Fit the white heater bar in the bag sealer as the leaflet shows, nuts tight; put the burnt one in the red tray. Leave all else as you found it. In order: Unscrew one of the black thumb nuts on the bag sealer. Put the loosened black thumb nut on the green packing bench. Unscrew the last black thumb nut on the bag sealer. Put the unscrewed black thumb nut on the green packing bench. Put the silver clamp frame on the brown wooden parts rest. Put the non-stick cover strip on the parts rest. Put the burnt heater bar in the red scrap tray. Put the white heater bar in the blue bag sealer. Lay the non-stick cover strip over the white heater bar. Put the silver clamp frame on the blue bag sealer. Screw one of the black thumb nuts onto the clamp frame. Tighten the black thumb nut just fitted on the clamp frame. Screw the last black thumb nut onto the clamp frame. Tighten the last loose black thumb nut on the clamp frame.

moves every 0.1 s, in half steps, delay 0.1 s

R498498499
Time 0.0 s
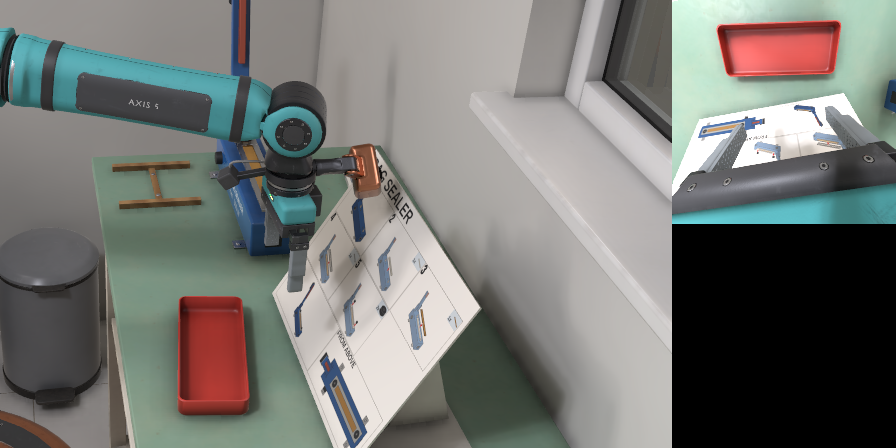C531 R499713571500600500468500595110

E490509
E466530
E432560
E399589
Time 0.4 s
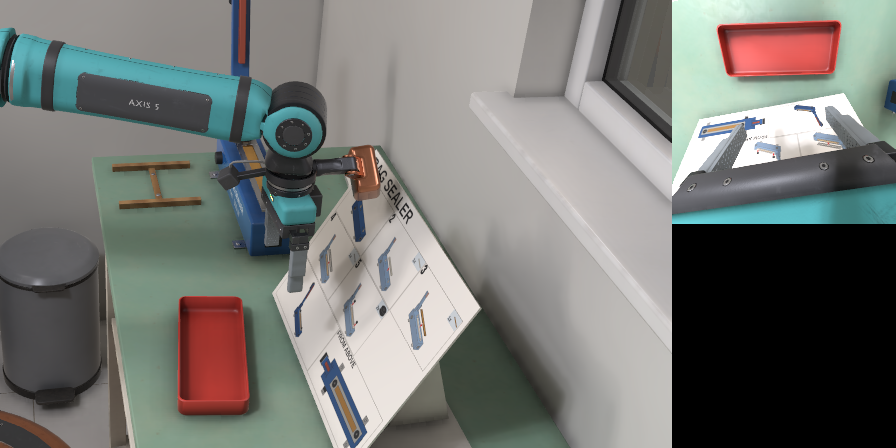C531 R499713571500600500468500595110

E377609
E371614
E384603
E412578
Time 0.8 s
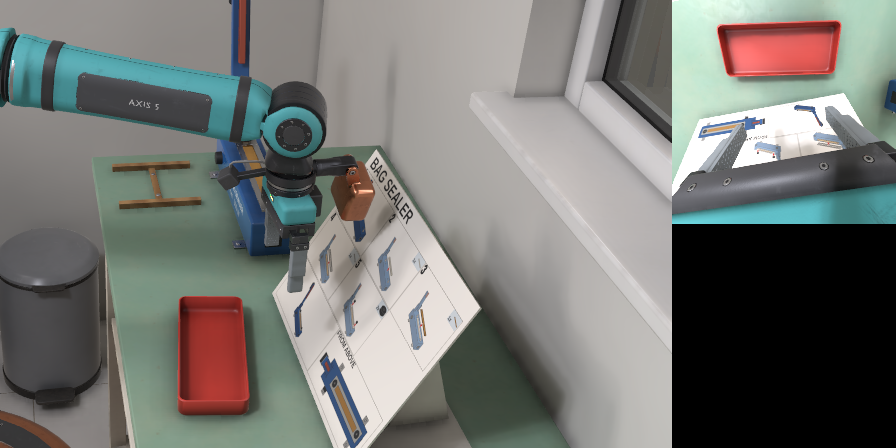C531 R499713571500600500468500595110

hold
hold
hold
hold
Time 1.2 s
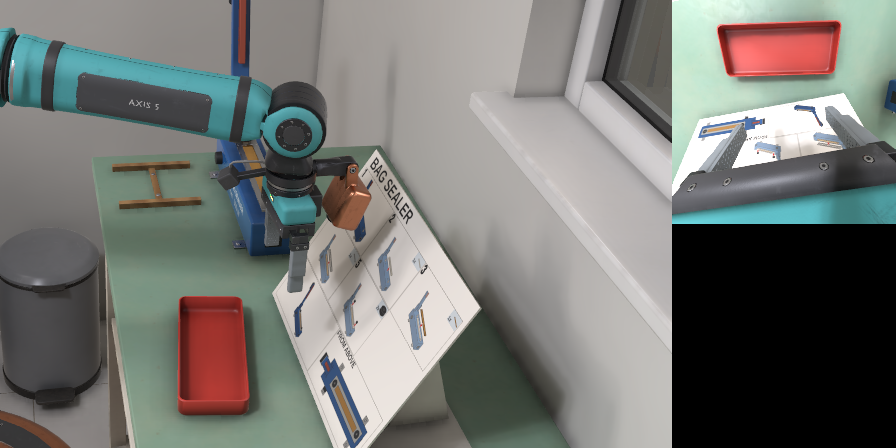C531 R499713571500600500468500595110

hold
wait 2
R495492528500510500500
R492486556500522500500
R489478591500536500500
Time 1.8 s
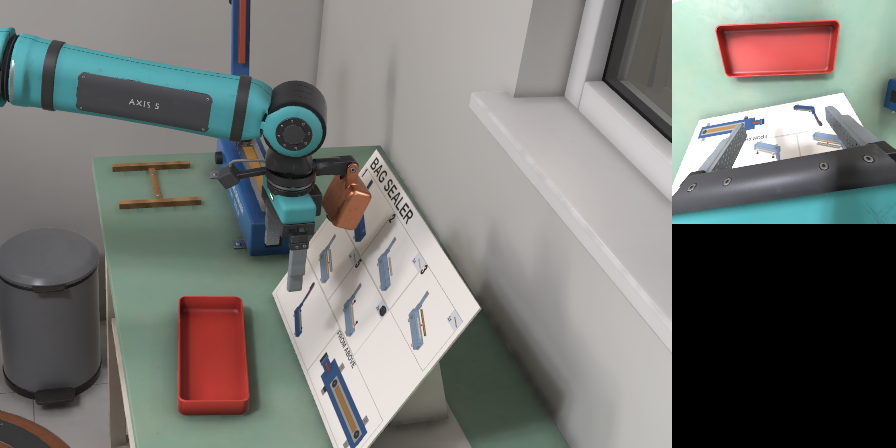C531 R499713572500600500470500595110

R486474613500546500500
R484472628500554500500
R483470635500556500500
R482470639500558500500
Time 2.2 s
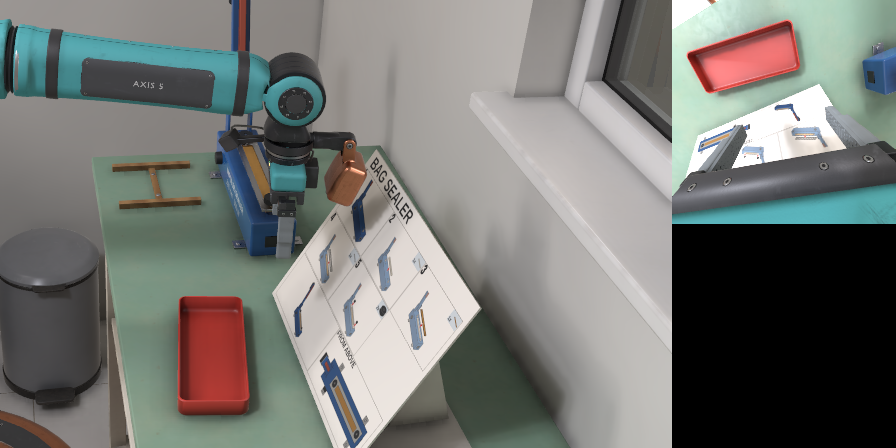C531 R498709589500600499494500600110

R483468640502558500500
R484470641502558500500
R483470640502558500500
R483468639502558500500
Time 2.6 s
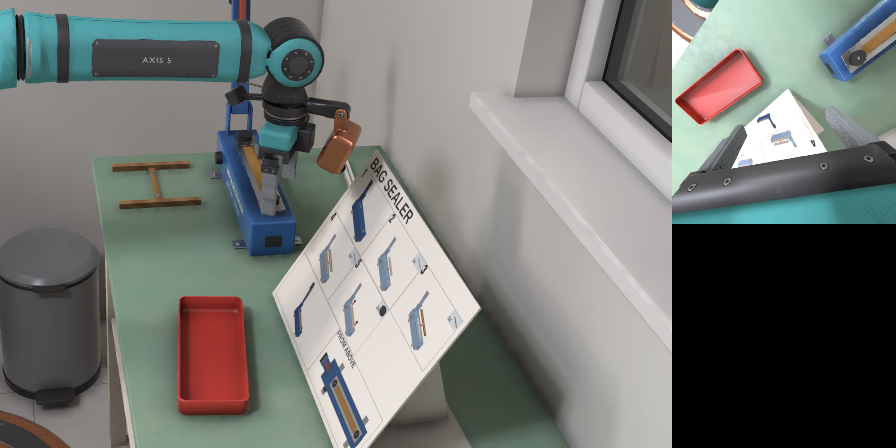C531 R495704611500600499525501597110

R482472639502558499500
R484482640502558499500
R484500637502556499500
R486534618500548500500
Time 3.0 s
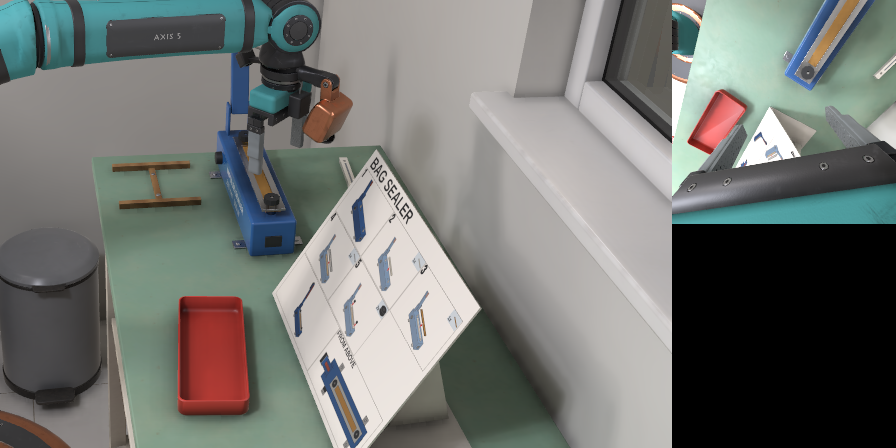C531 R493701633500600499554500584110

R488570594501538502500
R492586560501526502500
R495586534
R497560514
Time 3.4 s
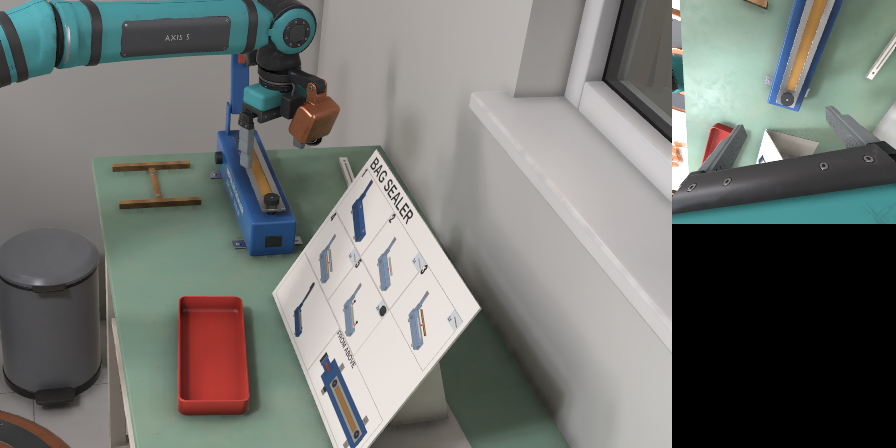C531 R491711647500600499570501571110

R497532506501502499500
R497510500
hold
hold
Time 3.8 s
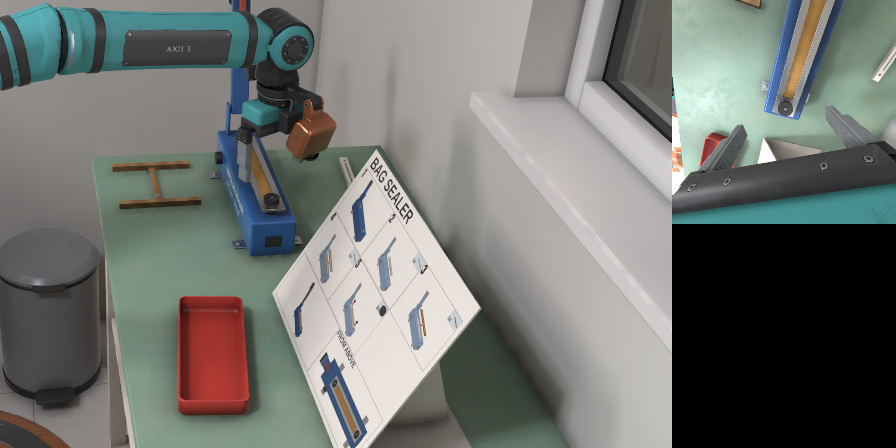C531 R491717648500600500571500570110

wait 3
R497496497
hold
hold
R503522497500500500460
R506546497500500500460
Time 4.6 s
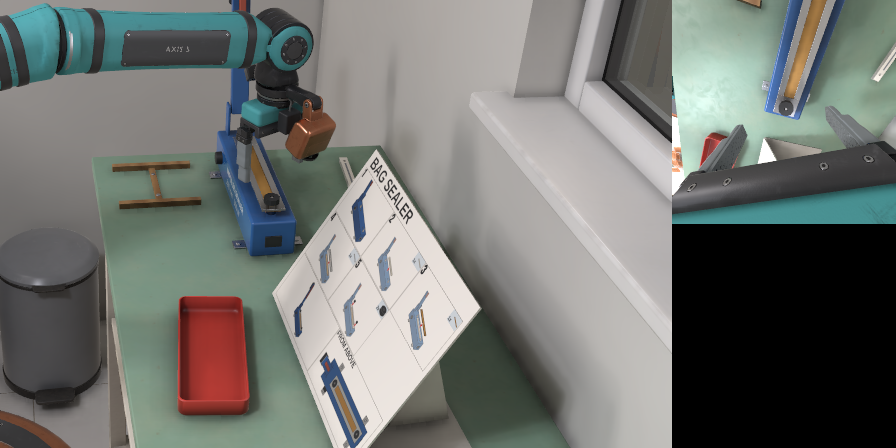C531 R491717648500600500571500570110

R506568497500500500460
R503570497500500500462
R500562497
R499550499
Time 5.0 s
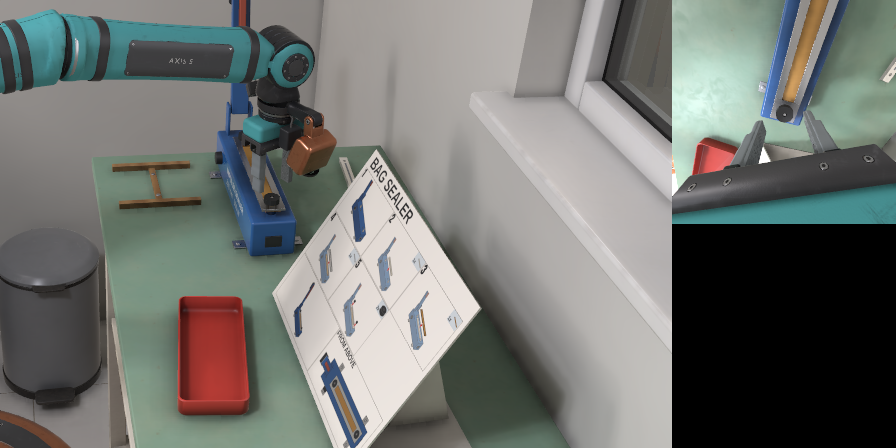C531 R492725648500600500571500570044

R499532499
hold
hold
hold
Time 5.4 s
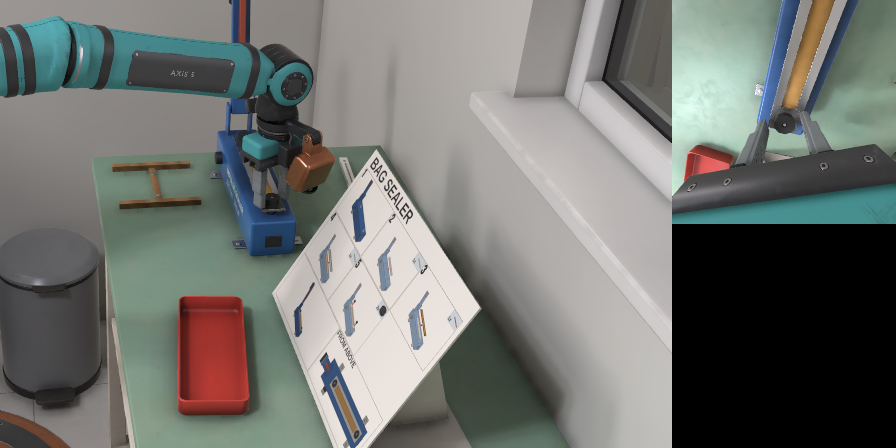C531 R492732648500600500571500570044

hold
R499498499500500500460
R499498499500500500460
R499498499500500500464
hold
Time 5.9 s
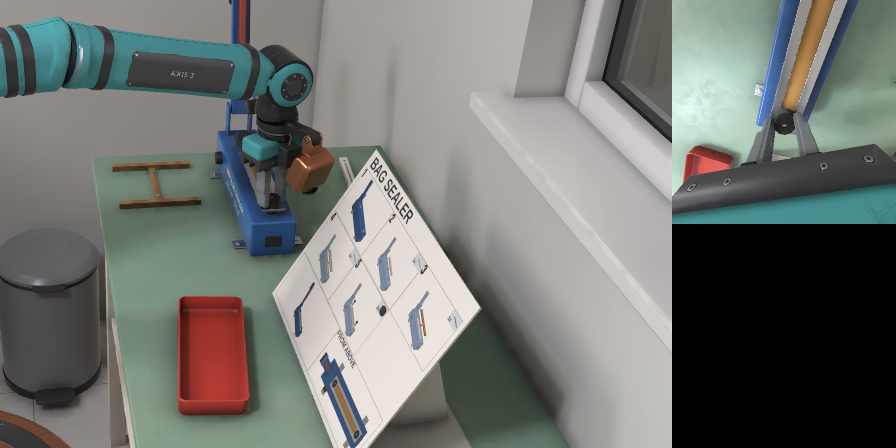C531 R492732648500600500571500570026

R497498497500494500500
R499498499500460500500
R499498499500418500500
R499500499501384499500
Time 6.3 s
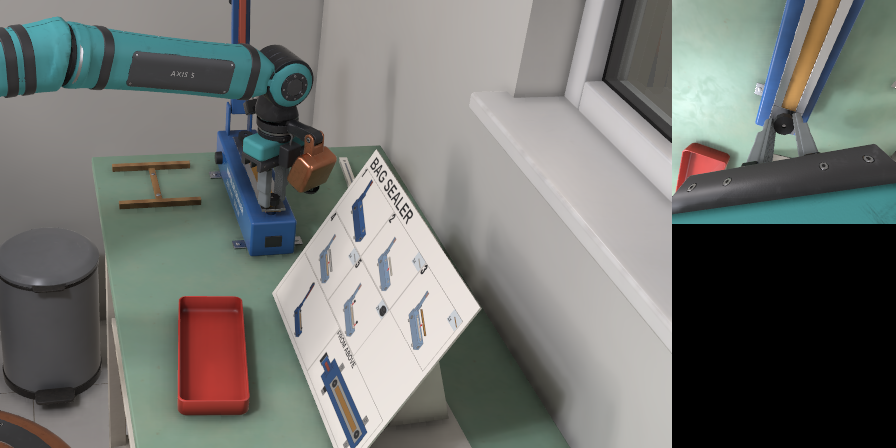C531 R492732648500600500564500576025

R499498498502368499500
R499500498502362499500
R499500498502362499500
R500500498502360500500
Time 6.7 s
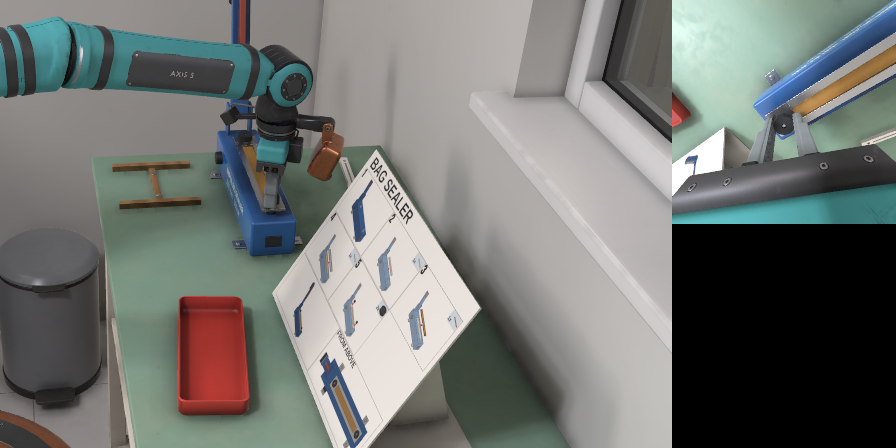C531 R492732648500600500500500600025

R498500498500360500500
R498500499500360500500
R498500499500360500500
R498500499500360500500
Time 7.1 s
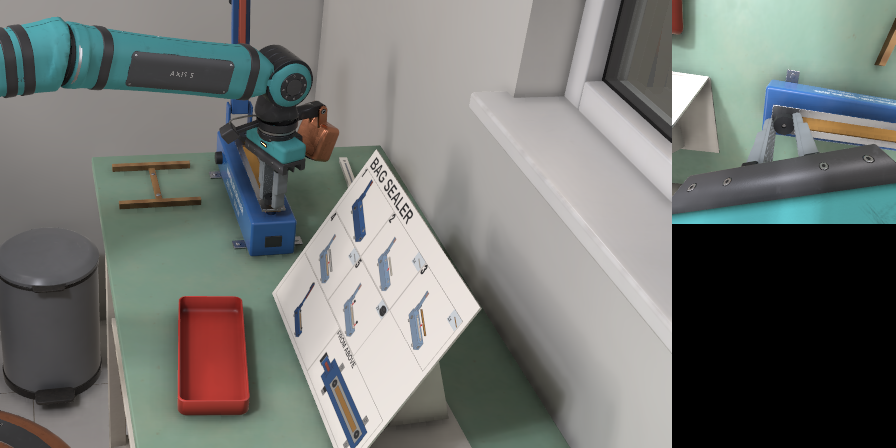C531 R492732648500600500431500573025

R499500498500360500500
R499500498500362500500
R499500498500362500500
R498500498500362500500
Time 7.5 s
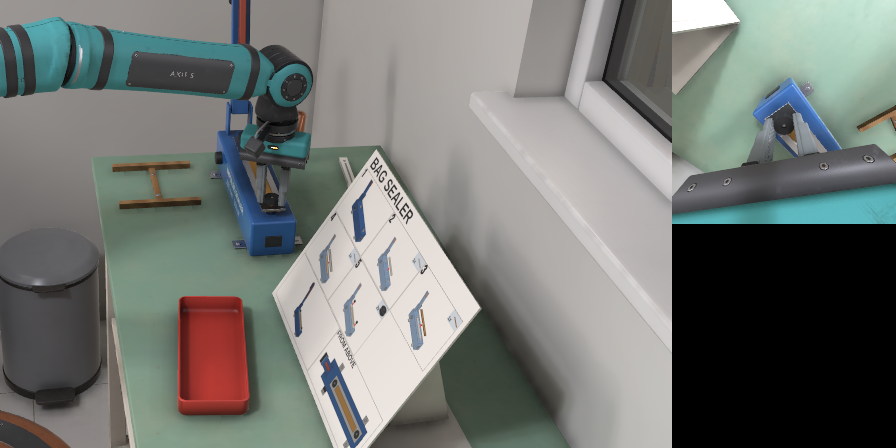C531 R492732648500600500400500506025

R498500500500360500500
R498500500500360500500
R498500499500360500500
R498500499500360500500
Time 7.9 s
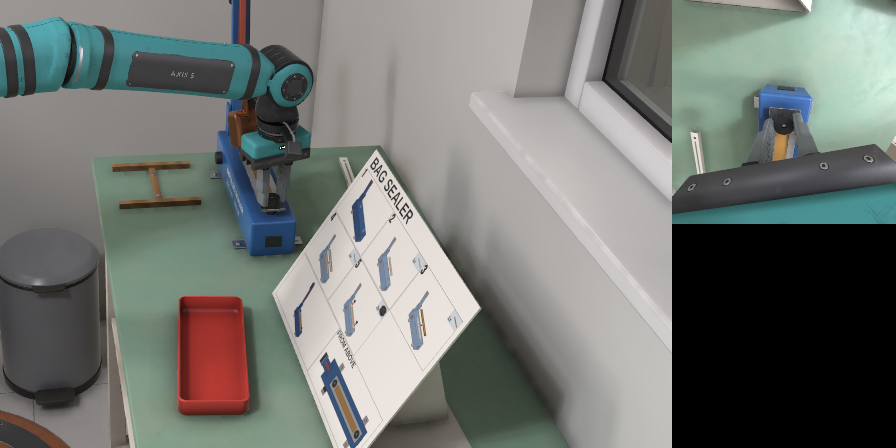C531 R492732648500600500423500436025

R499500499500360500500
R499500498500360500500
R499500498500368500500
R498500498500402500500
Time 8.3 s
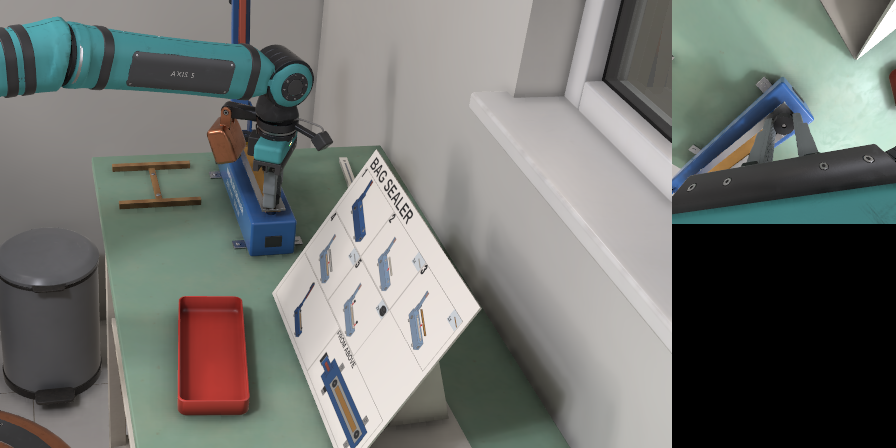C531 R492732648500600500488500401025

hold
hold
hold
hold
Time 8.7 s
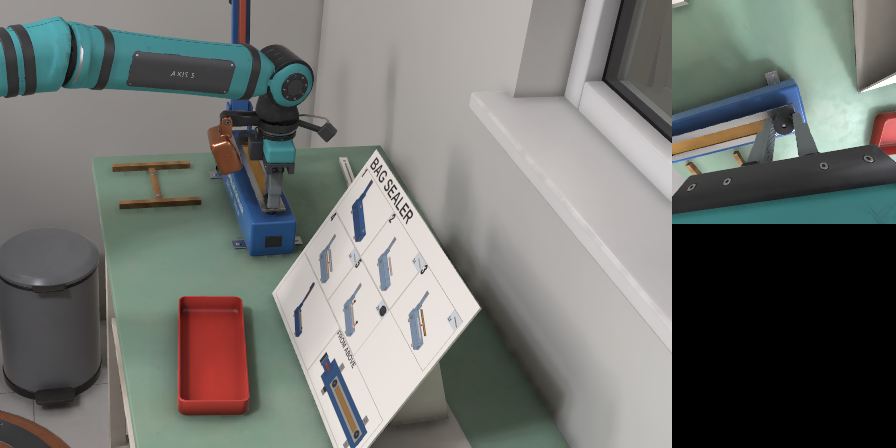C531 R492732648500600500521500402025

hold
R498500498500542500513
R498500498500584500500
R498500498500618500500
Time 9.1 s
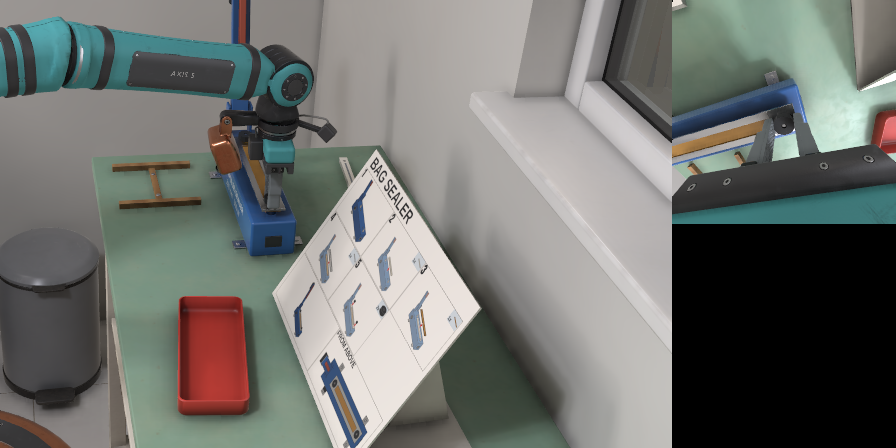C531 R492732648500600500513500401037

R498498500500632500500
R498496500500636500500
R500496500502638499500
R499498498502638499500
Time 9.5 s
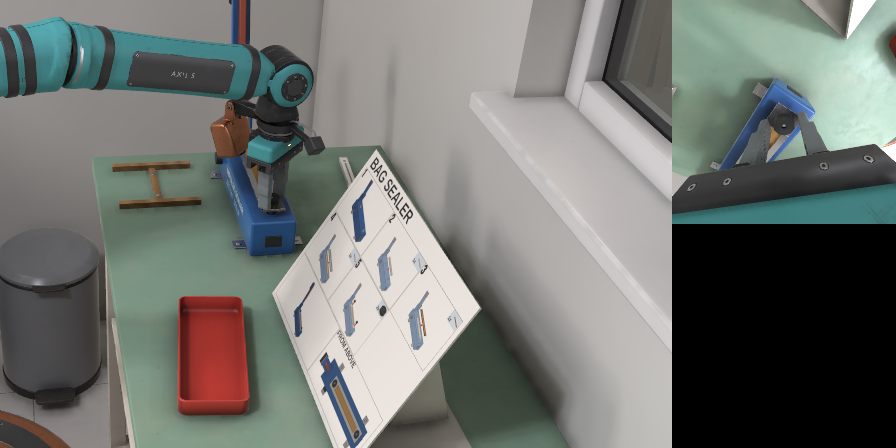C531 R492732648500600500446500416038

R499498498502638499500
R497498497500638500500
R498496499500638500500
R499498497500638500500
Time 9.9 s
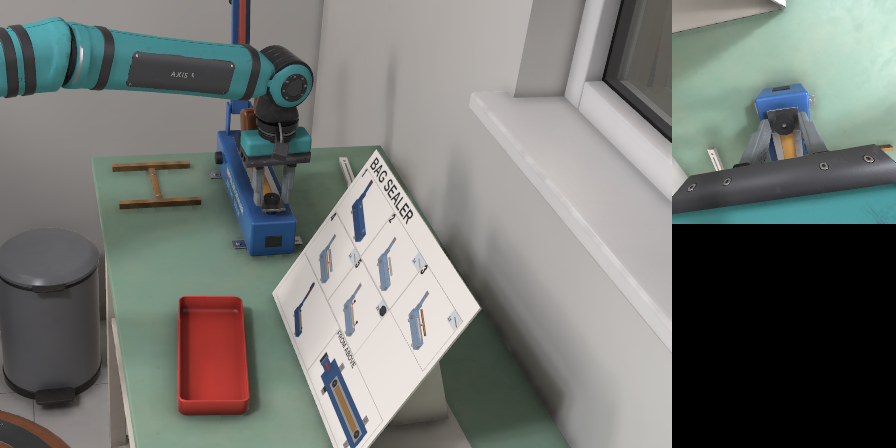C531 R492732648500600500403500475038

R498498498500636500500
R498498498500636500500
R498498498500638500500
R500498500500638500500
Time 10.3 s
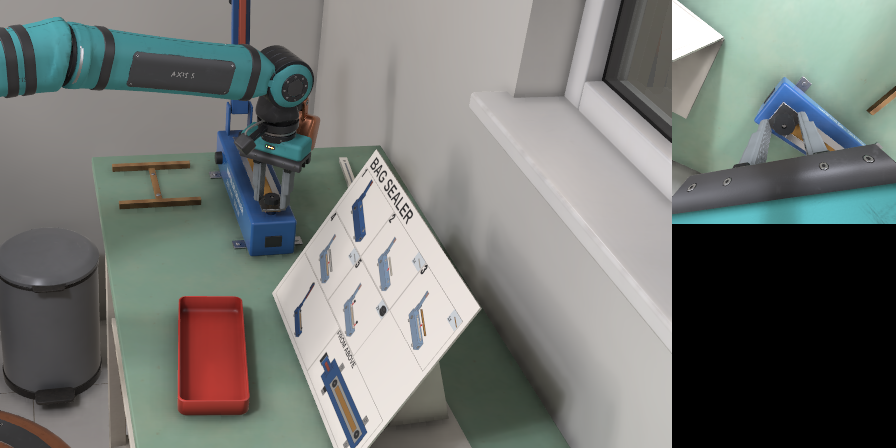C531 R492732648500600500412500547038

R499498498500638500500
R499498499500638500500
R498496499500638500500
R498496499500638500500
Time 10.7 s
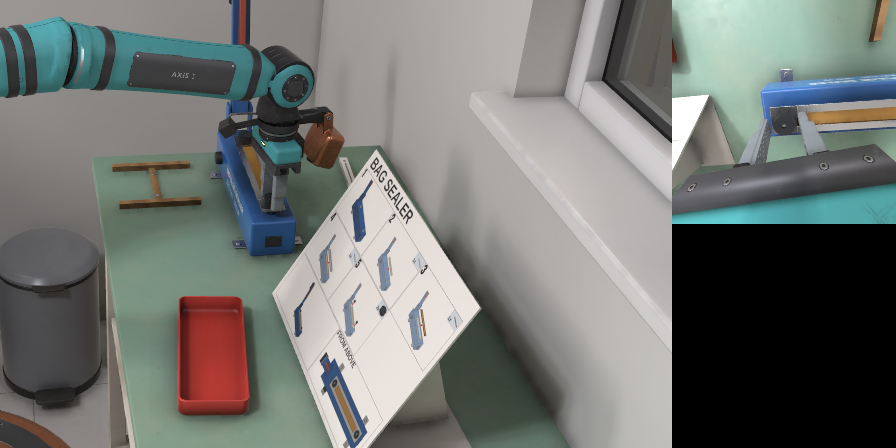C531 R492732648499600500467500595038

R498496500500636500500
R498498498500636500500
R498498498500636500500
R499498498500638500500
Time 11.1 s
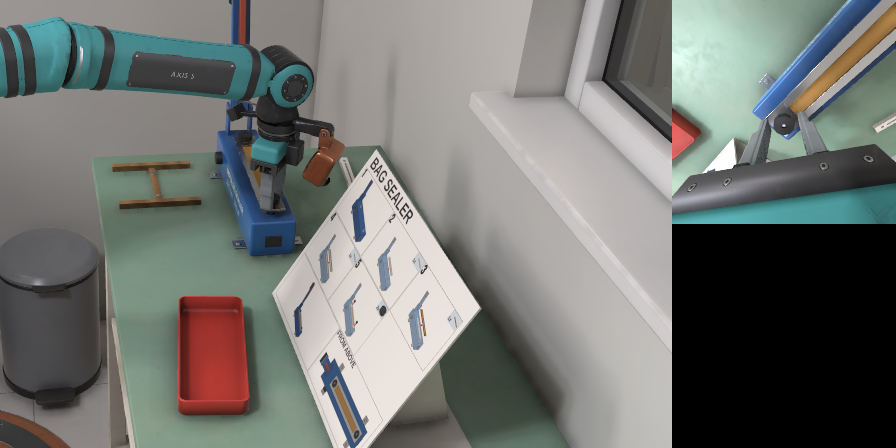C531 R492732648500600501540499592038

R499498498498638501500
R499498498498638501500
R498498499499638502500
R498498499500638500500
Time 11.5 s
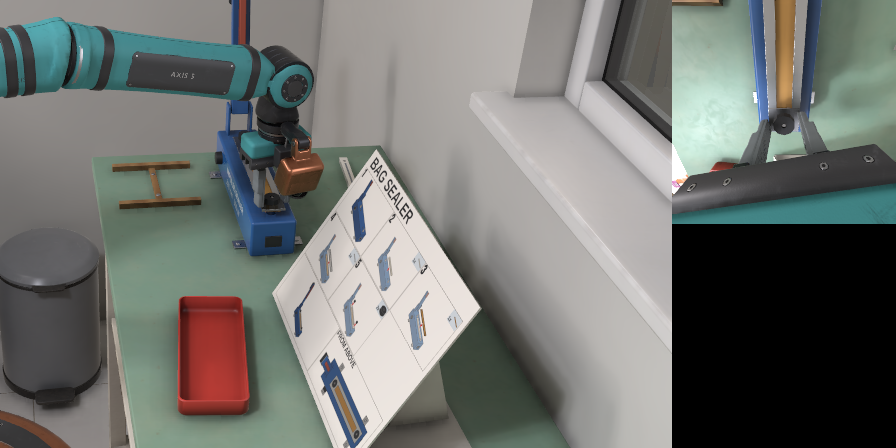C531 R492732648500600500592500540038

R498498499500638500500
R498498500500638500500
R498496500500630500500
R500496498500596500500
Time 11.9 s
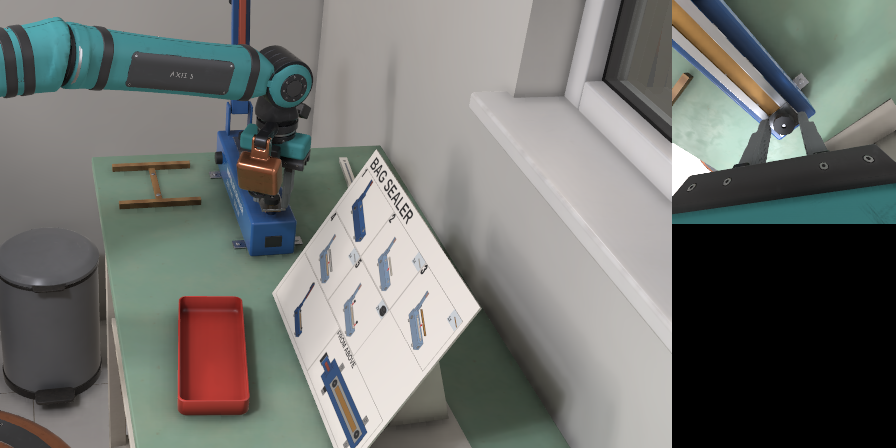C531 R492732648500600500595500467038

R499496498
R499498498
hold
hold
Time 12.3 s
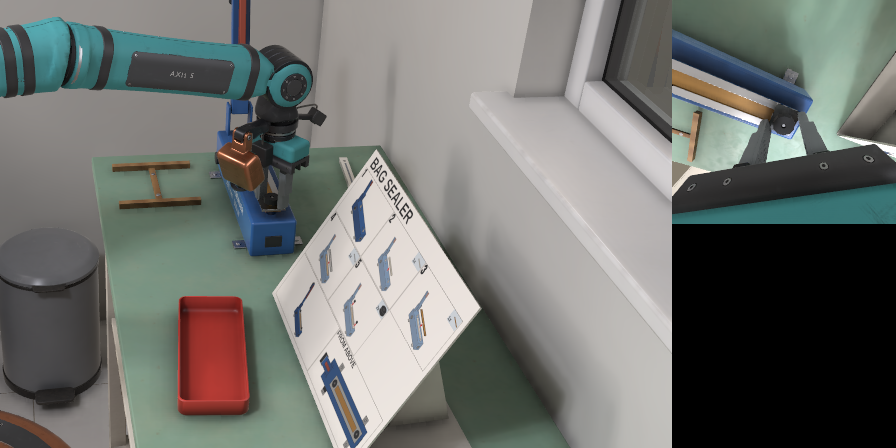C531 R492732648500600500579500439038

hold
R499498498500460500461
R499498498500418500500
R499498498500382500500
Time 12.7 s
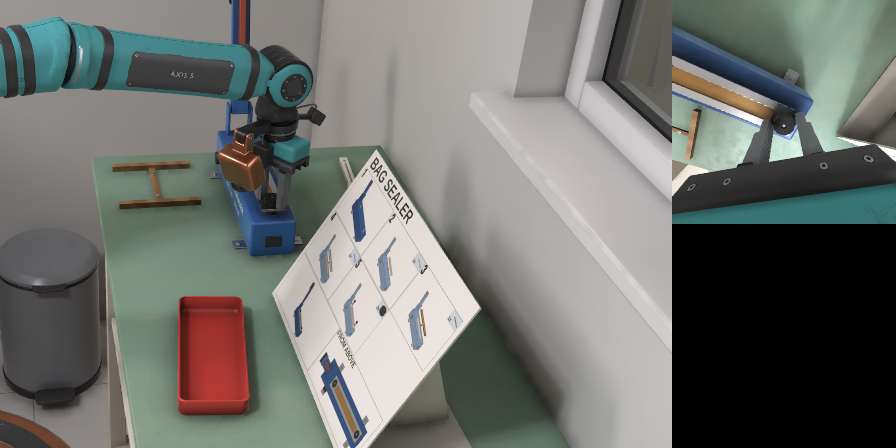C531 R492732648500600500584500446026

R499498498500368500500
R499498498500364500500
R498498498500362500500
R498498498500362500500
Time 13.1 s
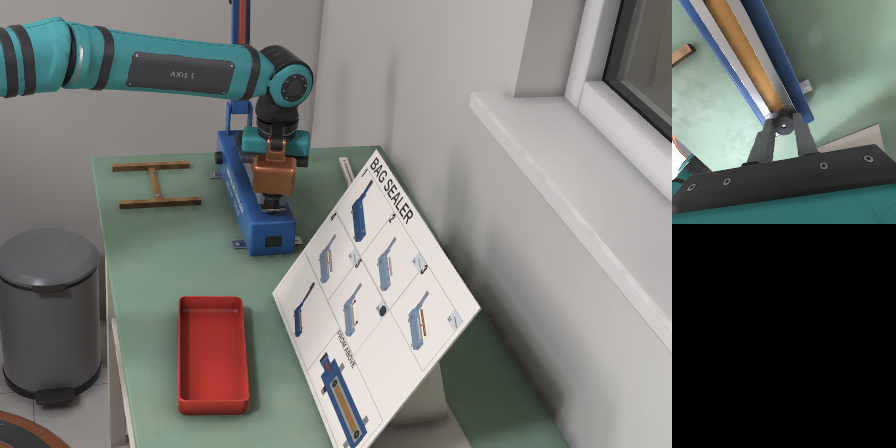C531 R492732648500600500599500512025

R498498498500362500500
R498498499500362500500
R498498499500362500500
R499498499500362500500
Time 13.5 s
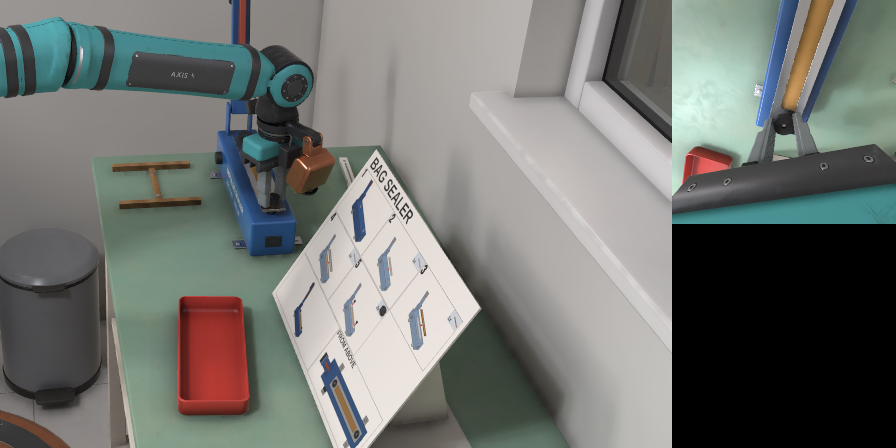C531 R492732648500600501565500576025

R499498498500362500500
R499498498500362500500
R500498498500362498500
R498498498500364498500
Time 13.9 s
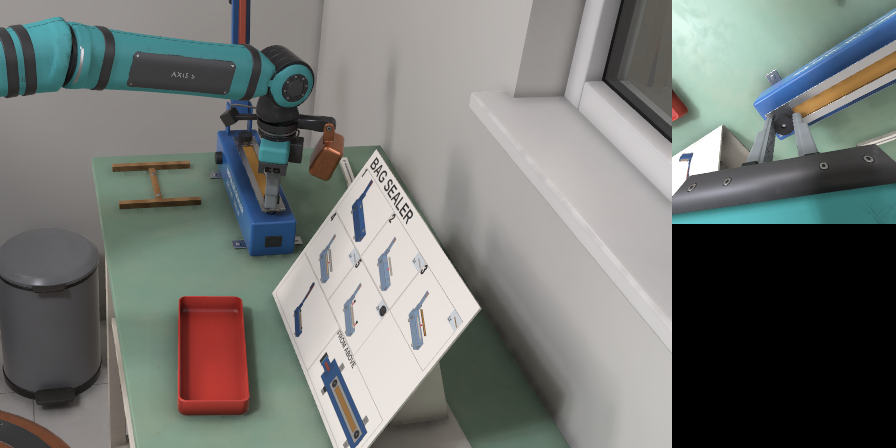C531 R492732648499600500495500600025

R498498498500364498500
R498498499501362498500
R498498499500362500500
R498498499500362500500
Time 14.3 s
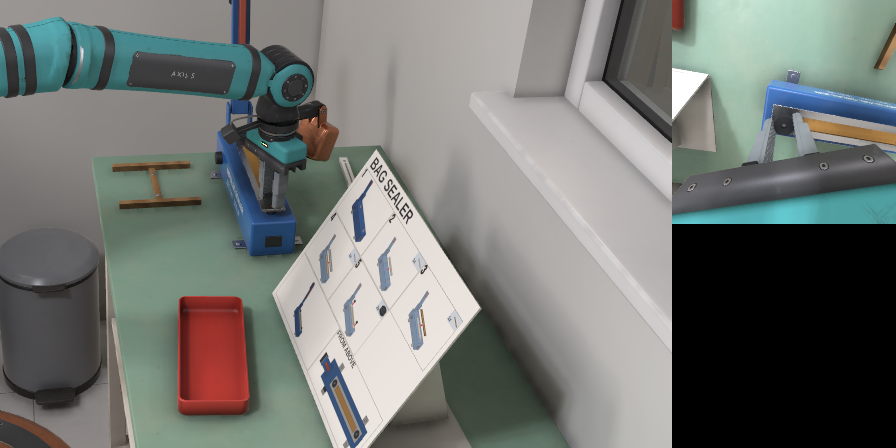C531 R492732648500600500429500570025

R499498498500362500500
R499498498502362499500
R499498498502362499500
R500498498502362500500
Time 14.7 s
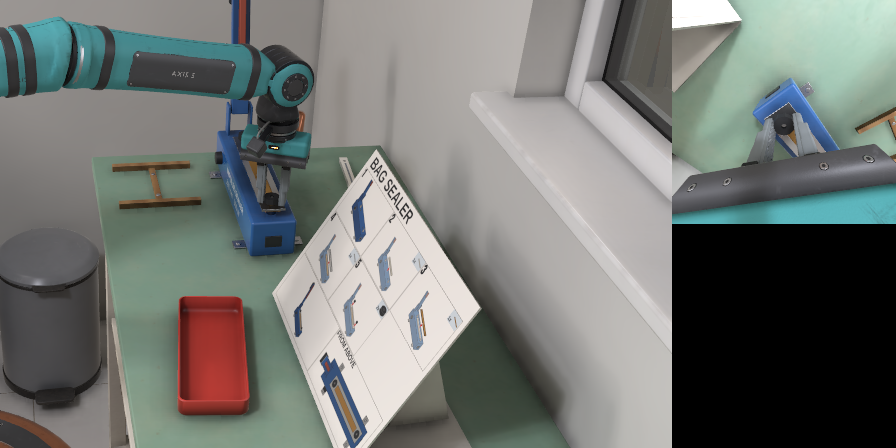C531 R492732648500600500400500503025

R498498498500362500500
R499498498500362498500
R498498499501364498500
R498498499501364498500
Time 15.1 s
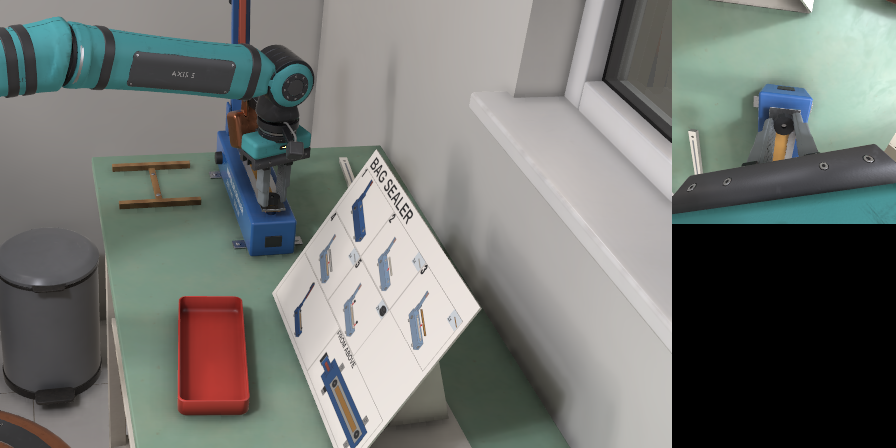C531 R492732648500600500424500435025

R499498499500362500500
R499498498500362500500
R499498498500368500500
R500498498500404500500
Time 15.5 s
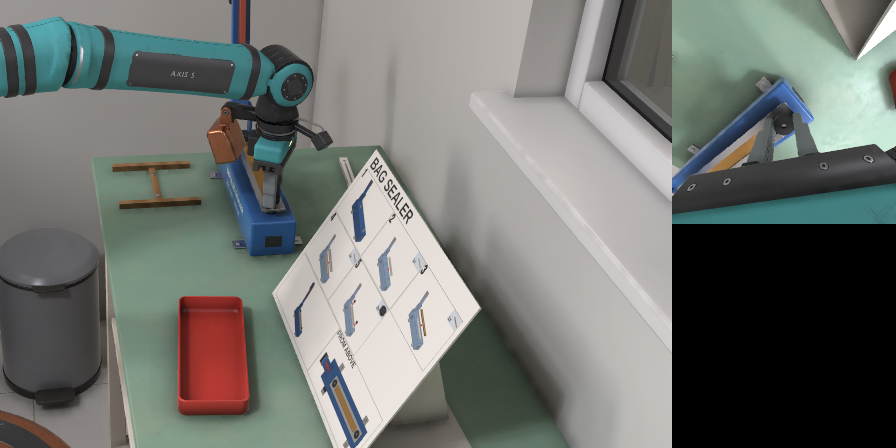C531 R492732648500600500488500401025

R498498498500444500500
hold
hold
hold
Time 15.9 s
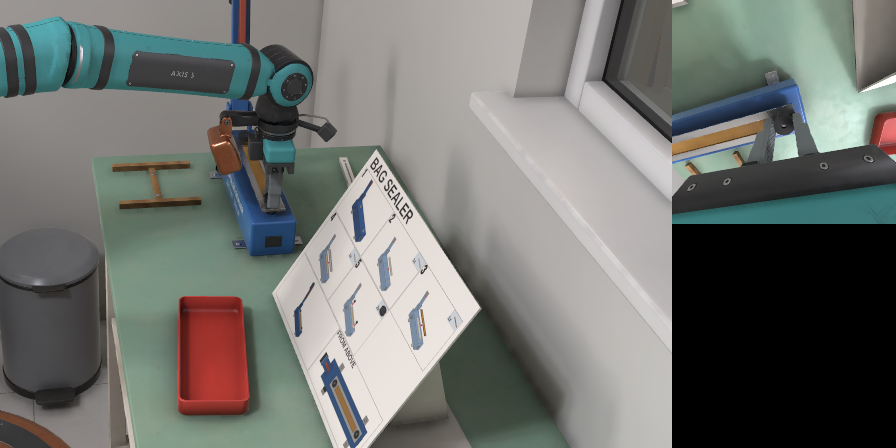C531 R492732648500600500521500402025

hold
R498498498502542500514
R498498498500582500500
R498498498500618500500
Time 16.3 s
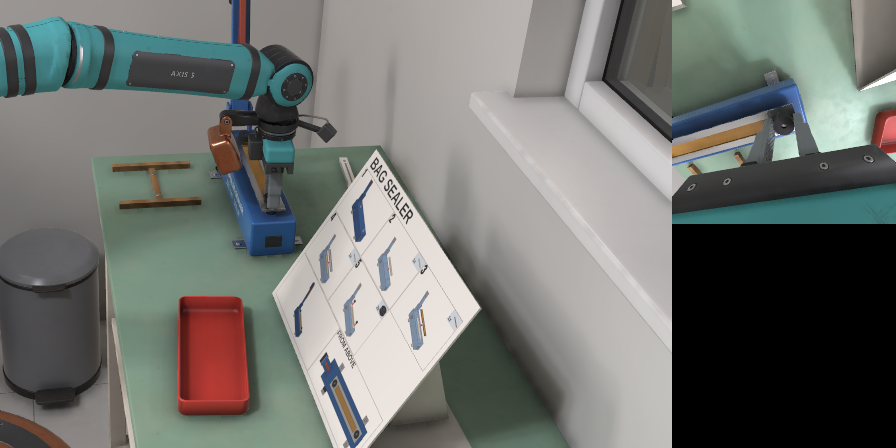C531 R492732648500600500513500401037

R498498500500632500500
R500498500500636500500
R500498500500638500500
R499496498500638500500
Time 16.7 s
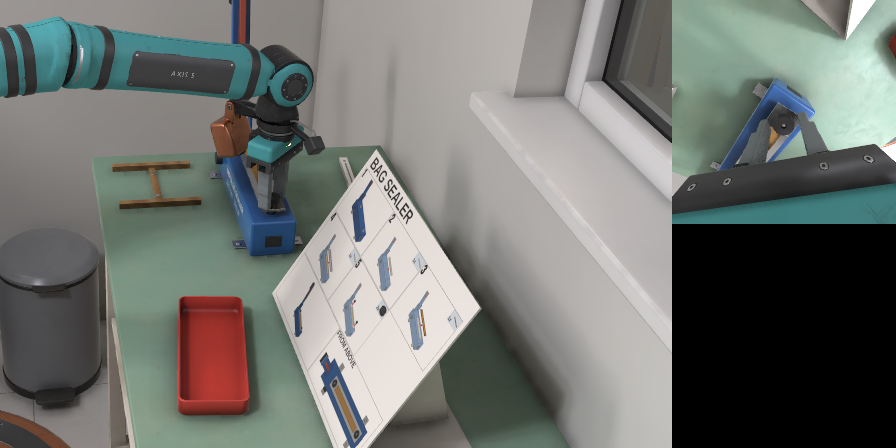C531 R492732648500600500446500416039

R499496498500638500500
R497496497501638498500
R498498499501636498500
R498498499500636500500
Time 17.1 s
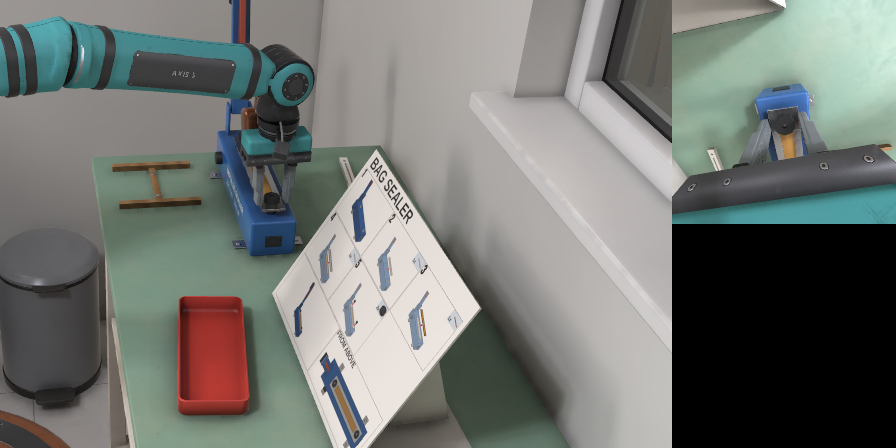C531 R492732648500600500403500475039

R498498500500638500500
R498498498500638500500
R498498498500638500500
R499498498500638500500
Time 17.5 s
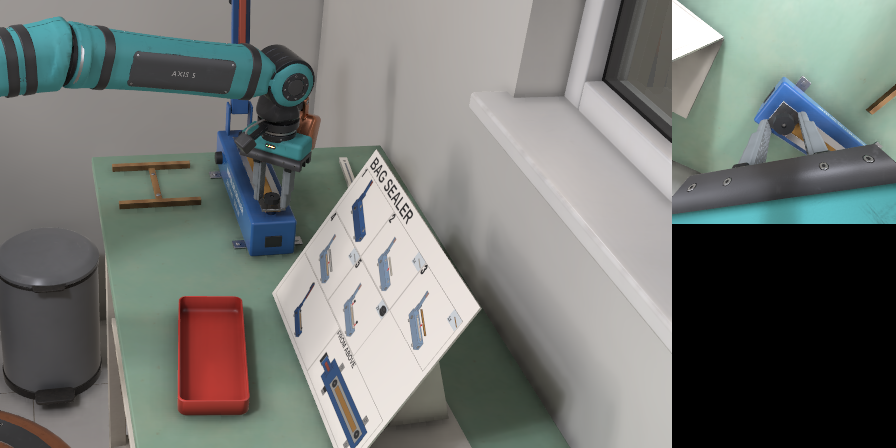C531 R492732648499600500412499547039

R499498498500638500500
R499498499499638499500
R498498499498636499500
R498498499498636499500
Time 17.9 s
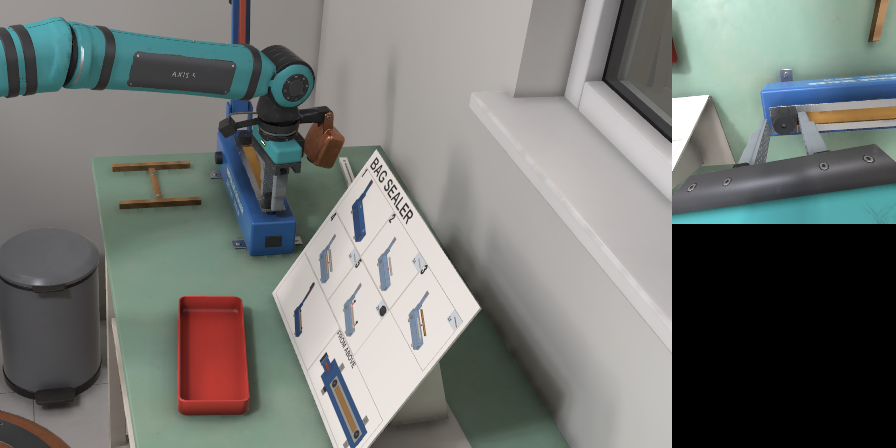C531 R492732648499600500467500595039

R498498500500636500500
R498498498500638500500
R498496498500638500500
R499496498500638500500
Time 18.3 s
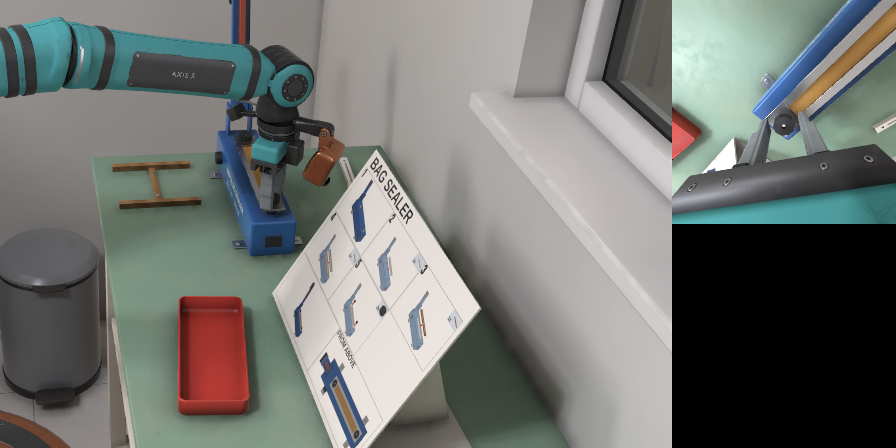C531 R492732648500600500540500592039

R499496498500638500500
R499498498500638500500
R498498499499638502500
R498498499499638502500
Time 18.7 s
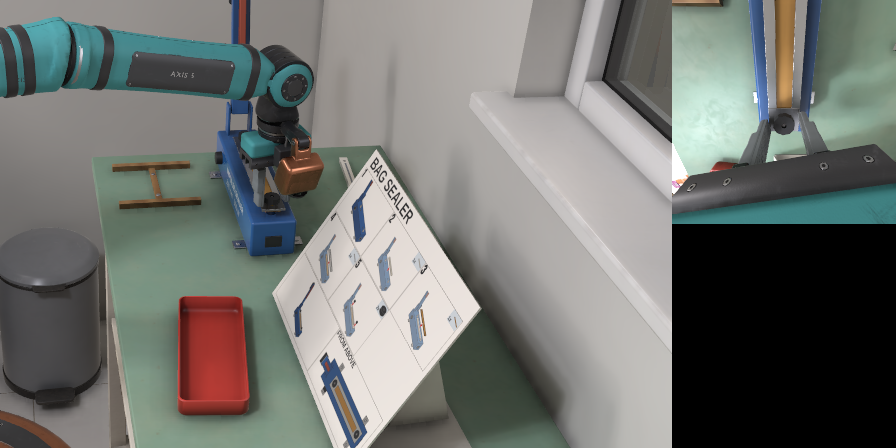C531 R492732648500600501592500540039

R498498499499638502500
R498498500498636500500
R498498498498630500500
R500498498500596500500
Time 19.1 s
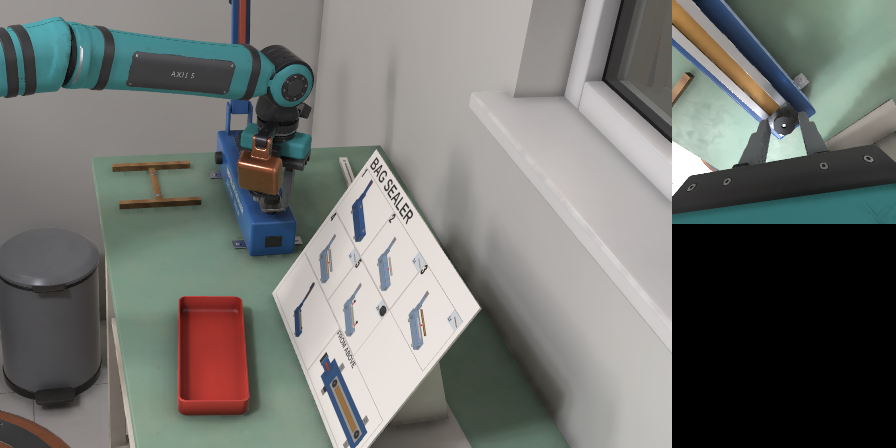C531 R492732648500600500595500468039

R499498498500556500500
hold
hold
hold
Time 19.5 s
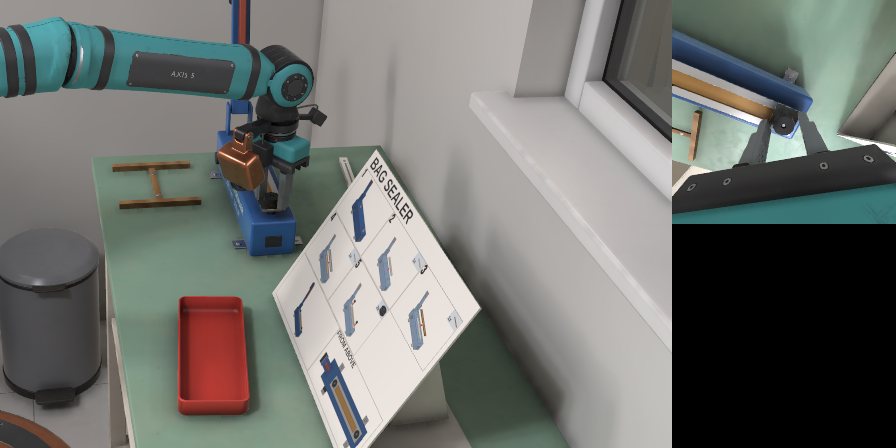C531 R492732648500600500579500438039

hold
R499496498500458500461
R499496498500416500500
R499496498502382499500
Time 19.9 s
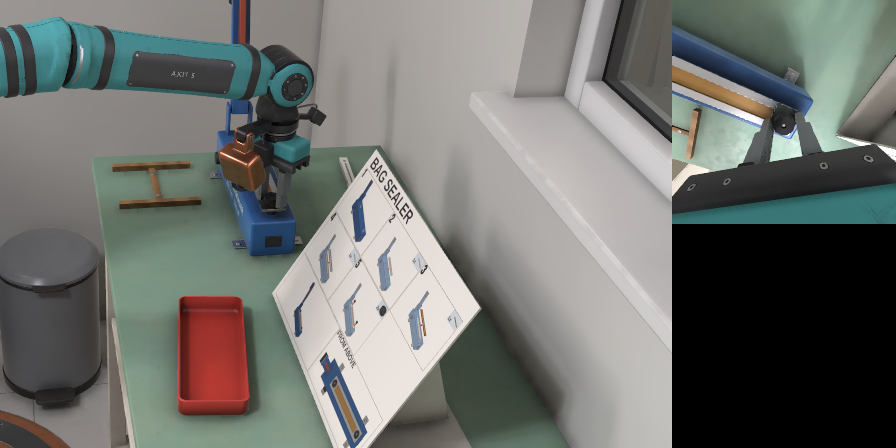C531 R492732648500600500584500446026

R499498498502368499500
R500498500502364499500
R498498500500362500500
R498498500500362498500
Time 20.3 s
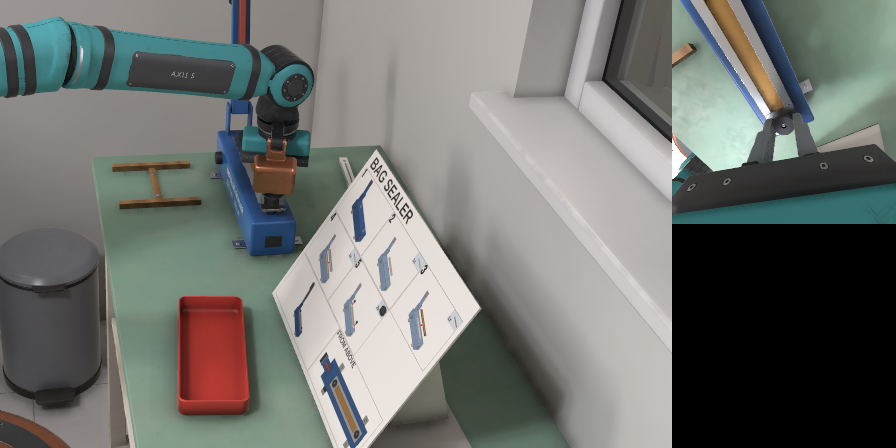C531 R492732648500600500599500512025

R498498500500362498500
R498498499501362498500
R498498499501362498500
R499498499500362500500
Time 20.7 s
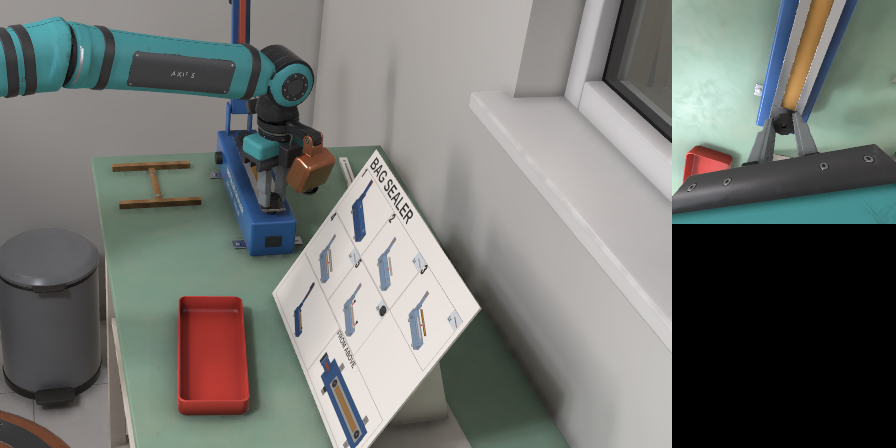C531 R492732648500600500564500577025

R499498498500362500500
R497498499500362500500
R498498499502364500500
R498498498502364500500
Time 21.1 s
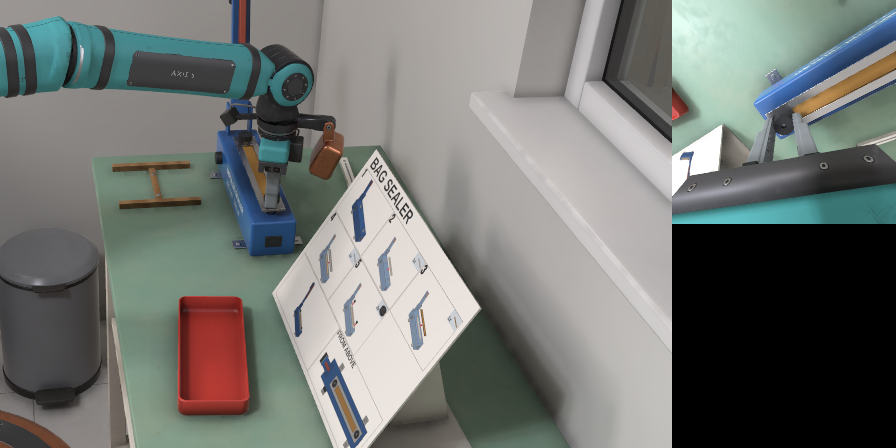C531 R492732648500600500495500600025

R498498500500362500500
R498498499500362500500
R498498499500362500500
R498498499500362500500
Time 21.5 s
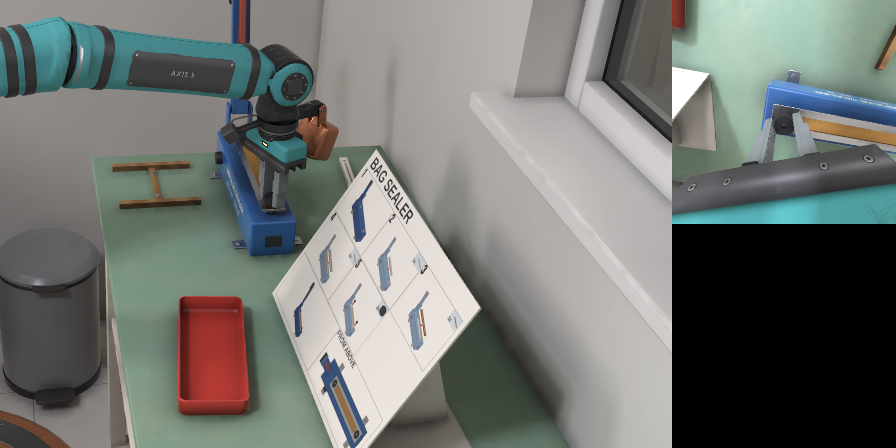C531 R492732648500600500429500570025

R499498498500362500500
R499498498500362500500
R499498498500362500500
R498498498500362500500
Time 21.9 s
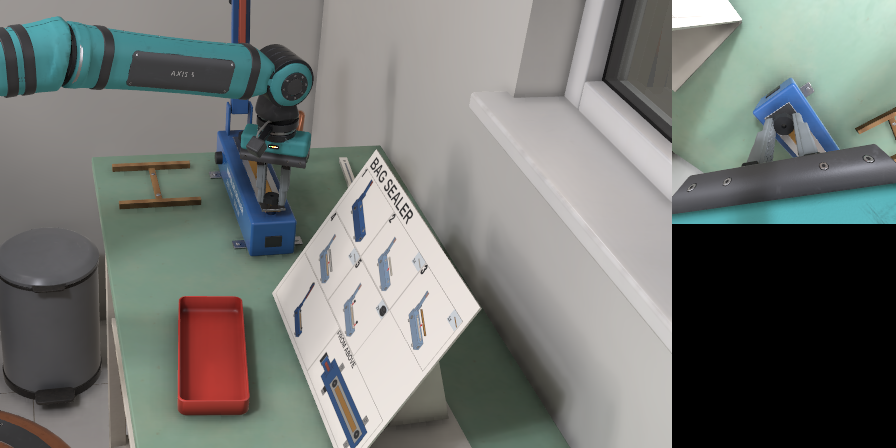C531 R492732648500600500400500503025

R498498498500362500500
R499498498502364500500
R498498499502364501500
R498498499500362500500
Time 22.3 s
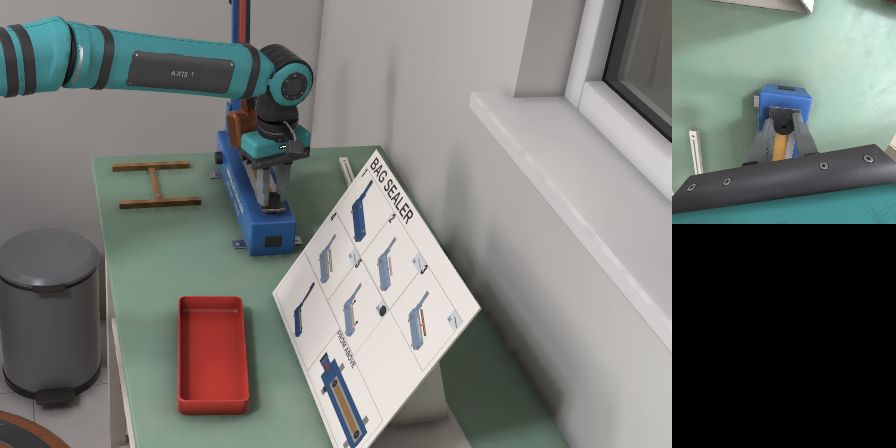C531 R492732648500600500424500435025

R499498499500362500500
R499498498500362500500
R499498498500370500500
R500498498500404500500
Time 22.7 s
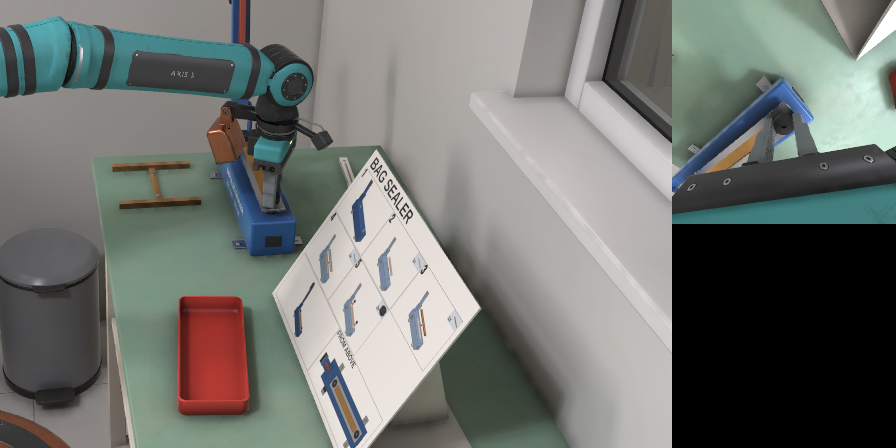C531 R492732648500600500489500401025

R500498498500444500500
hold
hold
hold
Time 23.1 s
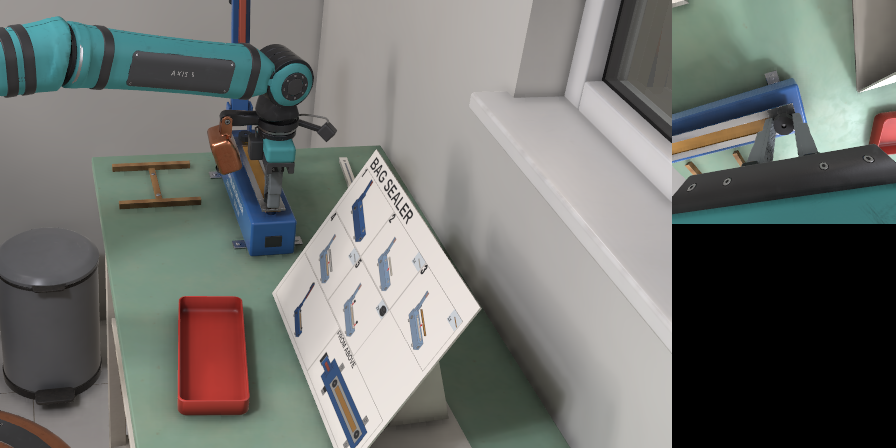C531 R492732648500600500521500402025

hold
R498498500500542500514
R498498500500584500500
R498498500500618500500
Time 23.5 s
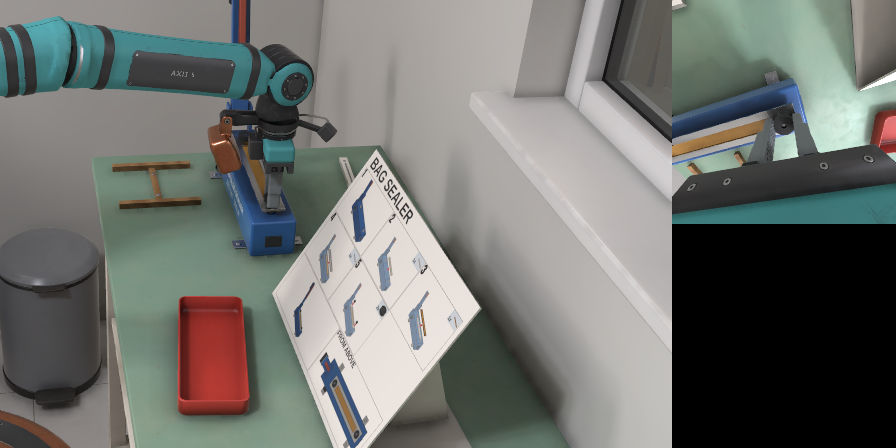C531 R492732648500600500513500401035

R498496498500632500500
R500496498500636500500
R499498498502638499500
R499498498502638499500
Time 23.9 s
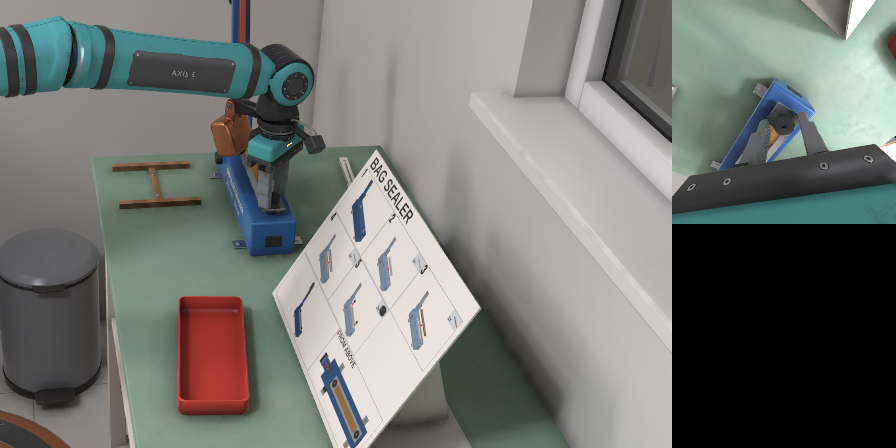C531 R492732648500600500446499416039

R499498498500638500500
R499496499500638500500
R498498499500638500500
R498498499500636500500
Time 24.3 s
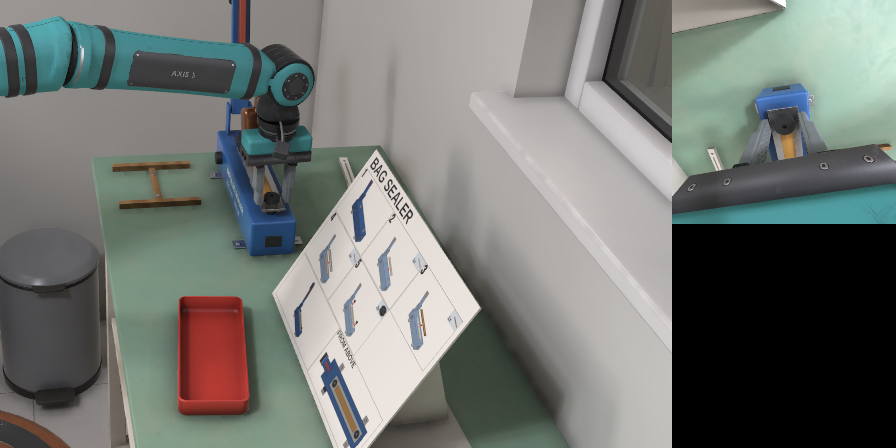C531 R492732648499600500403500475039

R498498498500636500500
R498498498500636500500
R498498498500638498500
R497498499499638498500
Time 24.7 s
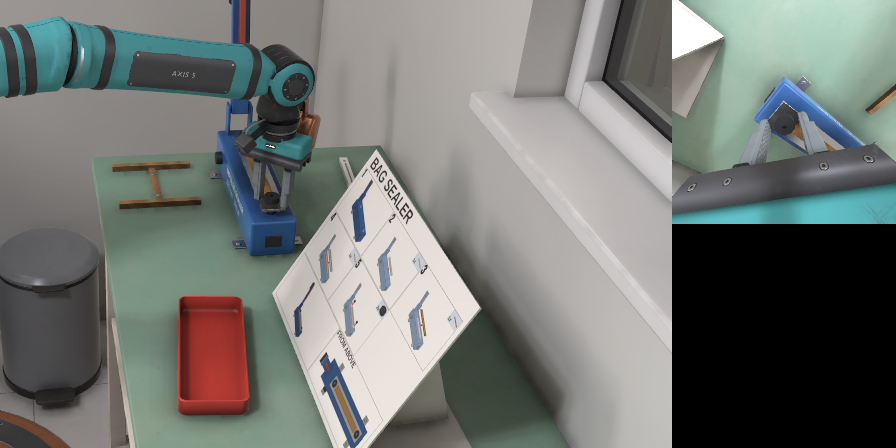C531 R492732648499600500411499547039

R499496498500638500500
R499496499500638500500
R498498499500638500500
R498498499500638500500
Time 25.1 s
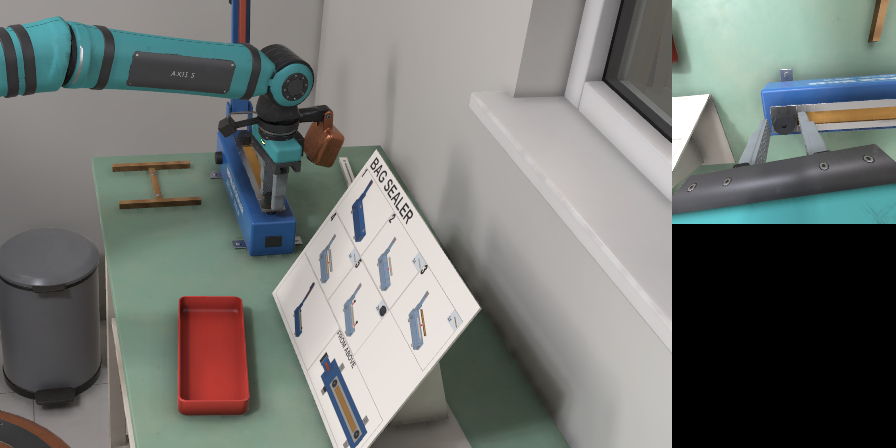C531 R492732648500600500467500594039

R498498500500638500500
R498498498500638500500
R498498498500636500500
R499498498498636501500
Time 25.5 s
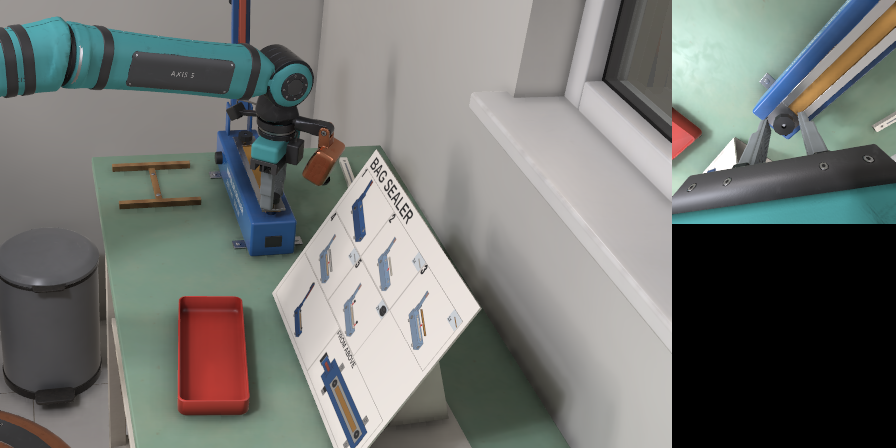C531 R492732648500600501540499592039

R499496498498636501500
R500496500498638501500
R498498499500638500500
R498498499500638500500
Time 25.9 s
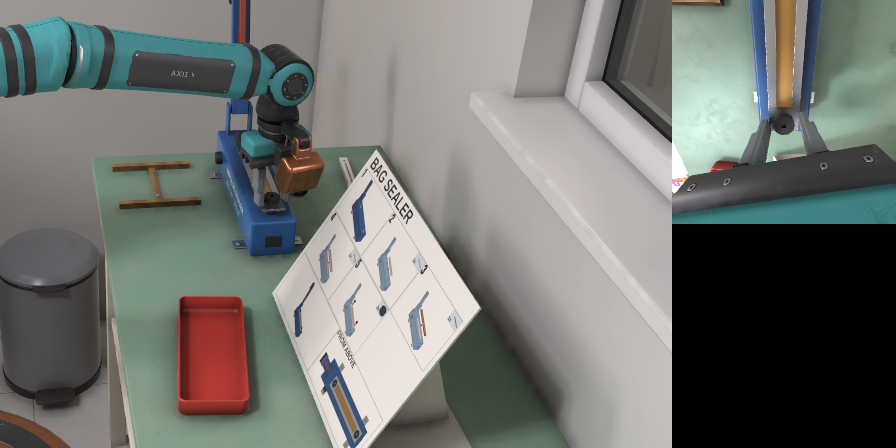C531 R492732648500600500591500541039

R498498499500638500500
R498498500500638500500
R498498500500630500500
R500498498500596500500
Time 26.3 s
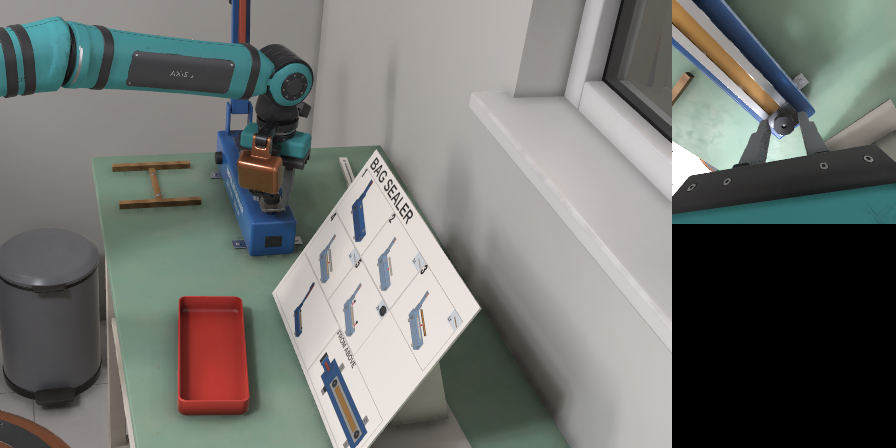C531 R492732648500600500595500468039

hold
hold
hold
R497498500500502500500
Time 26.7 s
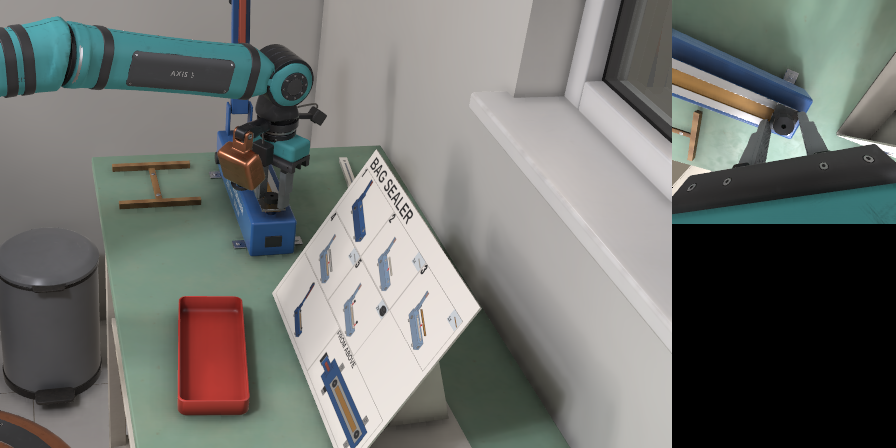C531 R492732648500600500579500439039

hold
hold
hold
R499498498500458500461
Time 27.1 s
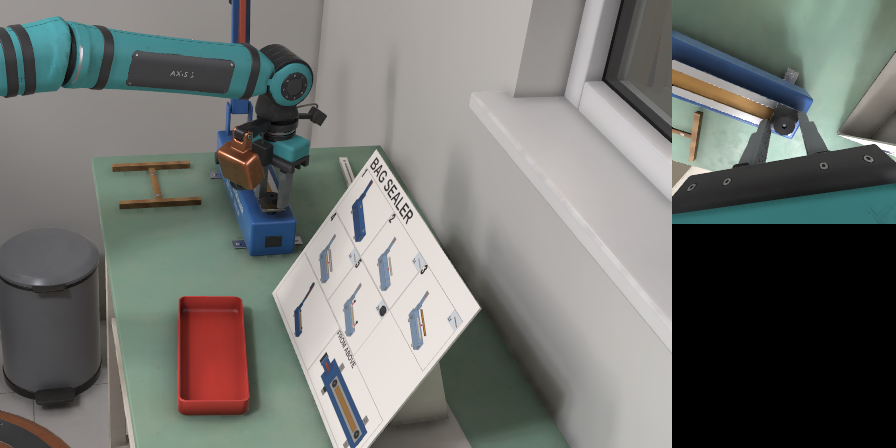C531 R492732648500600500579500439039

R499496498500416500500
R499496498500382500500
R499496498500368500500
R499496498500364500500
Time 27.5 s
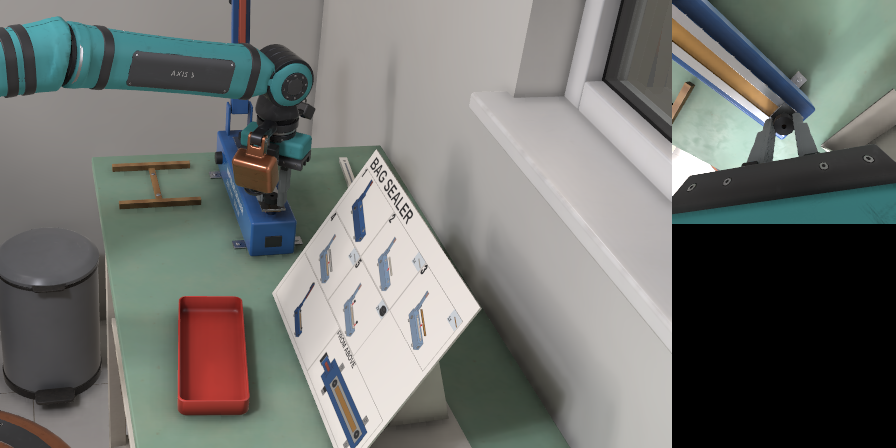C531 R492732648500600500597500476025

R500496498500362500500
R498496498500362500500
R498496498500362500500
R499496497500364500500
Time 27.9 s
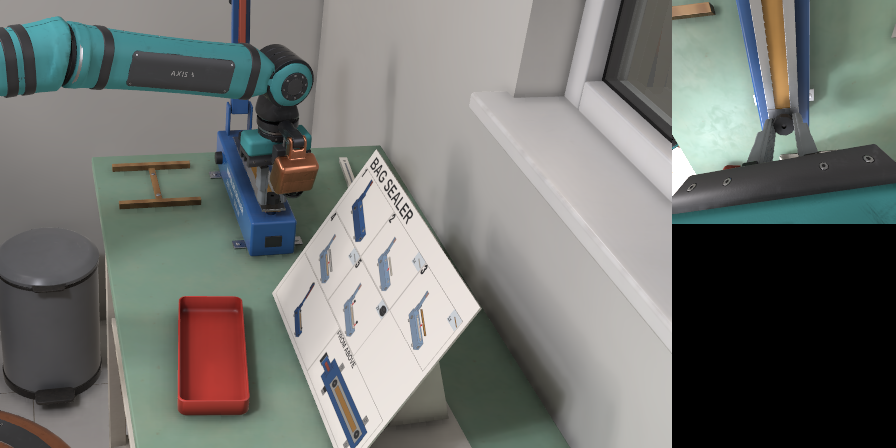C531 R492732648500600500588500548025

R498496499500364500500
R499496499500362500500
R499496498500362500500
R499496498502362499500
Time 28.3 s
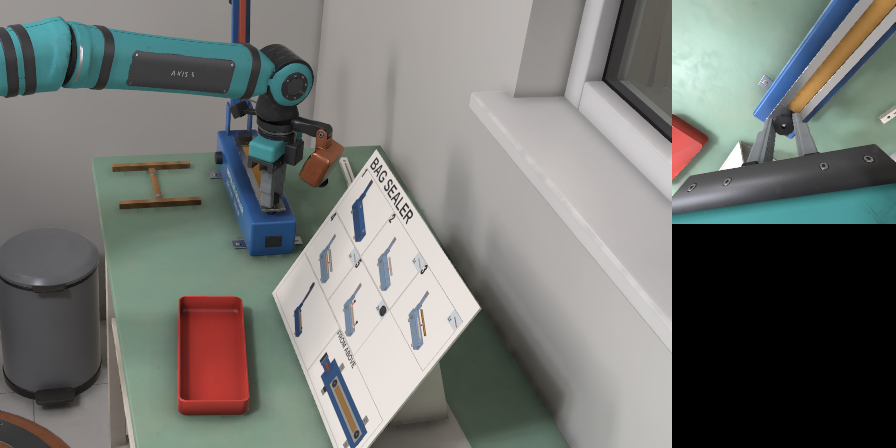C531 R492732648500600500532500595025

R500496498502362500500
R500496498502362500500
R500496498500362500500
R499496497500362500500
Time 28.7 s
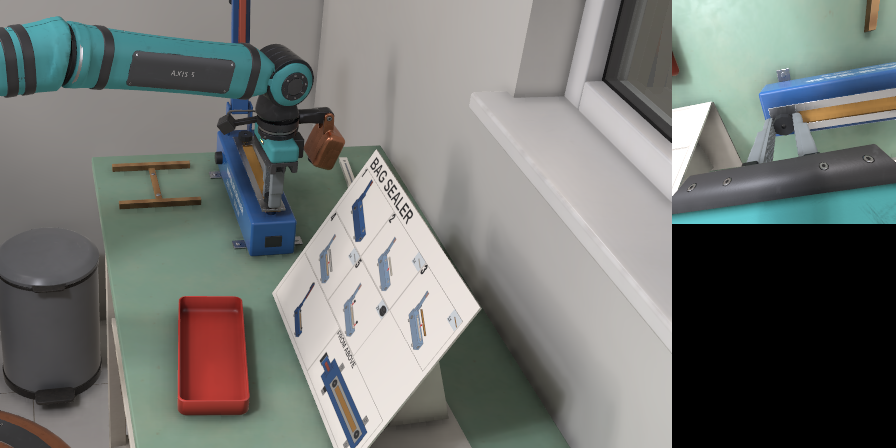C531 R492732648500600500459500591025

R498496499500362500500
R498496499502362501500
R499496498501364502500
R499496498502364499500
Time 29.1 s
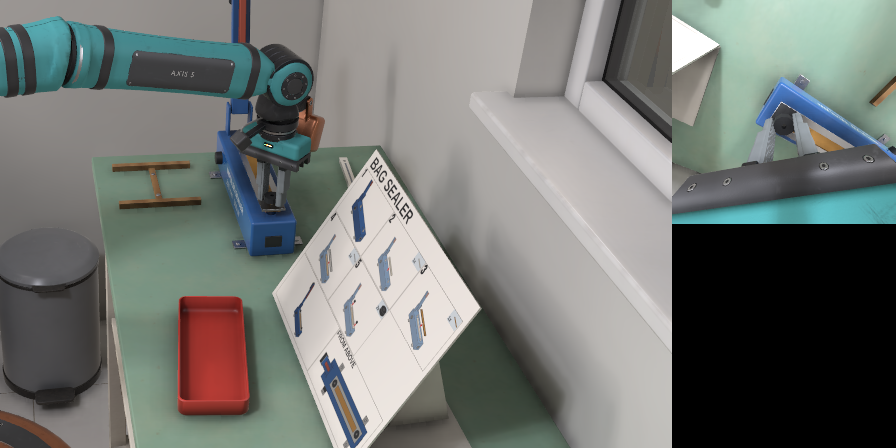C531 R492732648500600500408500539025

R499496498502362499500
R500496498500362500500
R498496498500362500500
R498496500500362500500
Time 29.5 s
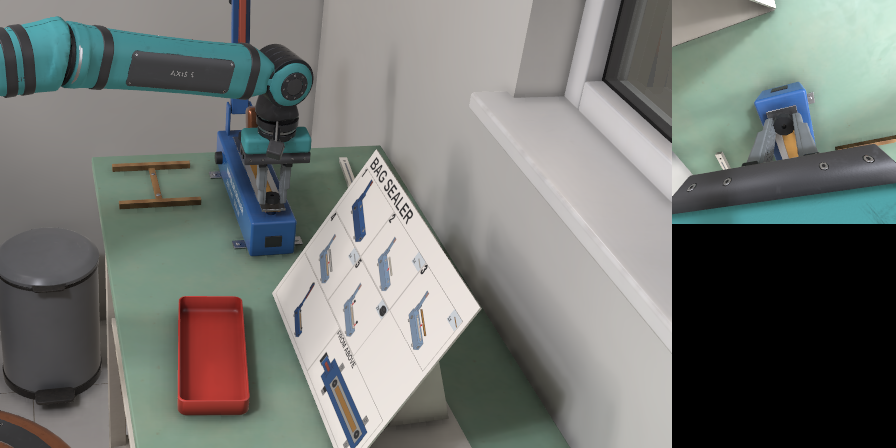C531 R492732648500600500406500467025

R498496499500362500500
R498496499500362500500
R499496499500362500500
R499496498500362500500
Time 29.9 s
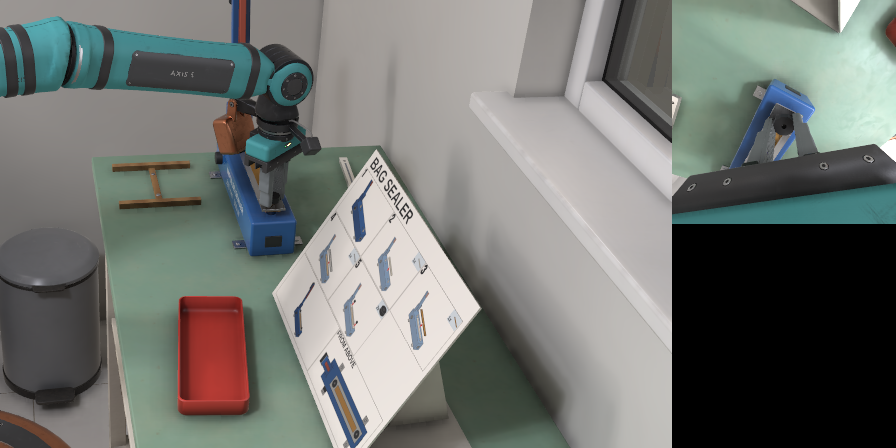C531 R492732648500600500453500412025

R499496498500370500500
R498496498500404500500
hold
hold
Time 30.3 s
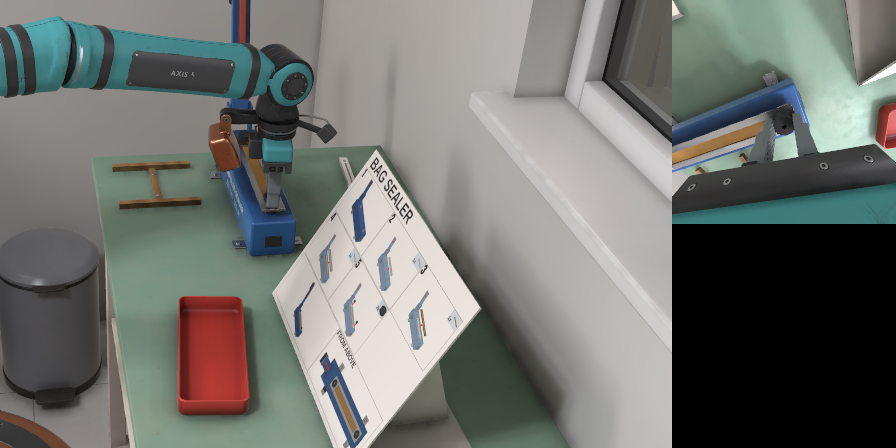C531 R492732648500600500516500401025

R498496498500492500500
hold
hold
hold
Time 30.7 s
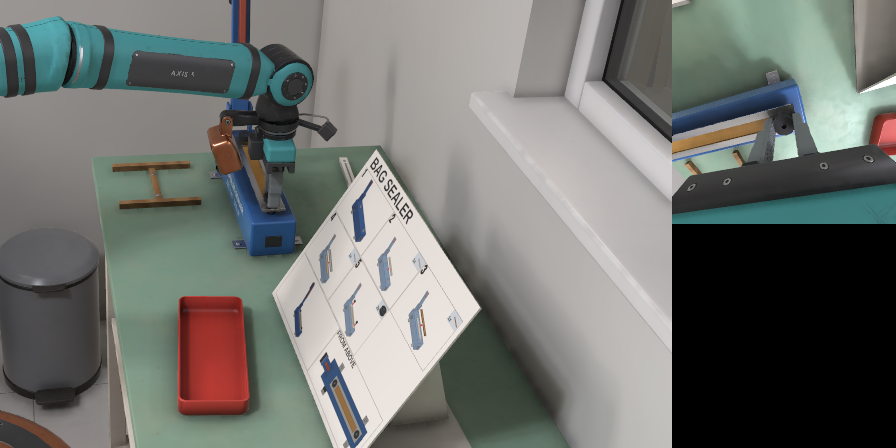C531 R492732648500600500522500402025

R498498498500544500514
R498498498500586500500
R498498498500622500500
R498498500500636500500
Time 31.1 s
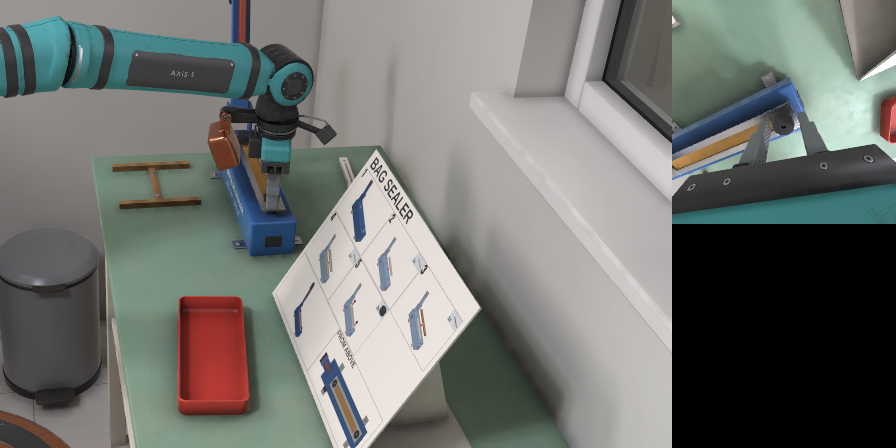C531 R492731648500600500497500400039

R498498500500640500500
R497498499500642500500
R499498498500642500500
R499498498500642500500
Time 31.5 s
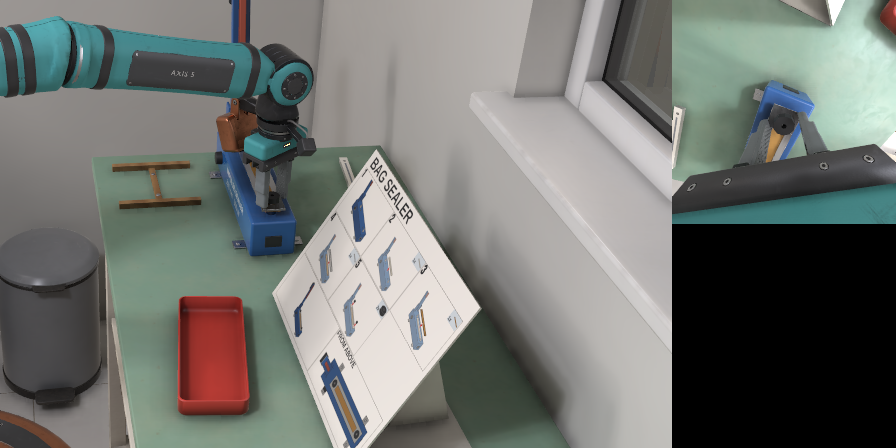C531 R492732648500600500429500429039

R498496499500642500500
R498496499500642500500
R499498497500642500500
R498498498500644500500
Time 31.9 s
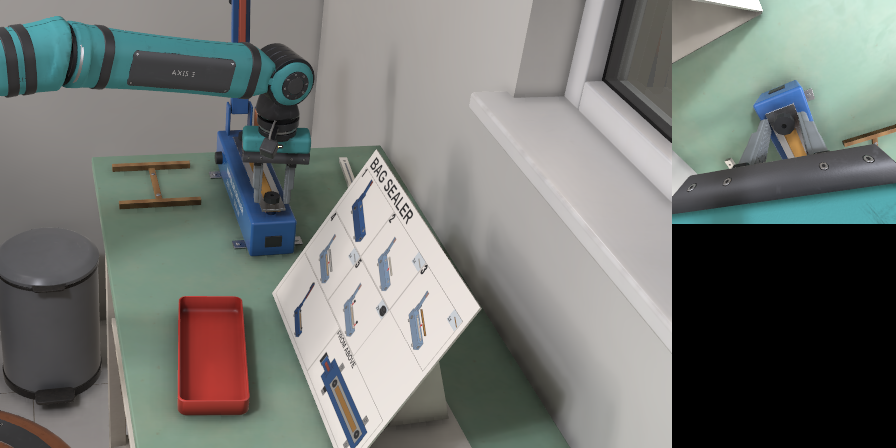C531 R492731648499600500400499498039

R498498498500644498500
R498498499499642498500
R497498499499642498500
R499498498500642500500
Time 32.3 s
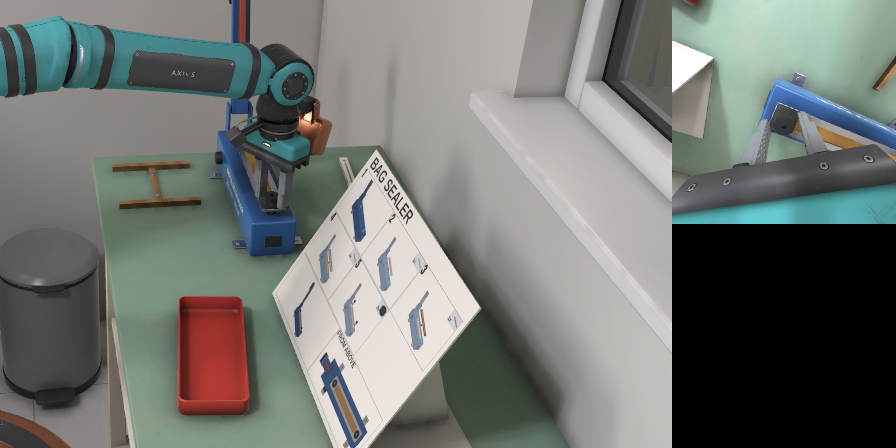C531 R492731648500600500427500569039

R500498500500642500500
R500498500500642500500
R498498499500642500500
R498496498500642500500
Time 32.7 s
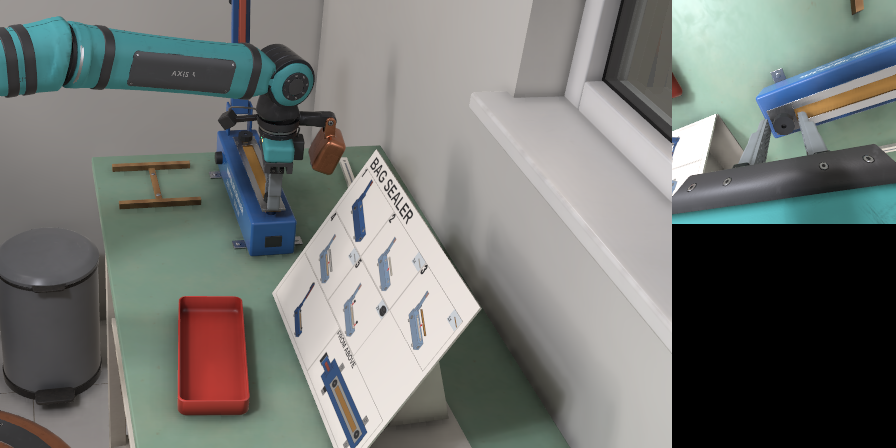C531 R492732648499600500496500600039

R498496498500642500500
R500496498500642500500
R499498498500642500500
R499498498498642501500
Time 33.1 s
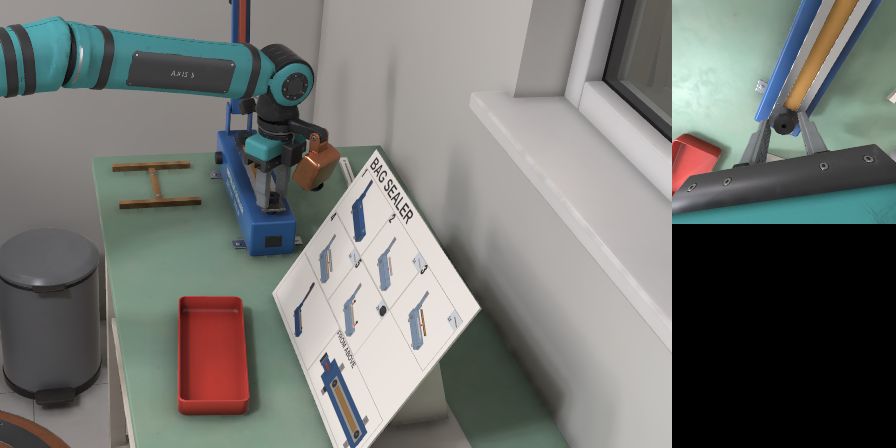C531 R492731648500600501567500575039

R499498499499642501500
R498498499499642502500
R498498499498644499500
R498498500500636500500
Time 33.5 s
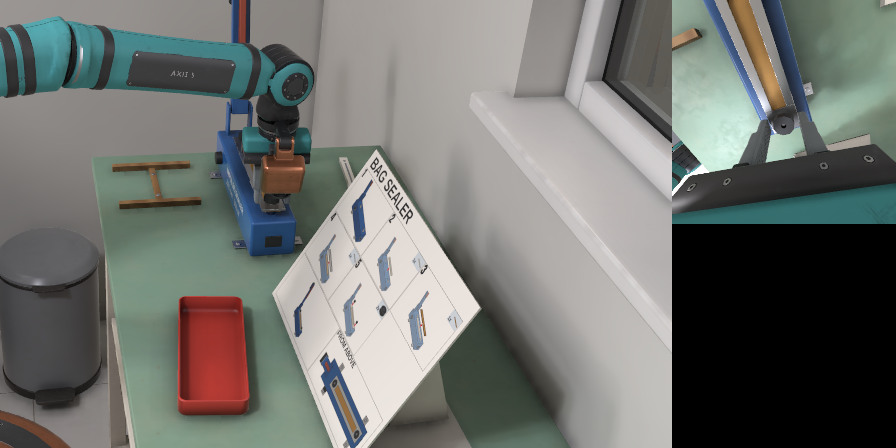C531 R492731648500600501600500507039

R498498500500600500500
R500498498500558500500
R499498498
hold
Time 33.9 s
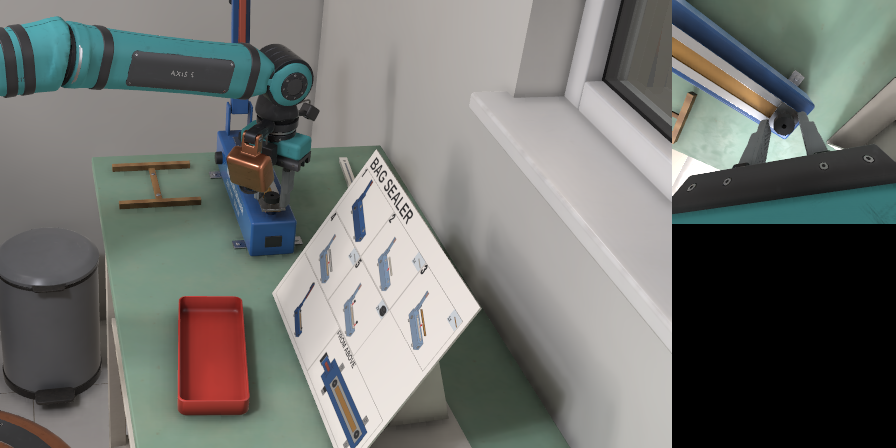C531 R492732648500600500590500456039

hold
hold
R497496499500456500461
R497496499500414500500
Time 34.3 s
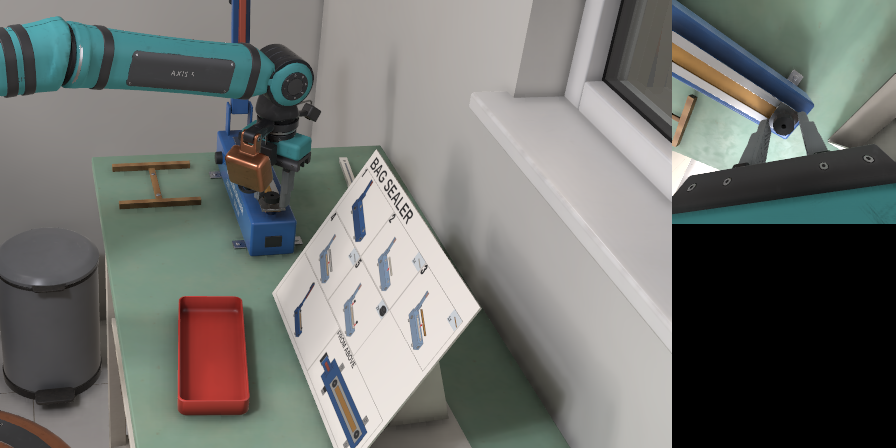C531 R492732648500600500589500455035

R499496498500378500500
R497496499500364500500
R498496498500358500500
R498496498500358500500
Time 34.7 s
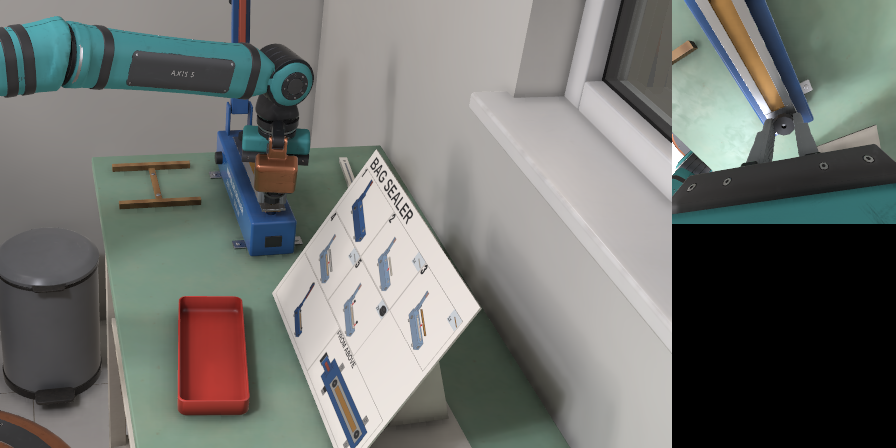C531 R492732648500600500597500525026

R498496500500358500500
R498496499500358500500
R498496499500358500500
R499494499500356500500
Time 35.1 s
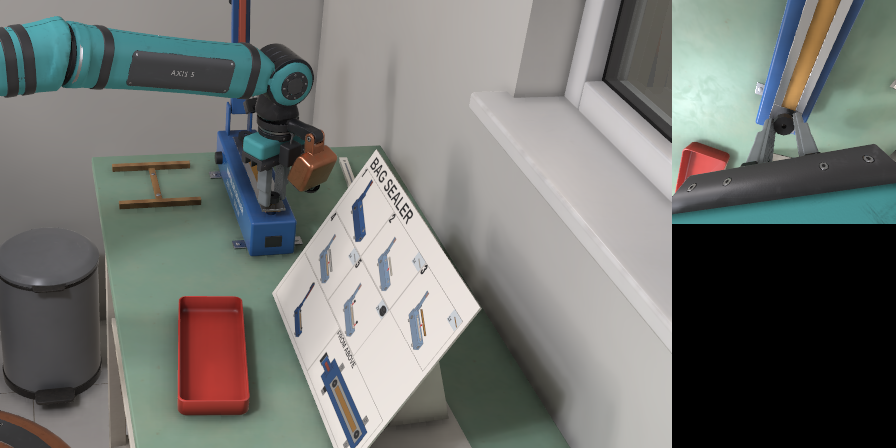C531 R492731648500600500560500580026

R499494498500356500500
R499494498500358500500
R498494498500358500500
R498494498500358500500
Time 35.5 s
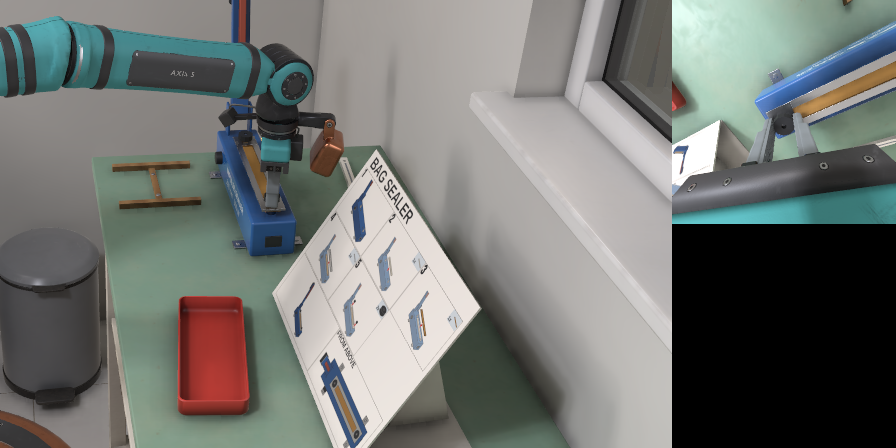C531 R492731648500600500488500599026

R498494498500358500500
R498494499500358500500
R498494499500358500500
R499494499500356500500
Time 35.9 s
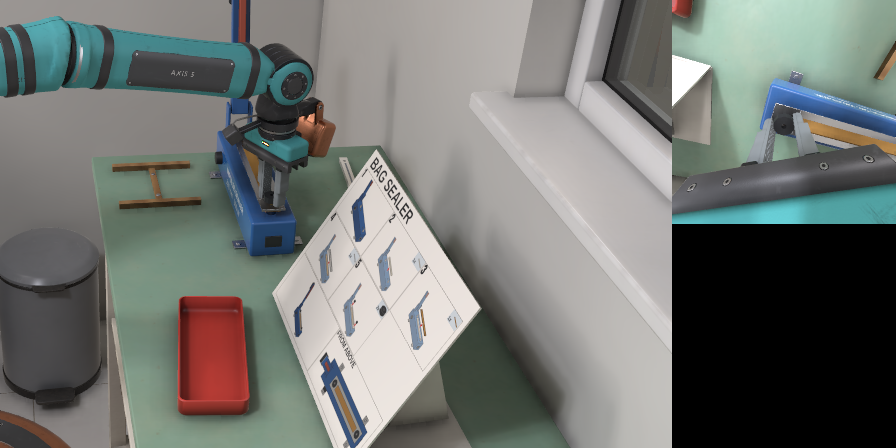C531 R492731648500600500422500563026

R499492498500356500500
R499492498500358500500
R498492498500358500500
R498492498500358500500
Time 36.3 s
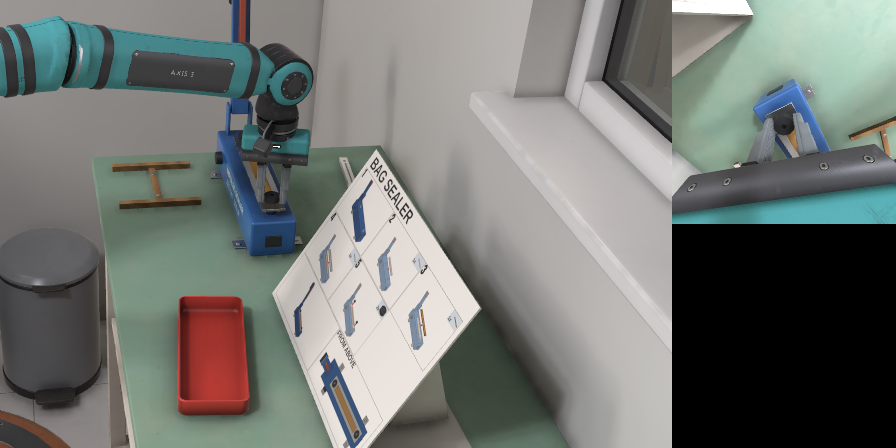C531 R492731648500600500400500490026

R498492498500358500500
R498492499500358500500
R498492499500358500500
R499492499500358500500
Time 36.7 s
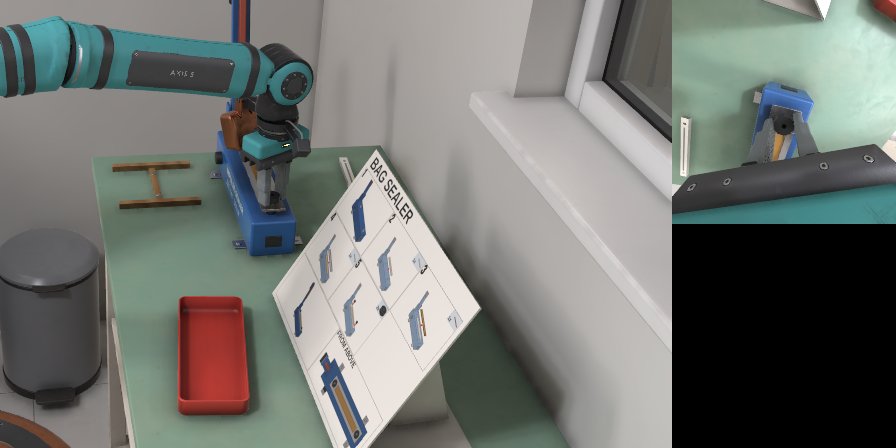C531 R492731648500600500435500424026

R499494498500358500500
R499498498500364500500
R500498498500400500500
R498498498500442500500
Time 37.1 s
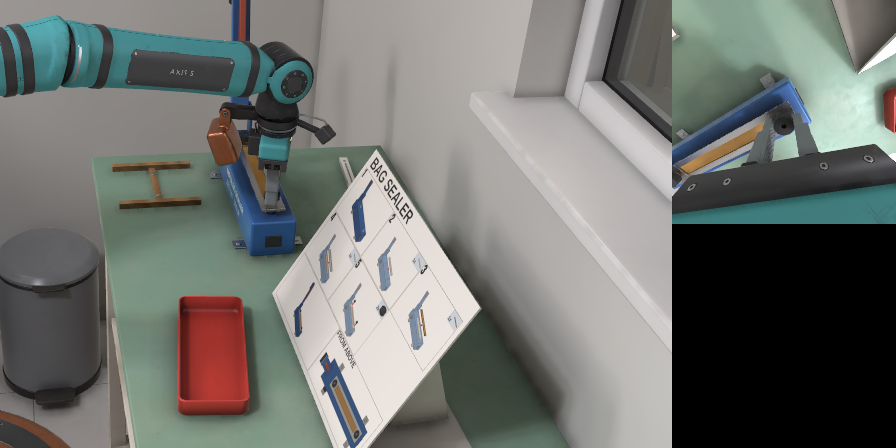C531 R492731648500600501505501400026

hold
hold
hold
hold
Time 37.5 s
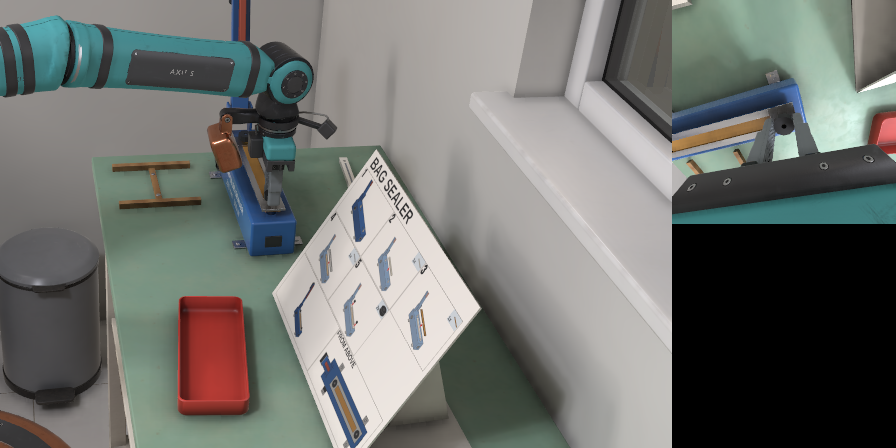C531 R492731648500600500522500402026

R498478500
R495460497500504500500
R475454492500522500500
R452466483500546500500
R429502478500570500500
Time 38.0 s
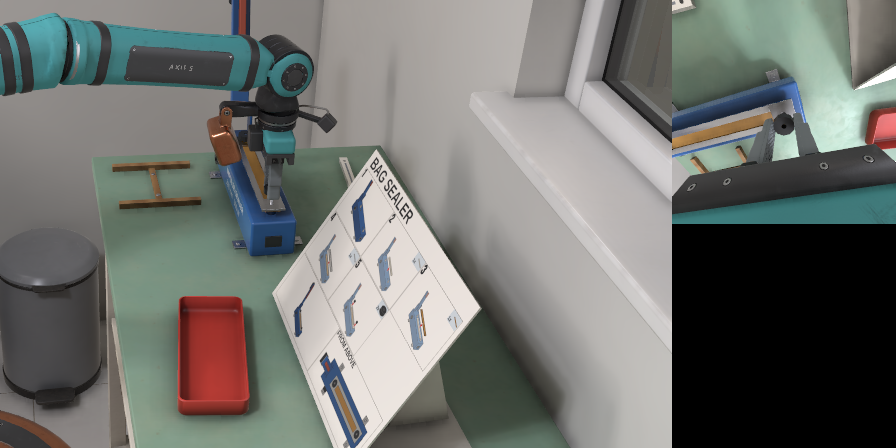C531 R492727648500600500519500402027

R415538473500586500500
R407568471500592502500
R409584472500592502500
R421594475500578502500
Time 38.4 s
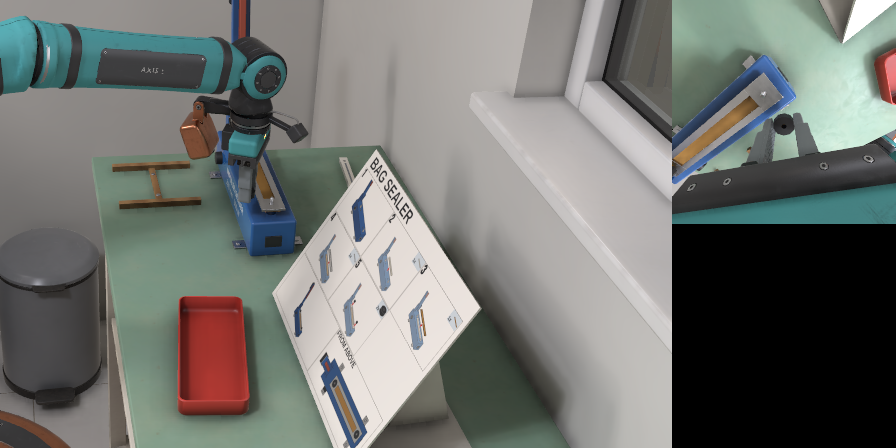C531 R480730644500600500478500402026

R438598482500562500500
R461590488500538500500
R478576495500520500500
R491558497
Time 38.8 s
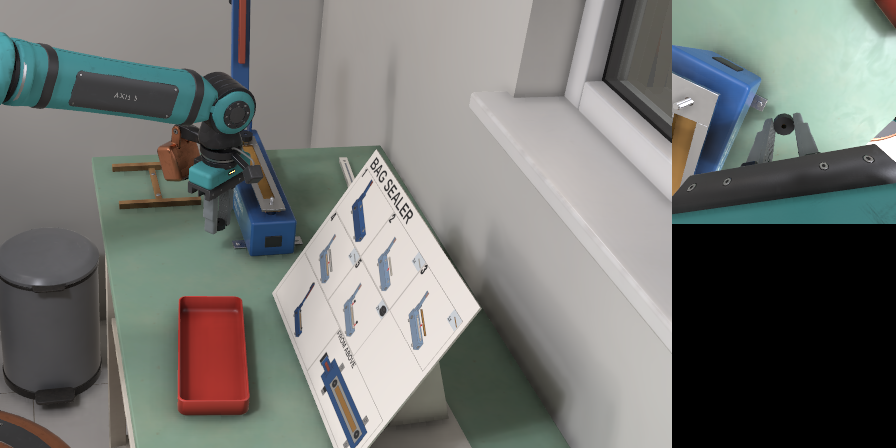C531 R469745641500600500444500417026

R495546496
R498528497
hold
hold
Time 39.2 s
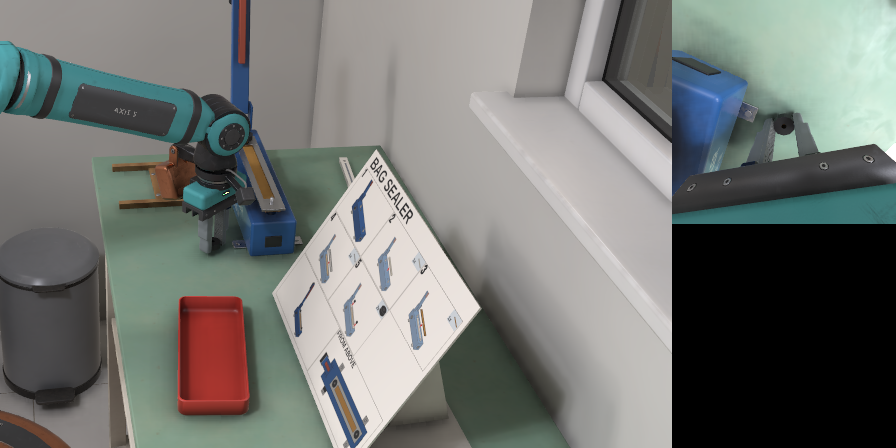C531 R468753641500600500441500419026

hold
hold
R500498500500502500520
hold
hold
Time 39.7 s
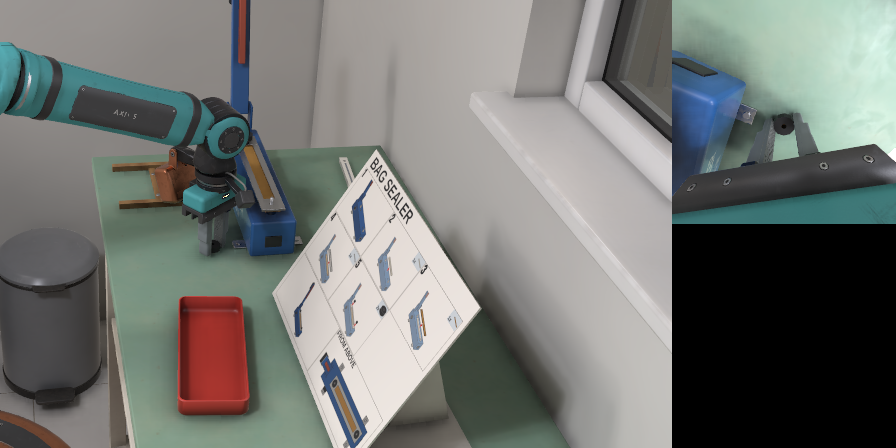C531 R468754641500600500441500419026

hold
R497484500
R497460500
R500430507500510497500
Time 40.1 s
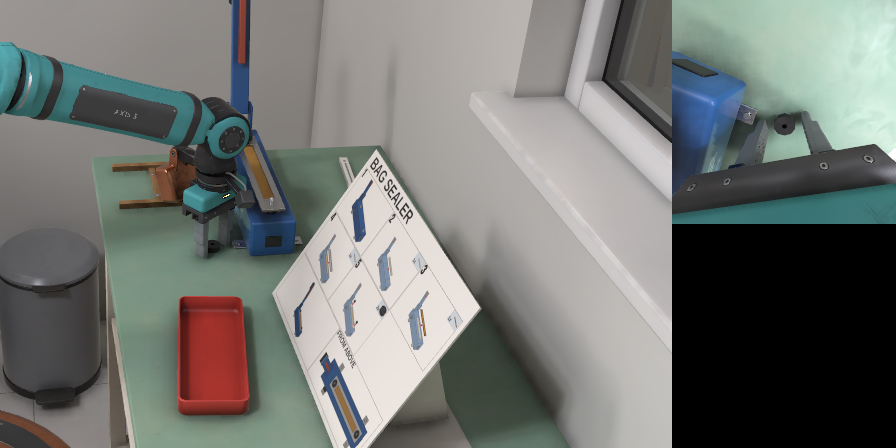C531 R468754641499600500441500420046

R503406520498528497500
R504400539496552495500
R505410557493576495500
R508430570492594494500
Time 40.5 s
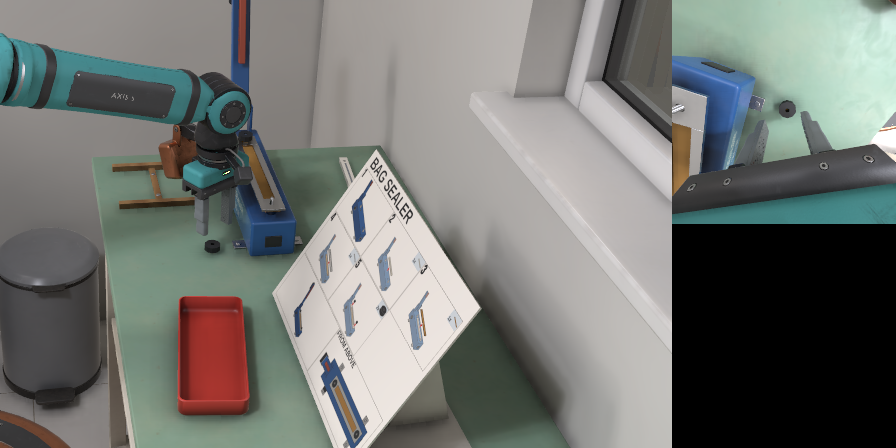C531 R469742644501600499432500427046

R508450576491604495500
R509464578491608496500
R509472579490608498500
R507474580490608499500
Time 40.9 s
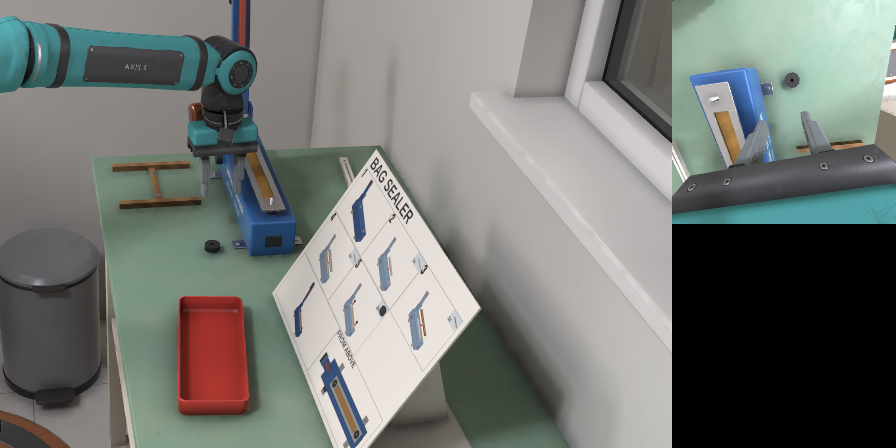C531 R470733655502600493404500471046

R508476580488608500500
R508476580488608502500
R508476580488608504500
R509476579492608507500
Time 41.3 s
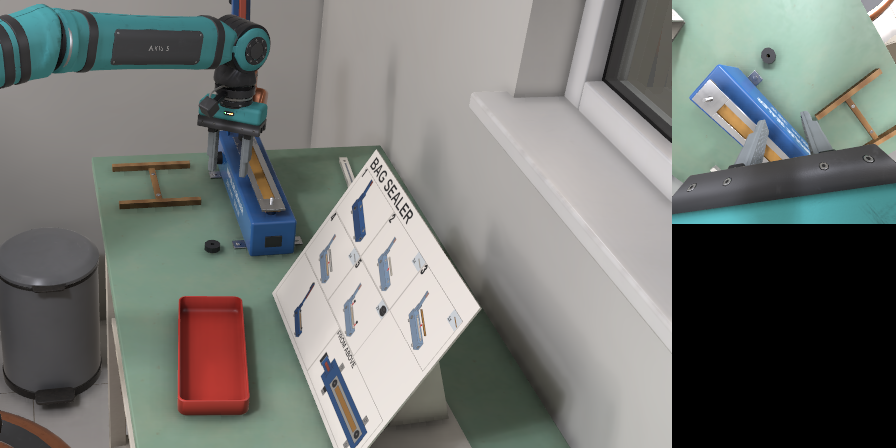C531 R472729667496599488404500529046

R508476578492606506500
R509476578494608509500
R509476578492608510500
R510474579495608512500
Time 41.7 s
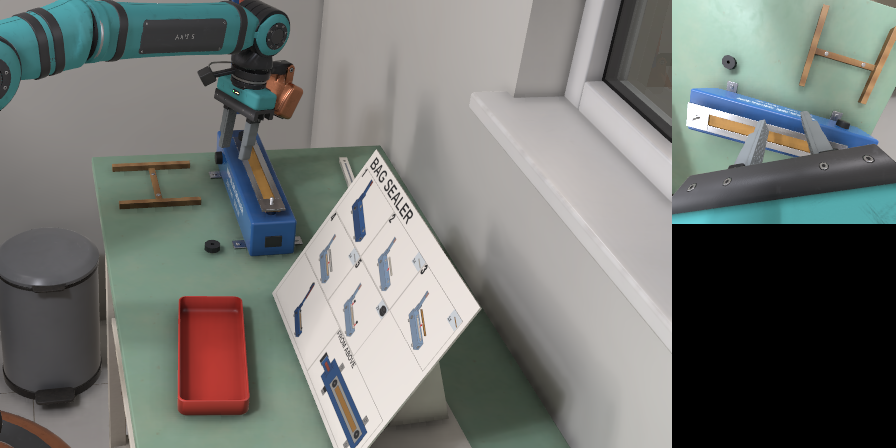C531 R473726680485598488436500577046

R509474578495608511500
R508476579499608513500
R509476579499608512500
R508488573501600512500
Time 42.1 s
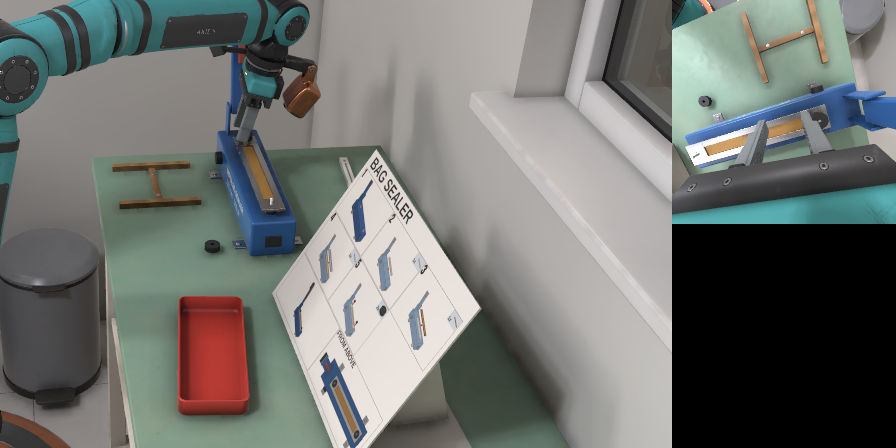C531 R475722693475597497489500599046

R507508562502584510500
R504520544503562508500
R502518527503536503500
hold
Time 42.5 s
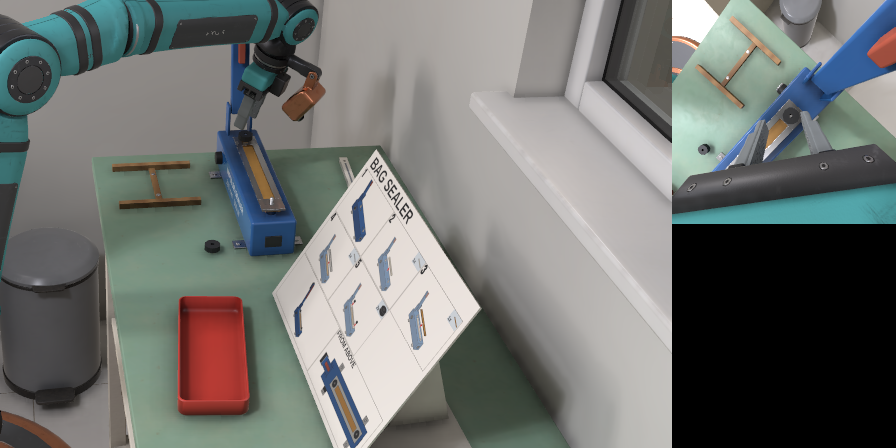C531 R476722703472595511537500593046

hold
R499498498500502500500
hold
hold
hold
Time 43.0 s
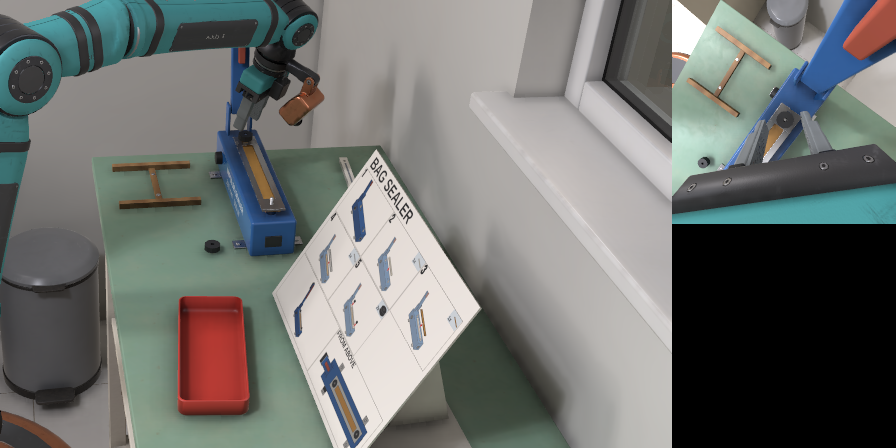C531 R476724705472595514544500590046

R499512498500500500497
R498528496
R498542496
R498544496
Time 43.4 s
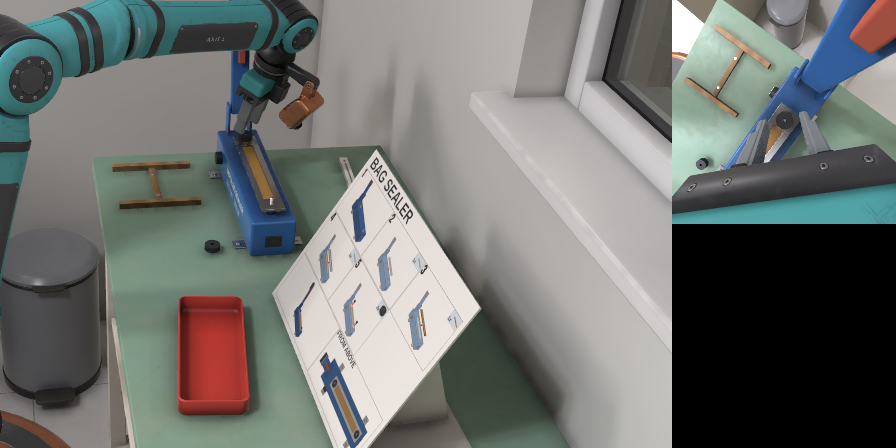C531 R476726705472595513544500590043

R499532498
R499518498
hold
hold
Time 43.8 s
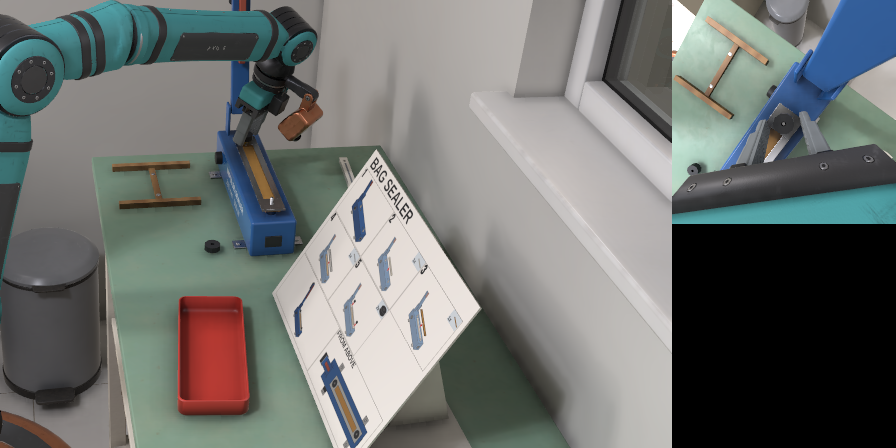C531 R476732705472595513544500590043

hold
hold
R498496496502500499460
R498496496502500499460
R498496496502500499469
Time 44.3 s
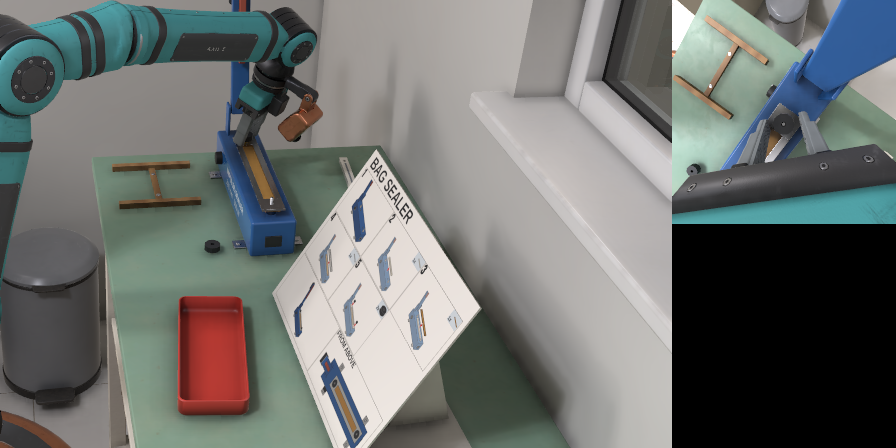C531 R476732705472595514544500590031

hold
R499496498500482500500
R498496496501452497500
R498496496501422497500
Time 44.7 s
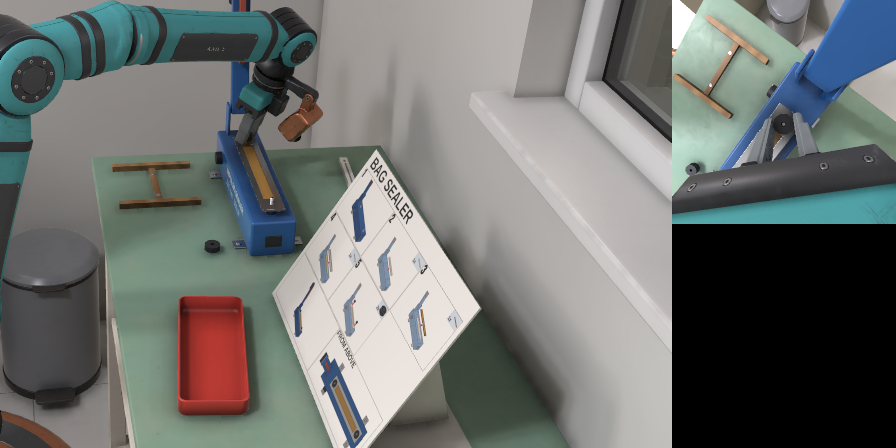C531 R476732705471595513541500591026

R499496496501404497500
R499496496502396499500
R499496496500394500500
R500496498500410500500
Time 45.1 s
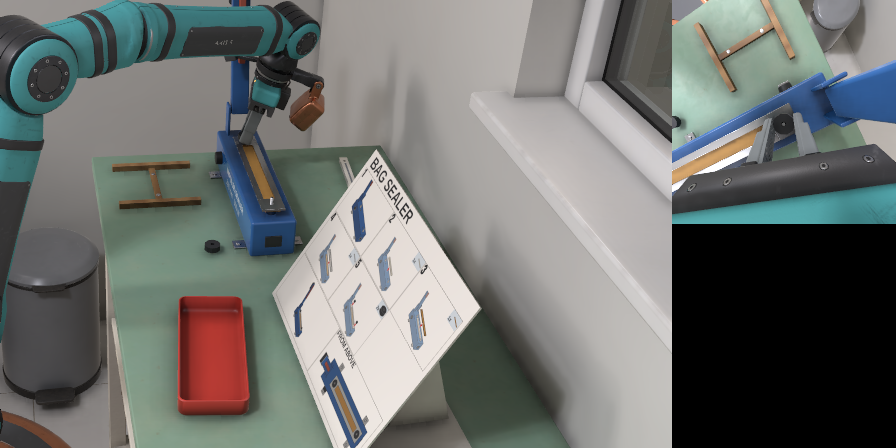C531 R476732705470595497492500600026

R500496498500442500500
hold
R499496497500490500500
hold
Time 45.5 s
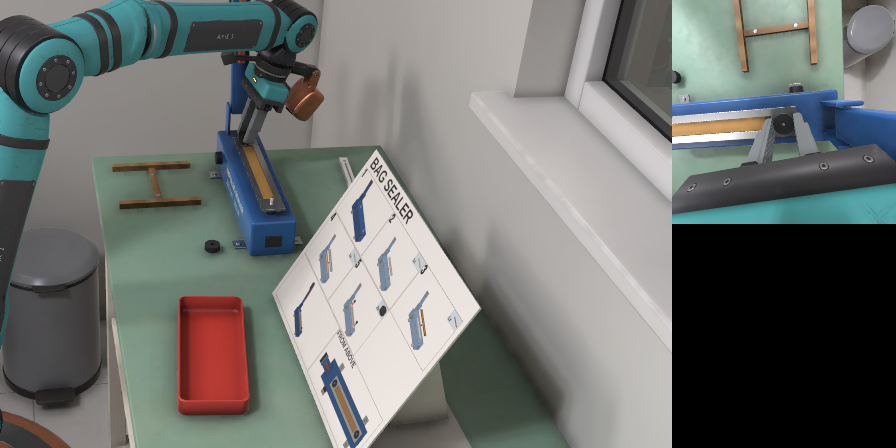C531 R476732705472595488461500592026

hold
hold
R499496497500540500512
R499496497500578500500
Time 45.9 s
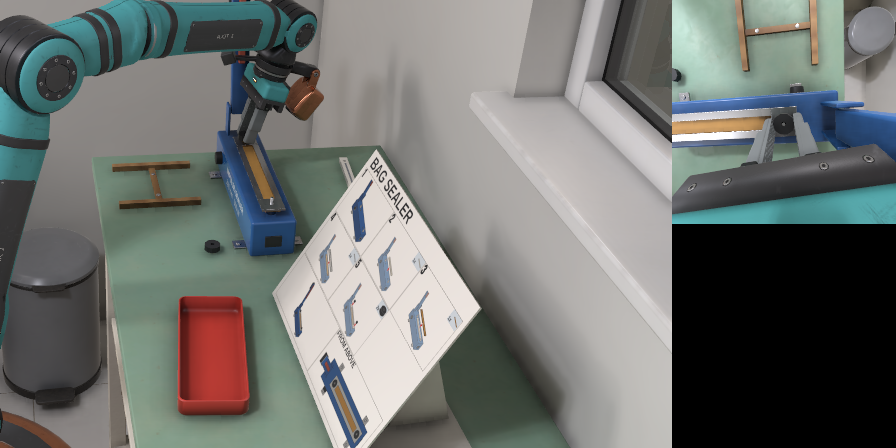C531 R476732705472595488460500592026

R499496497502610501500
R498498499502622501500
R500498500502626500500
R500498500500628500500
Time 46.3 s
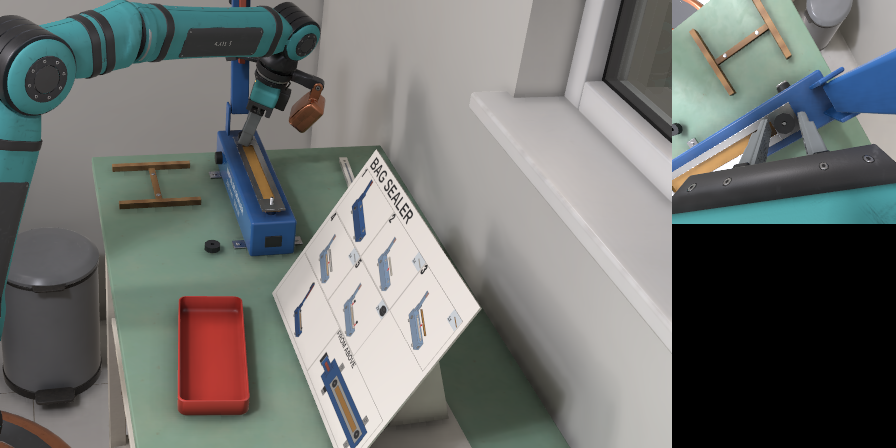C531 R476732705470595505514500599038

R500496498500628500500
R499496498503628501500
R499496498503628501500
R499496499503628500500
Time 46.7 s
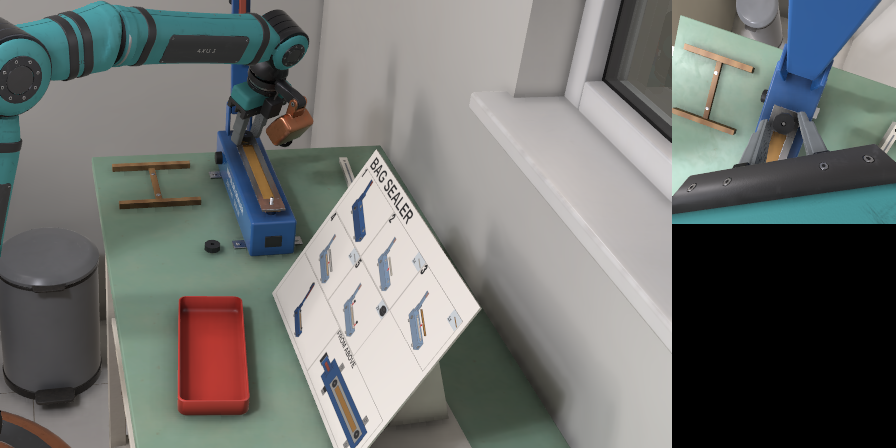C531 R476732705480595523574500567038

R500496497500628500500
R499496497500628500500
R501496498500626500500
R500498498502620500500
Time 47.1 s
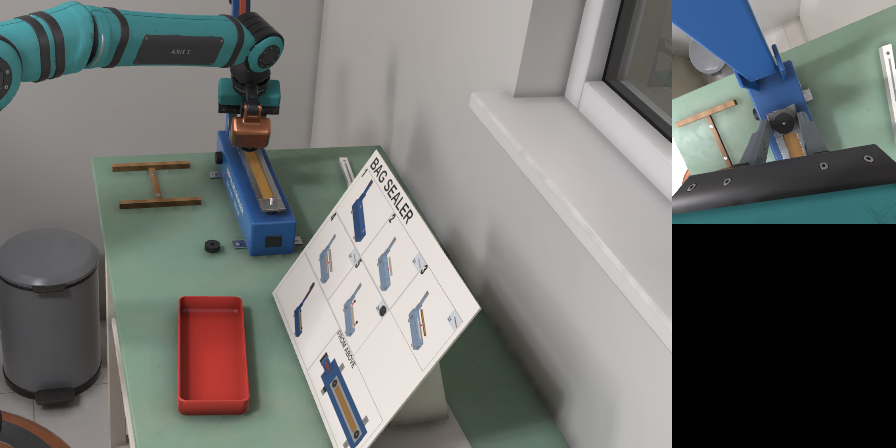C531 R477732705499595530600500504038

R500496498502590500500
R500496498502554500500
R499496498
hold
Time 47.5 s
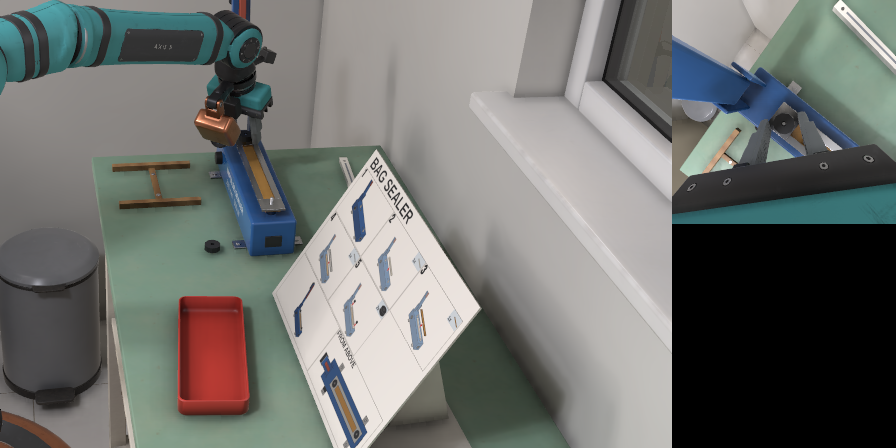C531 R477732705513595528591500459038

hold
hold
R499498498500462500461
R499498498500426500500
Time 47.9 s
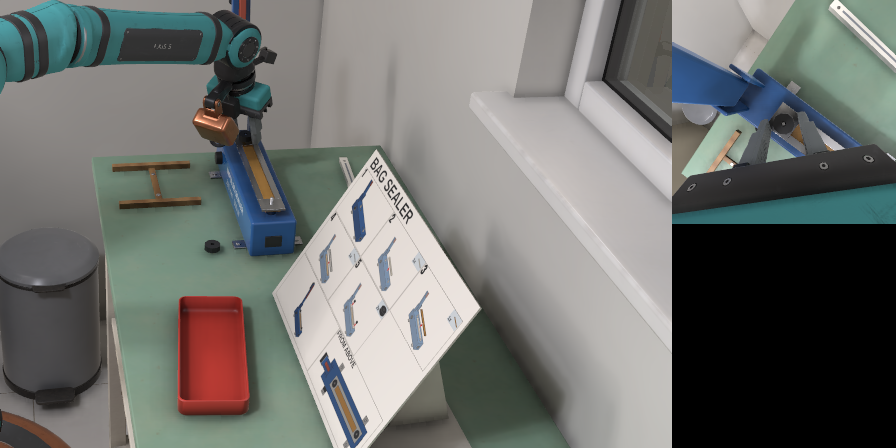C531 R477732705513595528590500457038

R499498498500394500500
R497498499500380500500
R498498498500374500500
R498498498500372500500
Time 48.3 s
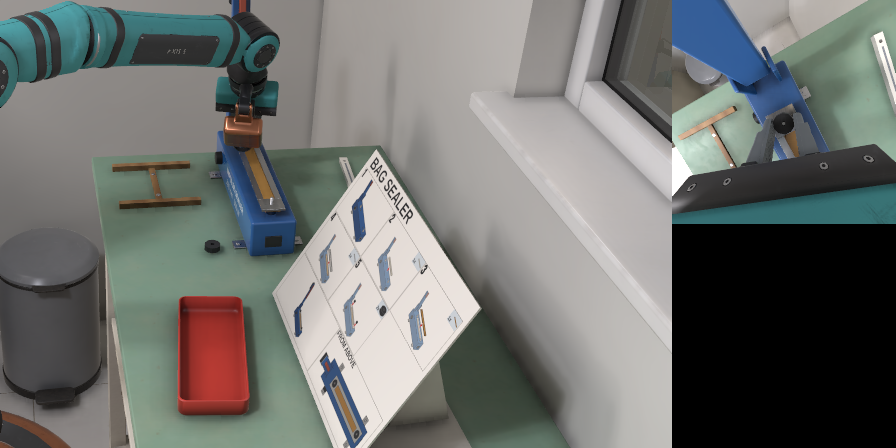C531 R477732705497595531600500509026

R498498498500372498500
R499498497501372498500
R498498499501372498500
R497498497501370498500
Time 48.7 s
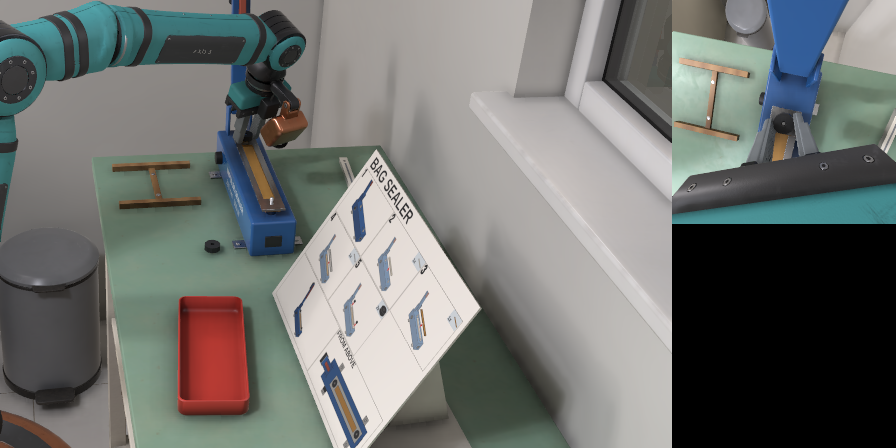C531 R476732705478595521571500571026

R497498497502370499500
R498498497500372500500
R497498497500372500500
R497498496500376500500
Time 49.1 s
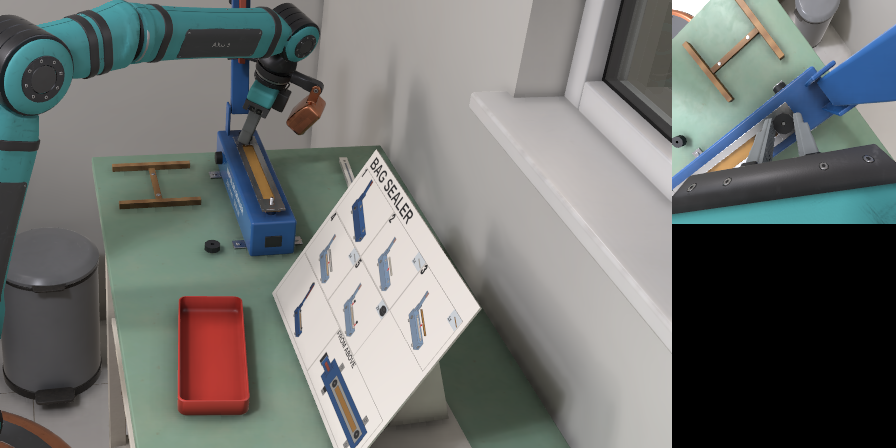C531 R476732705470595502509500600026

R498498498500406502500
R498498498500444502500
hold
hold
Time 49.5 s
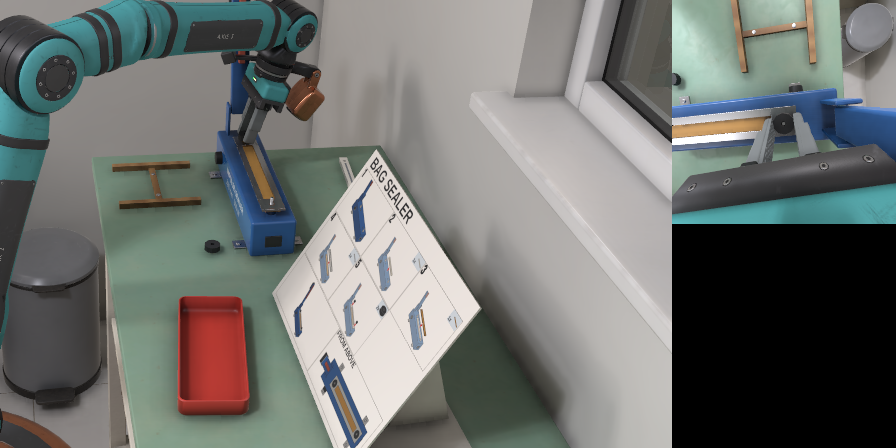C531 R476732705472595488461500592026

hold
hold
R499498497500538500512
R499498497500576500500
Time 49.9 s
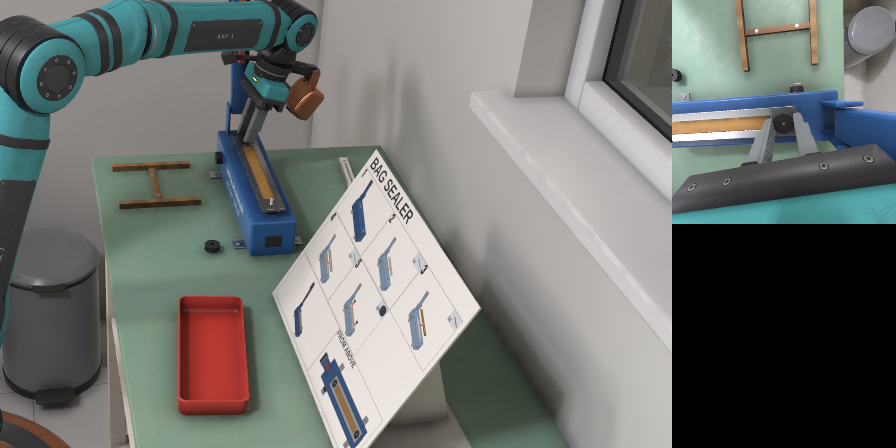C531 R476732705472595488462500593028

R499498497502610501500
R499496498502622501500
R498494498502628500500
R498496500500628500500
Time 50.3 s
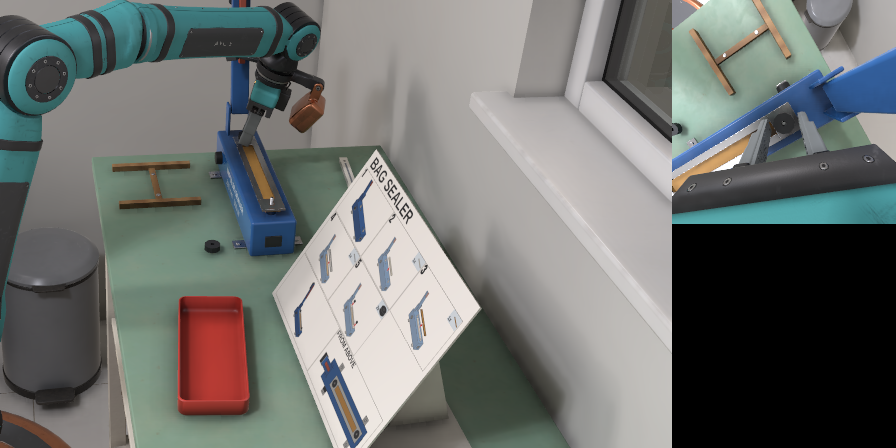C531 R477732705470595504514500599038

R500496498500628500500
R499496498500628500500
R499496498503628501500
R499496499503628500500
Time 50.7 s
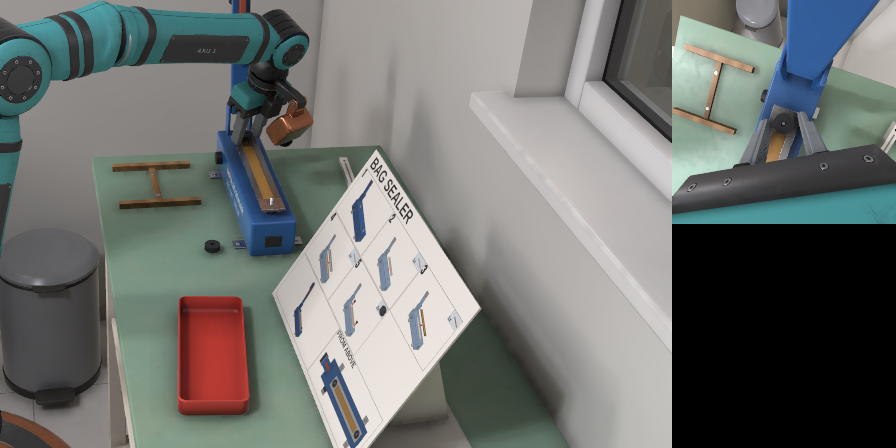C531 R477732705480595522574500567038

R498496499503628500500
R501496498500628500500
R501496498500626500500
R500498498502620500500
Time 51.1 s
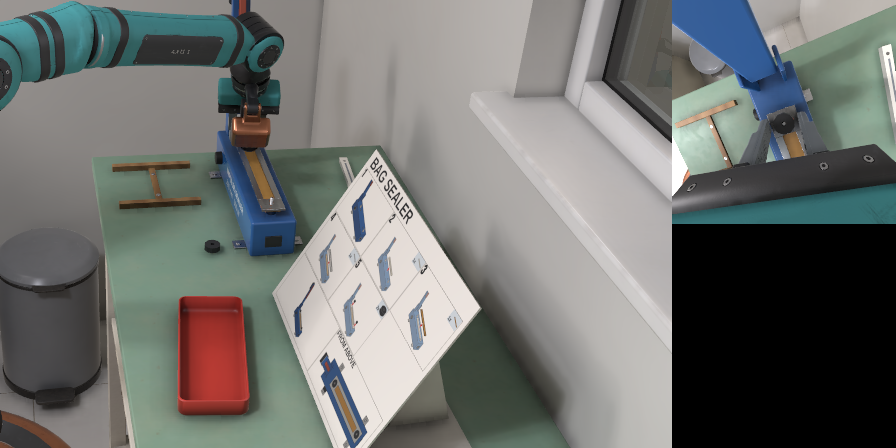C531 R477732705499595531600500504038

R500496498502590500500
hold
hold
hold
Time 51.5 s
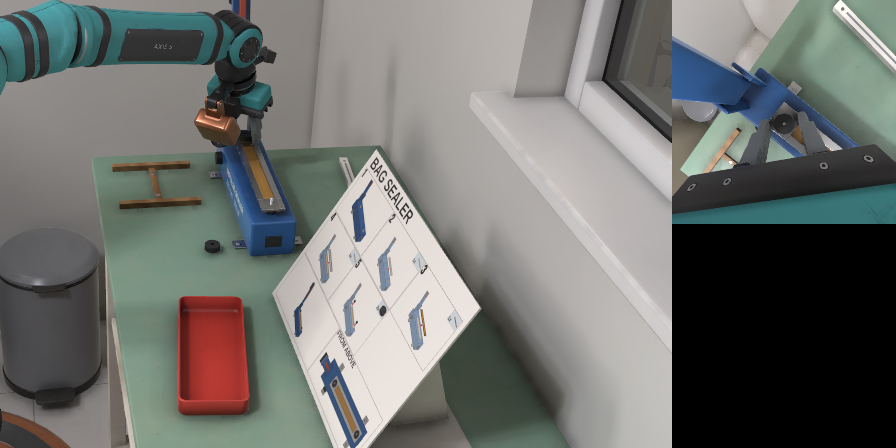C531 R477732705513595528591500459038

hold
hold
R498498496500464500461
R496498497500428500500
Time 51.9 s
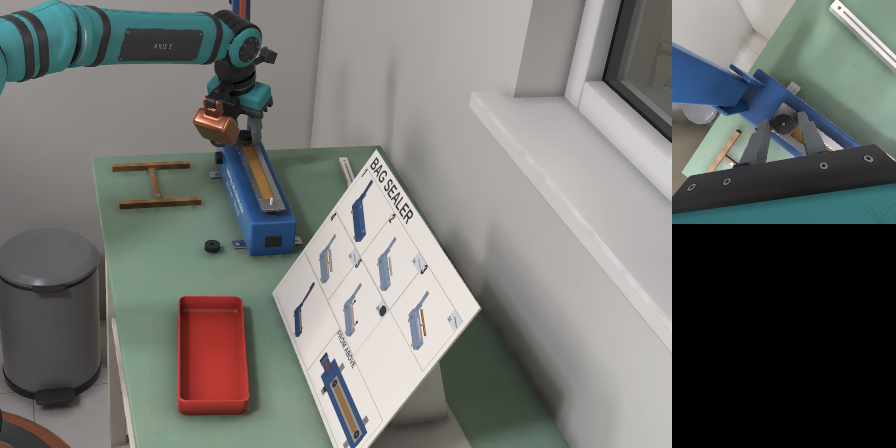C531 R477732705513595528591500458038

R498498496499394498500
R497498499500380500500
R498498498500374500500
R498496498500372498500
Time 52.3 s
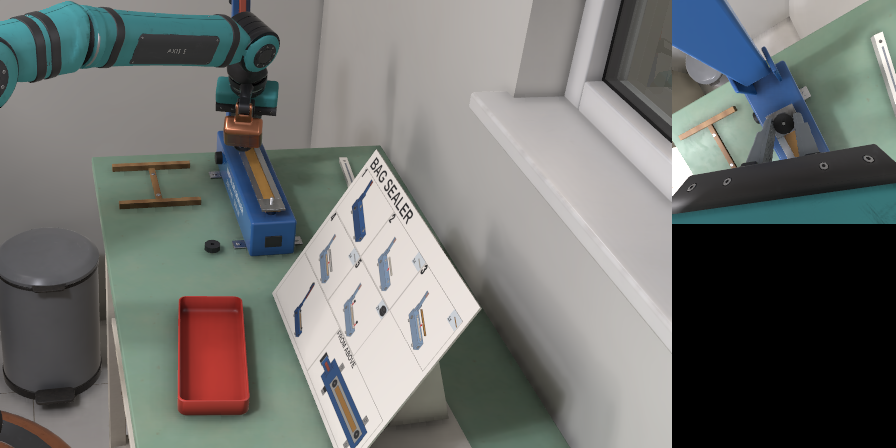C531 R477732705497595531600500509026

R498498498500372498500
R499498497501372498500
R498498496501372498500
R497498497501372498500
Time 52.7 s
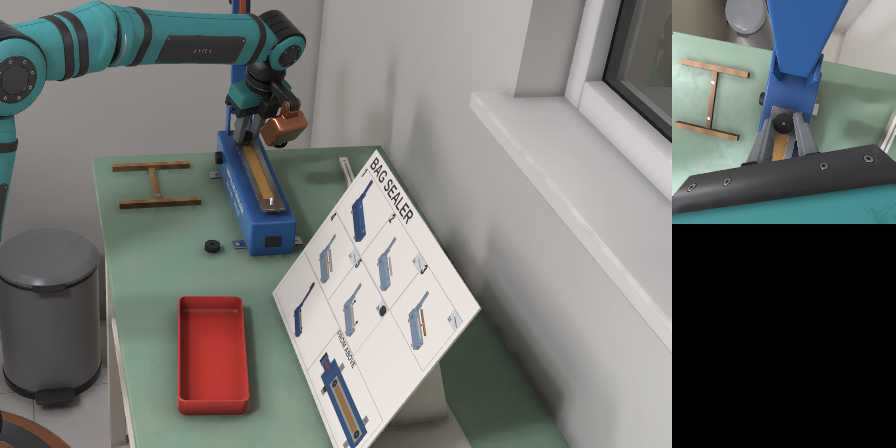C531 R476732705478595521571500571026

R497498497502372499500
R498498497500370500500
R497498497500370500500
R497498496500376500500
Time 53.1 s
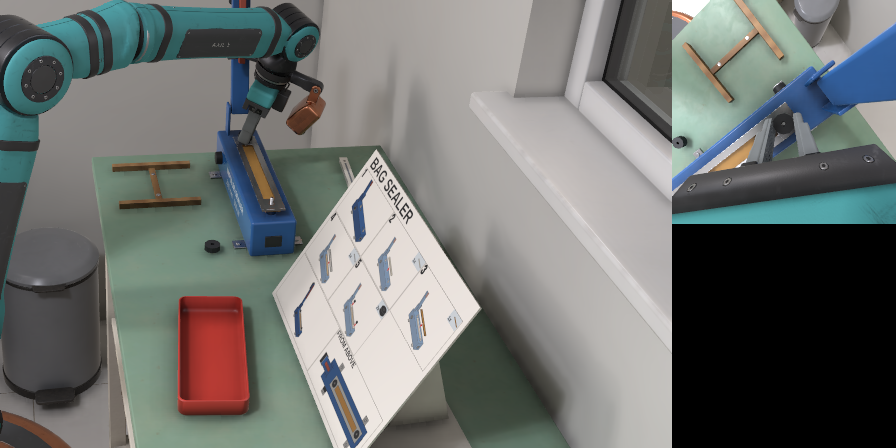C531 R476732705470595503509500600026

R498498498500406502500
hold
hold
hold
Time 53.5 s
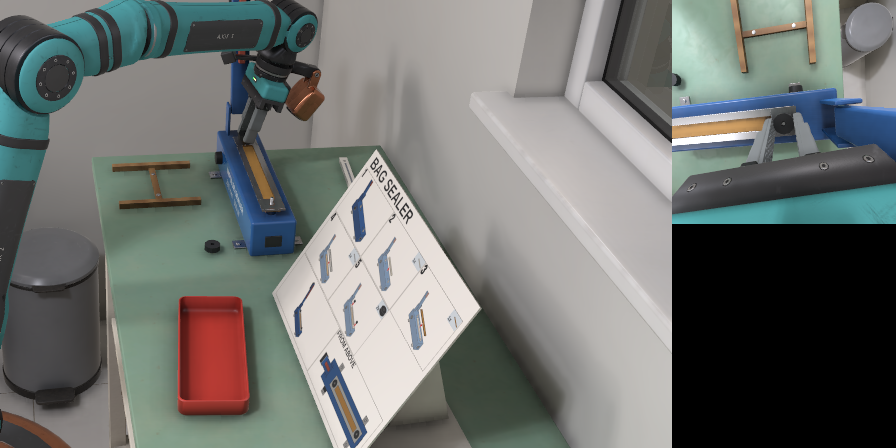C531 R476732705472595488462500592026

hold
R499498497500498500500
hold
hold
R497498497500538500512
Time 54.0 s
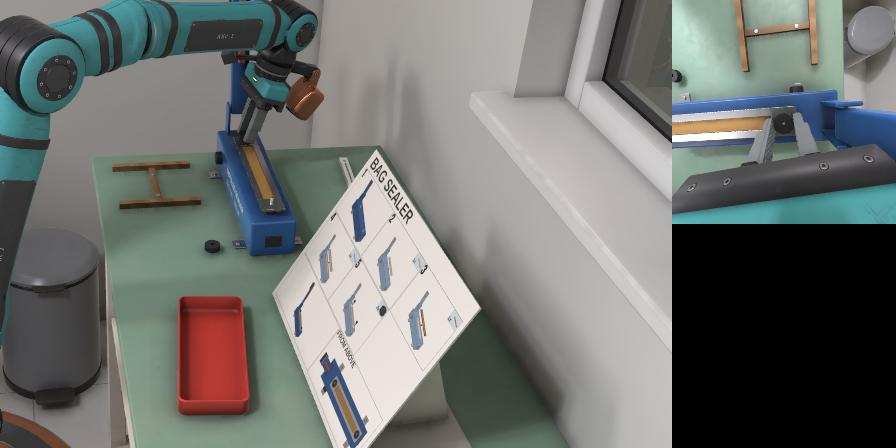C531 R476732705472595488460500592026

R499498497500576500500
R499498497500610500500
R499496498502622501500
R498494498502628500500
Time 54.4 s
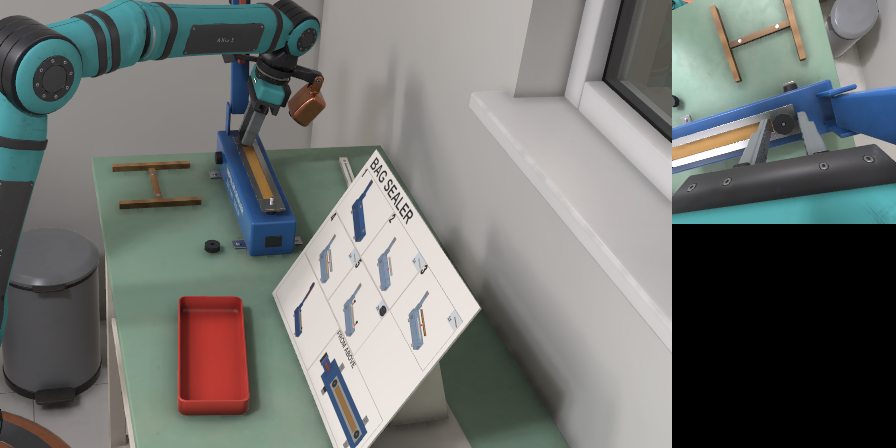C531 R476732705470595496489500599038

R498496498502628500500
R500496498500628500500
R500496500500628500500
R500496500500628500500
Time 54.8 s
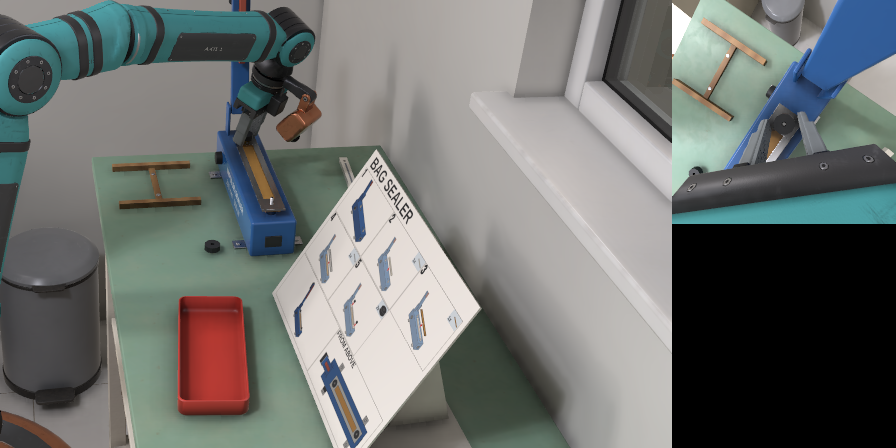C531 R476732705474595517555500584038

R499496499501628499500
R500496497503628500500
R499496497503628499500
R501496498502626501500
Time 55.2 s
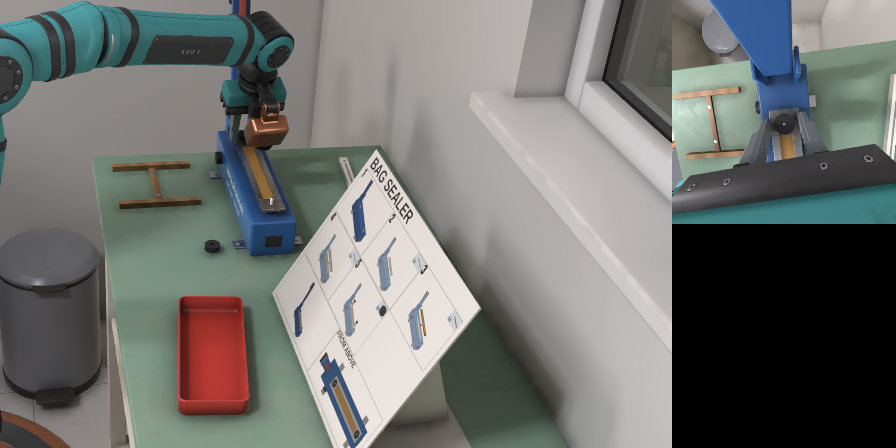C531 R476732705491595529596500529038

R500498498500620500500
R500496498502590500500
hold
hold
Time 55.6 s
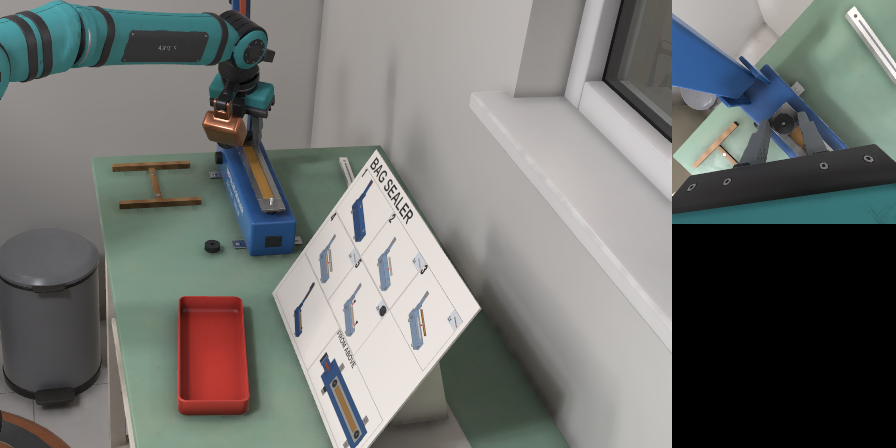C531 R477732705510595529594500466038

hold
R499496498500502500500
hold
hold
R498498496500464500461
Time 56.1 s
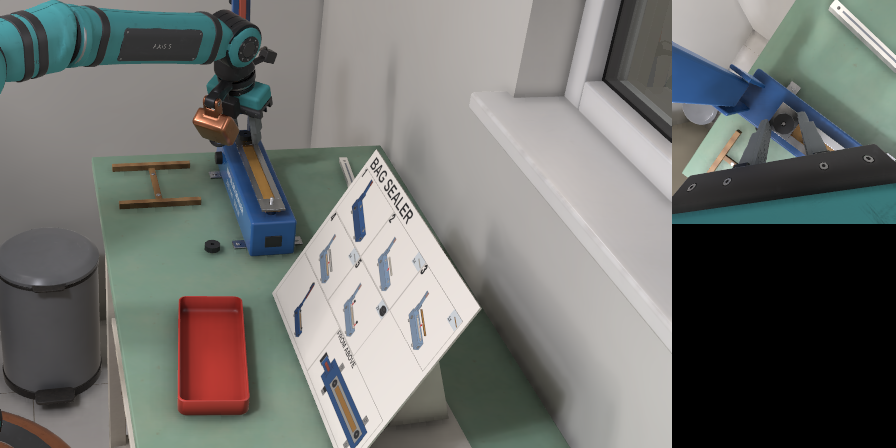C531 R477732705513595528590500457038

R498498496500426500500
R498498496500394500500
R499498496500378500500
R497498496500374500500
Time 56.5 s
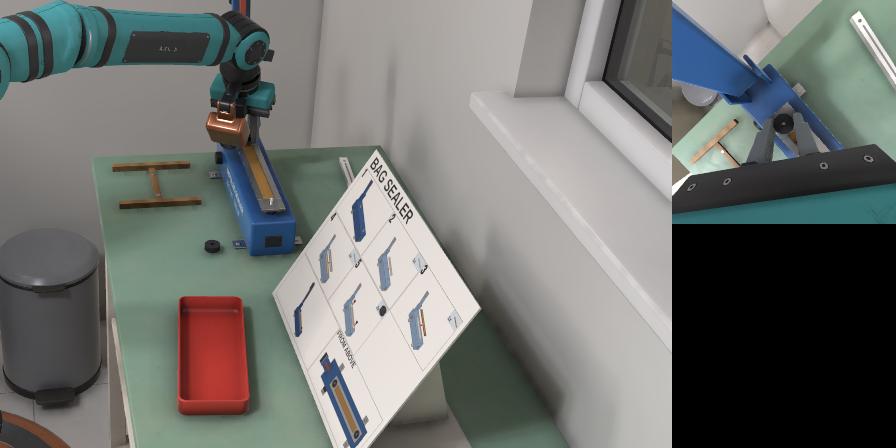C531 R477732705505595531599500484026

R498498496500372500500
R498498498500372500500
R497498497501370498500
R498498496501370498500
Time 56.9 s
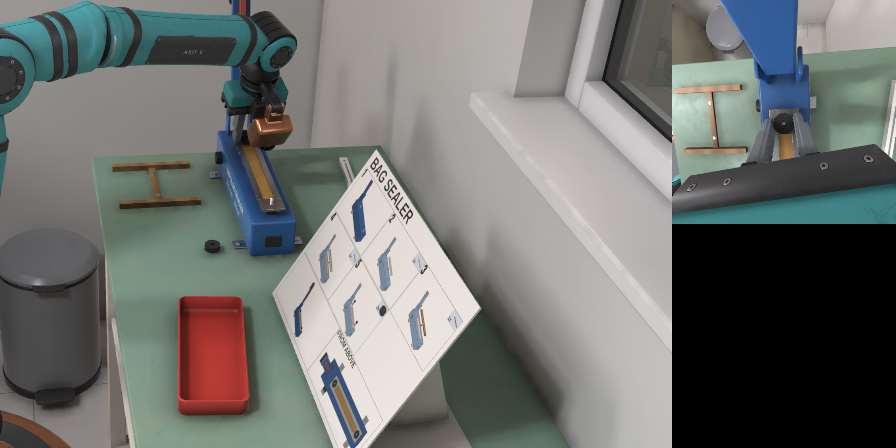C531 R476731705484595527587500550026

R497498497501370498500
R497498497500372500500
R498498497500372500500
R499498496500372500500
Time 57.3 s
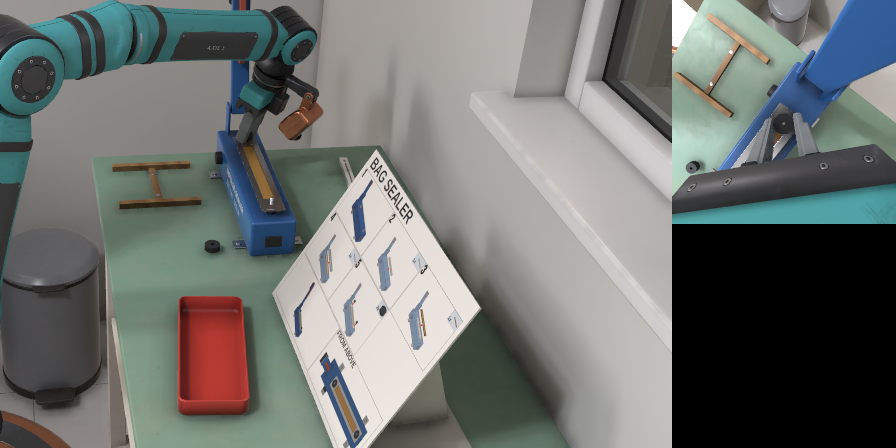C531 R476731705471595510534500594026

R499498496500376500500
R498498496500406500500
R498498498500444500500
hold
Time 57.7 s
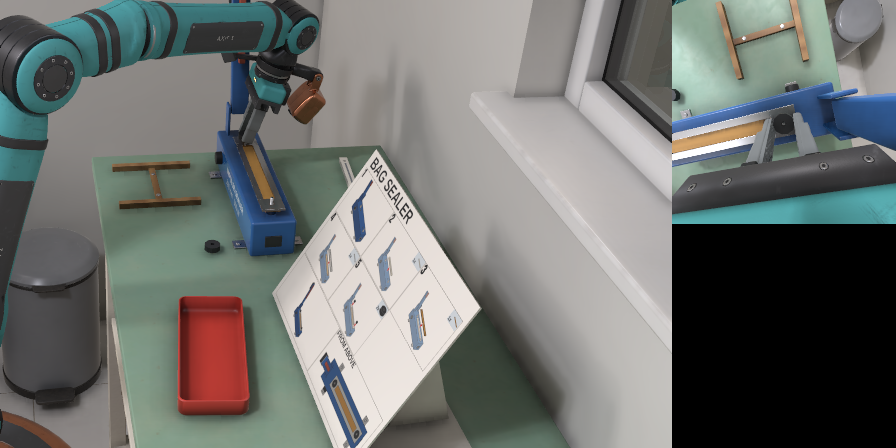C531 R476731705471595490470500595026

hold
hold
hold
R499498497500538500512
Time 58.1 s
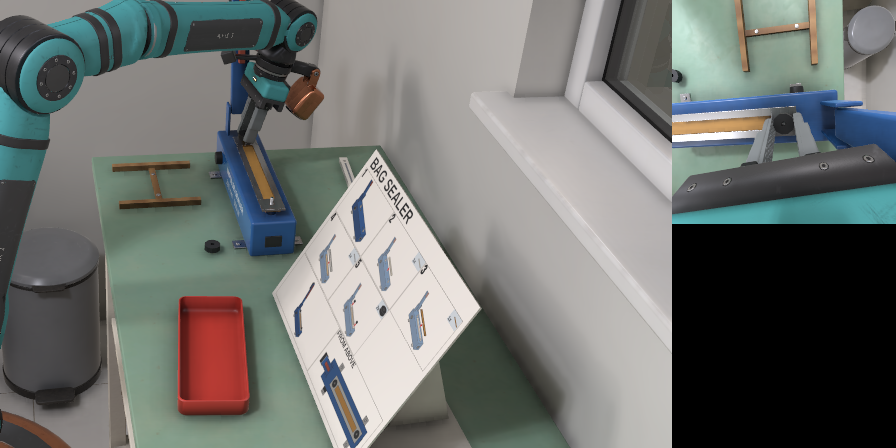C531 R476731705472595488460500592026

R499498497500576500500
R499498497500610500500
R499496498502622501500
R498496498502626500500
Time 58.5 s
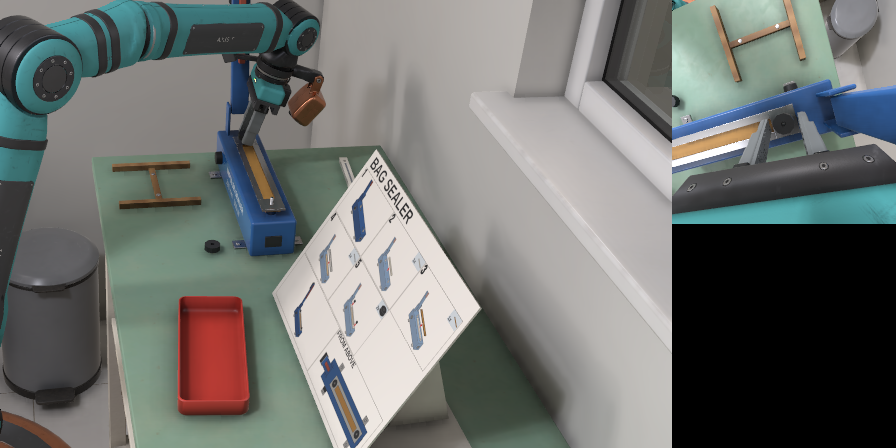C531 R476732705470595496489501599038

R498496498502628500500
R500496498502628500500
R500496500502628499500
R500496500500628500500
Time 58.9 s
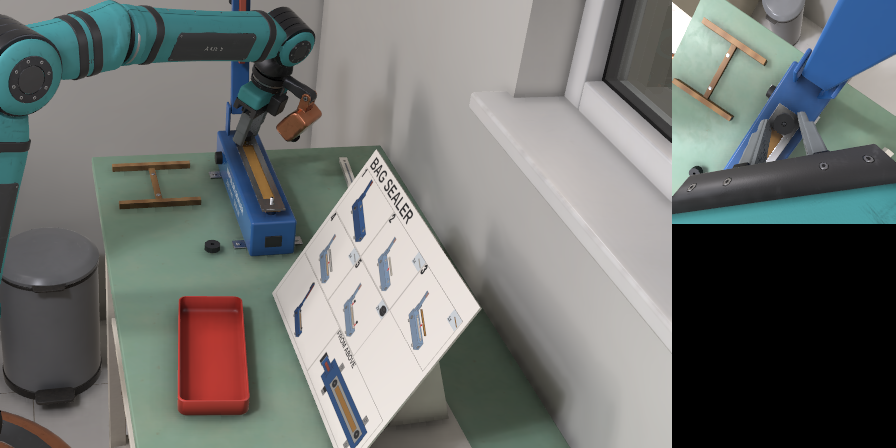C531 R476732705474595517555500584038

R499496499500628500500
R500496497500628500500
R499496497503628499500
R501496498503626499500
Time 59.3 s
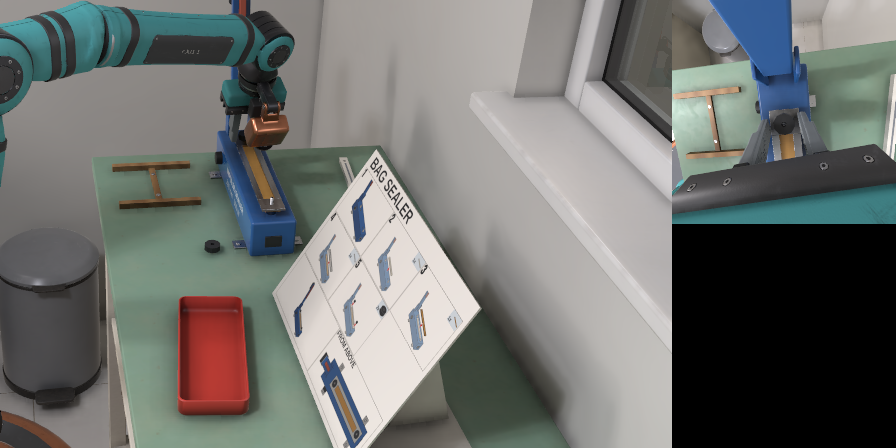C531 R476732705491595529596500530038

R500498498502620498500
R500496498502590500500
hold
hold
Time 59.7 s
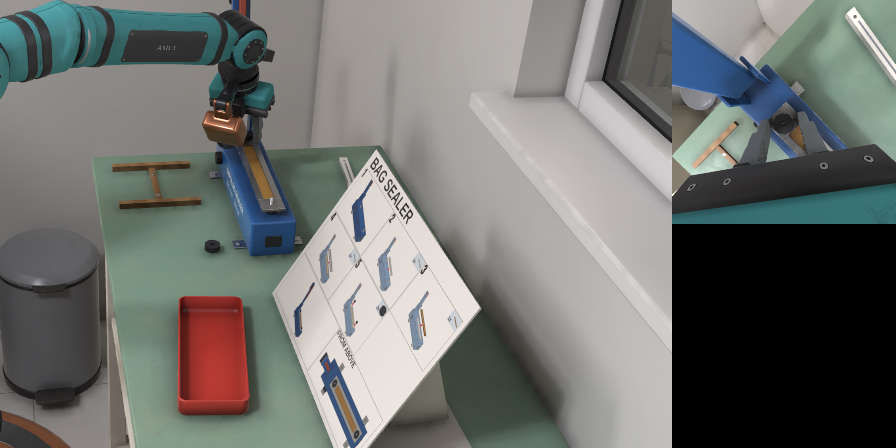C531 R477732705511595529594500466038

hold
R499496498500502500500
hold
hold
R498498496500464500461
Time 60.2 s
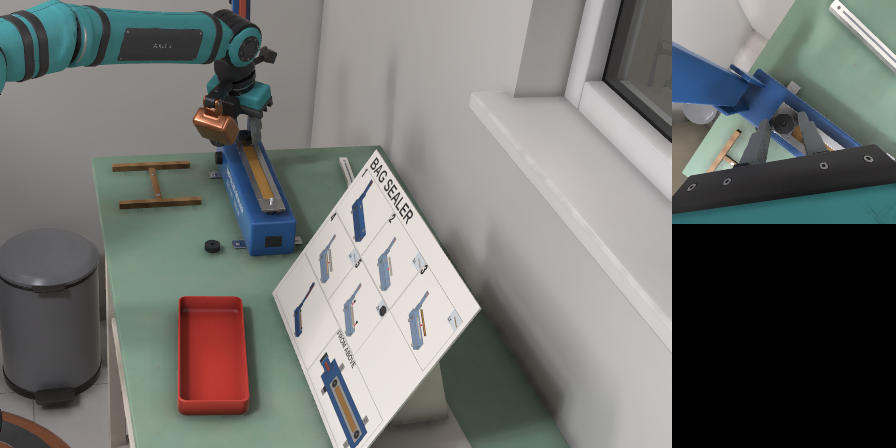C531 R477731705513595528590500457038

R498498496500426500500
R498498496500394500500
R499498496500380500500
R498498498500374500500
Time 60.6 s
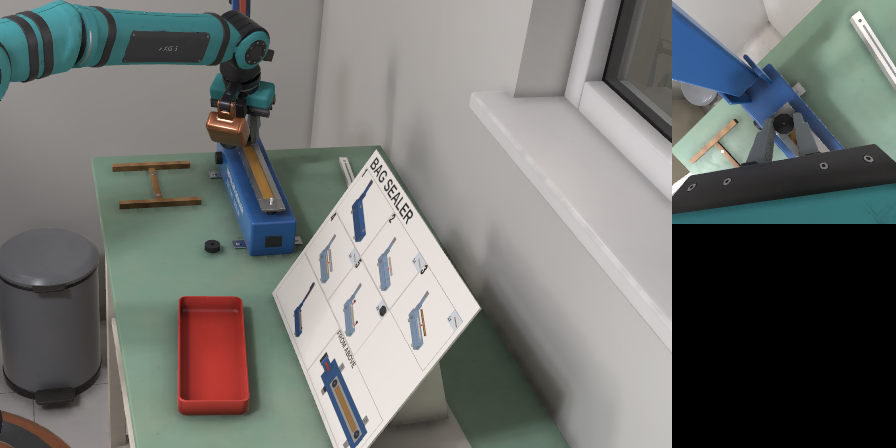C531 R477731705505595530599500484026

R498498498500372500500
R498498498500372500500
R499498497500372500500
R498498496500370500500
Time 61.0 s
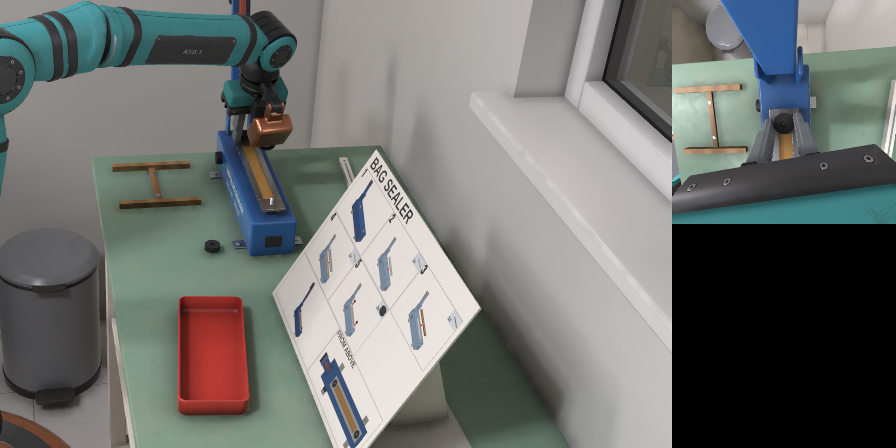C531 R476731705485595526587500550026

R498498496500370500500
R497498497500370500500
R498498497500372500500
R499498496500372500500
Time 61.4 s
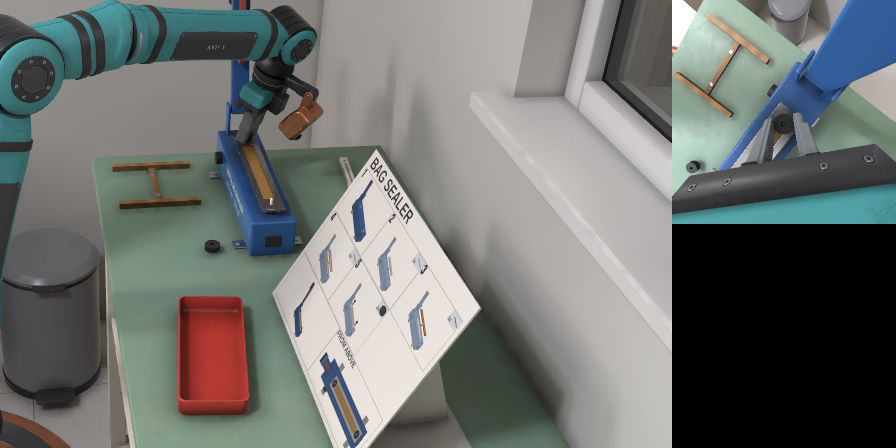C531 R476731705471595510534500594026

R499498496500376502500
R498498496500406502500
R498498498500444502500
hold
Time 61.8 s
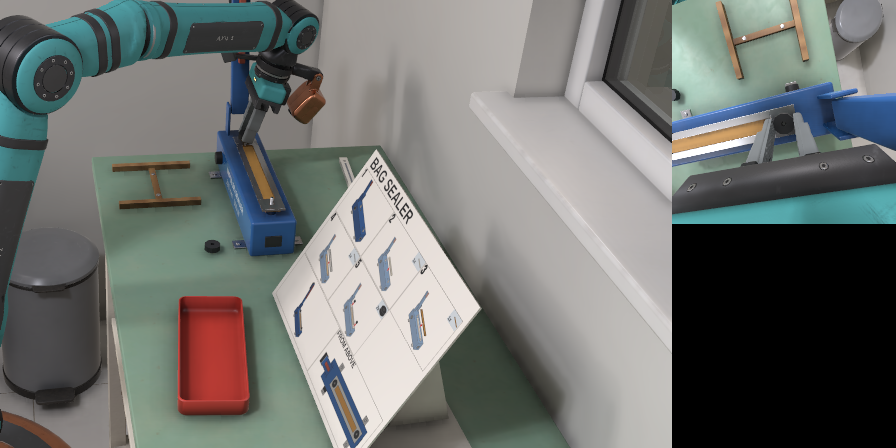C531 R476731705471595490470500595026

hold
hold
hold
R499498497500538500512
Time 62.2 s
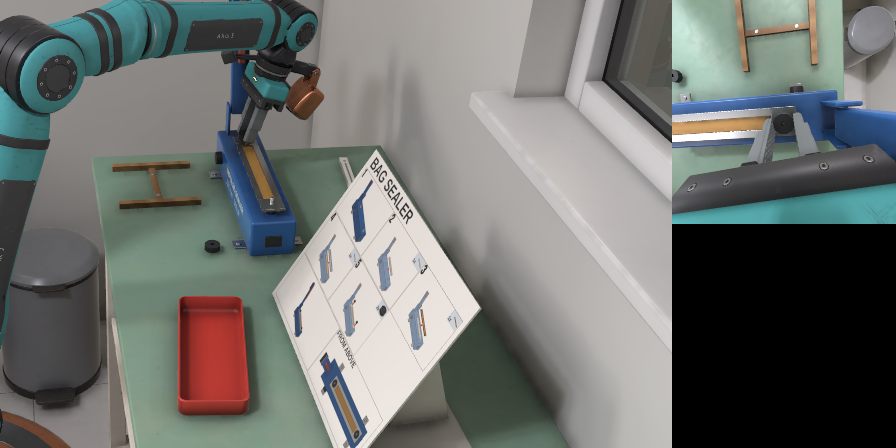C531 R476731705472595488460500592026

R499498497500576500500
R499498497500610500500
R499496498502622501500
R498496498502626500500
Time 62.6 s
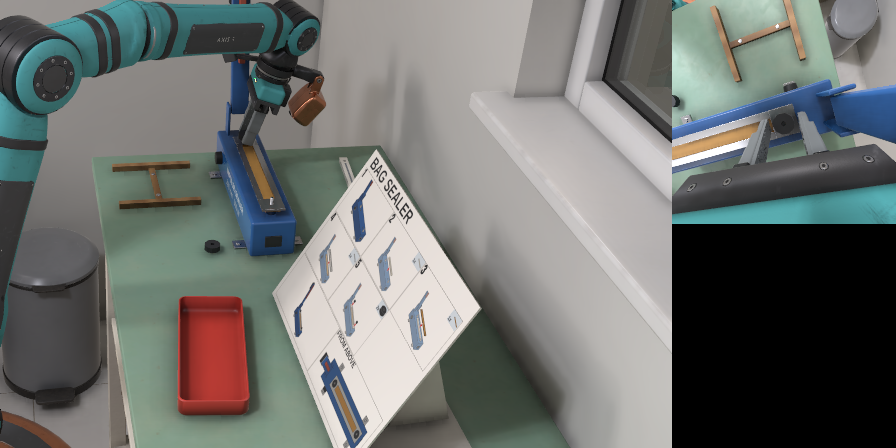C531 R476732705470595496489501599038

R498496498502628500500
R500496498500628500500
R499496498500628500500
R500496500500628500500
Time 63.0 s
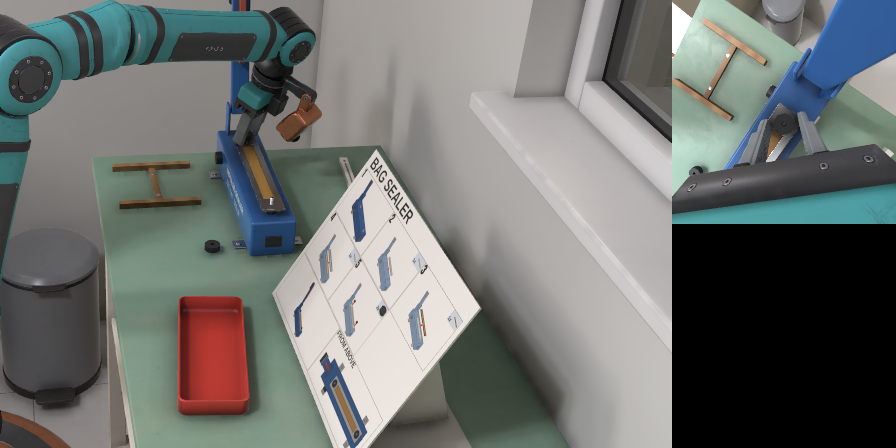C531 R476732705474595517555500584038

R499496499501628499500
R500496497501628498500
R499496497501628498500
R501496498503626499500
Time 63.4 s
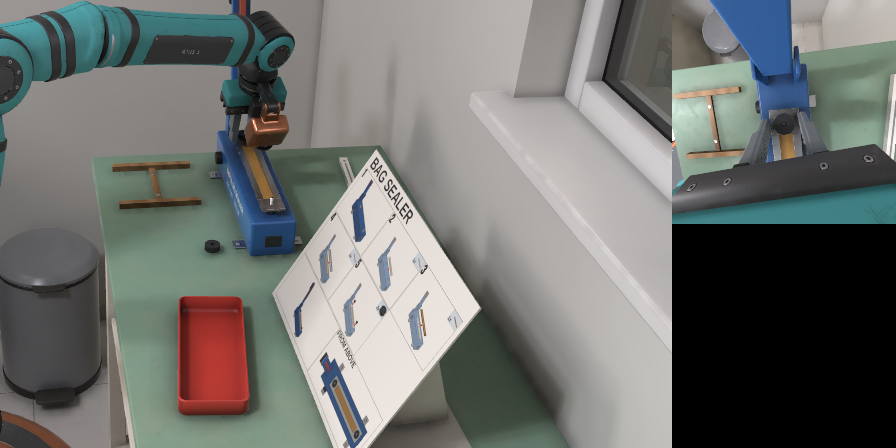C531 R476732705491595529596500530038

R500496498502620500500
R500496498502590500500
hold
hold
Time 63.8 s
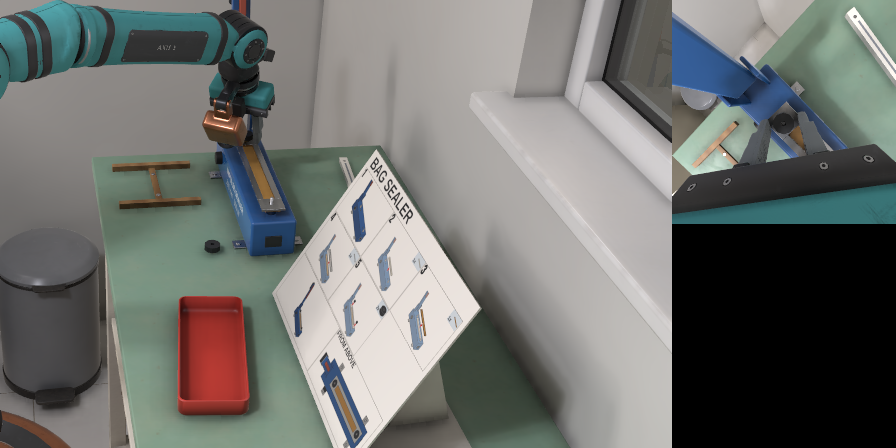C531 R477731705510595529594500466038

hold
hold
hold
R499496498500464500461
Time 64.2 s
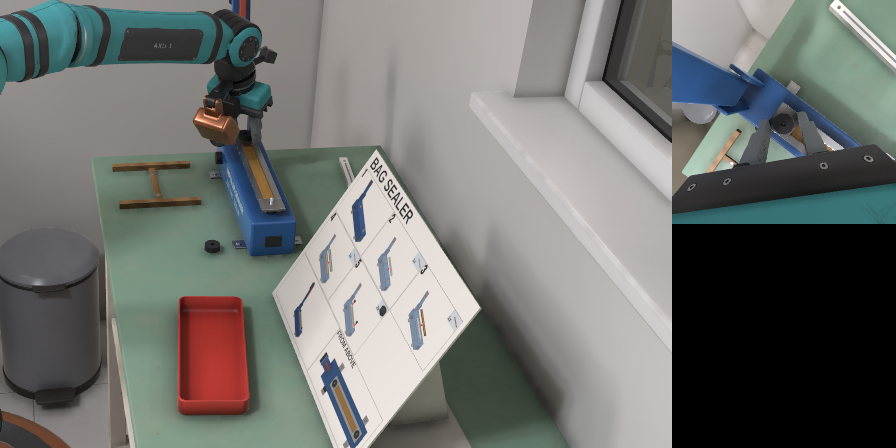C531 R477732705513595528591500457038

R499496498500428500500
R499496498500396500500
R499496498500380500500
R498496498500374500500
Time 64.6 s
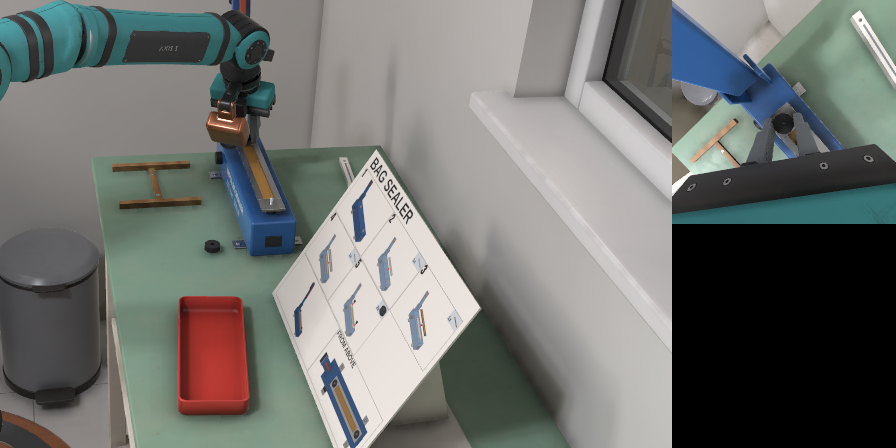C531 R477731705505595530599500484027

R498496498500372500500
R498496498502372500500
R499496497502372501500
R497496498502372501500
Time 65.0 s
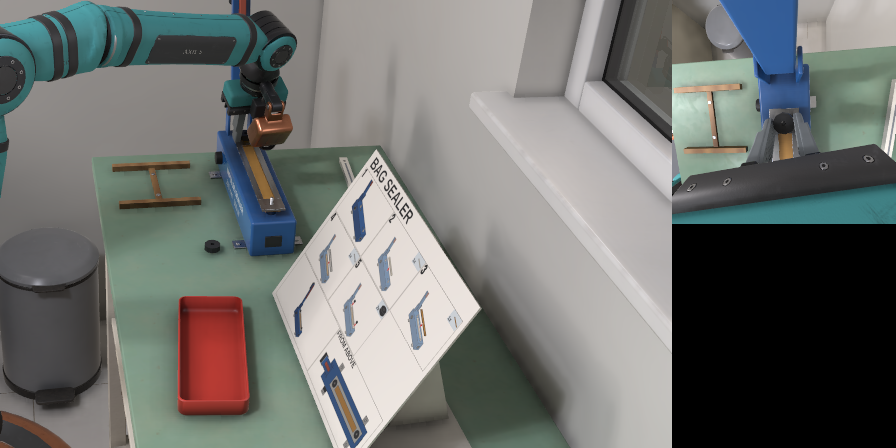C531 R477731705485595526587500550026

R497496497502372501500
R497496497501370502500
R498496497501370502500
R497496497501370502500
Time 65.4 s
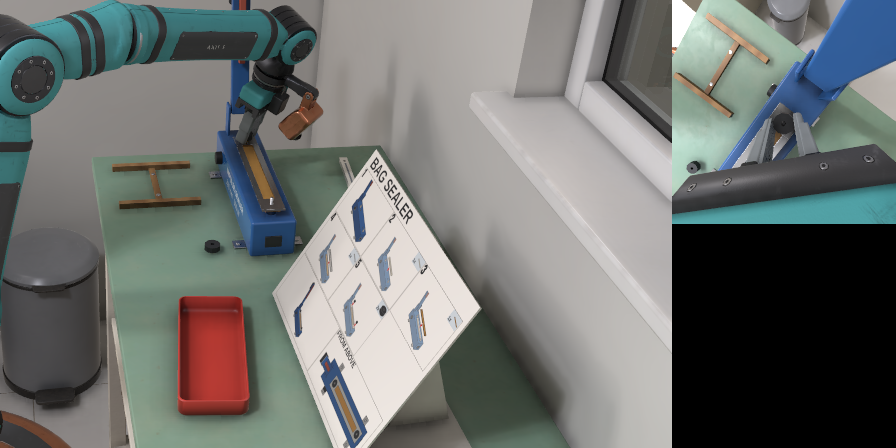C531 R477731705472595510535500594026

R497496496500376502500
R498496498500406502500
hold
hold
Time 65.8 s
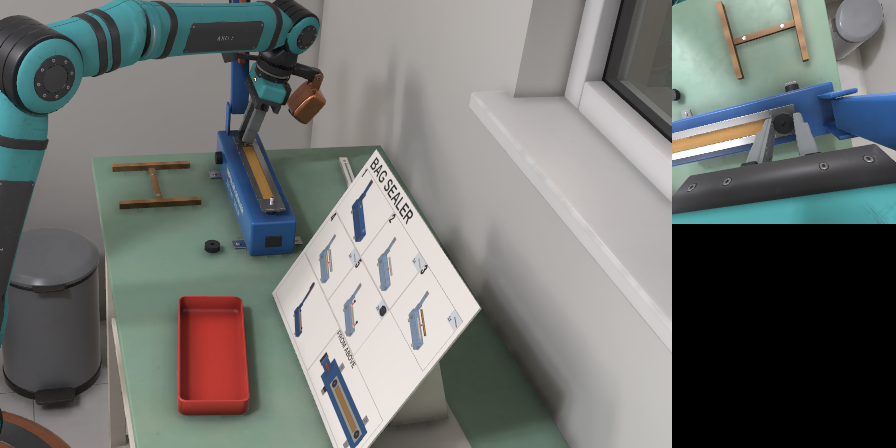C531 R476731705471595490470501595026

hold
hold
hold
R497496497500538500512
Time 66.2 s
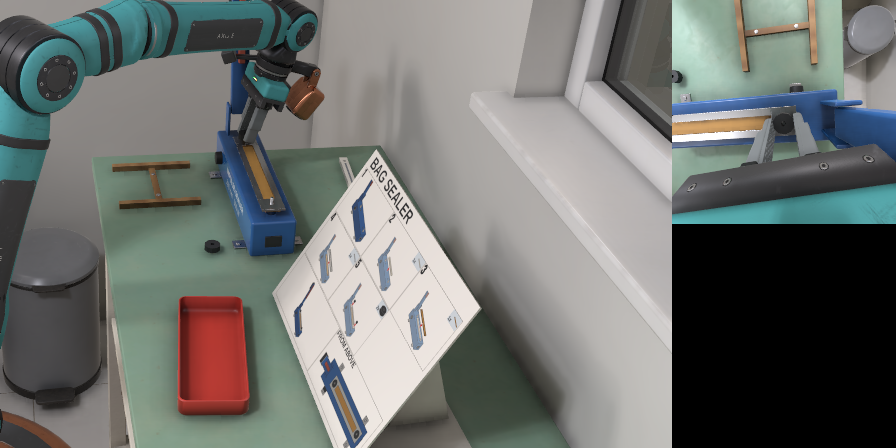C531 R476731705472595488461500592026

R497496497502576501500
R499496497502610501500
R499496498502622501500
R500496500500626500500
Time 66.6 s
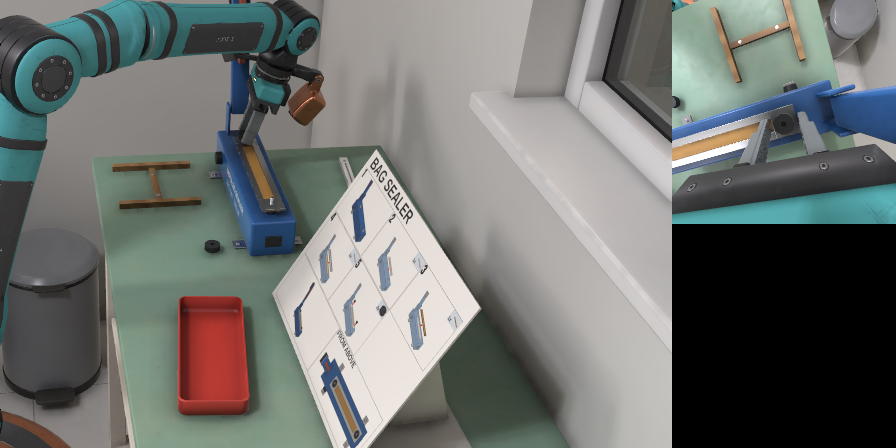C531 R476731705470595497489500599038

R498498500500626500500
R500496498500628500500
R501498497502628499500
R501496497502628499500
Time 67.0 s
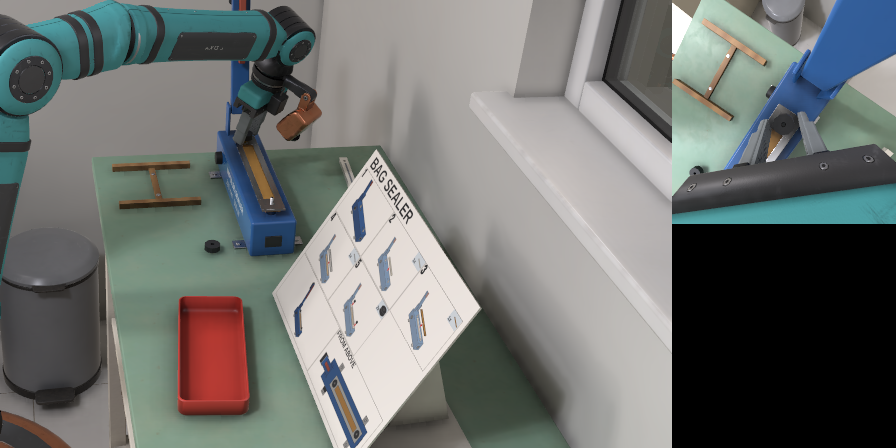C531 R476731705474595516555500584038

R499496499501628499500
R498496499500628500500
R499496497502628501500
R501496498502626501500
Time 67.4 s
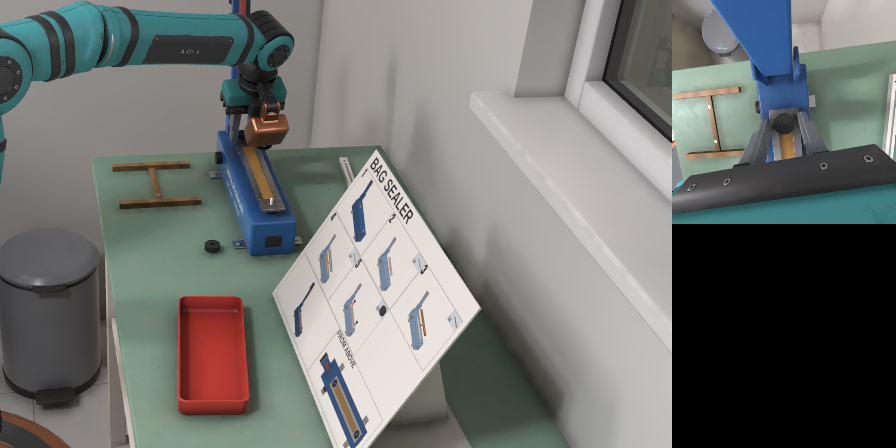C531 R476731705491595529596500529038

R500498498502620498500
R500496498502590498500
hold
hold
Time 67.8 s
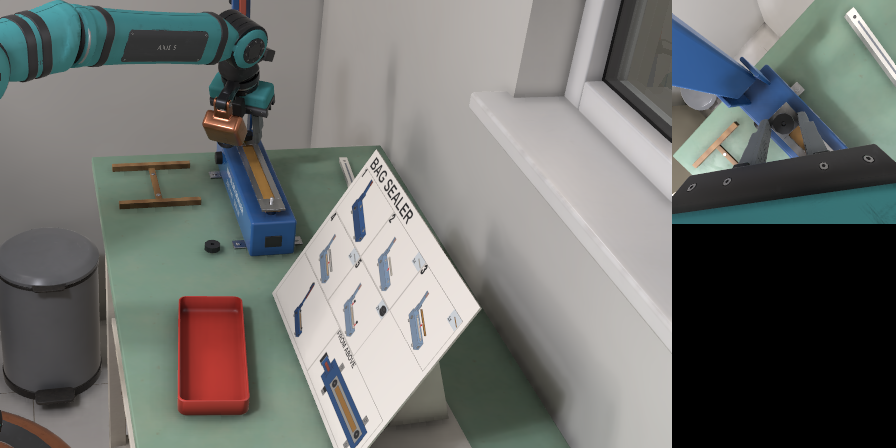C531 R477731705511595529594500466038

R499496498500508500500
hold
hold
hold
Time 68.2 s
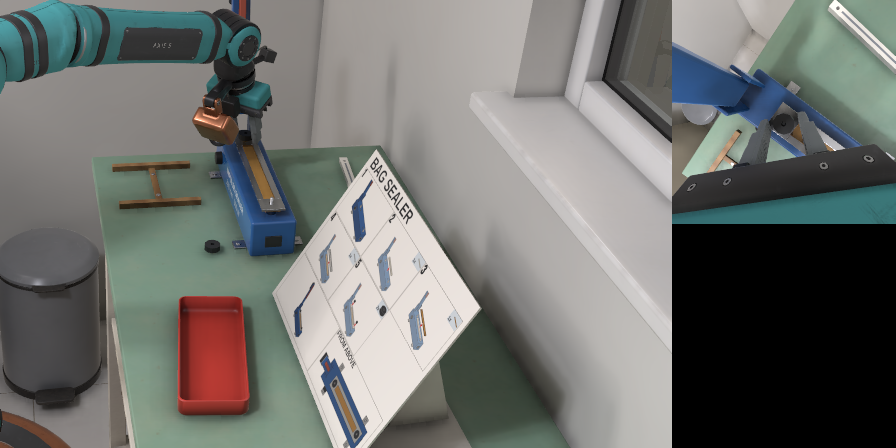C531 R477731705514595528590500457038

R499498498500464500461
R498498496500428500500
R501498497500396500500
R499498498501382502500
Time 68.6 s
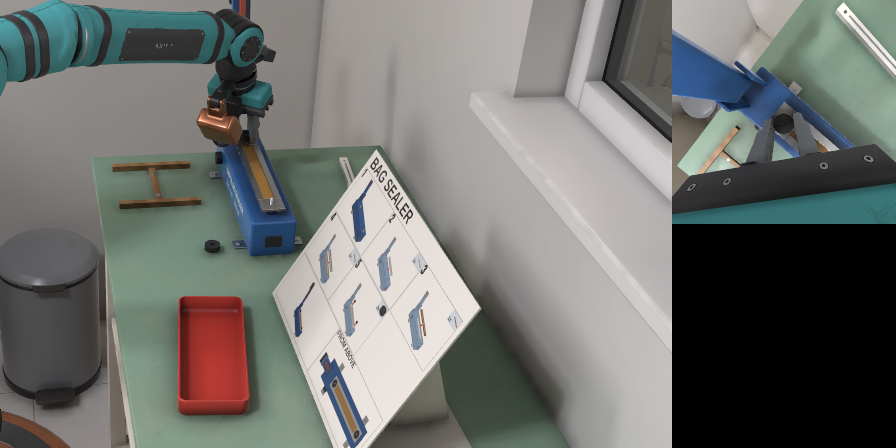C531 R477731705510595529595499469027

R500498498500374500500
R498498498500372500500
R498498498500372500500
R499498497502372501500
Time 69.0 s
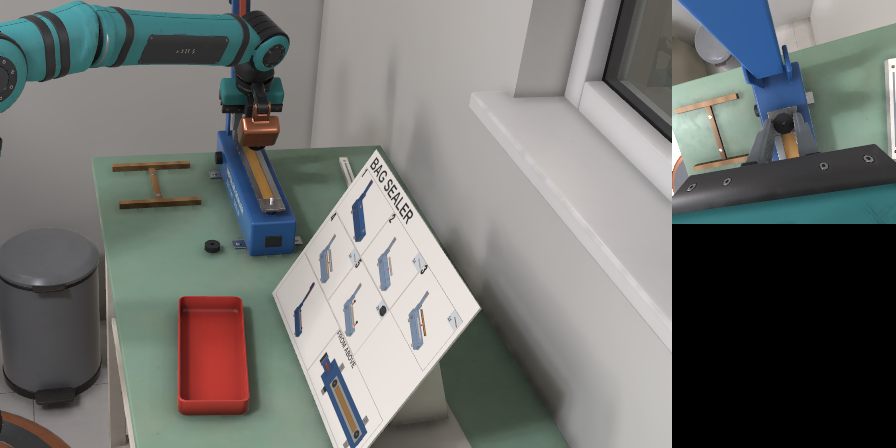C531 R477731705490595529594500533026

R497498496502372501500
R498498496502372501500
R497498497501372502500
R498498497501372502500
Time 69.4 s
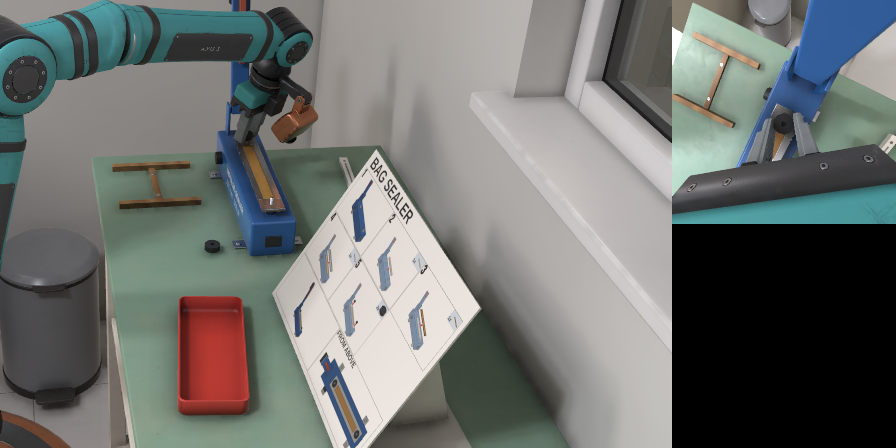C531 R476731705474595515552500586026

R499498496500372500500
R499498496500374500500
R498498498500402500500
R498498498500440502500
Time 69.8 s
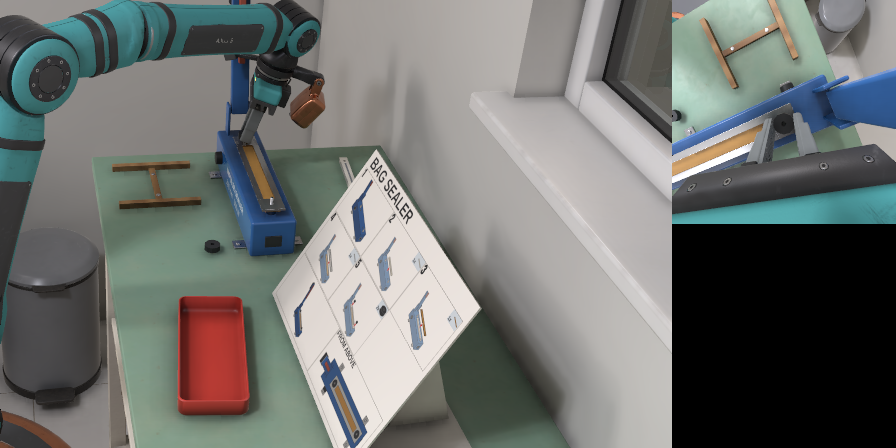C531 R476731705470595495485500599026

hold
hold
hold
R499498497500498500500
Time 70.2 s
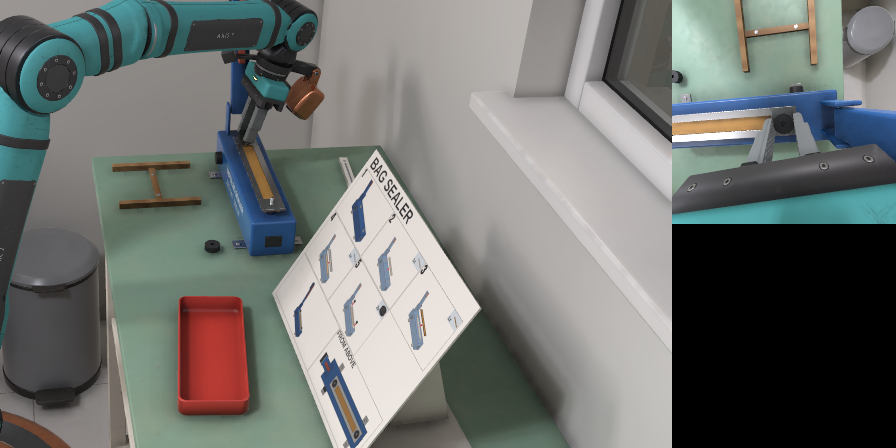C531 R476731705472595488461500592026

hold
R499498497500502500512
R499498497500530500500
R499498497500568500500
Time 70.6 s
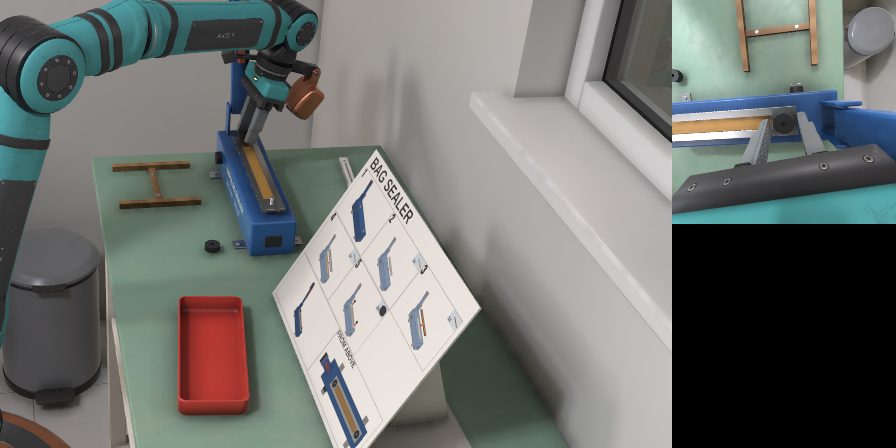C531 R476731705472595488461500592038

R499496497500602500500
R499496498502620501500
R498496498502626500500
R498496498502628500500
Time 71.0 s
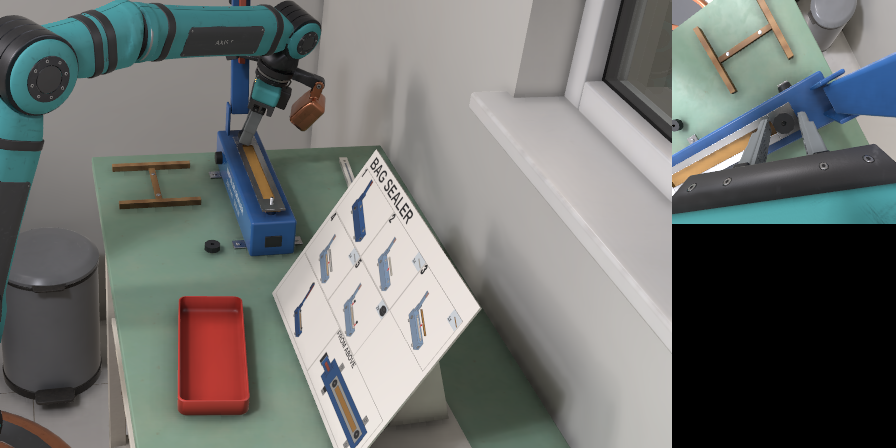C531 R477731705469595503511500599038

R500496498500628500500
R499496498500628500500
R499496498500628500500
R499496498502628499500
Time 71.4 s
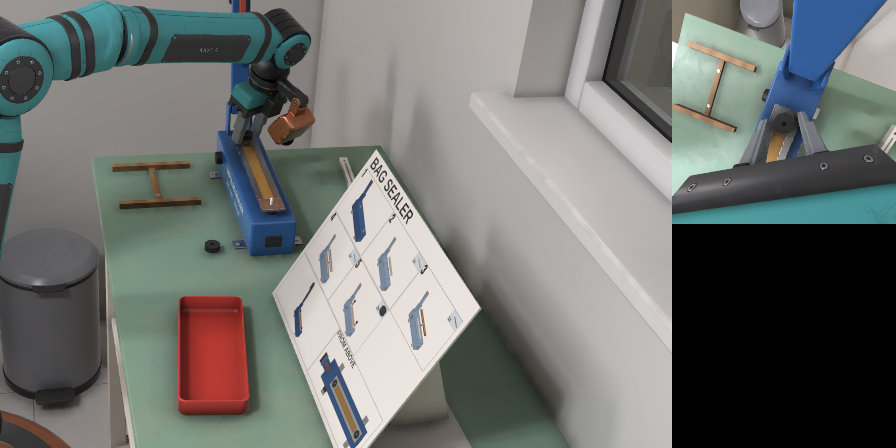C531 R476731705478595522572500570038

R500496500501628498500
R501496498501628498500
R501498498500626500500
R500496498502624500500
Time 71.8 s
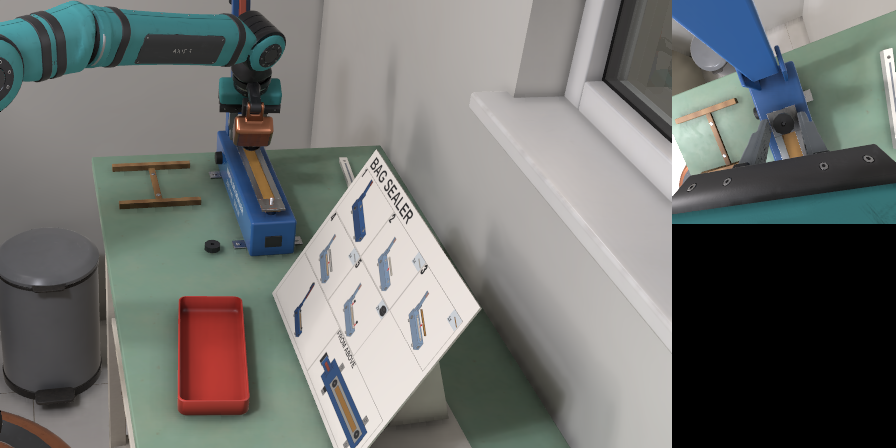C531 R477731705498595530600500507038

R500496498502596500500
R500496498502560500500
hold
hold
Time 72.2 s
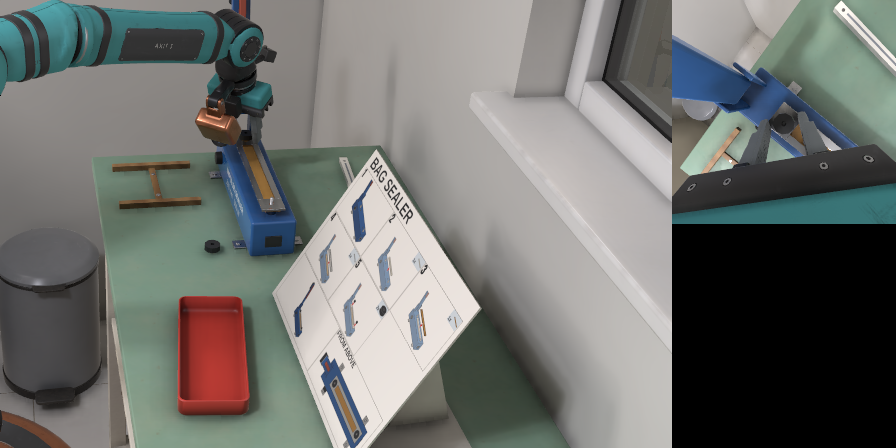C531 R477731705512595528591500459038

hold
R498496496
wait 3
R498496496
hold
hold
R499496498500464500461
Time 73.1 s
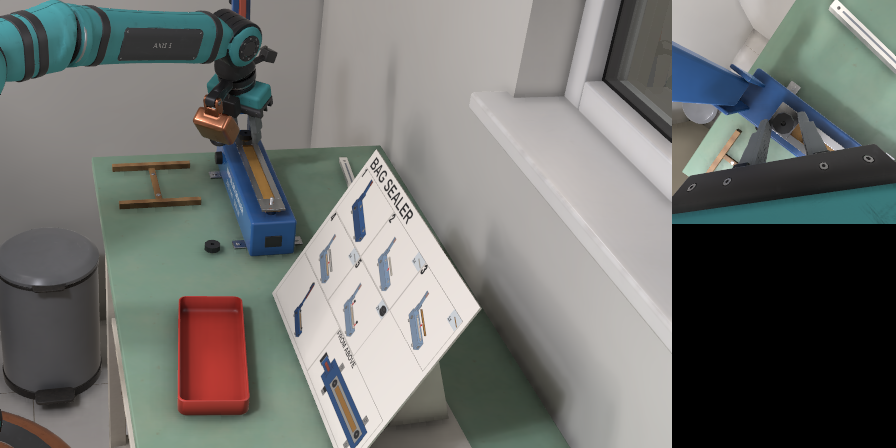C531 R477731705513595528591500458038

R499498498500428500500
R499498498500394500500
R499498498500380500500
R498498498500374500500
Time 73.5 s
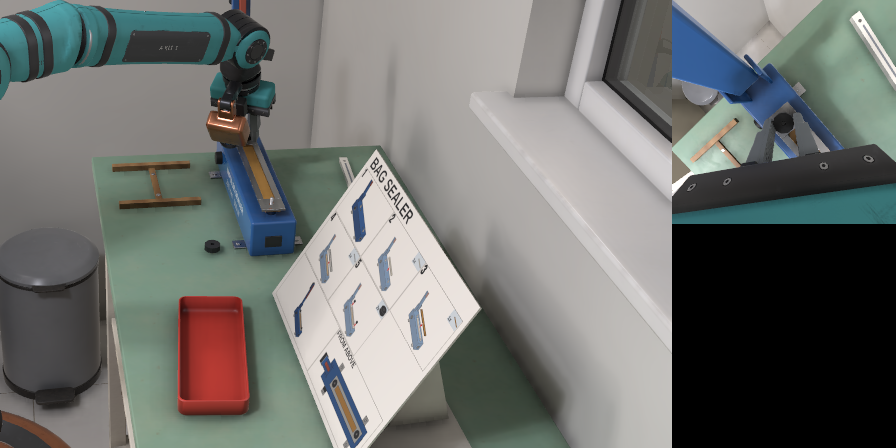C531 R477731705504595530599500485026

R498498498500372498500
R498498498502372498500
R497498497503372499500
R498498496503372499500
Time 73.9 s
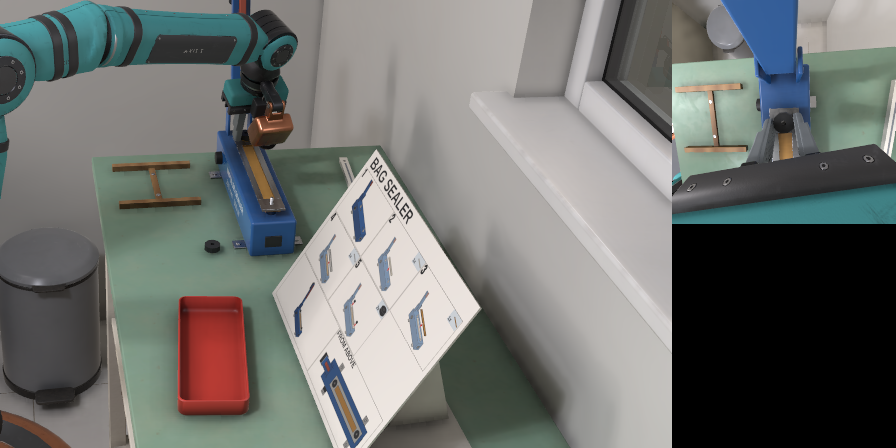C531 R477731705484595526586501550026

R497498497501372498500
R497498497502372499500
R496498498502372499500
R497498497501372502500
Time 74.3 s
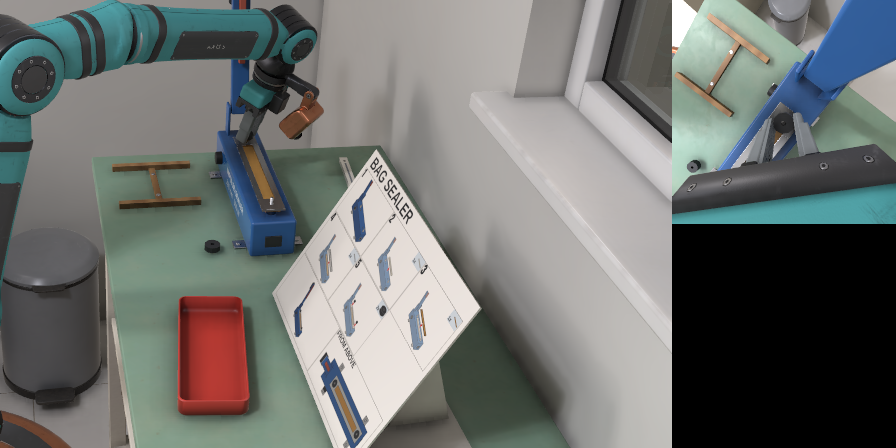C531 R477731705471595510534501594026

R497498496500376502500
R498498496500406502500
R497498495502444502500
hold
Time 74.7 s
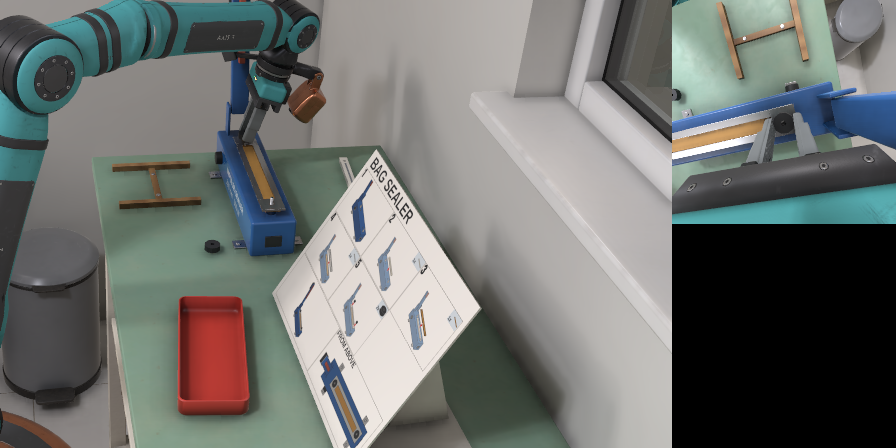C531 R477731705471595490470501595026

hold
hold
hold
R497498497500538500512
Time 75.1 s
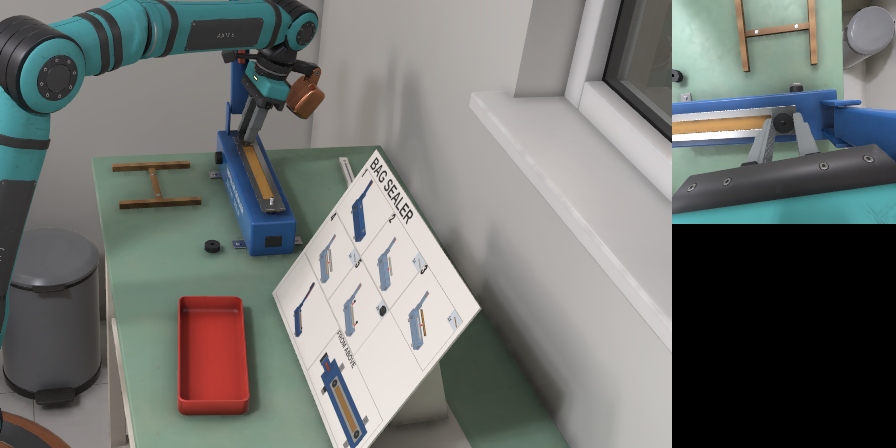C531 R477731705472595488460500592026

R497498497500576500500
R497498497500610500500
R499498498502622501500
R498496500502626500500
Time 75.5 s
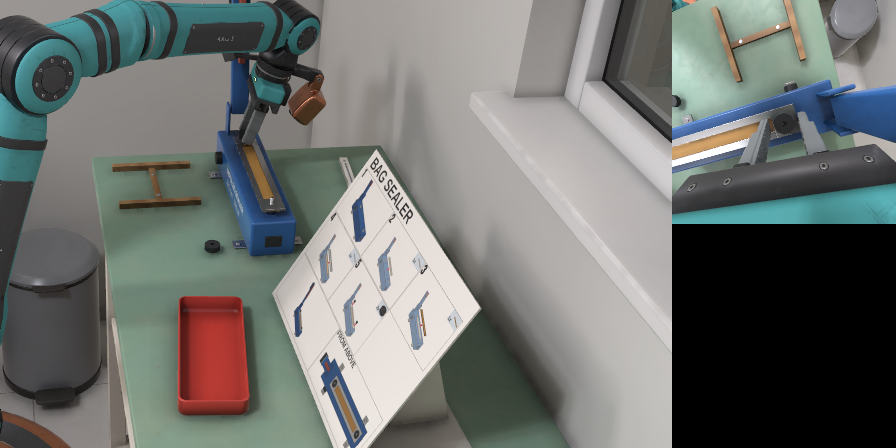C531 R476731705470595496489500599038

R498498500502628500500
R500496498500628500500
R501496497500628500500
R501496497500628500500
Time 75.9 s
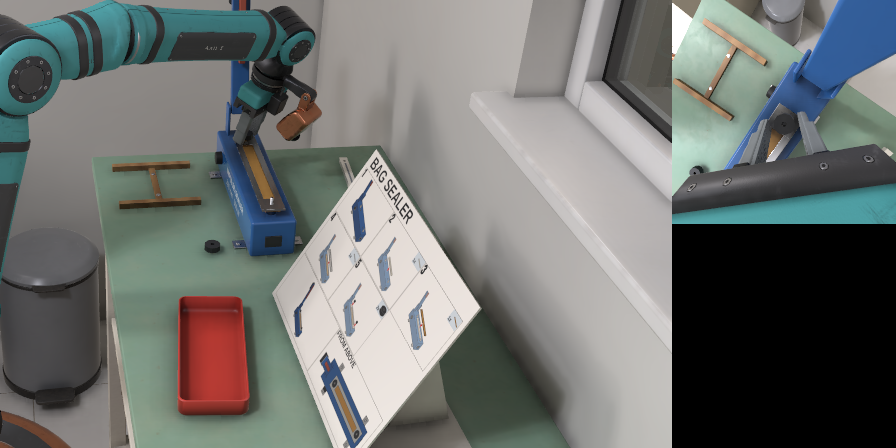C531 R476731705474595517555500584038

R499496499501628499500
R498496499501628498500
R499496497503628499500
R501496498502626501500
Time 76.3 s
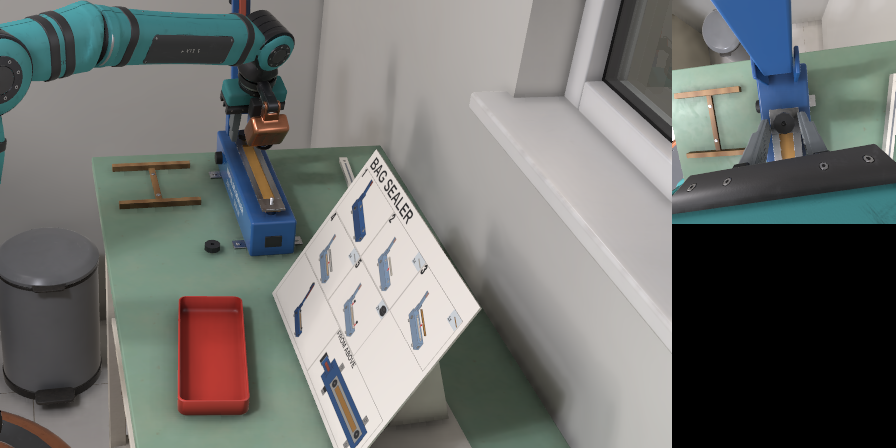C531 R476731705491595529596500530038

R500498498502620500500
R500496498502590500500
hold
hold
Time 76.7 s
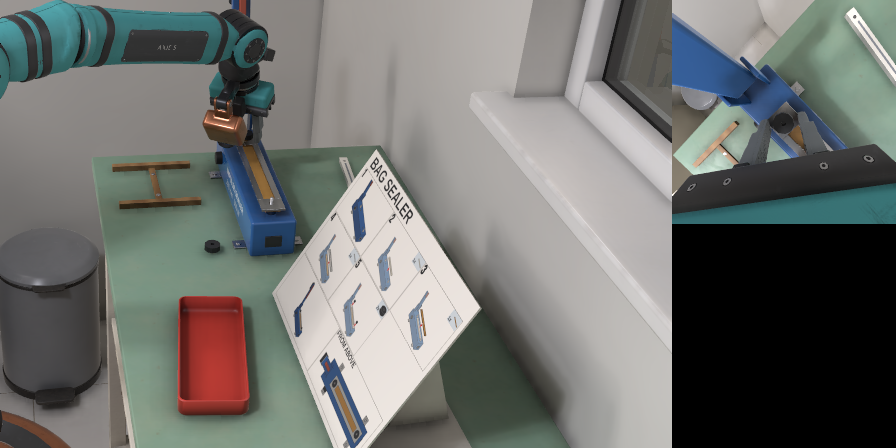C531 R477731705510595529594500466038

hold
R499496498500502500500
hold
hold
R499498498500464500461
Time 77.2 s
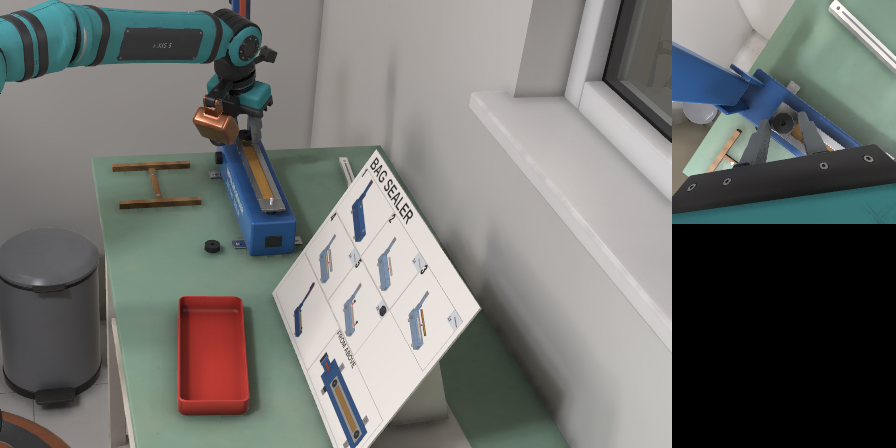C531 R477731705513595528590500457038

R499498498500426500500
R499498498500394500500
R499498498500380500500
R498498498500374500500
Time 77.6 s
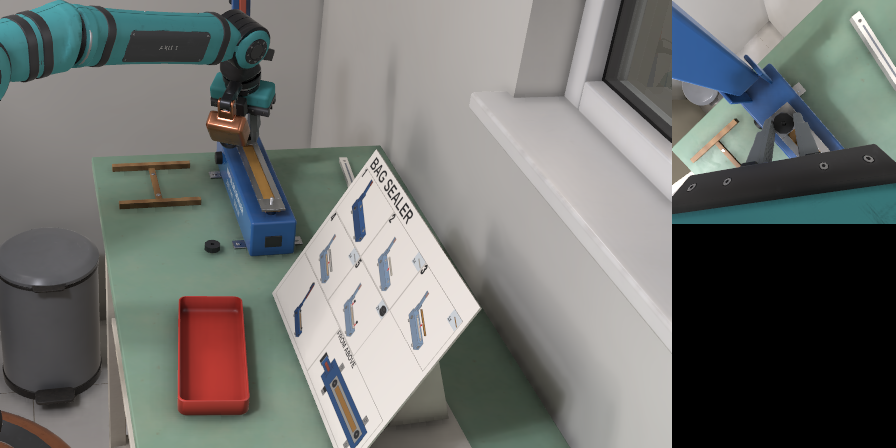C531 R477731705504595530599500485026

R498498498500372500500
R498498498500372498500
R499498497503372499500
R497498498503372499500
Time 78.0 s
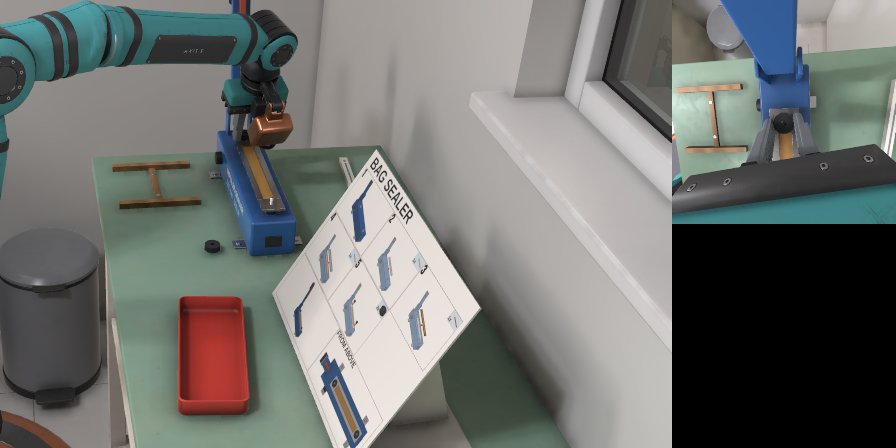C531 R477731705484595526587501550026

R497498497503370500500
R497498497501370502500
R498498497501370502500
R497498497501372502500
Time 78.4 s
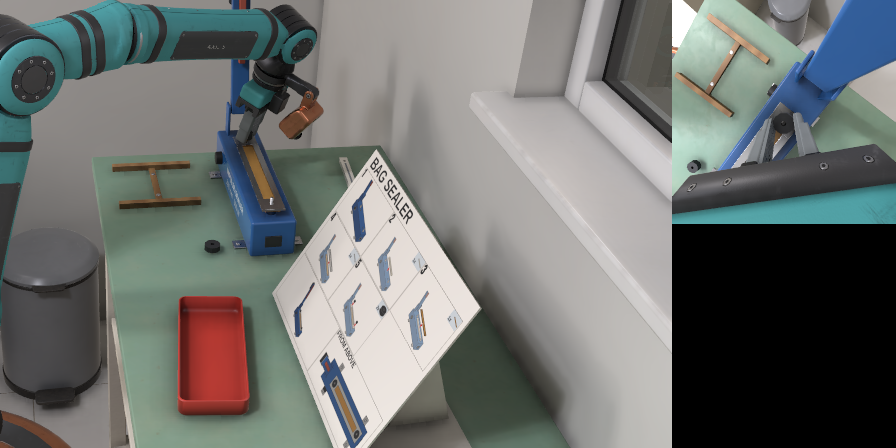C531 R477731705471595510534501594026

R497498496502376502500
R498498496502406502500
hold
hold
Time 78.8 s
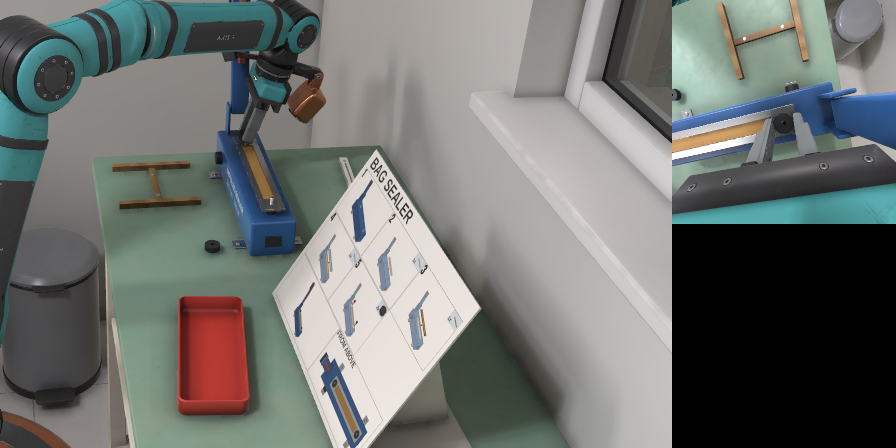C531 R477731705471595490470501595026

R497498497500492500500
hold
hold
hold
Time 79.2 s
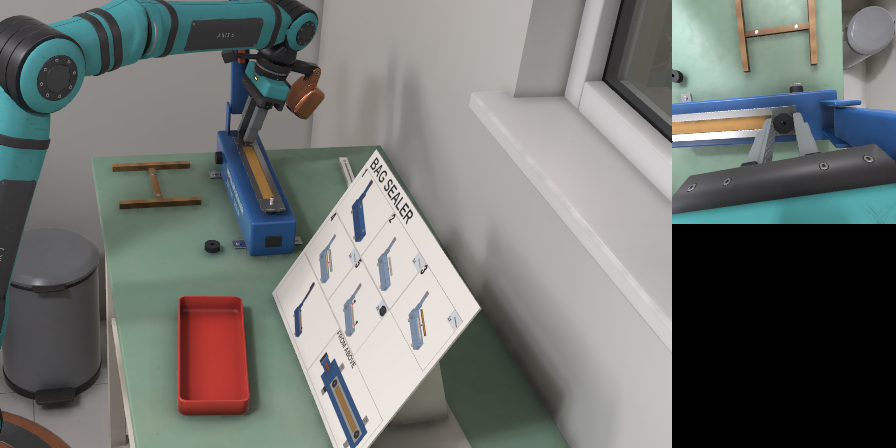C531 R477731705472595488460500592026

R497498497500538500512
R497498497500576500500
R499498497500610500500
R499496498502622501500
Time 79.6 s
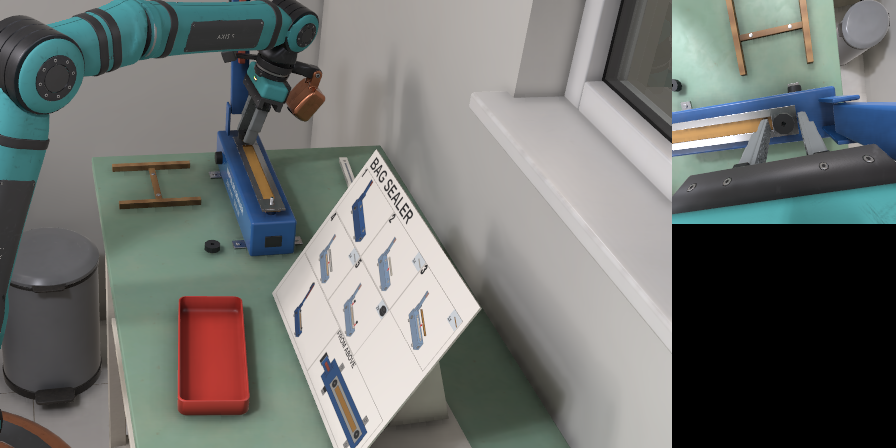C531 R476731705470595494481500598038

R500496500502626500500
R498496498502628500500
R500496498500628500500
R499496498500628500500
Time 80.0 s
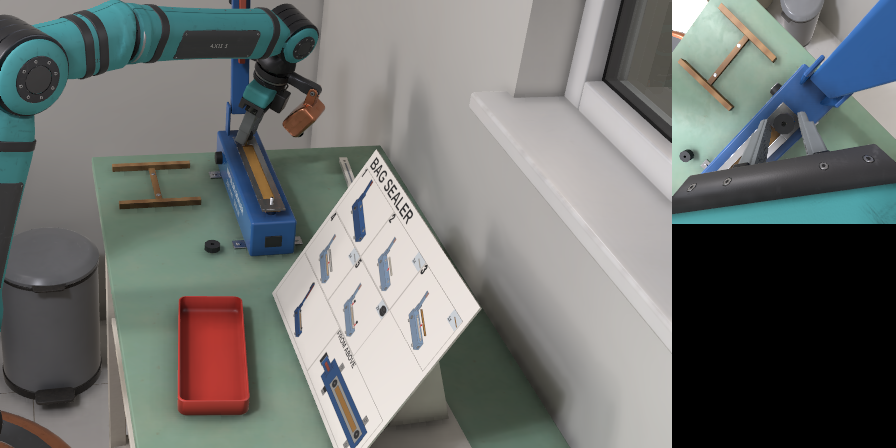C531 R476731705472595512539500592038

R500496500500628500500
R499496499501628499500
R500496497501628498500
R499496497501628498500
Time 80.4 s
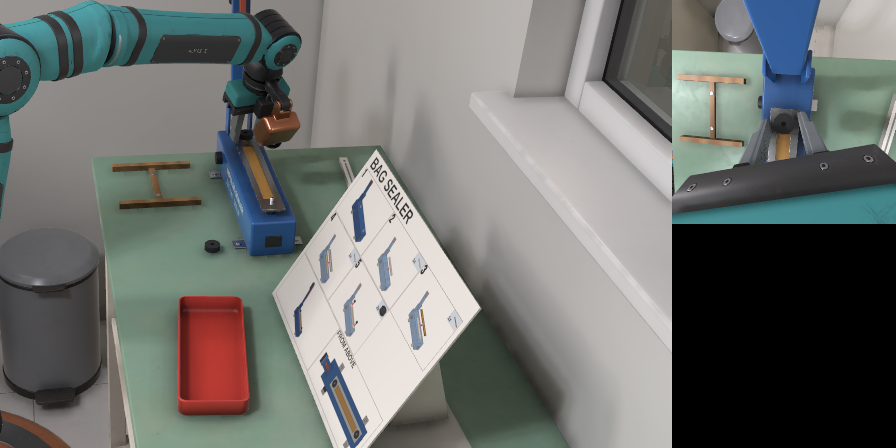C531 R476731705486595527589500546038

R501496498502626501500
R500498498502620500500
R500496498502590500500
hold
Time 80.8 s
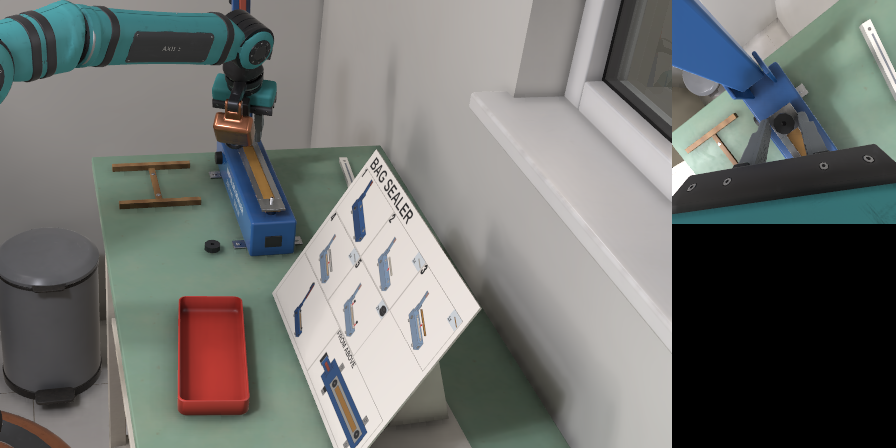C531 R477731705506595530598500479038

hold
hold
R499496498500502500500
hold
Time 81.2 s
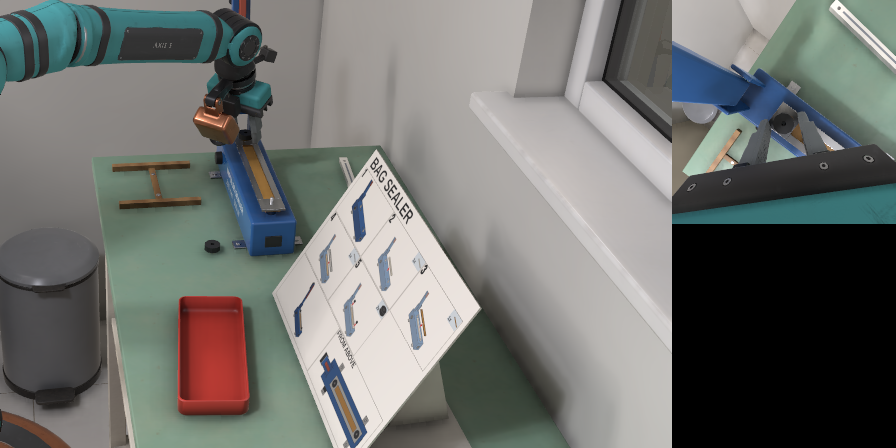C531 R477731705513595528591500458038

hold
R499498498500464500461
R499498498500426500500
R499498498500394500500
R499498498500380500500
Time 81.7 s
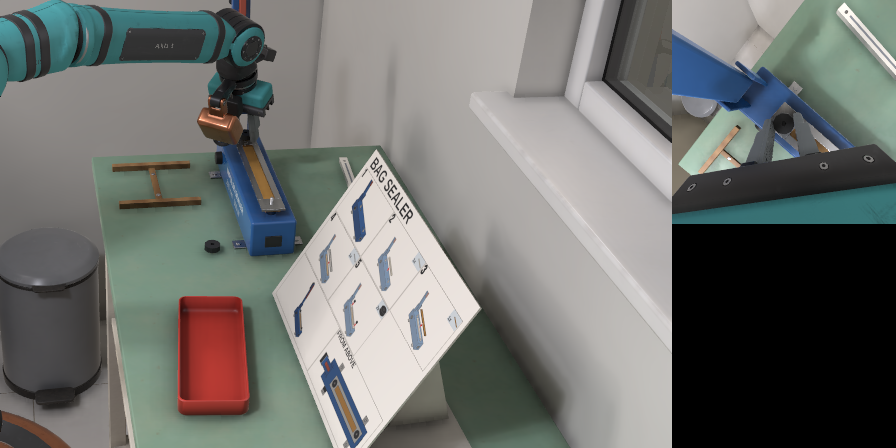C531 R477731705509595529595500470027

R500498498502374500500
R498498498502372500500
R498498498502372498500
R499498497503372499500
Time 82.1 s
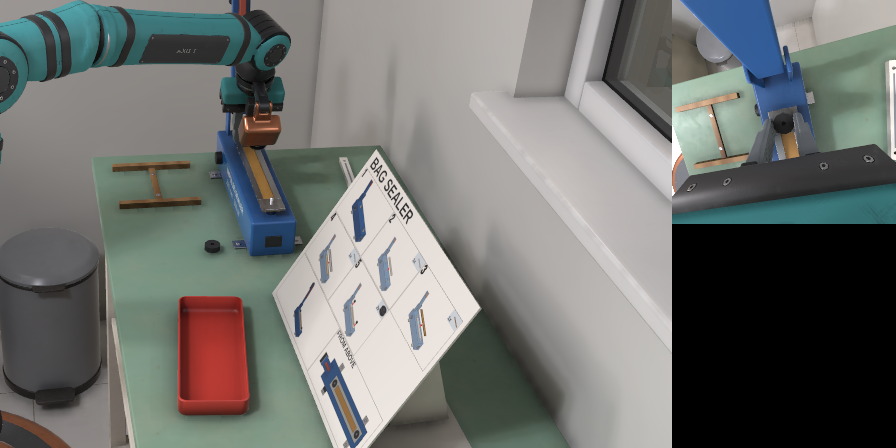C531 R477731705489595528594501534026

R499498497501372498500
R498498496501370498500
R497498497502370499500
R498498497501370502500
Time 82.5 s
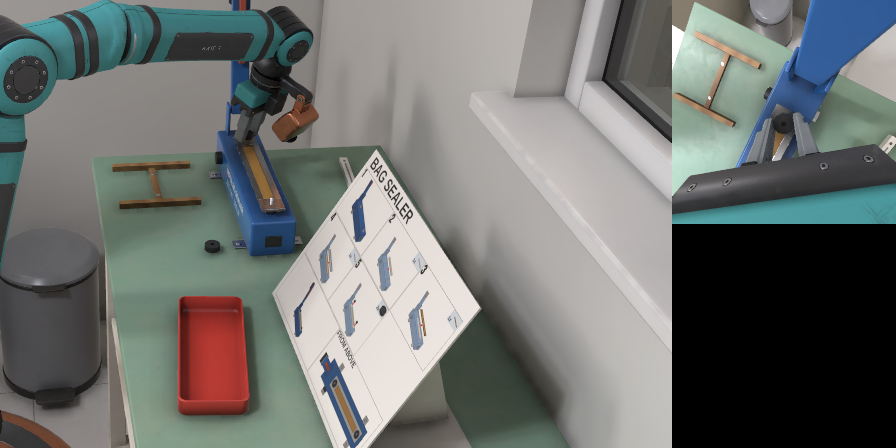C531 R476731705474595515550501586026

R499498496501372502500
R499498496500376502500
R498498496502406500500
R498498498
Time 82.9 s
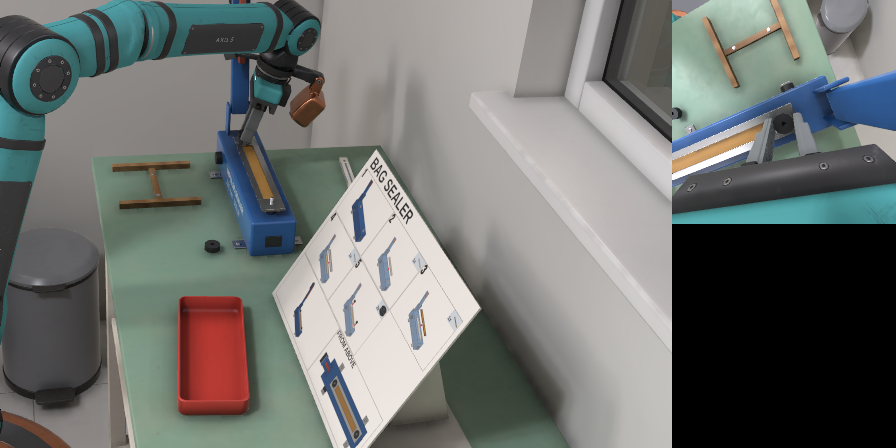C531 R476731705470595494483501599026

hold
hold
hold
hold
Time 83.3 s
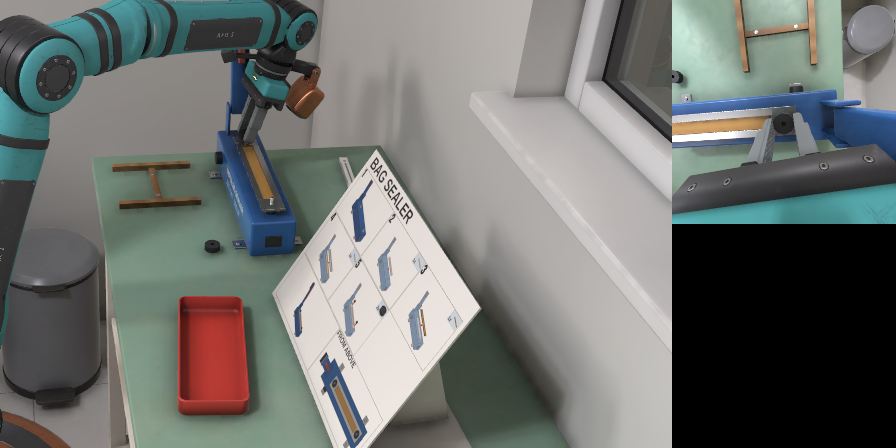C531 R476731705472595488461500592026

R499498497500538500512
R499498497500576500500
R499498497502610501500
R499496498502622501500
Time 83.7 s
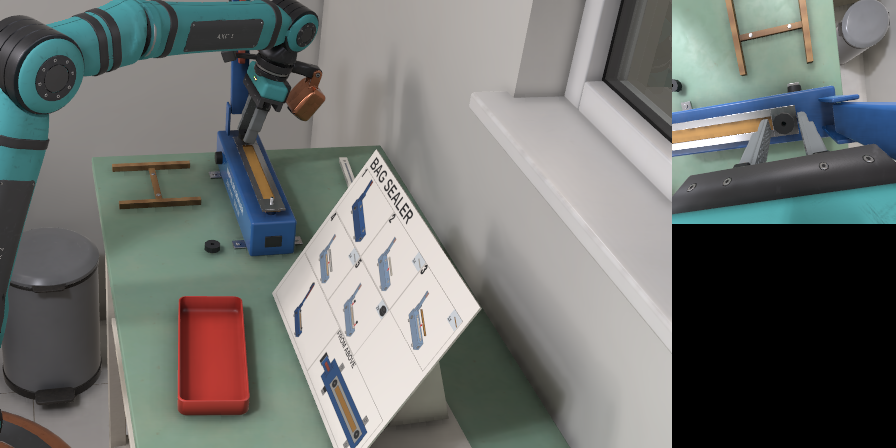C531 R477731705471595492474501597038

R498496498502626500500
R498498500500628500500
R500496498500628500500
R499496498502628499500
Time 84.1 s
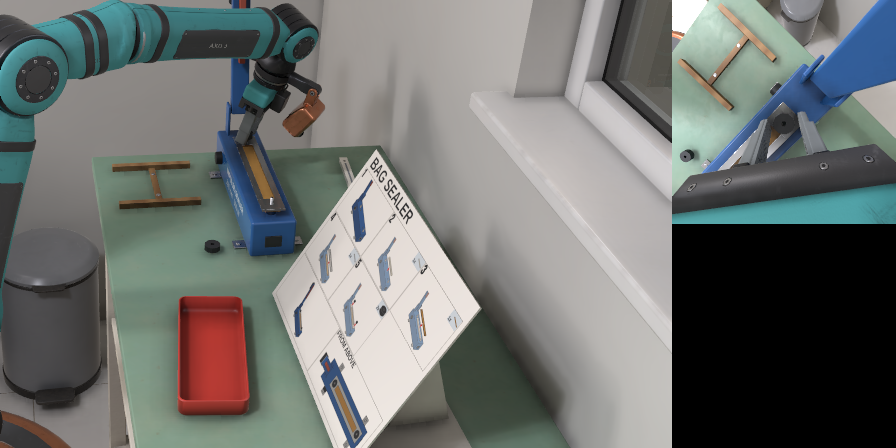C531 R476731705472595512539500592038

R501496497502628499500
R499496499501628499500
R500496500502628501500
R501496498502628501500
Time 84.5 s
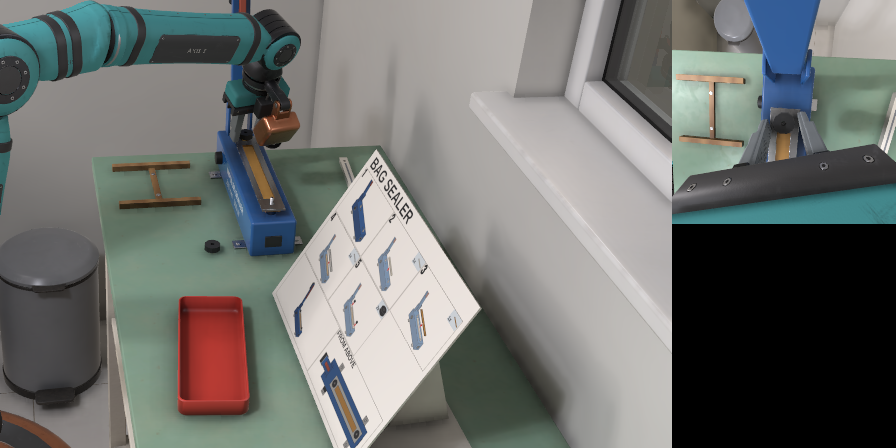C531 R476731705486595527589500545038

R501496498502626499500
R499498496500620498500
R498496498502590498500
hold
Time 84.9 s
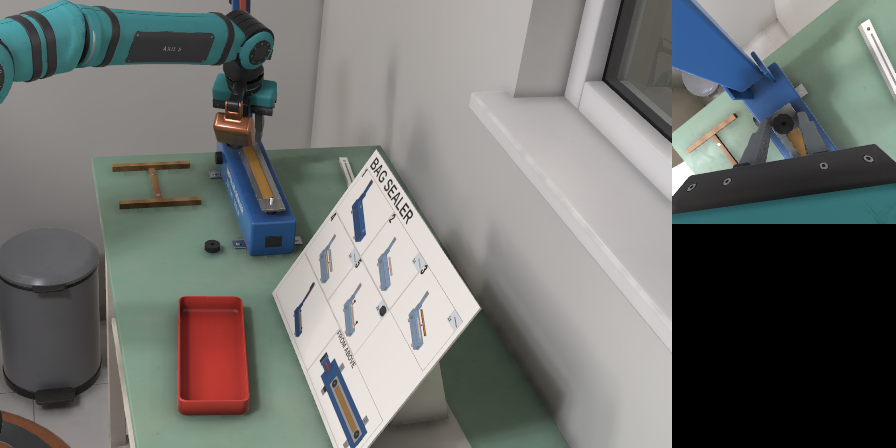C531 R477731705509595529596500472038

hold
hold
hold
hold
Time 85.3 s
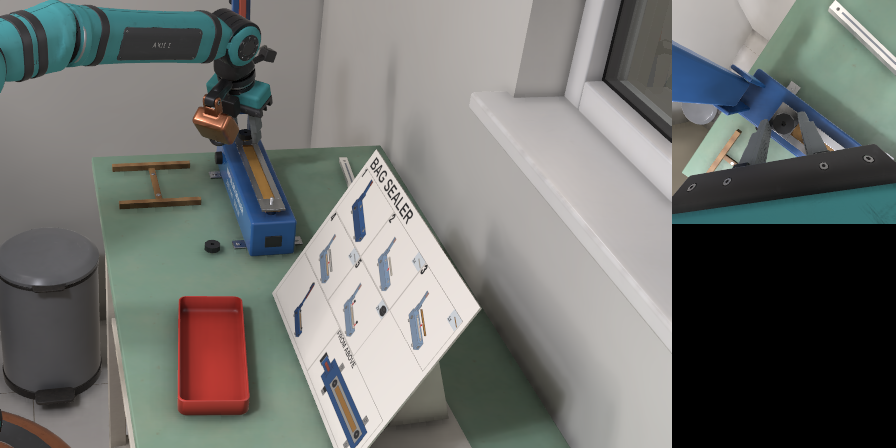C531 R477731705514595528590500457038

R499496498500464500461
R499496498498426501500
R499498498498394501500
R499496498500380500500
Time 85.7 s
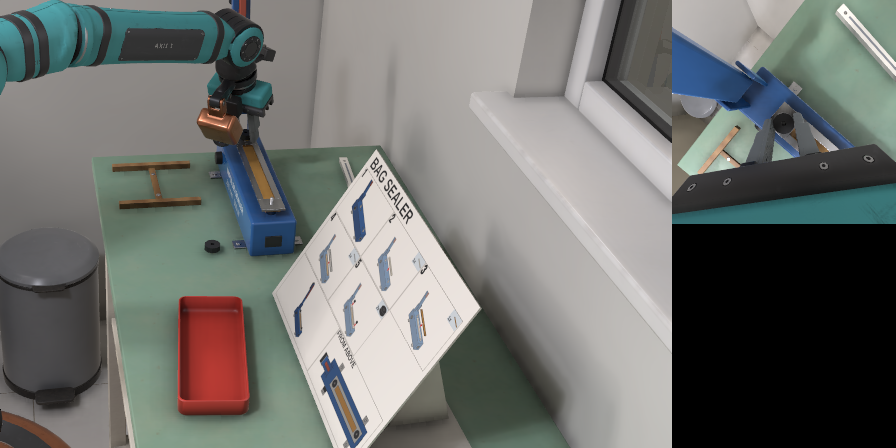C531 R477731705507595530597500477027

R500496498500374500500
R498496498502372500500
R498496498502370500500
R499496497502372501500
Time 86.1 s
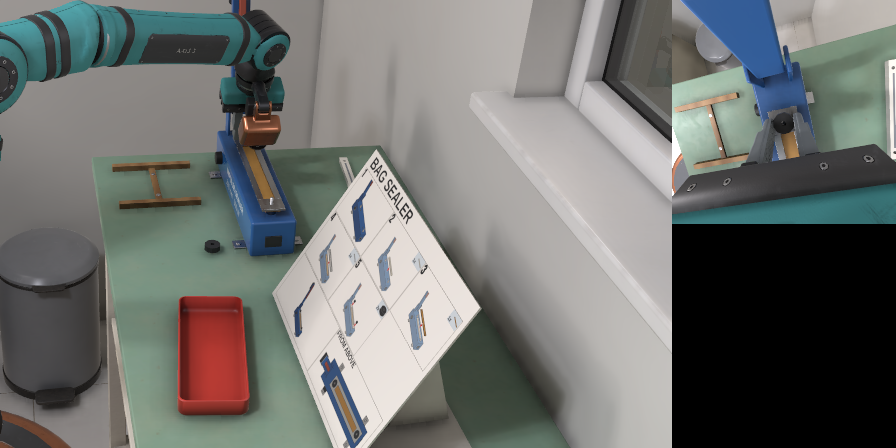C531 R477731705489595528594500534027

R498498499502372501500
R498498499502372501500
R497498497501370502500
R498498497501370502500
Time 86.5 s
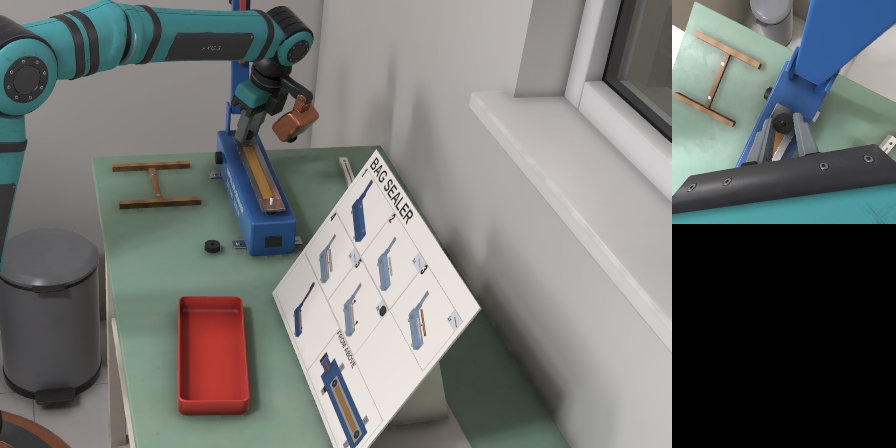C531 R477731705473595515550501586026

R499498496503372501500
R497498496502376502500
R498498498502406502500
hold
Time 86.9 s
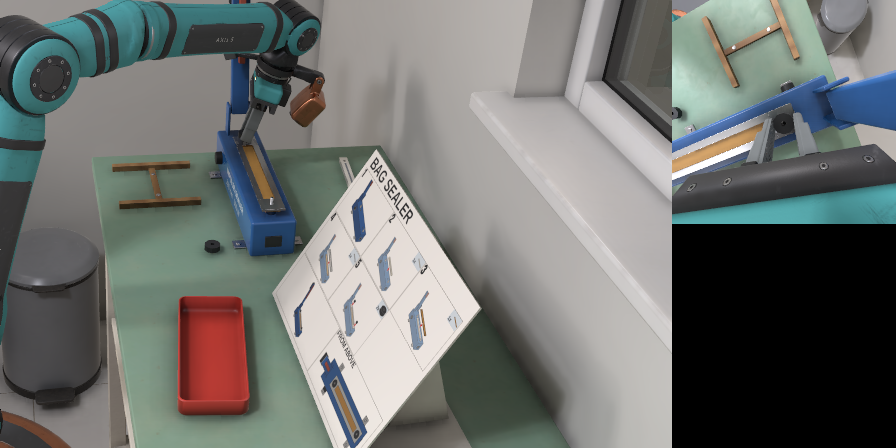C531 R477731705470595494483501599026

hold
hold
hold
hold
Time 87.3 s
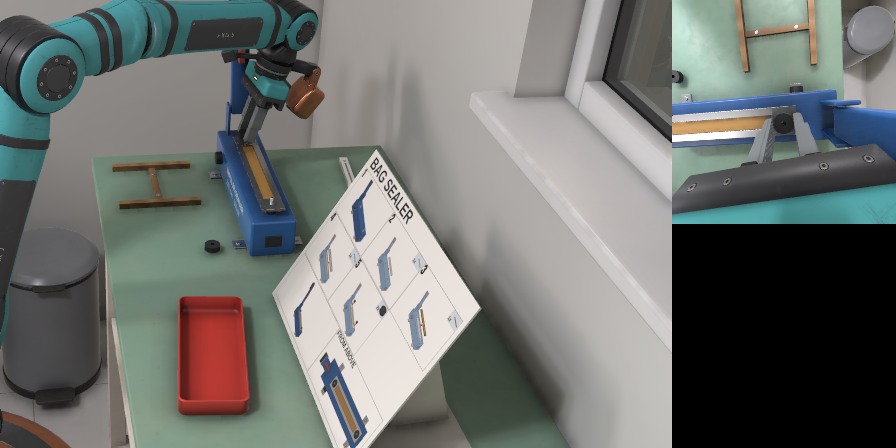C531 R477731705472595488461500592026

R499498497500536500512
R499498497500574500500
R499498497500608500500
R499496498502620501500
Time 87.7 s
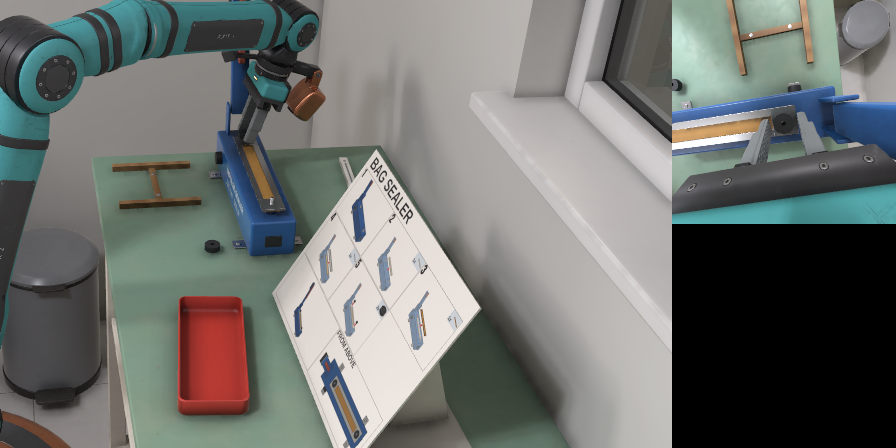C531 R477731705471595491473501596038

R498496498502624500500
R498496500502626500500
R498496498500626500500
R499496498500626500500
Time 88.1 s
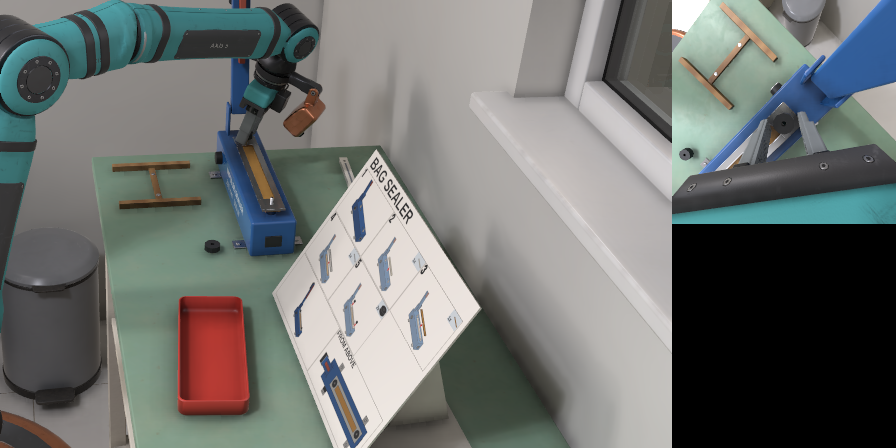C531 R476731705471595511538500593038

R499496498500626500500
R501496499501618499500
R501496498501588498500
R499496497
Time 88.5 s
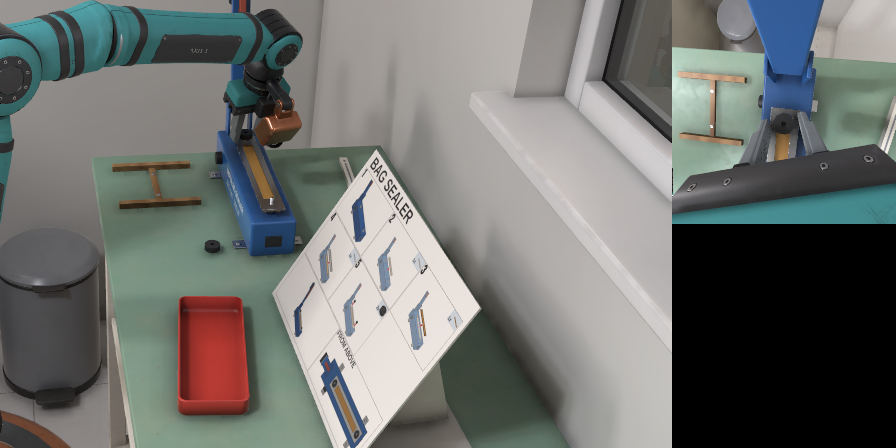C531 R476731705485595526588501548038

hold
hold
R499496498
hold
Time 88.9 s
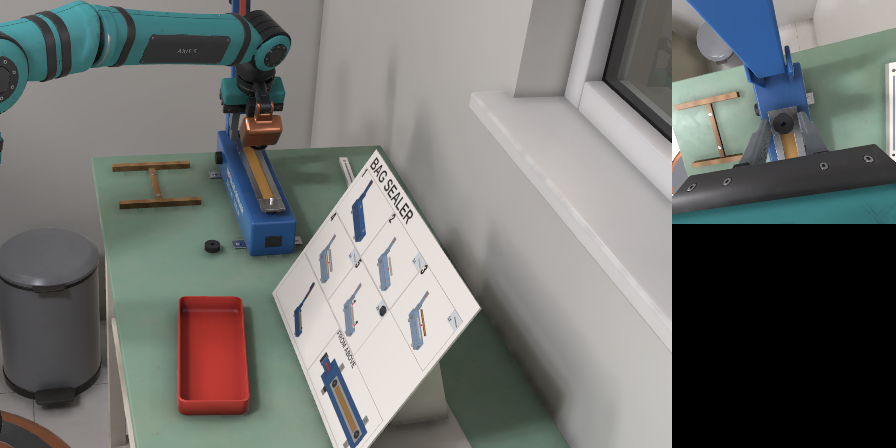C531 R477731705491595529596500528038

R499496498500494500461
R499496498500462500500
R499496498500426500500
R499496497502396501500
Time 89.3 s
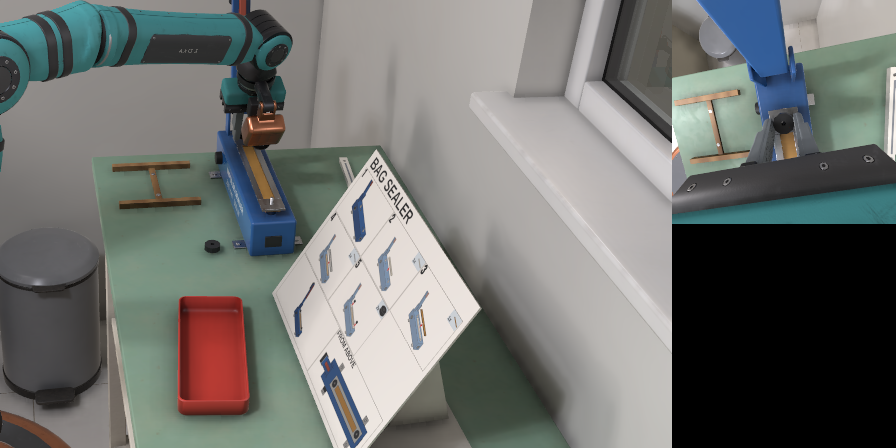C531 R477731705489595528593500536027

R499494497502382501500
R499494497502376501500
R499494499500374500500
R499494498503374500500
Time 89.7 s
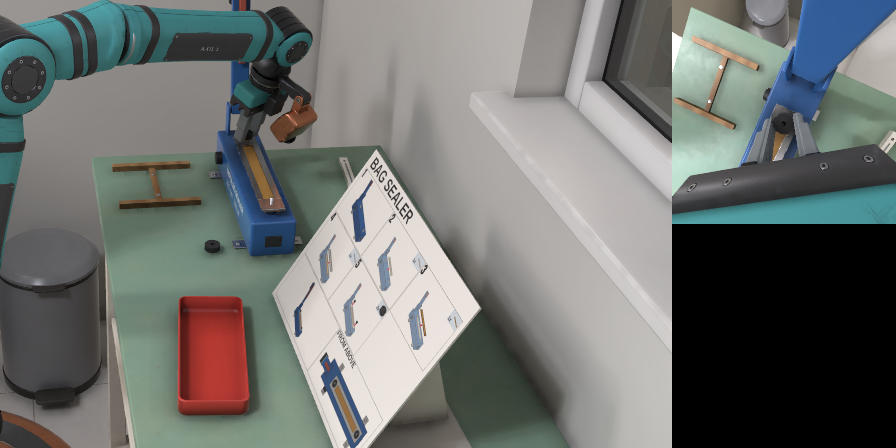C531 R476731705474595516554501584027

R499494498503374501500
R499496496501374502500
R500496498498380500500
R498496498500412500500
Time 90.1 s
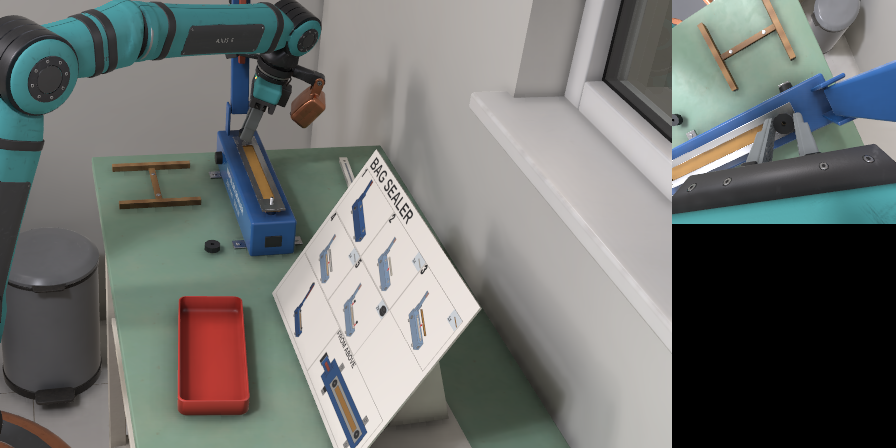C531 R477730705469595497489500599027

hold
hold
R499496497500494500500
hold
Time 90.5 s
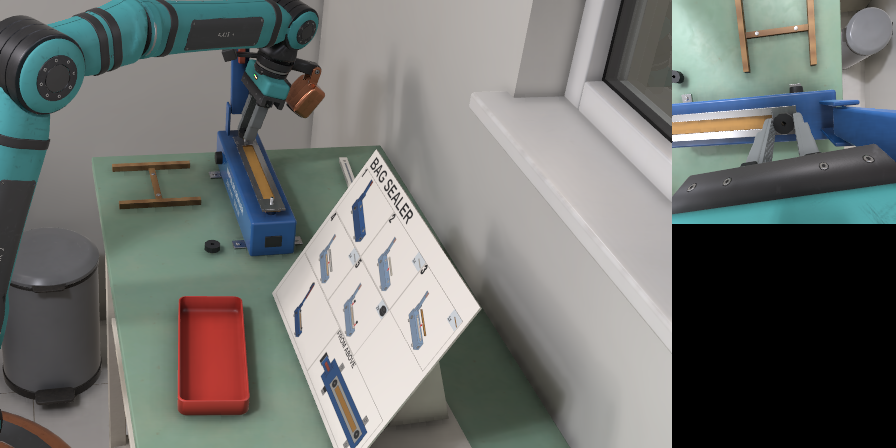C531 R477730705472595488460500592027

hold
R502476496500498500500
R511460496500492500500
R543472493500474500500
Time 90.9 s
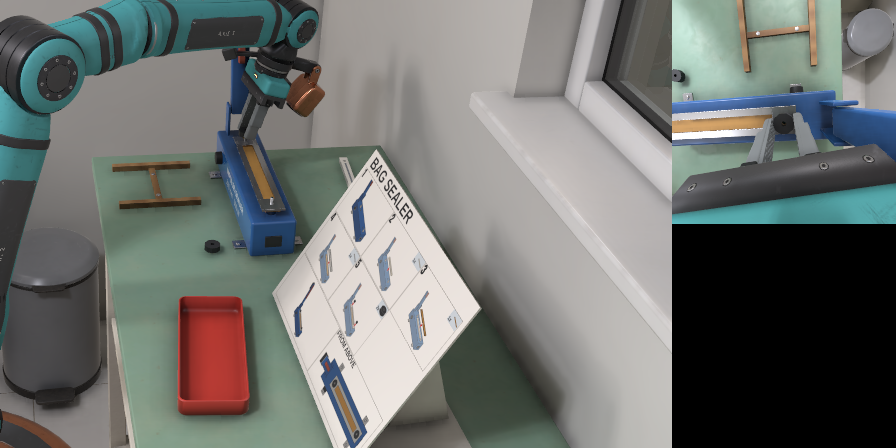C531 R477729705472595487459500591027

R577504491500452500500
R604542488500436500500
R616566486500428500500
R608584486500432500500
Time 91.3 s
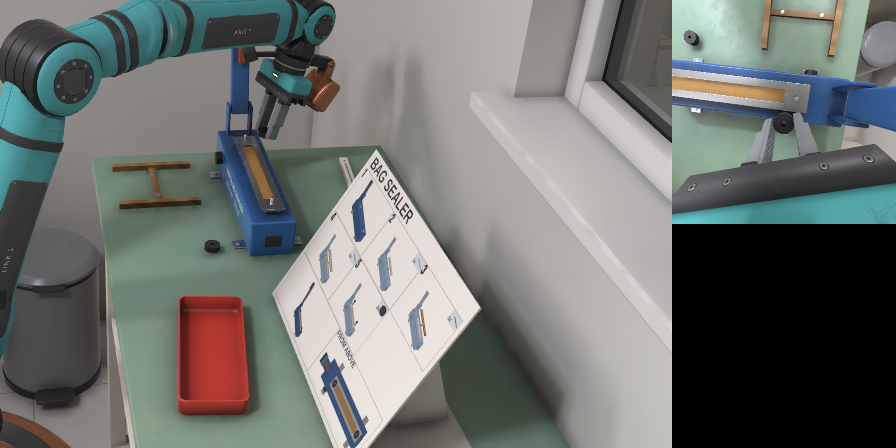C531 R488730704475595481439500579027

R591596486498442499500
R562596490499460499500
R536588494500476497500
R515568497
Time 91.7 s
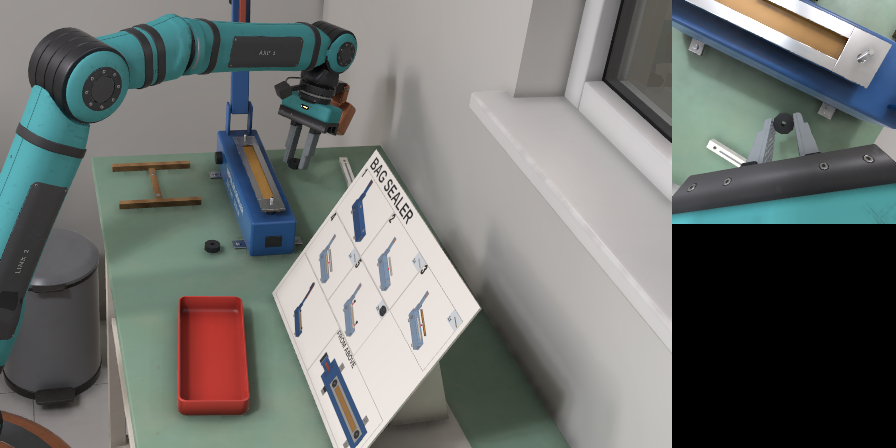C531 R502745702482595474418500557027

R505552497502496499500
R501532497
hold
hold
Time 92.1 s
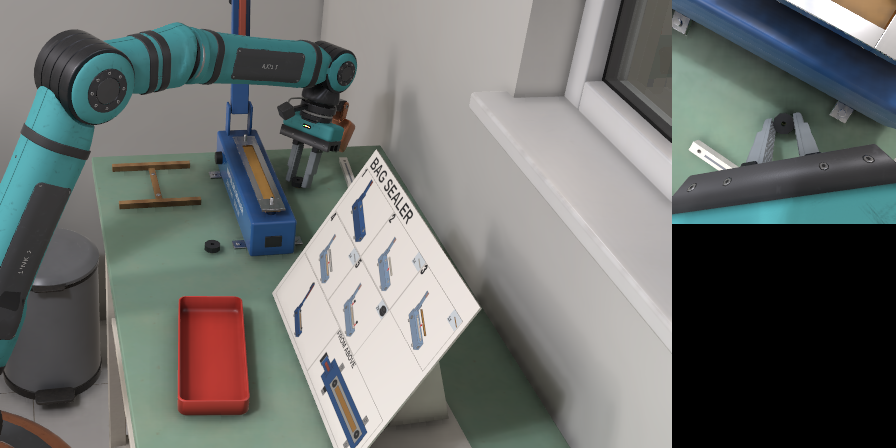C531 R503753702483595474416500555027

hold
hold
R499498498500500500531
hold
hold
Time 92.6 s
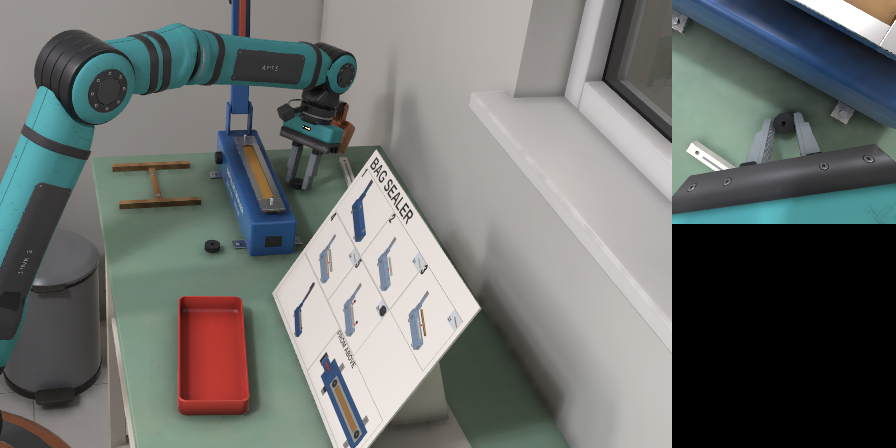C531 R503754702483595474416500555039

hold
R499484498
R499462498
R497434495502498499500
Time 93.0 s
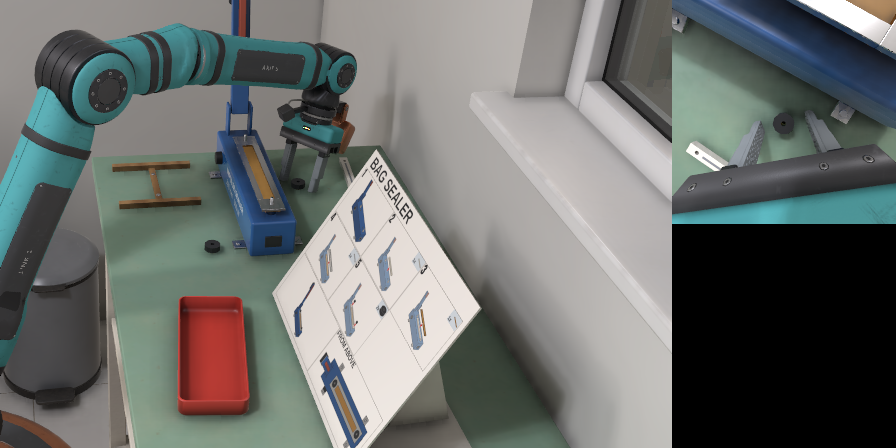C531 R503754702483595474416500555058

R493410490503494498500
R483394478507482496500
R472390461511466495500
R457402442516448492500
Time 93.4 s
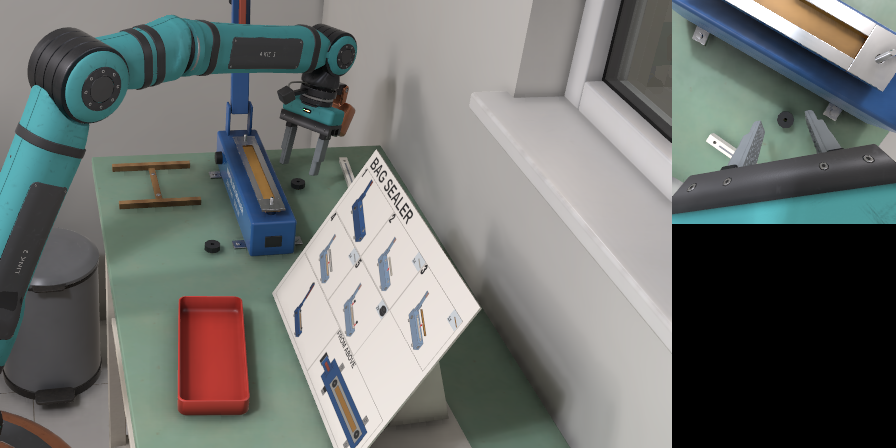C531 R503742701485596475415500552058

R447424424525430491500
R437448412529420491500
R433466405532414495500
R434478408530416497500
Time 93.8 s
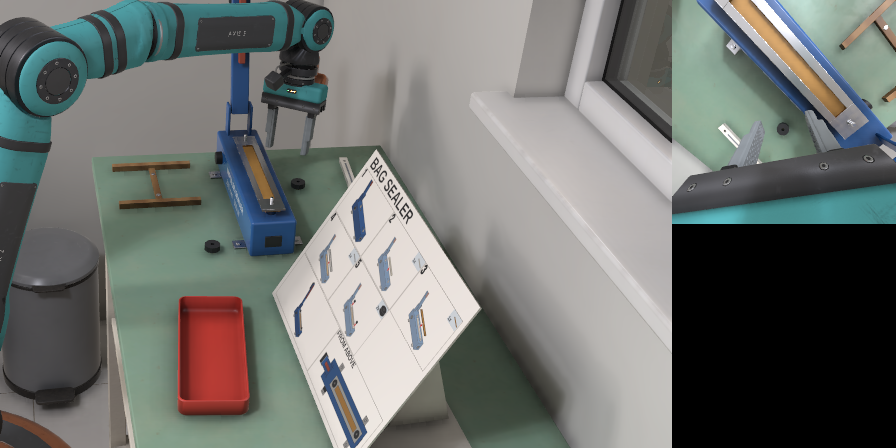C531 R495729691496598483402499522058

R441486420528424501500
R455490439522444502500
R474494463514466502500
hold
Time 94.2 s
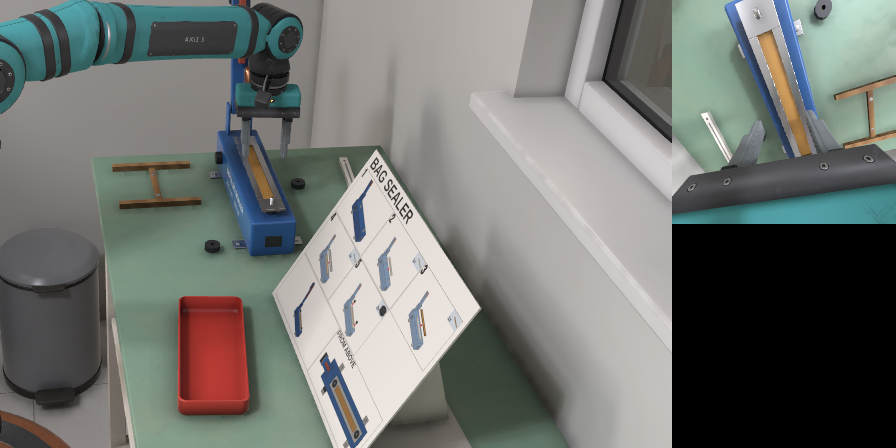C531 R486727678500600497402500480058

hold
hold
R497496497
hold
hold
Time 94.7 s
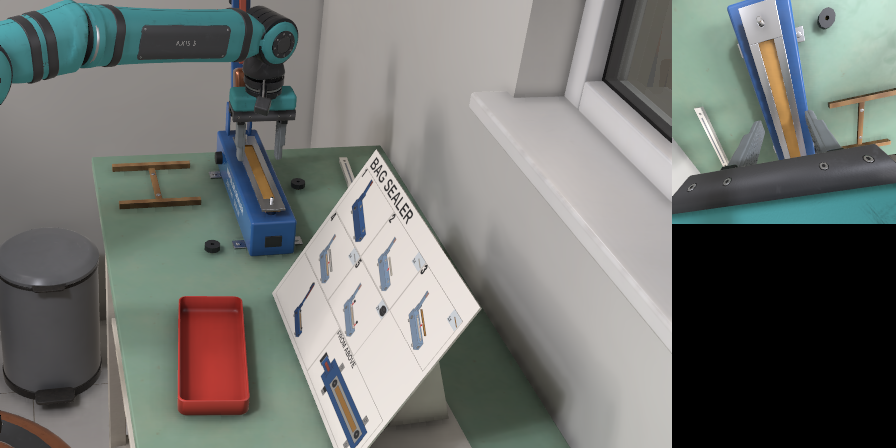C531 R485726677500600500404500473058

E500498
E500482
E500458
E500436
E500433
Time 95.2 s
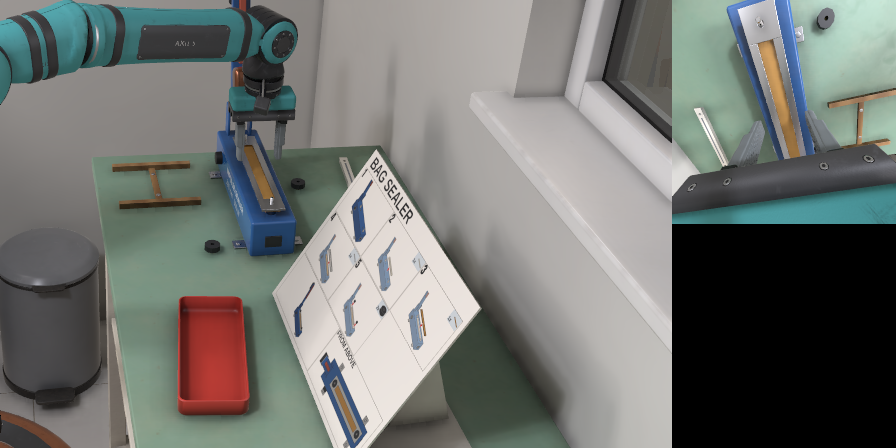C531 R484726677500600500404500474058

E500451
hold
hold
hold
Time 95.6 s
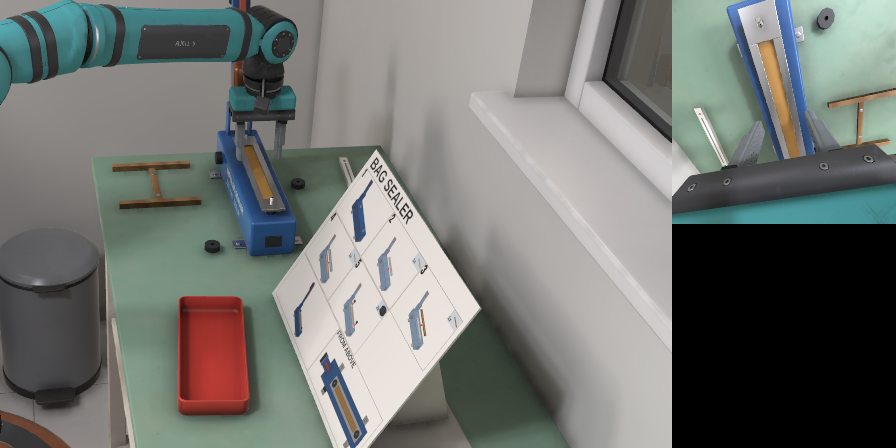C531 R484726677500600500404500474058

hold
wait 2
R499514498
R499532498
R499546498
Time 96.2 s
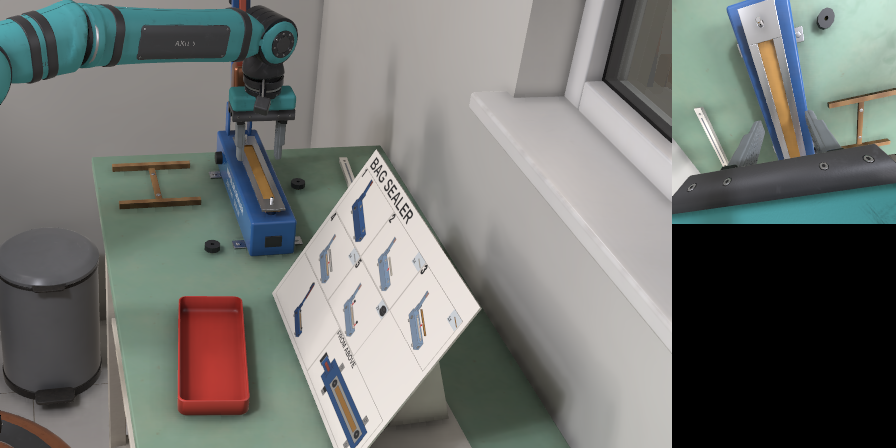C531 R484727677500600500404500474058

R499550498
R499536498
hold
hold
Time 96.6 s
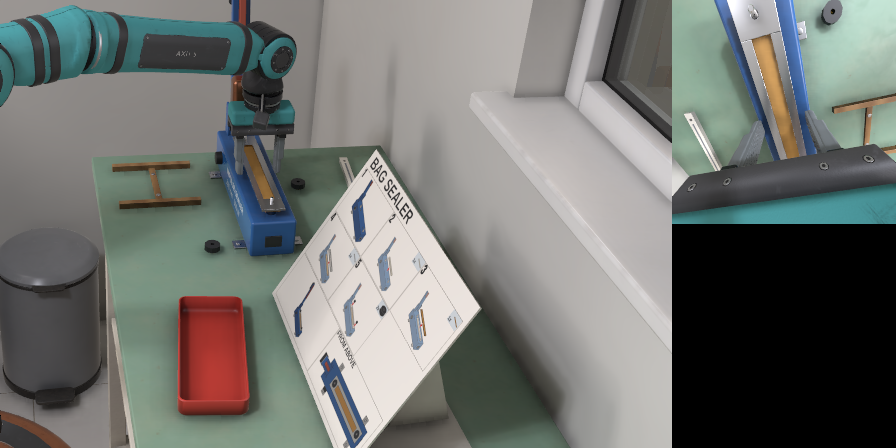C531 R484734677500600500404500474058

hold
hold
R499498498500500500460
R499498498500500500460
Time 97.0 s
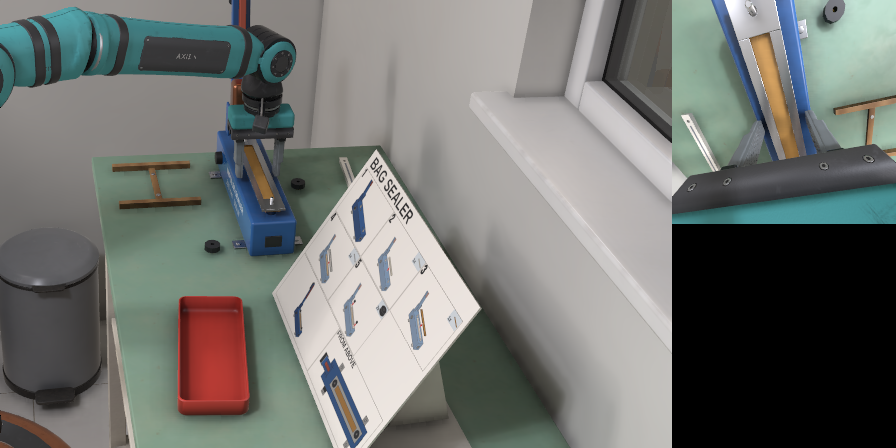C531 R484735677500600500404500474058

R499498498500500500460
R499498498500500500490
R499494498500500500490
R499480498498500499490
R497464497
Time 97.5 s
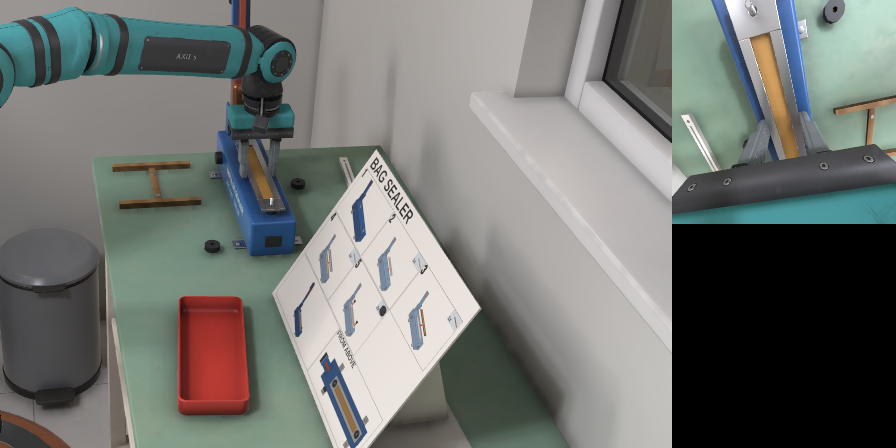C531 R484735676500600500404500474041

R486448492
R466444489
R430462489
R399486500
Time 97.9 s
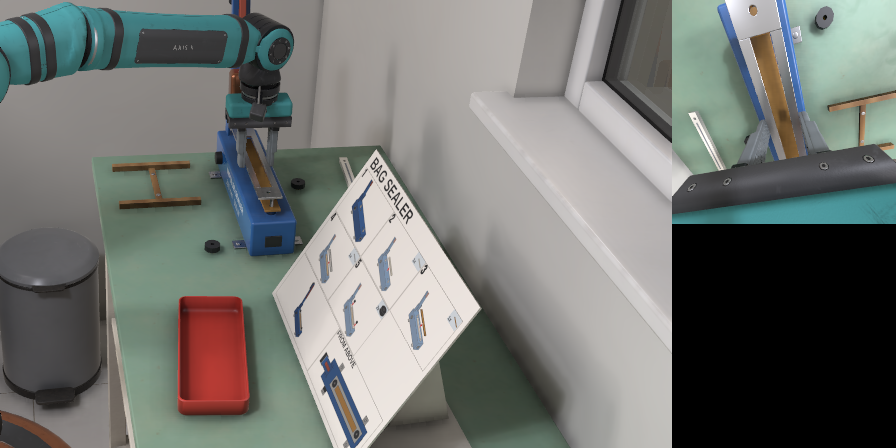C531 R482729676500600499403500474041

R385516525
R382534551
R385542570
R391548580
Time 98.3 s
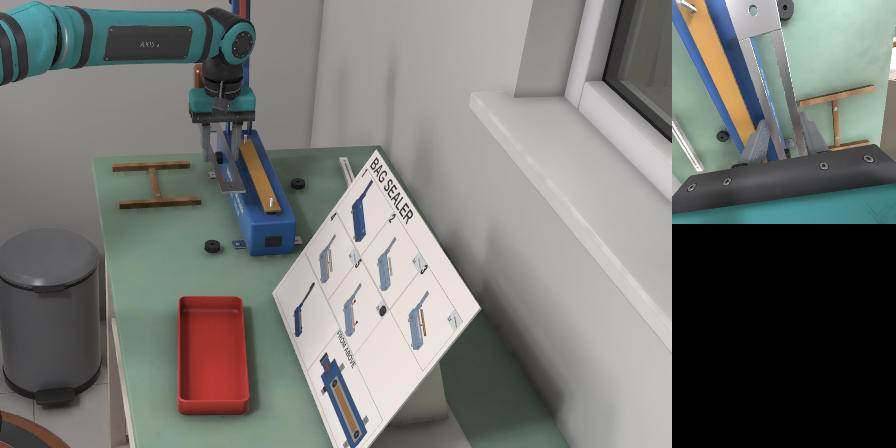C531 R465731680501600499404500474041

R400562576
R415574568
R439582548
R463578527
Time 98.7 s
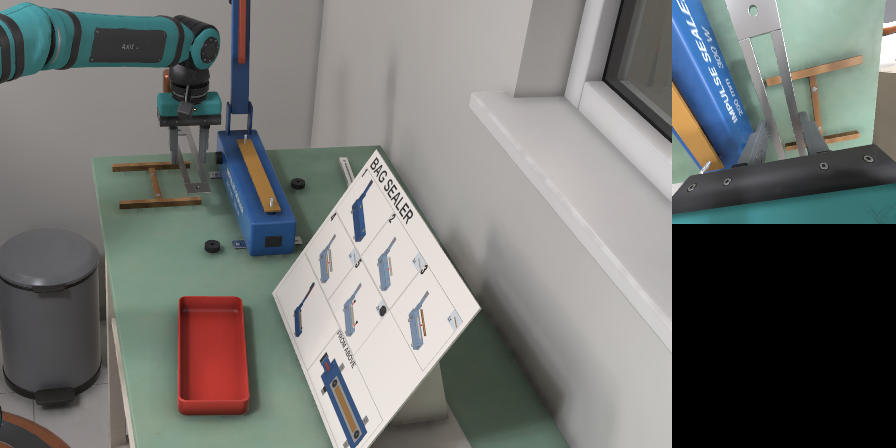C531 R450741692501600499404500474041

R485566510
R493550502
R498532499
hold
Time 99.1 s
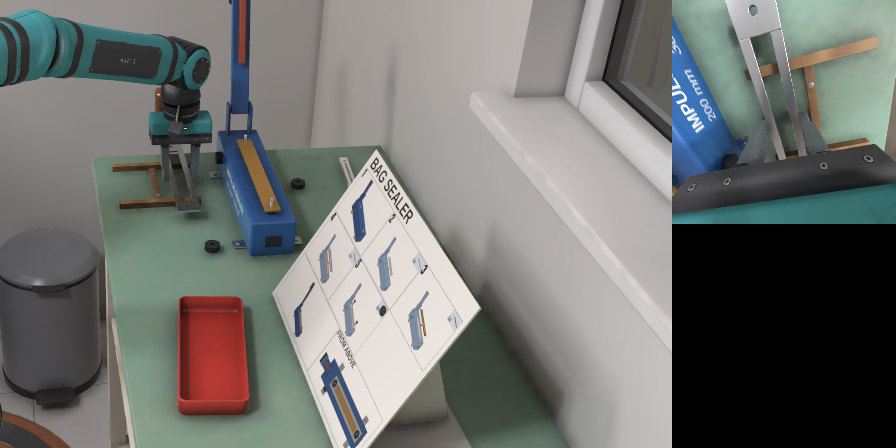C531 R447752694500600499404500474041

hold
hold
R499500498500500500517
hold
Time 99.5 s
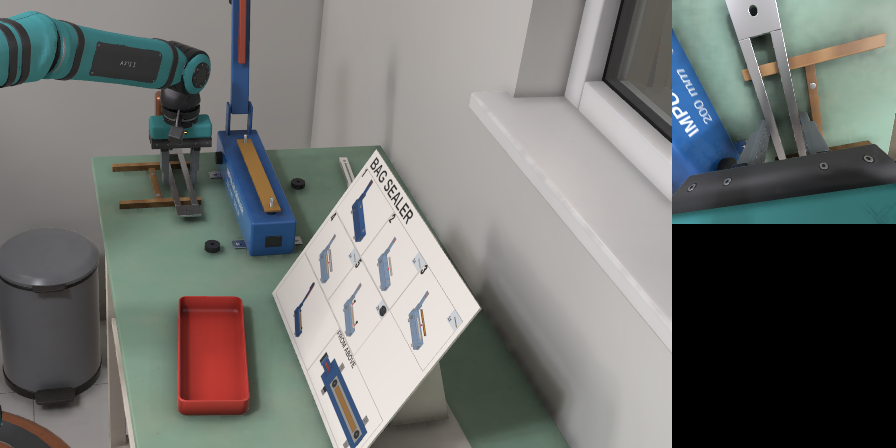C531 R447753694500600500404500474041

hold
hold
R499492498
R501470496
R504444493
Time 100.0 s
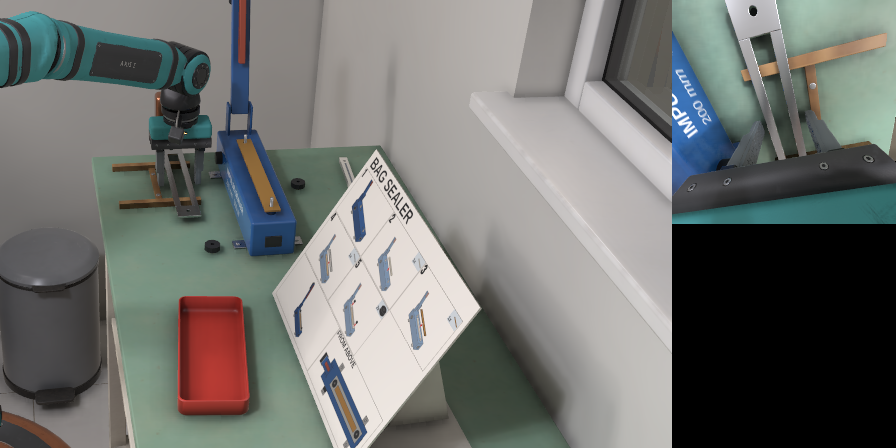C531 R447753694500600500404500474058

R521416477
R538400459
R563402438
R584410428
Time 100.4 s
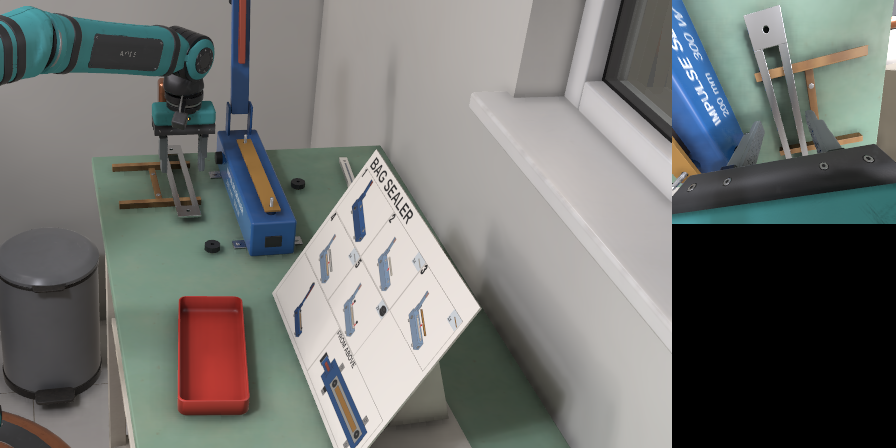C531 R449743692500600500404500474058

R604424429
R618434439
R630446451
R631464461
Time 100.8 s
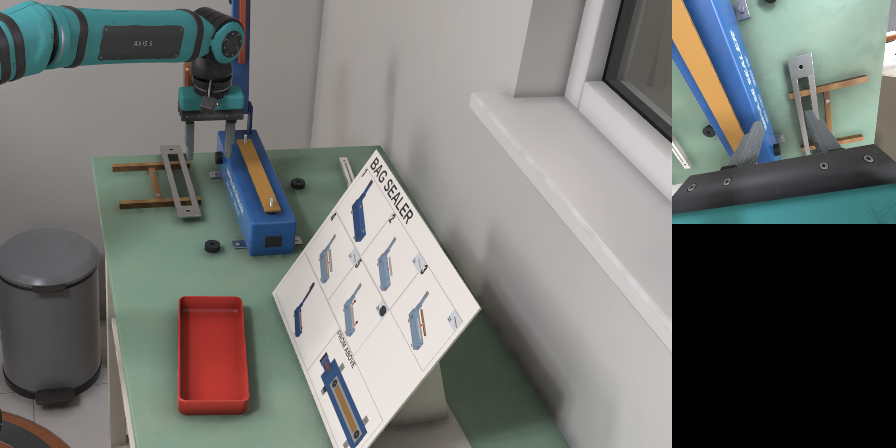C531 R464730682500600500404500474058

R609500472
R578534482
R542556489
R518558495
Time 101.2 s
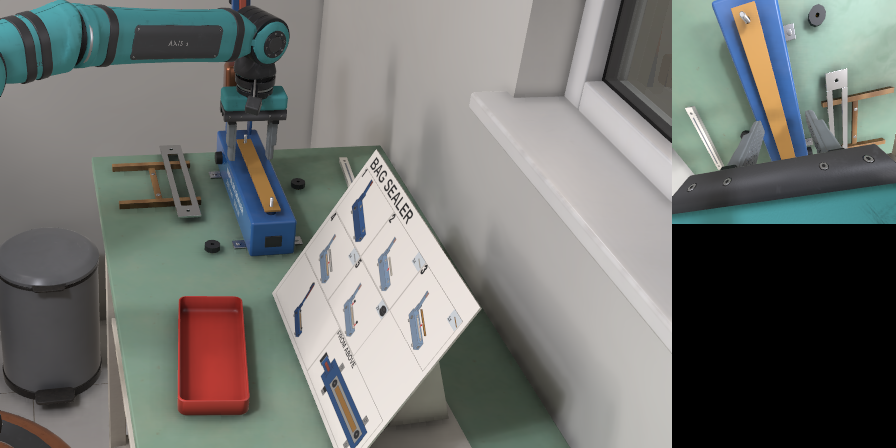C531 R482728677499600500404499474058

R507540496
hold
hold
R499500498
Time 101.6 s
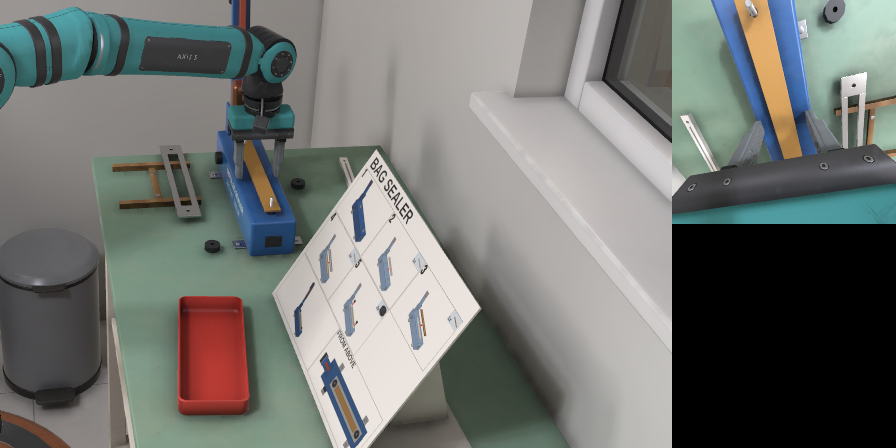C531 R485736676500600500404500474058

hold
hold
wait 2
R499496498500500500460
R499496498500500500460
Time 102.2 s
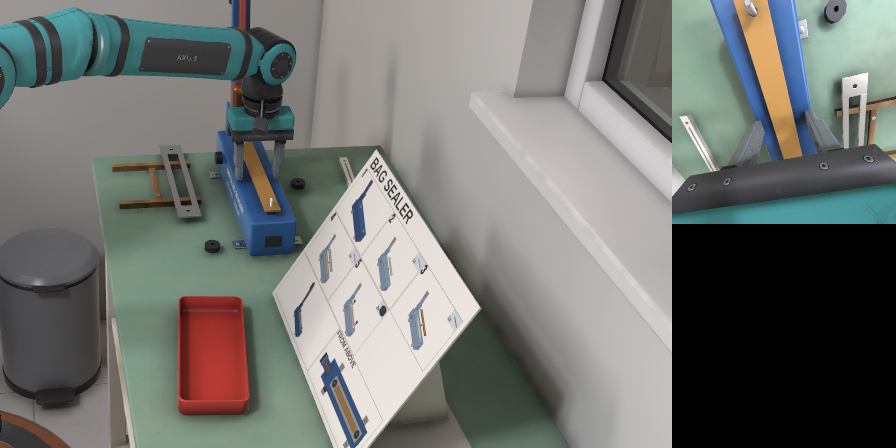C531 R484736676500600500404500474046

R499496498500500500460
R499498498500500500472
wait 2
R499484498
R499458498
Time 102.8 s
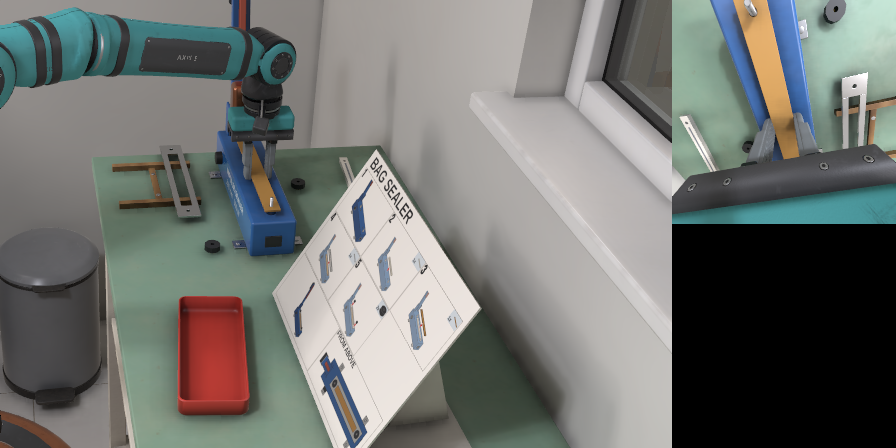C531 R484736676500600500404500474027

R487432501
R465414505
R435426511
R400456518
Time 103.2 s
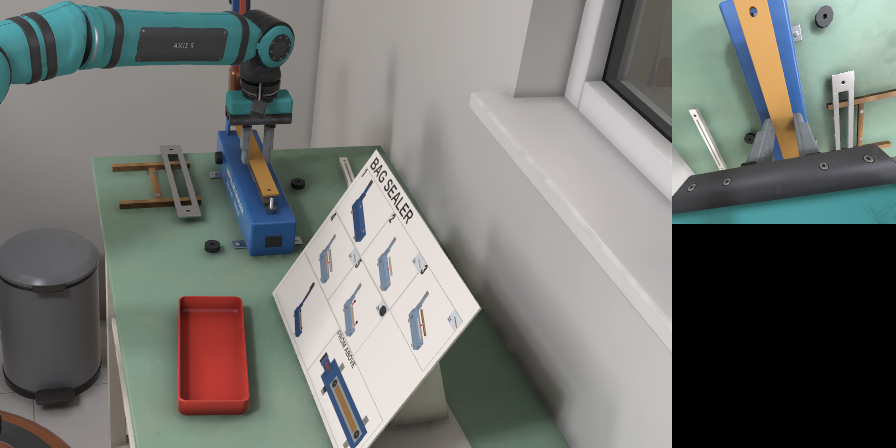C531 R482727677500600500404500474027

R378496523
R366528526
R365546525502498501500
R365554525
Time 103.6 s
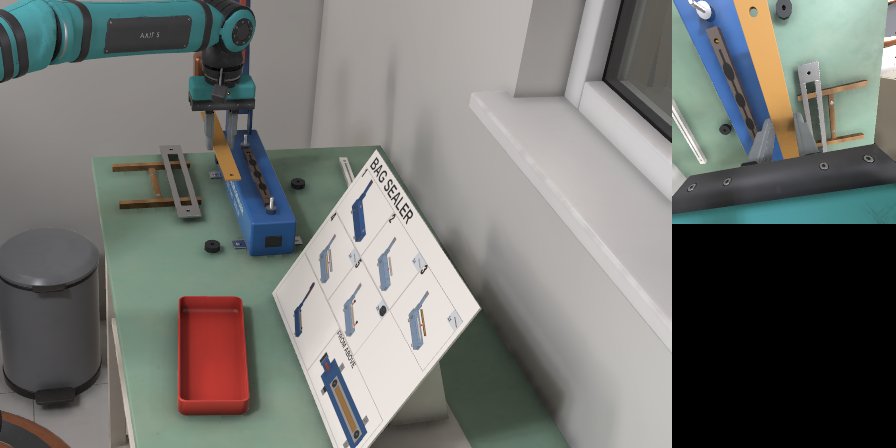C531 R464726681501600499404500474027

R365556525
R364556526
R366560525
R371566524
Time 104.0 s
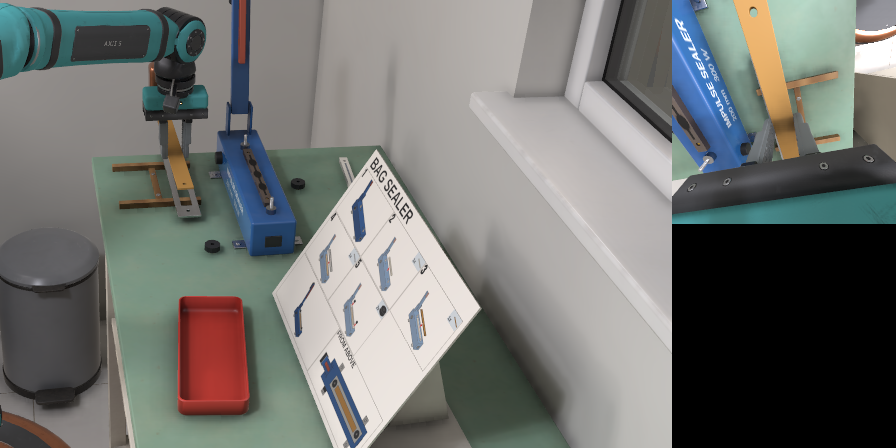C531 R443735685501600500404501473027

R391570519
R424572512
R457566504
R481558501
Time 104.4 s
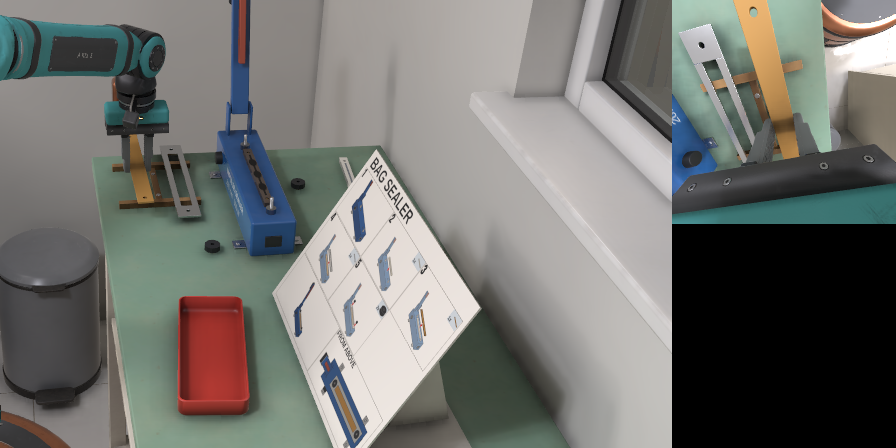C531 R427746688501600500404500473027

R492542498
R496524499
hold
hold
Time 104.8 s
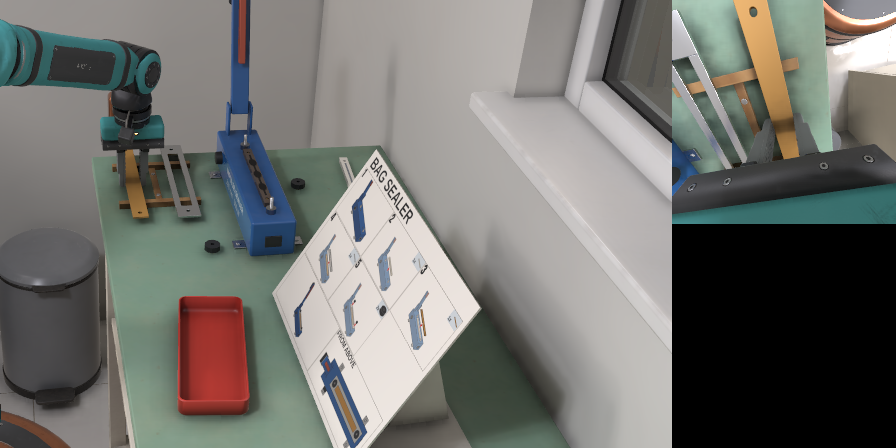C531 R426753688500600500404500473027

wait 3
R500498500
hold
R500500500
hold
hold
R499500498500500500517
hold
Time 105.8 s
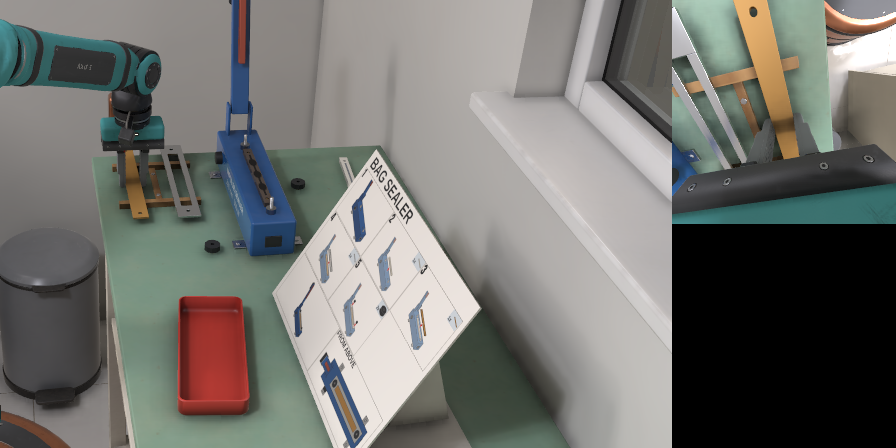C531 R426753689500600500404500473027

hold
hold
R502484499
R507460498
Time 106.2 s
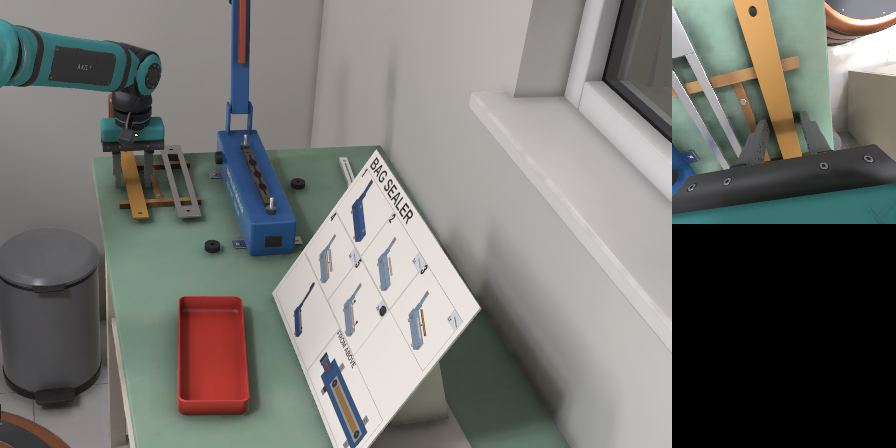C531 R426753689500600499404500473044

R529440494
R563430484
R598432478
R620440472
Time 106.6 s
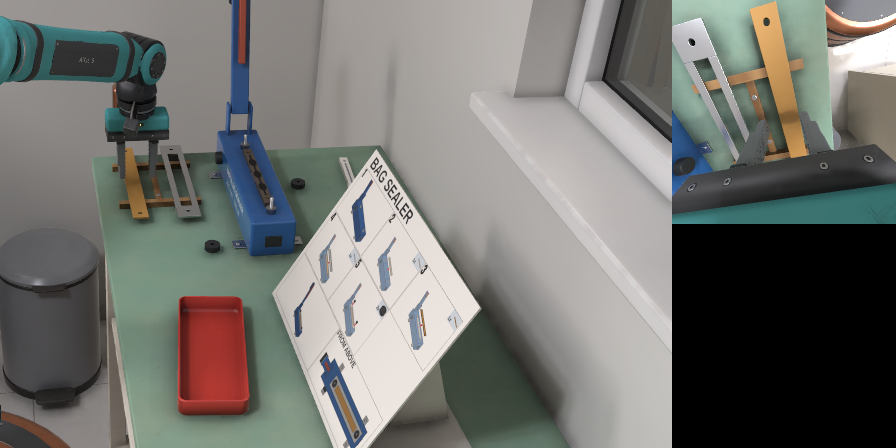C531 R429746688500600500404500473044

R631446471
R635450470
R638452468
R638454468
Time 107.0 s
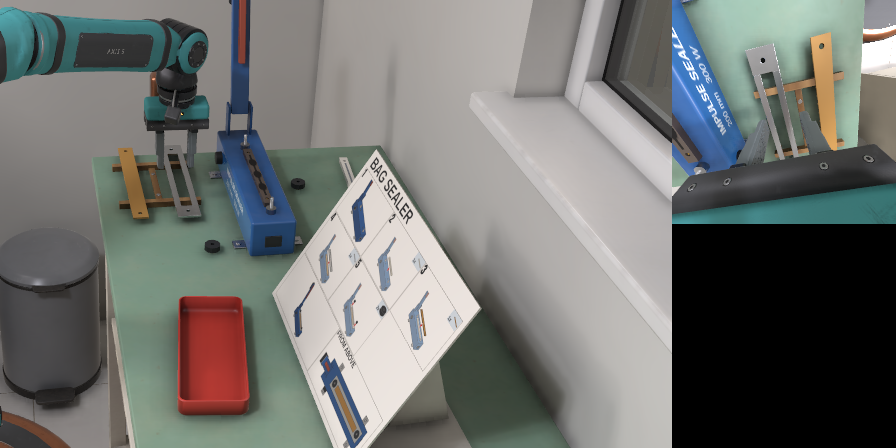C531 R449738684499600500404499473044

R640456469
R640456469
R627474471
R603502475
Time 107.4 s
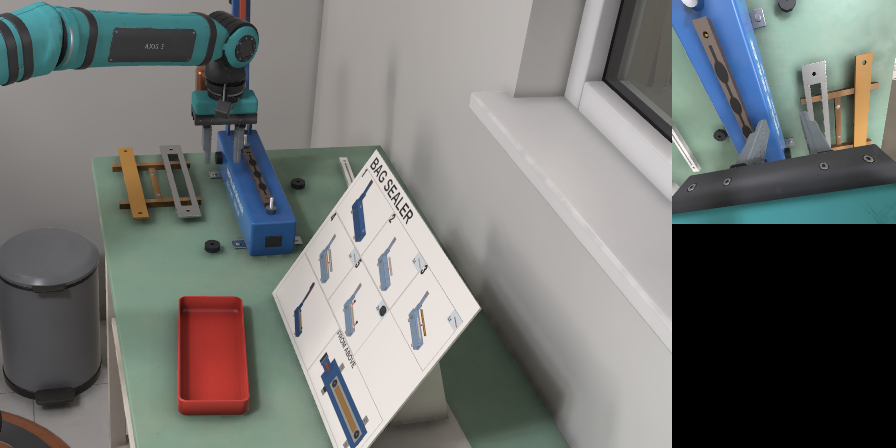C531 R470731680499600500404499473044

R569528482
R539544488
R516540494
R503528497
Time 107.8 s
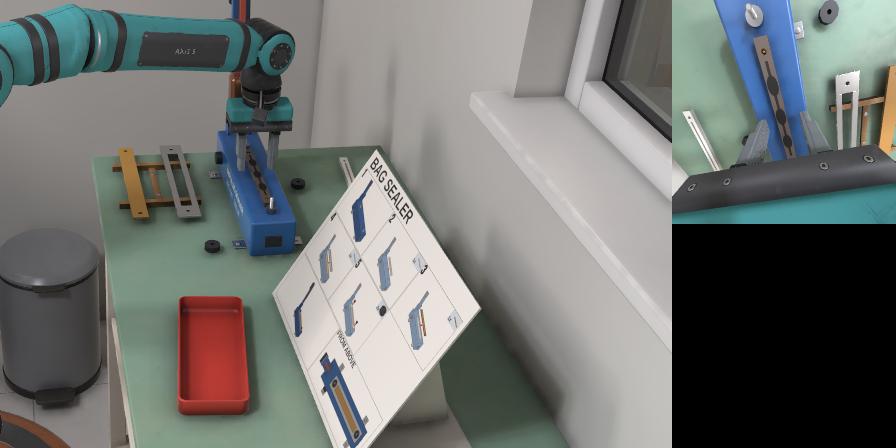C531 R484733677499600500404499473044

hold
R499502498
hold
hold
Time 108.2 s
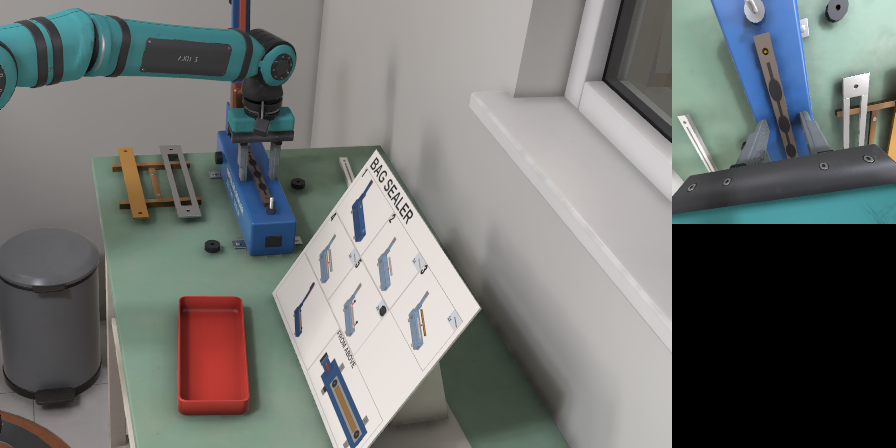C531 R485737677500600499404500473044

R499498498502500501460
R499498498502500501460
R499496498500500500462
hold
hold
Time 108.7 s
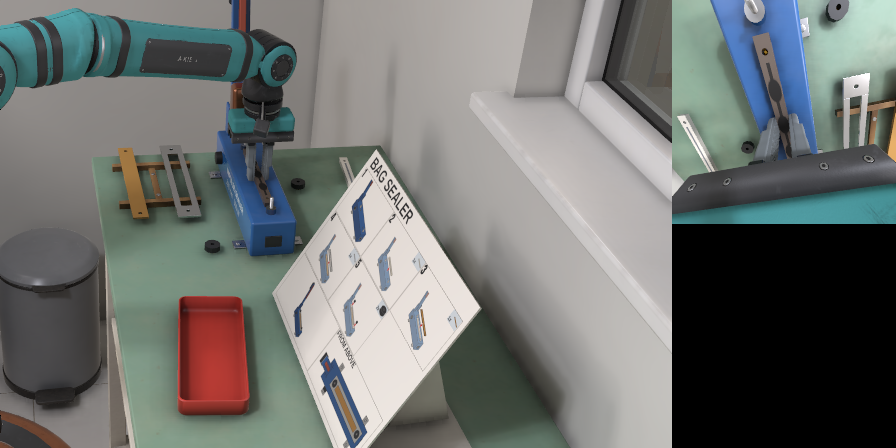C531 R485737677500600500404500473015

hold
R499484498
R499458496502502499500
R499428487
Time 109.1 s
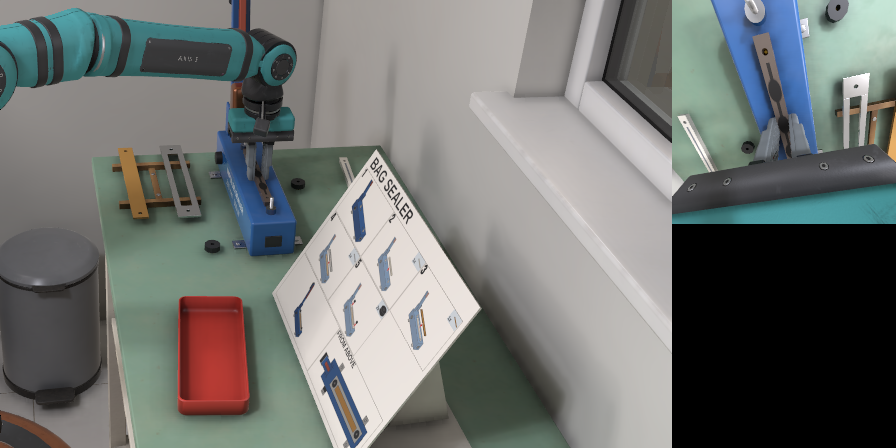C531 R485737677500600499404500473015

R497404474
R494402448500502500500
R492416415500504500500
R490448385
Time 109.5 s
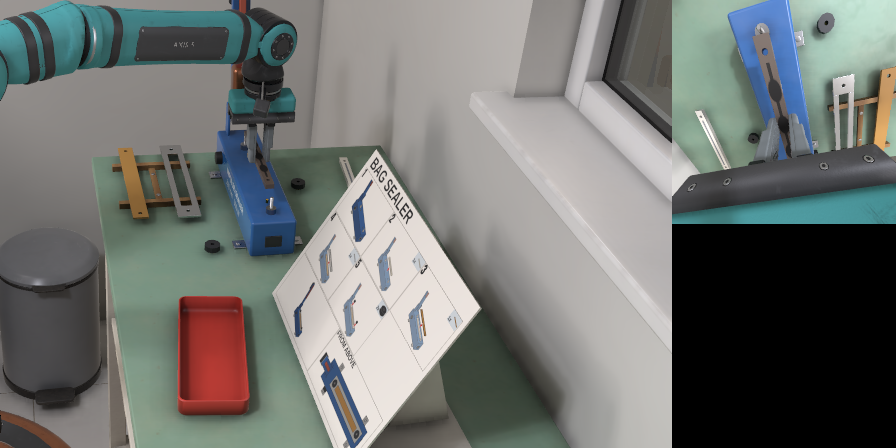C531 R484725674500600501404501474015

R488482366500506500500
R487508358
R487524356498506500500
R488530355498506500500
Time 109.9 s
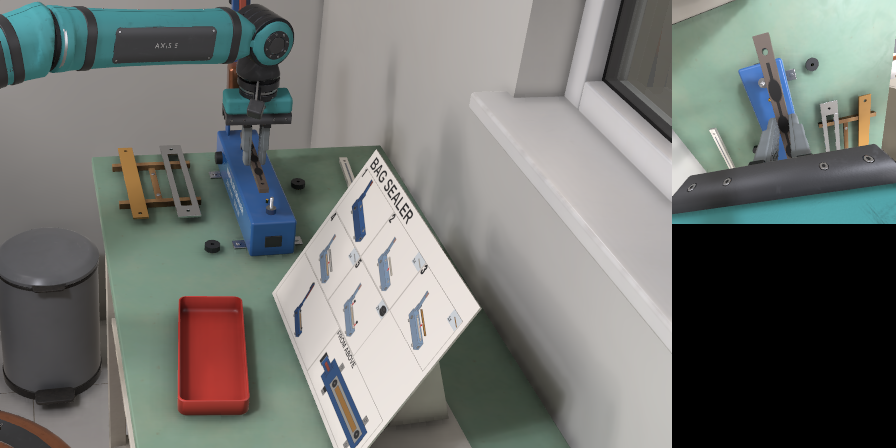C531 R483719655500600501403500476015

R488534355498506500500
R486534355498506500500
R487534356
R486534356498506500500
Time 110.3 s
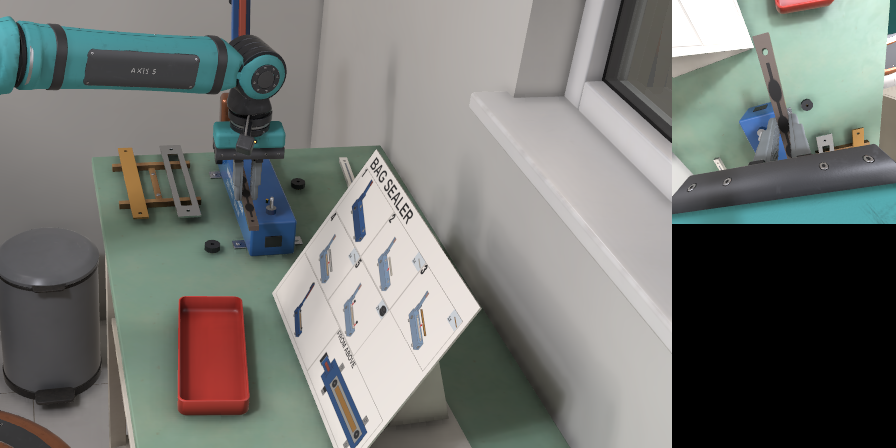C531 R481724633500600501402500479015

R487534356
R486534356500506500500
R487534355498506500500
R486534355498506500500
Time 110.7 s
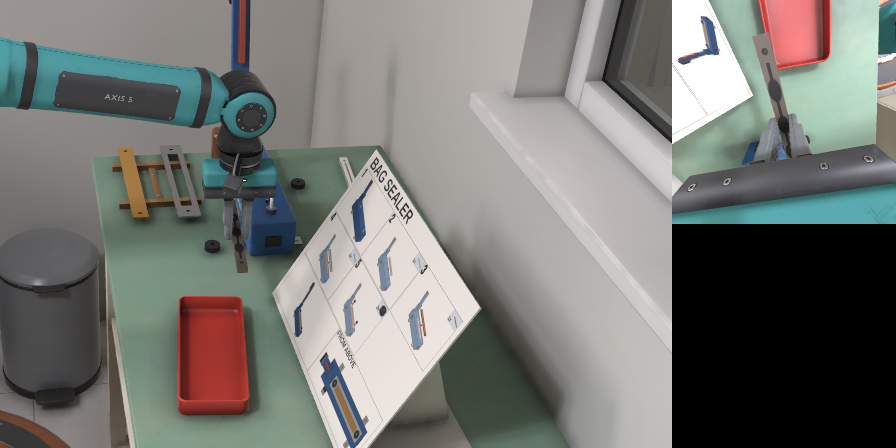C531 R480730611500600501402500482015

R487534356498506500500
R488534356
R489534356498506500500
R487534364
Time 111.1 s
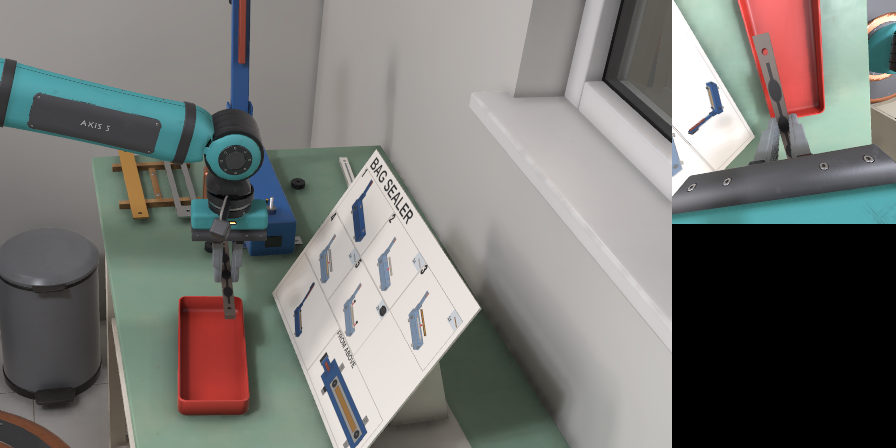C531 R478735589500600502401500485015

R488530377
R491522406498504500500
R494512443
hold
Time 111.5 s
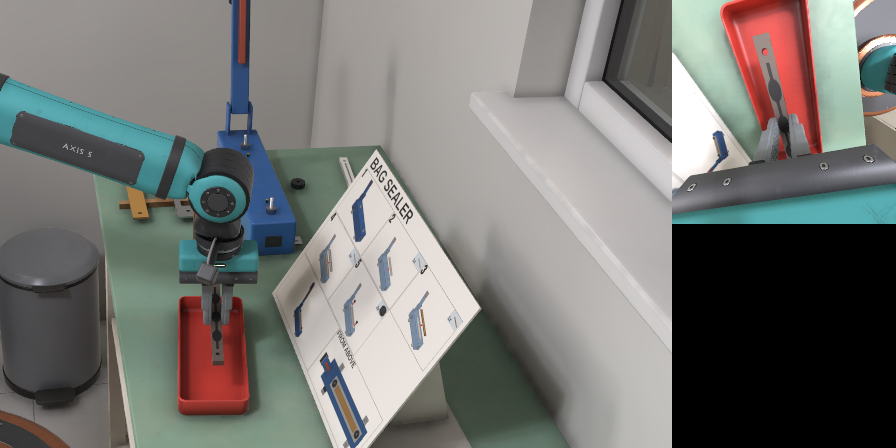C531 R476740569500600501401500487015

hold
hold
hold
hold
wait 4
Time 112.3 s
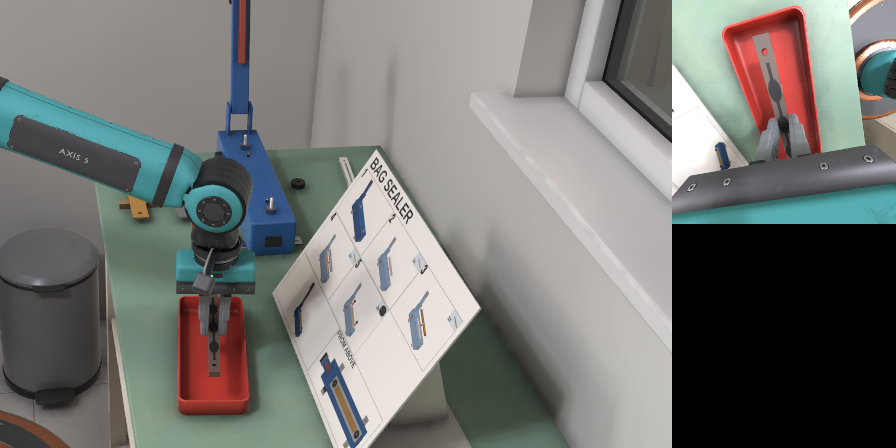C531 R476741566500600501401500488015

R498514500
R498530500498500500500
R498544502
R498550502
R498550502
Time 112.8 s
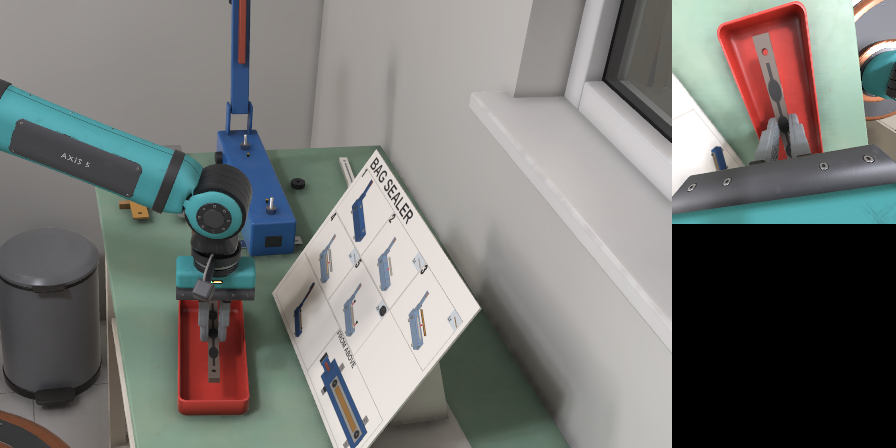C531 R476745566500600500401500488015

R498548500
R498534500
hold
hold
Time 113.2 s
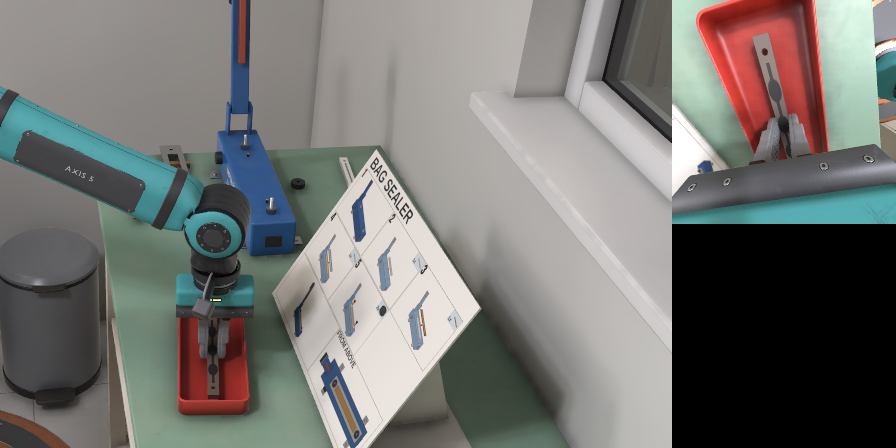C531 R476753566500600500401500488015

hold
hold
R498498500500500500521
hold
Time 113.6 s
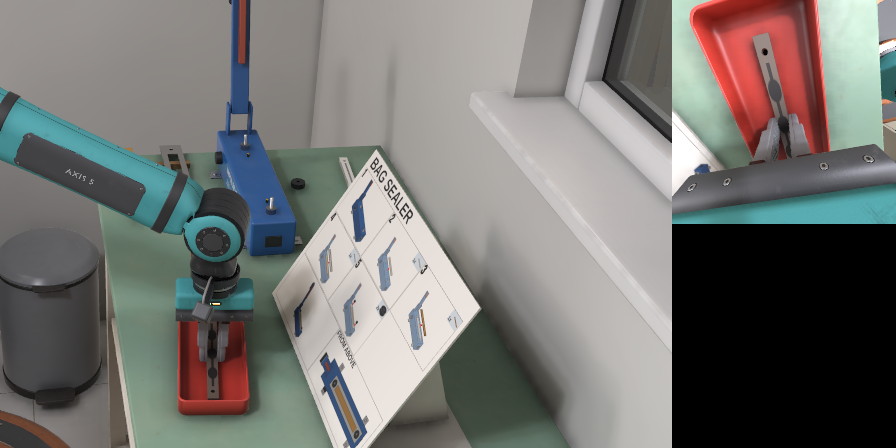C531 R476754566500600500401500488016

hold
hold
R498484500
R500460500
R500428504
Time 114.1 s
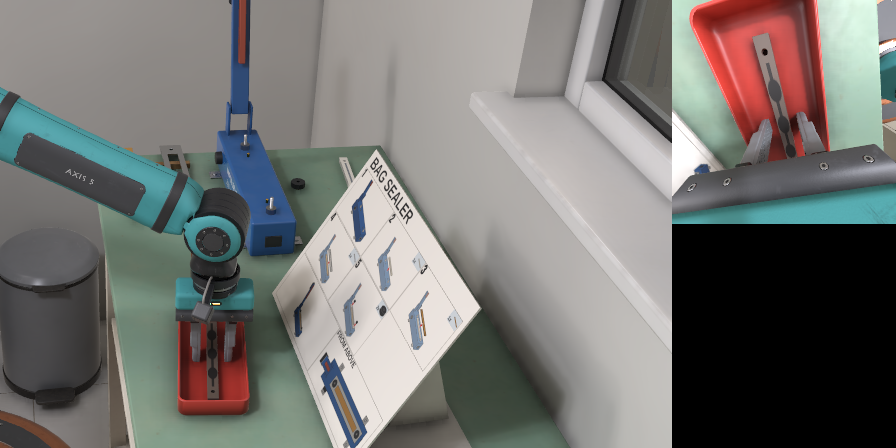C531 R476753566500600500401500488036

R501404508
R505390521
R513386540
R524394567500498500500
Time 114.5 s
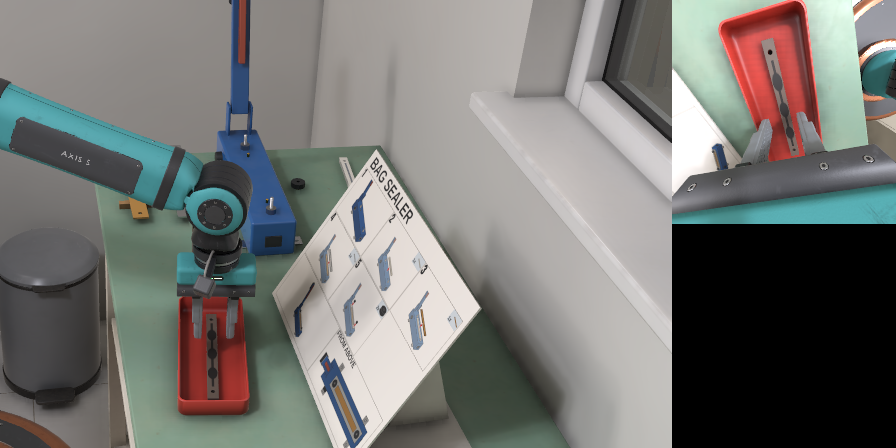C531 R476741567500600500401500488036

R535410595
R542434616
R548458631
R549478639
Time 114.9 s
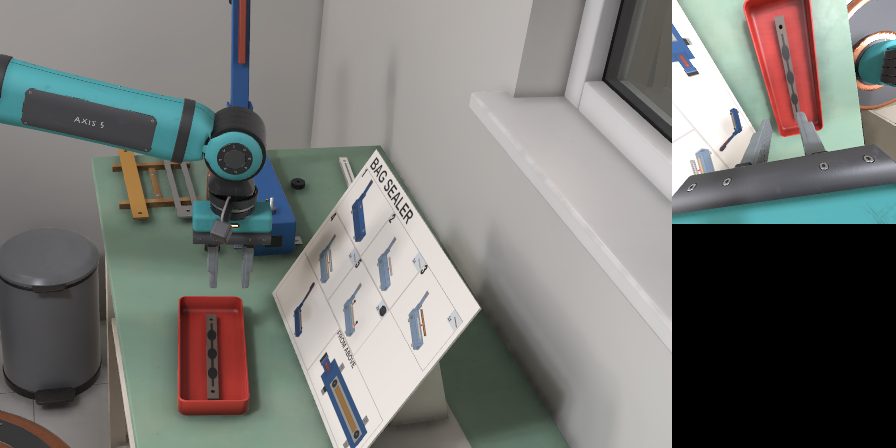C531 R481726579500600499401500487036

R552494644502498500500
R552506646
R552516644
R551518644502498500500
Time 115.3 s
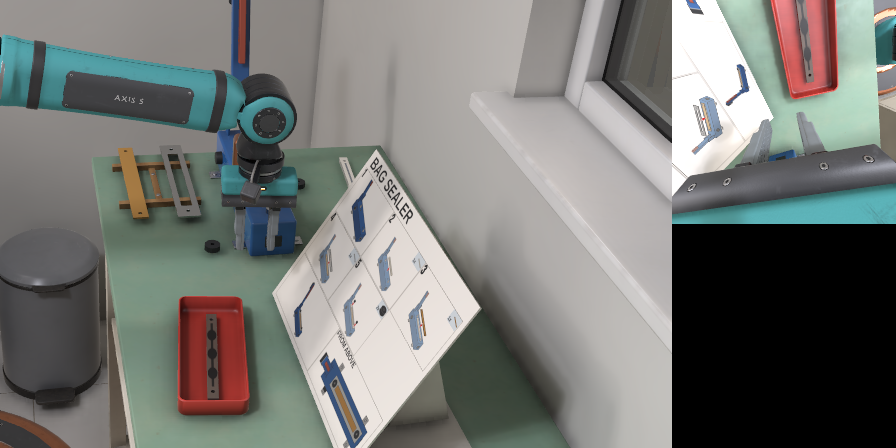C531 R489724601500600499401500487036

R551520644
R551520644
R552522645
R552522643502498498500
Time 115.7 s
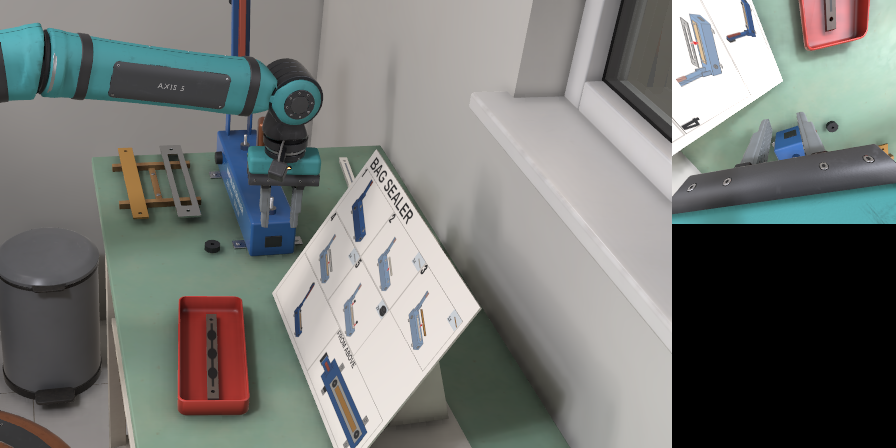C531 R497727623500600499401500486036

R552522643
R552520643
R552520643500498500500
R551520643
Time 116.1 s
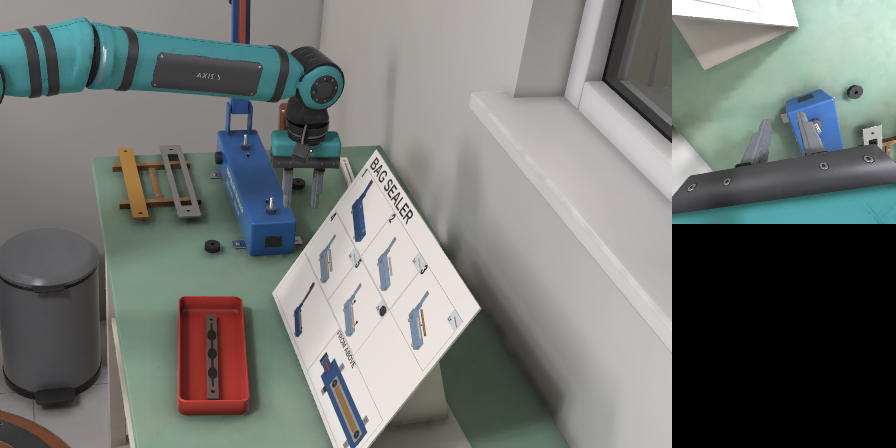C531 R506730645500600500401500485036

R553522644500498500500
R553520644502498500500
R553520642
R552520642502498498500
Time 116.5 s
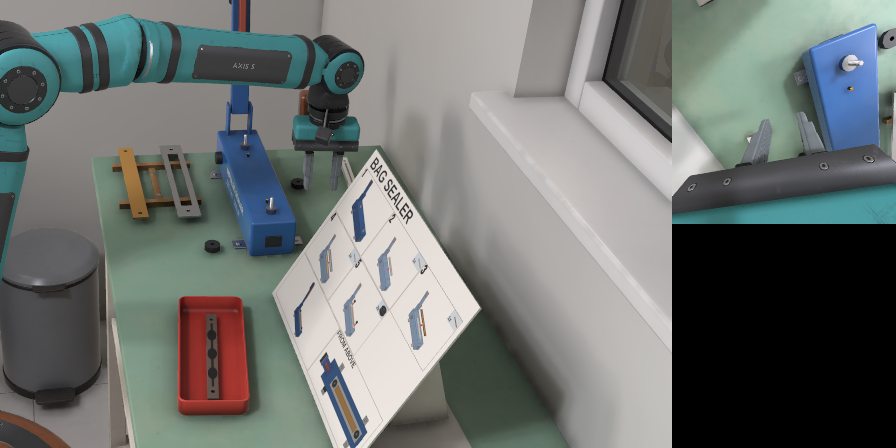C531 R514733668500600499401499484036

R552520642
R550522640502498498500
R550522638
R544530623502498500500
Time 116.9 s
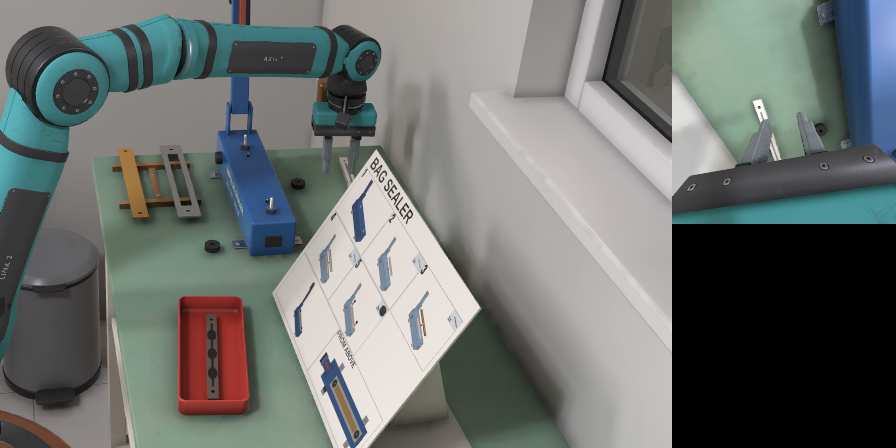C531 R522736690500600499401500483036

R536542597
R524542563
R513530533
hold
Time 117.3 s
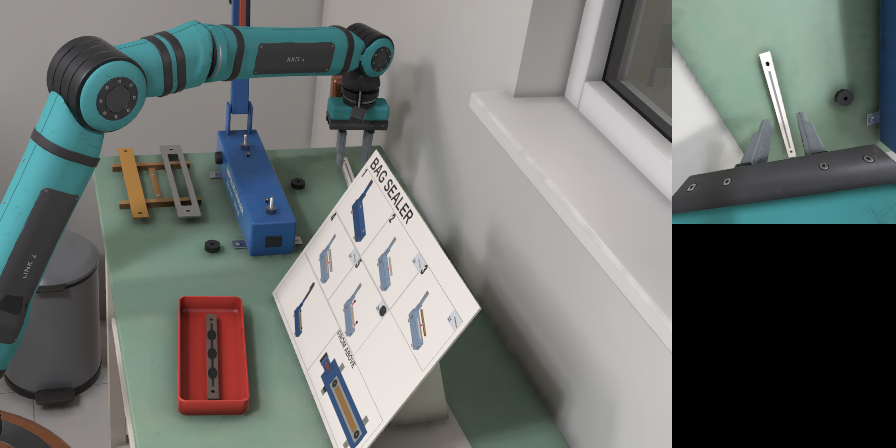C531 R529742707500600499402500483036

hold
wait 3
R498496498
R499494496
hold
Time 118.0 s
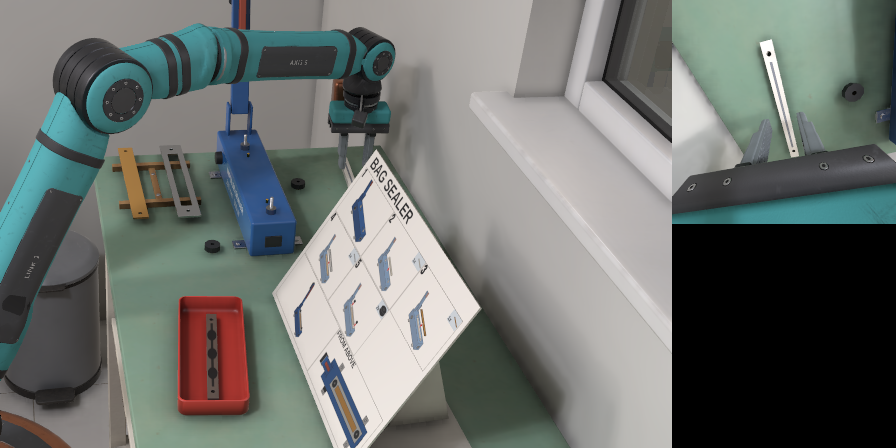C531 R529744709500600500402500483036

hold
hold
hold
R501516496
R501536496
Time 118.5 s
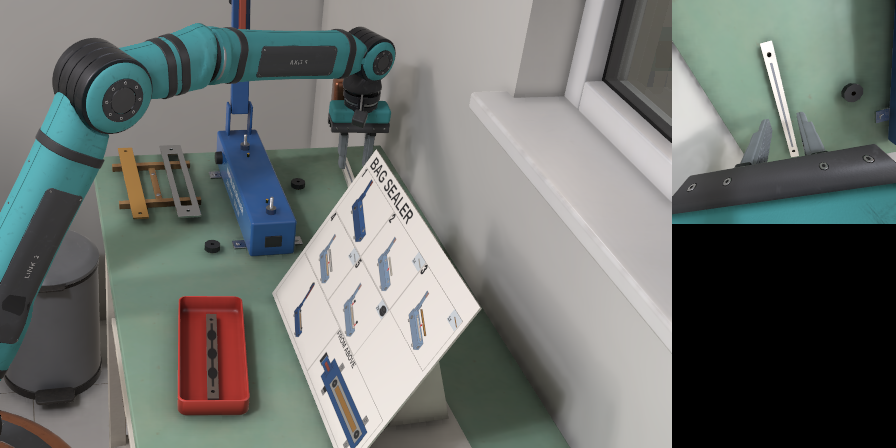C531 R530744709500600500402500483036

R501556496
R498558498
R498542498
hold
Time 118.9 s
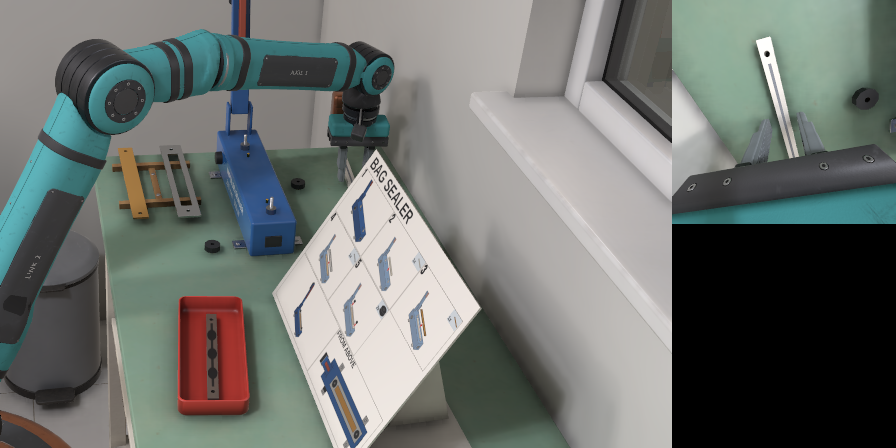C531 R530753709500600500402500483036

R498506498
hold
hold
hold
R498498498500500500464
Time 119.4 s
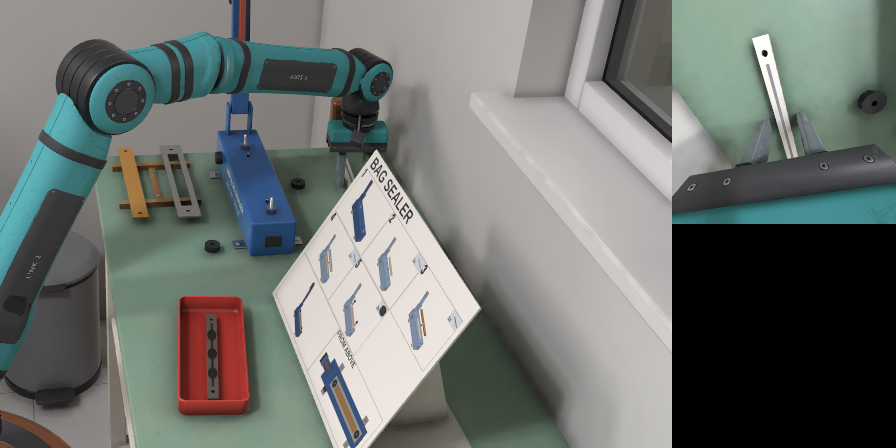C531 R530754709500600500402500483036

hold
hold
hold
R495484495
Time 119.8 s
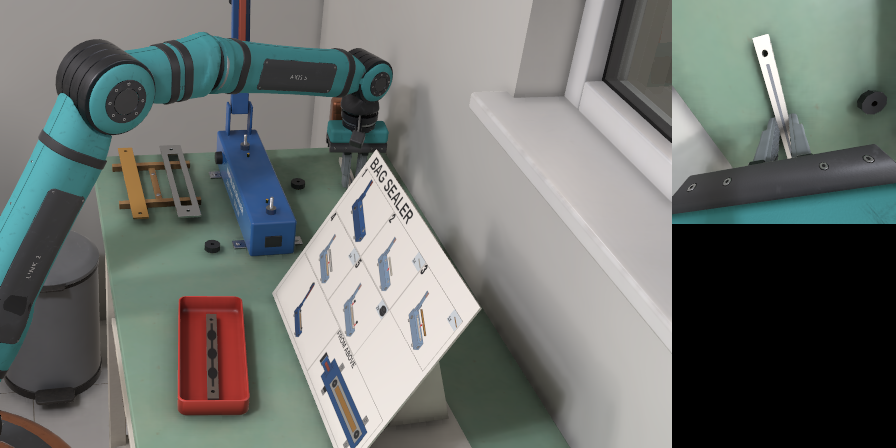C531 R530755709500600500402500483015

R488460490
R468436476500498498500
R441420457500496498500
R416418438500494500500
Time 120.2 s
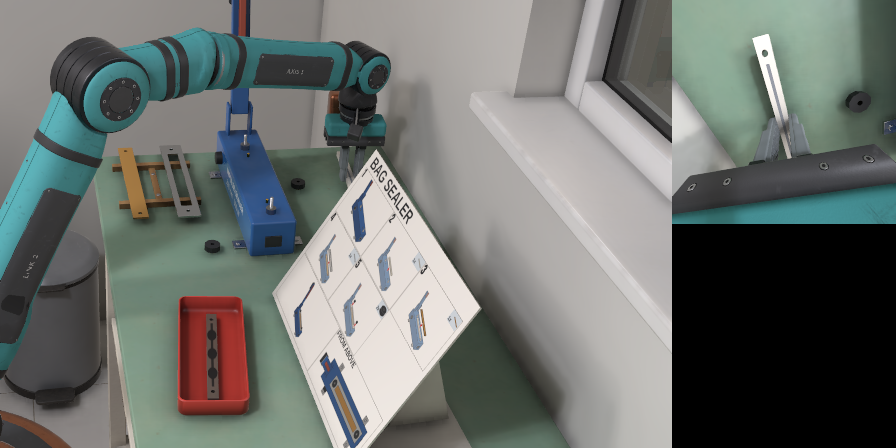C531 R527749707500600500402500482015

R400420427500494500500
R393422422500494500500
R390424420500494500500
R388426421500494502500
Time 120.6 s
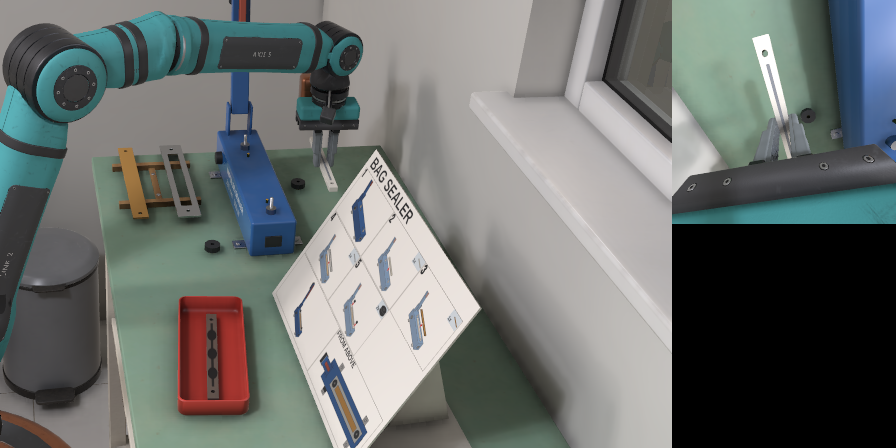C531 R512737696501600500402501479015

R389428420500494502500
R389442419500494502500
R389468420500494500500
R406502431500494500500
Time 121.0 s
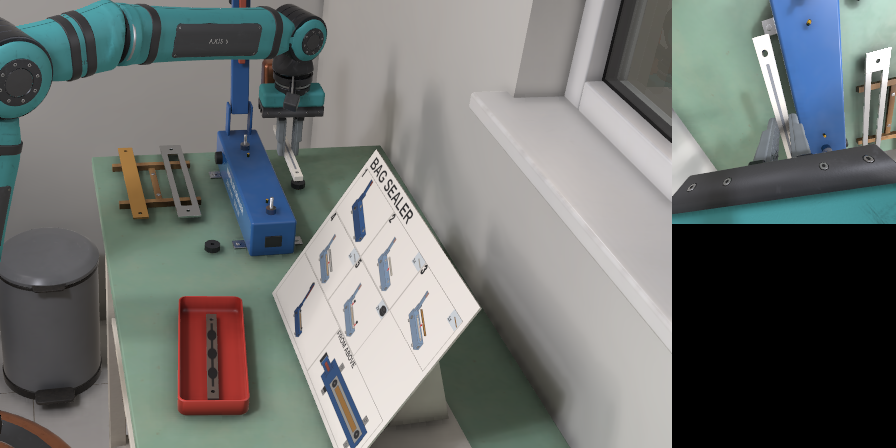C531 R495727684501600500403501476015

R434534452
R464546472
hold
hold
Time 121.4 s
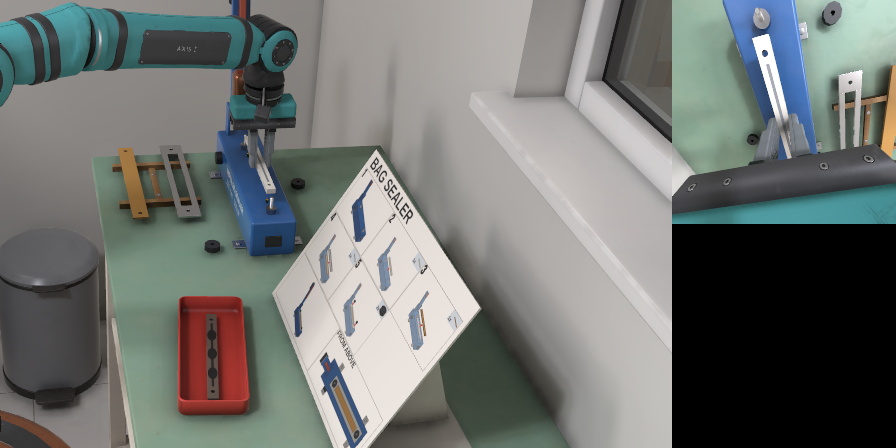C531 R485732677501600500404501473015

R497502497
hold
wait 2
R499506498
R501514498499500502500
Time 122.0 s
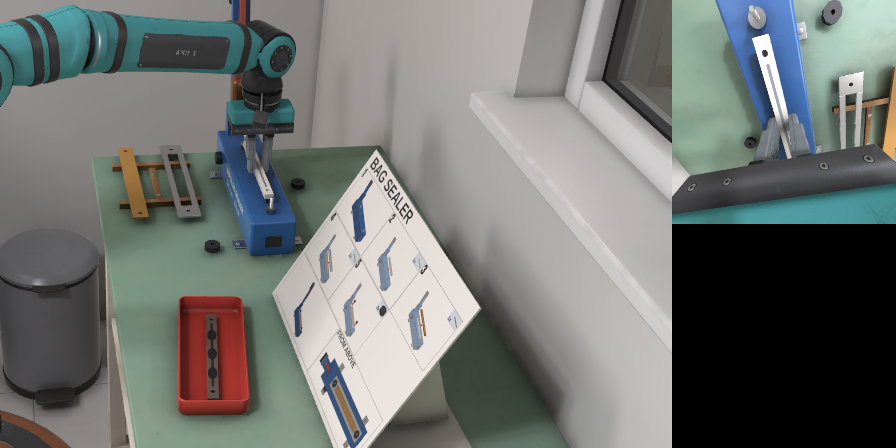C531 R484733677501600500404501473015

R501520498
R501522496
R499514496
R499508498
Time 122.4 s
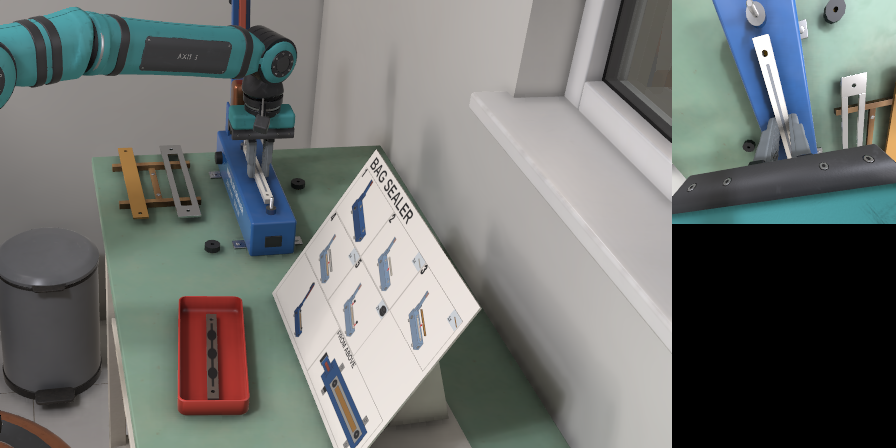C531 R485736677500600500404500473015

hold
hold
R499498498500500500529
hold
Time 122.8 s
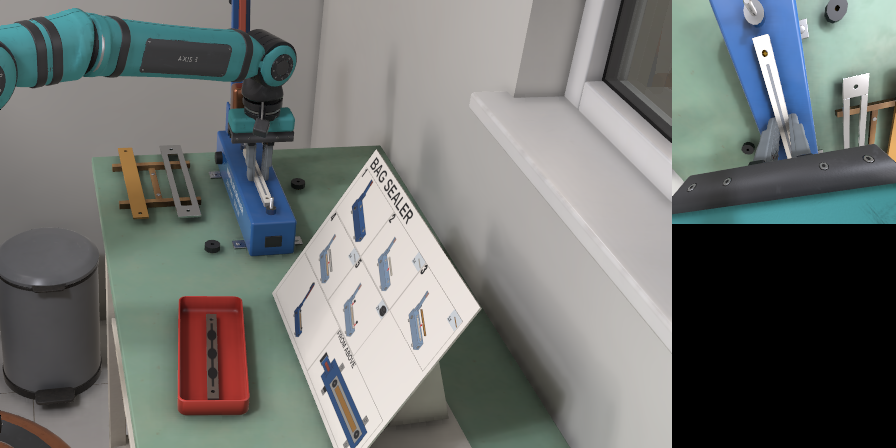C531 R485737676500600500404500473015

hold
hold
R499494498
R496472499
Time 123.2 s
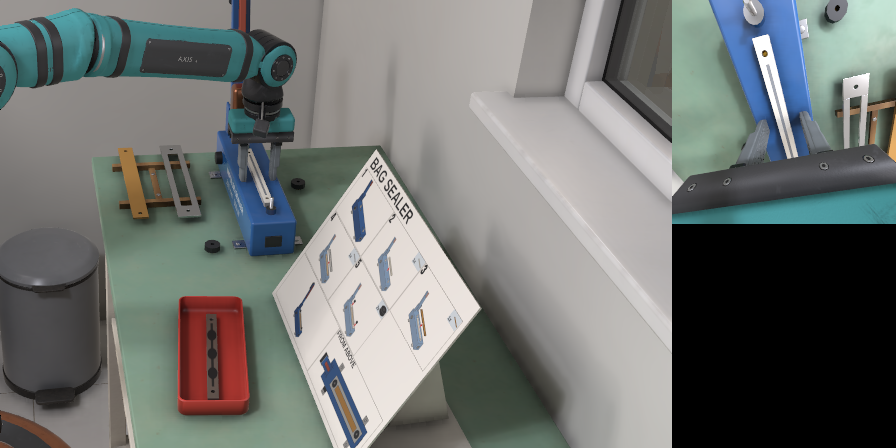C531 R485737676500600499404499473044

R490450499
R461442506
R426452513
R393480520
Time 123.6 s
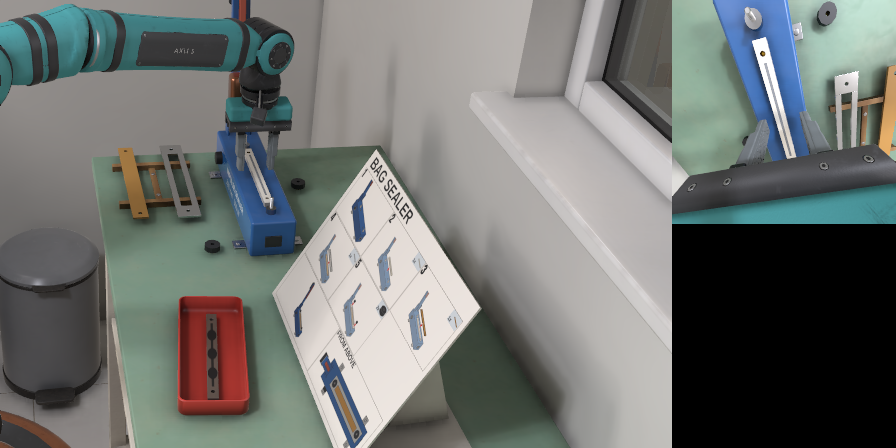C531 R482731677500600500404500473044

R373506523
R365526525
R362534526502498501500
R362538526
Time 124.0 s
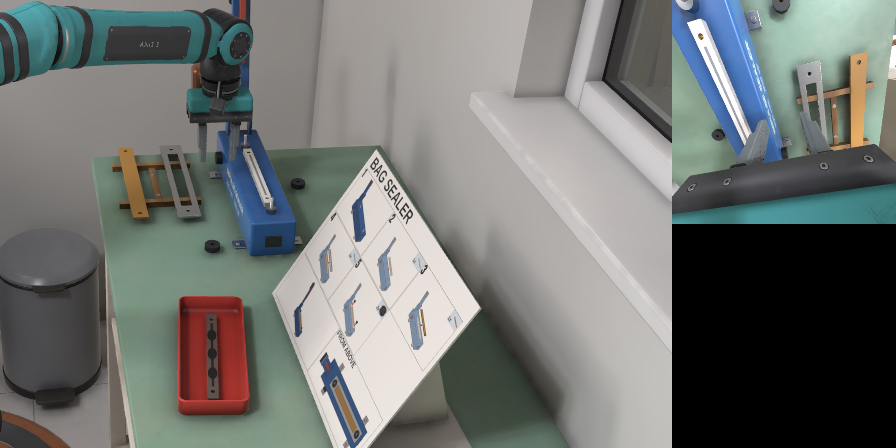C531 R463732681500600499404500473044

R362538526
R362538525
R364538526
R377532521
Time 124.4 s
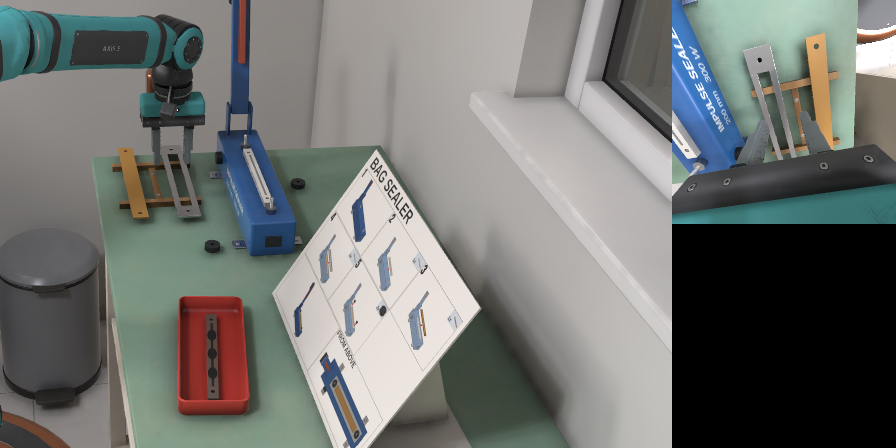C531 R442738685500600500404500473044

R399528519
R432516512
R463508506
hold
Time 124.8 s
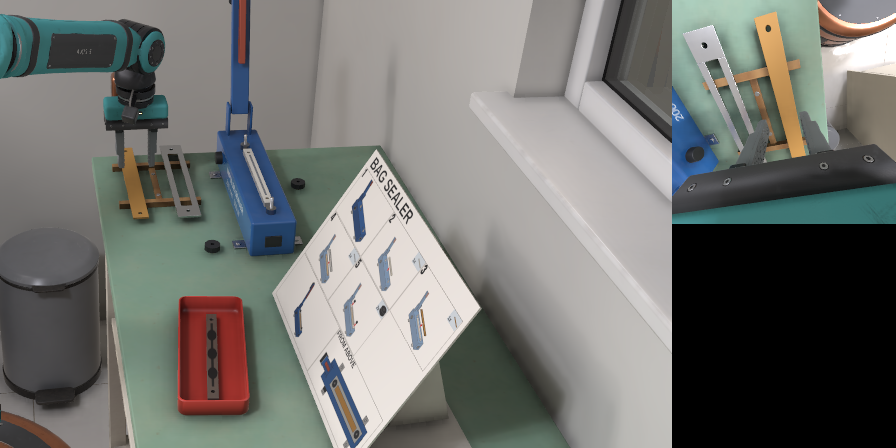C531 R427742688500600500404500473044

hold
hold
R499518498
R498538499
R498556499
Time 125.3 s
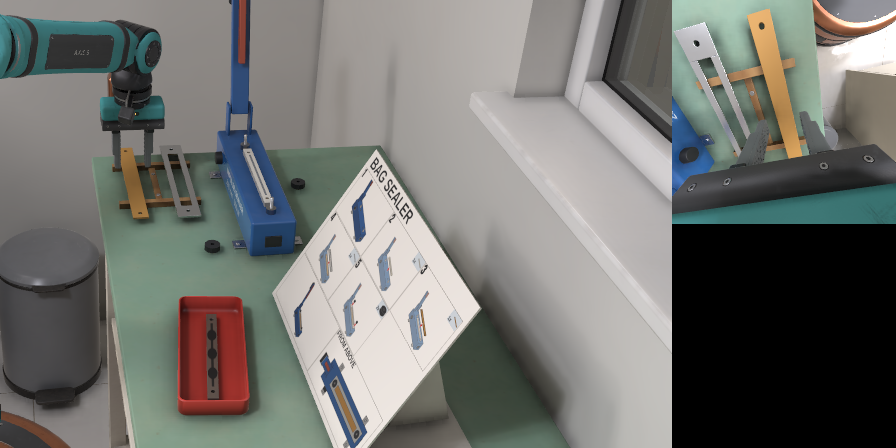C531 R426743689500600500404500473044

R498558499
R499544498
hold
hold
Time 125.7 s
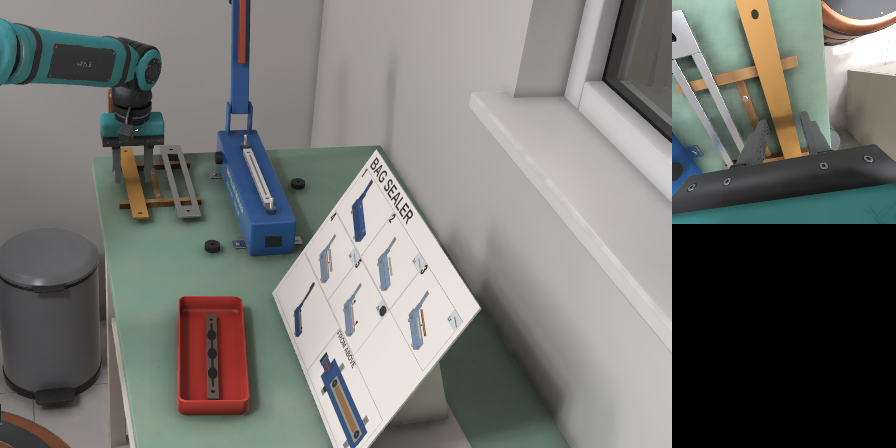C531 R426752689500600500404500473044

hold
R499498498
hold
R499498498500500500460
R499498498500500500460
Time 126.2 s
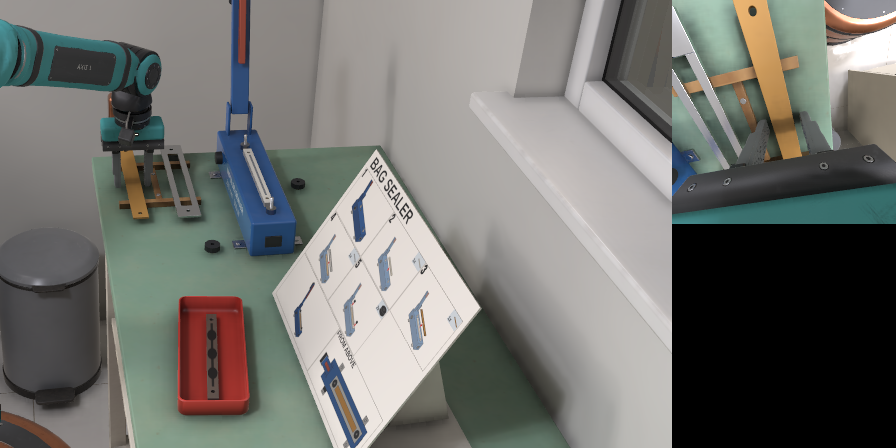C531 R426753689500600500404500473044

R499498498500500500464
hold
R501494498
R509476496
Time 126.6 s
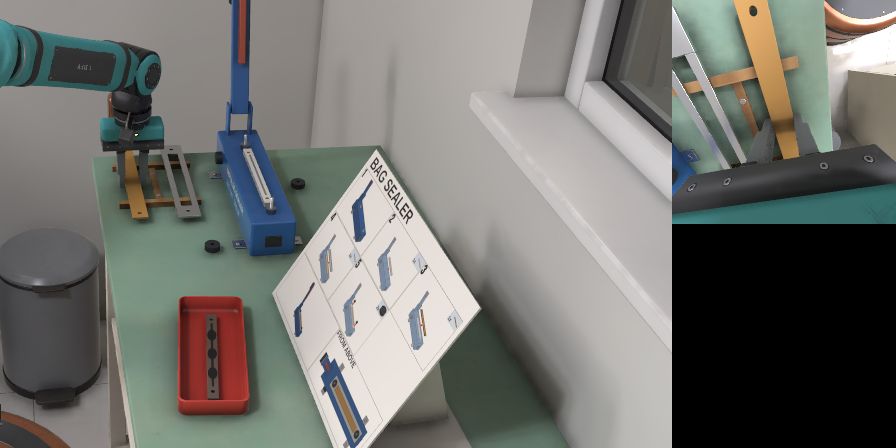C531 R426753689500600500404500473027

R525454493
R556438487
R587432479
R613434474501500498500
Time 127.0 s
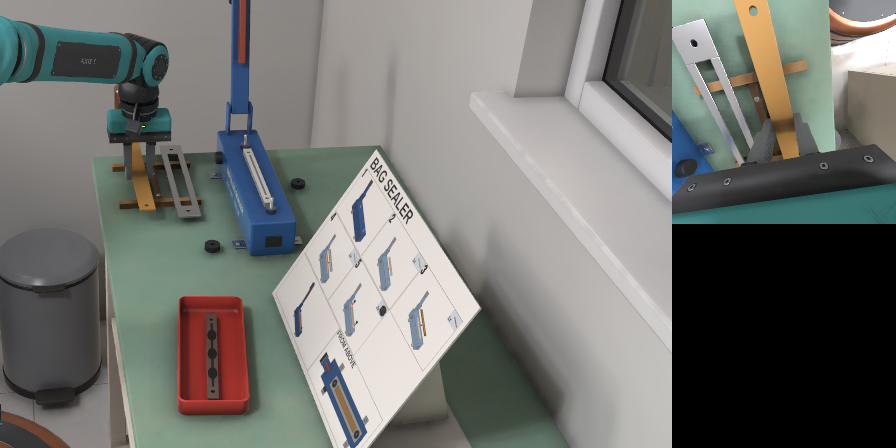C531 R430747688499600500404500473027

R627440472
R632442469
R634444469
R635444470
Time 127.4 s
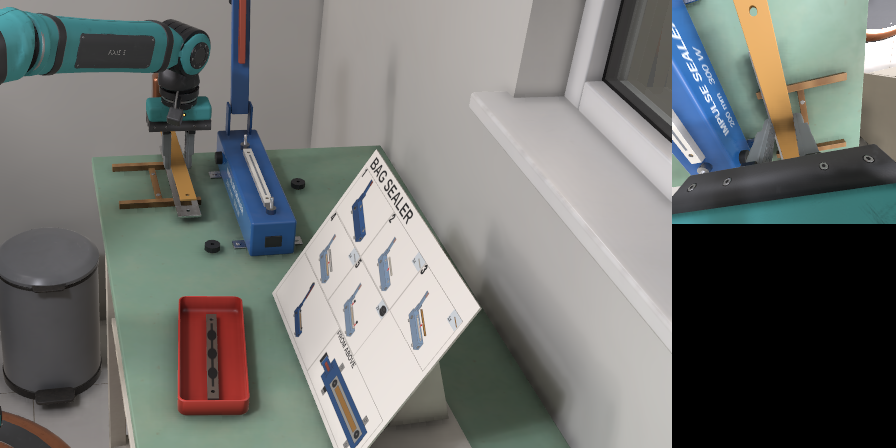C531 R450738684500600501404500472027

R635444470
R635448470
R630452468
R610478473
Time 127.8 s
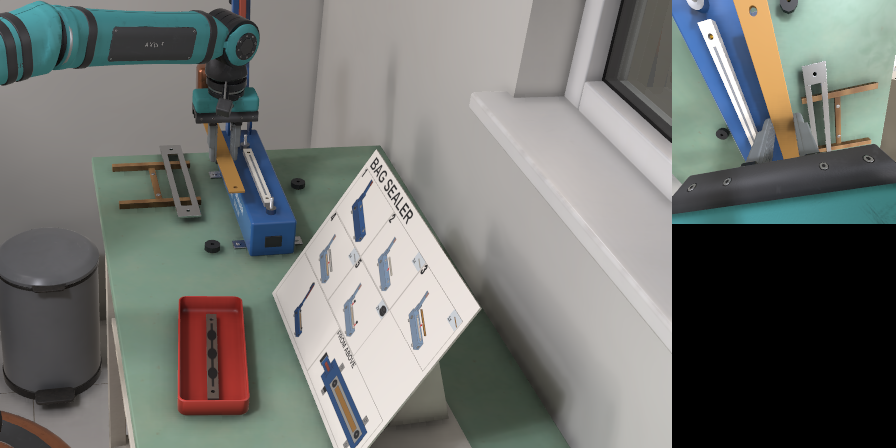C531 R471730680500600501404500473027

R583502478
R551514488
hold
R507502496500502500500
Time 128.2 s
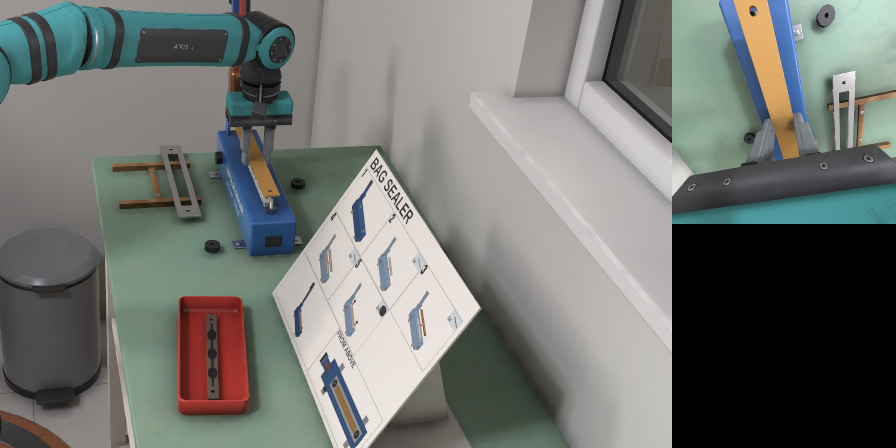C531 R484729677500600500404500473027

R501498496500502500500
R499498498
hold
R499500498
R499506498
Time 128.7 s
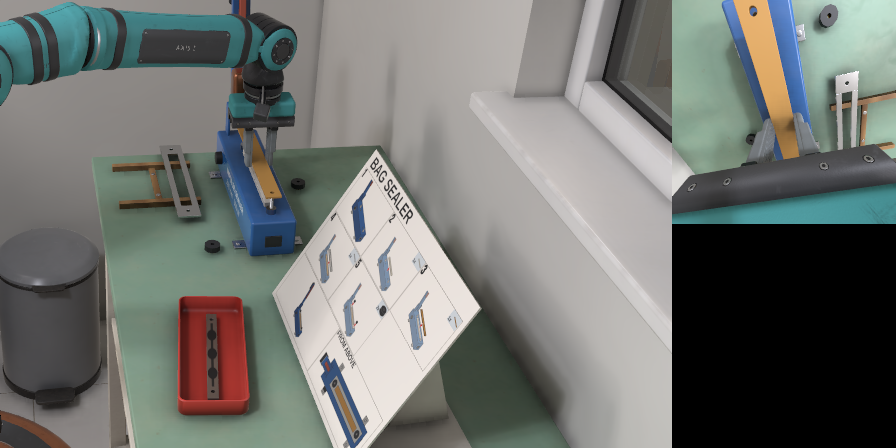C531 R484730677500600500404500473027

R501514498
R501522498
R501524498
R499526498
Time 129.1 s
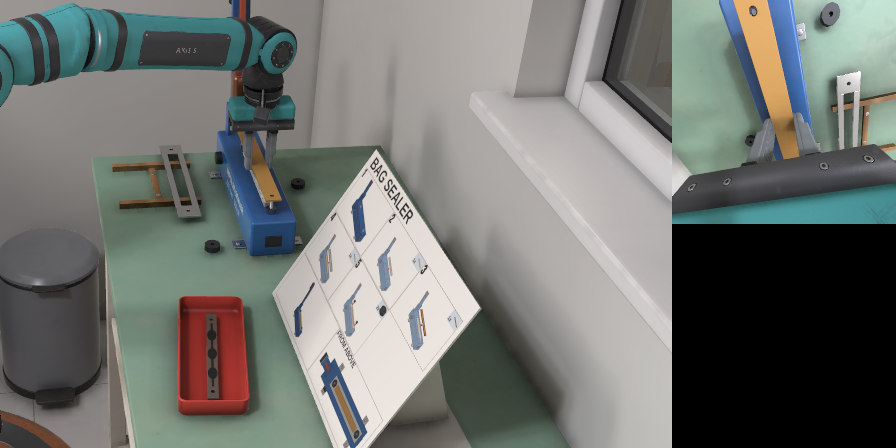C531 R485732677500600500404500473027

R499524498
R499518498
hold
hold
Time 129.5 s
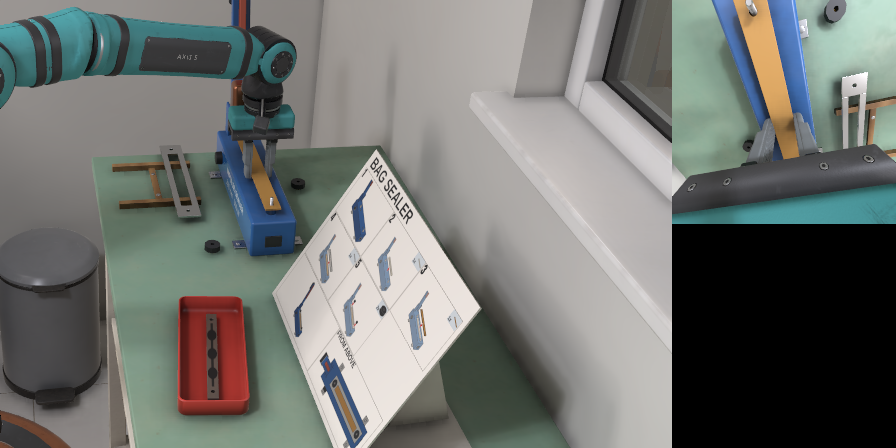C531 R485736677500600500404500473027

hold
R499500498500500500531
hold
hold
hold
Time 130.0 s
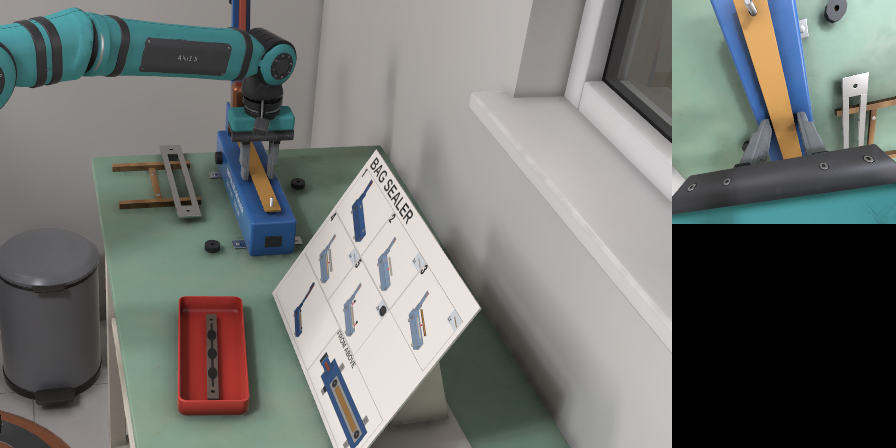C531 R485737677500600500404500473048

hold
hold
R497484497
R495460496
R471448492
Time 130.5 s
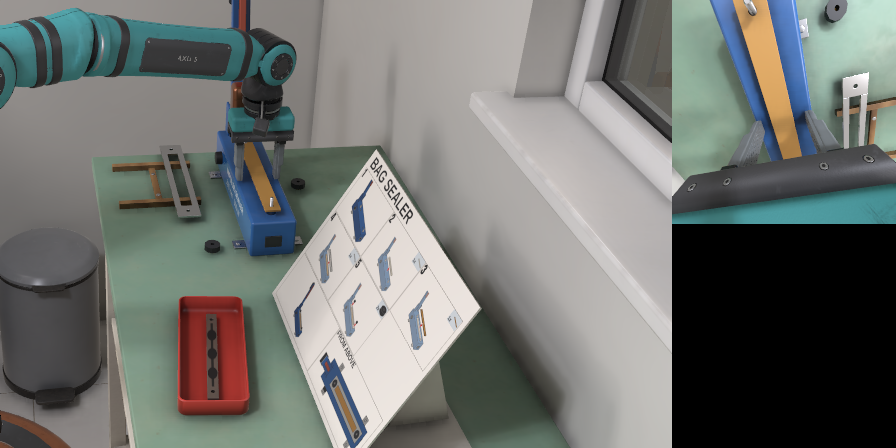C531 R484736677500600500404500473058

R435454486
R404474496
R383492518
R381506546
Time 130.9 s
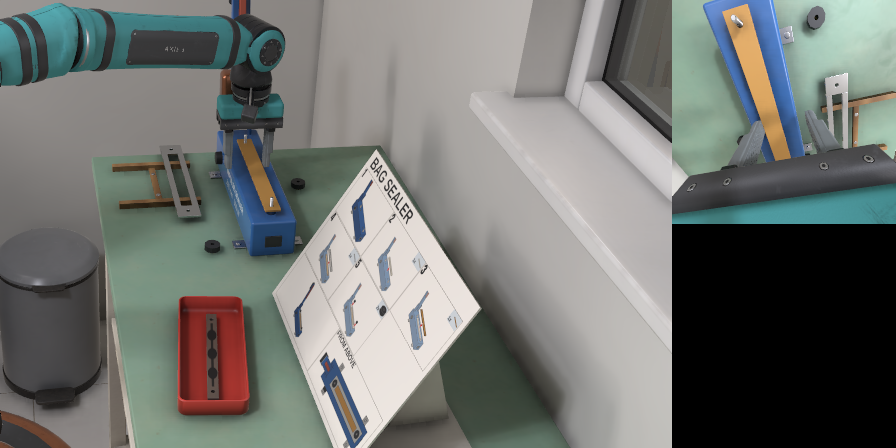C531 R477730675500600500404500473058

R384514568
R389524579
R395536581
R412550571
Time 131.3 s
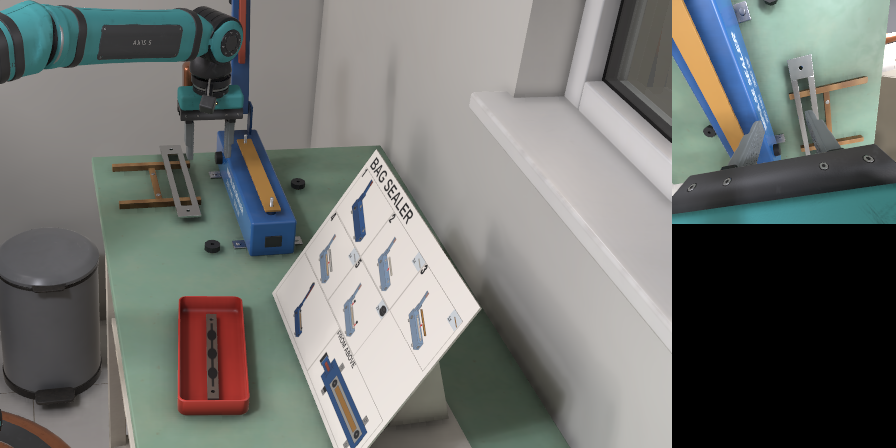C531 R459732684500600499404500473058

R436560551
R462556531
R482538514
hold
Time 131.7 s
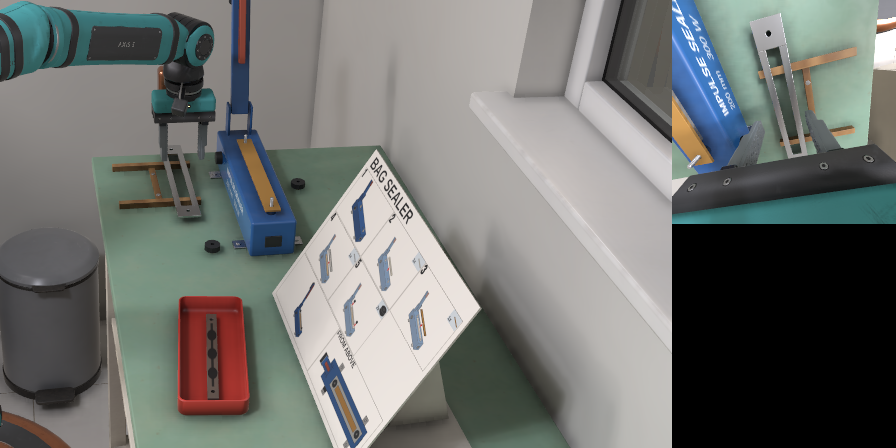C531 R448740694500600499404500473058

hold
hold
hold
R499518498
R499538498
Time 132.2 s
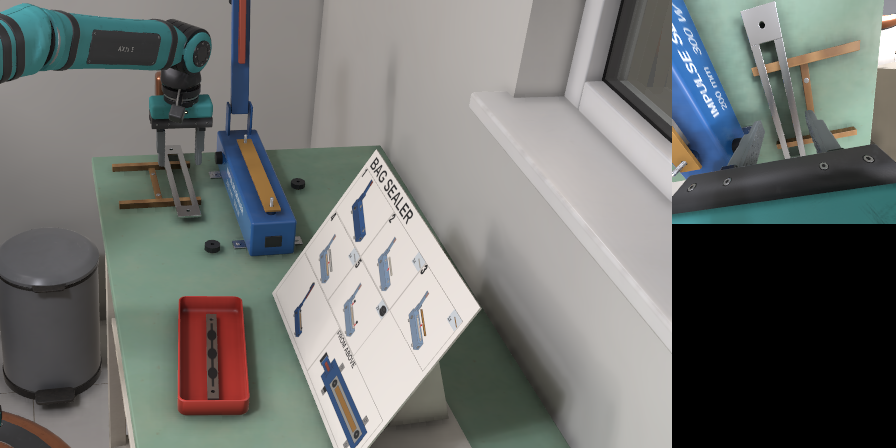C531 R447743695500600500404500473058

R499556498
R499558498
R499542498
R499524498
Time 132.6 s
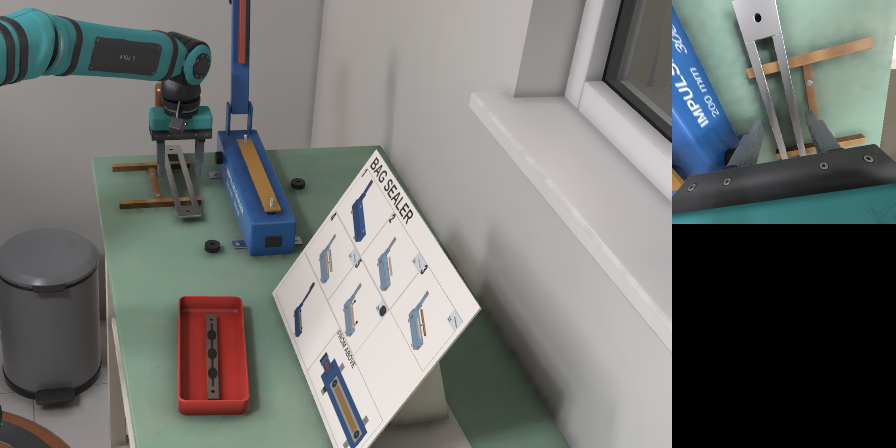C531 R447750695500600500404500473058

hold
hold
hold
hold
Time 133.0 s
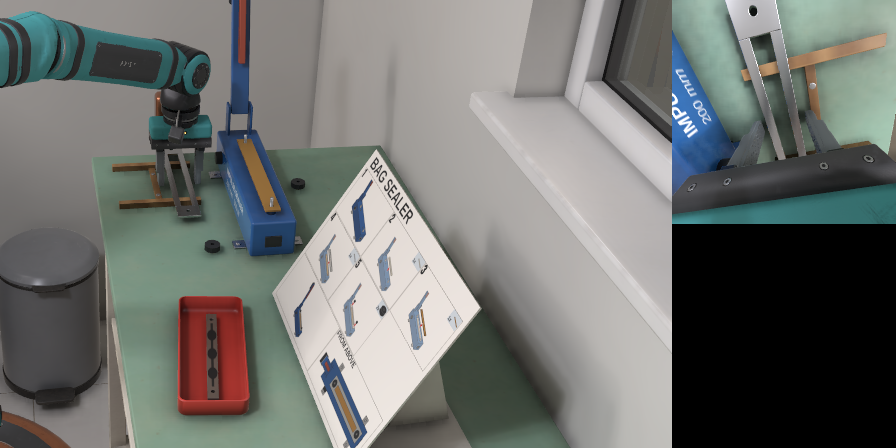C531 R447753694500600500404500473058

R499498498500500500460
R499496498500500500460
R499496498500500500460
R499496498500500500490
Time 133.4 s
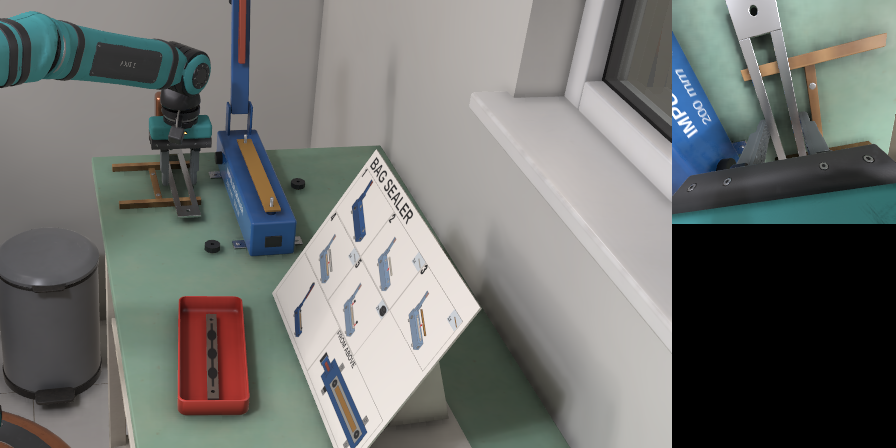C531 R447753694500600500404500473041

R503482497501500498490
R508458494502500499490
R524430482
R547410463
R572404443500500500500
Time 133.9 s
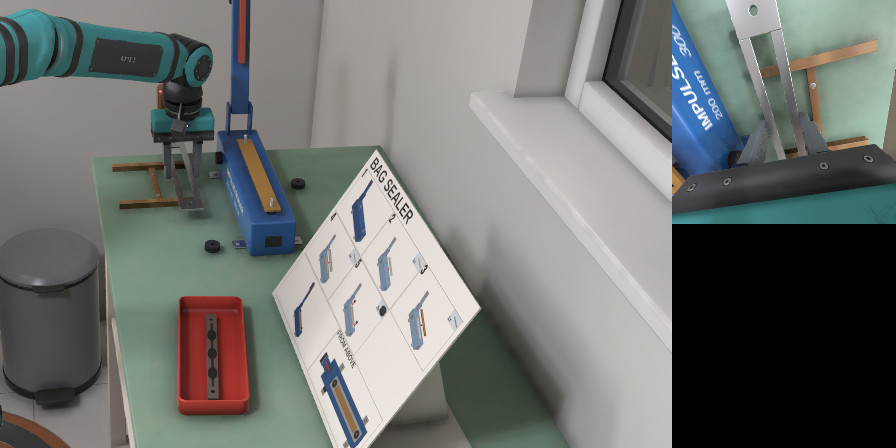C531 R449747693500600501404500473041

R592410430
R604416425
R610422425
R616428434
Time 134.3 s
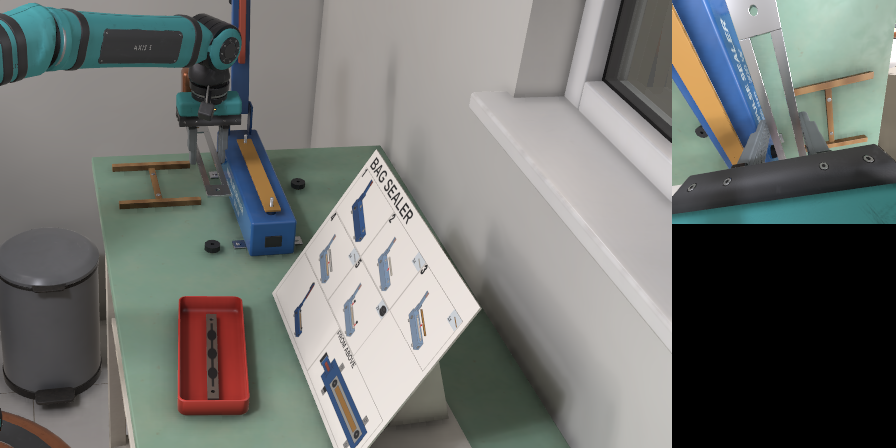C531 R463734683500600501404500473041

R621432453
R609460472
R580504489
R545532496
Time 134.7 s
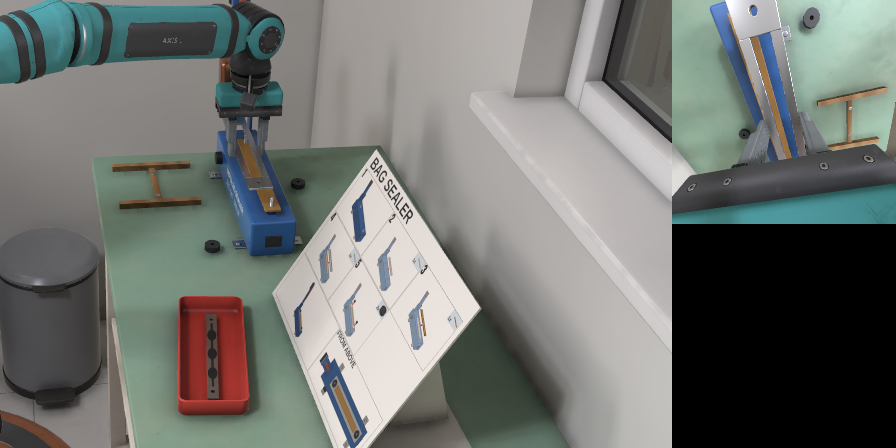C531 R480725676500600501404500473041

R519532499
hold
hold
hold
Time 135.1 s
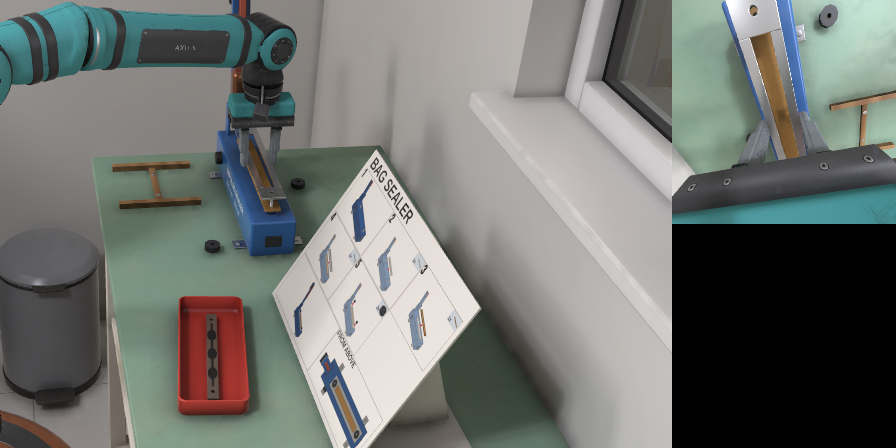C531 R484730676500600500404500473041

hold
R499504498
R499512498
R499518498
R499520498
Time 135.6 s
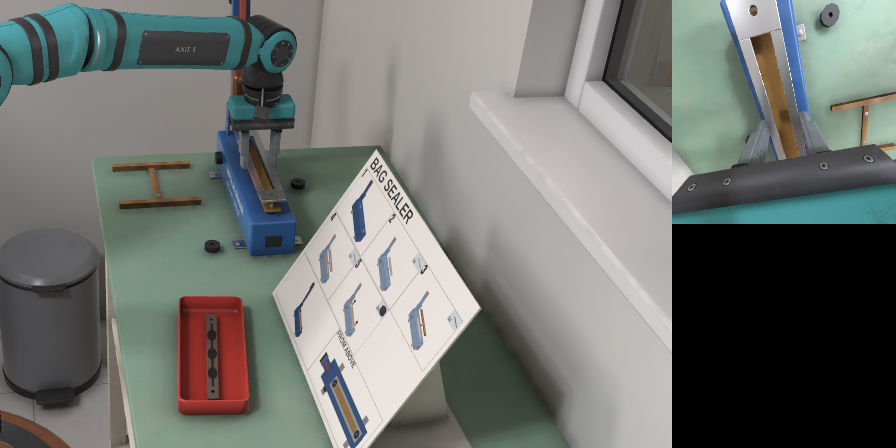C531 R484731676500600500404500473041

R498520499
R498518499
R499514498
R499506498
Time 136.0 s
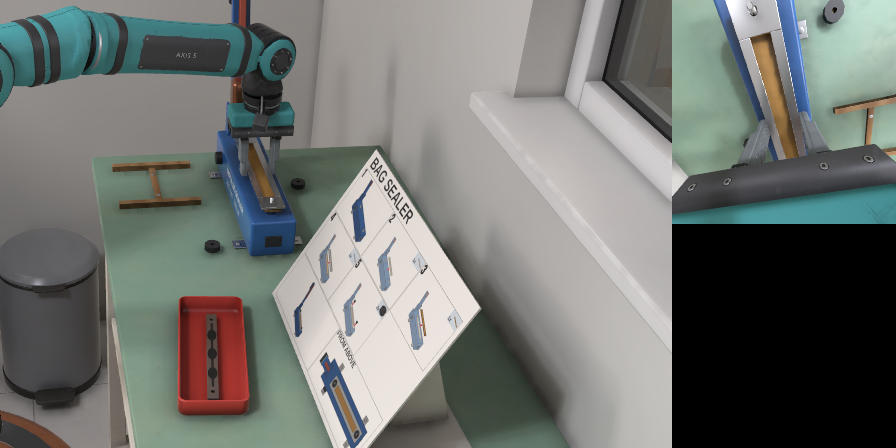C531 R484735677500600500404500473041

hold
hold
hold
R501498498500500500517
hold
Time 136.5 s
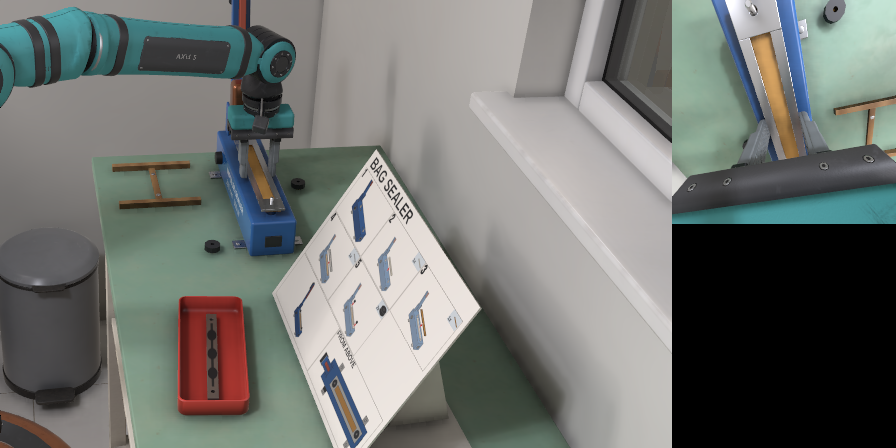C531 R484735677500600500404500473045

hold
R499498498
R497494497
R495476495
R494454486500498500500
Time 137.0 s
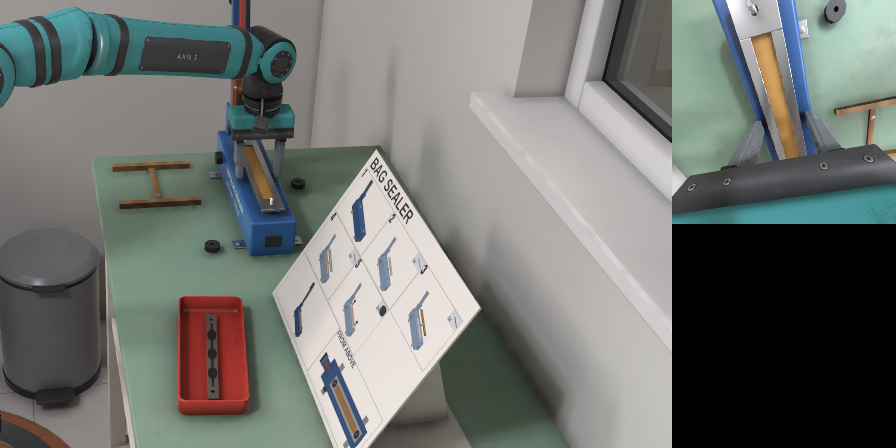C531 R485735677500600500404500473058

R481446455500492500500
R466452422500486500500
R451468394500480500500
R443486380500476500500
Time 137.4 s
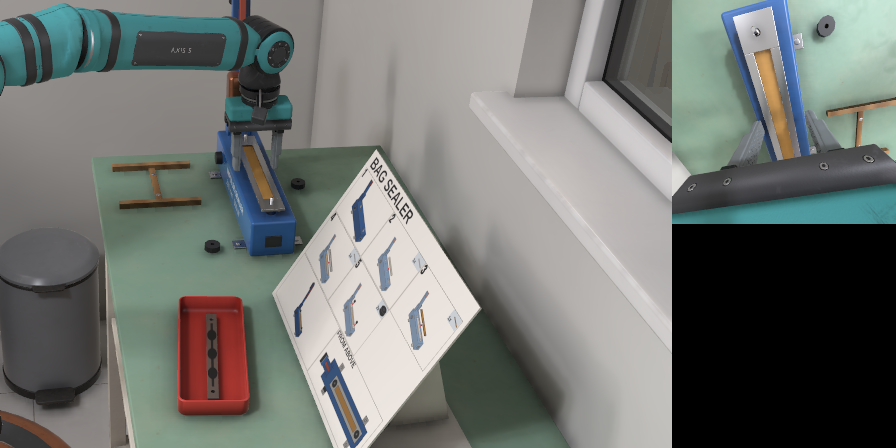C531 R483729672500600500405500470058

R443508377500476500500
R444528378500476500500
R450556392500480500500
R458578410500482500500
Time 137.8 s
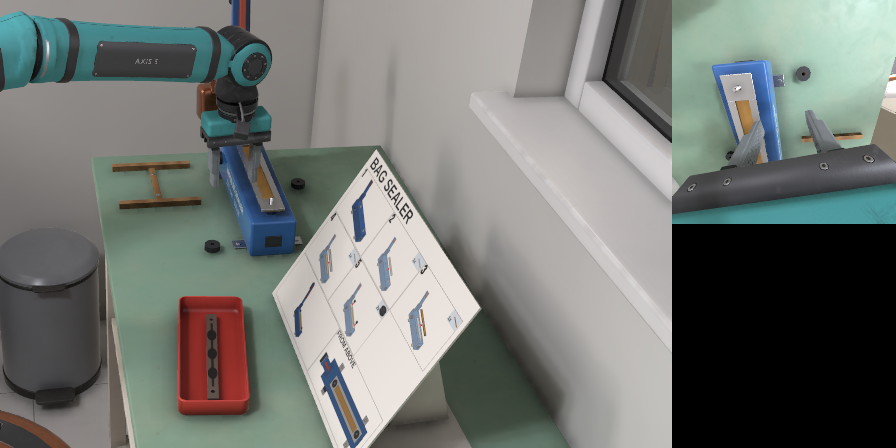C531 R474729653500600501409500458058

R470588438
R482582461
R490556481
hold
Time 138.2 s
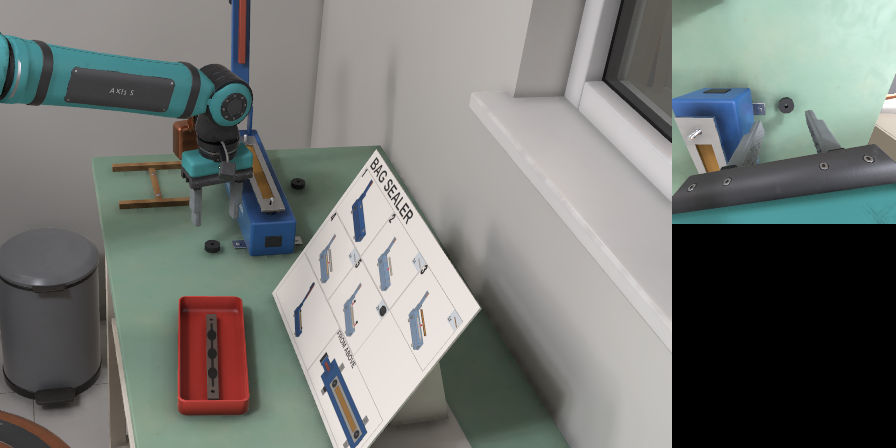C531 R469741642500600501413501451058

R497510496
hold
hold
hold
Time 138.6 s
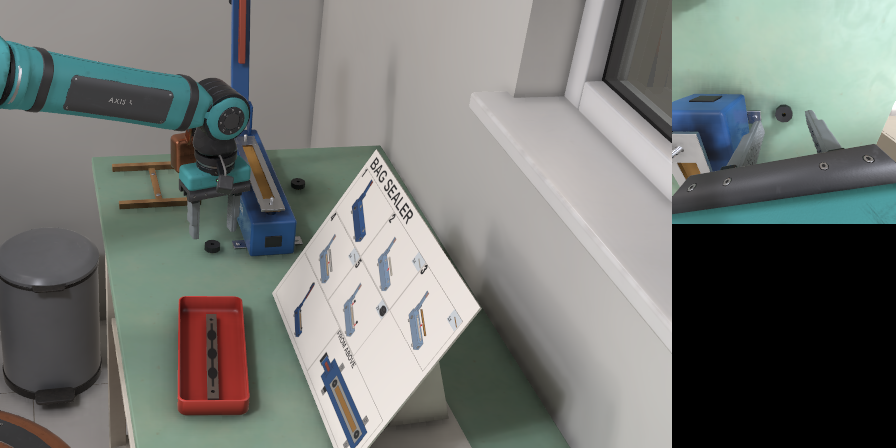C531 R468745641500600501413500451058

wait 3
R499500502500498500500
hold
hold
R498498499
hold
hold
E500508
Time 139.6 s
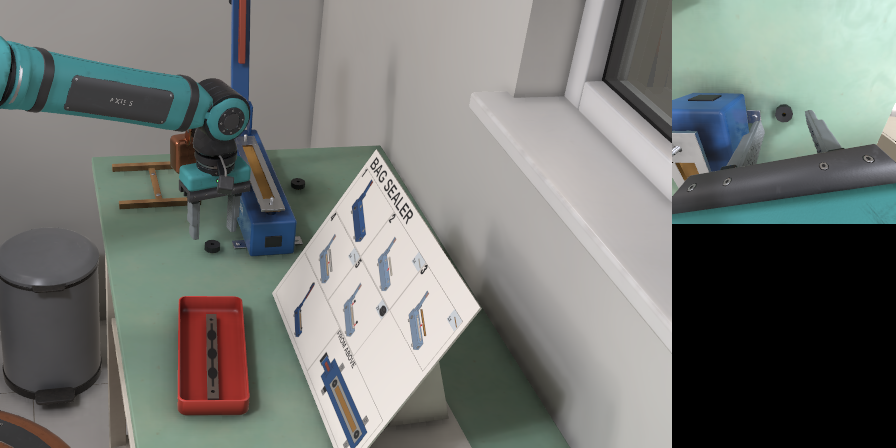C531 R468746641500600500413500451058

E500530
E500555
E500568
E500559
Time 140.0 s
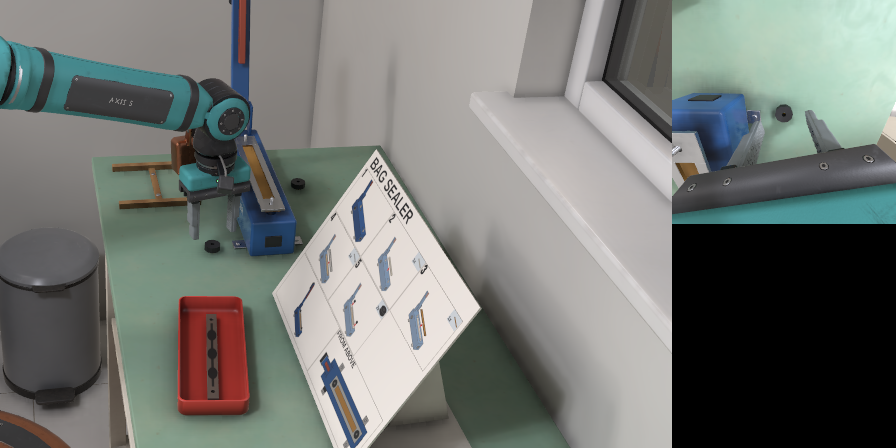C531 R468746641500600500413500451058

hold
hold
hold
hold
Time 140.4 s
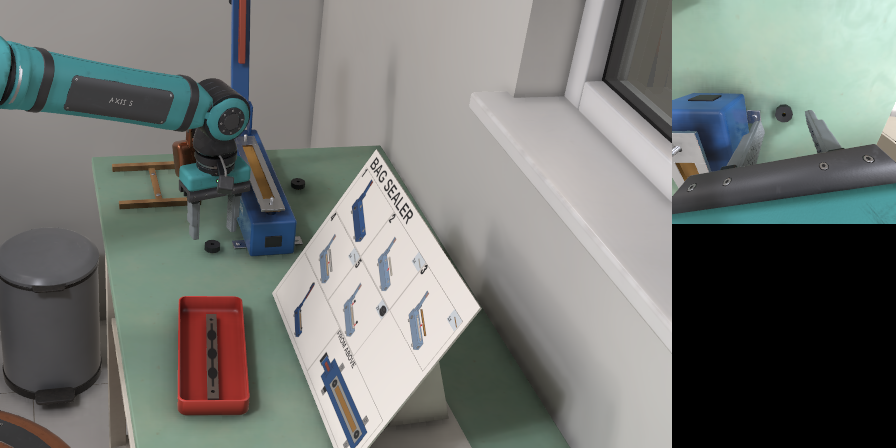C531 R468746641500600500413500451058

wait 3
R498514499500500500486
R498530499
R498544499
R498548499
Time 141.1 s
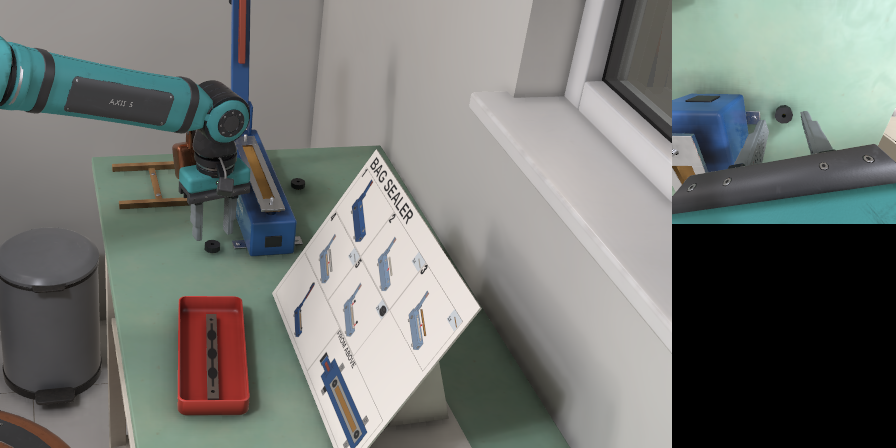C531 R468748641500600500413500451044

R498534499
hold
hold
hold
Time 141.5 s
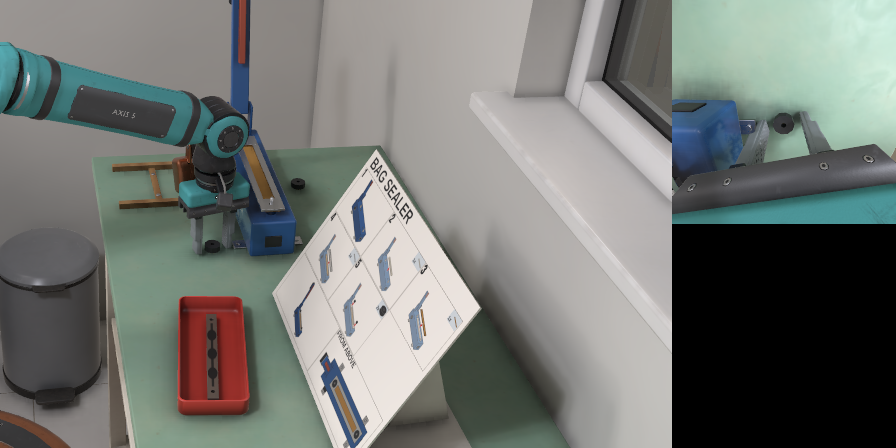C531 R468754641500600500413500451044

hold
R499498497500500500460
R499498497500500500460
R498498499500500500468
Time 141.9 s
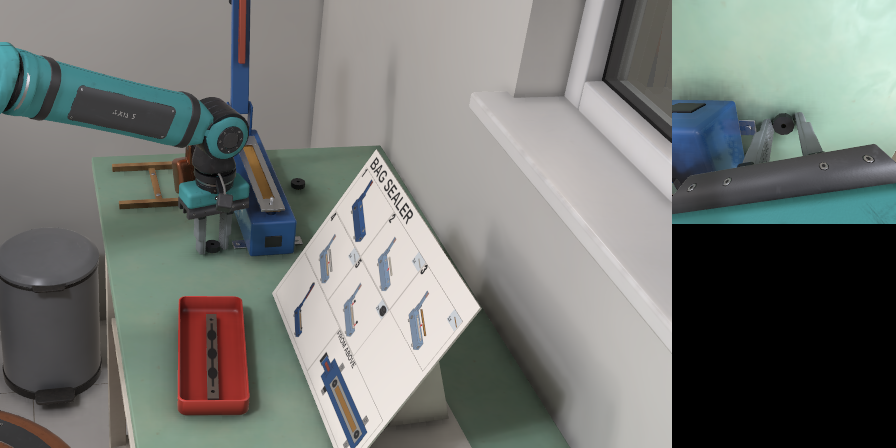C531 R468754641500600500413500451027

R498498499
R500486500
R503466499498498499500
R509438500498490499500
R520414505500478500500
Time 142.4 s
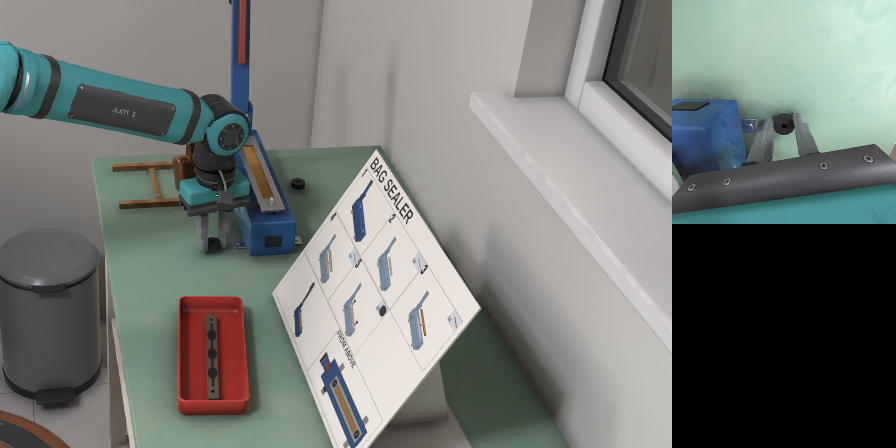C531 R468752641500600500413500450026

R533398510499458502500
R551394516499438502500
R567398520500422500500
R577408523500412500500
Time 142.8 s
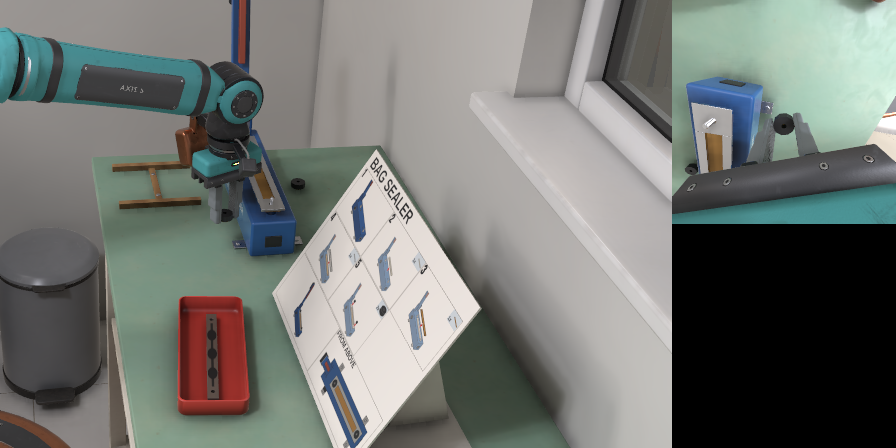C531 R474737643500600500427500432026

R581422525500404500500
R584438525500402500500
R574468521500414500500
R553504516500436500500
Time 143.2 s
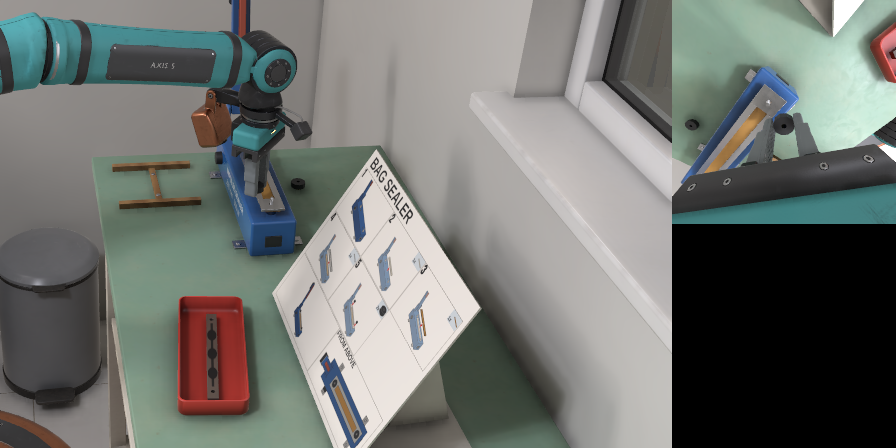C531 R487725646500600500470500405026

R531526509500462498500
hold
hold
R500502498500498500500
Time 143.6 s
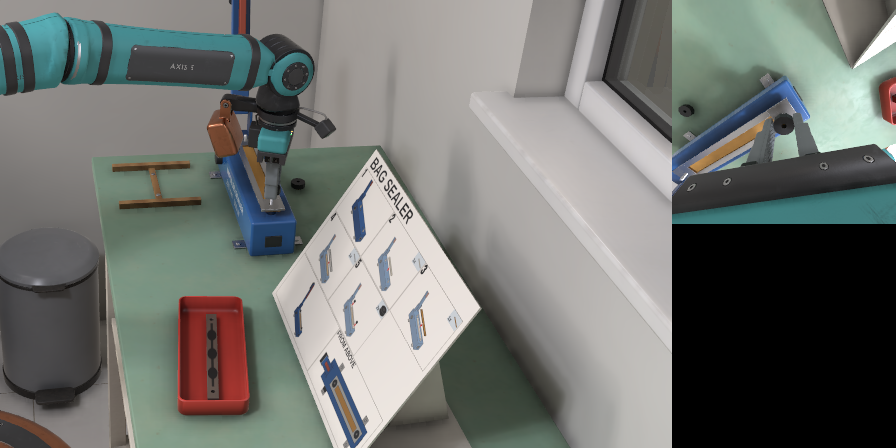C531 R492728648500600500491500400026

hold
hold
hold
R498506500
R498512500
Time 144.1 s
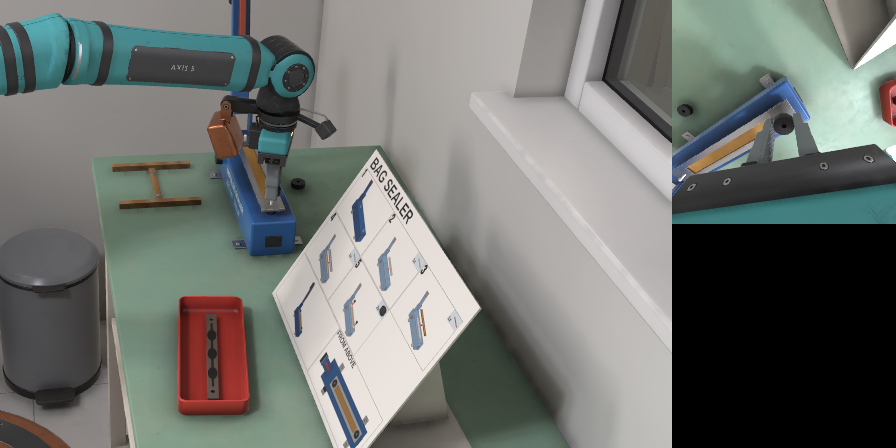C531 R492728648500600499492499400026

R498520500
R500520498
R498514498
hold
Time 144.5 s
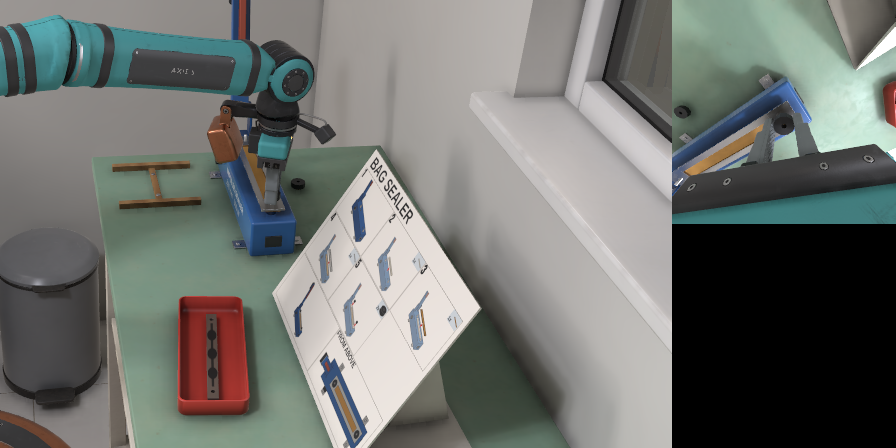C531 R492731648500600500492500400026

hold
R500502498502540500500
R500502498502582500500
R500502498500620500500
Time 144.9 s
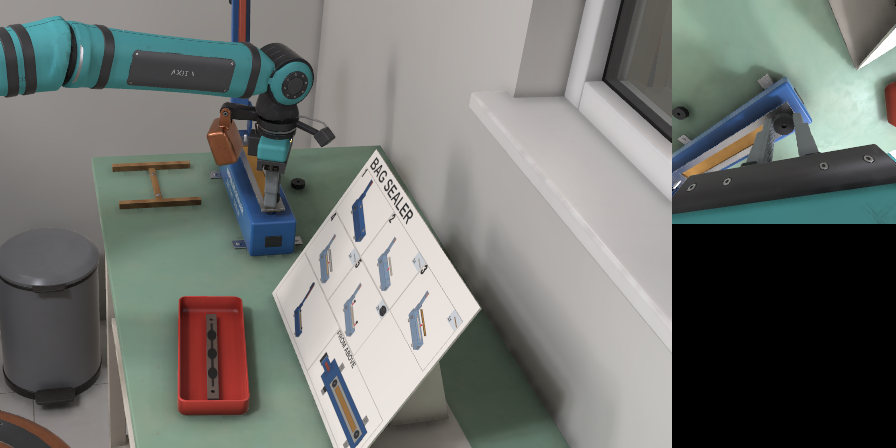C531 R492731648500600500489500401026

R500502498500634500500
R499502498499640498500
R499502498501640497500
R499502499501640499500
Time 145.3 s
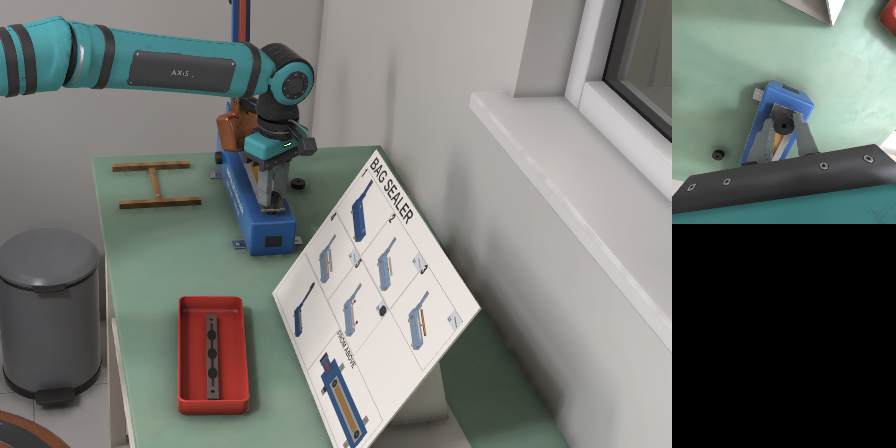C531 R492731648499600500430499429026

R498502499501640498500
R499502497501642498500
R500502498500642498500
R500502498500642498500
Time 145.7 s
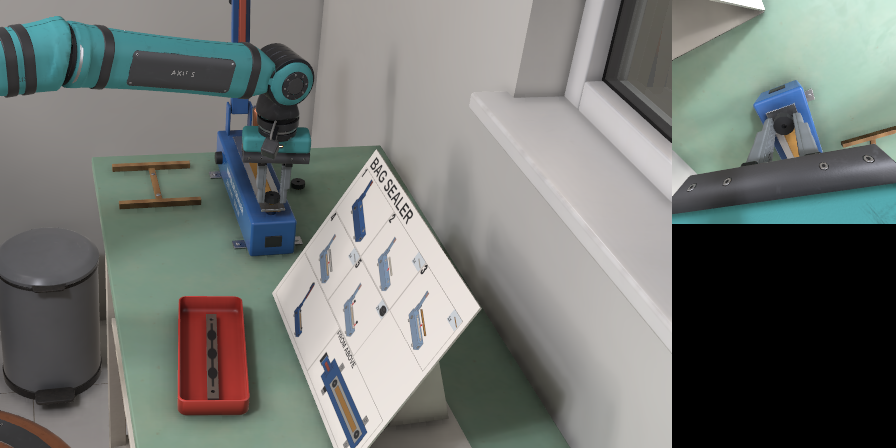C531 R492731648500600500400500496026

R500502498500640498500
R499502498499640498500
R499502498499640498500
R499502498499642498500
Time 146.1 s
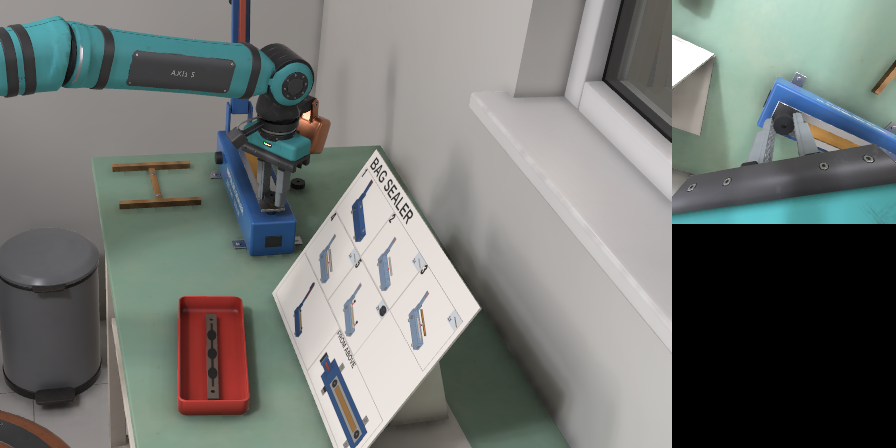C531 R492731648500600500425500566026

R498502499498642499500
R498502499498642499500
R498502499498640499500
R498502498498640500500
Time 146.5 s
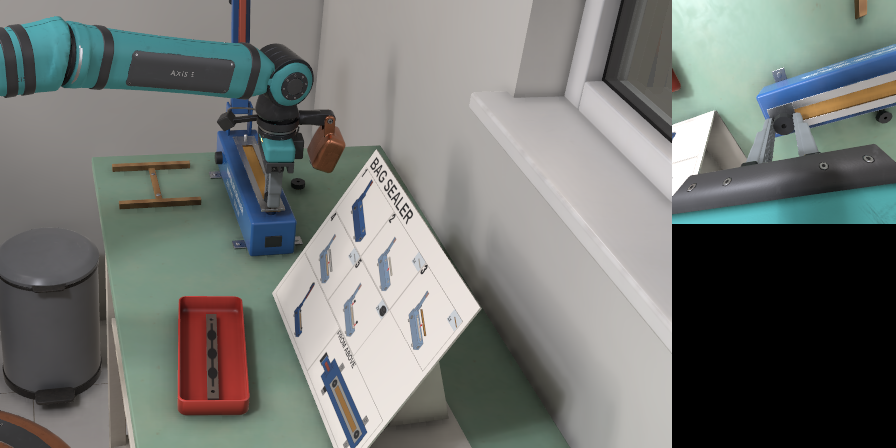C531 R492731648500600500490500600026

R498502498500640500500
R499502498500642500500
R499502498498642501500
R499502498498642501500
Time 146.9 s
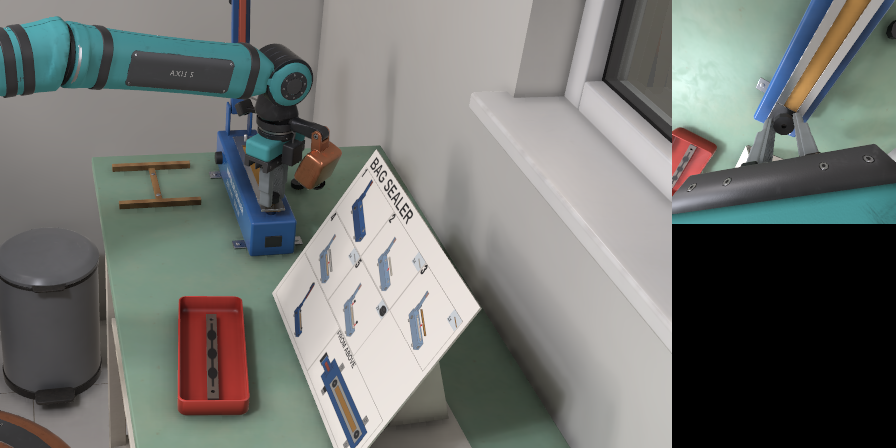C531 R492731648500600500568499573026

R498502499499640502500
R498502499500640500500
R498502499500640500500
R498502500500642500500
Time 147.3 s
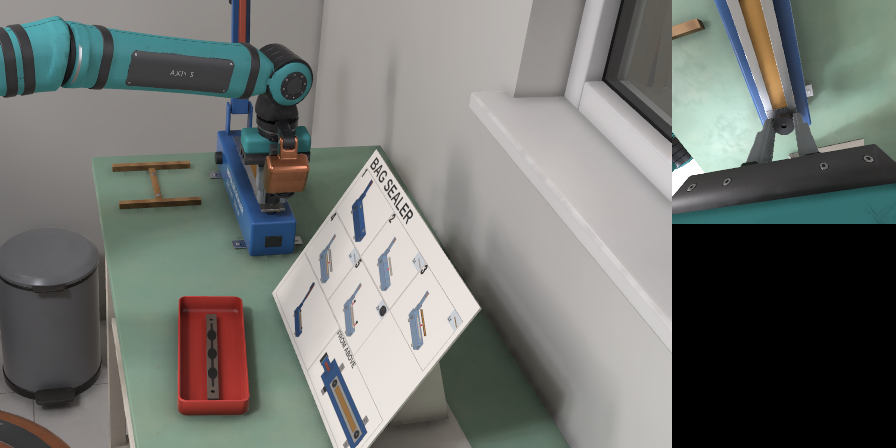C531 R492731648501600500599499516026

R500502500500634502500
R500502500500600502500
hold
hold
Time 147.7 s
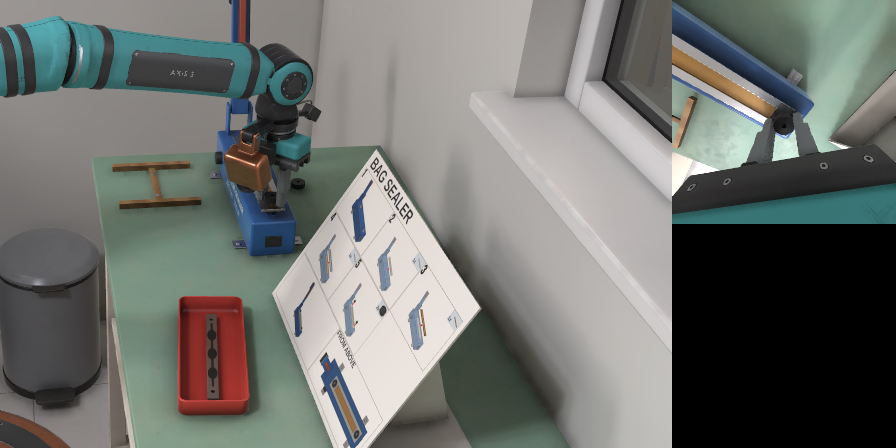C531 R492731648500600500585500447026

hold
hold
hold
R500502500500460500513
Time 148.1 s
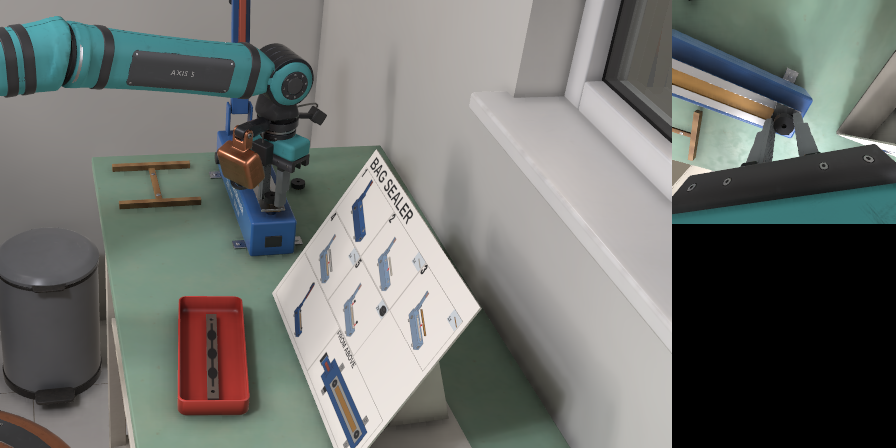C531 R492732648500600499579500439026

R500502500500418500500
R499500498500382500500
R496496497502368499500
R497496497502364499500
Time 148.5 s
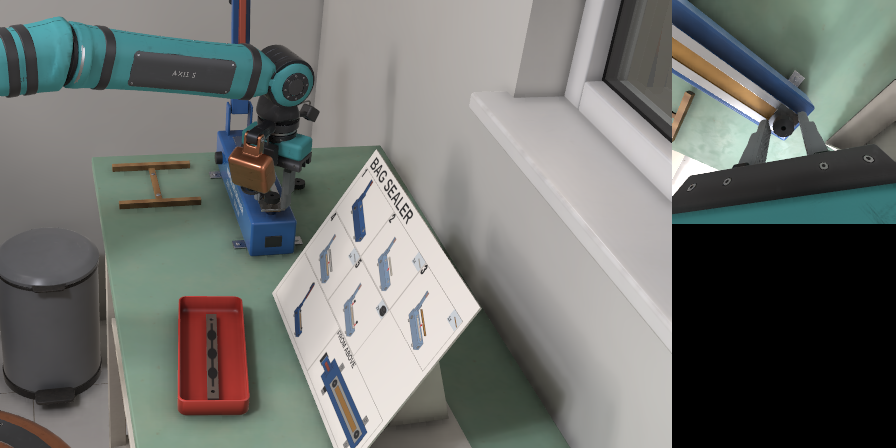C531 R493732648500600499594500467039

R498496498502364500500
R498498500500362500500
R498498500500362500500
R498498499500362500500
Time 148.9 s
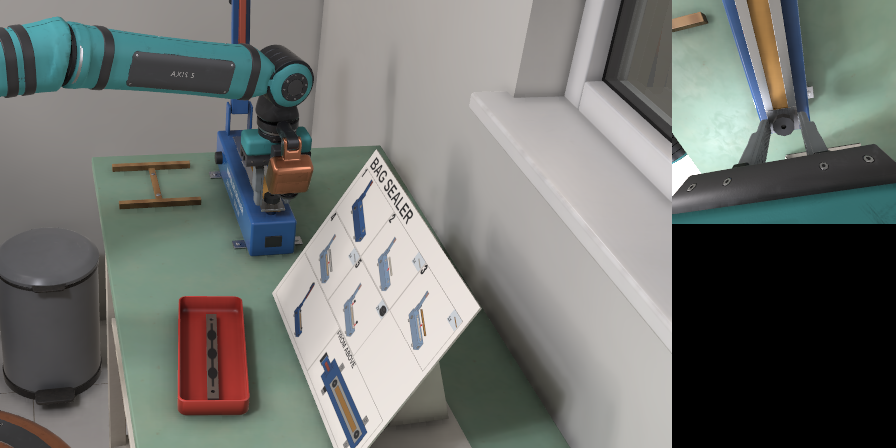C531 R492732648500600500592500539039

R498496499500362500500
R499496499500362500500
R499496498500362500500
R499498498500364500500
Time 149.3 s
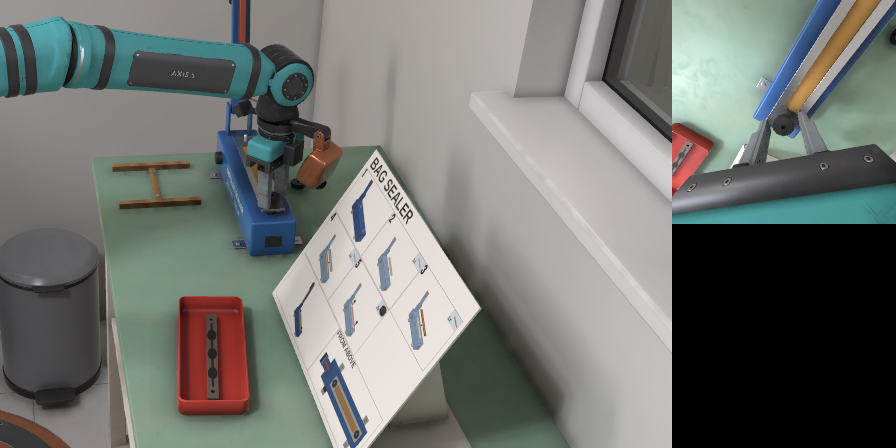C531 R492732648500600500541500591039

R500498498502364500500
R498498498502364500500
R498498498502362500500
R499498497500362500500
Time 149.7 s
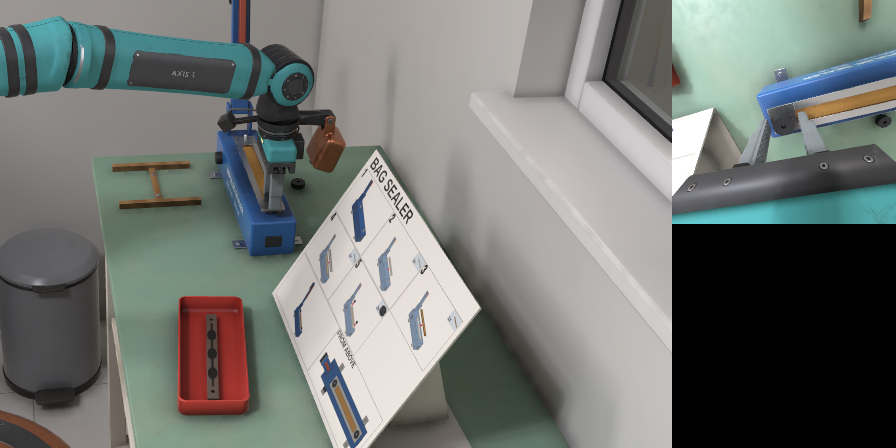C531 R492732648500600500468500595039

R498498499500362500500
R498496499500362500500
R499496498500362500500
R499496498500362500500
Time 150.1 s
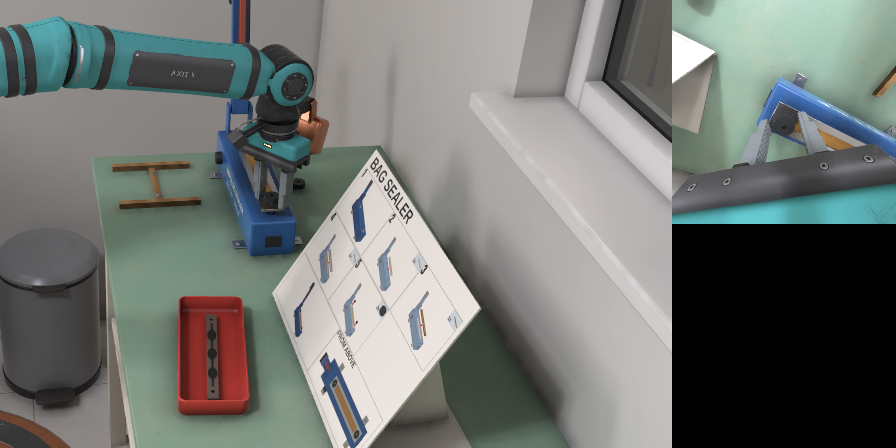C531 R492732648500600500412500548039

R499498498500362500500
R500498498500364500500
R498498500500364500500
R498498500500364502500
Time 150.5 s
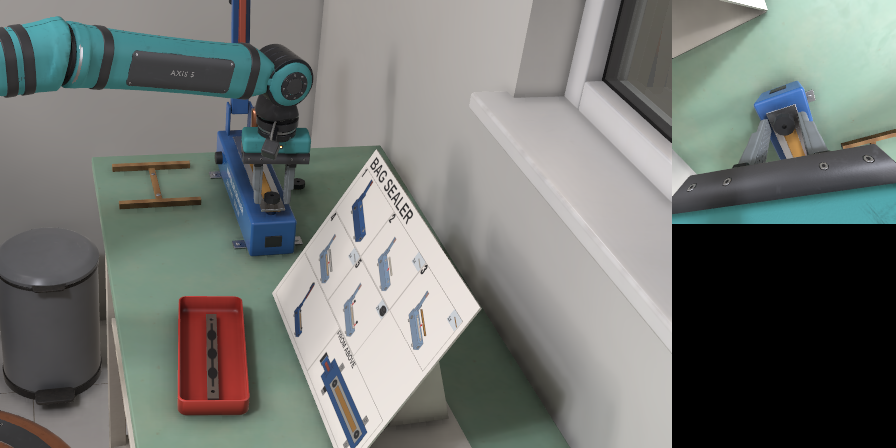C531 R492732648500600500403500475039

R498498499499362502500
R498498499500362500500
R499496499500362500500
R499496498500362500500
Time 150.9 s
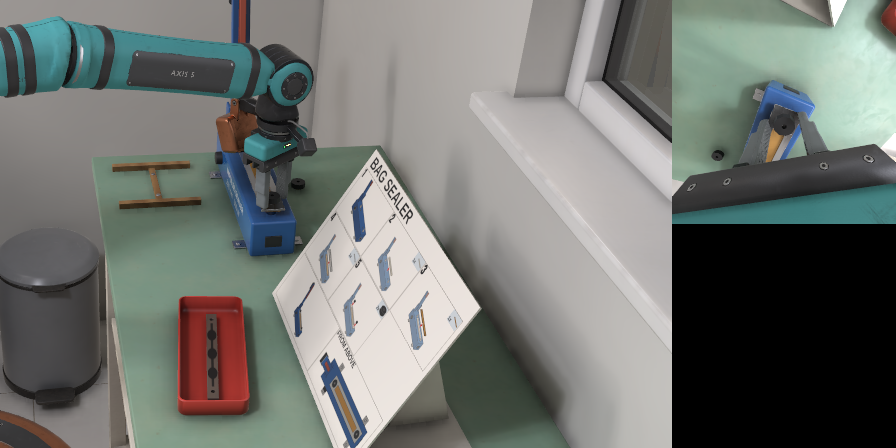C531 R492732648500600500445500416039

R499496498500370500500
R500498498500404500500
R498498498500444500500
hold
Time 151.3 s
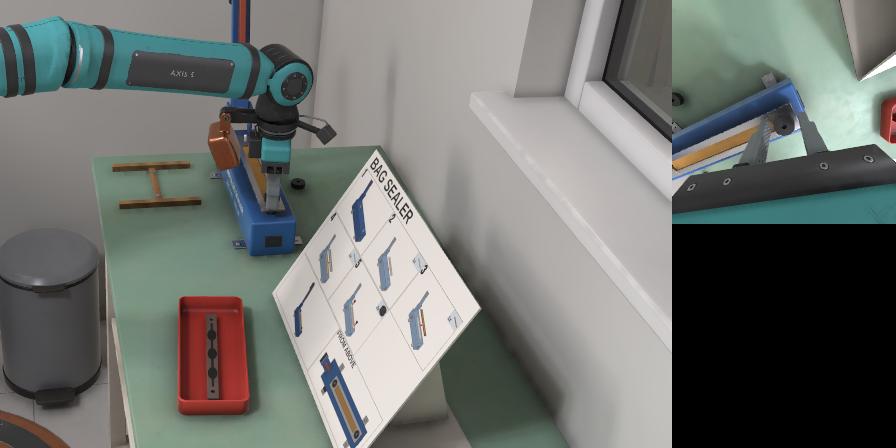C531 R492732648500600500512500401039

hold
hold
hold
R500498500500542500461
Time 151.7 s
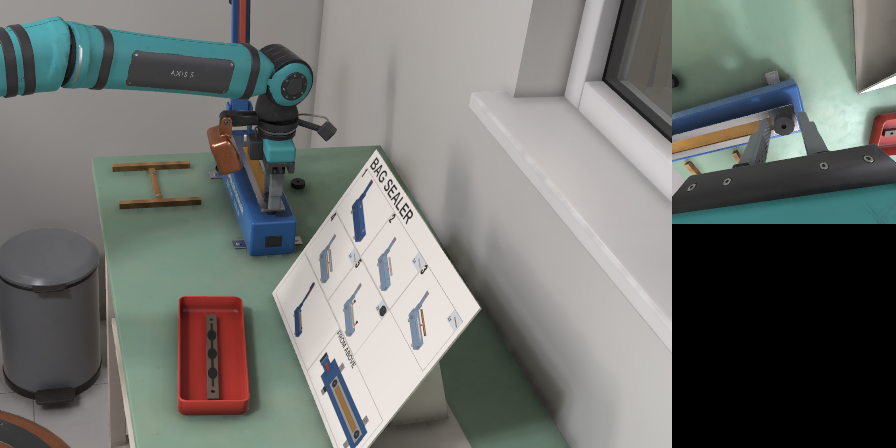C531 R492732648500600500522500402039

R500498500500584500500
R498498500500618500500
R500498500500632500500
R500498498500638500500
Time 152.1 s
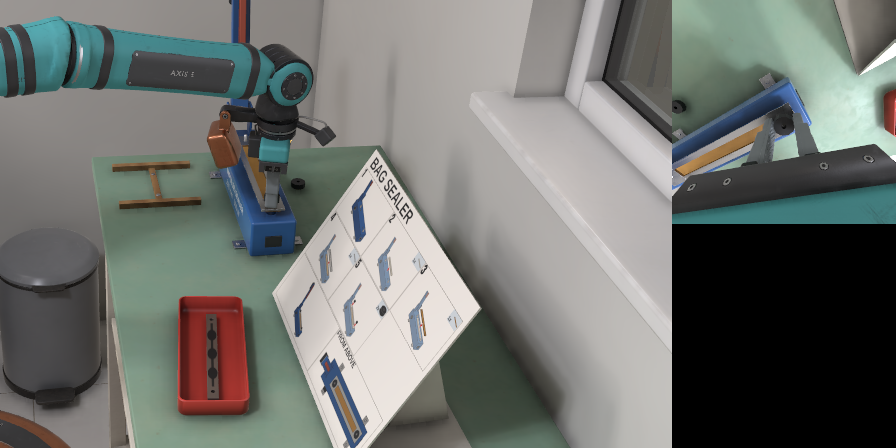C531 R492732648500600500490500401026

R499498498500638500500
R499498498500638500500
R499498498500638500500
R499498499500638500500
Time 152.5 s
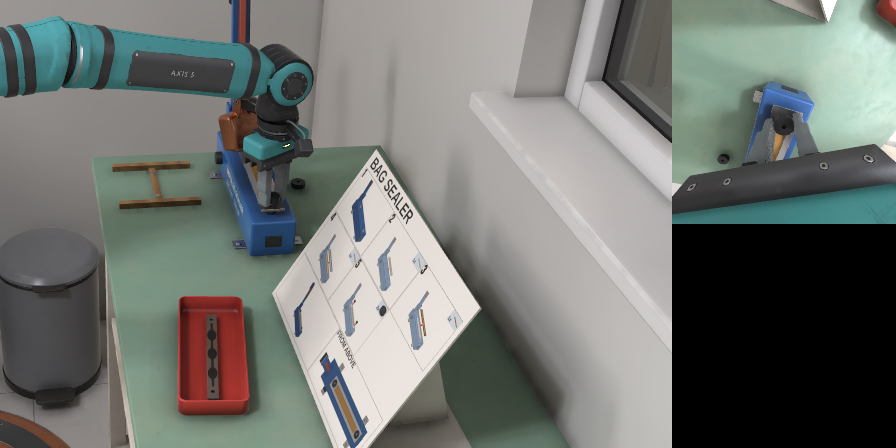C531 R492732648500600500425500434026

R498498499500638500500
R500498500500638500500
R500498500500638500500
R500498500500638500500
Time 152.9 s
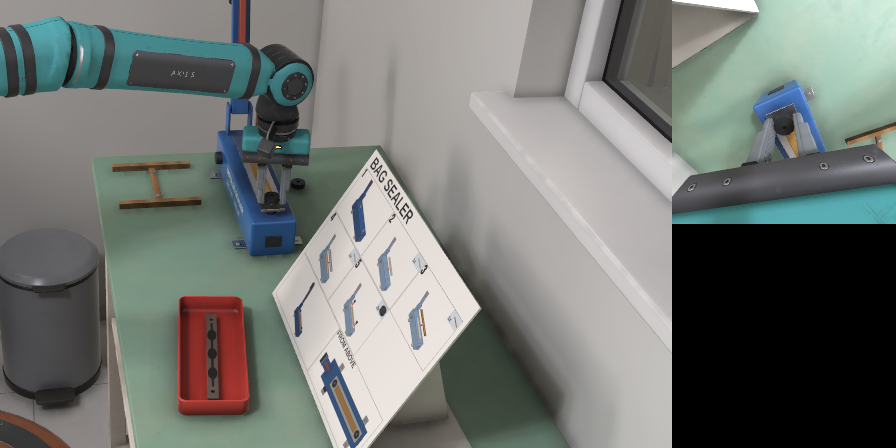C531 R492732648500600500400500502026

R500498500500638500500
R500498500500638500500
R500498500499638498500
R500498500499638499500
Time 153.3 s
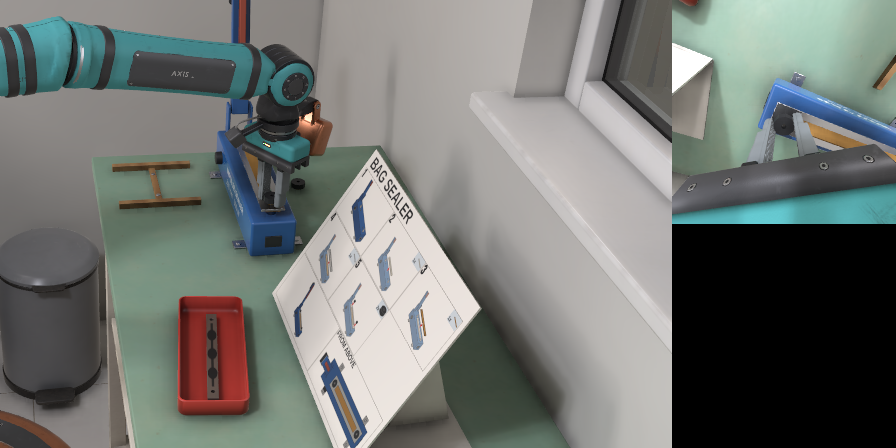C531 R492732648499600500428500570026

R500498500498638499500
R500498500498636499500
R500498500498636500500
R500498498498638498500
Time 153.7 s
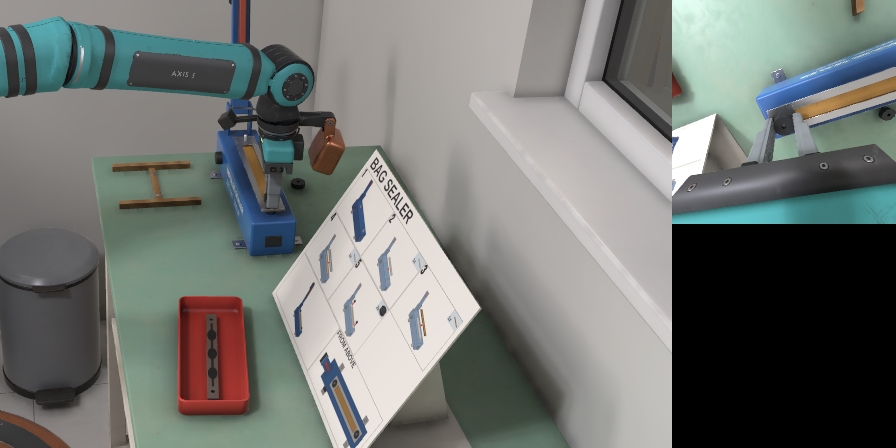C531 R492732648499600500495500600026

R500498498498638498500
R499498498497638499500
R499498498500638500500
R499498498500638500500
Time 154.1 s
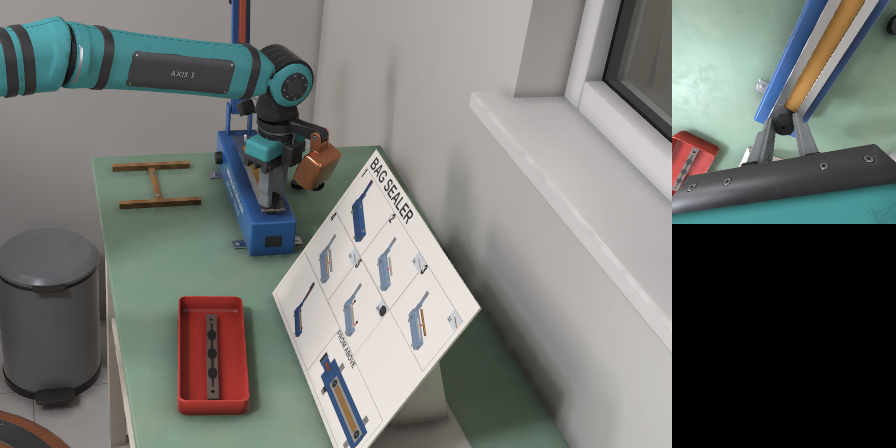C531 R492732648500600500564500577026

R500498500500638500500
R500498500500638500500
R500498500500638500500
R500498498500638500500
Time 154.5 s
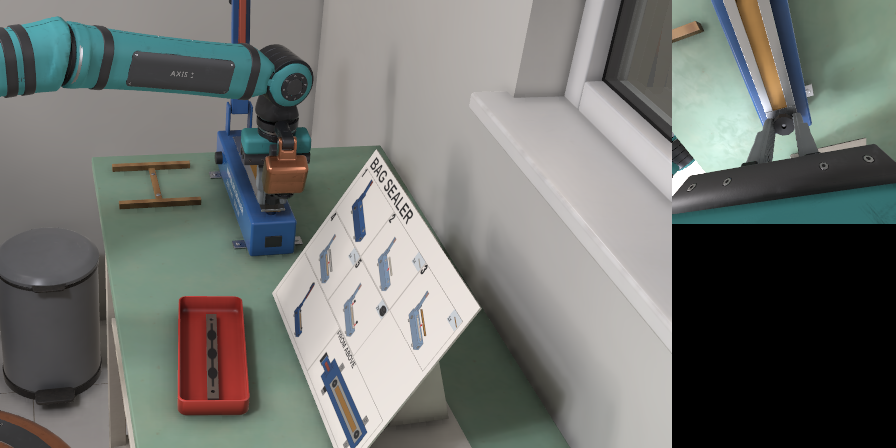C531 R492732648500600500599500513026

R500498498500630500500
R500498498500596500500
hold
hold
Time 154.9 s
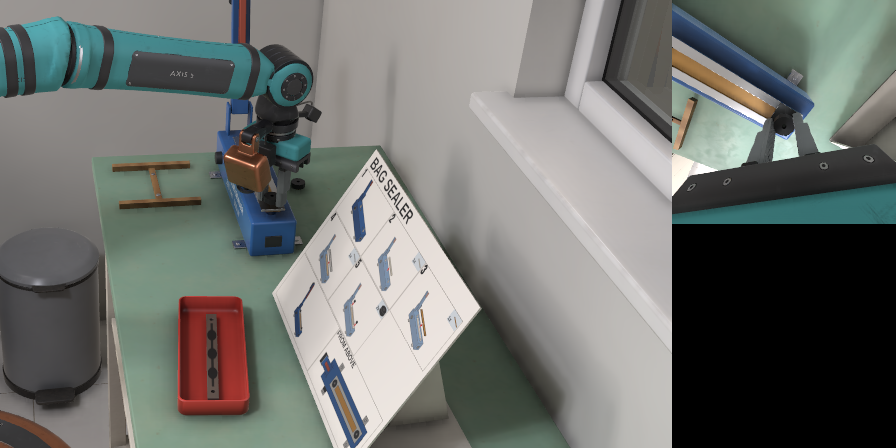C531 R492732648500600500585500447026

hold
hold
hold
R499498498500458500513
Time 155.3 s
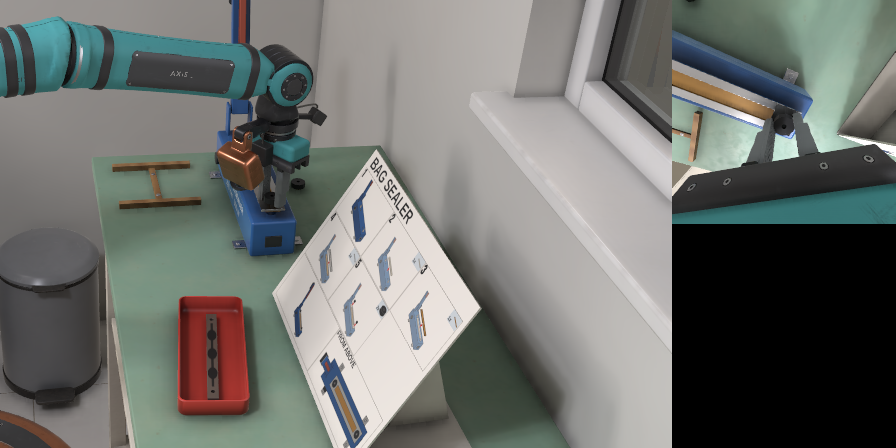C531 R492732648500600500579500439026

R499498498500418500500
R499498498500382500500
R499498498500368500500
R497498499500364500500
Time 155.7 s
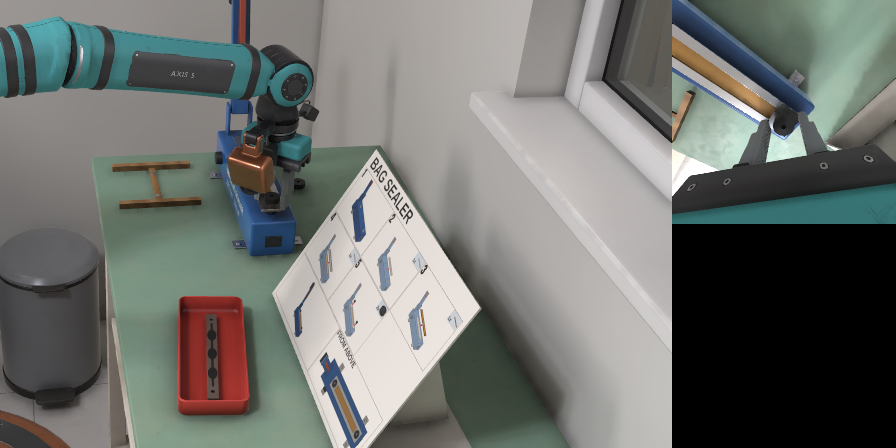C531 R492732648500600500594500467039

R498498498500362500500
R498498500500362500500
R498498500500362500500
R498498499500362500500
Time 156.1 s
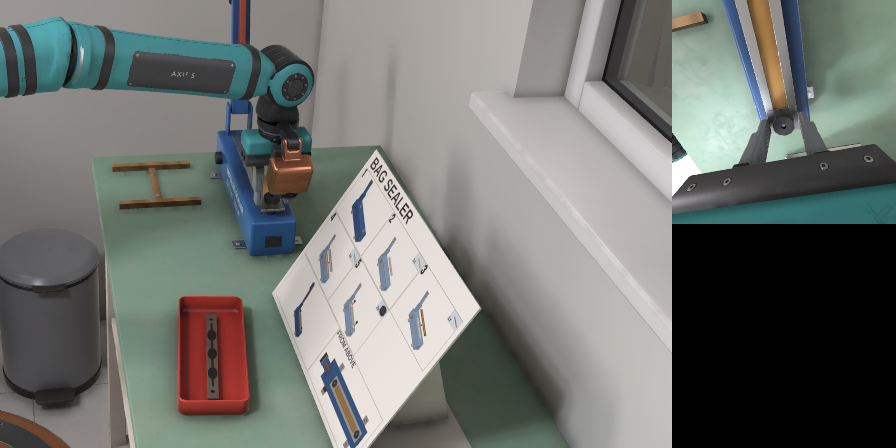C531 R492732648500600500592500539039

R498498499500364500500
R499496499500364500500
R499496498502364499500
R499496498502362499500
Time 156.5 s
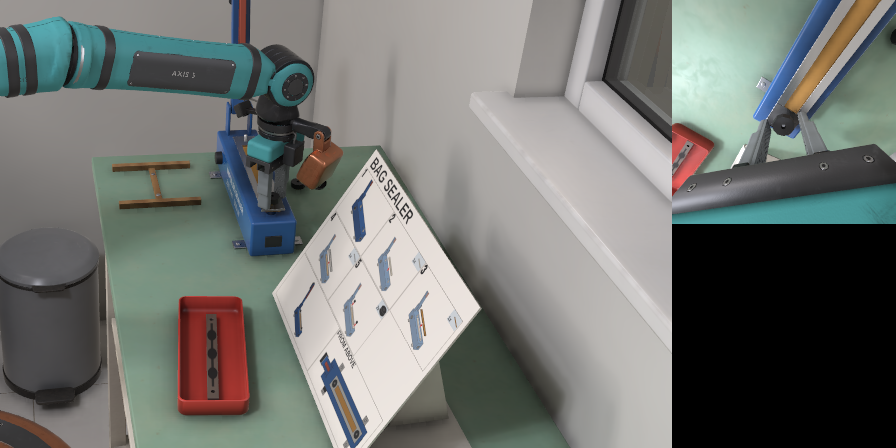C531 R492732648500600499541501591039

R500498498502362500500
R498498498500362500500
R498498498500362500500
R498498499500362500500
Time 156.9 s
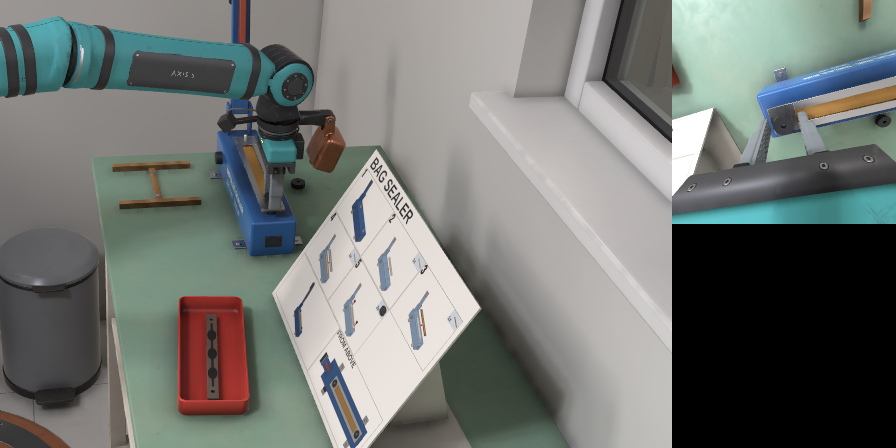C531 R492732648500600500468500595039

R498498499500362500500
R498498499502362501500
R499498498501362502500
R499496498501364502500
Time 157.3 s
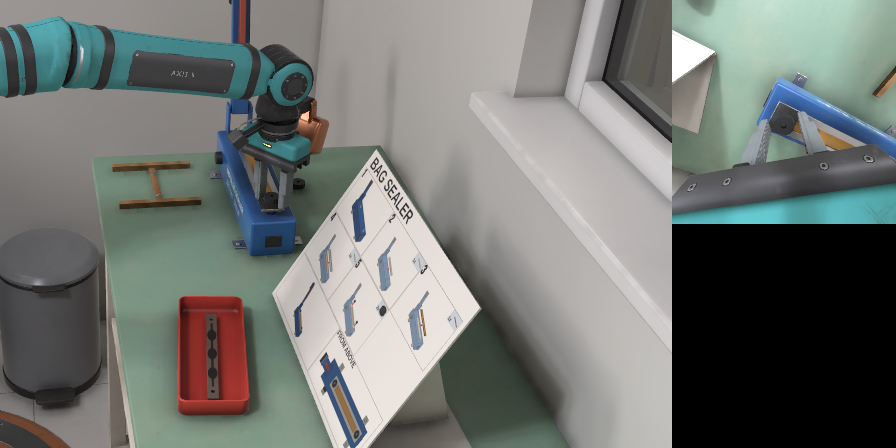C531 R492732648500600500412500548039

R499496498500364500500
R500498498500364500500
R498498498500362500500
R498498500500362500500
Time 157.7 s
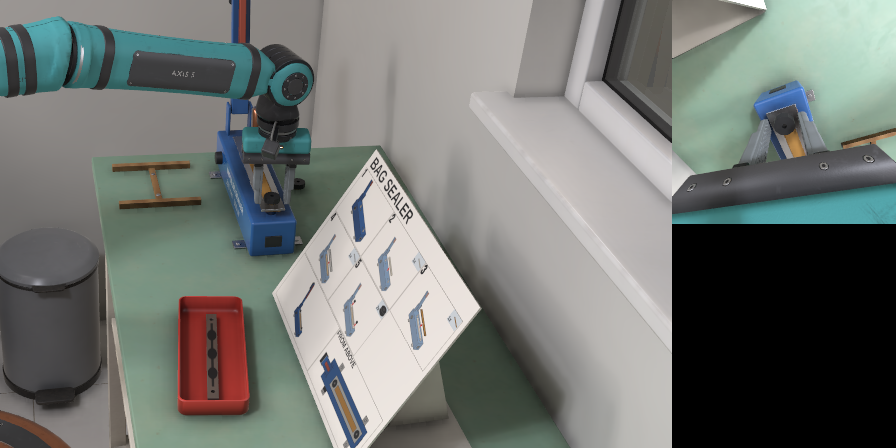C531 R492732648500600500403500476039

R498498499500362500500
R498498499500362500500
R499498499500362500500
R499496498501362502500
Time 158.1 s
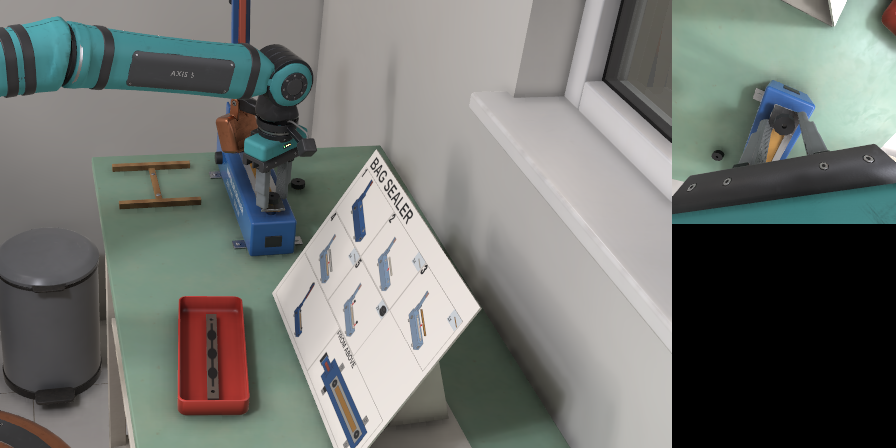C531 R492732648500600500445500416039

R499496498501370502500
R500496498500404500500
hold
hold
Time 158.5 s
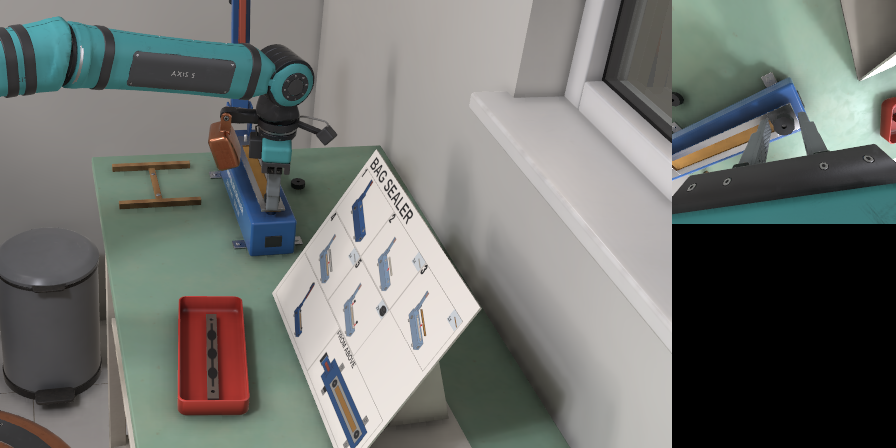C531 R492732648500600500512500401039

R498498500
R498498500500498500500
hold
hold
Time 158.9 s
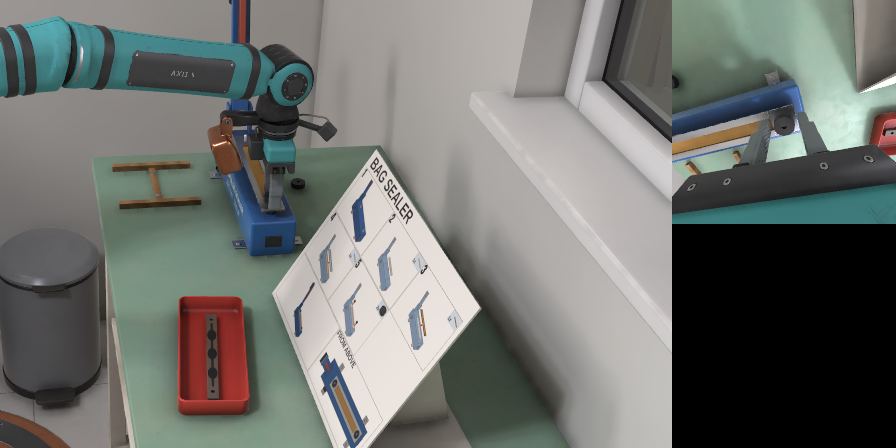C531 R492732648500600500521500402039

R498498498500542500461
R498498498500582500500
R498498498500618500500
R498498498500632500500
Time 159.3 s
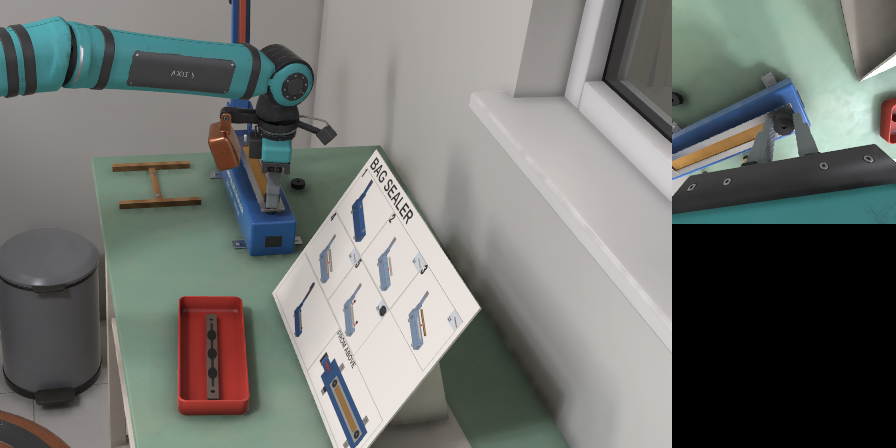C531 R492732648500600500498500400026

R498498498500636500500
R498498499500638500500
R497498499500638500500
R497498500500638500500
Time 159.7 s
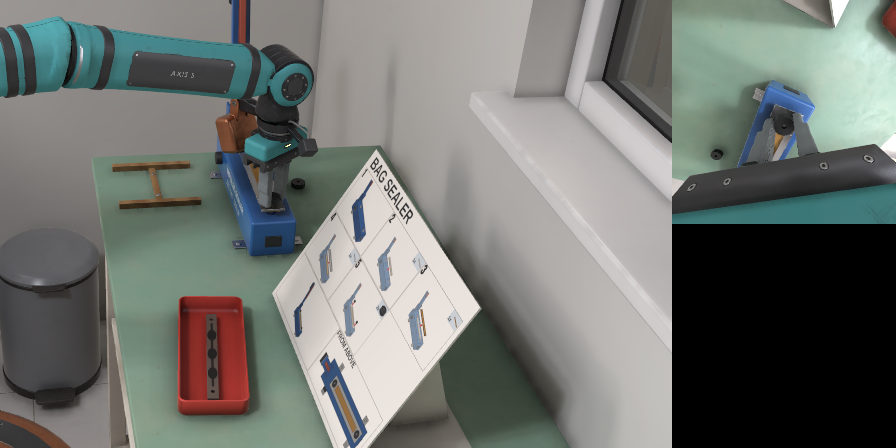C531 R492732648500600500432500427026

R498498499500638500500
R498498499500638500500
R498498499500638500500
R498498500500636500500
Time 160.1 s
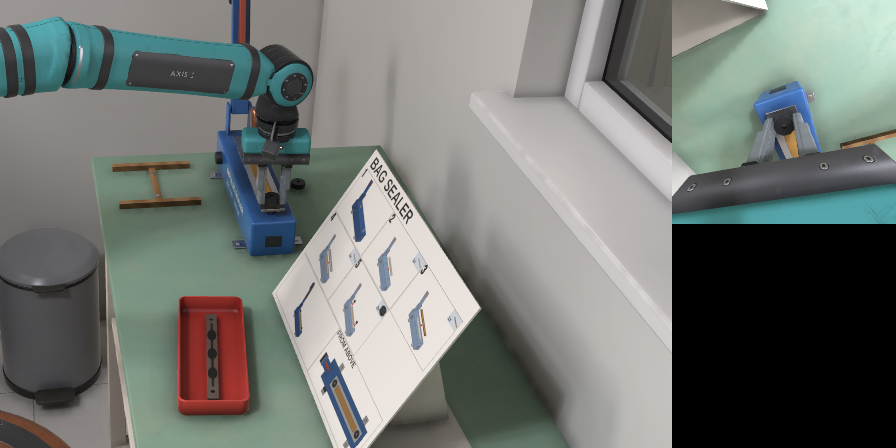C531 R492732648500600500400500493026

R498498500500636500500
R500500500500638500500
R500500500500638500500
R500500500500638500500
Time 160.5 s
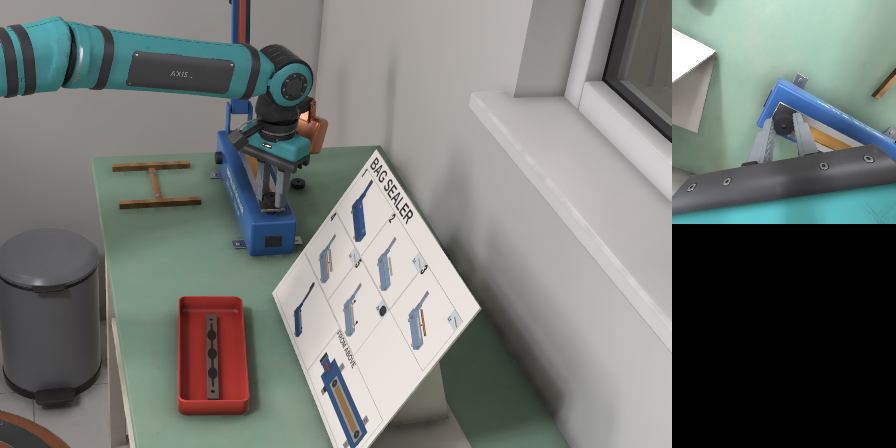C531 R492732648500600500422500562026

R500500500500638500500
R500500500500638500500
R500500500500638500500
R500500500500638500500
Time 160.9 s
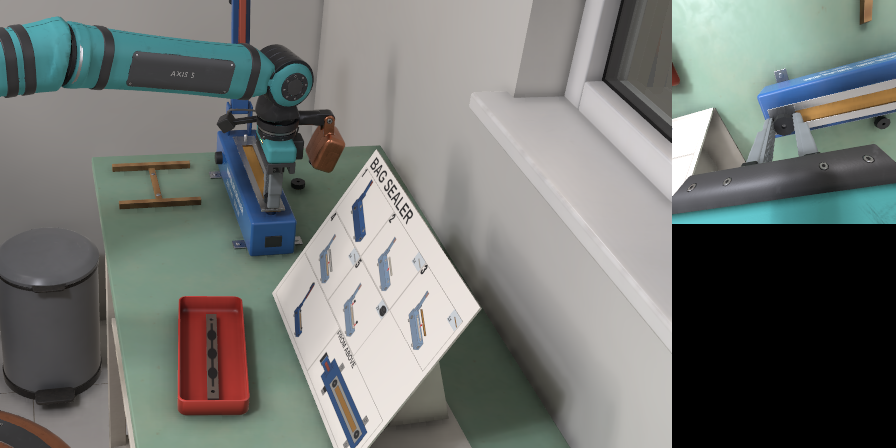C531 R492732648500600500485500599026

R500500498500638500500
R500500498500638500500
R499500498500638500500
R499500498500638500500
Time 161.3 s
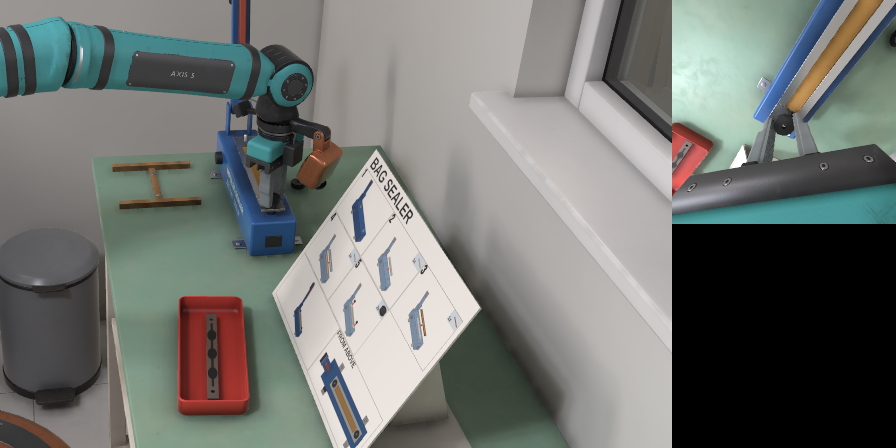C531 R492732648500600500556500583026

R499500498499638498500
R500500497498636499500
R499500497498636499500
R499500497500638500500
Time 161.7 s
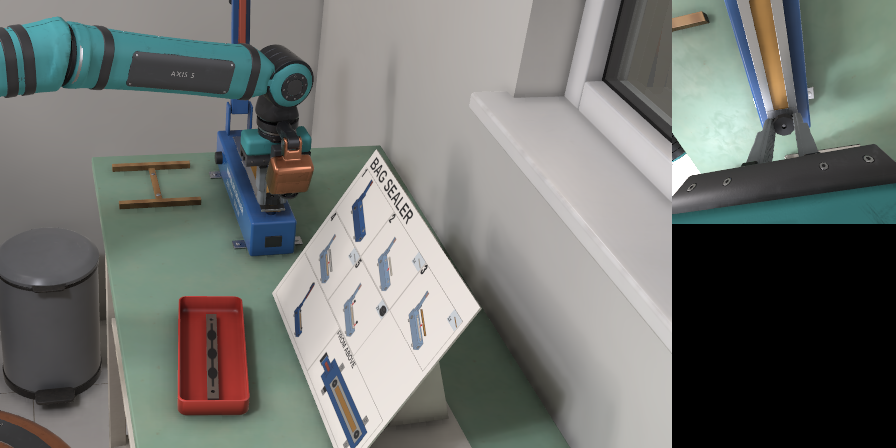C531 R492732648500600500597500523026

R498500498500638500500
R500500498500632500500
R500500498500596500500
R499500498500556500500
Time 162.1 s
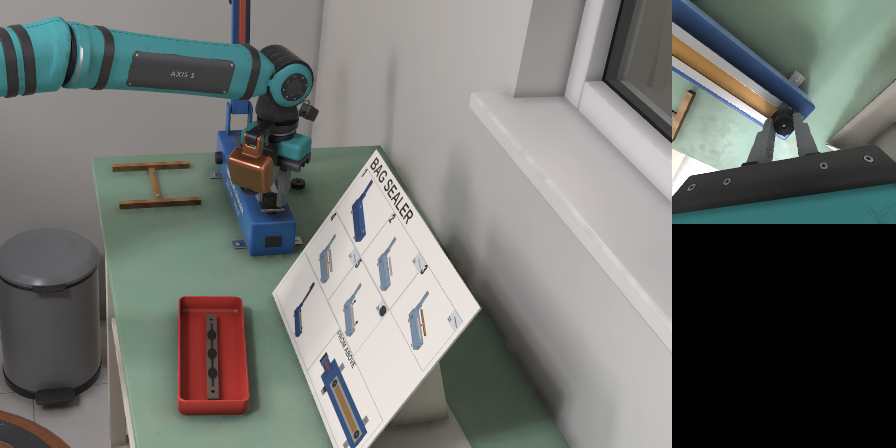C531 R492732648500600500588500452026

hold
hold
hold
hold
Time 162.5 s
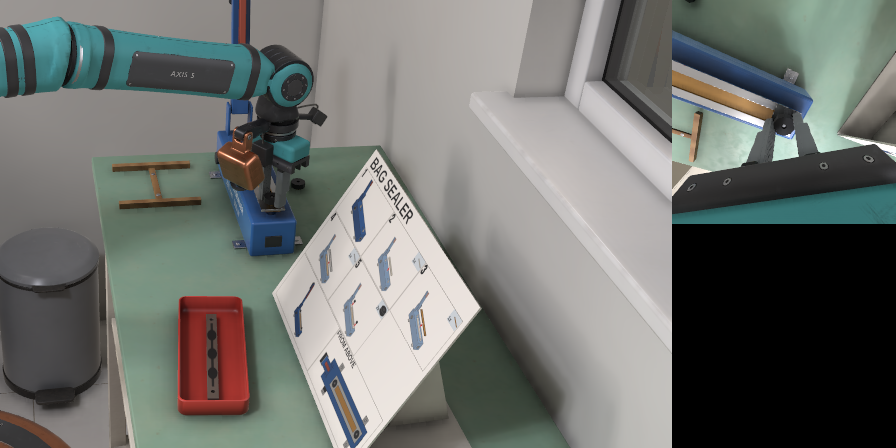C531 R492732648500600500579500438026

R499500498500458500513
R499500498500416500500
R499500498500380500500
R499498498500368500500
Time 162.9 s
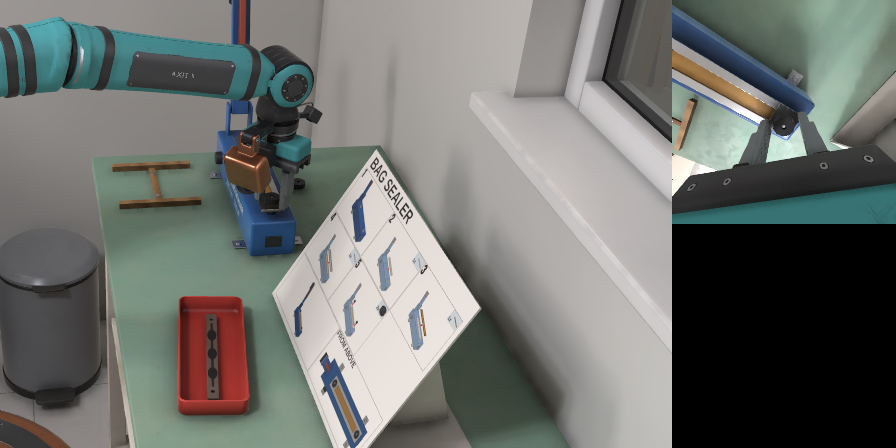C531 R492732648500600500591500459039

R497496499500364500500
R498496498500362500500
R498496498500362500500
R498498498500362500500
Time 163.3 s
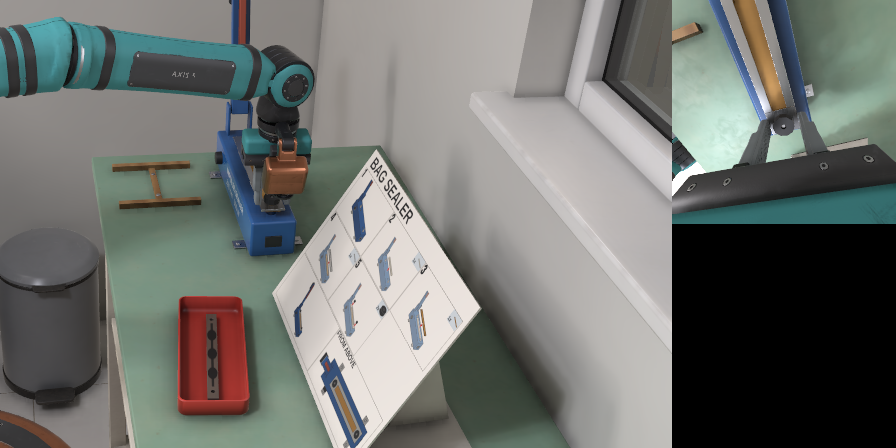C531 R492732648499600500595501531039

R498498499501362498500
R498498499501362498500
R499498499501362499500
R499498498500364500500
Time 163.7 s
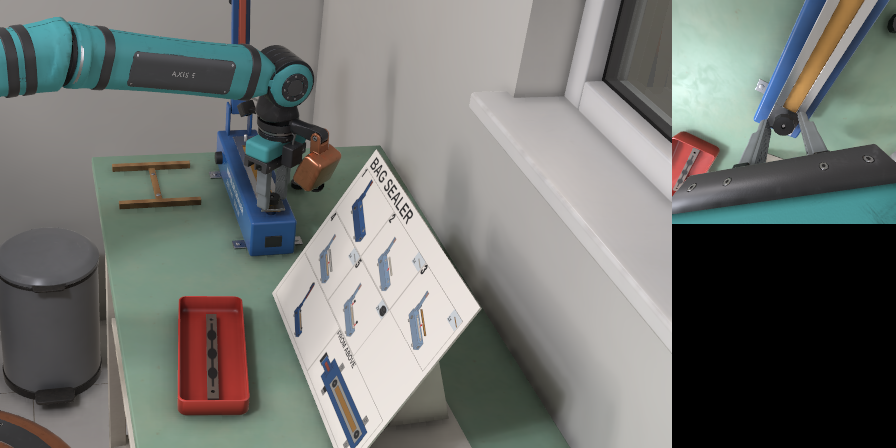C531 R492732648500600500549500587039

R499498498500364500500
R498498499500364500500
R498496498502362500500
R498496498502362500500
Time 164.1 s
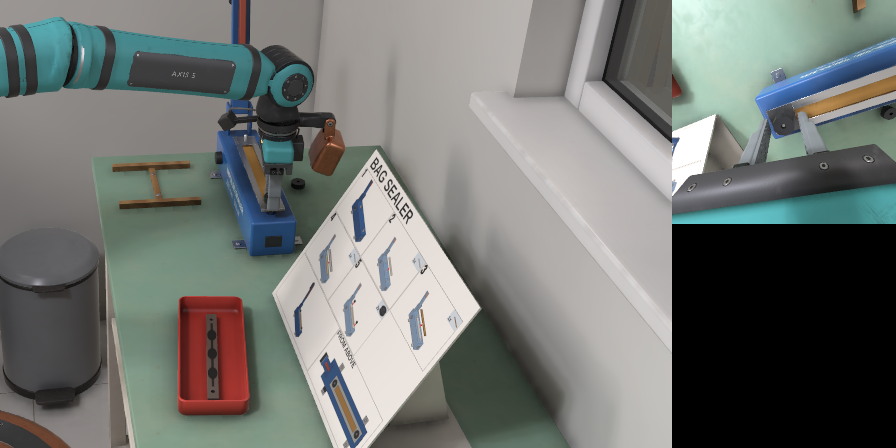C531 R492732648500600499477500597039

R499496497502362501500
R498498499500362500500
R498498499500362500500
R499498498500362500500
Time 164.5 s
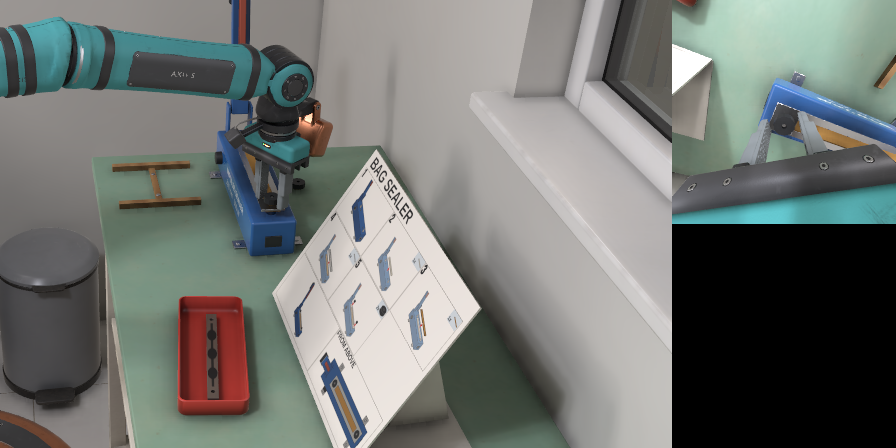C531 R492732648500600500417500556039

R499498498500362500500
R499498498500362500500
R498498498500364500500
R498496500500364500500
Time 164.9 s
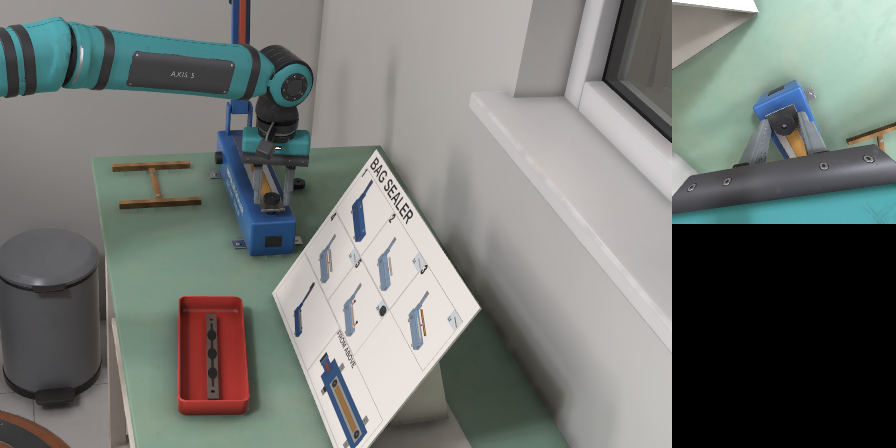C531 R492732648500600500401500485039

R498496500500364502500
R498496499499362502500
R498498499502362501500
R499498499501362501500
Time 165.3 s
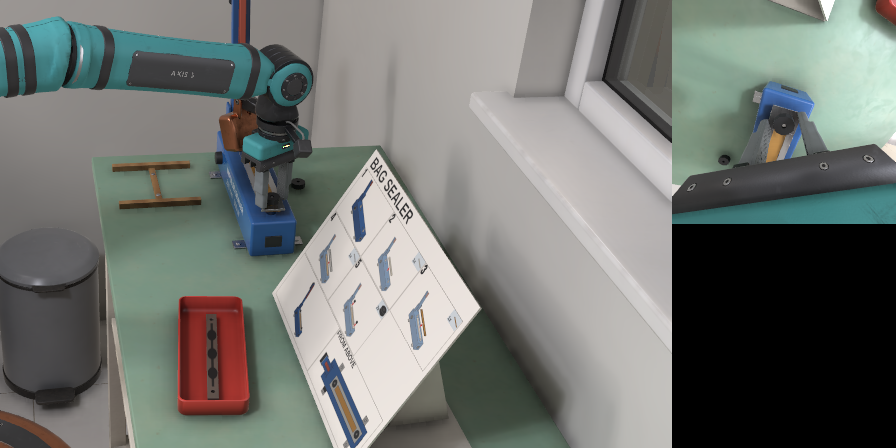C531 R492732648500600500438500422039

R499498498500362500500
R499498498500370500500
R500498498500404500500
R498498498500444500500
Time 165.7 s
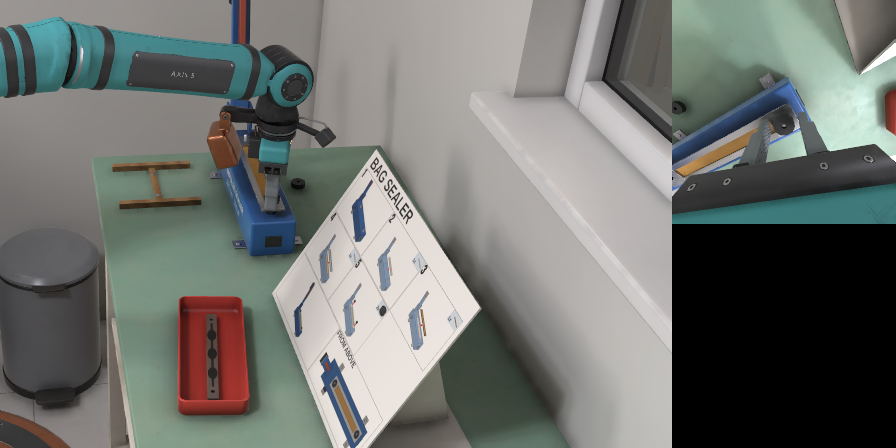C531 R492732648500600500506500400039

hold
hold
hold
hold
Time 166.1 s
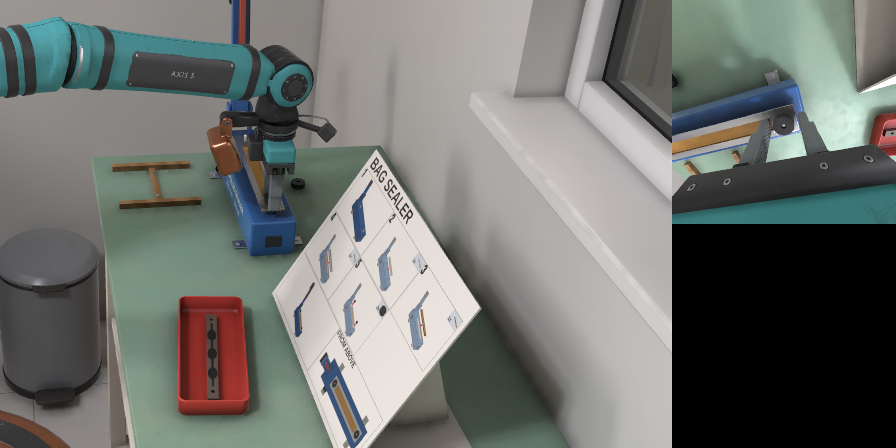C531 R492732648500600500522500402039

R500498500500542500461
R500498500500584500500
R500498500500618500500
R500498500500632500500
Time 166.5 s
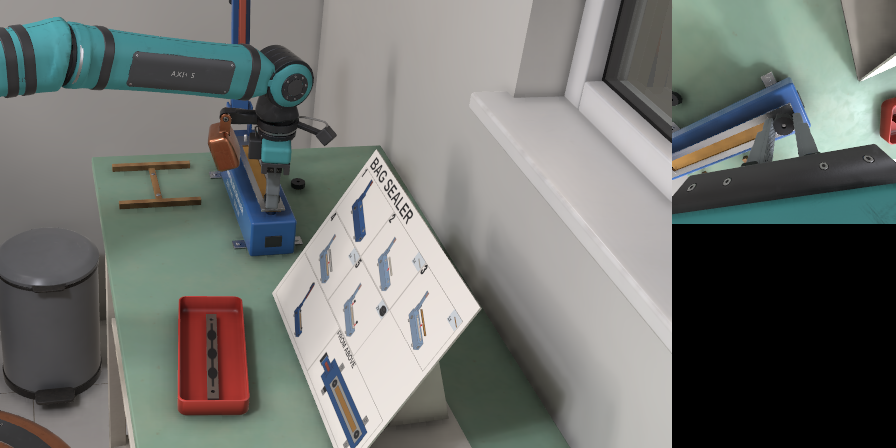C531 R492732648500600500498500400026

R500498498500636500500
R499498498500638500500
R499498498500640500500
R499498498500640500500
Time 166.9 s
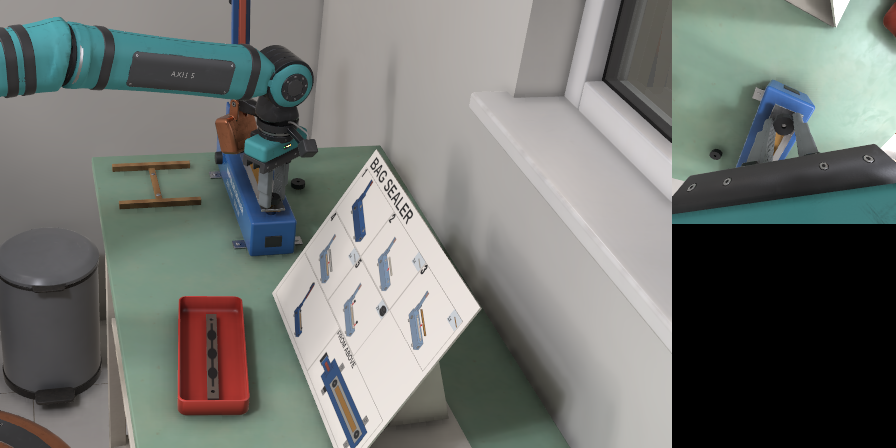C531 R492732648500600500432500427025

R499498499500638500500
R498498499500638500500
R498498499500638500500
R498498498500638500500
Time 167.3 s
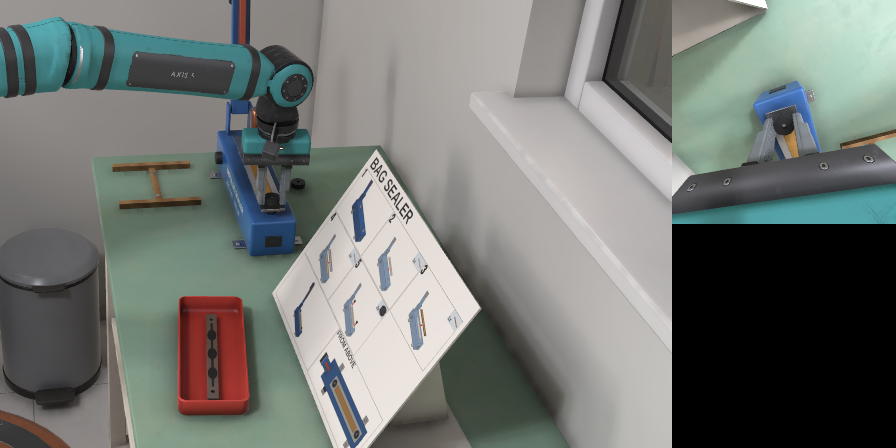C531 R492732648500600500400500493025

R500498498500638500500
R500498498500638500500
R499498498500638500500
R499498498500636500500
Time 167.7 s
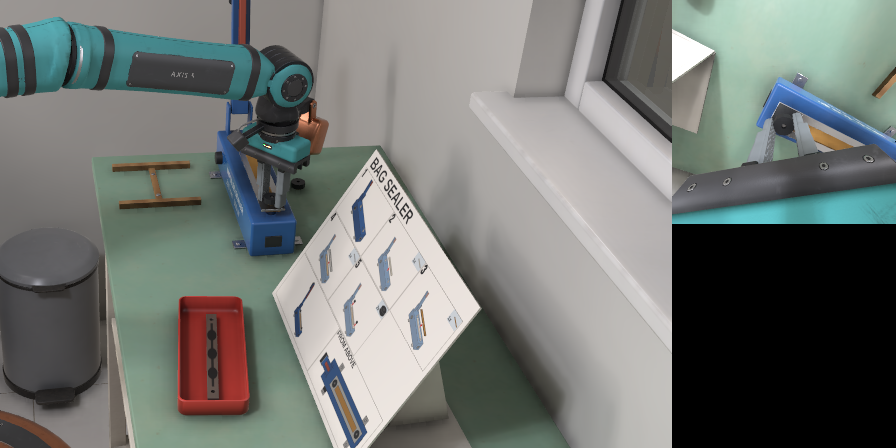C531 R492732648500600500422500563025

R499498499500636500500
R498498499500638500500
R498498499500638500500
R498498500500638500500
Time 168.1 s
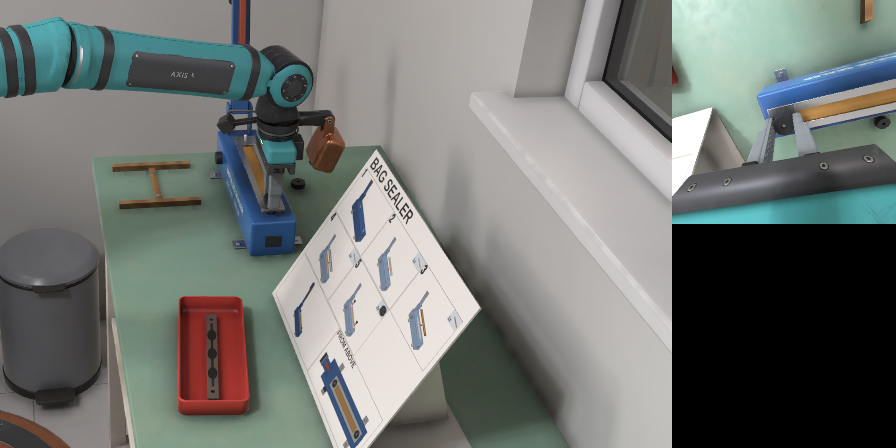C531 R492732648500600500485500599025

R498498500500638500500
R500498498500638500500
R499498498500638500500
R499498498500638500500
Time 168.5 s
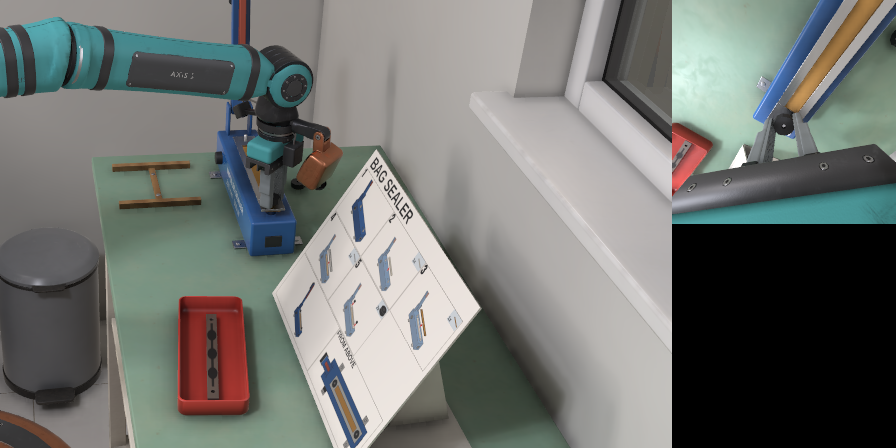C531 R492732648500600500556500583025

R499498498500638500500
R498498499500638500500
R498498499500636500500
R498498499500636500500
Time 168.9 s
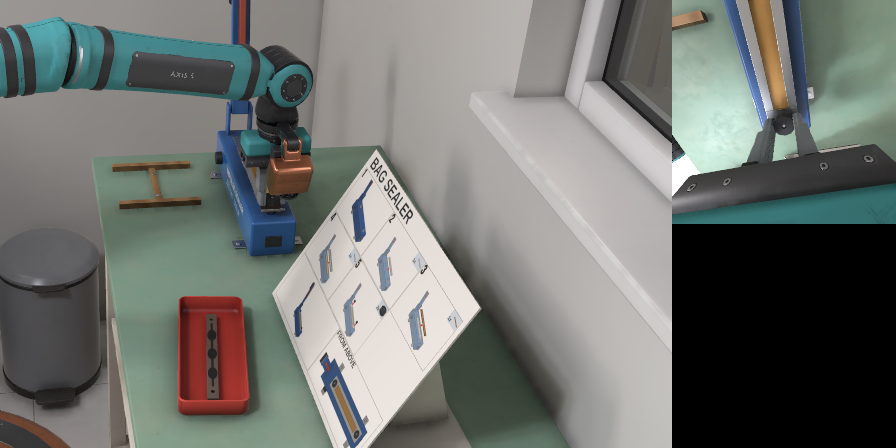C531 R492732648500600500597500522025

R498498500500638500500
R500498500500632500500
R500498498500596500500
R499498498500556500500
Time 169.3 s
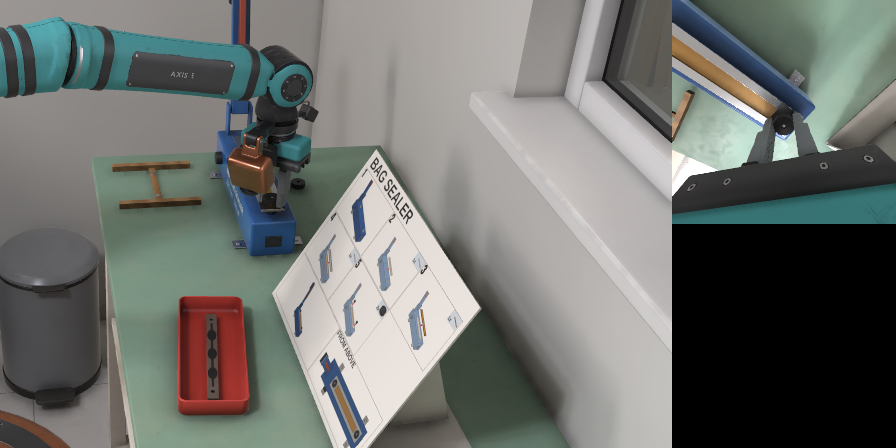C531 R492732648500600500588500452025

hold
hold
hold
hold
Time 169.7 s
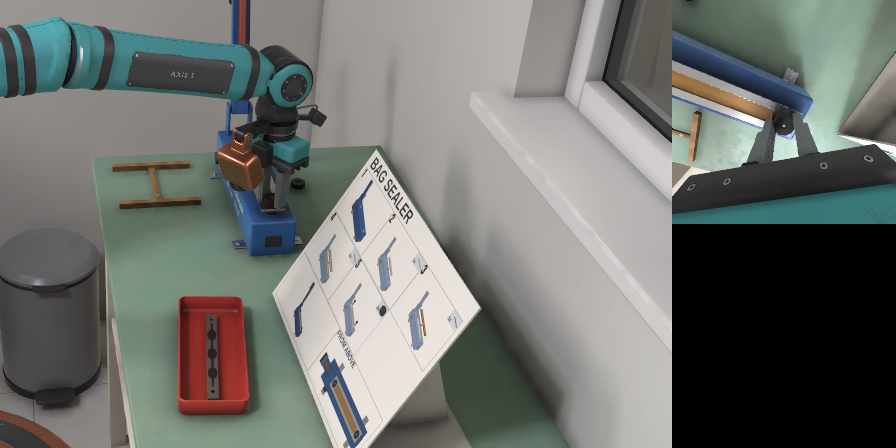C531 R492732648500600500579500438025

R499498498500458500513
R499498498500416500500
R499498498501382502500
R499498498501368502500
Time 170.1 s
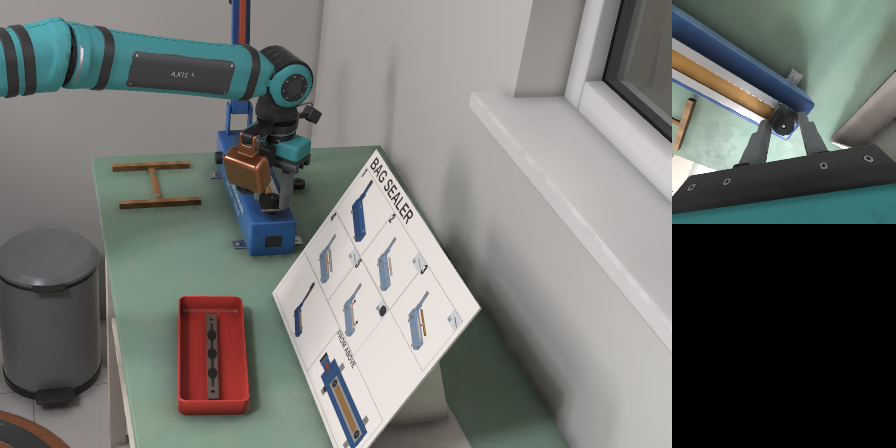C531 R492732648500600500591500459038

R498498501500364500500
R498498500500364500500
R498498500500364500500
R498498498500364500500
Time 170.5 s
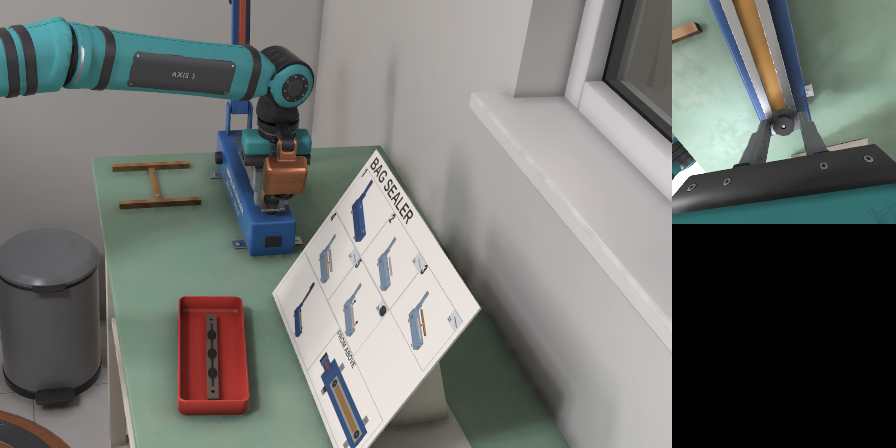C531 R492732648500600500595500530038

R499498497500362500500
R498498499501362498500
R499496499501362499500
R499496498502362499500
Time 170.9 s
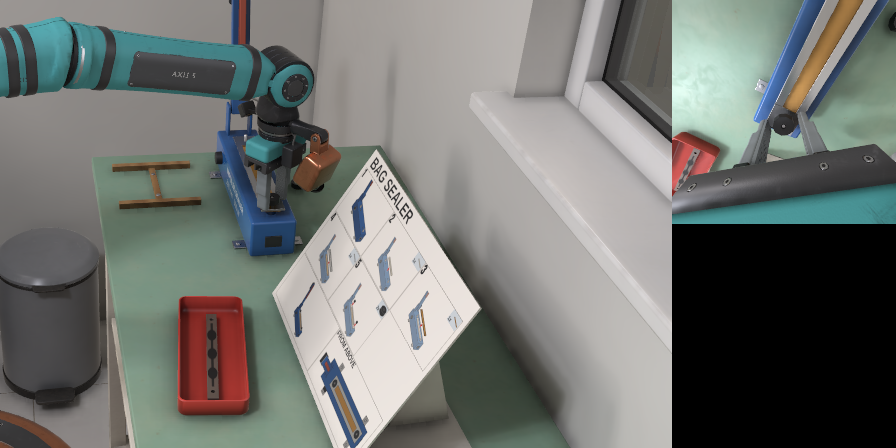C531 R492732648500600499550501587038

R499496498500362500500
R498498499500364500500
R498498498500364500500
R498498498502364500500
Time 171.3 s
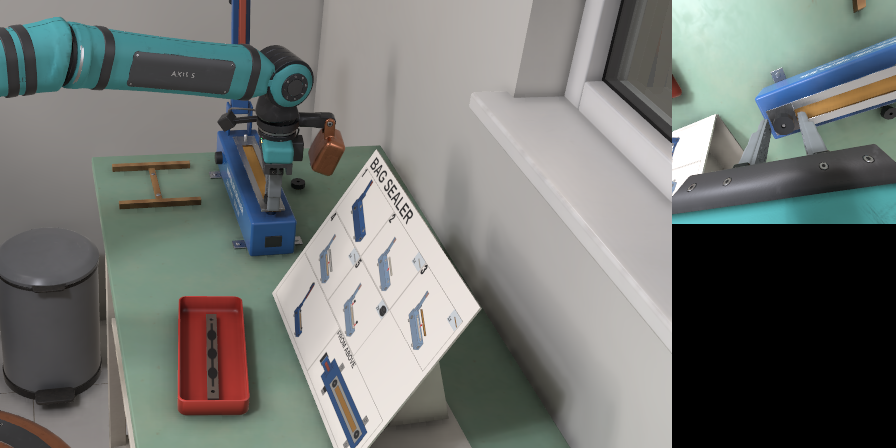C531 R492732648500600499478501597038

R499496497502362501500
R498498499500362500500
R498498499500362500500
R499498498500362500500
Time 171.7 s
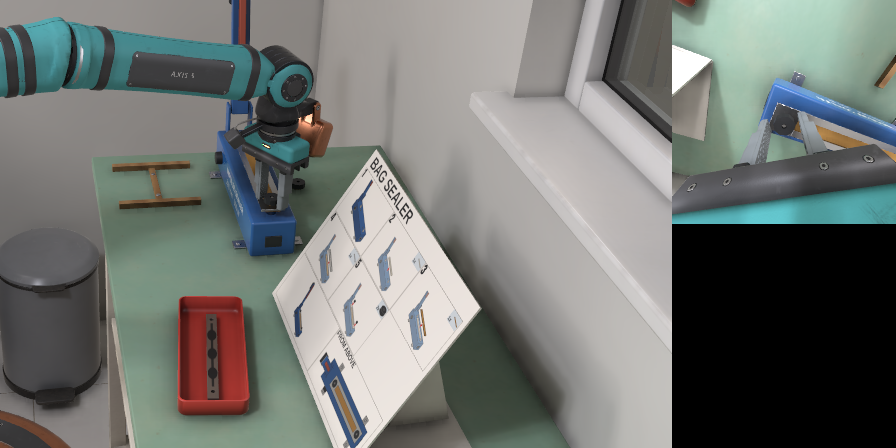C531 R492732648500600500417500556038

R499496498500364500500
R499496498500364500500
R498496500500364500500
R498498500500362502500
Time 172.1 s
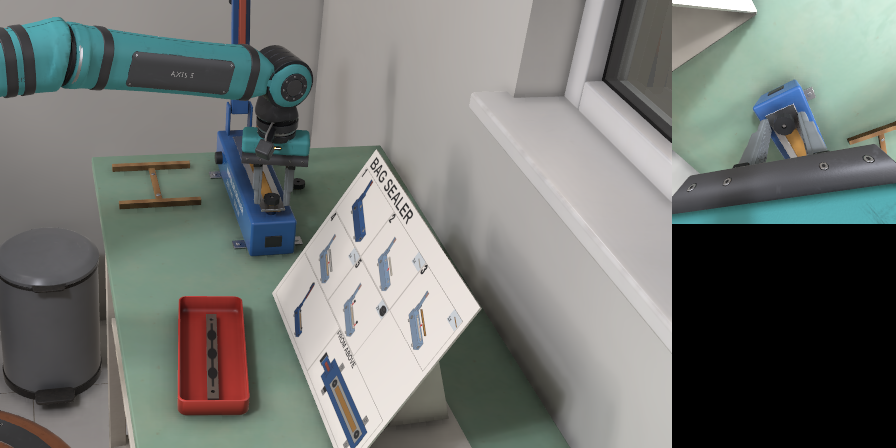C531 R492732648500600500401500486038

R498498500500362502500
R499498497499362502500
R500498497500362500500
R499498499500370500500
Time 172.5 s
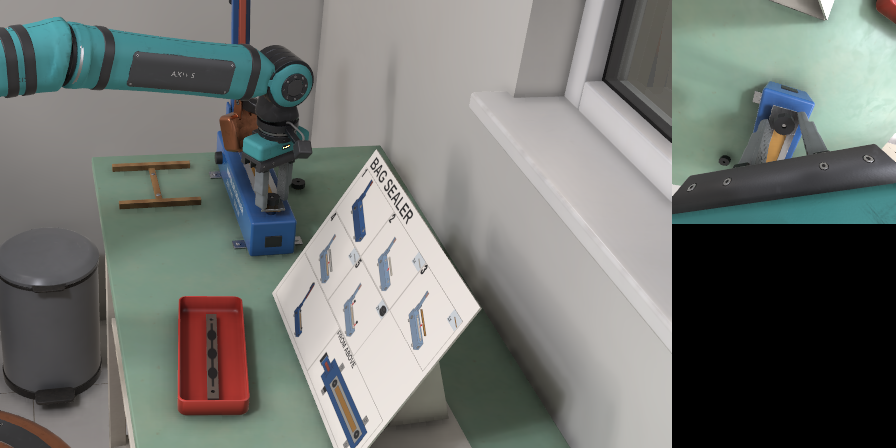C531 R492732648500600500437500422038

R499498498500404500500
hold
hold
hold
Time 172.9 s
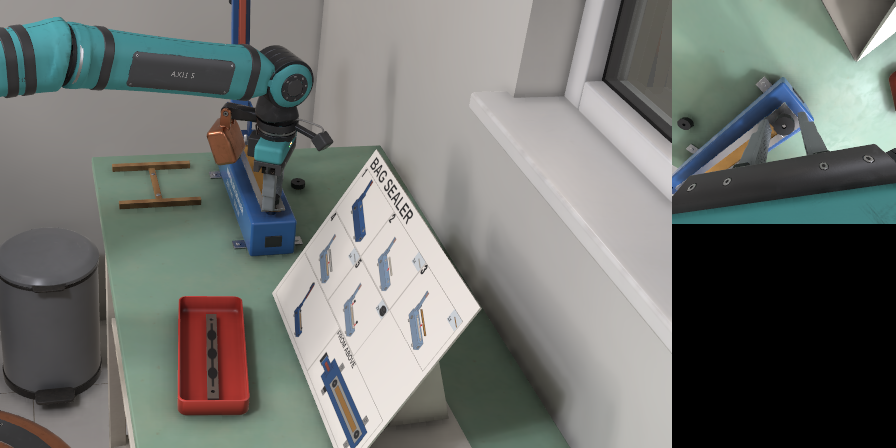C531 R492732648500600500482500402038

R498498498500498500500
hold
hold
R498498500500500500461
hold
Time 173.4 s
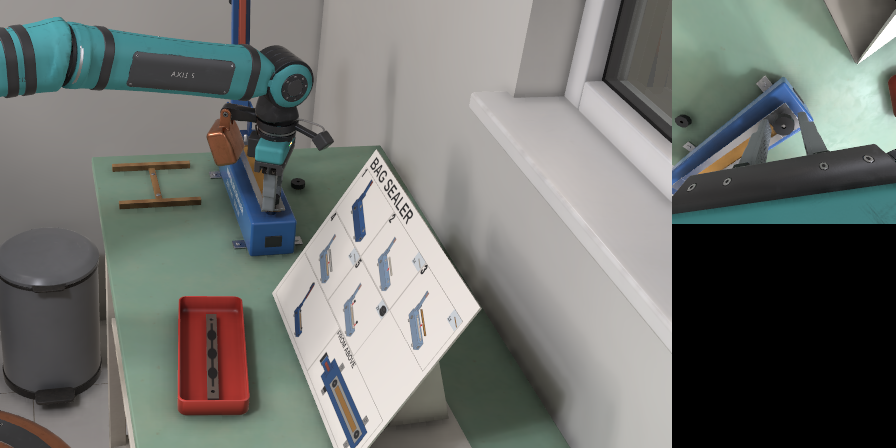C531 R492732648500600500484500401038

hold
hold
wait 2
R500496498500544500500
R500496498500586500500
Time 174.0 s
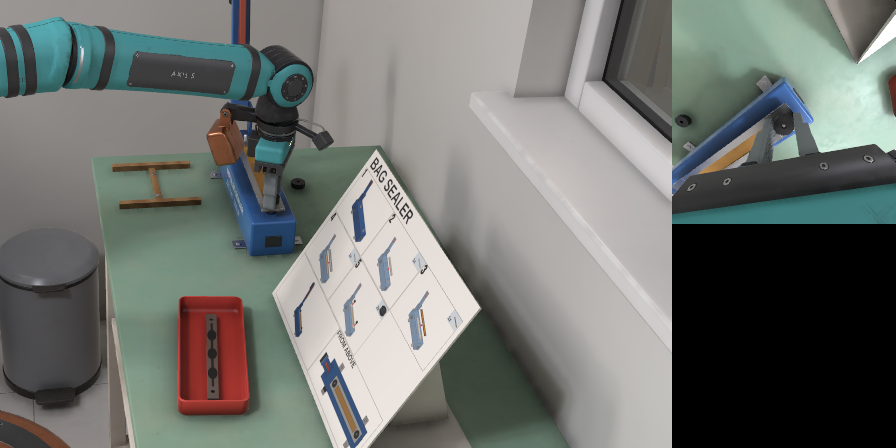C531 R492732648500600500484500401027

R500498498500622500500
R499498498500636500500
R499498498500640500500
R499496498500642500500
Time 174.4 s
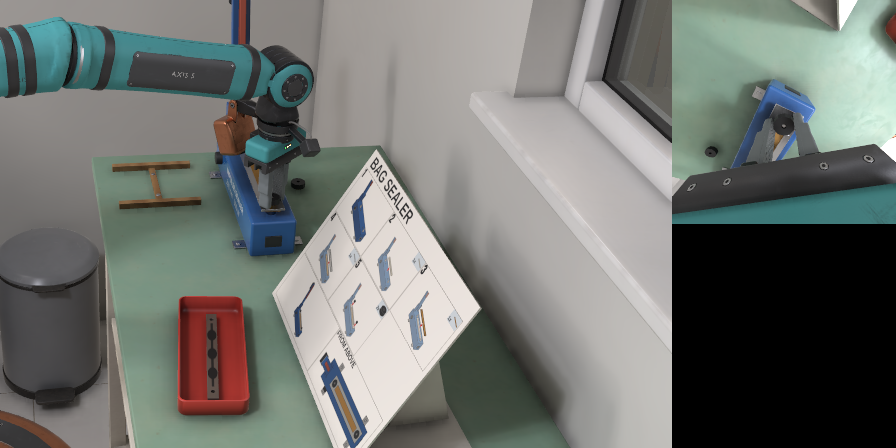C531 R492732648500600500436500423027

R498498499500644500500
R498498499500644500500
R498498499500644500500
R498498500500642500500
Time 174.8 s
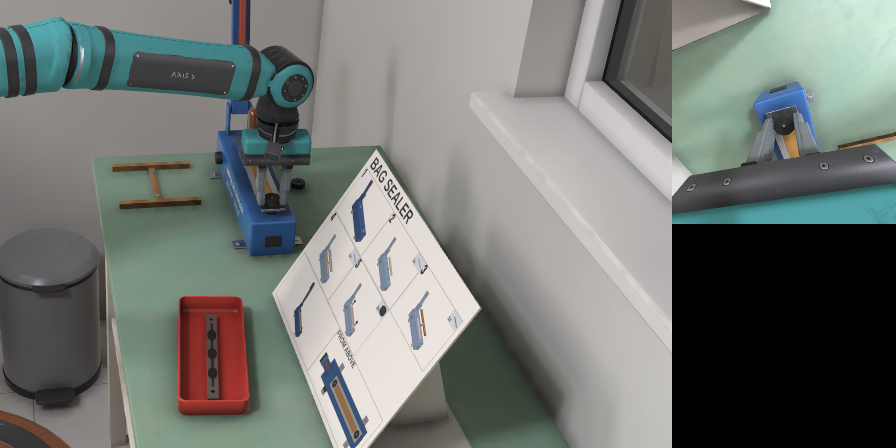C531 R492732648500600500401500489027

R500498498500642500500
R499498498500642500500
R499498498500644500500
R499498498500644500500
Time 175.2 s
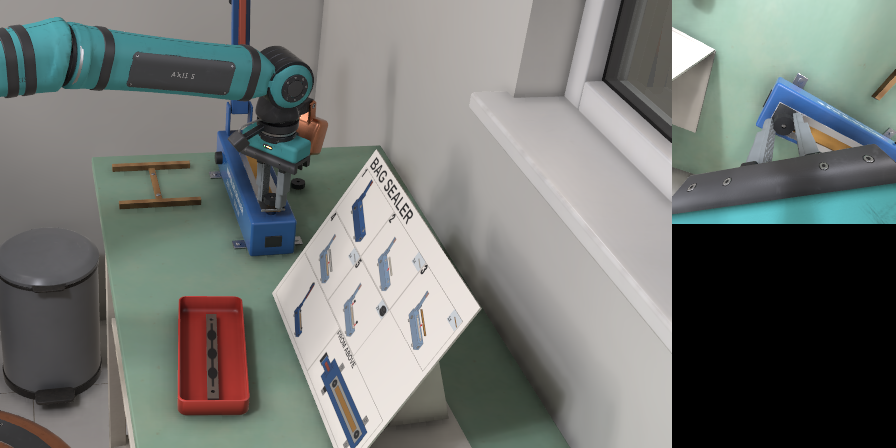C531 R492732648500600500421500562027

R498498499500644500500
R498498499500642500500
R498498499500642500500
R498498500500640500500
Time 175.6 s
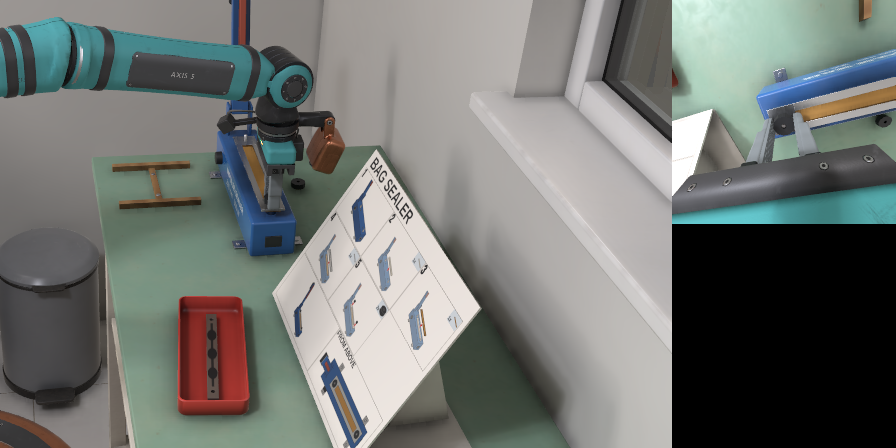C531 R492732648500600500487500599027

R498498498500632500500
R498498499500622500500
R499498498500608500500
R499498498500600500500
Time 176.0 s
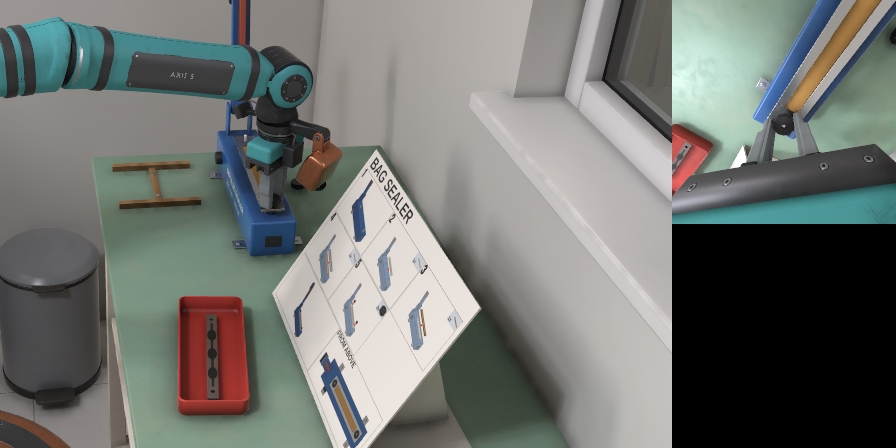C531 R492732648500600500556500583027

R499498499500594500500
R498498499500592500500
R498498499500590500500
R498498499499588502500
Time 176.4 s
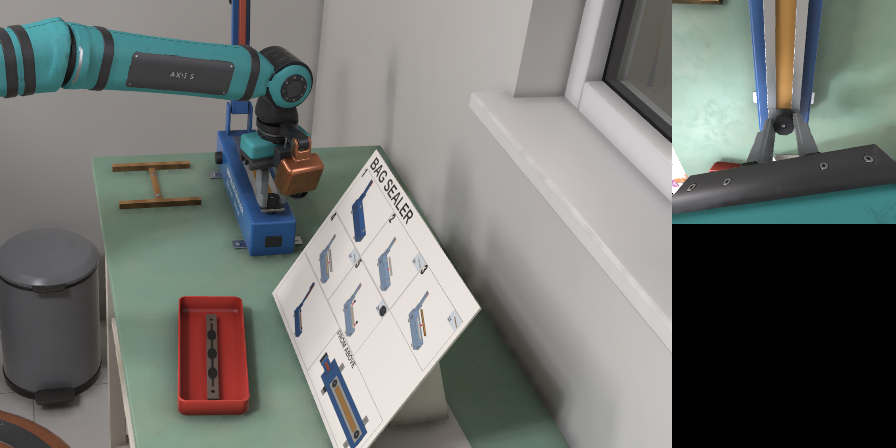C531 R492732648500600500590500544025

R498498499499590502500
R498498500500590500500
R498498500500592500500
R498498498500592500500
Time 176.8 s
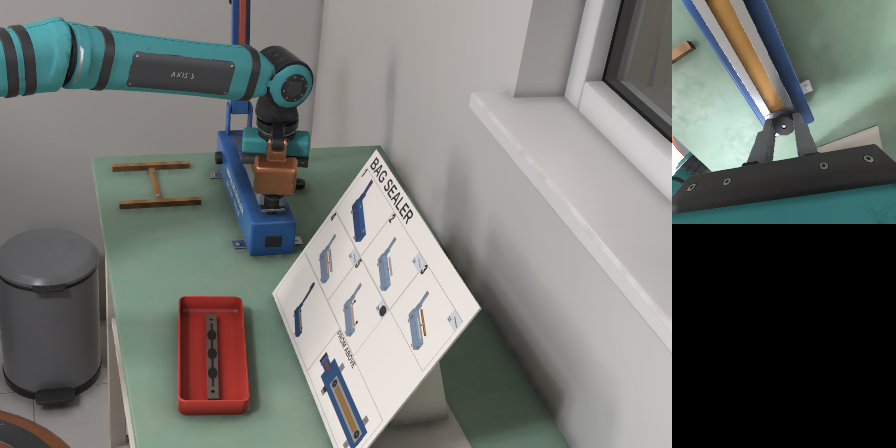C531 R492732648500600500600500499025

R500498498500594500500
R500498498500590500500
R499498498500568500500
hold
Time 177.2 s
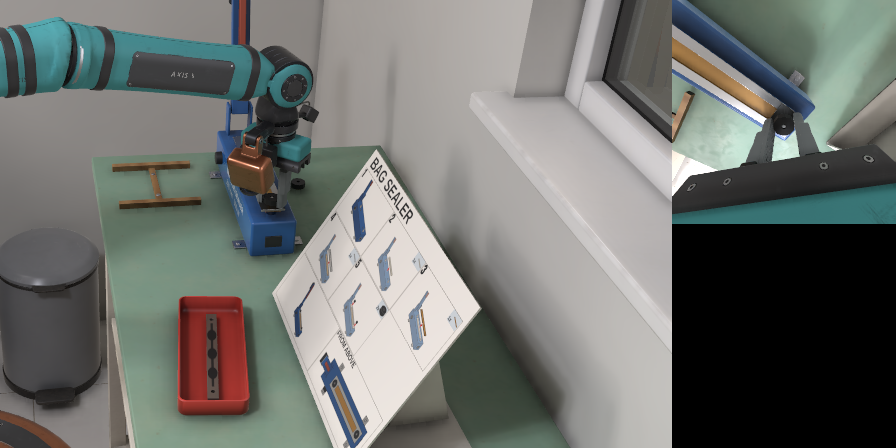C531 R492732648500600500588500453027

hold
hold
hold
hold
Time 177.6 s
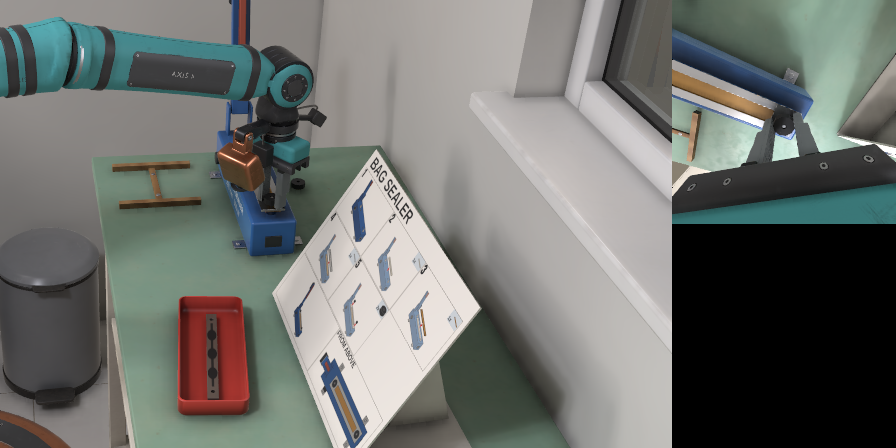C531 R492732648500600500579500439026

R499498498502502499519
hold
hold
hold
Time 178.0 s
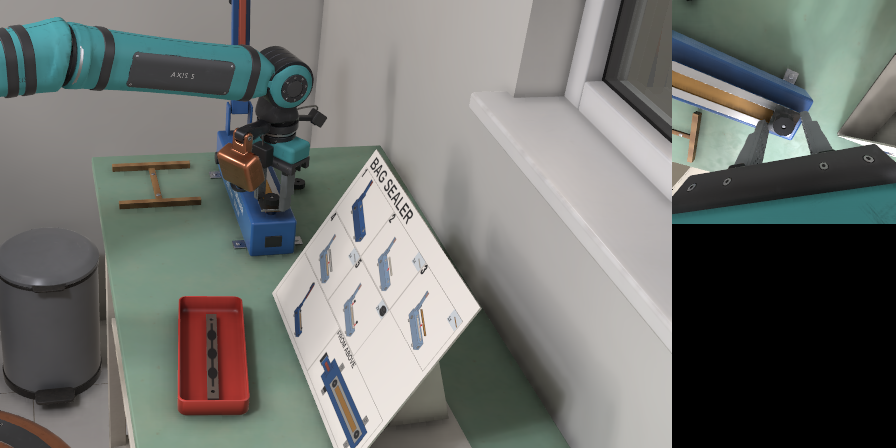C531 R492733648500600500579500439045

R497492500500500500500
R498472501500498500500
R501450512502494499500
R508448547508478497500
R516462583512460493500
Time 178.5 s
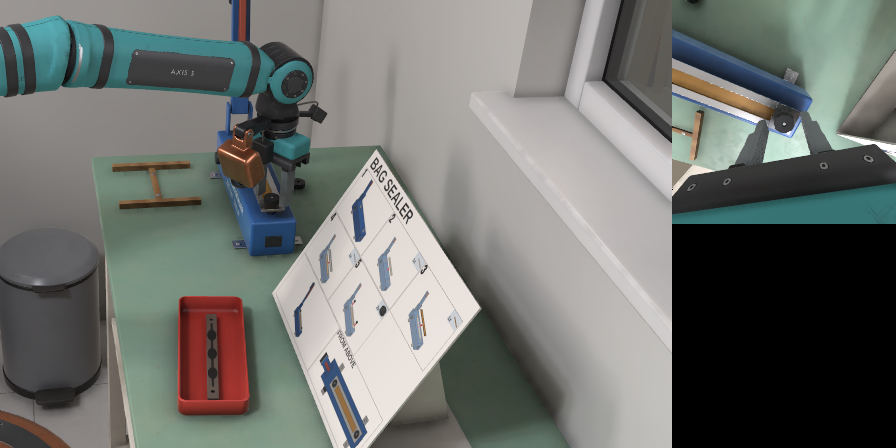C531 R492730649500600500579500439045

R522486618517442490500
R527504635520434490500
R528514641523430492500
R528518644524430494500
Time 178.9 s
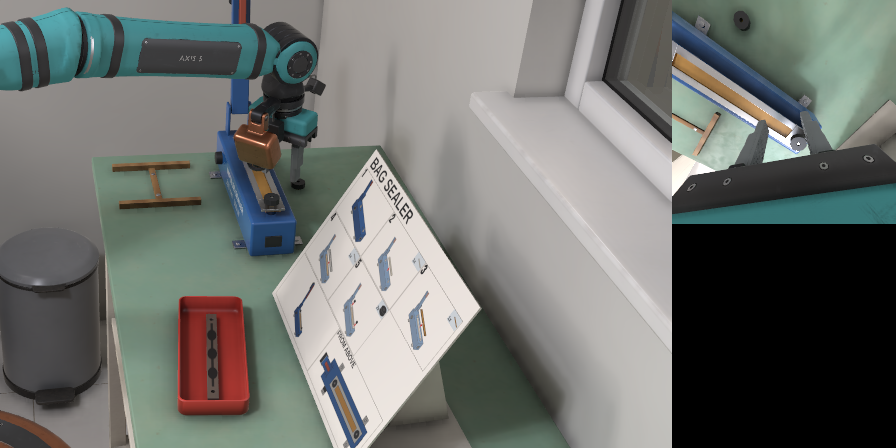C531 R496726664503600508592500461045

R529522644526430496500
R528528641526432497500
R525546630524438499500
R520568614522444502500
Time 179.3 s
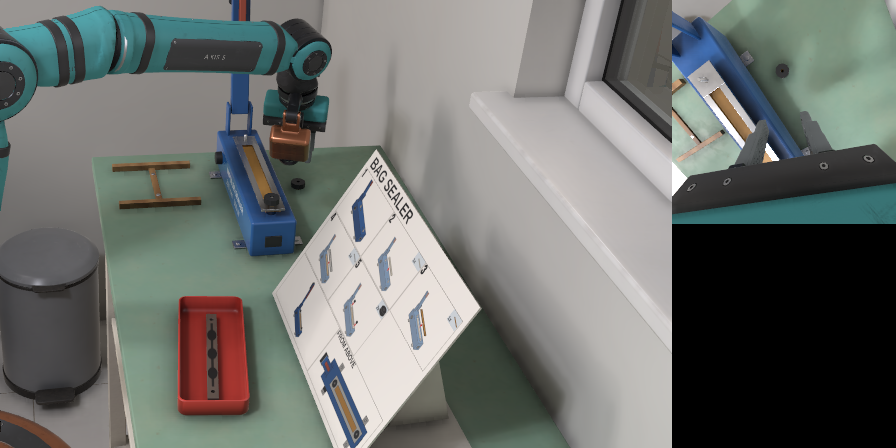C531 R500729686500598521600501498045

R515580581516460501500
R509580550512474502500
R503558523
hold
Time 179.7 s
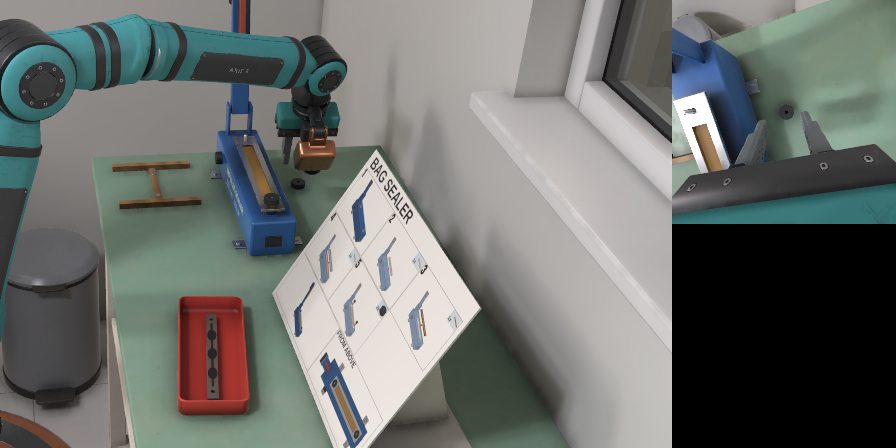C531 R503740701493596529597500523045

hold
hold
hold
R501514498
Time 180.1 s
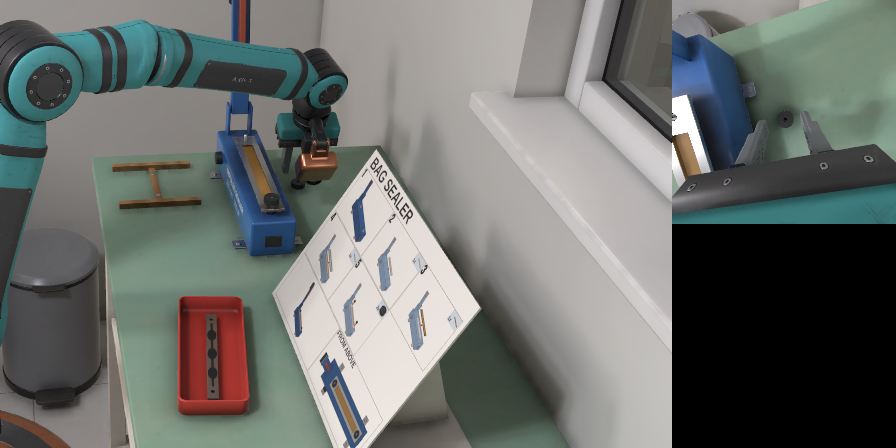C531 R503745703492595530597500525045

R499532498
R499546496
R499550496
R499536496
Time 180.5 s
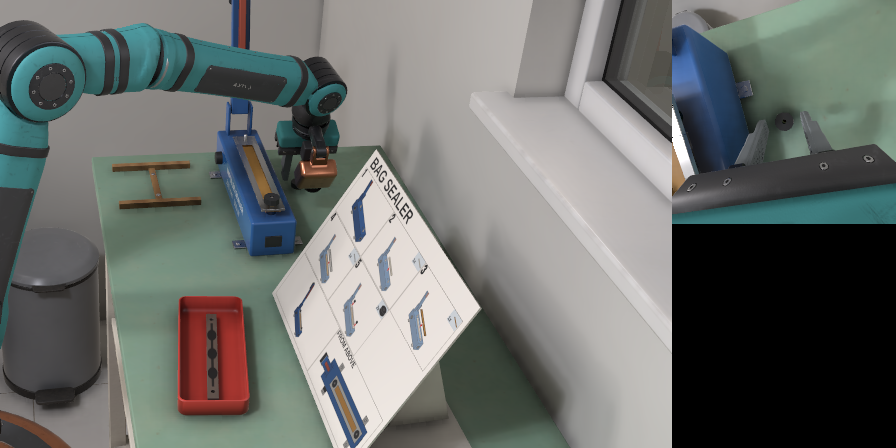C531 R503750703492595530597500525045

hold
R499506498
hold
hold
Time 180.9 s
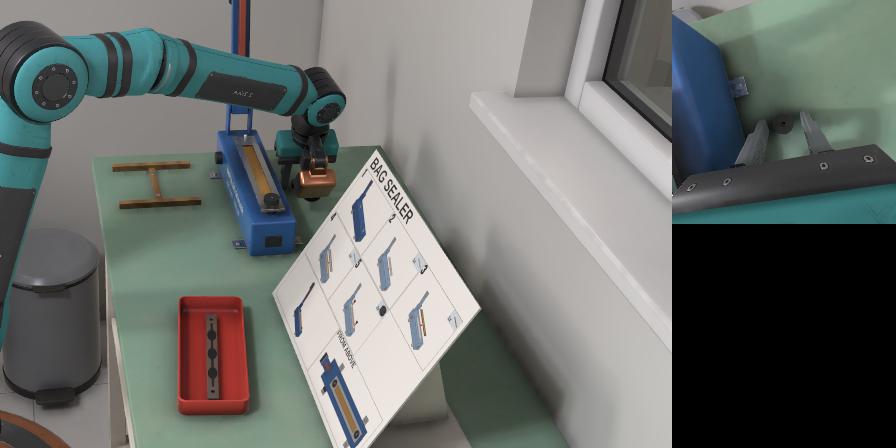C531 R503754702492595530597500525045

hold
R499496498501500498460
R499496498501500498460
R499496498500500500460
R499498498500500500473
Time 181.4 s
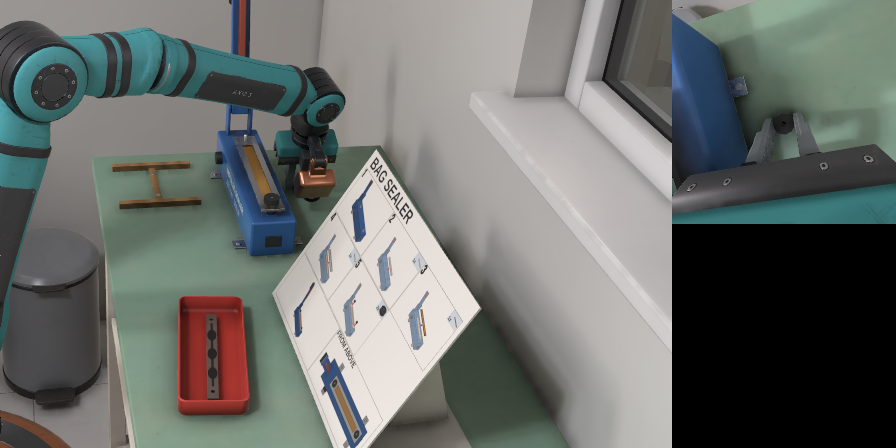C531 R503754702493595530597500525027

R498494499
R496474499500498500500
R492450498500494500500
R482420499500482500500
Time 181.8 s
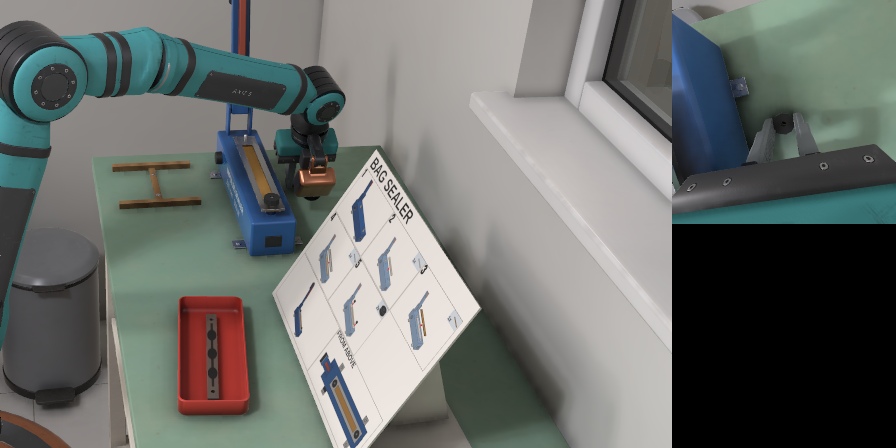C531 R503752703492595530597500526027

R466400501500466500500
R447390503500444500500
R430392506500426500500
R417402506500412500500
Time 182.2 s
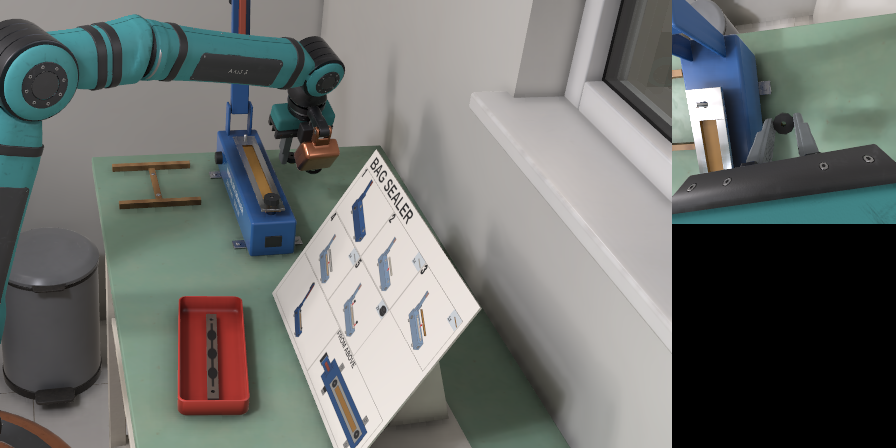C531 R498738703487595528590500544027

R409414507500404500500
R406430506499400502500
R408450507500402503500
R428486504500422503500
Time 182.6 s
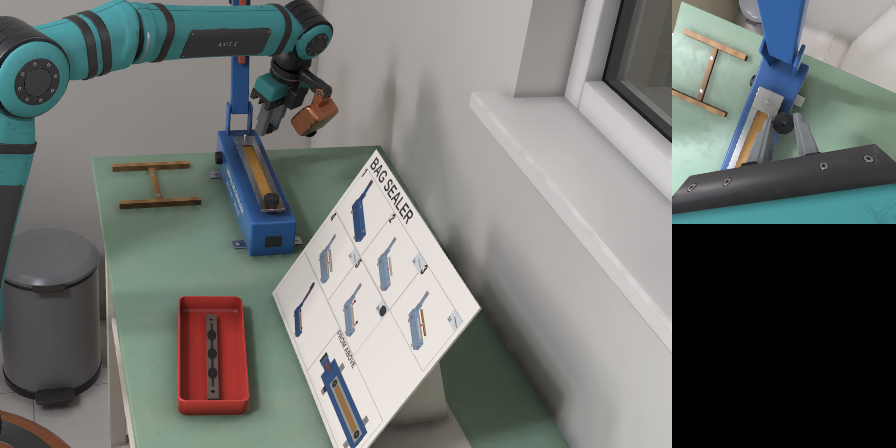C531 R484725704476595517557499582027

R450518502501446502500
R473528499
R487520499500488500500
hold
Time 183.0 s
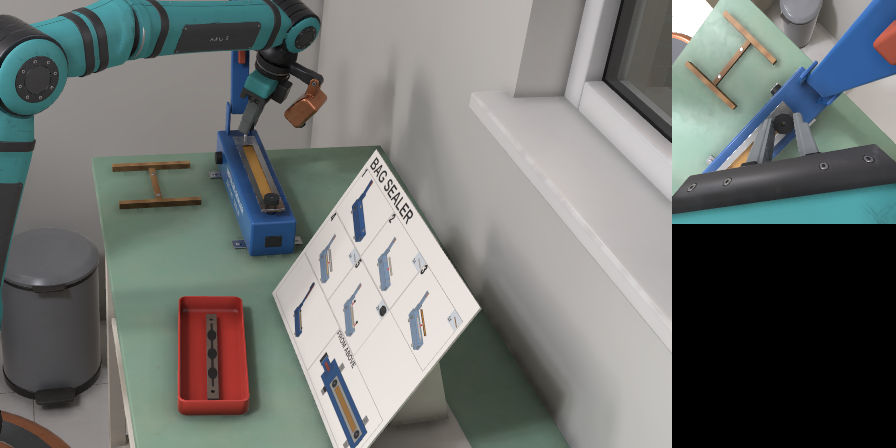C531 R477727705471595510531500595027

hold
hold
R501504497
R501512496
R501518496501500502500
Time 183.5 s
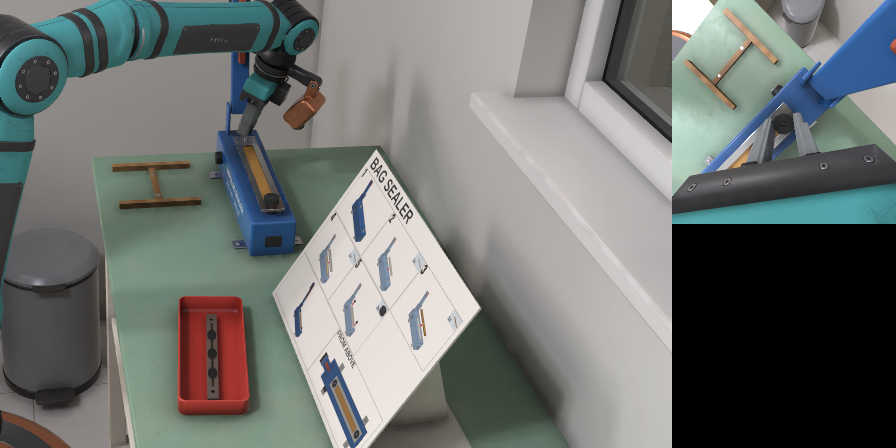C531 R476728705471595509530500595027

R499520496
R499514498
R499508498
hold
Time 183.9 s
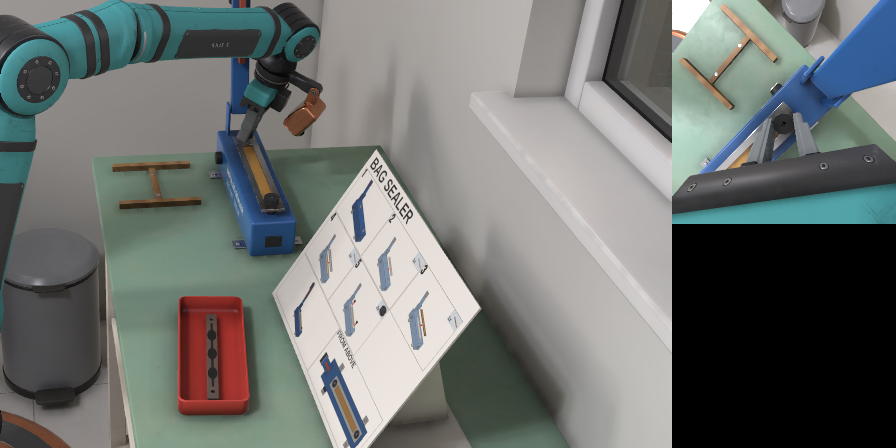C531 R476731705470595509530500595027

hold
R499502498499538498500
R499502498499576498500
R499502498500608500500
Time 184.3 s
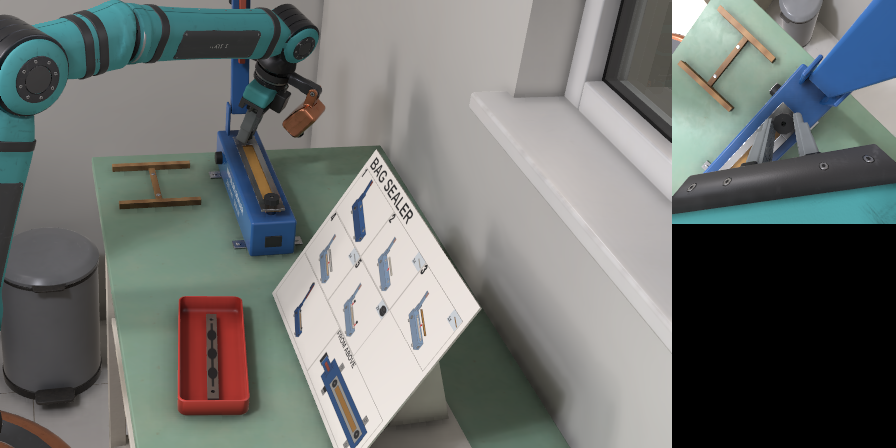C531 R476731705471595512537500593027

R501502497500620500500
R501500497500626500500
R500500497500626500500
R501500498500628500500
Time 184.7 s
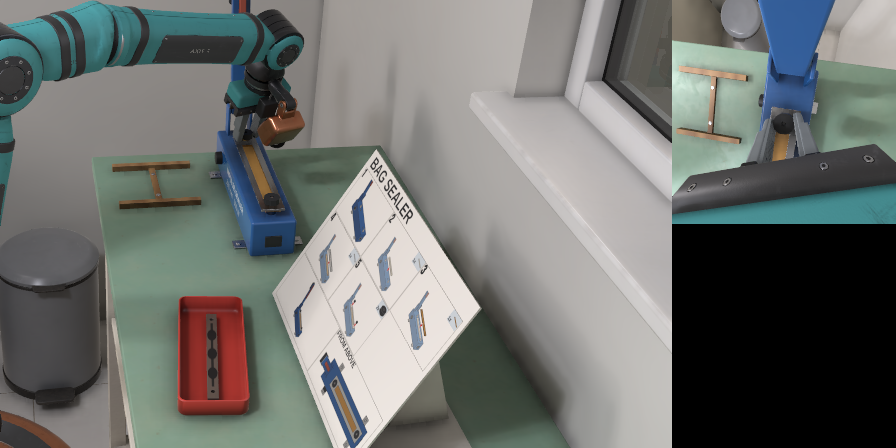C531 R476731705484595527585500552027

R501500498500626500500
R501500498500626500500
R500500498500618500500
R500500498500588500500
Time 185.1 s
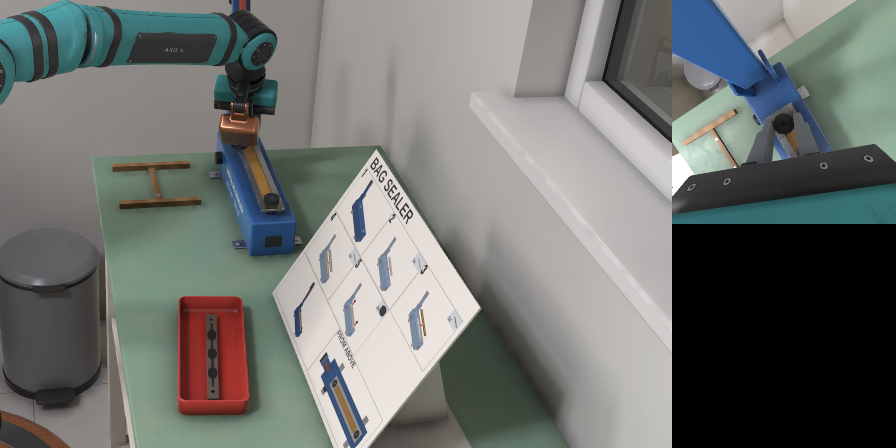C531 R477731705504595531599500487027

R500500498500552500500
hold
hold
hold
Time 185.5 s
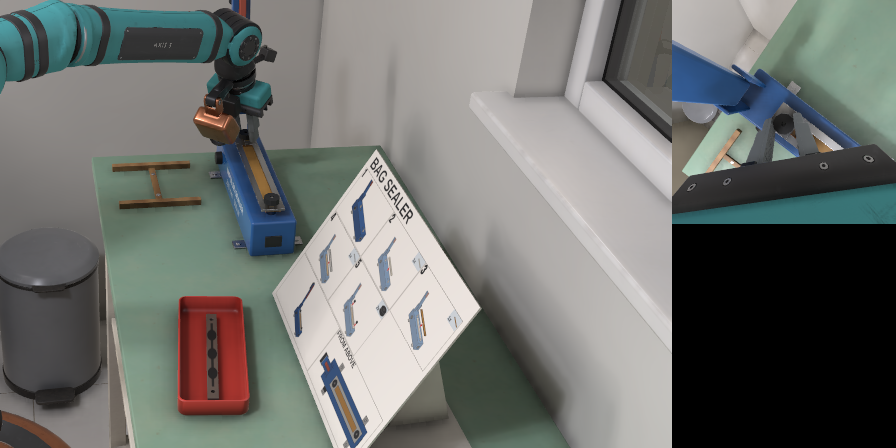C531 R477731705513595528591500458027

hold
R499500498500464500512
R499500498500426500500
R499498498500394500500
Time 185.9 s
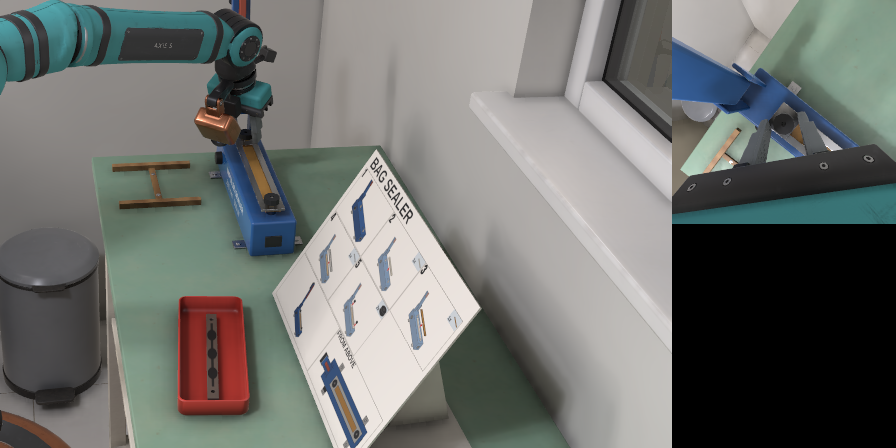C531 R477731705511595529593500464038

R497496499500380500500
R498496498500374500500
R498494498502372500500
R498496498502372500500
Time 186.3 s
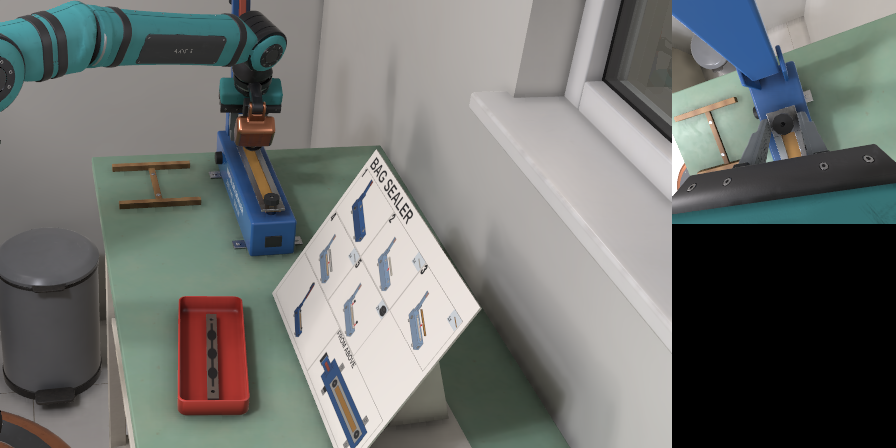C531 R477731705492595529596500527039

R497494497502372501500
R498496496500372500500
R497496497500372500500
R497496497498372501500
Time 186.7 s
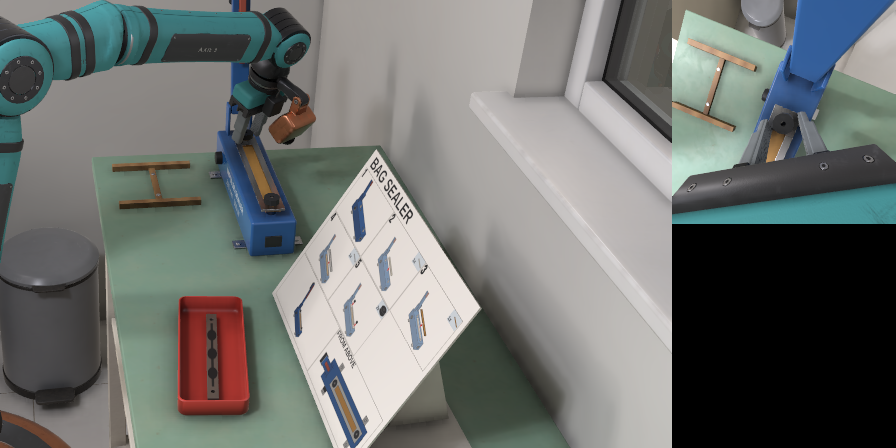C531 R477731705475595518557500582039

R498496497499372503500
R499496496501372502500
R499498496500376502500
R498496496500406500500
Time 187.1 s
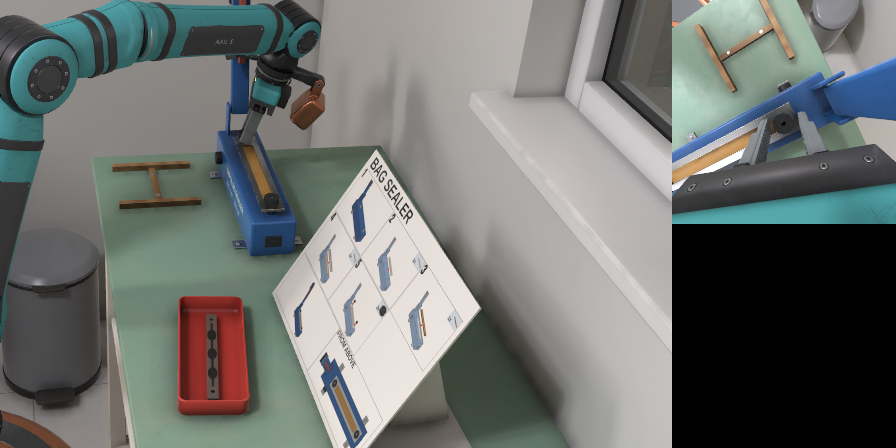C531 R477731705470595497491500600039

hold
R499496497
hold
hold
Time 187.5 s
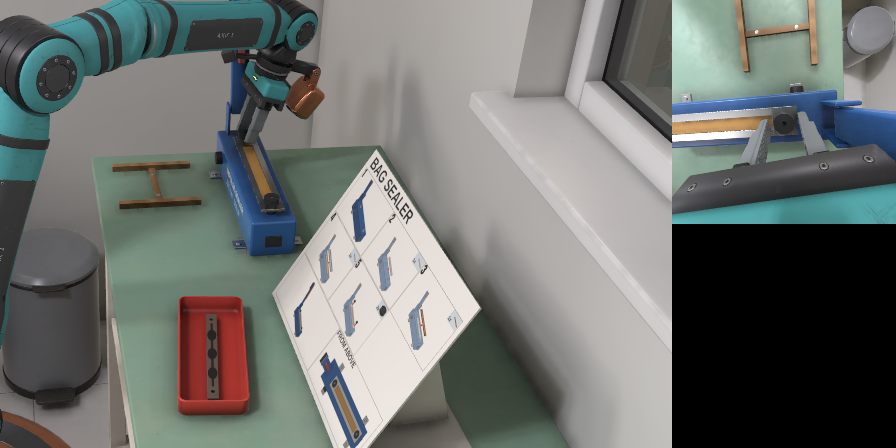C531 R476731705472595488460500592039

hold
R499498497500538500461
R499498497500576500500
R499496497500610500500
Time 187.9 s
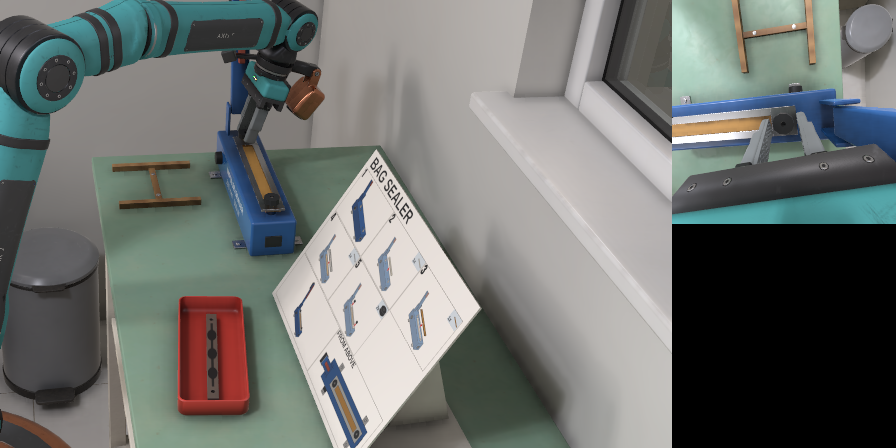C531 R476731705471595490467500595027

R499496498502622501500
R498496498500628500500
R500496498500628500500
R500496498500628500500
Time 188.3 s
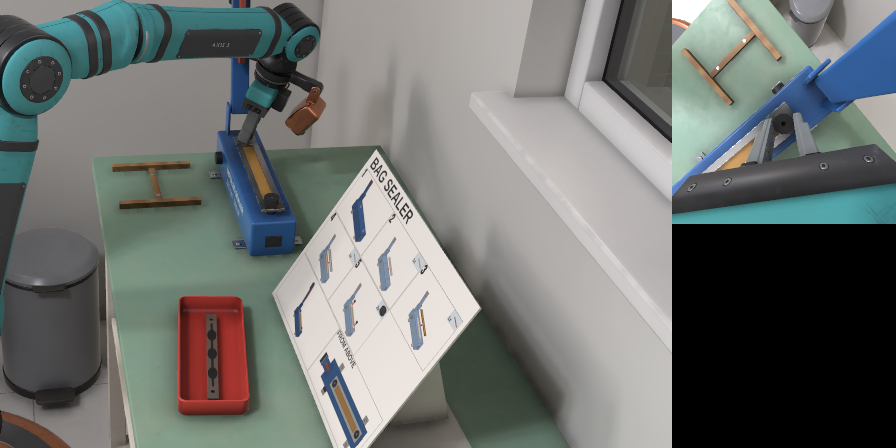C531 R476731705471595509531500595027

R499496498501628502500
R499498498501628502500
R499498499500628500500
R498498499500628500500
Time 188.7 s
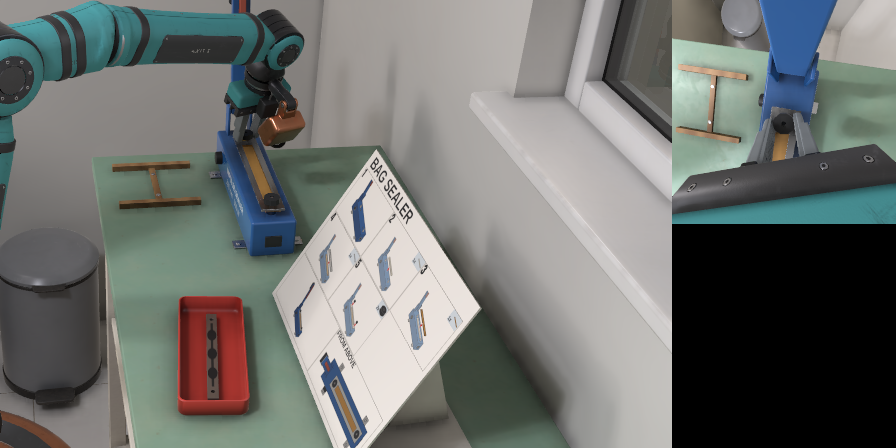C531 R477731705484595526585500553027

R500498500500628500500
R501498498500626500500
R500498498500620500500
R500498498502588500500
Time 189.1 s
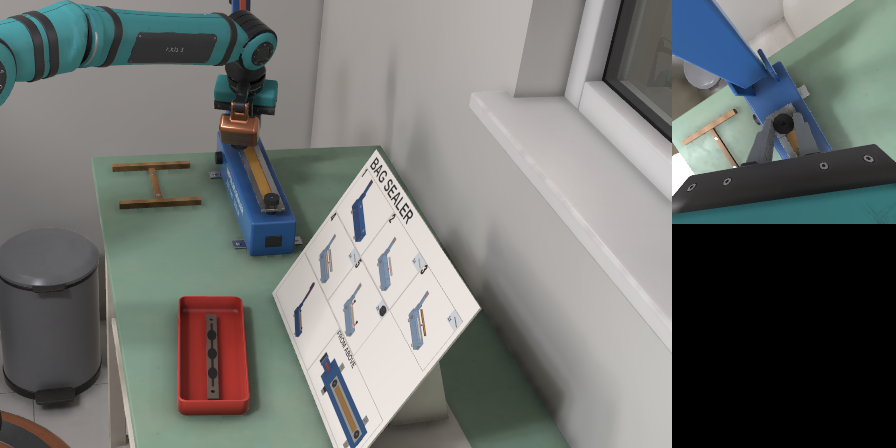C531 R477731705504595530599500487027

R500498498502552500500
hold
hold
hold
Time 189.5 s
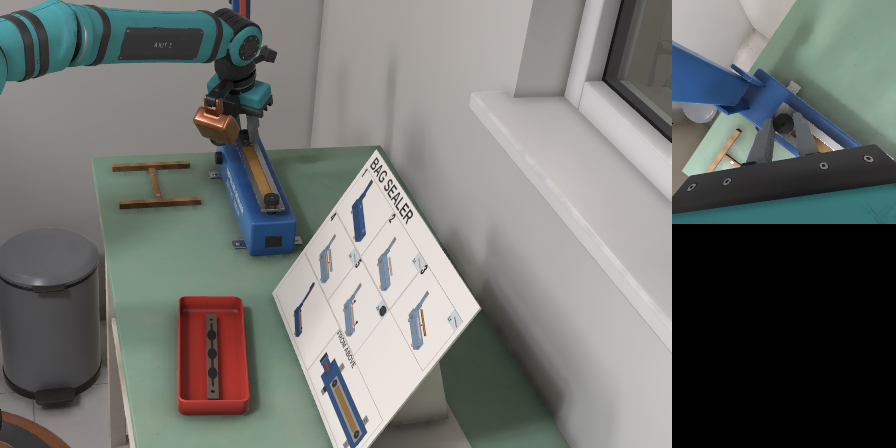C531 R477731705513595528591500458027

hold
R499498498500464500512
R499498498500426500500
R499496498501394502500
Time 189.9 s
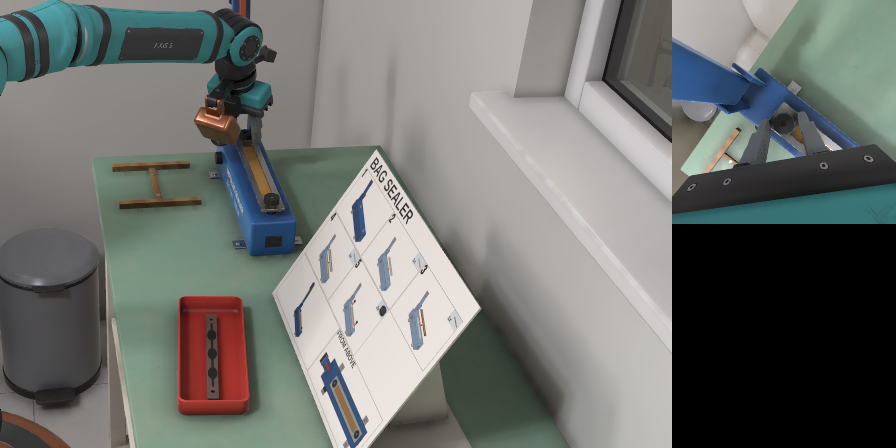C531 R477731705511595528593500464038

R497496499503380501500
R498496498502374502500
R498496498502372500500
R498498498502372500500
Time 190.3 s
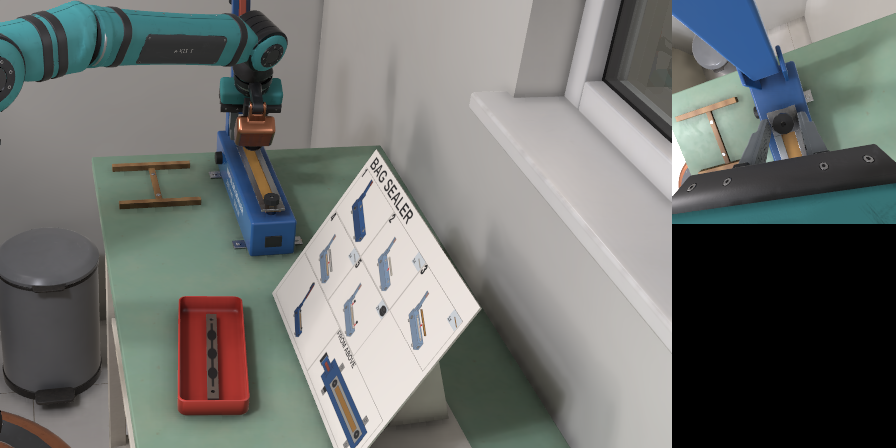C531 R477731705492595529596500527039

R499496497502372501500
R497496498502372501500
R497496497500372500500
R497496497500372500500
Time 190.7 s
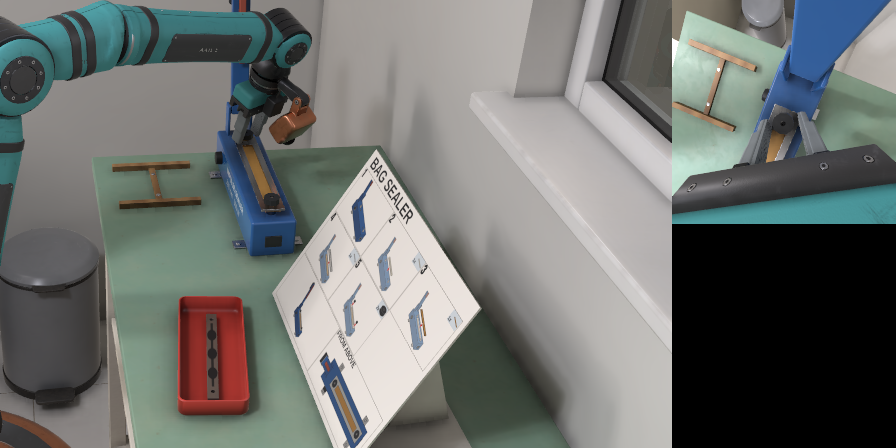C531 R477731705475595517557500582039

R498496497500372500500
R499496496501372502500
R499498496500376502500
R498498498500406502500
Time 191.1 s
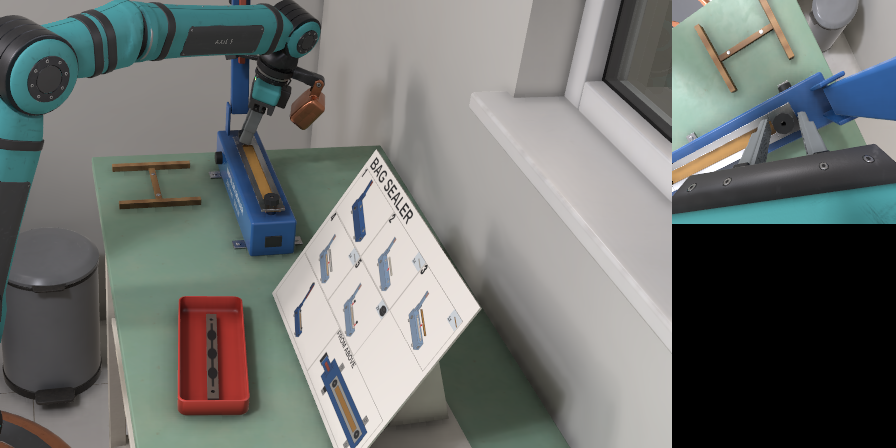C531 R476731705470595497491500600039

hold
R499496497500476500500
hold
hold
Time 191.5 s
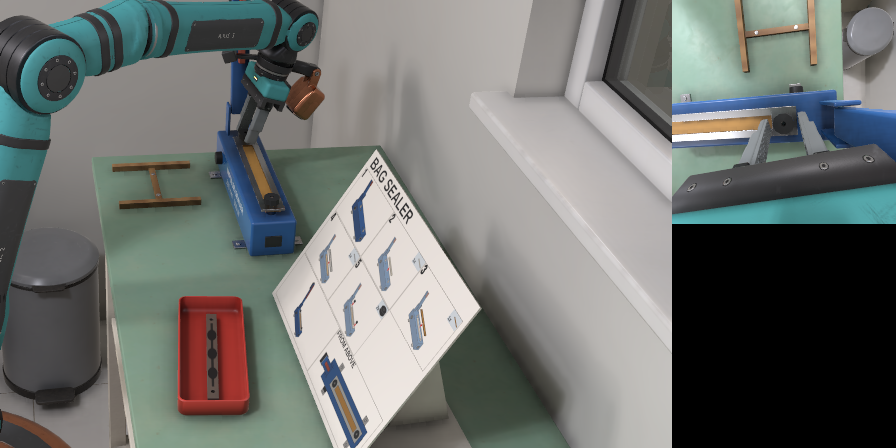C531 R476731705471595488460500592039

hold
R499498497500540500461
R499498497500578500500
R499496497500612500500
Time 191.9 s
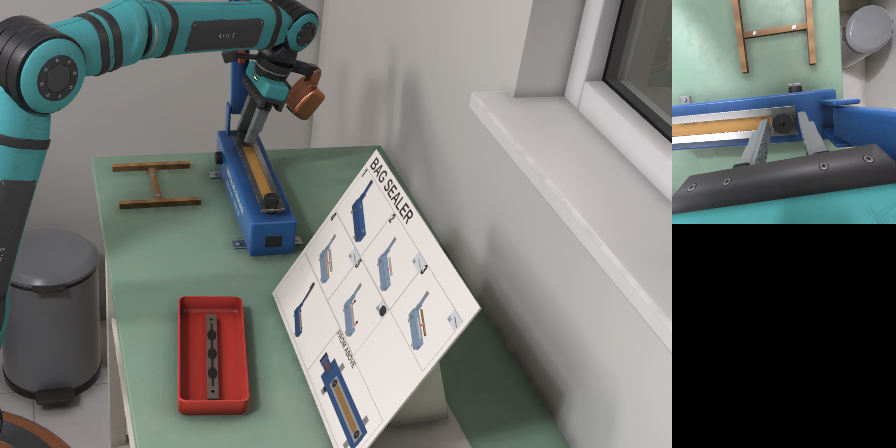C531 R476731705471595490467500594029

R499496498500624500500
R498496498500628500500
R498496498500628500500
R500496498500628500500
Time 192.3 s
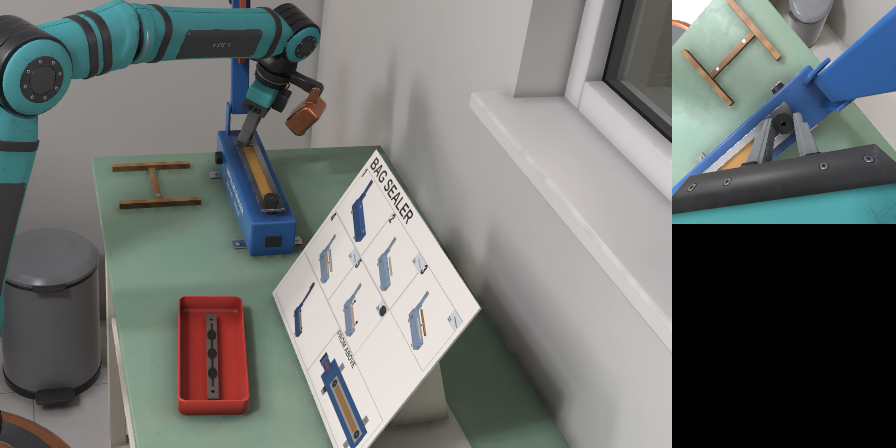C531 R477731705471595510531500595027

R499496498500628500500
R499498498500628500500
R499498499500628500500
R498498499500628500500
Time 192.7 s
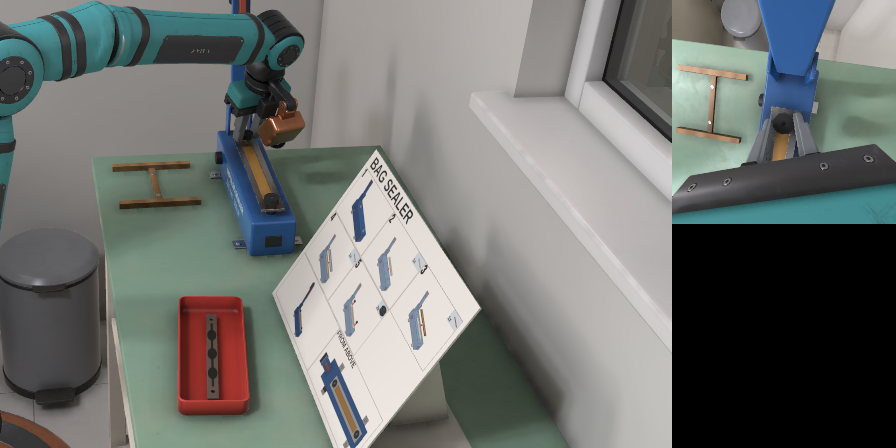C531 R477731705484595526585500553027

R498498499500626500500
R500498500500626500500
R500498498500620500500
R500498498502590500500
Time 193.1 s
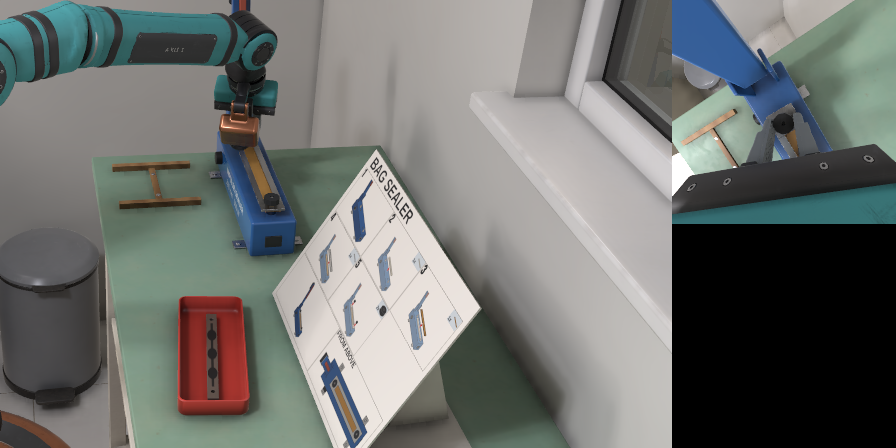C531 R477731705504595530599500487027

hold
hold
hold
hold
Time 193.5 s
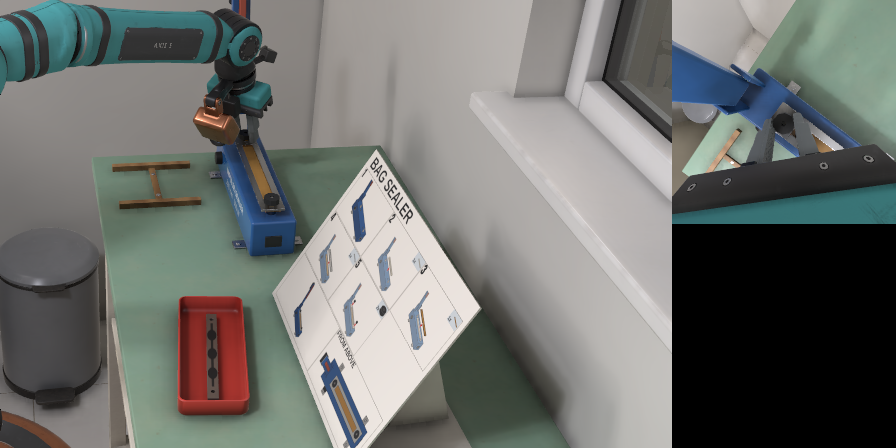C531 R477731705513595528591500458027

hold
R499498498500464500512
R499498498500426500500
R499496498500394500500
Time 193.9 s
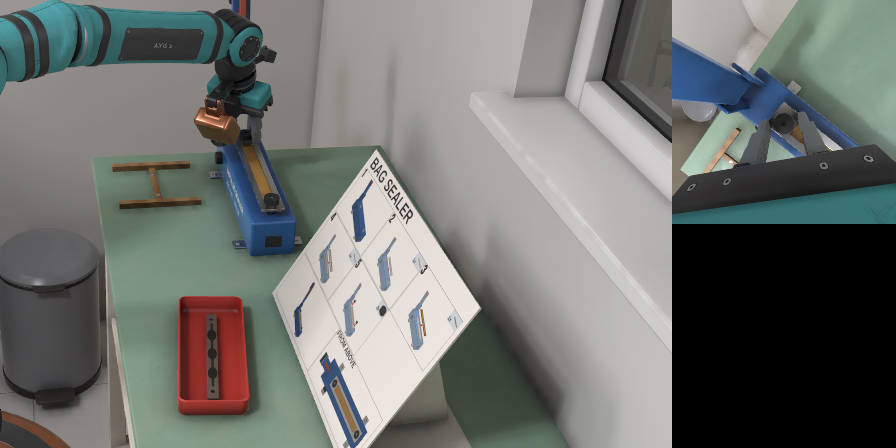C531 R477731705511595528593500464039

R497496499502380499500
R498496498502374500500
R498496498502372502500
R498496498502372500500
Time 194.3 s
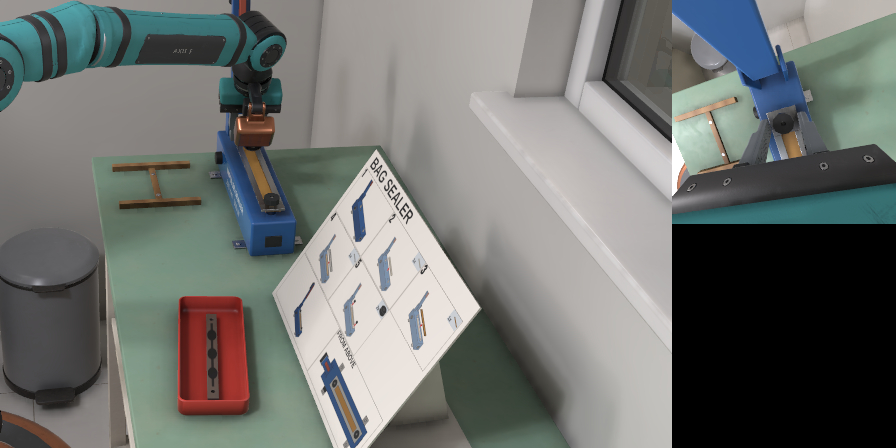C531 R477731705492595529596500526039

R499496497502372501500
R497496498502372501500
R497496497500372500500
R497498497500372500500
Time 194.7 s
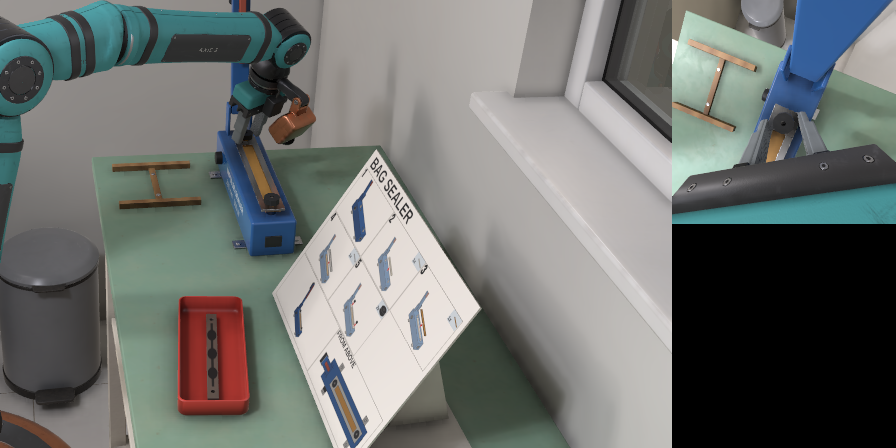C531 R477731705475595518557500582039

R498498497500372500500
R499496496501372502500
R499496496500376502500
R498496498500406502500
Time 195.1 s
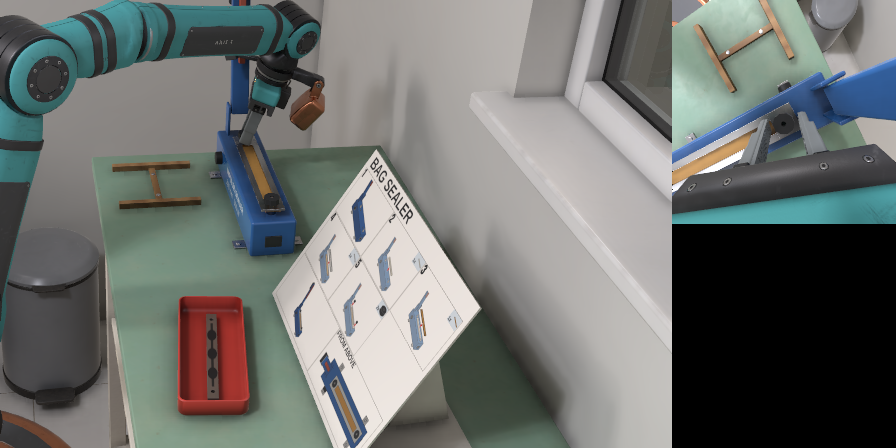C531 R477731705470595498492500600039

hold
hold
hold
hold
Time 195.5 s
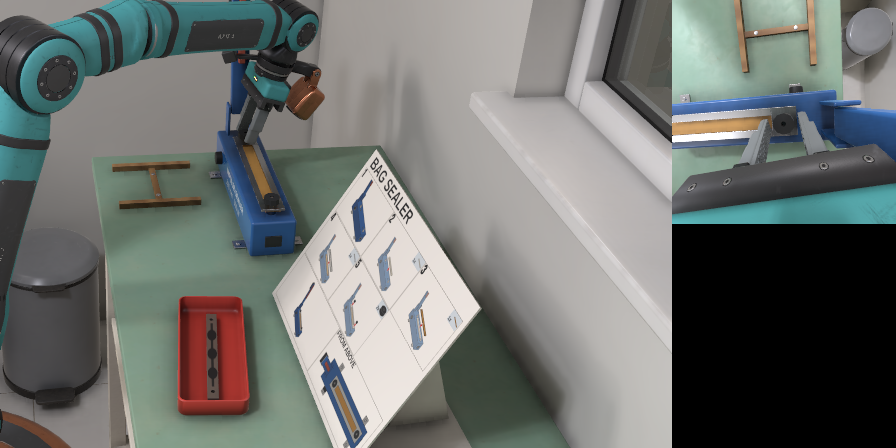C531 R476731705471595488460499592039

hold
R499498497499538497461
R499498497499576497500
R499496497501610498500
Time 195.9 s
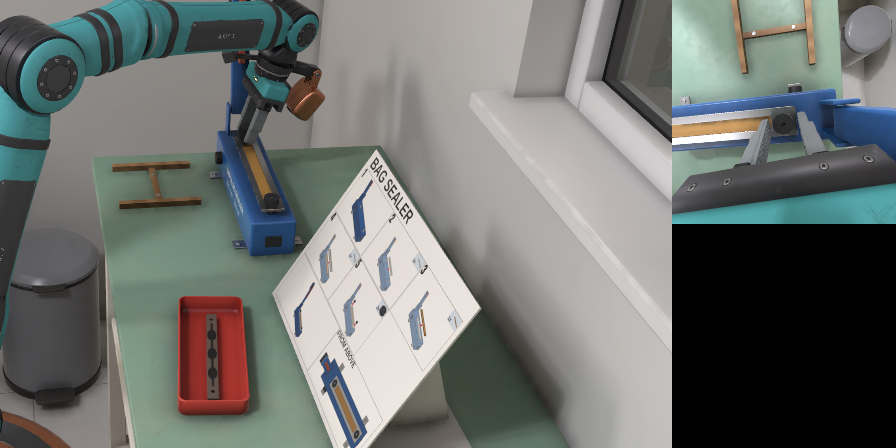C531 R476731705471595490468500595028

R499496498500622500500
R498496498500626500500
R500496498500628500500
R500496498500628500500
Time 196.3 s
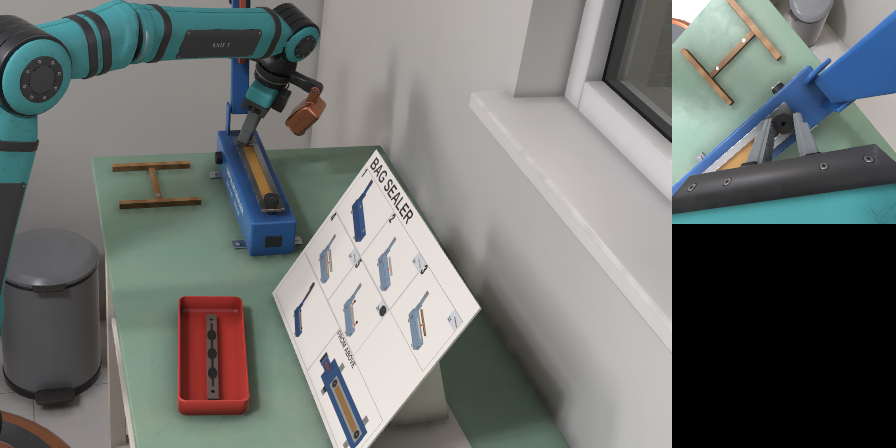C531 R476731705471595509531500595027

R499496498500628500500
R499496498500628500500
R499496499501628501500
R498498499502628501500
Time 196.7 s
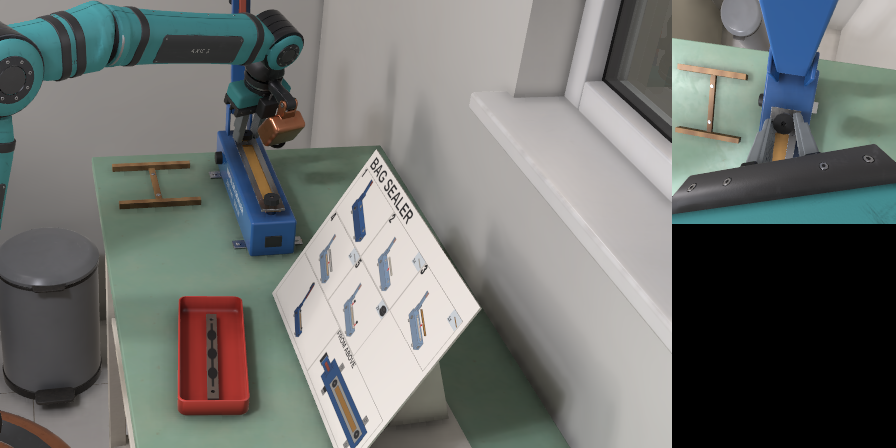C531 R477731705484595526585500553027

R501498498502628501500
R501498498502626501500
R500498498502620500500
R500498498502588500500
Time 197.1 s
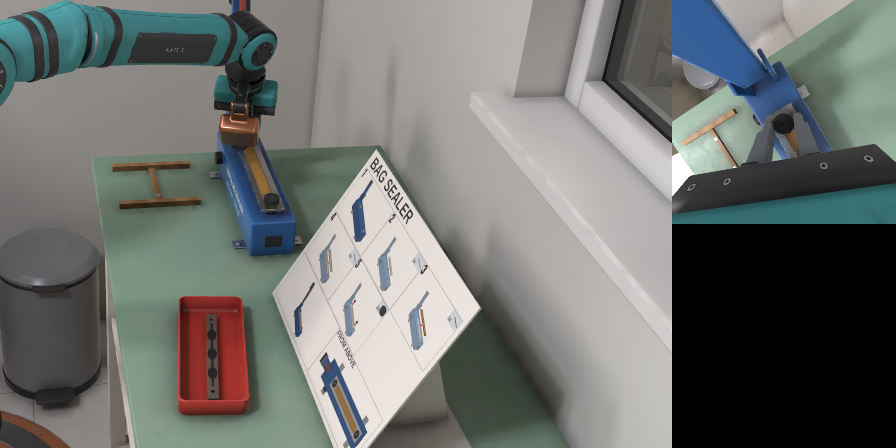C531 R477731705504595530599500487027

R500498498502552500500
hold
hold
hold
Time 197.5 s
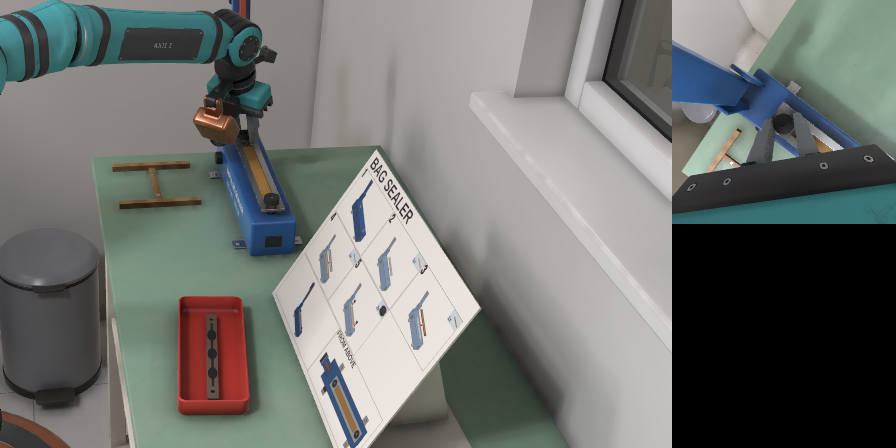C531 R477731705513595528591500458027

hold
R499498498500464500512
R499498498500426500500
R499496498500394500500
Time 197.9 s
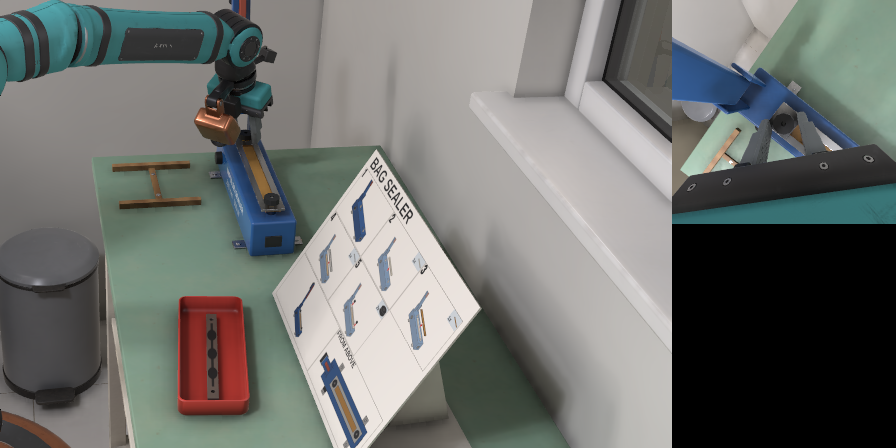C531 R477731705511595528593500464039

R497496499500380500500
R498496498502374500500
R498496498502372500500
R498496498502372500500
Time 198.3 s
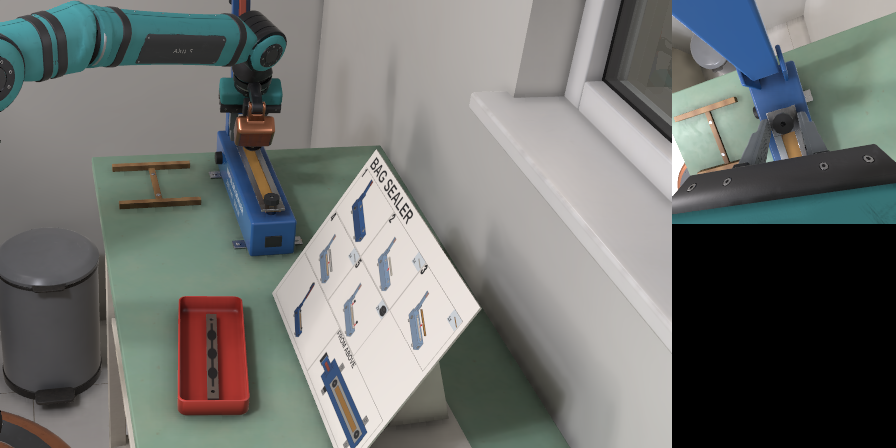C531 R477731705492595529596500526039

R497496497502372501500
R498496496499372502500
R497496497499372502500
R499496498500372500500
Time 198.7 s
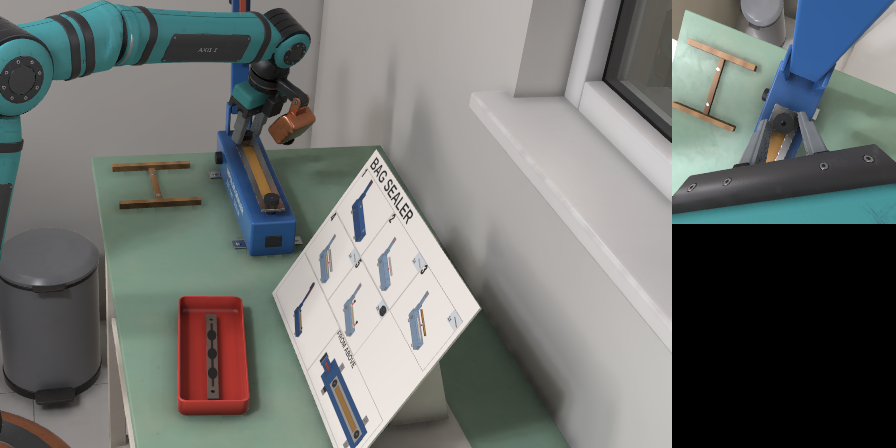C531 R477731705475595517557500582039

R499498498501372502500
R499496496501372502500
R499498496500376502500
R498496496500406500500
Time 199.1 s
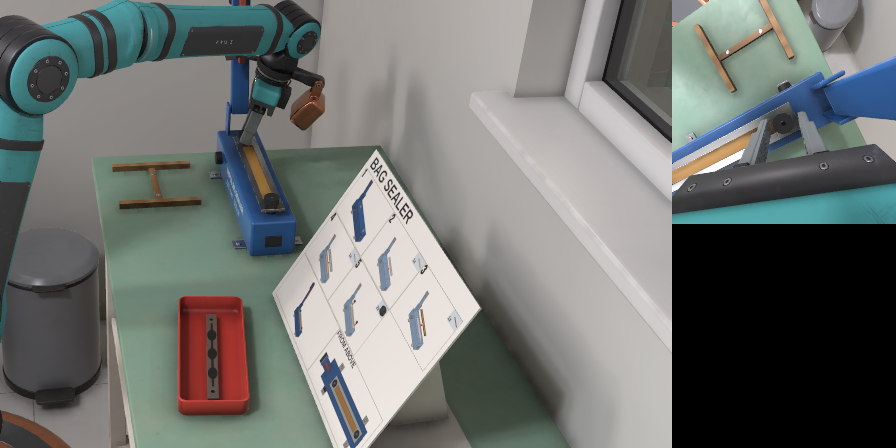C531 R477731705470595498492500600039

R498496498500444500500
hold
hold
hold
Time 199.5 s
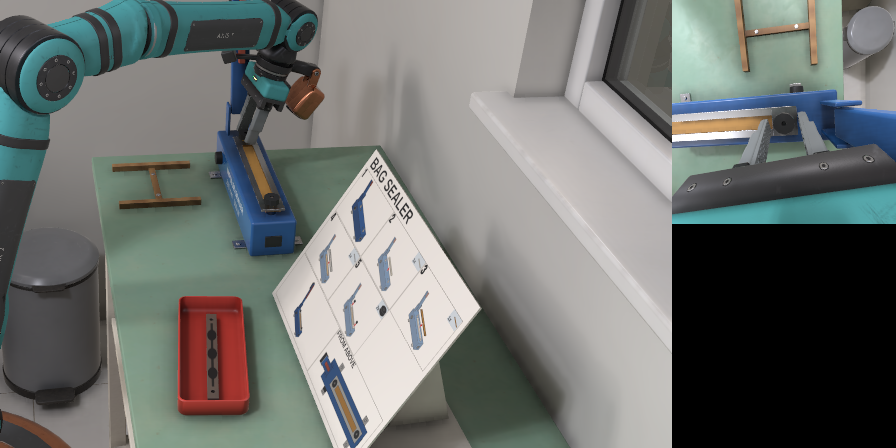C531 R476731705472595488460500592039

hold
R499498497500538500461
R499498497500578500500
R499498497500610500500
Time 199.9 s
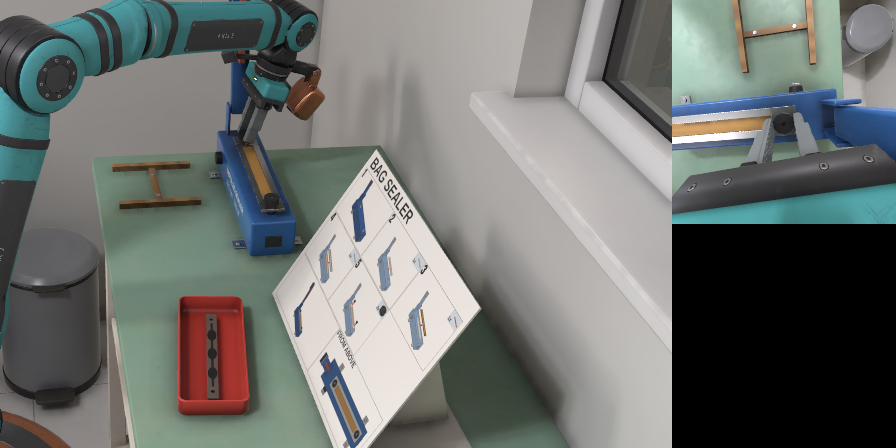C531 R476731705471595490467500594027

R499498498500624500500
R498498498500628500500
R500498498500628500500
R500498498500628500500
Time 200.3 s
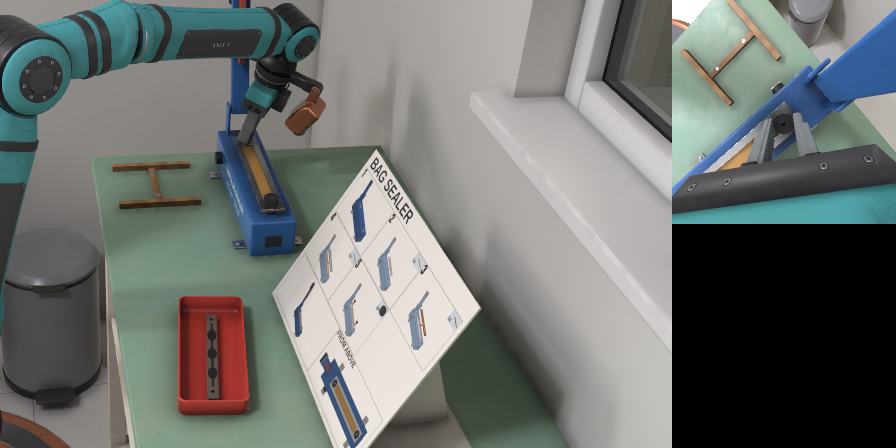C531 R476731705471595510531500595026

R499498498500628500500
R499498498500628500500
R499498499500628500500
R498498499500628500500
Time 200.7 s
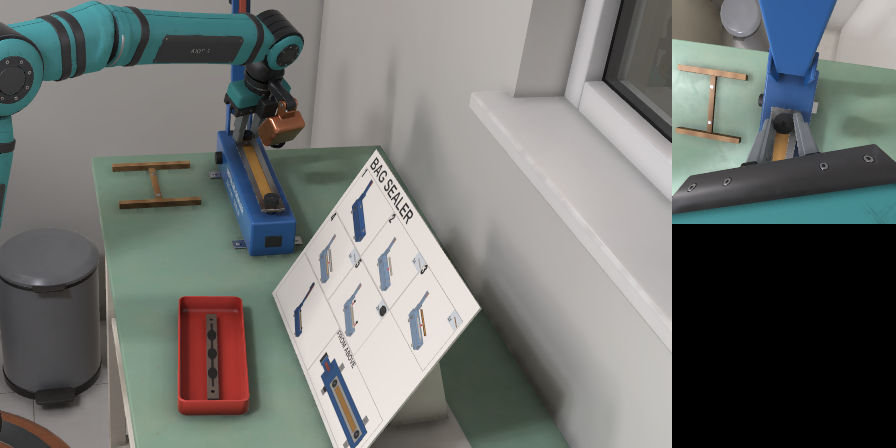C531 R477731705484595526585500553026

R499498497500626500500
R501498498500624500500
R500498498502620500500
R500498498502590500500
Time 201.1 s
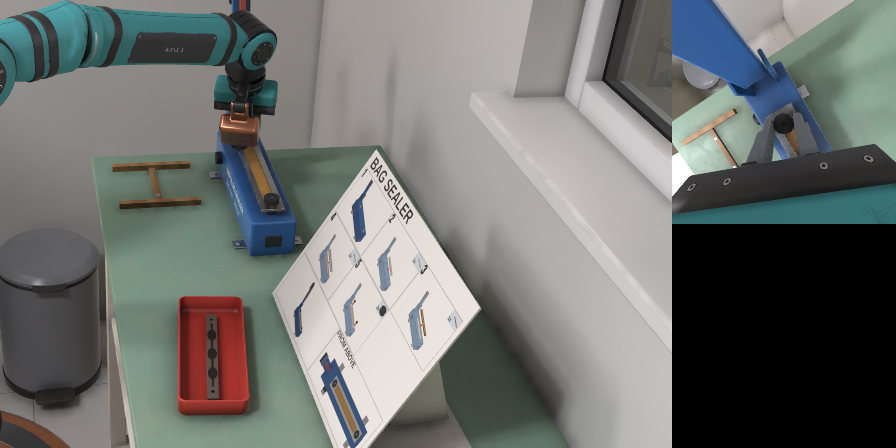C531 R477731705504595530599500487026

hold
hold
R499498498
hold
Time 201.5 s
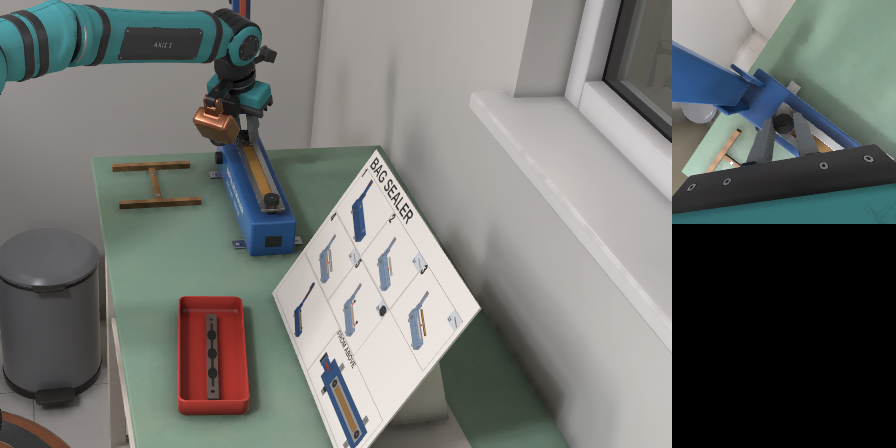C531 R477731705513595528591500458026

hold
R499498498500464500512
R499498498500426500500
R499498498501394502500
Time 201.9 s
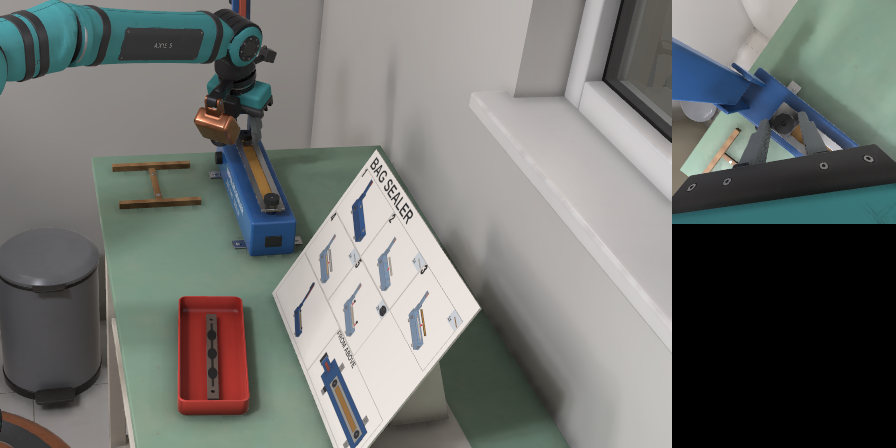C531 R477731705511595528593500464038

R497496499501380502500
R498496498502374502500
R498496498502372500500
R498498498502372500500
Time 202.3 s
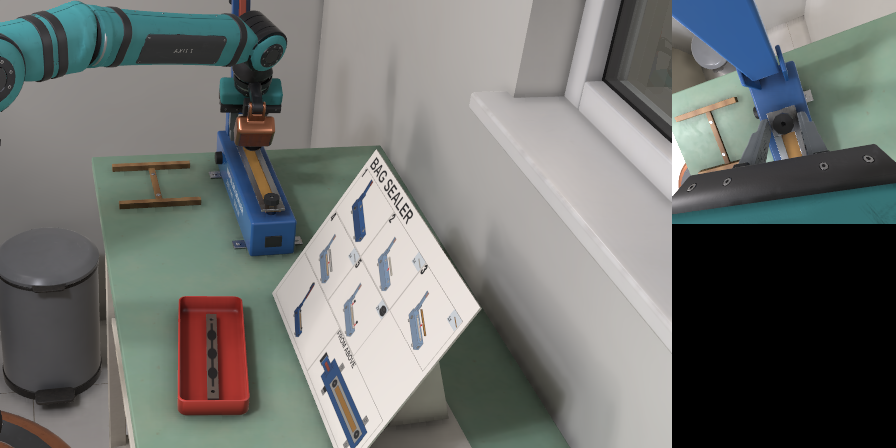C531 R477731705492595529596500526038

R499496497502372501500
R498496496502372501500
R497496497500372500500
R497496497500372500500
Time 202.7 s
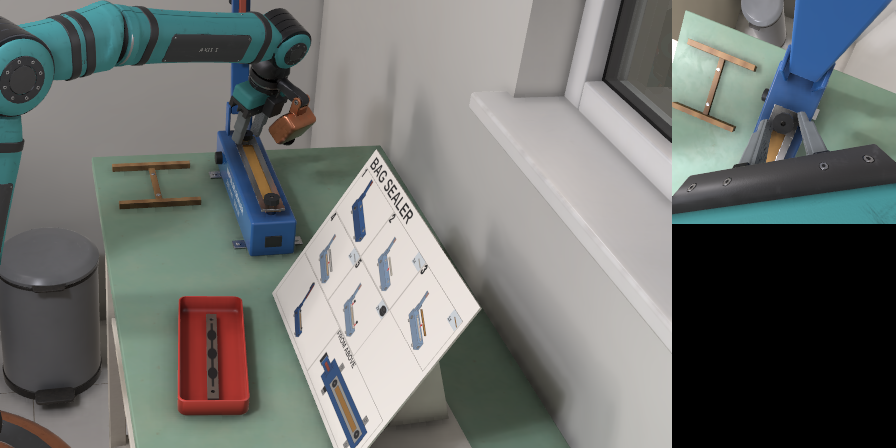C531 R477731705475595518557500582038

R498498497500372500500
R499496496501372502500
R499498496500376502500
R498496498500406502500
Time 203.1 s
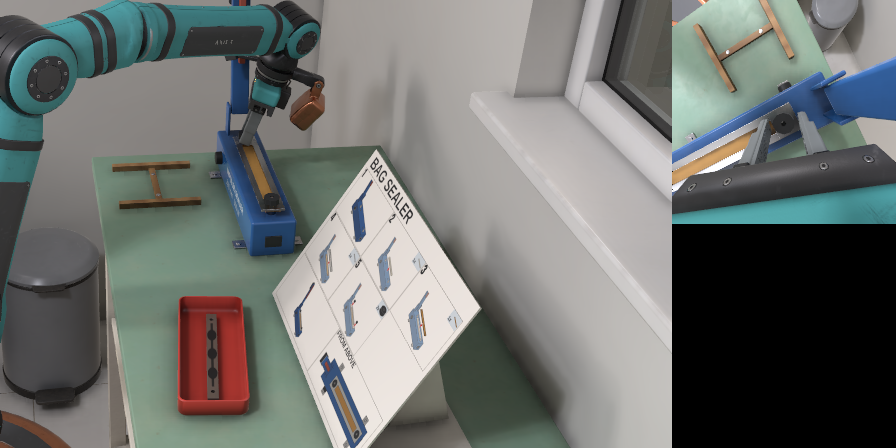C531 R477731705470595498492500600038

hold
hold
hold
R499498497500498500500
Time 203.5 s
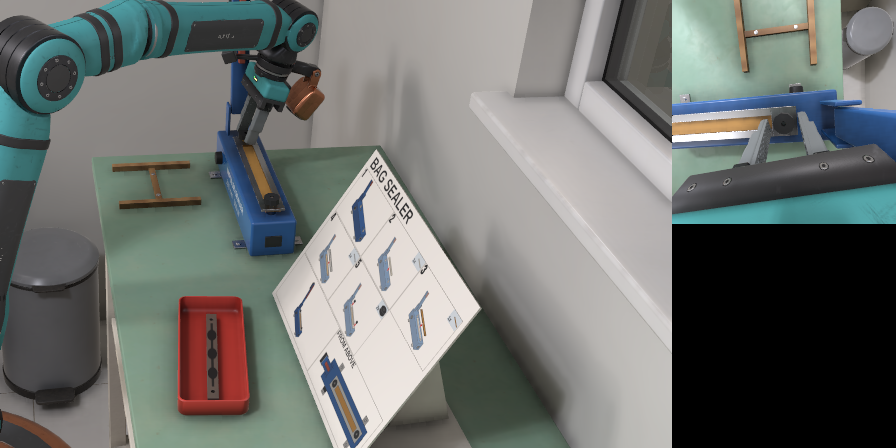C531 R476731705471595488461500592038

hold
hold
R499496497500538500461
R499496497500576500500
R499496497500610500500
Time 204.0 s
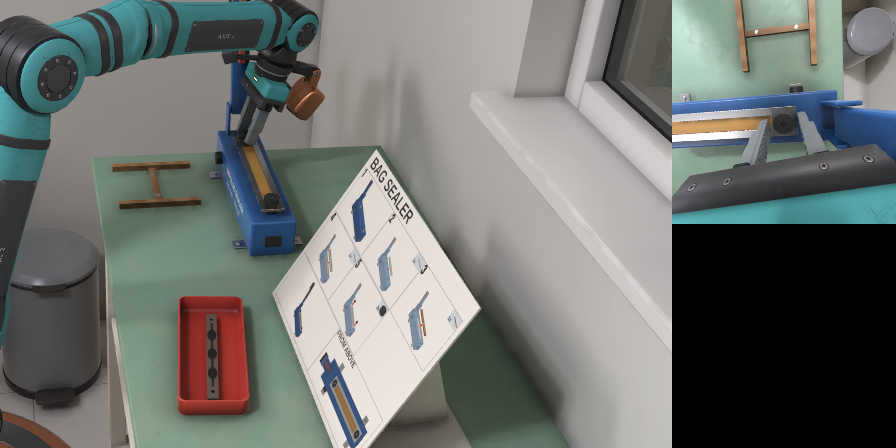C531 R476731705471595488463500593037

R499496498501624498500
R498496498500628498500
R498496498500628500500
R500496498500628500500
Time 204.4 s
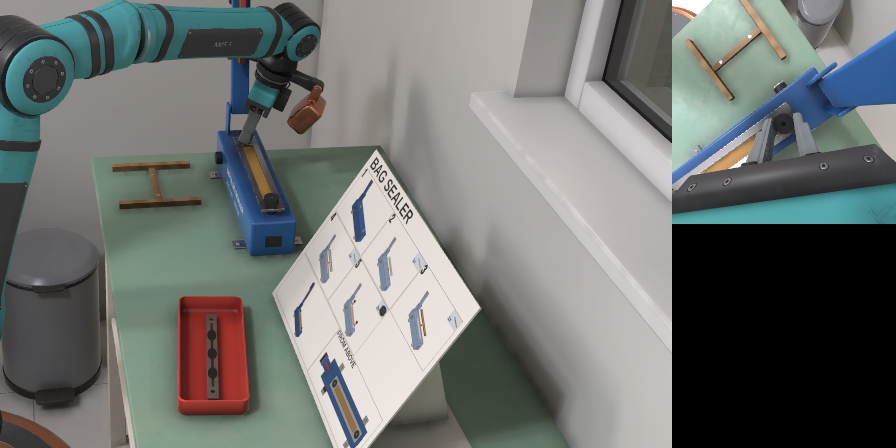C531 R476731705470595507523500597026

R499498498500628500500
R499498498500628500500
R499498499500628500500
R498498499500628500500
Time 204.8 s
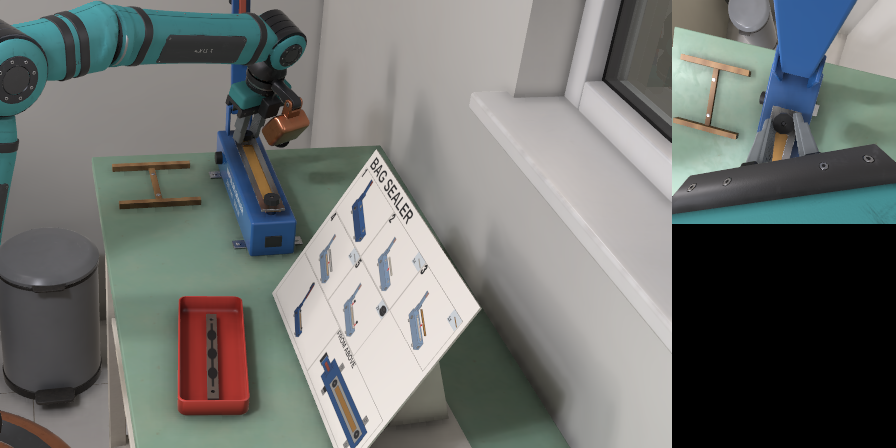C531 R477731705482595524580500560026

R499498497500628500500
R501498498500626500500
R500498498502620500500
R500498498502590500500
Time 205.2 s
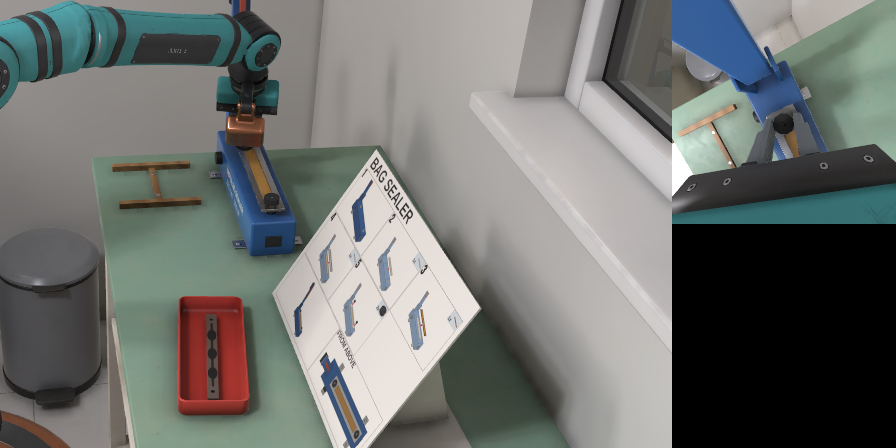C531 R477732705501595530600500495026

hold
R499498498502522499500
hold
hold
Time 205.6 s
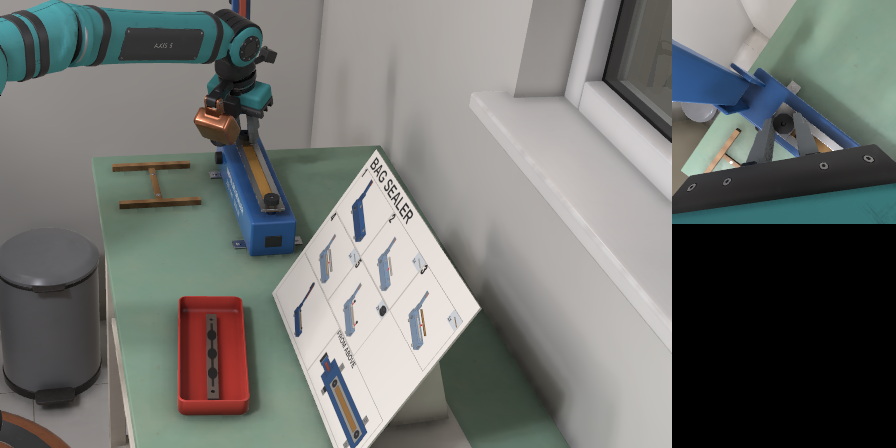C531 R477732705513595527591500458026

hold
R499498498500464500512
R499498498500426500500
R499496498500394500500
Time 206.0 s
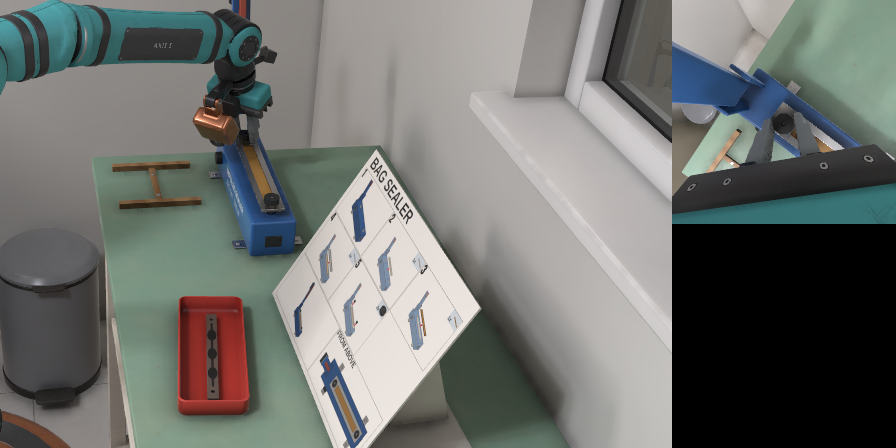C531 R477732705512595528591500460038

R497496499502380499500
R496496499502374500500
R498496498502372500500
R498496498502372502500
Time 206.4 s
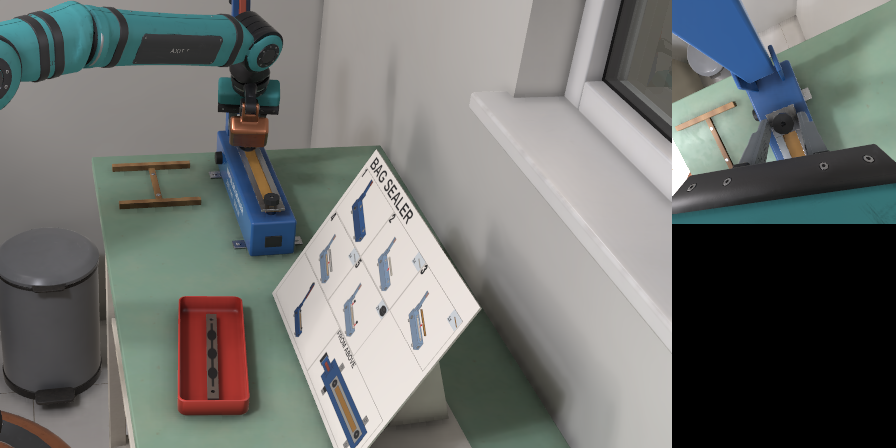C531 R477732705495595530598500518038

R499496497499372502500
R498496496499372502500
R497496497500372500500
R497496497501372502500
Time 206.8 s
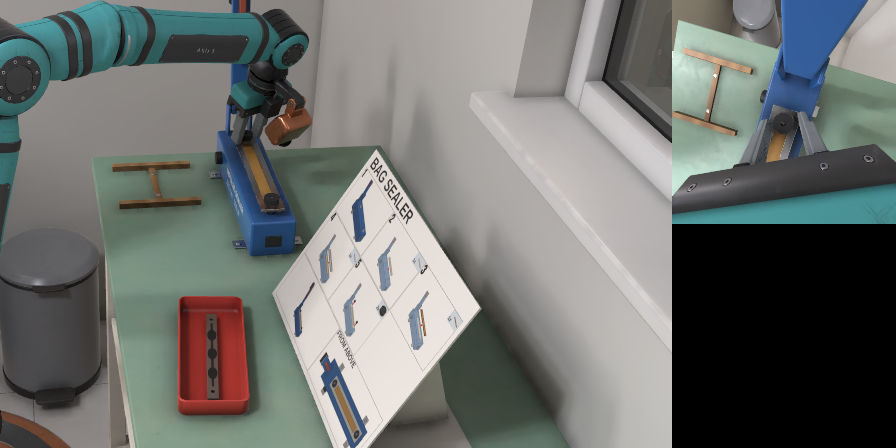C531 R477731705477595519564500577038

R498498497501372502500
R499496496501372502500
R499498496500376502500
R498496498500406500500
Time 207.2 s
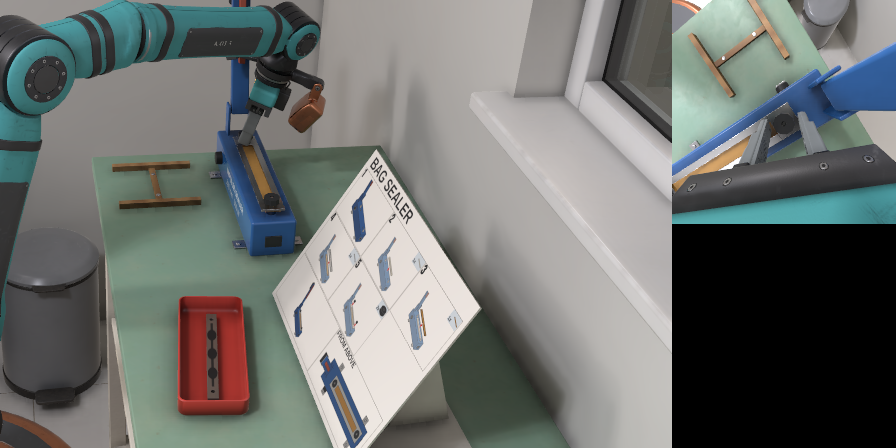C531 R476731705470595500500500600038

R498498498500444500500
R499496497
hold
hold
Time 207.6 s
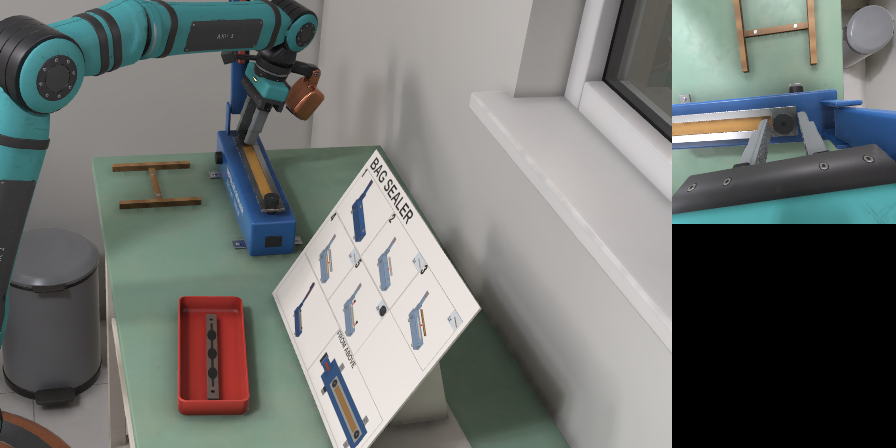C531 R476731705472595488460500592038

hold
R499498497500540500461
R499498497500578500500
R499498497500610500500
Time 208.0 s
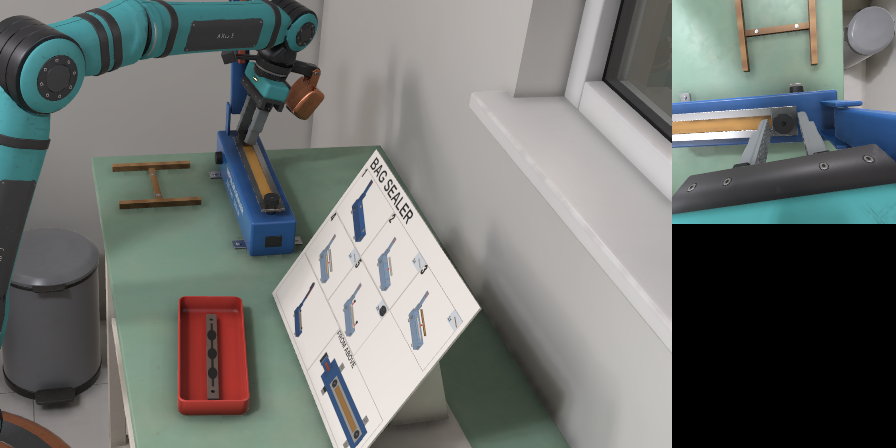C531 R476731705472595488463500593030

R499498498500622500500
R498498498500628500500
R500498498500628500500
R500498498500630500500
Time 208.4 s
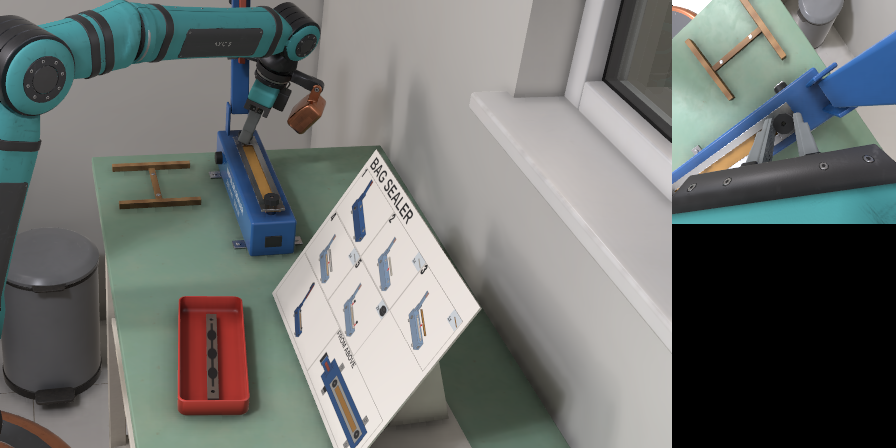C531 R476731705470595507523500597026

R499498498500628500500
R499498498500628500500
R499498499500628500500
R498498499500628500500
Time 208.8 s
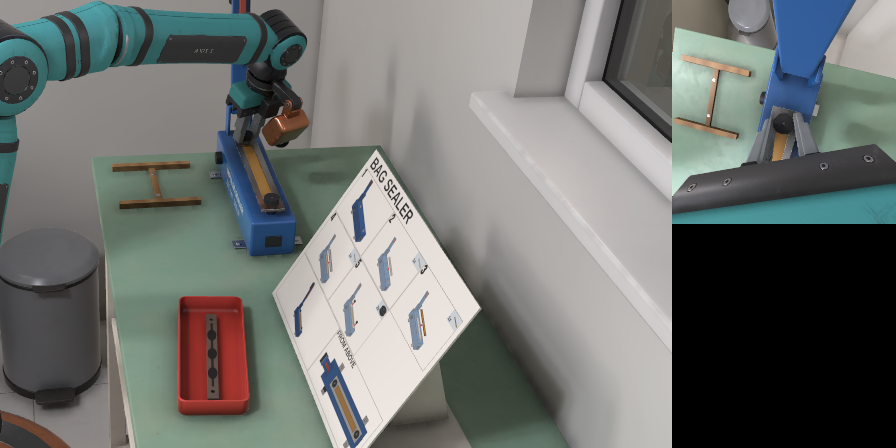C531 R477731705482595524580500560026

R499498497500628500500
R501498498500626500500
R500498498500620500500
R500498498502590500500
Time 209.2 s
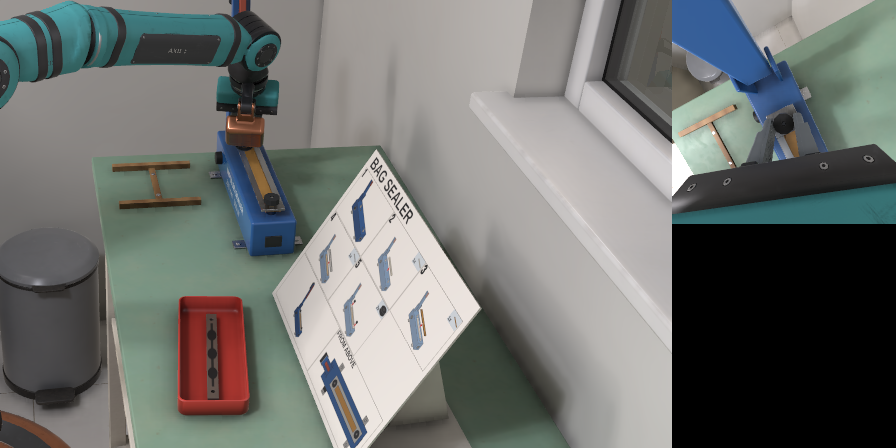C531 R477731705501595530600500495026

hold
hold
R499498498
hold
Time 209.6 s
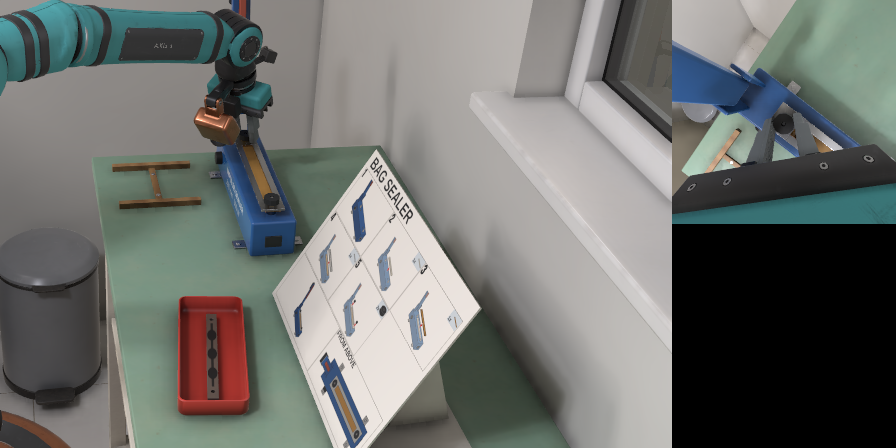C531 R477732705513595528591500458026

hold
R499498498500464500512
R499498498500426500500
R499498498500394500500
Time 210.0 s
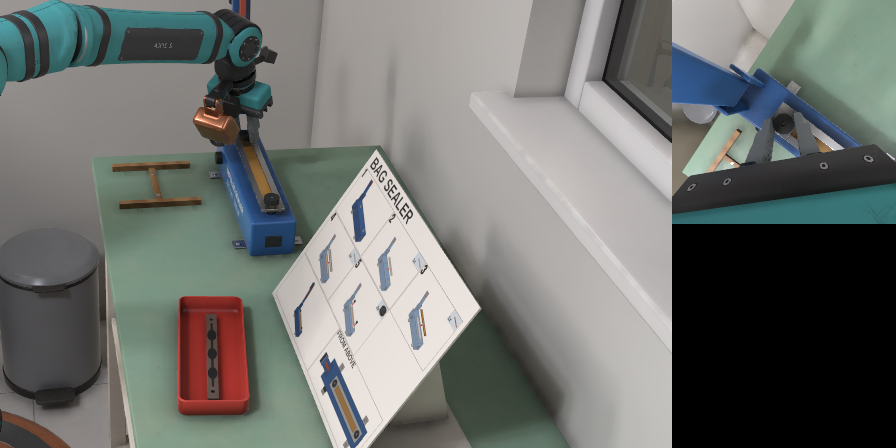C531 R477732705512595528591500460038

R497496499502380499500
R498496498502374500500
R498496498502372500500
R498498498502372500500
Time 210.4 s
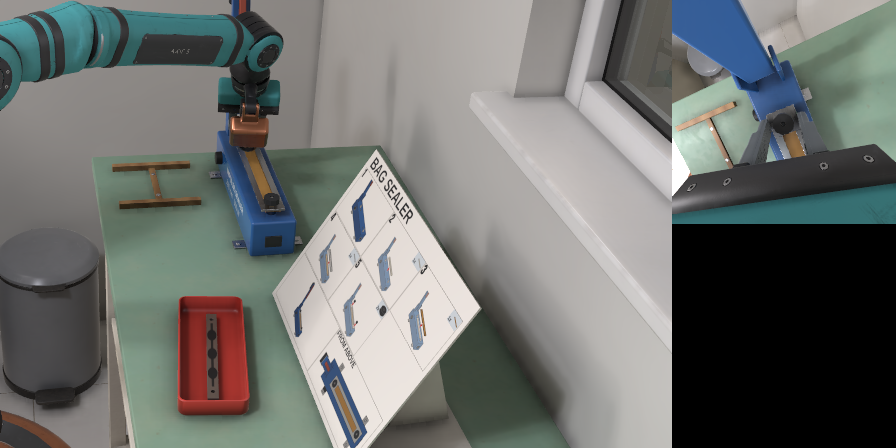C531 R477732705495595530598500518038

R497496497502372501500
R498496496501372503500
R497496497499372502500
R497496497500372500500
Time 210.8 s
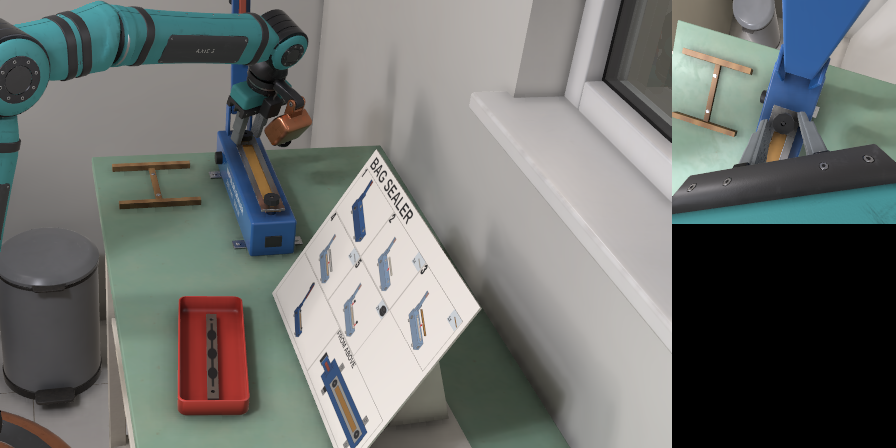C531 R476732705477595520564500577038

R498498497500372500500
R499496496501372502500
R499498496500376502500
R500496498500406502500
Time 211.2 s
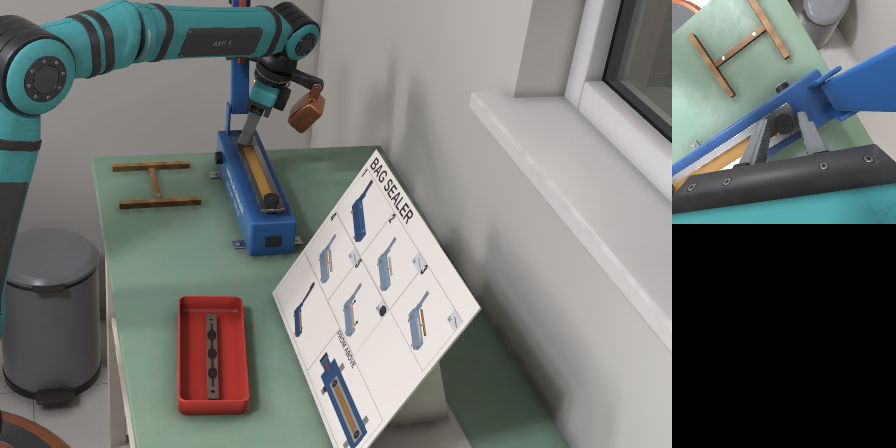C531 R476732705470595500500500600038

hold
hold
hold
R499498497500498500500
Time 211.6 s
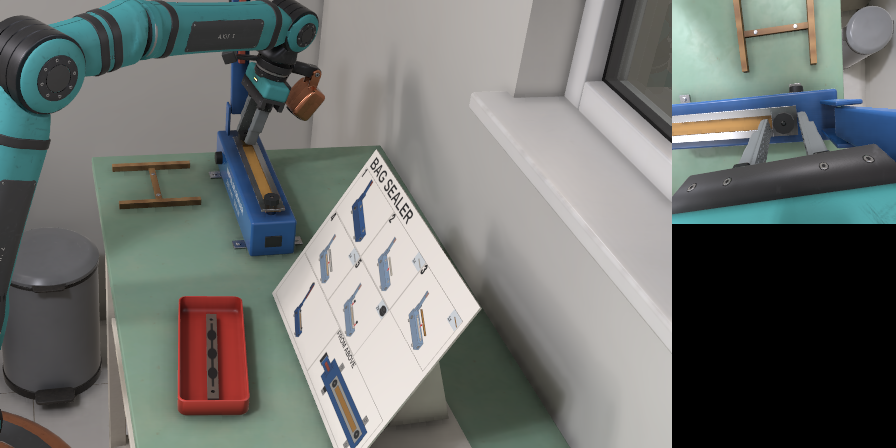C531 R477731705471595488461500592038

hold
hold
R496498498500538500461
R496498498500578500500
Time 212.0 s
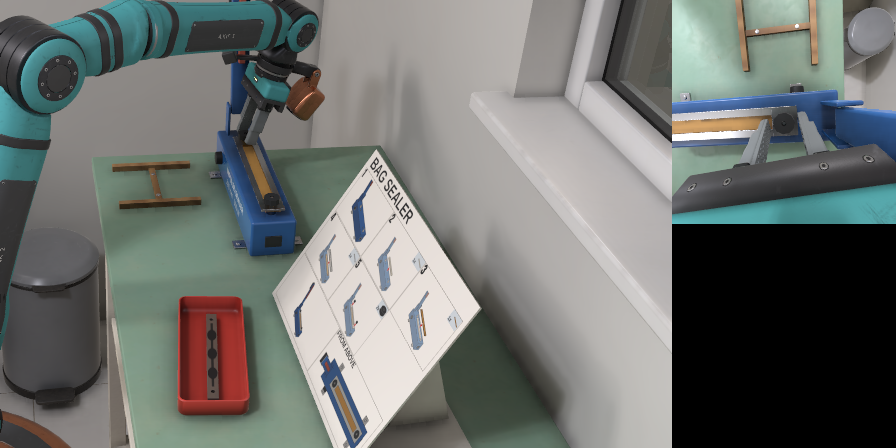C531 R477732705471595488460500592037

R496496499500610500500
R499496498500624500500
R498498498500626500500
R498498498500628500500
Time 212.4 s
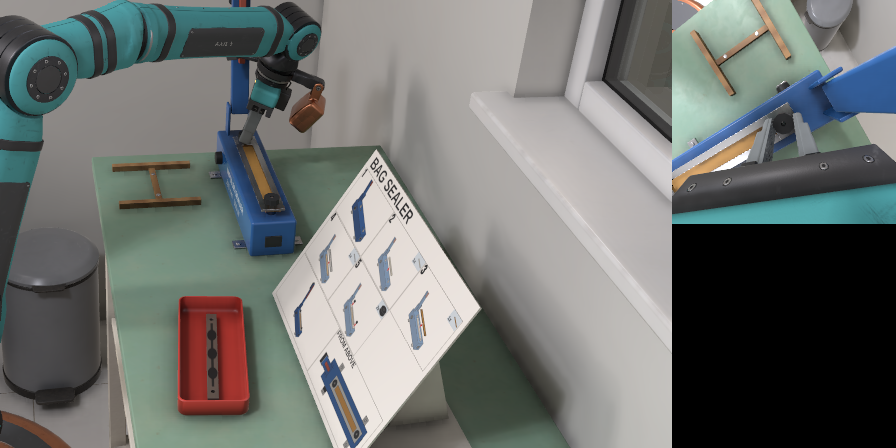C531 R476732705469595504514500599026

R498498499500628500500
R499498498500628500500
R499498498500628500500
R499498499500628500500
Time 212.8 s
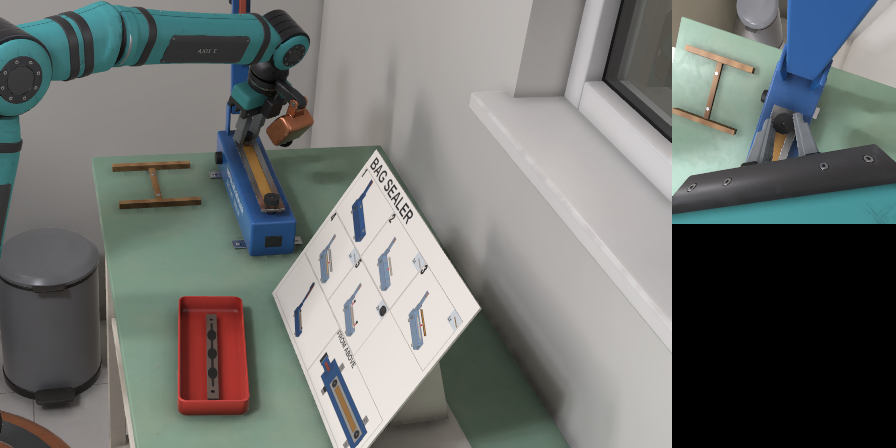C531 R477732705479595523574500567026

R498498499500628500500
R498498499500628500500
R498498499500626500500
R498498498500620500500
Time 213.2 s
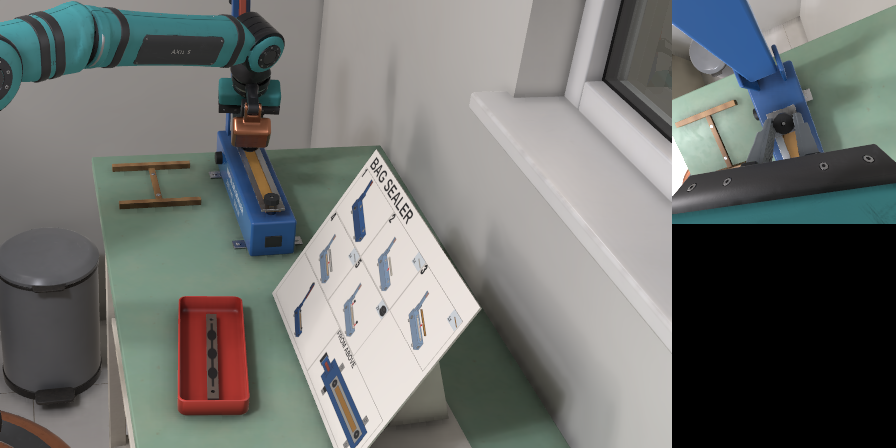C531 R477732705499595531600500504026

R498498498500590500500
R498498498502554500500
hold
hold
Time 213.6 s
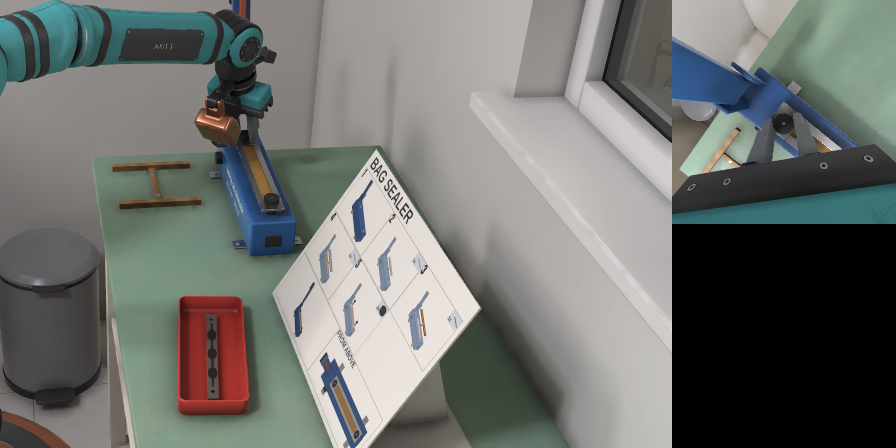C531 R477732705513595528591500459026

R499498498
hold
R499498498500496500513
R499498498500468500500
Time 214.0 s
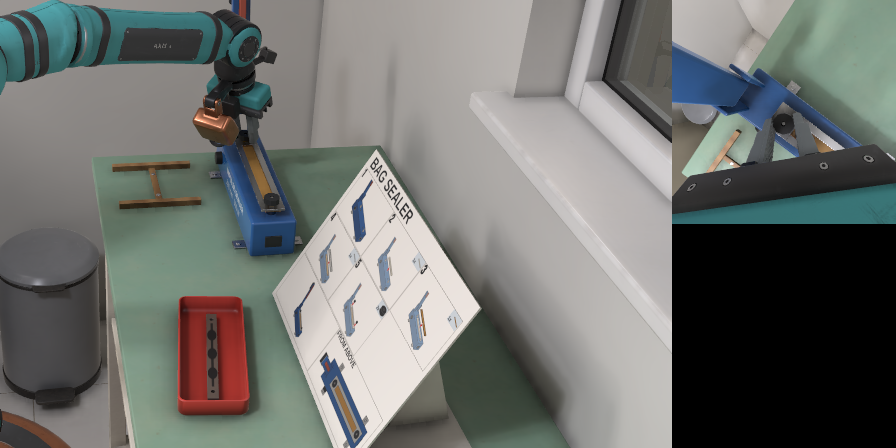C531 R477732705513595528590500457028

R499498498500432500500
R499496498500400500500
R497496499500382500500
R498496498502374500500
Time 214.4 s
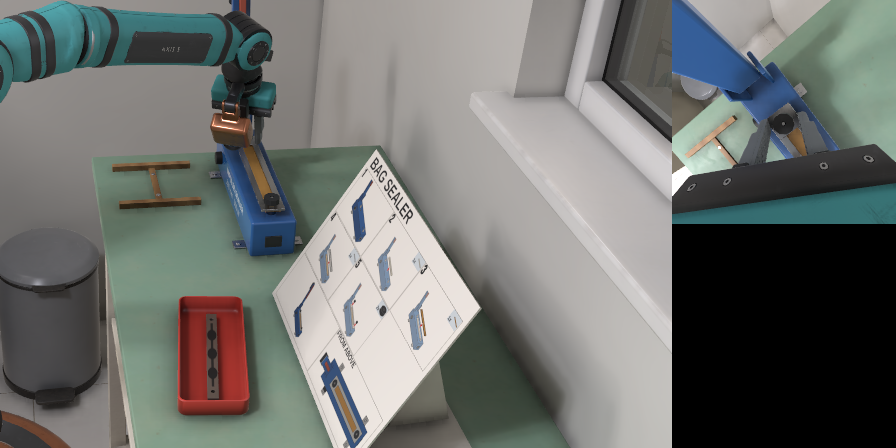C531 R477732705503595530600500491039

R498496498502372502500
R498496498502372502500
R499496497501372503500
R497498496500372500500
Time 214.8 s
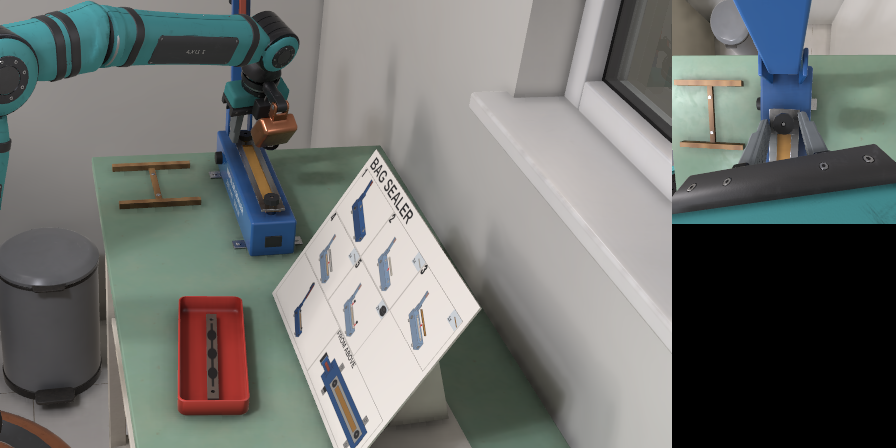C531 R477732705483595525583500556039

R497496497500372500500
R497496497500372500500
R498496497501372502500
R499496496501372502500
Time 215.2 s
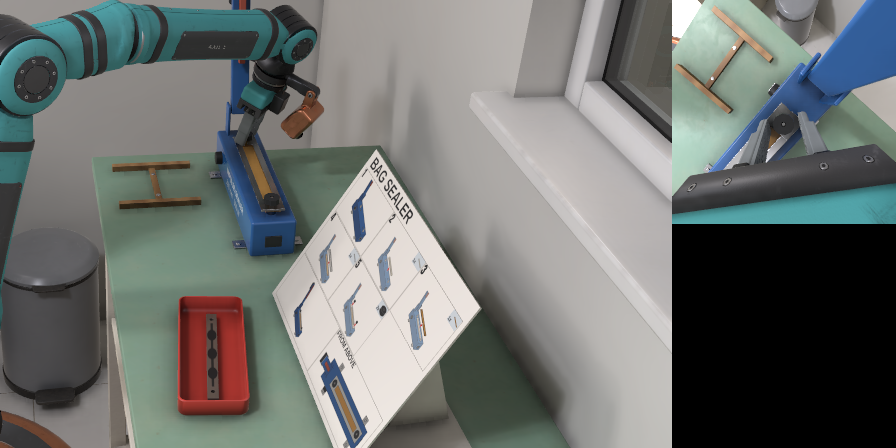C531 R476732705471595508528500596039

R499498496500374502500
R498496498500404500500
R498498498500442500500
R499496496500474500500
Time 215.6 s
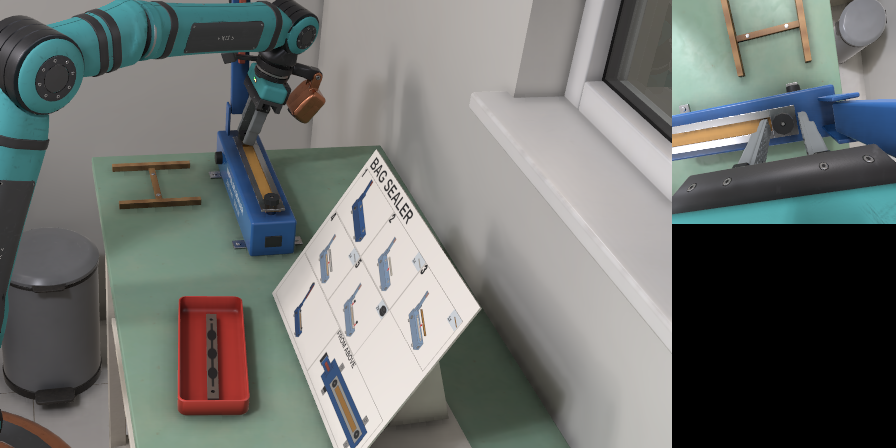C531 R476732705471595490466500594039

hold
hold
hold
R498498499500540500461
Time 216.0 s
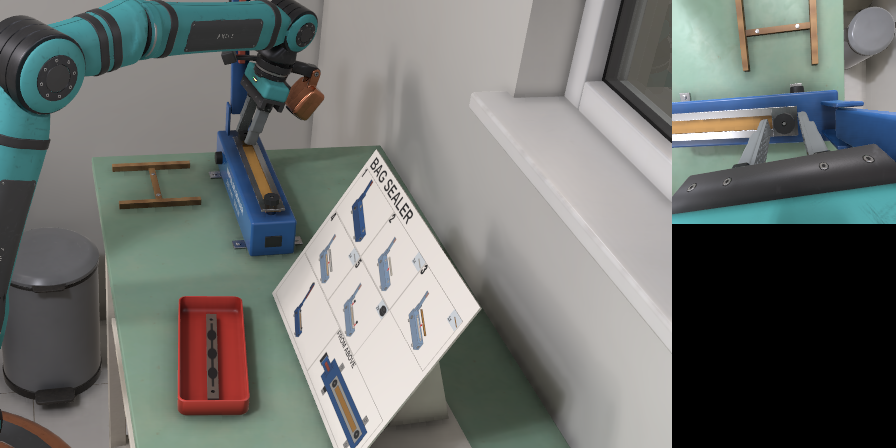C531 R476732705472595488460500592039

R498498499500578500500
R498498499500610500500
R498498499500622500500
R498498498500628500500
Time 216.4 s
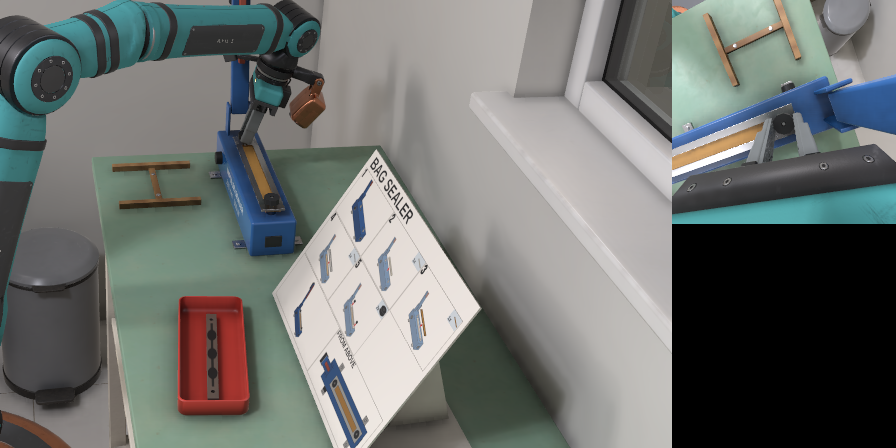C531 R476732705469595499497500600026

R500498498500628500500
R500498498500628500500
R499498498500628500500
R499498498500628500500
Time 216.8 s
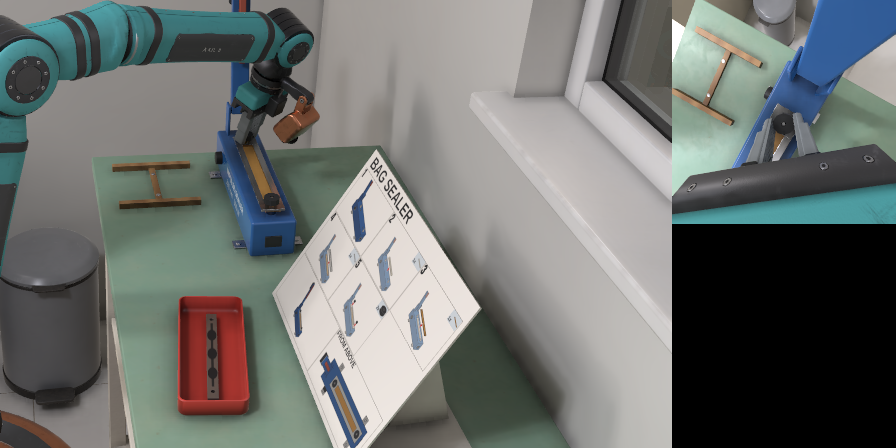C531 R476732705476595519562500579026

R499498499500628500500
R498498499500628500500
R498498499500628500500
R499498498500626500500
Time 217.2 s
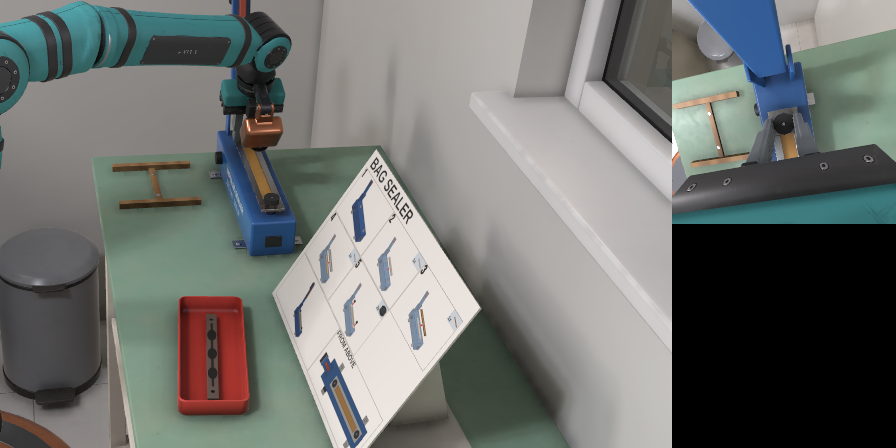C531 R477732705494595530598500521026

R498498498500620500500
R498498498500588500500
R498498498502552500500
hold
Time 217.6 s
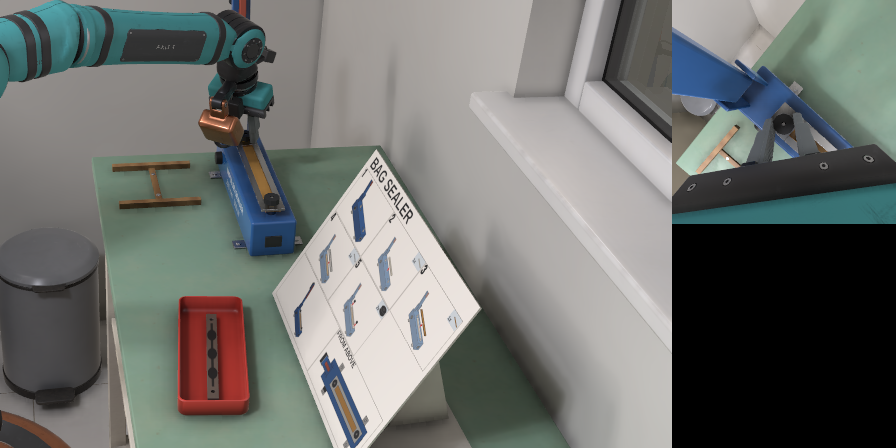C531 R477732705512595528593500462026

R499498498
hold
hold
R499498498500464500513
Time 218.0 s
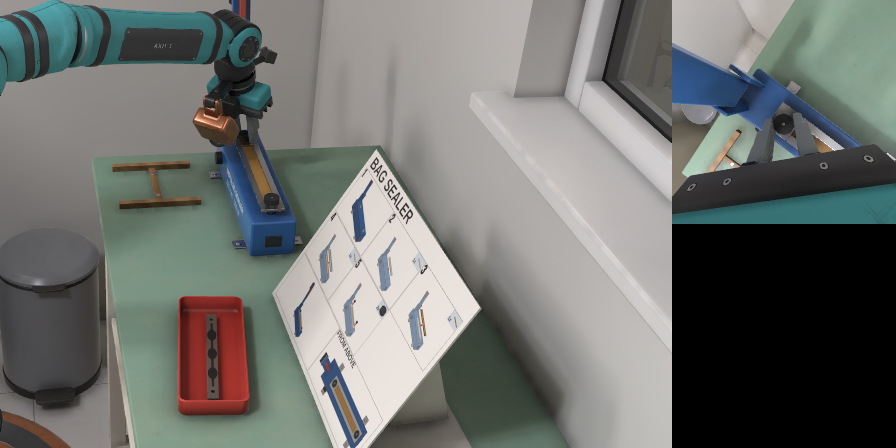C531 R477732705513595528590500457026

R499498498500426500500
R499498498500394500500
R497496499500380500500
R496496499502374500500
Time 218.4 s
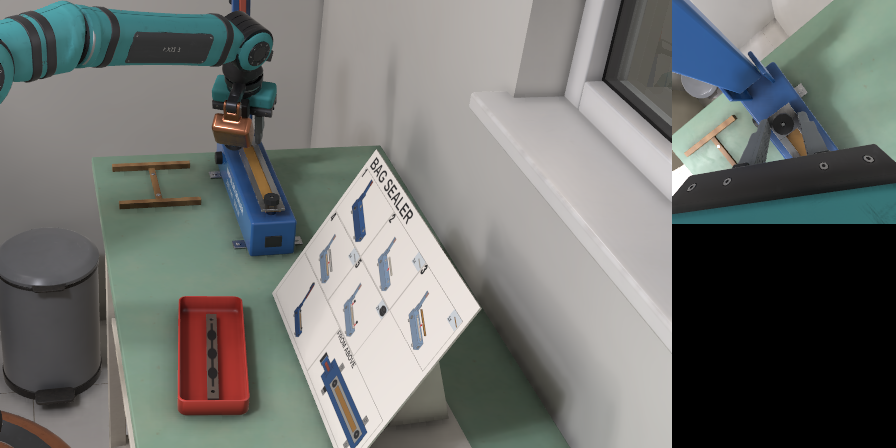C531 R477732705502595530600500493039

R496496498502372502500
R498498498502372502500
R499496497502372501500
R499496497500372500500
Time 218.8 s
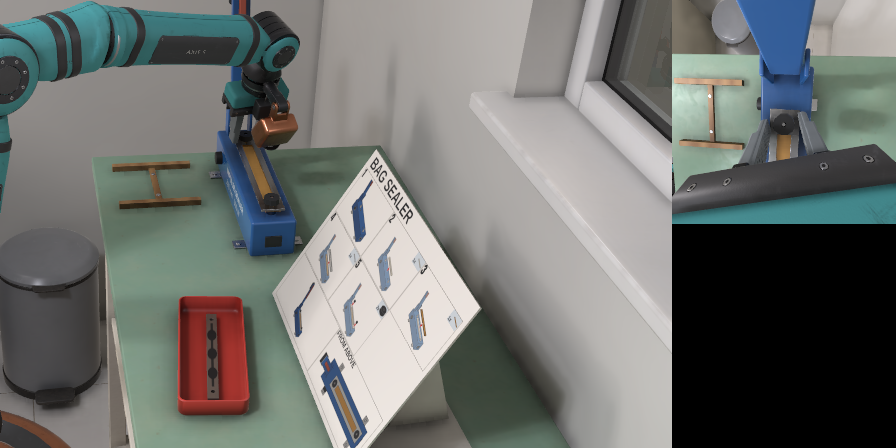C531 R476732705482595525582500558039

R497496497500372500500
R497496497500372500500
R498498497501372502500
R499496496501372502500
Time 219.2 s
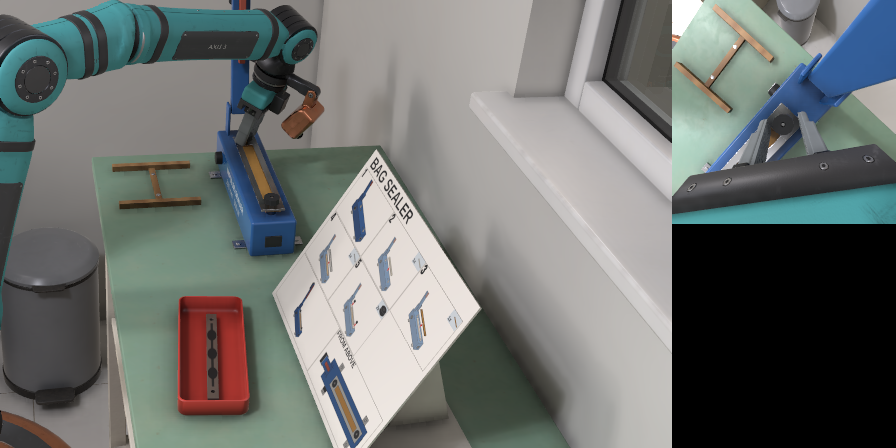C531 R476732705471595508526500597039

R499498496500376502500
R498496496500406502500
hold
R499496496
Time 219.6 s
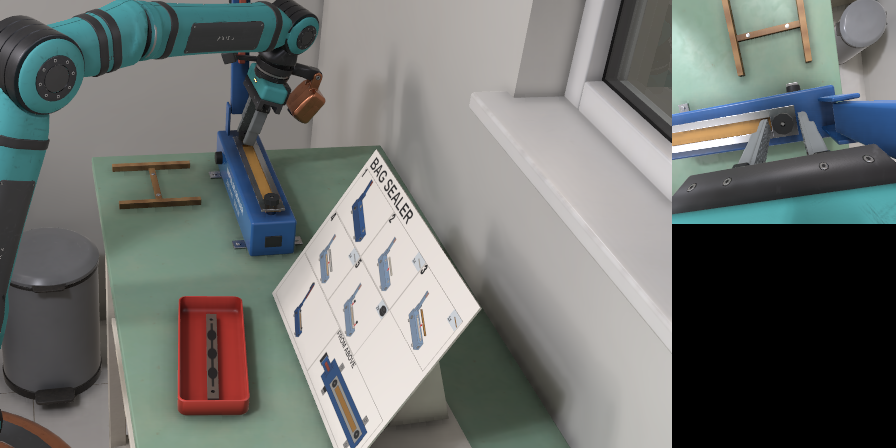C531 R476732705471595489465500594039

hold
R498498499500498500500
R498498499
hold
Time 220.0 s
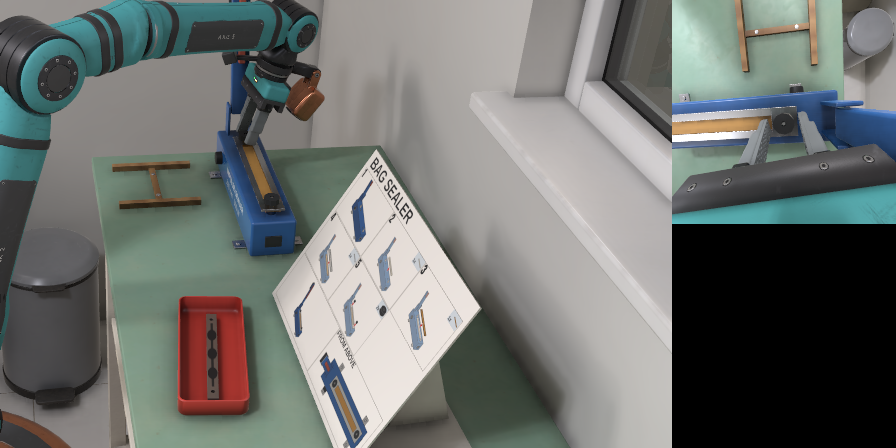C531 R476732705471595488460500592039

R499496497500504500461
R499496497501534498500
R499496497499572497500
R499498497499604497500
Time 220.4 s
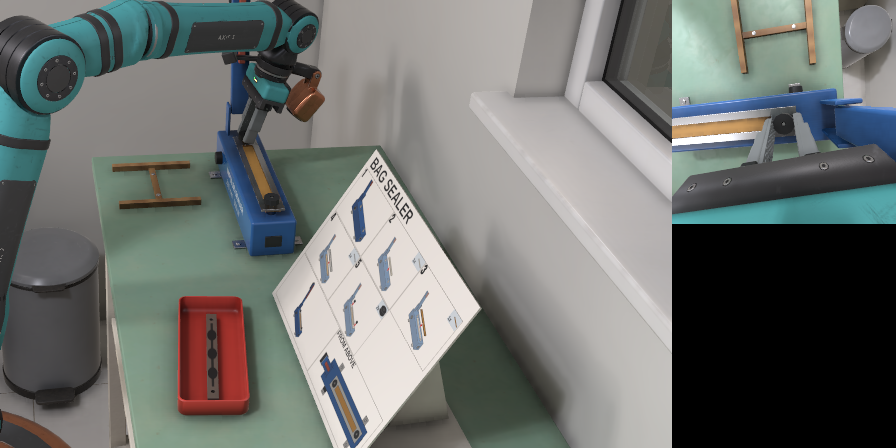C531 R476732705471595490467500594026

R501498498500620500500
R500498498500626500500
R500498498500628500500
R500498498500628500500
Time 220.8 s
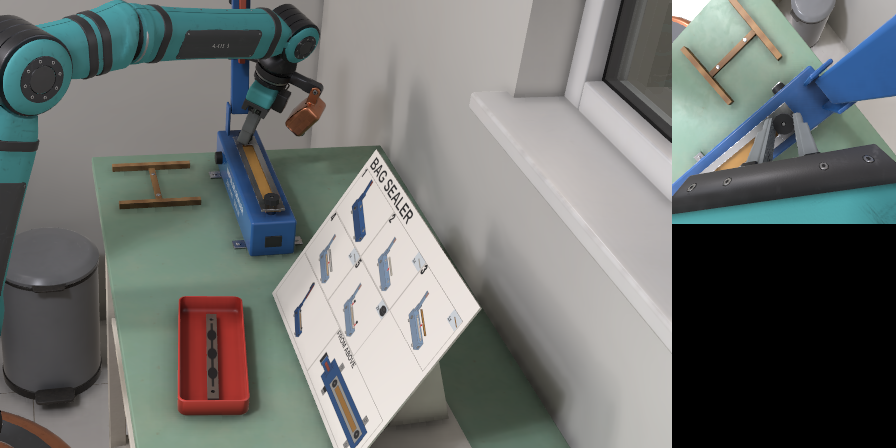C531 R476732705471595509529500596026

R499498498500628500500
R499498498500628500500
R499498499500628500500
R500498497500628500500
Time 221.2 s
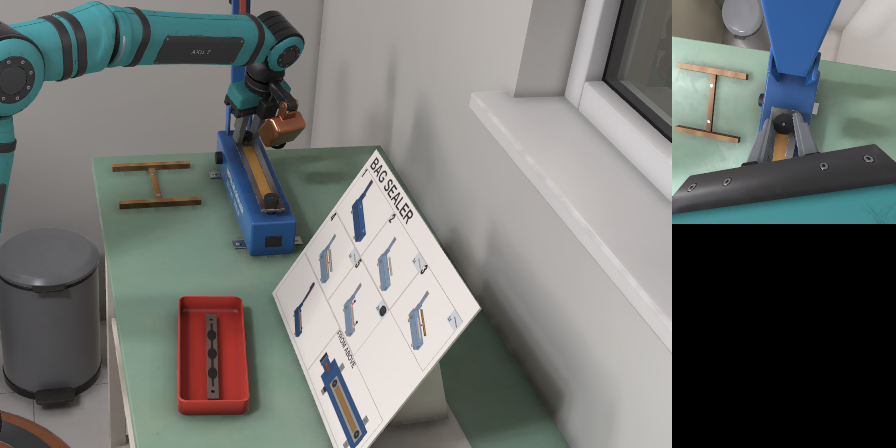C531 R476732705483595526584500554026

R499498497500626500500
R501498498500624500500
R500498498500620500500
R500498498500592500500
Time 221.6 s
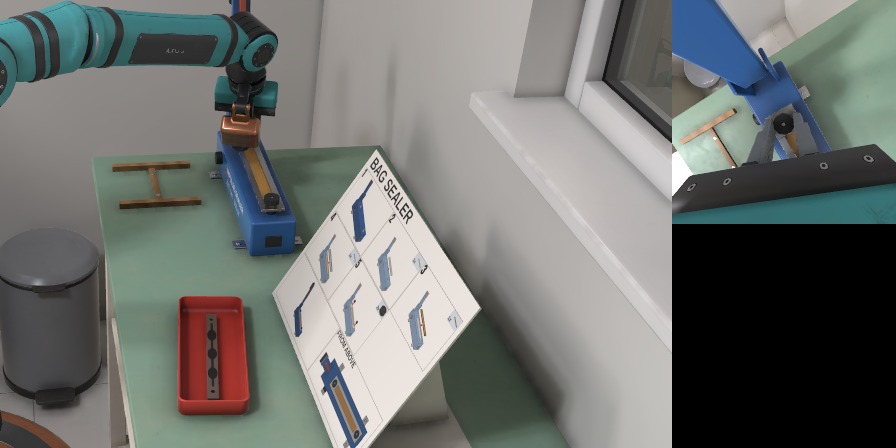C531 R477732705504595530599500489026

R500498498502556500500
hold
hold
hold
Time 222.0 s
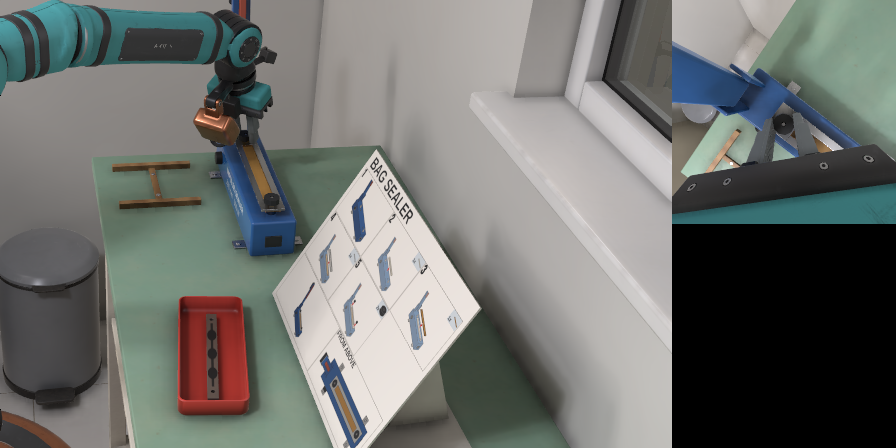C531 R477732705513595528591500458026

hold
R499498498500464500513
R499498498500426500500
R499498498500394500500
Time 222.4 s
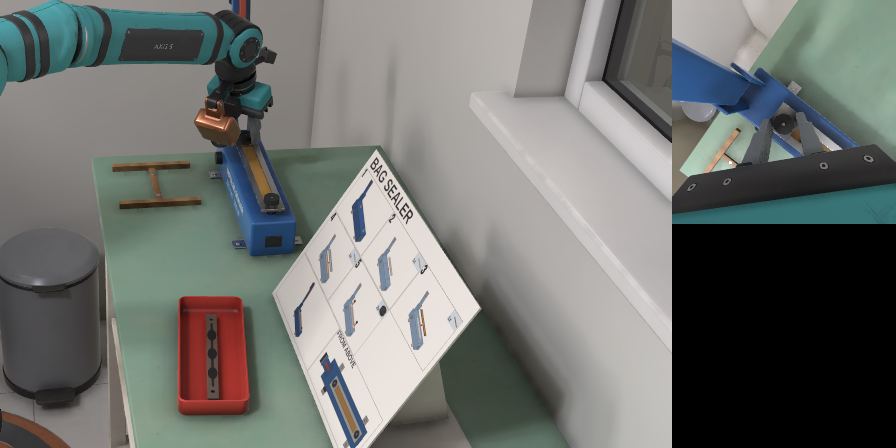C531 R477732705511595528593500464039

R497496499500380500500
R496496499500374500500
R496496498502372500500
R496496497502372500500
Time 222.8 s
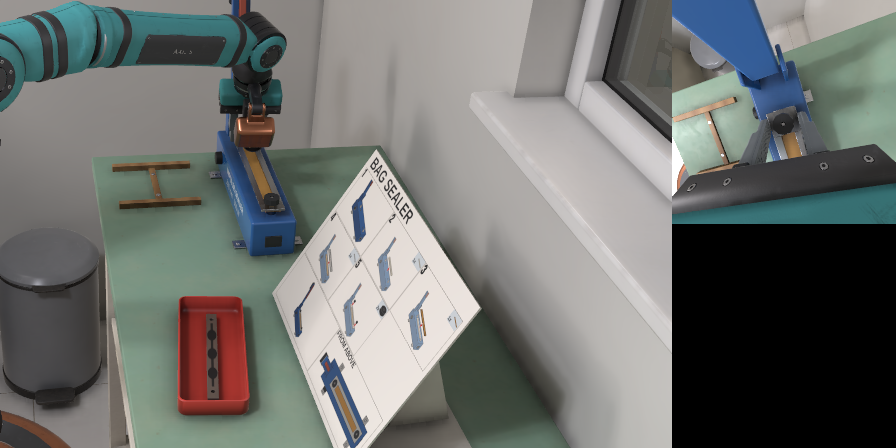C531 R477732705492595529596500526039

R499496497501372503500
R499496497499372502500
R500496497499372502500
R497496497501372502500
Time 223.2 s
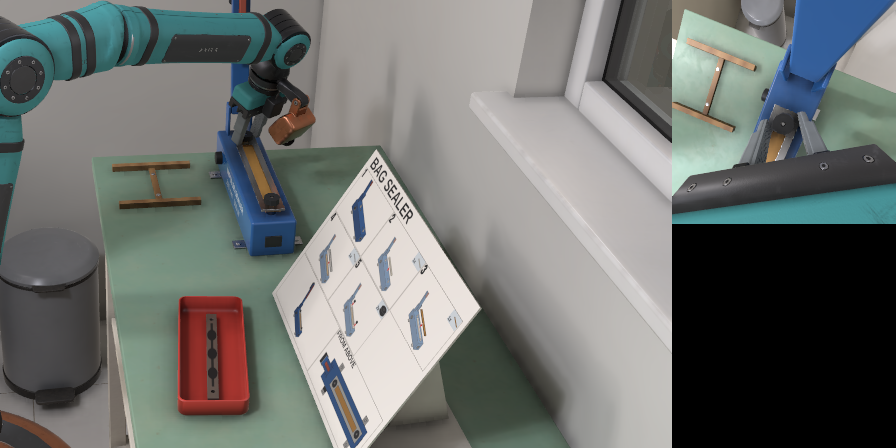C531 R477732705475595517557500582039

R498496497501372502500
R499496496501372502500
R499498496500376500500
R498498496500406500500
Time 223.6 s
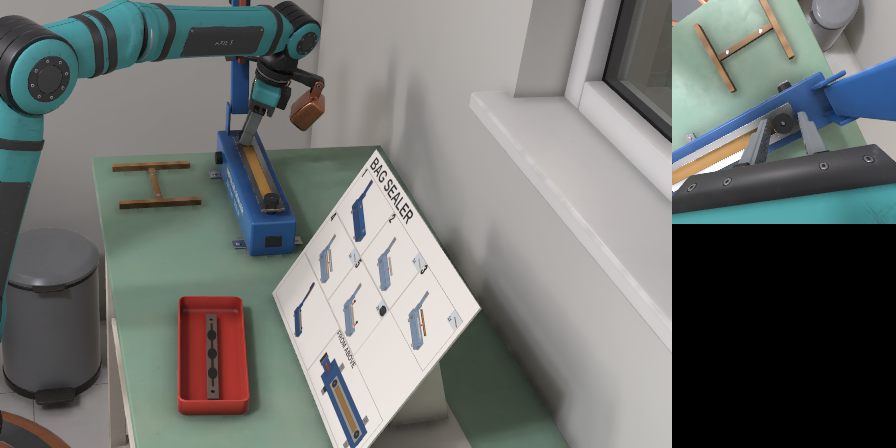C531 R477732705470595497492500600039

hold
hold
hold
hold
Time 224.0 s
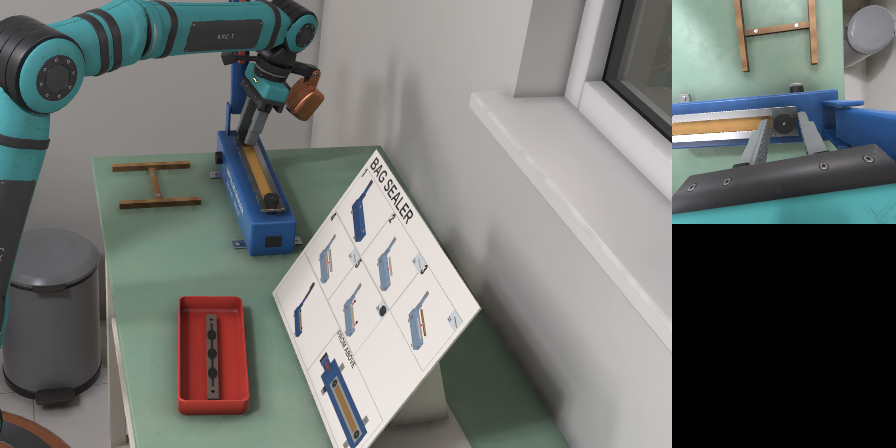C531 R476732705472595488460500592039

hold
R498498499500538500461
R498498499500576500500
R499496497500610500500
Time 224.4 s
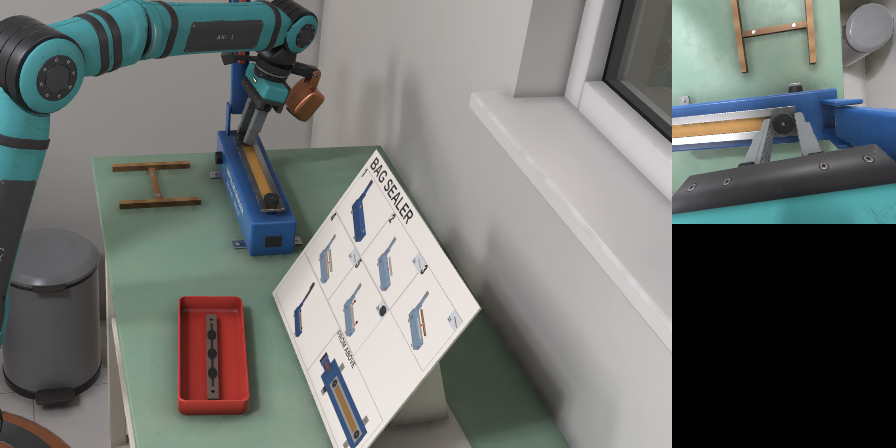C531 R476732705471595490468500595026

R500496500500622500500
R500496500500628500500
R500496498500628500500
R500496498500628500500
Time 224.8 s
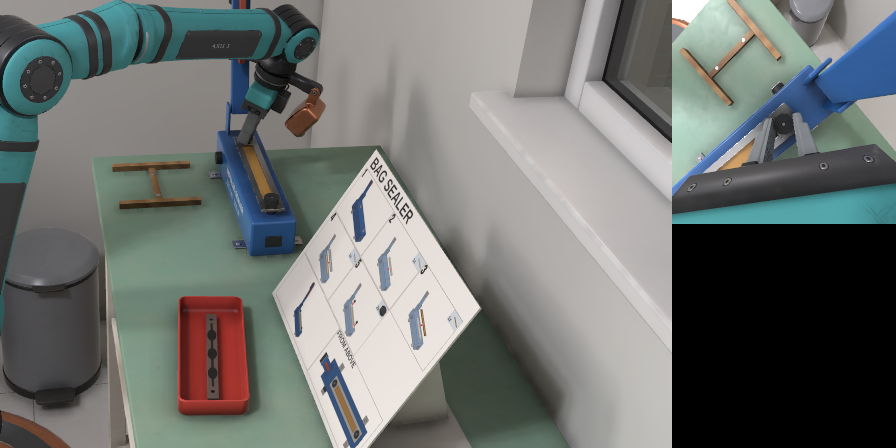C531 R476732705471595509531500595026

R499496498500628500500
R499498498500628500500
R499498499500628500500
R500498500500626500500
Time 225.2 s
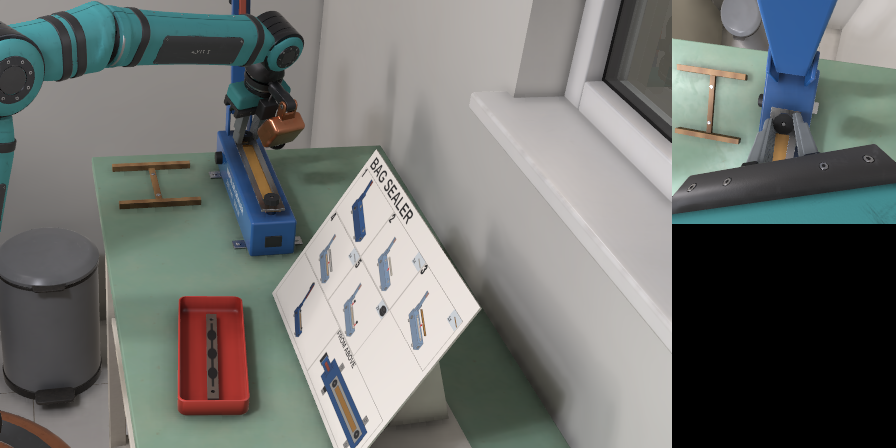C531 R476732705484595526585500553026

R501498498500626500500
R501498498500624500500
R500498498500620498500
R500498498502590500500
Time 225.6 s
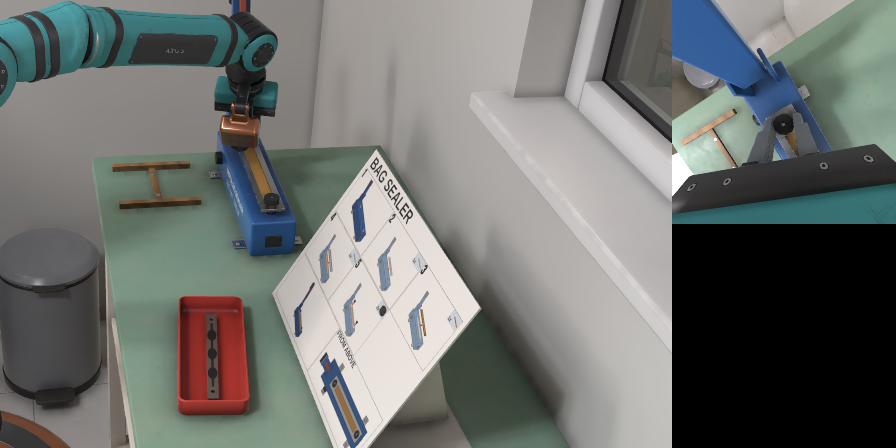C531 R477732705504595530599500487025

hold
hold
hold
R499498498502504499500
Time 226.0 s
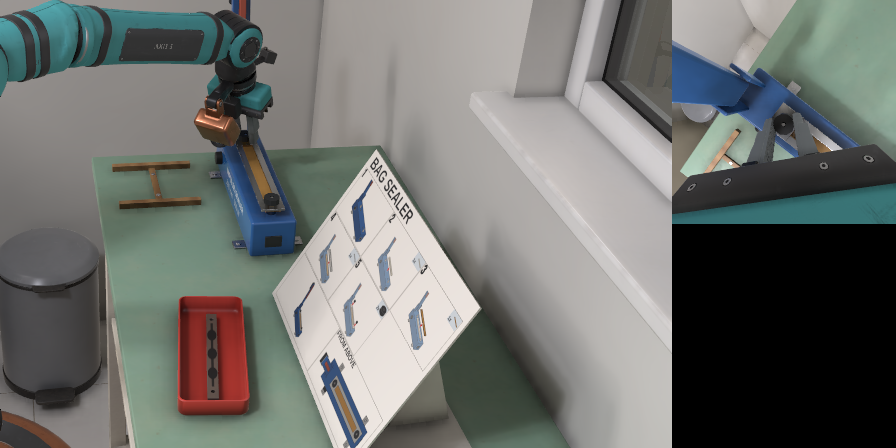C531 R477732705513595528591500459025

hold
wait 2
R499498498500502500514
hold
hold
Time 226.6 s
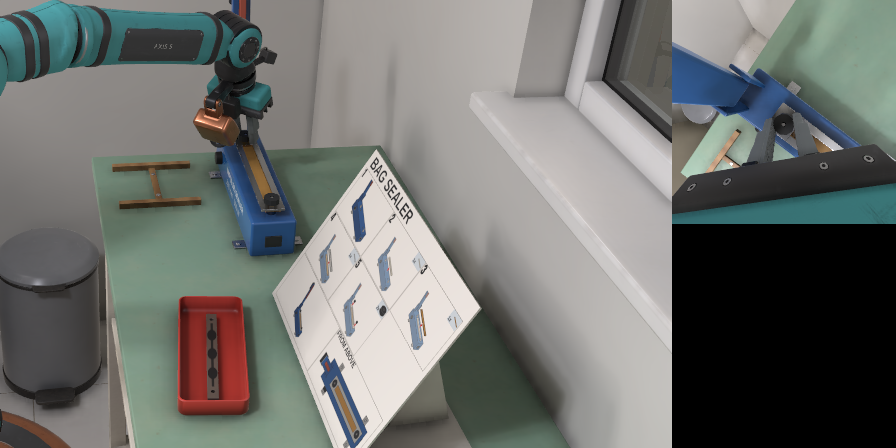C531 R477732705513595528591500458027

hold
R498496496500496500500
R498496496500468500500
R499496498500432500500
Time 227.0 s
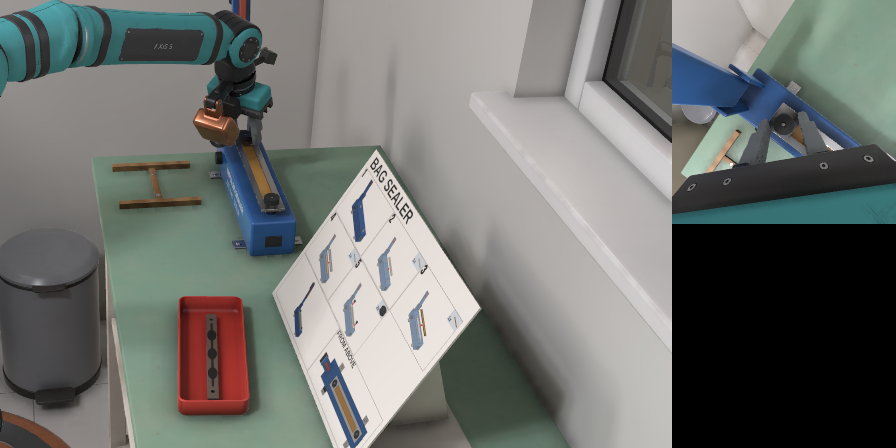C531 R477732705513595528591500458039

R499496498500398500500
R497496499500380500500
R498496498502372500500
R498496498502368502500
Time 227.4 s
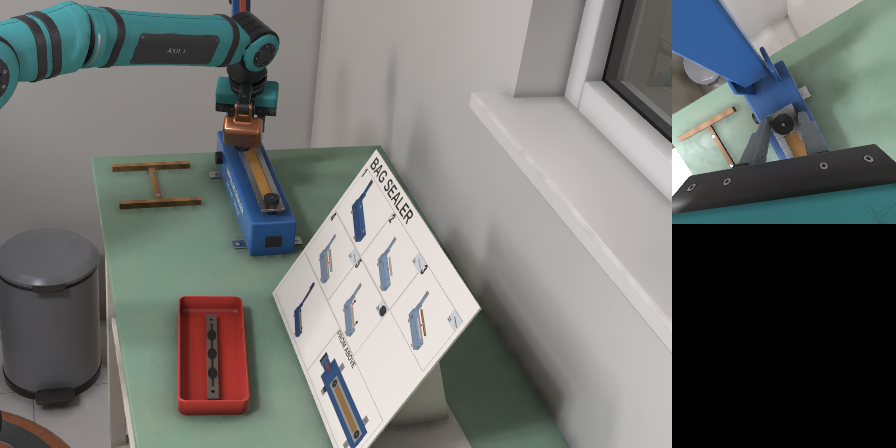C531 R477732705498595530600500508039

R498498498502366502500
R499496497501366503500
R498496496502366501500
R497496497502368501500
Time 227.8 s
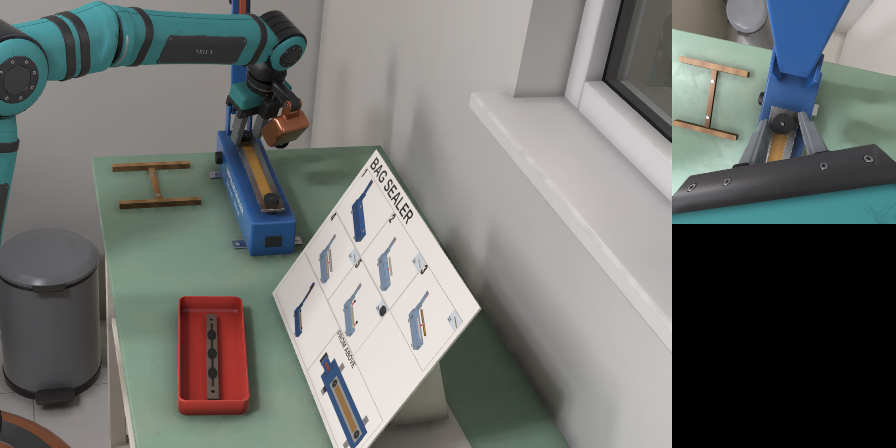C531 R477732705478595521569500572039

R497496497500396500500
R498498496500434500500
R499496496
hold
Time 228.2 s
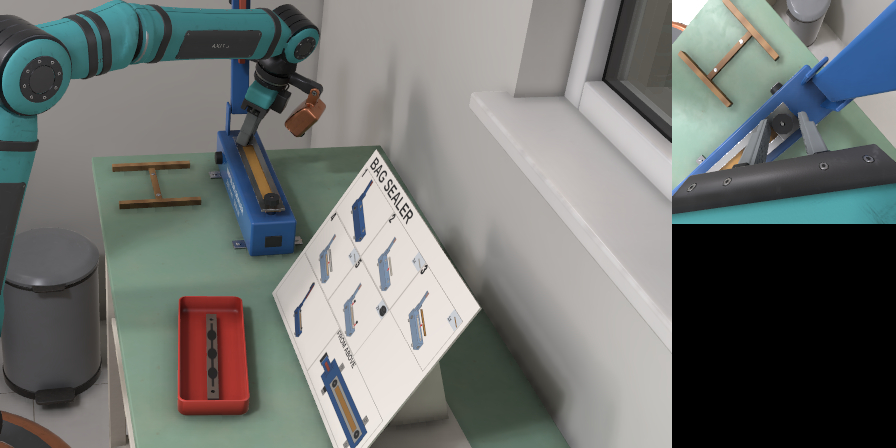C531 R476732705470595507523500597039

hold
hold
R500498498500500500460
hold
hold
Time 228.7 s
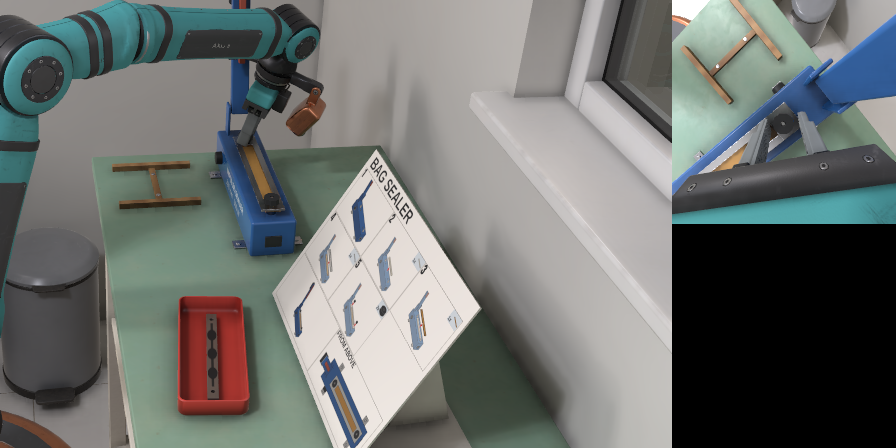C531 R477732705470595506520500598029

hold
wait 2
R498498498500526500500
R498498498500552500500
R498498498500574500500
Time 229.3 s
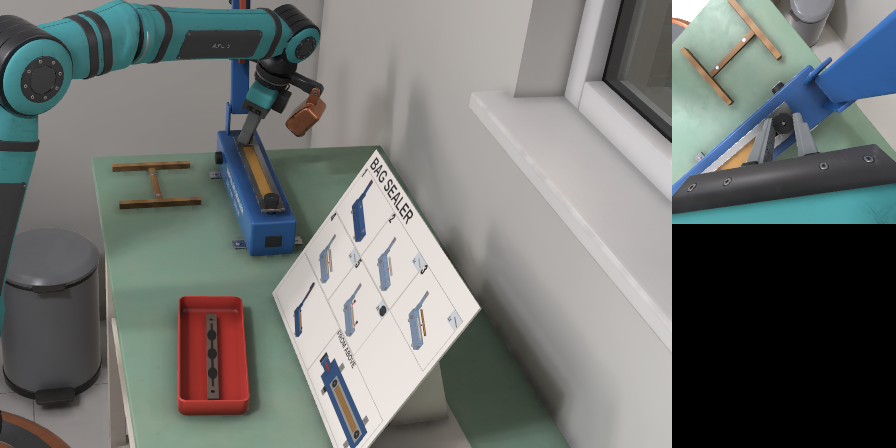C531 R477732705470595507525500597025

R497498499500580500500
R497498499500584500500
R499498498500586500500
R499498498500586500500
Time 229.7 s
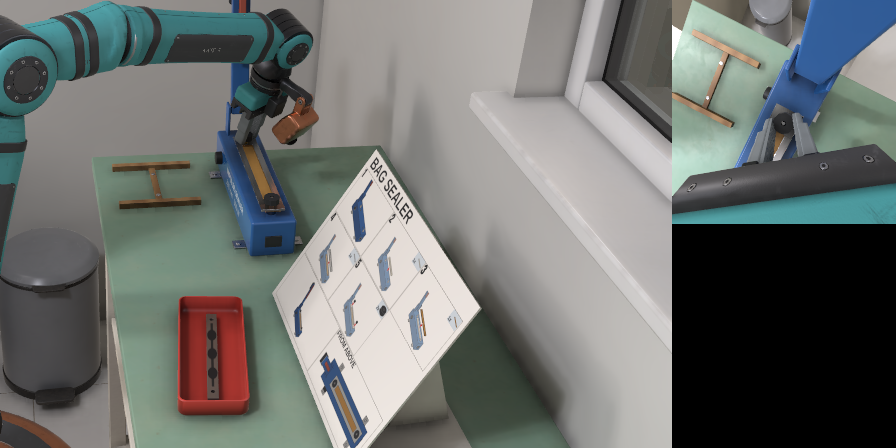C531 R477732705476595519562500578025

R499498499500588500500
R499498499500588500500
R498498499502588501500
R498498499502588501500
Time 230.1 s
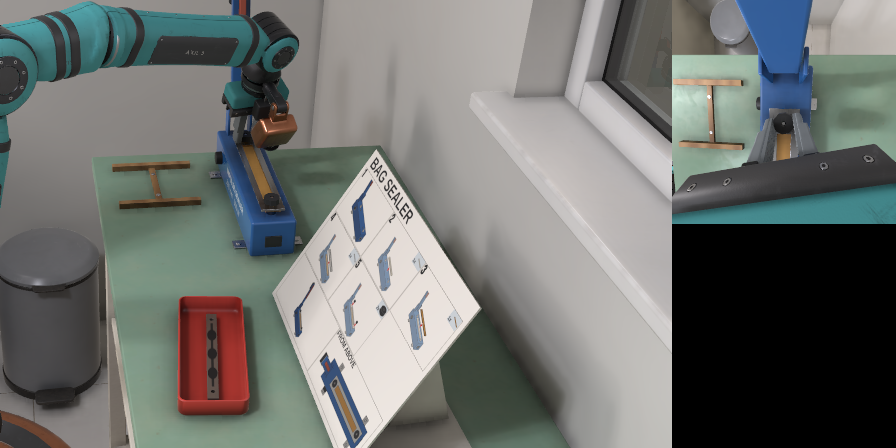C531 R477732705487595527590500544025

R500498500499588502500
R501498498499588502500
R500496498500588502500
R500496498500586500500
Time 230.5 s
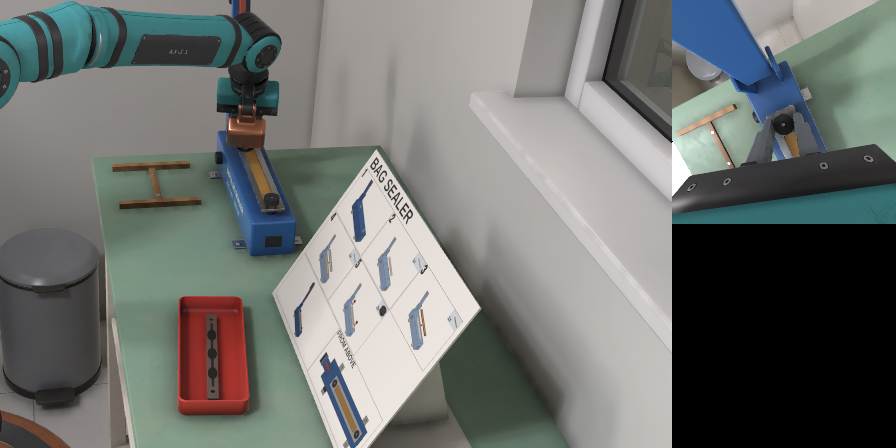C531 R477732705500595531600500499027

R500496496500582500500
R499496496500558500500
R498496499502534499500
hold
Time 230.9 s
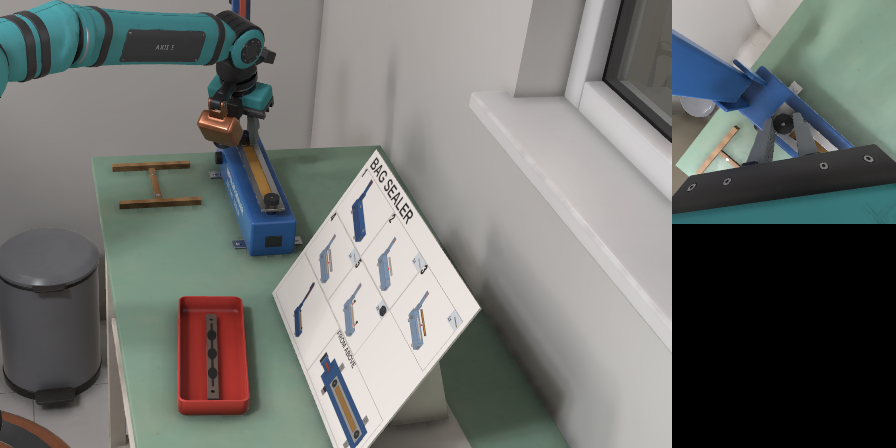C531 R477732705512595528593500462026

R499496498
hold
hold
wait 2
R499496498500504500524
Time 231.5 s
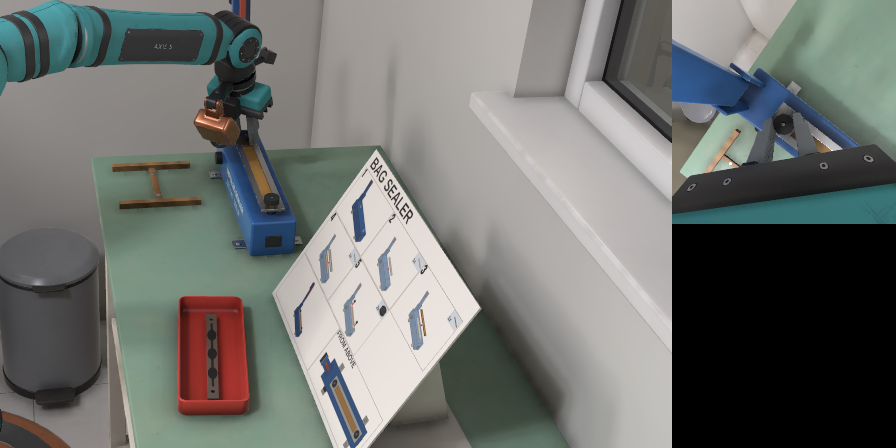C531 R477732705513595528591500459026

hold
hold
hold
R498486496
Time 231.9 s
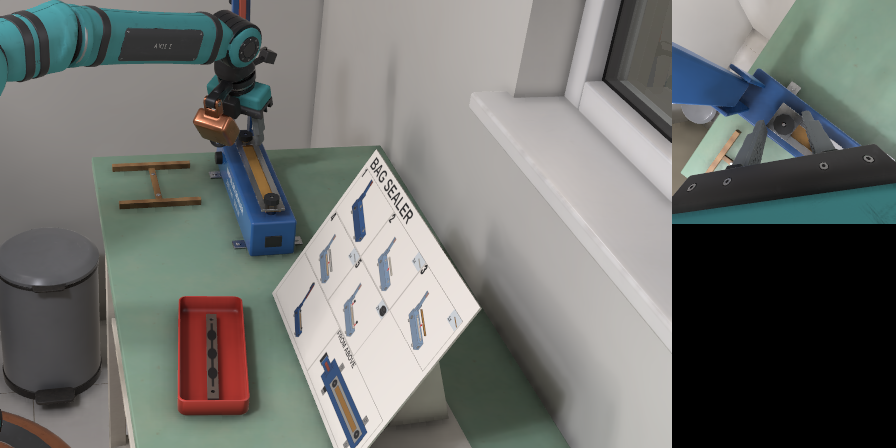C531 R477732705513595528591500458050

R498466496
R494440492
R487414482
R476400469
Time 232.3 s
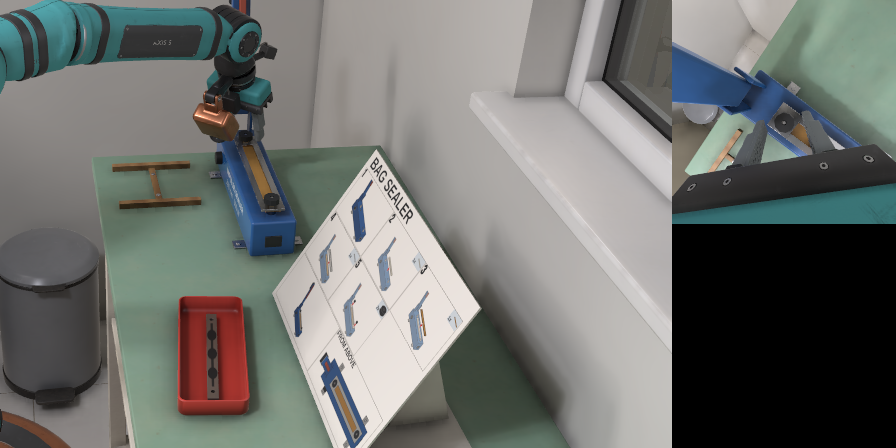C531 R477728705513595528590500457050

R466390456
R460390448
R456392445
R459402446
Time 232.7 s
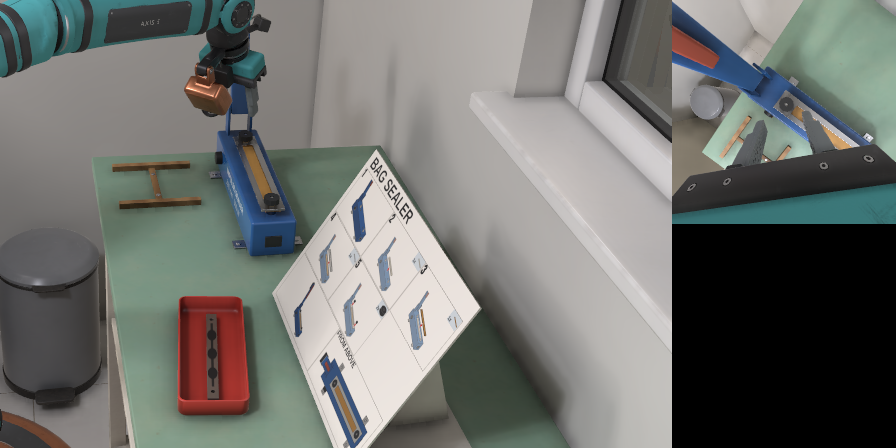C531 R472713700514595528590500457050

R464416453
R475438465
R483460479
hold
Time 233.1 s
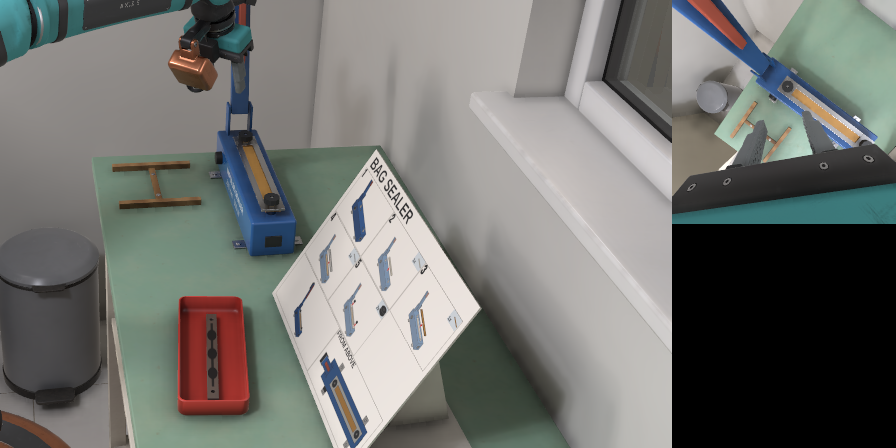C531 R467699693514595528590500457050

hold
hold
hold
hold
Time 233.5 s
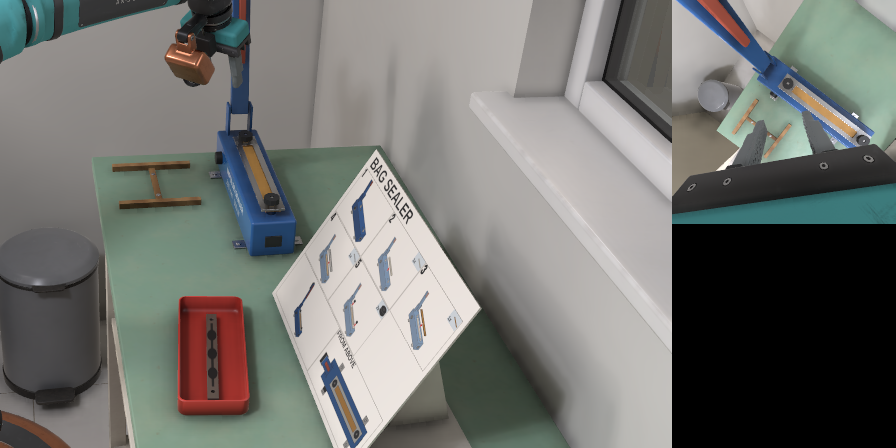C531 R466697692513595528590500457050

hold
R498498496
hold
hold
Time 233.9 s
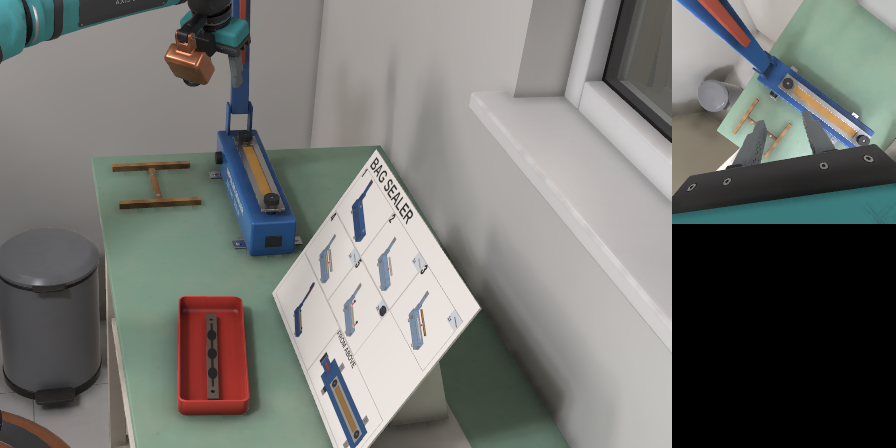C531 R466697692513595528590500457050

hold
hold
hold
hold
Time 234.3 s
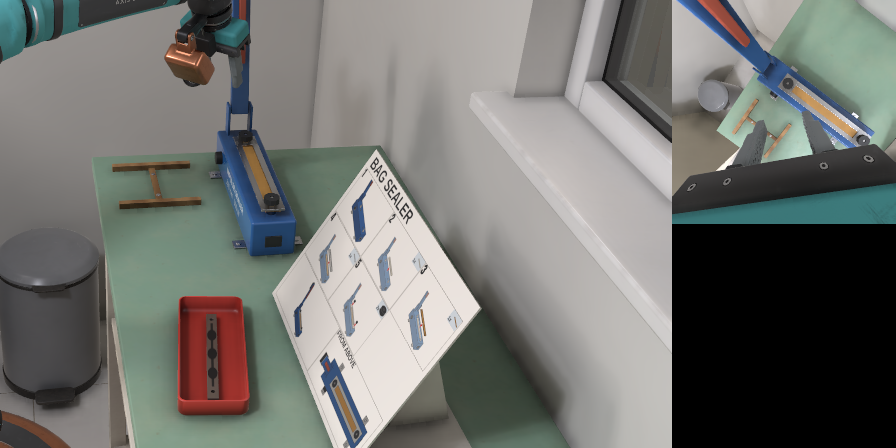C531 R466697692513595528590500457050

done
